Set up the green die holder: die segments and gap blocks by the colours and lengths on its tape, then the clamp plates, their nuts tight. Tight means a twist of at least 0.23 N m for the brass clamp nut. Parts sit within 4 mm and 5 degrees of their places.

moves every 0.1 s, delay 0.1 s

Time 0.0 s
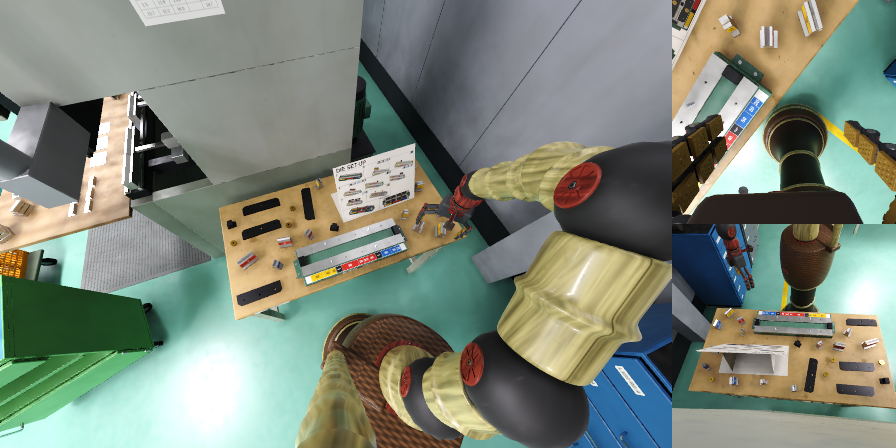C563 R597693343500600499586500449132e571543281

R500498498
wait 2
Re500505501
R501498499e500507498
Re499508497
Re498508496
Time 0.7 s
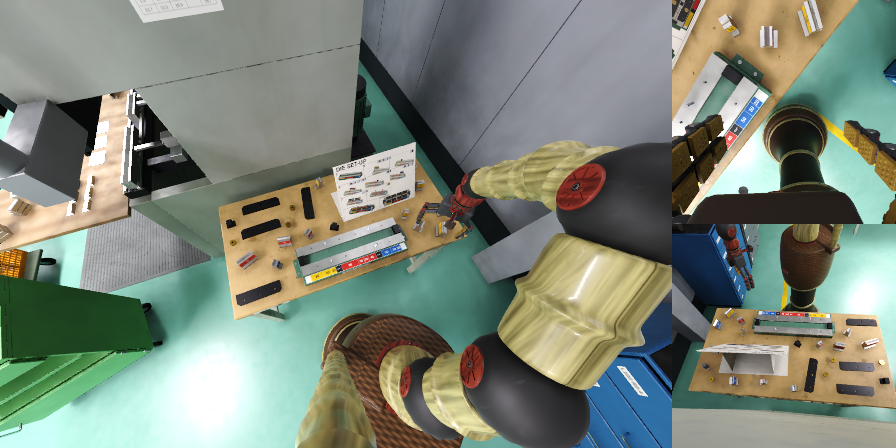C563 R597690343500600499586500449132e570542280

Re498510495
R500498498e498512494
Re497512494
Re498512494
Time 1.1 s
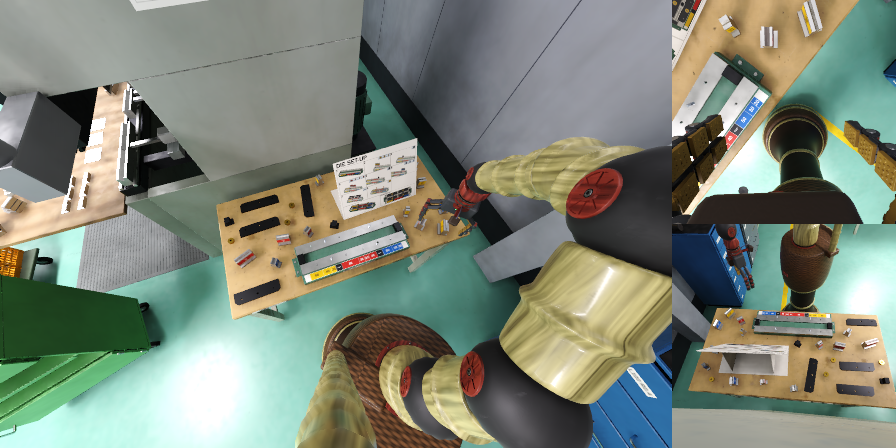C563 R597684343500600499586500449132e569539276

Re498513495
Re498513495
Re498513495
Re498513495
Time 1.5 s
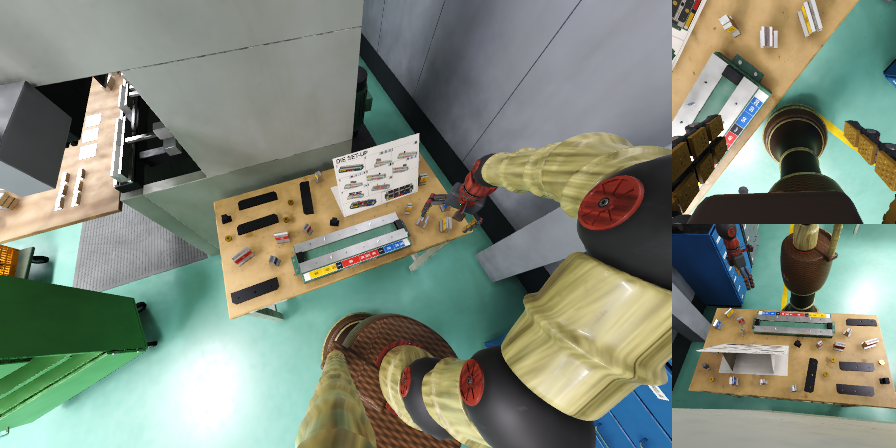C563 R597677344500600499586500449132e567536272

Re498513495
Re498513495
Re498513496
R500499498e499513496
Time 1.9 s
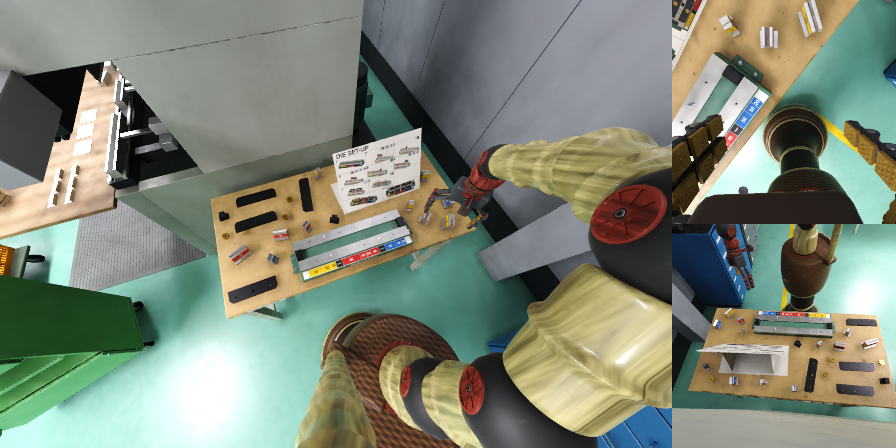C563 R598669344500600499586500449132e565534268

Re499513496
Re499513496
Re499513497
Re499513497
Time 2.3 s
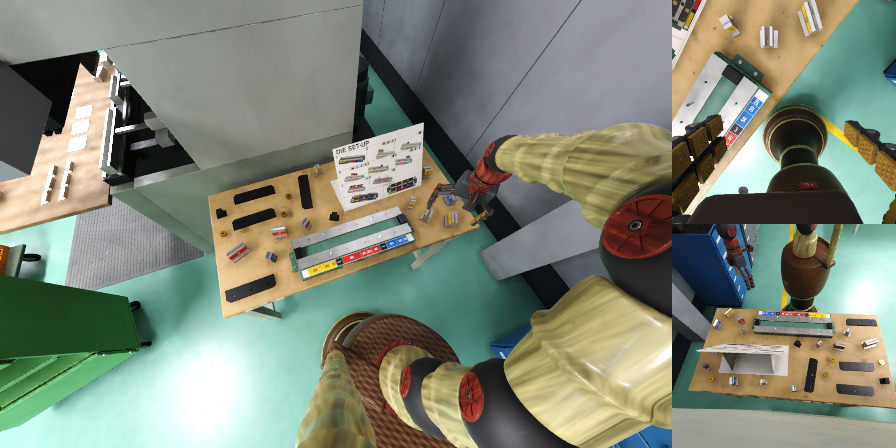C563 R597663344500600499586500449132e564532265

Re499513497
Re499513497
Re499513498
R500499498e499513498
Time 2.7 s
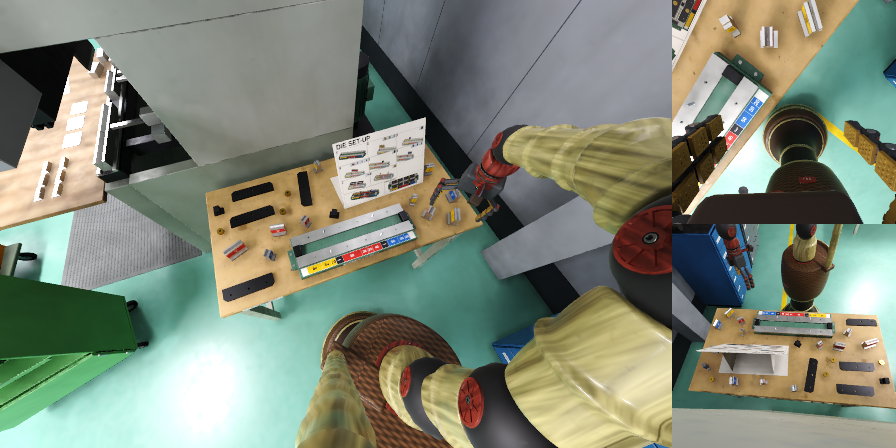C563 R598656344500600499586500449132e563530262

Re499513498
Re499512499
R501499499e500508501
Re501504503
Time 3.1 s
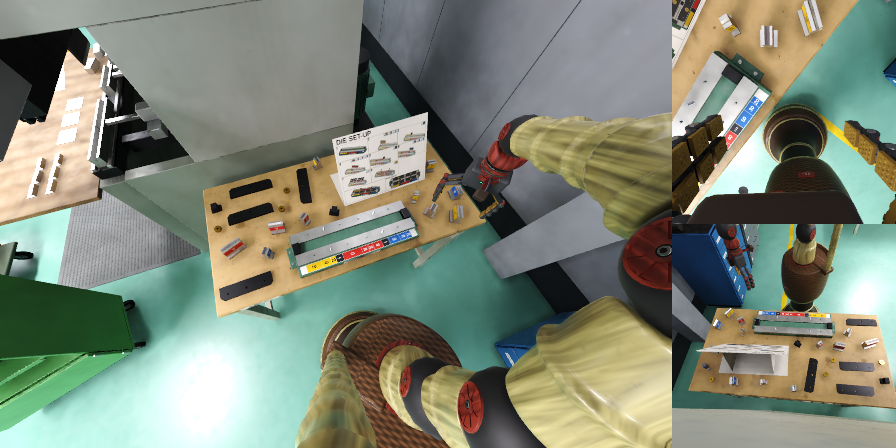C563 R597651344500600499586500449132e562529260

hold
hold
R500499498 B501501500
B505510500
B511523500
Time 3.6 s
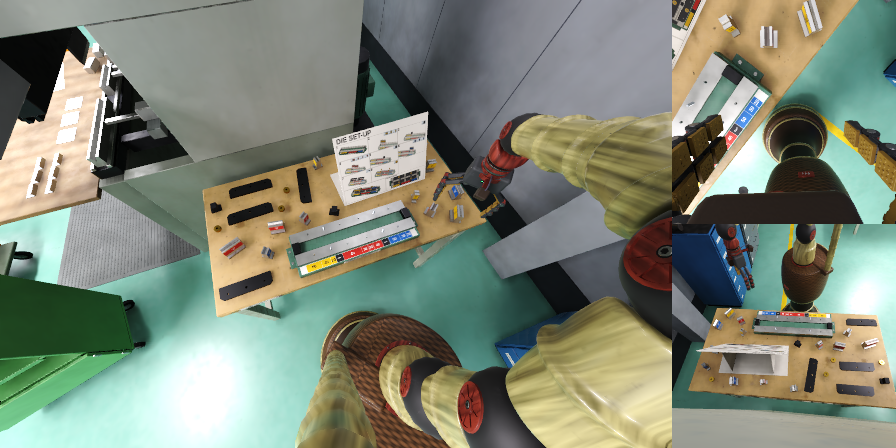C563 R598650344500600499586500449132e562530260

B517536500
B521544500
B522544500
B519538500
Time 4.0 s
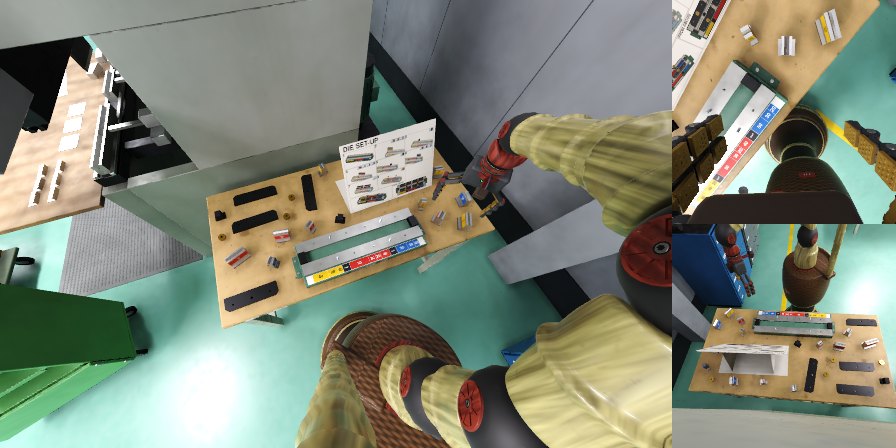C563 R597651345500600499586500449132e561530261

B513526500
hold
hold
hold
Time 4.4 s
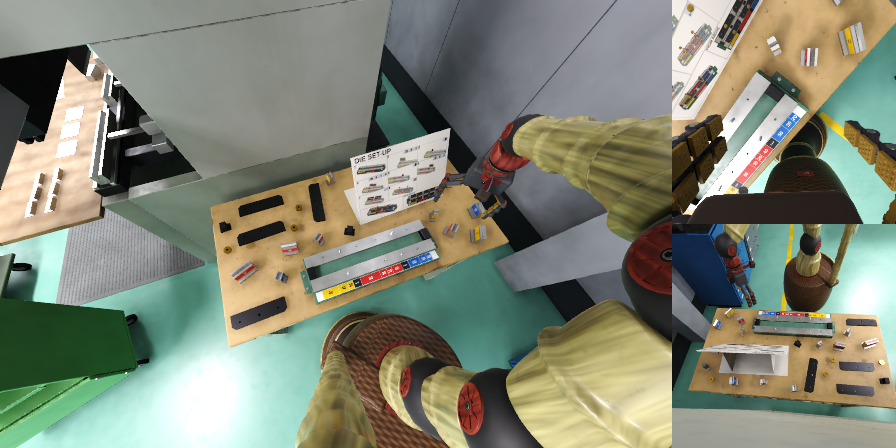C563 R599650342500600498586499449132e563529256

hold
hold
hold
hold
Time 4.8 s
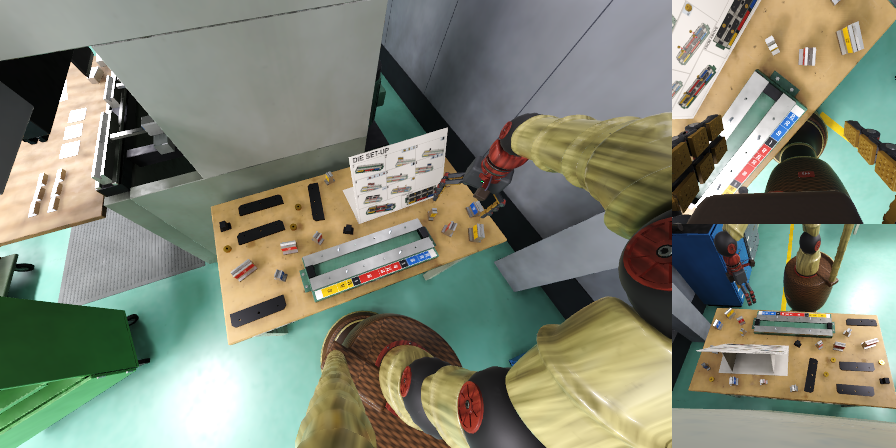C563 R597651344500600499586500449132e561530260

hold
R506503498500499500460
R513511500501498501460
R525523501501495501460
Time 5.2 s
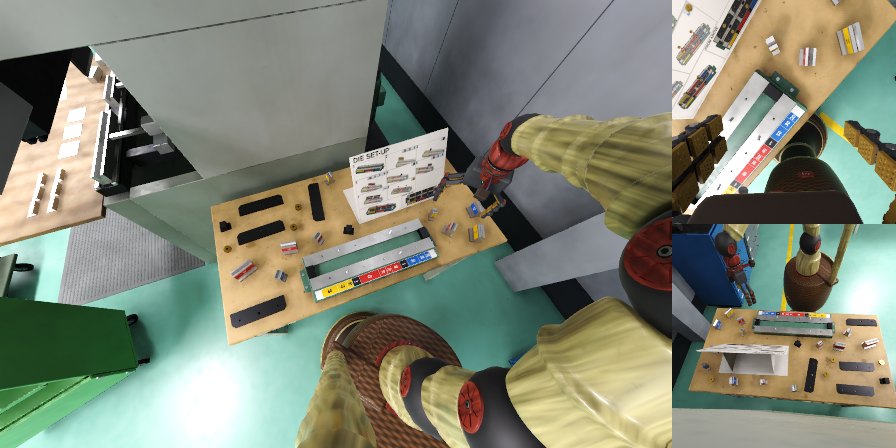C563 R598651344500600499586499449132e562530260

R536531502500493500500
R543537501500493499500
R545539501501492499500
R545540501501492498460
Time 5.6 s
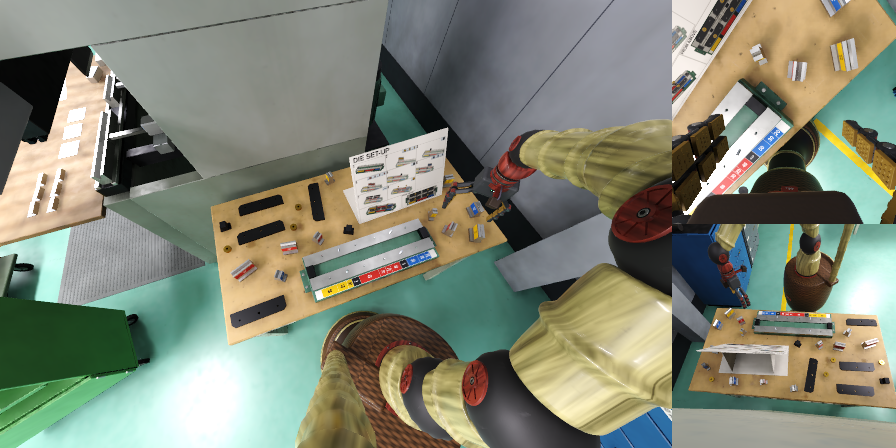C563 R612664345498600499590501457127e571535269

R545540501501492498460
R545540501501492498460
R546540501501492499460
R544538501501492499460
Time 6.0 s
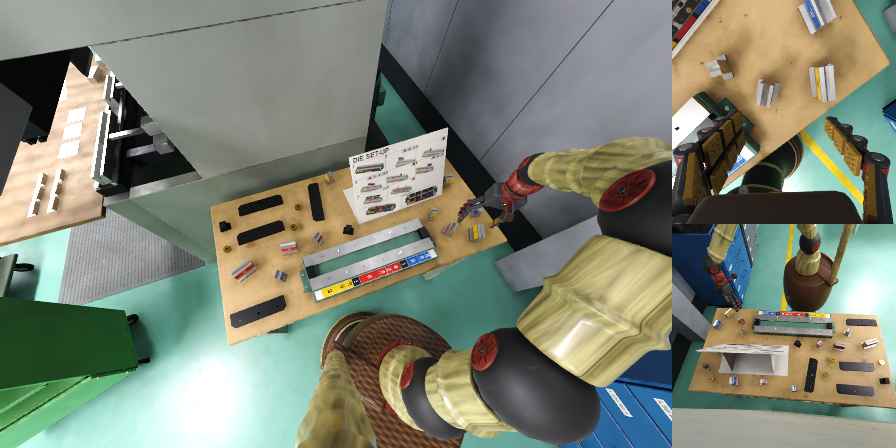C563 R631682345499600499595501468092e584546279

R539534501501492498460
R528524501501494498468
R517515500
R508505500501499499500
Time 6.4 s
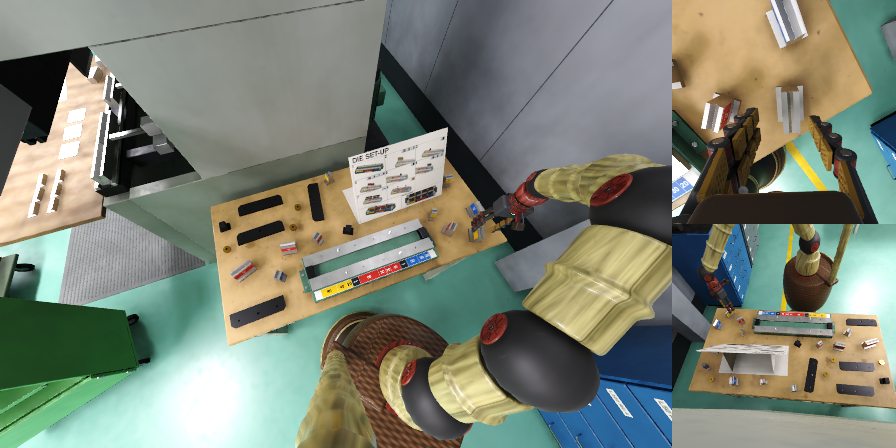C563 R646697346499600499598501479055e596557285

R502500499501499499500
hold
hold
hold
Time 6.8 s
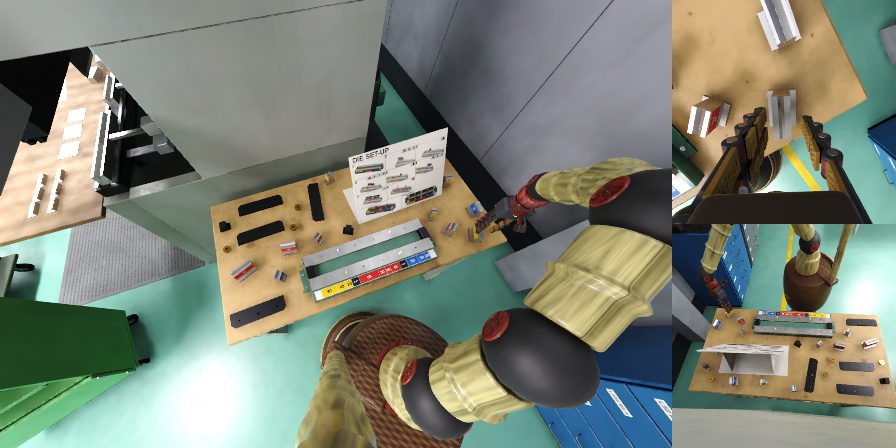C563 R649699346499600500598501480042e598558286

hold
R499498499
hold
R499497499
hold
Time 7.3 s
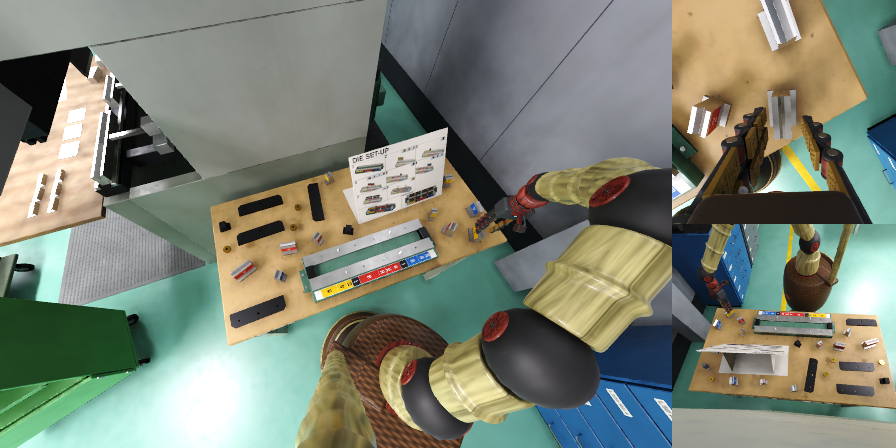C563 R649699346500600500598500480042e598558286

hold
hold
R498503500
R497508501
R498513500
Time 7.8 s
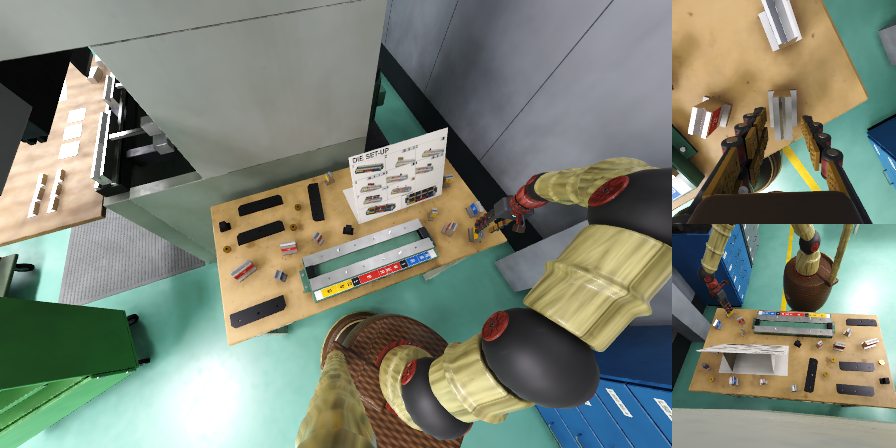C563 R648700346500600500598500480042e598558286

R499515500
R500514499
R500509499
hold
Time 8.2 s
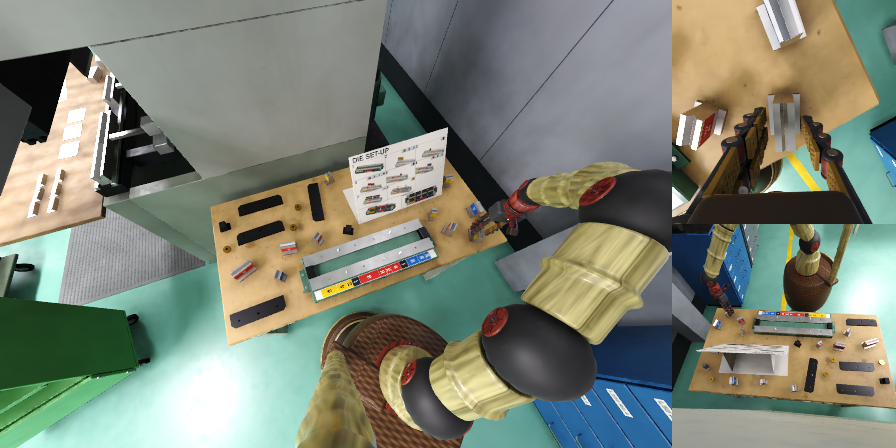C563 R648706346499600500598501480042e599562289

R499499499
hold
hold
R500499499500500500476
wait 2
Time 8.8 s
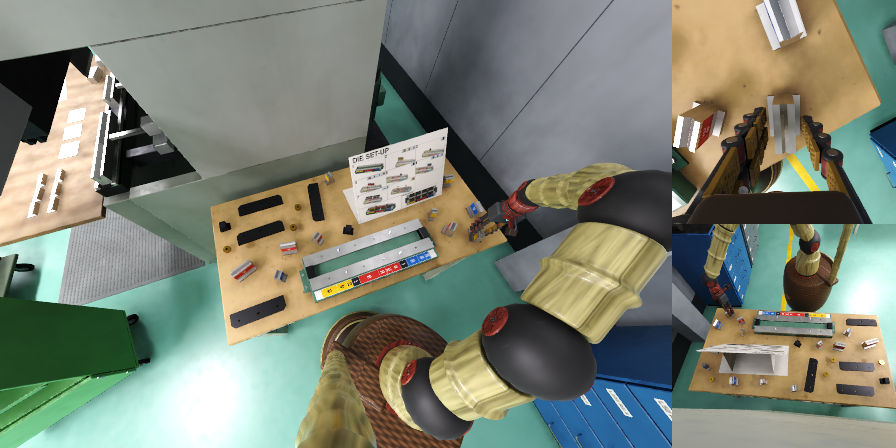C563 R648707346500600500598500480042e600563289

hold
hold
hold
hold
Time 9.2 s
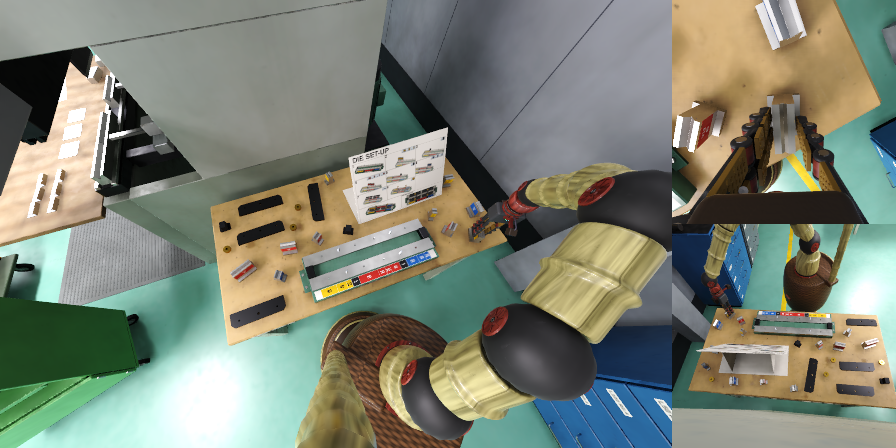C563 R648707346500600500598500480029e600563289

hold
R499497499
R499490499500500500493
R498481499500500500504
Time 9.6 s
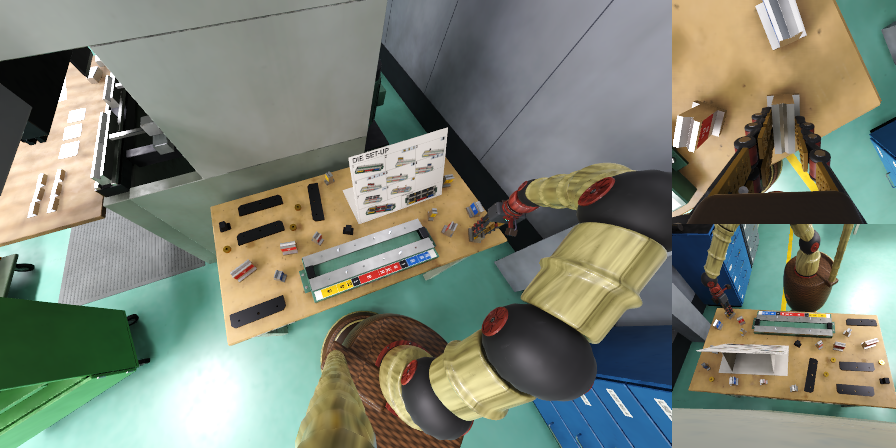C563 R648707346500600500598500480024e599563289

R491465498501503500500
R479453494501506500500
R462457490500510500500
R449470488499514500500
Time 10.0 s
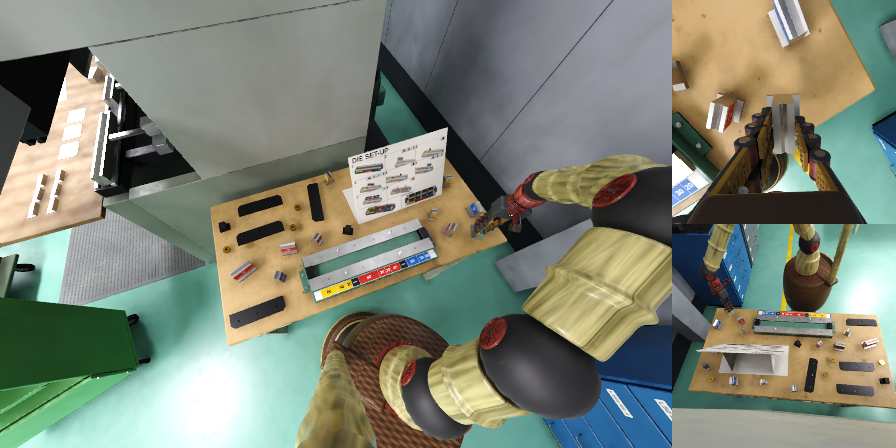C563 R641693344500600501596500474024e593555283

R442484487499517501500
R441490487500518501500
R440494485500517501500
R440495485500517501500
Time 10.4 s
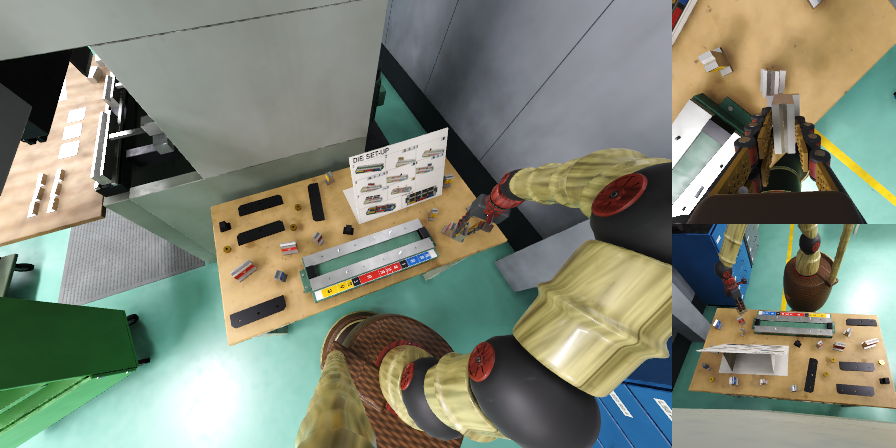C563 R618688340501600500587500451024e579544277

R439495485500518502500
R439494485500518502500
R440495485500517502500
R440495485500516501500
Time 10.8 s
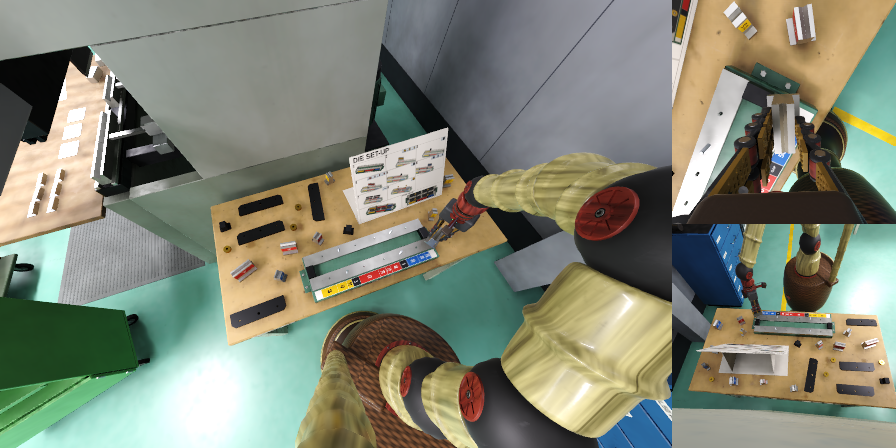C563 R592687334500600501572500430024e567538270

R440495485500515501500
R440495485500514502500
R440496484500513502500
R440496484500512502500
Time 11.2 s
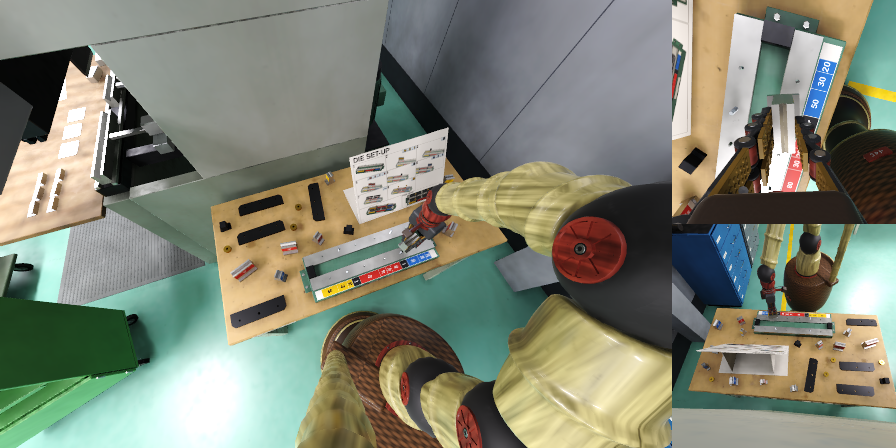C563 R566686329500600501555500416024e556534264

R440495485500510502500
R440495485500509502500
R440496485499507501500
R440496485500506501500
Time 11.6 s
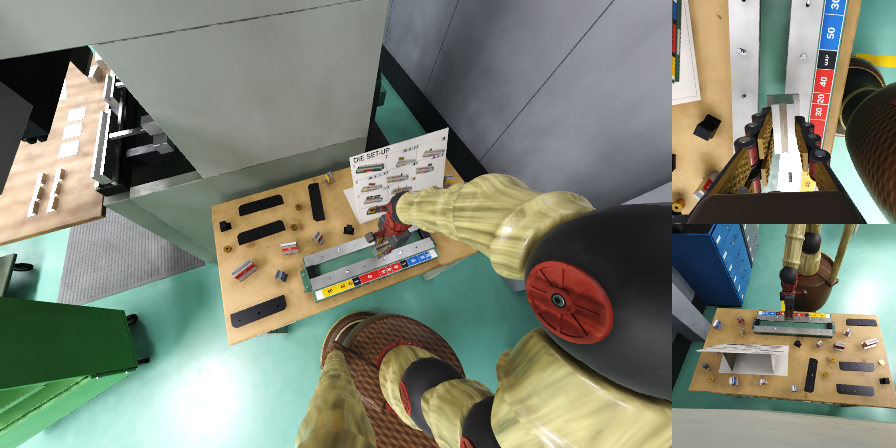C563 R541685323501600500542500409024e547533259

R439495485500505502500
R439495484500504502500
R440497484500503502500
R441500484500503502500
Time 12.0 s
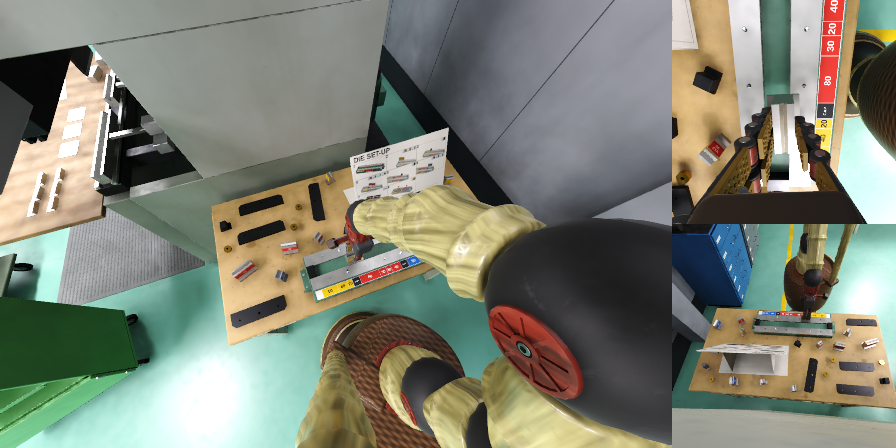C563 R515685318501600501536500407024e539532257

R444505486
R451510488499502501500
R468514492
R485513496
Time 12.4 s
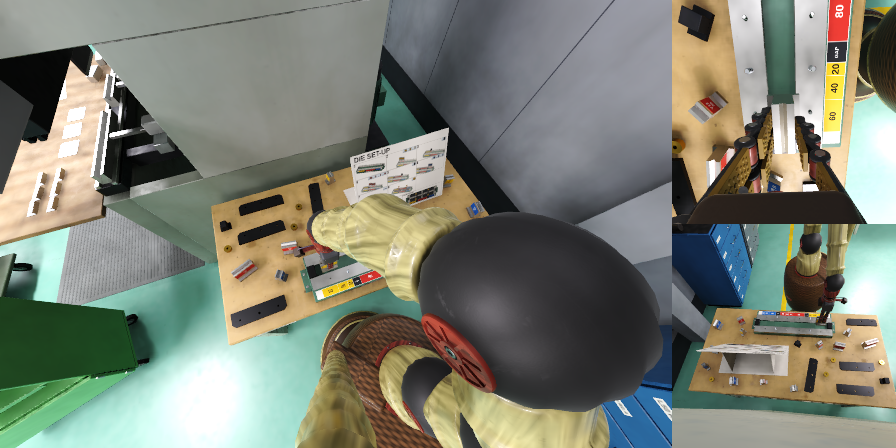C563 R493689313501600500532500405024e529535259

R496506498
hold
hold
hold
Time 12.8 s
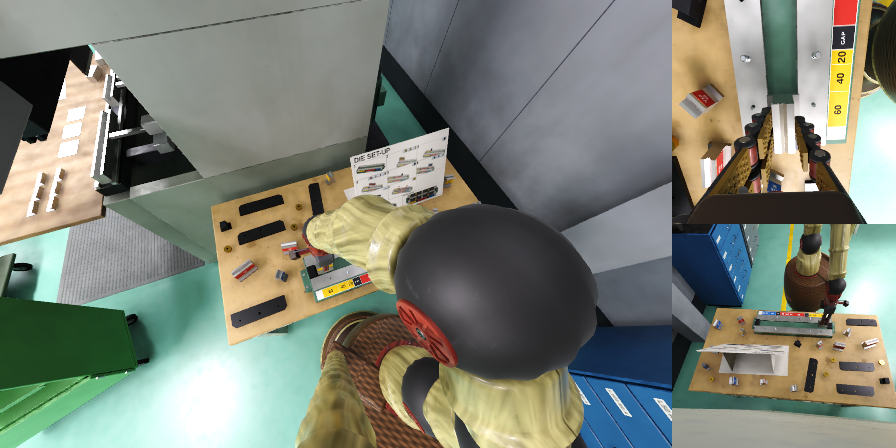C563 R491693312500600500532500405024e525537262

R499501499501500500500
R498504499
R499504498
R499502499
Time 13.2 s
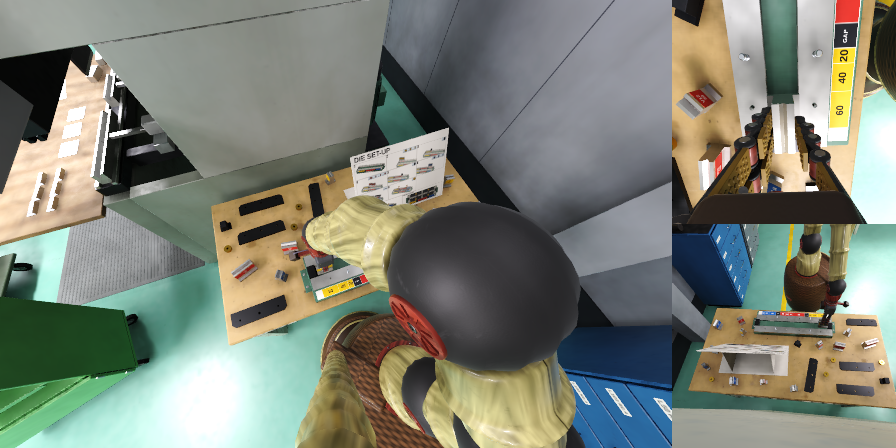C563 R491695312500600501532501405024e524538263

R501502498
R501502499
R500503499
R499504498
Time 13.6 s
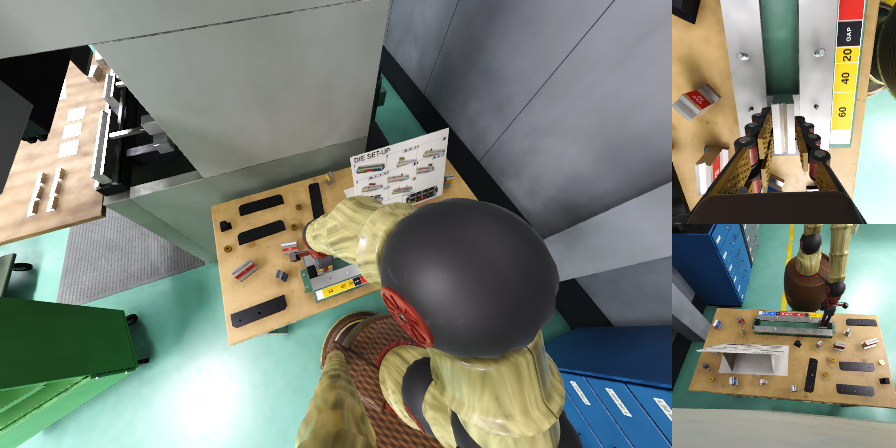C563 R491697312500600501532501405024e523539265

R497502498
R496498497
hold
R499497498
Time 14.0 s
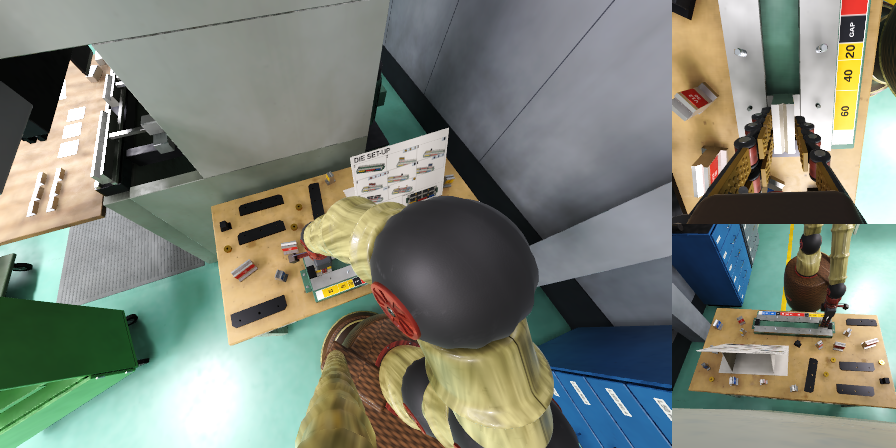C563 R490699312500600501532501405024e522540266

R499497498500500500500
hold
hold
R499500498500500501512
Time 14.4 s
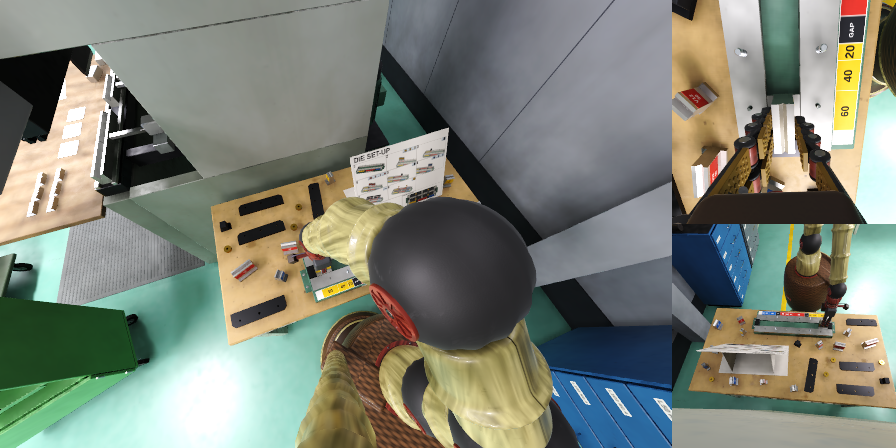C563 R489699312501600501532501405024e521540265

hold
hold
R499499498
hold
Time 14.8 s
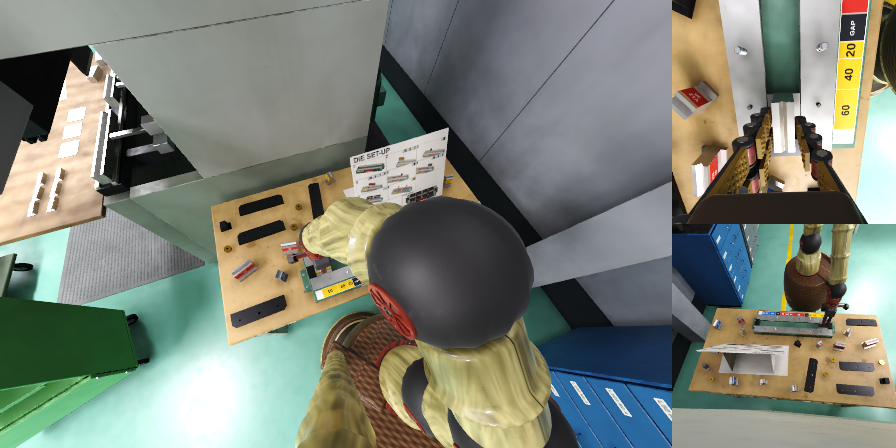C563 R489699312500600501532501405030e521540266

hold
R502497499
R501490499
R503481500500500500506
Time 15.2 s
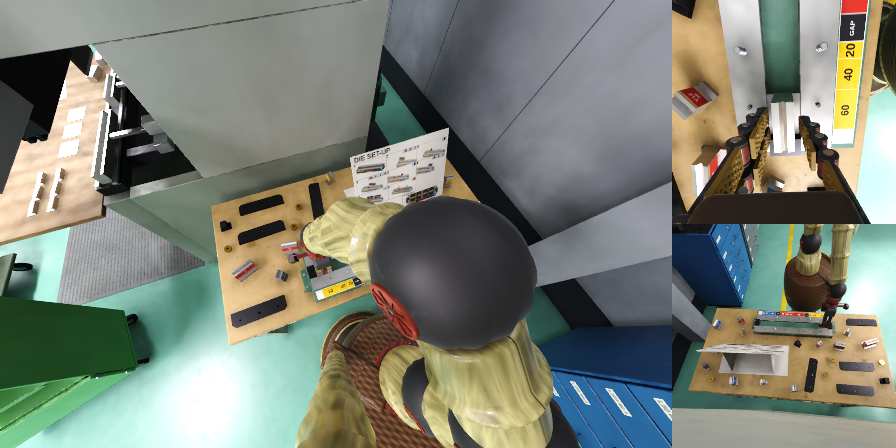C563 R489699312500600501532501405036e522540266

R515470506
R531464513
R544468521500501500500
R553477526
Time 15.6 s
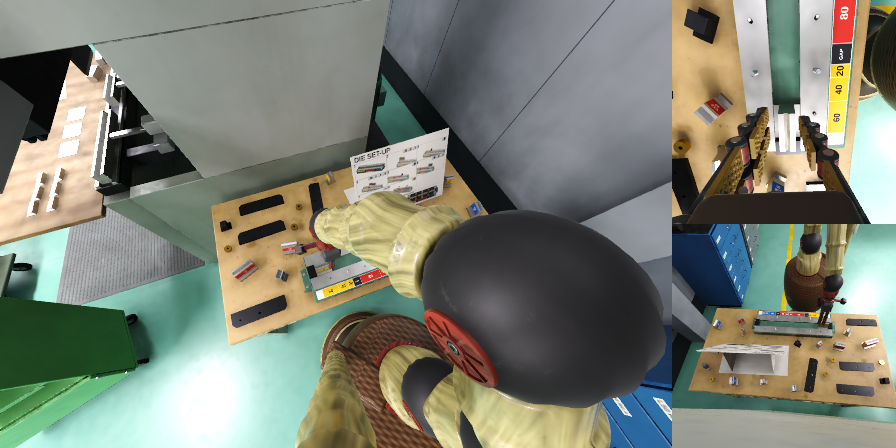C563 R498686316499600501532501405037e530535260

R556484528500501499500
R557487529500501498500
R557488530500501498500
R557488532500501498500
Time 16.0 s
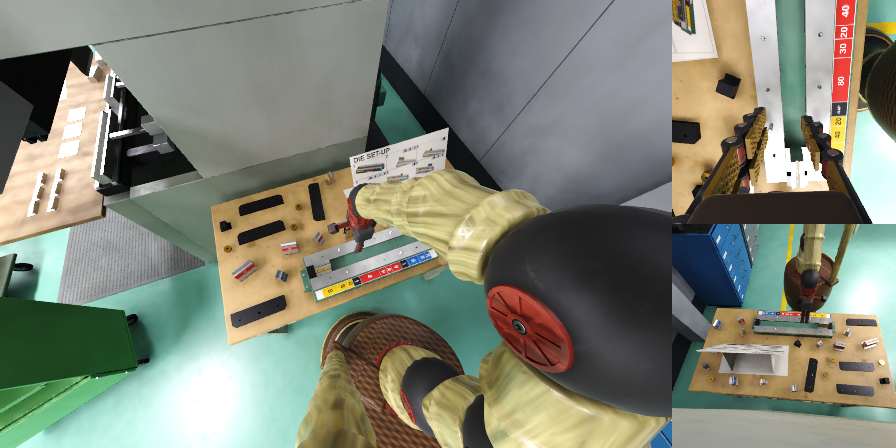C563 R521680328499600500531501405042e539532259

R556489532501502498500
R555490534
R555490535500501498500
R554490537500501498500
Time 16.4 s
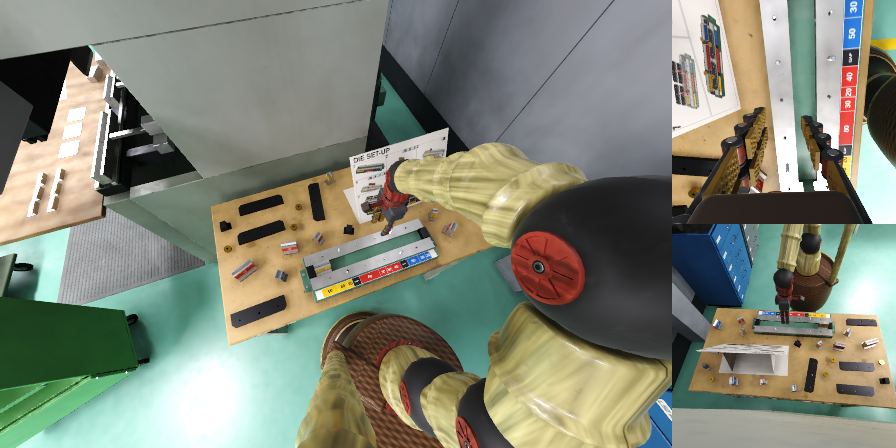C563 R545676342499600501529501404042e546533265

R553491538501502499500
R552491538501502499500
R552491539
R551492541501502498500
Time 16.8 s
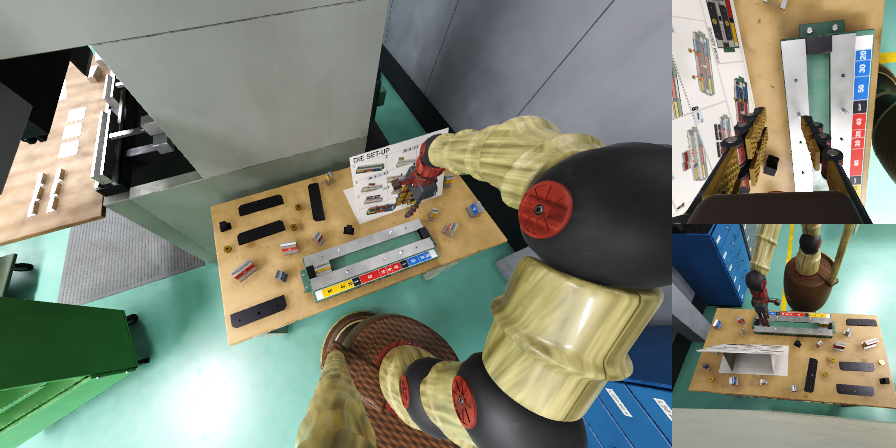C563 R567672358499600500526500404042e554537274

R550492542
R549492541500502499500
R550492542
R550493542501502499500
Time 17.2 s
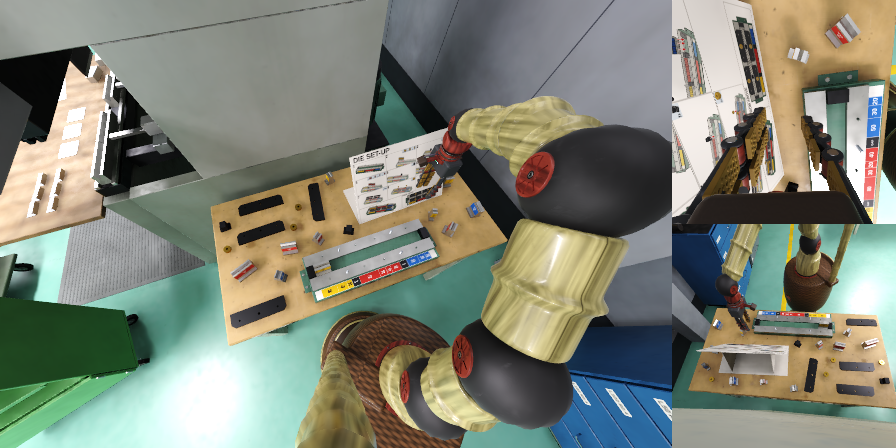C563 R588669376499600499524500403042e563544287

R549493541
R549492541501502499500
R549493541501502499500
R549495541501502499500
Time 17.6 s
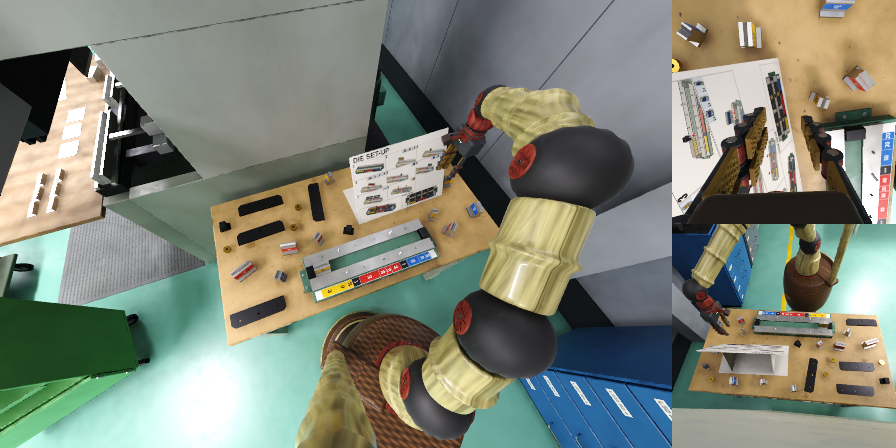C563 R609666394499600499521500402042e574555300

R546502539
R543511536501502499500
R535528529
R527544522
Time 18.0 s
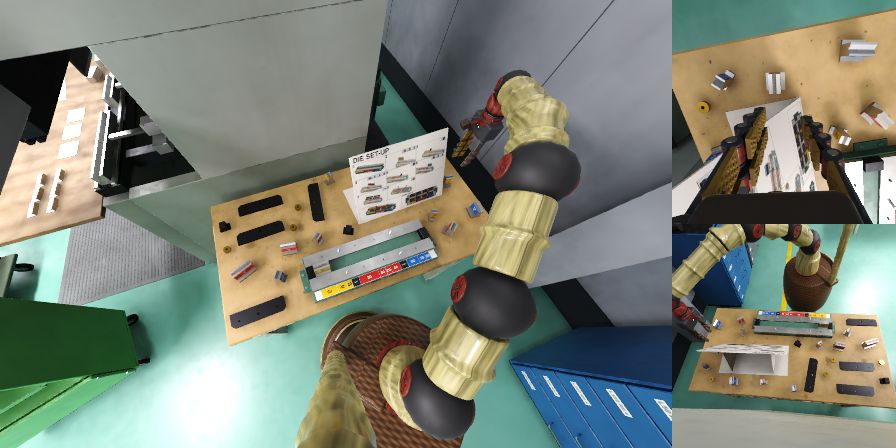C563 R628669410500600499519499402042e585575313

R515555512
R505557504
R500545499
R499529498
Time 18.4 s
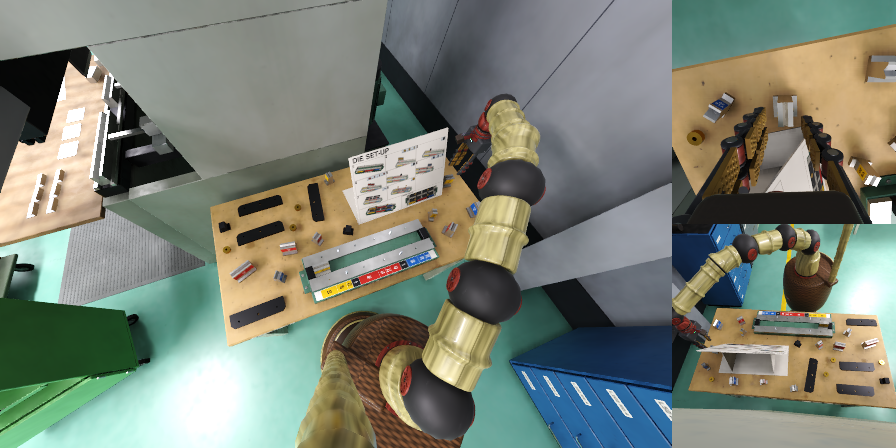C563 R634692414500600499518499402042e591594321

R499513499
hold
R500500498
hold
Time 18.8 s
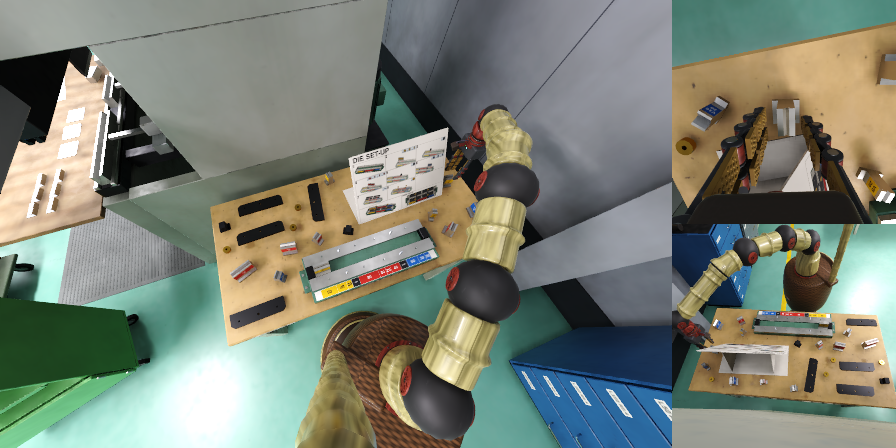C563 R634698414500600500519500402042e591597322

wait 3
R500498497
hold
R500498497
hold
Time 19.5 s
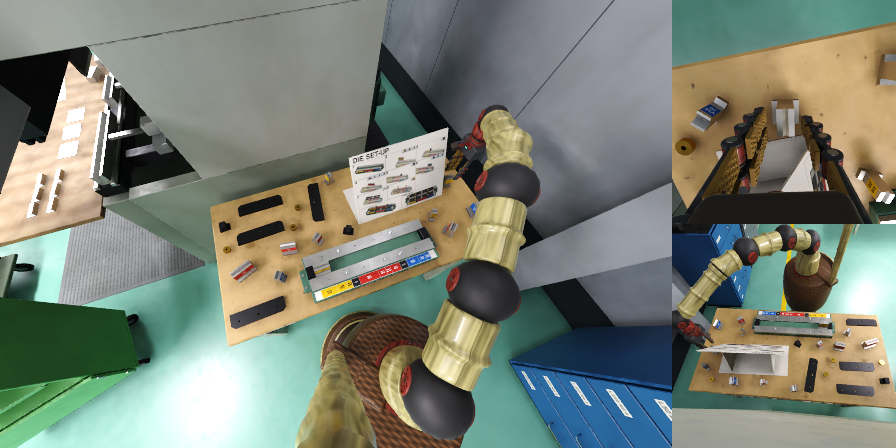C563 R634698414500600500519500402042e591597322

hold
R499502497500501501500
R498507496
R499512496
R499514497
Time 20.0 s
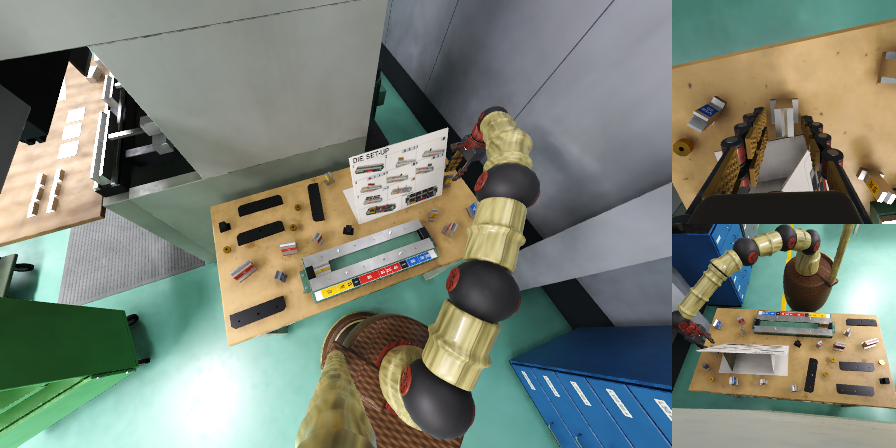C563 R634700414499600500518500402042e591598322

R500513498
R500509498
R500503498
R500499498
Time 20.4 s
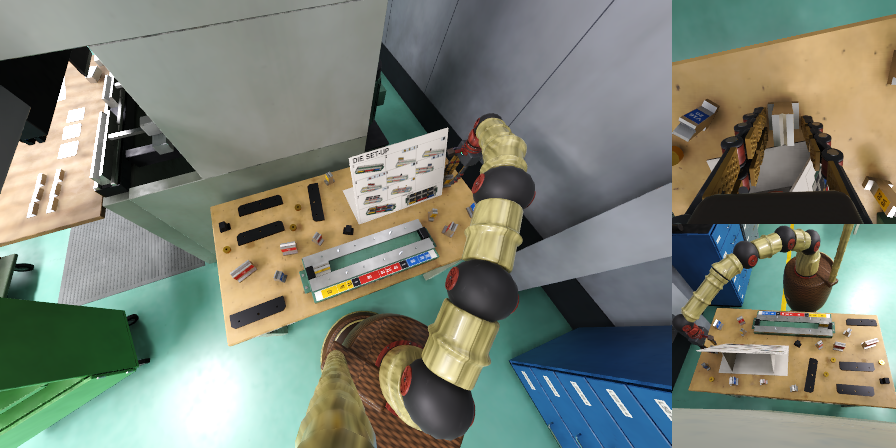C563 R633706413499600500518500402042e592601322

hold
hold
R500498498500500500476
hold
hold
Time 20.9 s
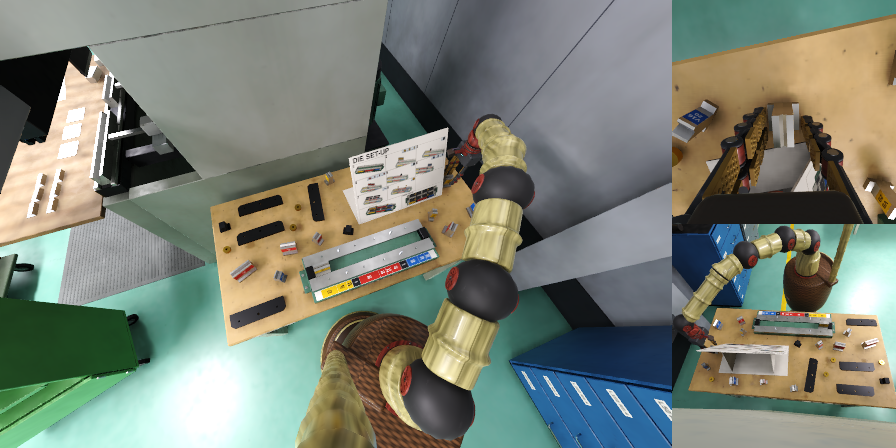C563 R634706413500600500518500402042e592601323

hold
hold
hold
hold
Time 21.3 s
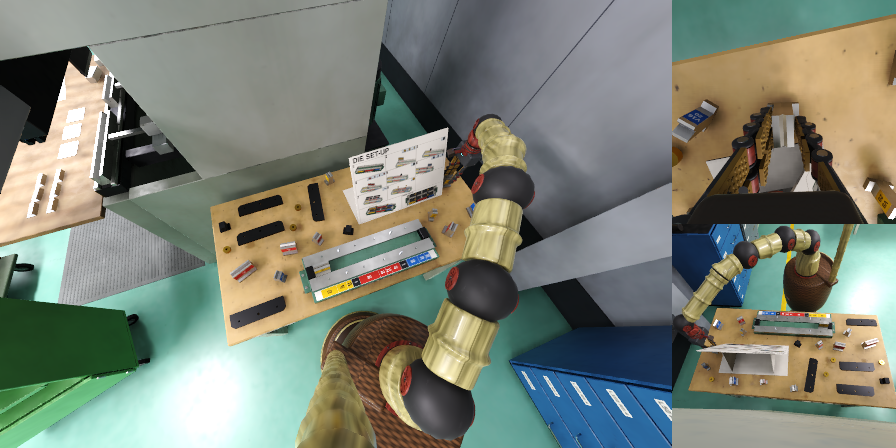C563 R634706413500600500518500402024e592601323

hold
R500497498
R500490498501500500493
R500480498501500500504
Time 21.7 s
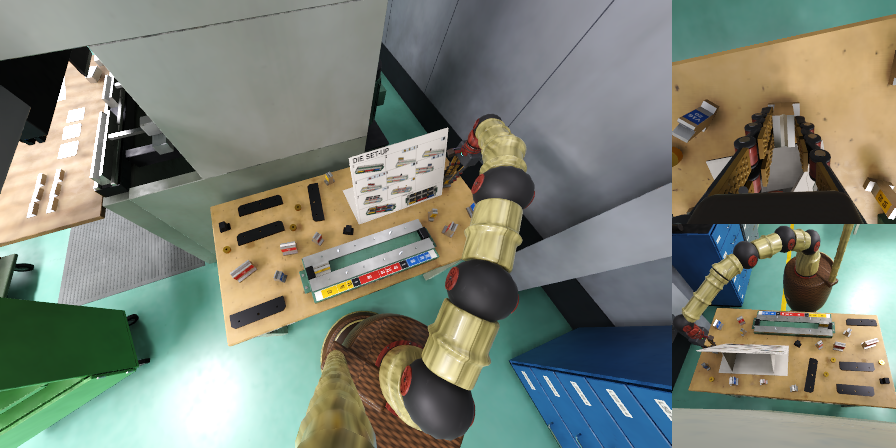C563 R633706413499600500518500402024e592601323

R500460498
R500443497
R500434498
R499433497
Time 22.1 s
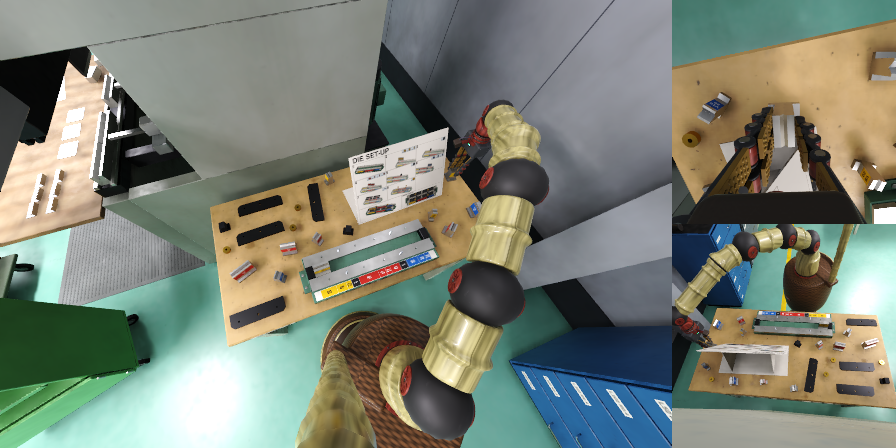C563 R633690413500600501518501402024e590592320

R494437493
R486443486
R474458476500499500500
R463473467
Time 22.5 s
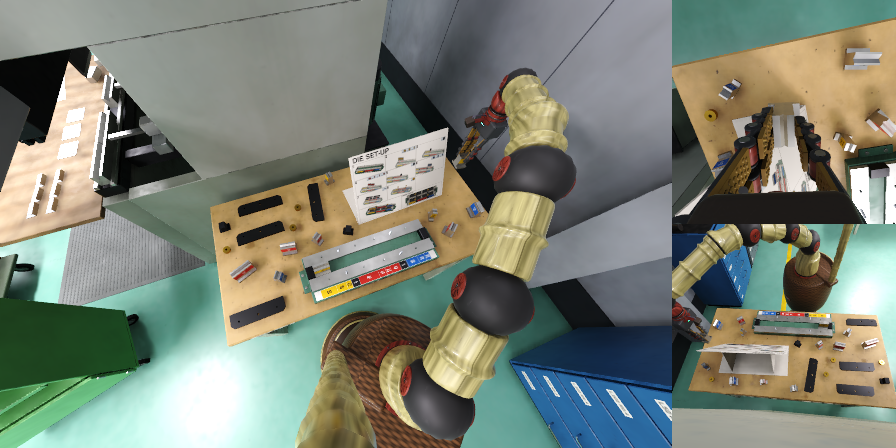C563 R629666409500600501518501402024e587578314

R456490462499498500500
R455500460
R454507459499498501500
R454509459
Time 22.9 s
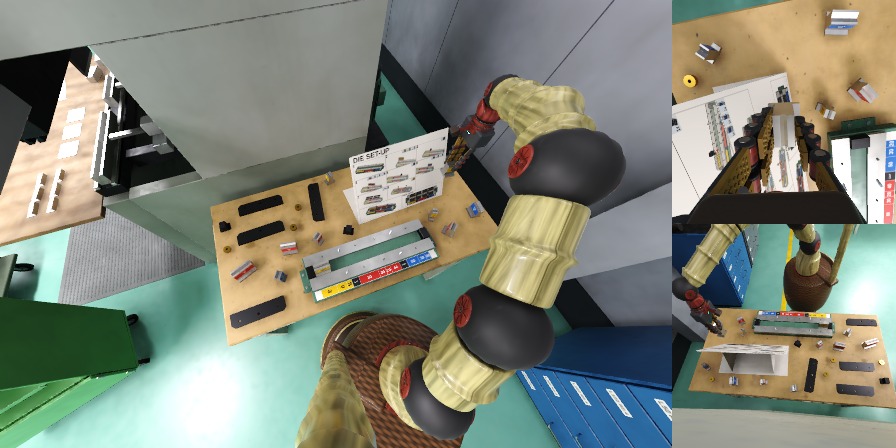C563 R611664394501600501520501402024e577558302

R454509459499499501500
R454509459499499501500
R453508459499498501500
R453508459499498501500
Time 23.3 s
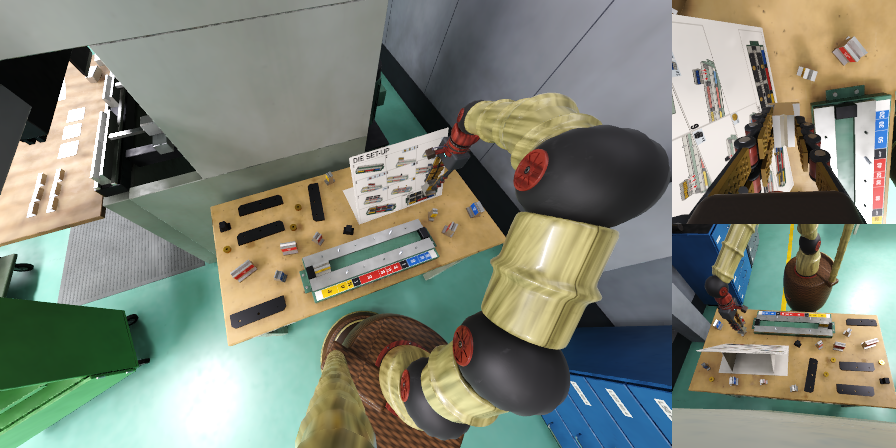C563 R590669378500600501522501402024e566547290

R453509459500498501500
R453509459
R453508460499499501500
R453508461499498501500
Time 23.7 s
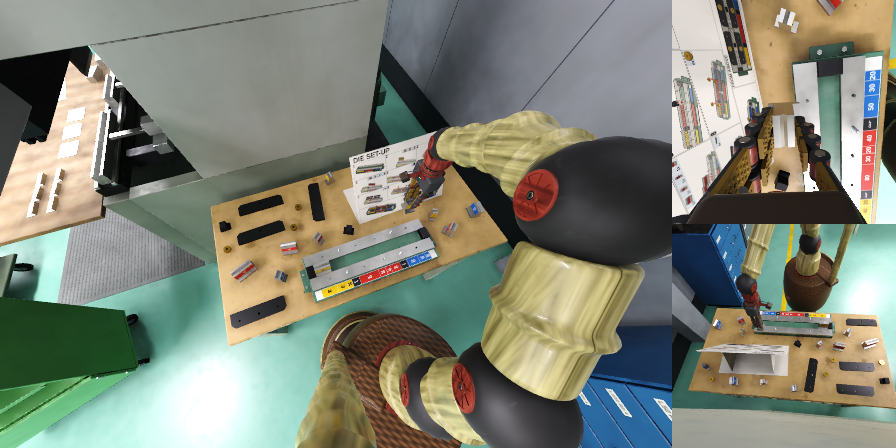C563 R570674361500600501525501403024e557540279

R452508461499498501500
R451507461499498501500
R450507462
R450507463500499501500
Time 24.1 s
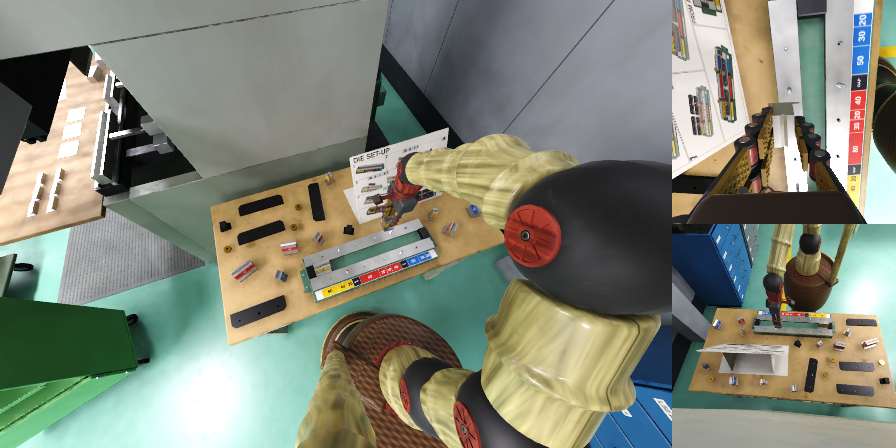C563 R549679346500600501527501404024e549536270

R450506463499498501500
R449506463499498501500
R448506465500498501500
R449508465499498501500
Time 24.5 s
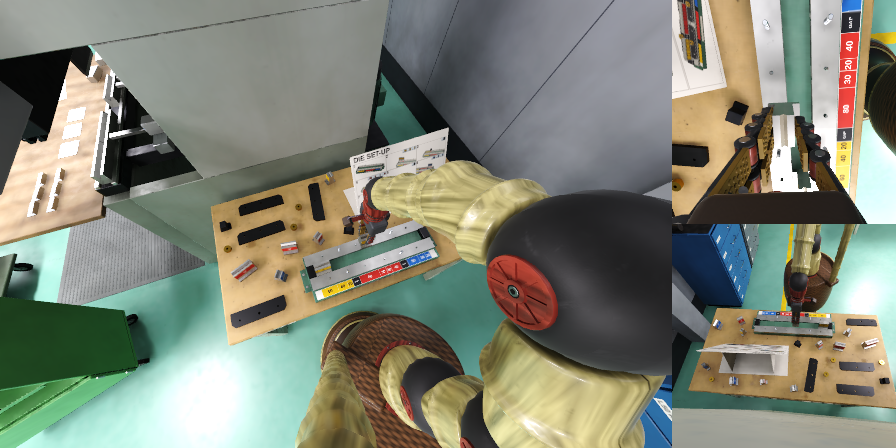C563 R527683331501600501530501404024e542534263

R452511467
R456515470499499502500
R469517479
R484515489500499501500
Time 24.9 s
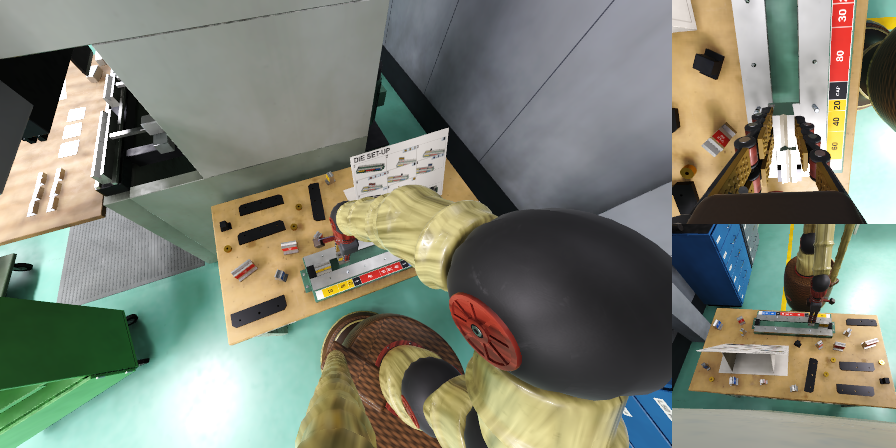C563 R507689318501600501532500405024e534535260

R495508497
R500501499
hold
R500497498
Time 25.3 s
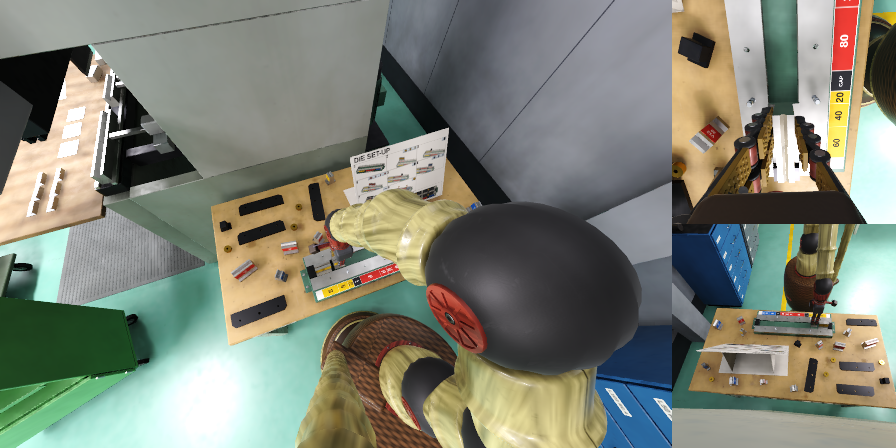C563 R505693317500600500532500405024e531537262

hold
R497499498
R495501497
R495502497
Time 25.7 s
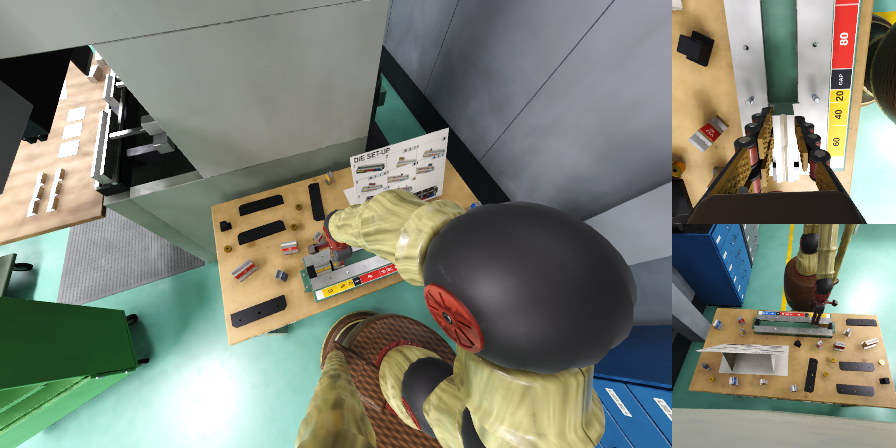C563 R504694317500600500532500405024e531537263

R498502498
R500502499
R501503499
R500504499
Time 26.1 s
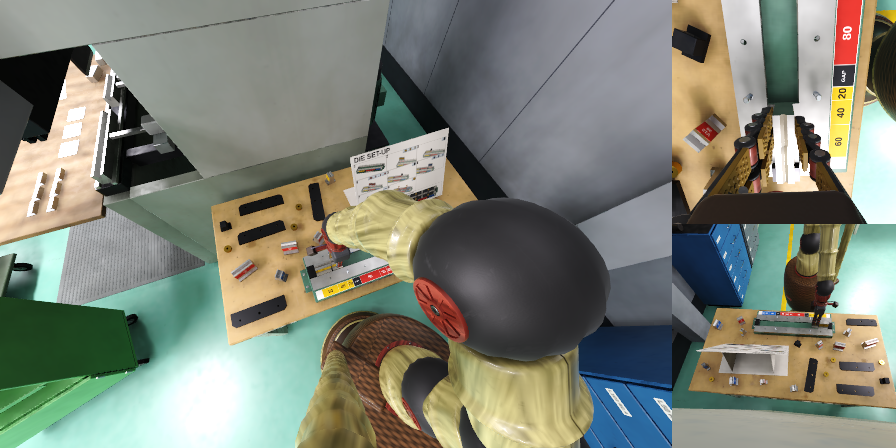C563 R503696316500600500532500405024e530539264

R499505498
R497503497
R497500497
R498499497
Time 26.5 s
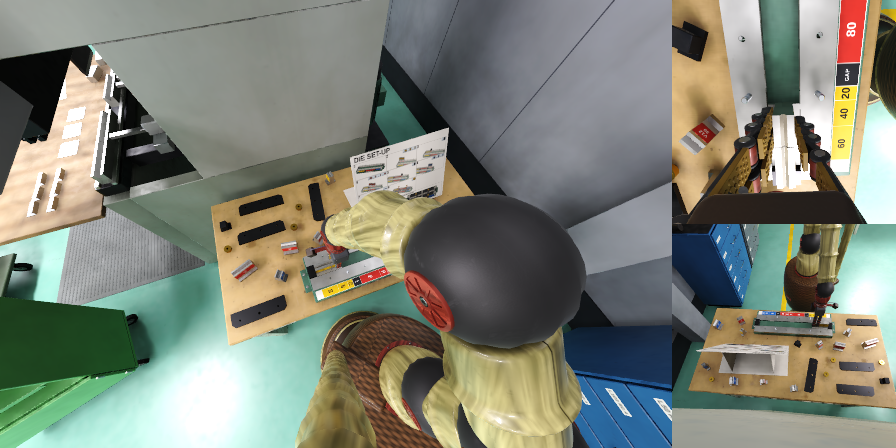C563 R502698316500600501532501405024e528540266

R499499498500500501500
hold
hold
R499501498500500500512
hold
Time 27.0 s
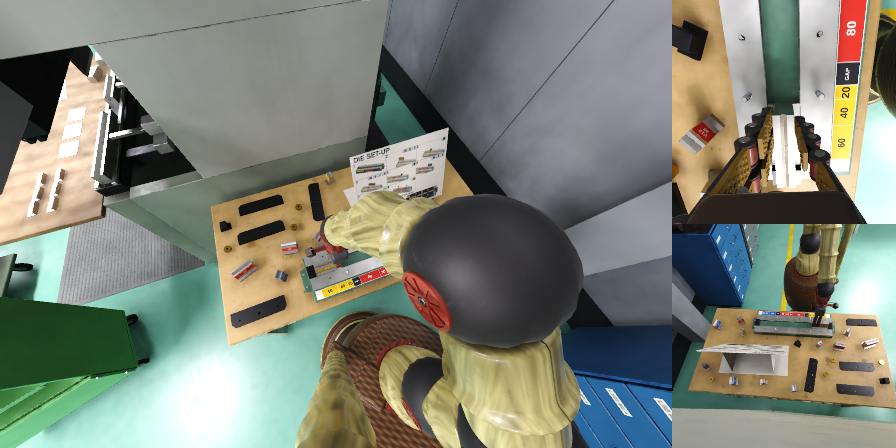C563 R502698316500600501532501405024e528540266

hold
R499501498500500501500
hold
hold
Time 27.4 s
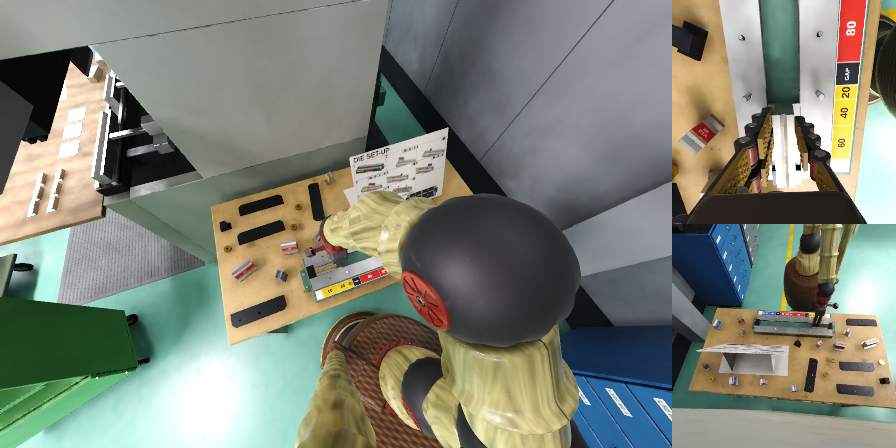C563 R501699316500600501532501405025e527540266

hold
hold
R501497498
R500491498
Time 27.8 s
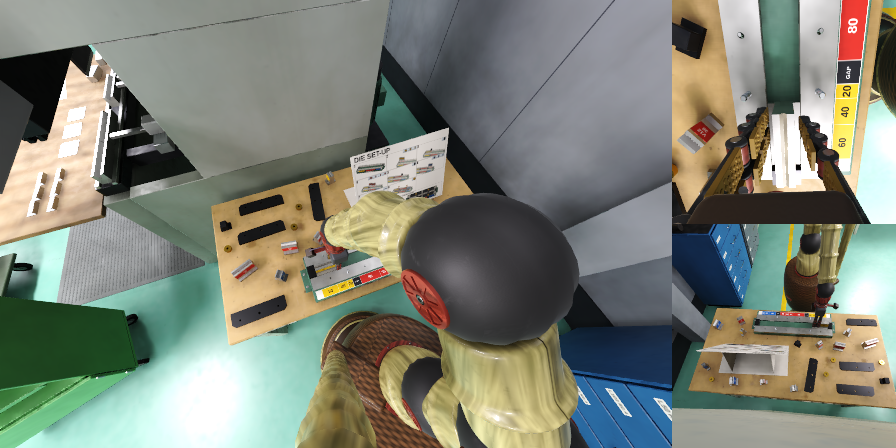C563 R502699316500600501532501405036e528540266

R501482499500500500506
R512473505500502500500
R526468511500503500500
R541475519500504500500
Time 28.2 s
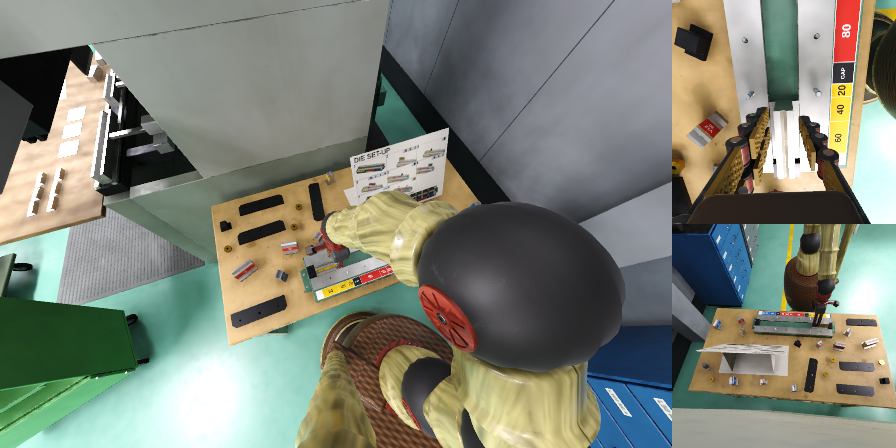C563 R504693317500600501531501405036e532537262

R552488526500506499500
R558499530499507499500
R559504530500507499500
R559506529500507499500
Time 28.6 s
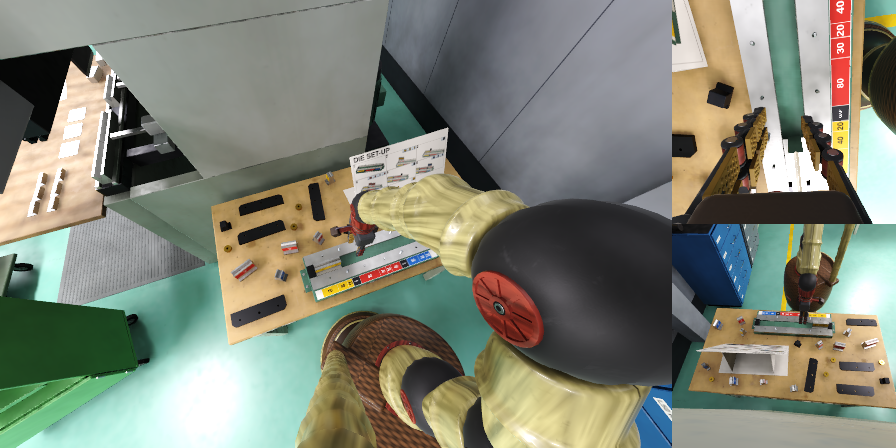C563 R523687327499600500523500403042e540535263

R559506528501506498500
R559507529501506498500
R559507529501507498500
R560507529501507498500
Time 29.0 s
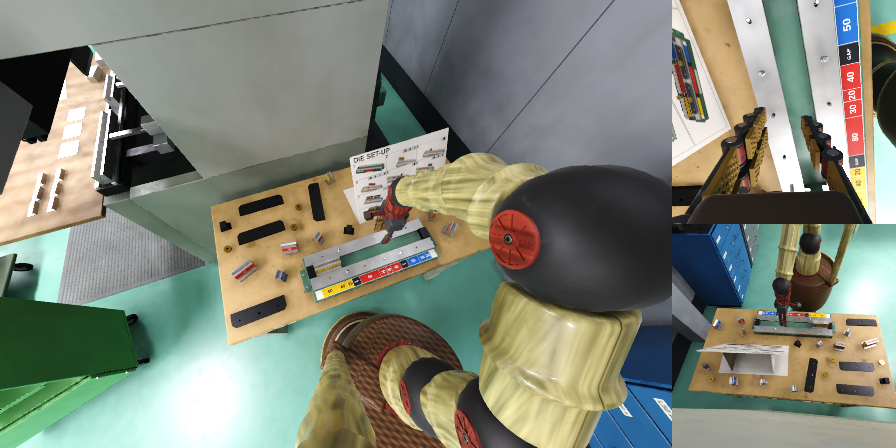C563 R548690339498600500514500401042e549539272

R559507529501507498500
R559507529500506499500
R559506530500506499500
R559506529501507498500
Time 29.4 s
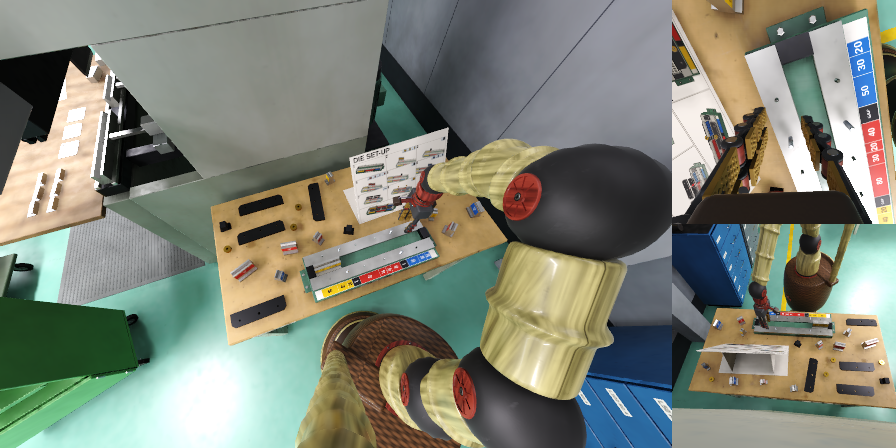C563 R573693351498600500504500400042e560545283

R559507529501507498500
R557506528501506499500
R554506526501506499500
R543505520501505498500
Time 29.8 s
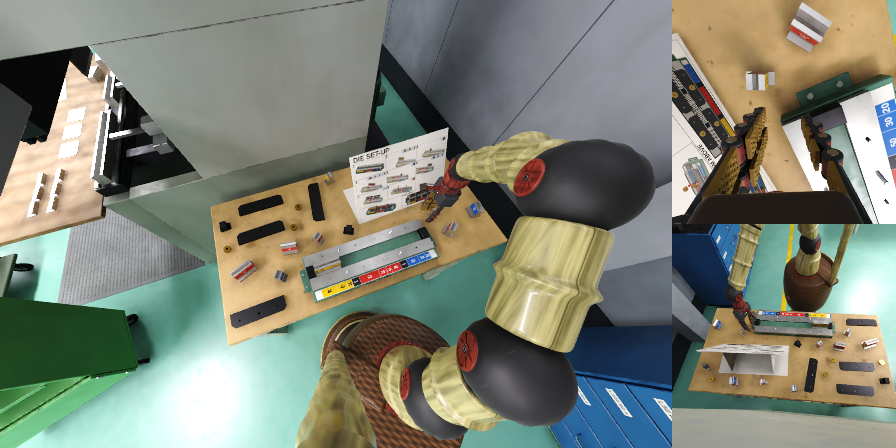C563 R597696363498600500495499400042e572553292

R528503512501503498500
R514500506501501499500
hold
hold
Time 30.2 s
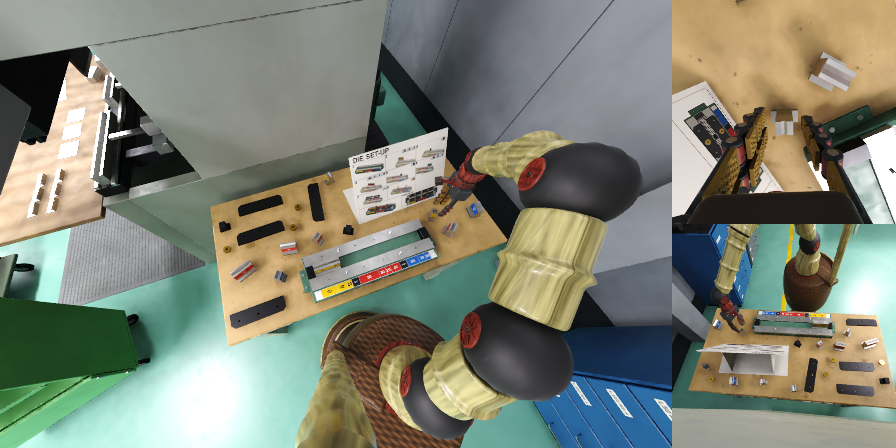C563 R610698369499600500490500401042e578559296

hold
hold
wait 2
R501499500
hold
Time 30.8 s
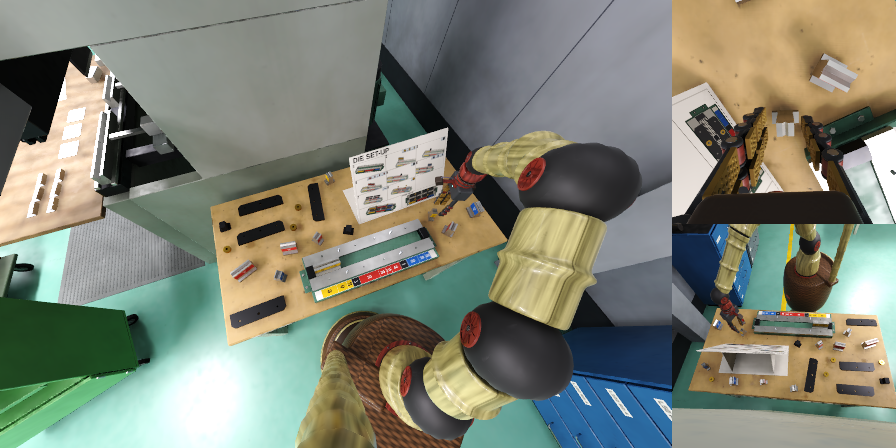C563 R611698370500600500490500401042e578559297

hold
hold
R499502497
R497506496
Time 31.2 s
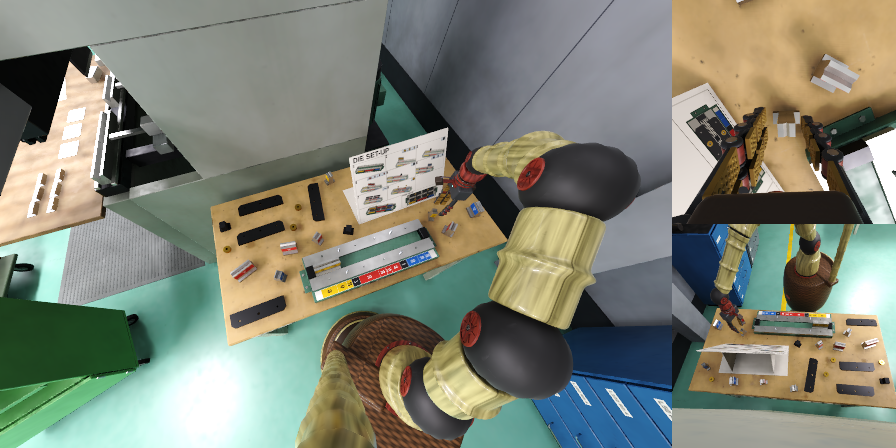C563 R611699370500600500490500401042e579559297

R498512497
R500514499
R501513499
R500509499
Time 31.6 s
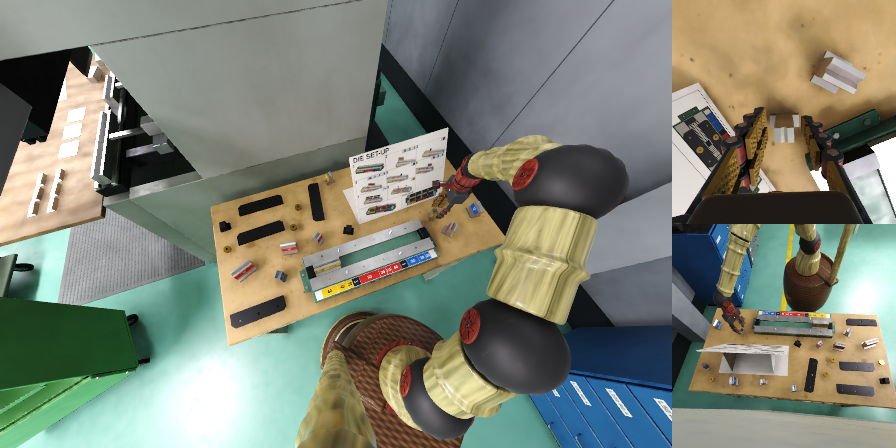C563 R610704370500600500490500401042e579562299

hold
R500499498
hold
hold
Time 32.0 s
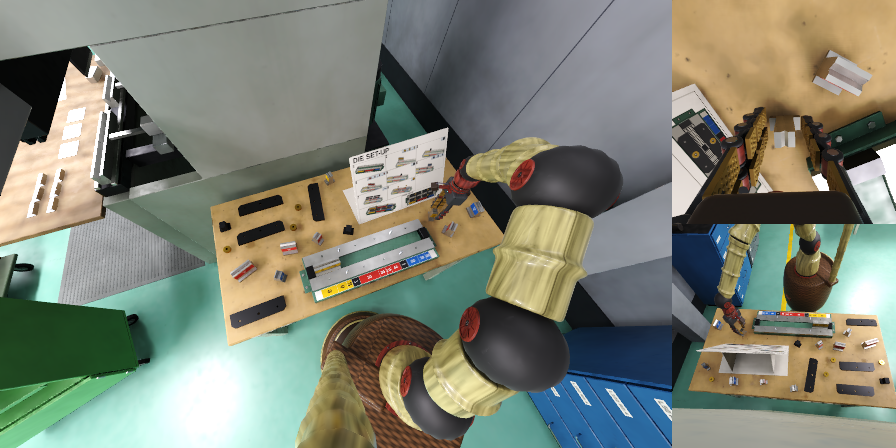C563 R610706370500600500490500401042e580563300

R500499499500500500476
Re502499507
hold
hold
hold
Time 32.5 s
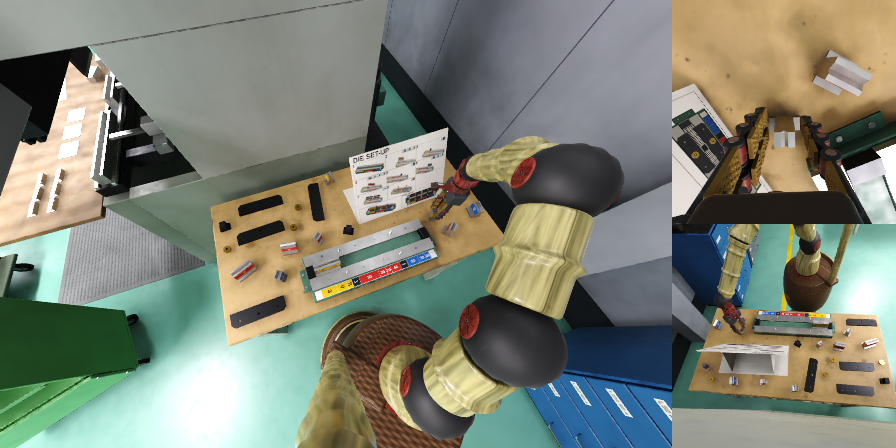C563 R610706370500600500490500401036e580562300

hold
hold
hold
R501497498500500500493
R500490498500500500504
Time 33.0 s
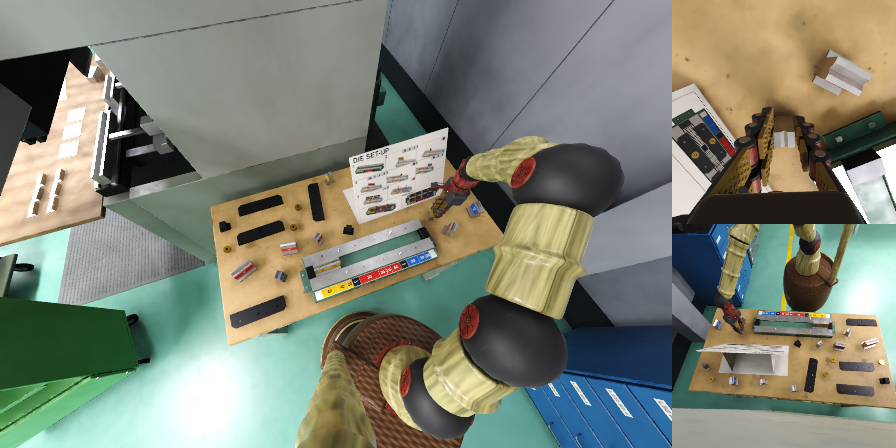C563 R610706370500600500490500401024e580562300

R498481498
R490467494500498500500
R479458488500495500500
R465459481500492500500
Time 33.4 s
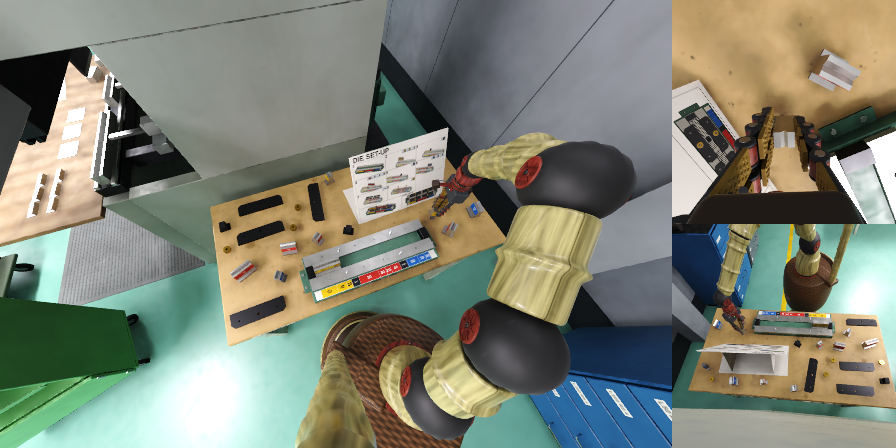C563 R608700368500600500491500400024e577558296

R454468475500490500500
R449476473500490500500
R448481472499490501500
R447487471499491501500
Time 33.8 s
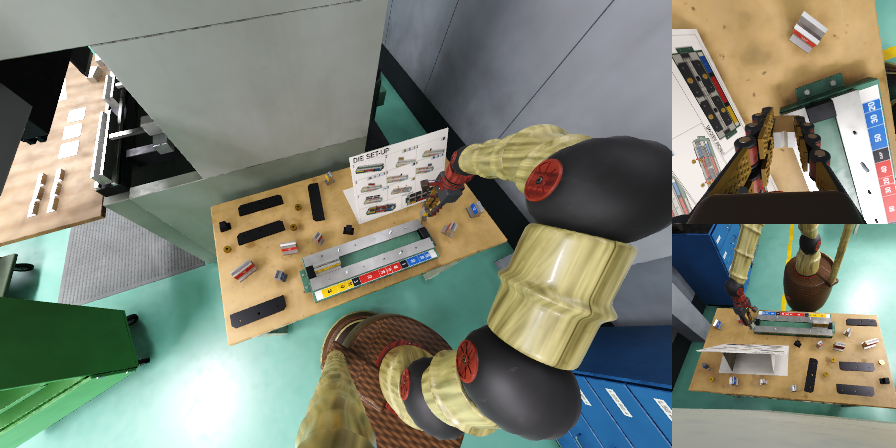C563 R590686360501600501504501400024e566545285

R447490471499492501500
R446493470499492501500
R446495469499493502500
R446498469500494502500
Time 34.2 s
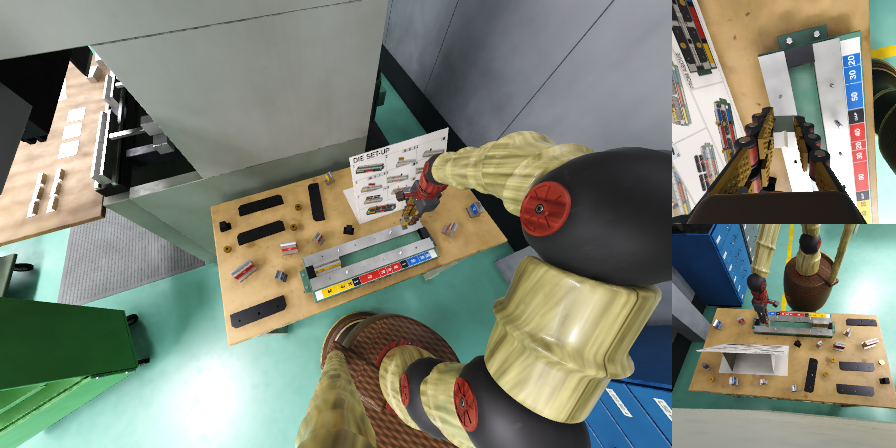C563 R567682349501600501517500401024e555538274

R446500469500495501500
R445502469499495501500e481494489
R445504469499496501500
R446506470500496502500
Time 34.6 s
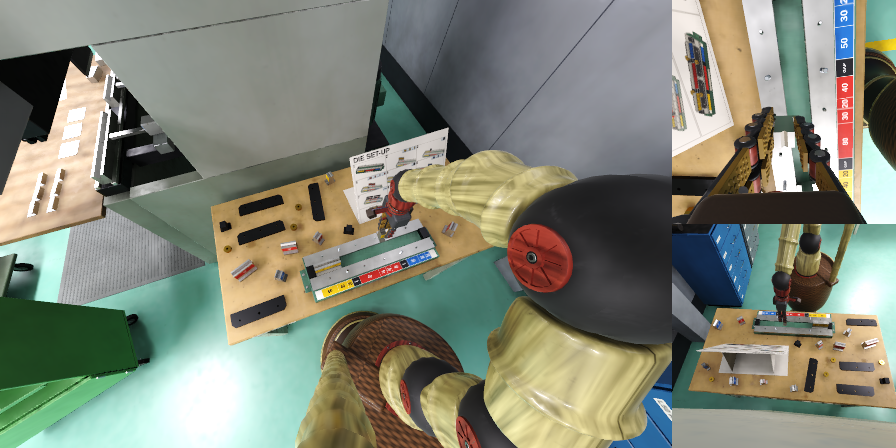C563 R544683336501600501525500403024e547535266

R447508469500496502500
R451512471499497502500
R457516474499497502500
R471517484
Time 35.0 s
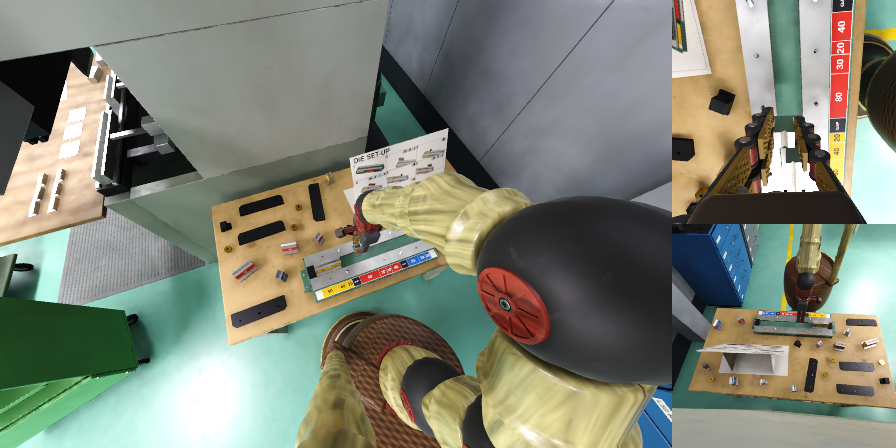C563 R522687325501600501530500405024e539535262

R486514492500499501500
R496508497
hold
hold
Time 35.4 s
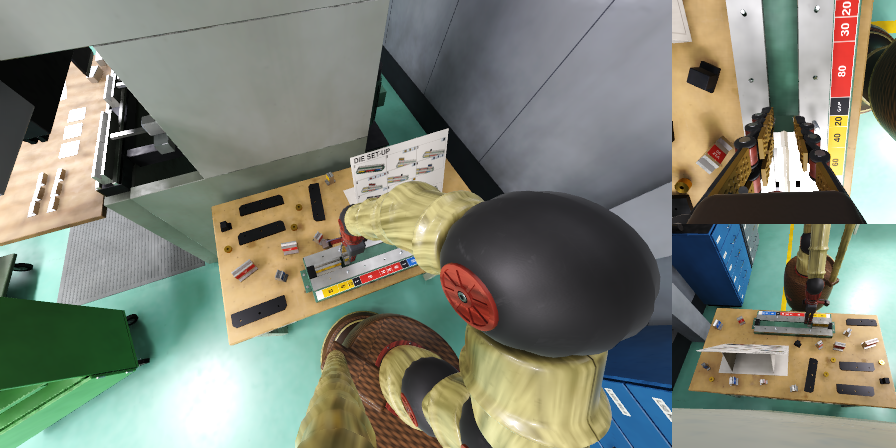C563 R514694320500600500532500405024e535537265

hold
R496500496
R494503495
R495503496
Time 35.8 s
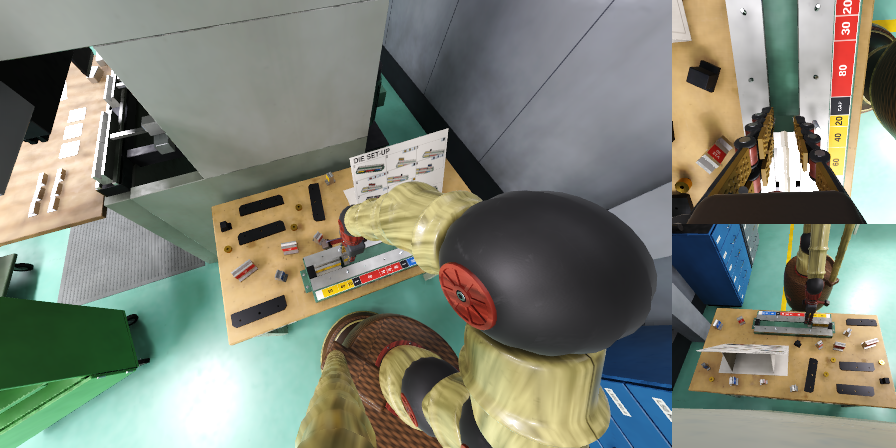C563 R513694320500600501532501405024e534537265

R499502498
R501502499
R501503499
R500504499
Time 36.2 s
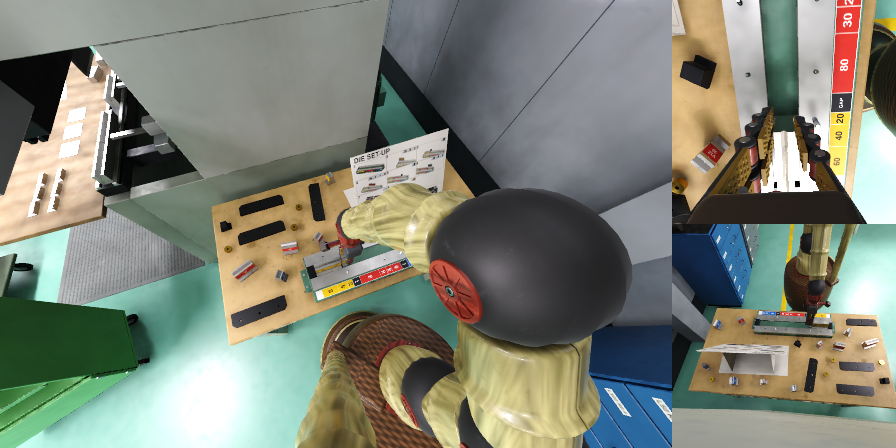C563 R512696319500600500532500405024e533538266

R499506498
R497504497
R496501497
hold
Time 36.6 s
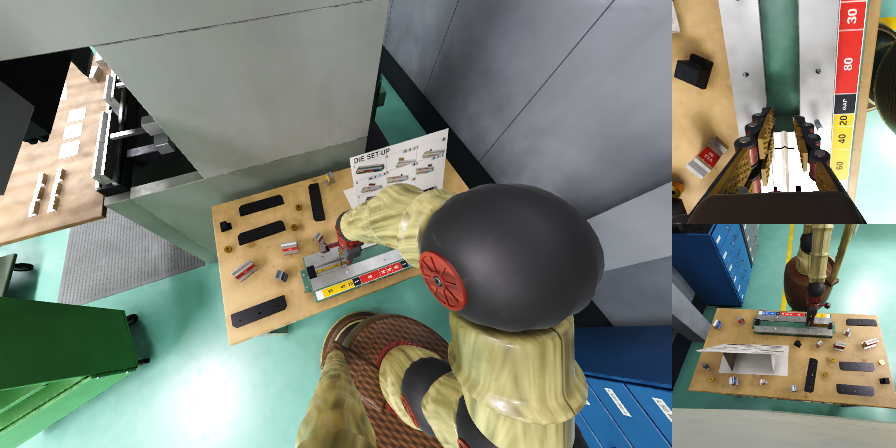C563 R512699319500600501532501405024e532540268

hold
R499499498500500501512
hold
hold
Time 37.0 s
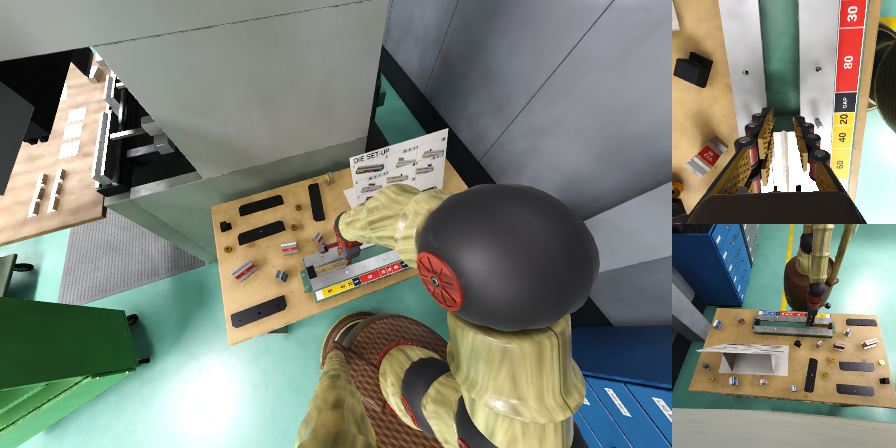C563 R511699319500600501532501405024e531540268

hold
hold
hold
hold
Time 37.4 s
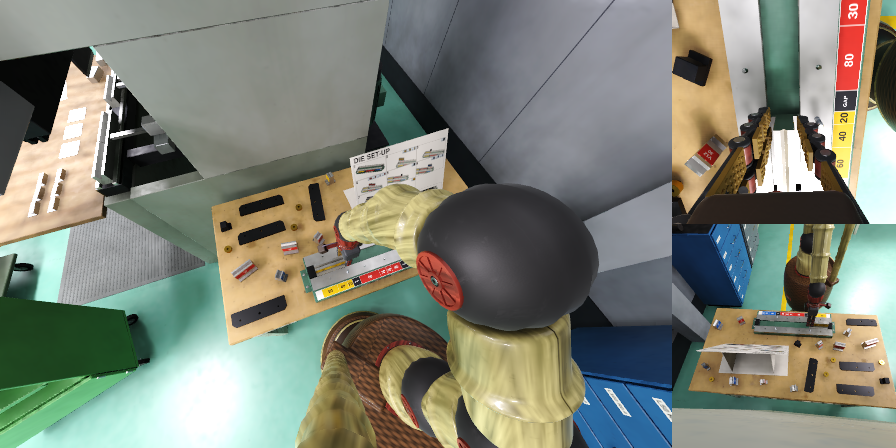C563 R511700319500600501532501405035e532540269

hold
R500495499
R500489499
R500479500500499500500
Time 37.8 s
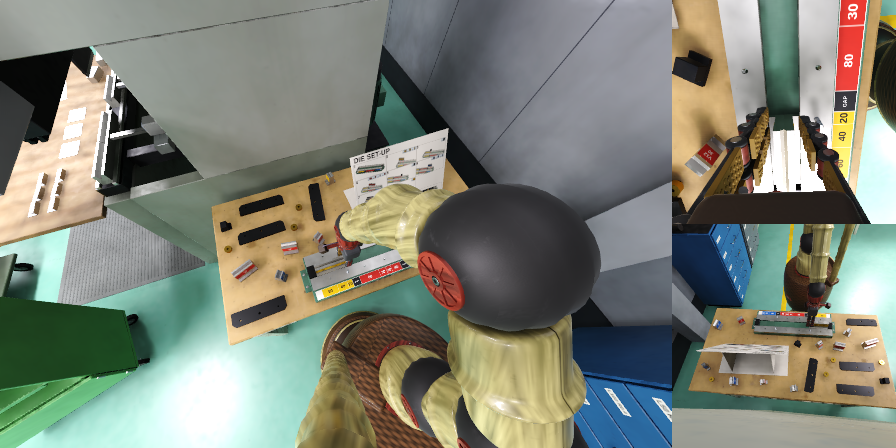C563 R511699319500600501532501405036e532540268

R501470502500496499500
R503471511500489499506
R504482523500480500500
R506496536499471500500
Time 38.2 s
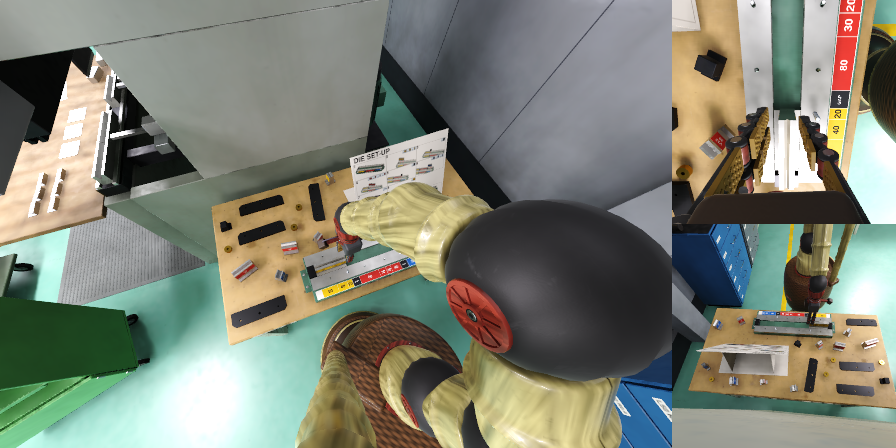C563 R511689322500600501539501408036e535535262

R507509546500463499500
R507517549500459499500
R507521547501459499500
R507521542501464500500
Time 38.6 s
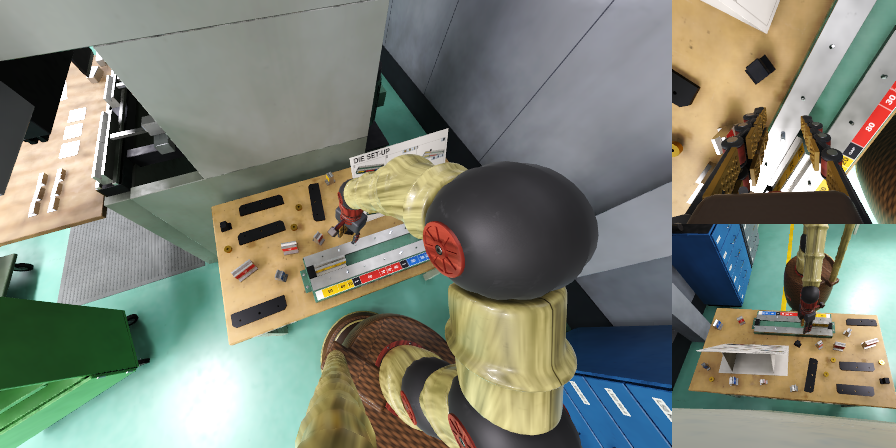C563 R514692340500600499579500439042e534541276

R507520534502470500500
R505518523502478500500
R503514512502488499500
R501509504501495500500
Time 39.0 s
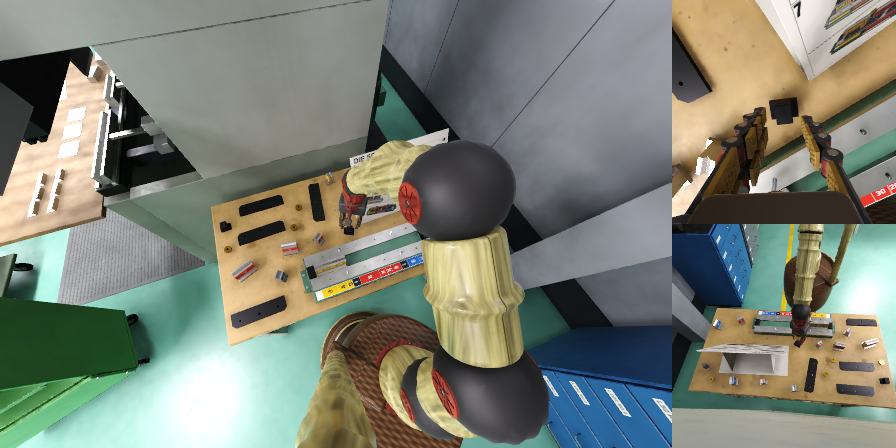C563 R517701355499600499598500480042e533550289

R499503500501498500500
R500499499
hold
hold
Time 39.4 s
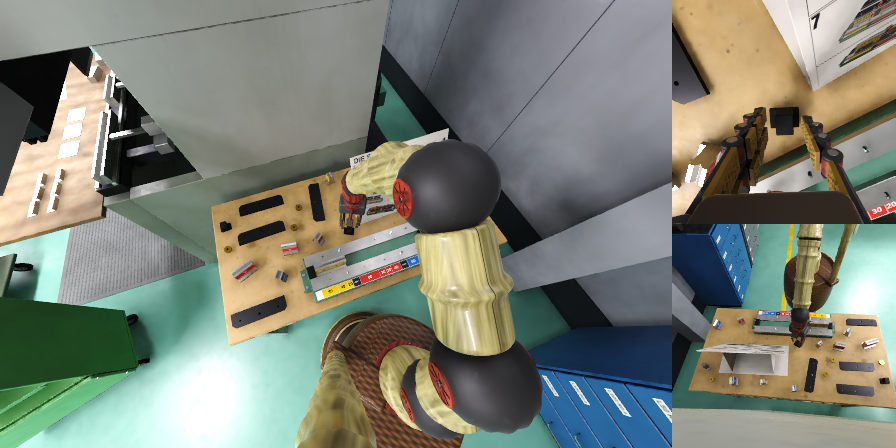C563 R517704356500600500599500485042e533552292

R500503499
R500508499
R500512499
R500514499
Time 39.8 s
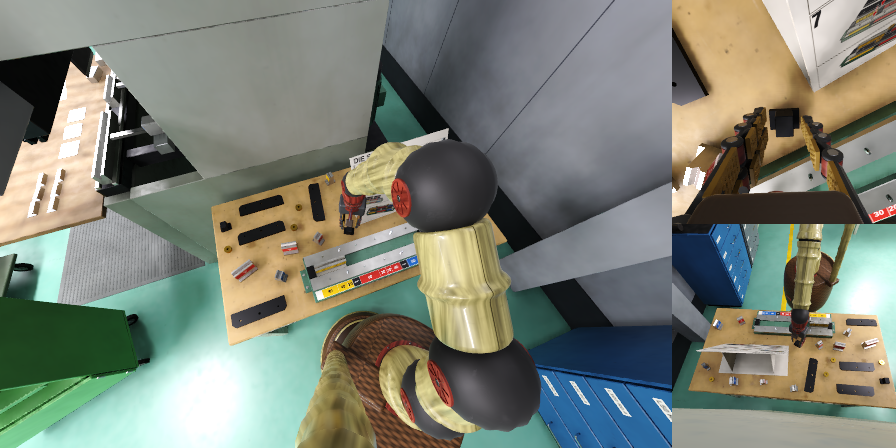C563 R517706356500600500599500485042e532553293

R501512498500499500500
R501508498
hold
hold
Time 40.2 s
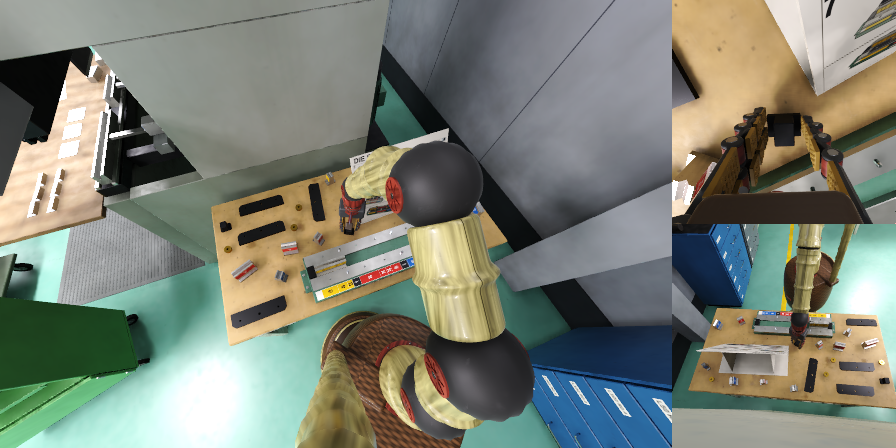C563 R517712356500600500599500486042e532556296

R500498499
hold
R500499499501500500476
hold
hold
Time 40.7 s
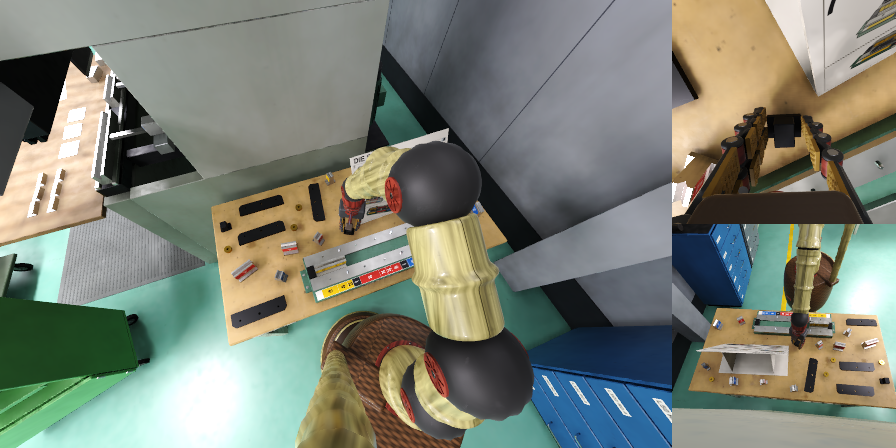C563 R517712356500600500599500486042e532557296

hold
hold
hold
hold
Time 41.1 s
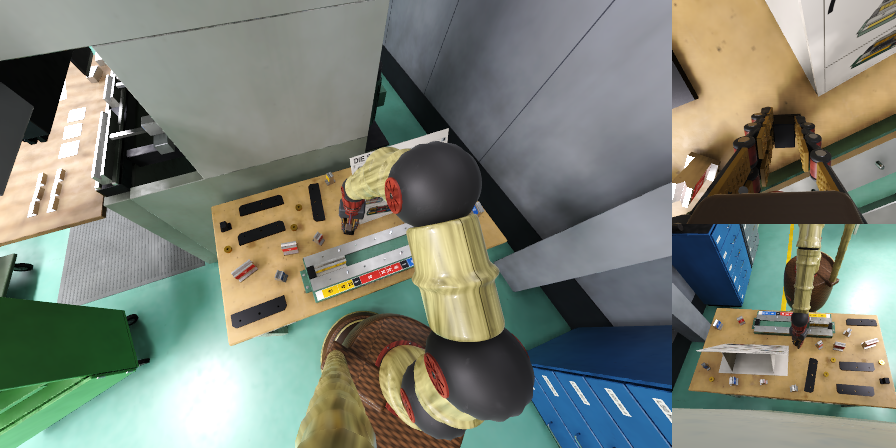C563 R517712356500600501599500486024e532557296

hold
R501496499500500500493
R501490499500500500504
R500481497500502500500
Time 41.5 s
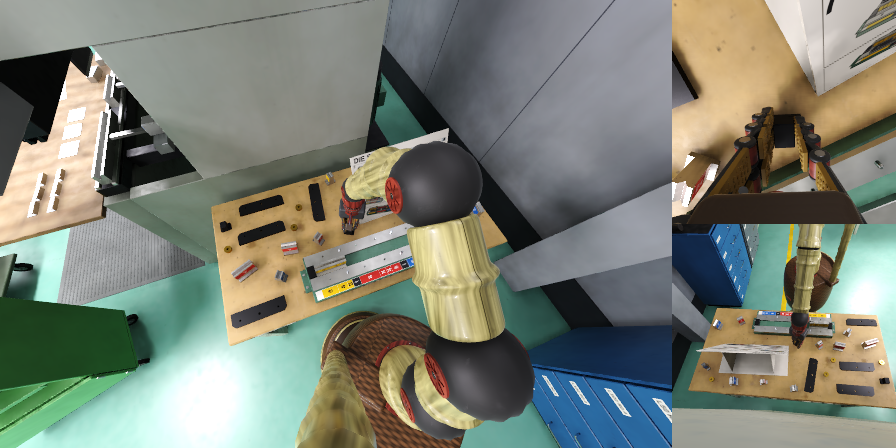C563 R517711356500600500599500486024e532556296

R500469489500509500500
R501461479500517500500
R503463466500529501500
R504472454499540501500
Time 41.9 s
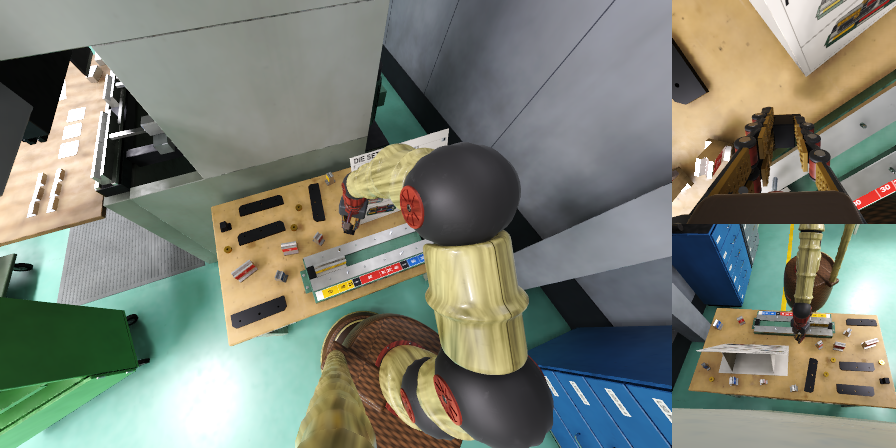C563 R517699350500600501595500468024e533548287

R504483448499545501500
R503491449499545501500
R503501455498540501500
R503509463498533500500
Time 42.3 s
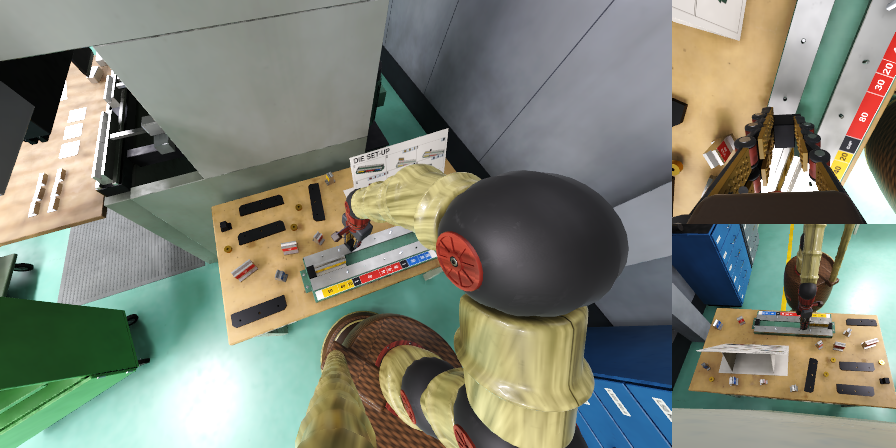C563 R518693330500600502556502417024e536539271

R502513477499521500500
R501514490500509500500
R501508496500503500500
hold
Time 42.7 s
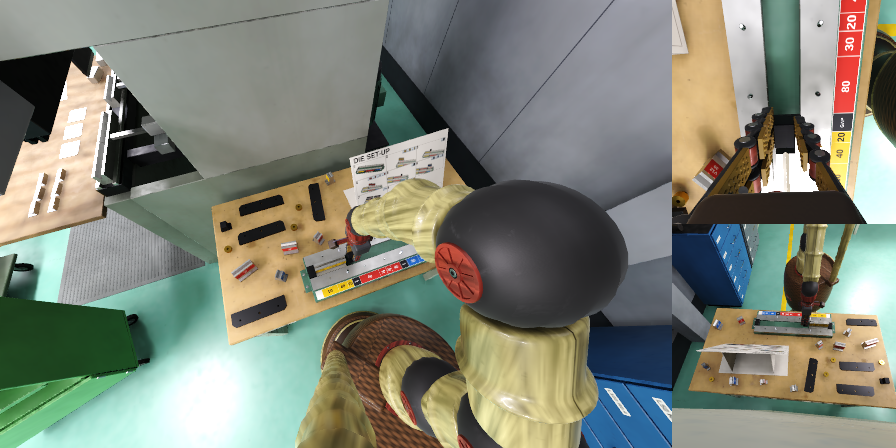C563 R519699322500600500532500405024e535539269

hold
hold
hold
R497501498
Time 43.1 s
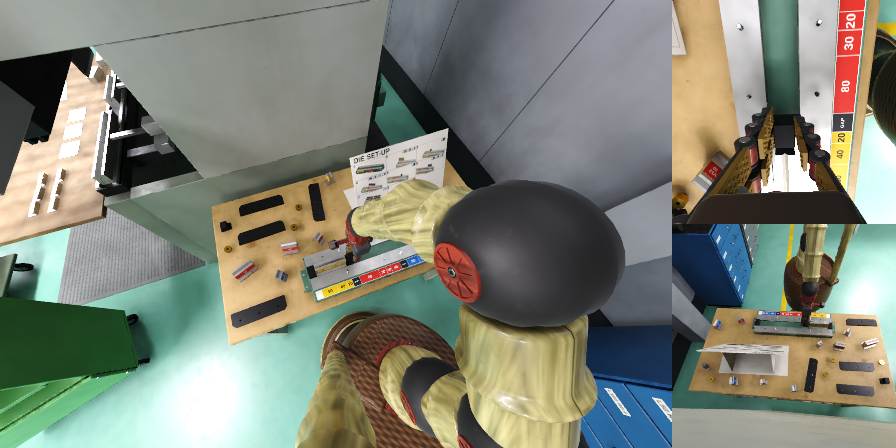C563 R519699322500600501532501405024e535540269

R494503496
R495504496
R498504498
R500504499
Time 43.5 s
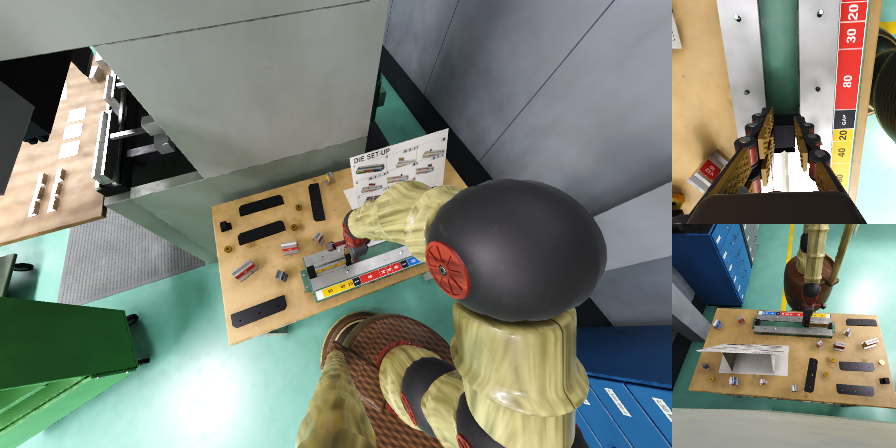C563 R517701321501600501532500405024e534540270

R500504499
R500505499
R499505498
R497503498
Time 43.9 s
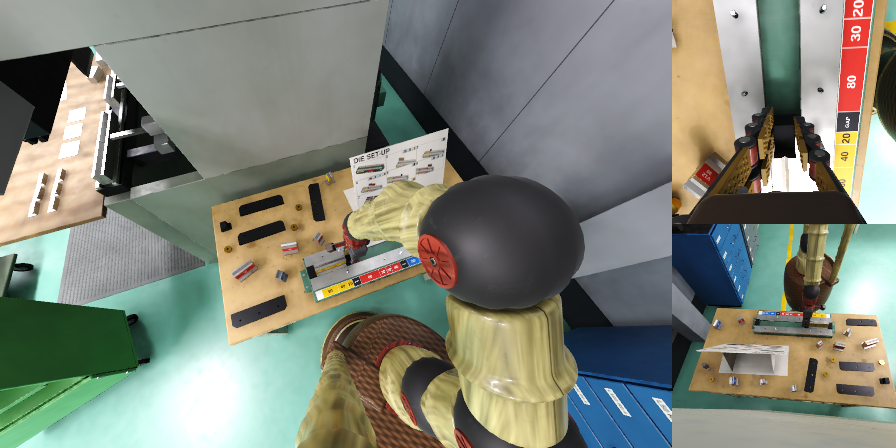C563 R517704321500600500532500405024e533542272

R496500497
hold
R498499498500500500500
hold
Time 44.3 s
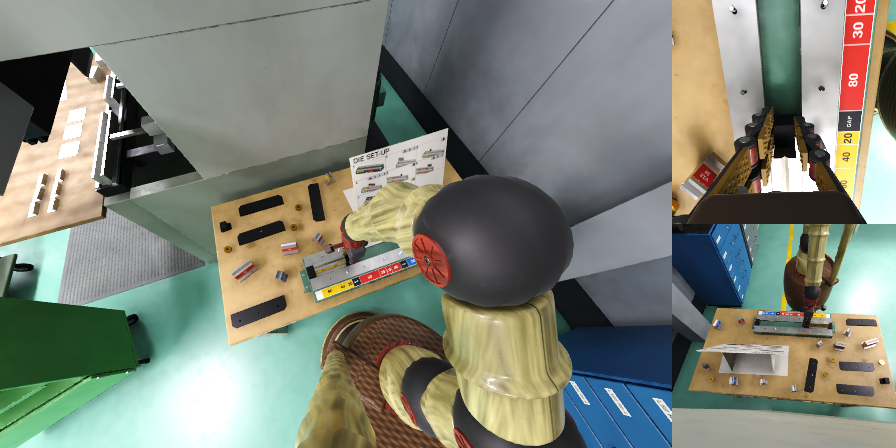C563 R516704321501600501532501405024e532543272

hold
R499499498500500501512
hold
hold
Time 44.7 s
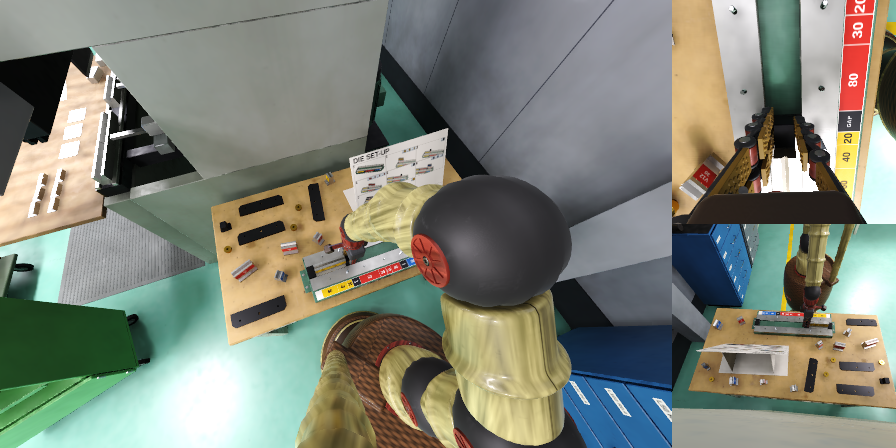C563 R515704321501600501532500405024e531543272

hold
hold
hold
R501497499
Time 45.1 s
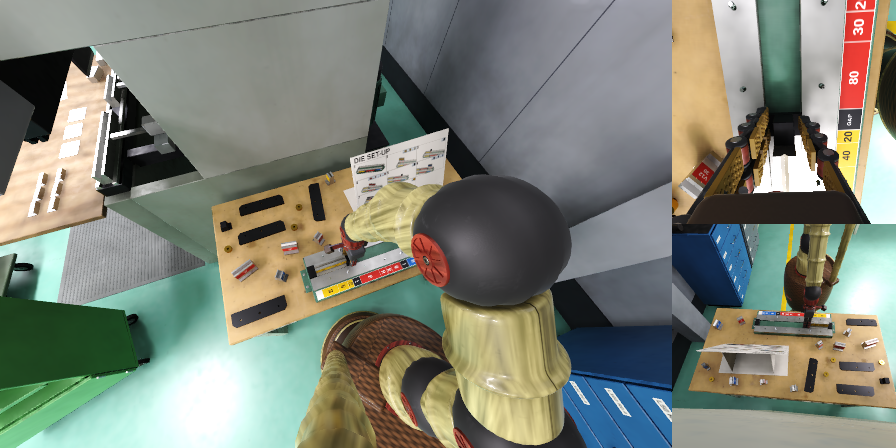C563 R516705321501600501532500405036e532543273

R500492499
R500485499
R500472498
R501461498
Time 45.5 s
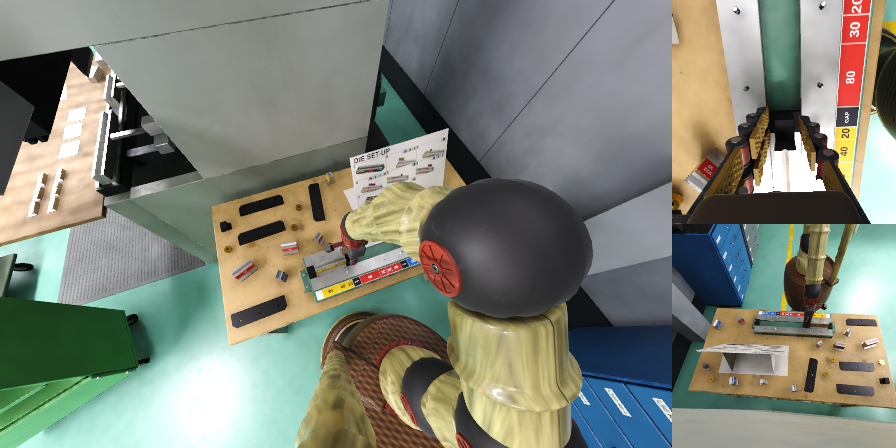C563 R516700321501600501532501405036e533541270

R501455498
R501457498
R500468499
R500480499
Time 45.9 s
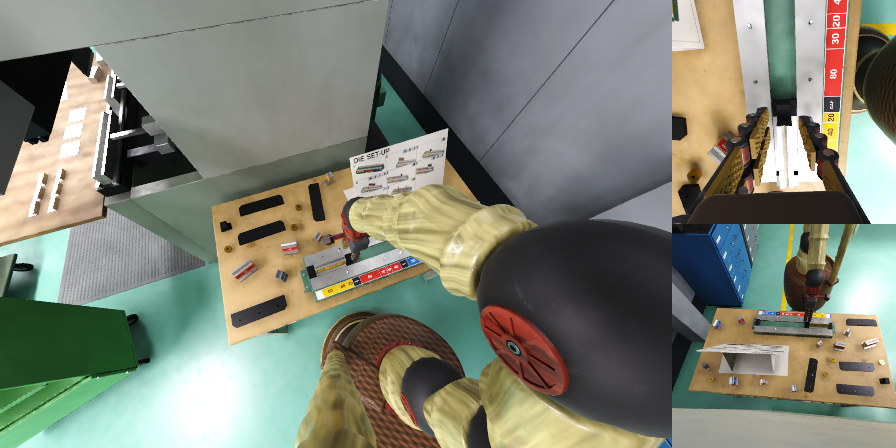C563 R516685321500600502532501405036e538533257

R500490500
hold
hold
hold
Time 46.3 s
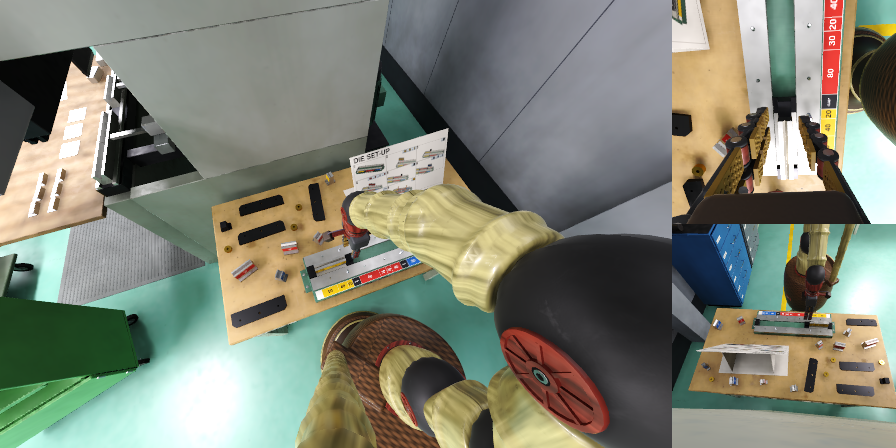C563 R516680321501600501532501405036e539532254

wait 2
B498501500
B491504500
B482509500
B473513500
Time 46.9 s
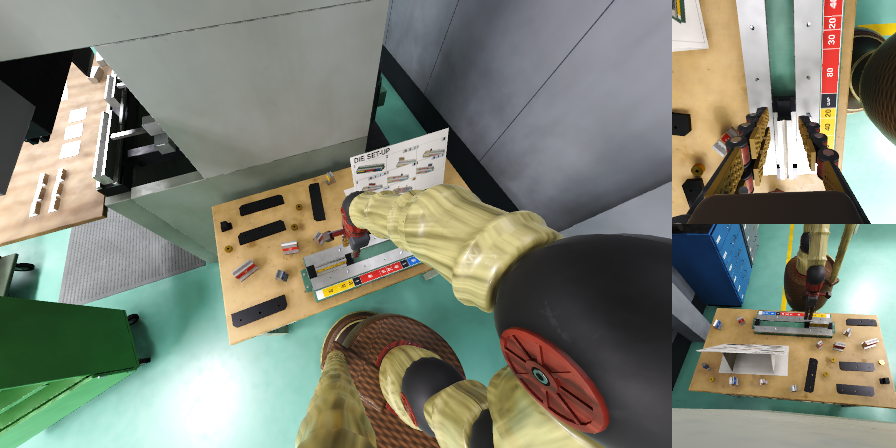C563 R515680320501600501532500405036e538532253

B465517500
B458520500
B454522500
B451523500
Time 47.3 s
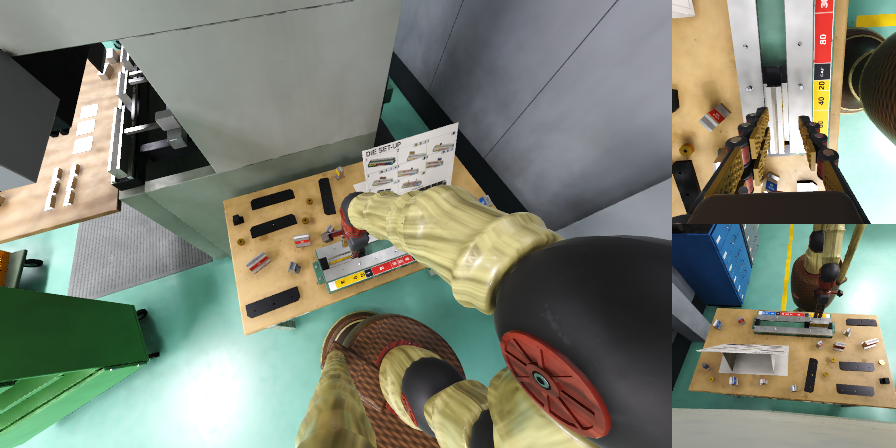C563 R515680320501600501532500405036e538532253

B450524500
B451523500
B454522501
B458520501
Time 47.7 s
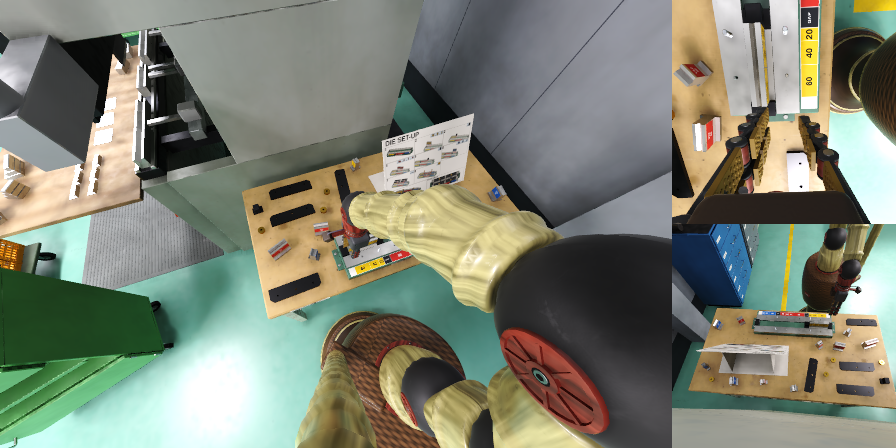C563 R516680321501600501532500405036e539532254

B465516500
B474512500
B483508500
B492504500
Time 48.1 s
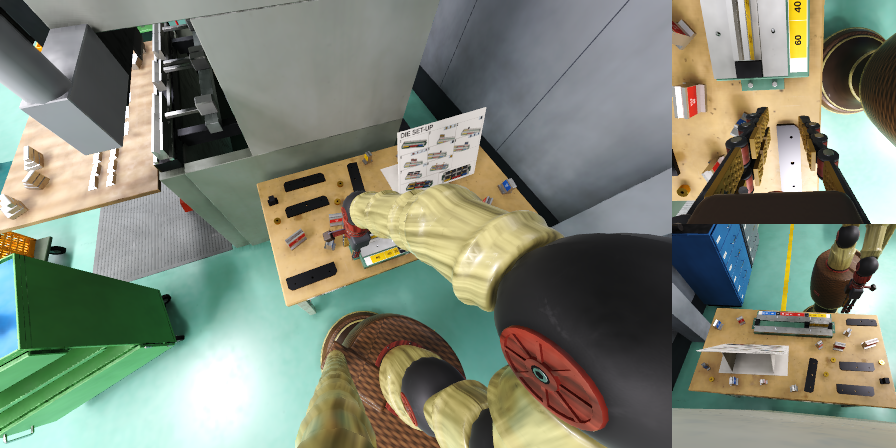C563 R517679321501600501532501405036e540532255

hold
hold
hold
hold
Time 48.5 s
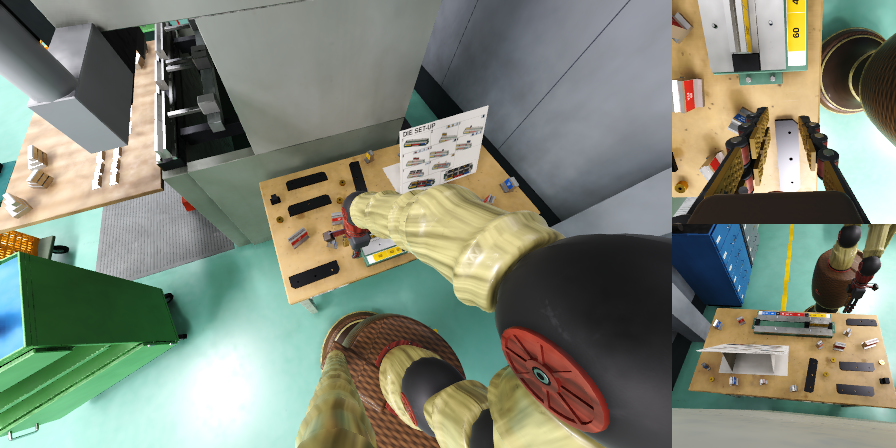C563 R516680321501600501532500405036e539532254

hold
hold
hold
R493501502500499500506
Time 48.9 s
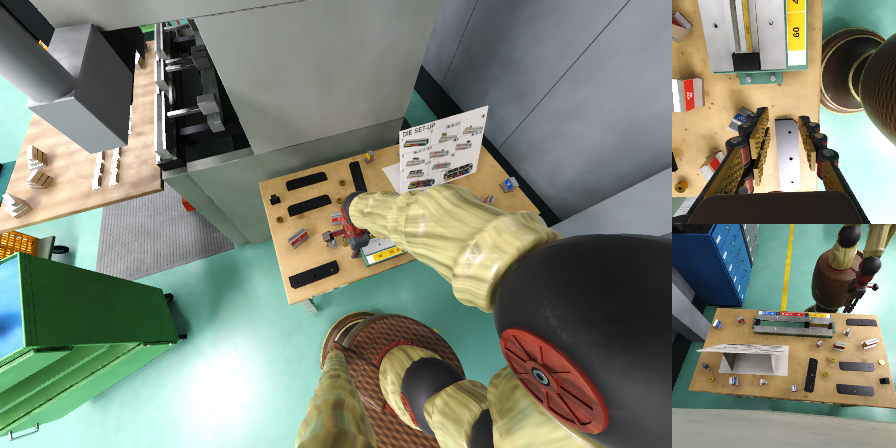C563 R516680321501600501532500405036e539532254

R483504506500497500500
R469510513500493500500
R456514519500491500500
R448517522500490501500
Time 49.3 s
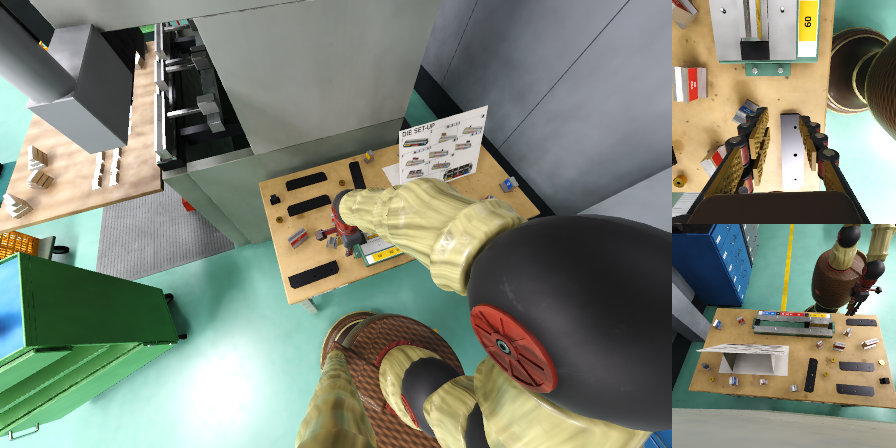C563 R508682324501600501537500407039e535534260

R445518523500489501500
R444518523500488501500
R444518523501488502500
R447517523501489502500
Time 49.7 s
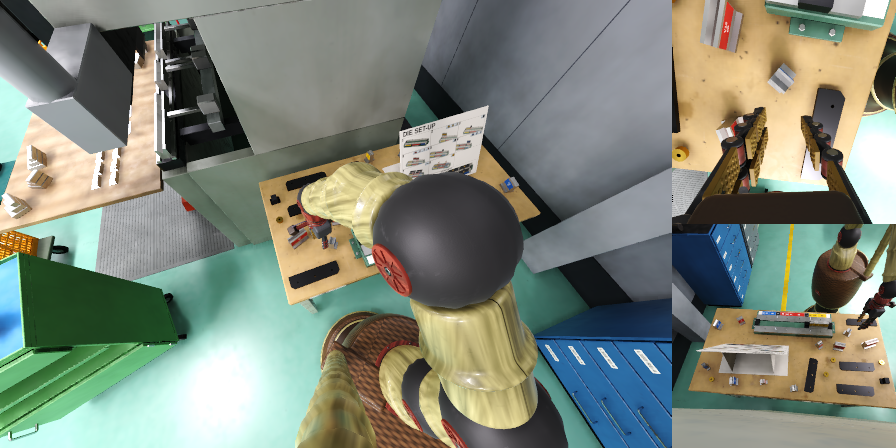C563 R486691335502600500551499414042e521543274

R452515521501490502500
R464511515500493502500
R478506509501495502500
R490501503
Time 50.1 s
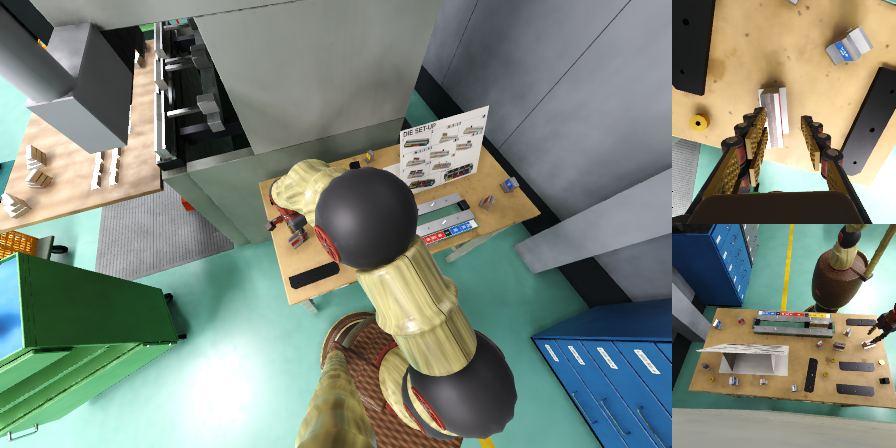C563 R467698344501600499563499422042e509553283

hold
R500497499
R500498500500500500500
hold
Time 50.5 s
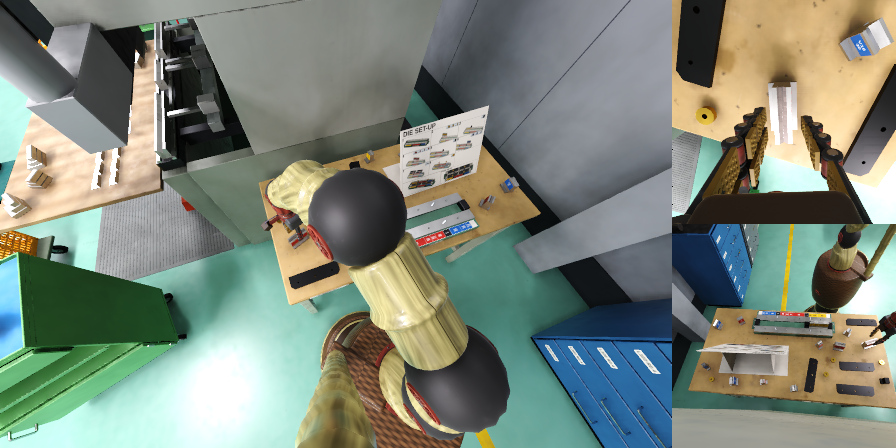C563 R464699345500600500565500424042e508554284

hold
R501502499
R501507499
R501513499
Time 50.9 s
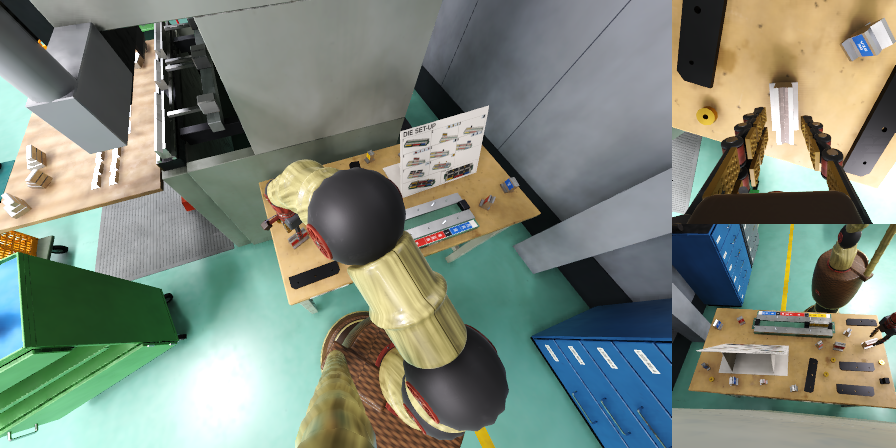C563 R464699345500600500565500424042e507555285

R501515499
R501512499
R501507499
R501503499
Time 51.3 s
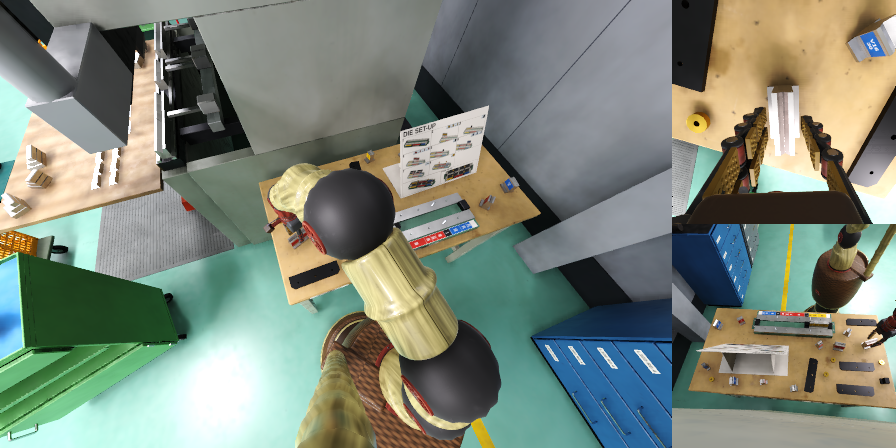C563 R464705345500600500565500424042e506558287

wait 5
R500498498
hold
hold
R501498498
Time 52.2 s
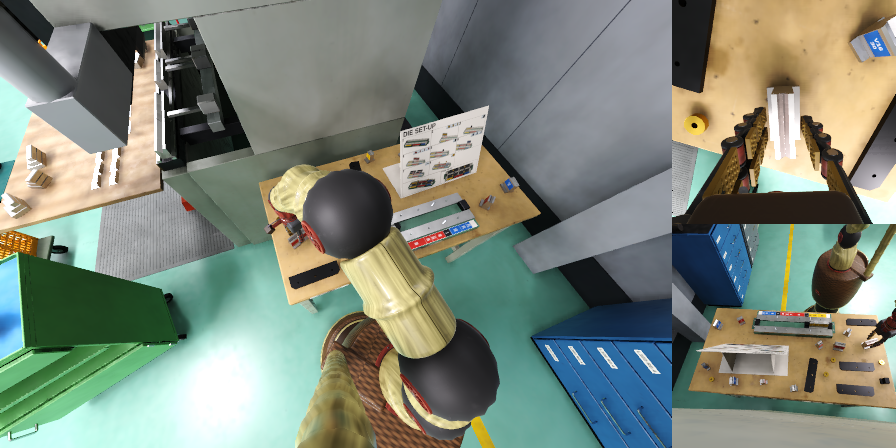C563 R464707345500600500565500424042e505559288

hold
R500498498500500500476
hold
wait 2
R501498499
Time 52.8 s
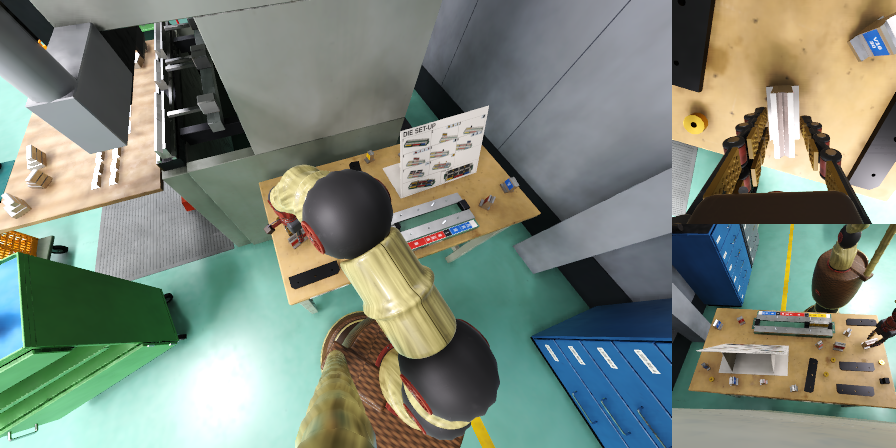C563 R464707345500600500565500424037e505558287

hold
hold
hold
R501497499500500500493
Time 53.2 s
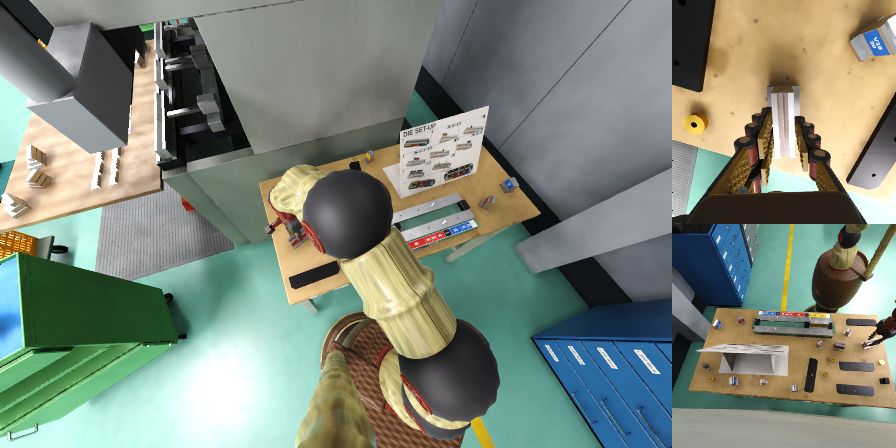C563 R464707345500600500565500424024e506558287

R501491499500500500504
R503481499
R513465502501501501500
R526456503501503501500
R542456505500504500500
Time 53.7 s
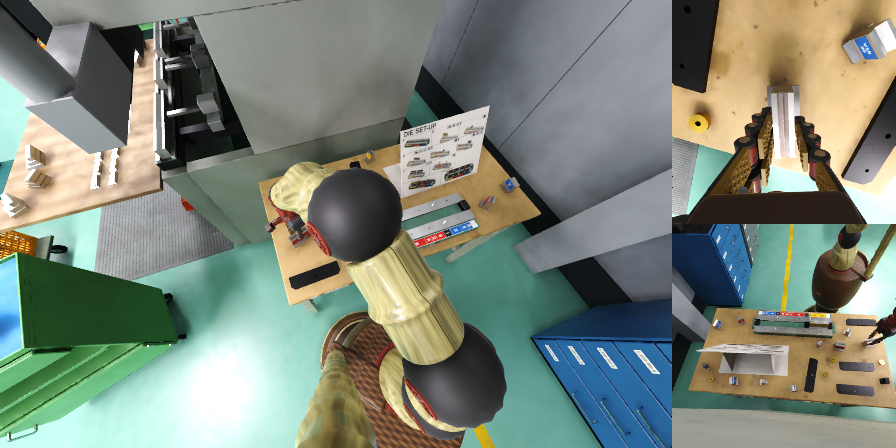C563 R467701345500600500564500423024e510554284

R552465508500505499500
R557475510500505499500
R559481509500505499500
R560482509500505499500
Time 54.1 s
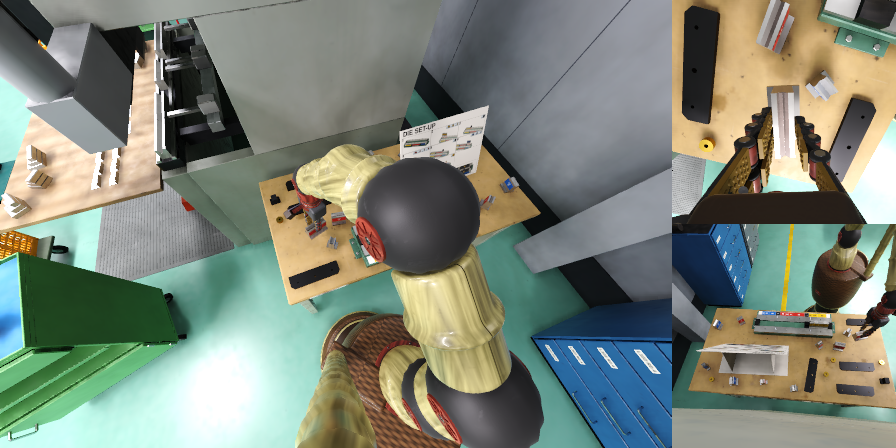C563 R487687348499600500559500419024e522545280

R560483509500506499500
R561485508500506499500
R561486508501505499500
R562487507501505499500
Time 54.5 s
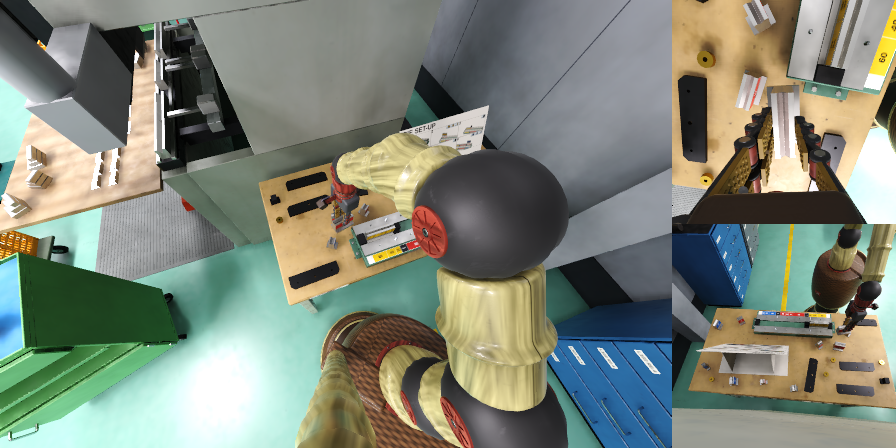C563 R512682351499600499552500414024e534541277

R562488507500506499500
R562491507500506499500
R562492507501506499500
R563493506501506499500
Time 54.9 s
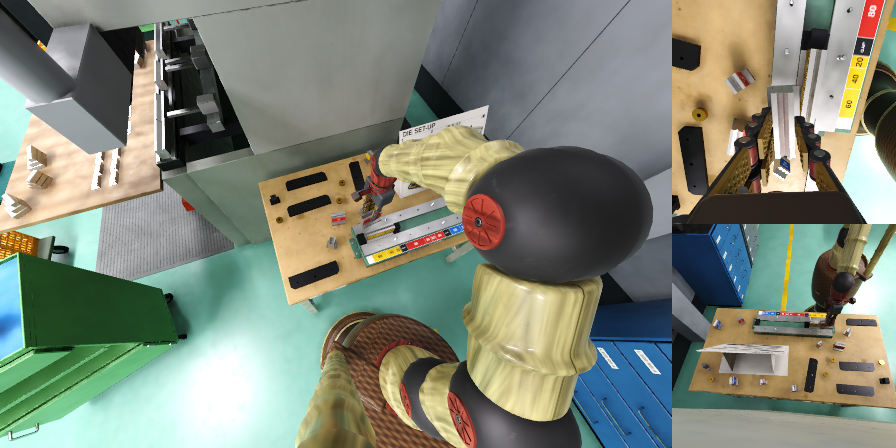C563 R538679354499600500545500410024e545539276

R563495506500506499500
R562500506500506499500
R559507505500505499500
R548520504500504499500
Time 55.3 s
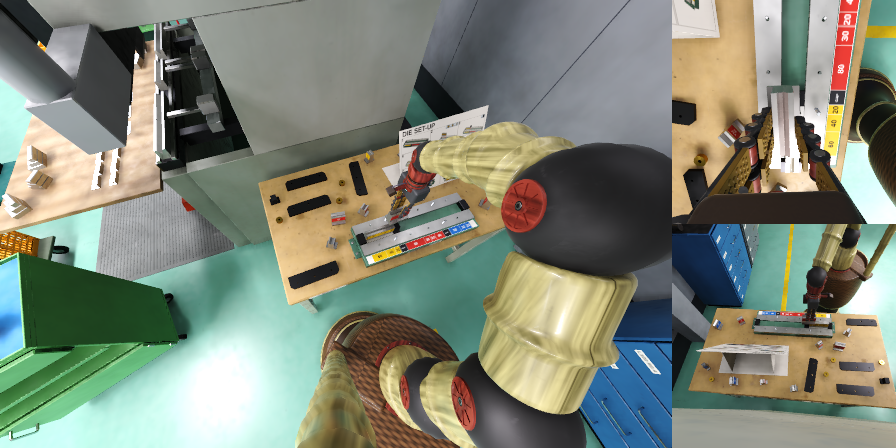C563 R564679357499600500536500407024e555540278

R533529503501503499500
R516527501
R505517500
R500506499500500499500
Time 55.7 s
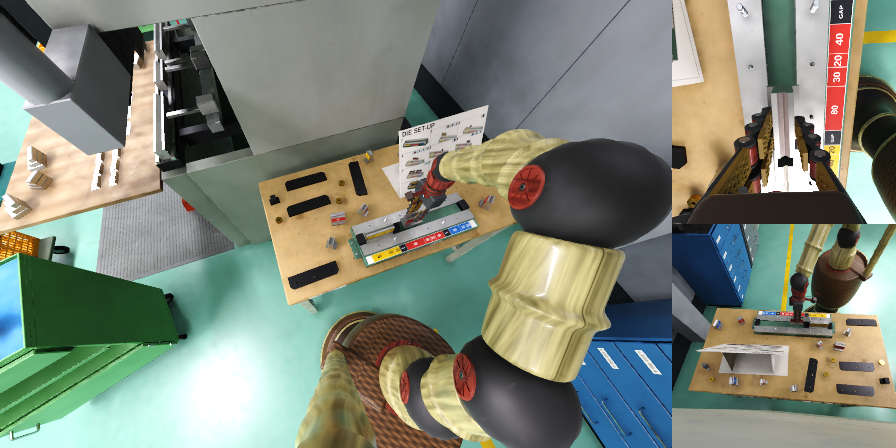C563 R578691357499600500532500405024e561546284

hold
R501495500
hold
hold
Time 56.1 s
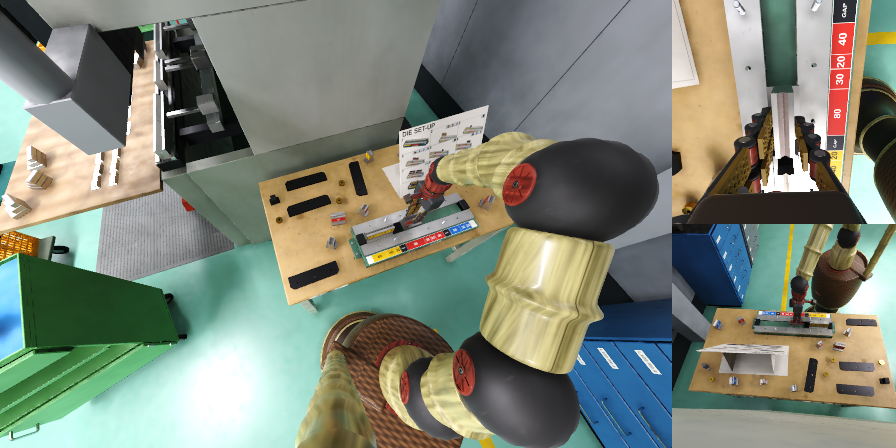C563 R579694357500600500532500405024e562547286

hold
R496497497501500500500
R492499496
R493500496501499500500
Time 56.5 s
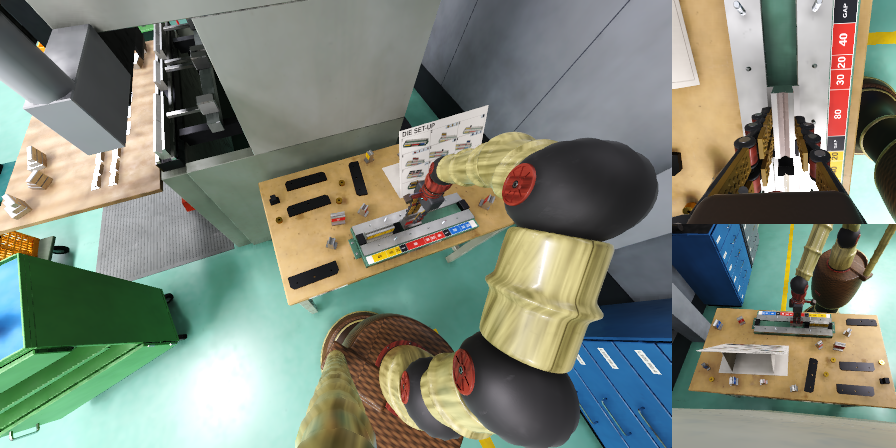C563 R578694357500600500532500405024e562547286

R497499498
R499499499
R500499499
R501499499
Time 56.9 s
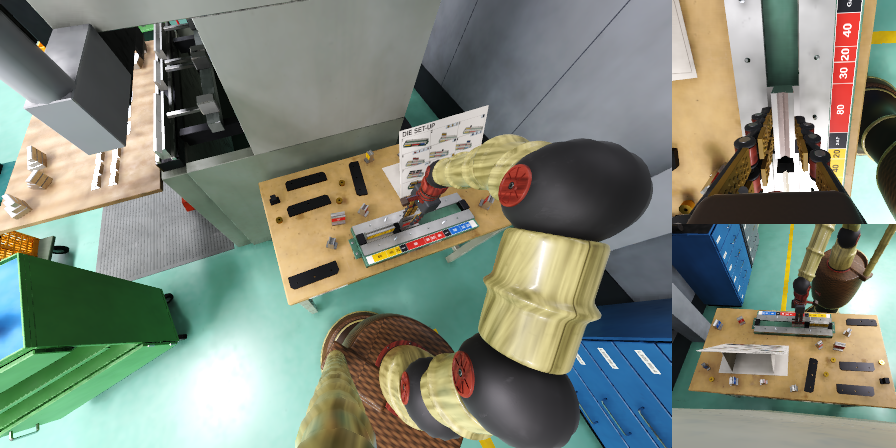C563 R576696357500600501533501406024e561548287

R501500498
R500502498
R499503498
R497501498
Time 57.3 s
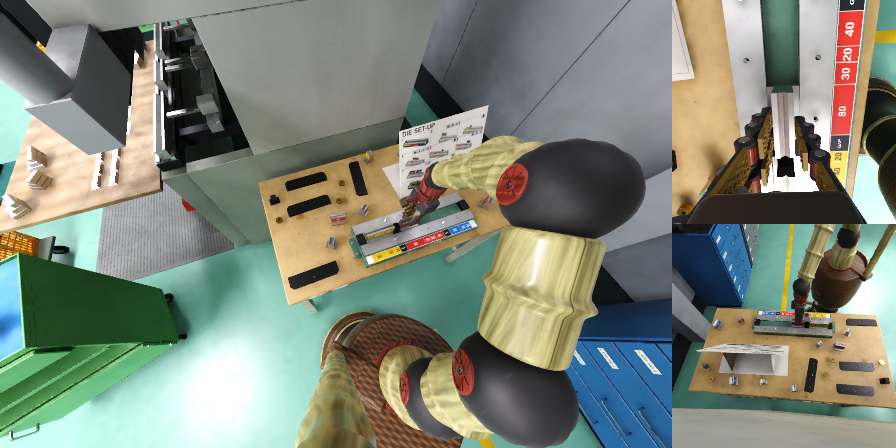C563 R576698357499600501533501405024e561549288

R496498497
hold
hold
R499500498500500500512
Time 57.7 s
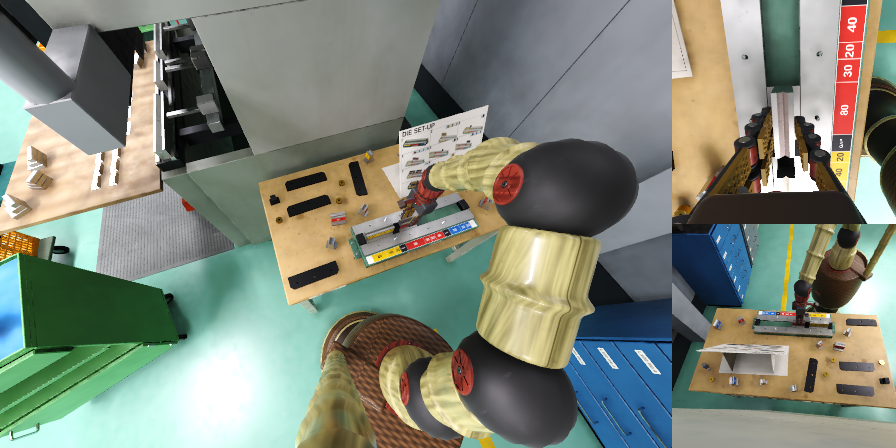C563 R575699357500600501533501405024e561549288

R499500498500500500500
hold
hold
hold
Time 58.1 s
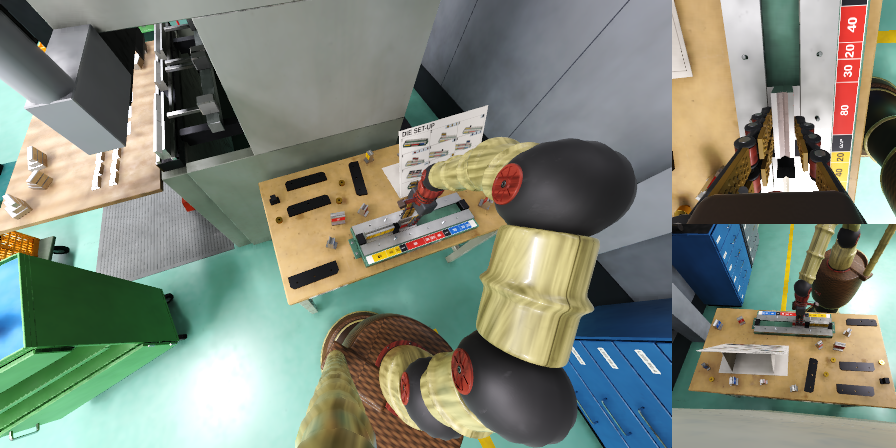C563 R575699357500600501533501405024e561549289

hold
hold
hold
R501497498
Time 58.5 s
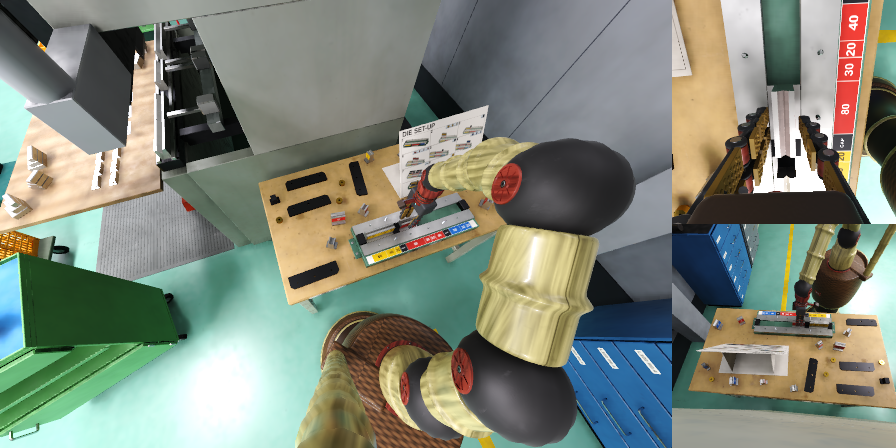C563 R575699357500600501533501405036e561550289

R500491498
R500484499499500500500
R498475499499499500500
R494472502500497500506
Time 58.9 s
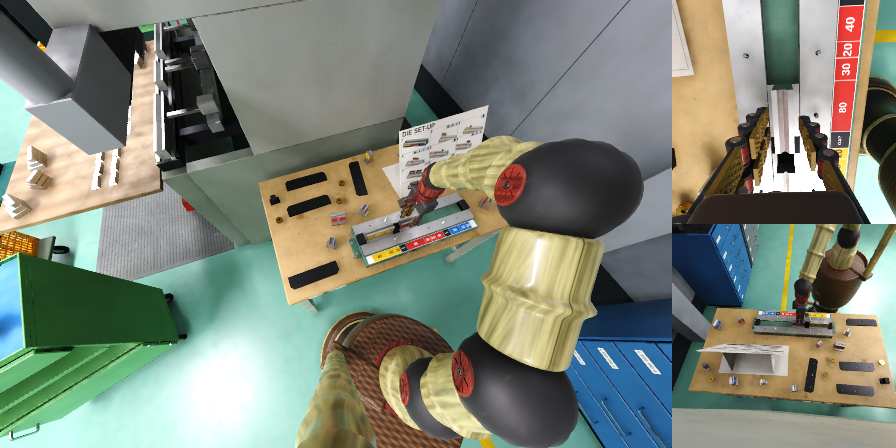C563 R575696357500600500533500405036e561548287

R481479508500492500500
R468490514500486500500
R458502521500481500500
R452509524500478500500
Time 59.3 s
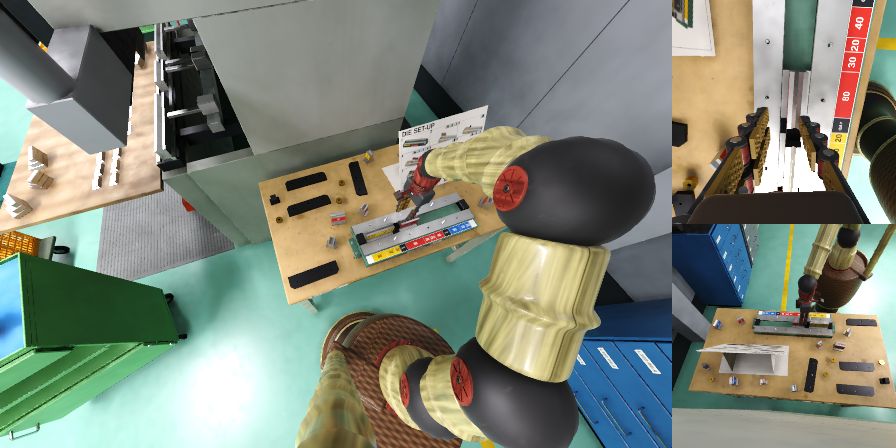C563 R567688361500600501544500410036e556545286

R450514524500477500500
R451515523500477501500
R456514520501479501500
R462512518501483501500
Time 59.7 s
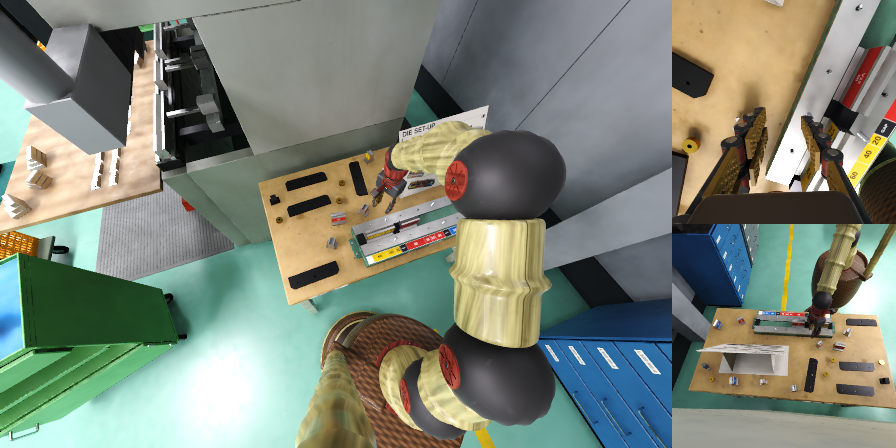C563 R547694371501600499571499429042e548552295

R473508512501488501500
R484504507501492501500
R493500502501496501500
hold
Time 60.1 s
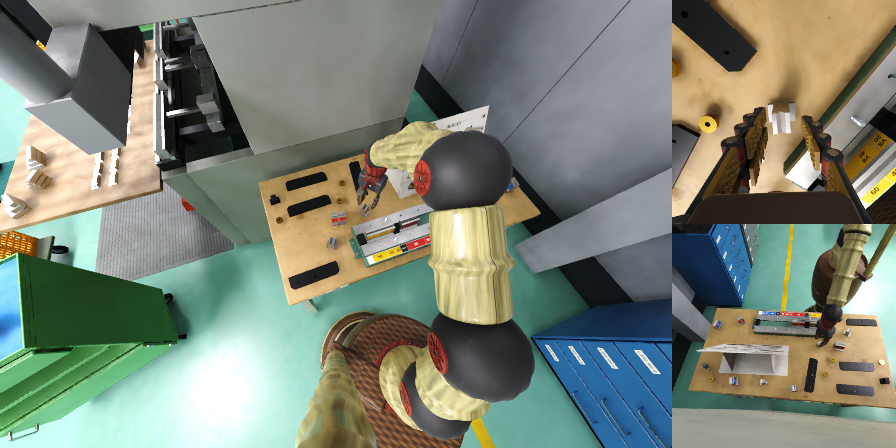C563 R535699378500600500583500445042e542557300

hold
hold
R501503499
R501508500
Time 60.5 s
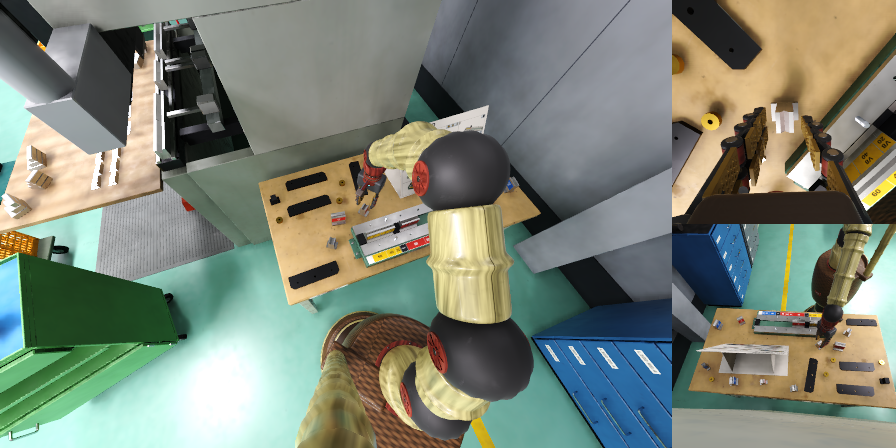C563 R534699378500600500584500445042e541557301

R502513500
R502514500
R501512499
R500507499
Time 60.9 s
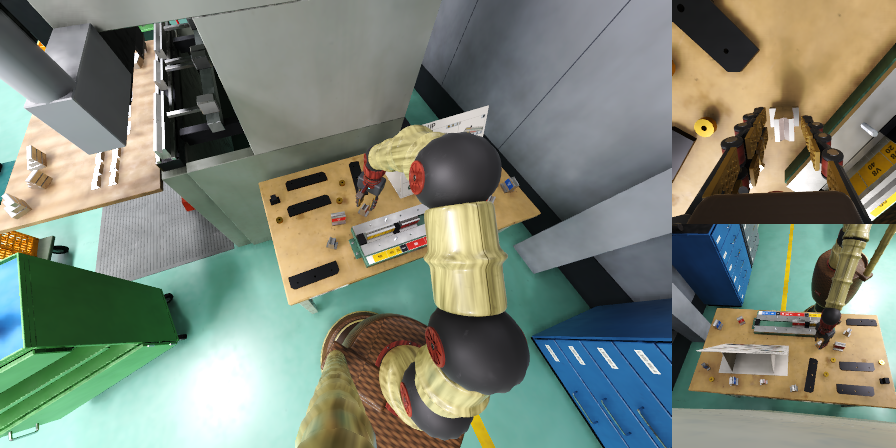C563 R535704378500600500584500445042e542560303

R500502499
hold
hold
hold
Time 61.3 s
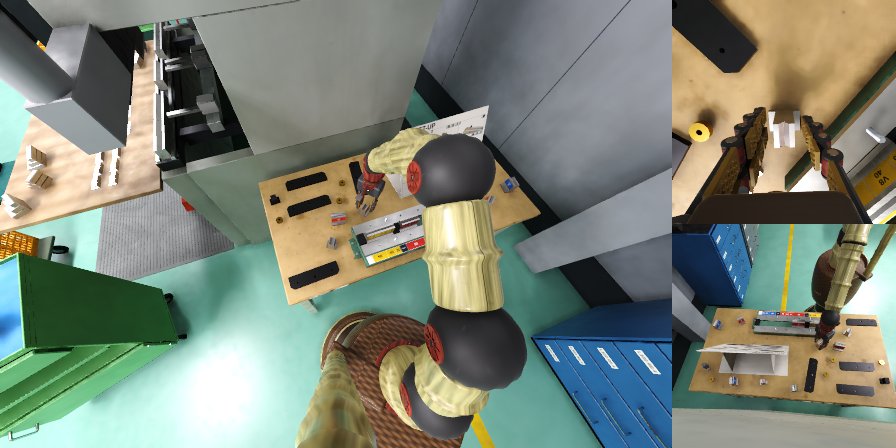C563 R535707378500600500584500445042e541562304

R500498499500500500475
hold
hold
hold
R501498498
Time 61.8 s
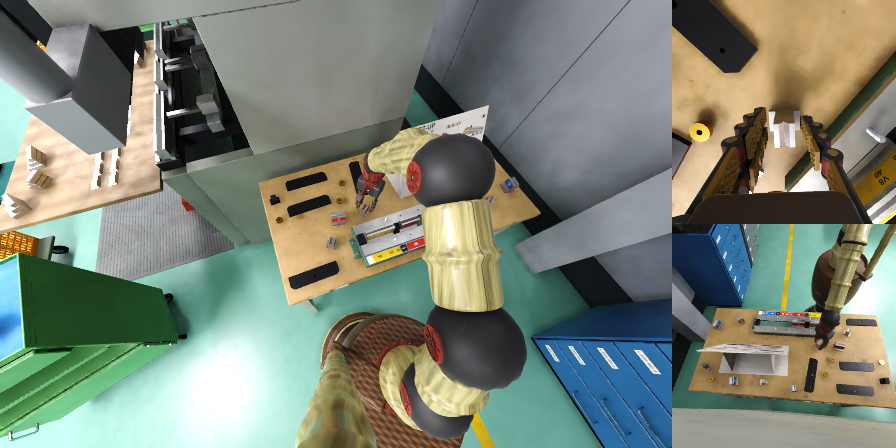C563 R535707378500600500584500445040e541562304

hold
hold
hold
R500494499
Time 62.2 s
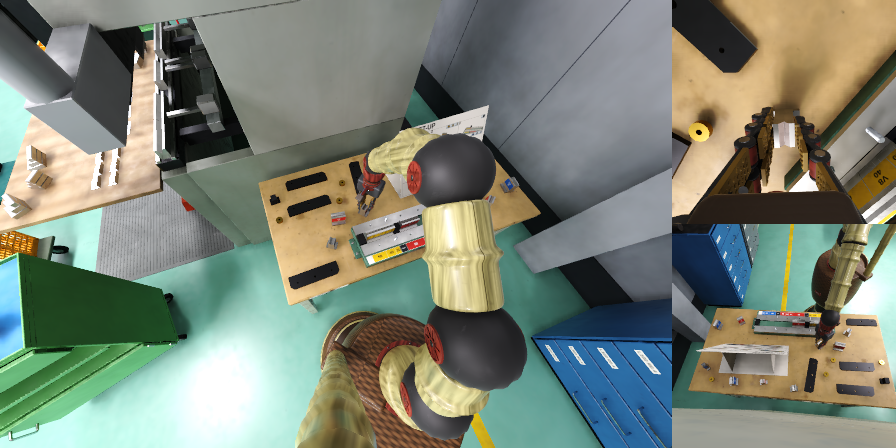C563 R535707378500600500584500445024e542562304

R500487499
R506476498501503500504
R515465496500507500500
R529460494500514500500
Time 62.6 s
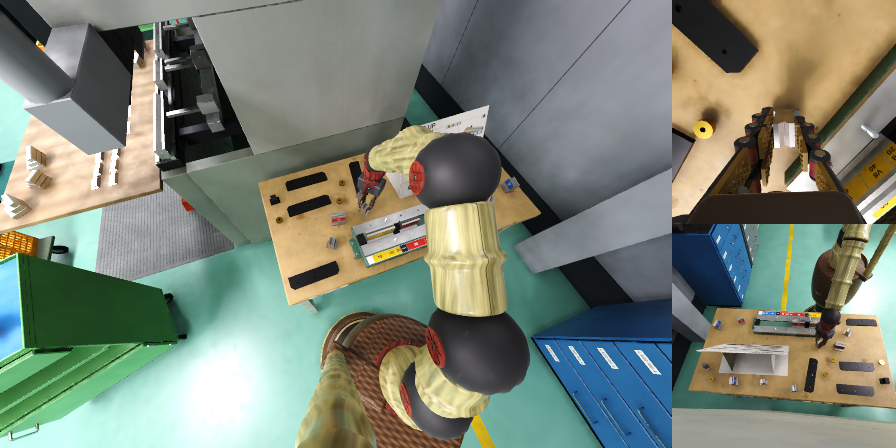C563 R536703378500600500583500444024e542559301

R542464493500521500500
R551471491499523501500
R554476489499522500500
R555477487500519499500
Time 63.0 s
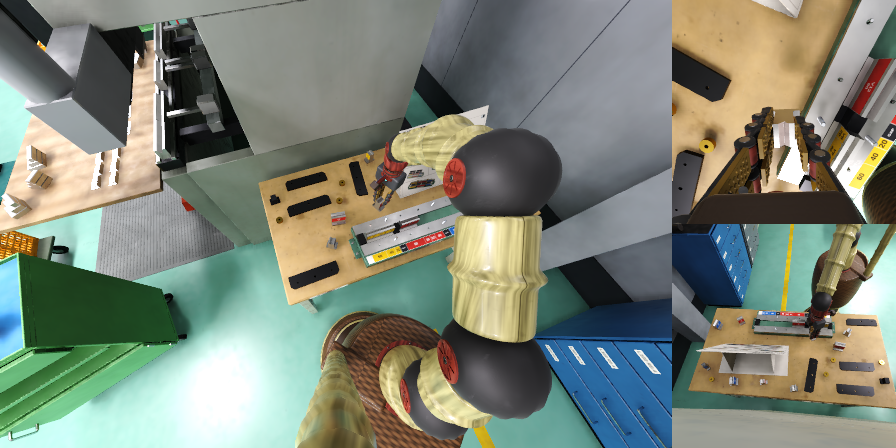C563 R552689375499600500565501424024e550551294

R554478485500516499500
R554479483500514500500
R554481482499512500500
R550489483499510499500
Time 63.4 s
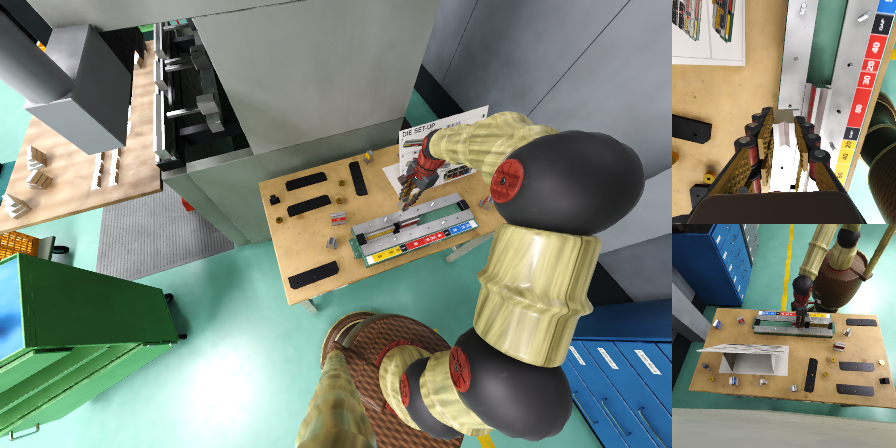C563 R571681370499600501546501411024e559545287

R543502485499507499500
R530519489500505499500
R515533494
R505535497
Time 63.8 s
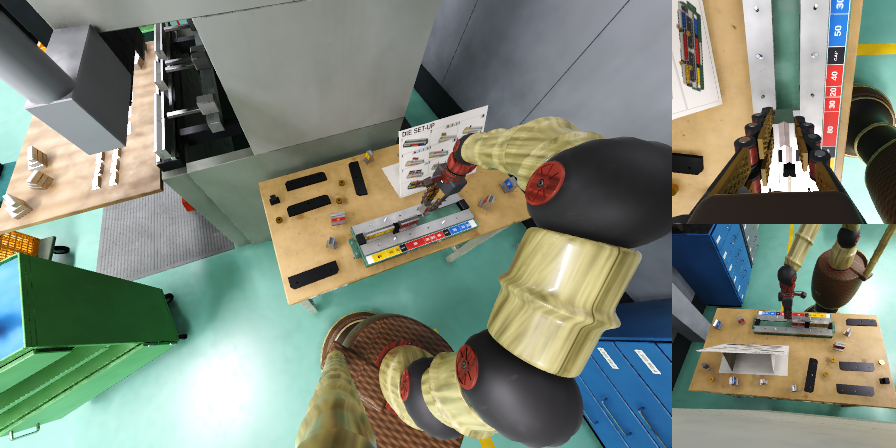C563 R592682364499600500533501406024e567546285

R501526498
R500513498
R500503498
hold
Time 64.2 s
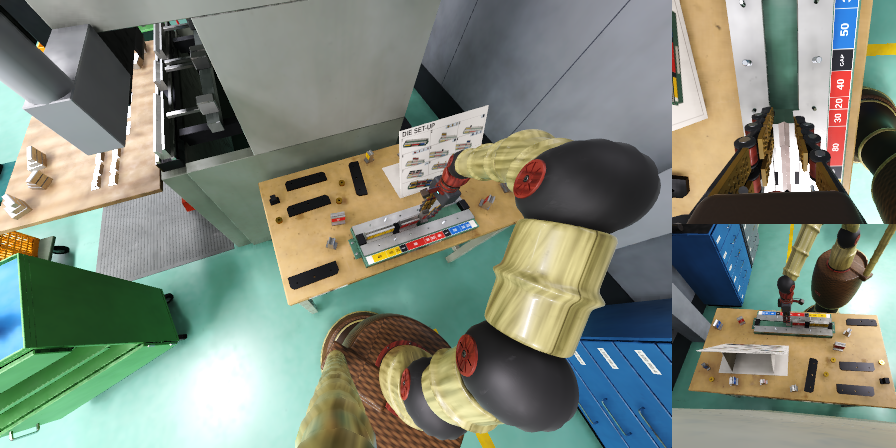C563 R593694362500600500532500405024e569551289

hold
hold
hold
R496499497
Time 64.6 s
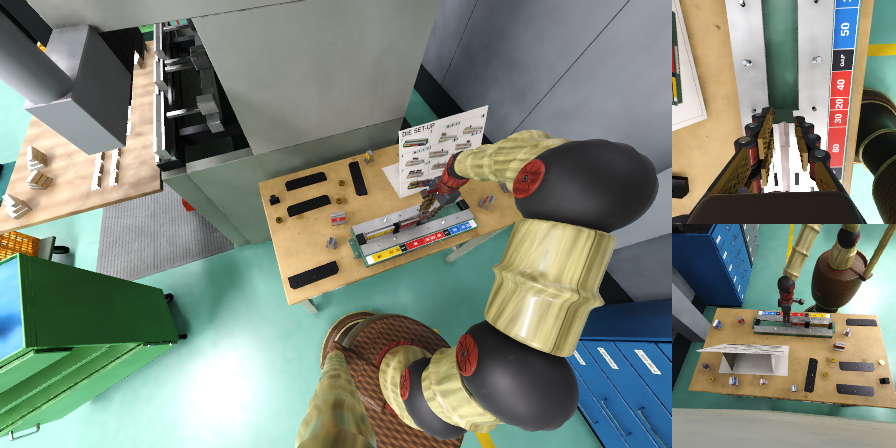C563 R593694363500600500532500405024e569551290

R494501496500501500500
R495503496
R498503498
R500503499
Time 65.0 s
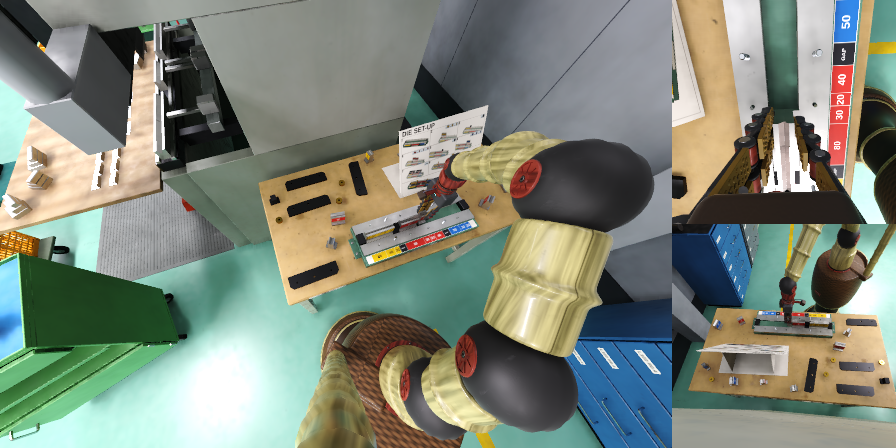C563 R591696362500600500532500405024e568551290

R501503499
R500504499
R499505498
R497502498
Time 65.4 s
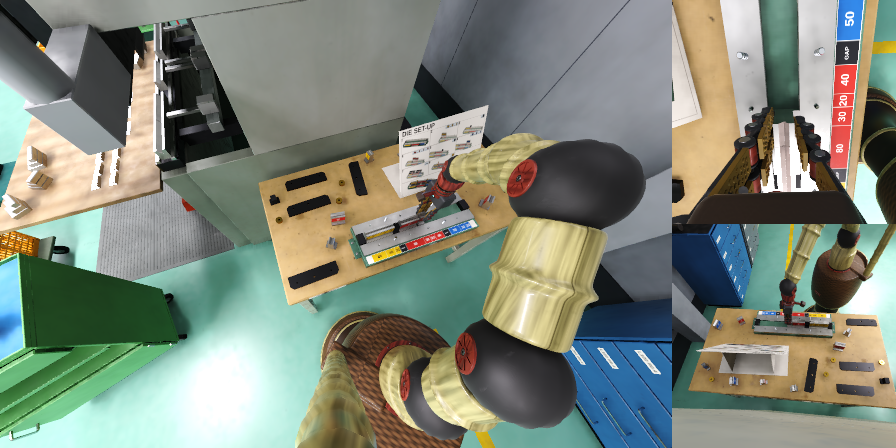C563 R591698362500600500532500405024e569553292

R496499497
hold
hold
R499500498500500500512
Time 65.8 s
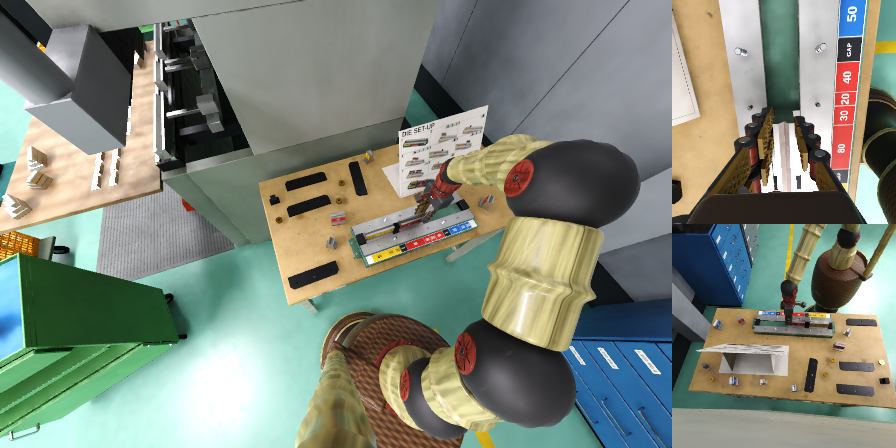C563 R590699362500600500532500405024e568553292

hold
hold
hold
hold
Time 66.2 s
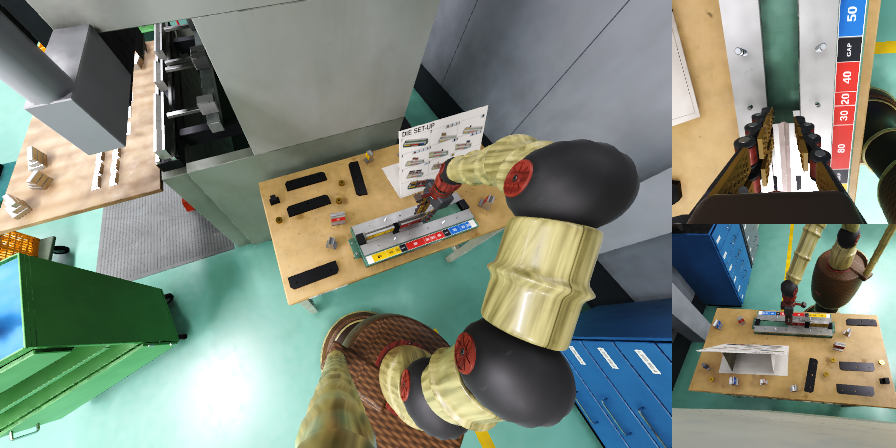C563 R590700362500600500532500405026e568553292

hold
R501497498
R501491498
R500484499
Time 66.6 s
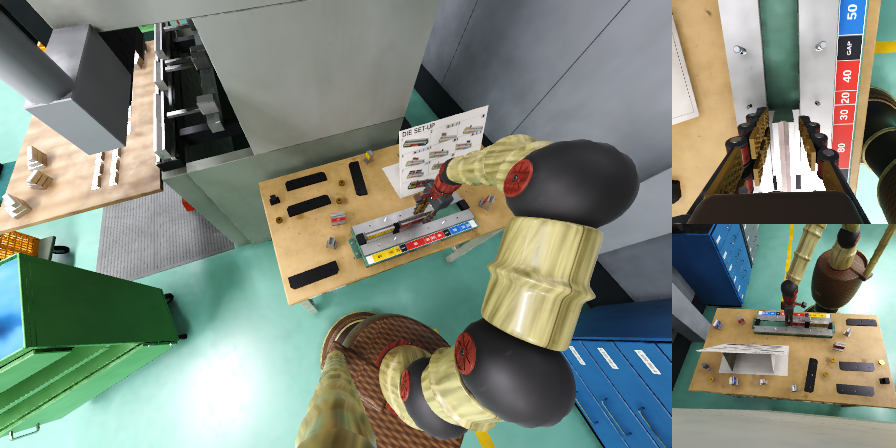C563 R590699361500600500532500405036e568553292

R500473499
R500466498
R501469498
R500480498
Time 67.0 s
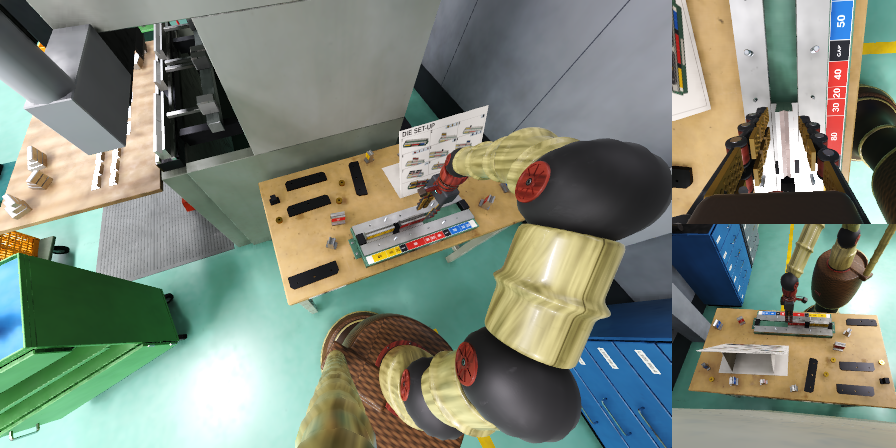C563 R590688362500600501532501405036e567548287

R500490499
hold
hold
hold
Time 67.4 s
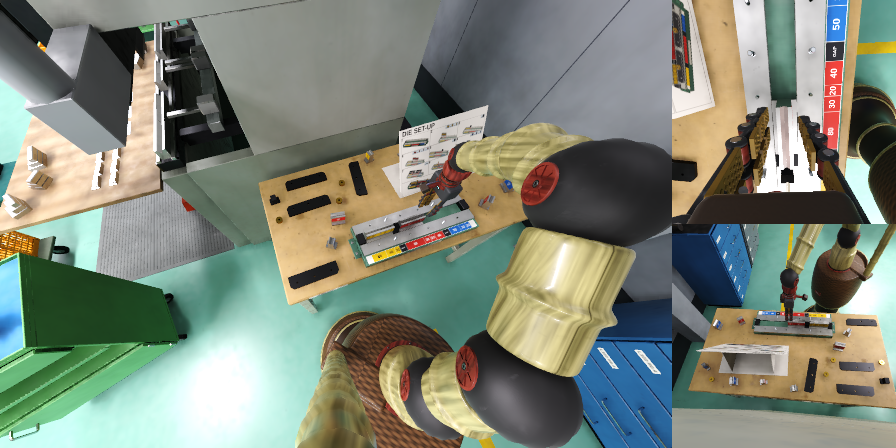C563 R590685362500600500532500405036e566546285

hold
B502499500
B506498500
B511496500
R502499500 B516494500
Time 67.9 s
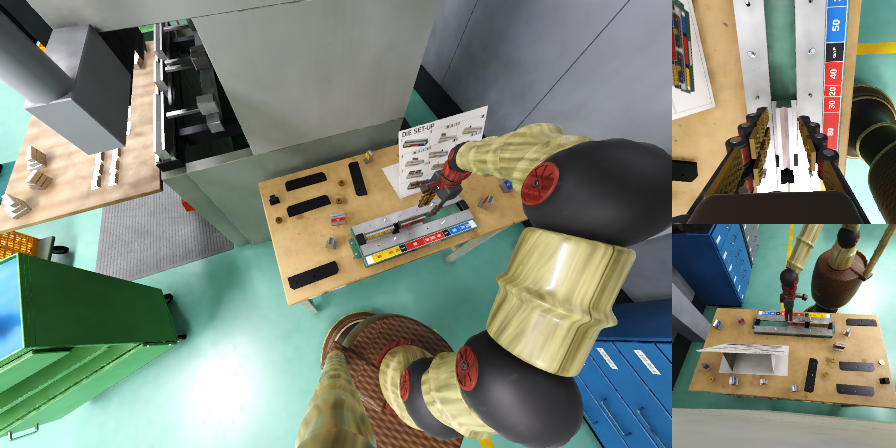C563 R590685362500600500532500405036e567546286

B520492500
B524490500
B528489500
B532488500
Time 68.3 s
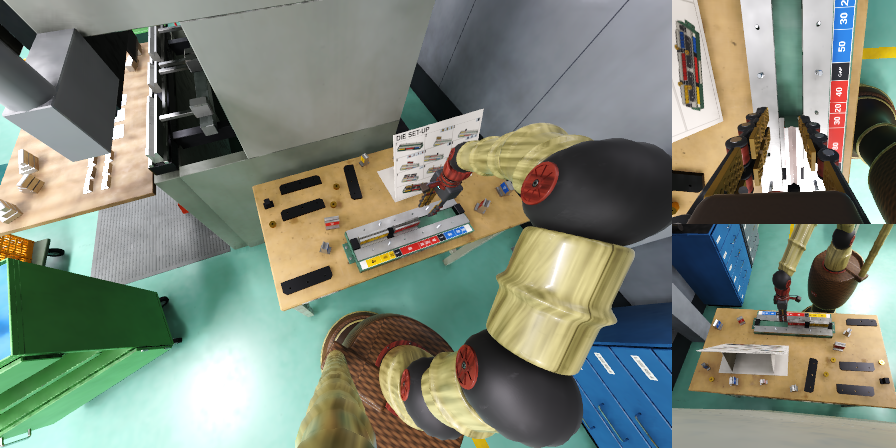C563 R591685362500600500532500405036e567546286

B535487500
B537486500
B539485500
B540485500
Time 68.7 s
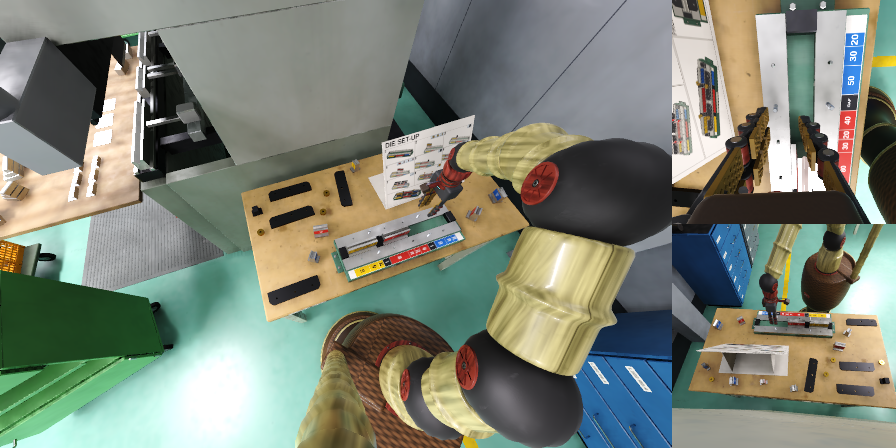C563 R590685362500600500532500405036e566546285

B541484500
B541484500
B541485500
B540485499
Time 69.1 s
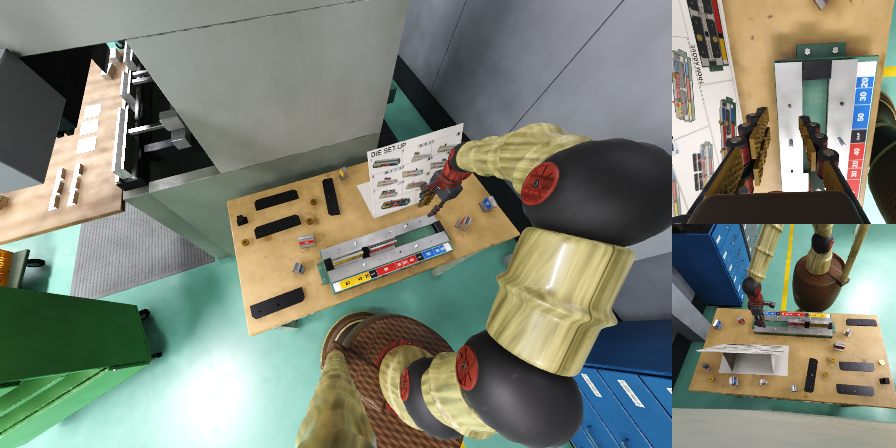C563 R590685362500600500532500405036e566546285

B538485500
B536486500
B534487500
B531488500
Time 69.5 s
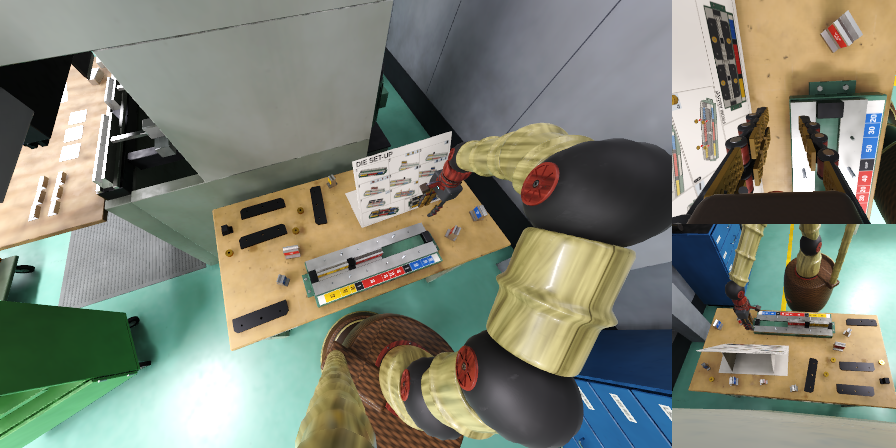C563 R590685362500600500532500405036e566546285

B528489500
B524491500
B519493500
B515494500
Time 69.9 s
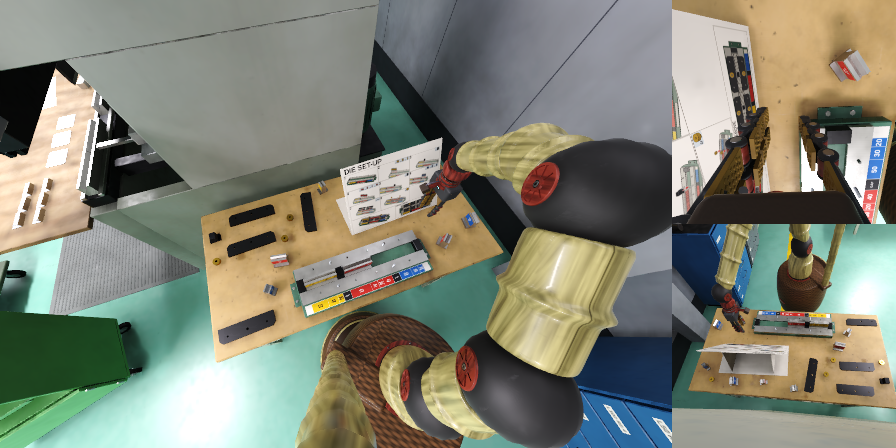C563 R590685361500600500532500405036e565546285

B511496500
B506498500
hold
hold
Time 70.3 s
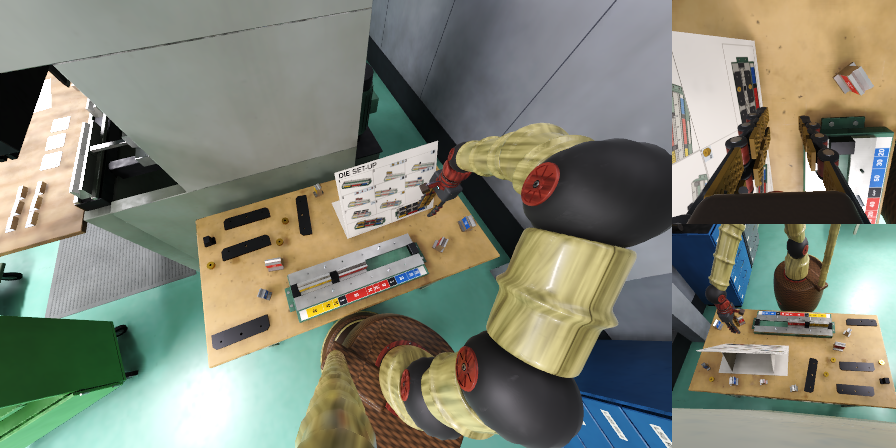C563 R590685361500600500532500405036e565546284

hold
hold
hold
R500490500500501500500
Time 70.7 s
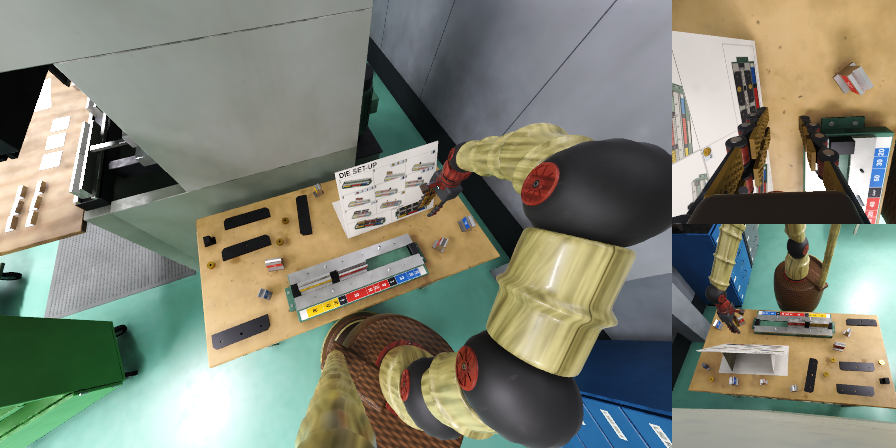C563 R590685362500600500532500405036e566546285

R499478501500502500524
R498462509500508500500
R497452518500515500500
R495446528500522500500
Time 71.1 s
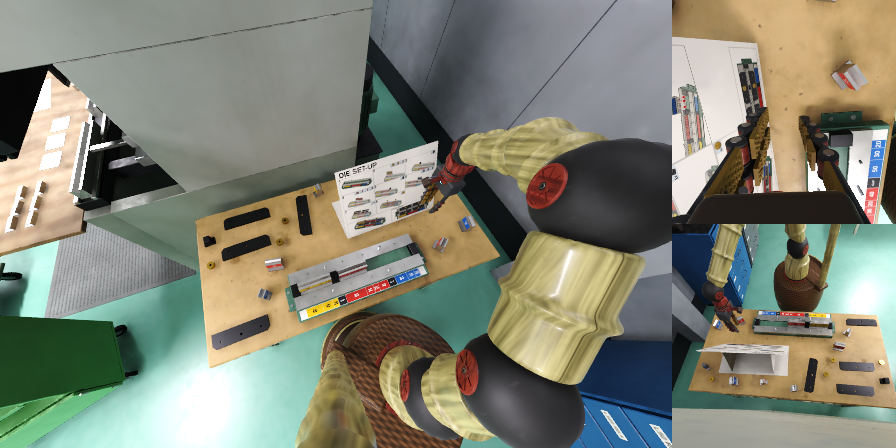C563 R590677363500600500527500404036e565543282

R493446534500527501500
R493447539500530501500
R492450542500533501500
R491455546500535501500
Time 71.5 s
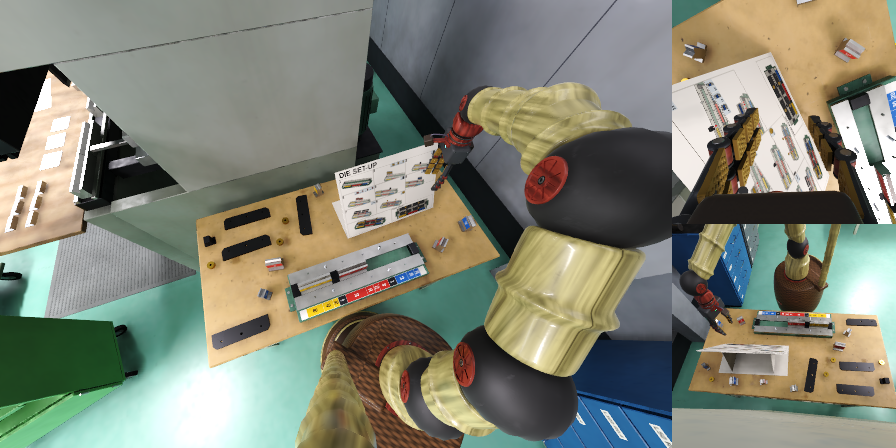C563 R587654378500600500489500401060e563542284

R491461550500537501500
R490474556500538501500
R489488560501539500500
R490507557501535500500
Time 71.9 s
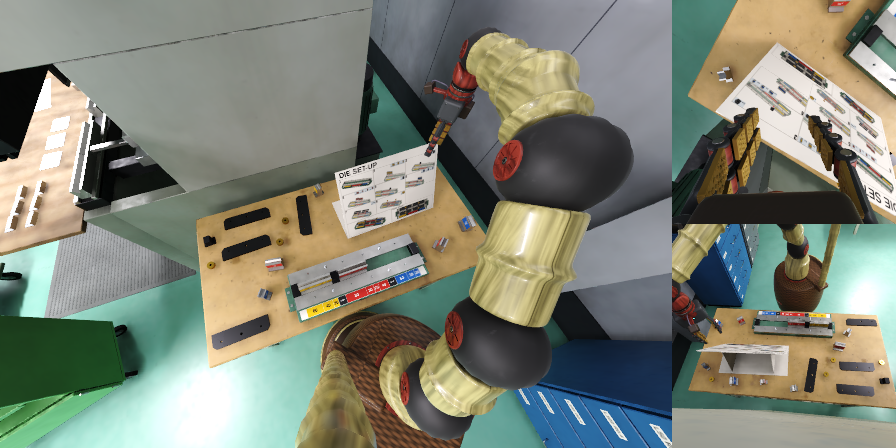C563 R584639397500600499445499416060e563550299

R491521552501530501500
R493537542501525501500
R494549533502520500500
R496557522502513500500
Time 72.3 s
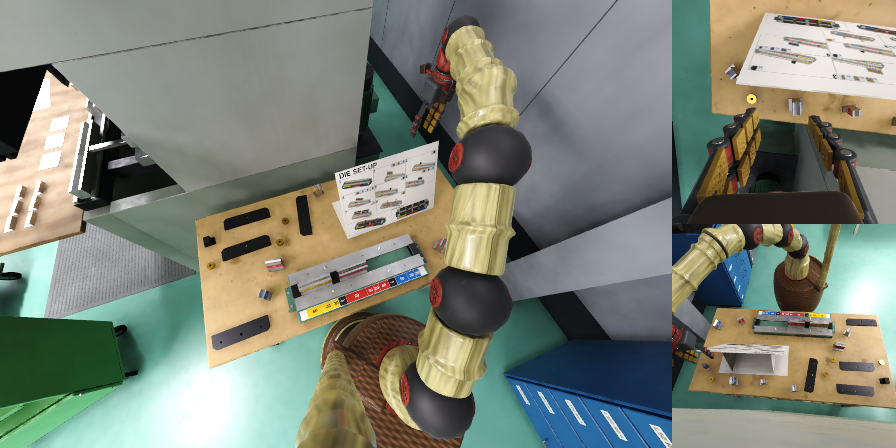C563 R581646422499600499410499456060e563572318

R498557512502507500500
R499546504501504500500
R500530500
R500514499
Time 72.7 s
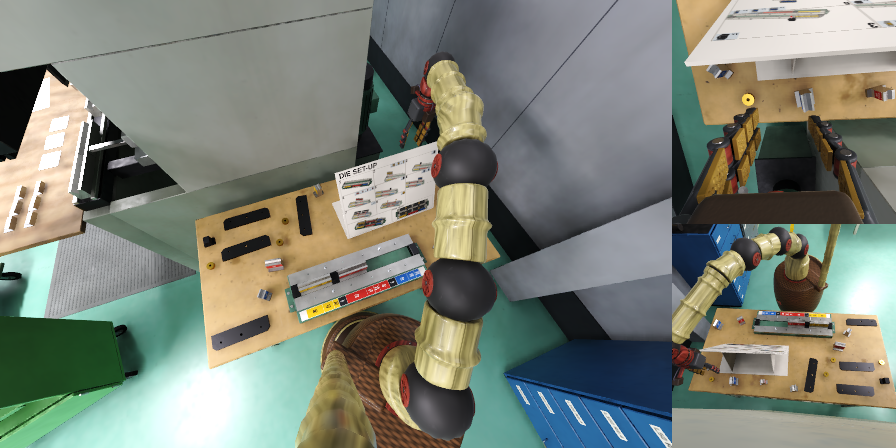C563 R579669429500600499405499468060e563585325

hold
hold
hold
hold
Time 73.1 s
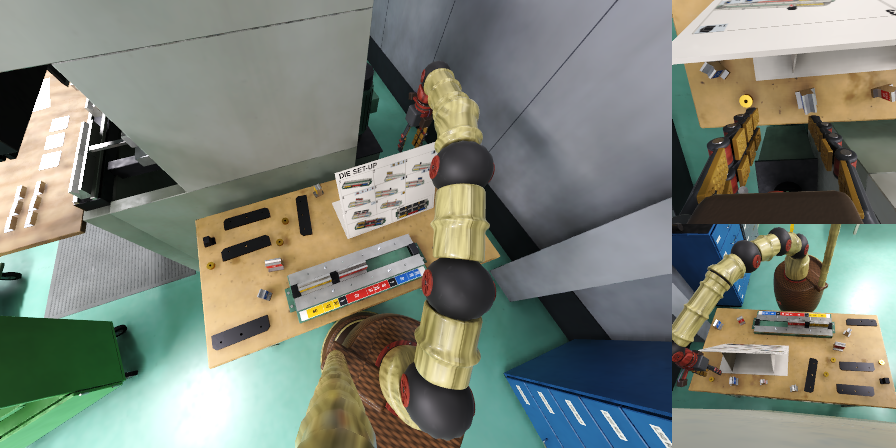C563 R579673430500600500405500469060e563586326

hold
R501499497
hold
hold
hold
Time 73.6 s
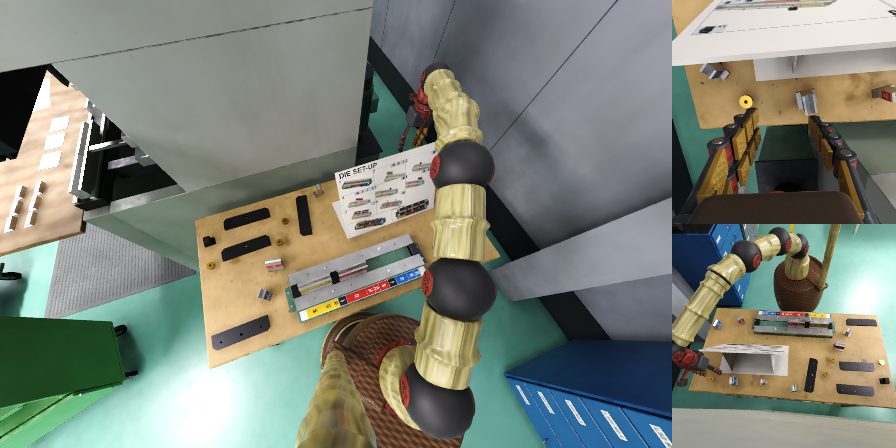C563 R579674429500600500405500469060e563586326

R494497496
R485498492
R471497488
R463497485
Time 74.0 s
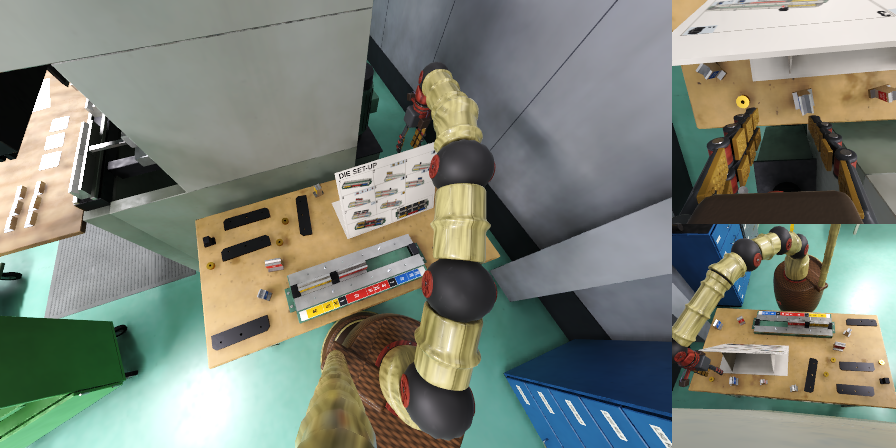C563 R576674428500600500405500469060e561584324

R468497487
R479498490
R491499494
hold
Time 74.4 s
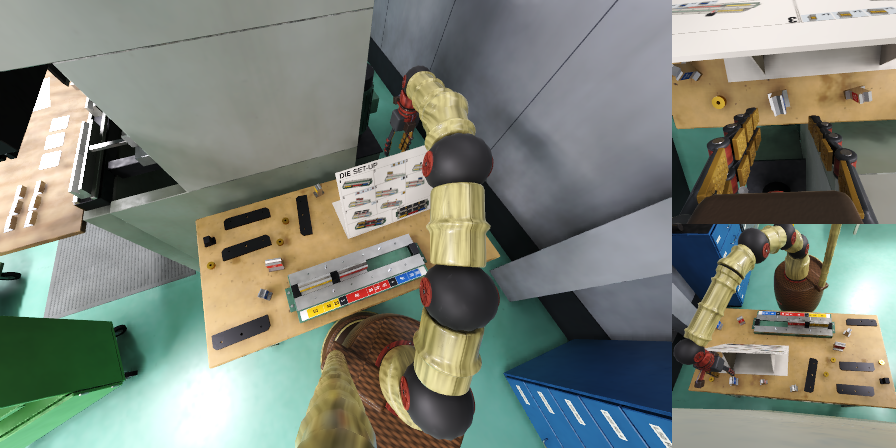C563 R564673424500600500405500469060e556577321

hold
R494502497501498500482
R485507494501496500500
R472517489500494500500
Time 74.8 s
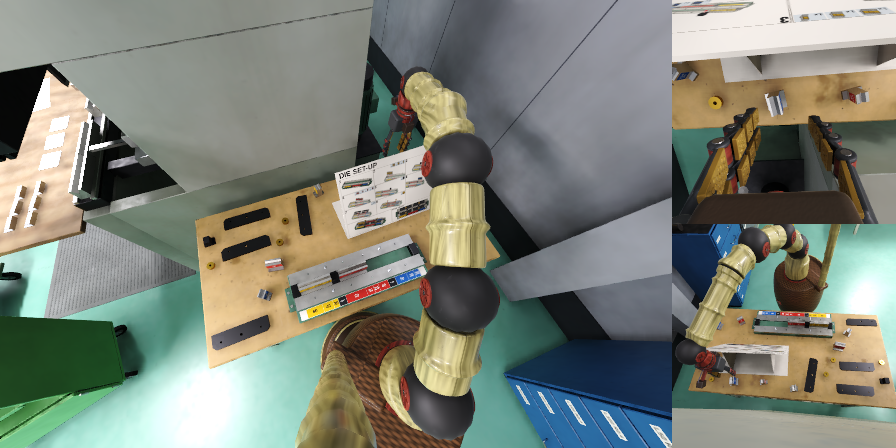C563 R562674424500600500405500468060e554576321

R462525485500492500500
R455531482500491500500
R454532480500492500500
R455531479500492500500
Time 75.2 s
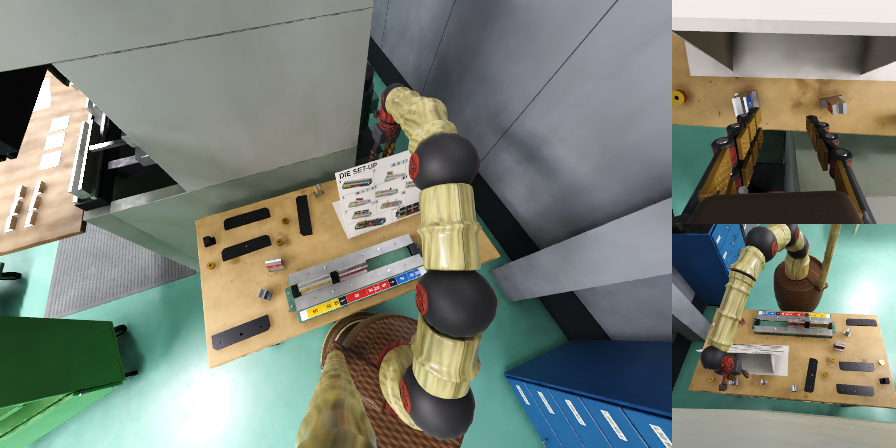C563 R547685419500600500410500457050e547576320

R459528480500493501500
R470520484500495501500
R482511490501497501500
R493504495
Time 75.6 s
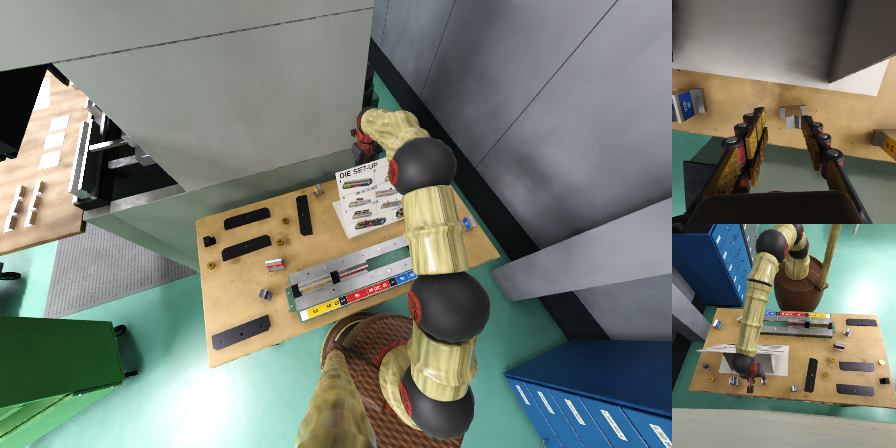C563 R530697412500600500414500448042e539577319

R498500497500499500500
hold
hold
hold
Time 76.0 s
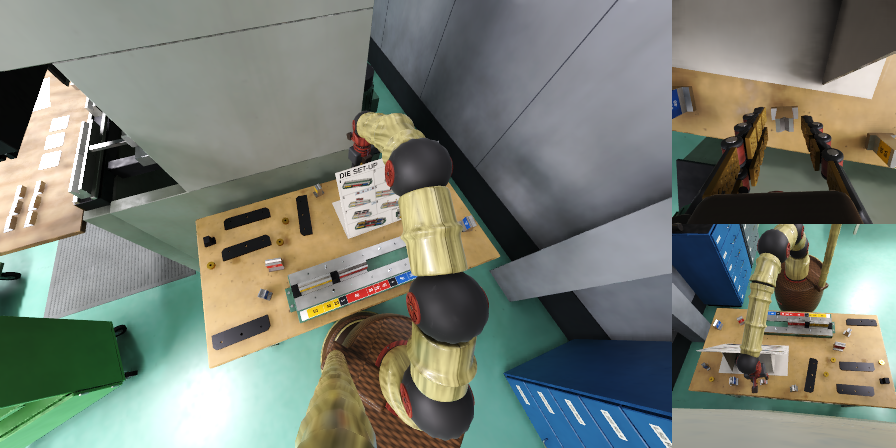C563 R528699411500600500415500447042e538577318

hold
R500497499
hold
R500497499
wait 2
R501498499
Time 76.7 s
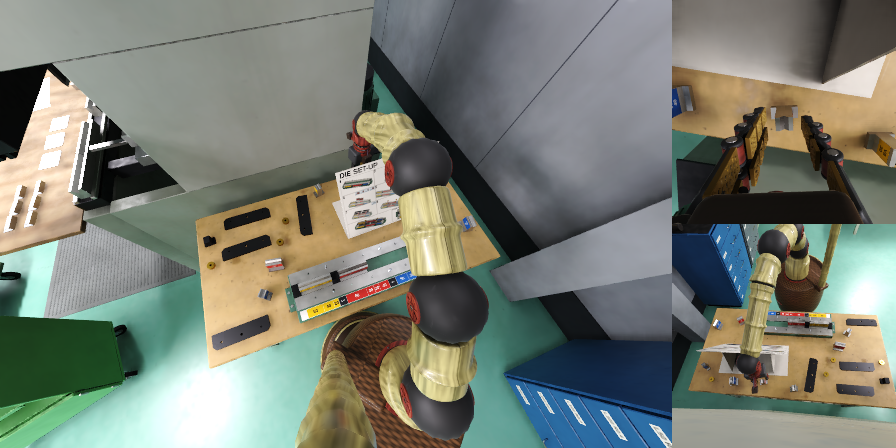C563 R528699411500600500415500447042e538577318

R502500498
R503502495500499500500
R503507495500498500500
R502513497
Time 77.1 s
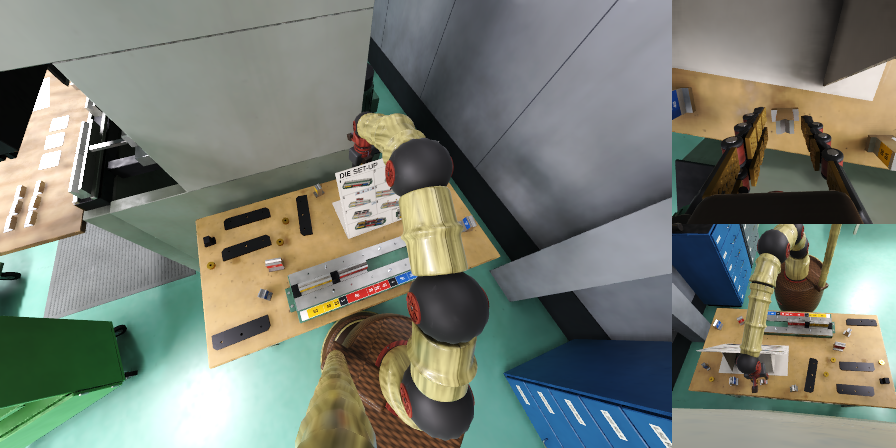C563 R528700410500600500416500446042e538577318

R501516498
R500513499
R500506498
R500501497
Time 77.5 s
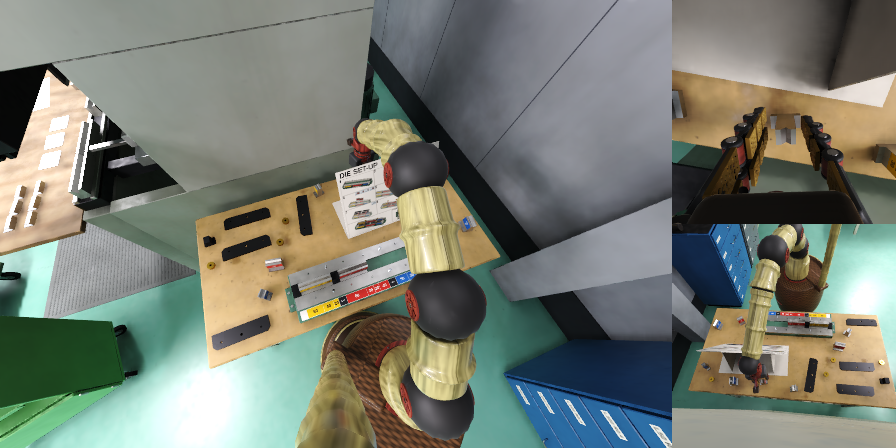C563 R529706410500600500416500445042e538580320

R500498498
hold
hold
hold
R501498499500500500476
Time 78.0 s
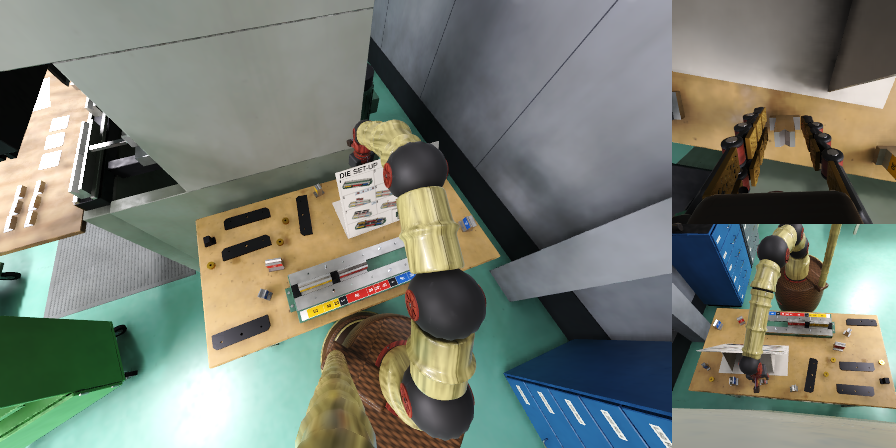C563 R528707410500600500416500445042e538580320

hold
hold
hold
hold
hold
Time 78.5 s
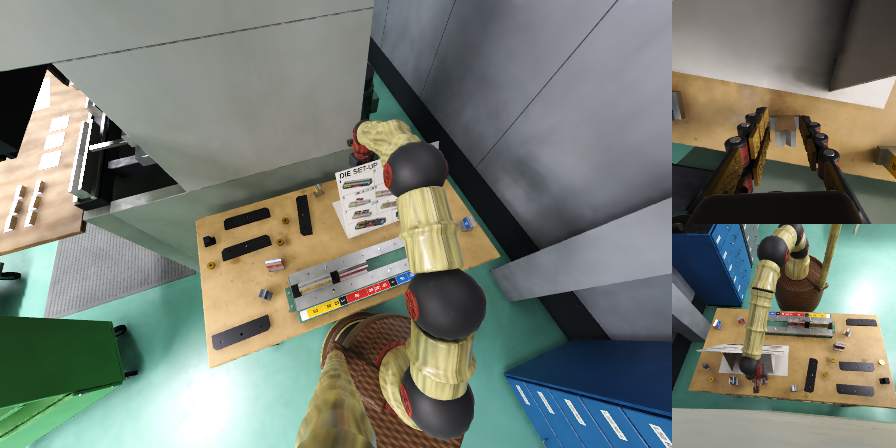C563 R529707410500600500416500445033e538580320

hold
hold
R500496498
R500489498501500500493
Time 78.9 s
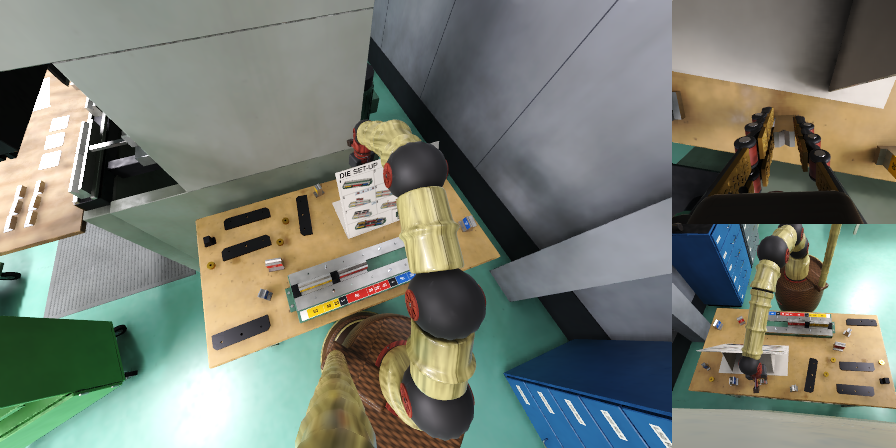C563 R529707410500600500416500445024e538580320

R500478498501500500504
R500460498
R500444498
R500435499
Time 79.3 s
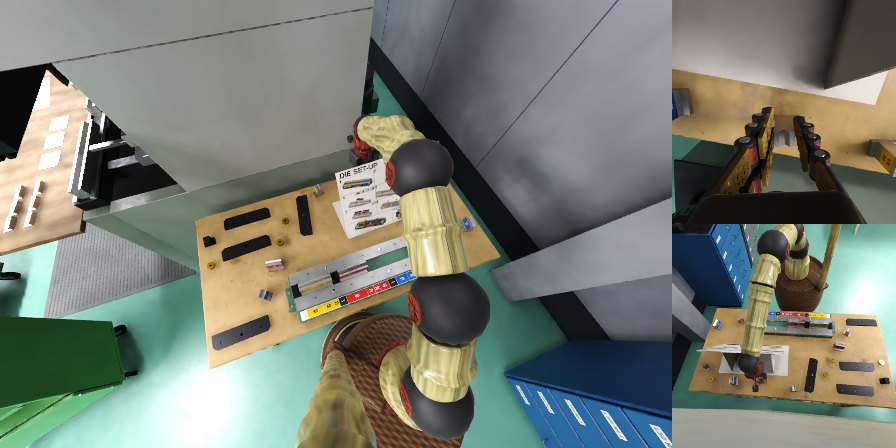C563 R529699409500600501416501445024e538575317

R501433498
R501433497
R501432494499498500500
R502432490499497500500
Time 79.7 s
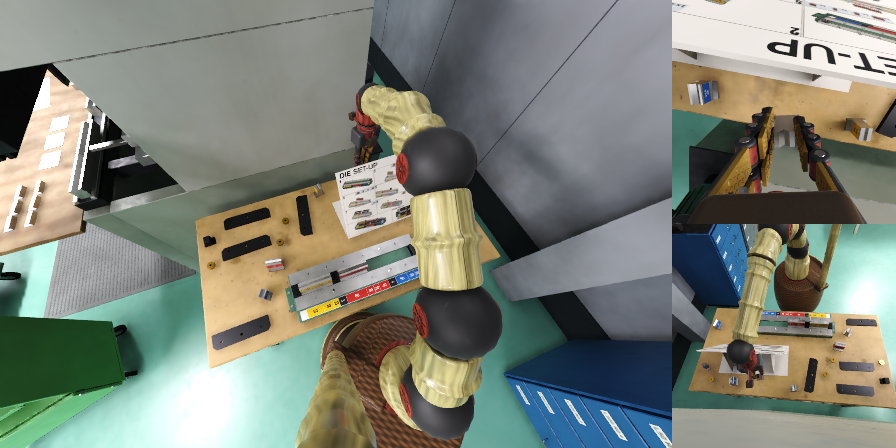C563 R529672409500600501416501445024e539563310

R503433485500495500500
R504436478500493500500
R505439471500491500500
R507449461500487500500
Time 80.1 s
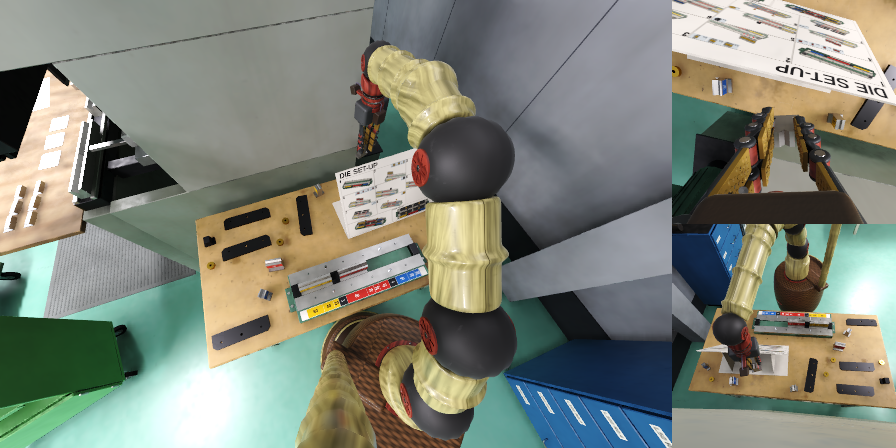C563 R529645403500600501420501439024e540551299

R509463451499482500500
R509486443499479500500
R509508441499477500500
R508526443499477499500
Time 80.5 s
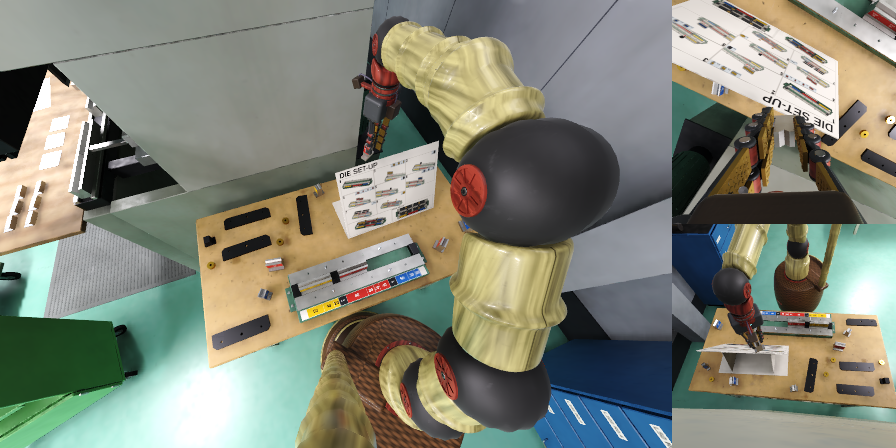C563 R532630385500600502437501422024e543537280

R507534448499479499500
R506540451499480500500
R505542453499480500500
R506543453499481500500
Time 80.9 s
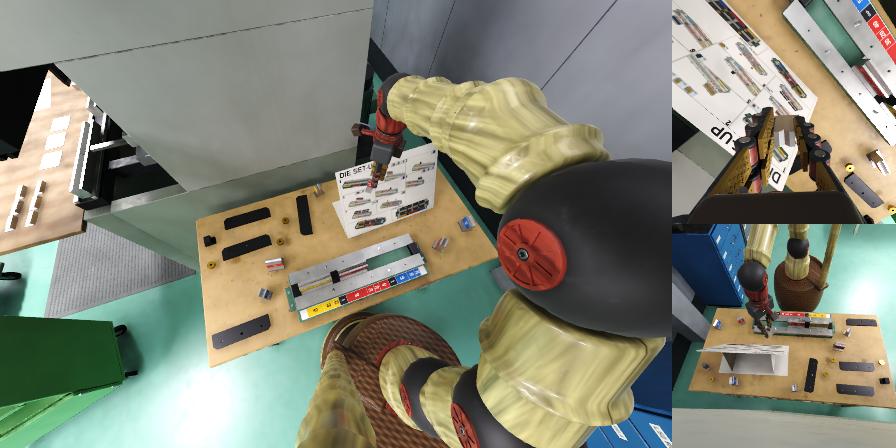C563 R535645363500600501466501406024e545532266

R506543453500482500500
R505543454500481500500
R505543454500481499500
R505543455500481499500
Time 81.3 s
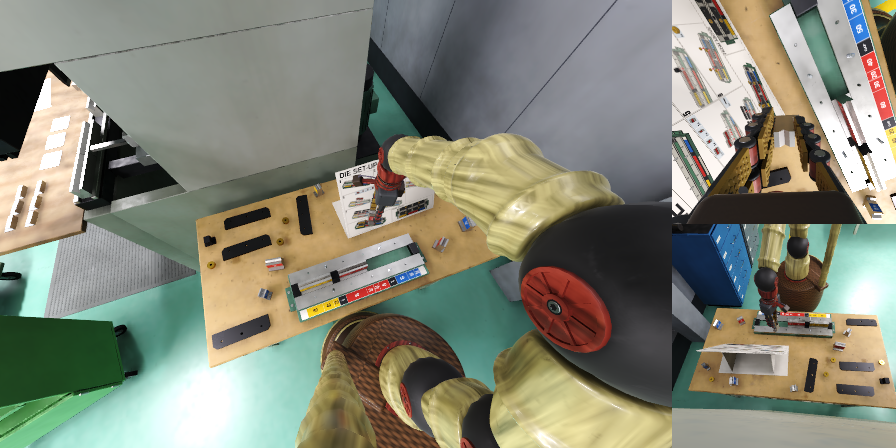C563 R536665343500600501494501400024e545532258

R505543455499482500500
R505541457499483500500
R505538462500485500500
R504528473500489500500
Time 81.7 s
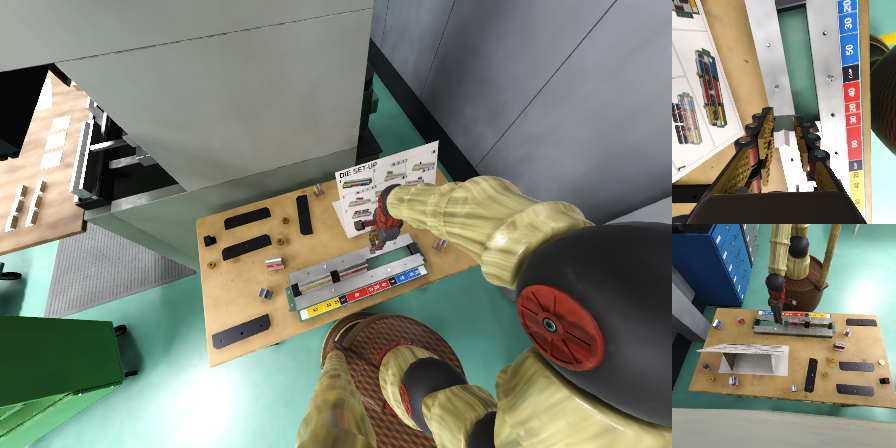C563 R538684325500600500521500402024e545534257

R502518484500494500500
R501507493500497500500
hold
hold
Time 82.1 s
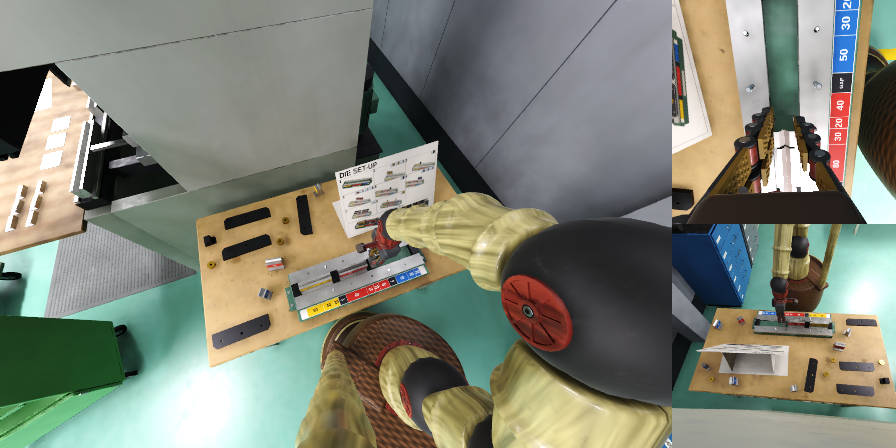C563 R539694317500600501532501405024e545537259

R496500496
R492502495500501501500
R494502496
R498502498500500501500
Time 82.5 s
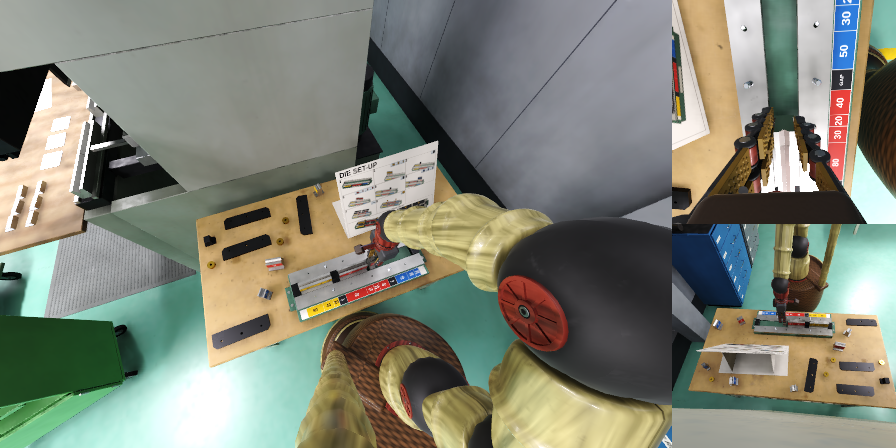C563 R537695316500600501532501405024e544537259

R500502499
R501503499
R500504499
R499506498
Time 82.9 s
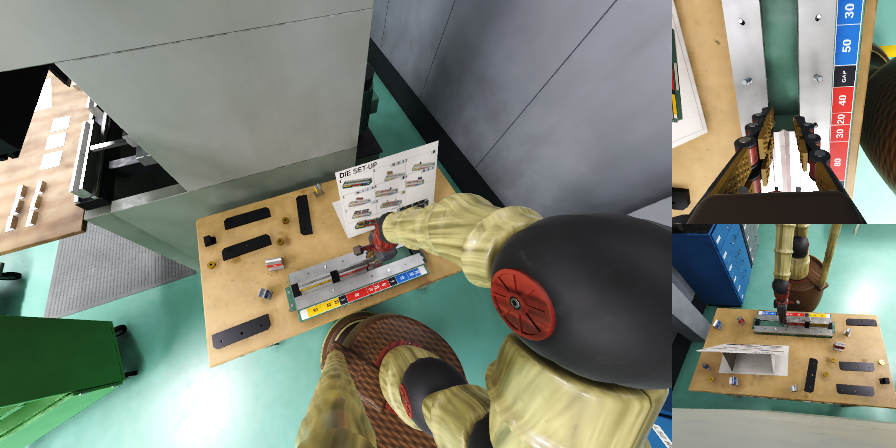C563 R537697316499600500532501405024e544538261

R498504498
R497501498
R497499497
hold
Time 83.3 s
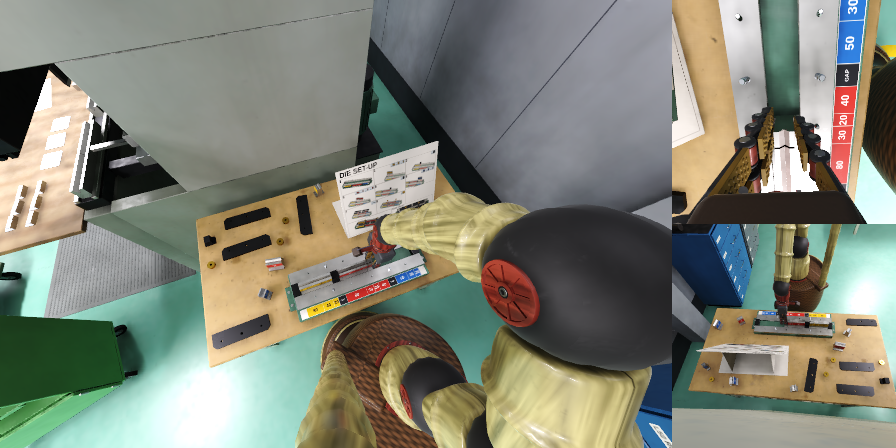C563 R536699316500600500532500405024e543539263

hold
R500500498500500500512
hold
hold
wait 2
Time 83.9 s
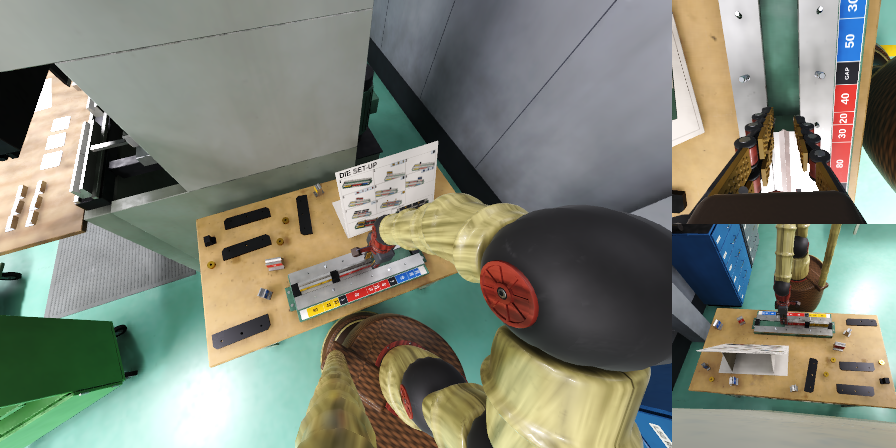C563 R535699316500600500532500405024e543539263

hold
hold
hold
R500497499
R500491499
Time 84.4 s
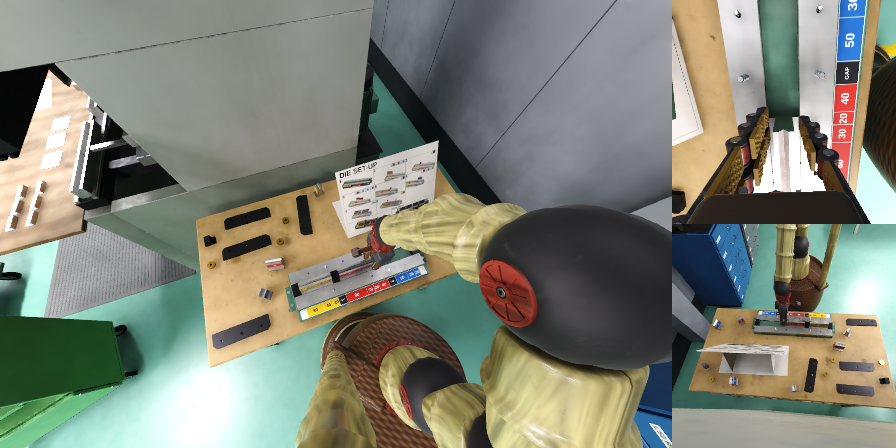C563 R535699315500600500532501405036e543539263

R501484499500500500506
R506476500500499500500
R514472502500496500500
R530479508500492500500
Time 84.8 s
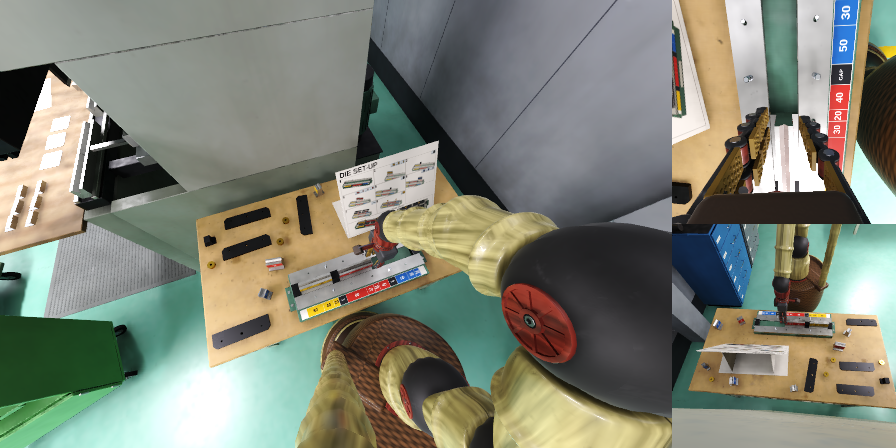C563 R537692316500600501533501406039e544536258

R544490513500489500500
R553500516499487499500
R556505517499487499500
R557508516500486498500
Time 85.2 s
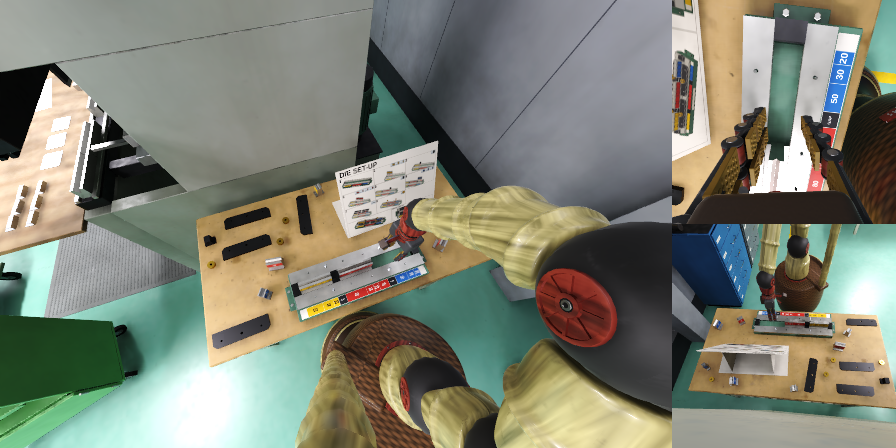C563 R556689322498600500548501413042e550535258

R557508515501486498500
R556508515501486498500
R557509516501486498500
R557509516500486498500
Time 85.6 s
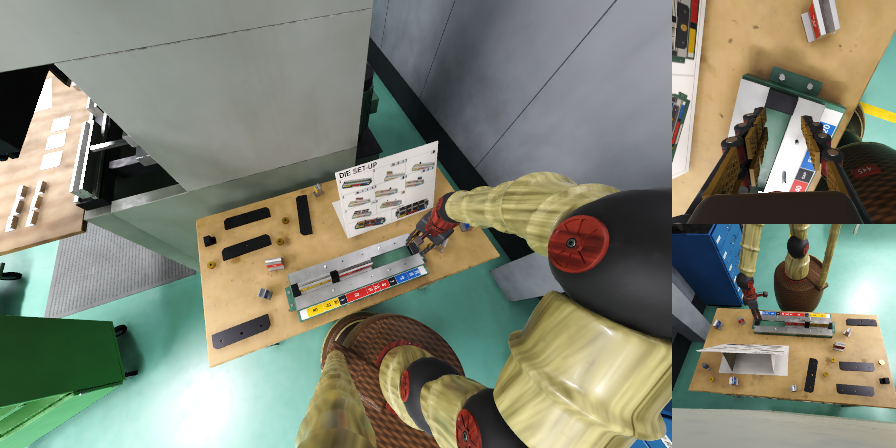C563 R579693328498600500565501424042e560539266

R556509516500487498500
R552509515501488498500
R547508513501489498500
R534505509501492498500
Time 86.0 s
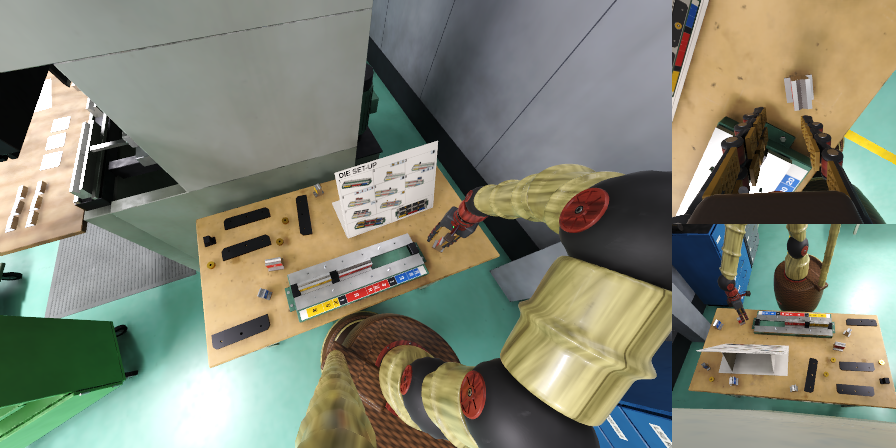C563 R602697334499600500578501438042e571545275

R521502505500495498500
R510500501500497499500
R503499500
hold
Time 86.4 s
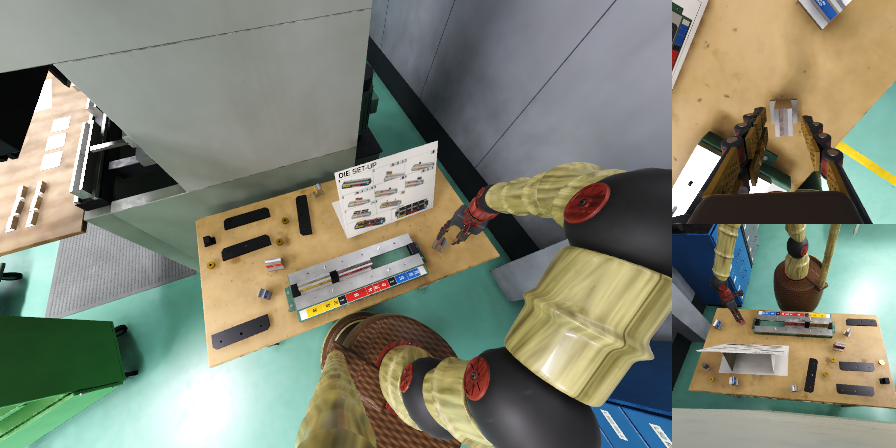C563 R609699336499600500583501444042e576548278

hold
hold
hold
R500500499
hold
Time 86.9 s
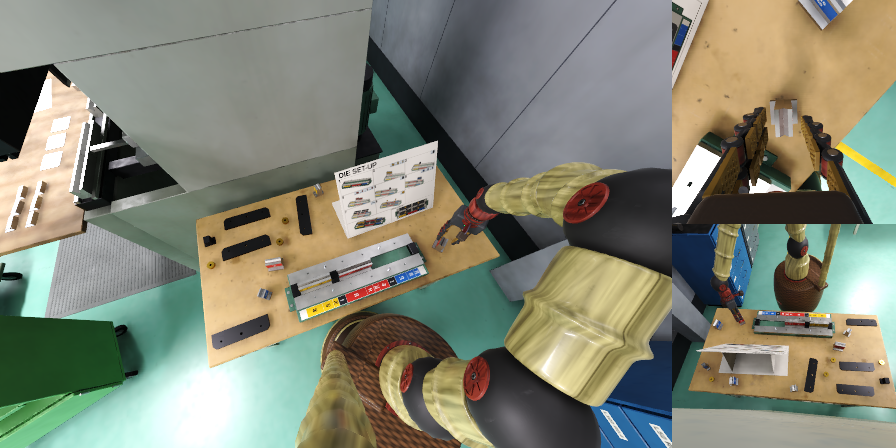C563 R609699337500600500583500444042e576548278

hold
hold
R500503498
R500508498
R500513498
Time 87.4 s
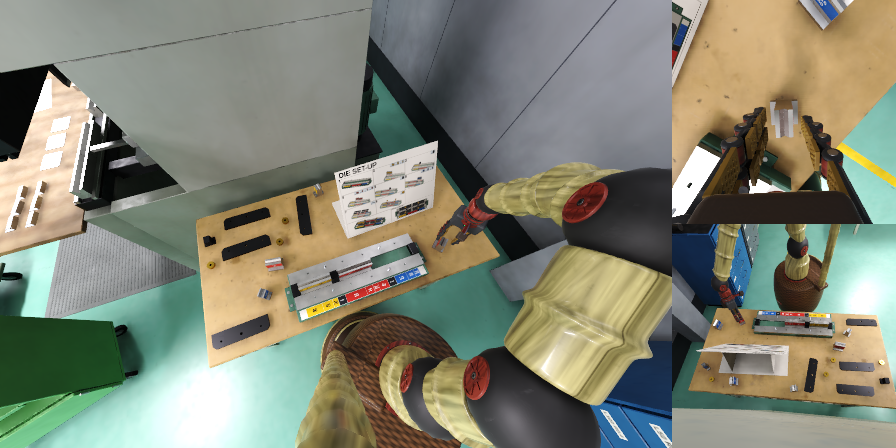C563 R609700337500600500583500444042e577549279

R500514498
R499512497
R500507498
R500502499
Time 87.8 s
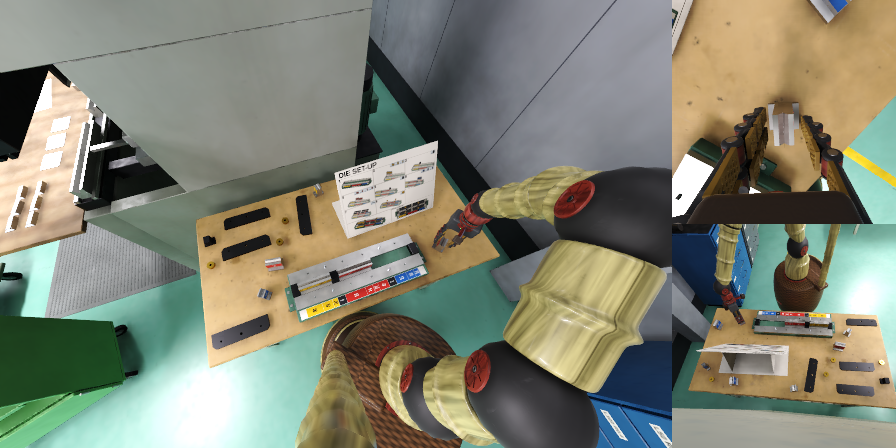C563 R609706336500600500583500444042e578552281

hold
hold
hold
R500499499500500500476
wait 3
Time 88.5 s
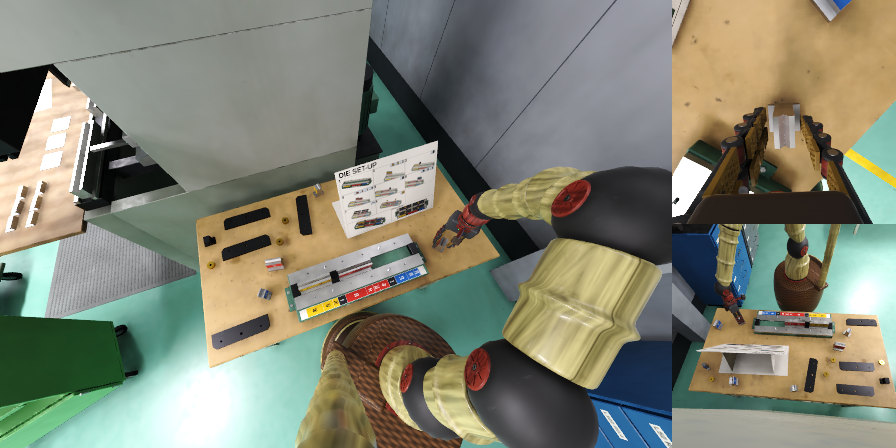C563 R609707336500600500583500444042e578552282

hold
hold
hold
hold
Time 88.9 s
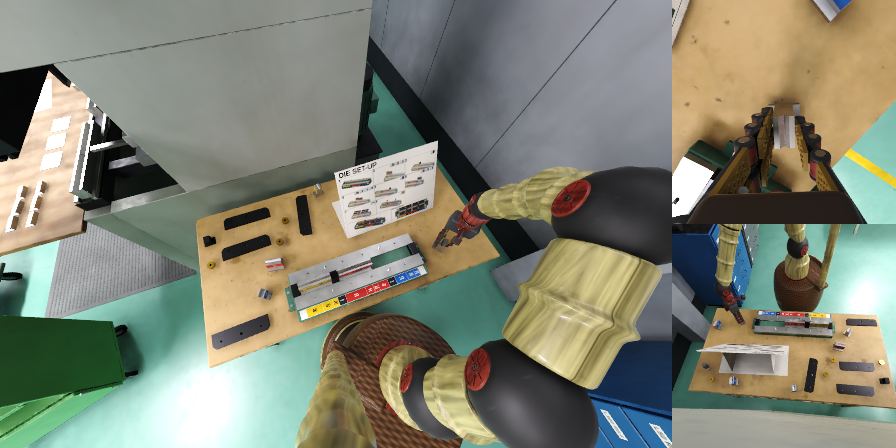C563 R609707336500600500583500444024e578552282

hold
R501498499501500500493
R501494498501500500504
R500486498
R495474498500501499500
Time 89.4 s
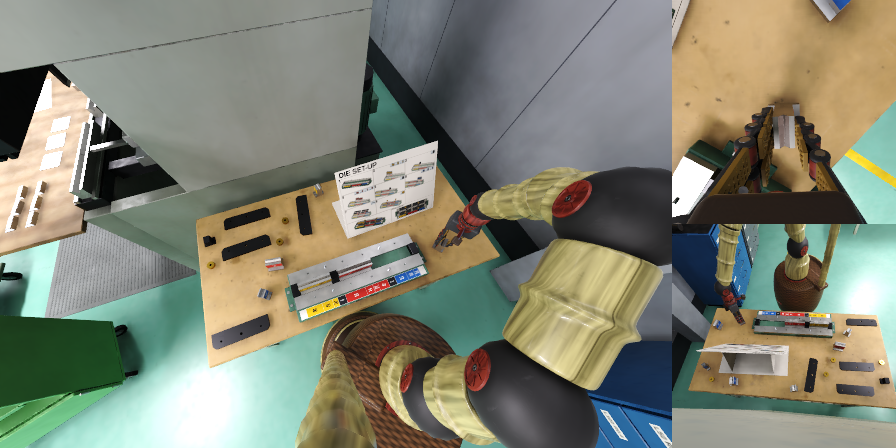C563 R609707336500600500583500444024e578552281

R485461495500504500500
R471458492500508500500
R456467488500512501500
R445479485500515501500
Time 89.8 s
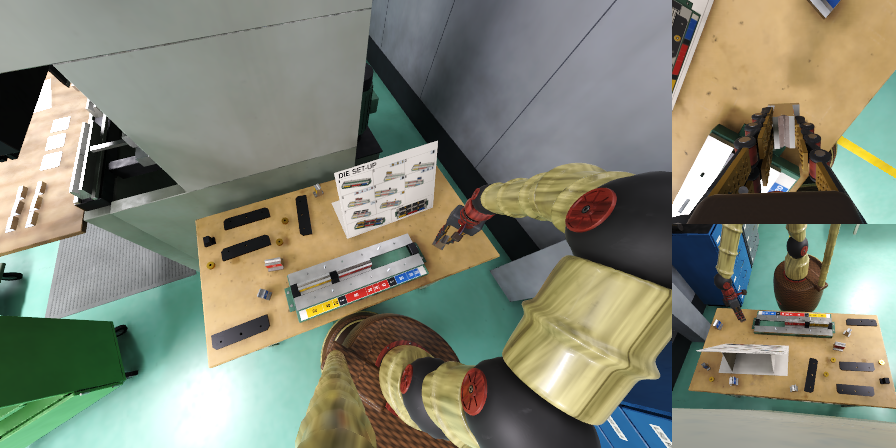C563 R602694334501600501579500439024e570544273

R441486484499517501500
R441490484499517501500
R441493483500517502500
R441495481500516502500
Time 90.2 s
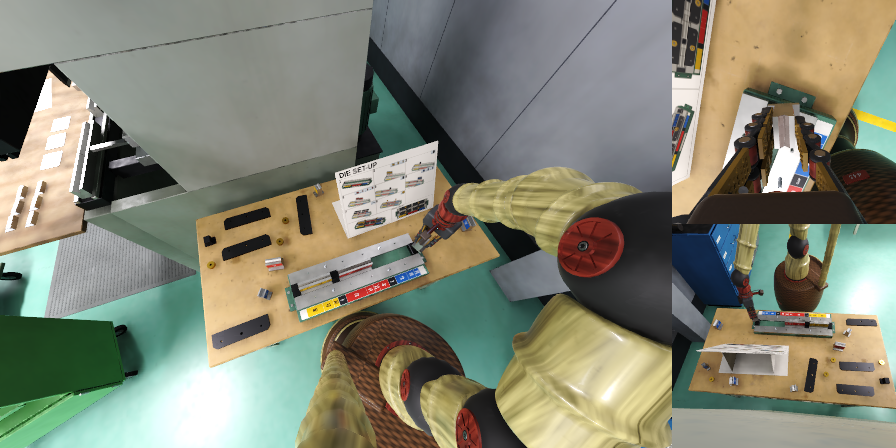C563 R579687329502600500562499422024e559537264

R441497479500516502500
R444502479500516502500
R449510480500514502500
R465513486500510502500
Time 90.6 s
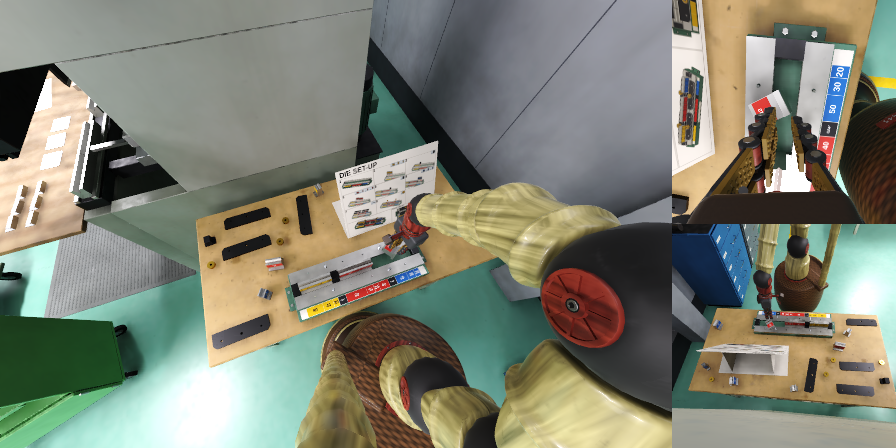C563 R554687322502600501542500409018e550535257

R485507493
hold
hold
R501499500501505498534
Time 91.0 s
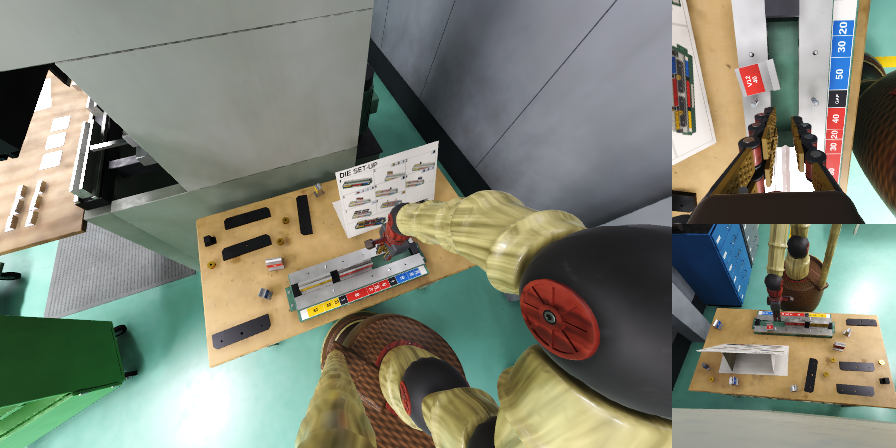C563 R545690319501600501534500406018e547535257

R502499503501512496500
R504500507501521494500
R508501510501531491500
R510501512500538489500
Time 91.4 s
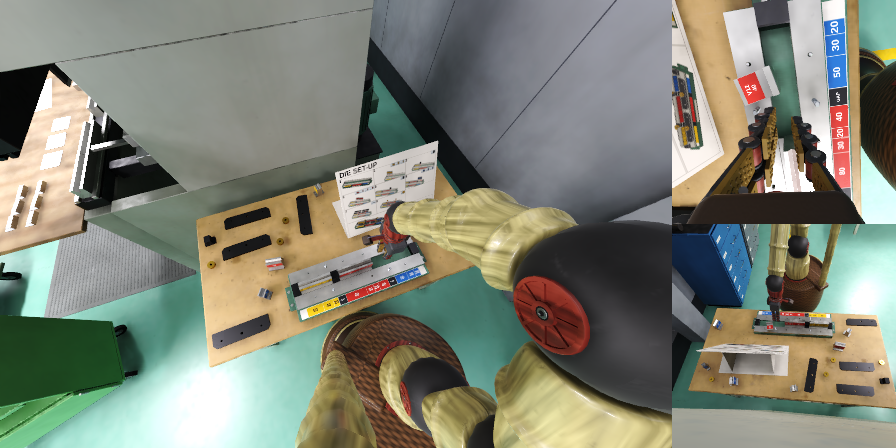C563 R546691321506600501517500401018e546536259

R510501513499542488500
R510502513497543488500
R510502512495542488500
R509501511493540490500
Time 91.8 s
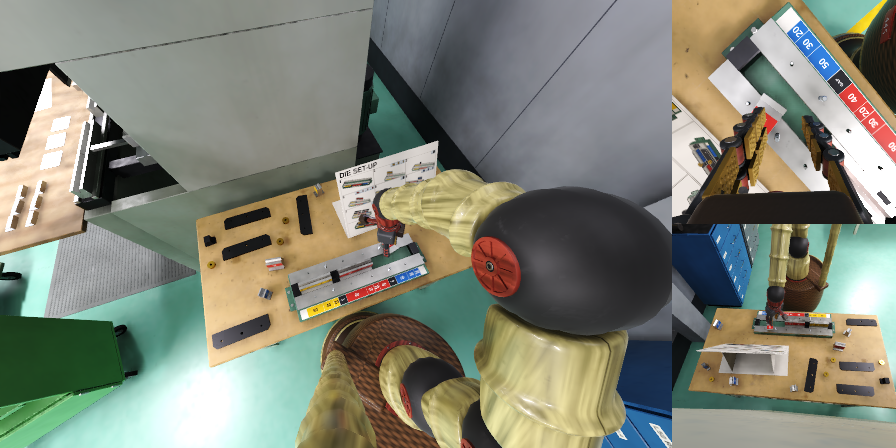C563 R550692327521597490458499409048e543541270

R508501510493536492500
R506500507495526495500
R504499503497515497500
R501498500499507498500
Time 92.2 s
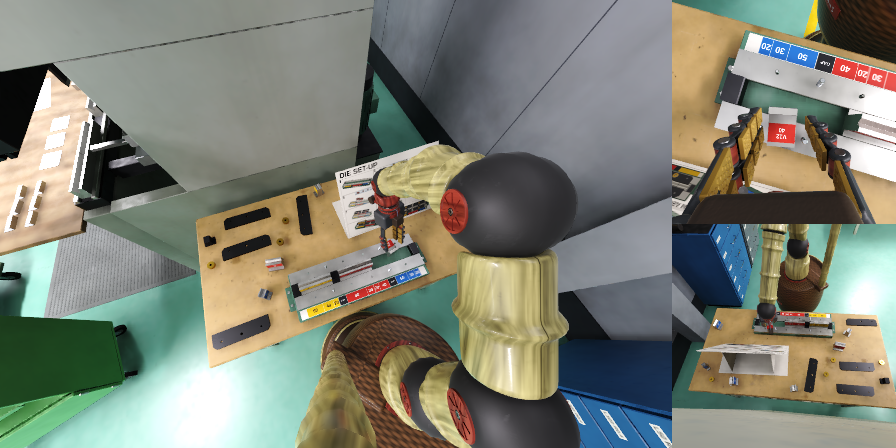C563 R554693331522592468419499442052e544548284

hold
R500499499
hold
hold
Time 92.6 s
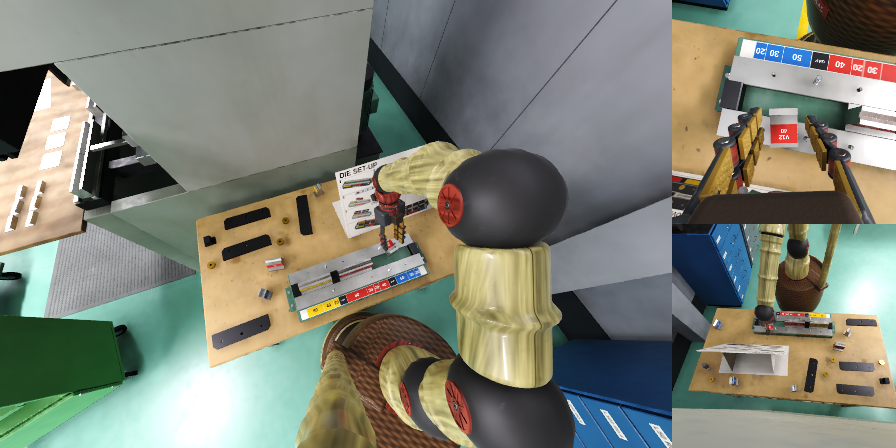C563 R554693331522591466415500447052e544549286

hold
R500504499500501500500
R500511499
R501516499500501501500
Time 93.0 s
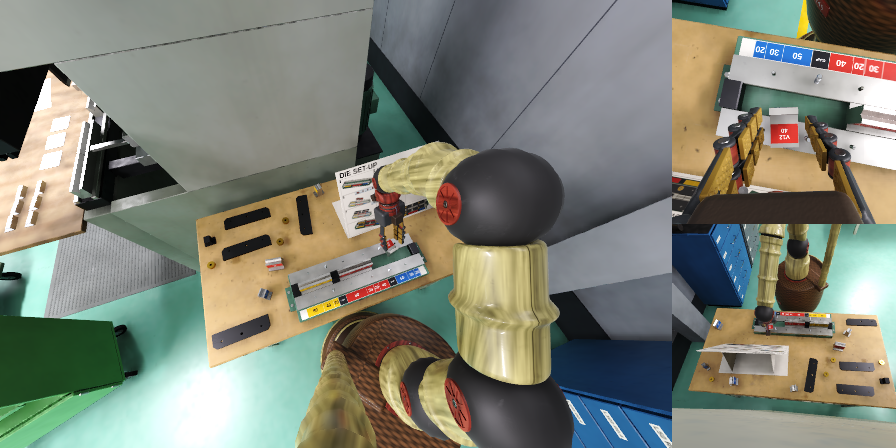C563 R554694332521591466415500448052e544550287

R501516499
R501514498
R500510499
R500504499
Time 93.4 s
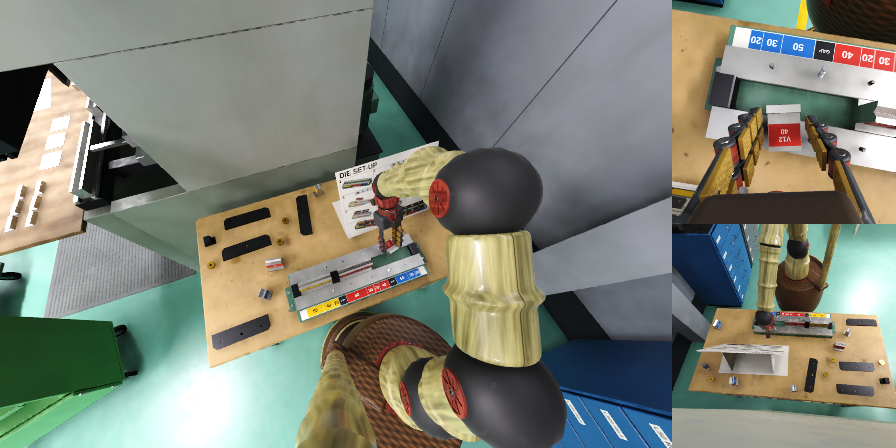C563 R554702331520591465414499448052e544554291

hold
hold
R500499499500500500477
R500499499
hold
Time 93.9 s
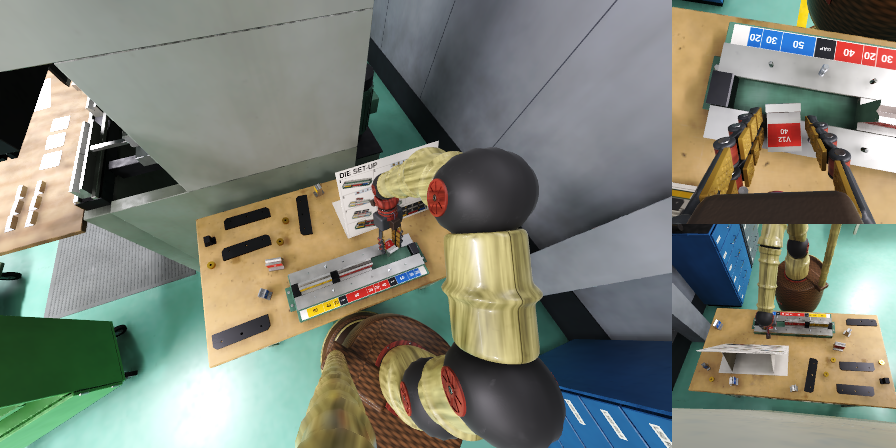C563 R554702332520591465414499448052e544555292

hold
hold
hold
hold
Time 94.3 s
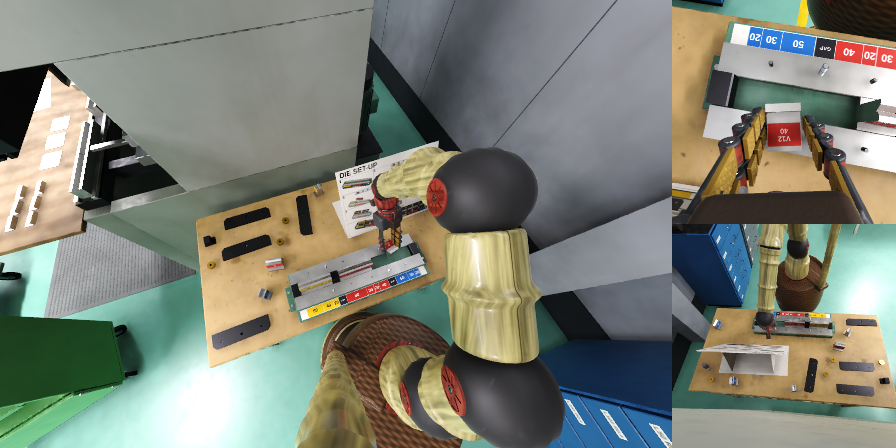C563 R554702332520591465414499448042e544555292

hold
hold
hold
R501490498
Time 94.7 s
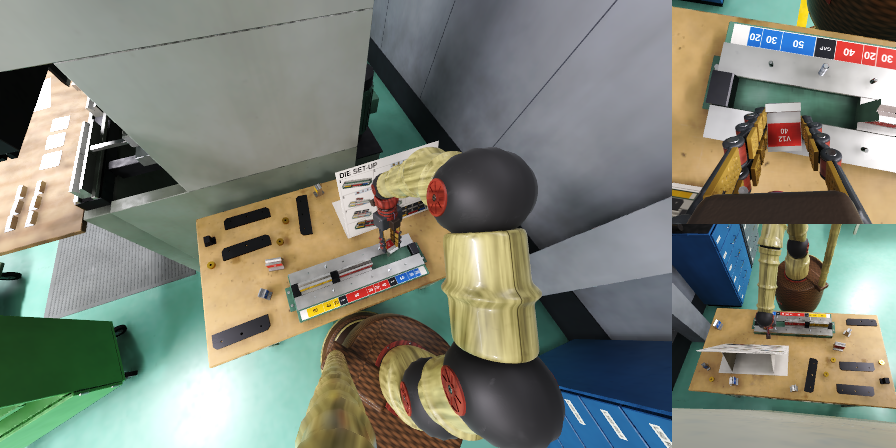C563 R554702332520591465414499448040e544555292

R502482499502500500500
R507472502506501503500
R514467504510502506500
R519470506514502508500
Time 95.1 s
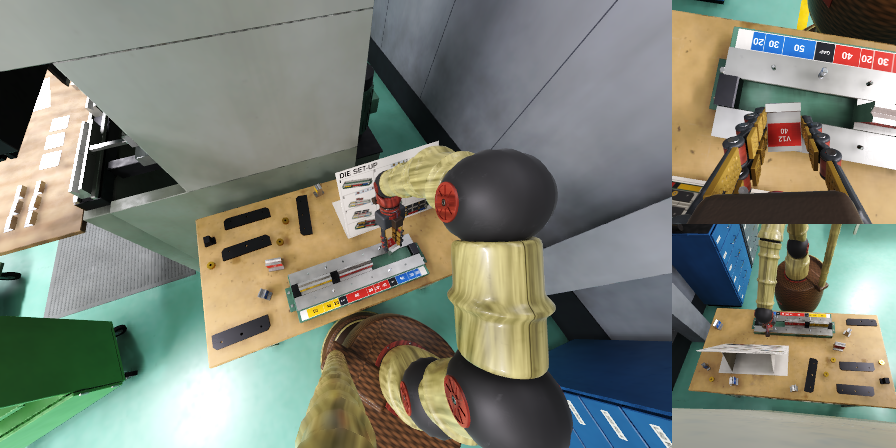C563 R555697331519593468414500449040e546550286

R520478506515502509500
R519484507514502509500
R519486508515503508500
R520488507515503508500
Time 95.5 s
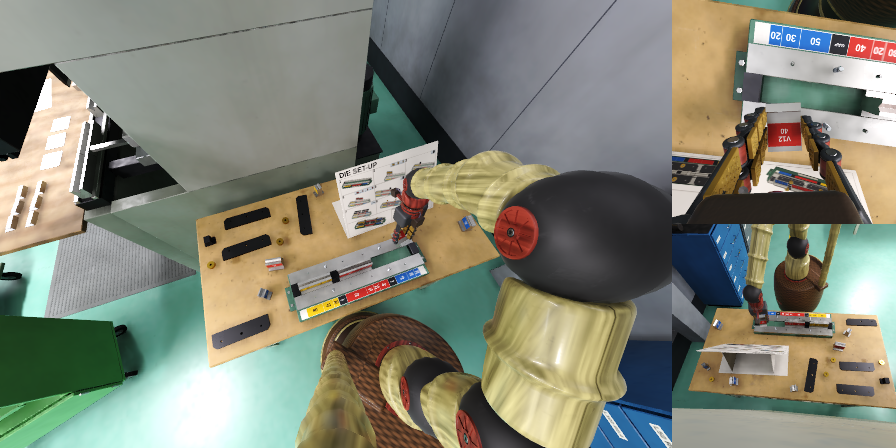C563 R563688335505599489413499452040e552541272

R520489506515502508500
R520492506516502508500
R520494506516503508500
R521496505516503508500
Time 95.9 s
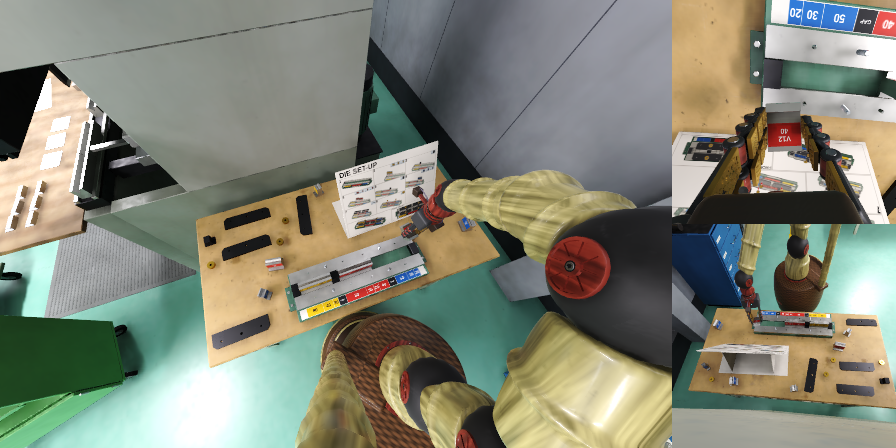C563 R571685339493599513411499455040e557539261

R521498506516502507500
R521501506516502507500
R520504505516503507500
R520507505516503508500
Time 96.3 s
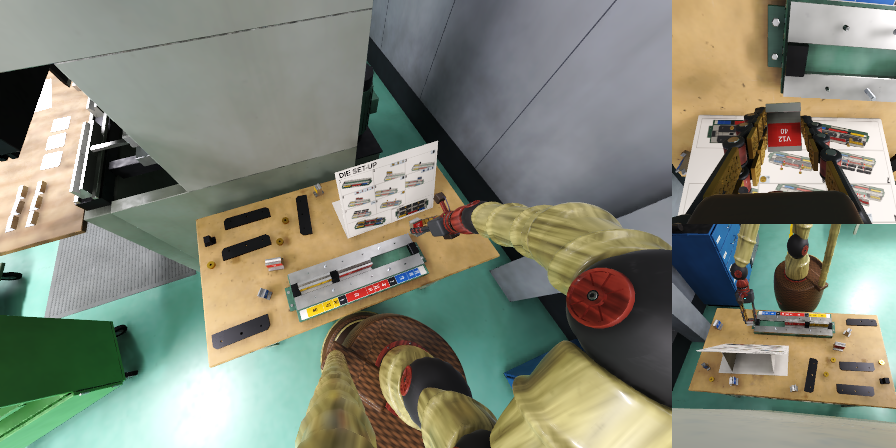C563 R580685342483592536409499458040e561543254

R521509506517502507500
R521512506517502507500
R520514506517503507500
R520517506517503507500
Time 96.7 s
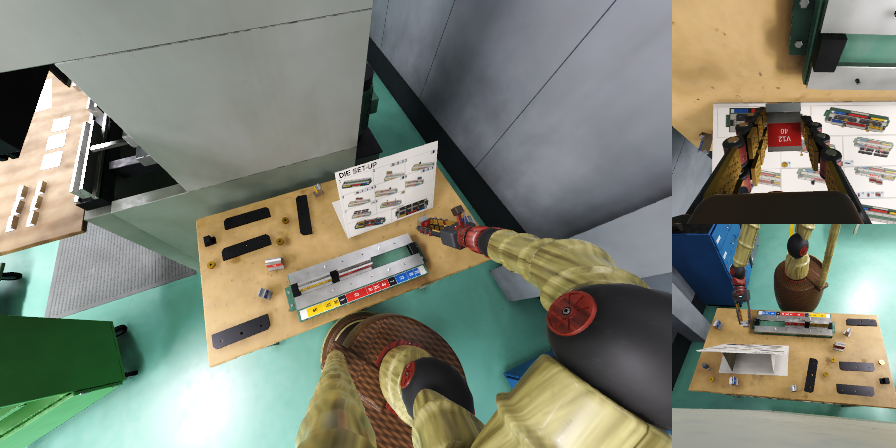C563 R588690345475578558408499461040e566556251

R520520506517503507500e531535516
R520522505517503507500e540532525
R520523505517503507500e544533527
R518521505516502506500
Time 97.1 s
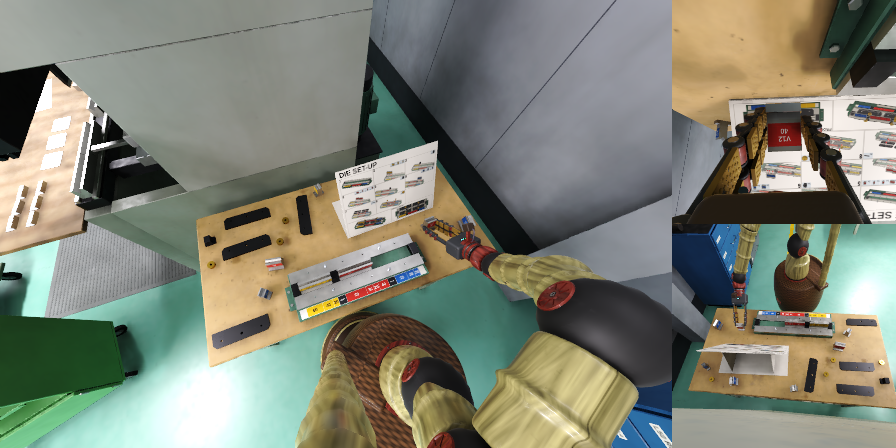C563 R597699348471558576407499464040e578570257

R515518504514502505500e536537519
R508514501509502503500e527525516
R502510500e515515512
Re507507507
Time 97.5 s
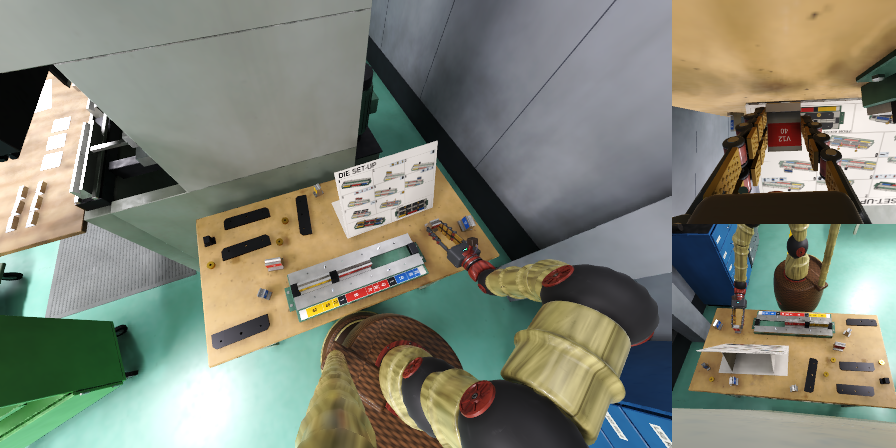C563 R603709349470541586405500467040e592583264

R498499499
hold
hold
R500502500
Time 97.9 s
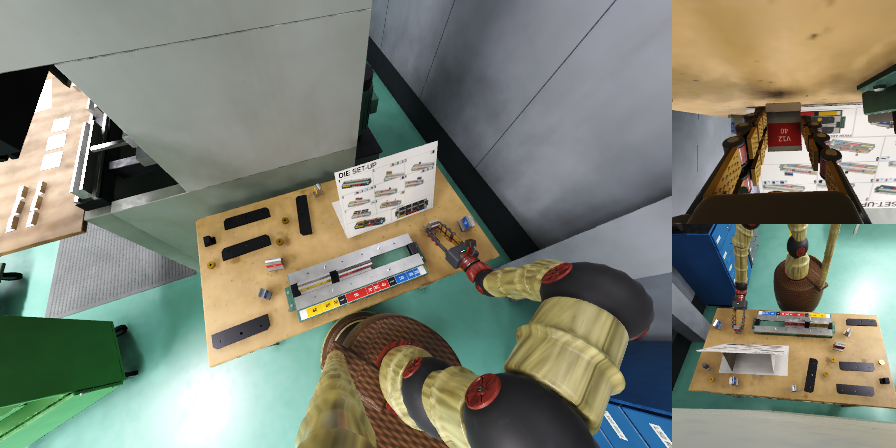C563 R603710350470541586405500468040e593584265

R500506499
R499506499
R500504499501500500500
hold
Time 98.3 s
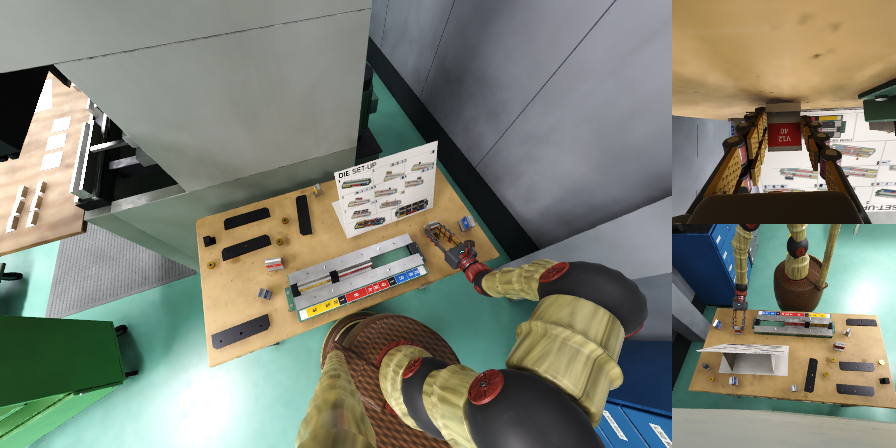C563 R603713350470541586405500468040e594587266

hold
hold
R499499499500500500517
hold
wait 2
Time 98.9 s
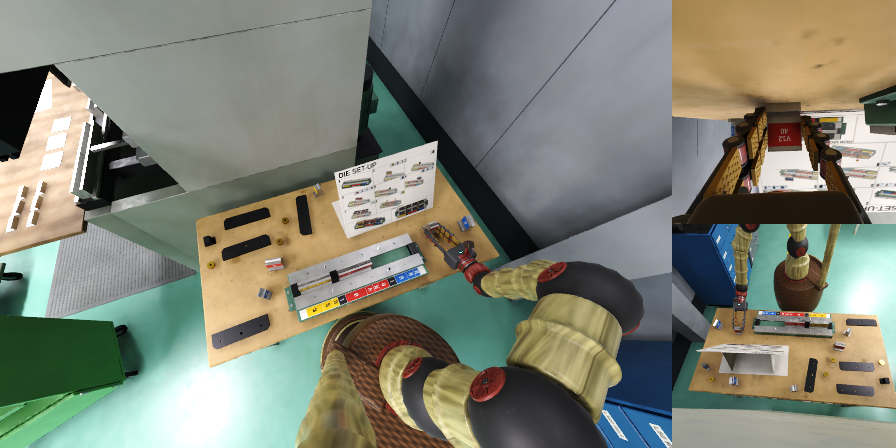C563 R604714350470540587405500467040e595588266

hold
hold
hold
hold
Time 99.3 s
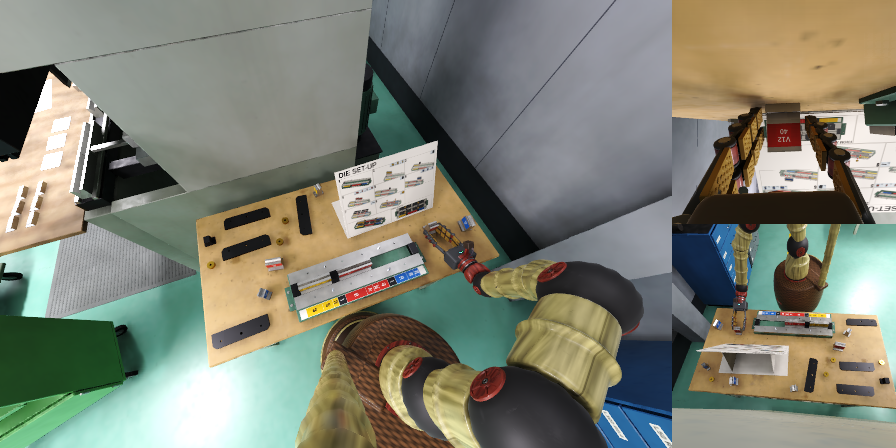C563 R603714350470540587405500467056e595588266

R500497499
R500490499
R500479499500499500500
R500463499498495499500
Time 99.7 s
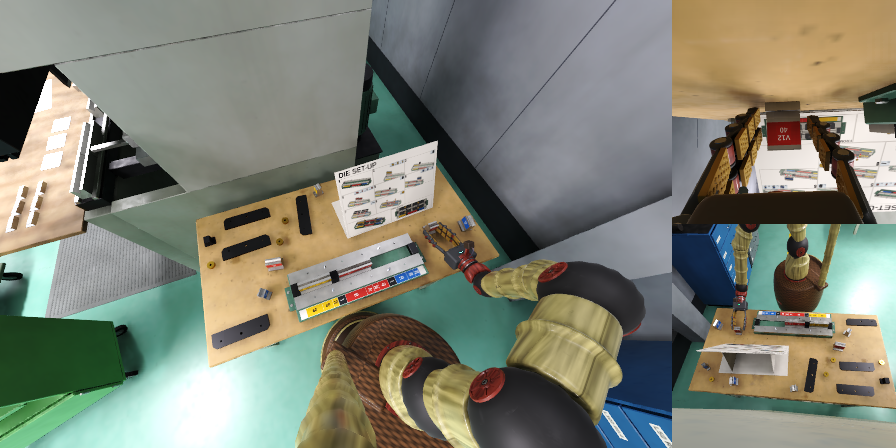C563 R603712350470540587405500467057e594587266

R499451498494490497485
R498455499487480492500
R498468499482470488500
R501484499479464484500
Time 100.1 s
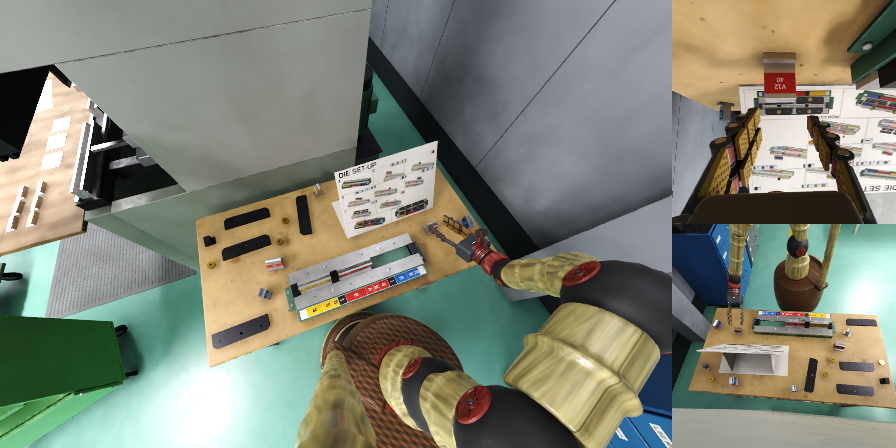C563 R603695350460550577412501453056e590571263

R502497499479461479500
R501504501482460475500
R499505503486461473500
R498506505491461471500
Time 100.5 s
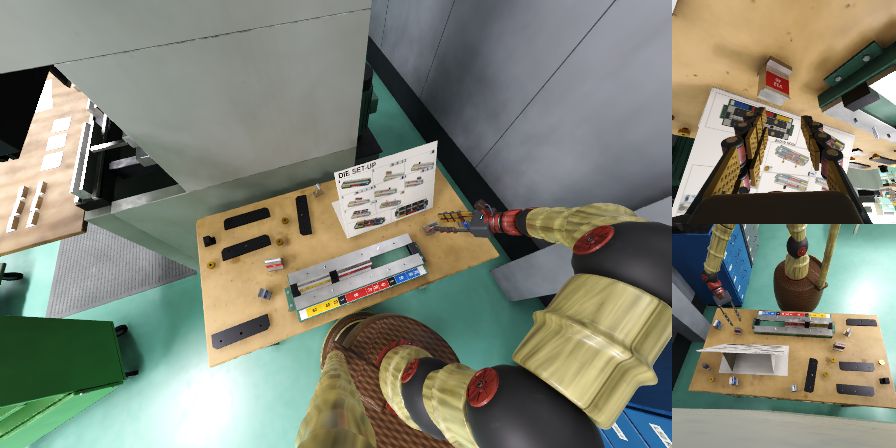C563 R603693349449580531450501413042e588563273

R498507507494461470500
R498508509498462471500
R498507511502465473500
R498505508503473480500
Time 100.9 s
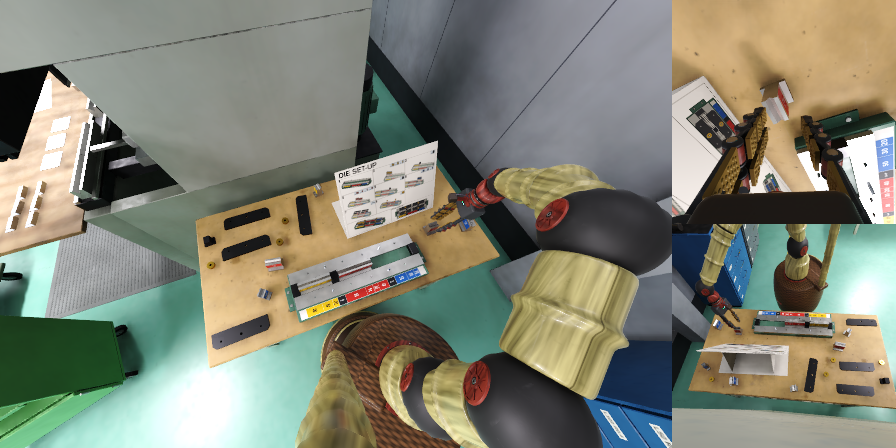C563 R603697352478598500505501400042e578561281

R498503504503483487500
R500501502502491494500
R501500501501497498500
R501499500
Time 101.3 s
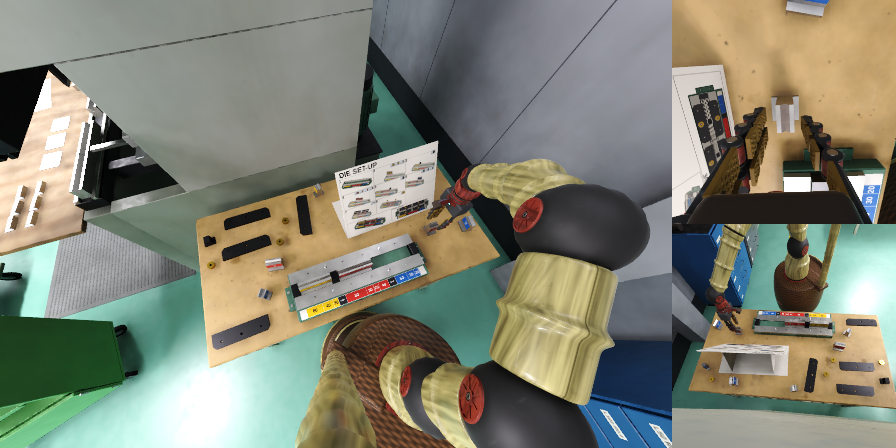C563 R603699355499600500533501406042e572559282

hold
hold
R500498498
hold
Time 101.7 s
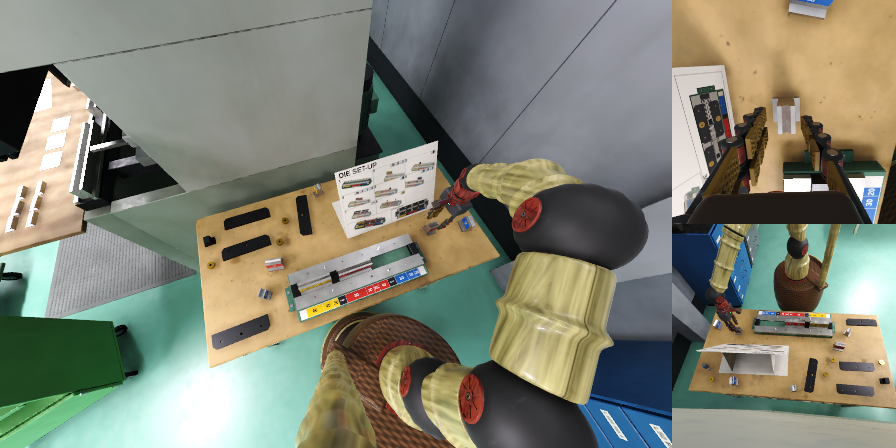C563 R603699355500600501534501406042e571559282

R501498497
hold
hold
hold
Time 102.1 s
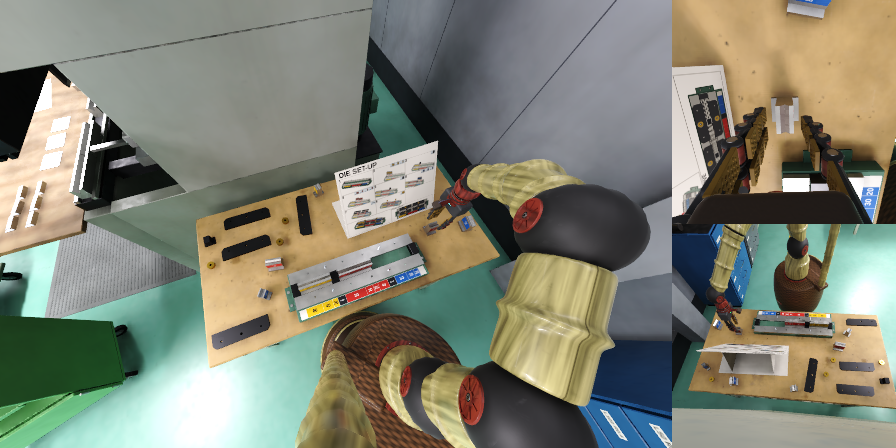C563 R603699355500600501534501406042e571559282

R500503499
R501508498
R501513498
R501514498
R501513498
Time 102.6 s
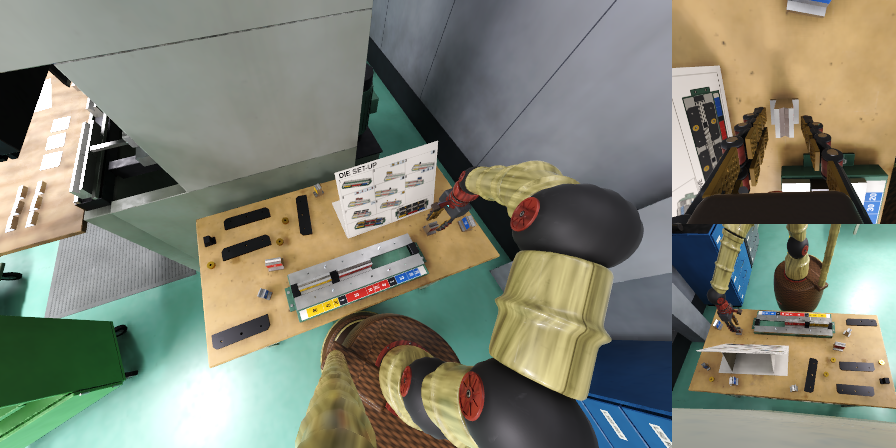C563 R603702354500600501534501406042e572561283

R501508499
R500503499
hold
hold
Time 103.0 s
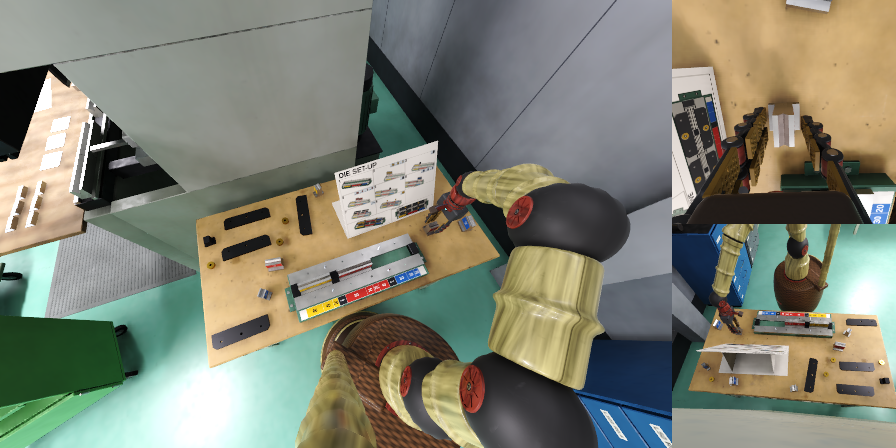C563 R603707354500600500534501406042e573563285

hold
hold
hold
R500499500
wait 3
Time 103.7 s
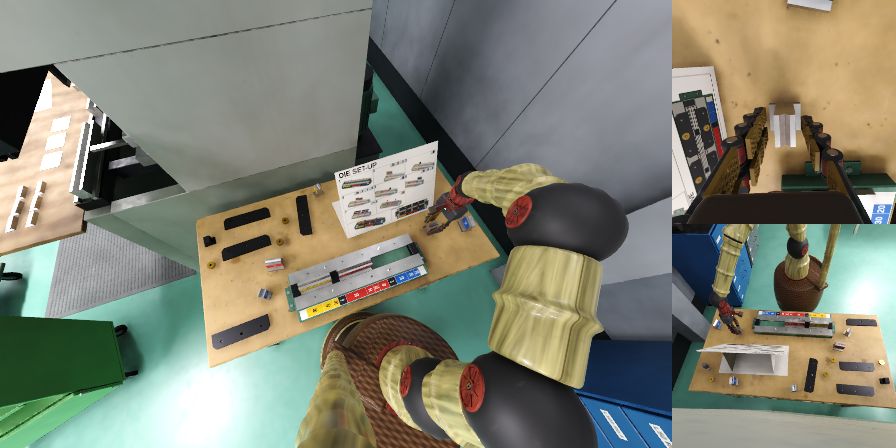C563 R603707355500600501534501406042e573564285

R501498498500500500476
hold
hold
hold
hold
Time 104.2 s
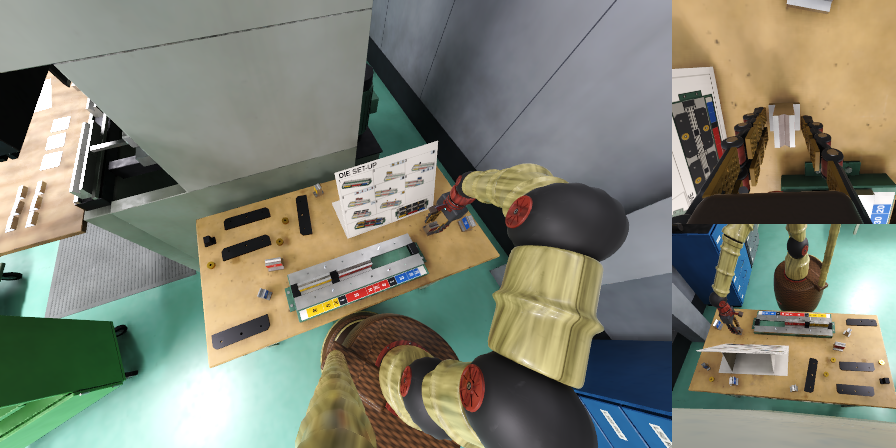C563 R603707355500600500534500406042e573563285

hold
hold
hold
hold
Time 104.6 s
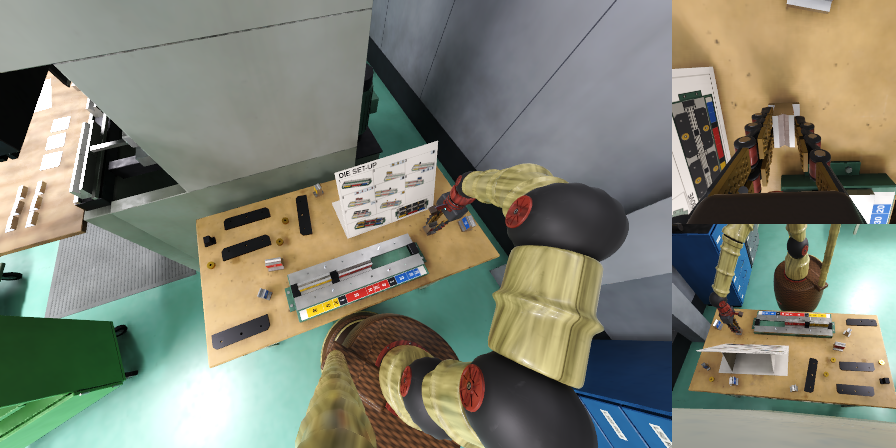C563 R603707354500600500534500406024e573563285

R500498499500500500493
R500494499500500500504
R500486499
R493474495
R481463487
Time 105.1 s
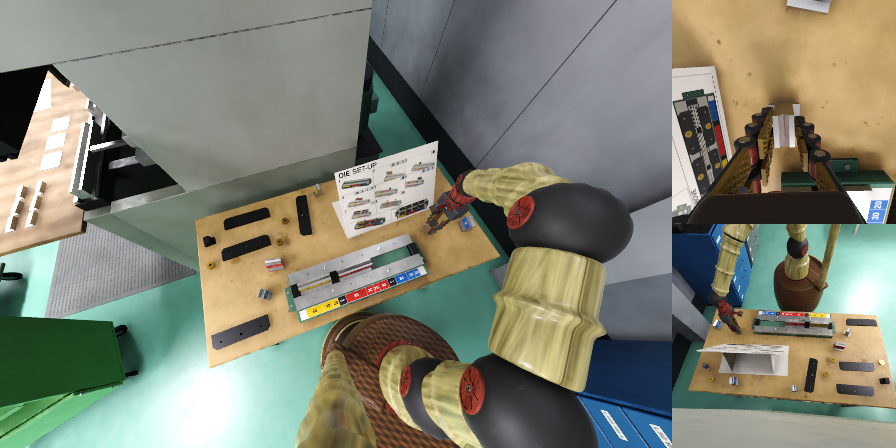C563 R603704354500600500534500406024e572562284

R469459478
R459463472
R453471469
R451477469
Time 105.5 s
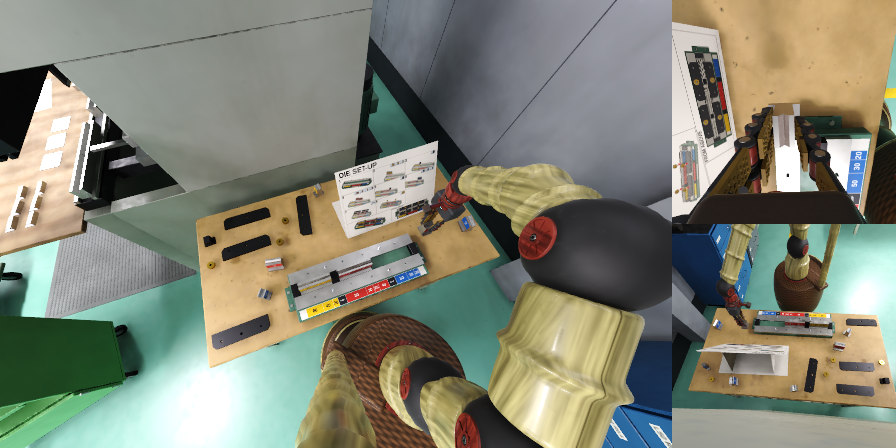C563 R588689346501600501534501406024e564551272

R450483468
R449489466
R448496465500501502500
R448502466
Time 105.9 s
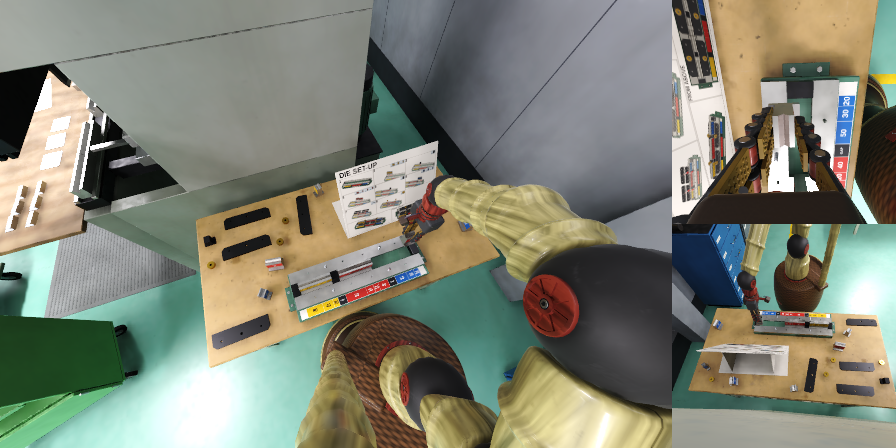C563 R567684333501600501533501406024e554544257

R450509467
R454515470
R465517477
R480516486
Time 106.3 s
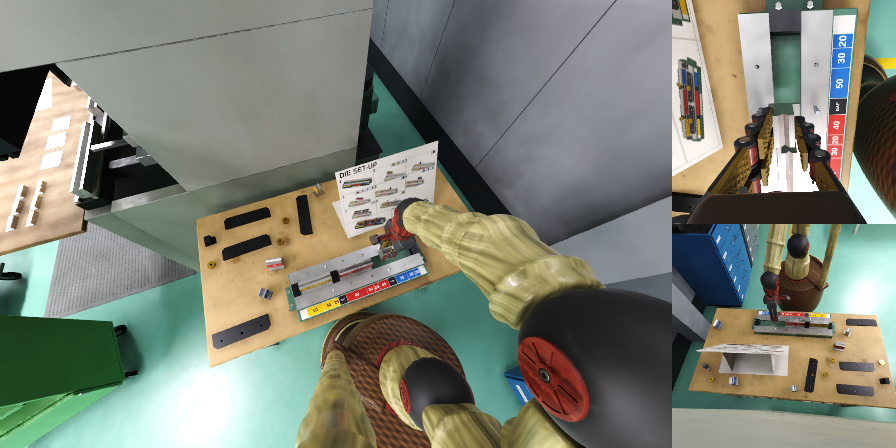C563 R547689320501600501533501406024e548542248

R492511493
Re499510499
R500498499
R500496499500500500500
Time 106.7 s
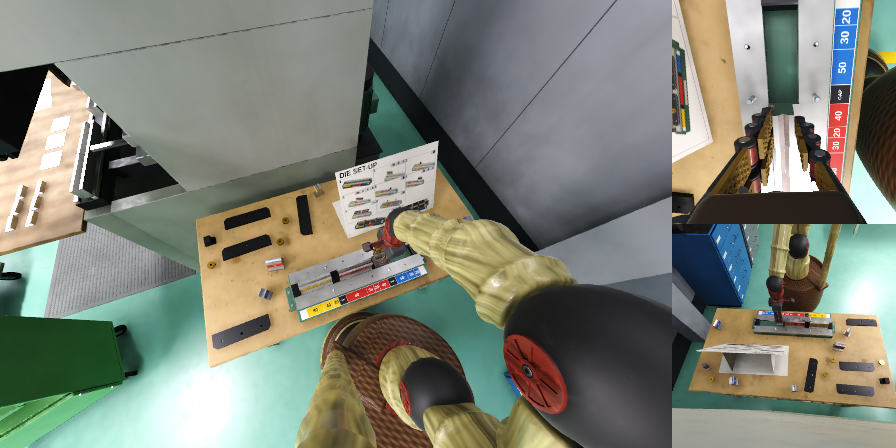C563 R543694318500600501533501406024e547544249

hold
hold
hold
R497500497
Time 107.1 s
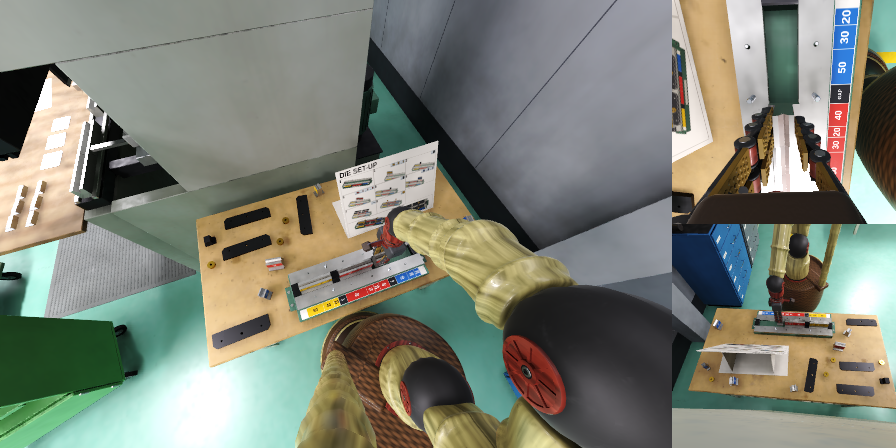C563 R543694318500600500533501406024e547545249

R495502496501501500500
R496503497
R498502499
R500503499
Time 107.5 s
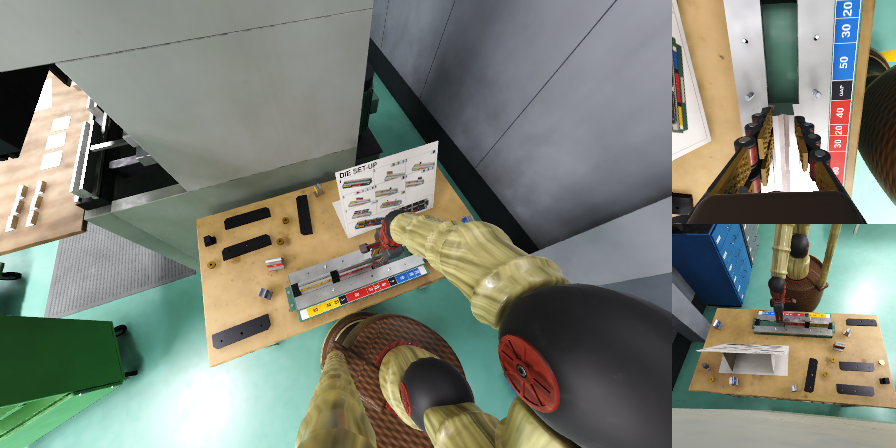C563 R541696318500600501532501405024e547545250

R501503499
R500504498
R499505498
R497503498
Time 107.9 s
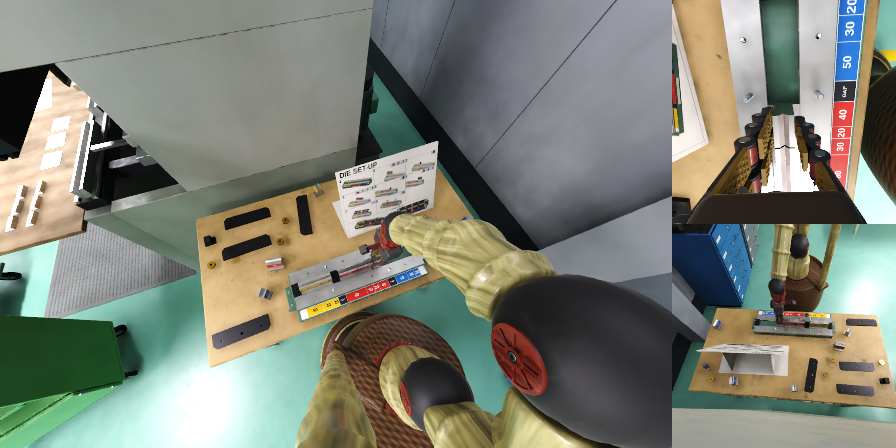C563 R541698318500600501532501405024e546546252

R496499498
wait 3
R500500498500500500512
hold
hold
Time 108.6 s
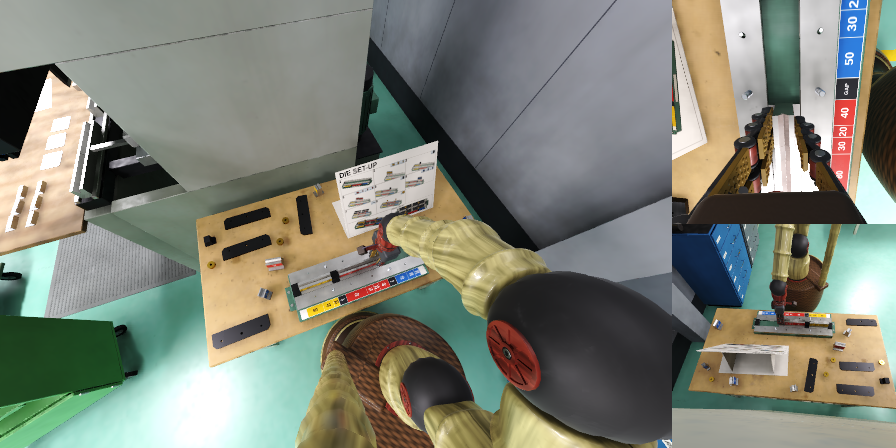C563 R540699318500600501532501405024e546547253

hold
hold
hold
R501495498
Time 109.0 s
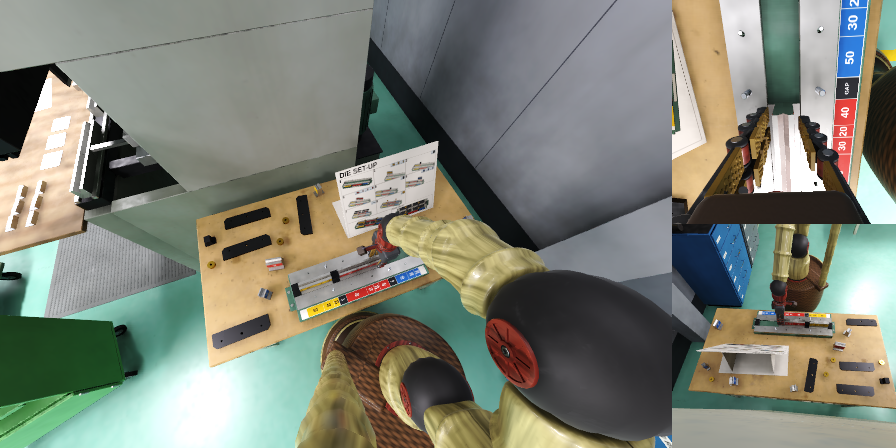C563 R540700317500600501532501405036e546547253

R500489498
R500479499e501496485
R500468499e503493479
R501467498499500500500e503491480
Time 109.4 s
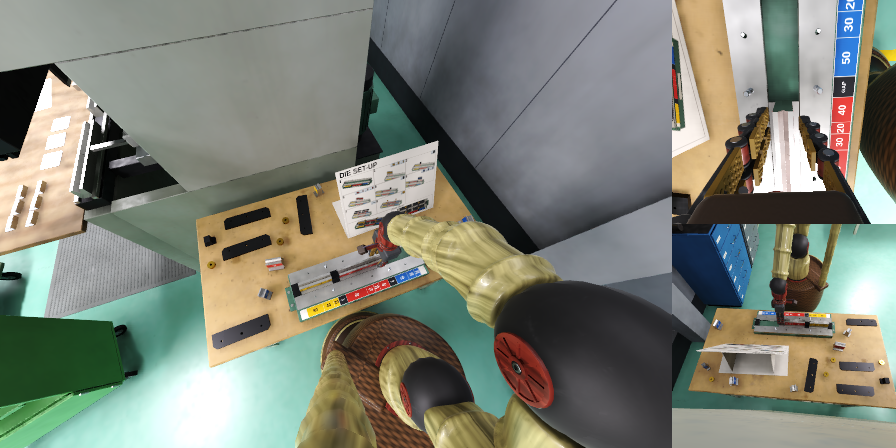C563 R540695317500600501532501405036e546545249

R501474499e502493487
R501486498
R500493499
hold
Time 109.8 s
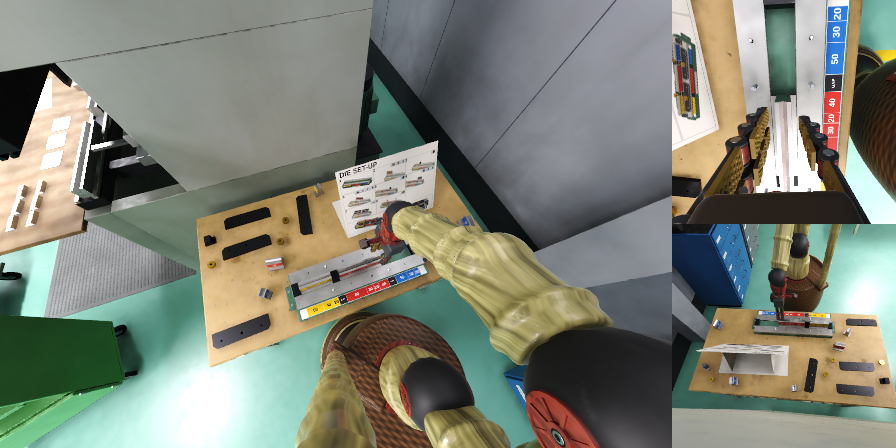C563 R540685318500600501532501405036e547542242

hold
hold
B495502500
B486505500
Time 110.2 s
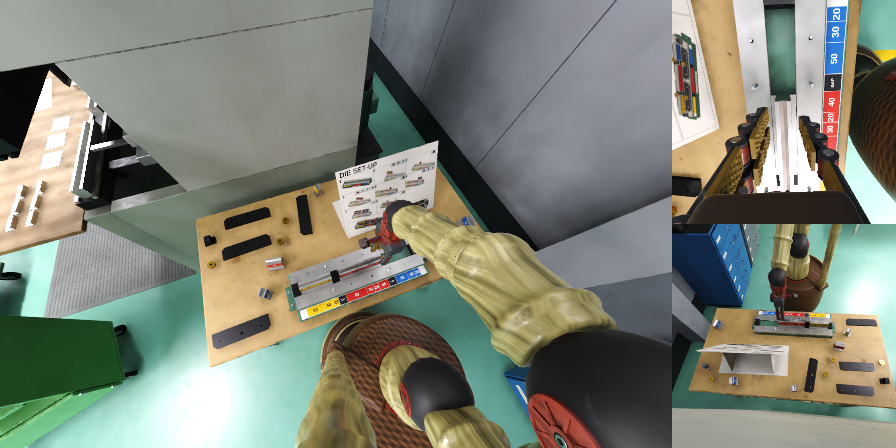C563 R540684317500600500532500405036e547542241

B476508500
B467512500
B459515500
B452518500
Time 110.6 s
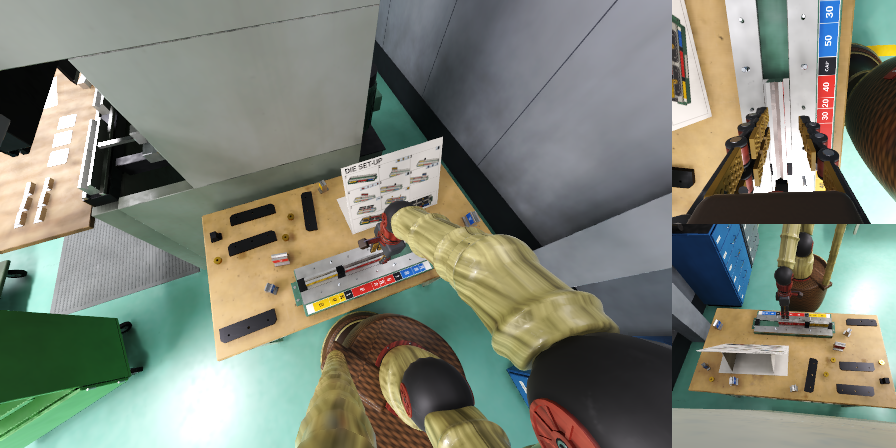C563 R539685316500600500532500405036e544542238

B446520500
B441521499
B439522499
B439522500
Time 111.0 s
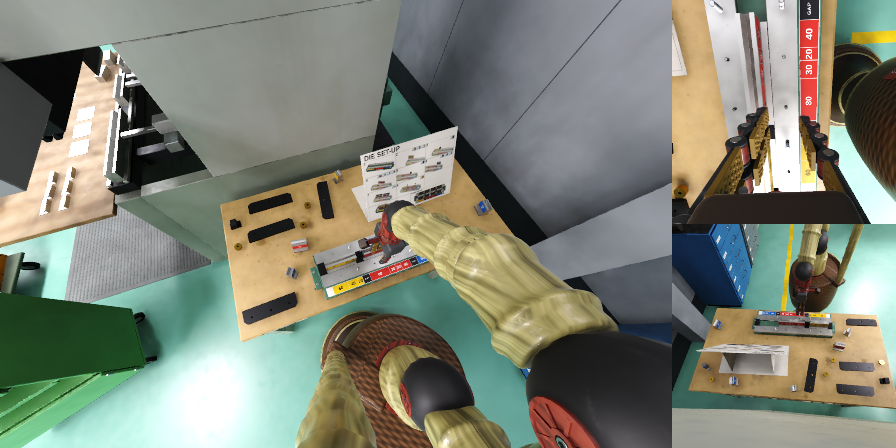C563 R539684317500600500532500405036e547542241

B440521500
B443520500
B447519500
B453517500
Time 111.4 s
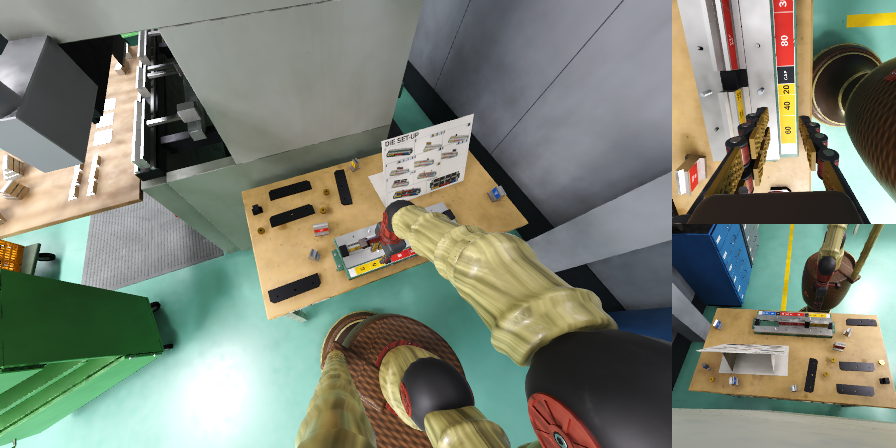C563 R540684317500600500532500405036e548542242

B461515500
B470511500
B480507500
B489504500
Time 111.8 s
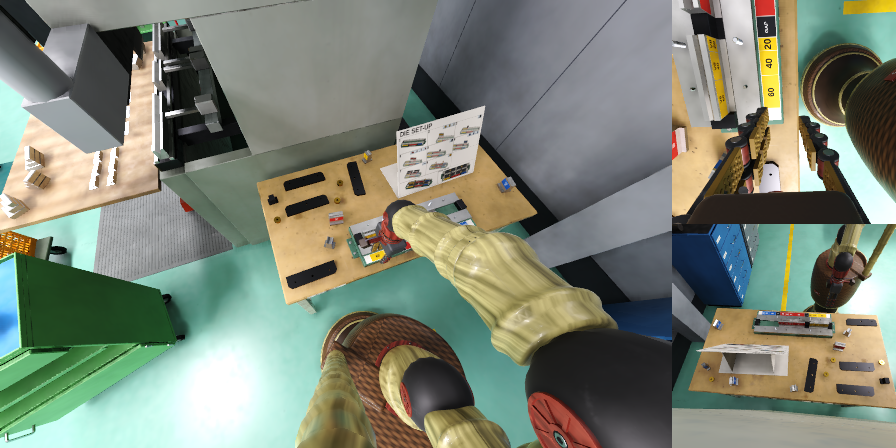C563 R541684318500600501532500405036e549542242

hold
hold
hold
hold
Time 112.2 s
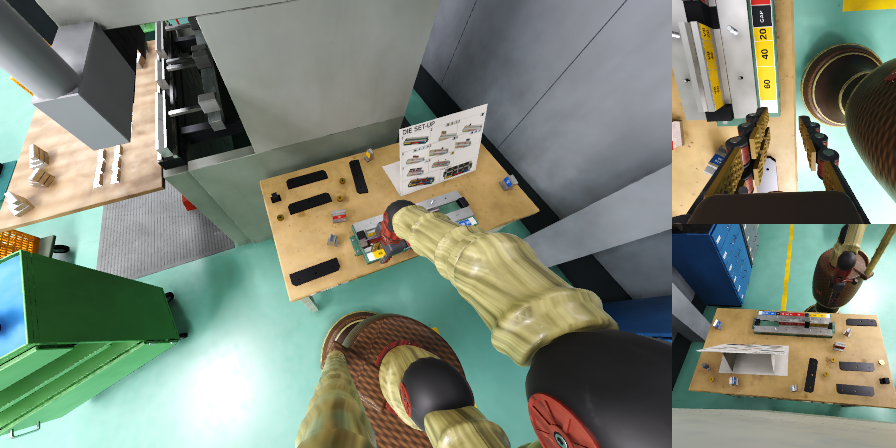C563 R540684317500600500532500405036e547542242

hold
R494499502500497500506
R487500508500494500500
R475501518500489500500
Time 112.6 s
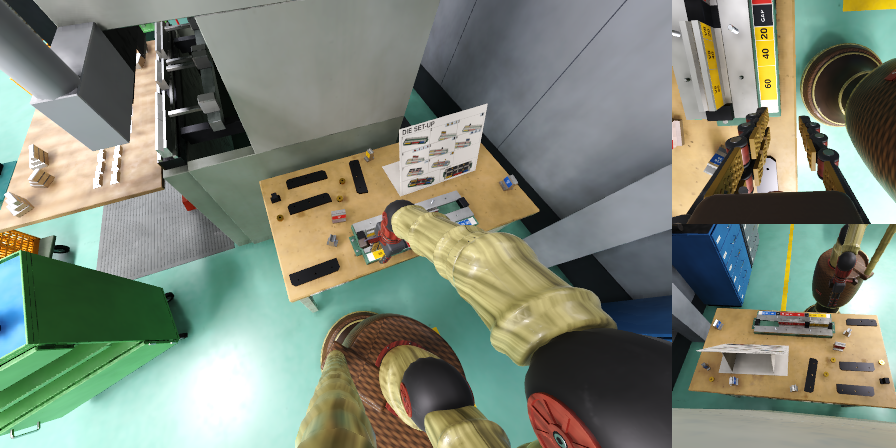C563 R539685318500600500534500406036e547542242

R463502525500485500500
R455503530500481500500
R451503533501479501500
R450503534501478501500
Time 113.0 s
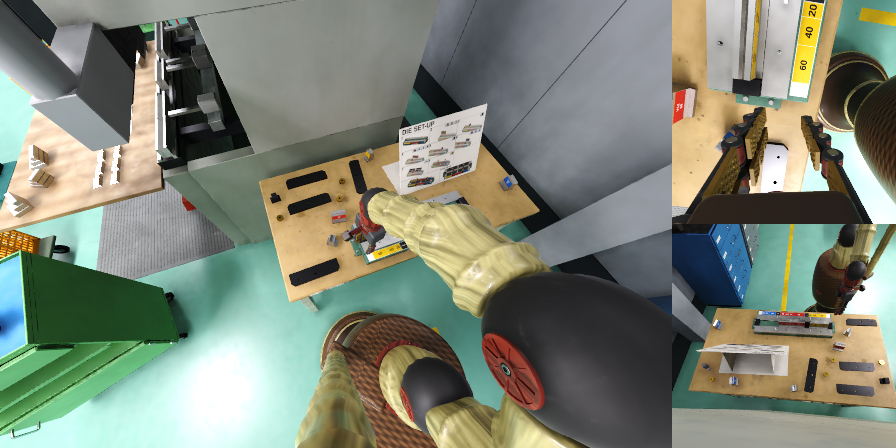C563 R525686328501600500553499415042e542545254

R450502533501478501500
R450502534501478501500
R450503534501479501500
R449503534501479501500
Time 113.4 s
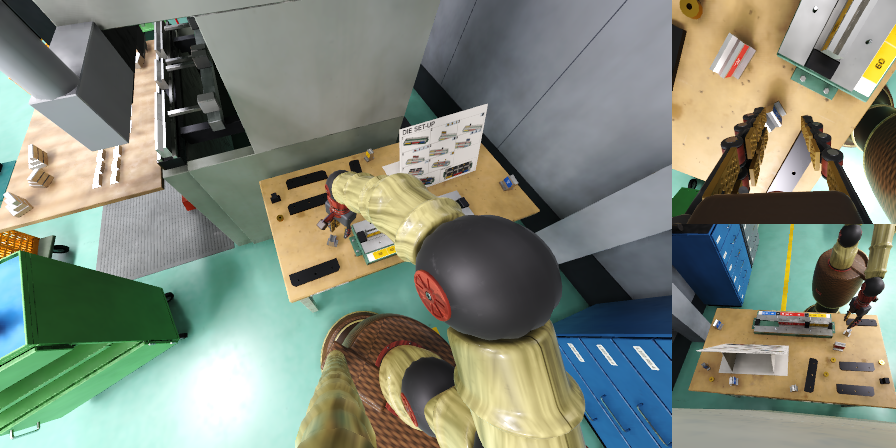C563 R504688344501600500577499436042e532550269

R449503534501478501500
R450503535501478501500
R450503534501478501500
R450503534501478501500
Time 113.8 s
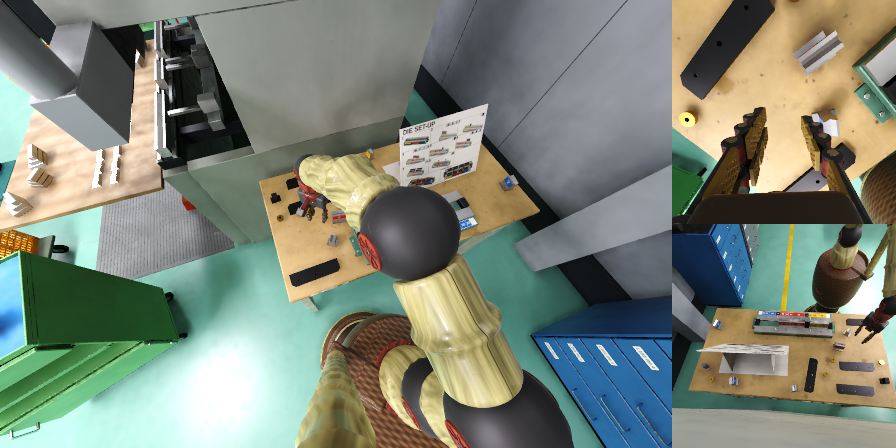C563 R483690359501600500593499463042e521559282

R450502534501478501500
R450503534501478501500
R450503534501478501500
R452504534501479501500
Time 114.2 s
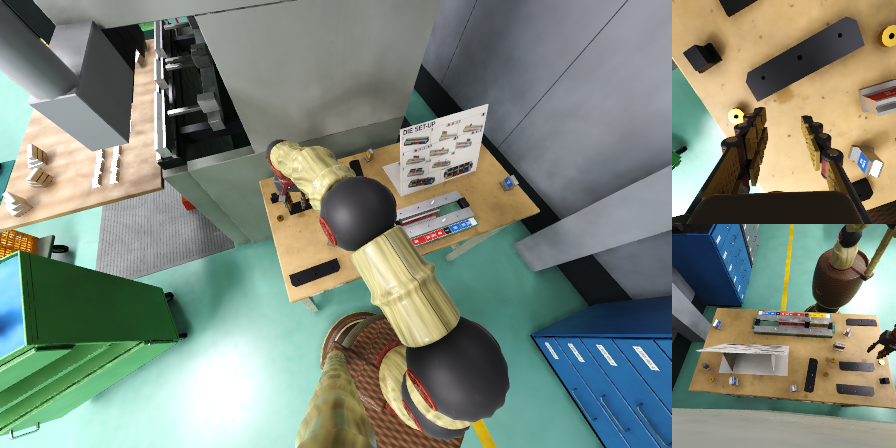C563 R461692374501600500600499495042e508571295

R453506533501480501500
R457512530501481501500
R462517525501483501500
R476518516501489501500
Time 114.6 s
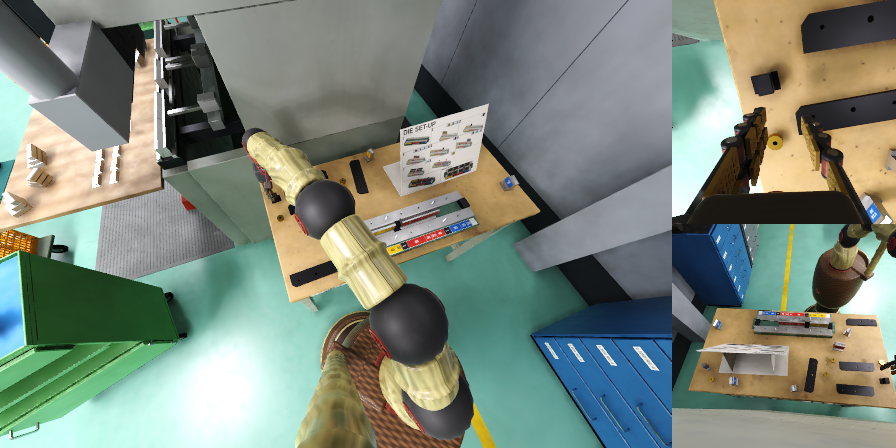C563 R442696389501600499597499525042e496590306

R490516507501495501500
R498508501
Re499518501
R501497499501500501500
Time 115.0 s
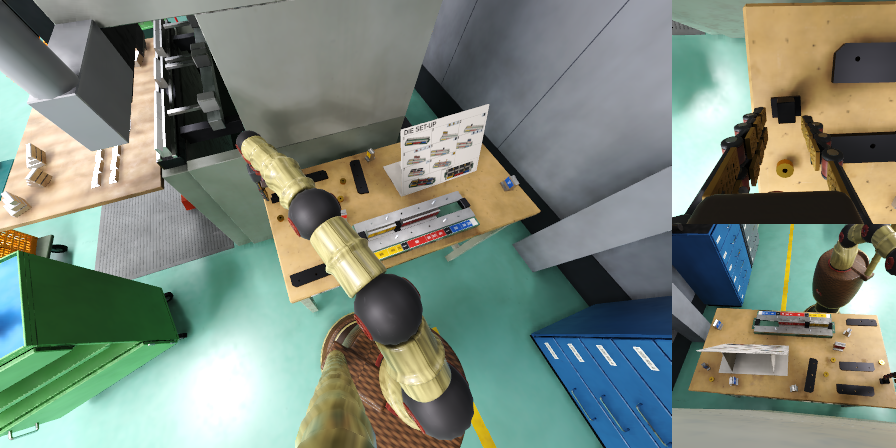C563 R435703393501600499594499535042e492601310

hold
R501499499
R503502499500499500500
R505505499500497500500
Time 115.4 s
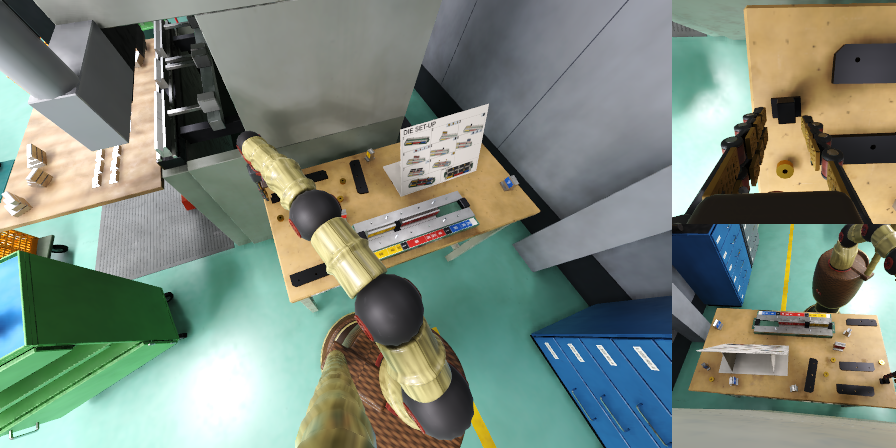C563 R435703394500600500594500535042e492602310

R504511499
R502515498
R501515498
R500510498
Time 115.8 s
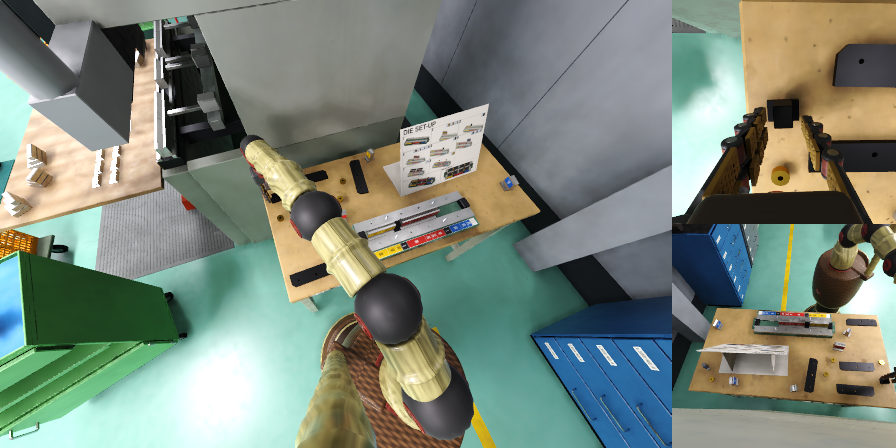C563 R436708394500600500593500538042e492604311

R501504498
R501499498
hold
hold
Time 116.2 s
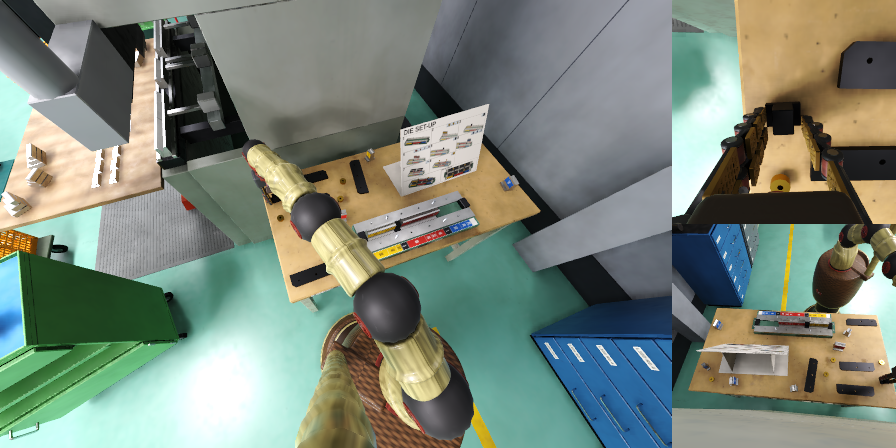C563 R436712394500600500593500538042e492606311

hold
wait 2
R500497498
Re499514501
hold
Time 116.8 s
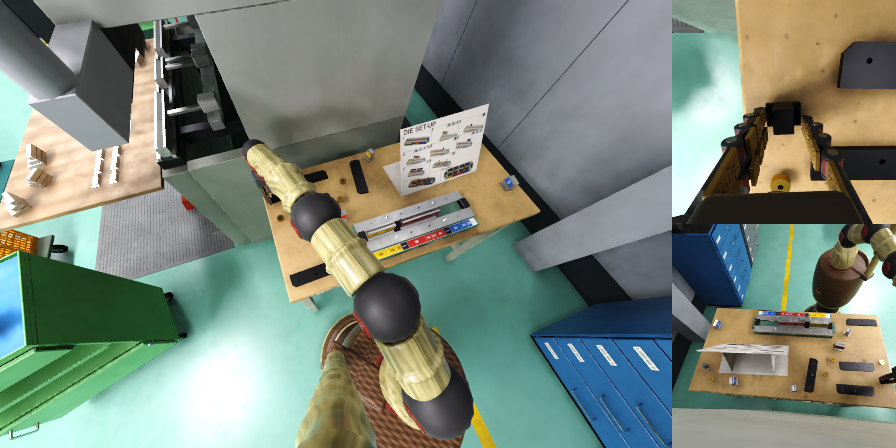C563 R436712394500600500593500537042e492606311

hold
hold
R501498498500500500476
hold
hold
R501498498
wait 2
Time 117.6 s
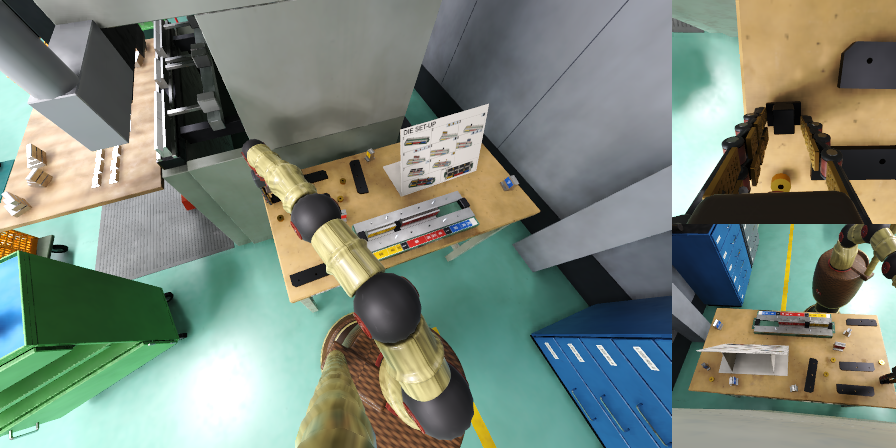C563 R436712394500600500593500537038e492607311

hold
hold
hold
hold
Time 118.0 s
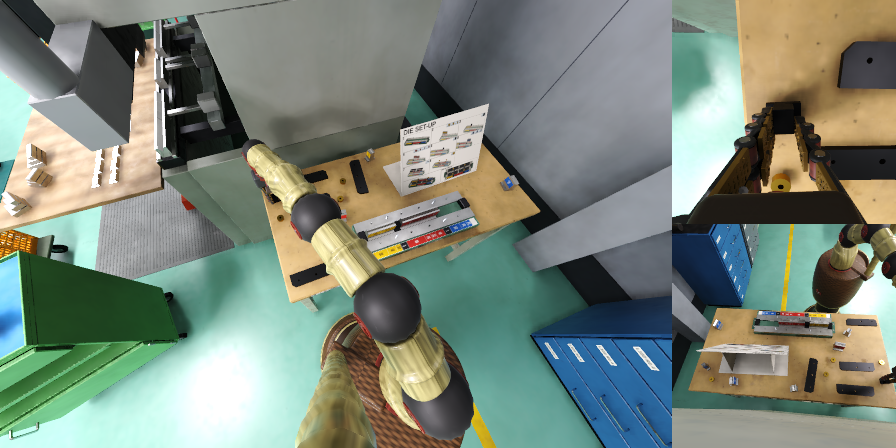C563 R436712394500600500593500538024e492606311

R501494498500500500493
R501486498500500500504
R507474498501498500500
R519462497500494500500
R534458496500488500500e519471496
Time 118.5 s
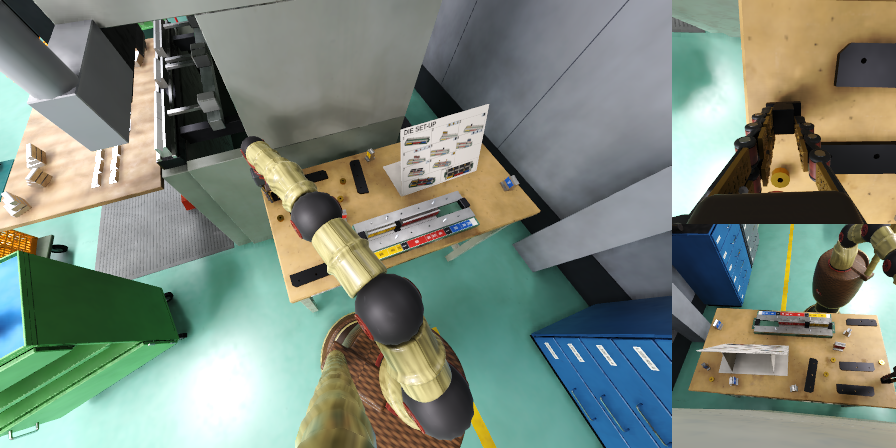C563 R437707393500600500592500539024e493602310

R549465495500483500500e526469495
R559477494500479499500e530472495
R563484494499478499500e531476496
R564489494499477499500e530480497
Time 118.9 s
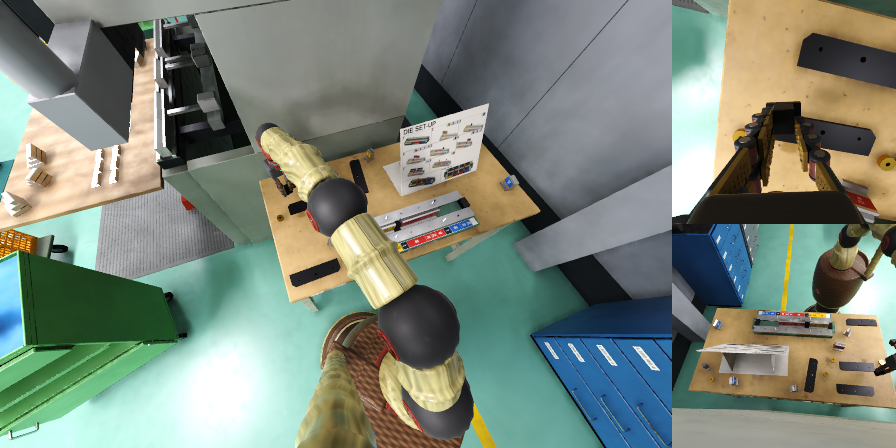C563 R455693392499600501581500559024e505585305

R564490494500477499500e530482496
R564490494500477498500e530483495
R565491493500477498500e529485495
R564490494500477499500e529487496
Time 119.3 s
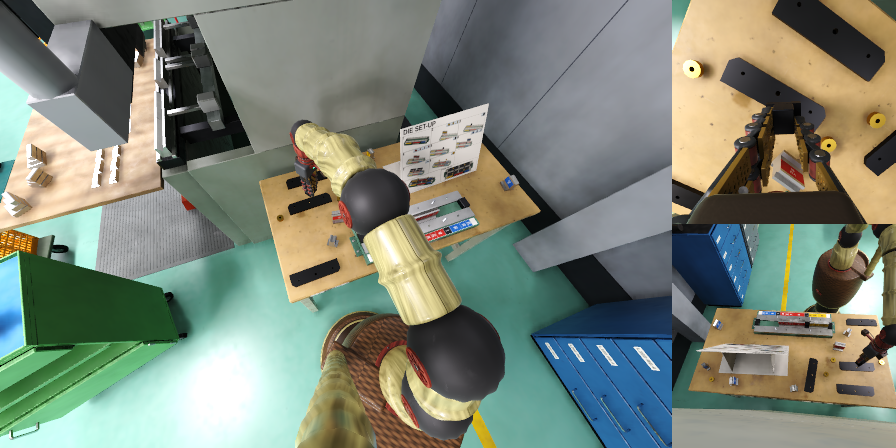C563 R482689389499600500556500583024e519574300

R564490494500477499500e529489496
R564490495500477499500e528491496
R565491494500478499500
R565491494500478498500
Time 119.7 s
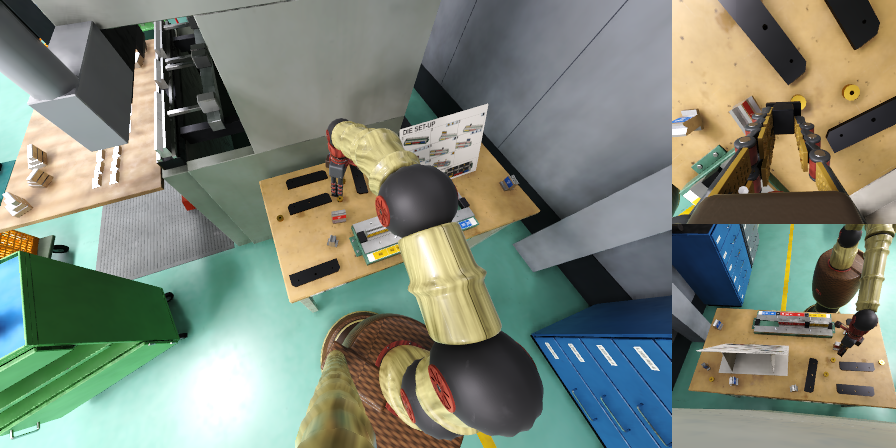C563 R509686387499600500525500597024e532567296

R564491493500479498500
R564491493500481499500
R565491493500484499500
R565491493500486499500
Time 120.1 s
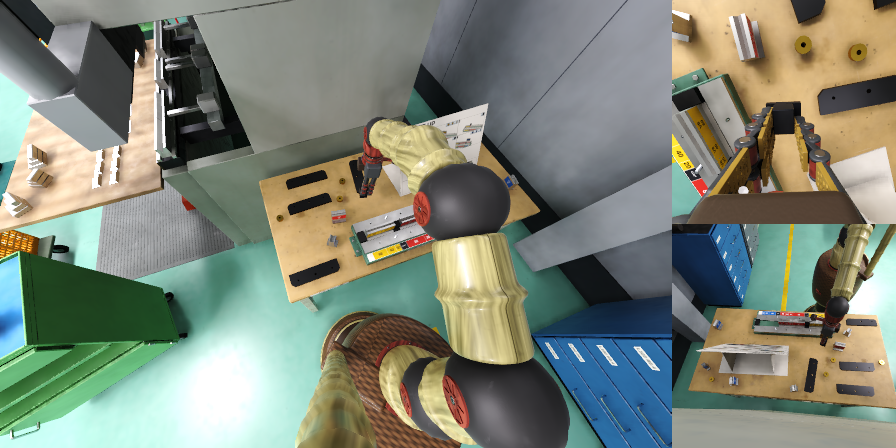C563 R536683384499600500495500600024e544562292

R564491493500487499500
R564492492500489498500
R564492491500491498500
R565492491500493499500
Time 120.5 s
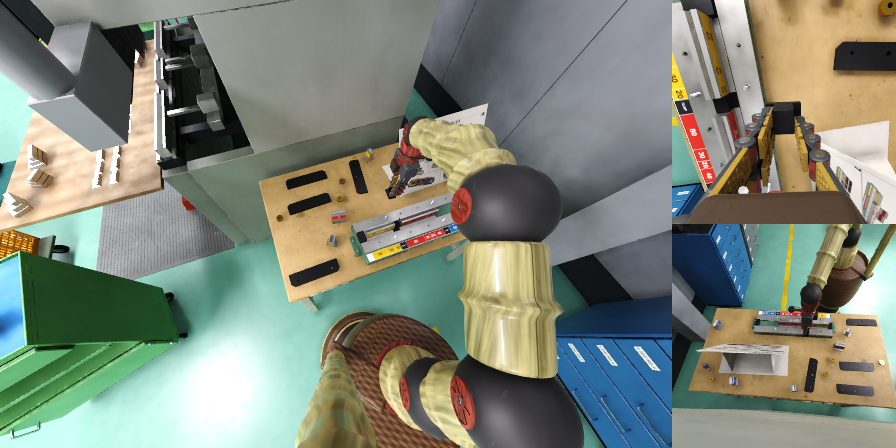C563 R563680381499600500476499597024e554559289

R565493491500496499500
R565494491500498499500
R564496490
R562502490
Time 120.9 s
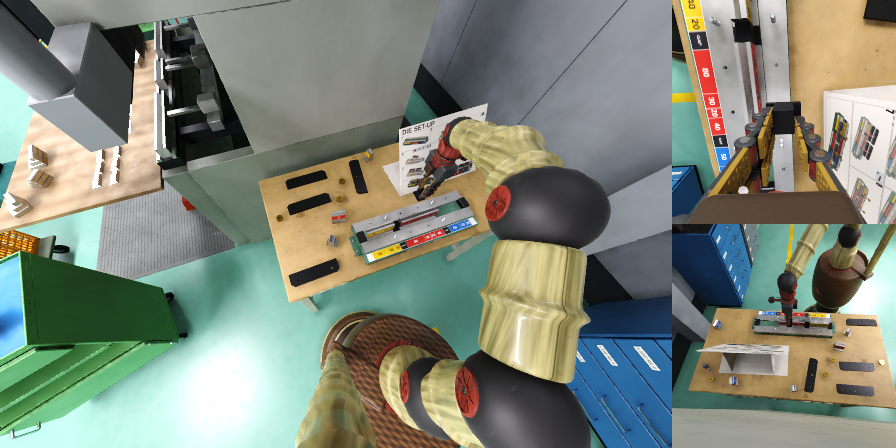C563 R590678377499600500469499595024e565558287

R557512490
R544525492
R525538496
R509541498
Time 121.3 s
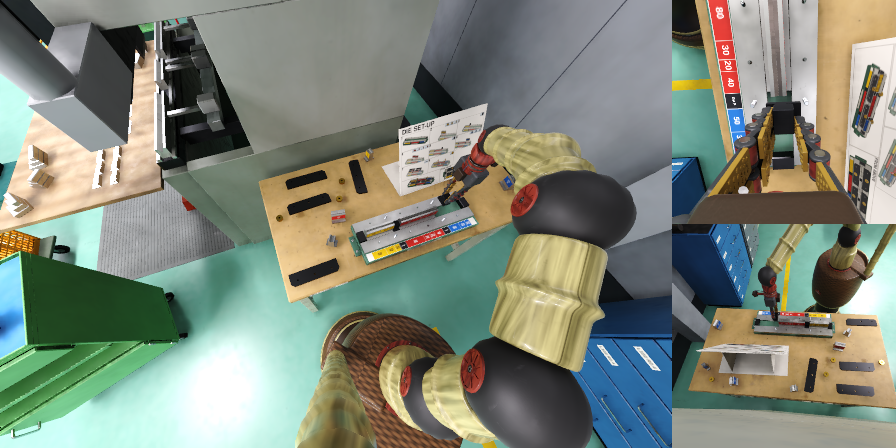C563 R613684373499600500468499595024e575562289

R501532499500500499500
R499518499
hold
R500500498
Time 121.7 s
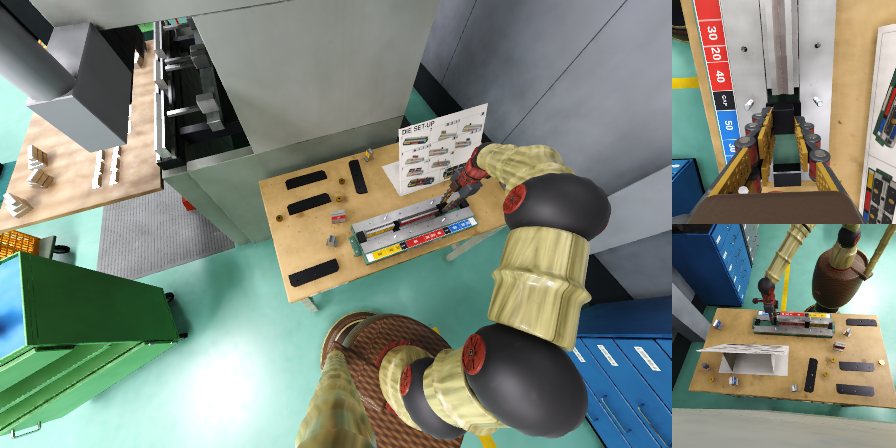C563 R615698372500600500468500595024e578569293

R501498499
hold
hold
hold
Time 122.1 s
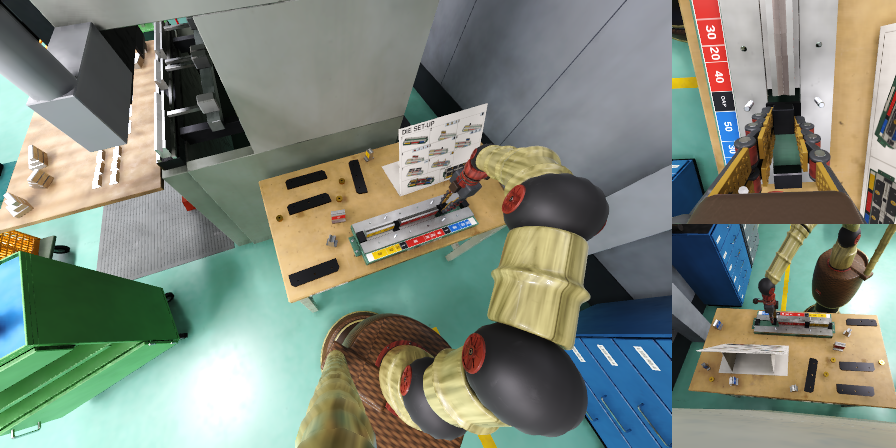C563 R616698373500600500468500595024e578569293

R499498499
hold
hold
hold
R496500497
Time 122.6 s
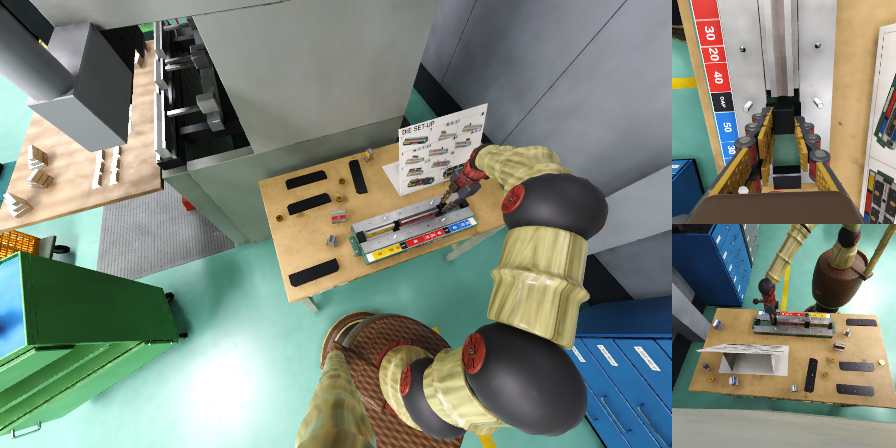C563 R615699373500600500468500595024e578569293

R493502496
R493504496
R497503498
R499504498
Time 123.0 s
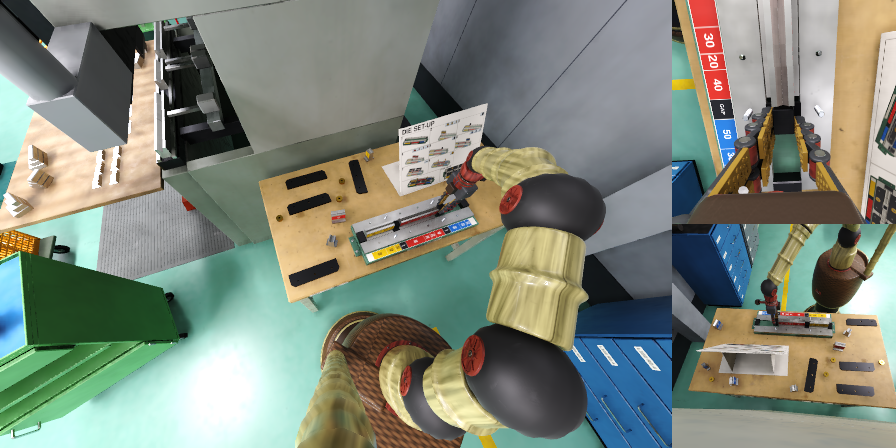C563 R613700372500600500468500595024e578569293

R500504499
R500506498
R499506498
R497506498
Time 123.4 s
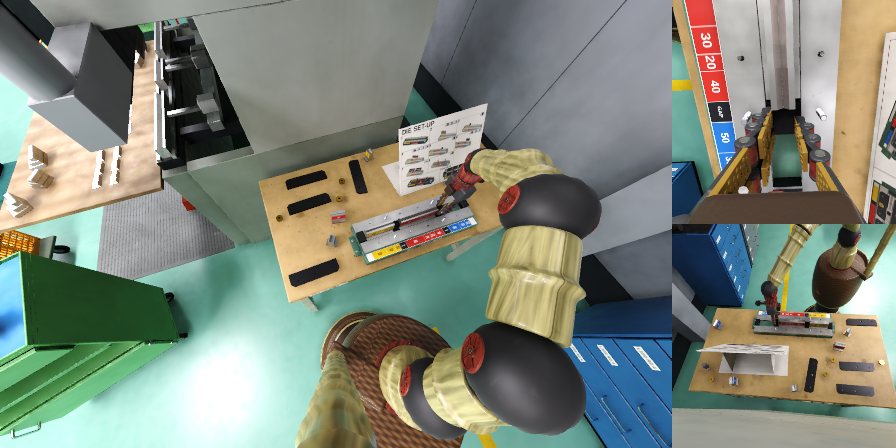C563 R613703372500600500468500595024e578571294

R496501498
hold
R498499498
hold
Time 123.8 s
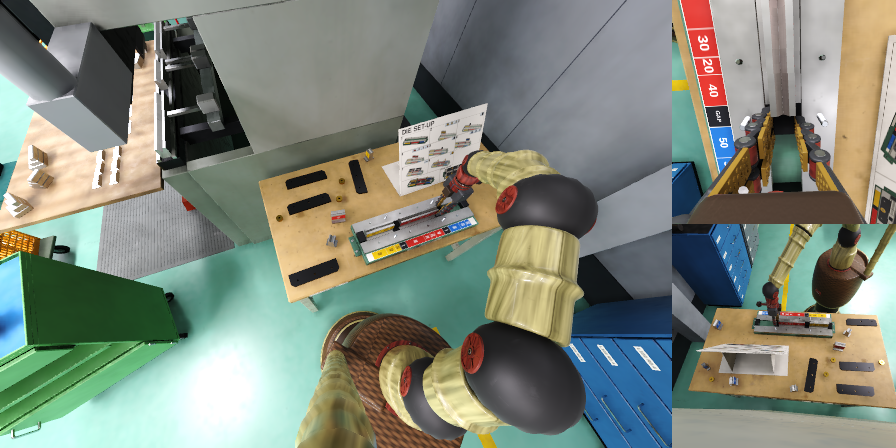C563 R612704372500600500468500595024e577571294

Re501510501
hold
hold
R499499498500500500512
hold
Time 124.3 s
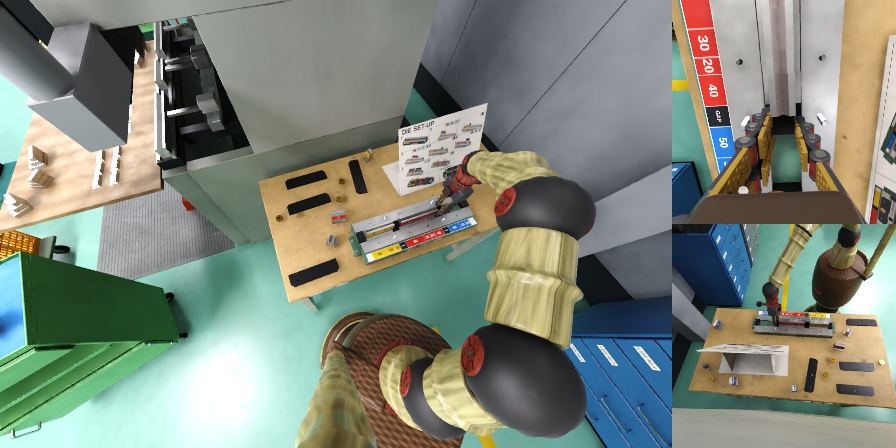C563 R612704372500600500468500595024e577572294

hold
hold
hold
hold
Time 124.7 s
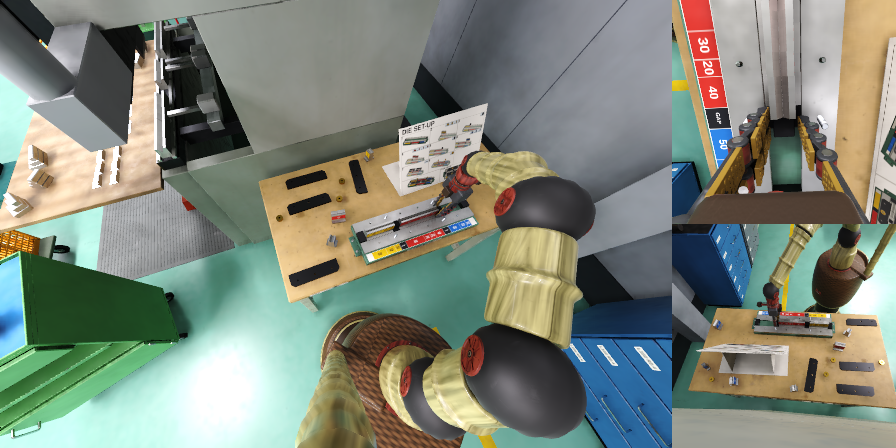C563 R611704371500600500468500595036e577572294

R501497499
R500492499
R500485499
R500471498
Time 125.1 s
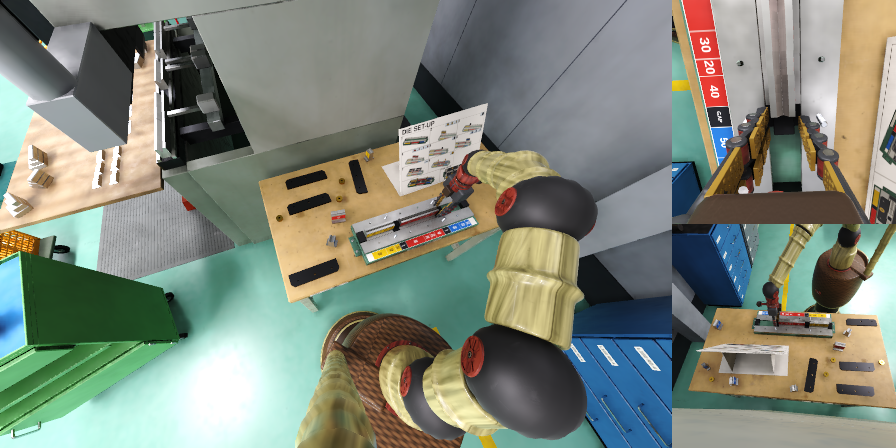C563 R611703371500600500468500595036e577571293

R500460498
R500454499
R500458498
R501467499
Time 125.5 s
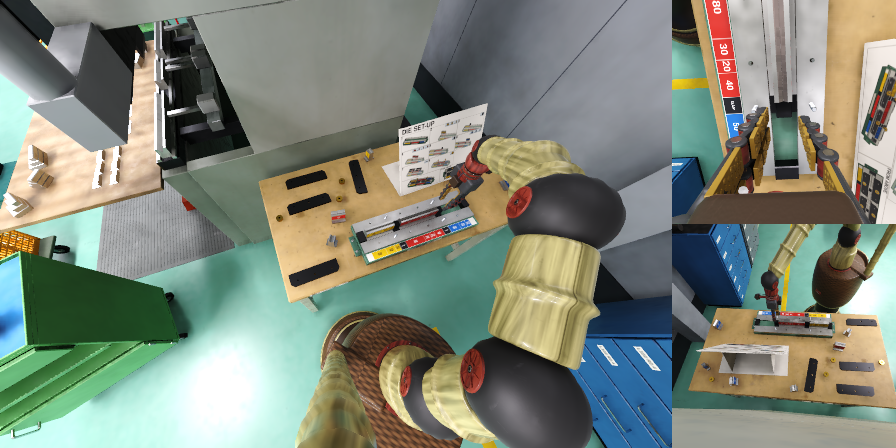C563 R611687371500600500468500595036e575564289

R501479499
R500490499
hold
hold
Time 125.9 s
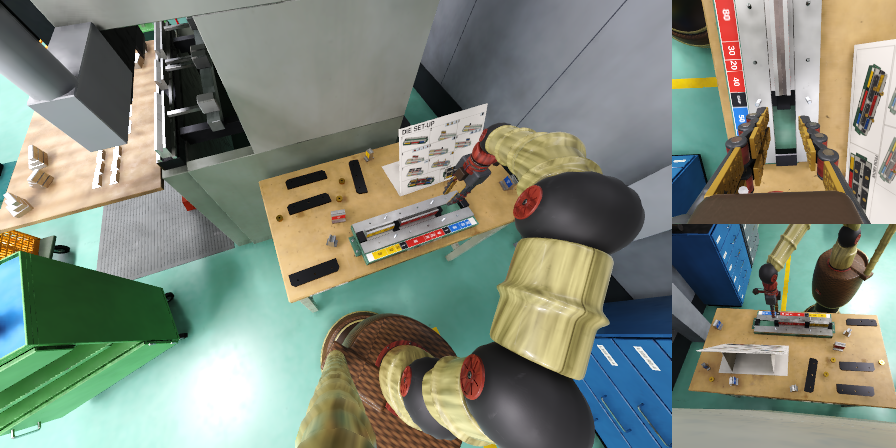C563 R611679372500600500468500595036e574560286

hold
B501500500
B506498500
B512496500
B519494500
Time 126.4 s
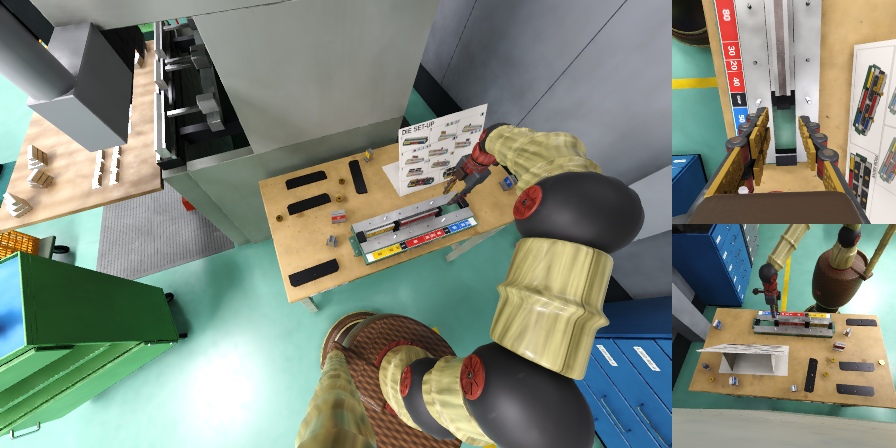C563 R612679372500600500468500595036e575560287

B525492500
B530490500
B533489500
B535489500
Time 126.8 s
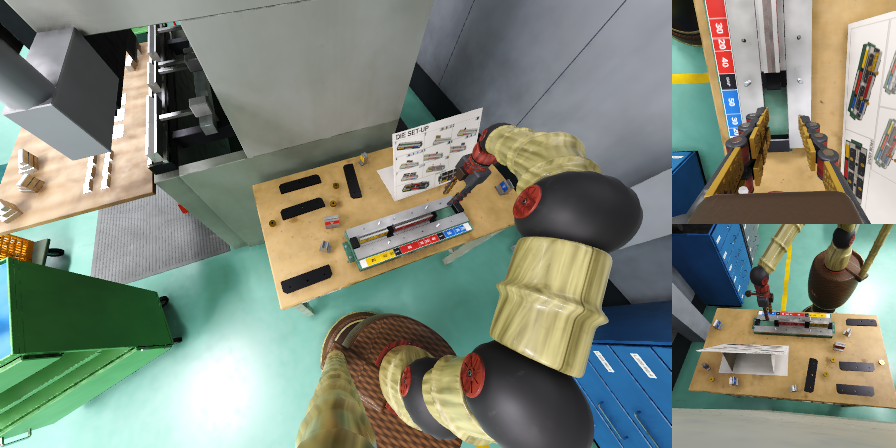C563 R612680372500600500468500595036e574560287

B536488500
R500498498 B536488500
B534489500
B531490500
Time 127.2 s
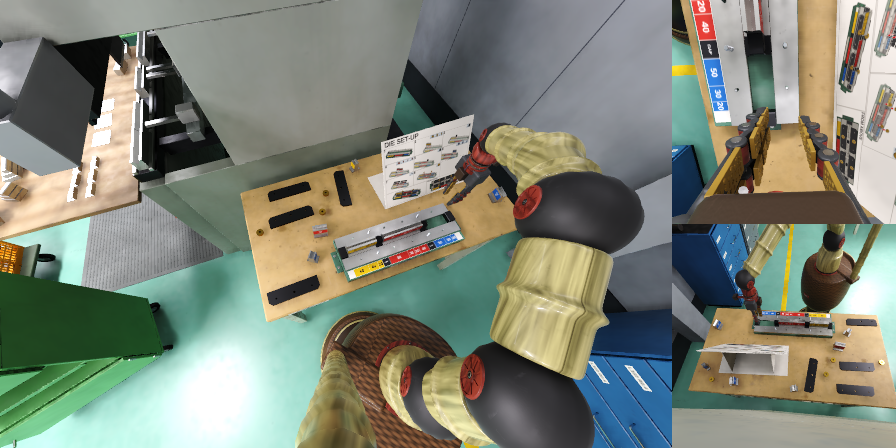C563 R612679372500600500468500595036e574560286

B527492500
B521494500
B515495500
B508497500
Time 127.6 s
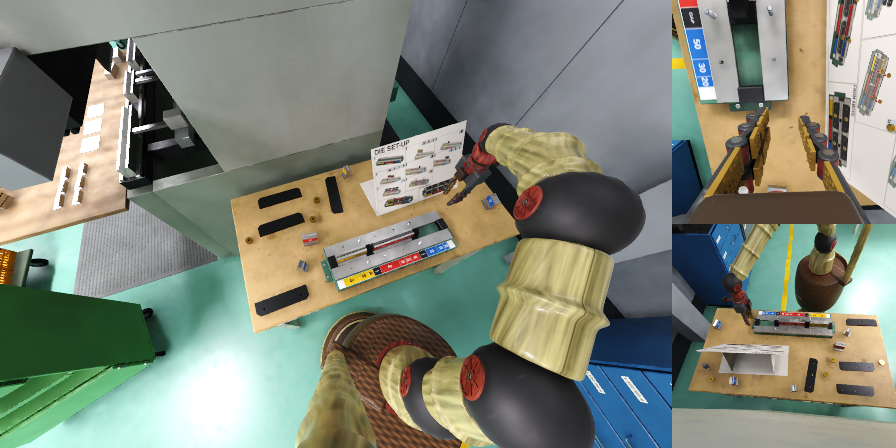C563 R611680371500600500468500595036e573560285

hold
hold
hold
hold
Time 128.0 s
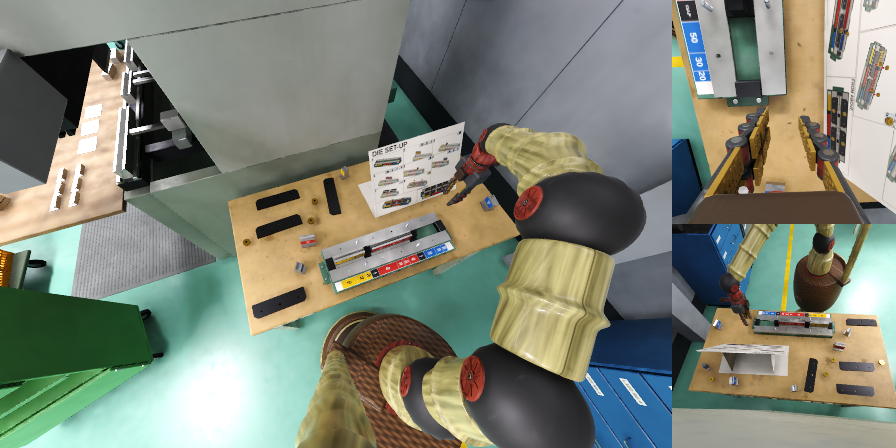C563 R611679371500600500468500595036e573560286

hold
hold
hold
hold
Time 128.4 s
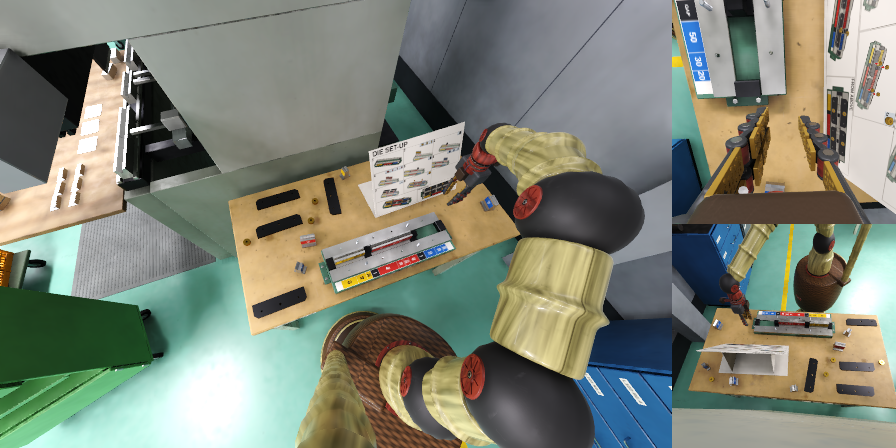C563 R612680371500600500468500595036e574560286

R506500500500505500506
R514503501500511500500
R526507503500520500500
R537510506501529500500
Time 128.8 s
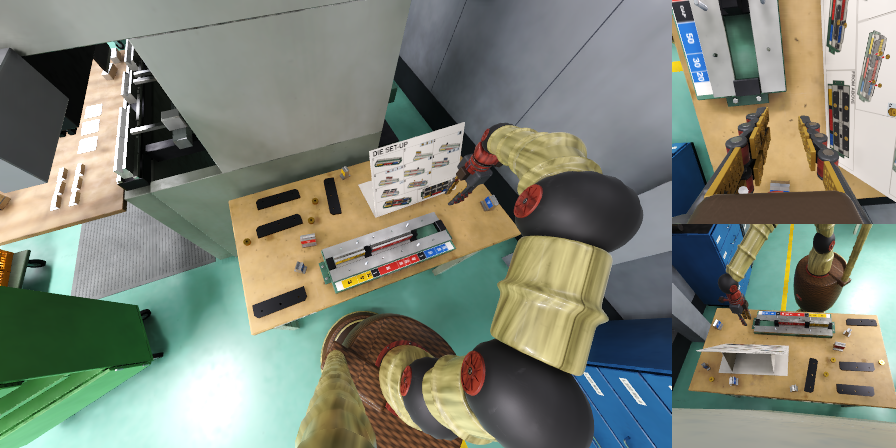C563 R615680372500600500476501597036e576561288

R549513508501538500500
R556515509501545500500
R560516509501548500500
R560516510501549500500
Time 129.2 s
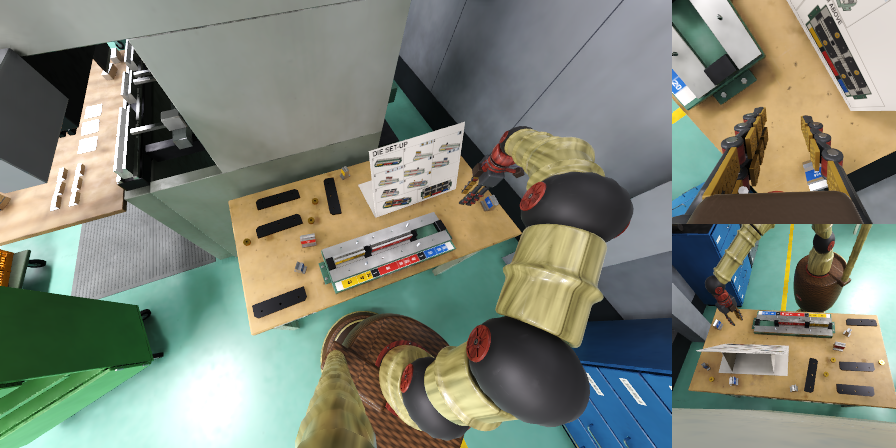C563 R634686375500600500529501596042e586570294

R560517510501549499500
R558517509501547499500
R552514507501542499500
R543511506501535499500
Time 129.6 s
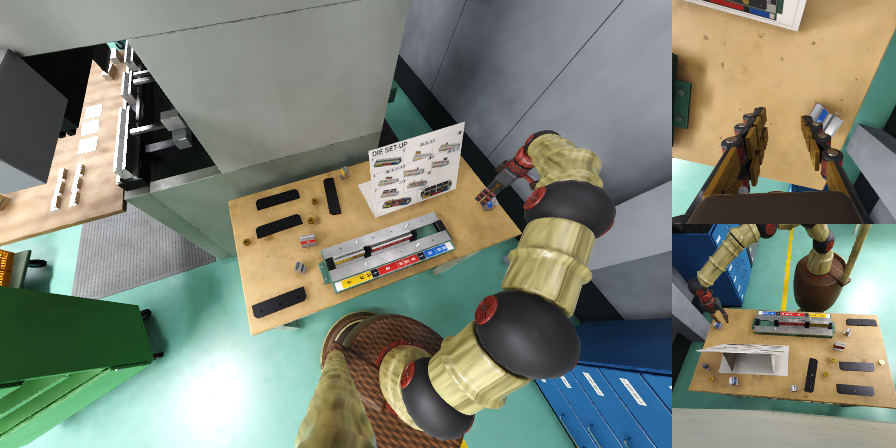C563 R659694379499600500585501553042e601585300

R529507504501524499500
R517503502500515499500
R507499501500507499500
hold
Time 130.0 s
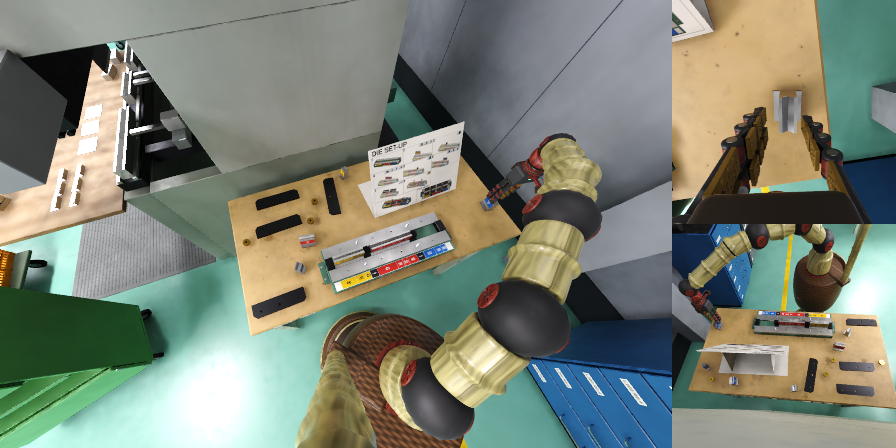C563 R672699381499600500599501516042e609596303

R499498499501500499500
hold
hold
R499503501
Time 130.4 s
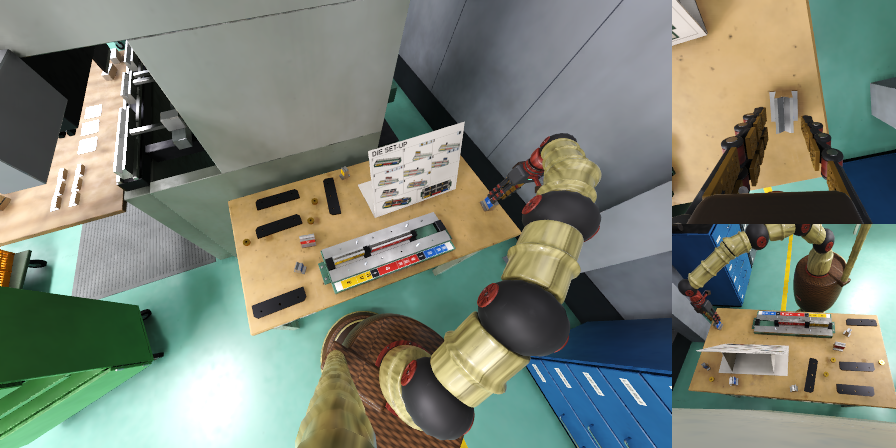C563 R673699382500600500599500514042e609596303

R499507502
R499513501
R500514500500500500500
R499513499
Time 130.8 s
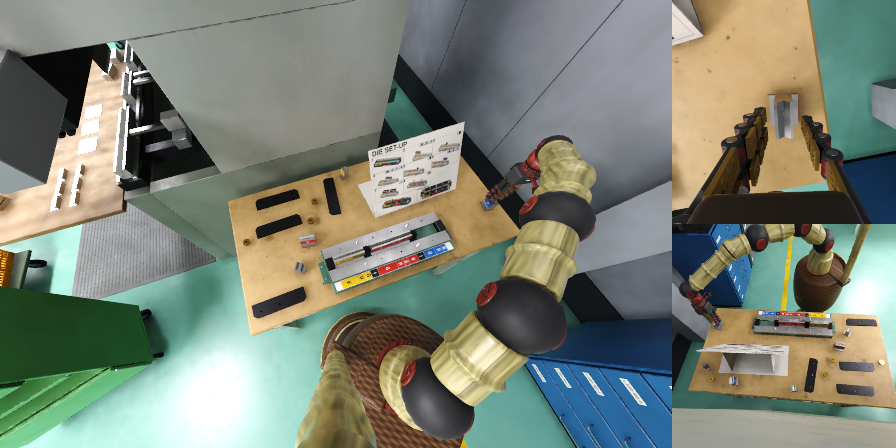C563 R673702382500600500599500514042e610598304

R499509499
hold
hold
hold
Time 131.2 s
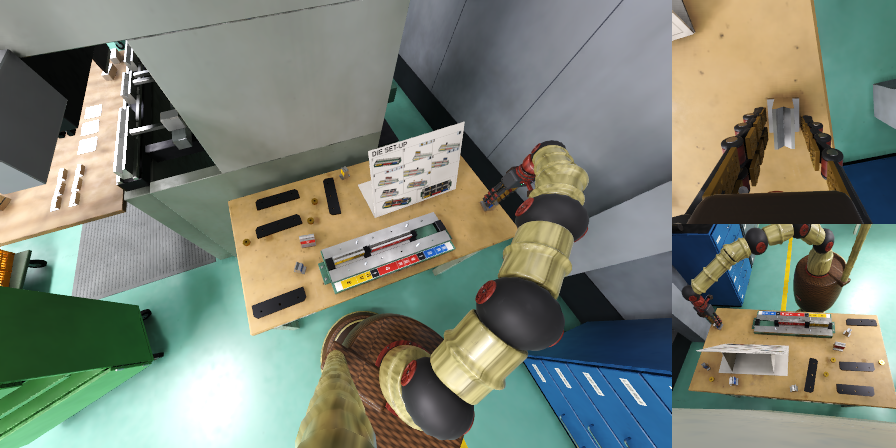C563 R673707383500600500599500514042e610601305

hold
R499499499500500500476
hold
hold
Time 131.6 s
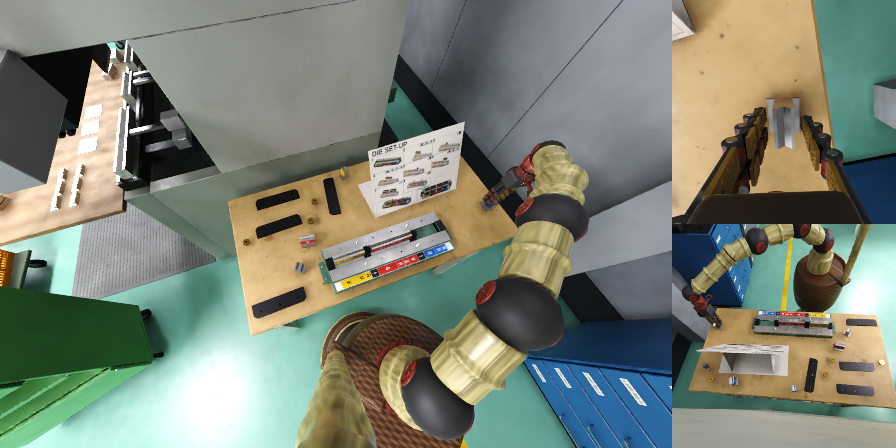C563 R673707383500600500599500514042e610601305

hold
hold
hold
R500498498
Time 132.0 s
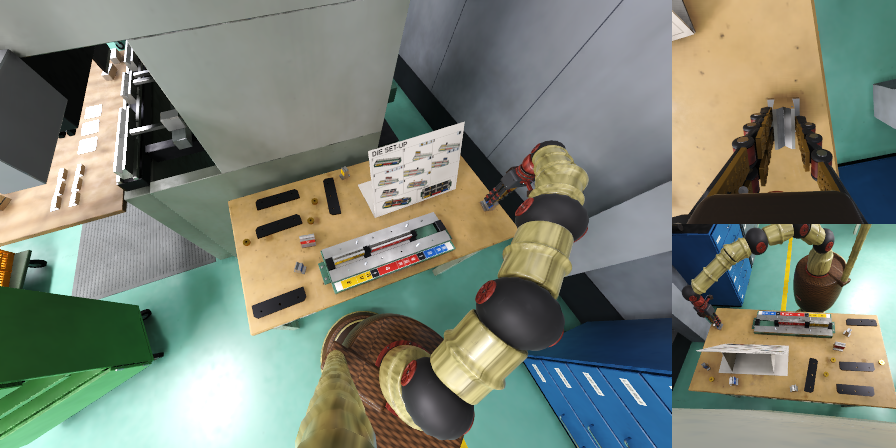C563 R673707383500600500599500514024e610601305

hold
R500497498
R499491498500500500493
R498481498500501500504
R492466496501504500500
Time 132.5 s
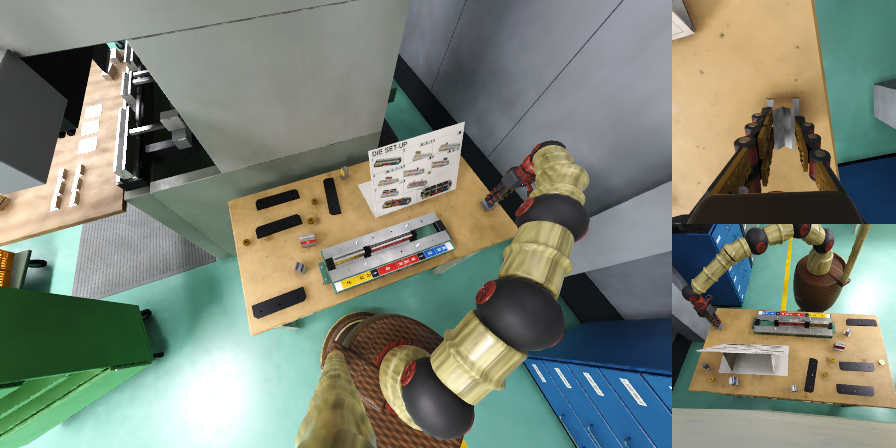C563 R673707382500600499599500514024e610601305

R483456492501508500500
R469457486500514500500
R457467481499519500500
R450480478499523501500
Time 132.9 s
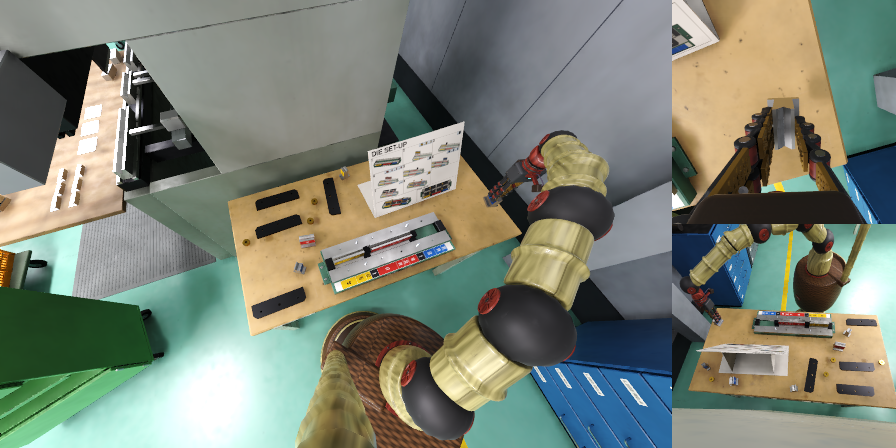C563 R666692379500600501600500502024e604586300

R447488476500526501500
R446493476500526501500
R445494475499526501500
R445495475499526502500
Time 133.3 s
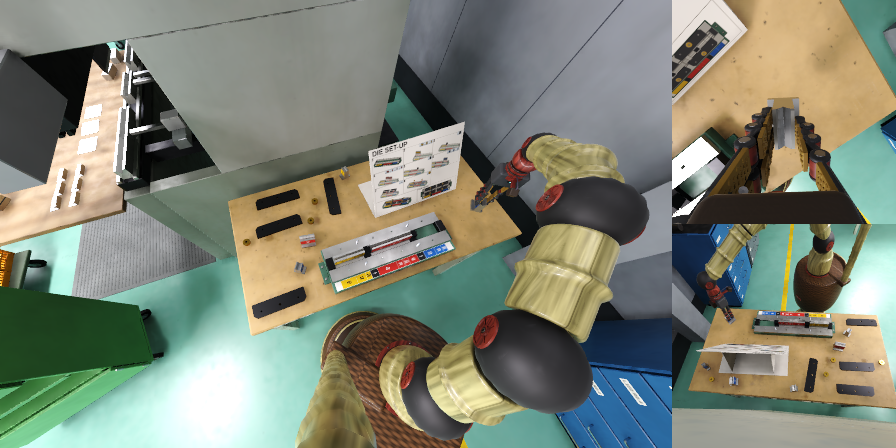C563 R644687370501600501594499466024e590569291

R446495475500526502500
R446495475500527501500
R446494475499527501500
R445496475499526502500
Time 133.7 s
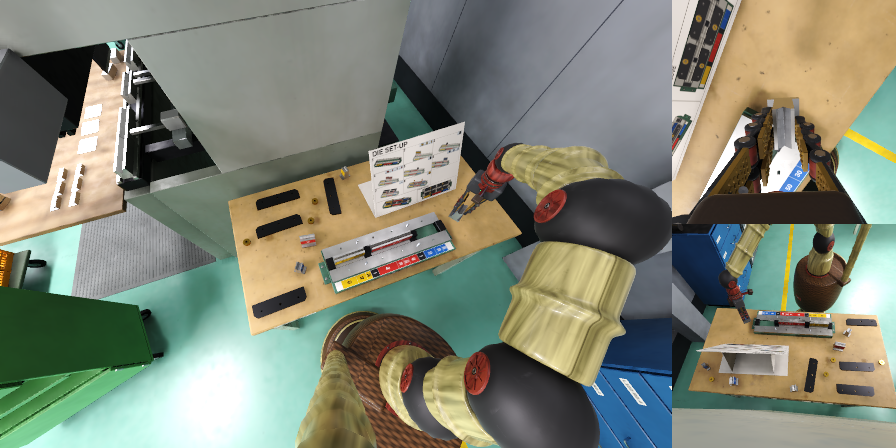C563 R621687360501600501574500432024e578559282

R447499476500525502500
R452505477500523501500
R460510481499520501500
R474513487499513501500
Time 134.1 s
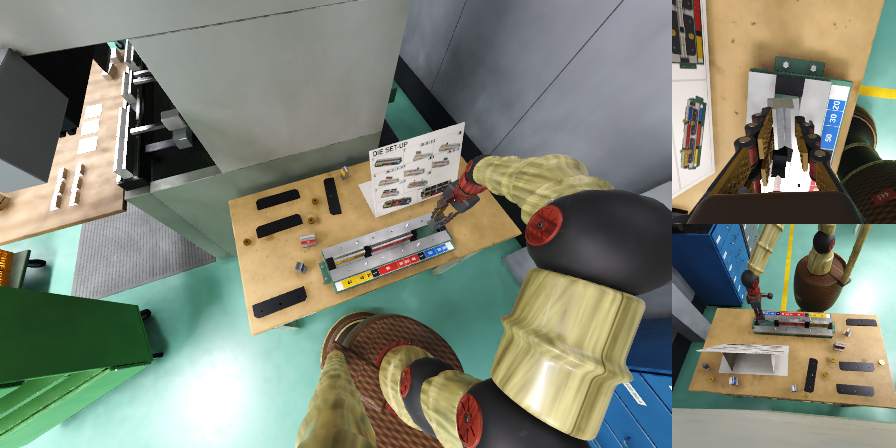C563 R599688351501600501544500410024e567552274

R489513494500506501500
R498506498
Re500511499
R500496498
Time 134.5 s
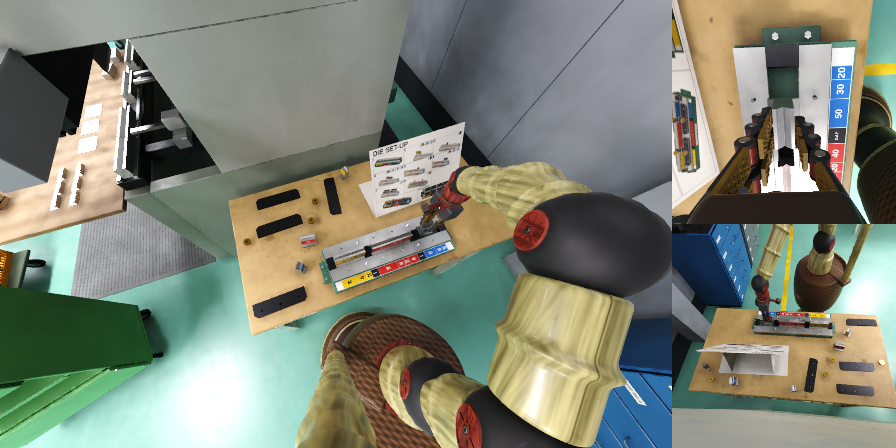C563 R591694348500600500532500405024e565553274

Re500507500
hold
hold
hold
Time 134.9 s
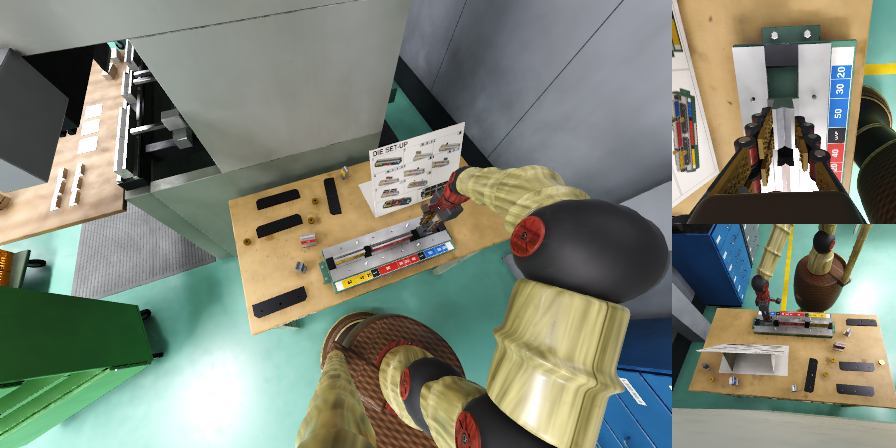C563 R591694348500600500533500405024e564554273

hold
hold
R501496499
hold
hold
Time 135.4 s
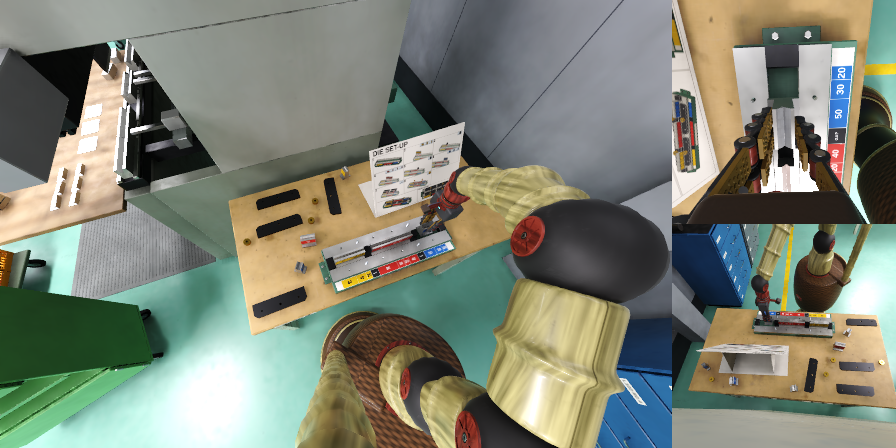C563 R591694348500600500533500405024e564554273

hold
R497499497
R494501495
R495502496
R498502498
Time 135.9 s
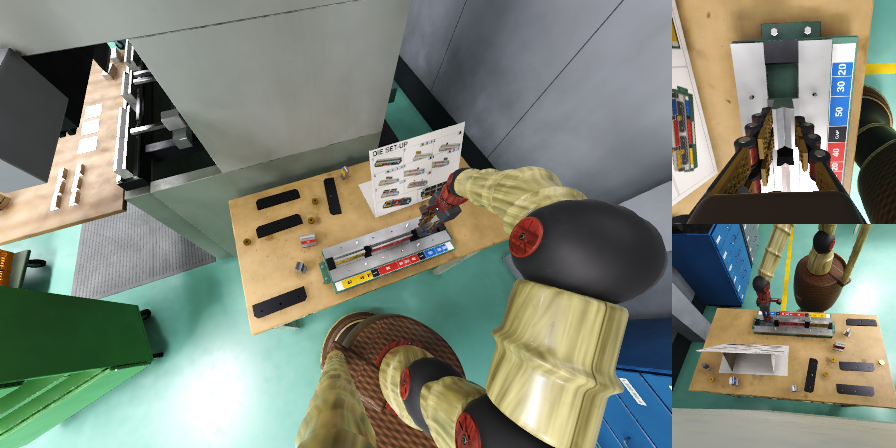C563 R590695347500600500533500405024e564554273

R499502498
R500503498
R500504498
R499505498
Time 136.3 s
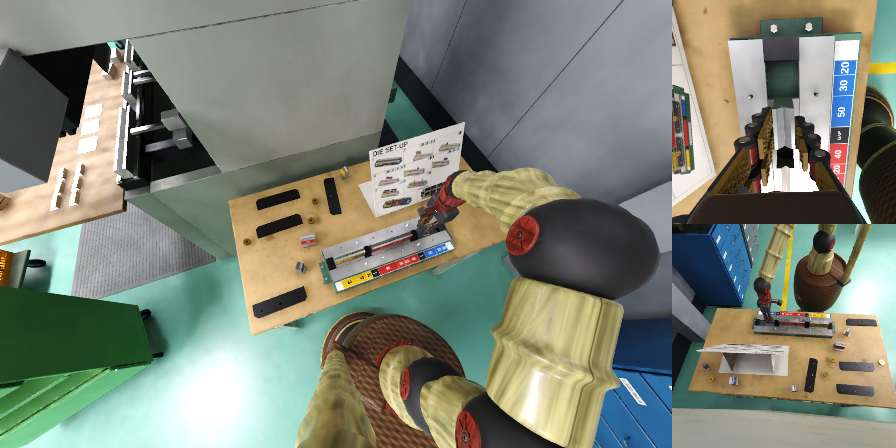C563 R589697347500600500533500405024e564555274

R497502498
R496499497
hold
R499497498
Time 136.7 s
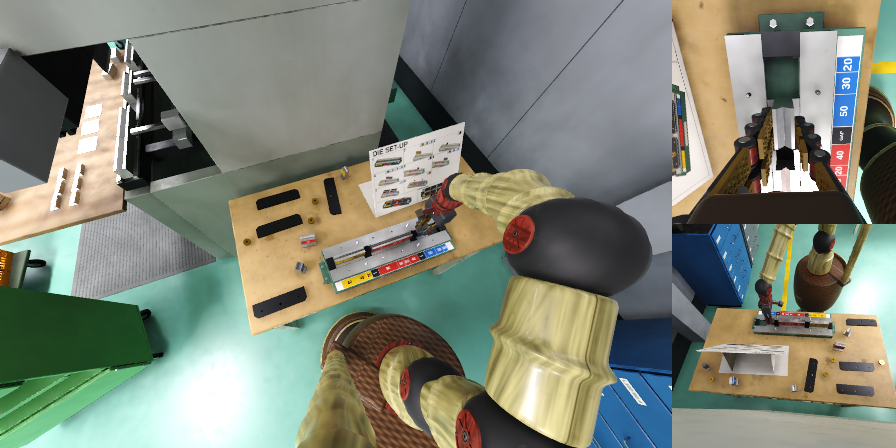C563 R588699347500600500533500405024e564556275

hold
hold
R500499498500500500512
hold
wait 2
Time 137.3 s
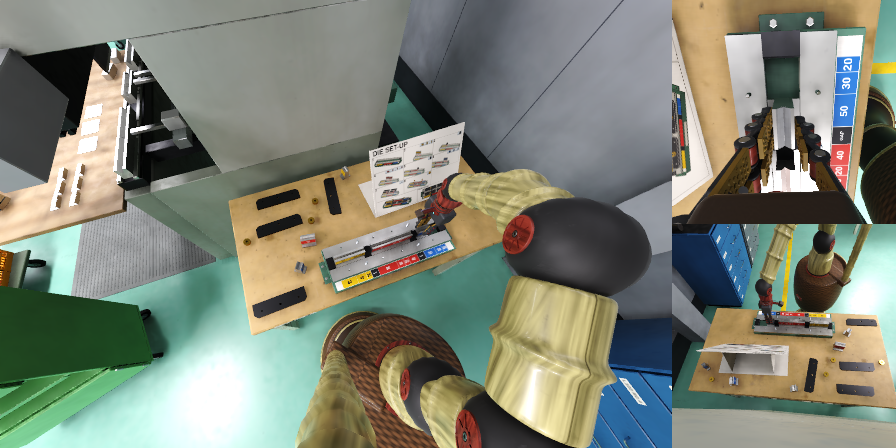C563 R588699347501600500533500405025e564556275

hold
hold
R500495499
R500489499
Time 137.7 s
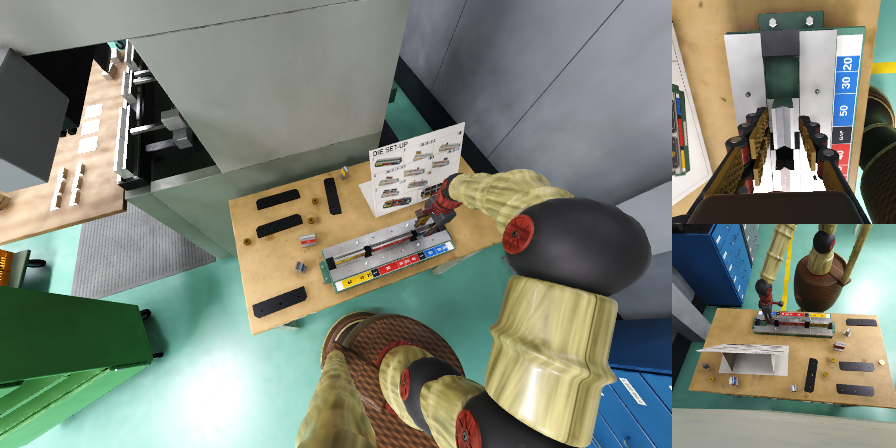C563 R588699347500600500533500405036e564556275

R500478499
R500468498
R500466498
R500474498e498494491
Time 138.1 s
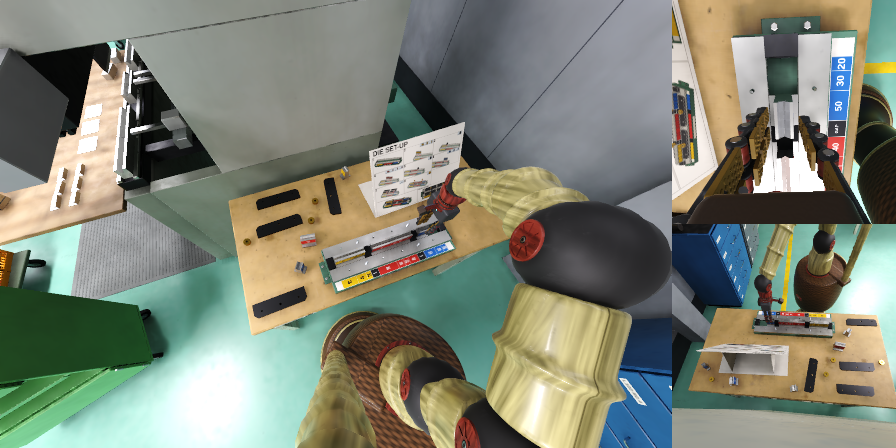C563 R588691347501600500533500405036e563552271

R500485499e499499497
Re501501502
R501497500
hold
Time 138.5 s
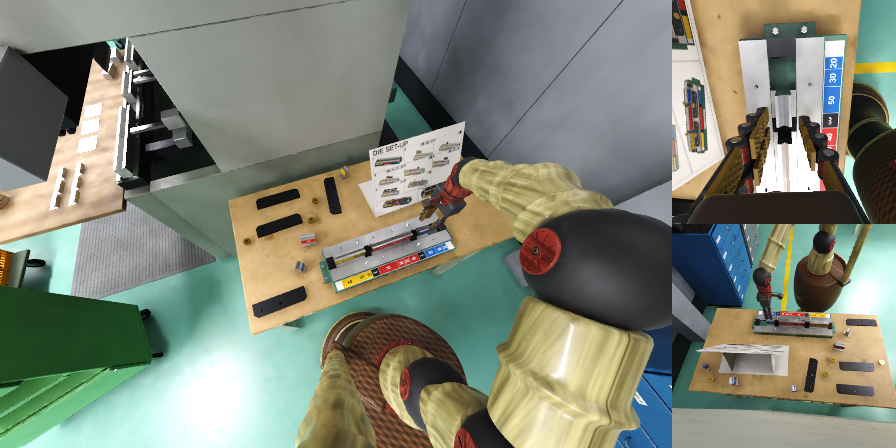C563 R588683347500600500533500405036e562550268

hold
B498502500
B490508500
B480517500
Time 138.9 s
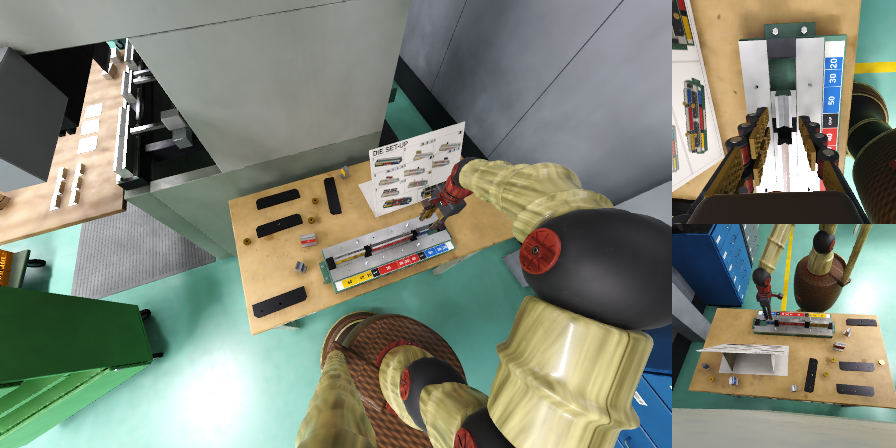C563 R588684347500600500533500405036e561550268

B472524500
B468528500
B466529500
B468527499
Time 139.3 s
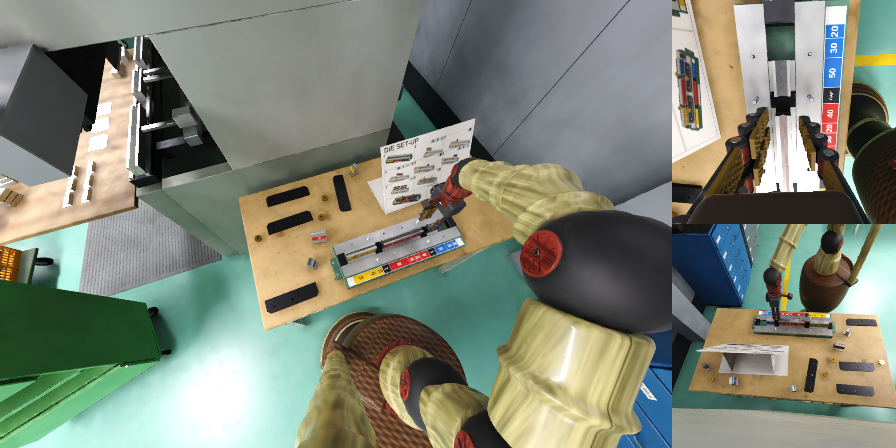C563 R588683347500600500533500405036e561549267

B474522499
B484515500
hold
hold
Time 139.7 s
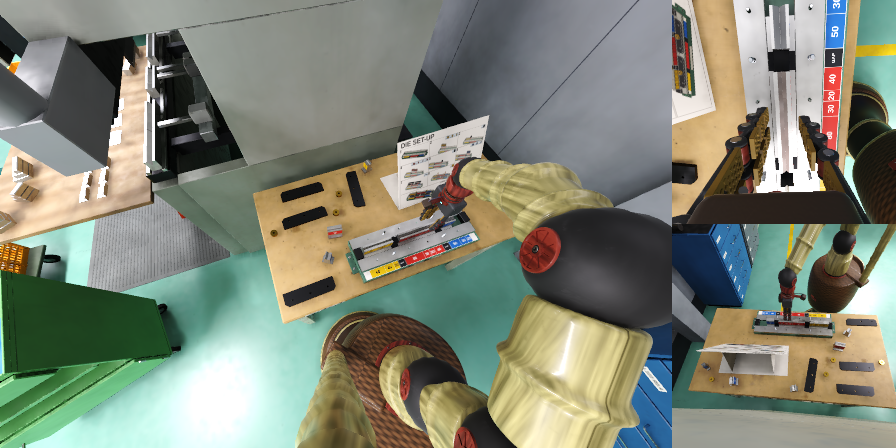C563 R590683348501600500532500405036e564550269

hold
hold
hold
R491497496500497500506
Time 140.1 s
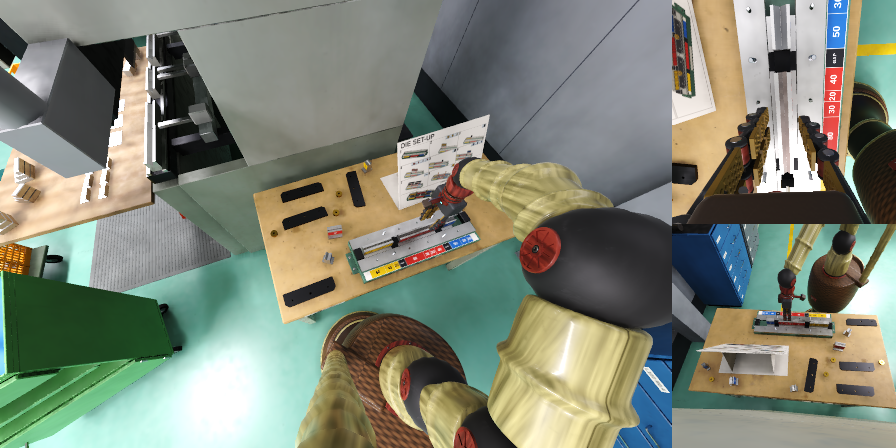C563 R588684347500600500532500405036e561550268

R484497495500494500500
R470496491501488500500
R456495488501483500500
R444494484500479500500
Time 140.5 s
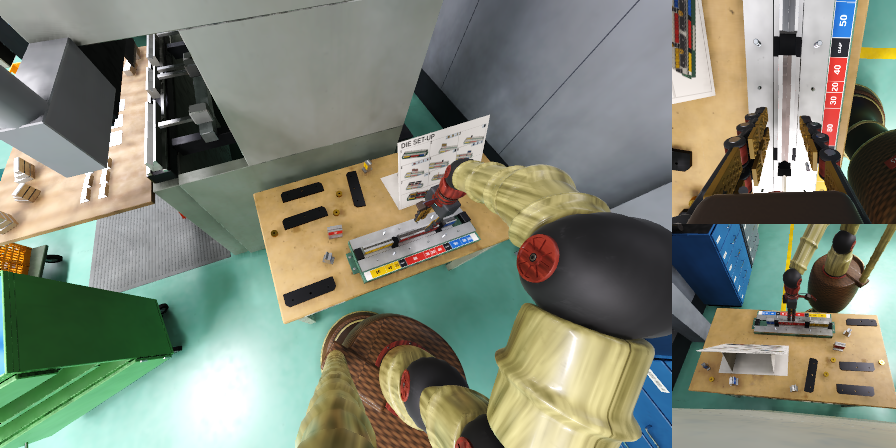C563 R581683345501600500542500409041e558548265

R439495483499477501500
R439498483499478501500
R439501483500479501500
R439504483500480501500
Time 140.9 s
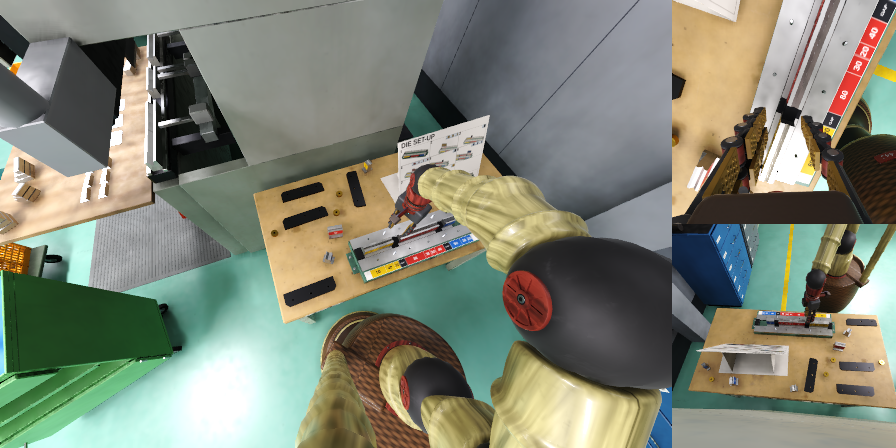C563 R557682340501600500568499427042e550545259

R439506483499480501500
R439509483499482502500
R439512483500483502500
R440516483500485502500
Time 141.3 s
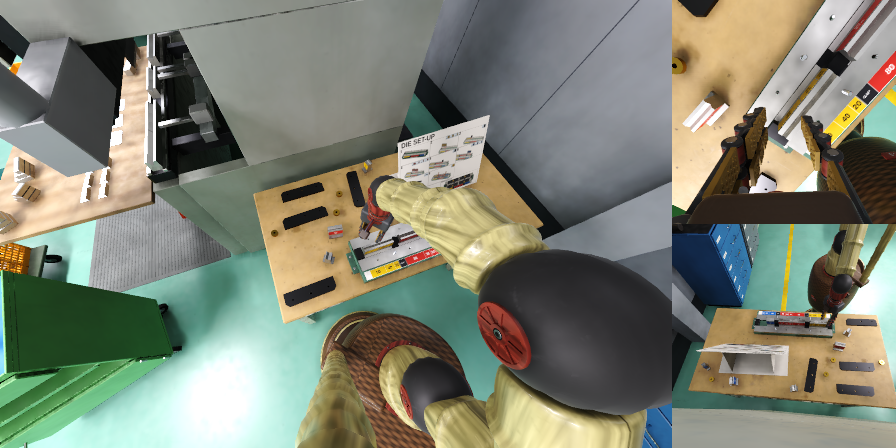C563 R530685334501600500586499449042e543545256

R442518483500486501500
R445520484500488501500
R450520485499490502500
R463515488499493502500
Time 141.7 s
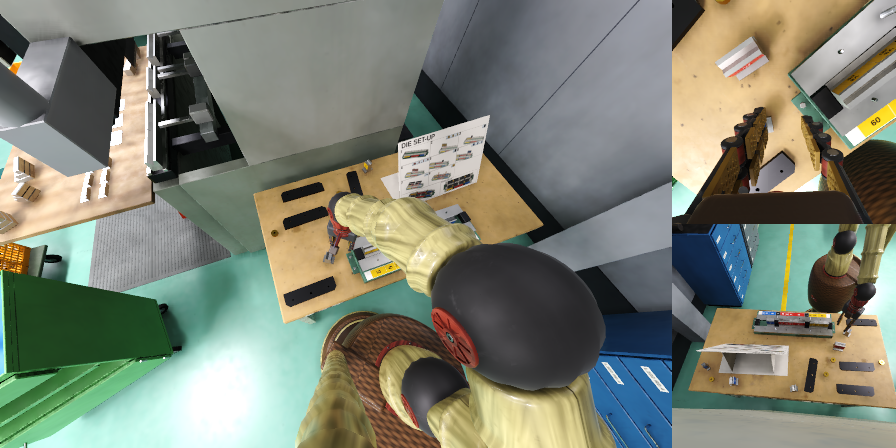C563 R506693328502600501595498468042e534548260

R477509493500496502500
R490504496
hold
hold
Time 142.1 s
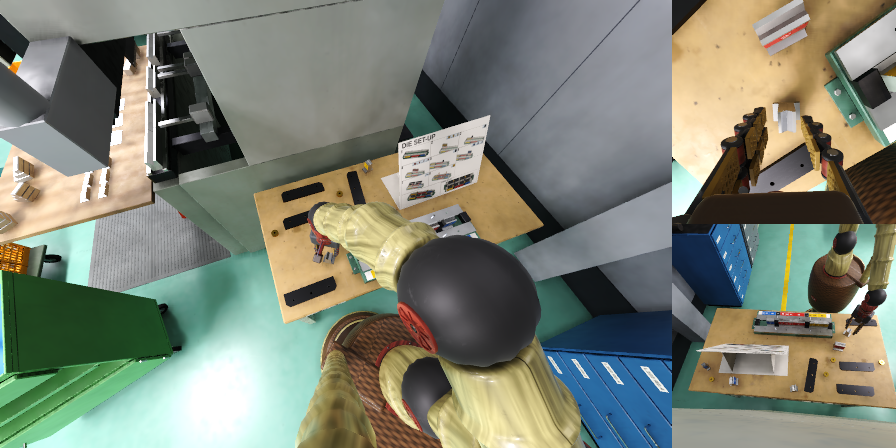C563 R495698325501600500597499475042e529551262

R503502500
R505506501
R504512500
R502515499
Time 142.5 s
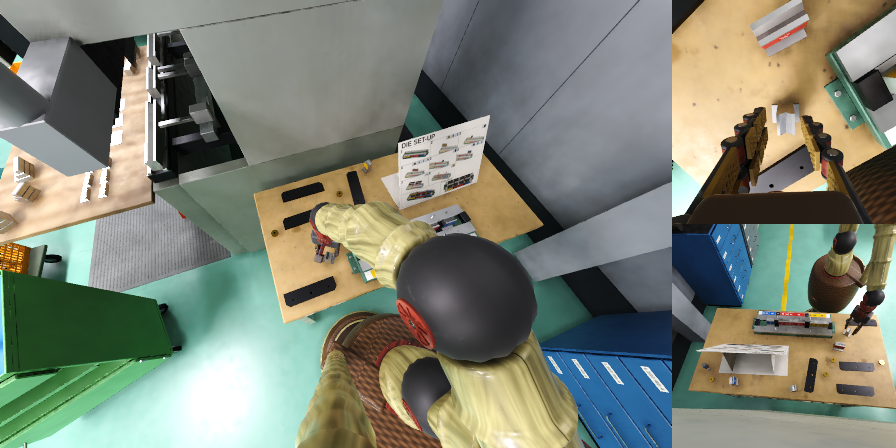C563 R495699325500600500597500475042e529552263

R500514499
R500509499
hold
hold
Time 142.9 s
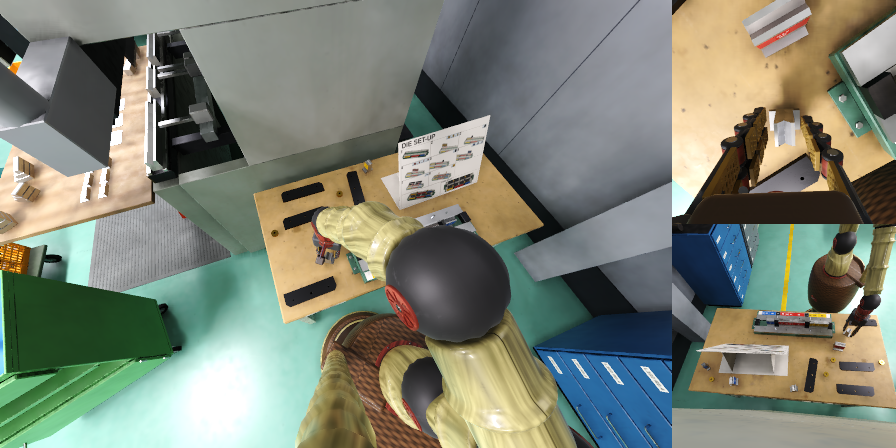C563 R496706325500600500597500475042e528554267

R501498499
hold
R500499499
hold
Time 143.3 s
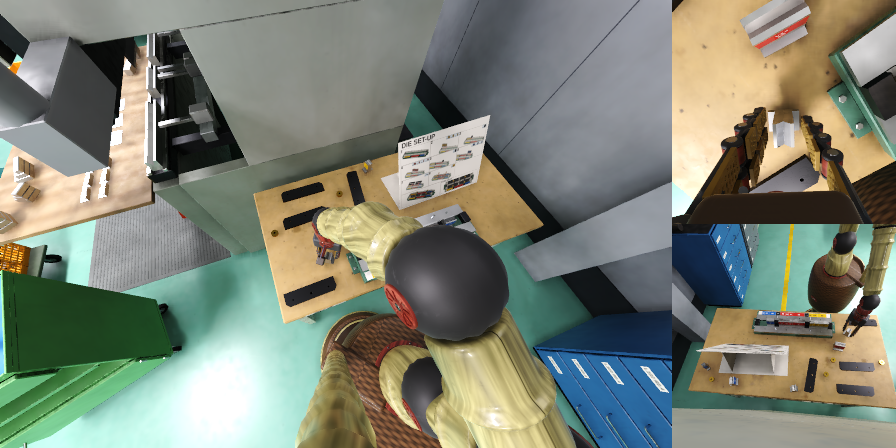C563 R496706325500600500597500475042e527555267

Re499506500
R499499499
hold
hold
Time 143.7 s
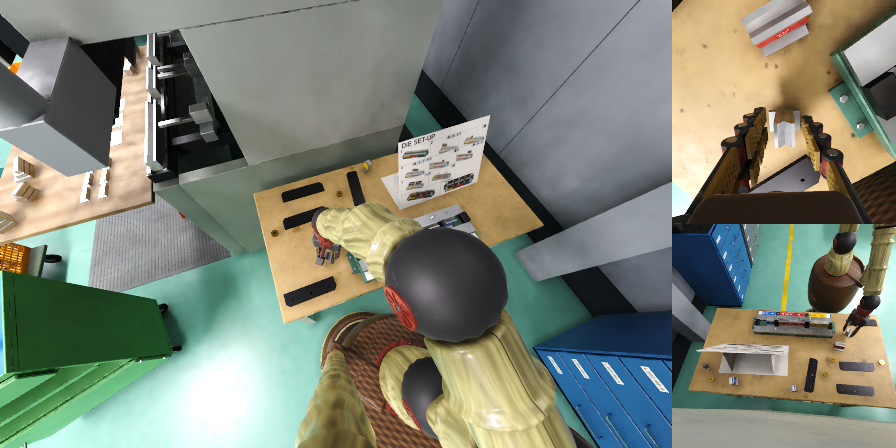C563 R496706325500600500597500475042e527555267

R500498499
hold
R500498498500500500476
hold
R501498499
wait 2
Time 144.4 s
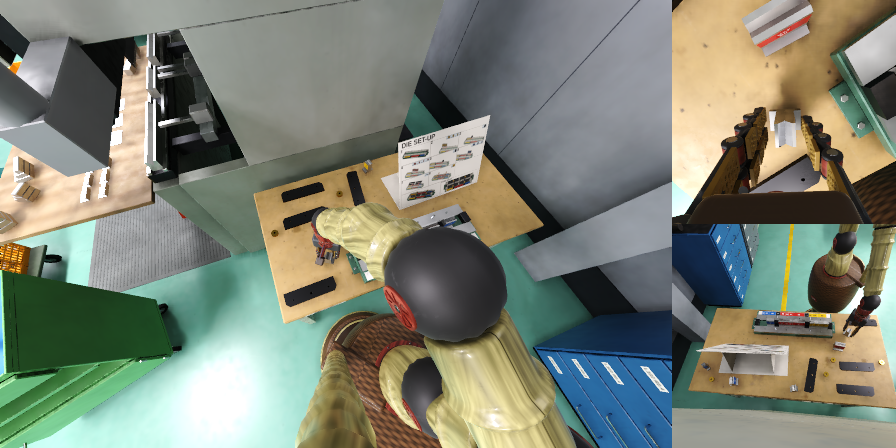C563 R496706325500600500597500475040e527555267

hold
hold
hold
hold
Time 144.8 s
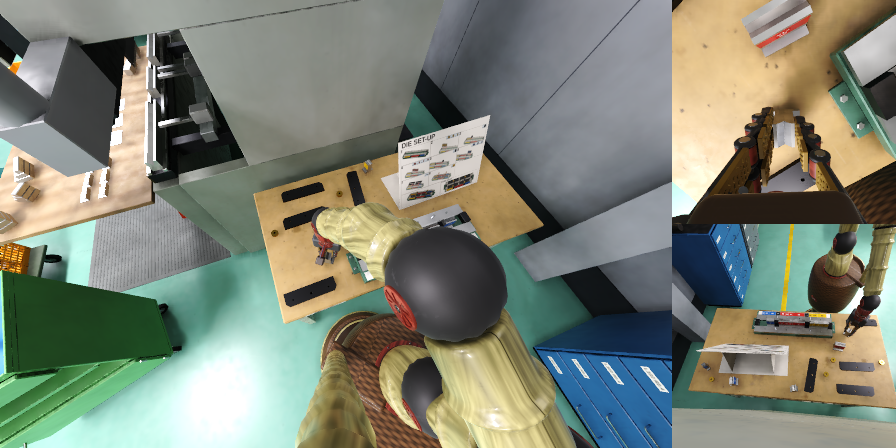C563 R496706325500600500597500475024e527555267

R500499499500500500493
R500494499500500500504
R500486499
R505470500
R514455501500502500500
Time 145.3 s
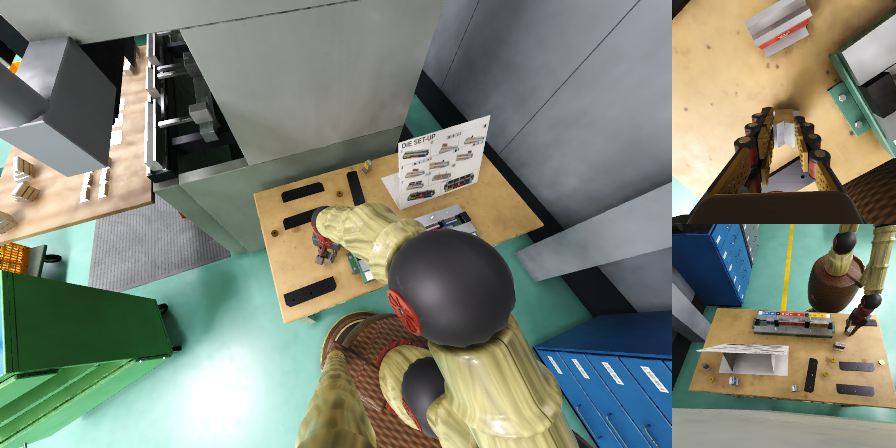C563 R496703325500600500597500475024e528554265

R527449506500506500500
R542456511500509500500e523485483
R553468515500511500500e522491489
R560480516500513499500e519495496
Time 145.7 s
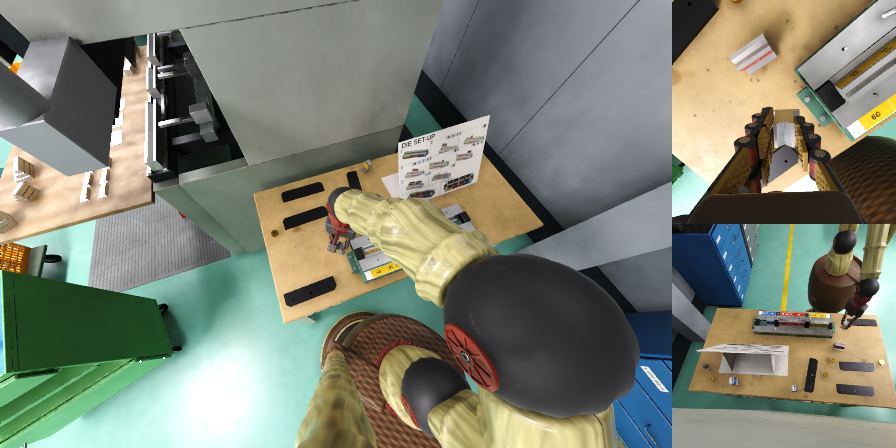C563 R506686328499600500595501468024e537546256

R562485518500513499500e516497501
R563488517500513498500e515499504
R563489517500513498500e514500506
R563489516500514498500
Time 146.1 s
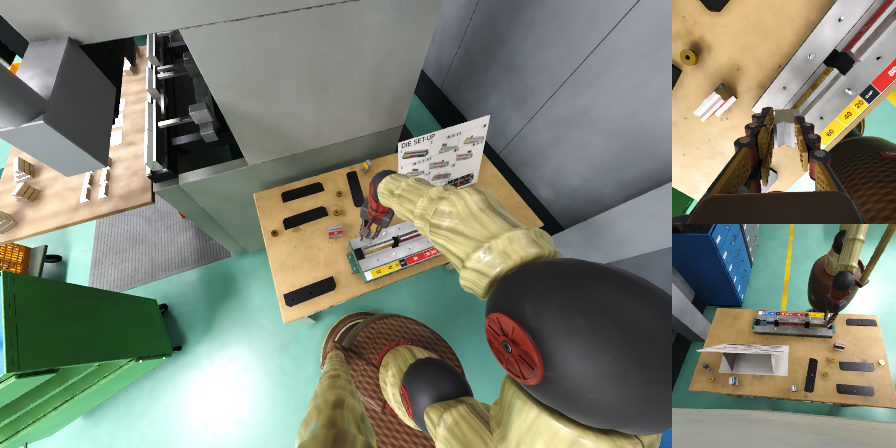C563 R535679336499600500586501449024e545544254

R564489517500514499500
R564489517501513499500
R564490517501513499500
R564489517500513498500
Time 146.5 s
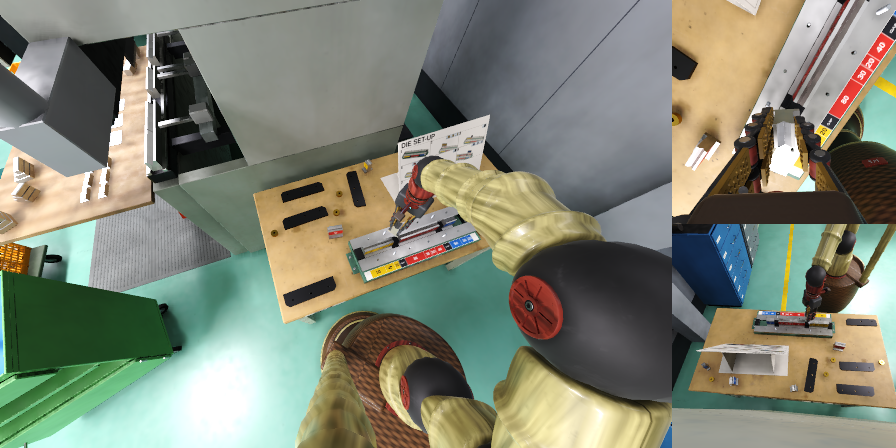C563 R561676343499600500574501433024e551544258

R564489517500513498500
R563489517500513499500
R563490516500514499500
R564489517501514499500
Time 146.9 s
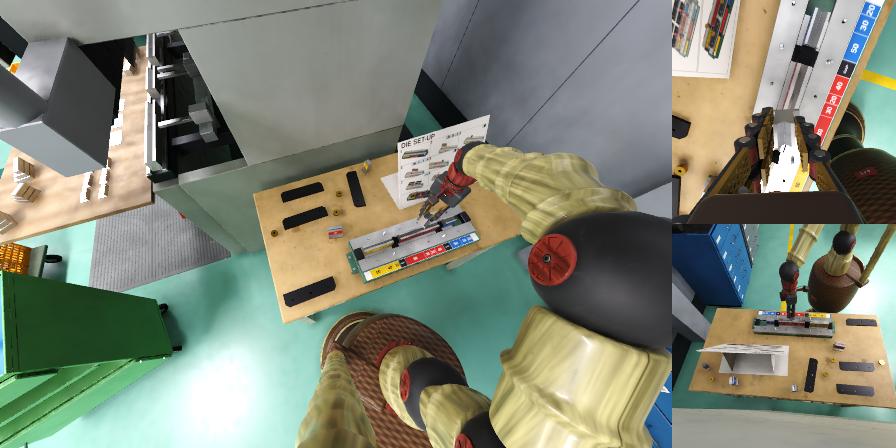C563 R588672350499600500560500420024e560545265

R564490516501513499500
R564492517501513498500
R561503516500513498500
R556516515500512499500
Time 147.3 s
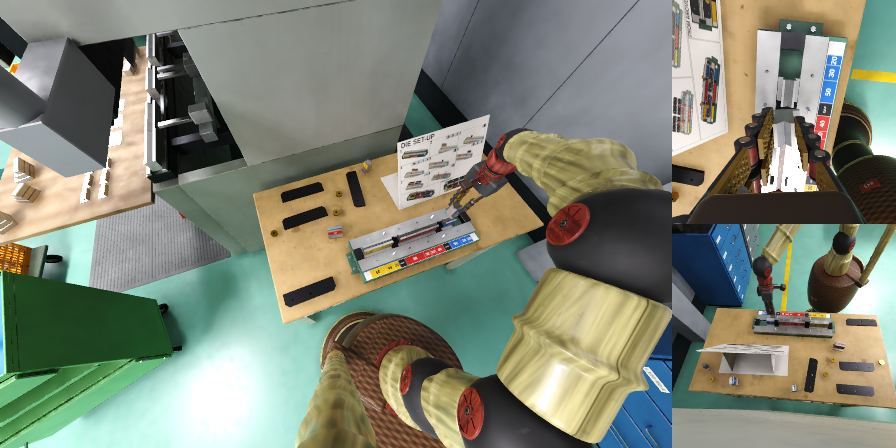C563 R614670357499600500543500410024e570549273

R542532511501509499500
R524545506501505499500
R509545500
R502532499
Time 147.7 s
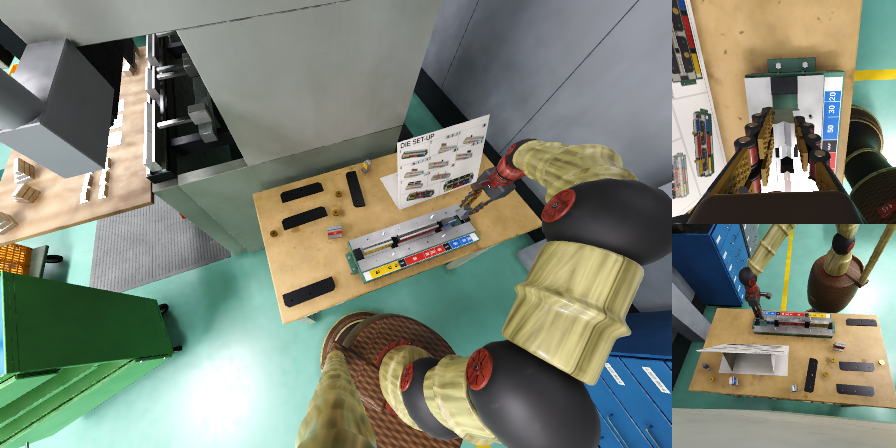C563 R629686361499600499533500405024e581559283

R500516499
hold
hold
R501498499
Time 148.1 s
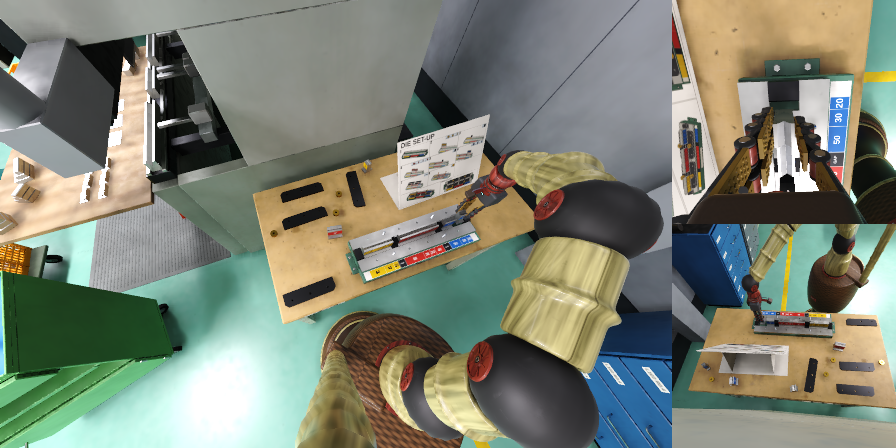C563 R629693361500600500533500405024e583564286

hold
R498499498
R494501496
R493503495
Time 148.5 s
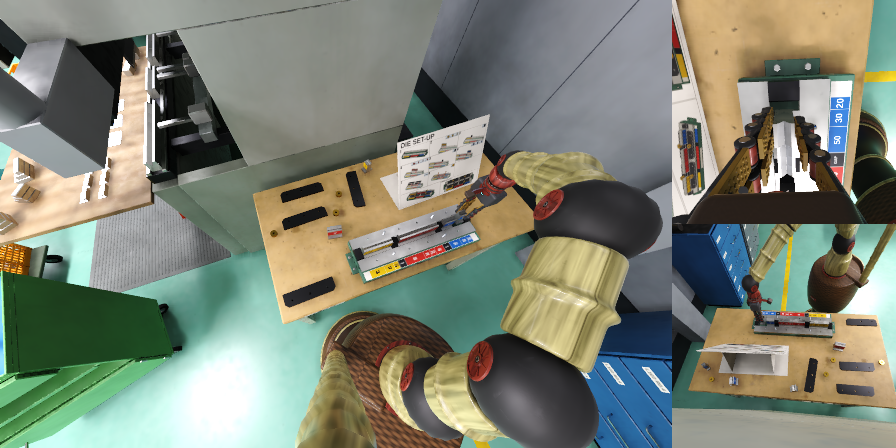C563 R629694360500600500533500405024e583564286

R496503496
R499502498
R501503499
R500504499
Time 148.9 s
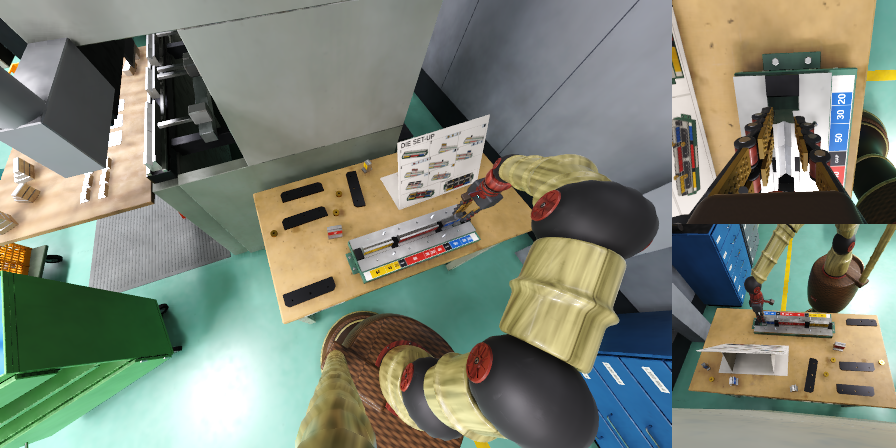C563 R627696360500600500533500405024e583564286

R499505498
R498505497
R497501497
R497499497
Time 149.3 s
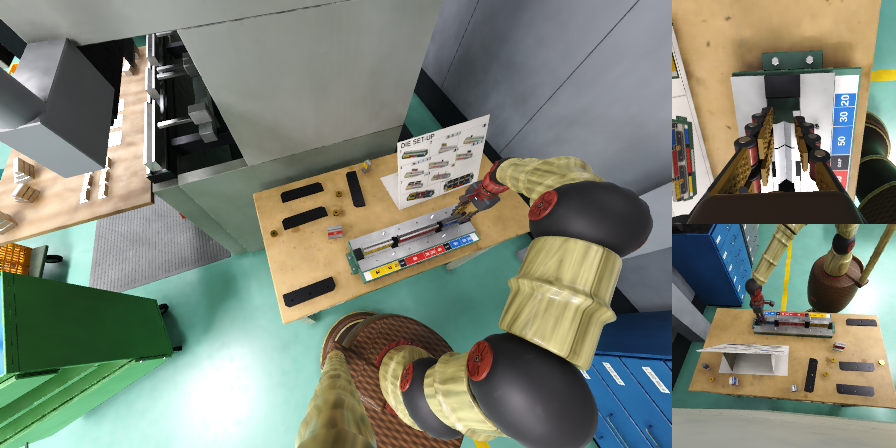C563 R627699360500600500533500405024e583565287

Re500506500
hold
hold
R498500498500500500512
hold
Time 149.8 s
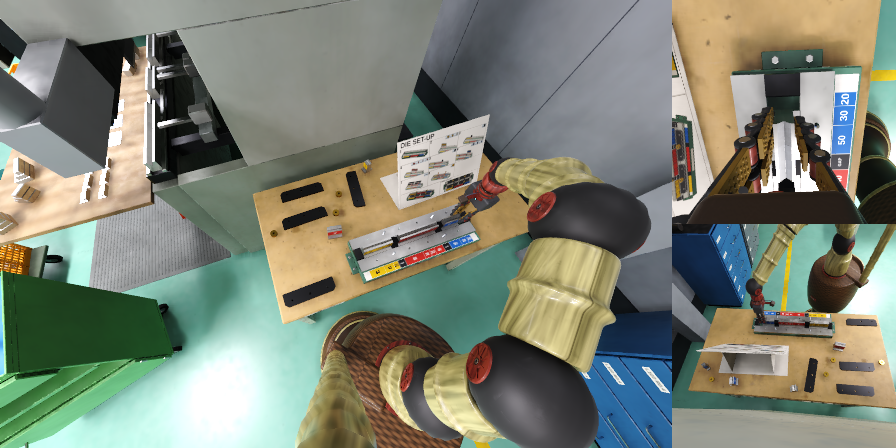C563 R626699360500600500533500405024e582566286

hold
hold
hold
hold
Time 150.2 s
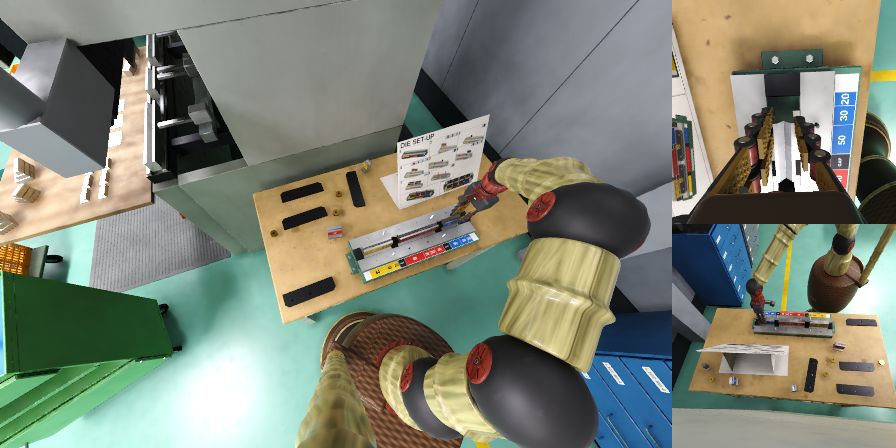C563 R626699360501600500533500405026e582566287

hold
hold
R501497498
R501492498
R500484498
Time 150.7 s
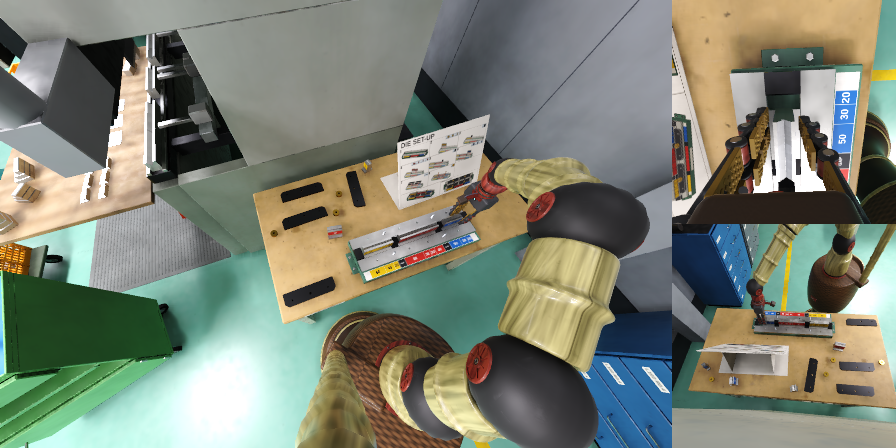C563 R626699359500600500533500405036e583566287

R500473499
R500466499
R500470498
R500480498
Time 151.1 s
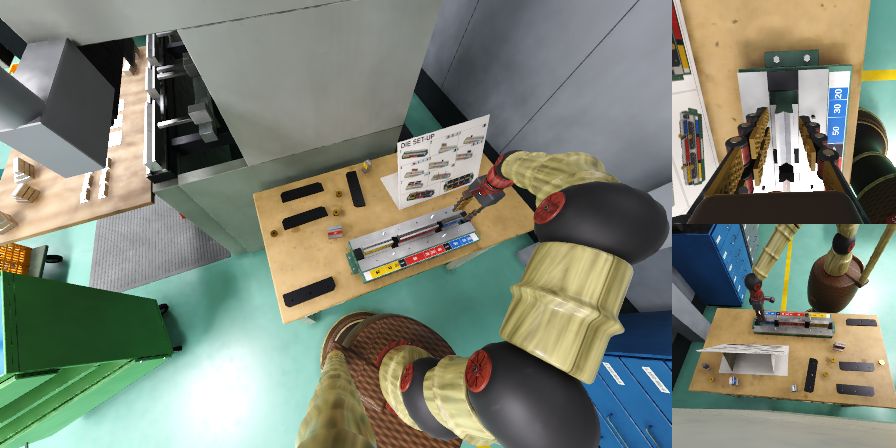C563 R626689359501600501533500405036e581561283

R501490499
hold
hold
hold
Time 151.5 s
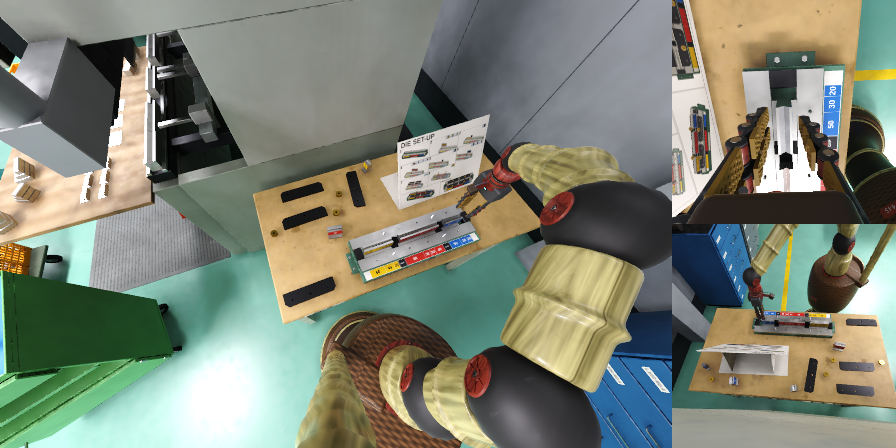C563 R626684360501600500533500405036e580559282

hold
B502498500
R500498498 B506495500
B511490500
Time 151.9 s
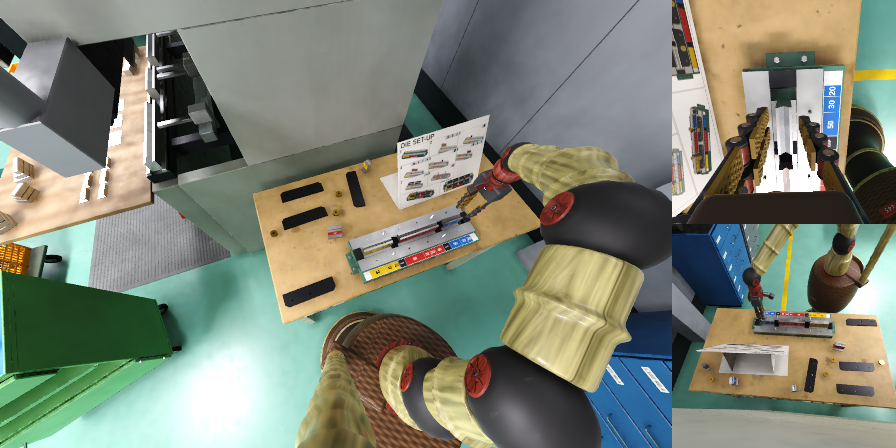C563 R627684360501600500533500405036e580559282

B515486499
B520482499
B524479499
B527476499
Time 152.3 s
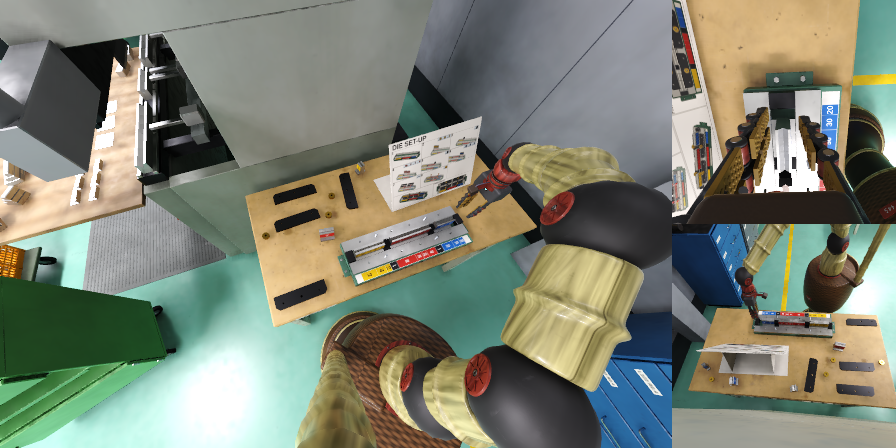C563 R627684360501600500532500405036e579559282

B531473499
B534470499
B536468499
B538467499
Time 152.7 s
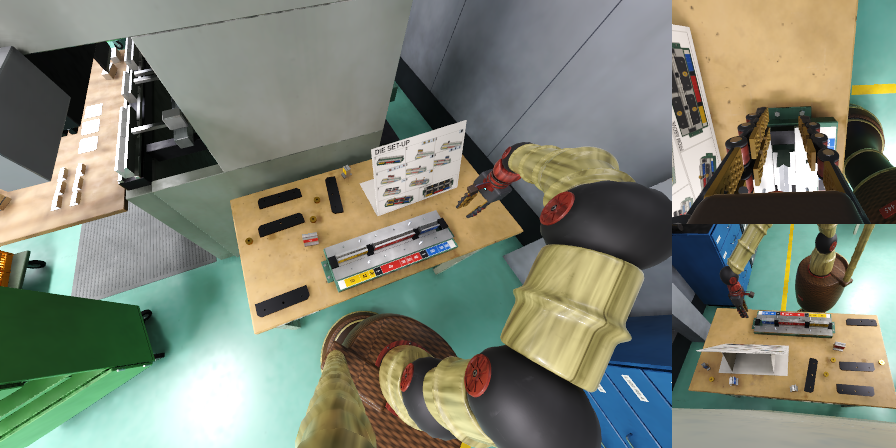C563 R627684359501600500533500405036e578559281

B539465499
B540464498
B540464498
B540465499
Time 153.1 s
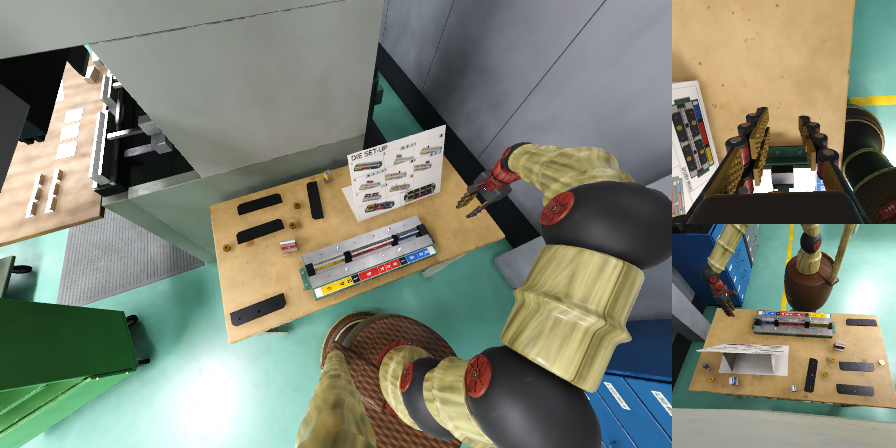C563 R626684359500600500533500405036e577559281

B539466499
B537467499
B535468499
B533470499
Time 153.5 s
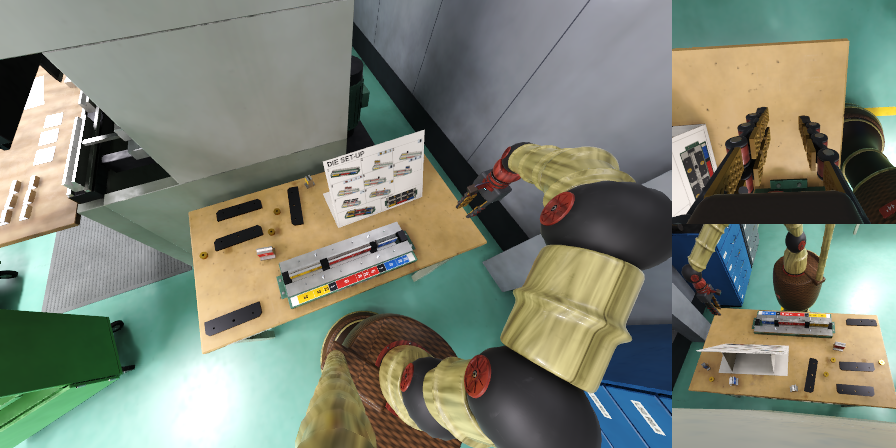C563 R626684359500600500533500405036e577559281

B531473499
B527476499
B523479499
B519483499
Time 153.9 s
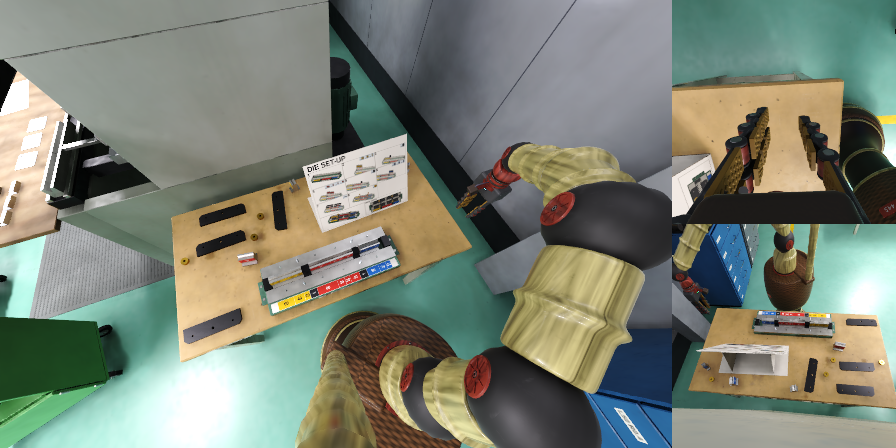C563 R626684359500600500533500405036e577559281

B515487499
B511491500
B506495500
hold
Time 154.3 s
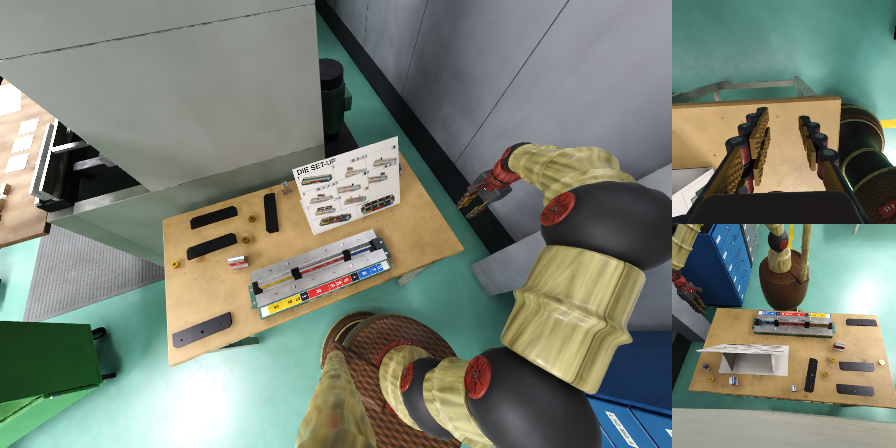C563 R626684359500600500533500405036e579559281

hold
hold
hold
hold
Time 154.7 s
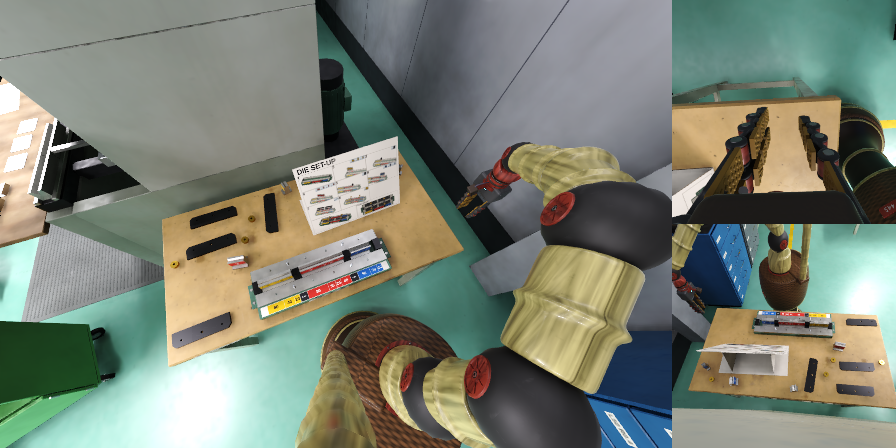C563 R626684359501600500533500405036e580559282

hold
hold
hold
R498499502500495500506
R495499508500488500500
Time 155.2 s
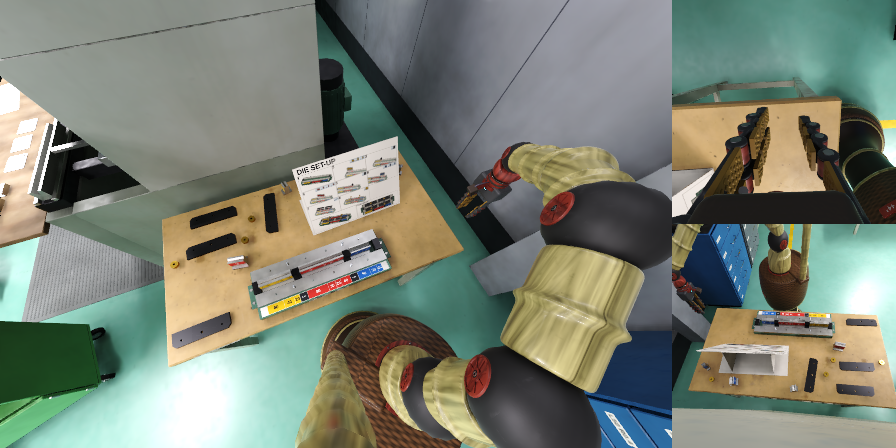C563 R626684359500600500533500405036e580559282

R489500517500478500500
R484500524500469500500
R480501531500461500500
R479501534501455500500
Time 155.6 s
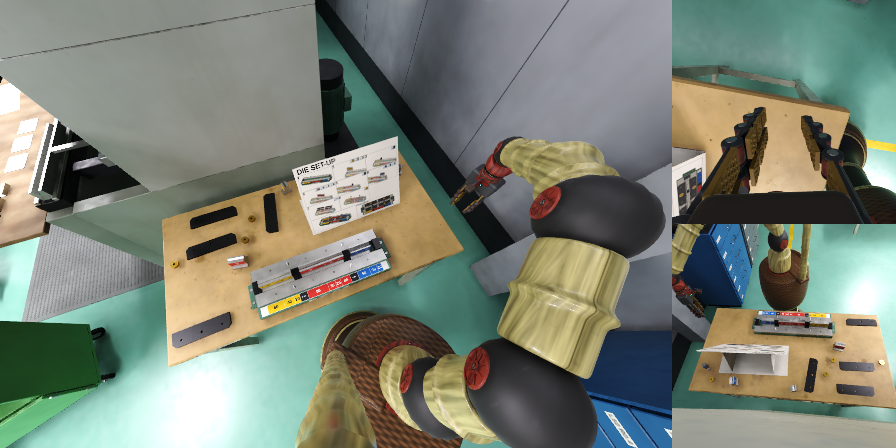C563 R622685367500600500560500420042e579561287

R477502535501453500500
R477500536501453500500
R478501535501453499500
R479502534501453499500
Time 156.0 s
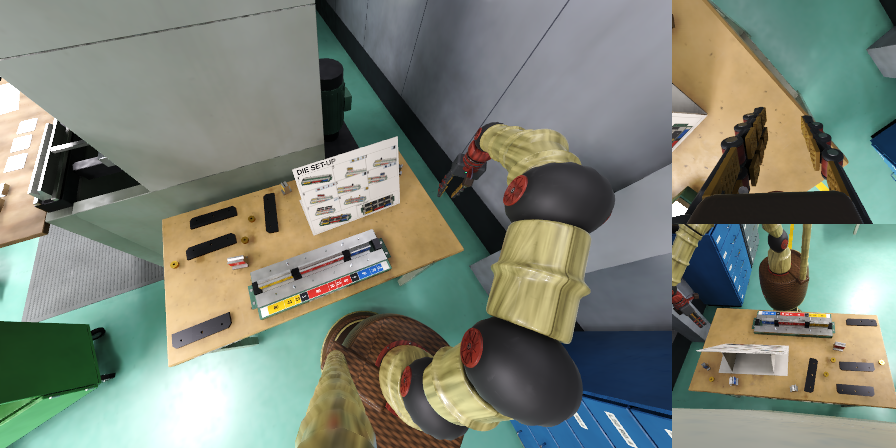C563 R613686382500600500597500476042e577566296

R479503532501453500500
R480502531500453500500
R481503531501453500500
R481503531501453500500
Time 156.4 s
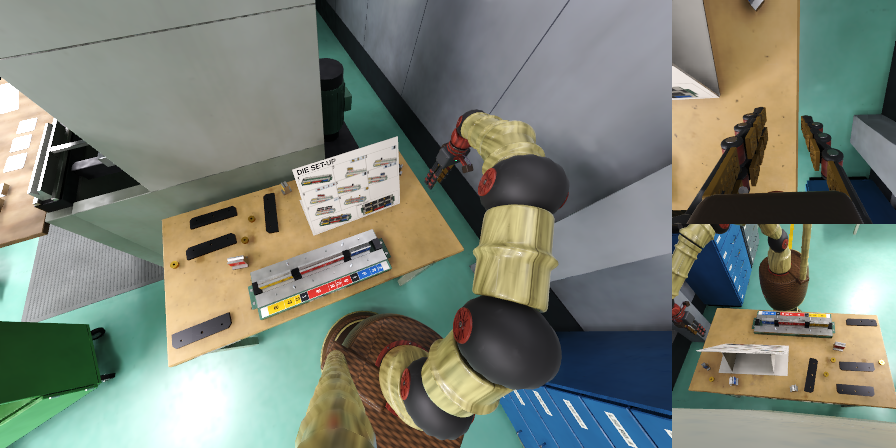C563 R604688397500600500590500544042e574573306

R482504529501453500500
R482504528501452500500
R482505527501452500500
R483505527501453500500
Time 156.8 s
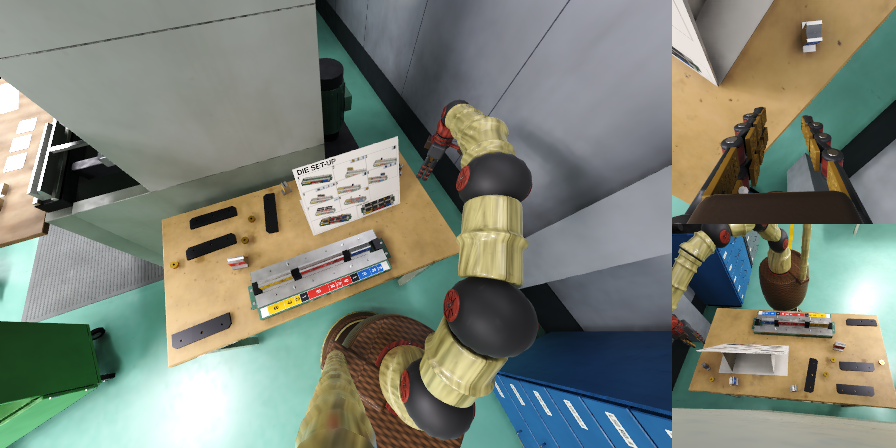C563 R596690410499600499539501592042e571582315

R484505525501453499500
R485506524501453499500
R485506523501453500500
R486507522501453500500
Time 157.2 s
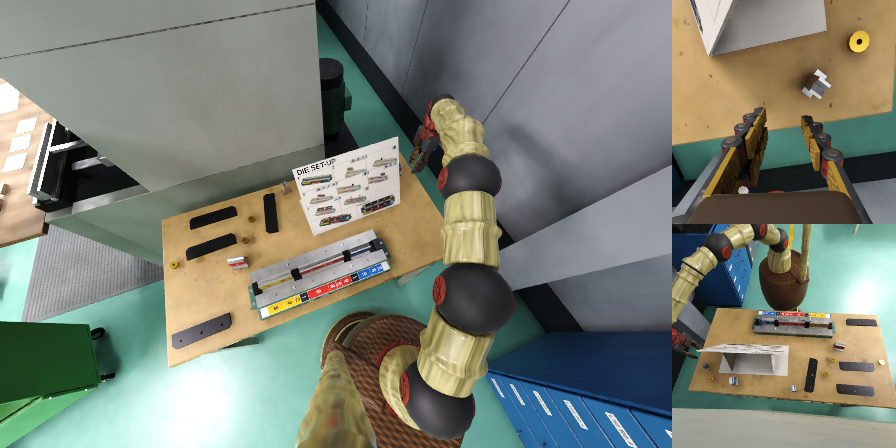C563 R589693422500600499470501595042e568593323

R487507521501456500500
R489506517501461500500
R492504511501472500500
R495501506501483500500e499526509
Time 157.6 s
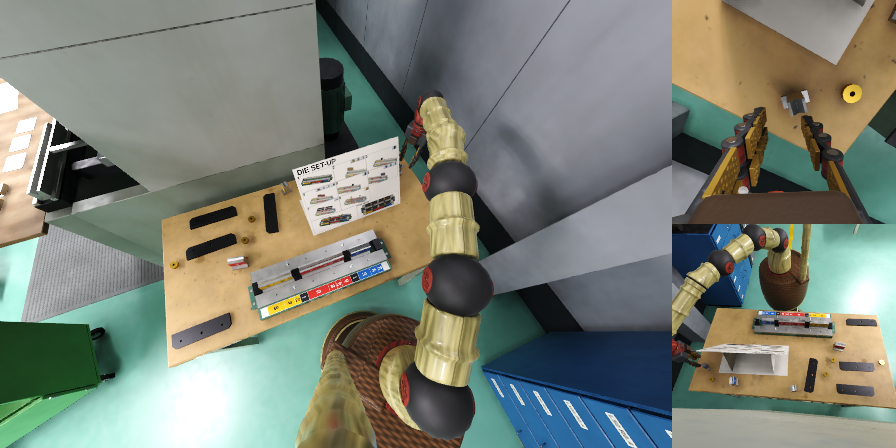C563 R584697432500600499418501557042e566605330

R498499501501492500500
hold
hold
hold
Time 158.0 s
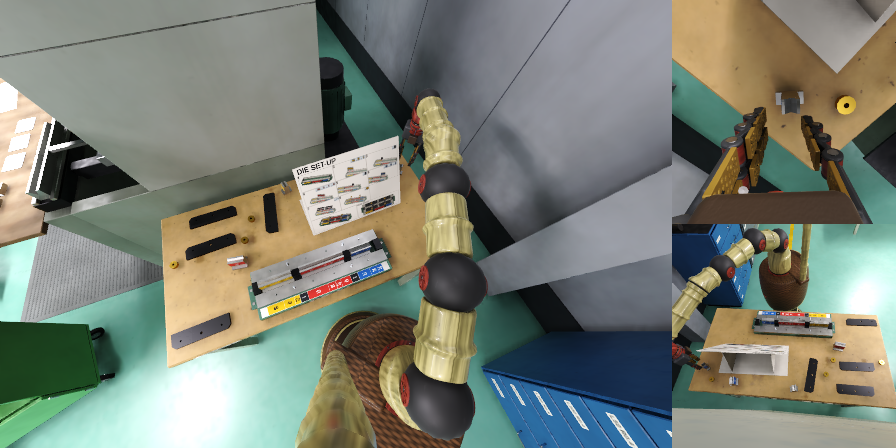C563 R583697434500600500410500543042e565608331

R500498497
hold
R497499498
R493501498500499500500
R492506498
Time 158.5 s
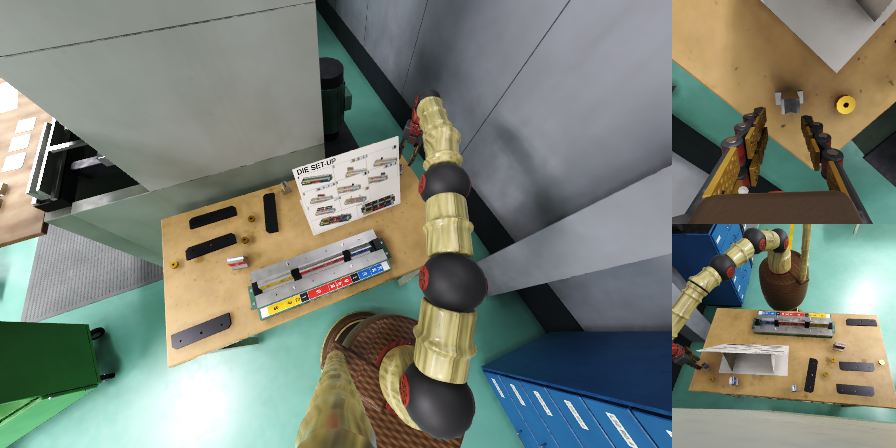C563 R583697434500600500410500544042e565608331

R495513498
R499517497
R501514497
R501506498
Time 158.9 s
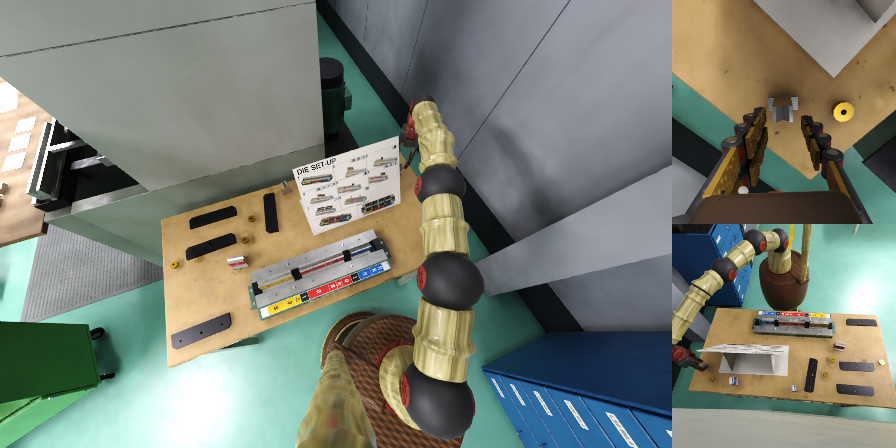C563 R580703434500600499410501543042e564611332

R500501497
hold
hold
hold
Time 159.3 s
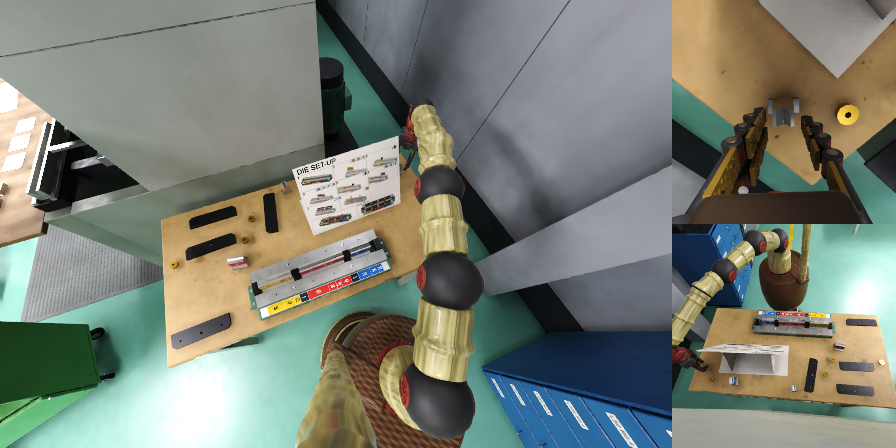C563 R580705434500600500410500543042e564612332

R500498498501500500476
hold
R500497497
hold
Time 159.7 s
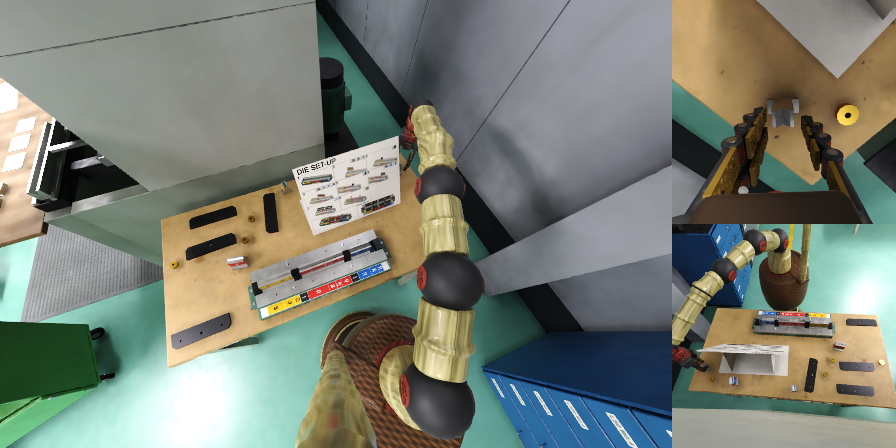C563 R580706434500600500410500543042e564611332

hold
hold
hold
hold
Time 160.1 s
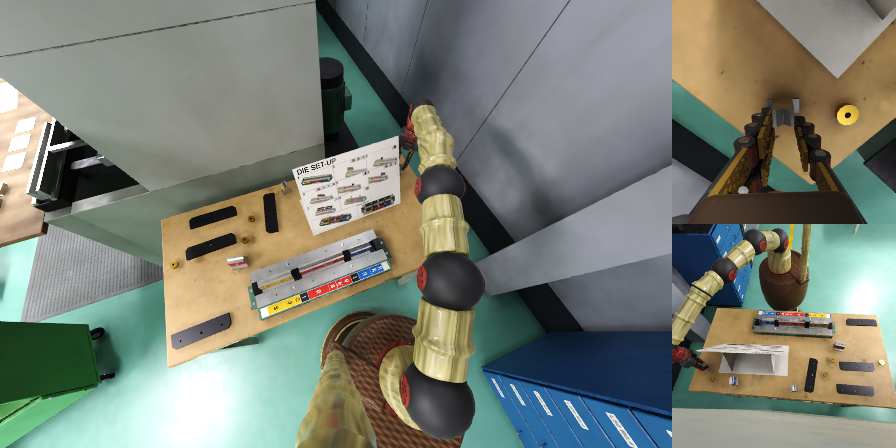C563 R580705434500600500410500543024e564611332

hold
R500498498500500500493
R500493497500500500504
R501485497
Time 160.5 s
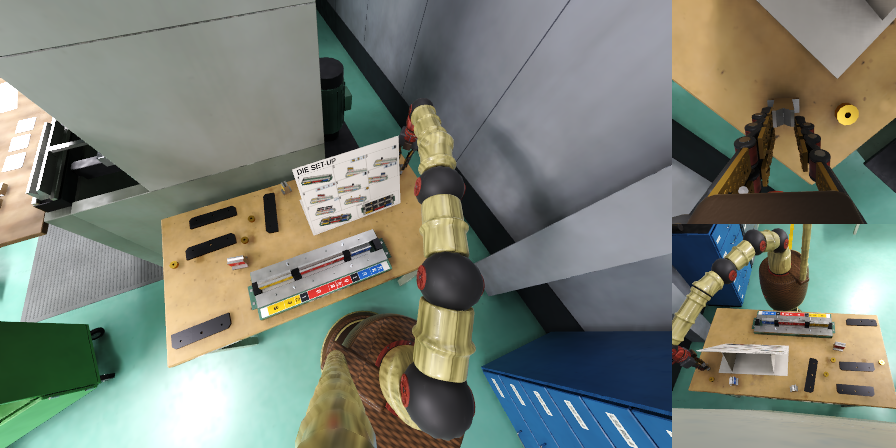C563 R580705434500600500410500543024e564611332

R505471490500503500500
R511460478500507501500
R516455466500511501500
R519457457500514500500
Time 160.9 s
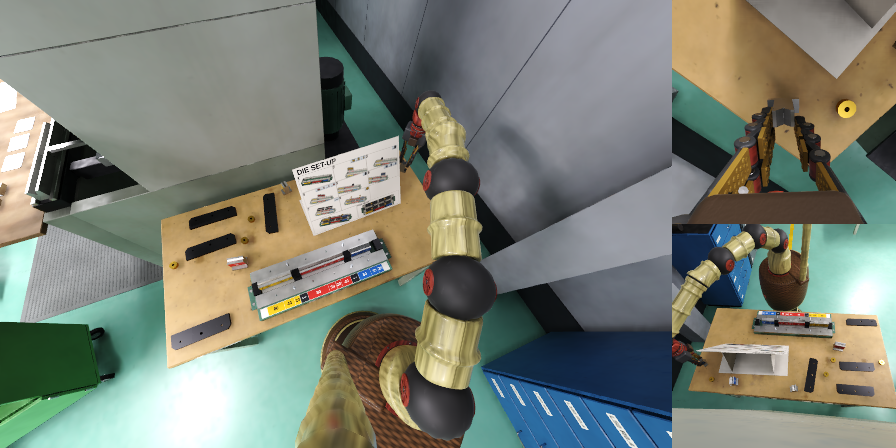C563 R583694428500600501413500549024e565600327

R518463453499515500500
R511470449498516500500
R503476446498516500500
R493482442499515500500
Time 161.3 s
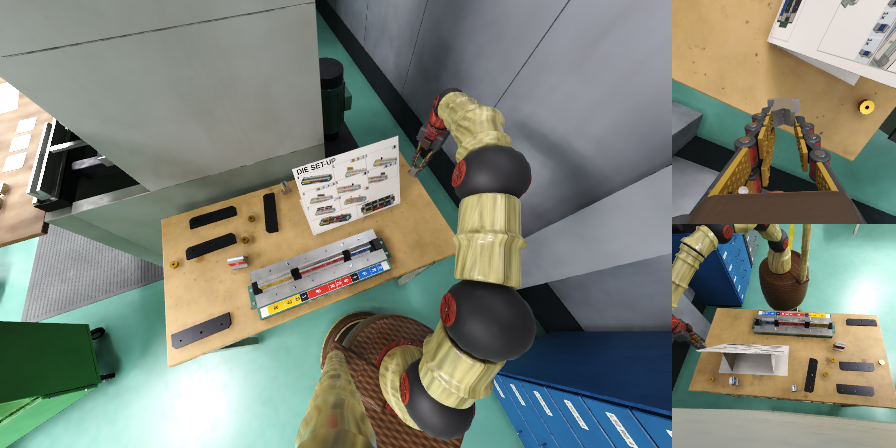C563 R588680409500600501426499567024e566576313

R483487439499514501500
R474494438498513501500
R469499441498511501500
R465504444498510500500
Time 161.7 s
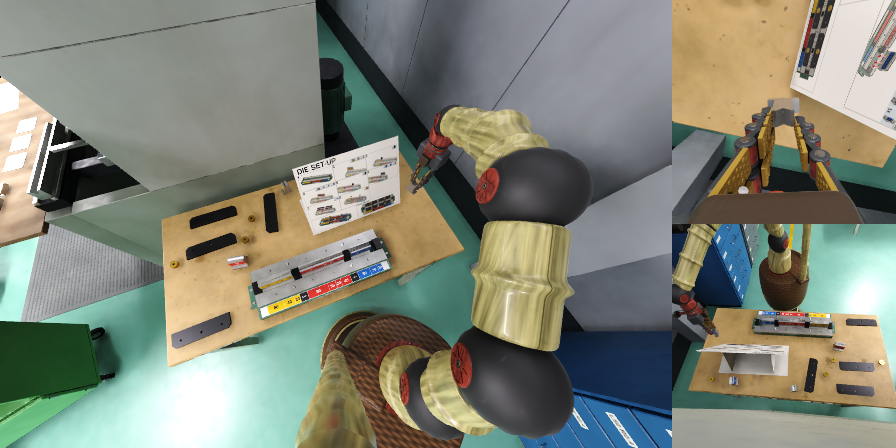C563 R580676384500600501441499581024e562558294

R462507447498509500500
R461509447499508501500
R461509447499508501500
R460508447499508501500
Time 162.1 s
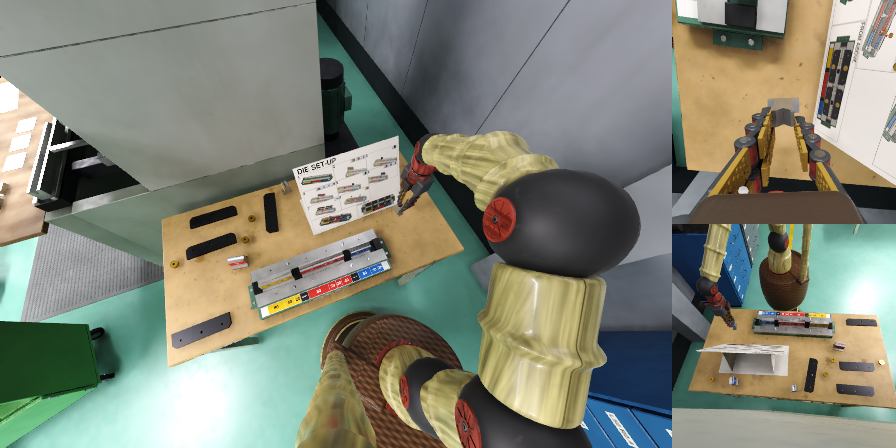C563 R564680362501600501452499588024e555549278

R460509448499508501500
R462512450499507501500
R467514455499506501500
R477514469499505501500
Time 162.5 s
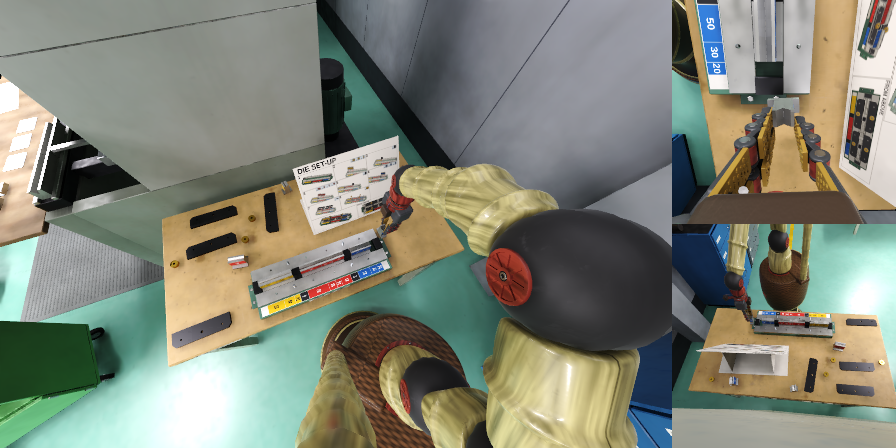C563 R547685341501600501463499593024e548544265

R487513483
R495507494499501501500
hold
R500497499500500501500
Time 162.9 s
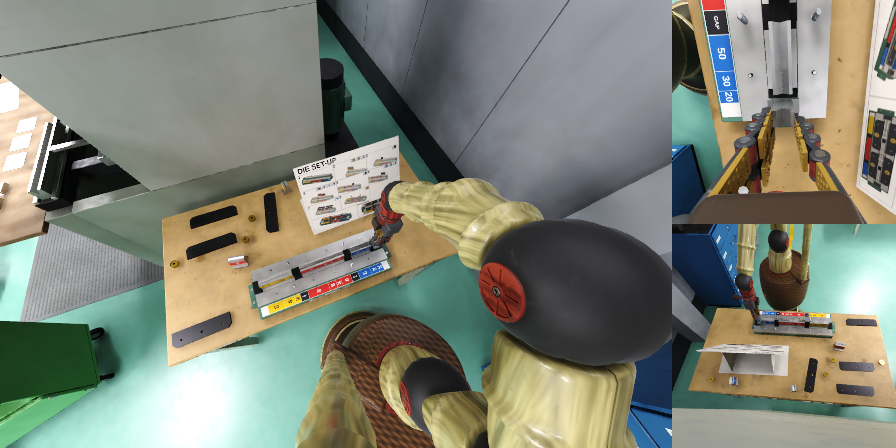C563 R542691335501600500466500594024e546544263

R500497498
hold
hold
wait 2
R501498499
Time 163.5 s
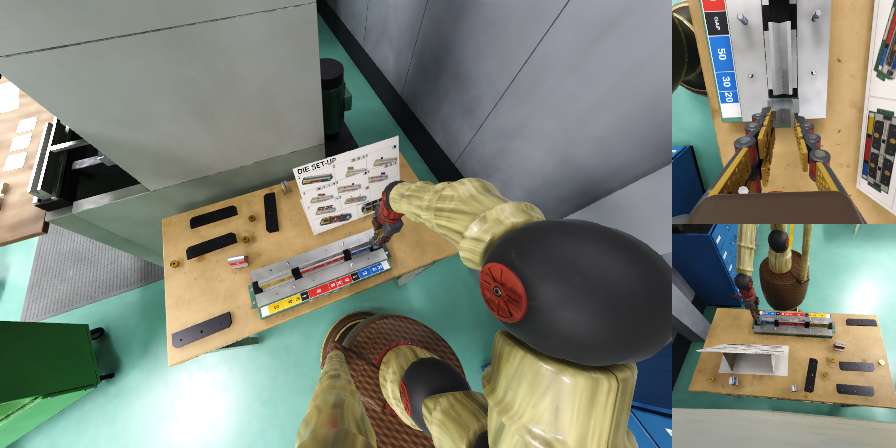C563 R542690335500600500466500594024e546544263

hold
hold
hold
R497498497
R494499496500500499500
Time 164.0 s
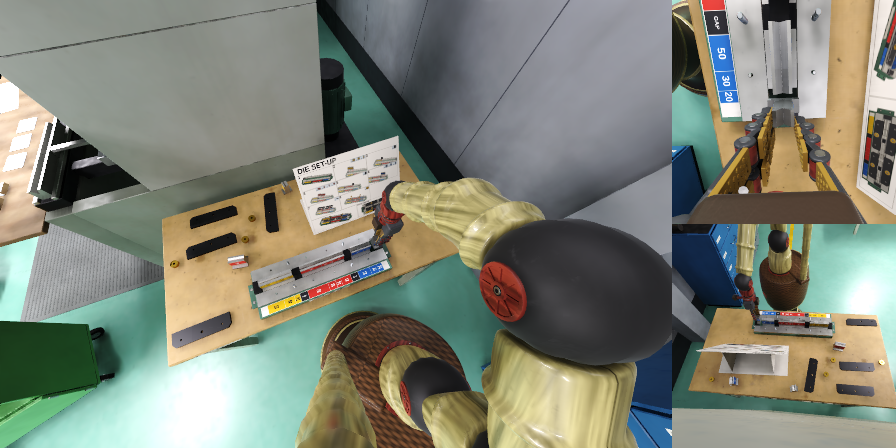C563 R542690335500600500466500594024e546544263

R494501496
R496503497
R498504498
R500503499
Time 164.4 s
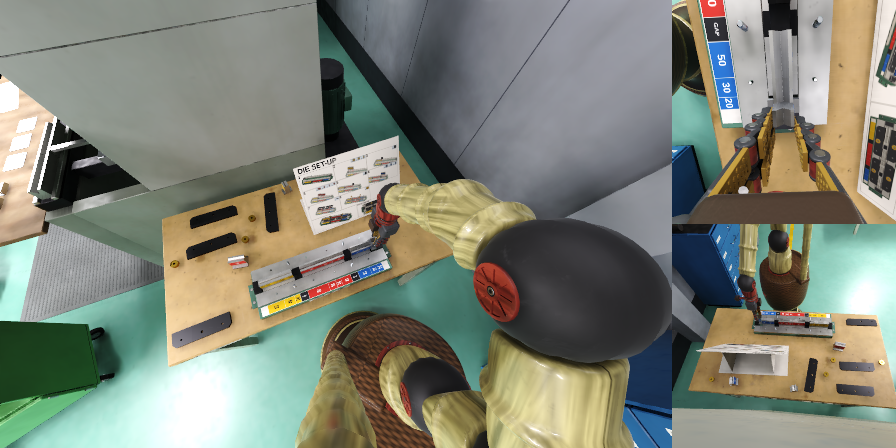C563 R540692334501600500466500594024e545545263

R501503499
R501504498
R500504498
R500504499
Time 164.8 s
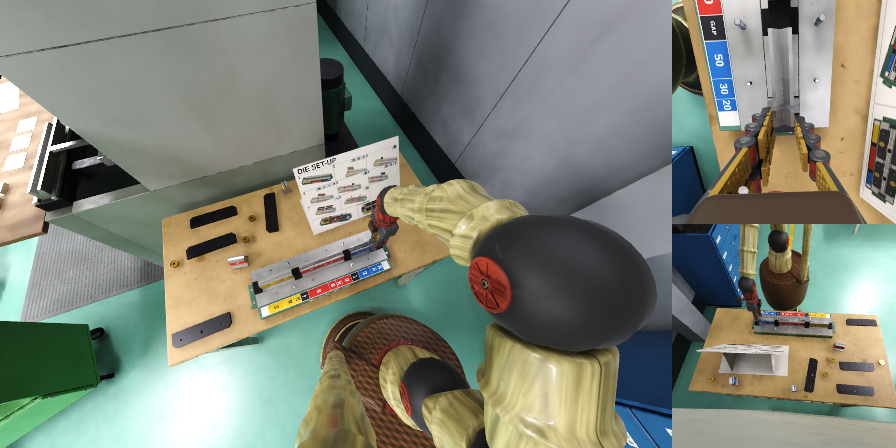C563 R540695334501600500466500594024e545546265

R500505500
R500506499
hold
hold
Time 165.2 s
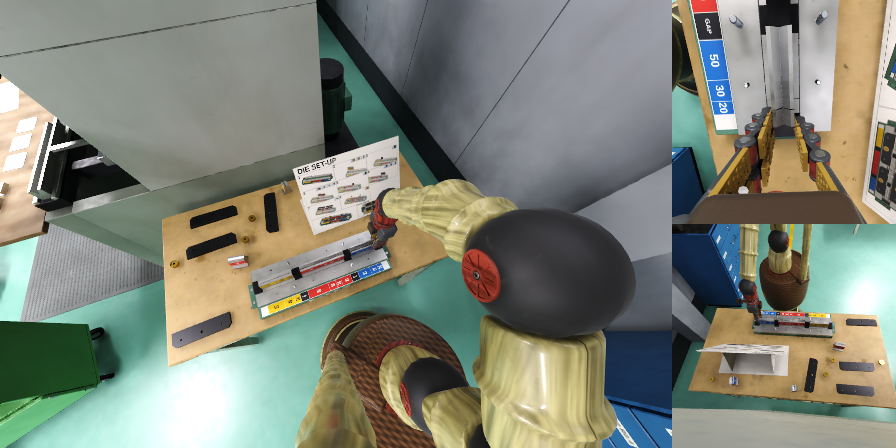C563 R540698334501600500466500594024e545547267

R501500498501500500512
hold
hold
R500499499
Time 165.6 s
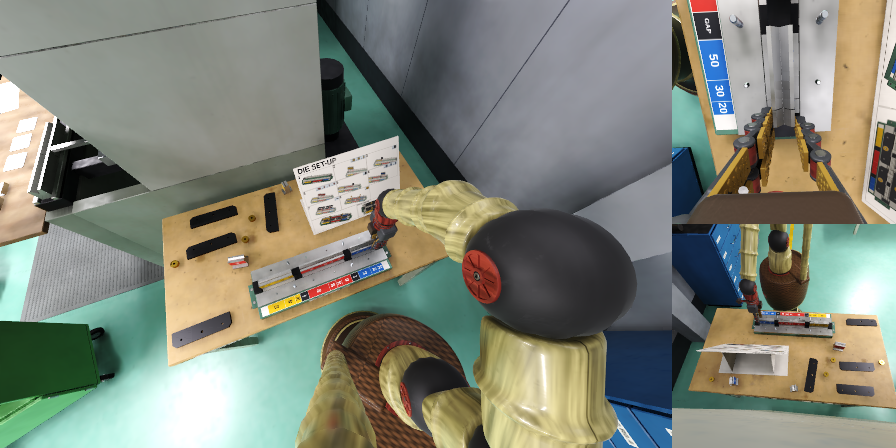C563 R540698334501600501466500594027e545547267

R500498499
hold
R501497498
R500490499
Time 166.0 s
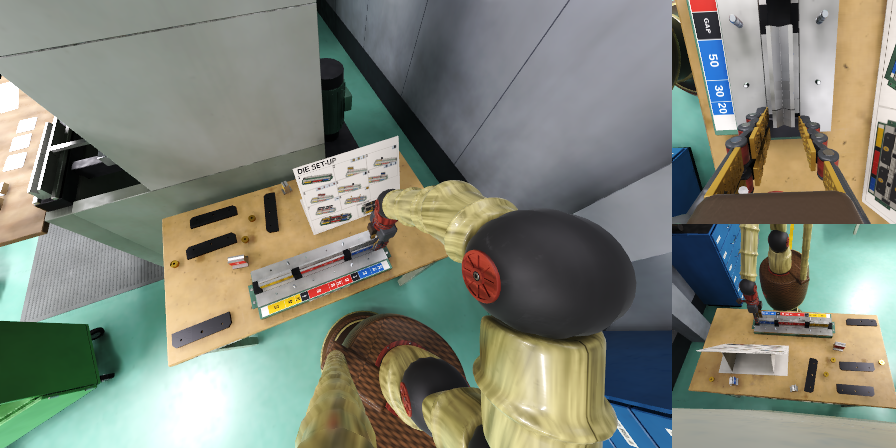C563 R540698334501600501466500594036e545547267

R500481499
R497465499500502500500
R491454499500504500534
R476453502500511500500
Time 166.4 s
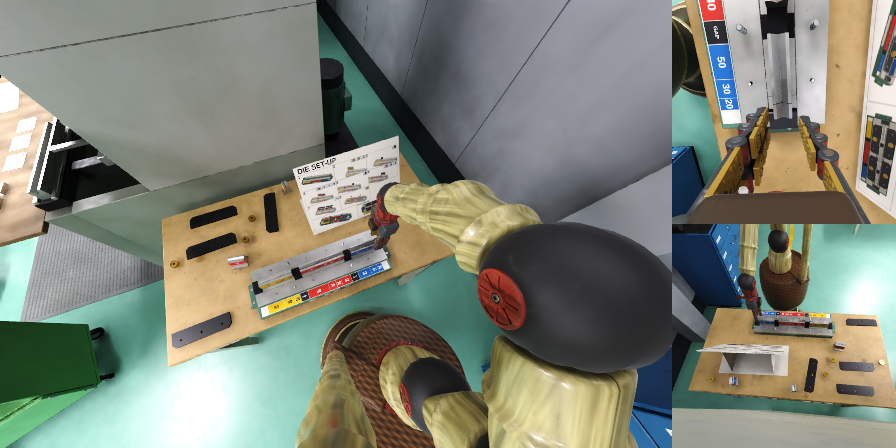C563 R539688334501600501468499595036e545544262

R460461505499519500500
R447473508499524501500
R440483508499527501500
R438490507499529501500
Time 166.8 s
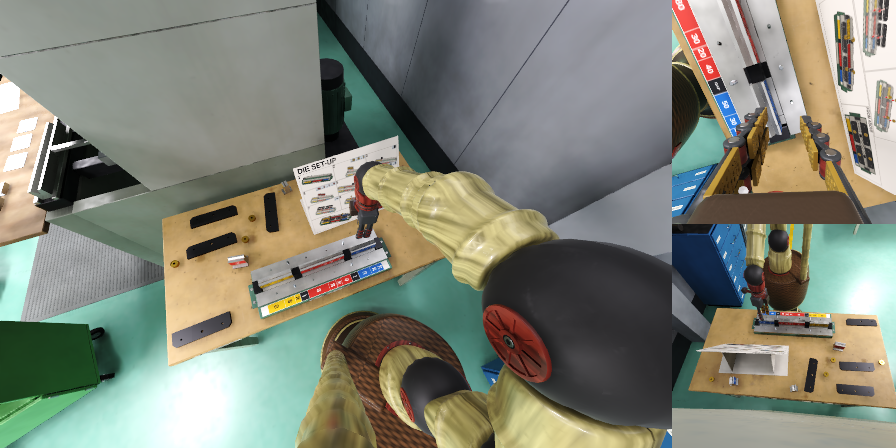C563 R521673338502600501496499600042e542539257

R438492507500529502500
R438494507500529502500
R438493508500529502500
R438496510500528502500
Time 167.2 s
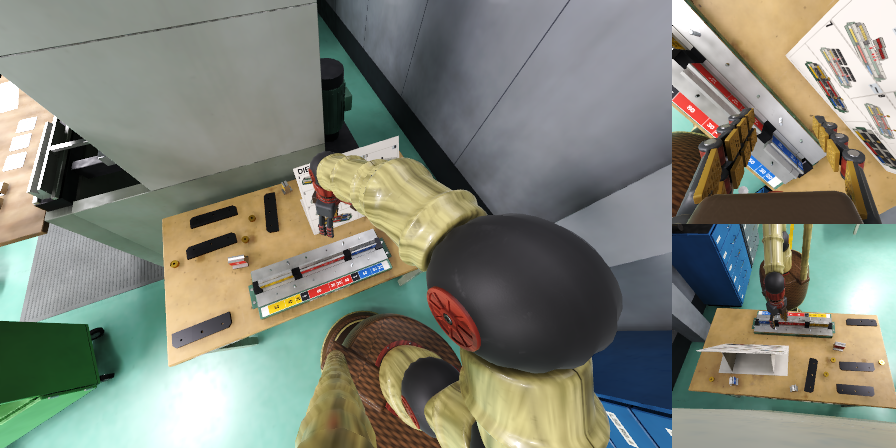C563 R495670342502600500538499593070e533541262

R438500511500528502500
R439505514500528502500
R441510517500527502500
R444517520500525502500
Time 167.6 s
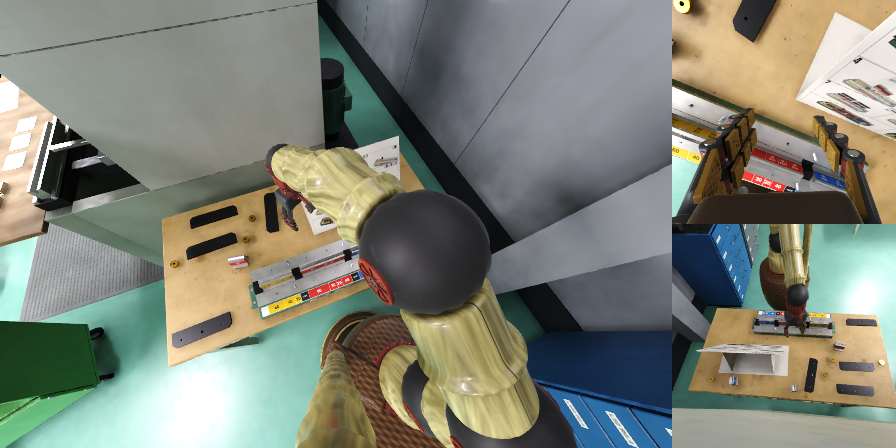C563 R469671349501600500572499569070e520546272

R447523523501523502500
R452528526501521501500
R457533528501519501500
R462538529501516502500
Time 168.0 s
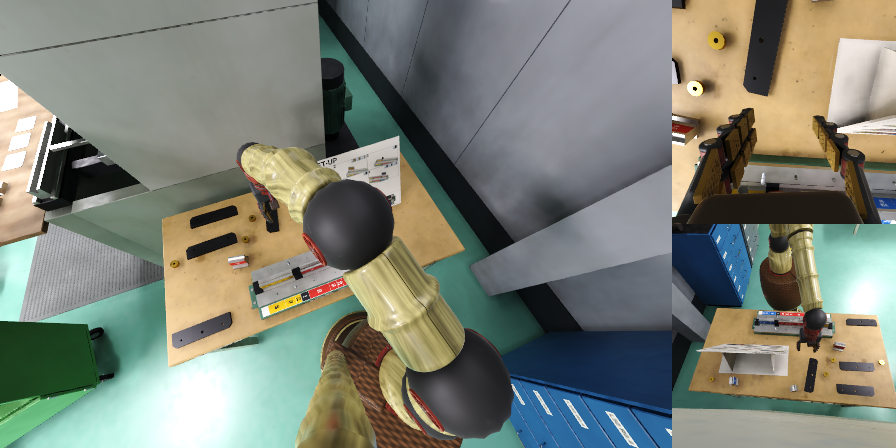C563 R448682360502600499591499542070e506559284

R467541530501513502500
R472541529501511502500
R476539527501510501500
R483529520501507501500
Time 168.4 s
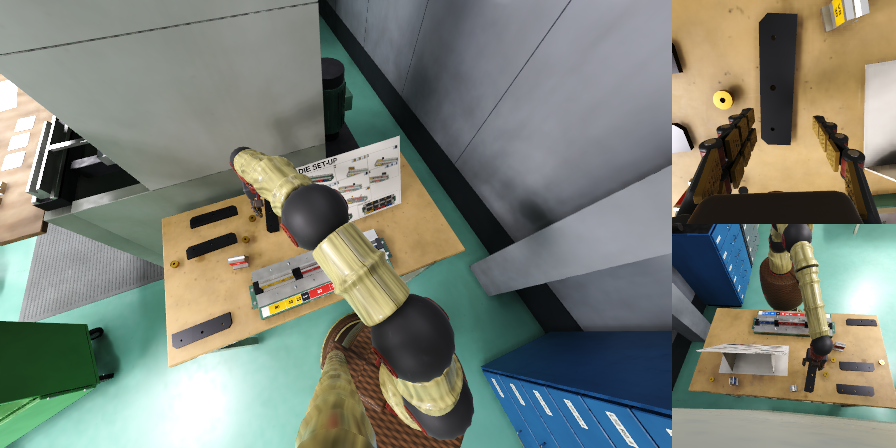C563 R435699372501600499597499524070e494579297

R490518512502504501500
R496506504
hold
hold
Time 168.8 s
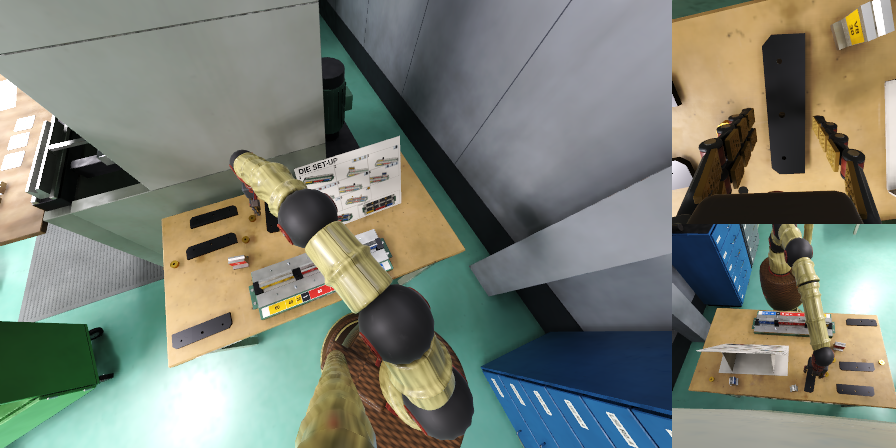C563 R432706377501600500598499519070e490590302

R500500499500500501500
hold
hold
R503506500
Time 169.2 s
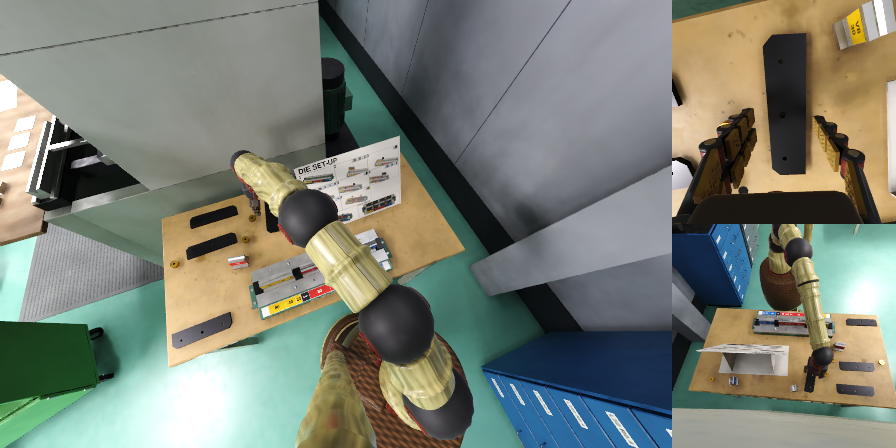C563 R431707377500600500598500519070e490590302

R505513500
R504516500
R501511500
R500505499
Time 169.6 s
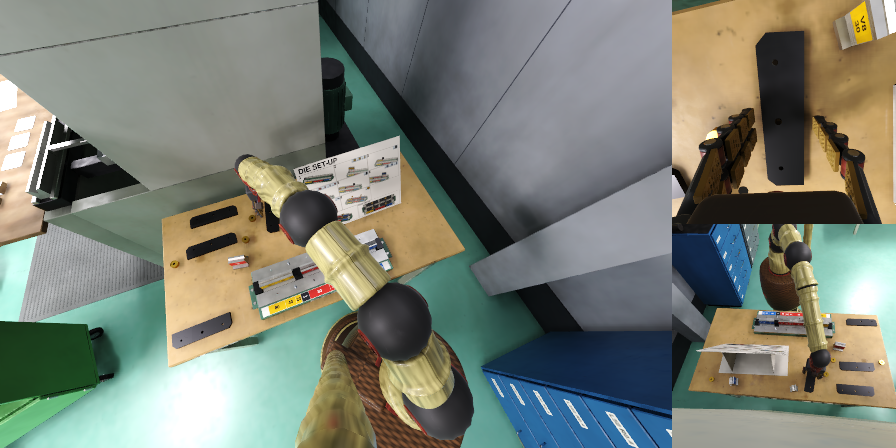C563 R432713378500600500598500519070e490593304

hold
R501498498
hold
hold
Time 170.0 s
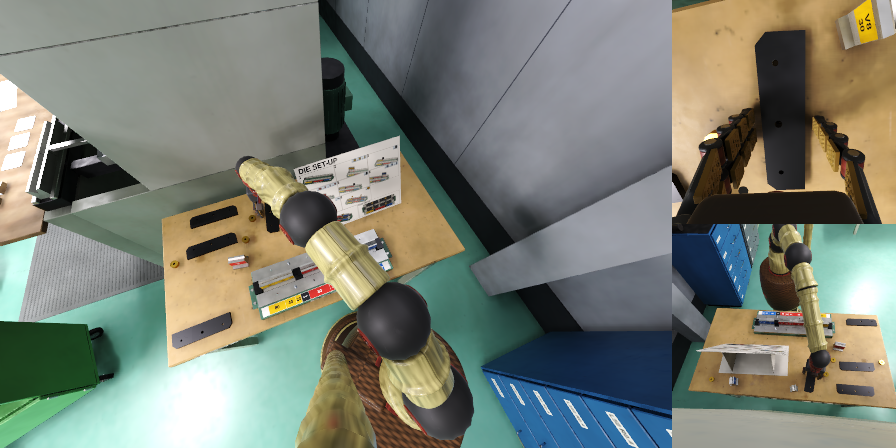C563 R432714378500600500598500519070e490594304

hold
R500498498500500500471
hold
hold
R501498499
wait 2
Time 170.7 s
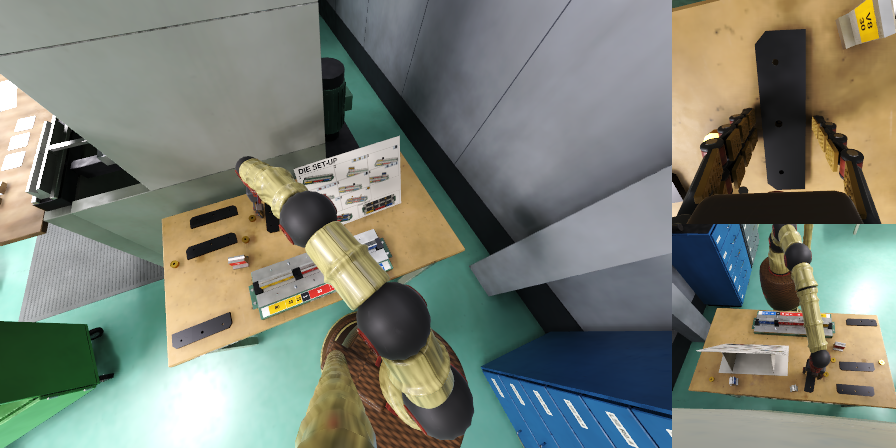C563 R432714378500600500598500519065e490594304

hold
hold
hold
hold
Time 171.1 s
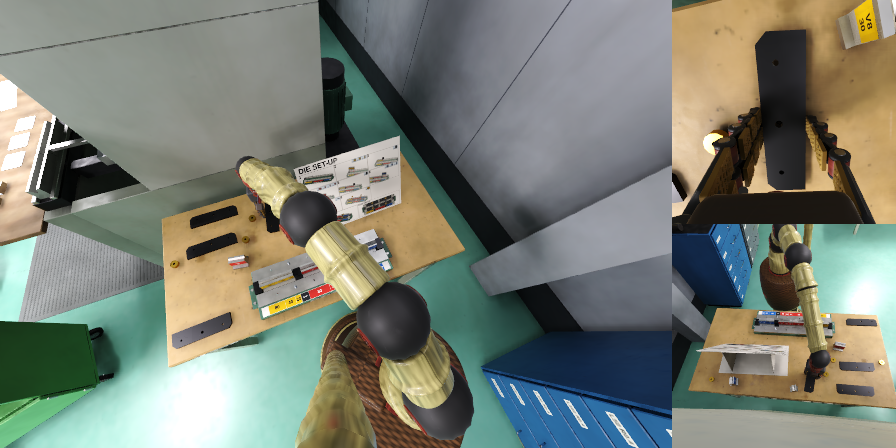C563 R432714378500600500598500519052e490594304

R501495498
R501489498
R501478495500502500500
R502465490501505500500
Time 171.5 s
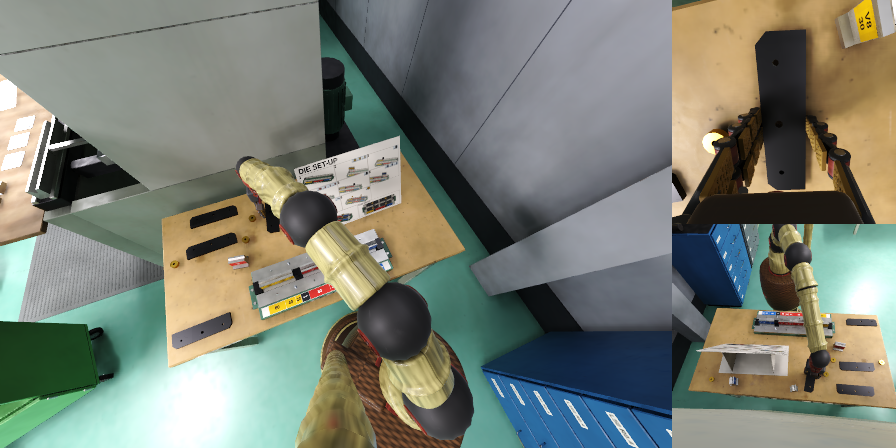C563 R433714377500600500598500519052e490593303

R504453479501509500500
R507449467500513500500
R508448459500517500500
R510450455499520500500
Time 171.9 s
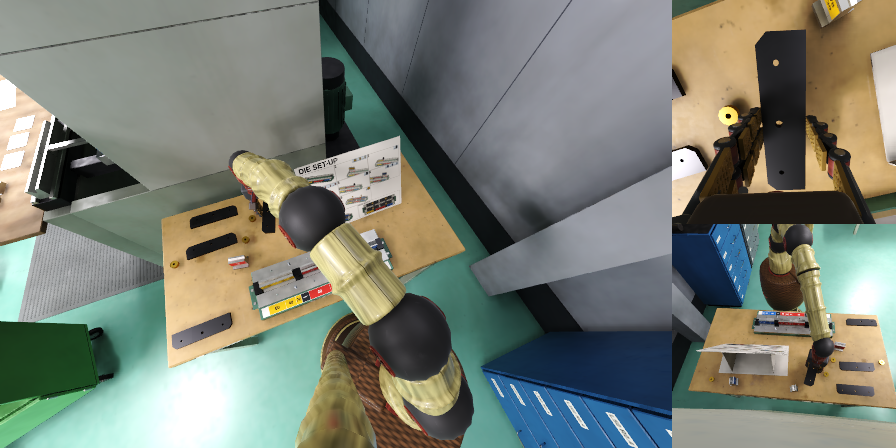C563 R434698369500600501600500506052e494578295

R514452454499521500500
R521455455499523500500
R531460458499525500500
R542467462498527500500
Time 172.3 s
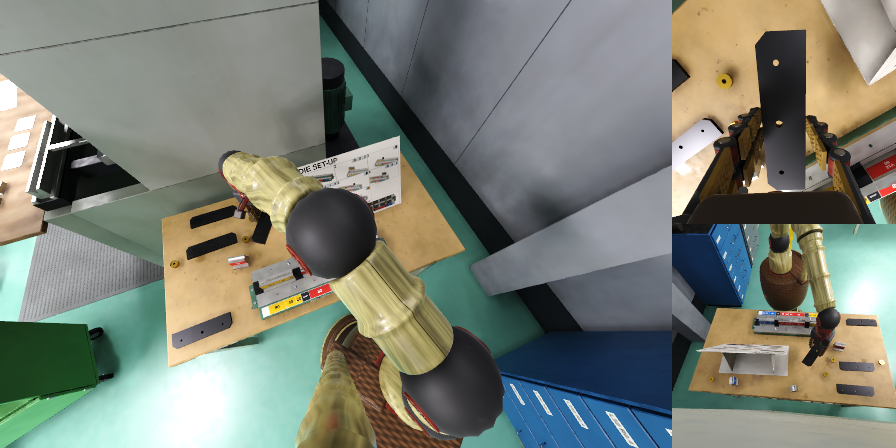C563 R440679351499600501597501475052e503558280

R551476468498527499500
R558486475499526499500
R561495483499524499500
R564502490499523499500
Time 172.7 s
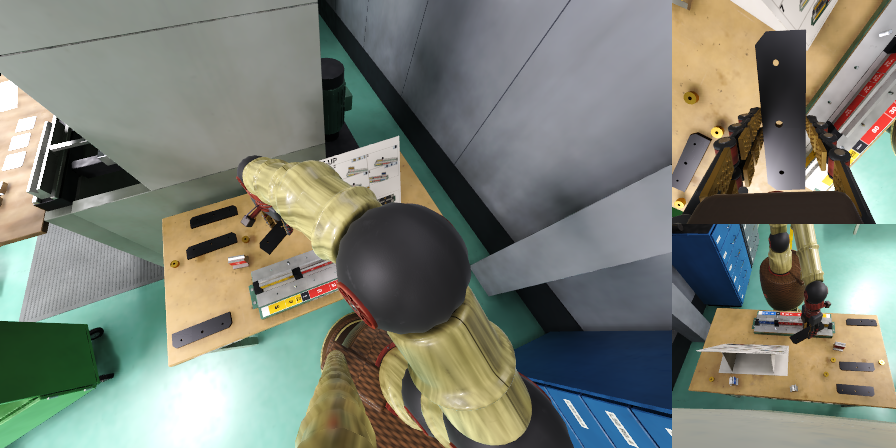C563 R460670337499600501579501439052e518545267

R564507495499521499500
R564510497500520499500
R562513498500519499500
R559518499500518499500
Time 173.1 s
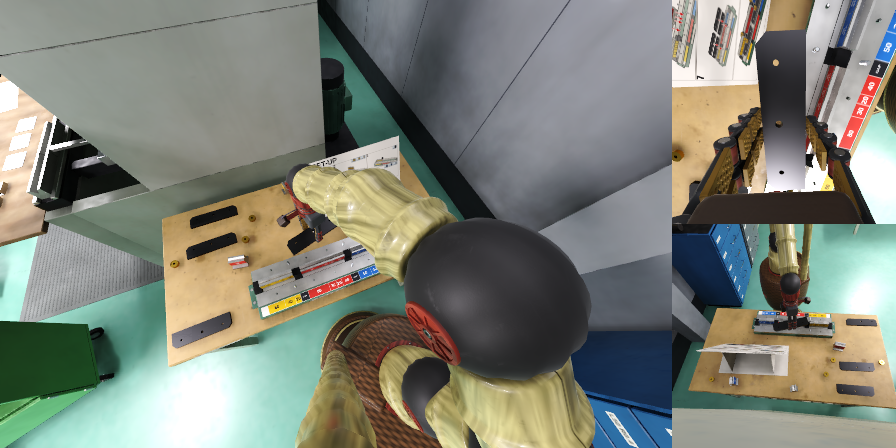C563 R487674334499600500556500417052e530541261

R550523499500515499500
R536526499500511499500
R521523499500506499500
R509517499
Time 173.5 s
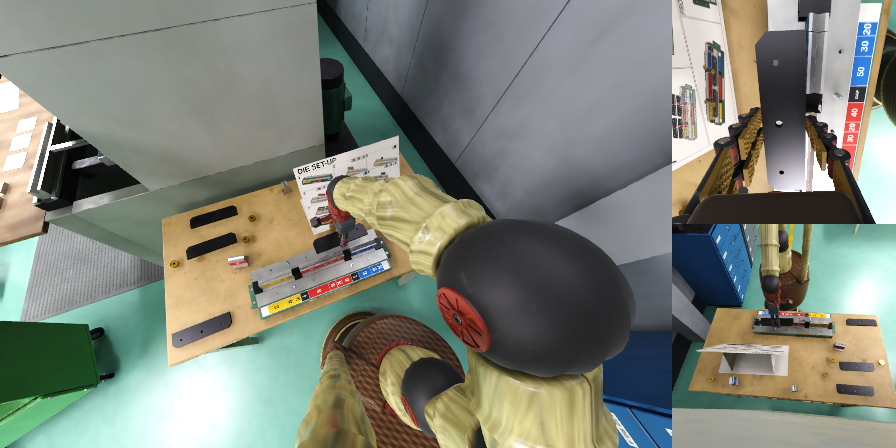C563 R507684334499600500536500407052e535542262

R502509499
Re499510501
hold
hold
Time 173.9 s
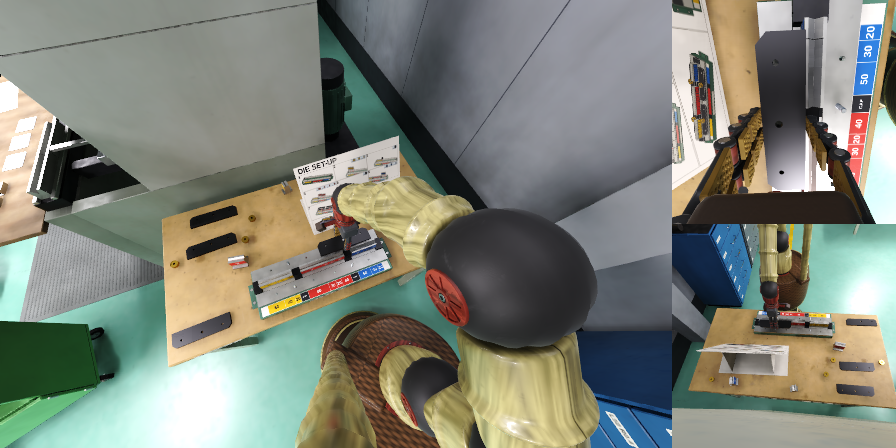C563 R509691333500600499534500406052e535545265

Re499505501
hold
hold
hold
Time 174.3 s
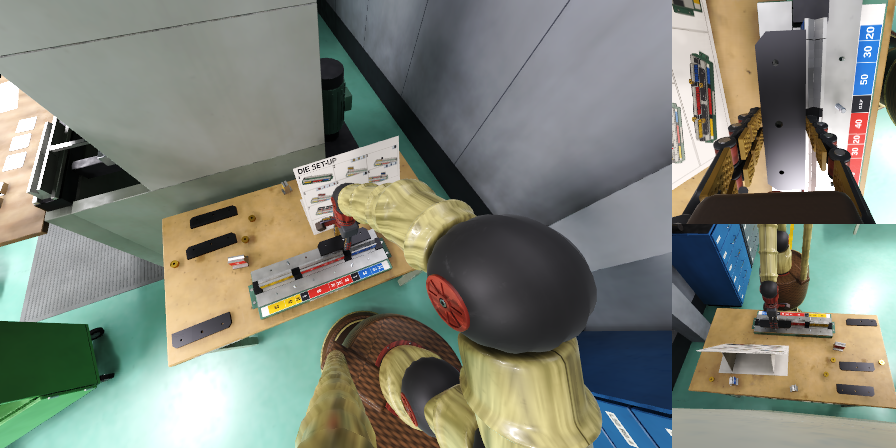C563 R509690333500600500534500406052e535545264

R501500499501500499500
R502505499
R501509499
R501509499
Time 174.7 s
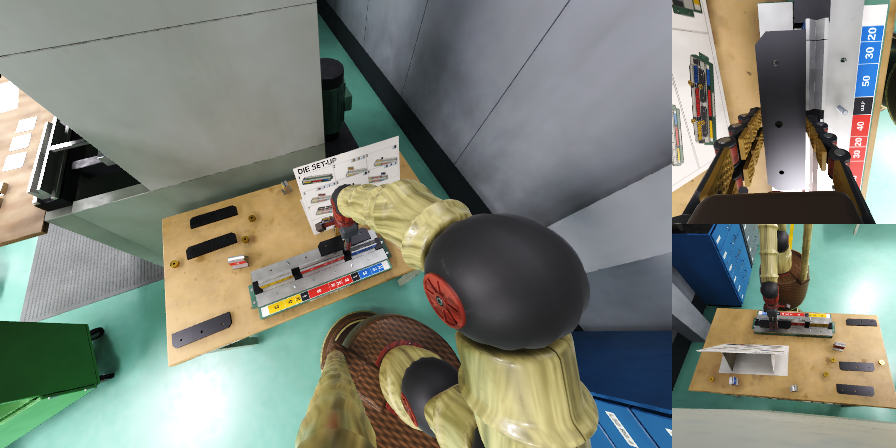C563 R510692334501600500534500406052e534546265

R501506499
R501504498
R500501498
R500501499
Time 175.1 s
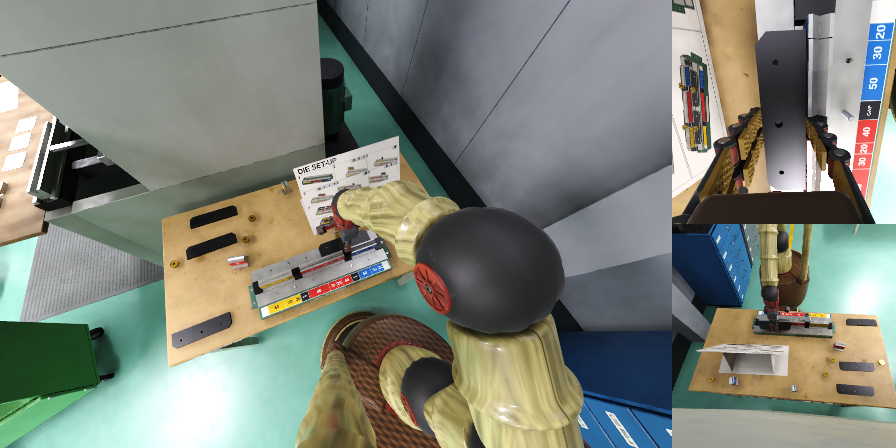C563 R510697333501600500534500406052e534548268

hold
hold
R501499499501500500510
R501499499501500500506
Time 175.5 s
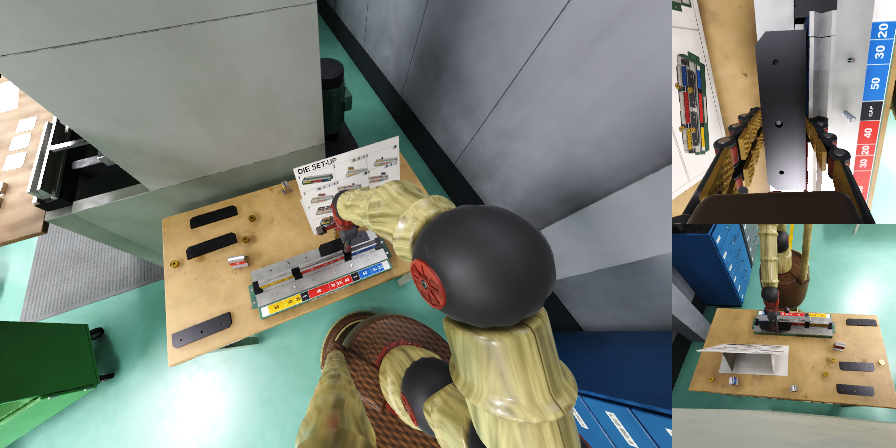C563 R510698334501600500534500406052e533549269

hold
hold
hold
R500499497
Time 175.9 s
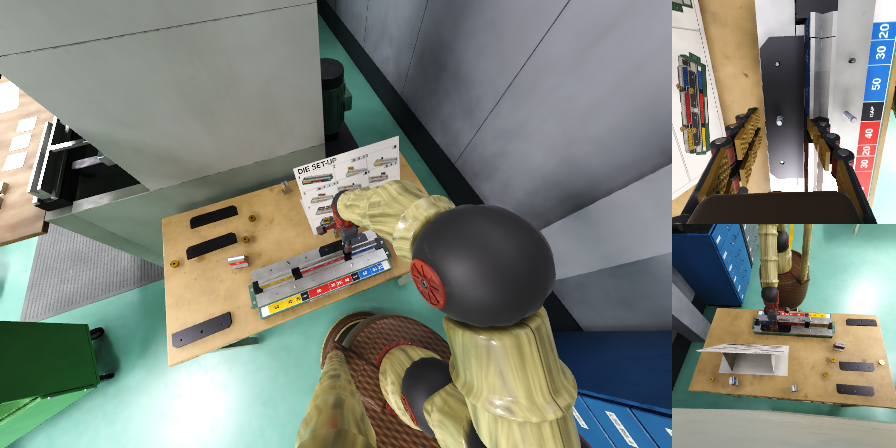C563 R510698334501600500534500406058e533549269

hold
hold
hold
R500493499
R500485499
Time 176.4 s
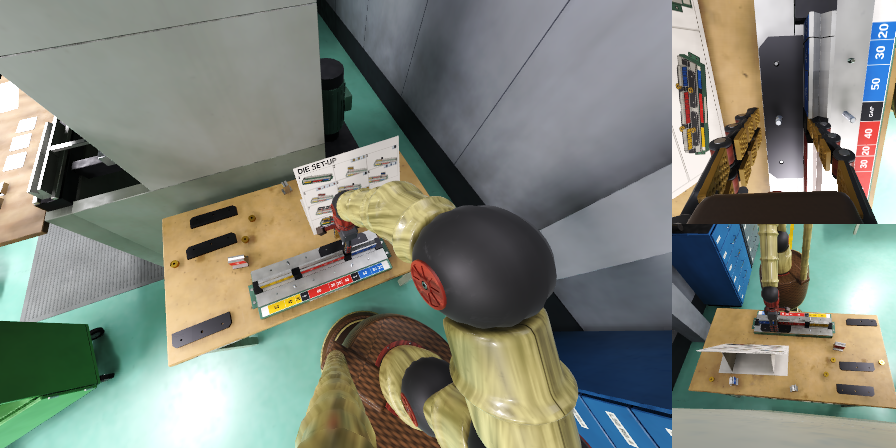C563 R510698334501600500534500406058e533549269

R500472499
R501465498
R501469498
R501480499
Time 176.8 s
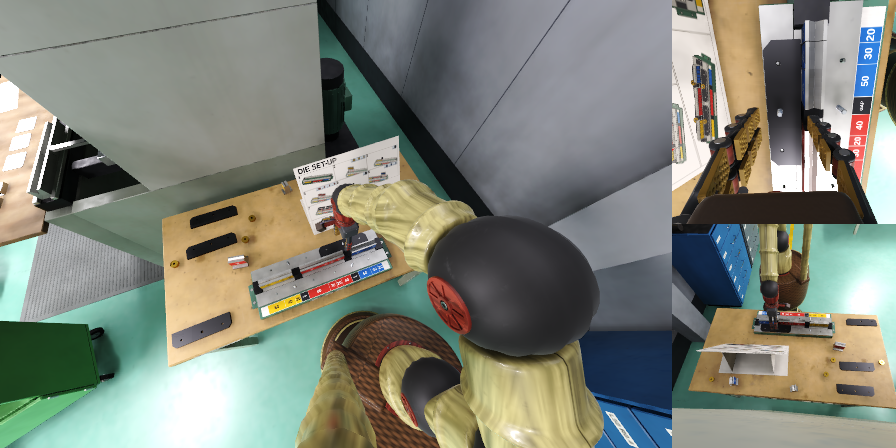C563 R510688334501600501534501406058e535544263

R500490500
hold
hold
hold
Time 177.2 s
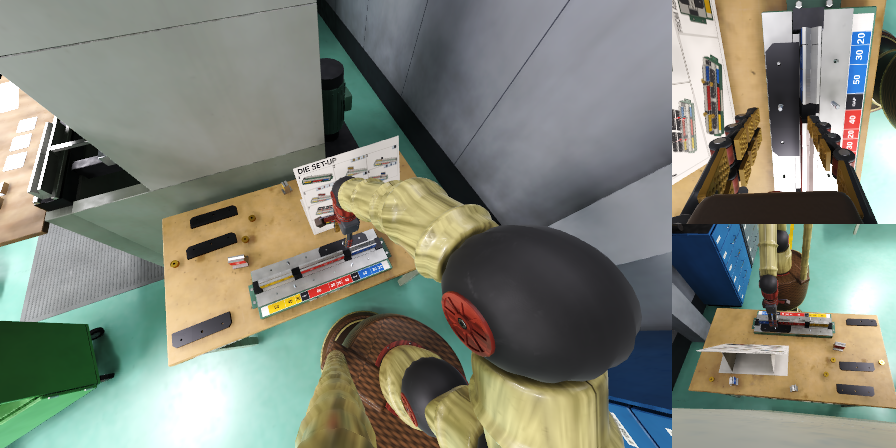C563 R510683334501600501534500406058e536542261

hold
hold
R501498498
hold
hold
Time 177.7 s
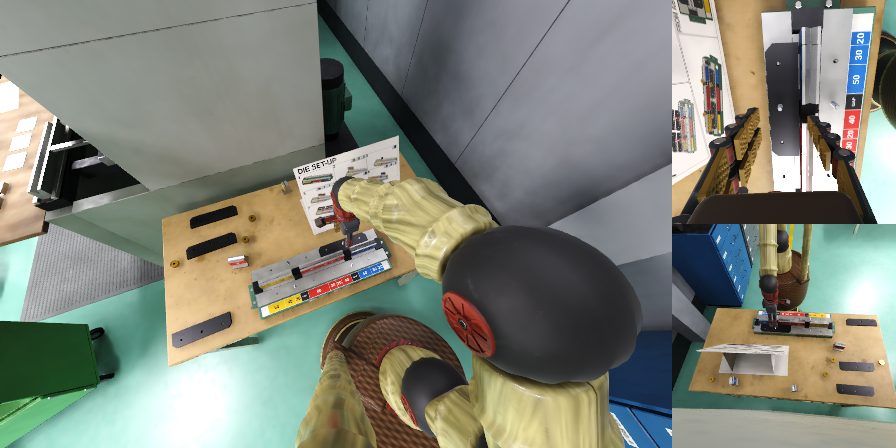C563 R510683334501600501534500406058e536542261

R500498498
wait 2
B499501500
B496504500
B492507500
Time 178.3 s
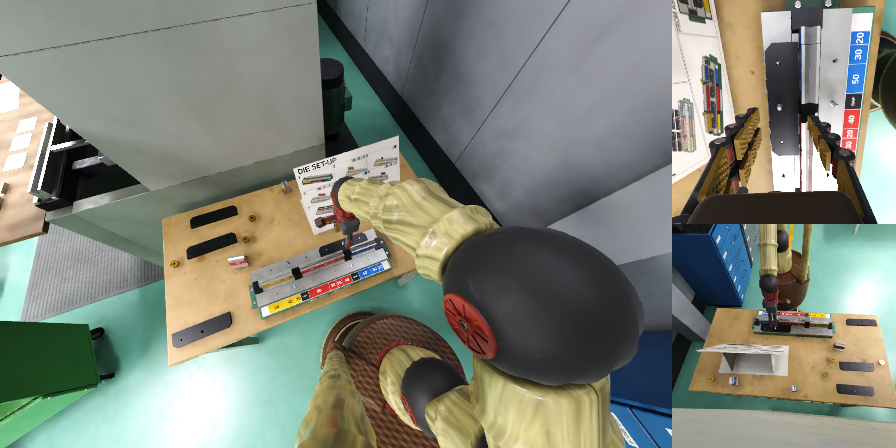C563 R509683334501600500534500406058e536542260

B488511500
B483516500
B479520500
B476522500
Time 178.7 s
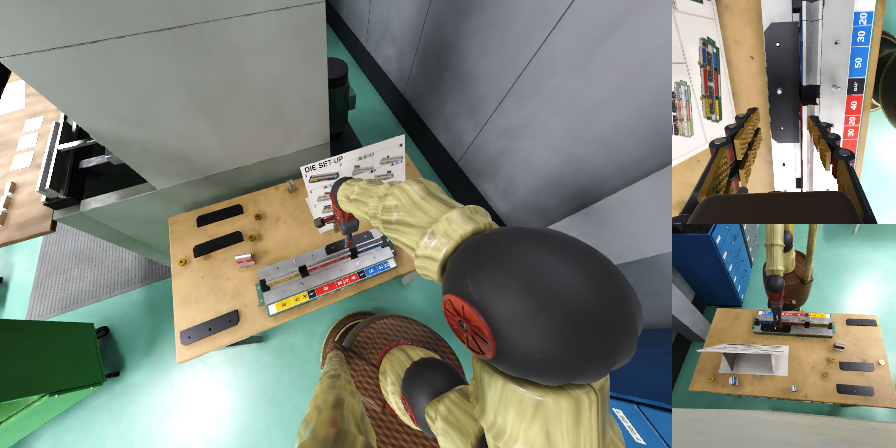C563 R509683333501600500534500406058e537542261

B472525500
B469529500
B467531500
B465533500
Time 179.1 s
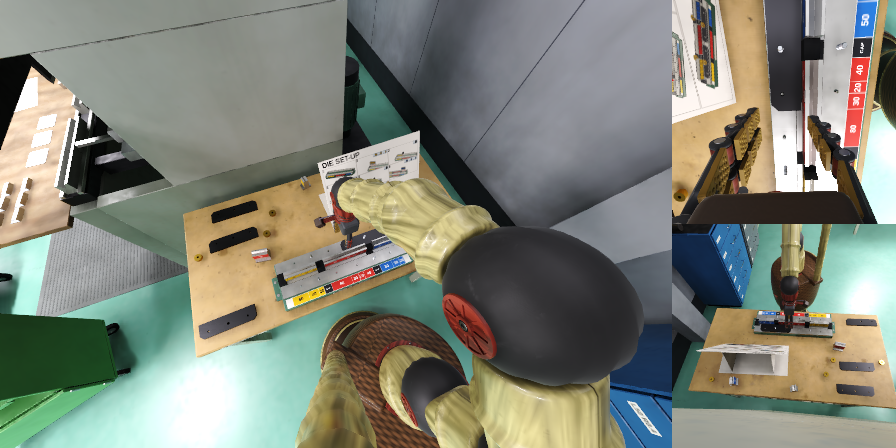C563 R509683334501600501534500406058e538542261

B463534499
B461535499
B461536500
B461536500
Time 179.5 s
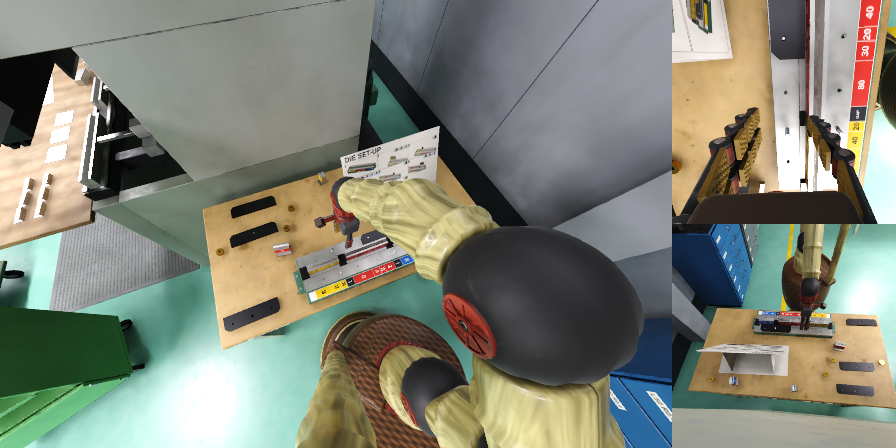C563 R509683333501600500534500406058e539542261

B462536500
B463535500
B464533500
B466531500
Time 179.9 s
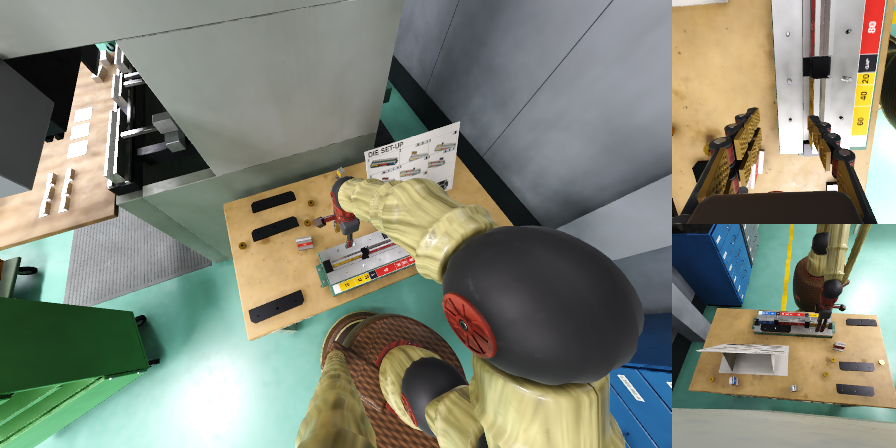C563 R510683334501600500534500406058e539542261

B468529500
B471526500
B475523500
B478520500
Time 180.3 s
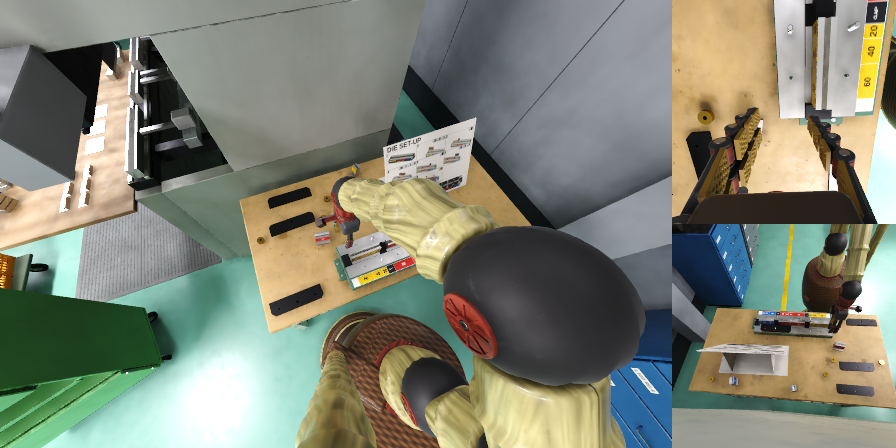C563 R510683334501600501534500406058e539542261

B482517500
B486513500
B491509500
B495505500
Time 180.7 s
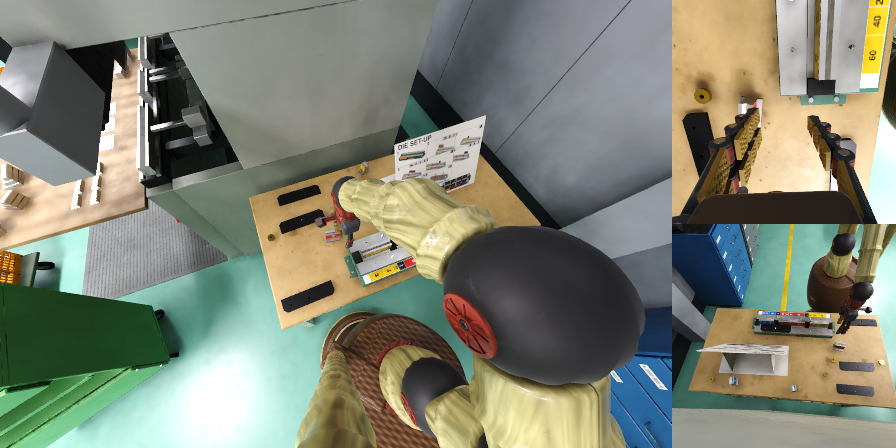C563 R510683334501600501534500406058e538542261

hold
hold
hold
hold
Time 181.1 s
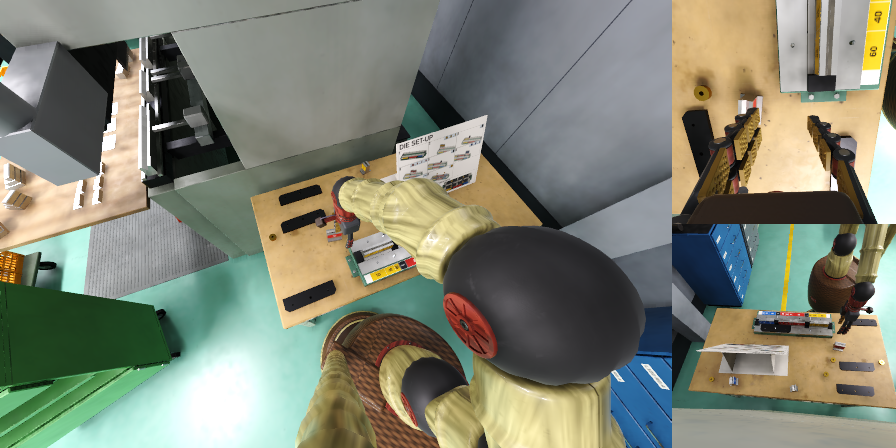C563 R510683334501600500534500406058e536542260

hold
R494501504500500500512
R487503511
R475508521
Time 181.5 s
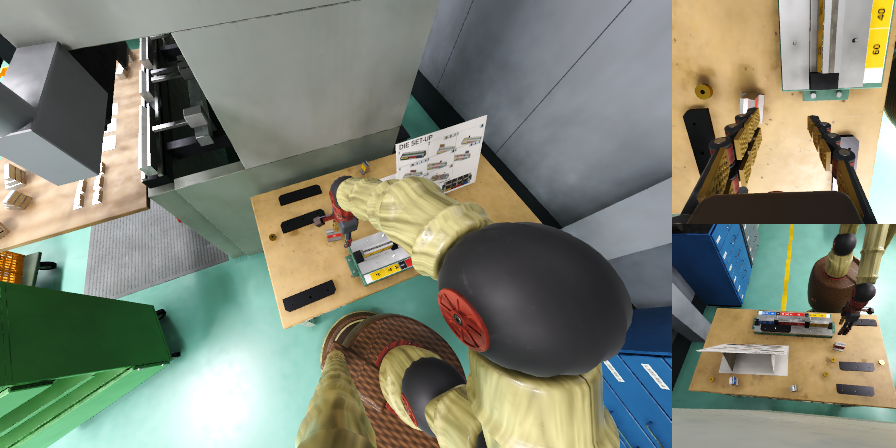C563 R508684335501600500534500406058e536543262

R464512530500499500500
R457514536
R455515538501499501500
R455517537
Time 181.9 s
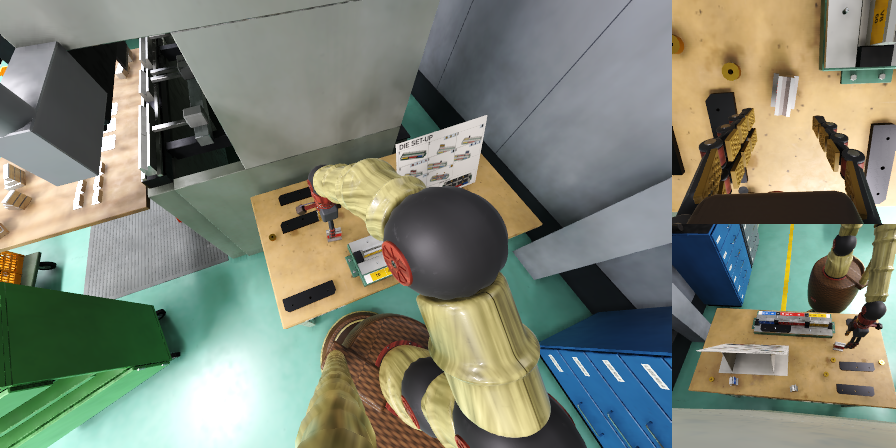C563 R493690349502600499535499406070e527550275

R457518537501499502500
R460523534
R466527529
R479525517
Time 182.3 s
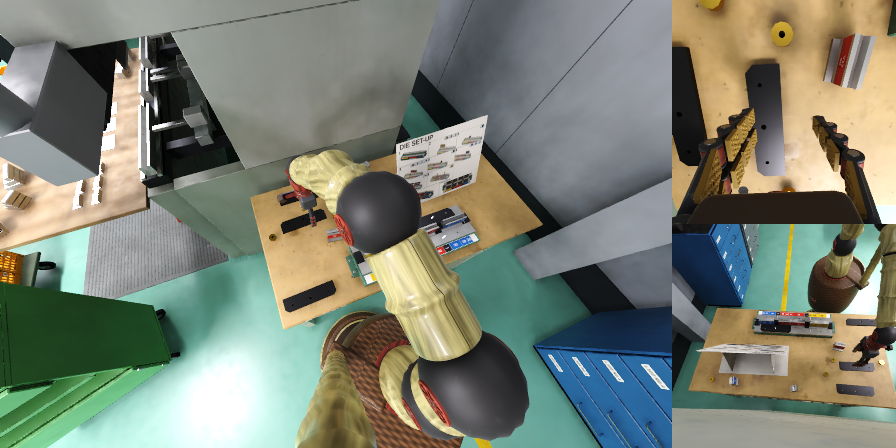C563 R475700365501600499536499407070e516563290

R491518507
R499508501
hold
hold
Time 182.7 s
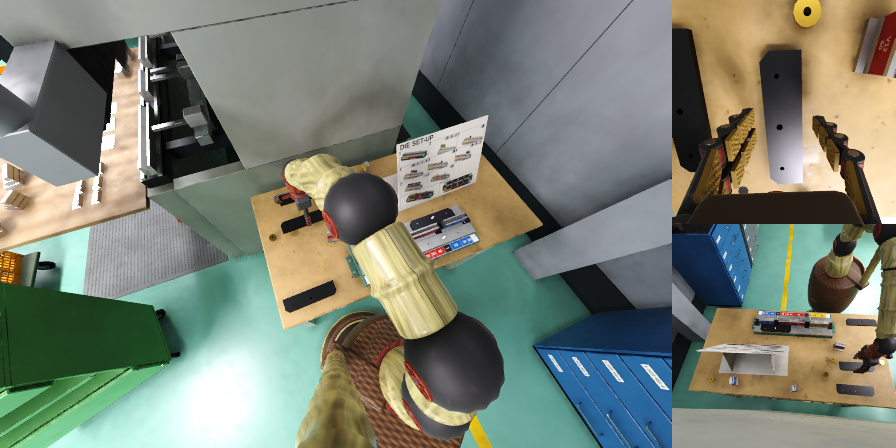C563 R472707368500600499536499407070e511571296

hold
hold
hold
R501506499500499500500
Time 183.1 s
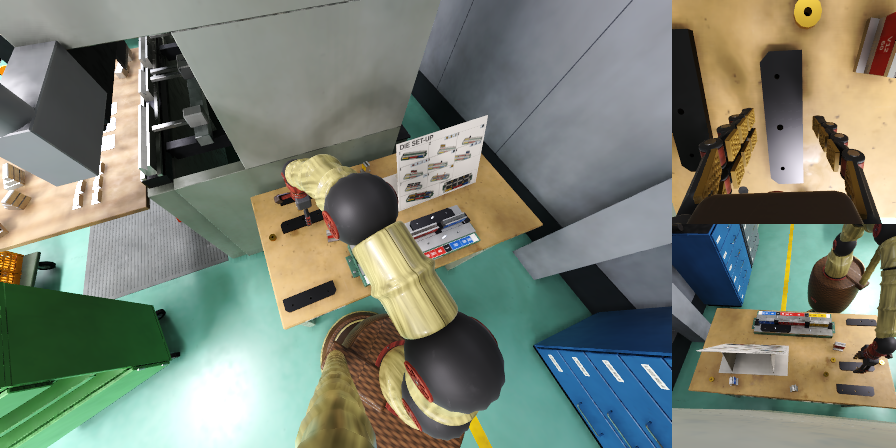C563 R472707368500600500536500407070e511571296

R501513499
R501516499
R501511500
R501506499
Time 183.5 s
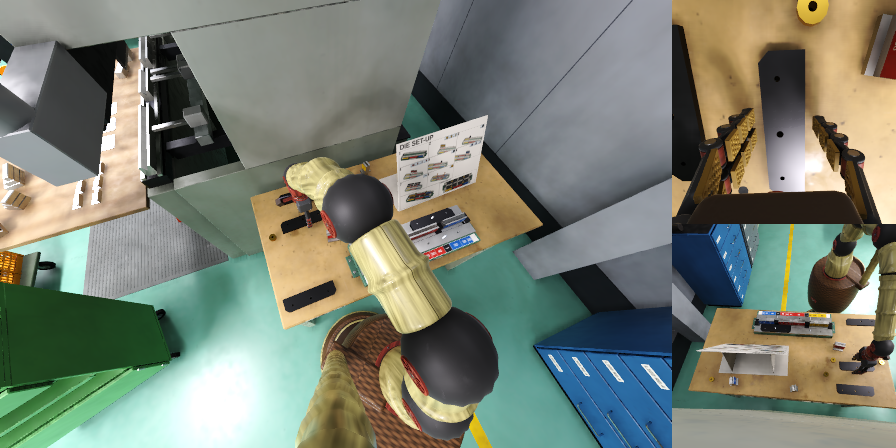C563 R472713368500600500537500407070e510573298

hold
hold
hold
R501498499500500500471
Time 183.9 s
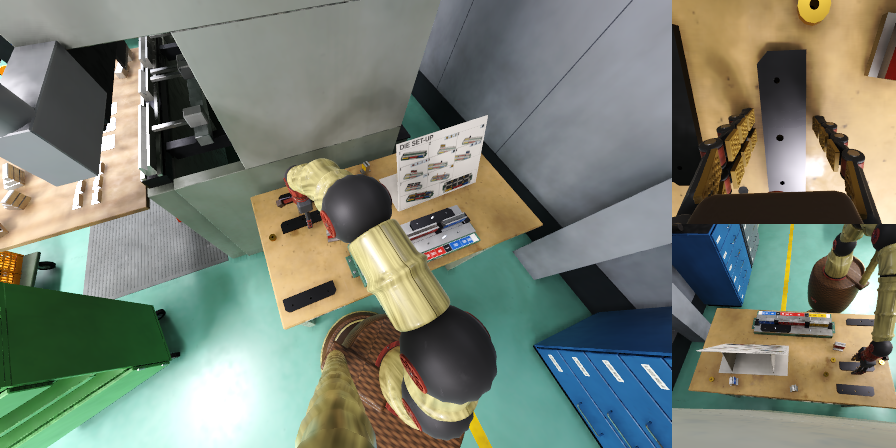C563 R472714368500600500537500407070e510575298

hold
hold
R500498498
hold
hold
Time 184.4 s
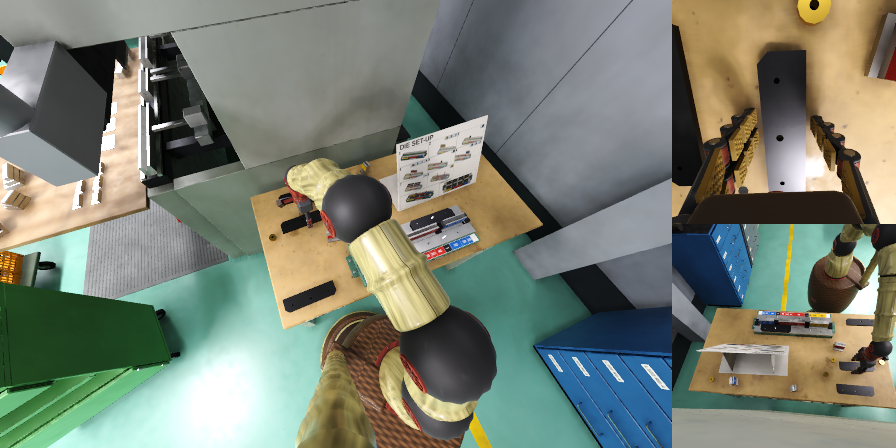C563 R472714368500600500537500407061e510575298

hold
hold
hold
hold
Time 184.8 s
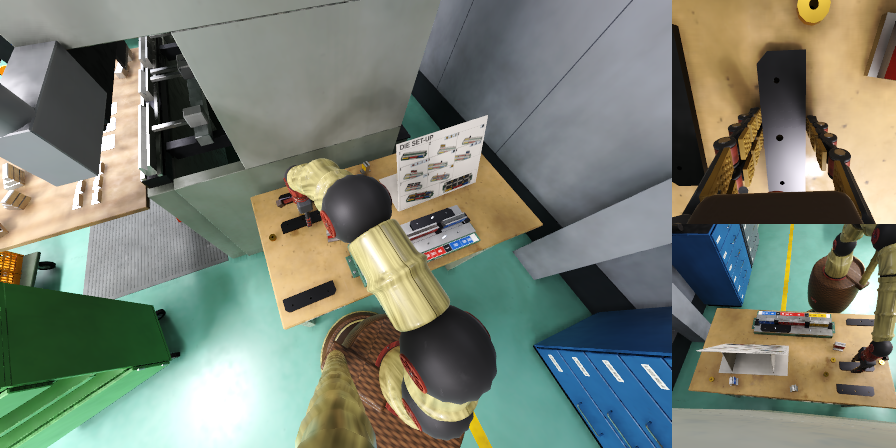C563 R472714368500600500537500407052e510575298

R501497499
R501492499
R502485498
R507473497
R516463495
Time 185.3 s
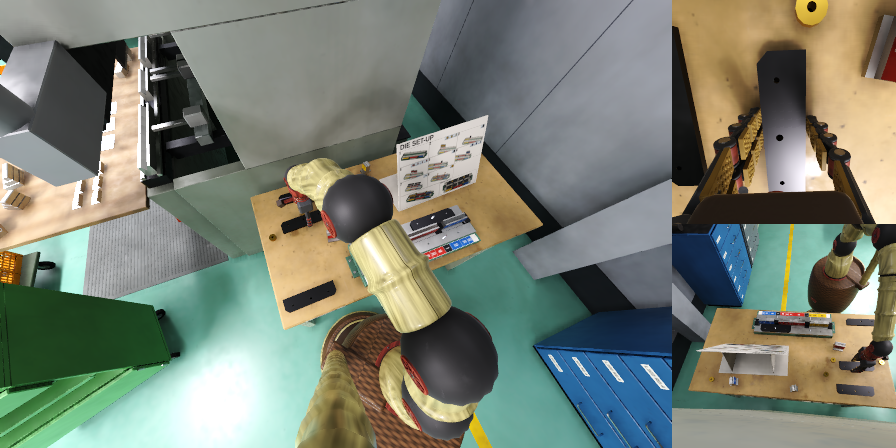C563 R473712367500600500537499407052e511573297

R533459490
R547463486500501500500
R556470484
R558475484500501500500
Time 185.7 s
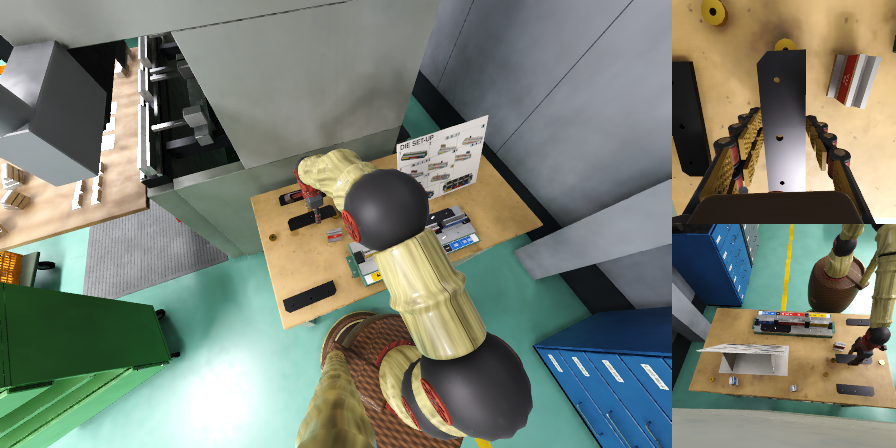C563 R485698364500600501537501407052e520561289

R559478484
R560480483499501499500
R560481483499501499500
R561483482
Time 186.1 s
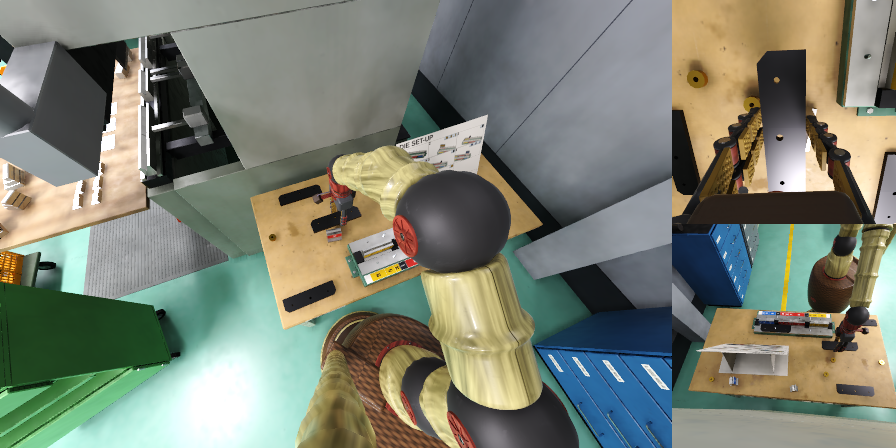C563 R510690357499600501536501407052e533551280

R561486482500501499500
R561490482
R558497483
R553503484
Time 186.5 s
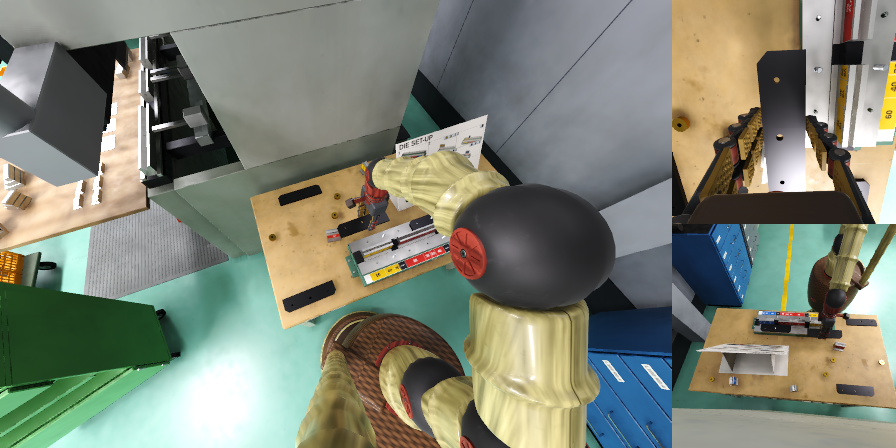C563 R535685350500600501535501406052e544545271

R542505487499501499500
R530505491
R517504495
R507504497
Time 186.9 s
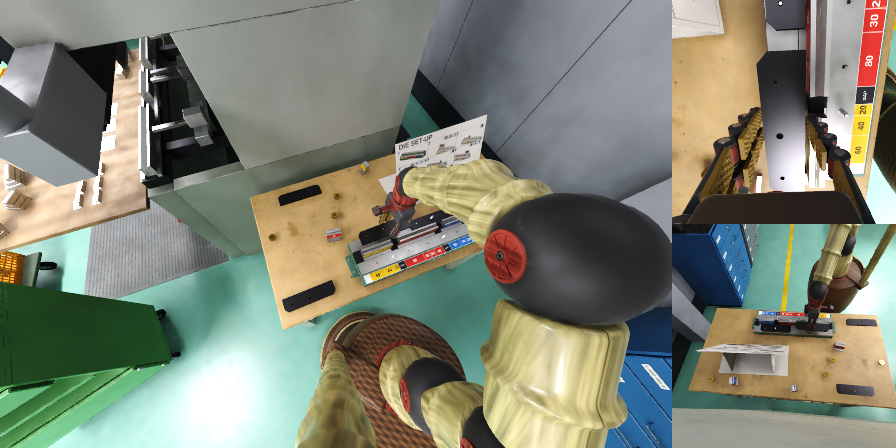C563 R553688344500600500534500406052e550545269

Re501507504
R500498499
hold
R501496498
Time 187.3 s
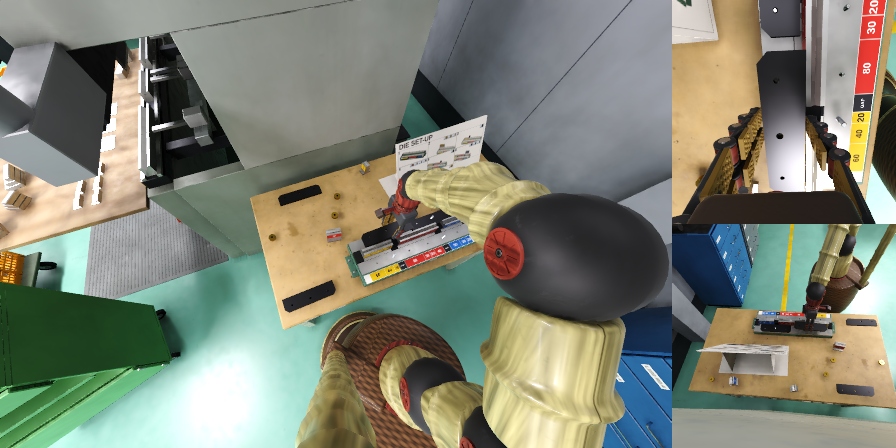C563 R555690344501600500534500406052e550546269

R501497498500500501500
R499500498500500502500
R498504498499500503500
R499507498
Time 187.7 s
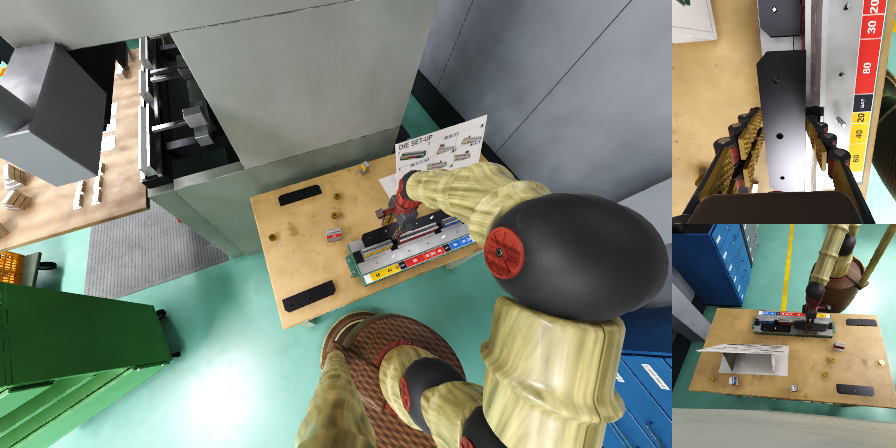C563 R554691343500600500534500406052e551546270

R500509498
R500507499
R500503499
R501501499
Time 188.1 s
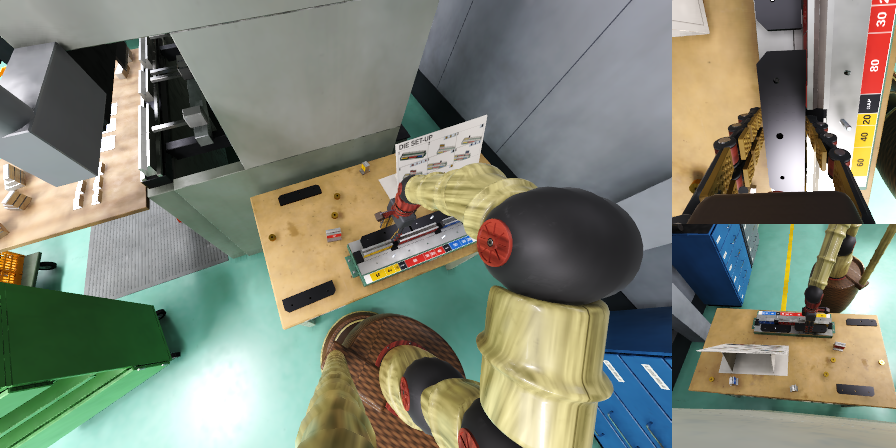C563 R554696343498600499534500406052e551548273

R501501498
hold
hold
hold
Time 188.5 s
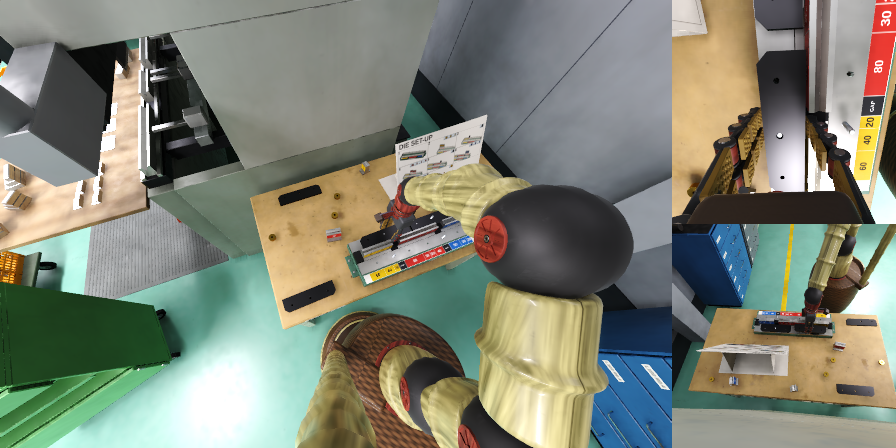C563 R554698343498600499534500406052e551549274

hold
R499497499
hold
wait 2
R500491498
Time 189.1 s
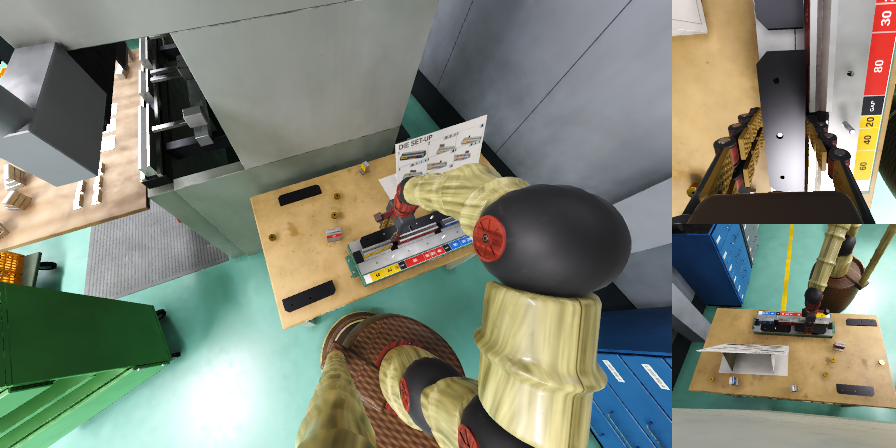C563 R554698343498600499534500406052e551549274

R500485498
R500479498
R501478499
R500478499
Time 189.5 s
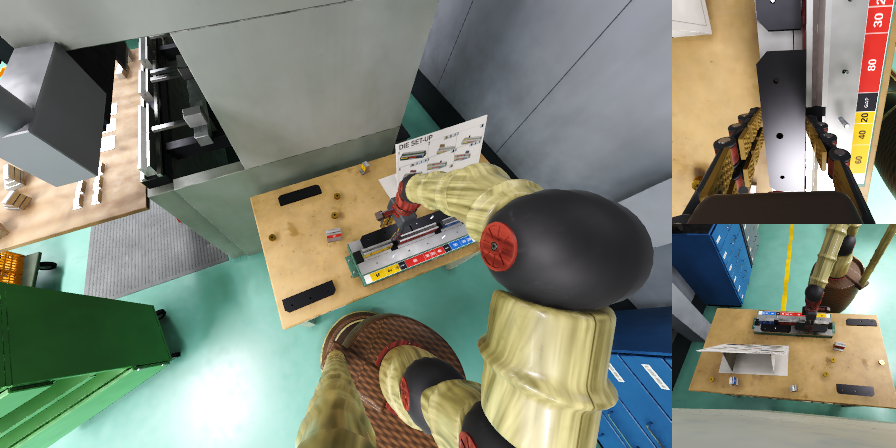C563 R554693343498600500534500406052e551547271

R500481499499500501500
R501491499499500504500
R502500500498499505500
R502503499498499504500
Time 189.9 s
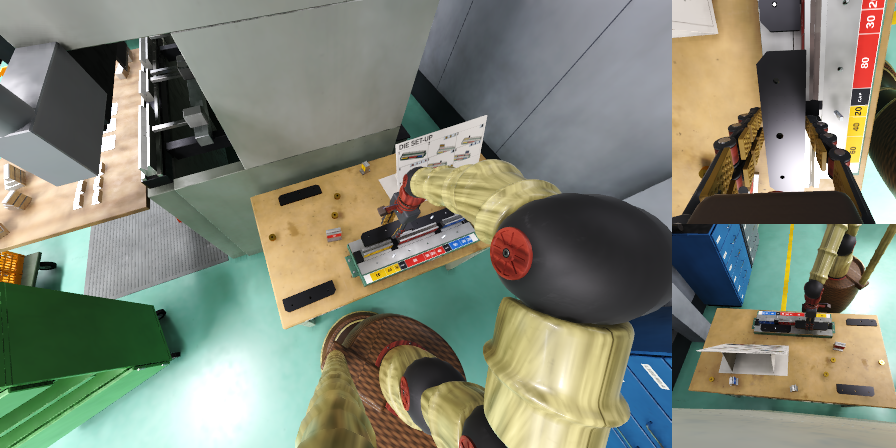C563 R554689343495600498534500406052e551545269

hold
hold
hold
hold
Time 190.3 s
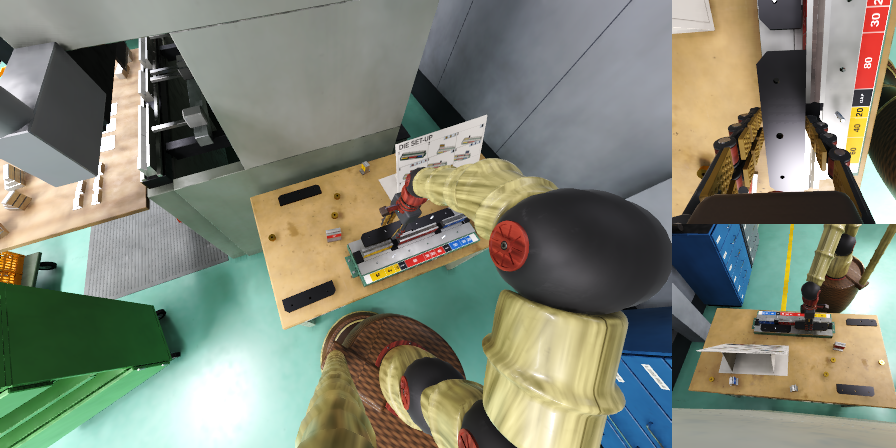C563 R554690343493600497535500406052e552546271

R501501499
R501506500
R500509499501500501500
R500508499
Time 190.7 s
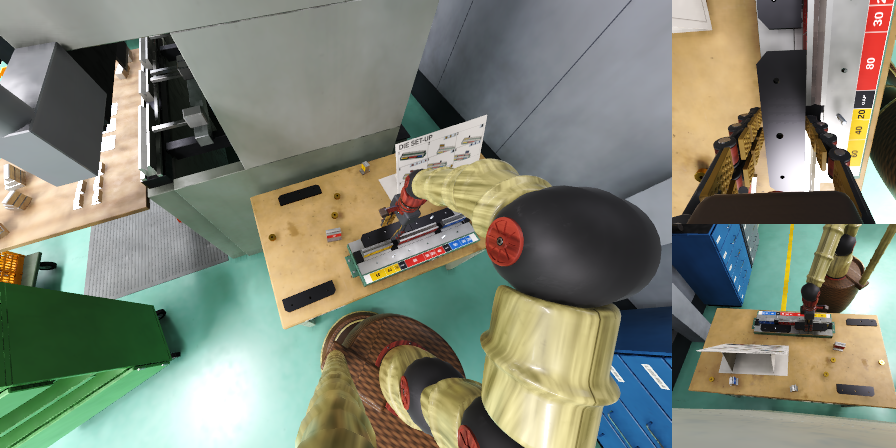C563 R554693343493600497535500406052e552547272

R500506497
R501503498
R501502499
R500502499
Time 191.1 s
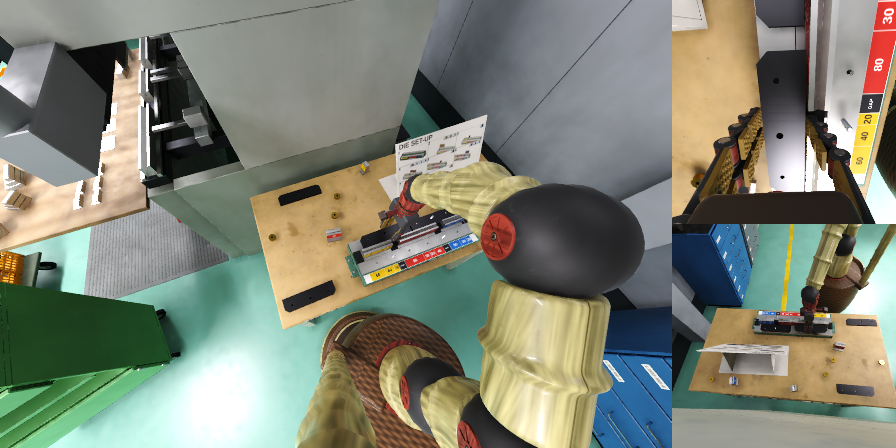C563 R554697343492600498535501406052e553549274

hold
R500497499
hold
hold
R500499498500500500510
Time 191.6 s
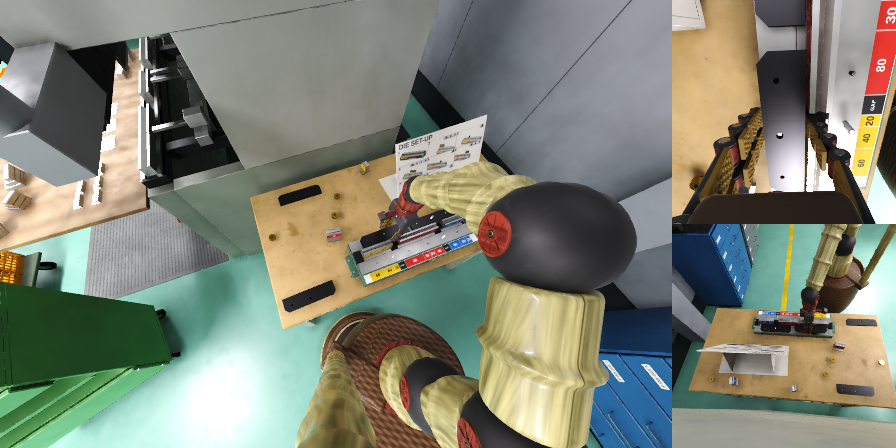C563 R554698343493600498535501406052e553549275

R500499498500500500506
hold
hold
hold
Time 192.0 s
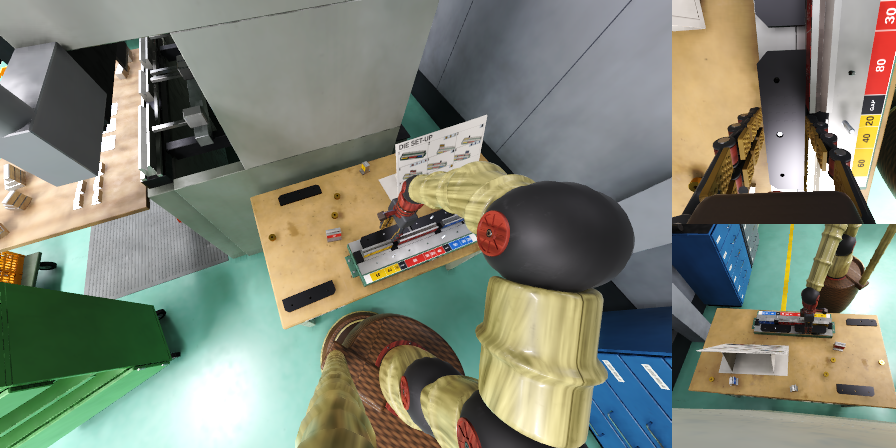C563 R554698343493600498535500406054e553549275

R501499499
hold
hold
hold
R500492499
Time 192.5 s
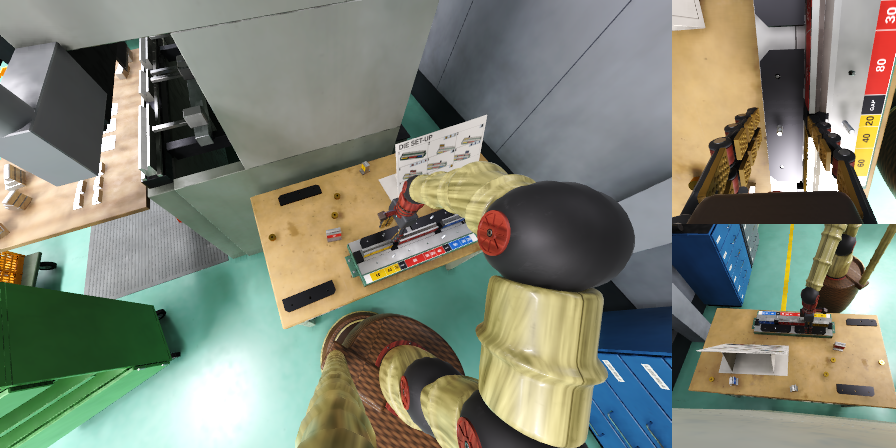C563 R554698343493600498535500406058e553550276

R500485501500500500512
R499481508
R497482517
R486488523
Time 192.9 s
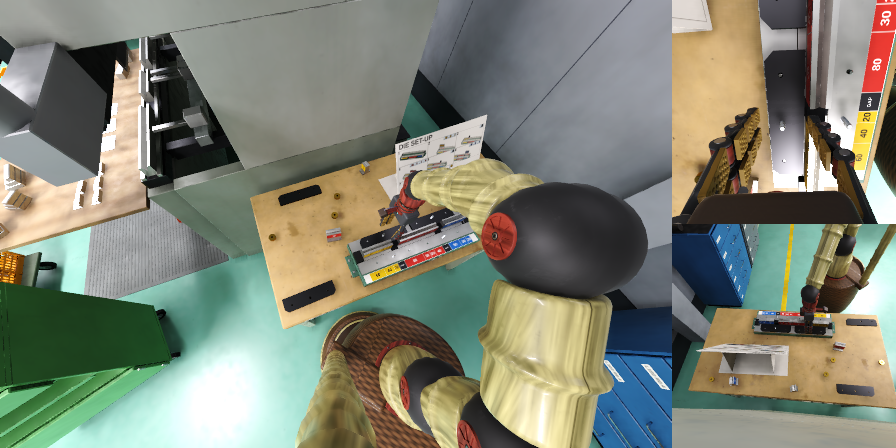C563 R554693345493600498535500406058e552548274

R472494525500500499500
R458498526
R450498527501500499500
R446500525
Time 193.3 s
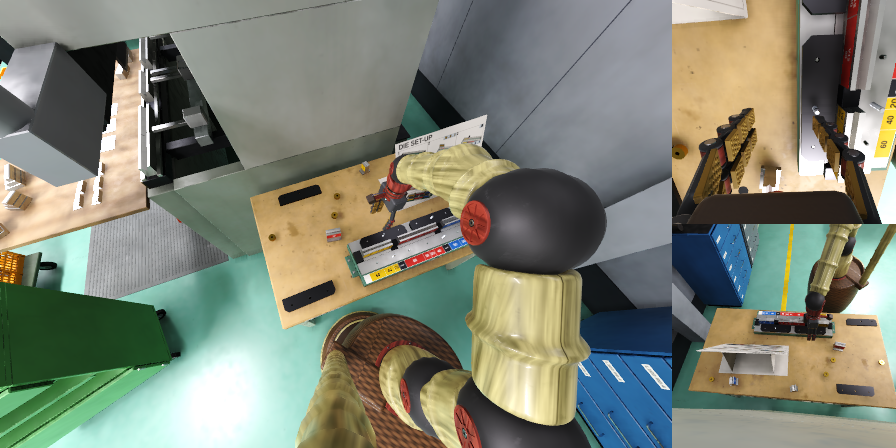C563 R543691356494600497535499406070e548550280

R445500525502500500500
R445500525502500500500
R445501524501500500500
R445501523501500500500
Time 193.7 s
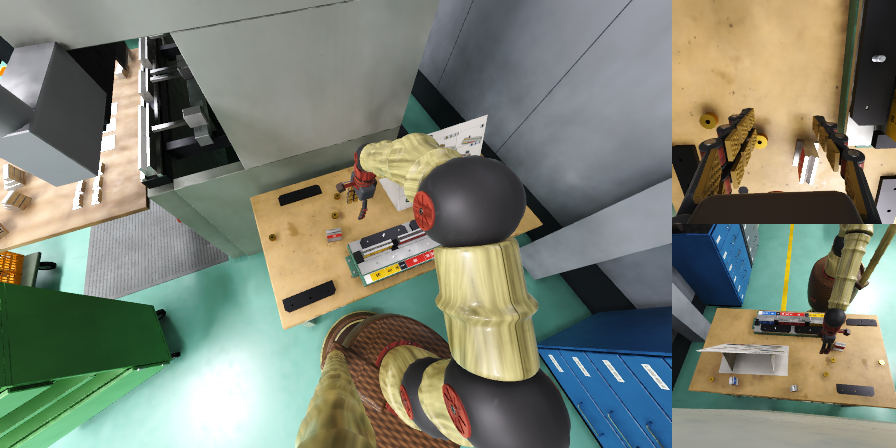C563 R520691368496600498535499406070e537555289

R445501523501500500500
R444501524502500500500
R444501524
R445501523501500500500
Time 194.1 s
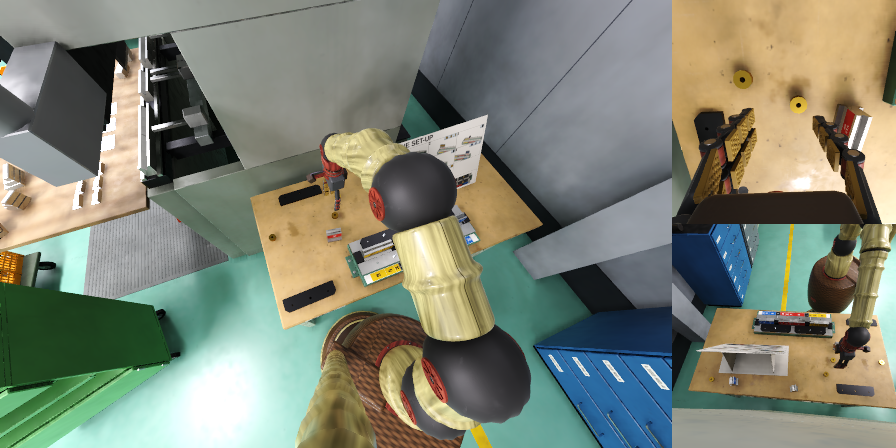C563 R497693379498600498535499406070e525563297

R445502523501500500500
R445505523
R447509523502500500500
R454518520
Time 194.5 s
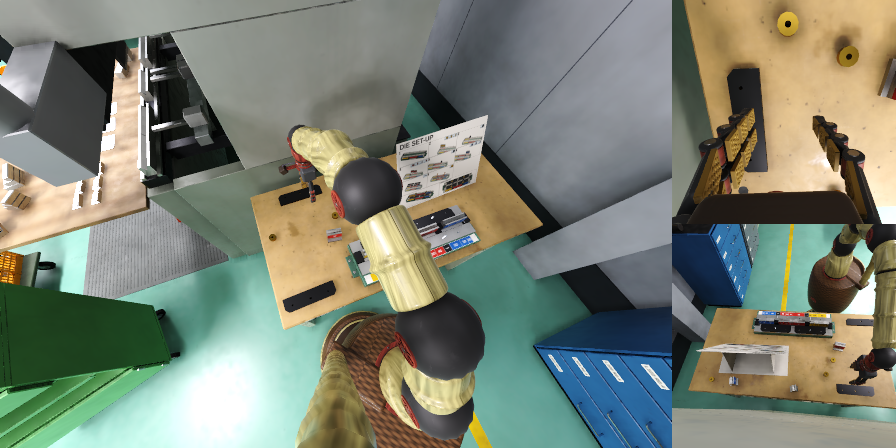C563 R473694390499600499535499406070e513575306

R463526516501500500500
R479525509
R493518503
R500507499
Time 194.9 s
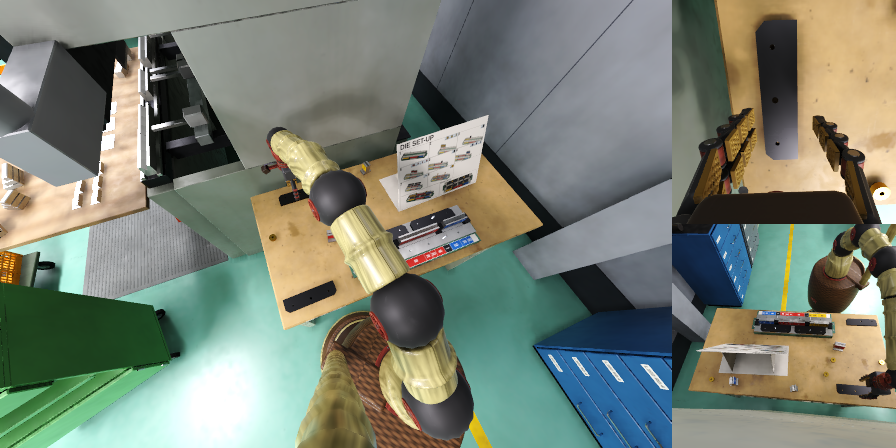C563 R458705397501600499535498406070e503591312

hold
hold
hold
R503507501
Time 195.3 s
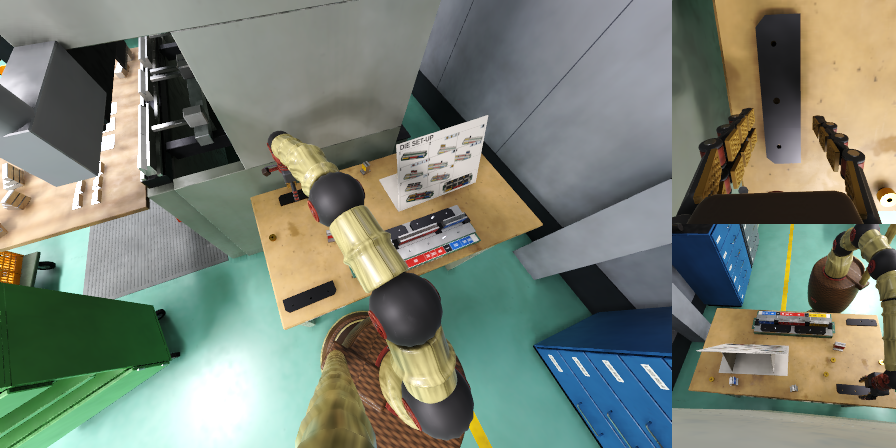C563 R457707398500600500535500406070e503592313

R505513503500501500500
R504516502
R501512500
R501506498
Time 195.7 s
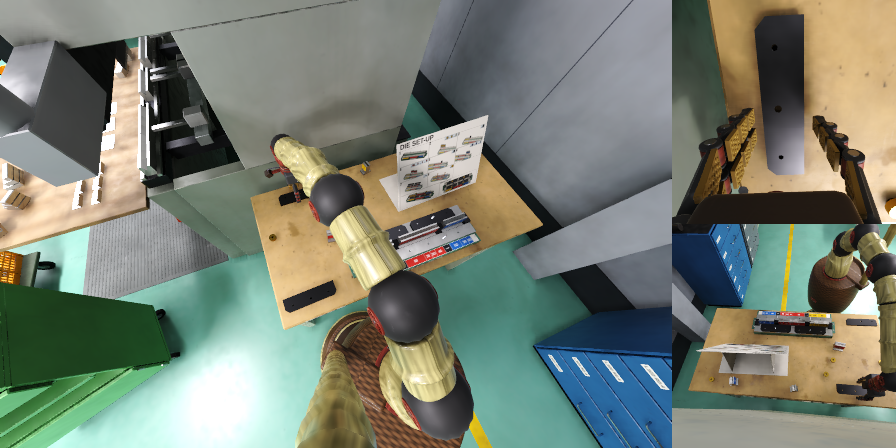C563 R459712399500600499534499406070e503595315

hold
hold
hold
hold
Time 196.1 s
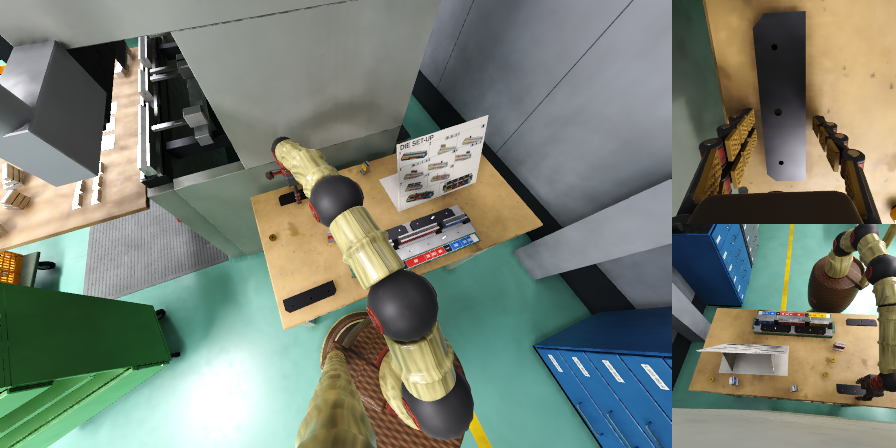C563 R459714399500600500534500406070e503596315

R500498499
R500498499501500500471
hold
R501498498500500500500
hold
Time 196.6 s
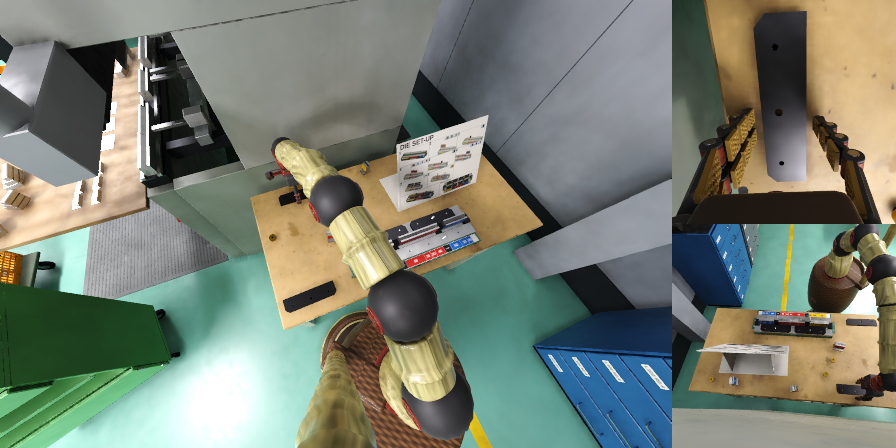C563 R459714399500600500534500406070e503596315

hold
hold
R500497498
hold
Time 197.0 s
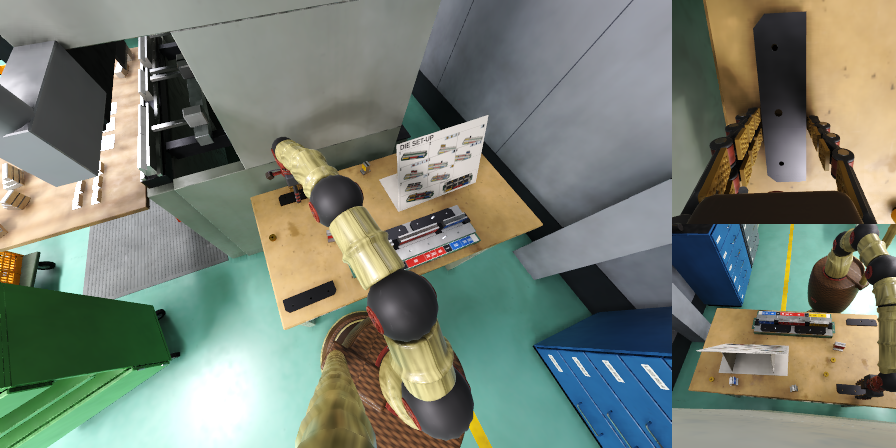C563 R459714399500600500534500406052e503596315

hold
hold
R500494498
R500489498
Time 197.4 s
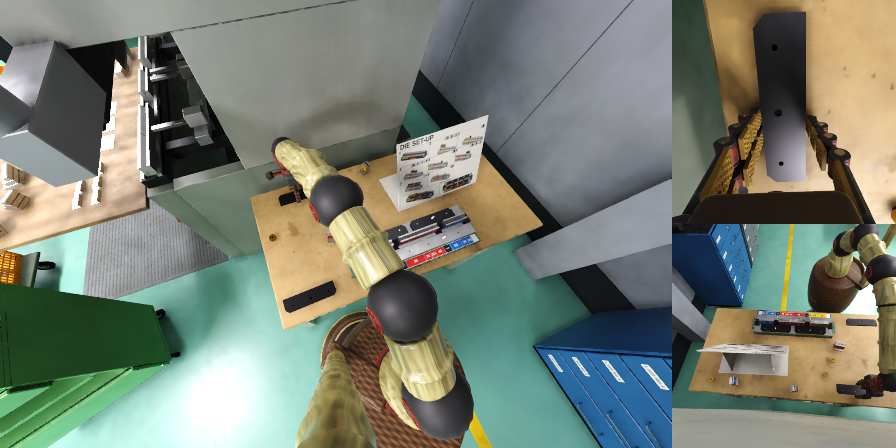C563 R459714399500600500534500406052e503596315

R502479498500499500500
R505465497501497500500
R512456491501490500500
R522456483500482500500
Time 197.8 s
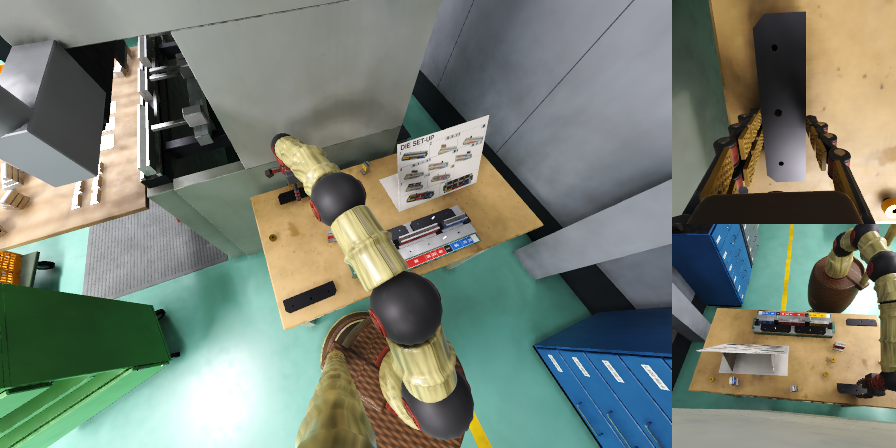C563 R460708398500600500536500407052e504591312

R533464476500473499500
R542473471500465499500
R548481466500460498500
R551485464500458498500
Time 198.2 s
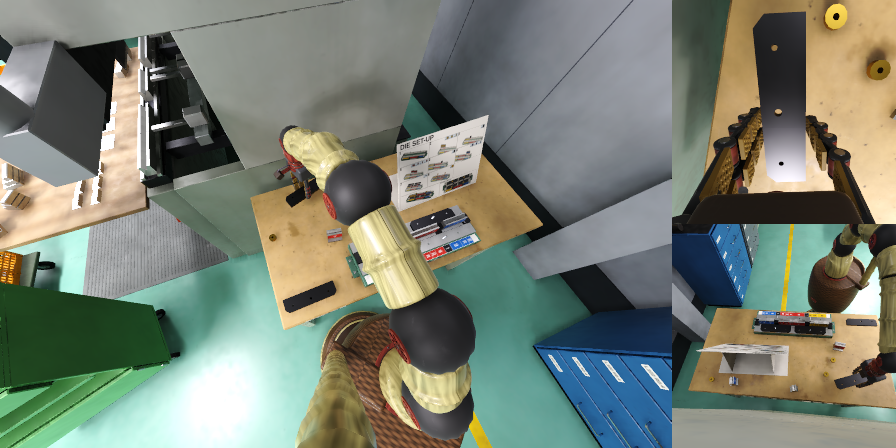C563 R472694389499600501569501427052e513573304

R551488464499457498500
R551490464499457498500
R551490464500457498500
R551490463500457499500
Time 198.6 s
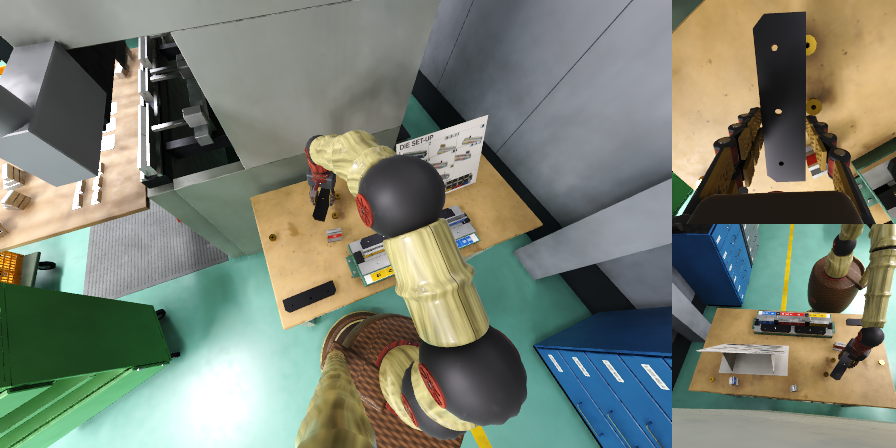C563 R493690374499600500599501484052e524559292

R551489463500457499500
R552490464500457498500
R551490464500457498500
R551490464500457498500
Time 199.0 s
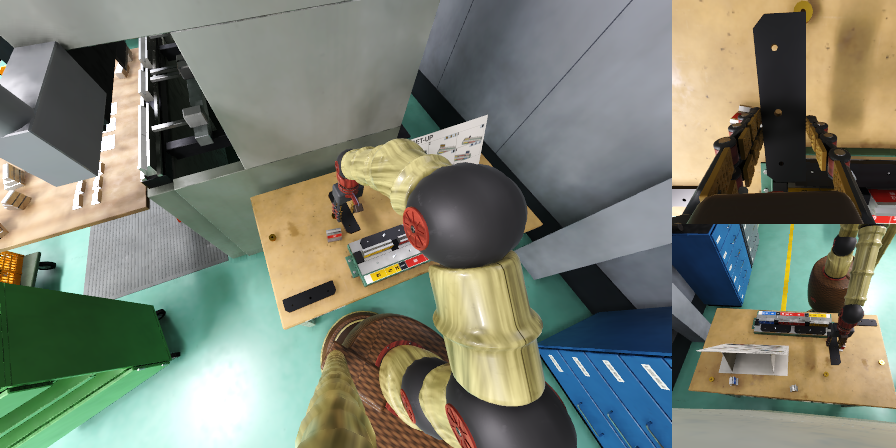C563 R514688358499600501588501547052e535549280

R551490464500457498500
R552490464500457499500
R551491464500458499500
R550492465500459498500
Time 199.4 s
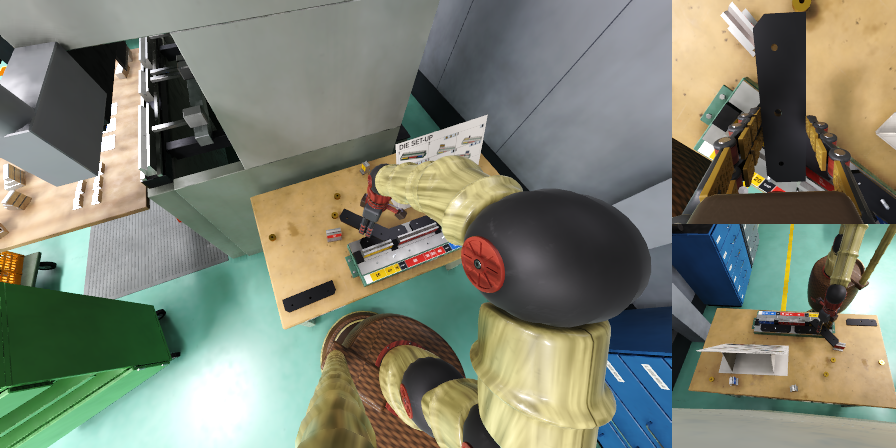C563 R536685343499600501541500591052e544542267

R545495468500462498500
R539498472500467499500
R532503477499474499500
R523509483499481499500
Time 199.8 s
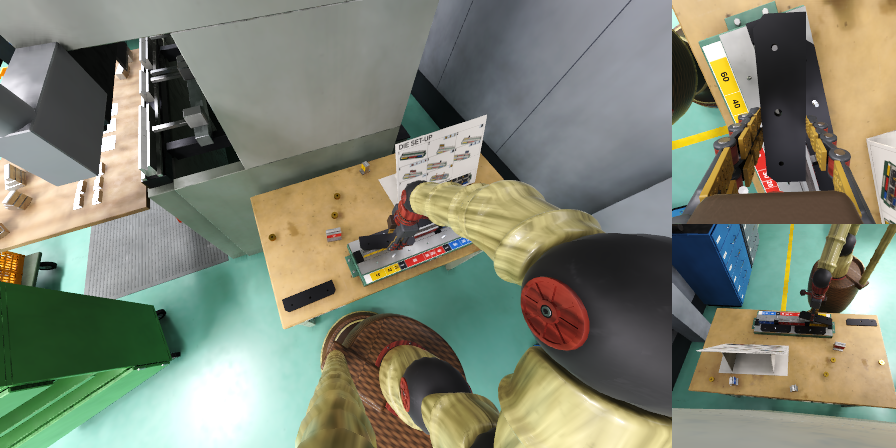C563 R554684329499600501485499599051e550538256

R514512491500488499500
R506511496
R502506498
Re500511498
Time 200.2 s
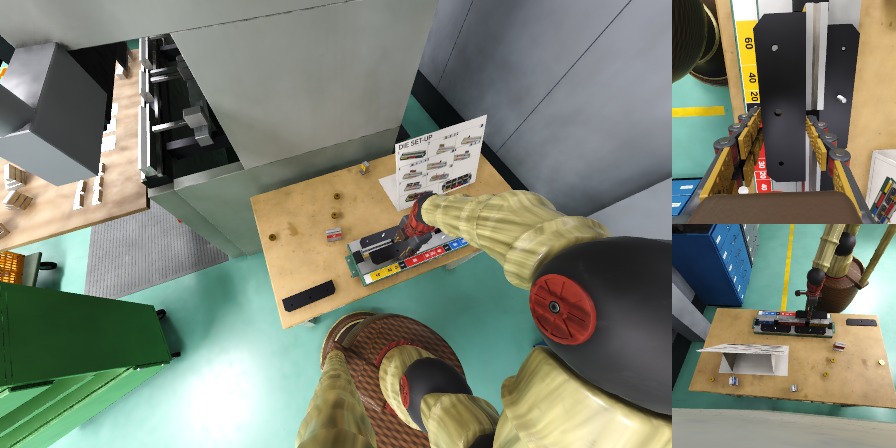C563 R561690325500600500466500594051e552540257

Re500509495
hold
R500496499
hold
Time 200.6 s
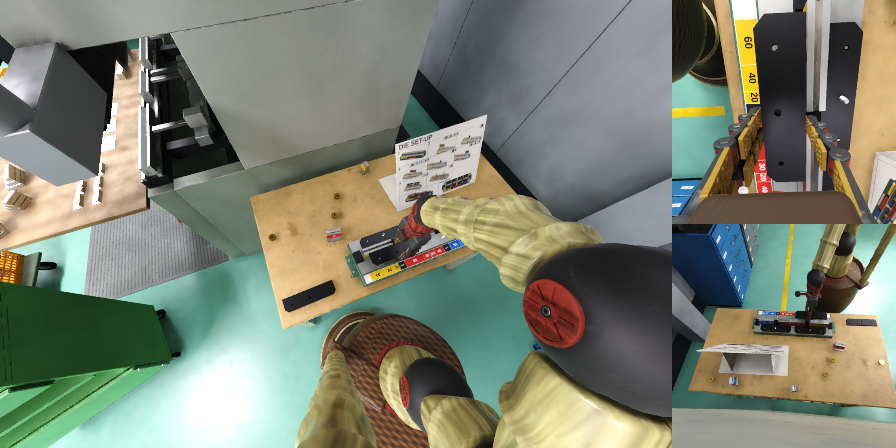C563 R561691324501600500466500594051e552542256

hold
R500500499499500501500
R500505499499500502500
R500509499
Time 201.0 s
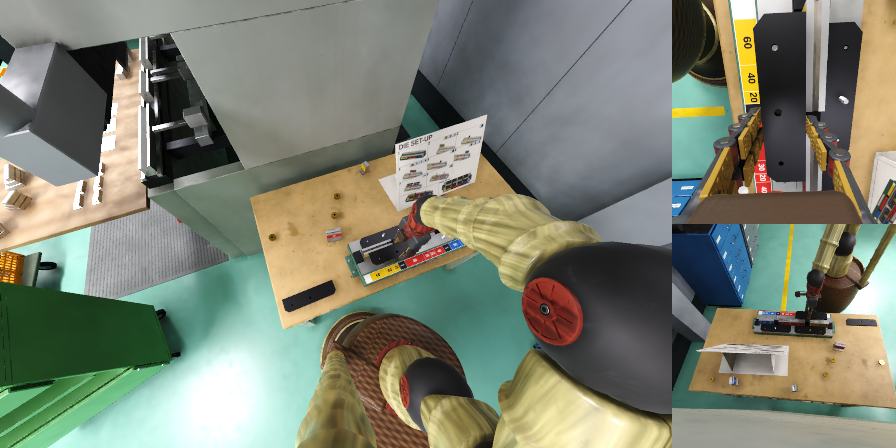C563 R561691325500600500466500594051e552542257

R500509499
R500506499e500507507
R500503499
R500501498
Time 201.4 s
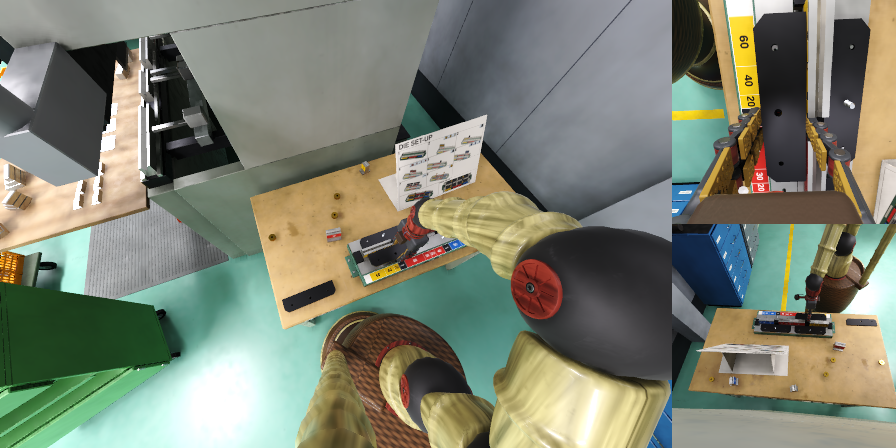C563 R561696325499600499466500594051e553544261

R500499498
hold
hold
hold
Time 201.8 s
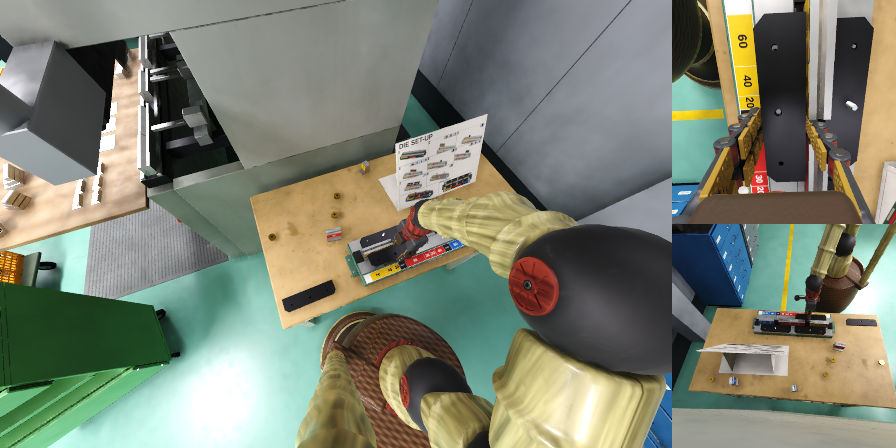C563 R561697325499600500466500594051e553544261

R500499499500500500510
R500499499500500500506
hold
hold
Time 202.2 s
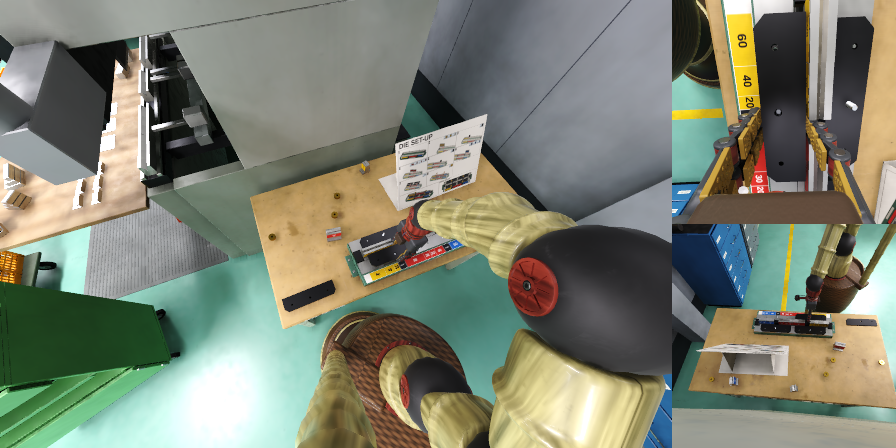C563 R561697325500600500466500594052e553544262

hold
hold
hold
hold
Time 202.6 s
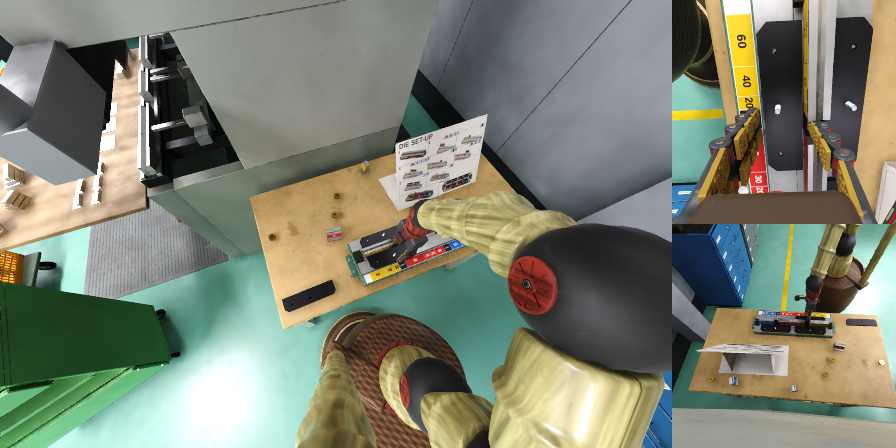C563 R561697325499600500466500594058e553544262

R500492498
R500484498
R500473498
R501466498
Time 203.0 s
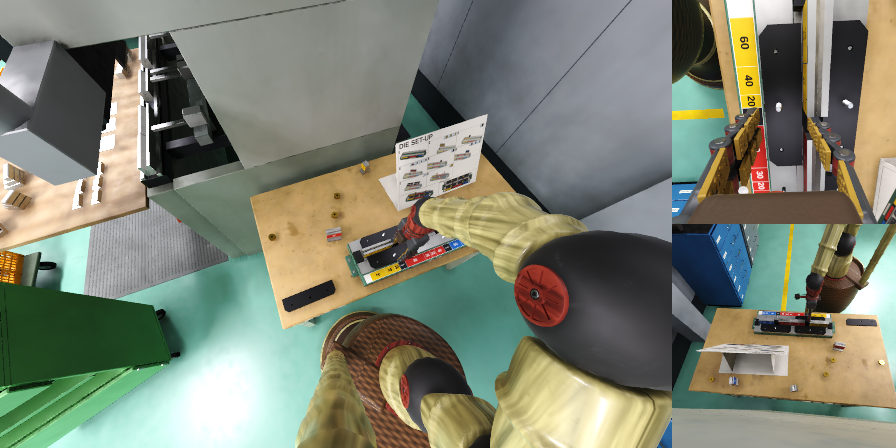C563 R560693324499600500466500594058e552543259

R501469499
R500479499
R500490499
hold
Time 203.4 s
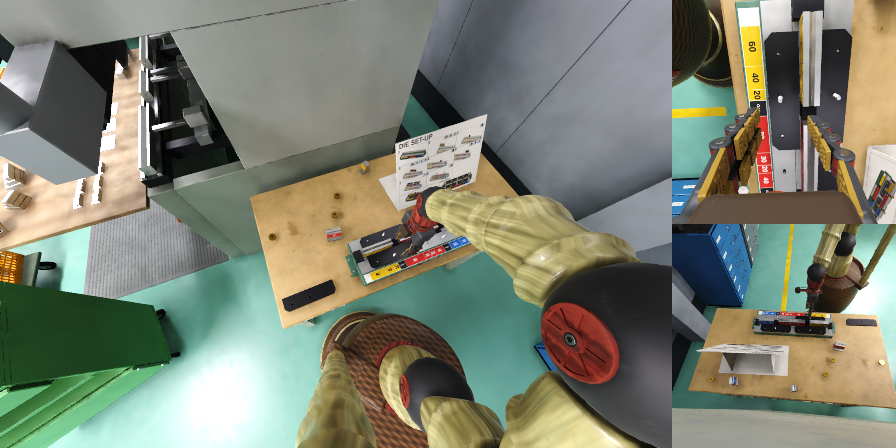C563 R560683325499600500466500594058e551539252

hold
hold
B500500501
B500500509
B500500524
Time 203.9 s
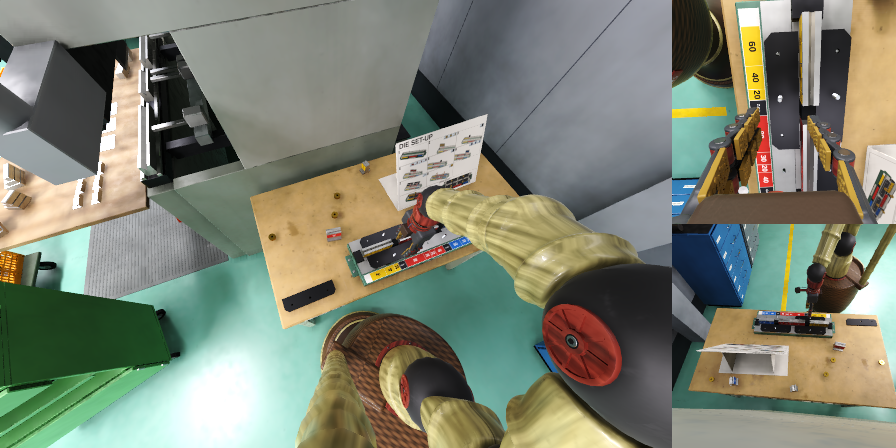C563 R561682325499600500466500594058e551538251

B500500541
B500500554
B500500563
B500500567
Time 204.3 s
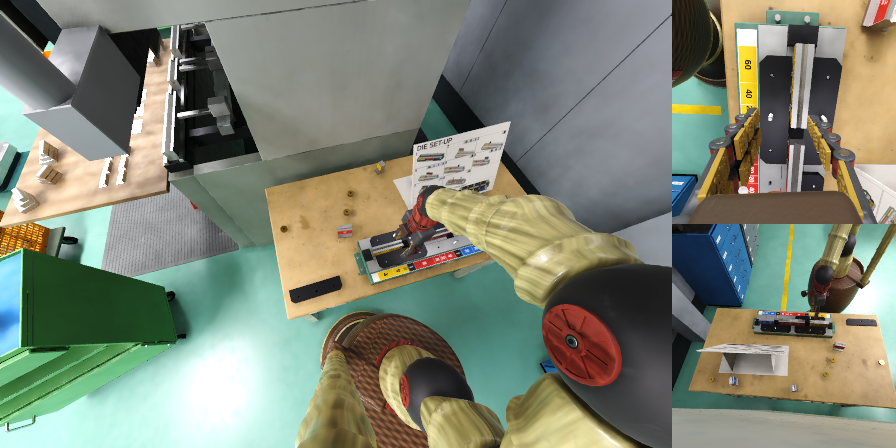C563 R560682325499600500466500594058e551538251

B500500566
B500500559
B500500548
B500500534
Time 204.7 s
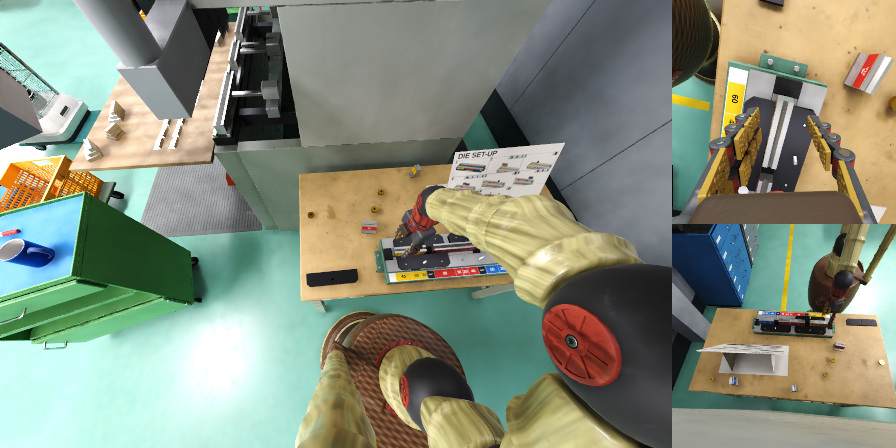C563 R561682325500600499466500594058e551538252

B500500517
hold
hold
R494499497500501500512 B500500500
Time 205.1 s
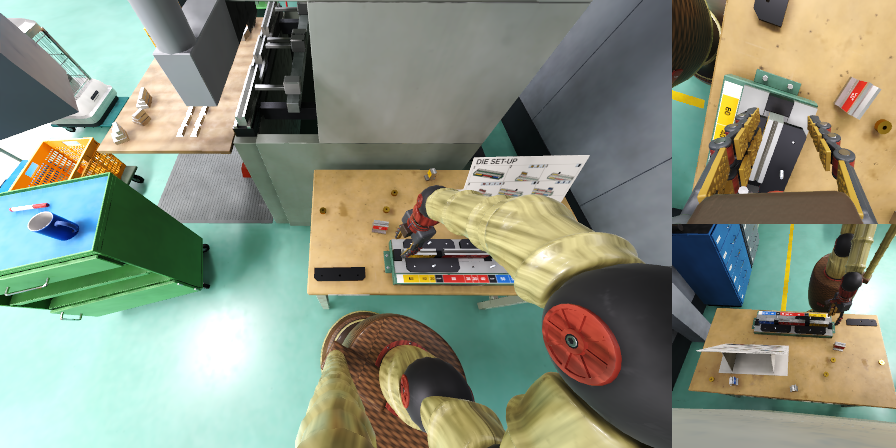C563 R561682325500600500466500594058e552538252

R484500494500502500500
R470502490500504500500
R458505486501505500500
R450507483501506500500
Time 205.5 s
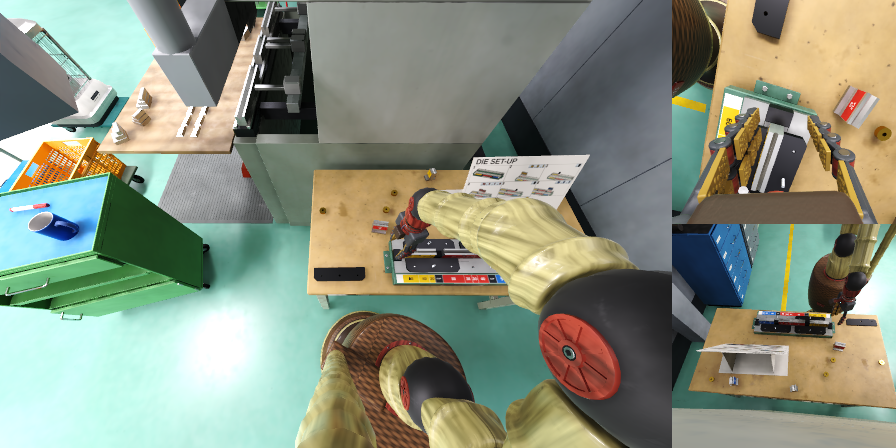C563 R554683323500600499469501595058e549538250

R447509482500508501500
R446512482500508502500
R446515482500508502500
R448520482500509501500
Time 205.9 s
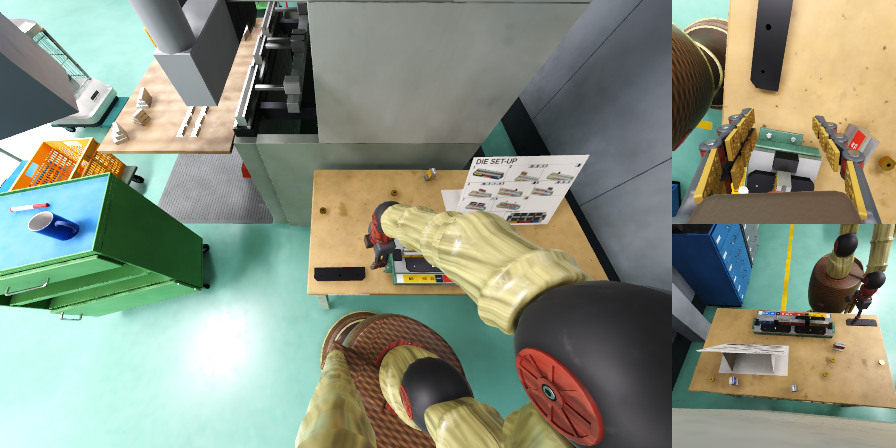C563 R532688317501600500480500598070e544539249

R451525482499510502500
R458529483499509502500
R466530486500508502500
R478525489500506502500
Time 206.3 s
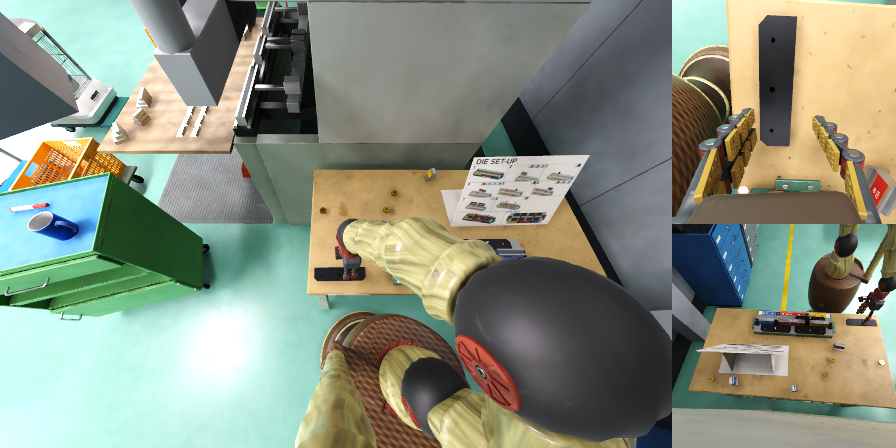C563 R511698311502600500493500600070e536543255

R488516494500504502500
R496507496
hold
hold
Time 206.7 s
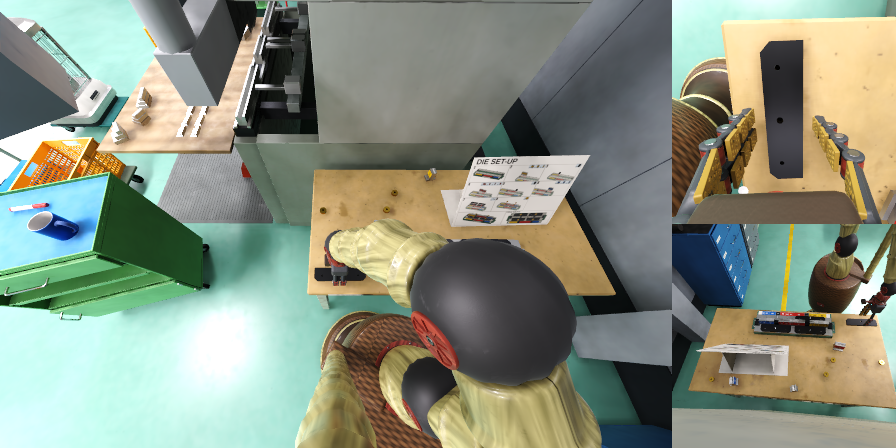C563 R505706308501600500500500600070e531547260

hold
R501506500
R502513500
R502515499500501500500
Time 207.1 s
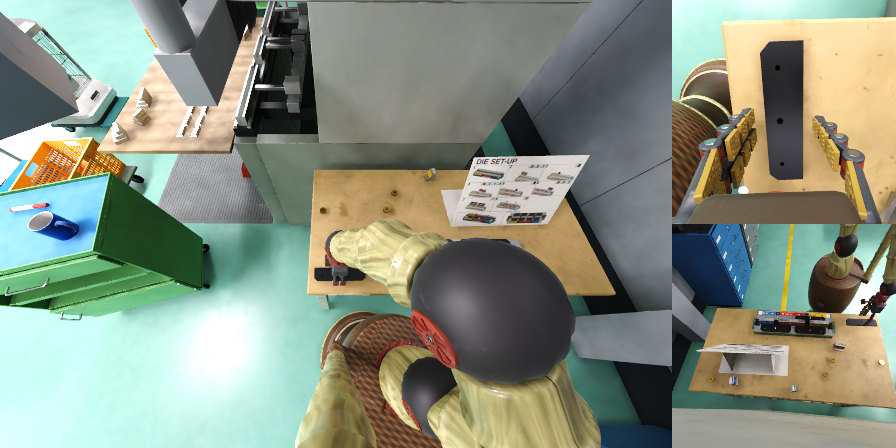C563 R505707308500600500499500600070e530548261

R501512499
R500506498
hold
hold
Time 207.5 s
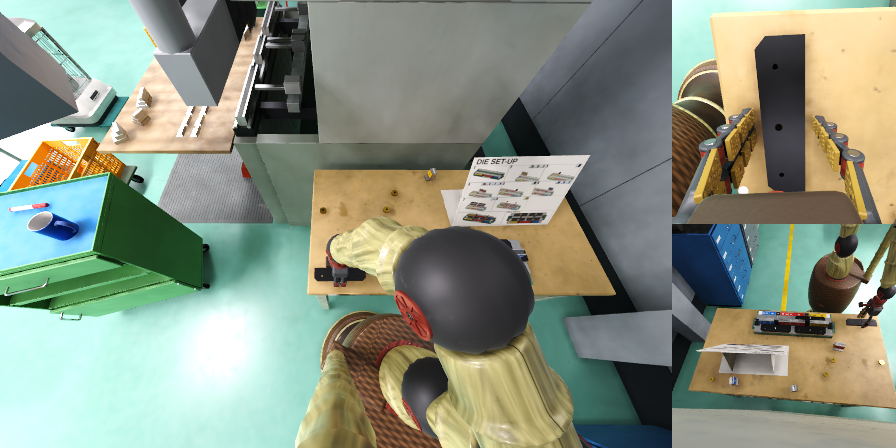C563 R505713308500600500500500600070e529551265

hold
R501499499500500500472
hold
hold
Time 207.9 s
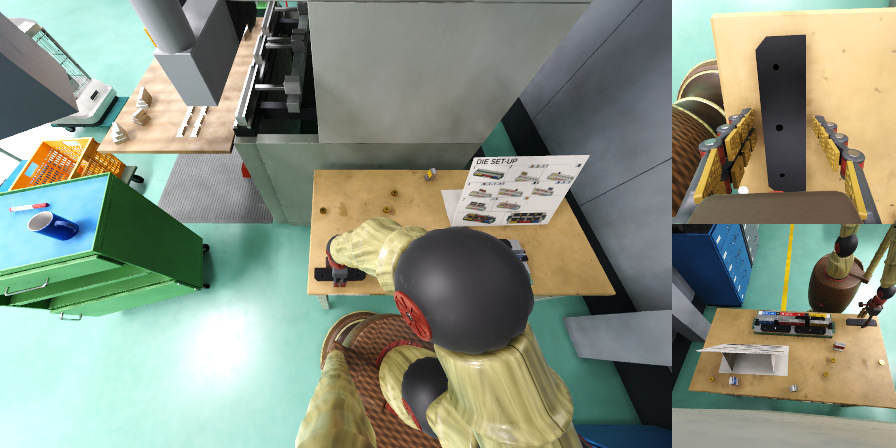C563 R505713308500600500500500600070e529551265

hold
hold
hold
hold
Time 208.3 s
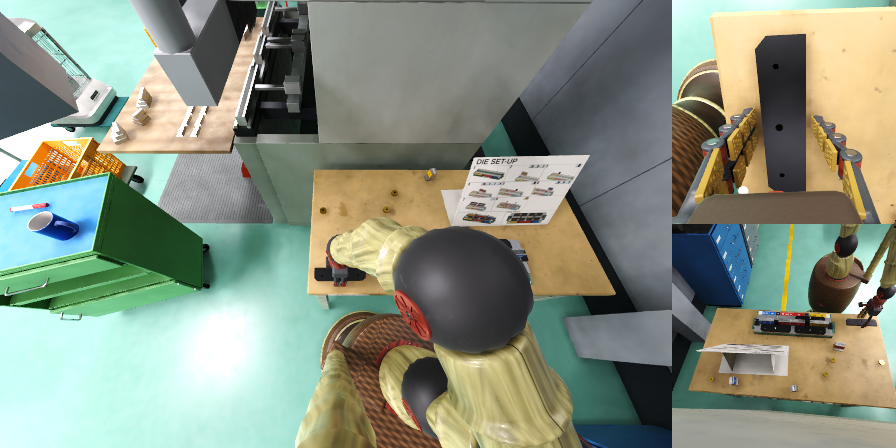C563 R505713308500600500500500600063e529551265

hold
hold
hold
R500497499
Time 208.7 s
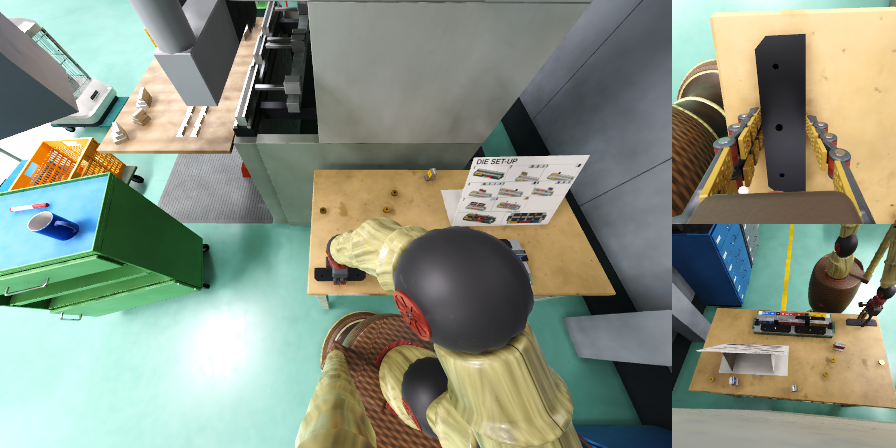C563 R505713308500600500500500600052e529551265

R500493499
R502485499
R508473500
R517464500
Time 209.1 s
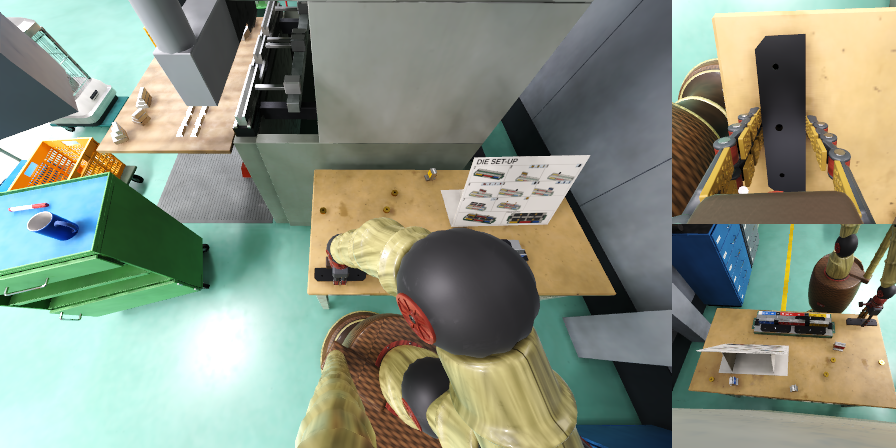C563 R506711307500600499500501600052e530550263

R534461501
R549465502
R559472503
R562478503
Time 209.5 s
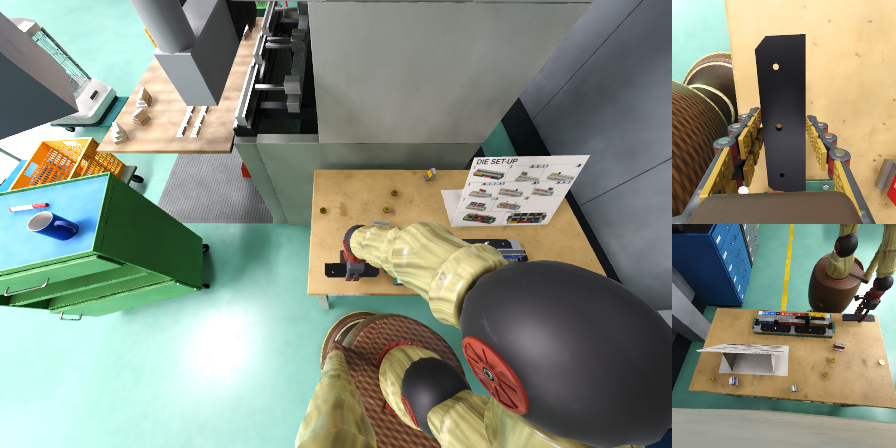C563 R519697308499600500500500600052e540541252

R563481503
R563482503e515496487
R564482502e513497490
R565483502e511497494
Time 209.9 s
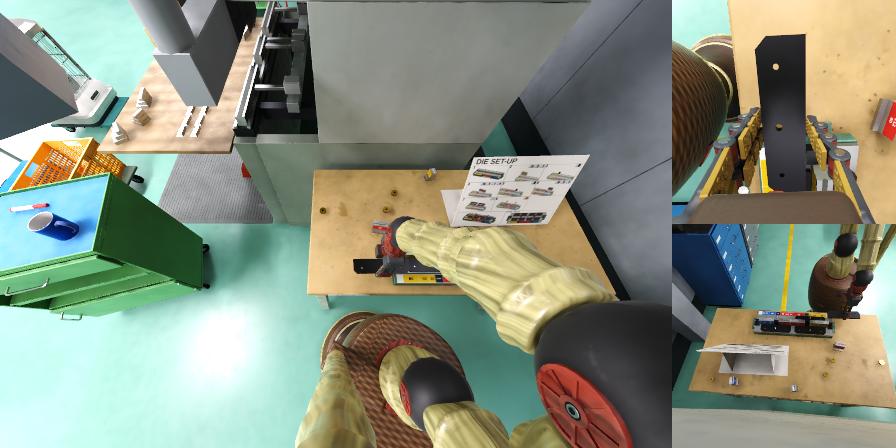C563 R545690309498600500500501600052e548538245

R565484503e511498499
R565486502e511500503
R565487503
R566488502
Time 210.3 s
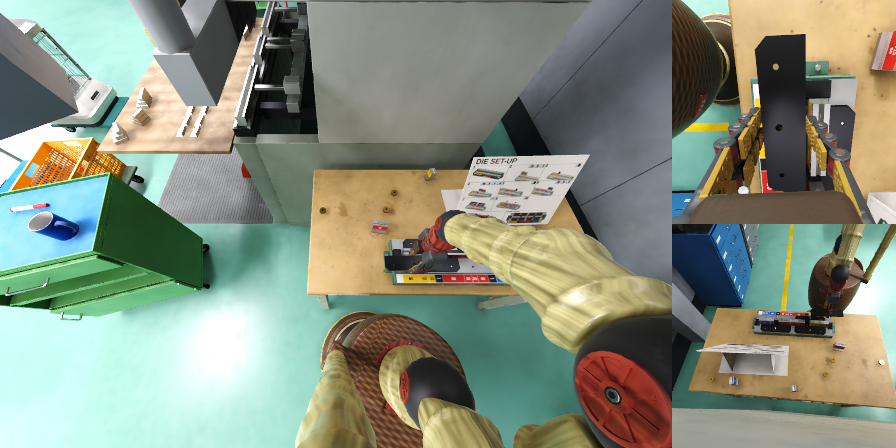C563 R572685310498600500500500600052e553537243

R566489502500500497500
R566491502
R566492503
R566494502
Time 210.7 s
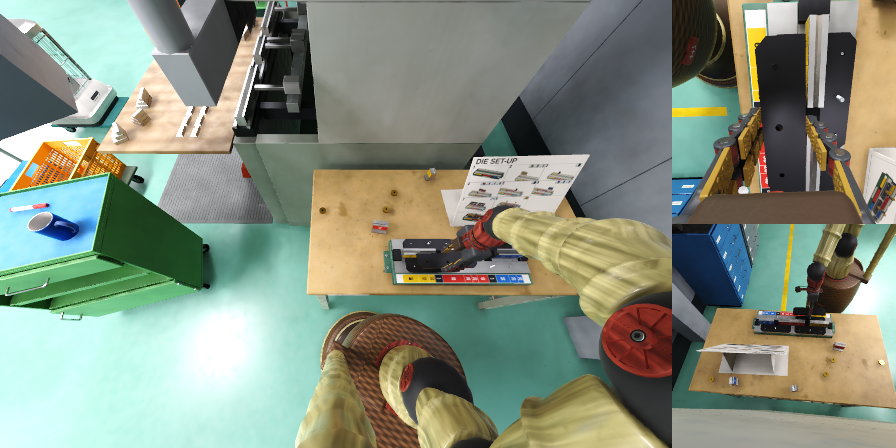C563 R599682311499600500500500600052e561538248

R567495502
R567497502
R564499502
R560502502500501498500
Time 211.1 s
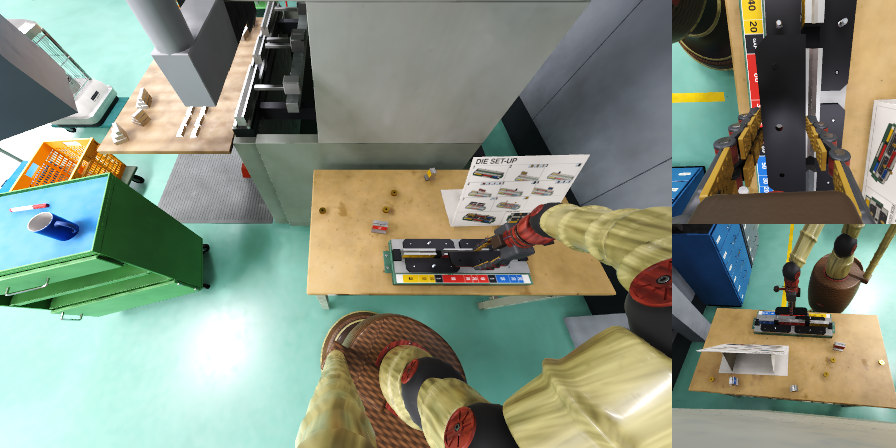C563 R626682311498600500500500600052e574541255

R549506501
R535510500
R518511500
R506509500
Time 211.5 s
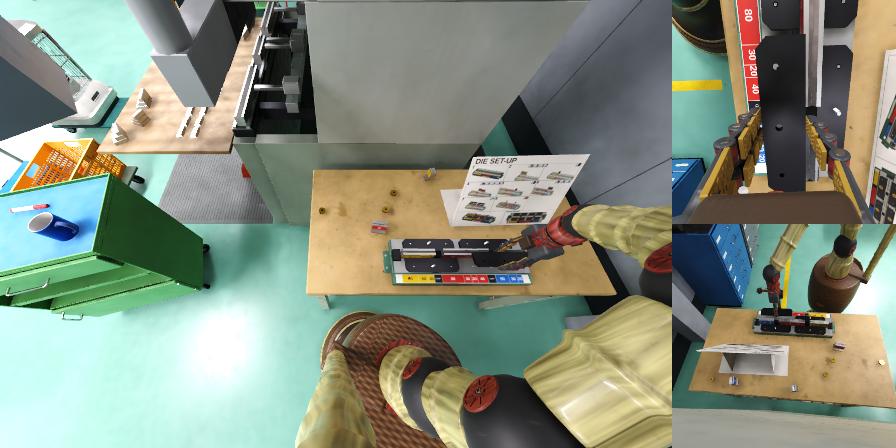C563 R647686311499600499501501600052e586547260

R500503500
hold
hold
hold
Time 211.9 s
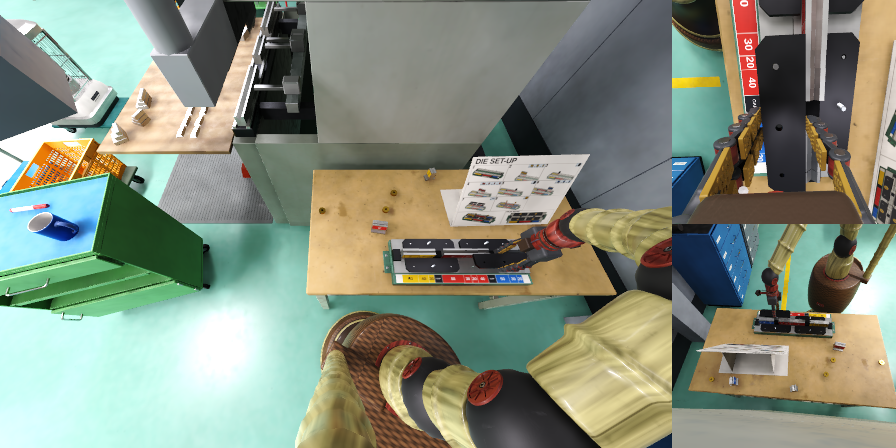C563 R649689311500600500501500600052e588549262

hold
hold
R499496500
R499496501
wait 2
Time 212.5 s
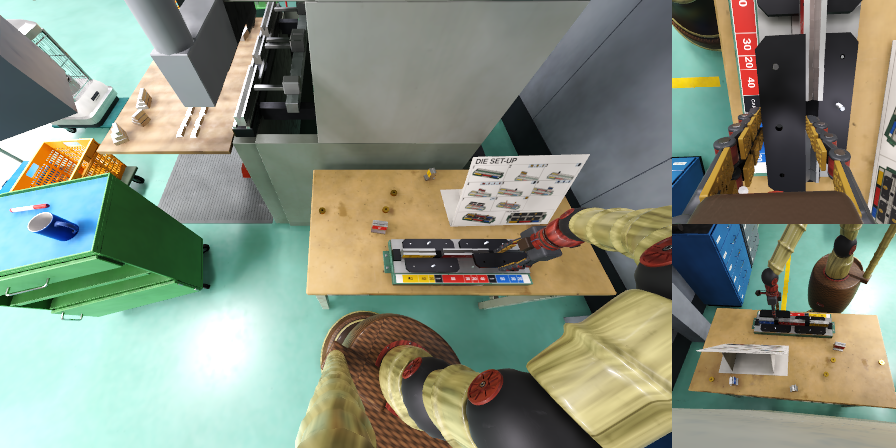C563 R649689312500600500501500600052e588549262

hold
R495498498
R492502497501501500500
R493507497
R497509498
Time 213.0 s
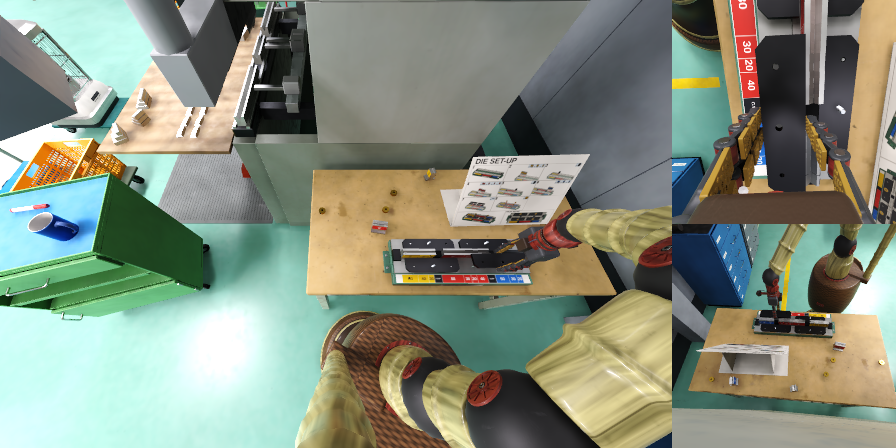C563 R648690312500600500501500600052e588549262

R500508500
R500506500
R499503499
R498501499500500500500
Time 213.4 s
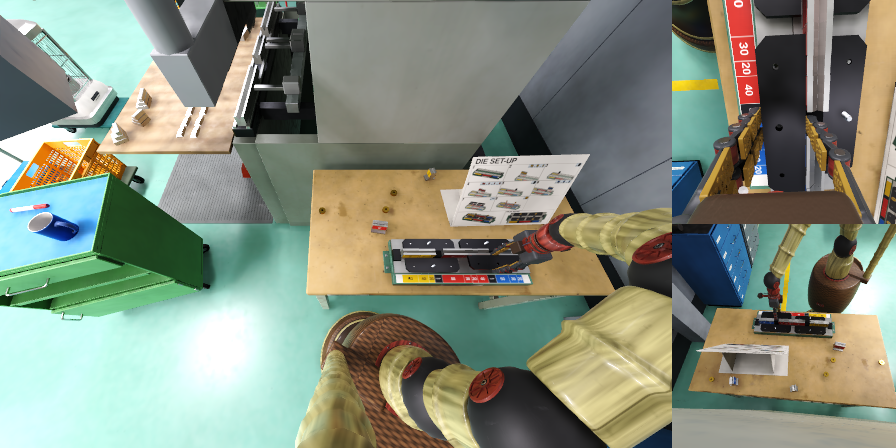C563 R647696311500600500502500600052e590551263

hold
hold
hold
hold
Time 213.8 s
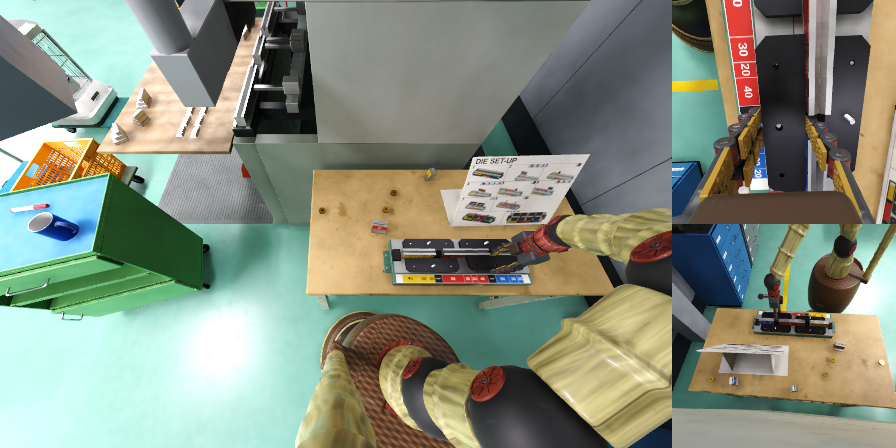C563 R646697311499600500502500600052e590552264

R500498499500500500510
R500498499500500500506
hold
hold
hold
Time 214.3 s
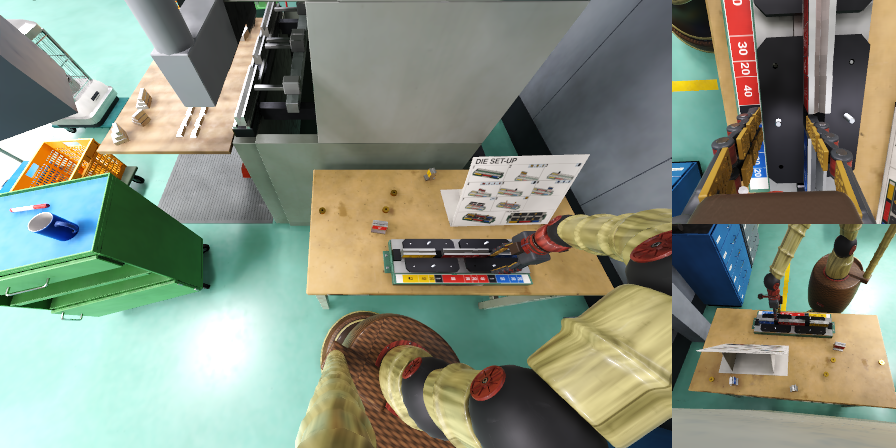C563 R647697311499600500502500600057e591552264

hold
hold
hold
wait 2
R499491499
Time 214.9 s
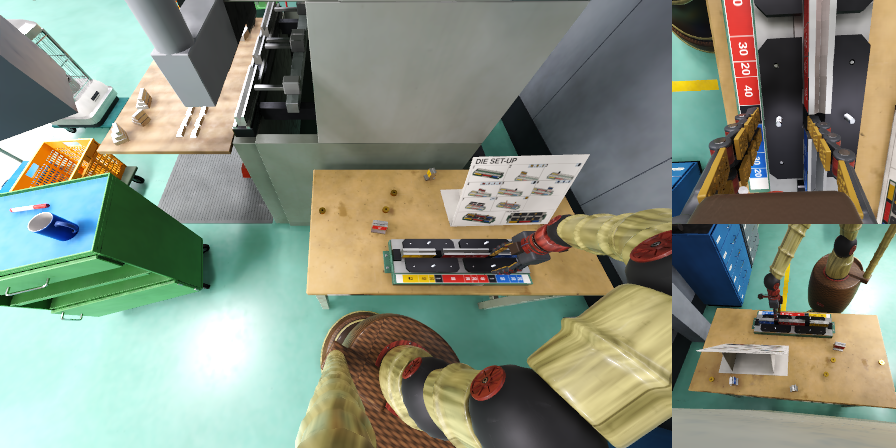C563 R647697311499600500502500600058e591552264

R498482500
R496469501500501500500
R491463504500503500488
R478467515500509500500
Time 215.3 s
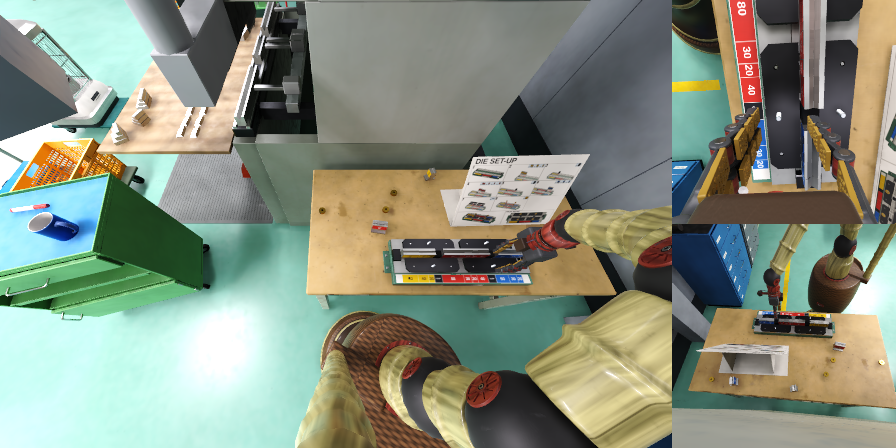C563 R646688312500600500503500600058e587549262

R464479525500515500500
R455491532500518500500
R450500534500519501500
R450505535501520501500
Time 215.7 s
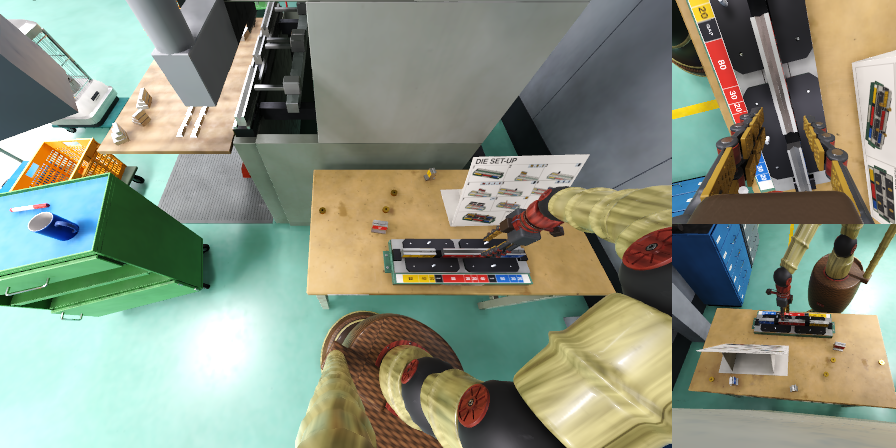C563 R631681323501600500525500597046e579544262

R450507534501520501500
R450508534501520501500
R450508534501520501500
R451509534501520501500
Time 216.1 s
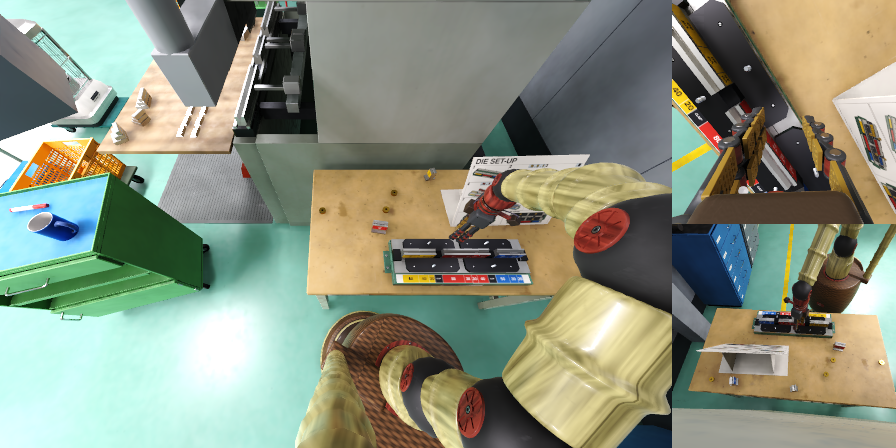C563 R610684339501600499553500585046e572545269

R451508534501520502500
R451508534501520502500
R451508534501520501500
R450509534501520501500
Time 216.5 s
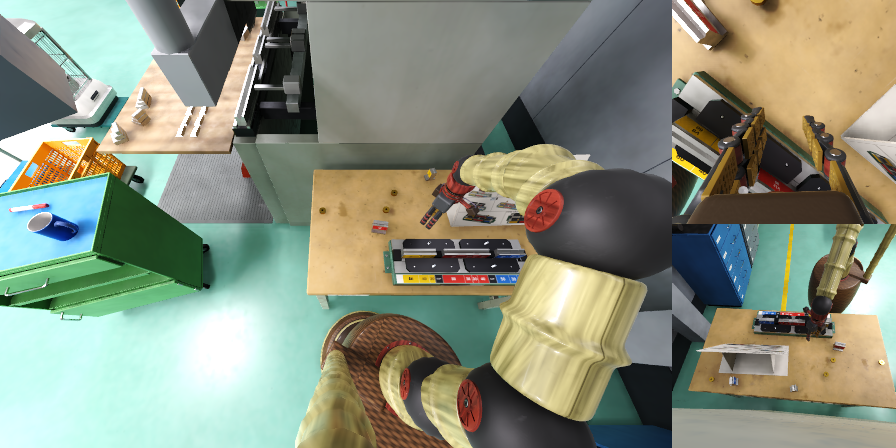C563 R590688354501600499575500566046e566548278

R451509534501520501500
R452511533501520501500
R453514532502519501500
R459521529502517501500
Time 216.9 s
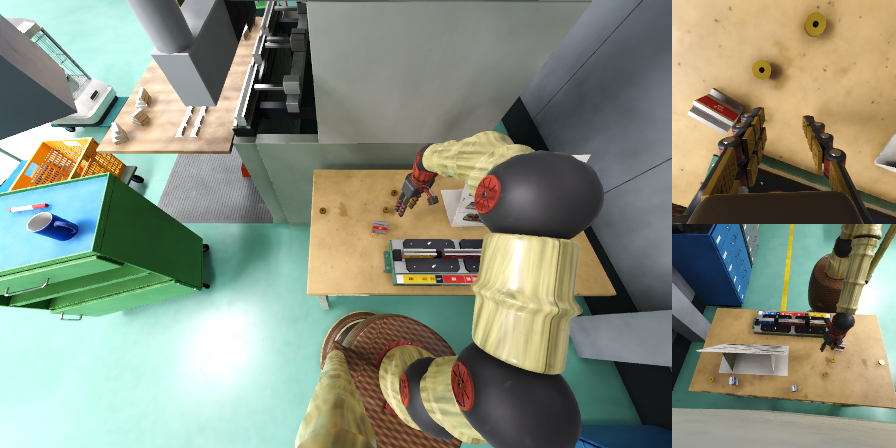C563 R569693369501600499591499540046e558554289

R467526523501514501500
R480525513501508502500
R492519504501503501500
R499509499501501501500
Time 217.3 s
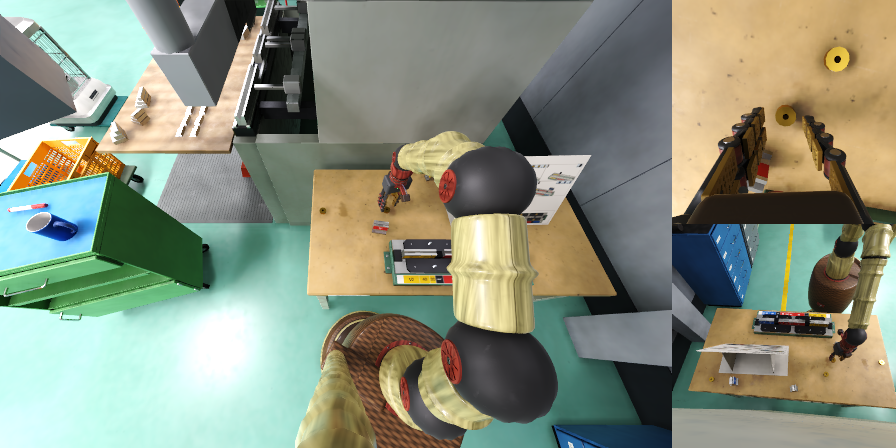C563 R558704377501600499597500525046e553562298

hold
hold
R501499499
hold
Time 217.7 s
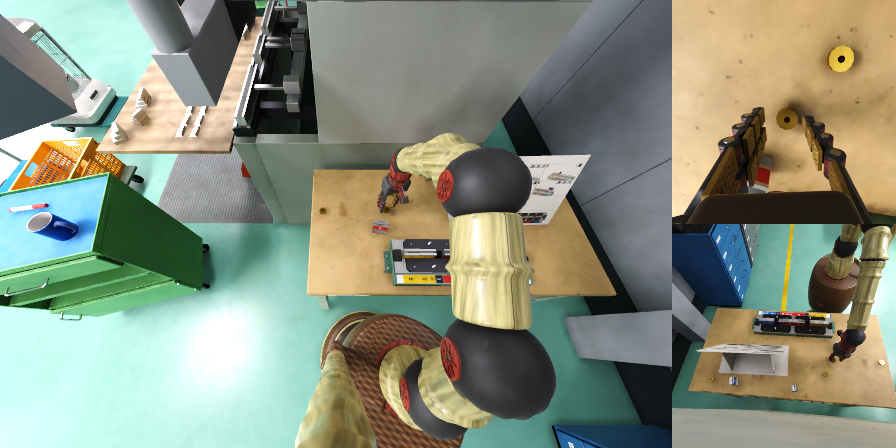C563 R557705377500600500597500524046e552564300

hold
hold
R501498498
hold
hold
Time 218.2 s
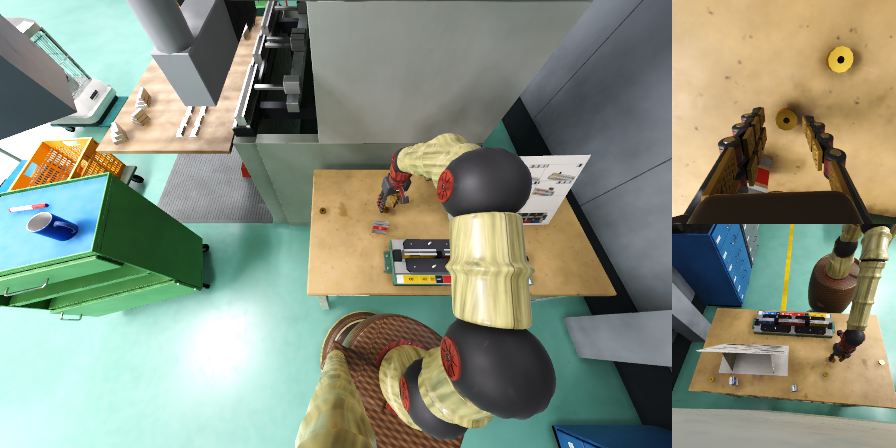C563 R558705377500600500597500524046e553564300

hold
R502506498
R504512498
R503515498
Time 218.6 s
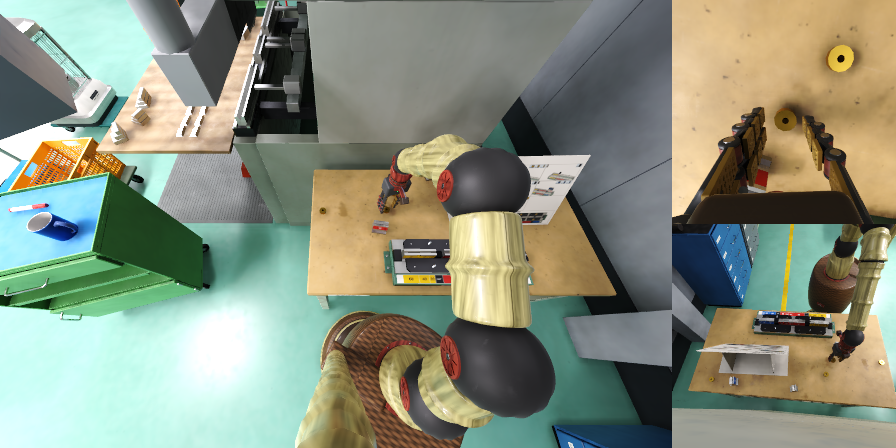C563 R558708377500600500597500524046e553564301

R501511500
R500506499
hold
hold
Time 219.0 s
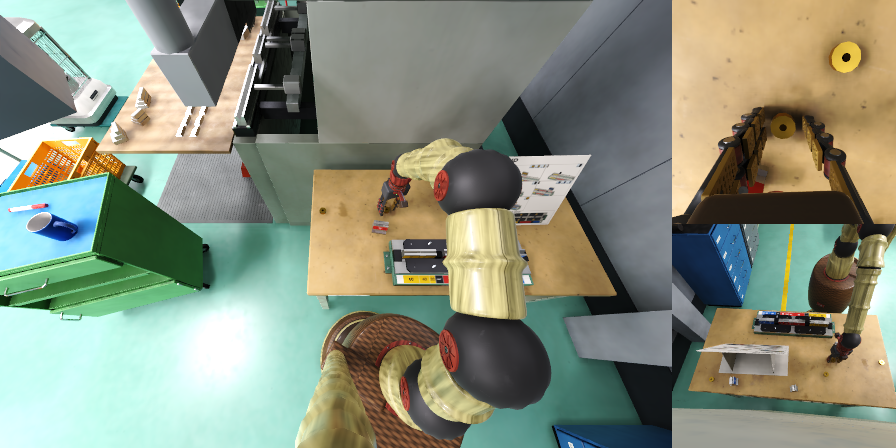C563 R559712377500600500597500524046e553567303

hold
R500498499500500500472
hold
hold
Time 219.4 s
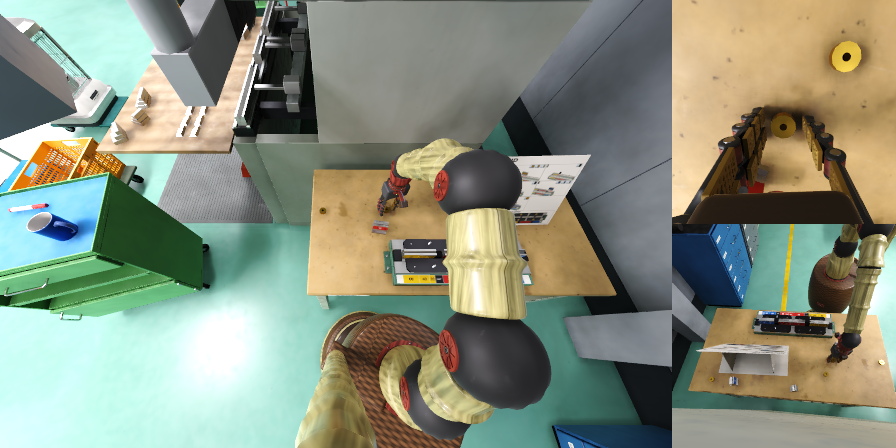C563 R559712377500600500597500524046e553567303

hold
hold
hold
hold
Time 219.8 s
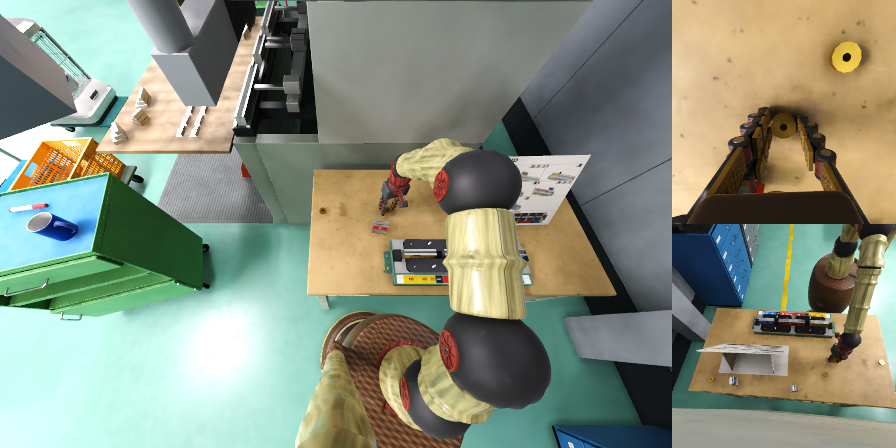C563 R559712377500600500597500524029e553567303

hold
hold
hold
R500497498
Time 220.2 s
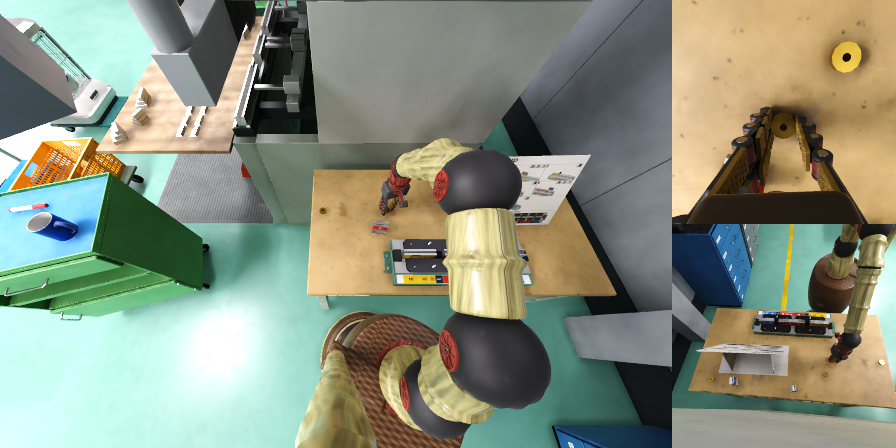C563 R559712377500600500597500524027e553567303

R501490498
R502481497
R510469488500503500500
R519462476500506500500
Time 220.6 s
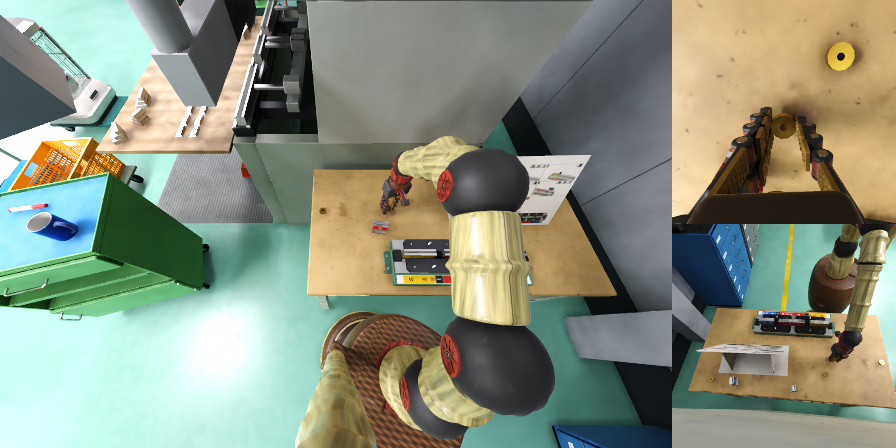C563 R559707376500600500597500524027e553565301

R528463466500508500500
R535470458499510500500
R538476455499510500500
R538479454499510500500
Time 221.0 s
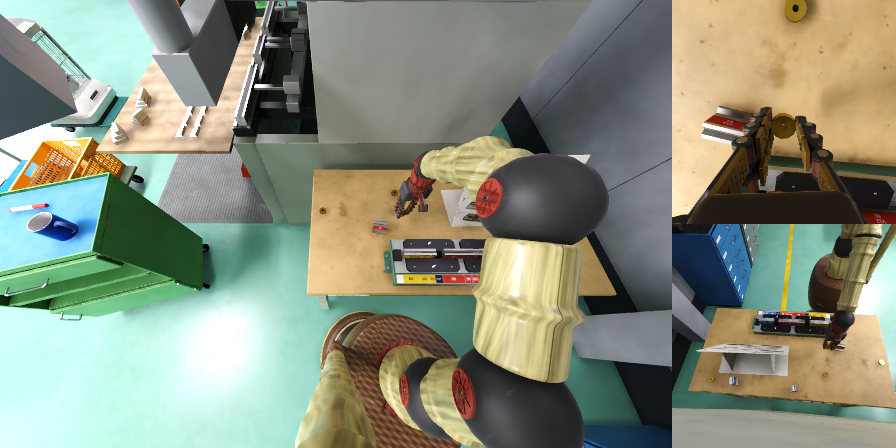C563 R571693362500600501599500511027e558553287

R538483452499509499500
R538488451499508499500
R534496455
R528503463
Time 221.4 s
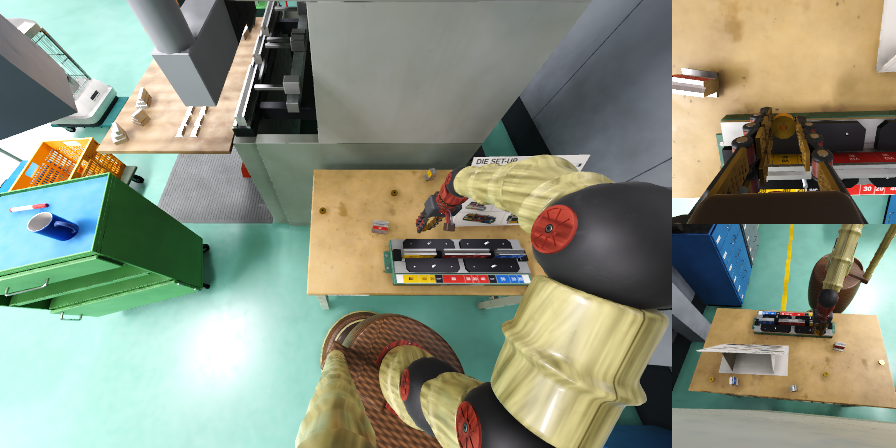C563 R587687342499600501600501499027e562545272

R518507477498501499500
R509507489
R503504496
hold
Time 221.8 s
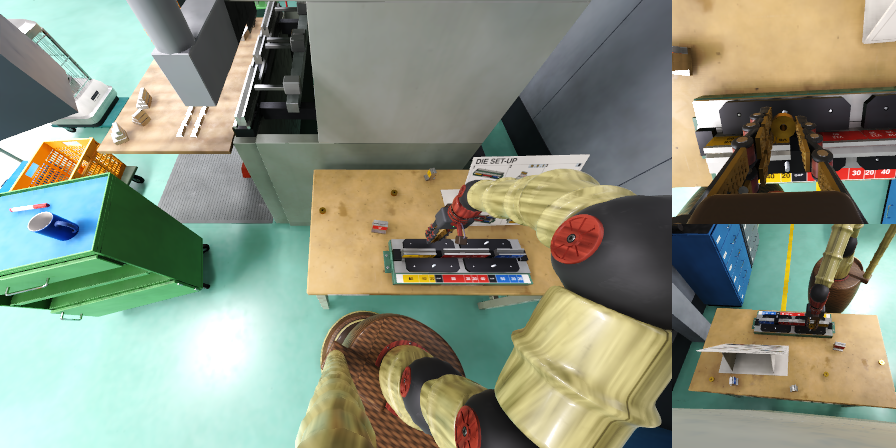C563 R593691334500600499600500498027e565544268

R500498498
hold
Re499505497
hold
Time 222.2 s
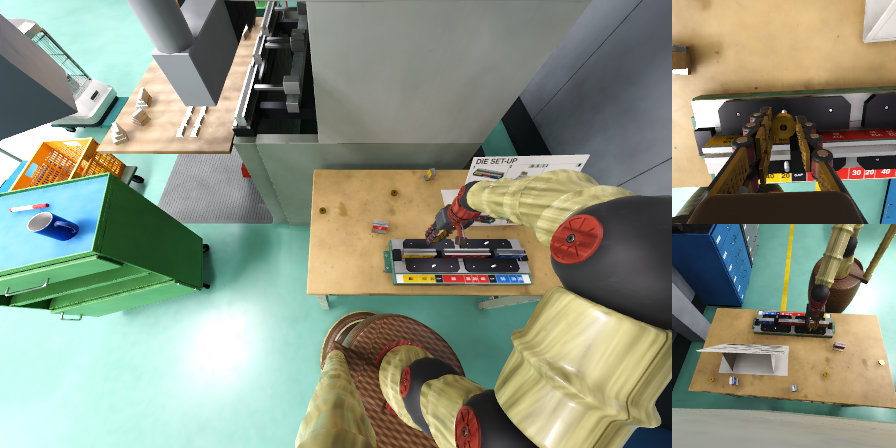C563 R593691334500600499600500498027e565544268

R501501499
R502506499
R502509499
R501509499501500500500
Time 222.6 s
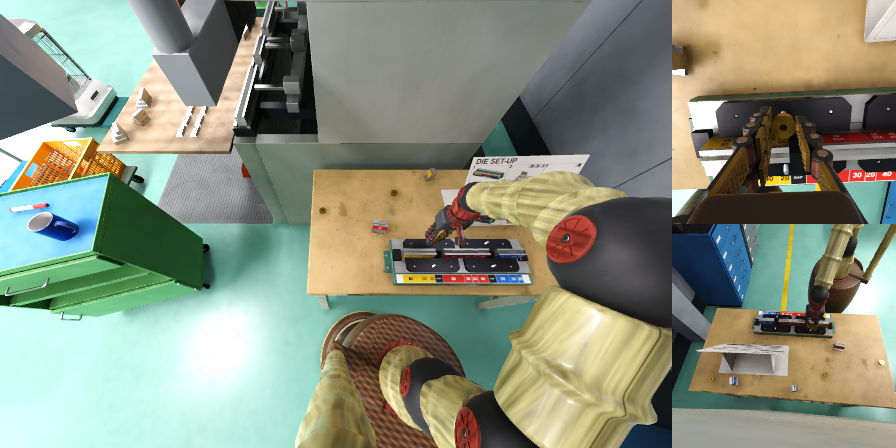C563 R593693334500600499600500498027e565545268

R500507499
R500506498
R500506498
R501506499
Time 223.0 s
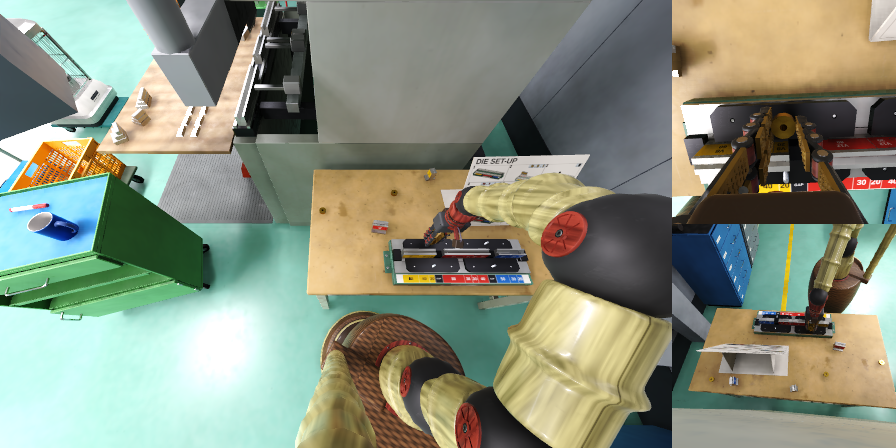C563 R593697334500600500600500498027e566547270

R501505499
hold
hold
R501500499500522500500
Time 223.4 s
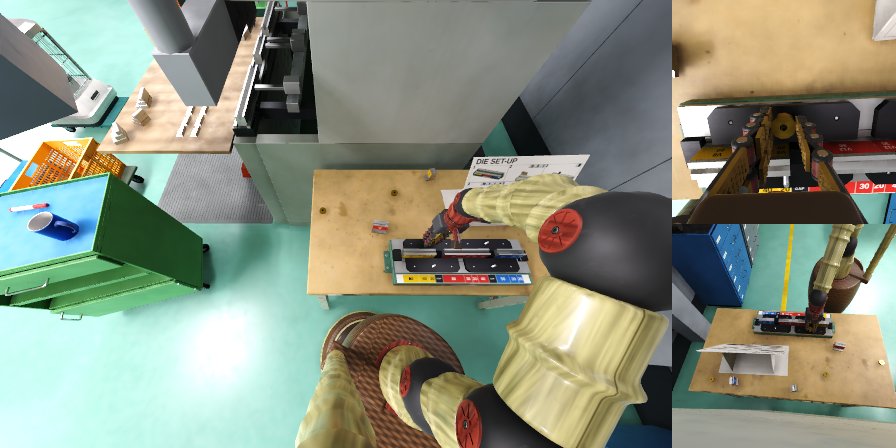C563 R593698334500600500600500498027e567548272

R501500499500543500500
R501500499501552500500
R501500499501553501500
R501500499501553501500
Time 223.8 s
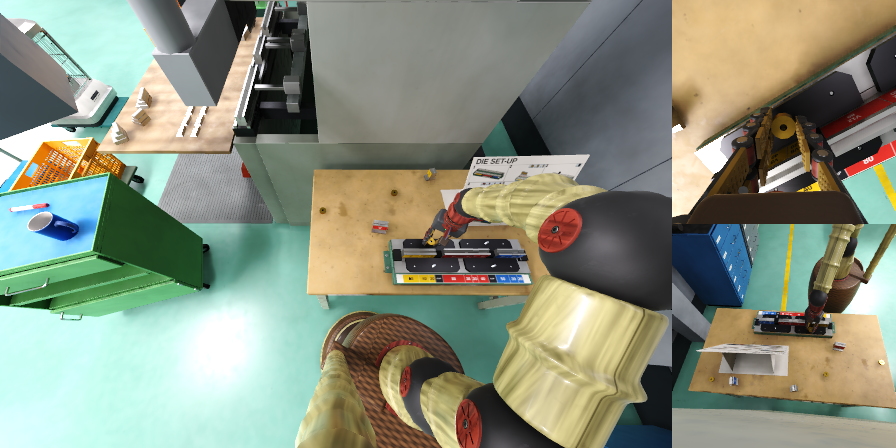C563 R593698334500600500581500442027e567548272

R501500499500553501500
R501500499500553500500
R501500500501550500510
R501500500501532500505
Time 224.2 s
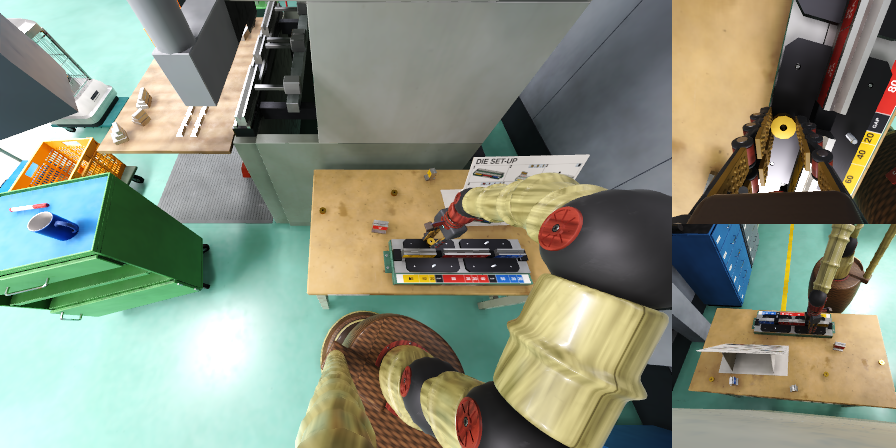C563 R593698334500600500518500402027e567548272

hold
hold
hold
R500498498500501500500
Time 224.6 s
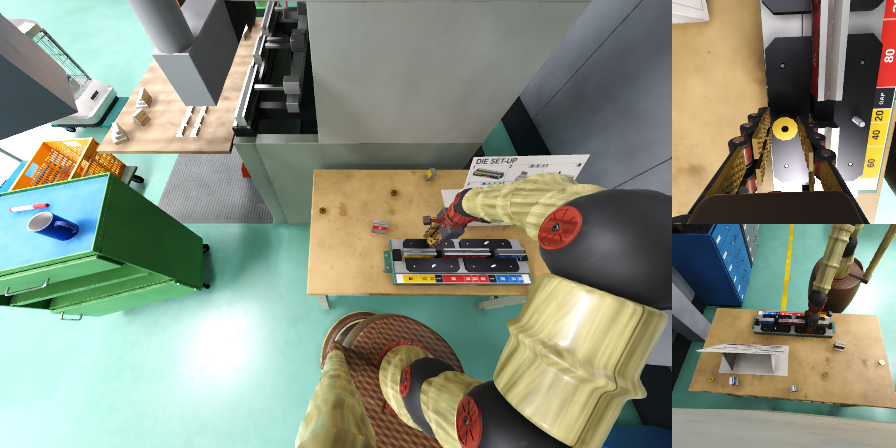C563 R593699334500600500499500400033e567548272

R499497498499501500500
R499498497494500500500
R501498497489500500500
R512498498491500500500
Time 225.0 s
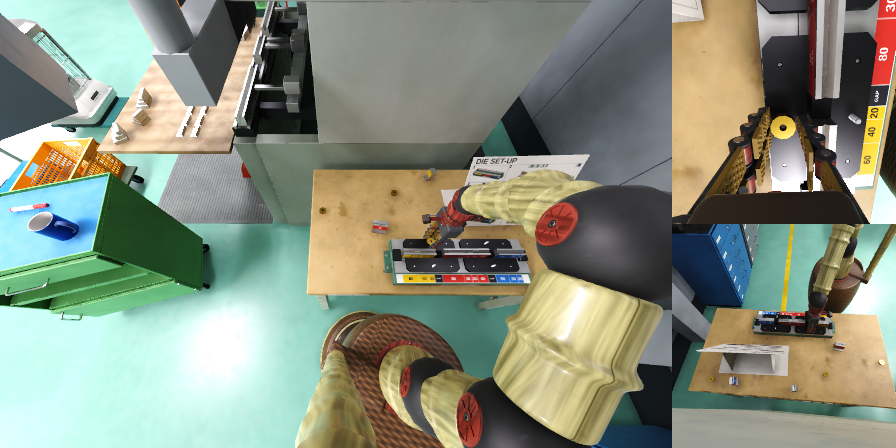C563 R593699334500600494498494400032e567549274

R521498499
R516498501499500500500
R502498505
R477498505
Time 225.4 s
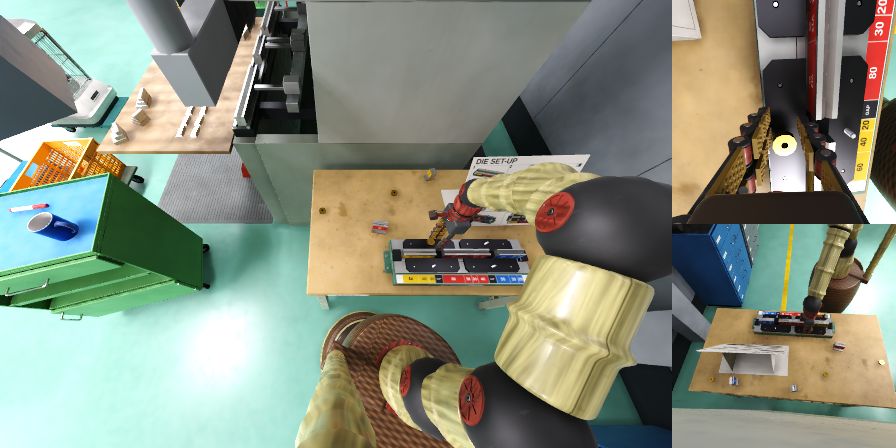C563 R599698334499599488498488401032e570551278

R459498501
R468498497
R491498494
R522499493
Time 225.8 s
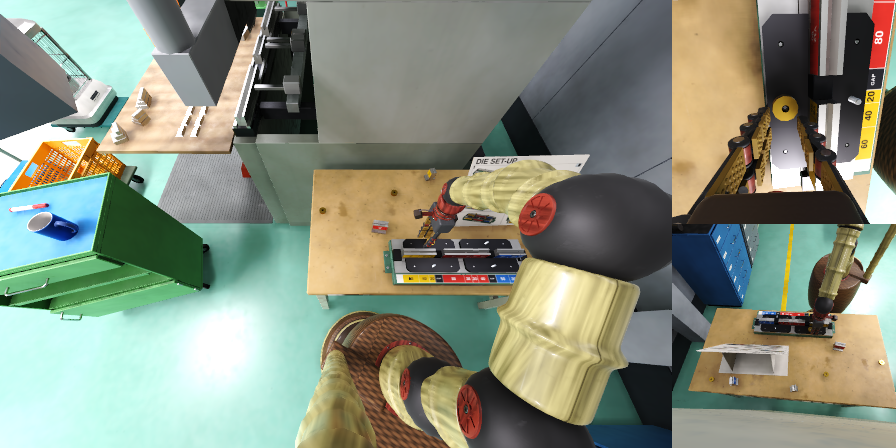C563 R588698335501599488498488401032e565550278

R542499497
R534499501
R509498505
R477497505
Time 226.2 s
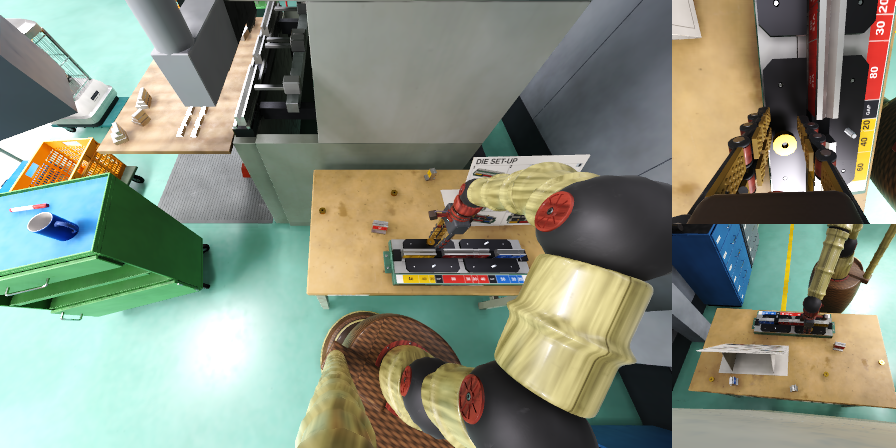C563 R598699334499599488498488401032e570551278

R458498501
R467498496
R491498494
R523500493
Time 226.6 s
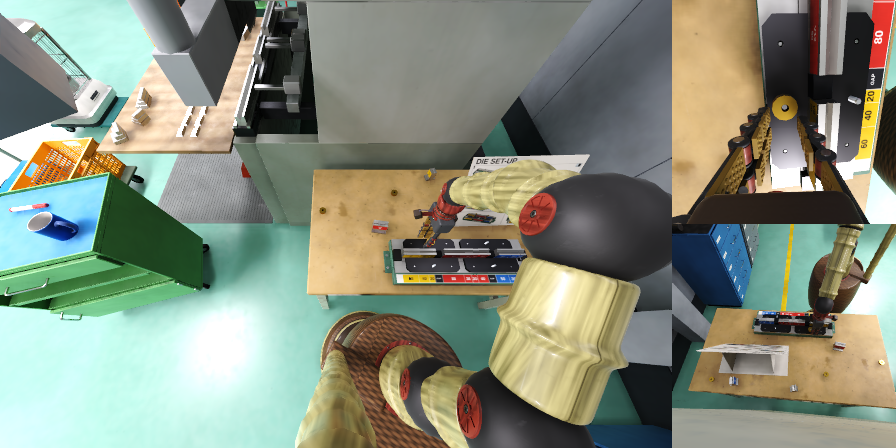C563 R588698334501599487498487401032e566549278

R542499497
R533499501
R509499505
R478498505
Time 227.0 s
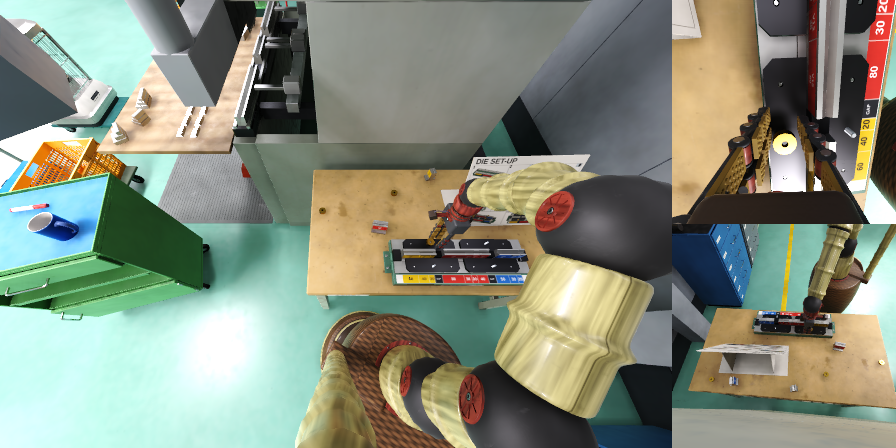C563 R598699333499599488498488401032e570551278

R458498501
R467497497
R491498494
R523499493
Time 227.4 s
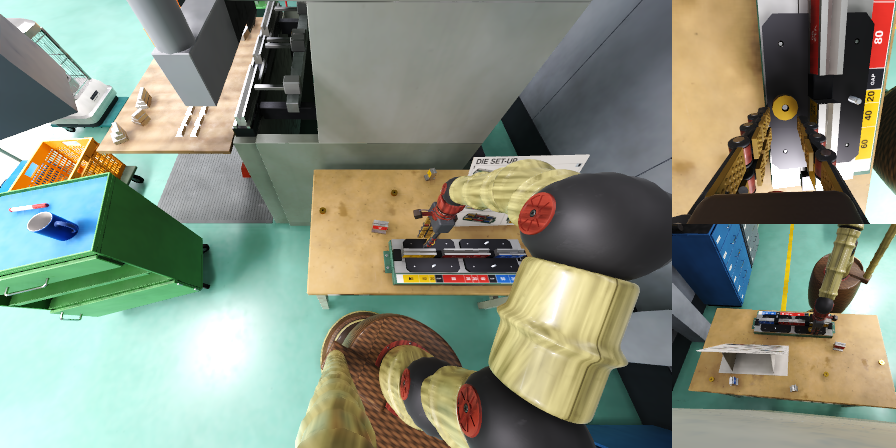C563 R588698334501599487498487401032e566549278

R542499497
R534499501
R509499505
R477497505
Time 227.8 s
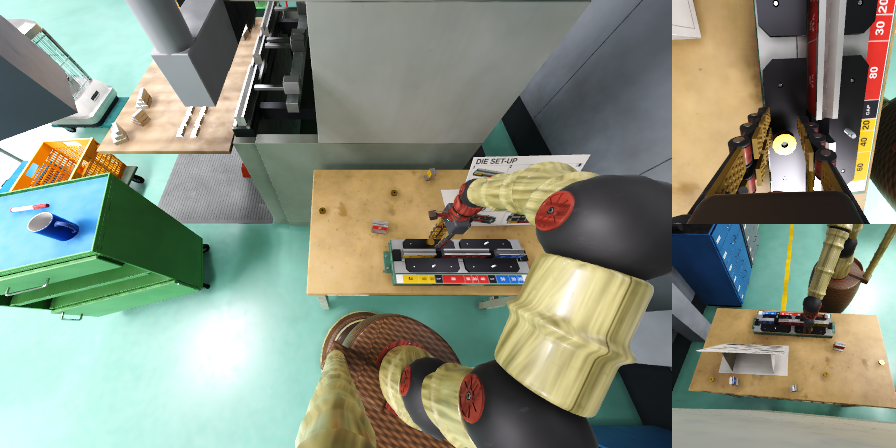C563 R599699334499599488498488401032e570551278

R458498500
R467498496
R491498494
R523499494
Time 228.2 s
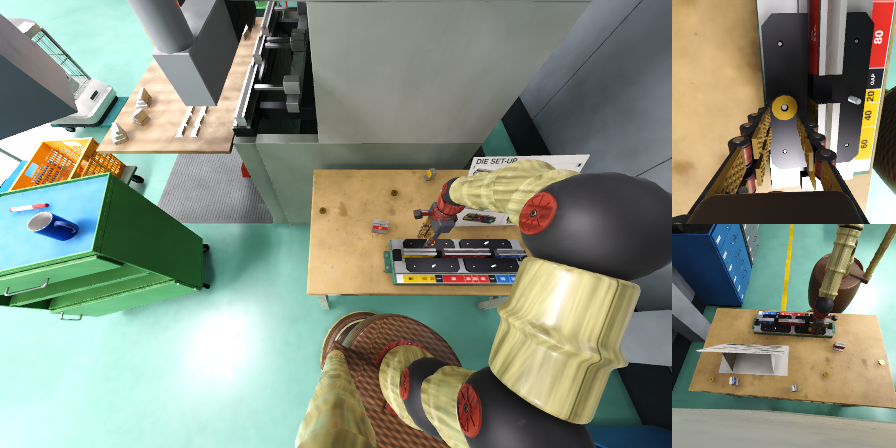C563 R588698334501599487498487401032e566549278

R543498497
R534499501
R508499505
R476498505
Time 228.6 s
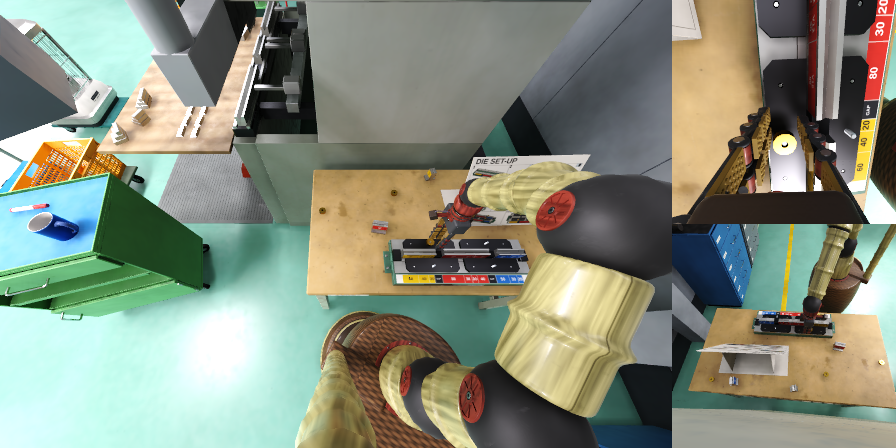C563 R599699334499599488498488401032e570551278

R458498500
R467498496
R491498494
R523499494
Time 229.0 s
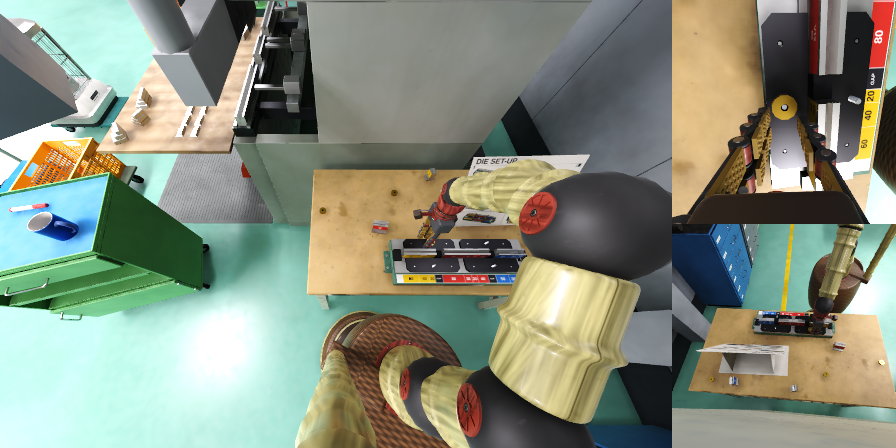C563 R587698334501599487498487401032e566549278

R543498497
R534498501
R509499505
R477498505
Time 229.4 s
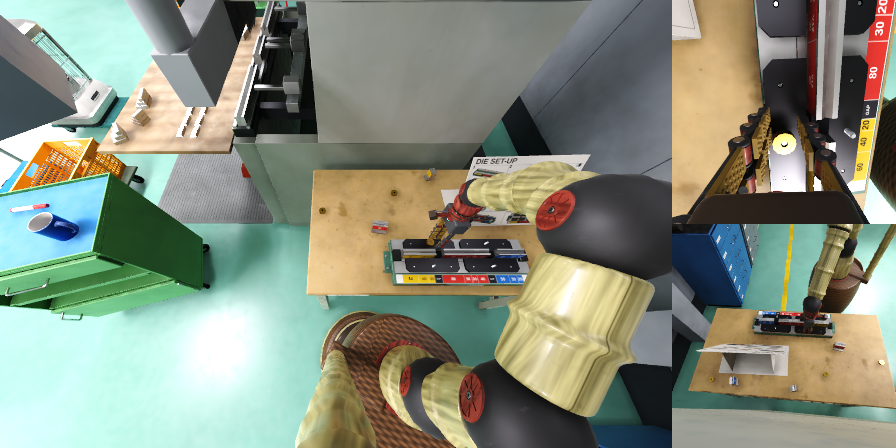C563 R598699334499599488498488401032e570551278

R458498500
R467498496
R491498494
R523499494
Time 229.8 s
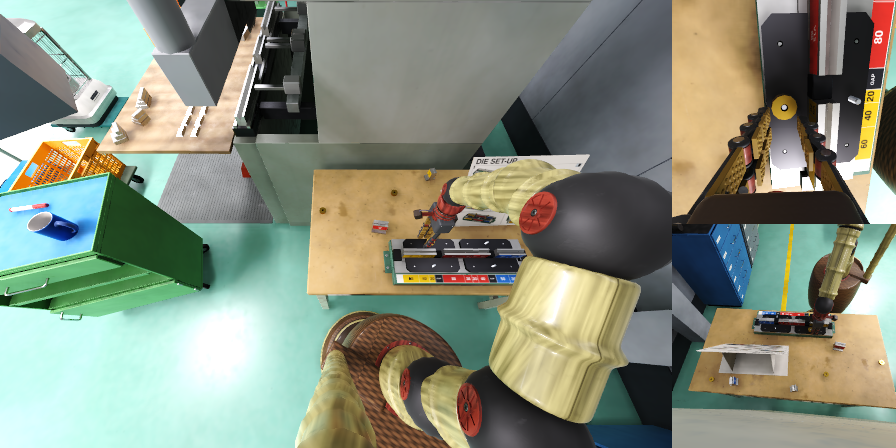C563 R588698334501599487498487401032e566549278

R543498498
R534499501
R509498505
R477498505
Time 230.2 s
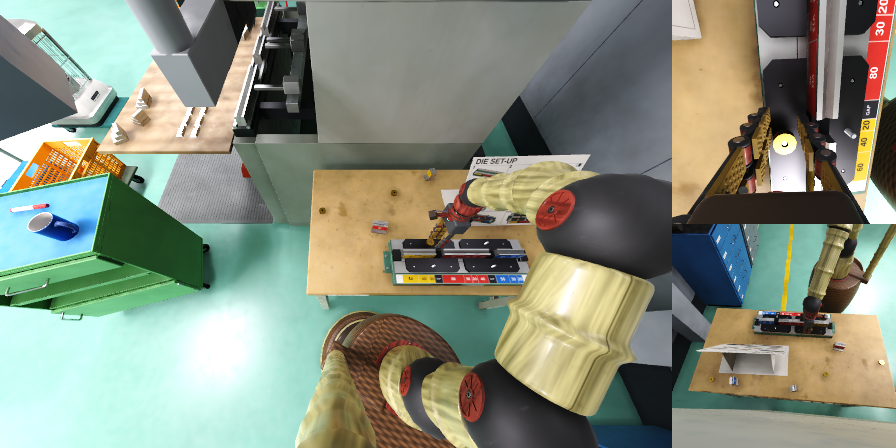C563 R598699334499599488498488401032e570551278

R458498500
R467498496
R489498494
R511499495
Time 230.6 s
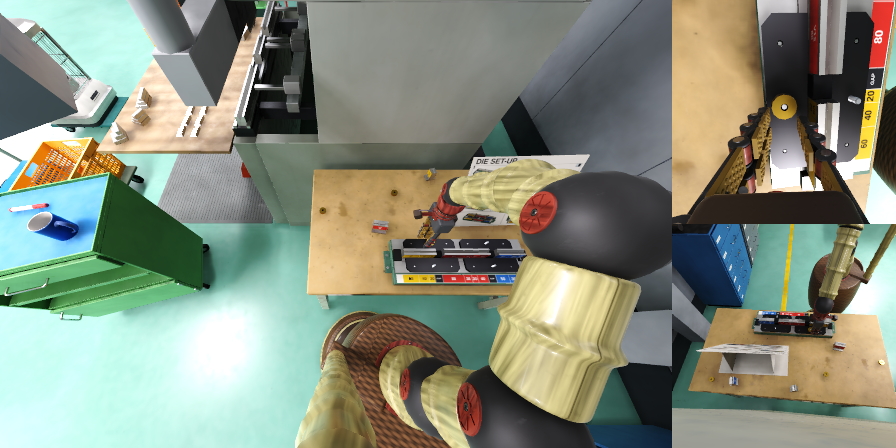C563 R587698334501599487498487401032e566549278

R523499498
R518499498
hold
R500498499
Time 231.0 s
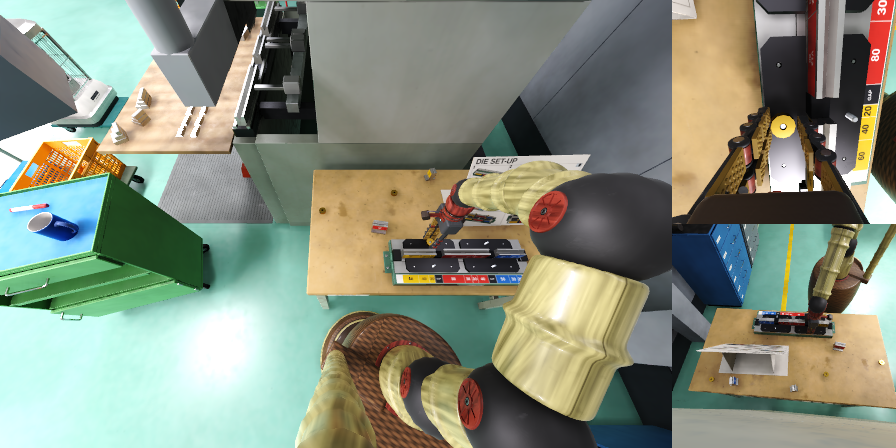C563 R593699333499599488498488401032e567550278

Re498506497
hold
hold
R501498498
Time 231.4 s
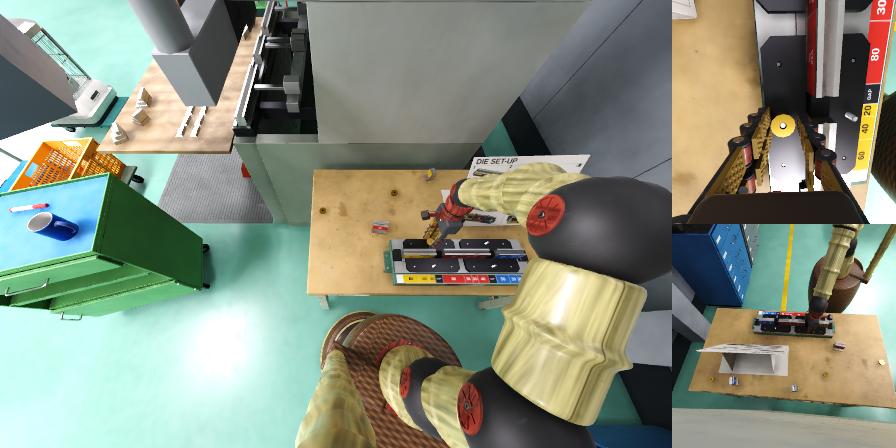C563 R593698334500599488498488401033e568550277

R503498497
R512498496
R520498497
R516499501
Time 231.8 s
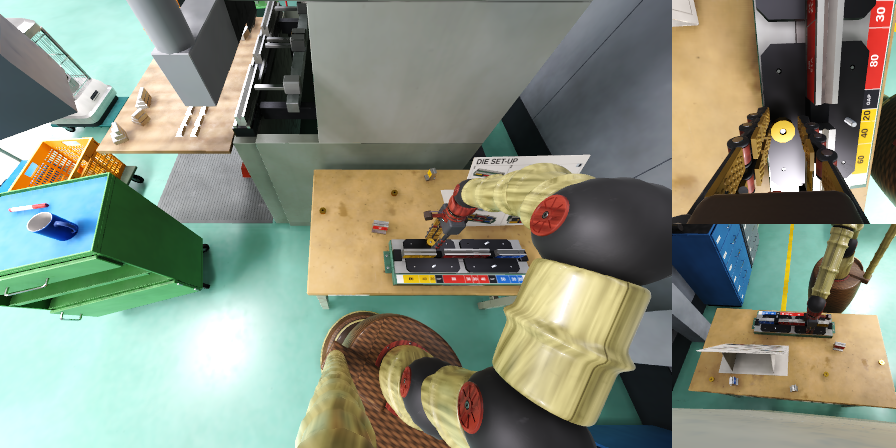C563 R596698333500599488498488401034e569550277

R503499504
R478498504
R460498501
R468498496
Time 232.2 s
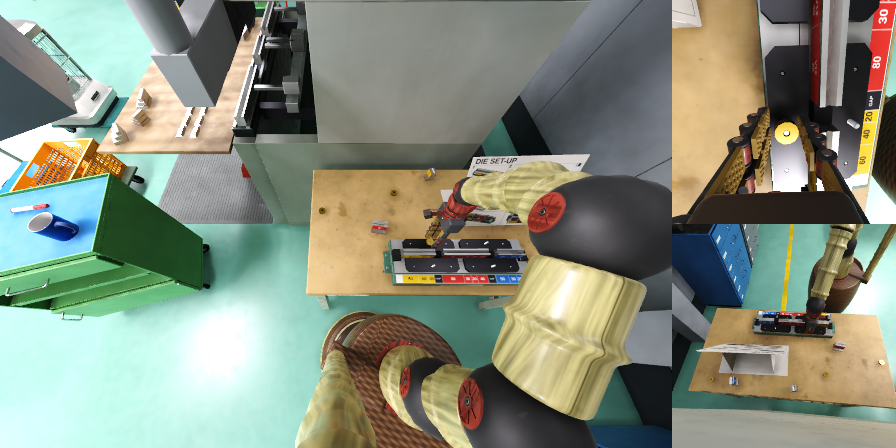C563 R592699334500599487498487401034e568551278

R490498493
R522499494
R542499497
R534499500
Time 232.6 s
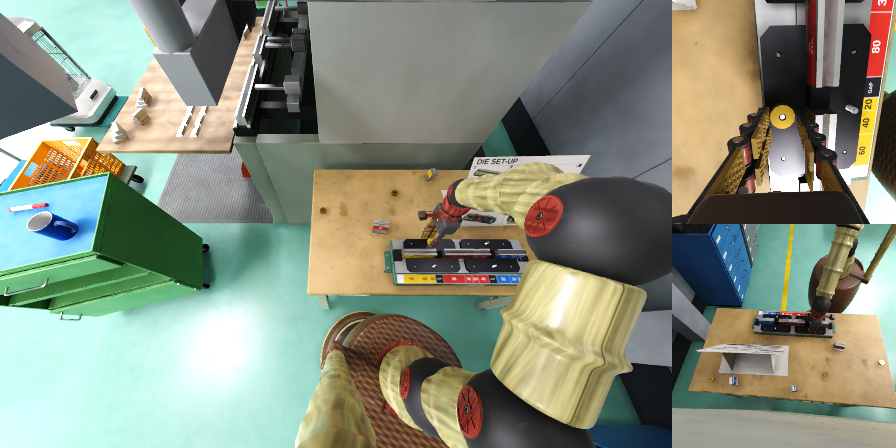C563 R594698333500599488498488401033e567550277

R512499504
R489498503
R478497499502500499500
R484498495507500499500
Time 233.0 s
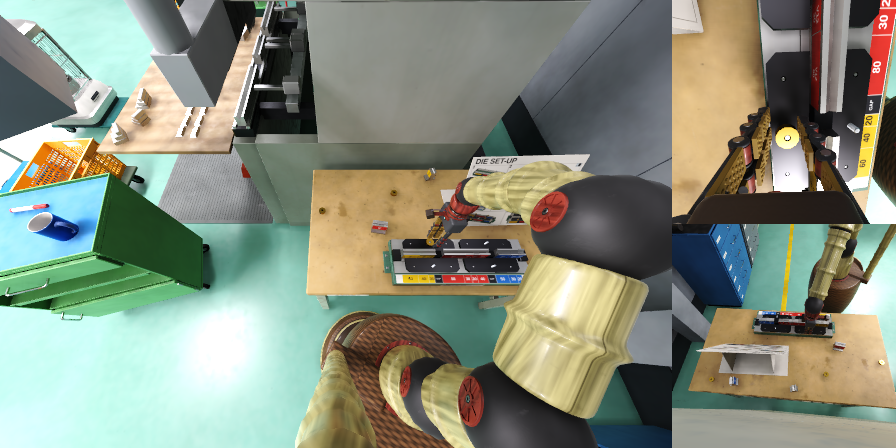C563 R595699334500599488498488401033e569551278

R494498494512500500503
R501496495509500501500
R502494498504497501500
R501496500500481500500
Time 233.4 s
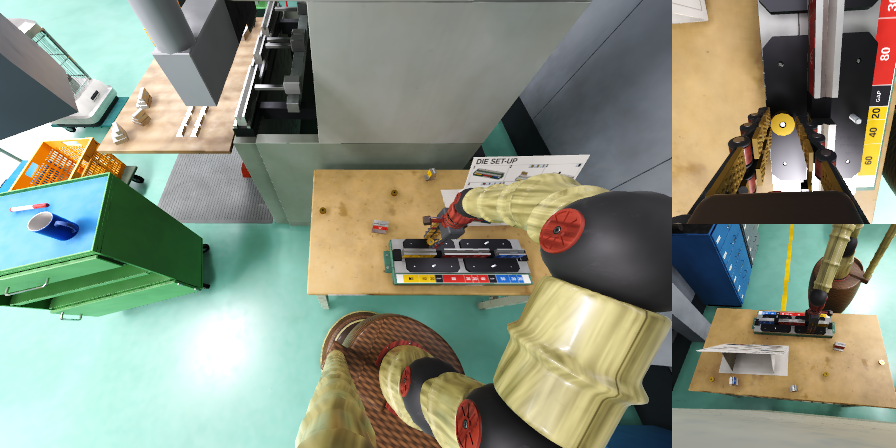C563 R593698334500600500499500400033e567548272

R500498499500465499500
R500498498500457499500
R500498498500458500500
R501501498500473500500
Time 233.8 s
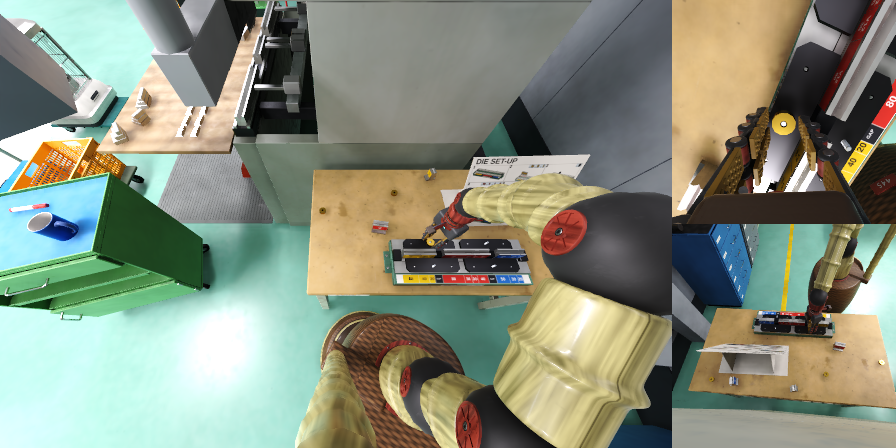C563 R593697333500600500548500412036e566547271

R501503498
R501502498
Re501506501
R500499499500500500482
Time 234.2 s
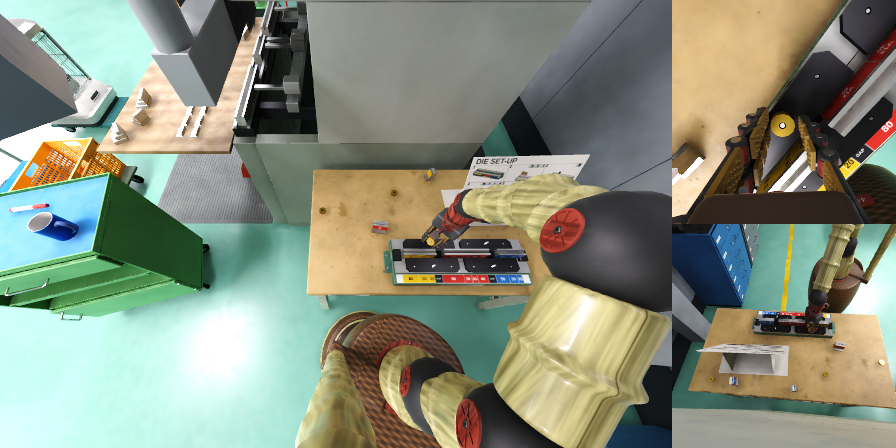C563 R593698333500600500561500421036e567548271

hold
hold
hold
hold
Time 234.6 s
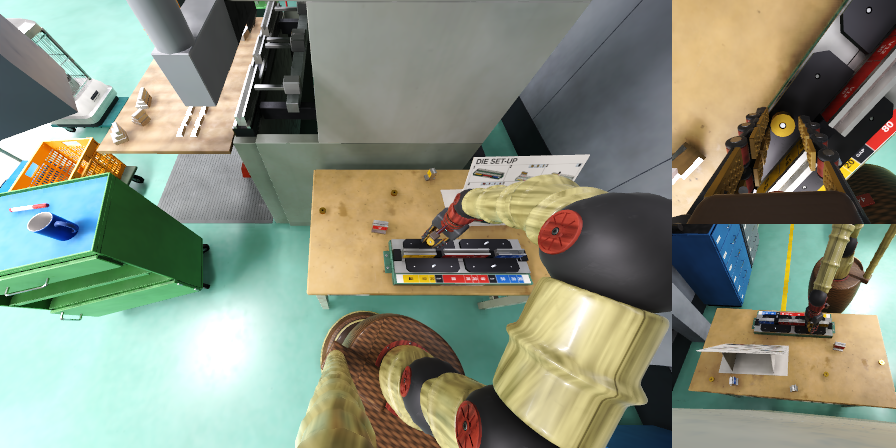C563 R593699333500600500561500421036e567548271

hold
R501498498
hold
R501498498500504500500
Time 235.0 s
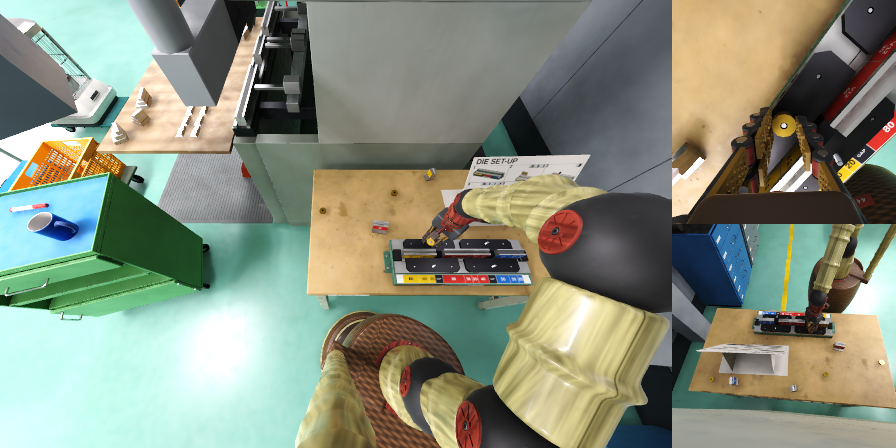C563 R593699333500600500561500421028e567548271

R501498498500521500500
R501498498500540500500
R501498498500549500500
R501498498501551501500
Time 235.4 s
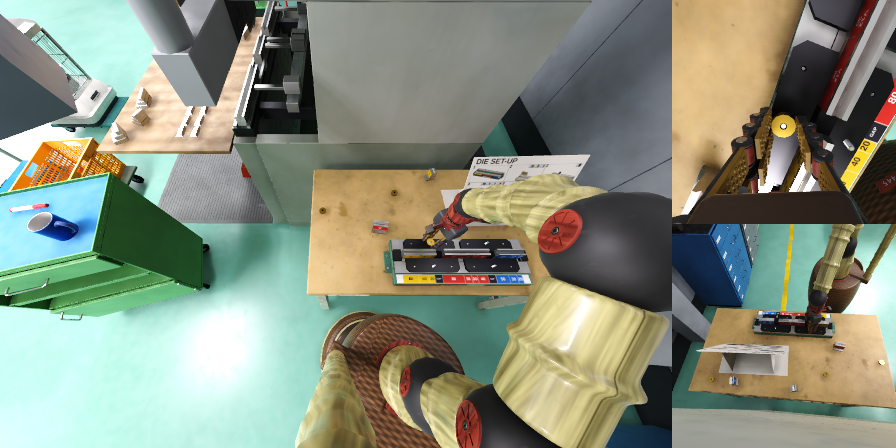C563 R593699333500600500527500404028e567548271

R501498499501552501500
R502498498500552501500
R503498498500551500500
R502498498500552500500
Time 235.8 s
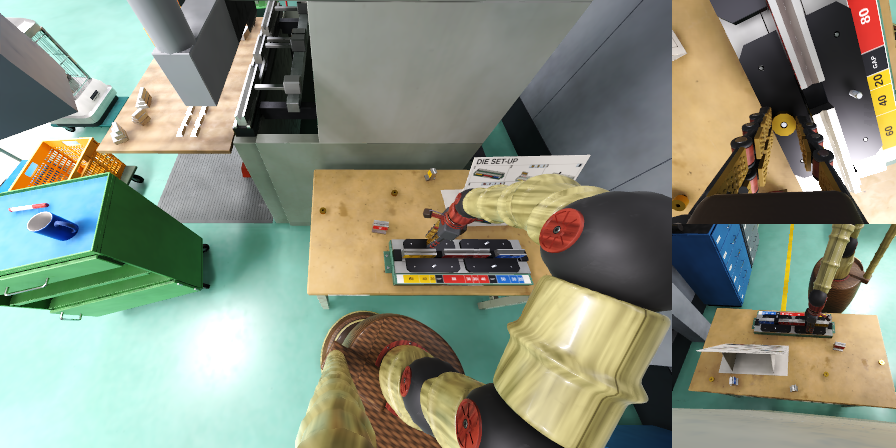C563 R593698333499600500455499411028e567548271

R501499499500551499500
R502498498500548500500
R502499497500531500500
hold
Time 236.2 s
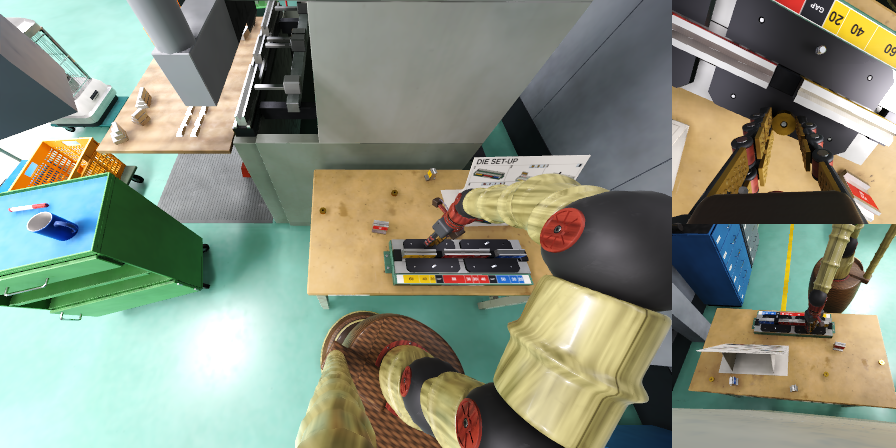C563 R593698333499600501409500459028e567548271

hold
Re498504499
hold
hold
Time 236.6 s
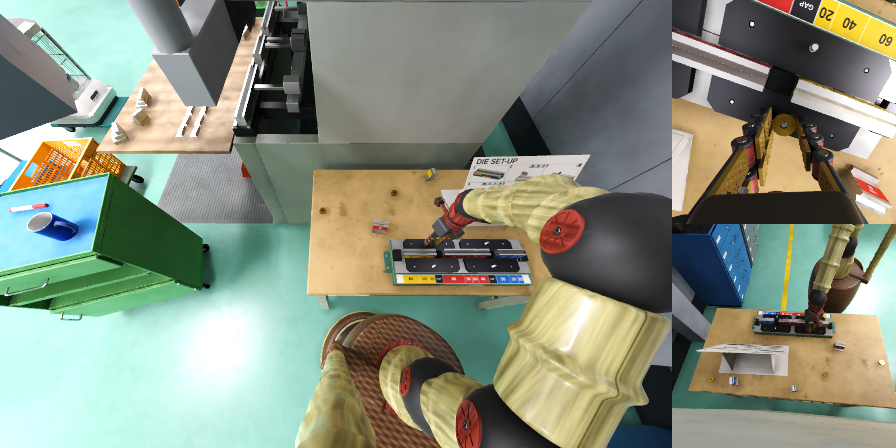C563 R593698333499600500407499463028e567548271

R502499497500522499500
R502499497500540500500
R502498499500531500500
hold
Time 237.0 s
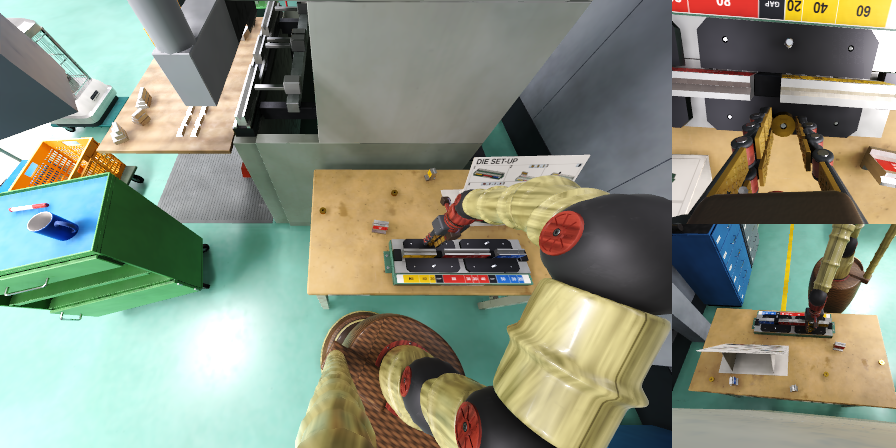C563 R593698333499600501400499496028e567548271

hold
hold
R502498498500501499510
R502498498500501499508
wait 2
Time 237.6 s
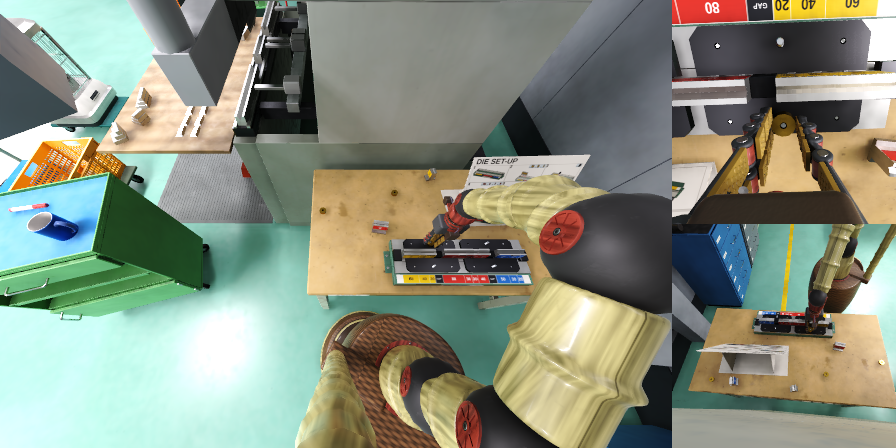C563 R593698333499600501400499501027e567548271

hold
R500499499
R499495499
R500487499
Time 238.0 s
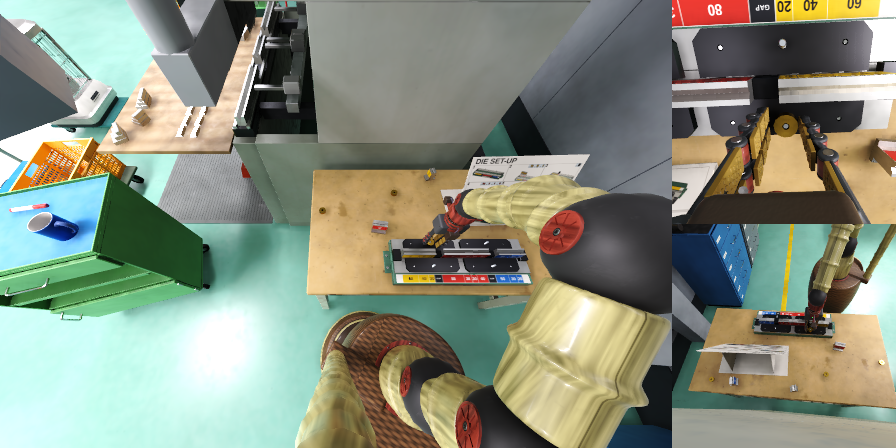C563 R593698333500600500400500502036e567548271

R497481507500500500510
R492479521500499500500
R486484537500496500500
R481491550500493500500
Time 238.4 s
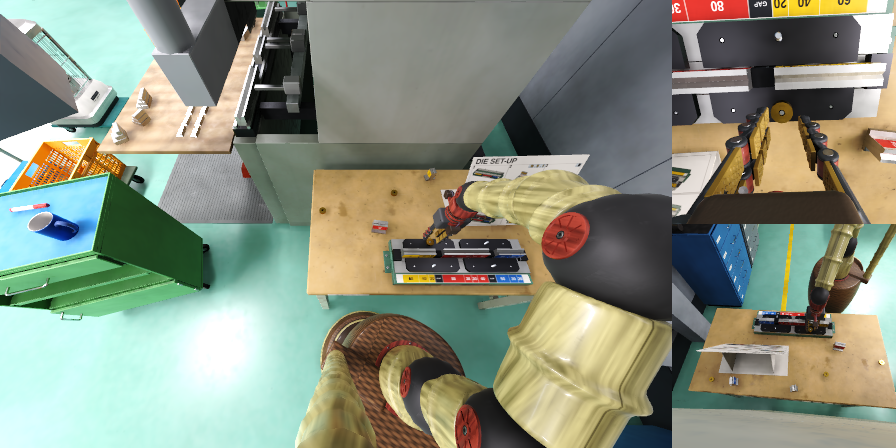C563 R592692338500600500400500501036e565546271

R479498555500490501500
R479501557500488501500
R480502556500486500500
R480503556501484500500
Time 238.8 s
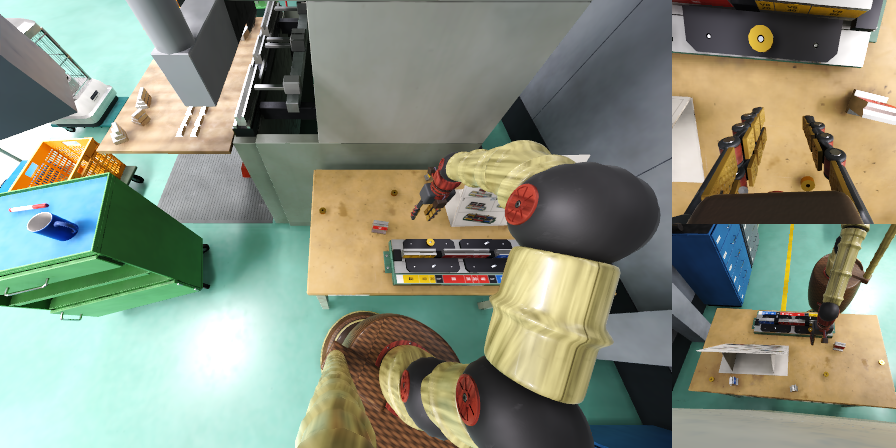C563 R584691361500600499401500487046e563552284

R480504556502484501500
R480507556502484501500
R482513552501485500500
R484523544501486500500
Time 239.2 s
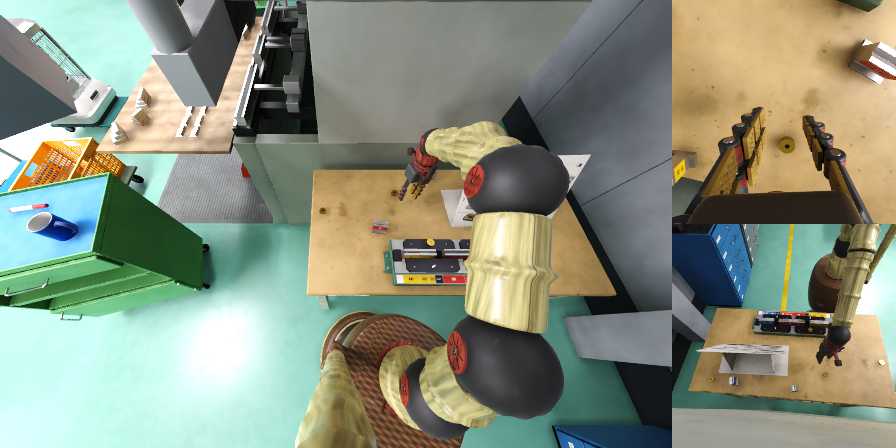C563 R575693385500600499406500465046e561563301

R489526530502490500500
R495522514
R500513503502499501500
hold
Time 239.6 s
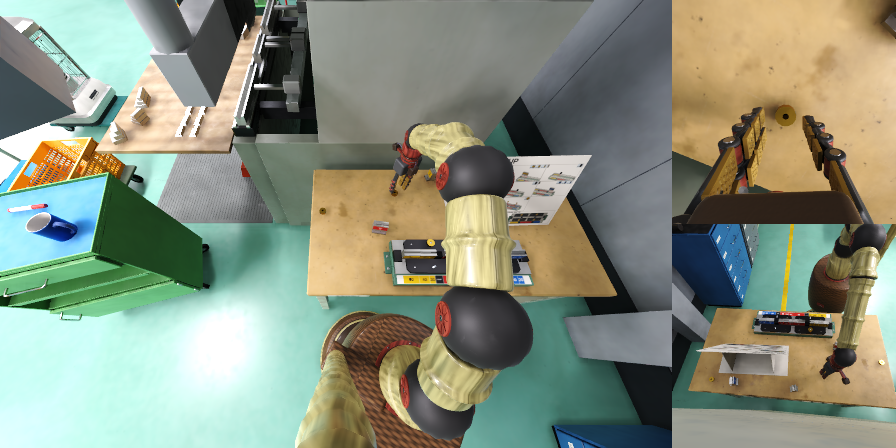C563 R571704399501600499412500452046e559575311

hold
hold
hold
R499506498
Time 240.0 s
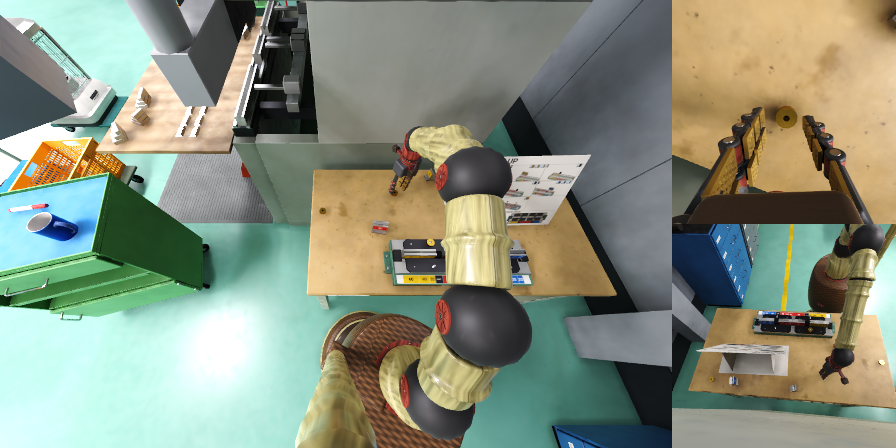C563 R571705399500600500413500452046e559576313

R498512497
R498515497
R500511499
R500506498
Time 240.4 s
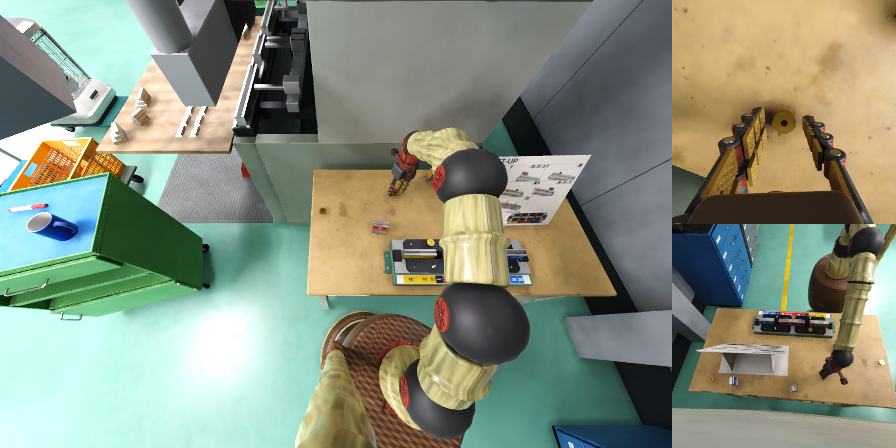C563 R570710399500600500413500452046e559578314

hold
hold
hold
hold
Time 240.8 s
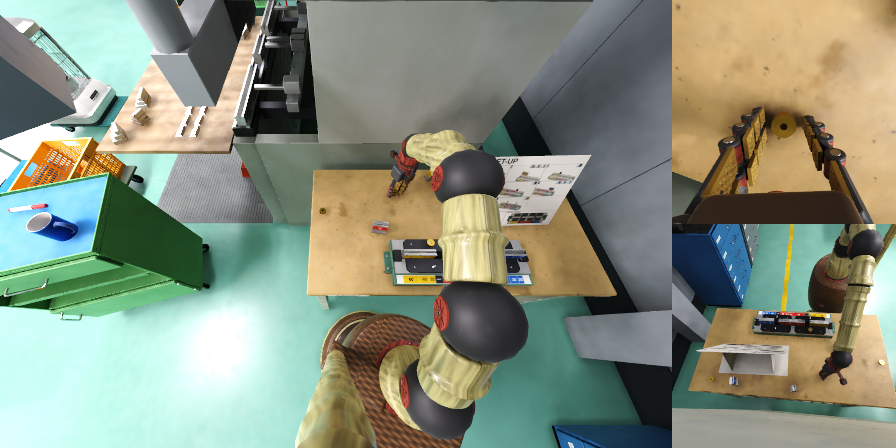C563 R570712399500600500413500452046e559579314

hold
R501498499500500500472
hold
hold
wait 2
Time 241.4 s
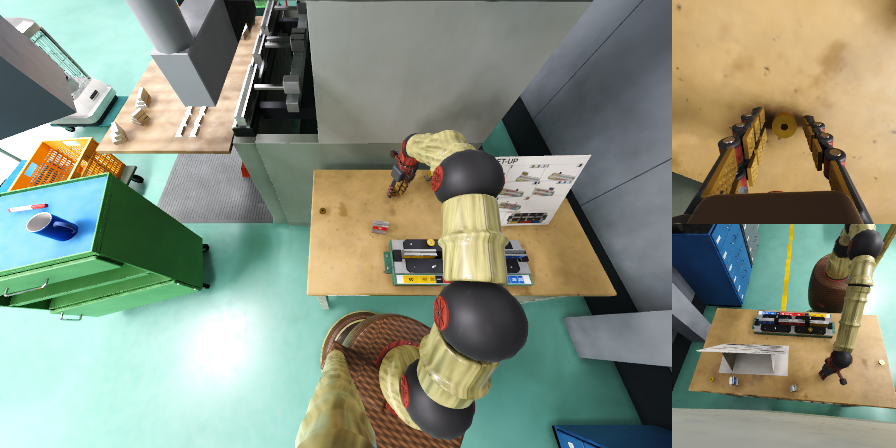C563 R570712399500600500413500452046e559579314

hold
hold
hold
hold
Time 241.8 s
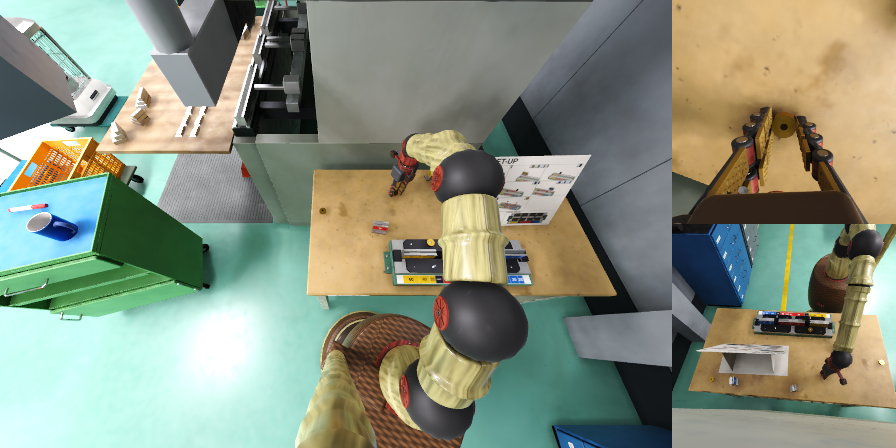C563 R570712399500600500413500452028e559579314

hold
R500494498
R500486498
R505474495500495500500
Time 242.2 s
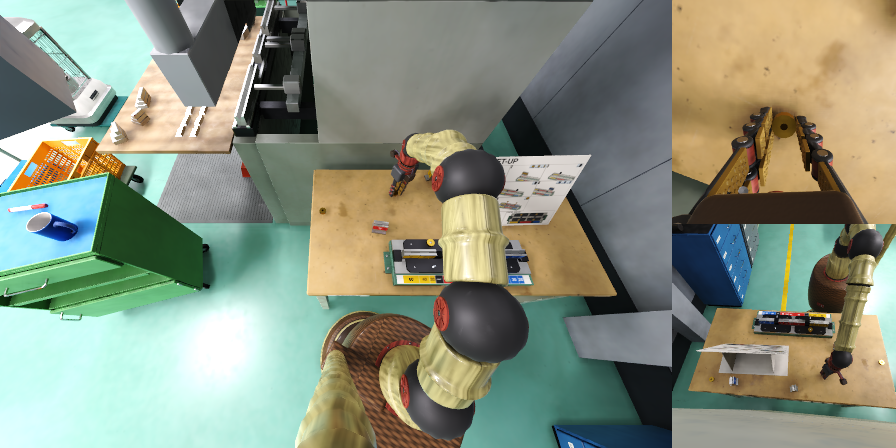C563 R570711398500600500413500452027e559579314

R512463488500487500500
R523460477500476500500
R534466467500465499500
R542475461499458499500
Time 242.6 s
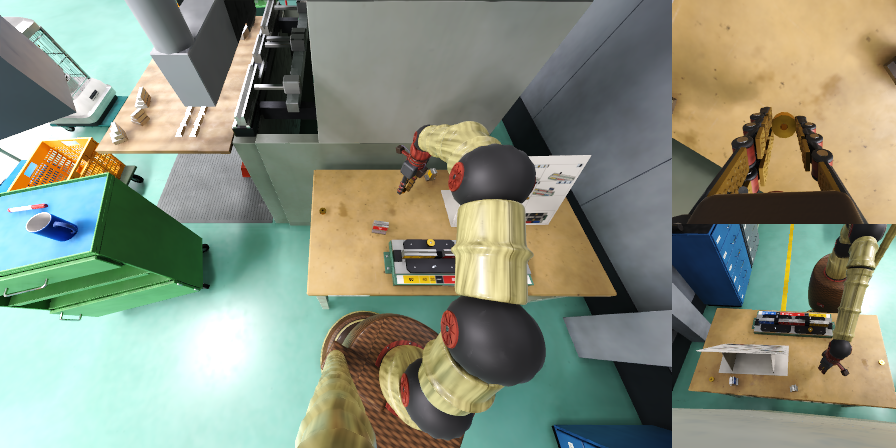C563 R575699394500600501424500436027e561569307

R545481459499454499500
R546485458499453499500
R546488457499453499500
R547490458499453499500
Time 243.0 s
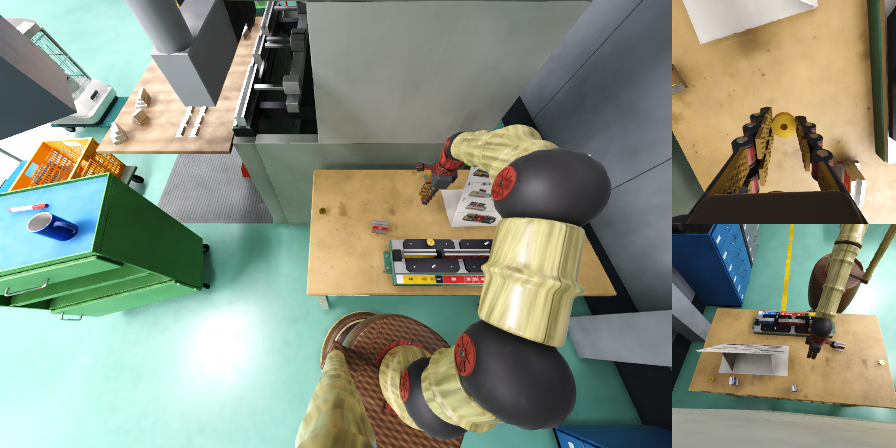C563 R595690375500600501488501401027e568559294

R548491459499453499500
R550493459499454499500
R551496459499455498500
R551498460499456498500
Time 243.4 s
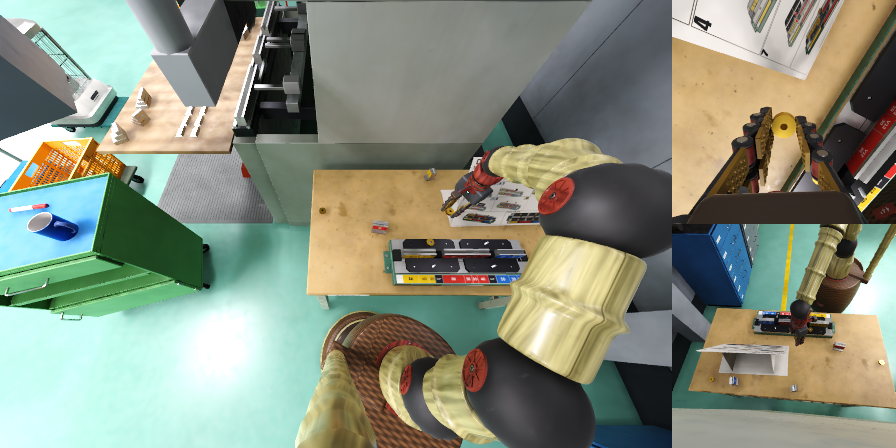C563 R615687358499600501554502416027e576553284

R551500461499457498500
R550501462499459499500
R549503464499461499500
R543503469499466499500
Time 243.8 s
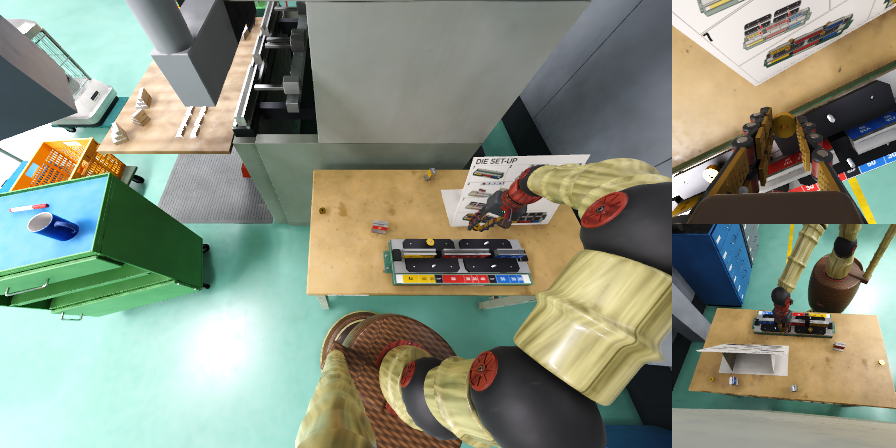C563 R636687342499600501593501463027e584552277

R533504476499473499500
R521504484499483498500
R510505492500491498500
R503504497
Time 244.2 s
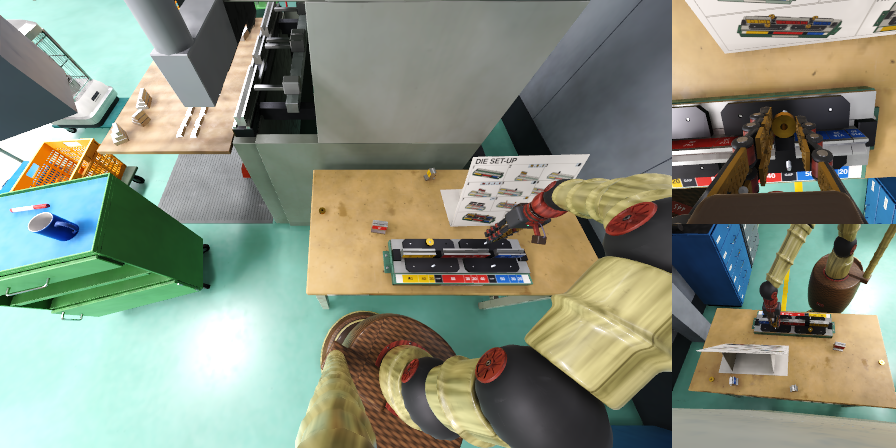C563 R648690333500600500600500497027e591554273

Re502509503
hold
R499498500500500500500
R499498499
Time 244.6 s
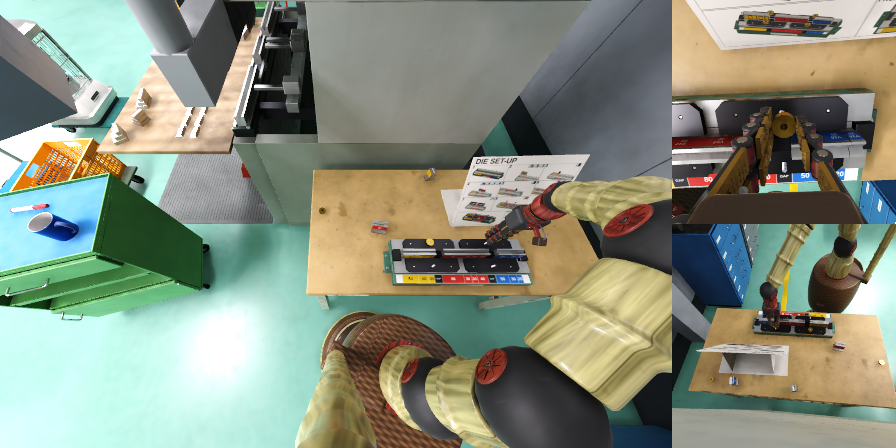C563 R648691332500600500600500498027e591555273

R499501499
R498506499
R498509499
R499508499500500499500
R499506499
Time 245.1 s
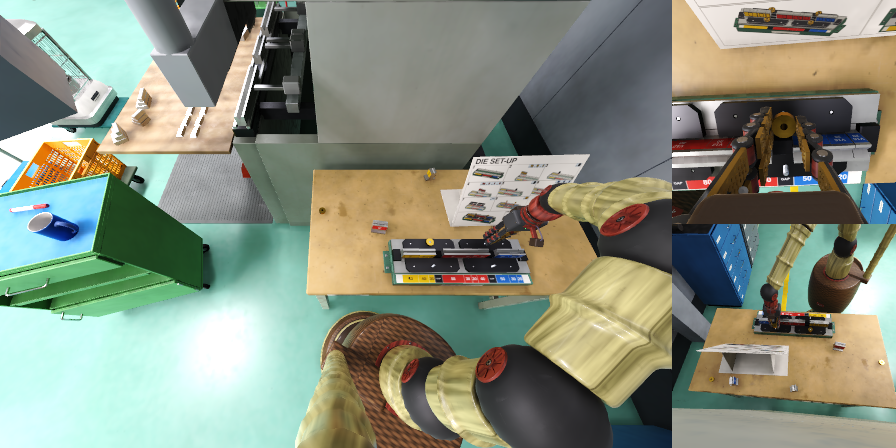C563 R648694332500600500600500498027e592556274

R499506499
R499506499
R500507499
R500505499
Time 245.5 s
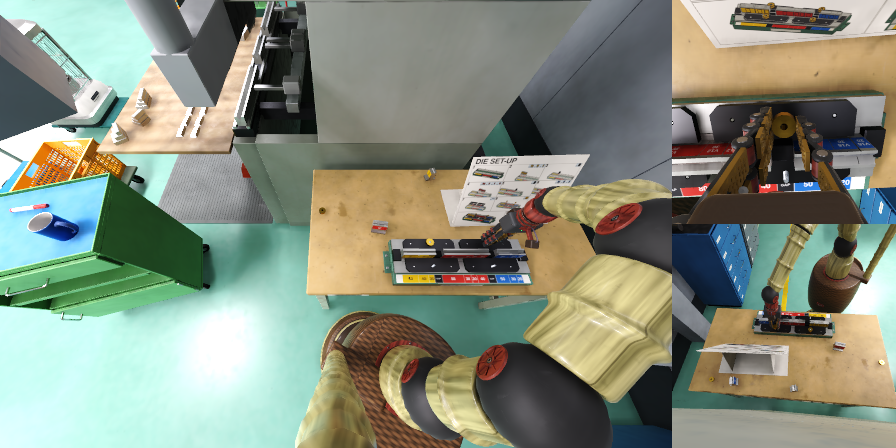C563 R648697332501600500600499498027e593557275

hold
hold
R500499499500522500500
R500499499501544500500
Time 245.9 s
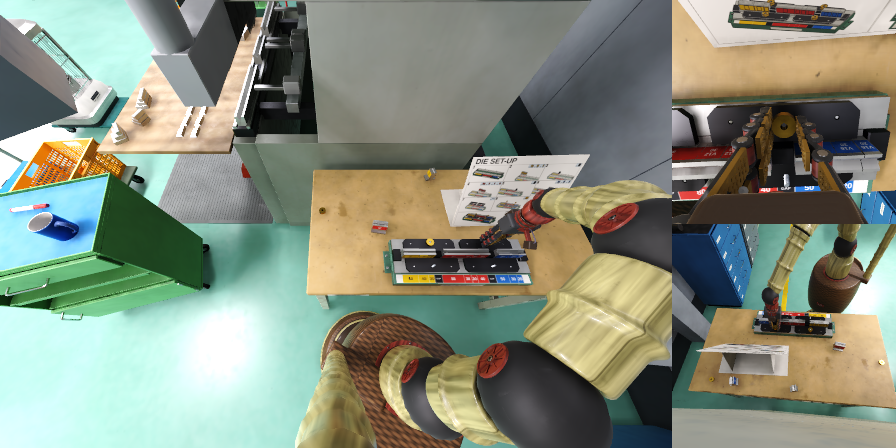C563 R648699332501600500600499498027e594558276

R500499499501552500500
R500499499501552500500
R500499499501552500500
R500499499501553500500
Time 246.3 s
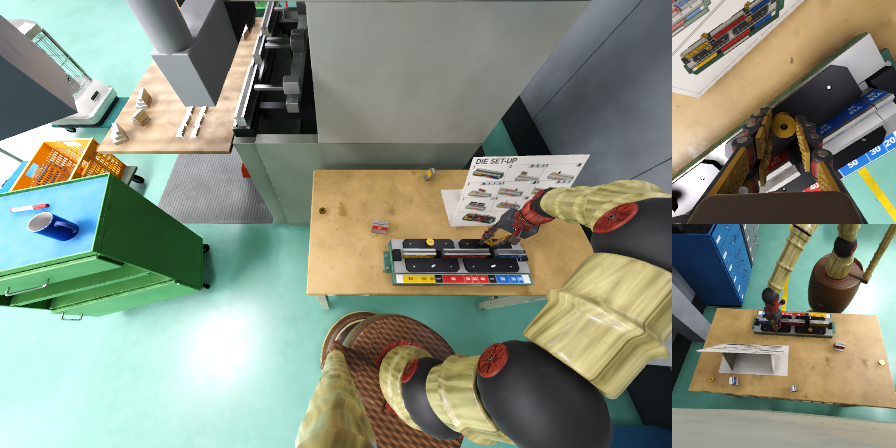C563 R648699332501600499575499434027e594558276

R500499499501553500500
R500499499502549500510
R500499499502531500505
Re501507501
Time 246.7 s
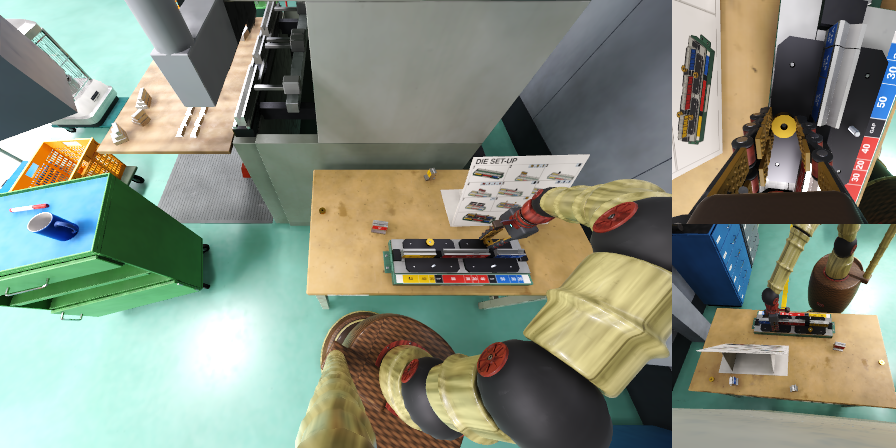C563 R648699332501600499508499400027e594558276

R500499499500502500500
hold
hold
R500498499500499500500
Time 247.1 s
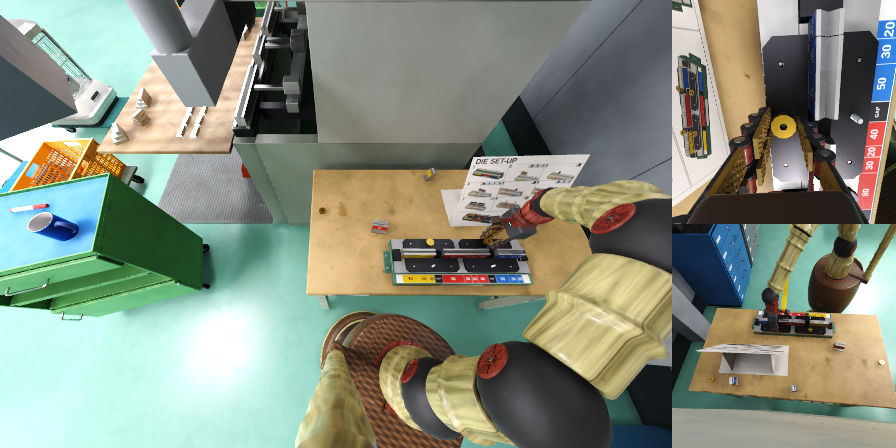C563 R648699332500600499498499400032e593559276

R500498498494500500500
R502497498489500501500
R511498499491500501500
R520499499496500500500
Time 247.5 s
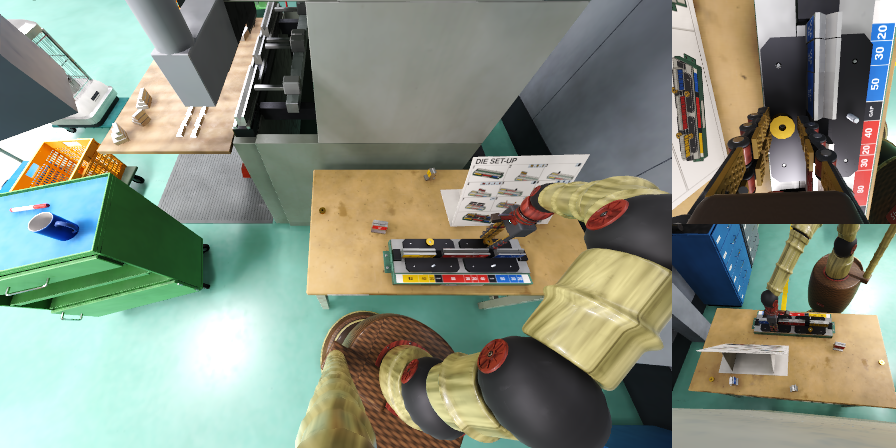C563 R648698332500600491498491400033e595560279

R515499501
R502498504
R477498505
R459498502
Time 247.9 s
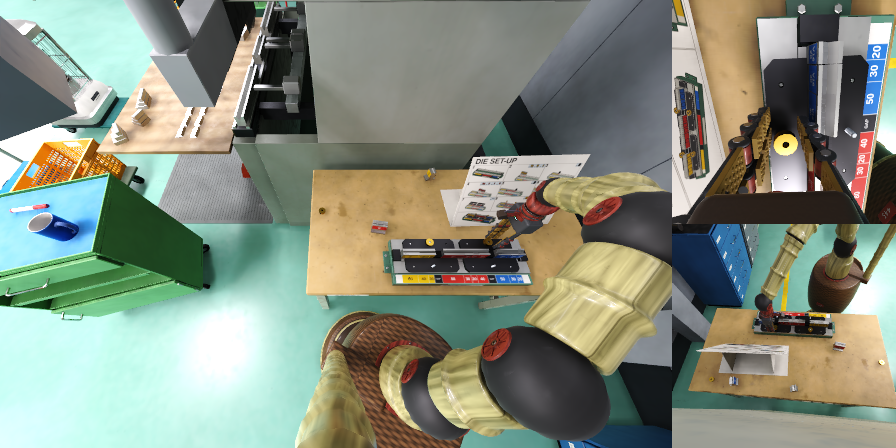C563 R653699333499599488498488401032e597563281

R466498497
R489498495
R521499494
R541499497
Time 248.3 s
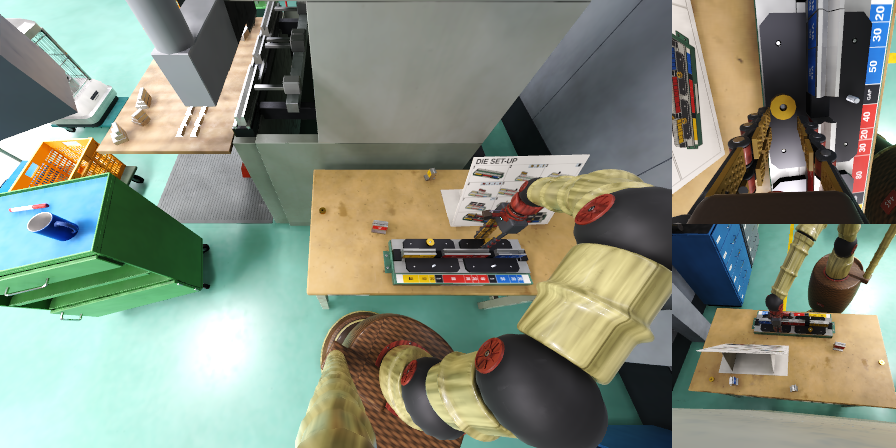C563 R643698333500599488498488401032e592560280

R533500501
R509499505
R477498504
R458497501
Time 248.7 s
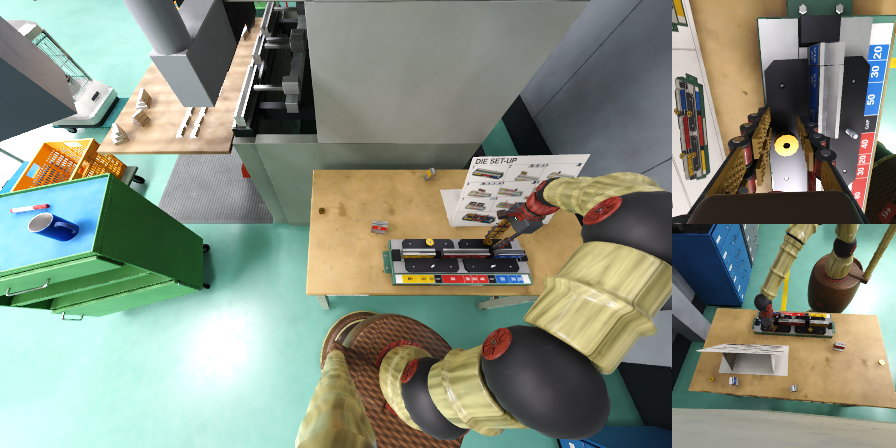C563 R653699333499599488498488401032e597563281

R465497497
R489498494
R522500494
R542500497
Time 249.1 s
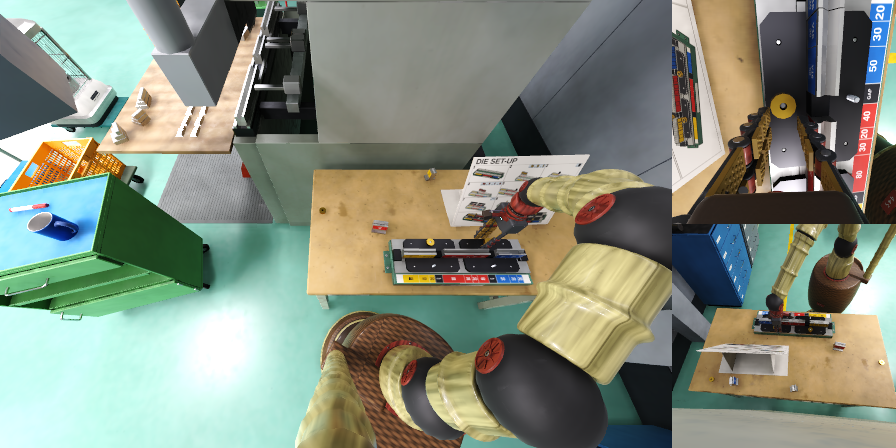C563 R643698333501599488498488401033e593559280

R533499501
R509499505
R477497505
R457497501
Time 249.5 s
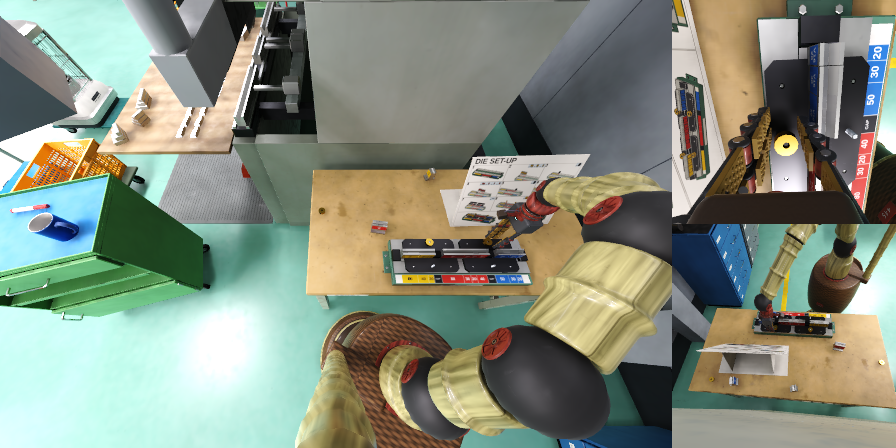C563 R653699333499599488498488401032e596563282

R465497497
R490497494
R522500494
R542500497
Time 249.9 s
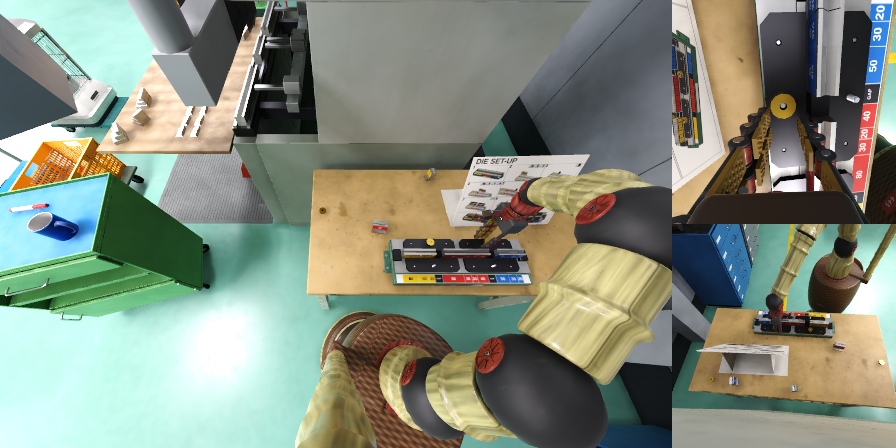C563 R643698333500599488498488401032e593559280

R533500501
R509499505
R476497504
R457497501
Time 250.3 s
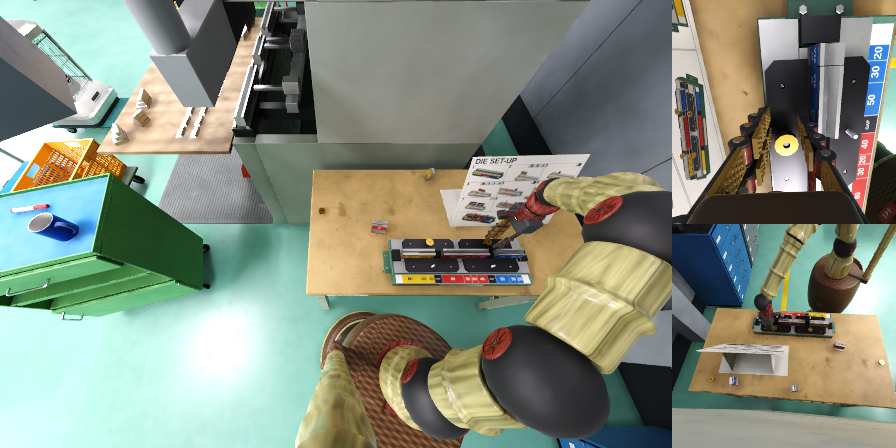C563 R653699333499599488498488401032e597563282

R465497497
R490497494
R522500494
R542500497
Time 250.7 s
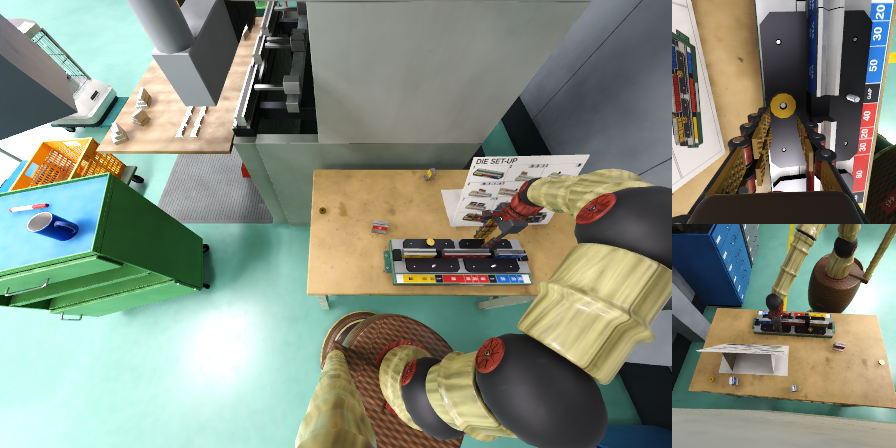C563 R643698333500599488498488401033e593559280

R534500501
R510499505
R477498504
R457496501
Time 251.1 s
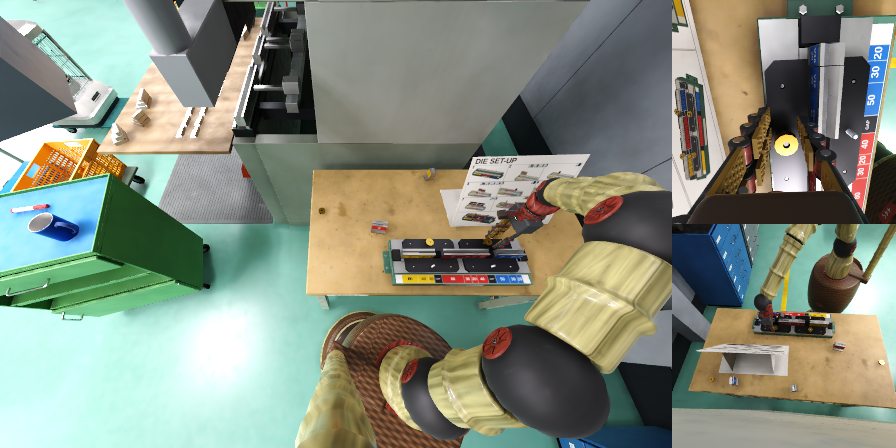C563 R653699333499599488498488401032e597563282

R464497497
R490497495
R522499494
R542500497
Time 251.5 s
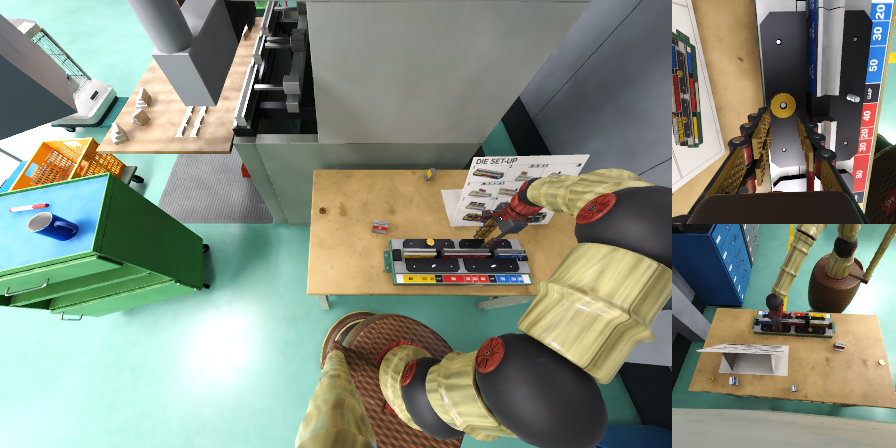C563 R643698333500599488498488401032e593559281

R534500501
R509499505
R476498504
R458496501
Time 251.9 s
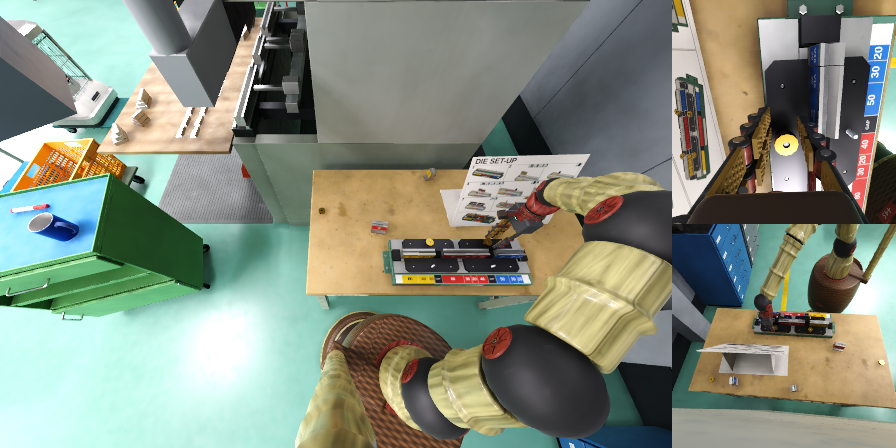C563 R653699333499599488498488401032e597563282

R465496497
R490497494
R522500494
R542500497
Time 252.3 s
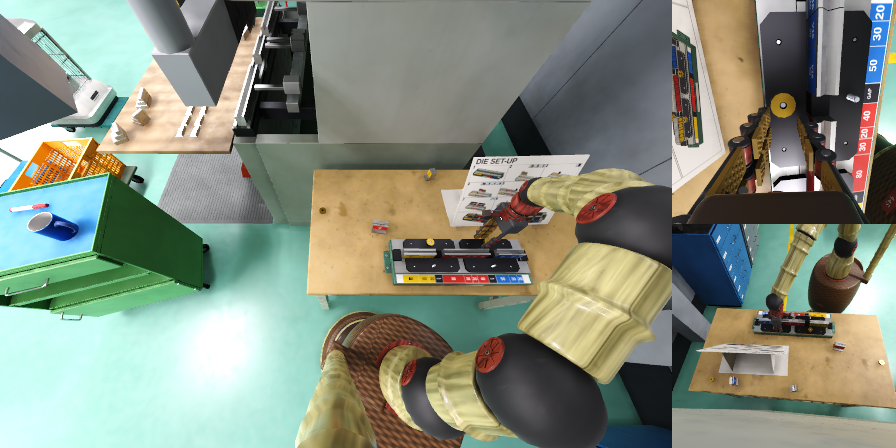C563 R643698333500599488498488401032e593559280

R534500501
R509499505
R476498504
R458496501
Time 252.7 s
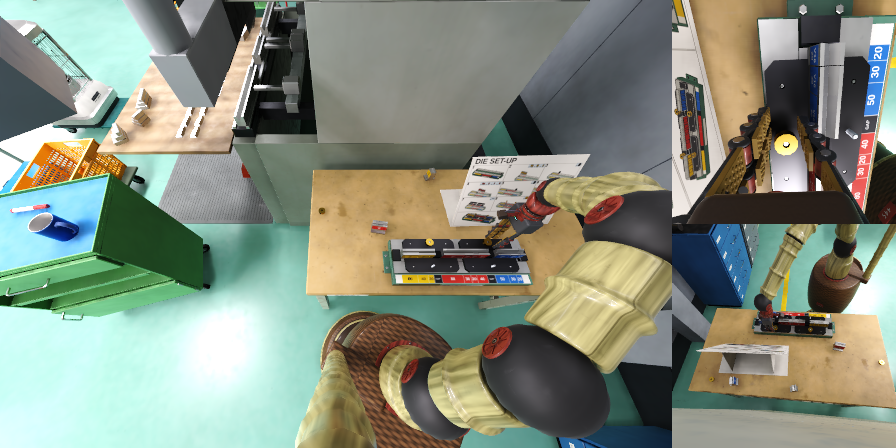C563 R653699333499599488498488401032e597563282

R465497497
R488497495
R510500495
R522500499
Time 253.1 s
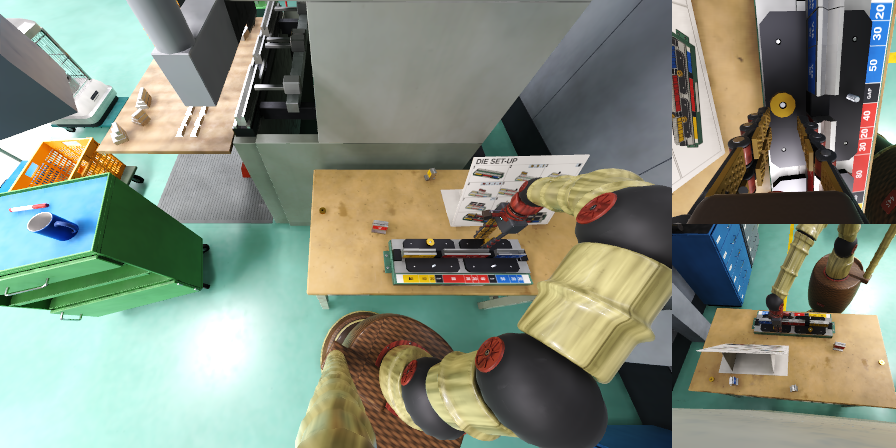C563 R643698333500599488498488401032e593559281

R517499499
hold
hold
R498498499
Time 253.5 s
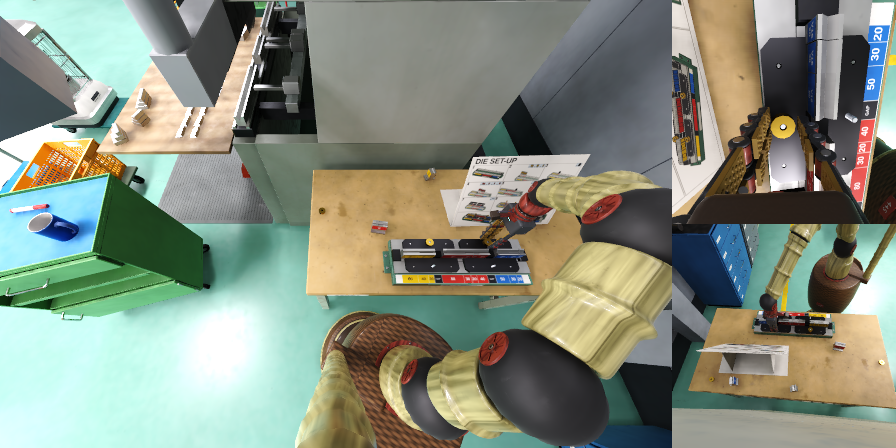C563 R648699332499599488498488401033e594561281

hold
hold
R500499498
R501499497
R510498497
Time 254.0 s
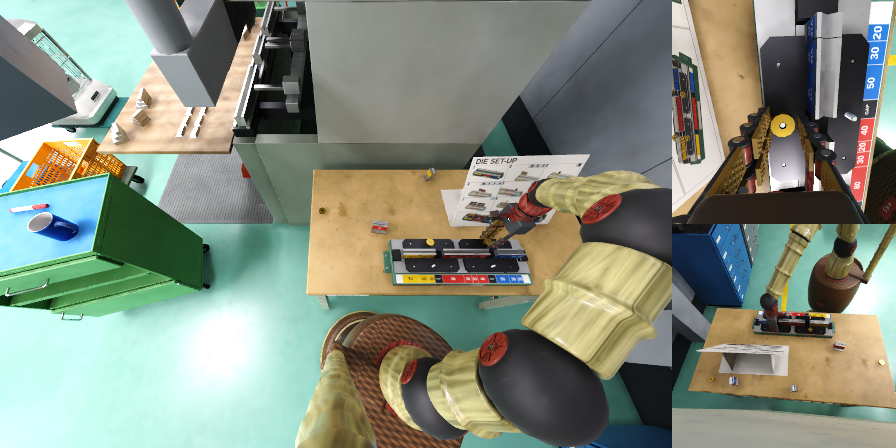C563 R648698332500599488498488401033e595561281

R520498497
R518499501
R506499504
R480498505
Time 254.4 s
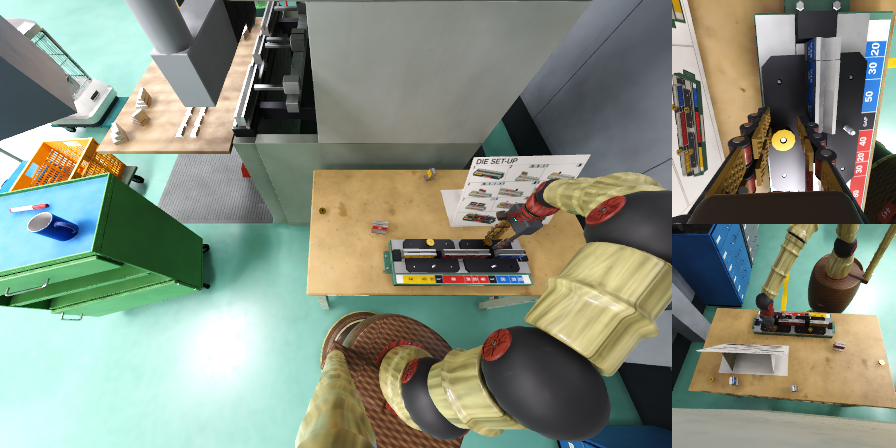C563 R654699332499599488498488401032e598562281

R459497502
R464497497
R486497494
R519499494
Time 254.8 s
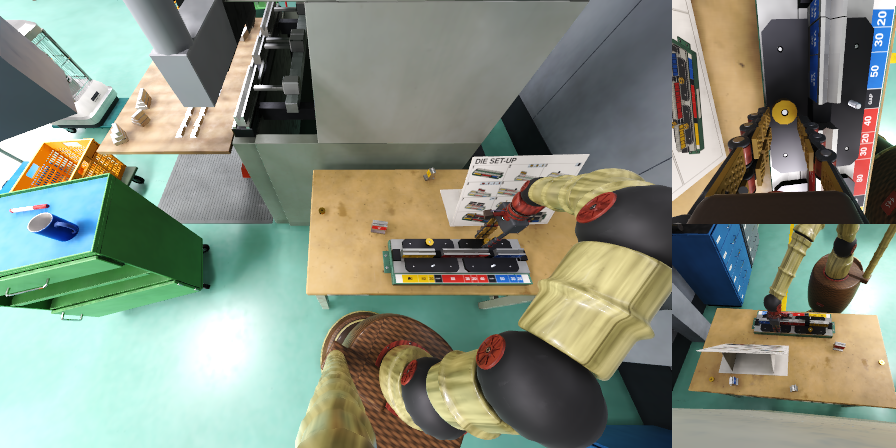C563 R643698333500599488498488401032e592559281

R542500497
R536500500
R512499504
R480498504
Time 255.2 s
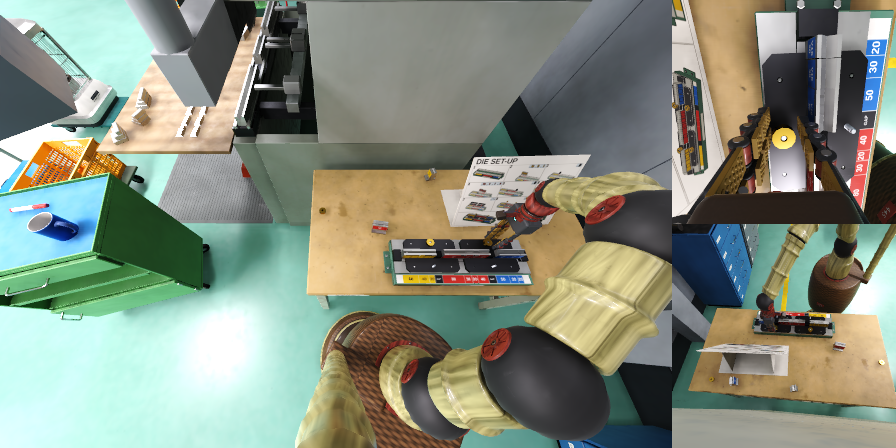C563 R653699332499599488498488401032e598563281

R458496502
R464497497
R485498494
R509500495
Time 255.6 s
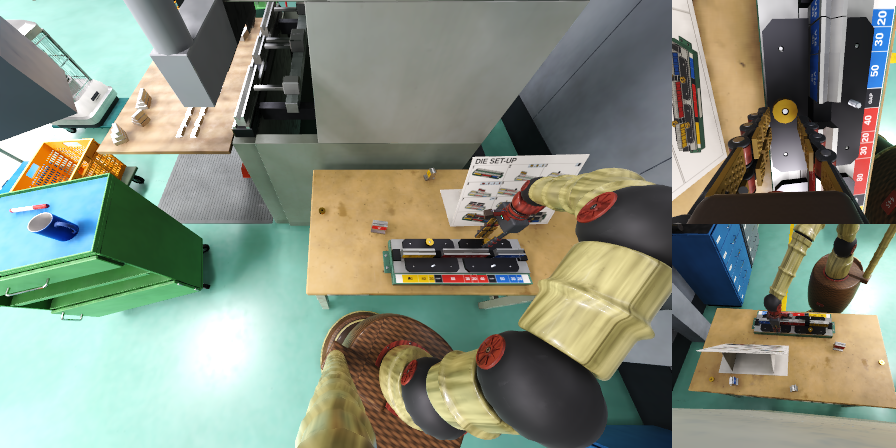C563 R643698333500599488498488401032e592559281

R522500498501500501500
R519500498506500500500
R508498497512500500503
R500494497510500500500
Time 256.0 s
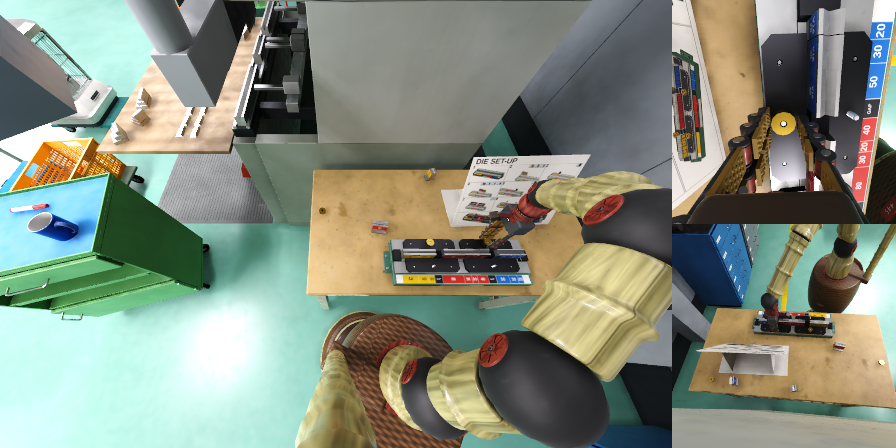C563 R648699332500600491498491400032e594560279

R499492499504498500500
R499495501500484500500
R499497501500467499500
R499499499500458500500
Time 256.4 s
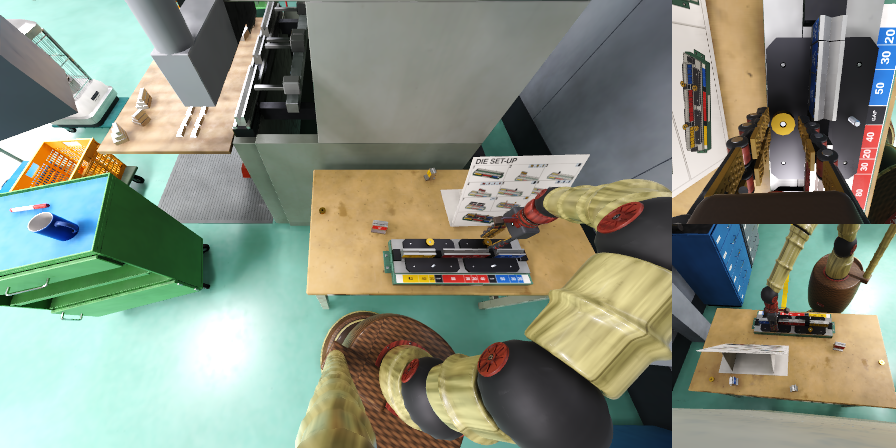C563 R648697332500600500508500400036e594557276

R499499499500459500500
R500501499500473500500
R500503499
hold
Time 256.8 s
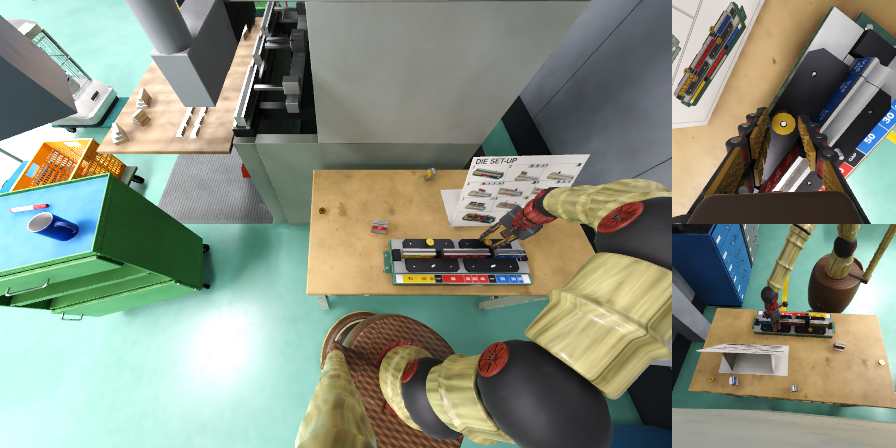C563 R648698332500600500558500418035e594557276

R500500499
R500499499500500500482
Re498507499
R499498499
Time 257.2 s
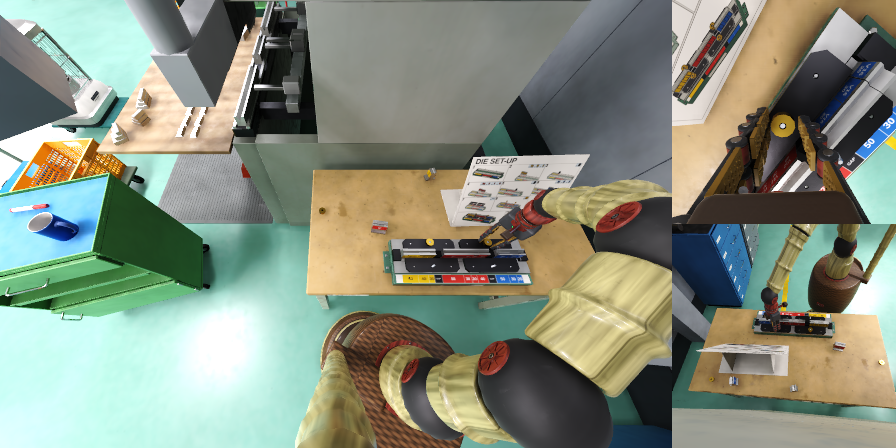C563 R648699332500600500559500419036e594558276

hold
hold
hold
hold
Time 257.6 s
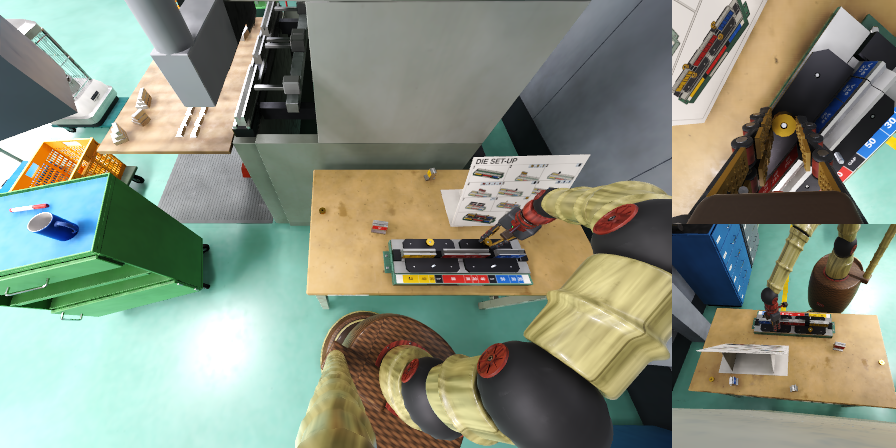C563 R648699332499600500559500419028e594559276

hold
R501498498500502499500
R501498498500518499500
R501498498500537500500
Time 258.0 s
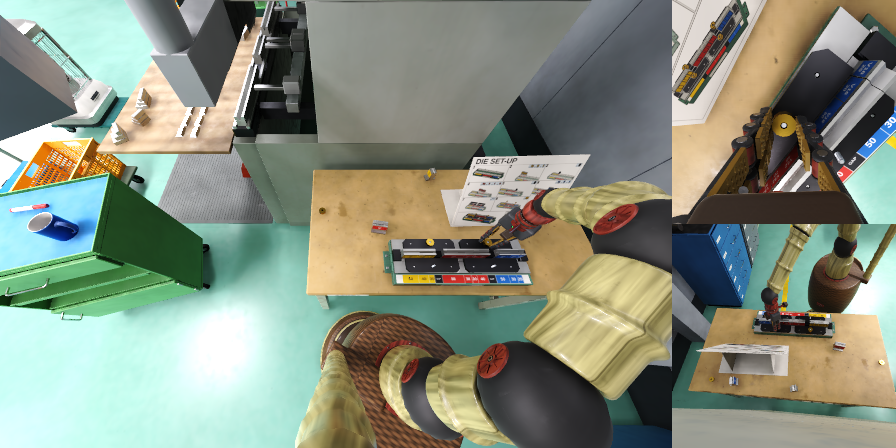C563 R648699332500600500558500418027e594558275

R501498498500548500500
R501498498501551500500
R501498498501551500500
R500498499500551500500
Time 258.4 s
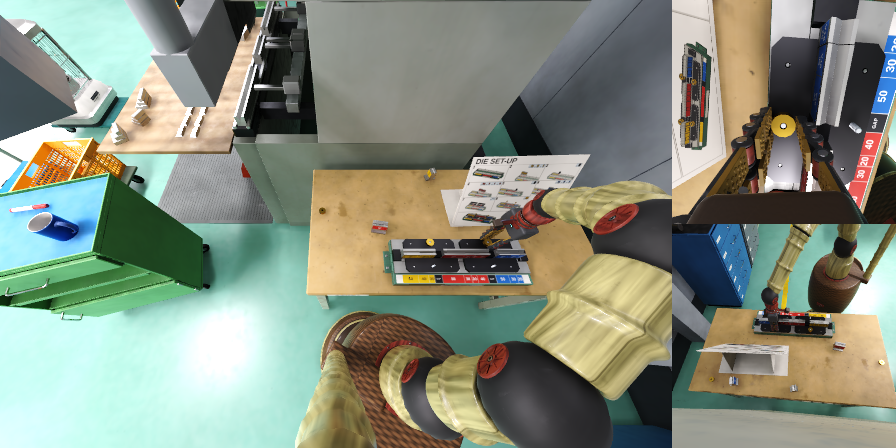C563 R648699332500600500500500400028e594558275

R501498499500551500500
R502498498500551500500
R502498498501551500500
R501498499501548500500
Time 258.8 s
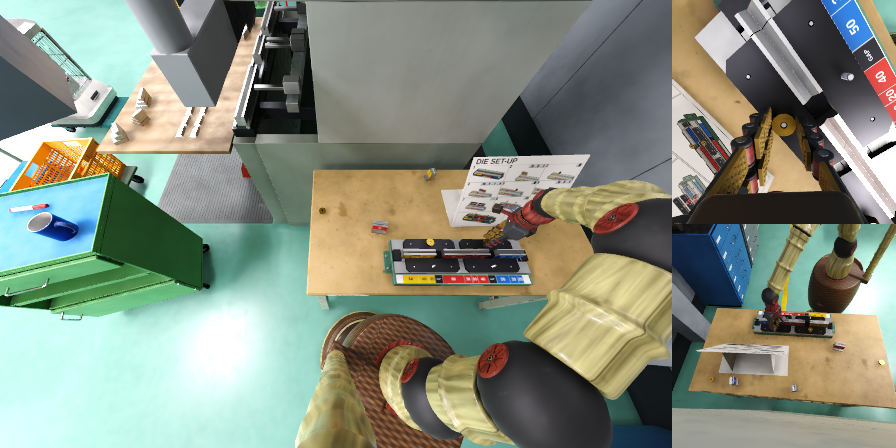C563 R648699332500600500433500426028e594558275

R501498498500532500500
hold
R502498497500503500500
hold
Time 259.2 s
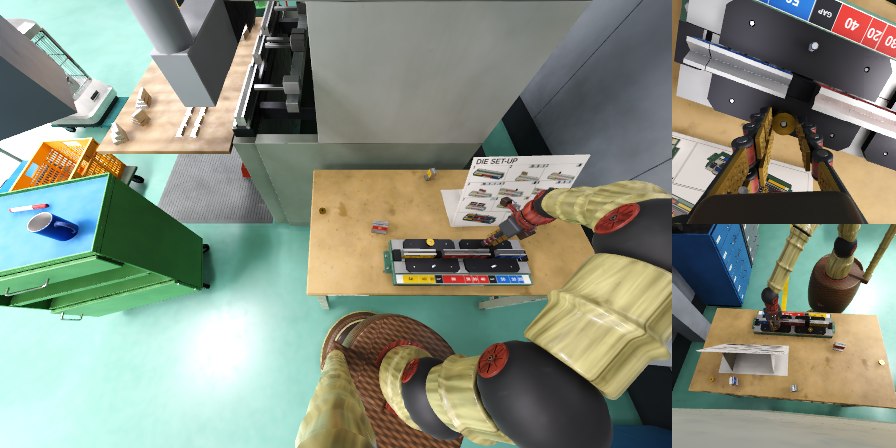C563 R648699332500600500407500463027e594558275

R501498497499503499500
R501498497499520499500
R501498497500537500500
R501498496500531500500
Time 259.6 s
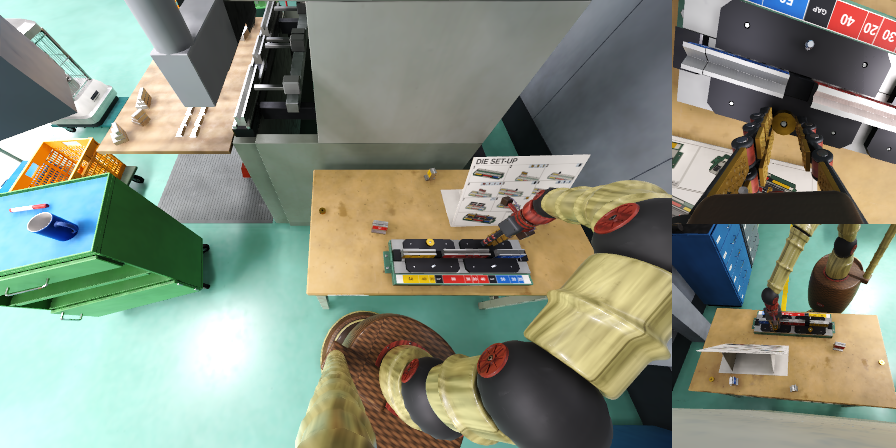C563 R648699332500600500403500474028e594558275

R501498497500514500500
hold
hold
R501498499500501499508
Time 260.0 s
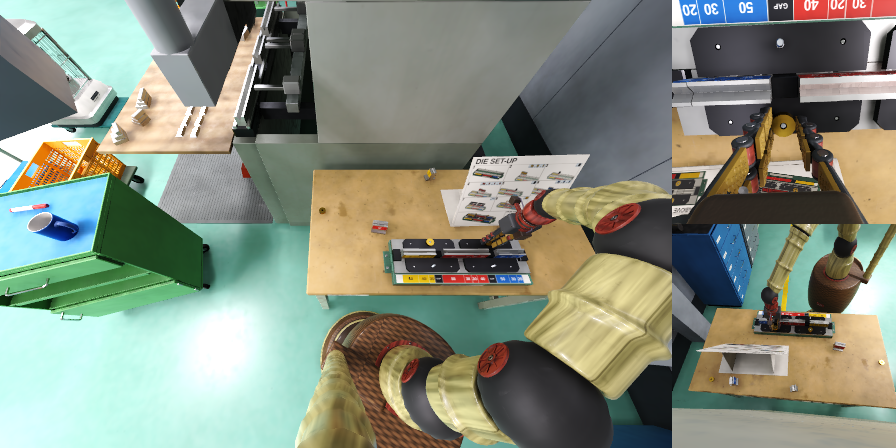C563 R648699332499600500400499501027e594558276

Re500507502
hold
hold
hold
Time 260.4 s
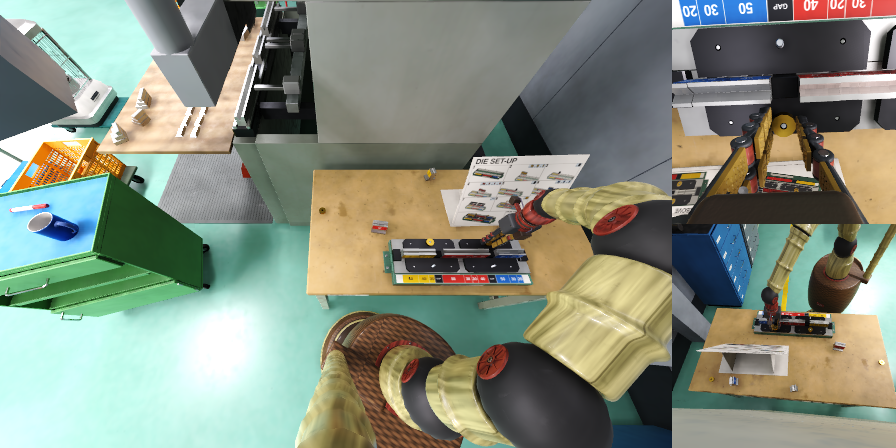C563 R648699332500600500400500502032e594559275

hold
hold
R499491499
R497483499500499500510
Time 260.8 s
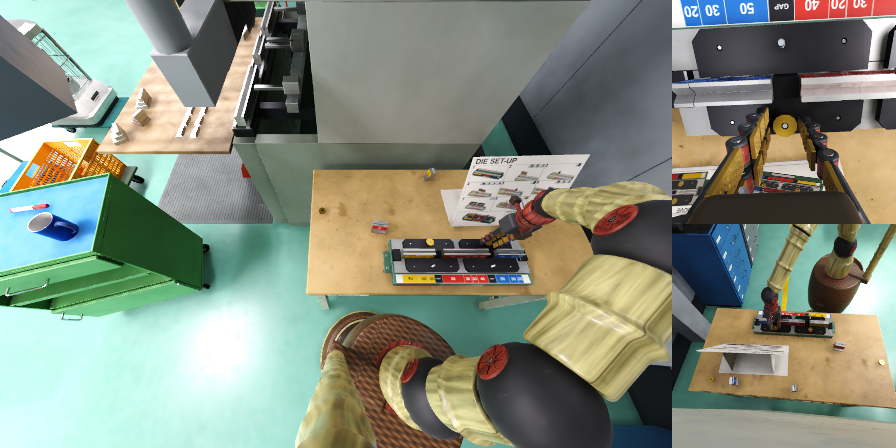C563 R648698332500600500400500502036e593558275

R486478503500494500500
R470479506500488500500
R454484511500482500500
R443490514499477500500
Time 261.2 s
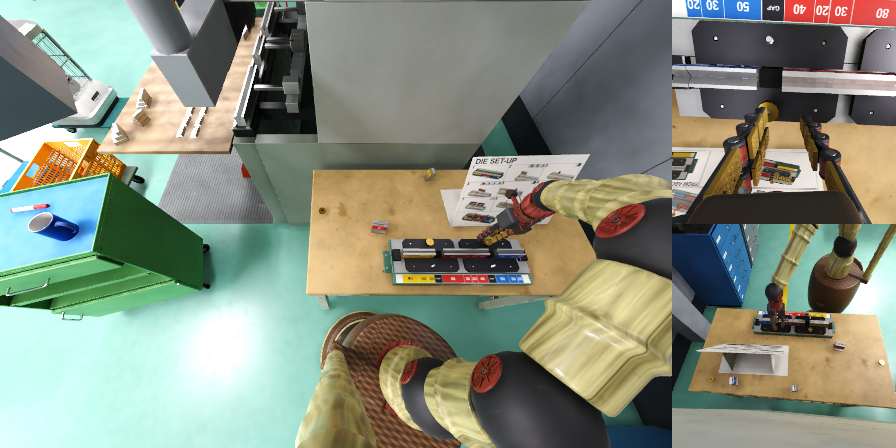C563 R640690335500600501401500490042e588554273

R438496515499475500500
R438499515500474501500
R438501515500474501500
R438501515500474501500
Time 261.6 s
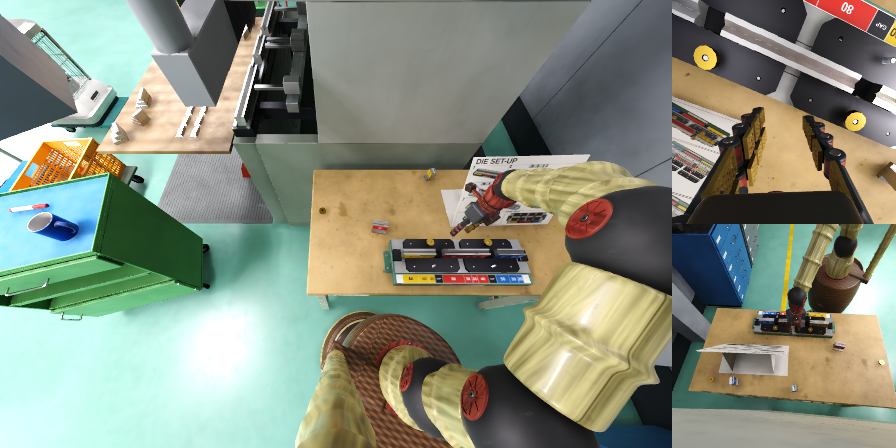C563 R614689342501600500411501454046e576549273

R438501515500474501500
R438501514500474501500
R438501515500474501500
R438501515500474502500
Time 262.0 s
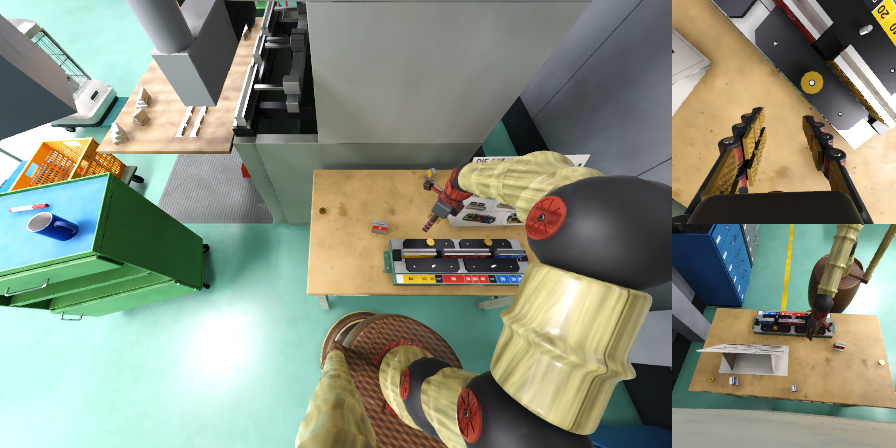C563 R588690349502600500435501424046e565548276

R438501515500475502500
R439501514500475501500
R439501514500474501500
R438500515501474502500
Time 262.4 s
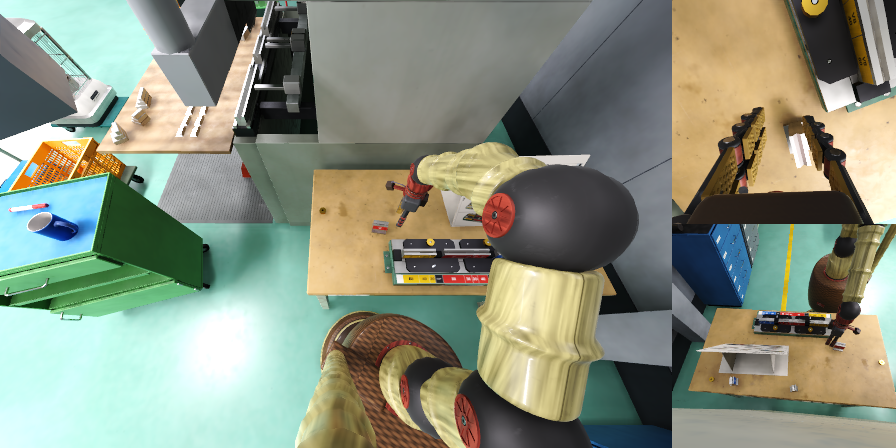C563 R562691356502600499468500405046e555548280

R438500515501474502500
R438500515500474501500
R438500516500475501500
R438501515500475501500
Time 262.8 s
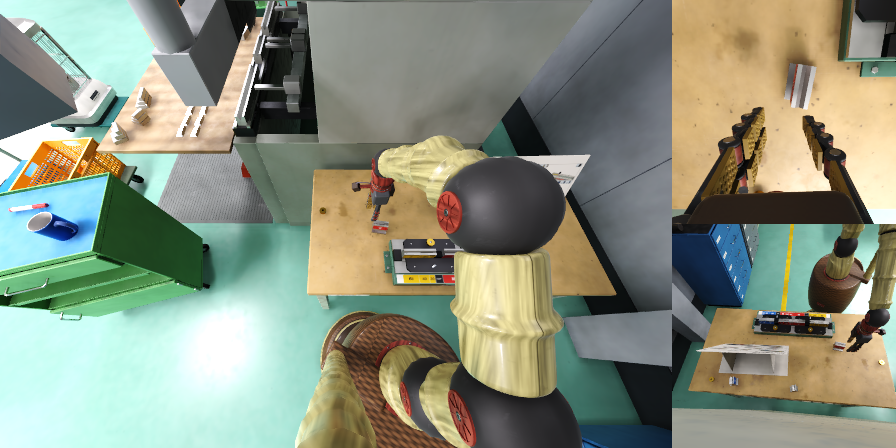C563 R536691363501600500506499400046e544551284

R439501514500474501500
R439501515500474501500
R438503516501474502500
R439508515500475502500
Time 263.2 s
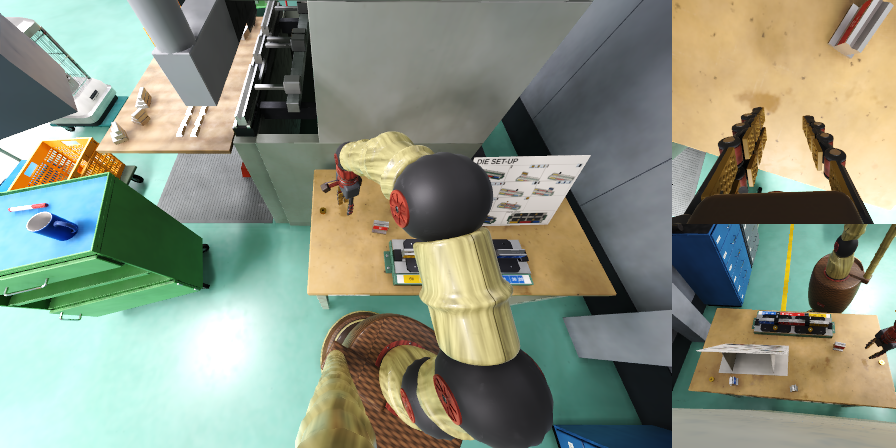C563 R510692371501600499543499410046e532556291

R447517513500478501500
R457526510501482501500
R474526506501489501500
R490520502501495501500
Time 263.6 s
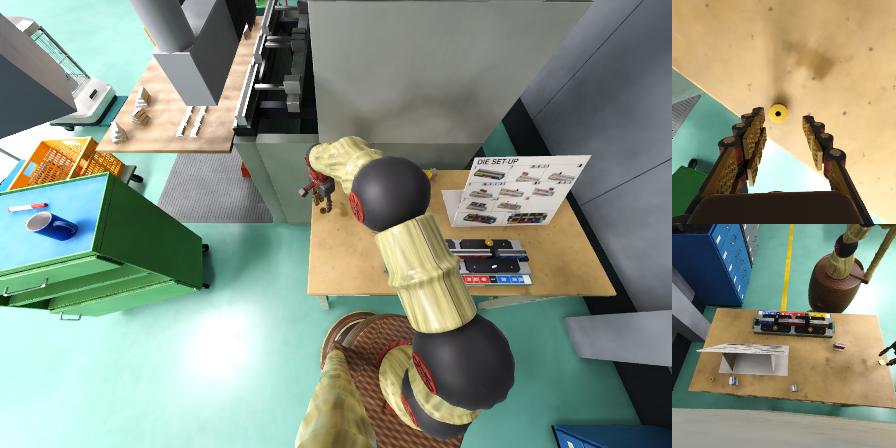C563 R489701376501600499568499427046e521565298

R499511500
hold
hold
hold
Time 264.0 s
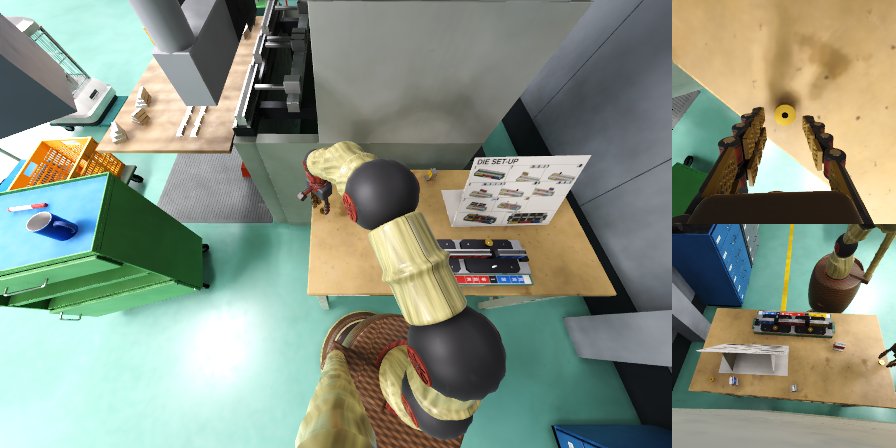C563 R488705377500600500570500428046e519569301

hold
R503505500
R505511501
R504514500
R502512500
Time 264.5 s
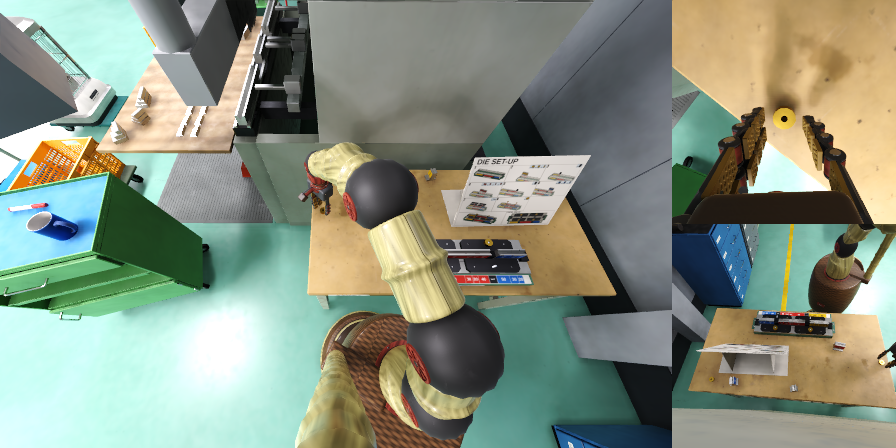C563 R489708377500600500570500428046e519570302

R501507499
hold
hold
hold
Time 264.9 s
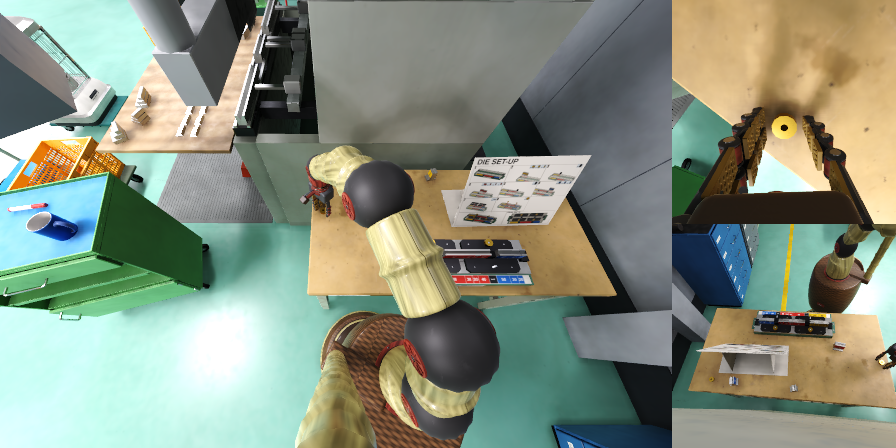C563 R489712377500600500570500428046e518573303

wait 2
R500498499500500500472
hold
R500498498
hold
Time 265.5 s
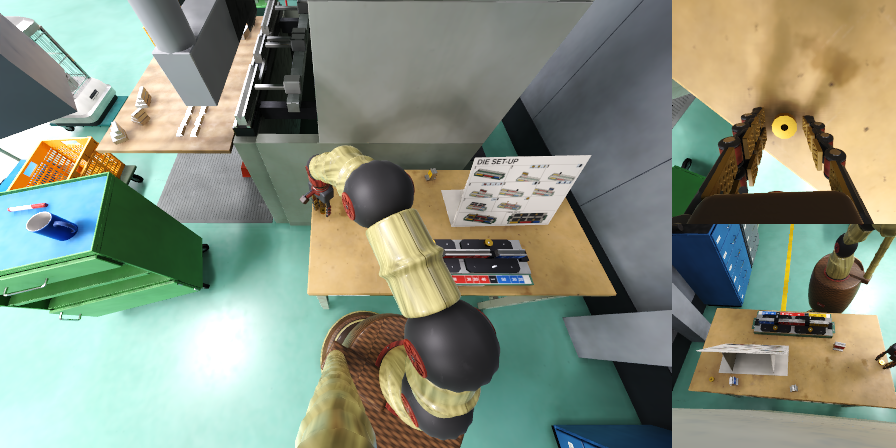C563 R489712377500600500570500428046e518573303

hold
hold
hold
hold
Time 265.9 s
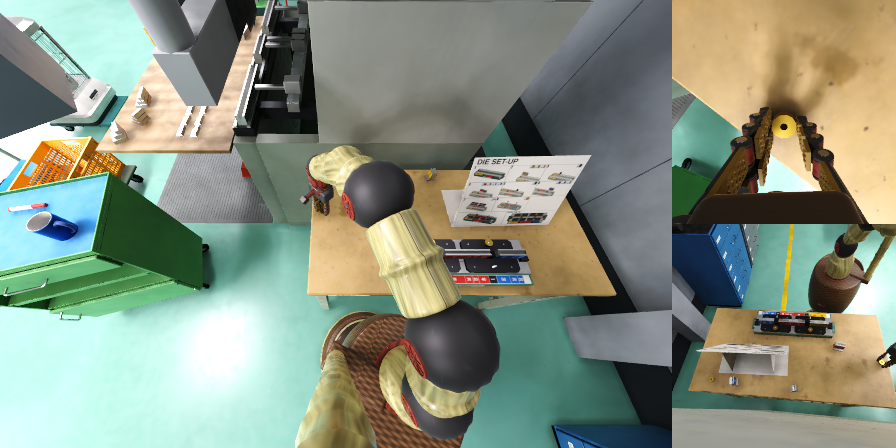C563 R489712377500600500570500428029e518573303

R501494499
R501485499
R506473495500495500500
R515461488500486500500
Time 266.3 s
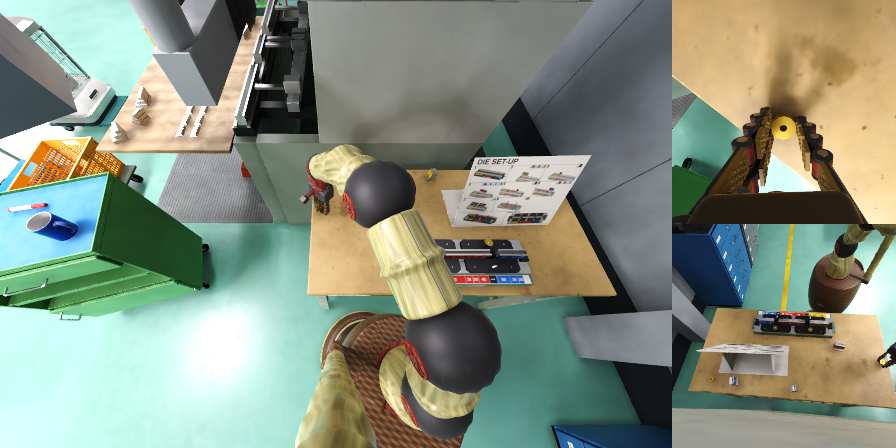C563 R489710377500600500570500428027e519571302

R528459481500475500500
R540465473500464500500
R549476467499456499500
R552482465499453499500
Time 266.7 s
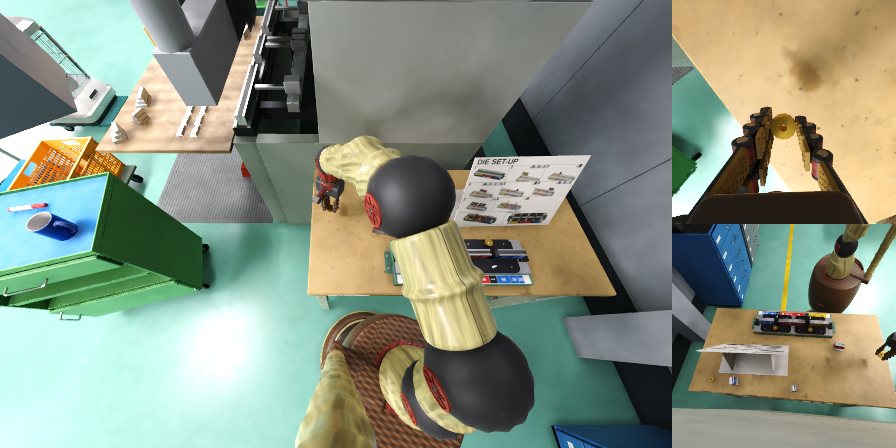C563 R500695370499600501590501457027e527558292

R553487464499452498500
R554489463500451498500
R555489463500450498500
R555489464500451498500
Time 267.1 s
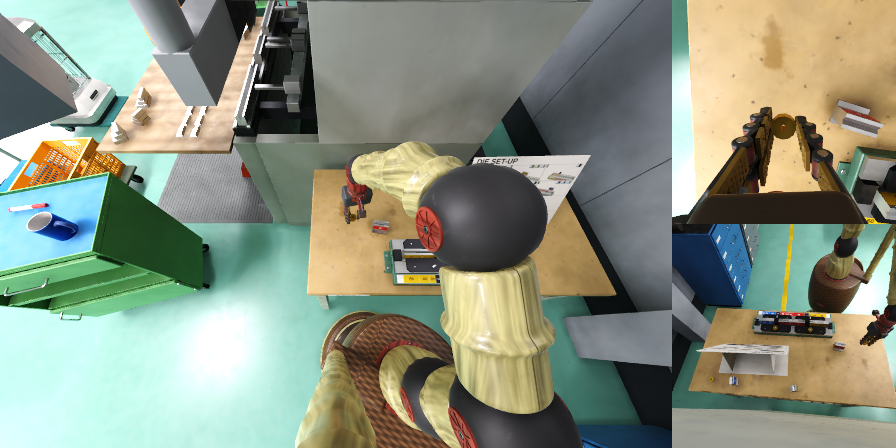C563 R522689355499600501597501526027e538547278

R555490465499451498500
R556491465499451498500
R555493465499452498500
R554493466500453498500
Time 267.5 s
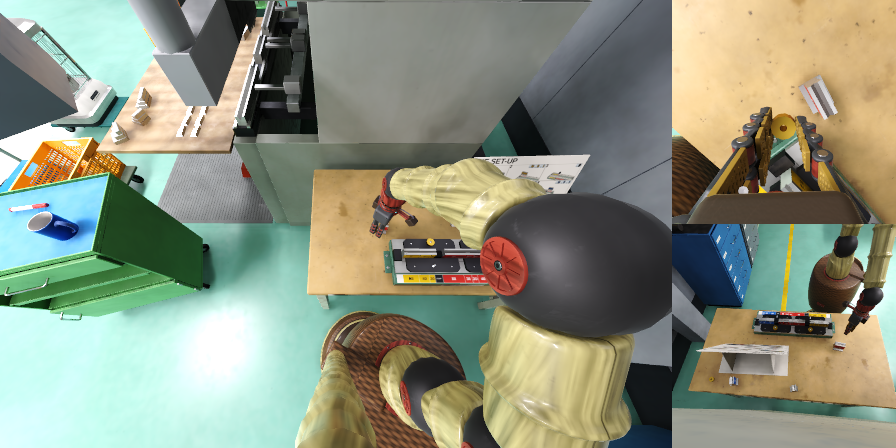C563 R545685340499600501555500584027e547541265

R554494466500454498500
R554495467499455498500
R554496468499455498500
R554498469499455498500
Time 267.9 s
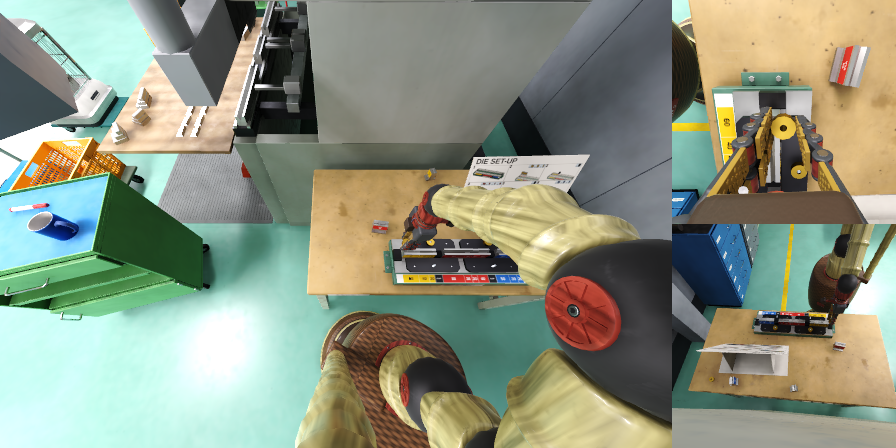C563 R567683326499600501490499599027e554537255

R551501470500458498500
R543508474500465498500
R533513481499473498500
R519516489499485498500
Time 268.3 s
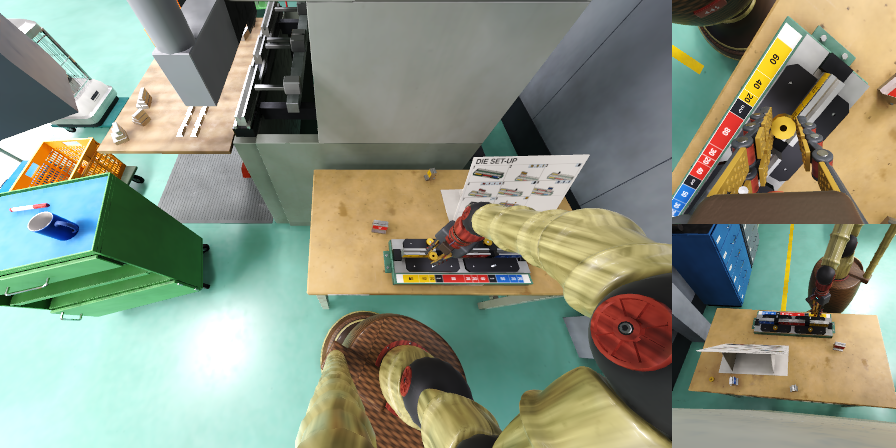C563 R587685314498600501435498576027e558537250

R508515496500494499500
R501509498
hold
hold
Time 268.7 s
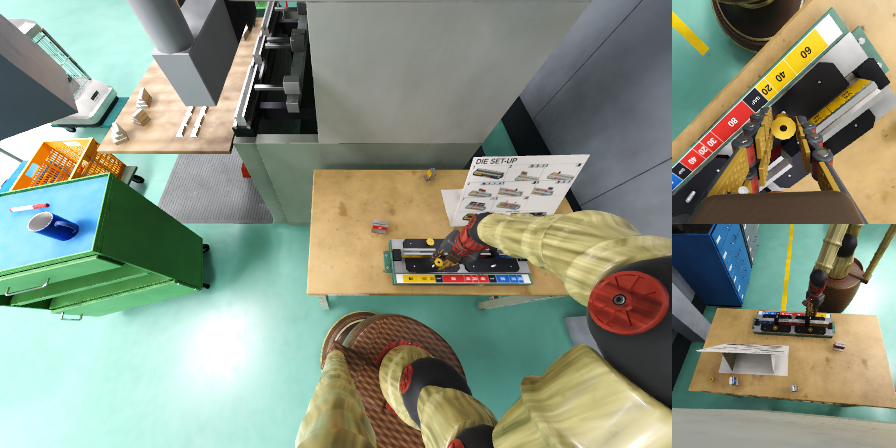C563 R592691311499600500425500566027e561539253

hold
R501503499
R501508499
R501510499
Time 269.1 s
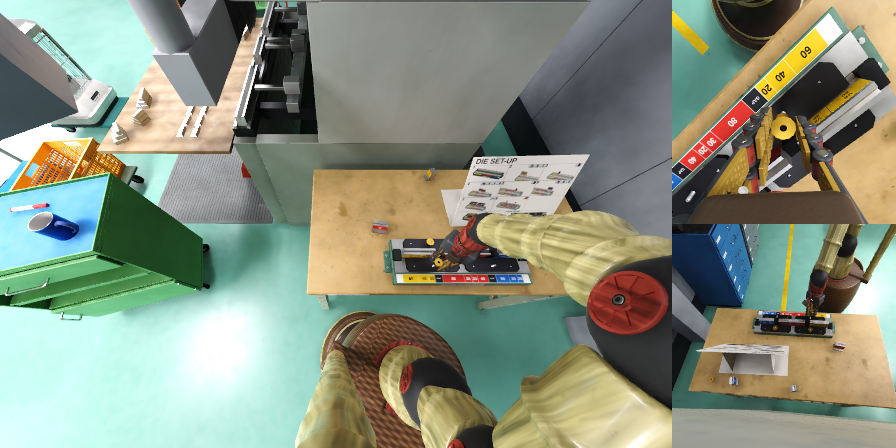C563 R592691311499600500425500566027e562539254

R500508499
R500506498
R500505498
R500506499
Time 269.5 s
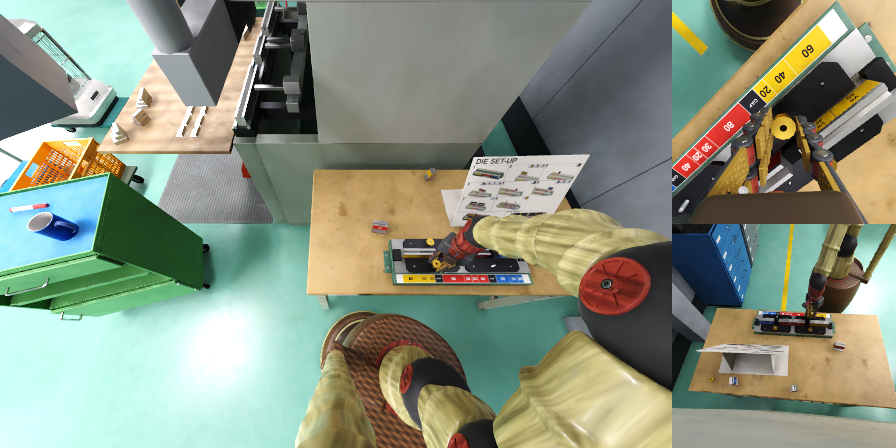C563 R592696311499600500425500566027e563541256

R500506499
R500504499
hold
hold
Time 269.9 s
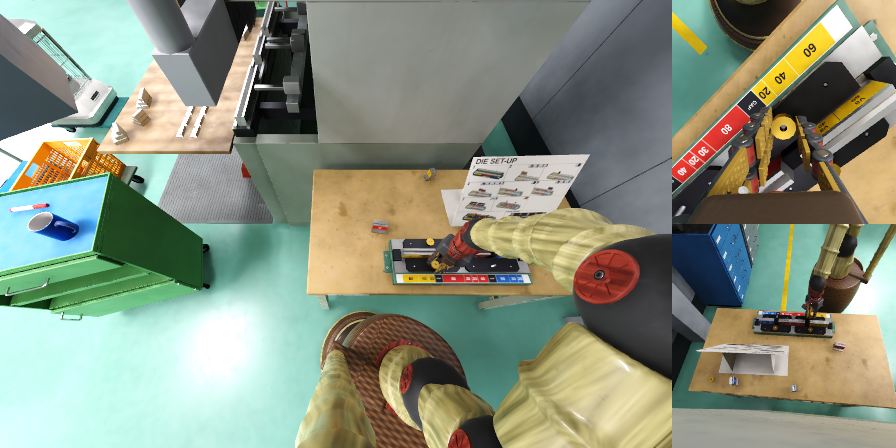C563 R592698311499600500425500566027e564542259

R500499499500516500500
R500499499500532500500
R500499499500538500500
R500499498500539500500
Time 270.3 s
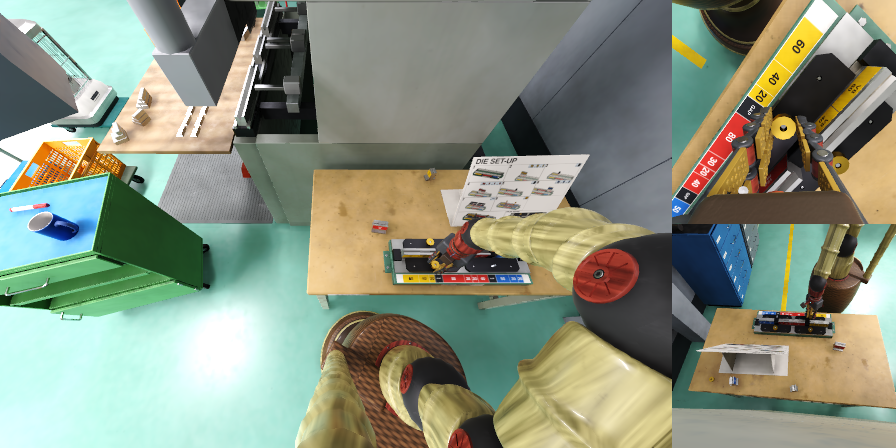C563 R592698311500600500442500581027e564542259

R500499498500539501500
R500499498500536501510
R500499498500522500504
R500499498500508500500
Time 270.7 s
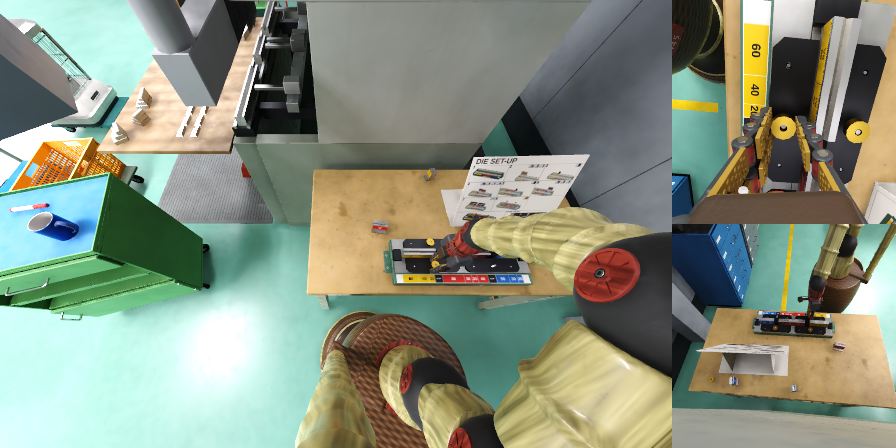C563 R592698311499600500495500600027e564542259

R500499498
R501499499501500500500
R501498501507499500500
R500497501512500500500
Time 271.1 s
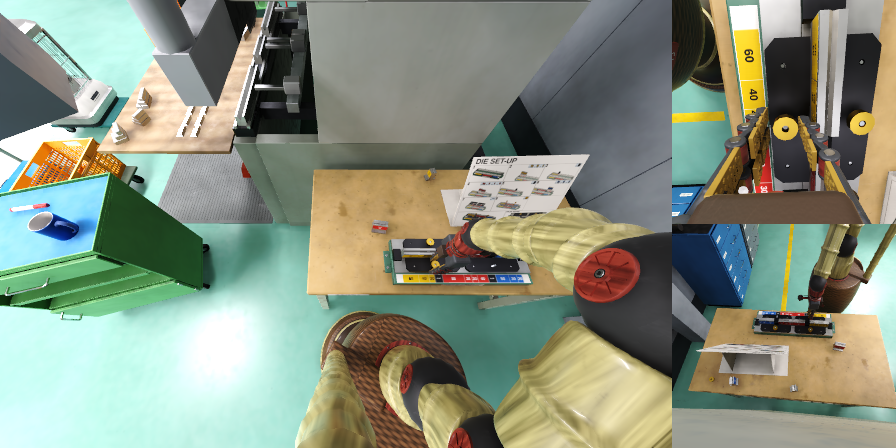C563 R592699311500600500502500600036e564542259

R490497499510500499500
R481497499
R484498497
R498499493
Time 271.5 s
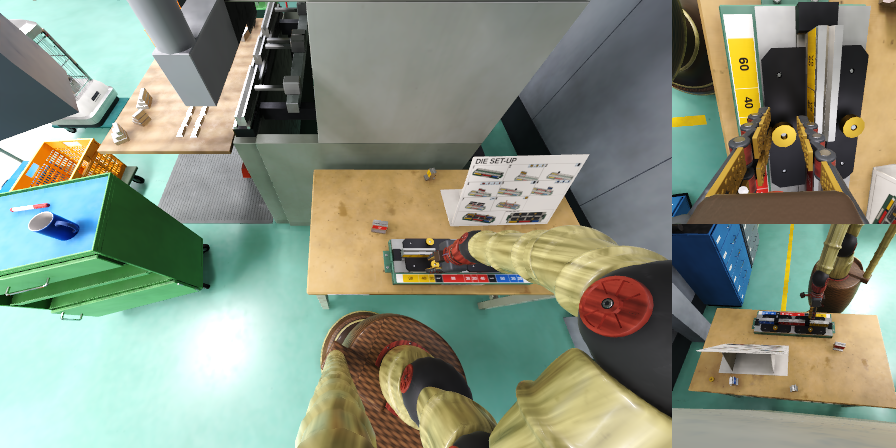C563 R588698312501599512502488599032e561541253

R522499493
R541499496500500501500
R533499501
R510499503
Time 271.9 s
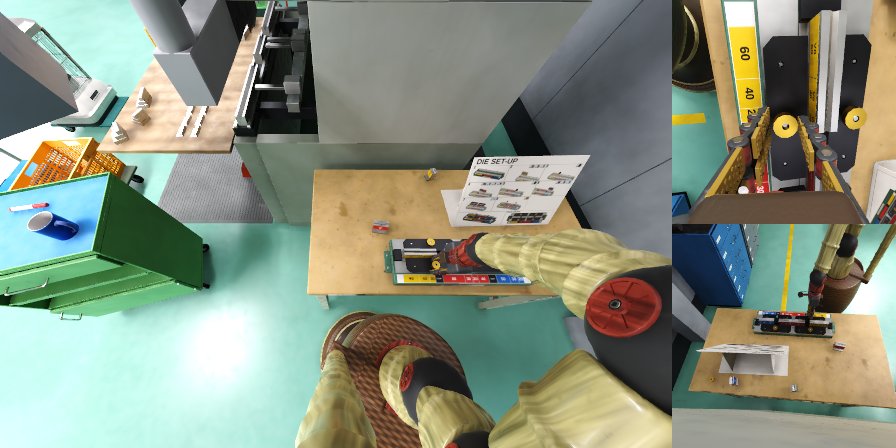C563 R596698310500599513501487599032e565542252

R478498504
R458498501
R467498497
R491498493
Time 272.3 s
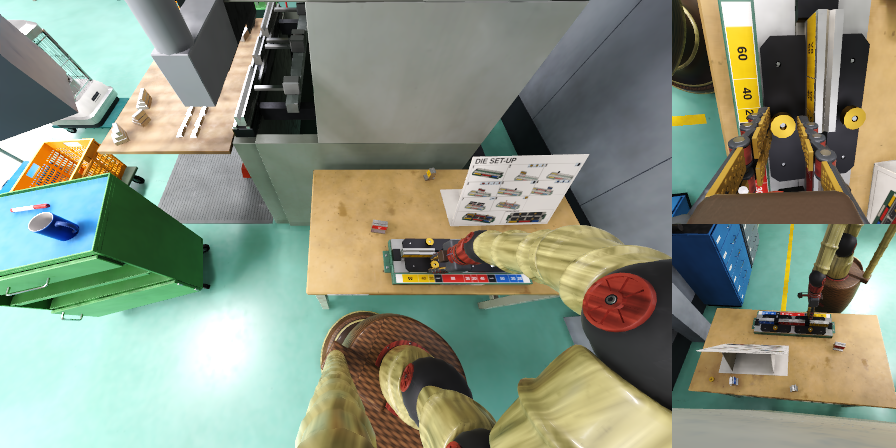C563 R589699311500599512502488599032e561541253

R522499493
R542499497
R534498501
R509498503
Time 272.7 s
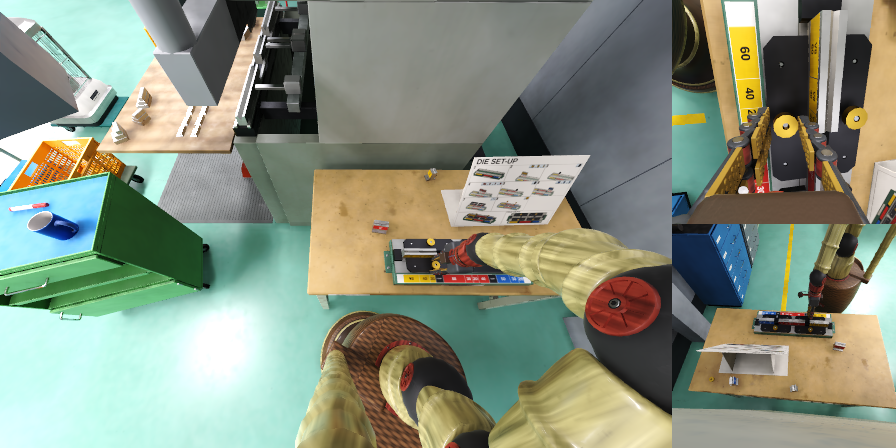C563 R596698310500599513501487599033e565542252

R478498504
R458499501
R467499497
R490499493
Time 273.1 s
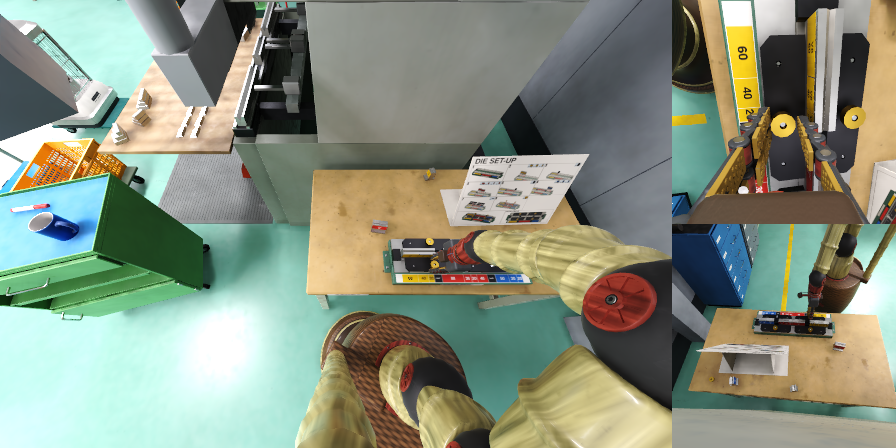C563 R589698311500599512501488599032e561541253

R522499493
R542498497
R533498501
R509499503
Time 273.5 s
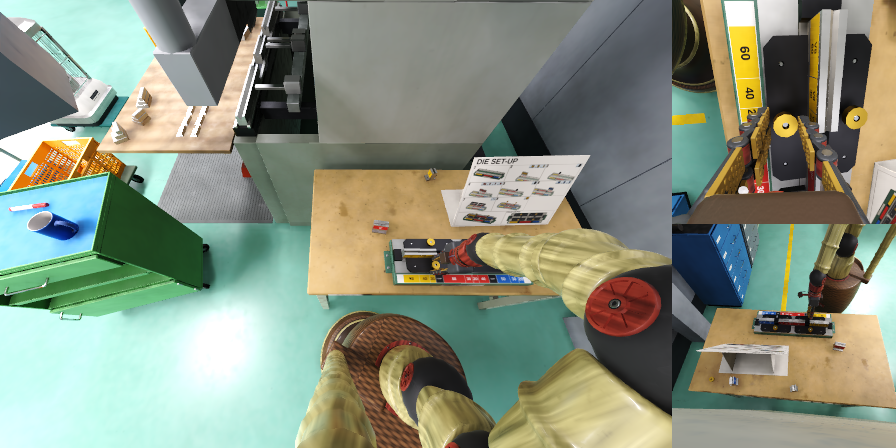C563 R596698310500599513501487599032e565542252

R478498504
R458498501
R467498497
R490499493
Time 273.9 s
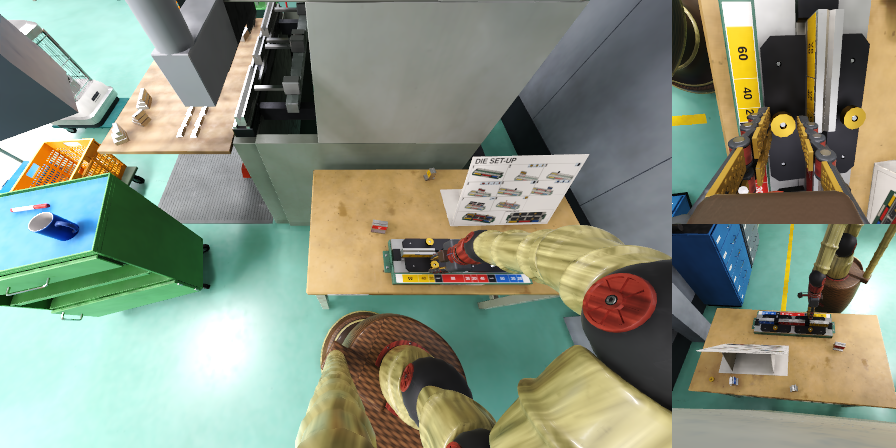C563 R589698311500599512502488599032e561541253

R522500494
R542499497
R534498501
R510498503
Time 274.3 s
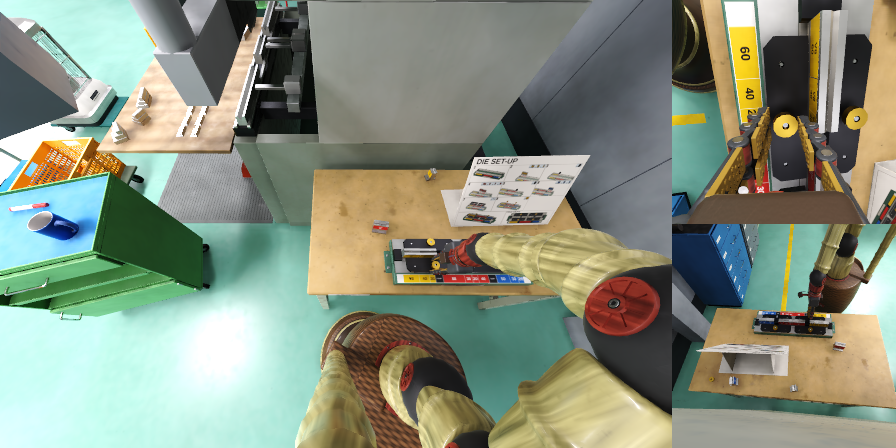C563 R596698310500599513501487599032e565542252

R478498504
R458499501
R466499497
R490498493
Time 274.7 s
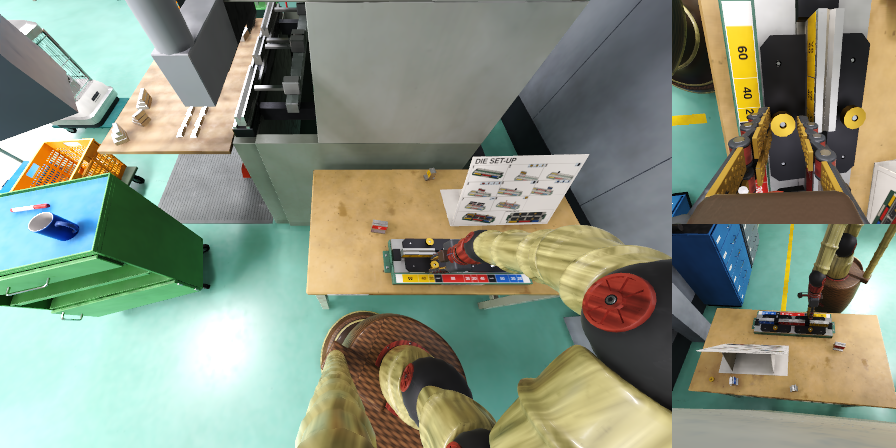C563 R589698311500599512501488599032e561541253

R522499493
R542499497
R534499501
R510498504
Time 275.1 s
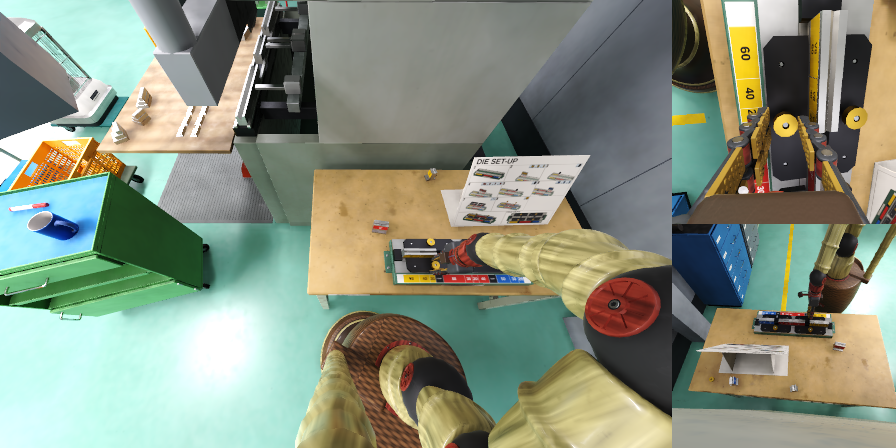C563 R596698310500599513501487599032e565542252

R478498504
R458498501
R467498497
R490498493
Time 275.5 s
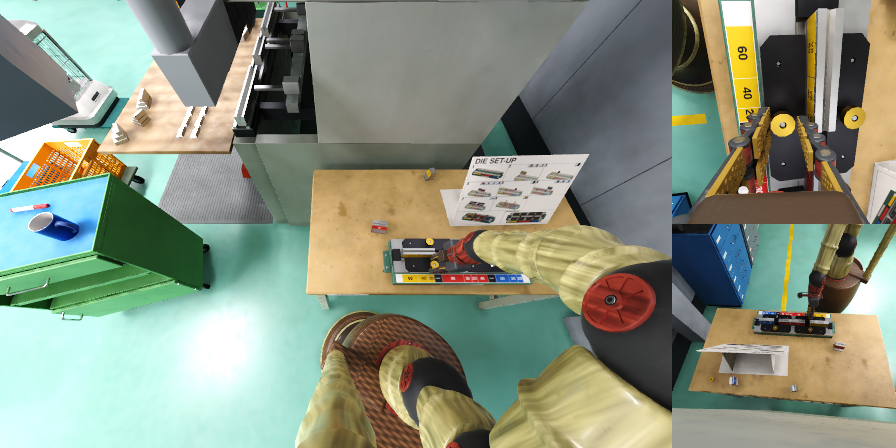C563 R589698311500599512501488599032e561541253

R522499493
R542499497
R534499501
R510499504
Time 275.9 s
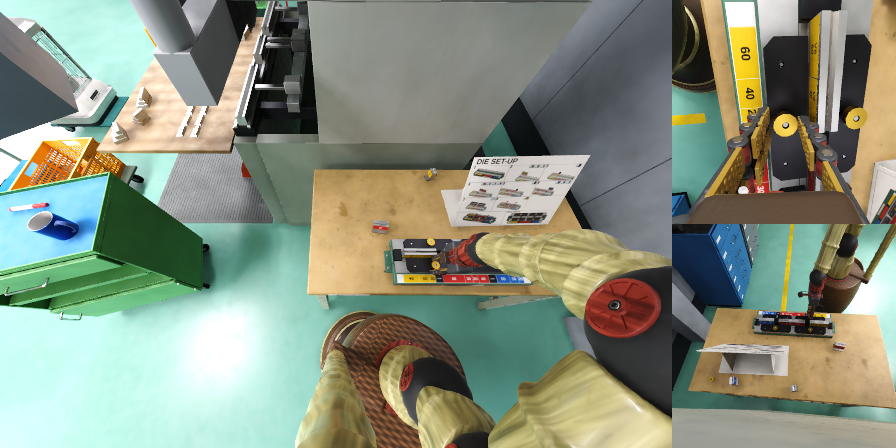C563 R596698310500599513501487599032e565542252

R478498504
R458498501
R467499497
R491499493
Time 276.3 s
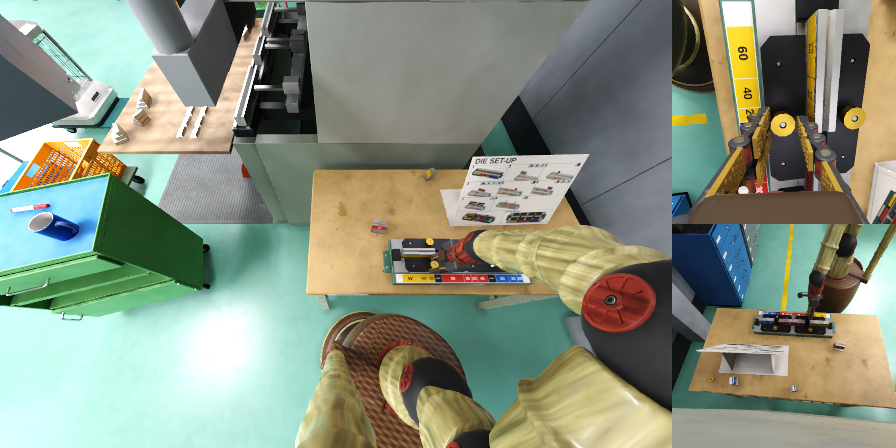C563 R589698311500599512501488599032e561541253

R522499493
R542498497
R533498501
R511498503
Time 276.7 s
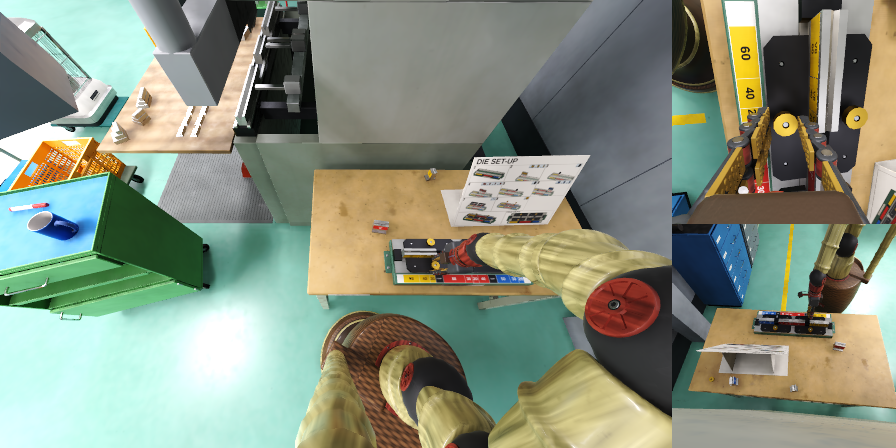C563 R596698310500599512501488599032e565542252

R489498503
R479499500
R483499499
hold
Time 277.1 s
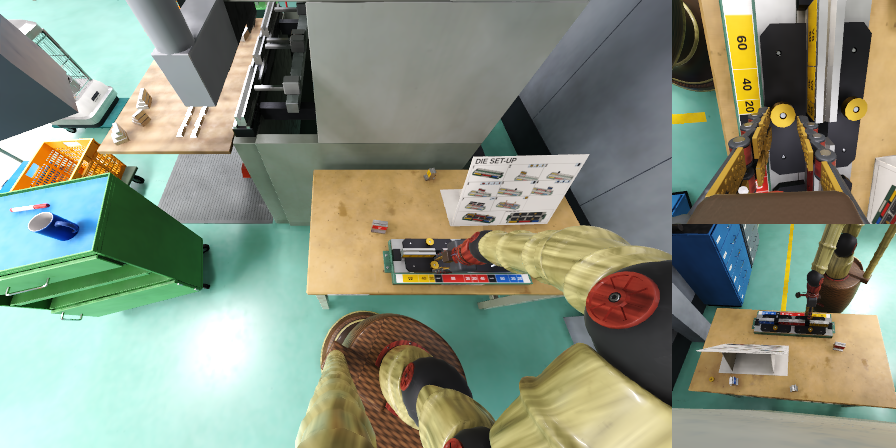C563 R594698311500599512502488599032e563542253

hold
hold
R500498500
R498498501
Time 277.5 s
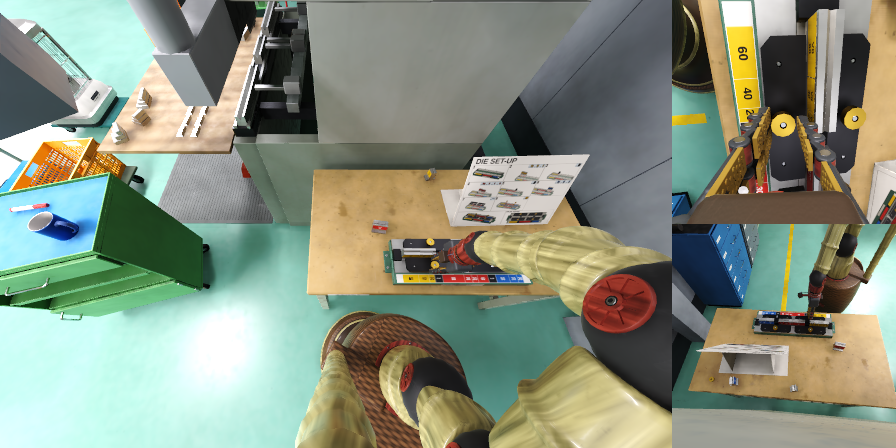C563 R592698311500599512502488599031e563542253

R488498501
R480498500
R483498497
R497499494
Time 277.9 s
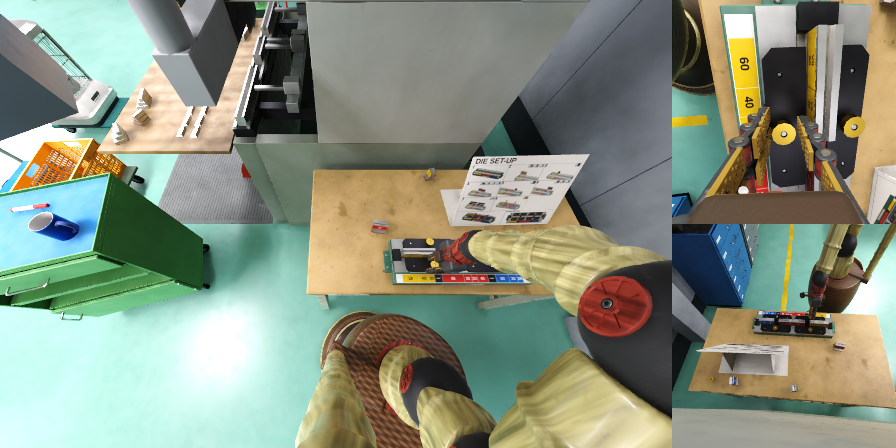C563 R588698311500599512502488599032e561541253

R522499493
R541499497
R533498501
R511499504
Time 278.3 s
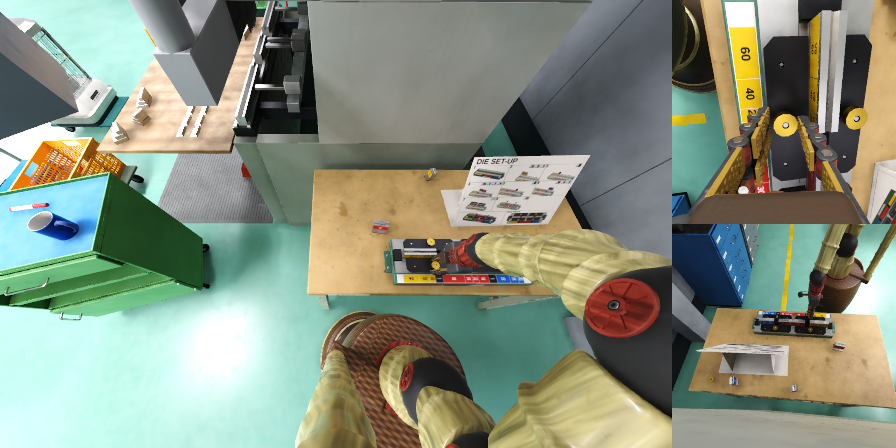C563 R596698310500599512501488599032e565542252

R490498503
R478498500499500499500
R482499500494500500500
R492499501489500500504
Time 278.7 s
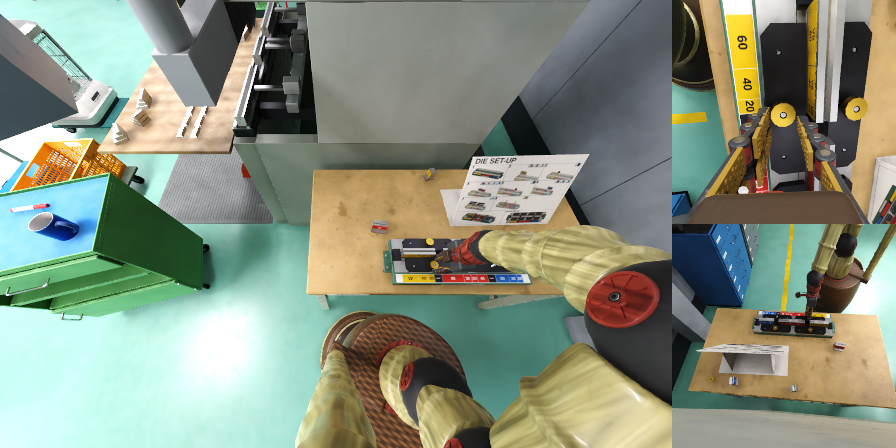C563 R594698311500599511501489599032e563542254

R500497501491500500500
R502495499496498500500
R501495497500484501500
R500496497500469500500
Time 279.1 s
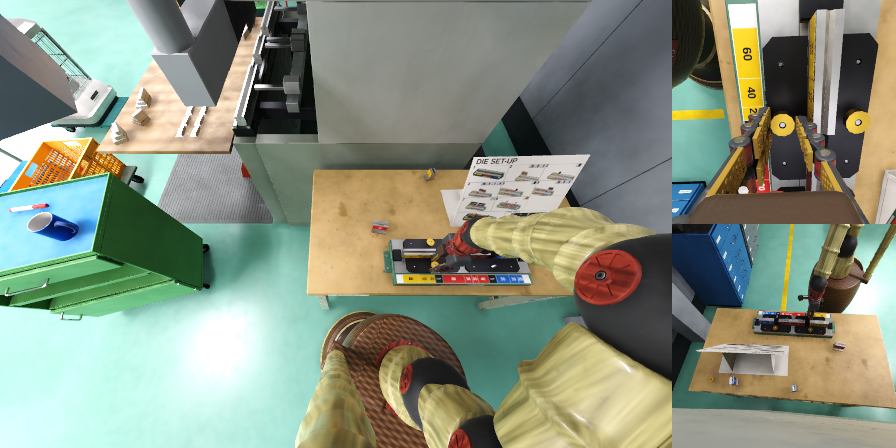C563 R592698311501600499500501600032e564542258

R500498499500461500500
R500499500500463500500
R500502500500477500500
R500503499
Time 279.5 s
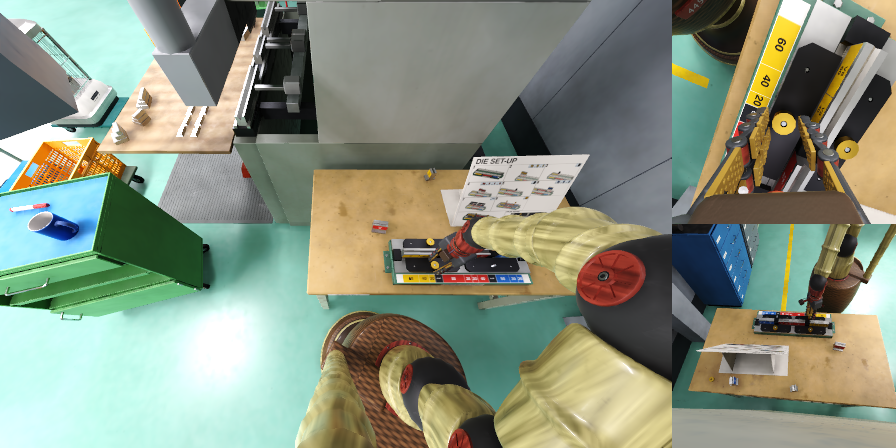C563 R592697311500600500452500588036e564541258

R500502499500499500500
hold
hold
R500499498501500500482
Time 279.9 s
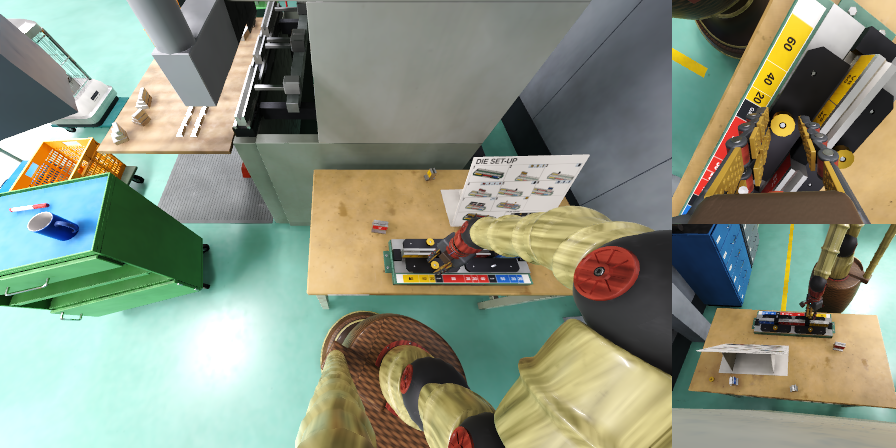C563 R592698311500600499445501584036e564542259

hold
hold
hold
hold
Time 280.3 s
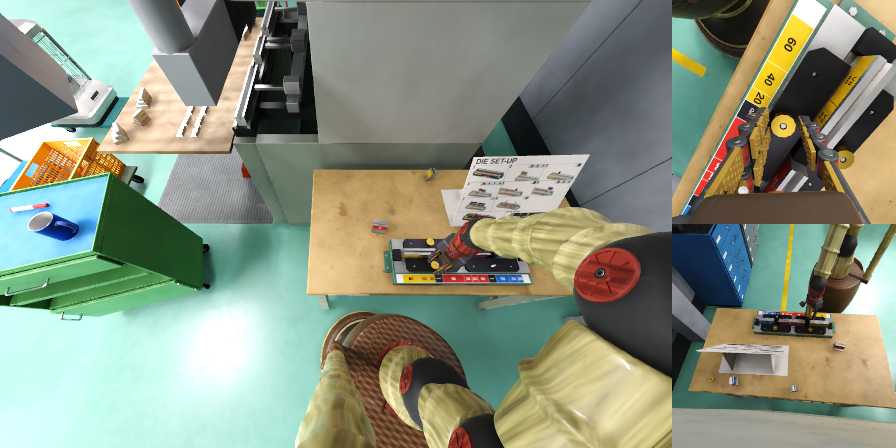C563 R592698311500600500445500584036e564542259

hold
hold
hold
R500498500500503500500
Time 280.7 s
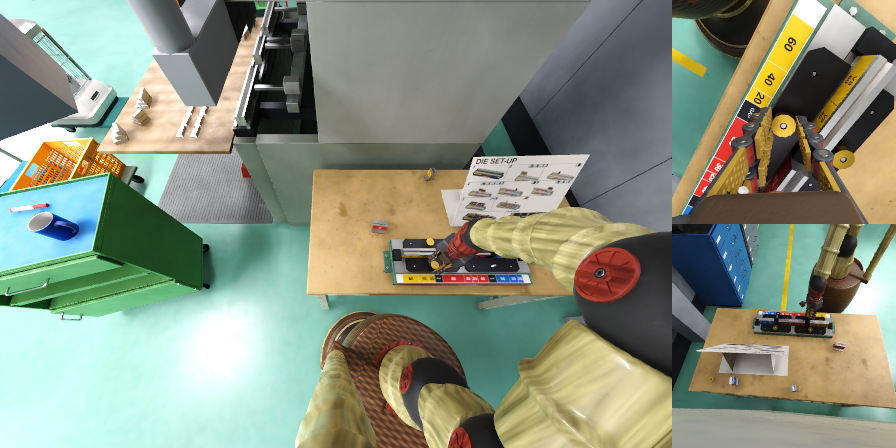C563 R592698311500600500445500584028e564542259

R500498500500520500500
R500498499500538501500
R500498499501547501500
R499498499500549500500
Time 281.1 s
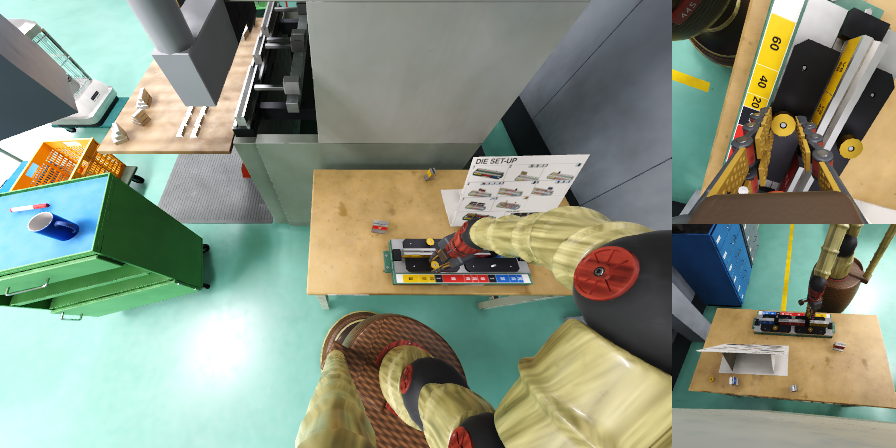C563 R592698311500600500470500595028e564542259

R498498499500549500500
R498498500500549501500
R498498500501550501500
R500498499501549501500
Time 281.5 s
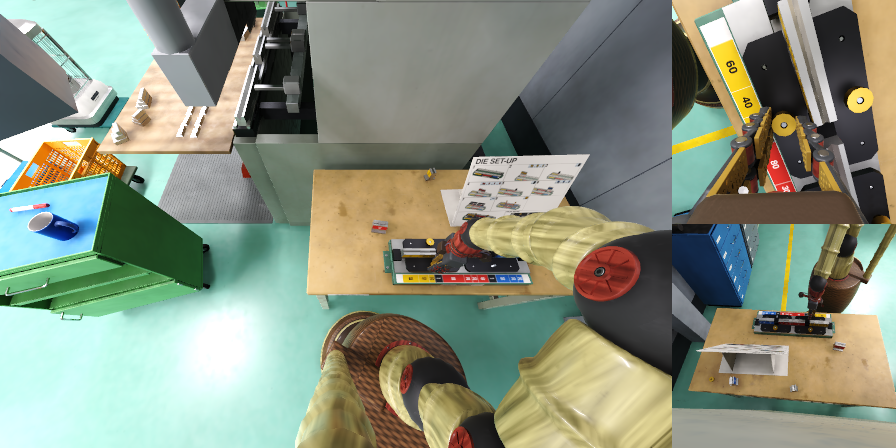C563 R592698311500600499539501592028e564542260

R499498499501549501500
R499498500501546501500
R498499501501530500500
hold
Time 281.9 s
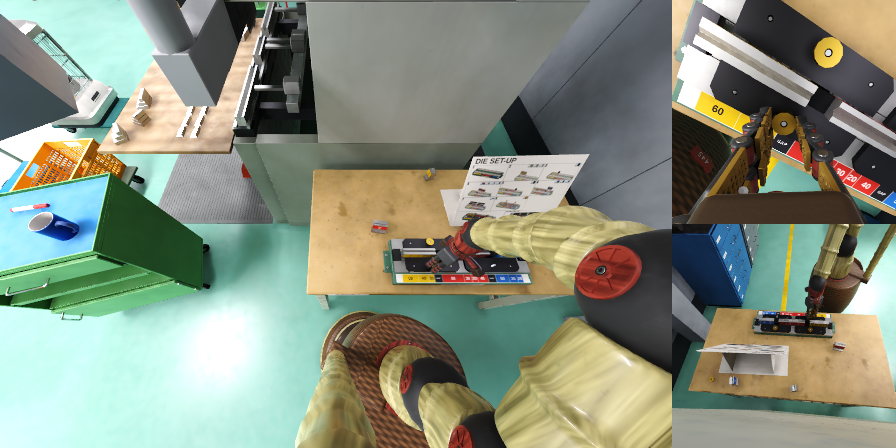C563 R592698311500600500589500546029e564542260

hold
hold
R499499499500522501500
R499499499500540501500
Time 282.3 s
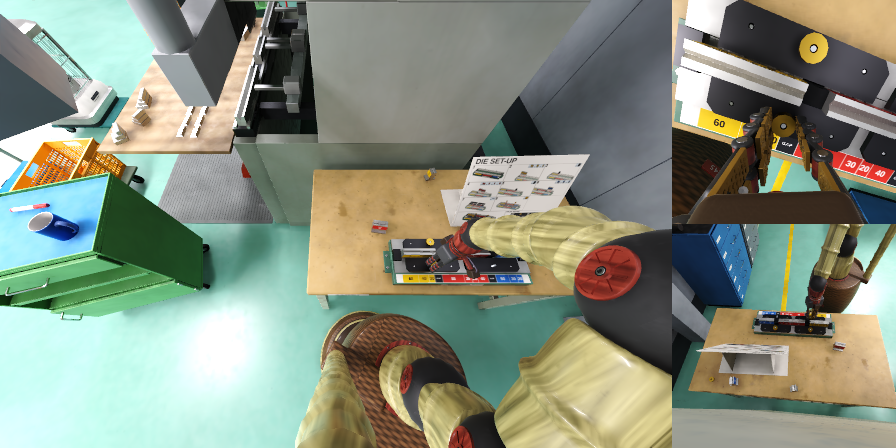C563 R592698311501600500593499536027e564542259

R499499499500530501500
R499498500501512501500
hold
hold
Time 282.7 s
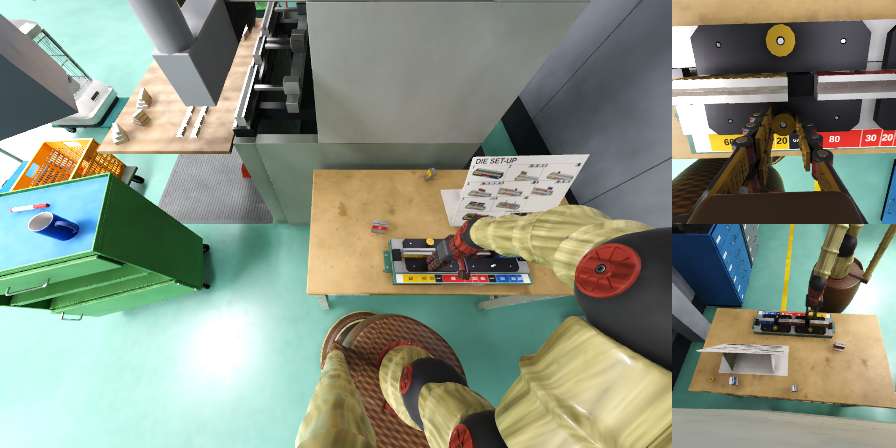C563 R592698311500600499600500499027e564542260

R499498500500500500510
R499498500500500500508
hold
hold
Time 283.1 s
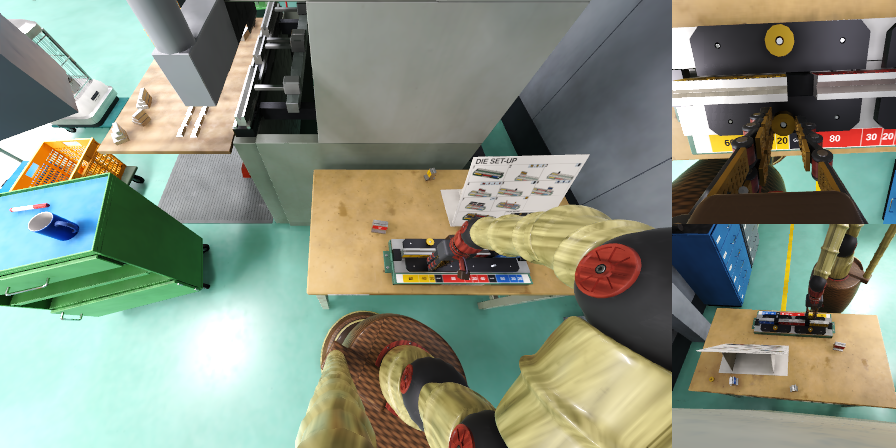C563 R592698311500600499600500498028e564542260

hold
hold
R500498498
R500493499
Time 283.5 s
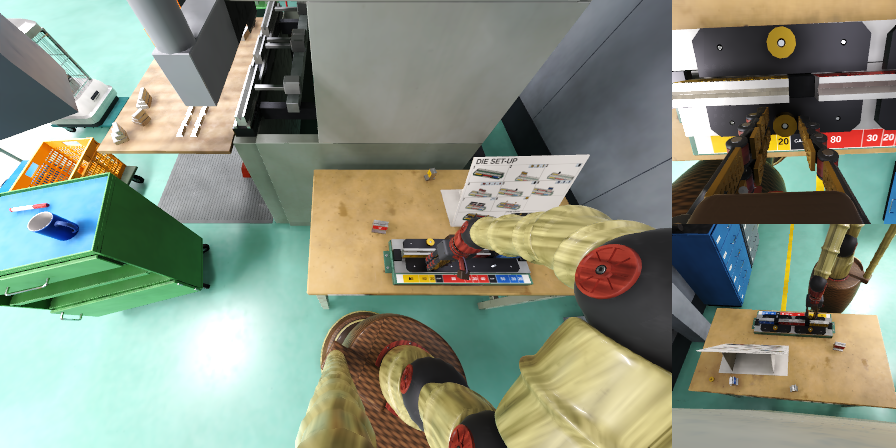C563 R592698311500600499600500498035e565542259

R500485499
R500473498
R500466498
R500470498
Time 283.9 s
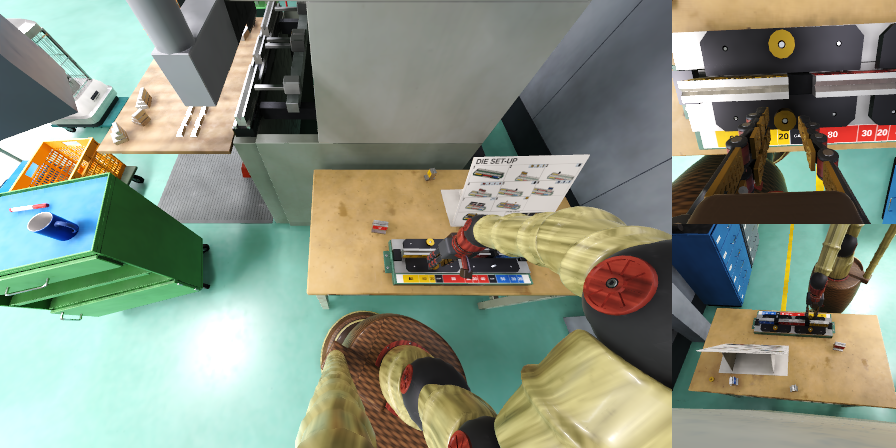C563 R592692311500600500600500498035e562539255

R501480499
R501490500
R501496500
hold
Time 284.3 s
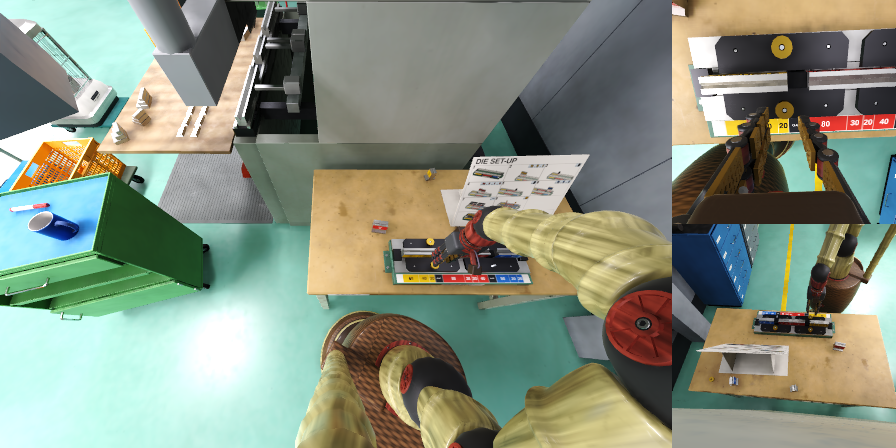C563 R592683312500600500600500498035e559536250

hold
hold
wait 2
R500499498
Re495509491
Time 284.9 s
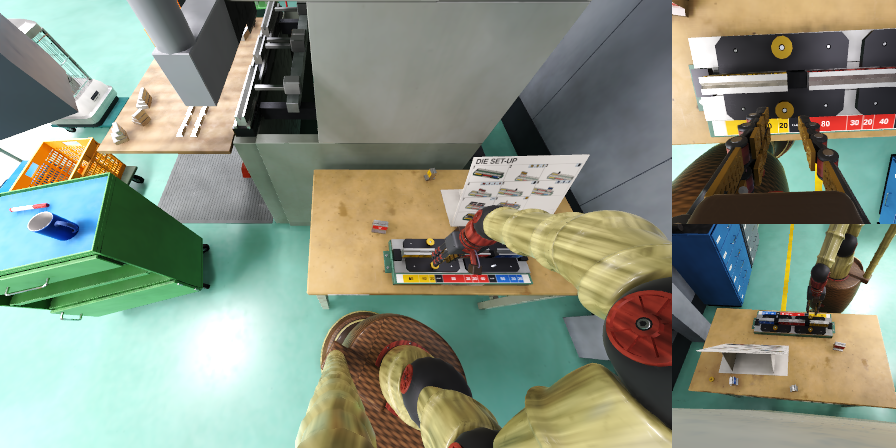C563 R592683311500600499600500498035e559536249

hold
R500498499
hold
B501498500
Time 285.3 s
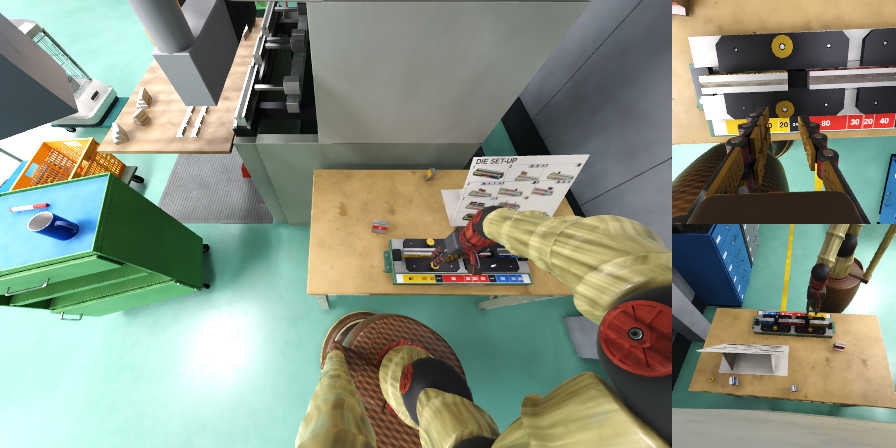C563 R592683311500600499600500498035e559537248

Re498504496 B504494500
B509487500
B514479500
B519472500
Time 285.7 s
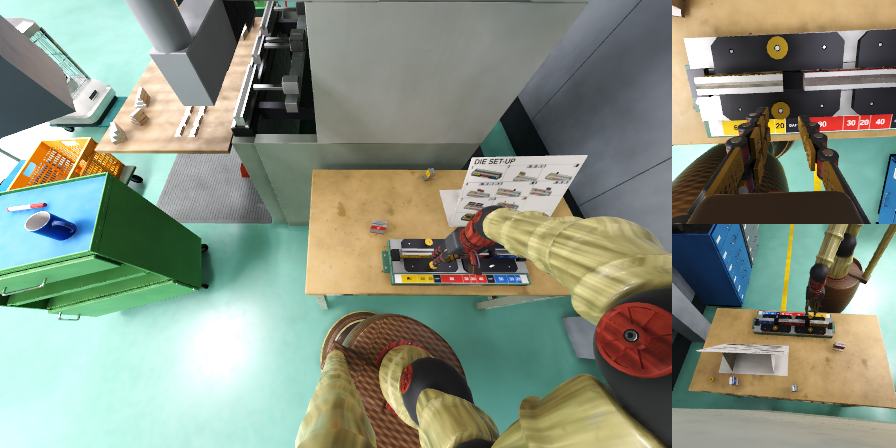C563 R593683311500600500600500498035e560537248

B523466500
B526460500
B530454500
B533450500
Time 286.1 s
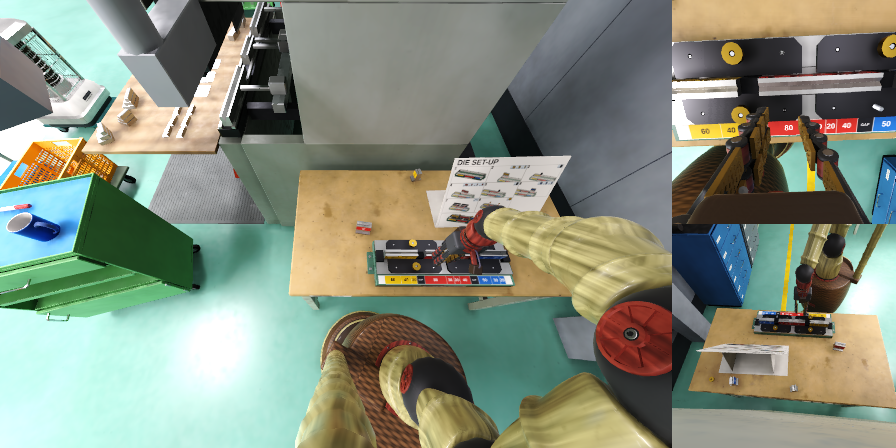C563 R593683311500600499600500498035e559537248

B536446500
B538443500
B539442500
B539441500
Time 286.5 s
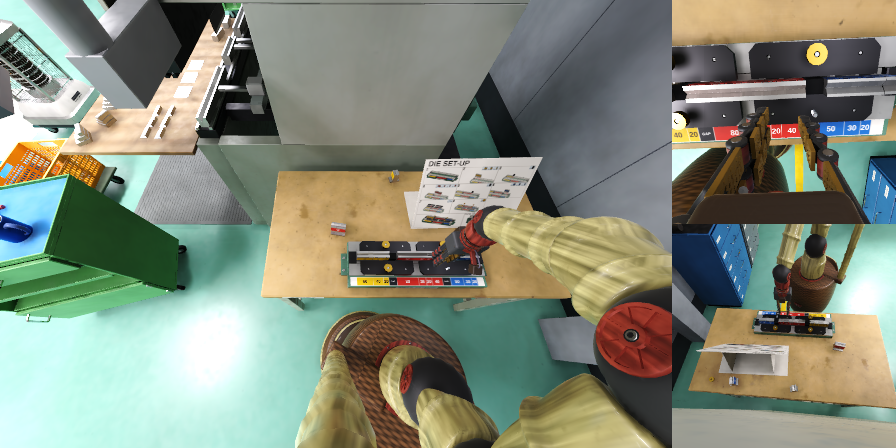C563 R593683311500600500600500498035e559537248

B539441500
B539441500
B538443500
B536446500
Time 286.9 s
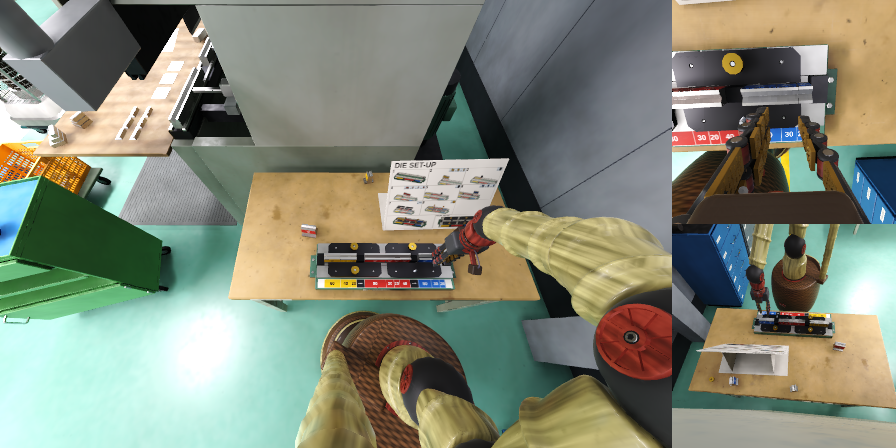C563 R592683311500600500600500498035e558537248

B533450500
B530454500
B527460500
B523466500
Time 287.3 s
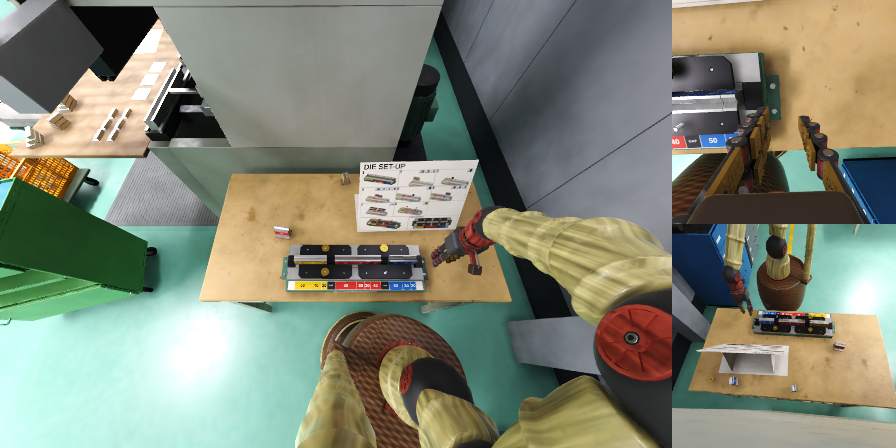C563 R591684311500600500600500498035e557537247

B519472500
B514478500
B509485500
B504493500
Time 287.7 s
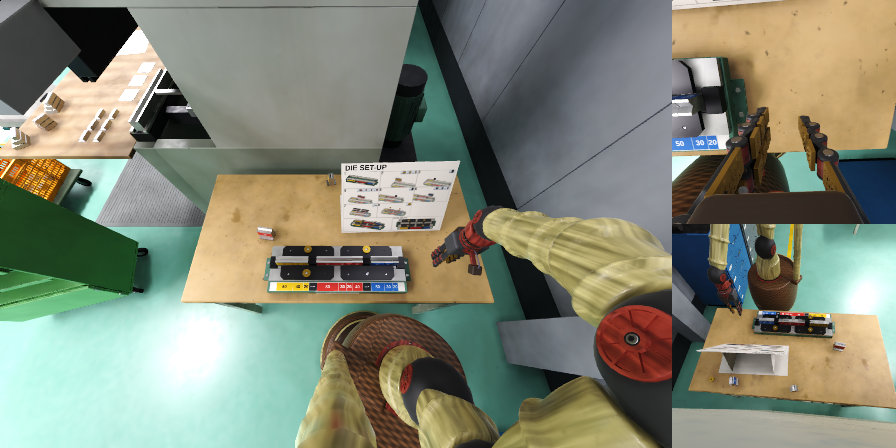C563 R591684311500600500600500498035e557537247

hold
hold
hold
hold
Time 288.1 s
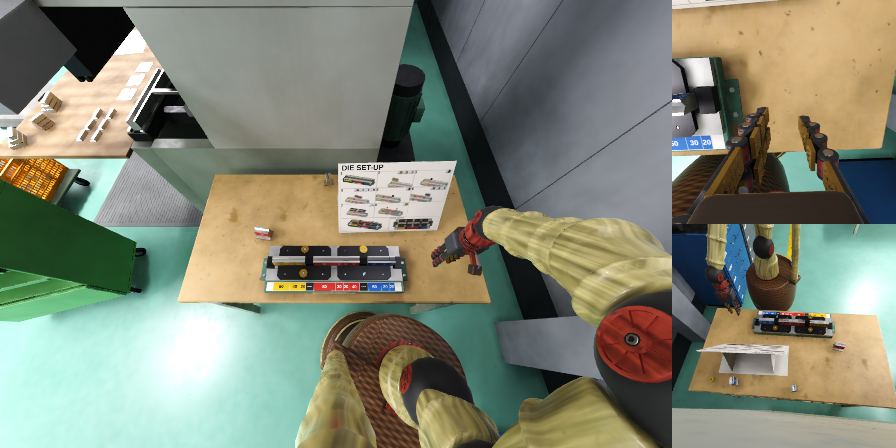C563 R592683311500600500600500498035e558537247

hold
hold
hold
R505498504500497500511
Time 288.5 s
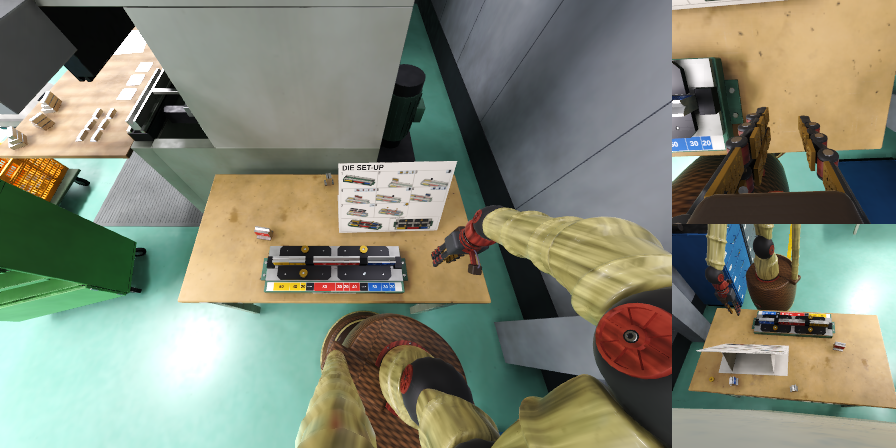C563 R592683311500600499600500498035e558538248

R511498512500492500500
R521497524500486500500
R529496535500480500500
R536495543500475500500
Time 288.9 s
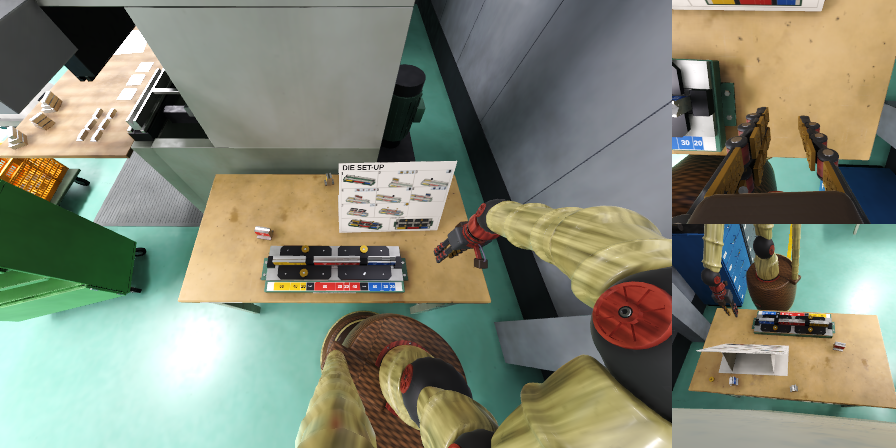C563 R597683317500600499599500510036e562539253

R538495547501473500500
R538495549501472499500
R537496550501471499500
R535497552501470499500
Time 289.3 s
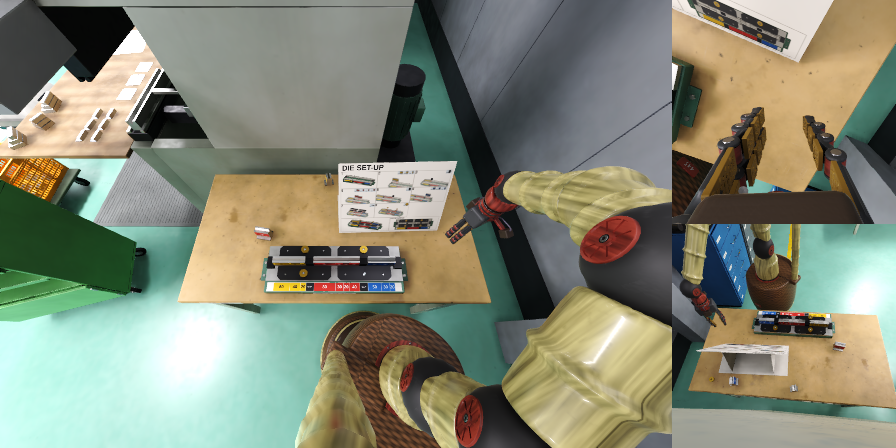C563 R612682336499600499588501547046e572544268

R532498554501469499500
R528499556502469499500
R524500558502469499500
R519501559501468499500
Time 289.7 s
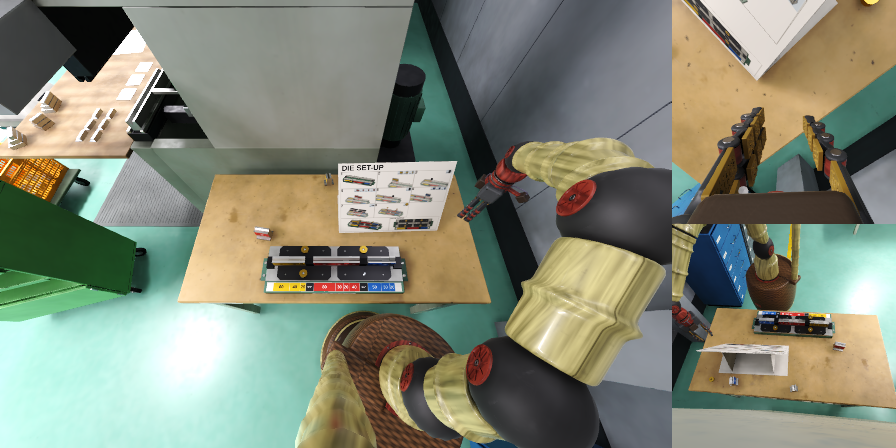C563 R627682359499600499558501582046e581555284

R514503560501468499500
R507508561502469500500
R499513560502470500500
R489521555502473499500
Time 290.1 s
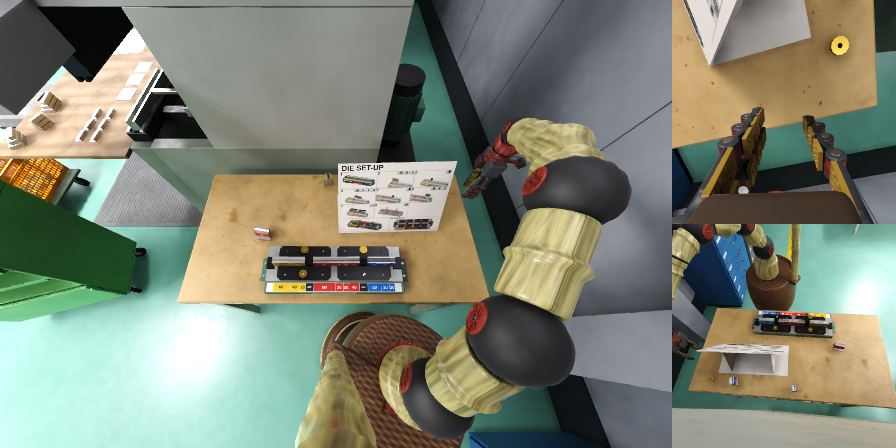C563 R634684385499600498514502599046e588570302

R479529547502477499500
R470535533502484499500
R467535521502490500500
R472527510
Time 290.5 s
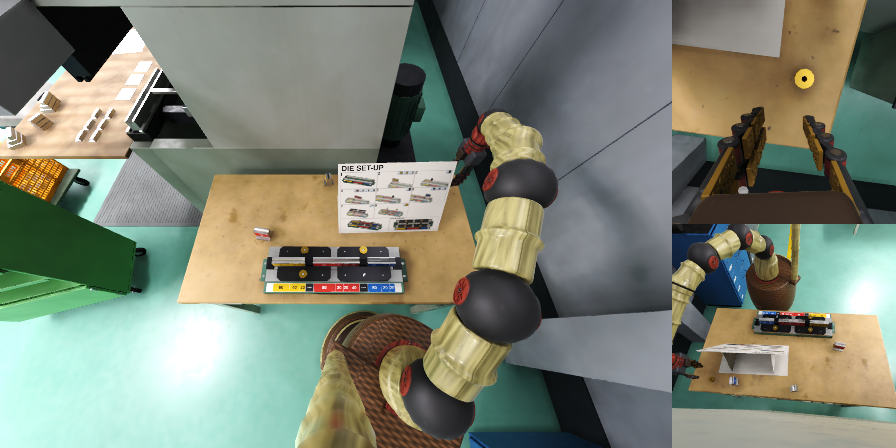C563 R626697405500600498480502598046e586588315

R482516503
R491507499
R497501498501500500500
hold
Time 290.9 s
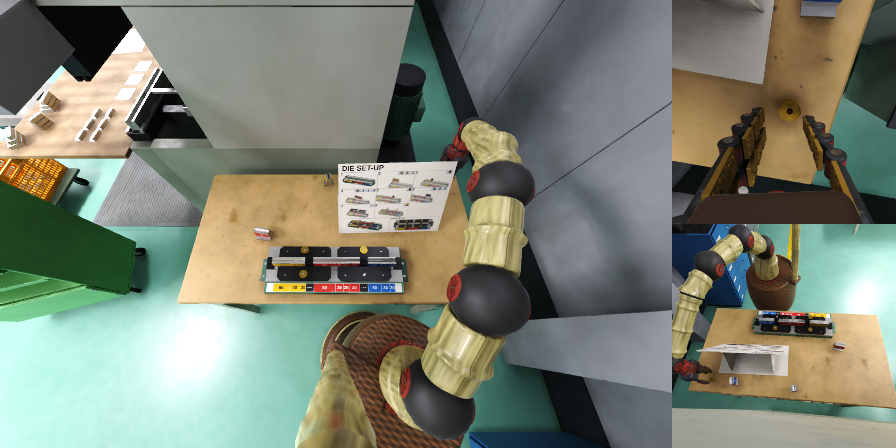C563 R618706408500600499477501597046e583592319

R500498499
R499498499
R496499501
R492501503
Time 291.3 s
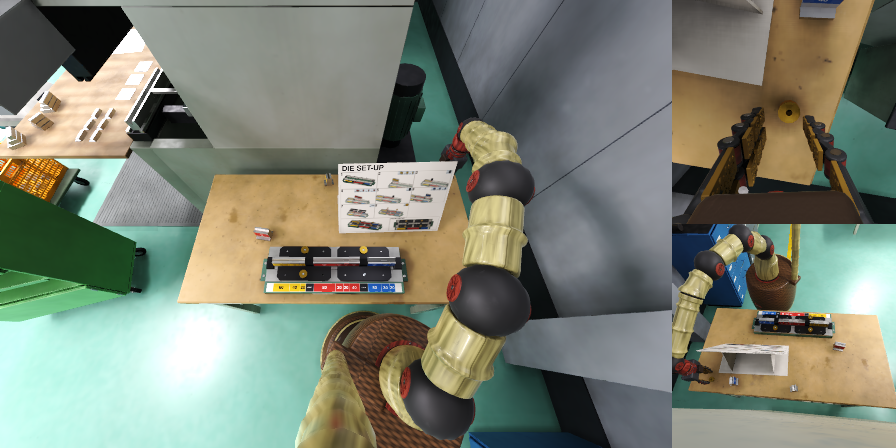C563 R618706409500600500476500597046e583592319

R493507502
R497512500
R499512499
R500508499
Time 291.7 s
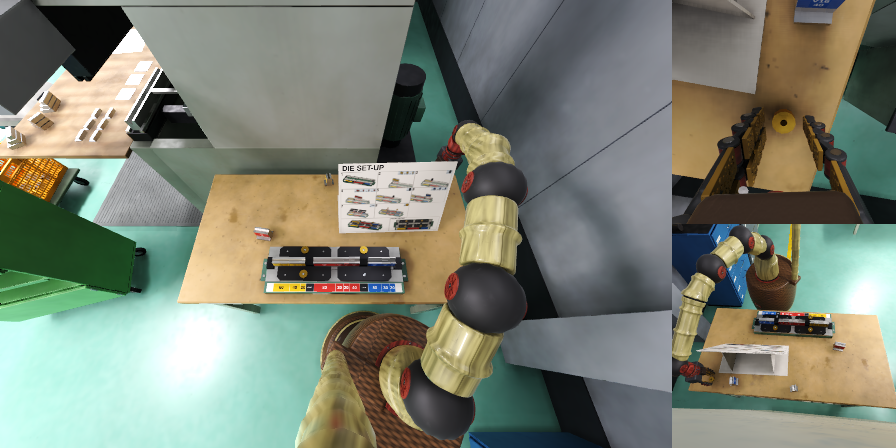C563 R616710410500600500476500597046e582594320

R500503498
R500500498
hold
hold
R500498498500500500471
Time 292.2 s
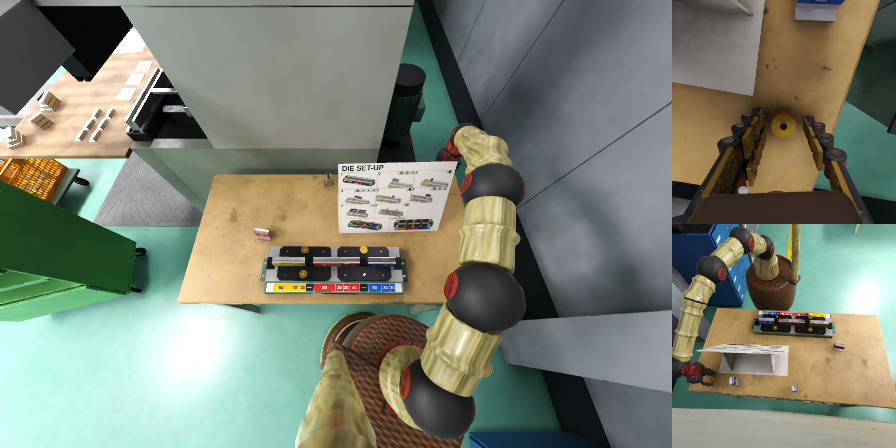C563 R616712410500600500476500597046e582596321

hold
hold
hold
hold
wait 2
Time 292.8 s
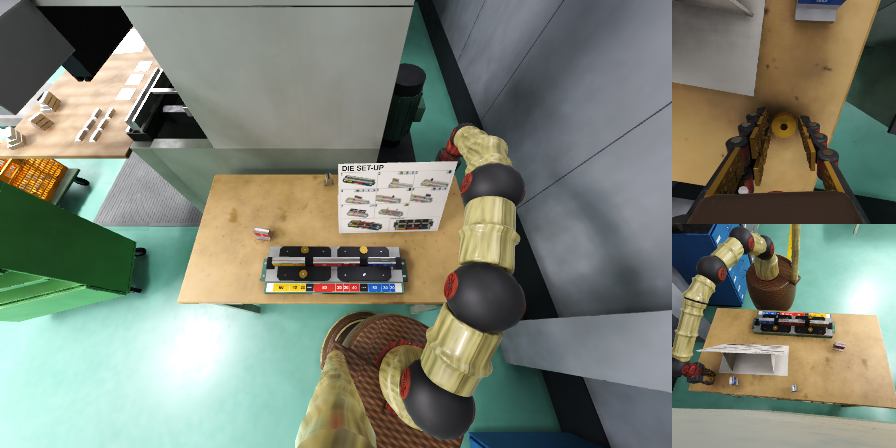C563 R616712410500600500476500597031e582596321

hold
hold
hold
R500494499
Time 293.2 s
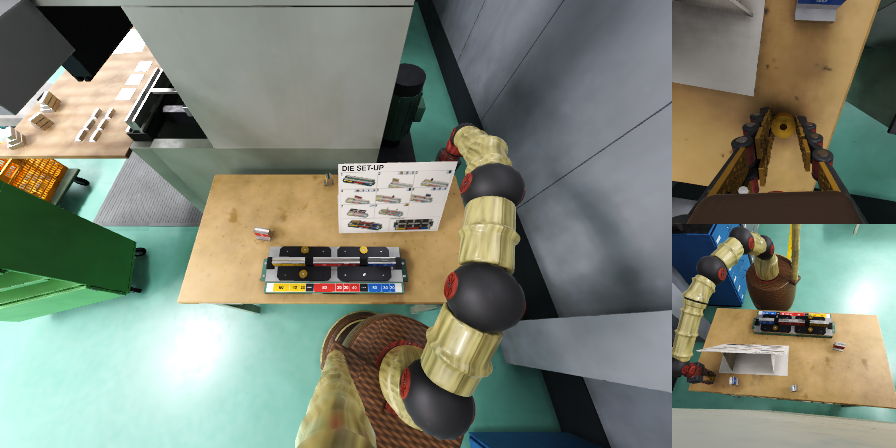C563 R616712410500600500476500597028e582596321

R500486499
R500471499
R500455498
R500443498
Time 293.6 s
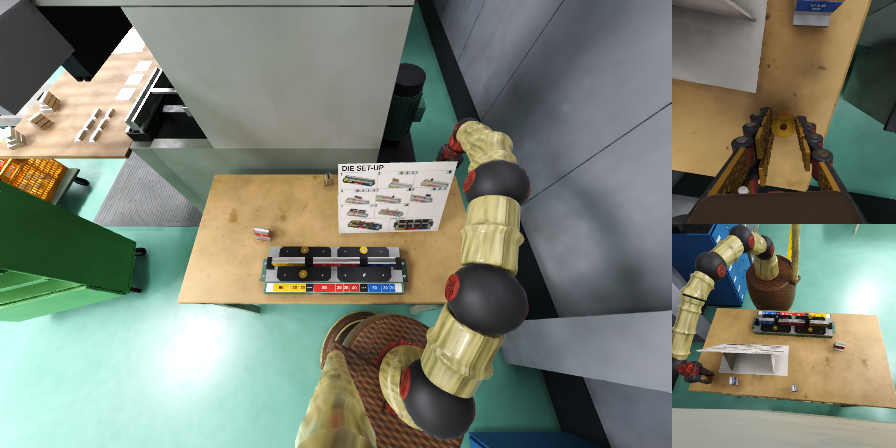C563 R615705410500600500476500597027e582593319

R500438497500500500500
R500437498
R500436498
R499436497
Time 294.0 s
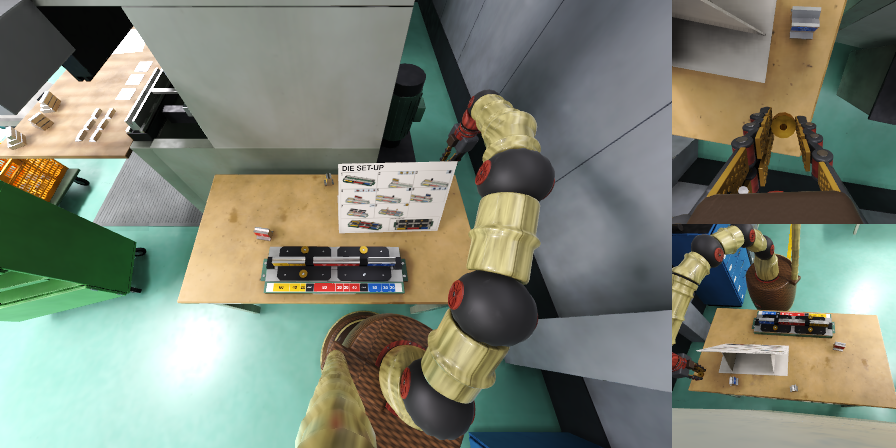C563 R615679410500600501477499597027e580580315

R496436494499499500500
R490437489499498500500
R485440483500497500500
R478447475500496500500
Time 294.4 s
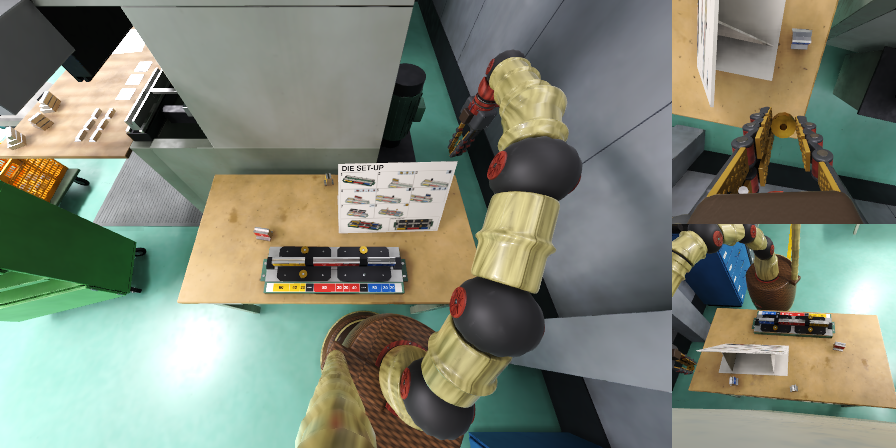C563 R612653407501600500475500597027e577568309

R470456467499495501500
R463468461499494501500
R460479457499491500500
R459490454499489500500
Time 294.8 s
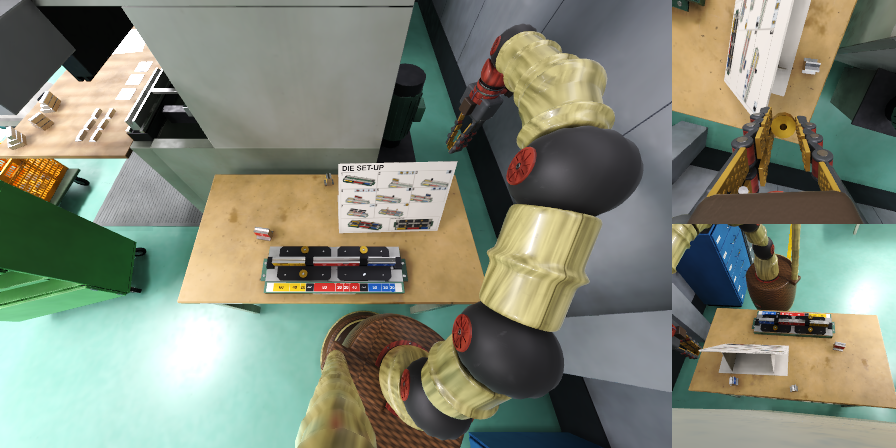C563 R599636394501600501467499594027e569552295

R459498452499487501500
R461505452499485501500
R463511452499484501500
R463517452499483501500
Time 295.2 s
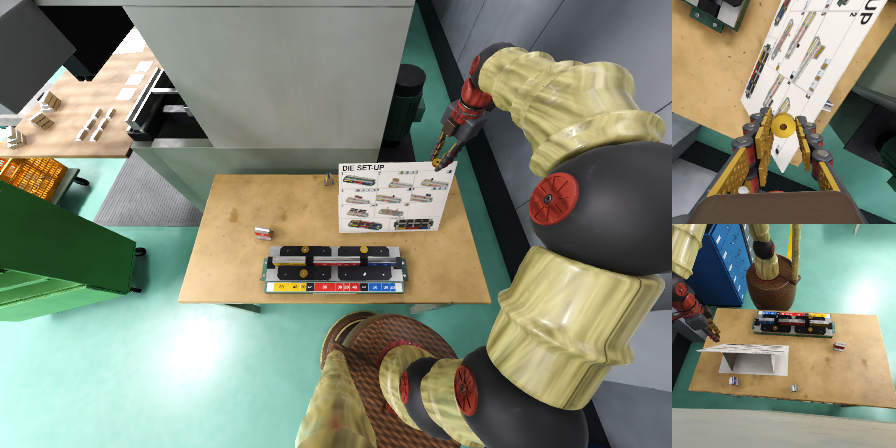C563 R582637375501600501448499586027e560539277

R465521452499483500500
R466524453499483500500
R467526454499482501500
R468527455499482501500
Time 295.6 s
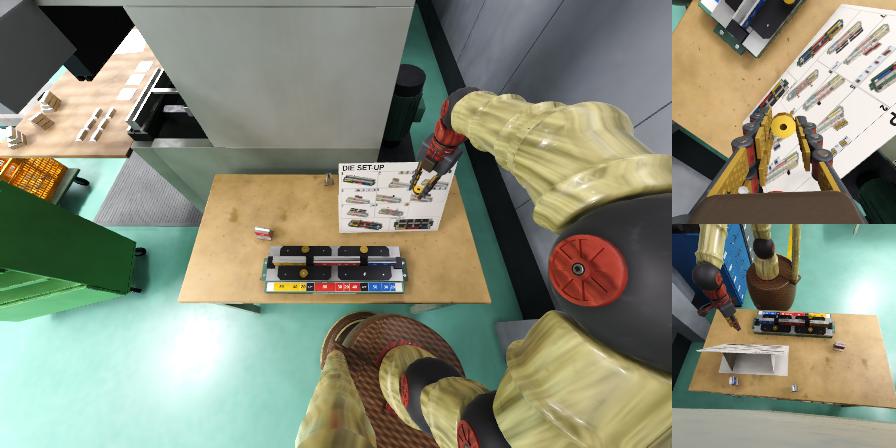C563 R566647356501600501428500570027e553534262

R468527455499482501500
R468527455499482500500
R468527455499482500500
R468527455499482501500
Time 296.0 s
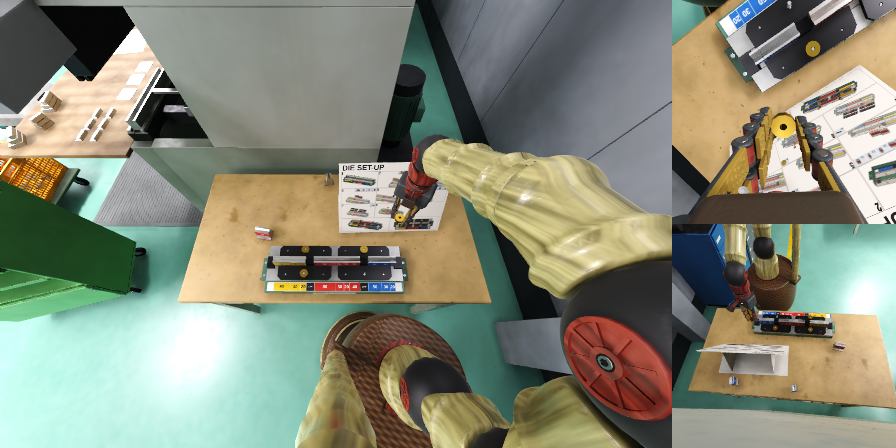C563 R552660337501600500412501548027e549533250

R468527454499482501500
R468528455500482501500
R468529456500482501500
R471531459499483501500
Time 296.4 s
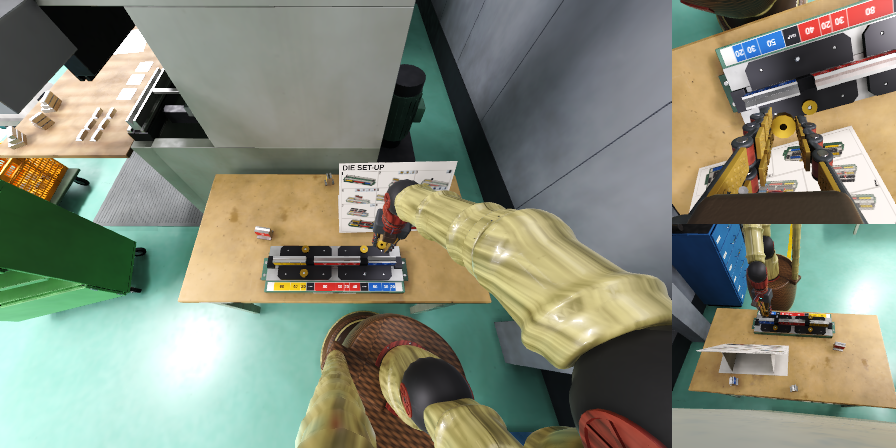C563 R538672319501600500402501522027e547533242

R474532464499485501500
R482529474499490501500
R491523486500495501500
R498514495
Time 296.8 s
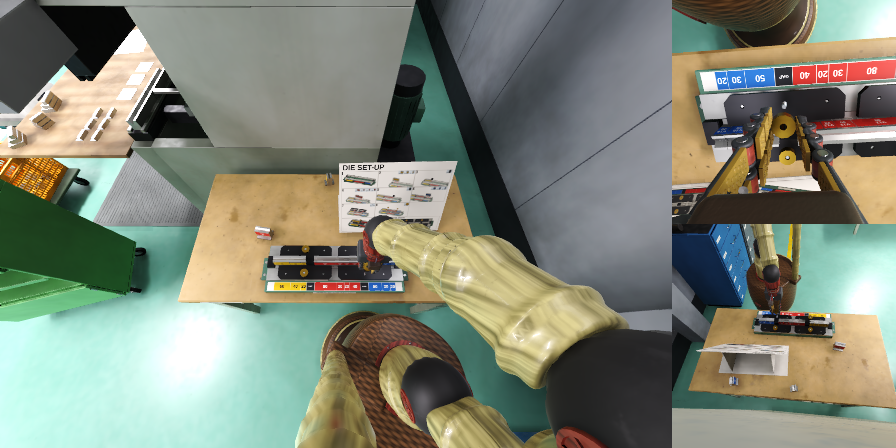C563 R528686306501600500400501503027e545535242

R500505498500500501500
hold
hold
R501502496
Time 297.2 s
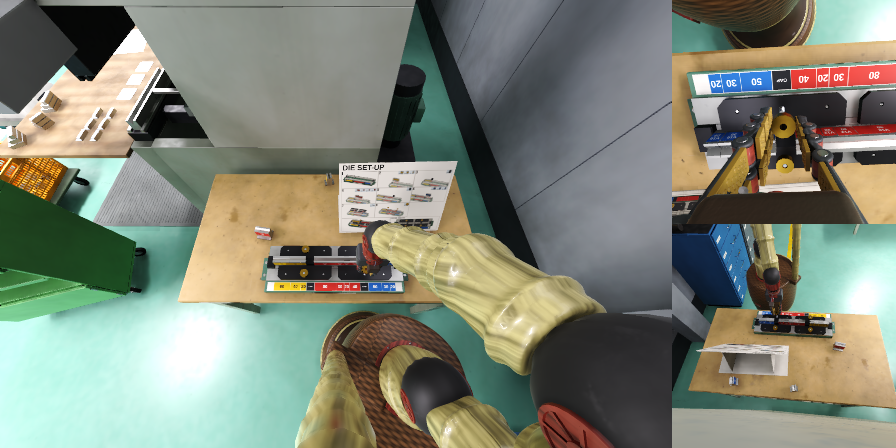C563 R528689306500600499400500503027e544536244

R502506495
R502510496
R501512499
R500510499
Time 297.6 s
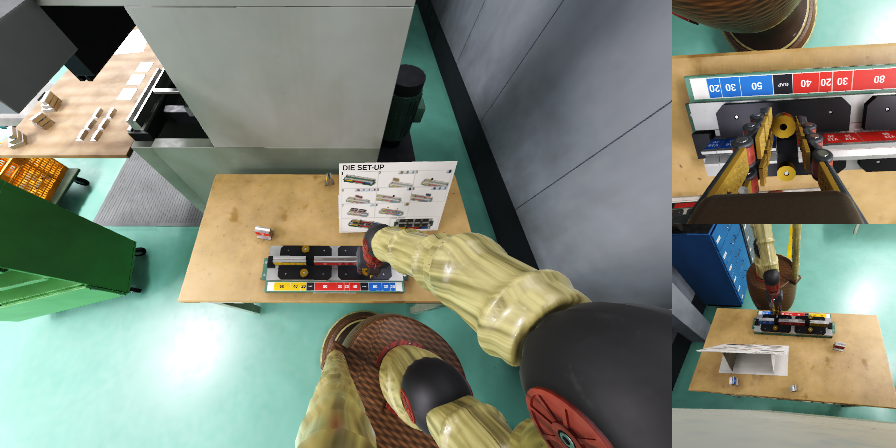C563 R528692305500600499400500503027e544537246

R500506499
R500504498
R500505498
R500507498
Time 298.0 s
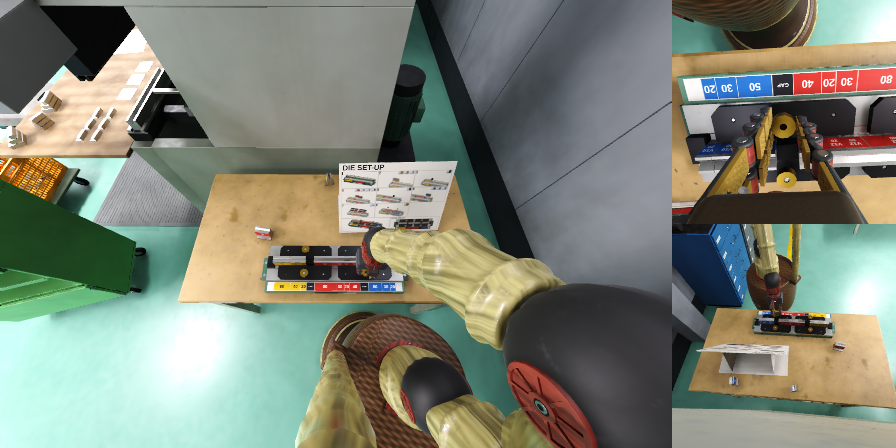C563 R528696305500600500400500503027e543539249

R500506498
R500503498
hold
hold
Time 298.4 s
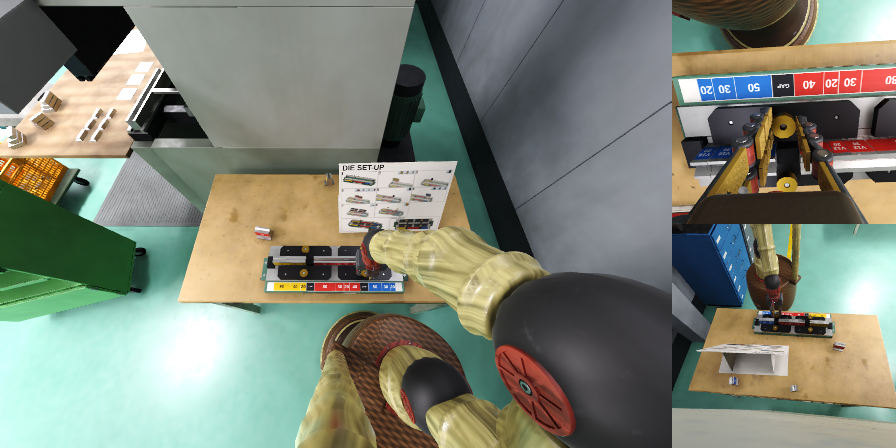C563 R528698305500600500400500503028e542540251

R500500498500521501500
R500500498500543501500
R499500498500552501500
R499500498500553501500
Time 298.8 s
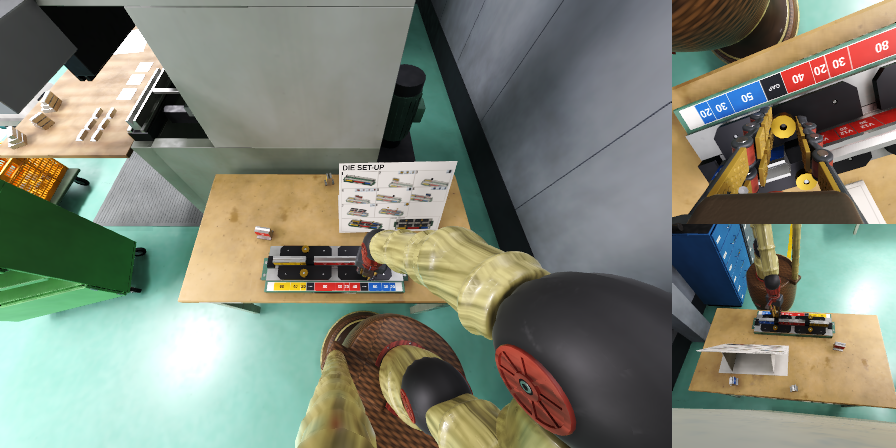C563 R528698305500600500409500542027e542540251

R499500498499553501500
R499500497499553501500
R499500497500553501500
R499500497500549501510
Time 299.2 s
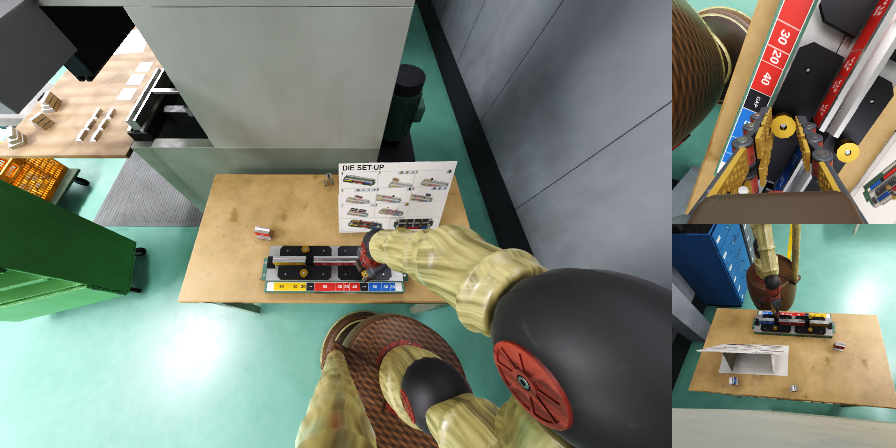C563 R528698305501600500465500594027e542540251

R499500497500531501504
R499500497500512501500
hold
hold
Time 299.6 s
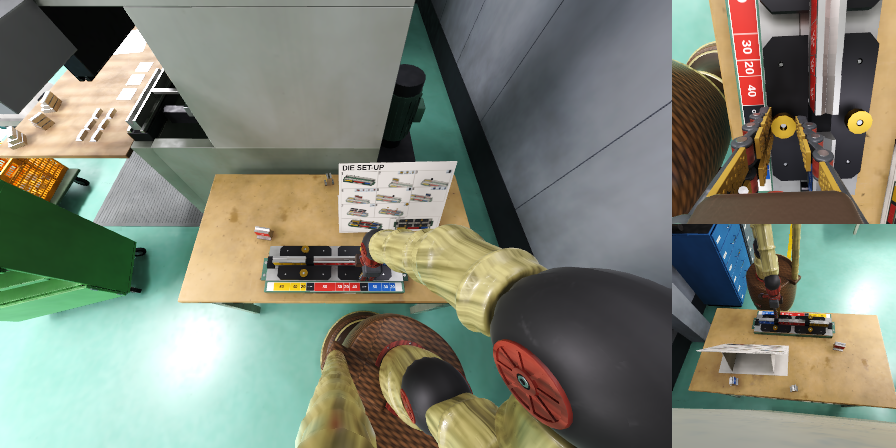C563 R528698305500600500502500600030e542539251

hold
hold
hold
R501498499501500500500
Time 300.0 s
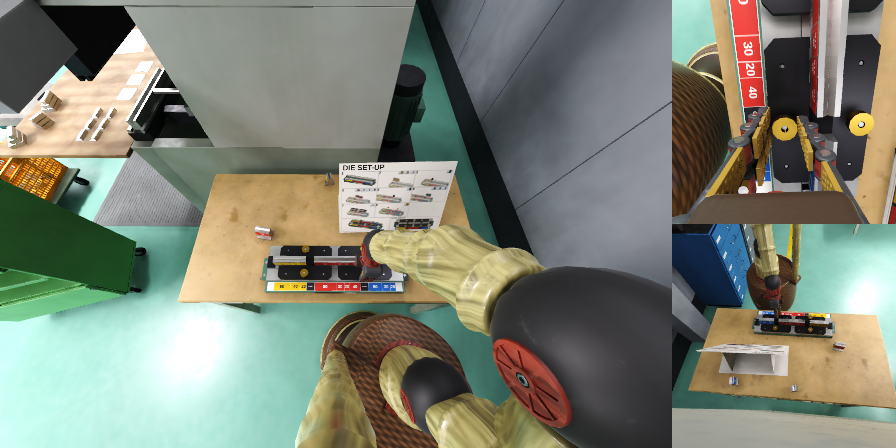C563 R528698305500600500501500600032e542539252

R502498499507500500500
R500497500512501500500
R489497499510500500500
R479498499
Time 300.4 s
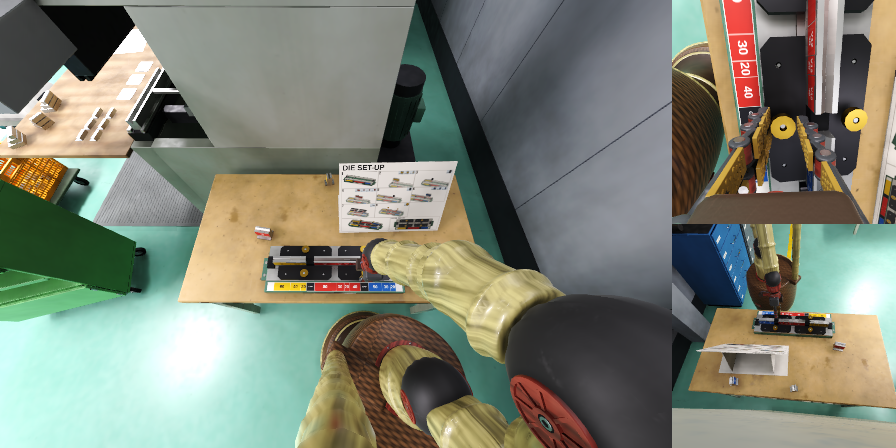C563 R528698305500599511502489599032e543539247

R483499497
R498499493
R524498493
R542498497
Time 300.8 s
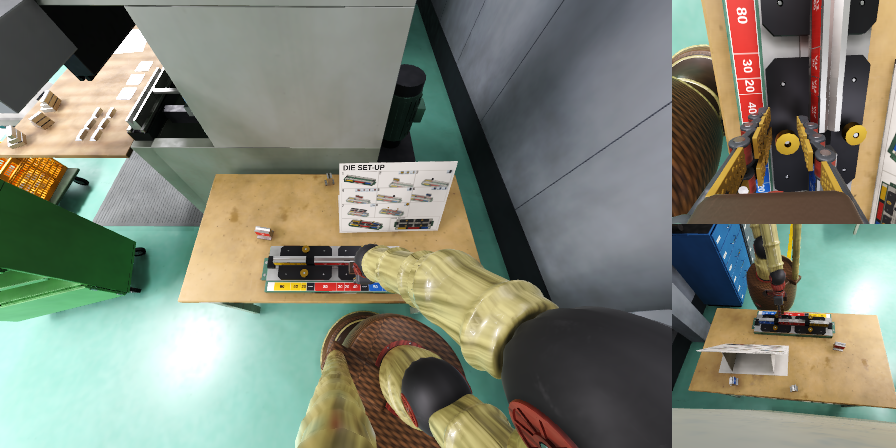C563 R524698303501599512501488599032e542539245

R534499499
R510499502
R478498505
R459499501
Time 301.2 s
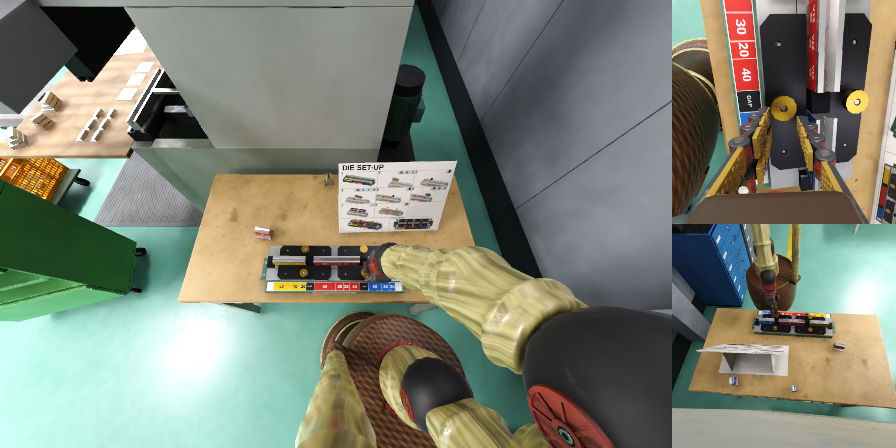C563 R532698305499599512502488599032e544538245

R468499496
R491499493
R522498493
R542498497
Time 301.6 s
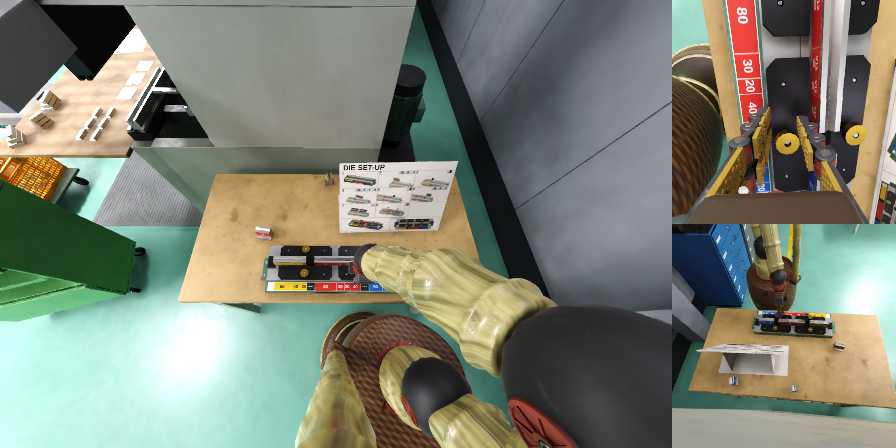C563 R524698303501599512501488599032e542539245

R534499500
R510499503
R478498505
R459499501
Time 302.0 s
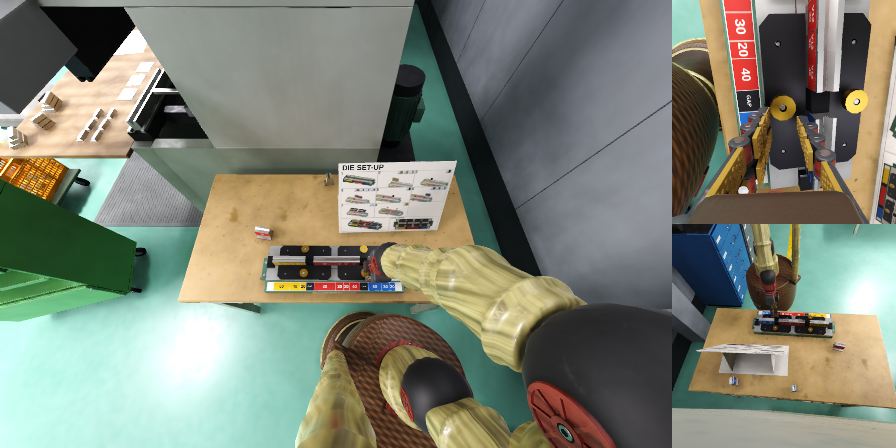C563 R532698305499599512502488599032e544538246

R467499496
R491499492
R522499493
R542498497
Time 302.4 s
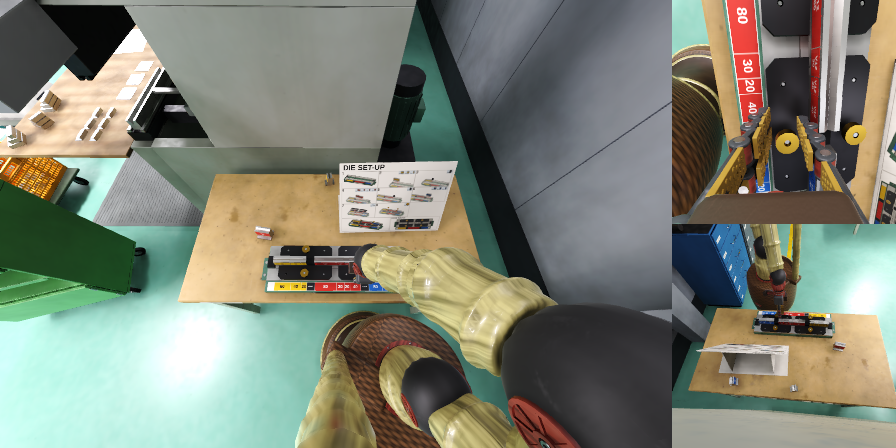C563 R524698303501599512501488599032e542539245

R534499500
R510499503
R478498504
R459498501
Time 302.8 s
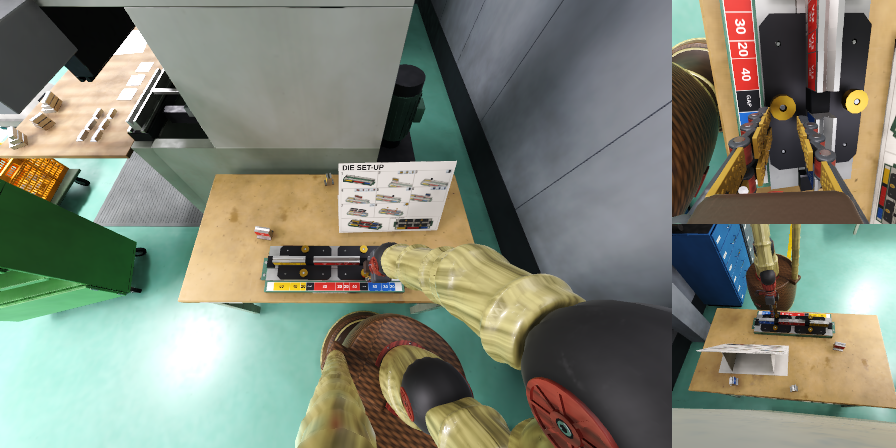C563 R532698305499599512502488599032e544538246

R467499497
R490499493
R522499492
R542498496
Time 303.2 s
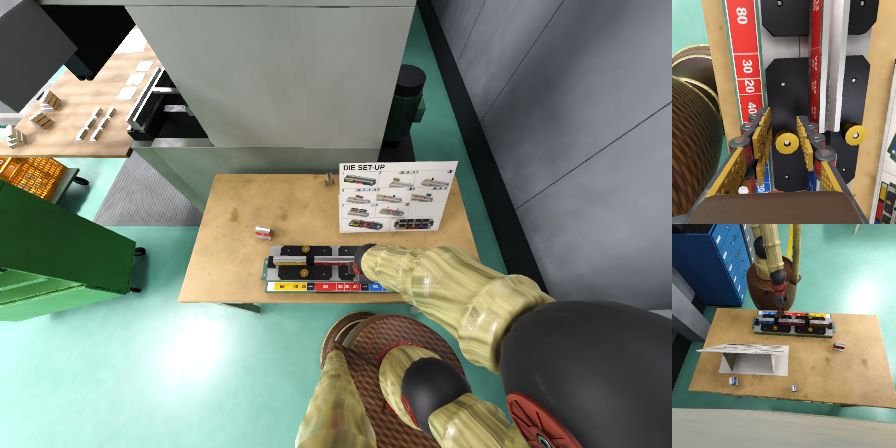C563 R524698303501599512501488599032e542539246

R534499500
R510499503
R478498505
R458499501
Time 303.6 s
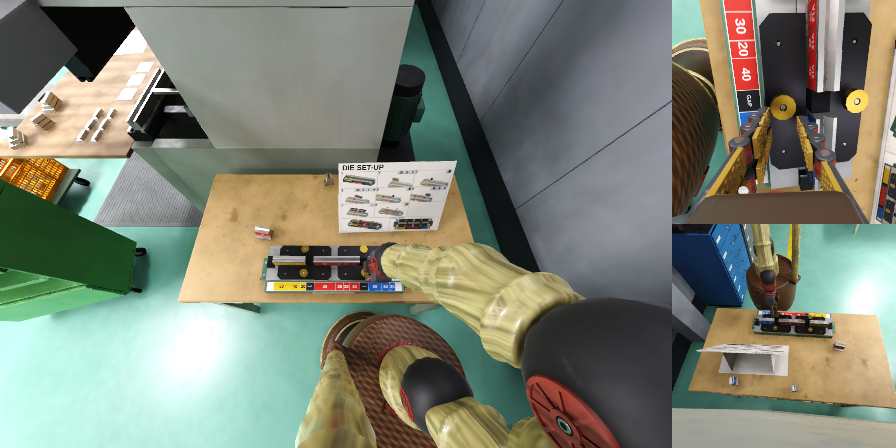C563 R532698305499599512502488599032e544538246

R467499496
R491498493
R522498493
R541498497
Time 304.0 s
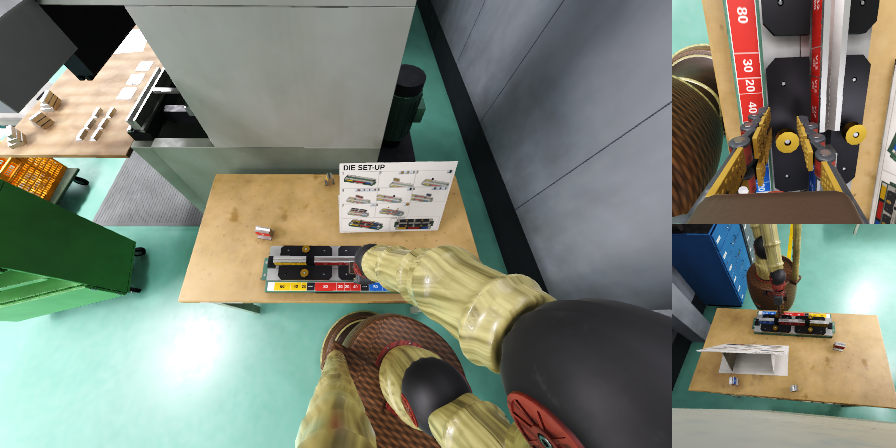C563 R525698303501599512501488599032e542538246

R534499500
R511499503
R478498505
R458499501
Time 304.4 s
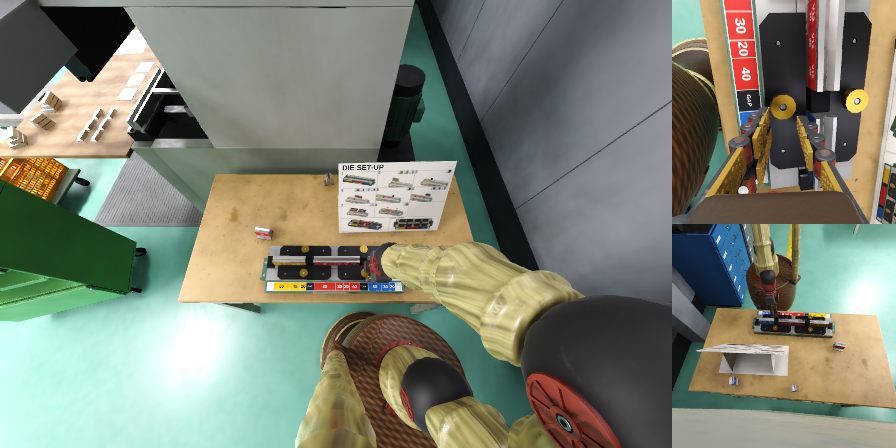C563 R532698305499599512502488599032e544537247

R467499496
R491499493
R522499493
R541498497
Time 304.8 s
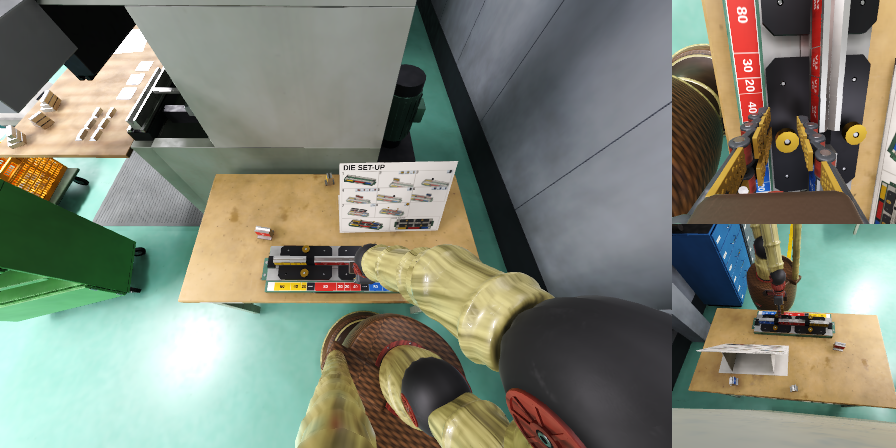C563 R525698303501599512501488599032e542538247

R533498500
R510499503
R478498505
R459499500
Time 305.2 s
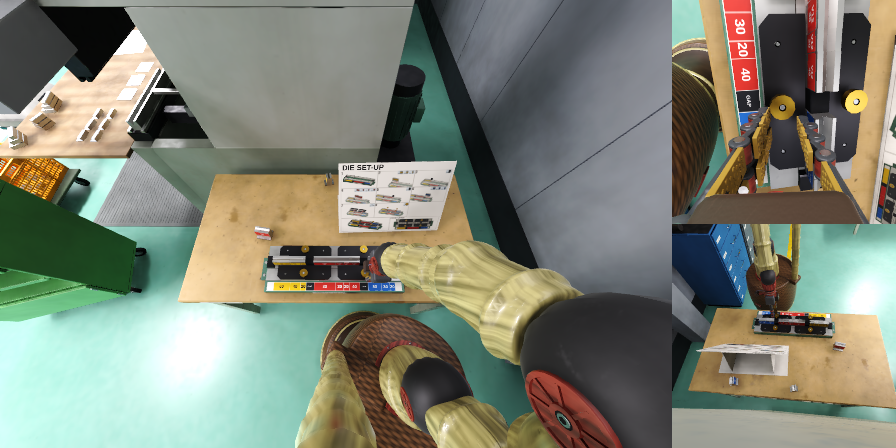C563 R532698305499599512502488599032e544537247

R467499496
R491499493
R522499493
R542498497
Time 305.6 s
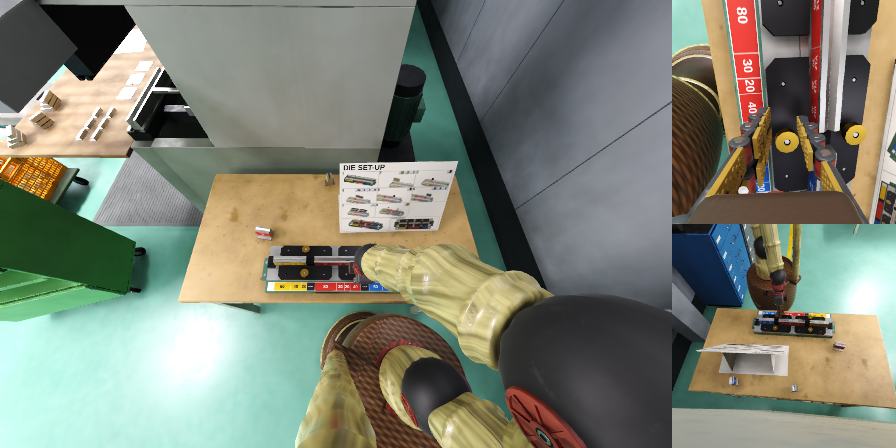C563 R525698303501599512501488599032e542538247

R533499500
R512499503
R489498503
R479499499
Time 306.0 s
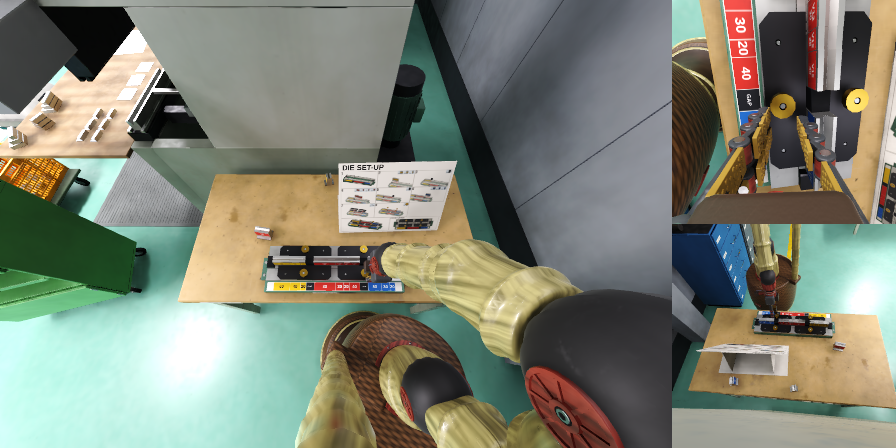C563 R533698305500599512502488599032e544537247

R484499499
R494499499
R500498499
hold
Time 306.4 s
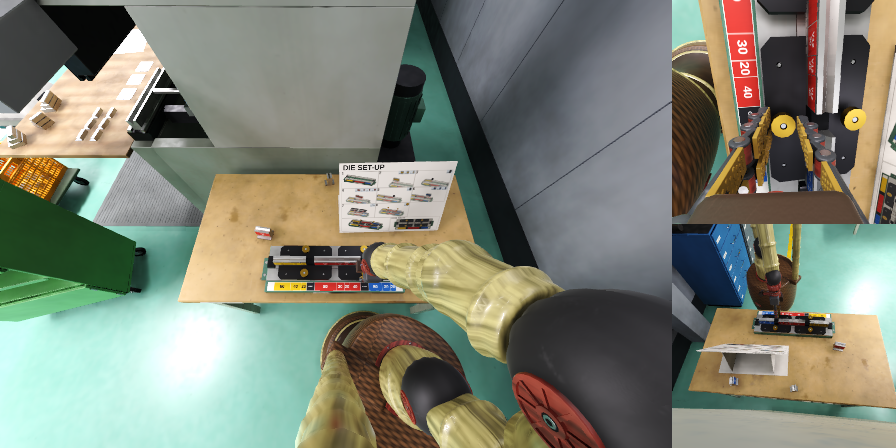C563 R528698305501599512501488599032e543538248

hold
hold
R500498500
R498498501
R489499501
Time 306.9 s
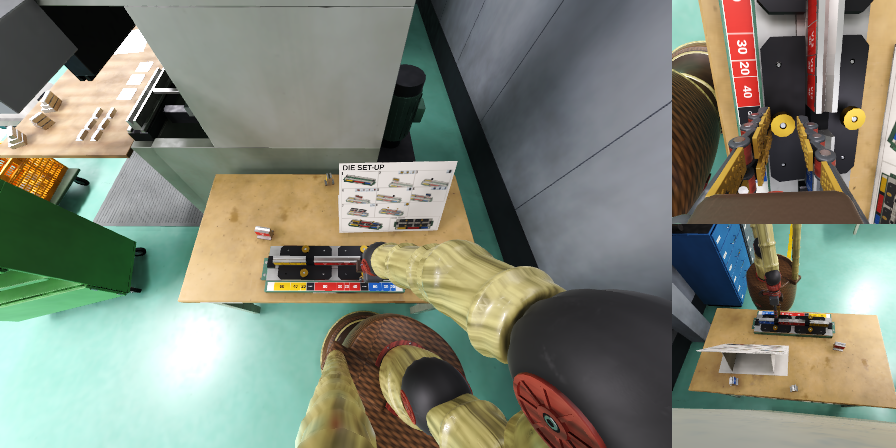C563 R528698305500599512501488599032e543537248

R480499500
R483498496
R495498494
R511499494
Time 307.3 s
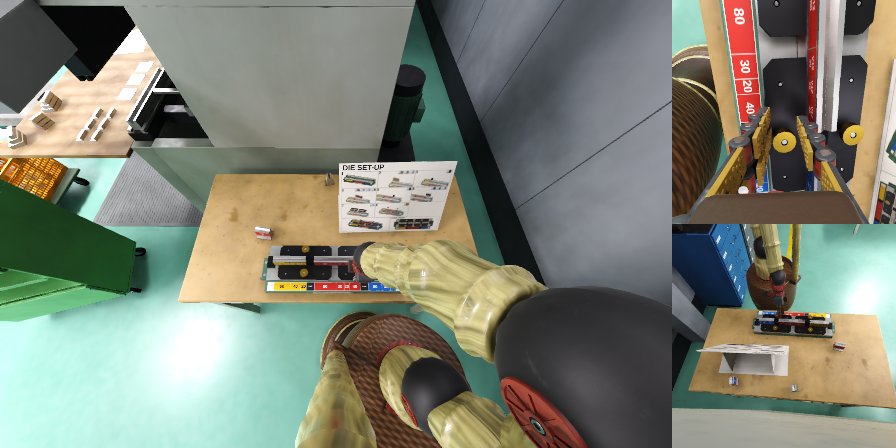C563 R523698304501599512501488599032e541538248

R521499499499500501500
R517499503493500500500
R508499502488501499503
R501497502491501500500
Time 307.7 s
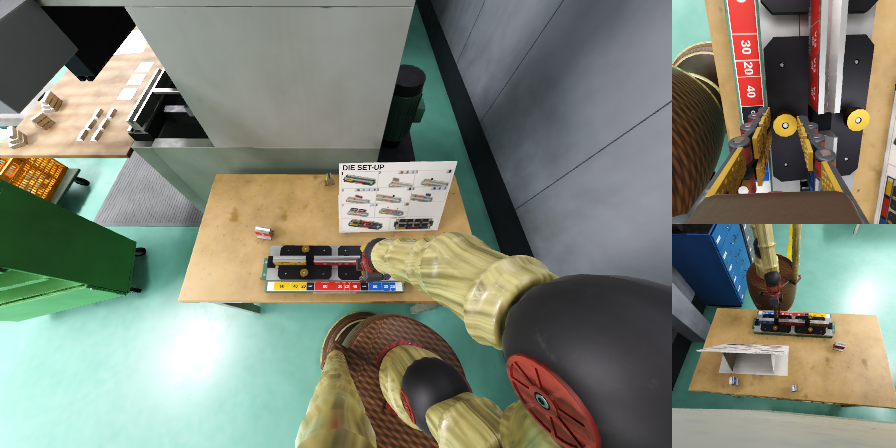C563 R528698305500600505501495600032e542537250

R499494499497497500500
R500494497500481500500
R501496497501464499500
R501499499500456499500
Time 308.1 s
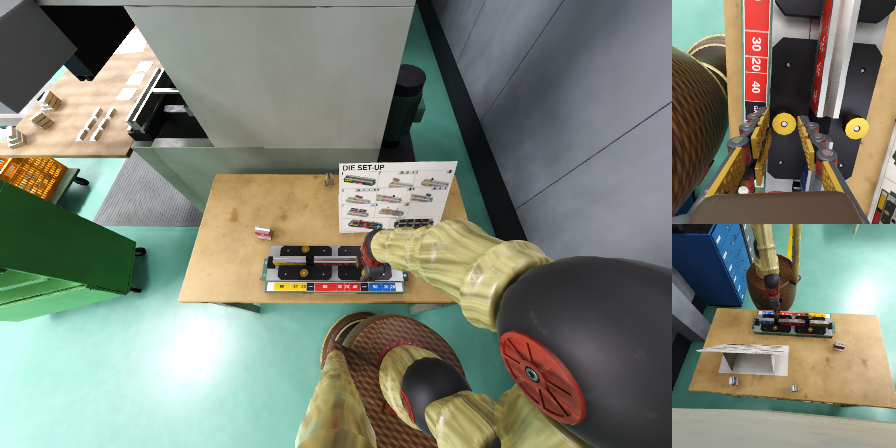C563 R528697305500600500483500599035e542537253

R500499500500455500500
R500499500500455500500
R500499498501455500500
R500499498501455500500
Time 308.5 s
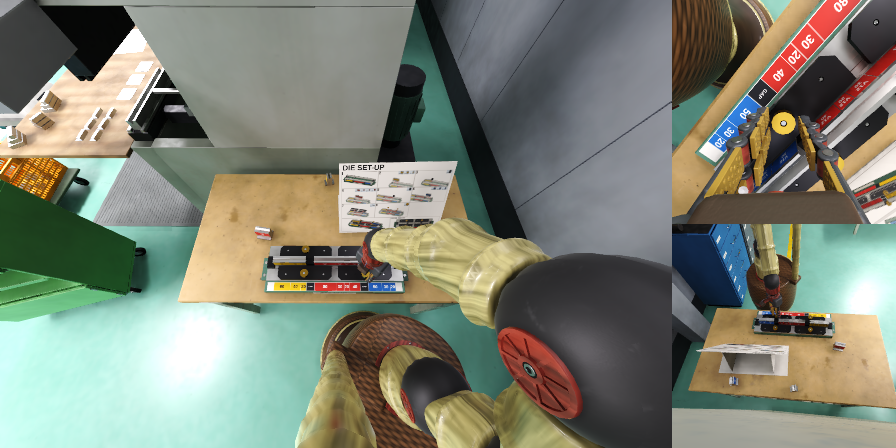C563 R528697305500600500425500566035e542537253

R500499498500458499500
R500501499500474499500
R500503500500491500500
R500502499
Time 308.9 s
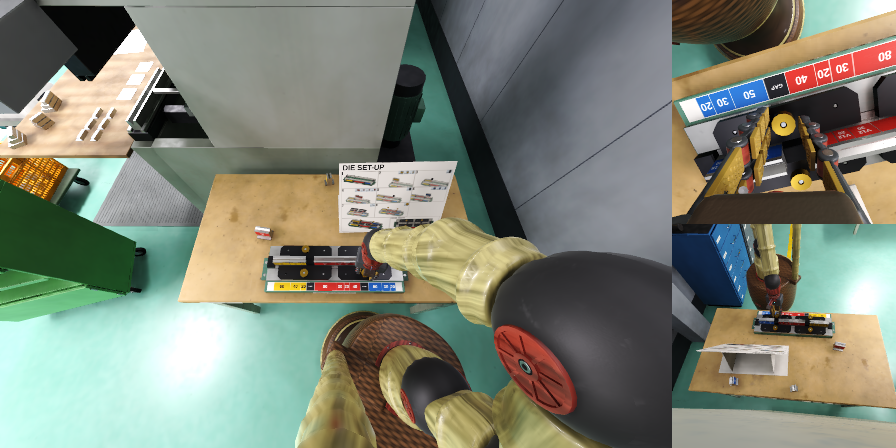C563 R528698305500600500403500524035e542537254

hold
hold
R501498499500500500482
hold
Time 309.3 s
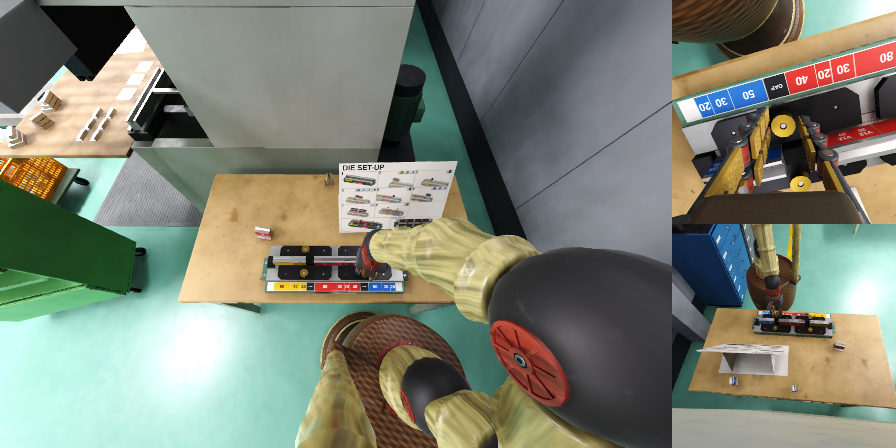C563 R528698305500600500403500524035e541538254

hold
hold
hold
hold
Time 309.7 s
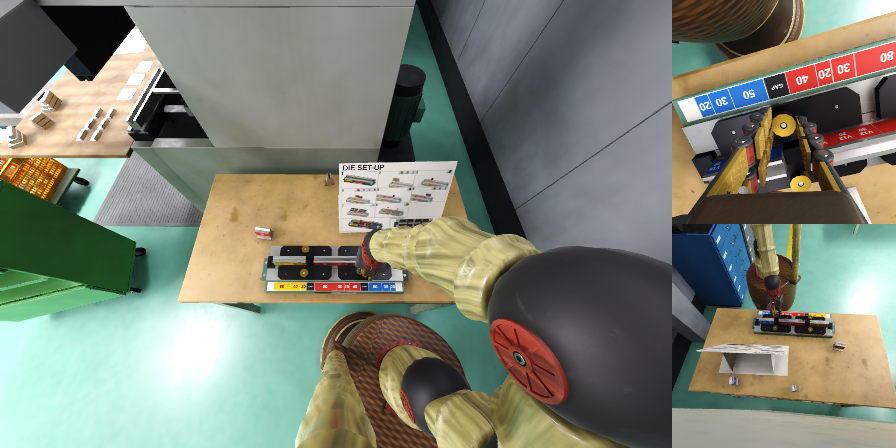C563 R528698305500600500403500524028e541538255

hold
hold
R500499499501503500500
R500499499501520500500
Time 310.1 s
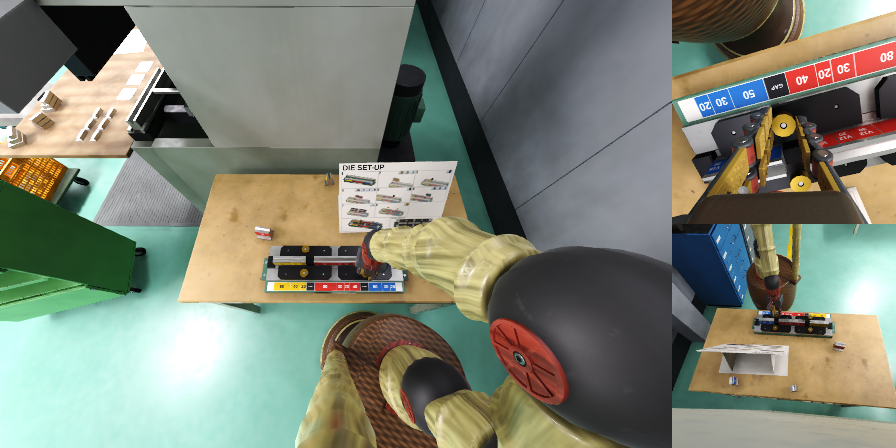C563 R528698305500600500403500524027e542538255

R500499499500538501500
R500498499500547501500
R500498499500548501500
R500498499500549500500
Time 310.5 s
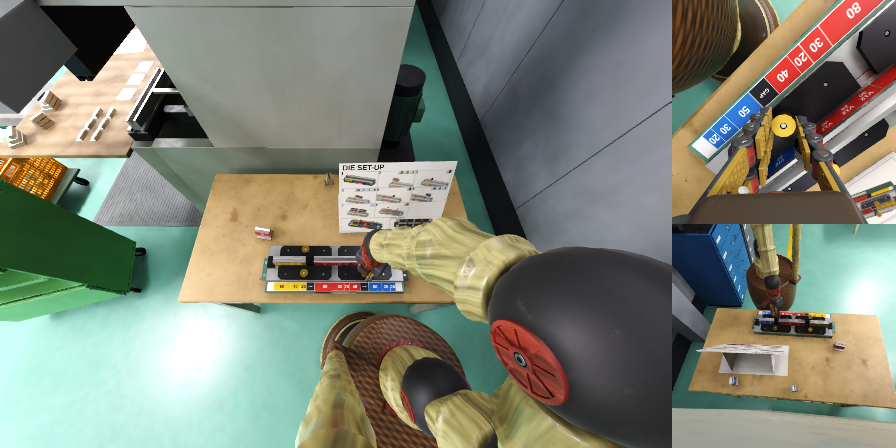C563 R528698305500600500430500571028e541538255

R500498498500549501500
R500499498500549501500
R499499498500549501500
R498499499500550501500
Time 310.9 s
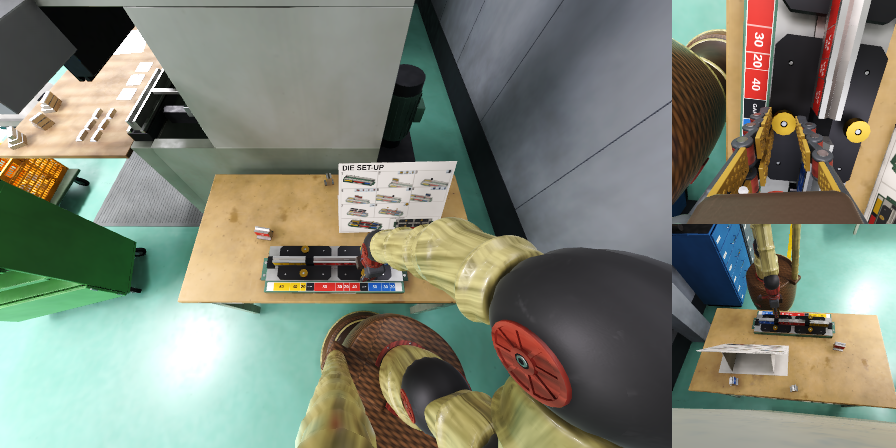C563 R528698305500600500494500600027e541538254

R498499499500550501500
R499499499500550501500
R500499498500550501500
R499498498500550501500
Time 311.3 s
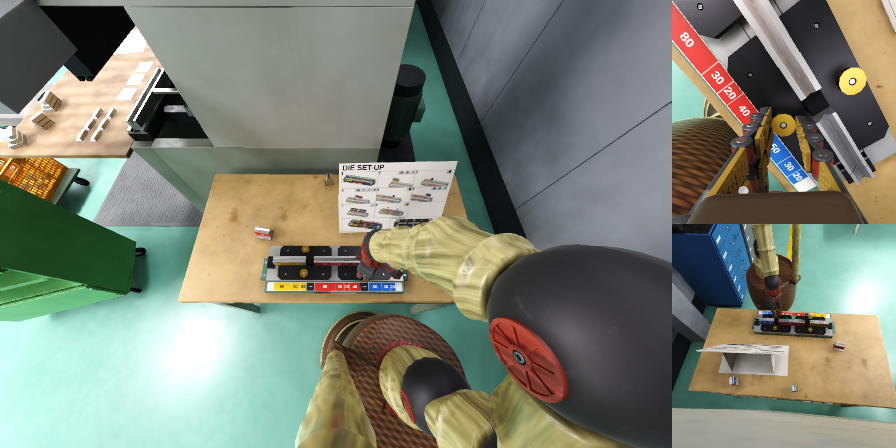C563 R528698305501600500562500579028e541537255

R499498499500546501500
R499498500501530501500
hold
hold
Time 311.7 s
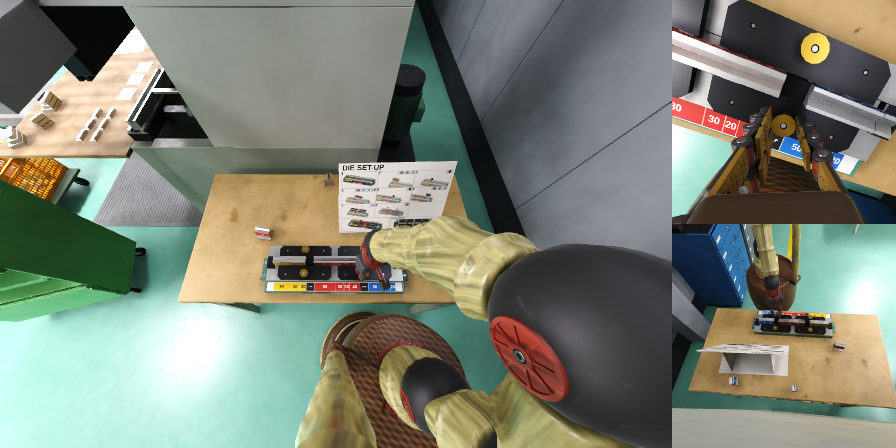C563 R528698305500600500593500537028e541537255

R499498498500501500500
hold
hold
R499498498500521501500
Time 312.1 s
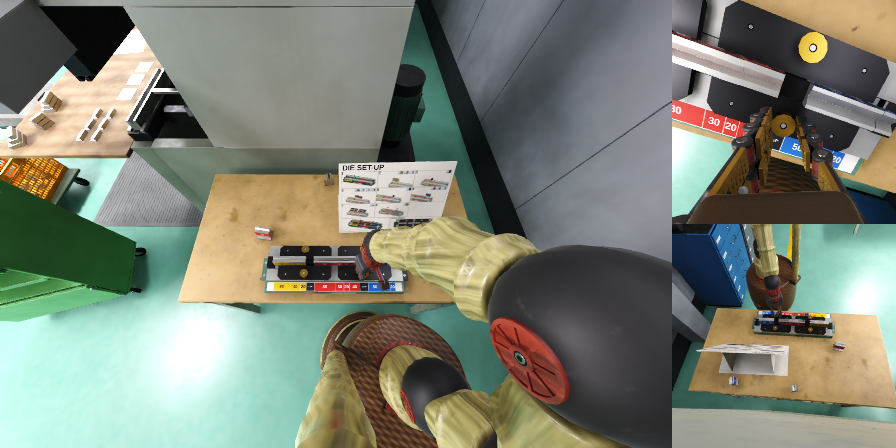C563 R528698305500600500593500536027e541537255

R499498498500539501500
R499499498500530501500
hold
R499499500500502501500
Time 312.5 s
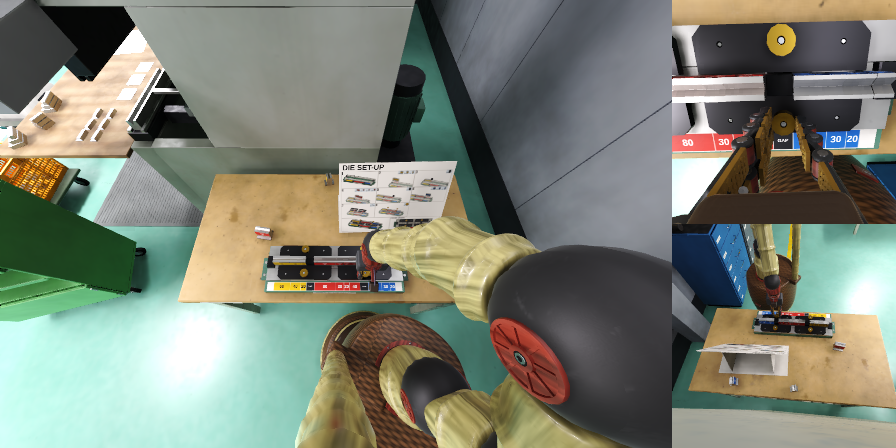C563 R528698305500600500600500499027e541537255

hold
R499499500500500500510
R499499500500500500508
hold
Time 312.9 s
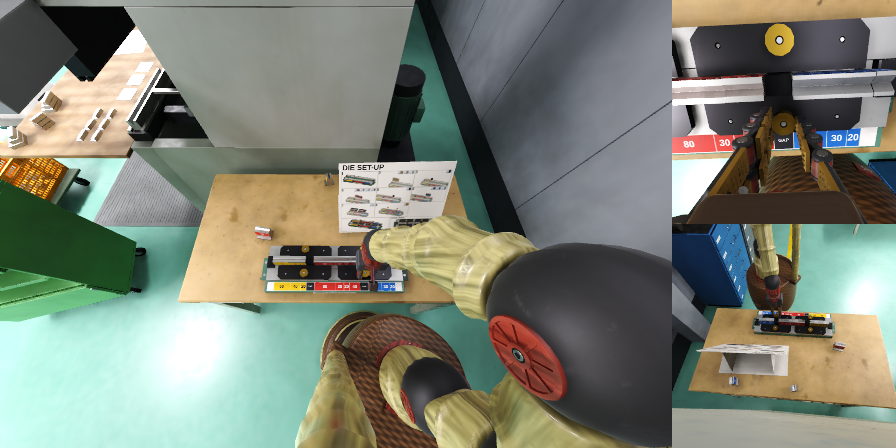C563 R528698305501600499600499498027e541537255

hold
hold
hold
R501497498
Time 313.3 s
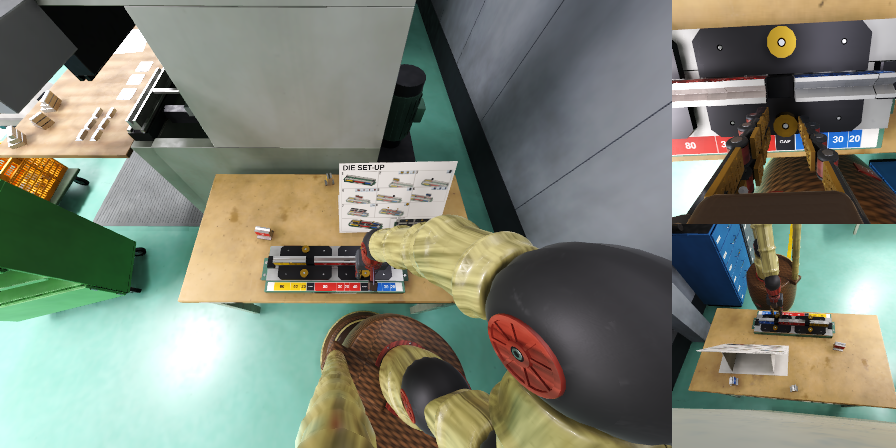C563 R528698305500600500600500498035e541537255

R501490498
R501480498501500500540
R500464499501500500540
R500450499500500500540
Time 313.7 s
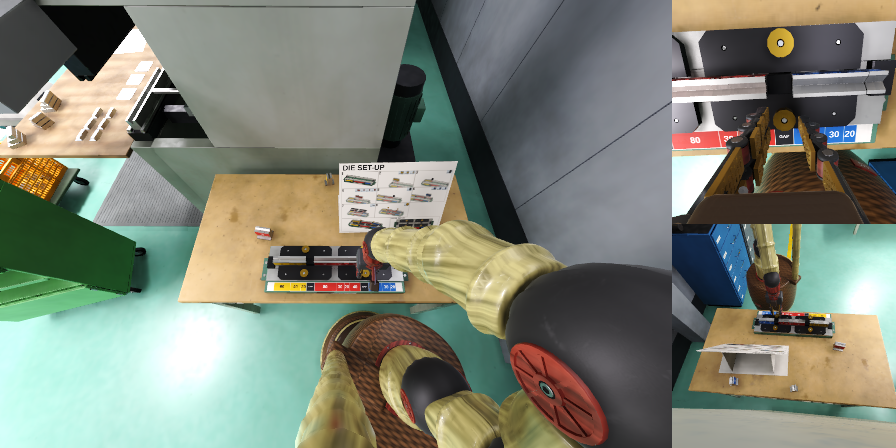C563 R528693304500600500600500498035e542535251

R500443498499500500540
R501445498499500500540
R500458500499500500540
R500473500499500500540
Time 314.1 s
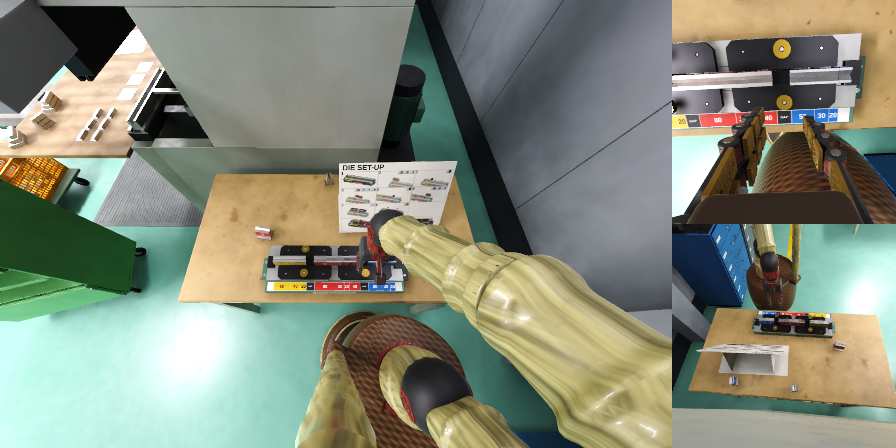C563 R528670305500600501600500498050e547529233

R500487500499500500536
hold
hold
hold
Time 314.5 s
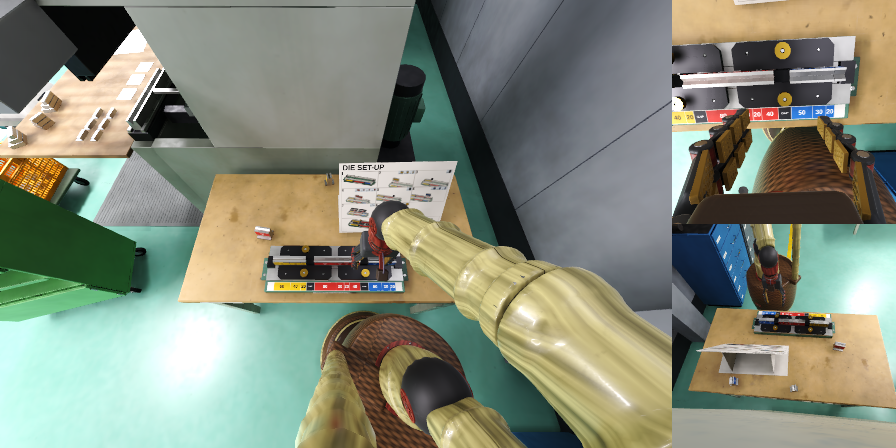C563 R528666305500600500600500498086e549528228

hold
hold
hold
hold
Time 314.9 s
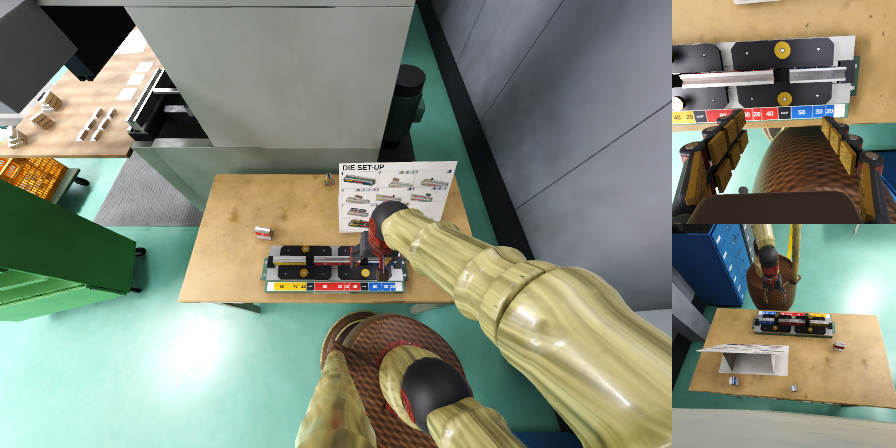C563 R528666305500600500600500498091e549528228

hold
hold
hold
hold
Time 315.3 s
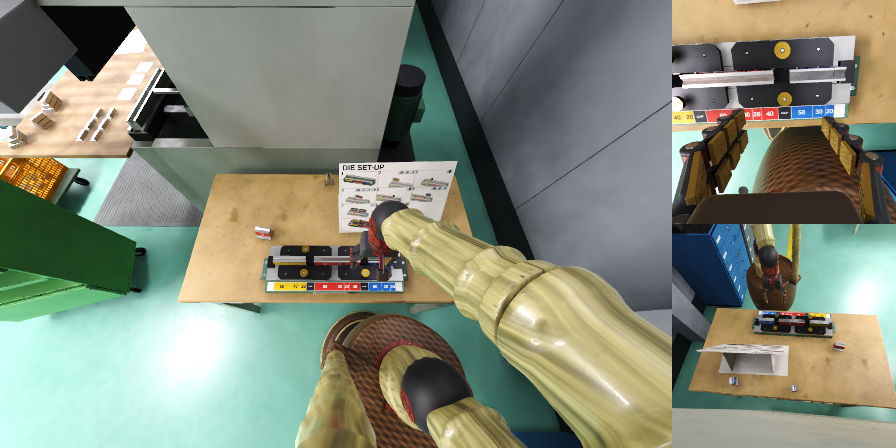C563 R528666305500600500600500498091e549528228

done
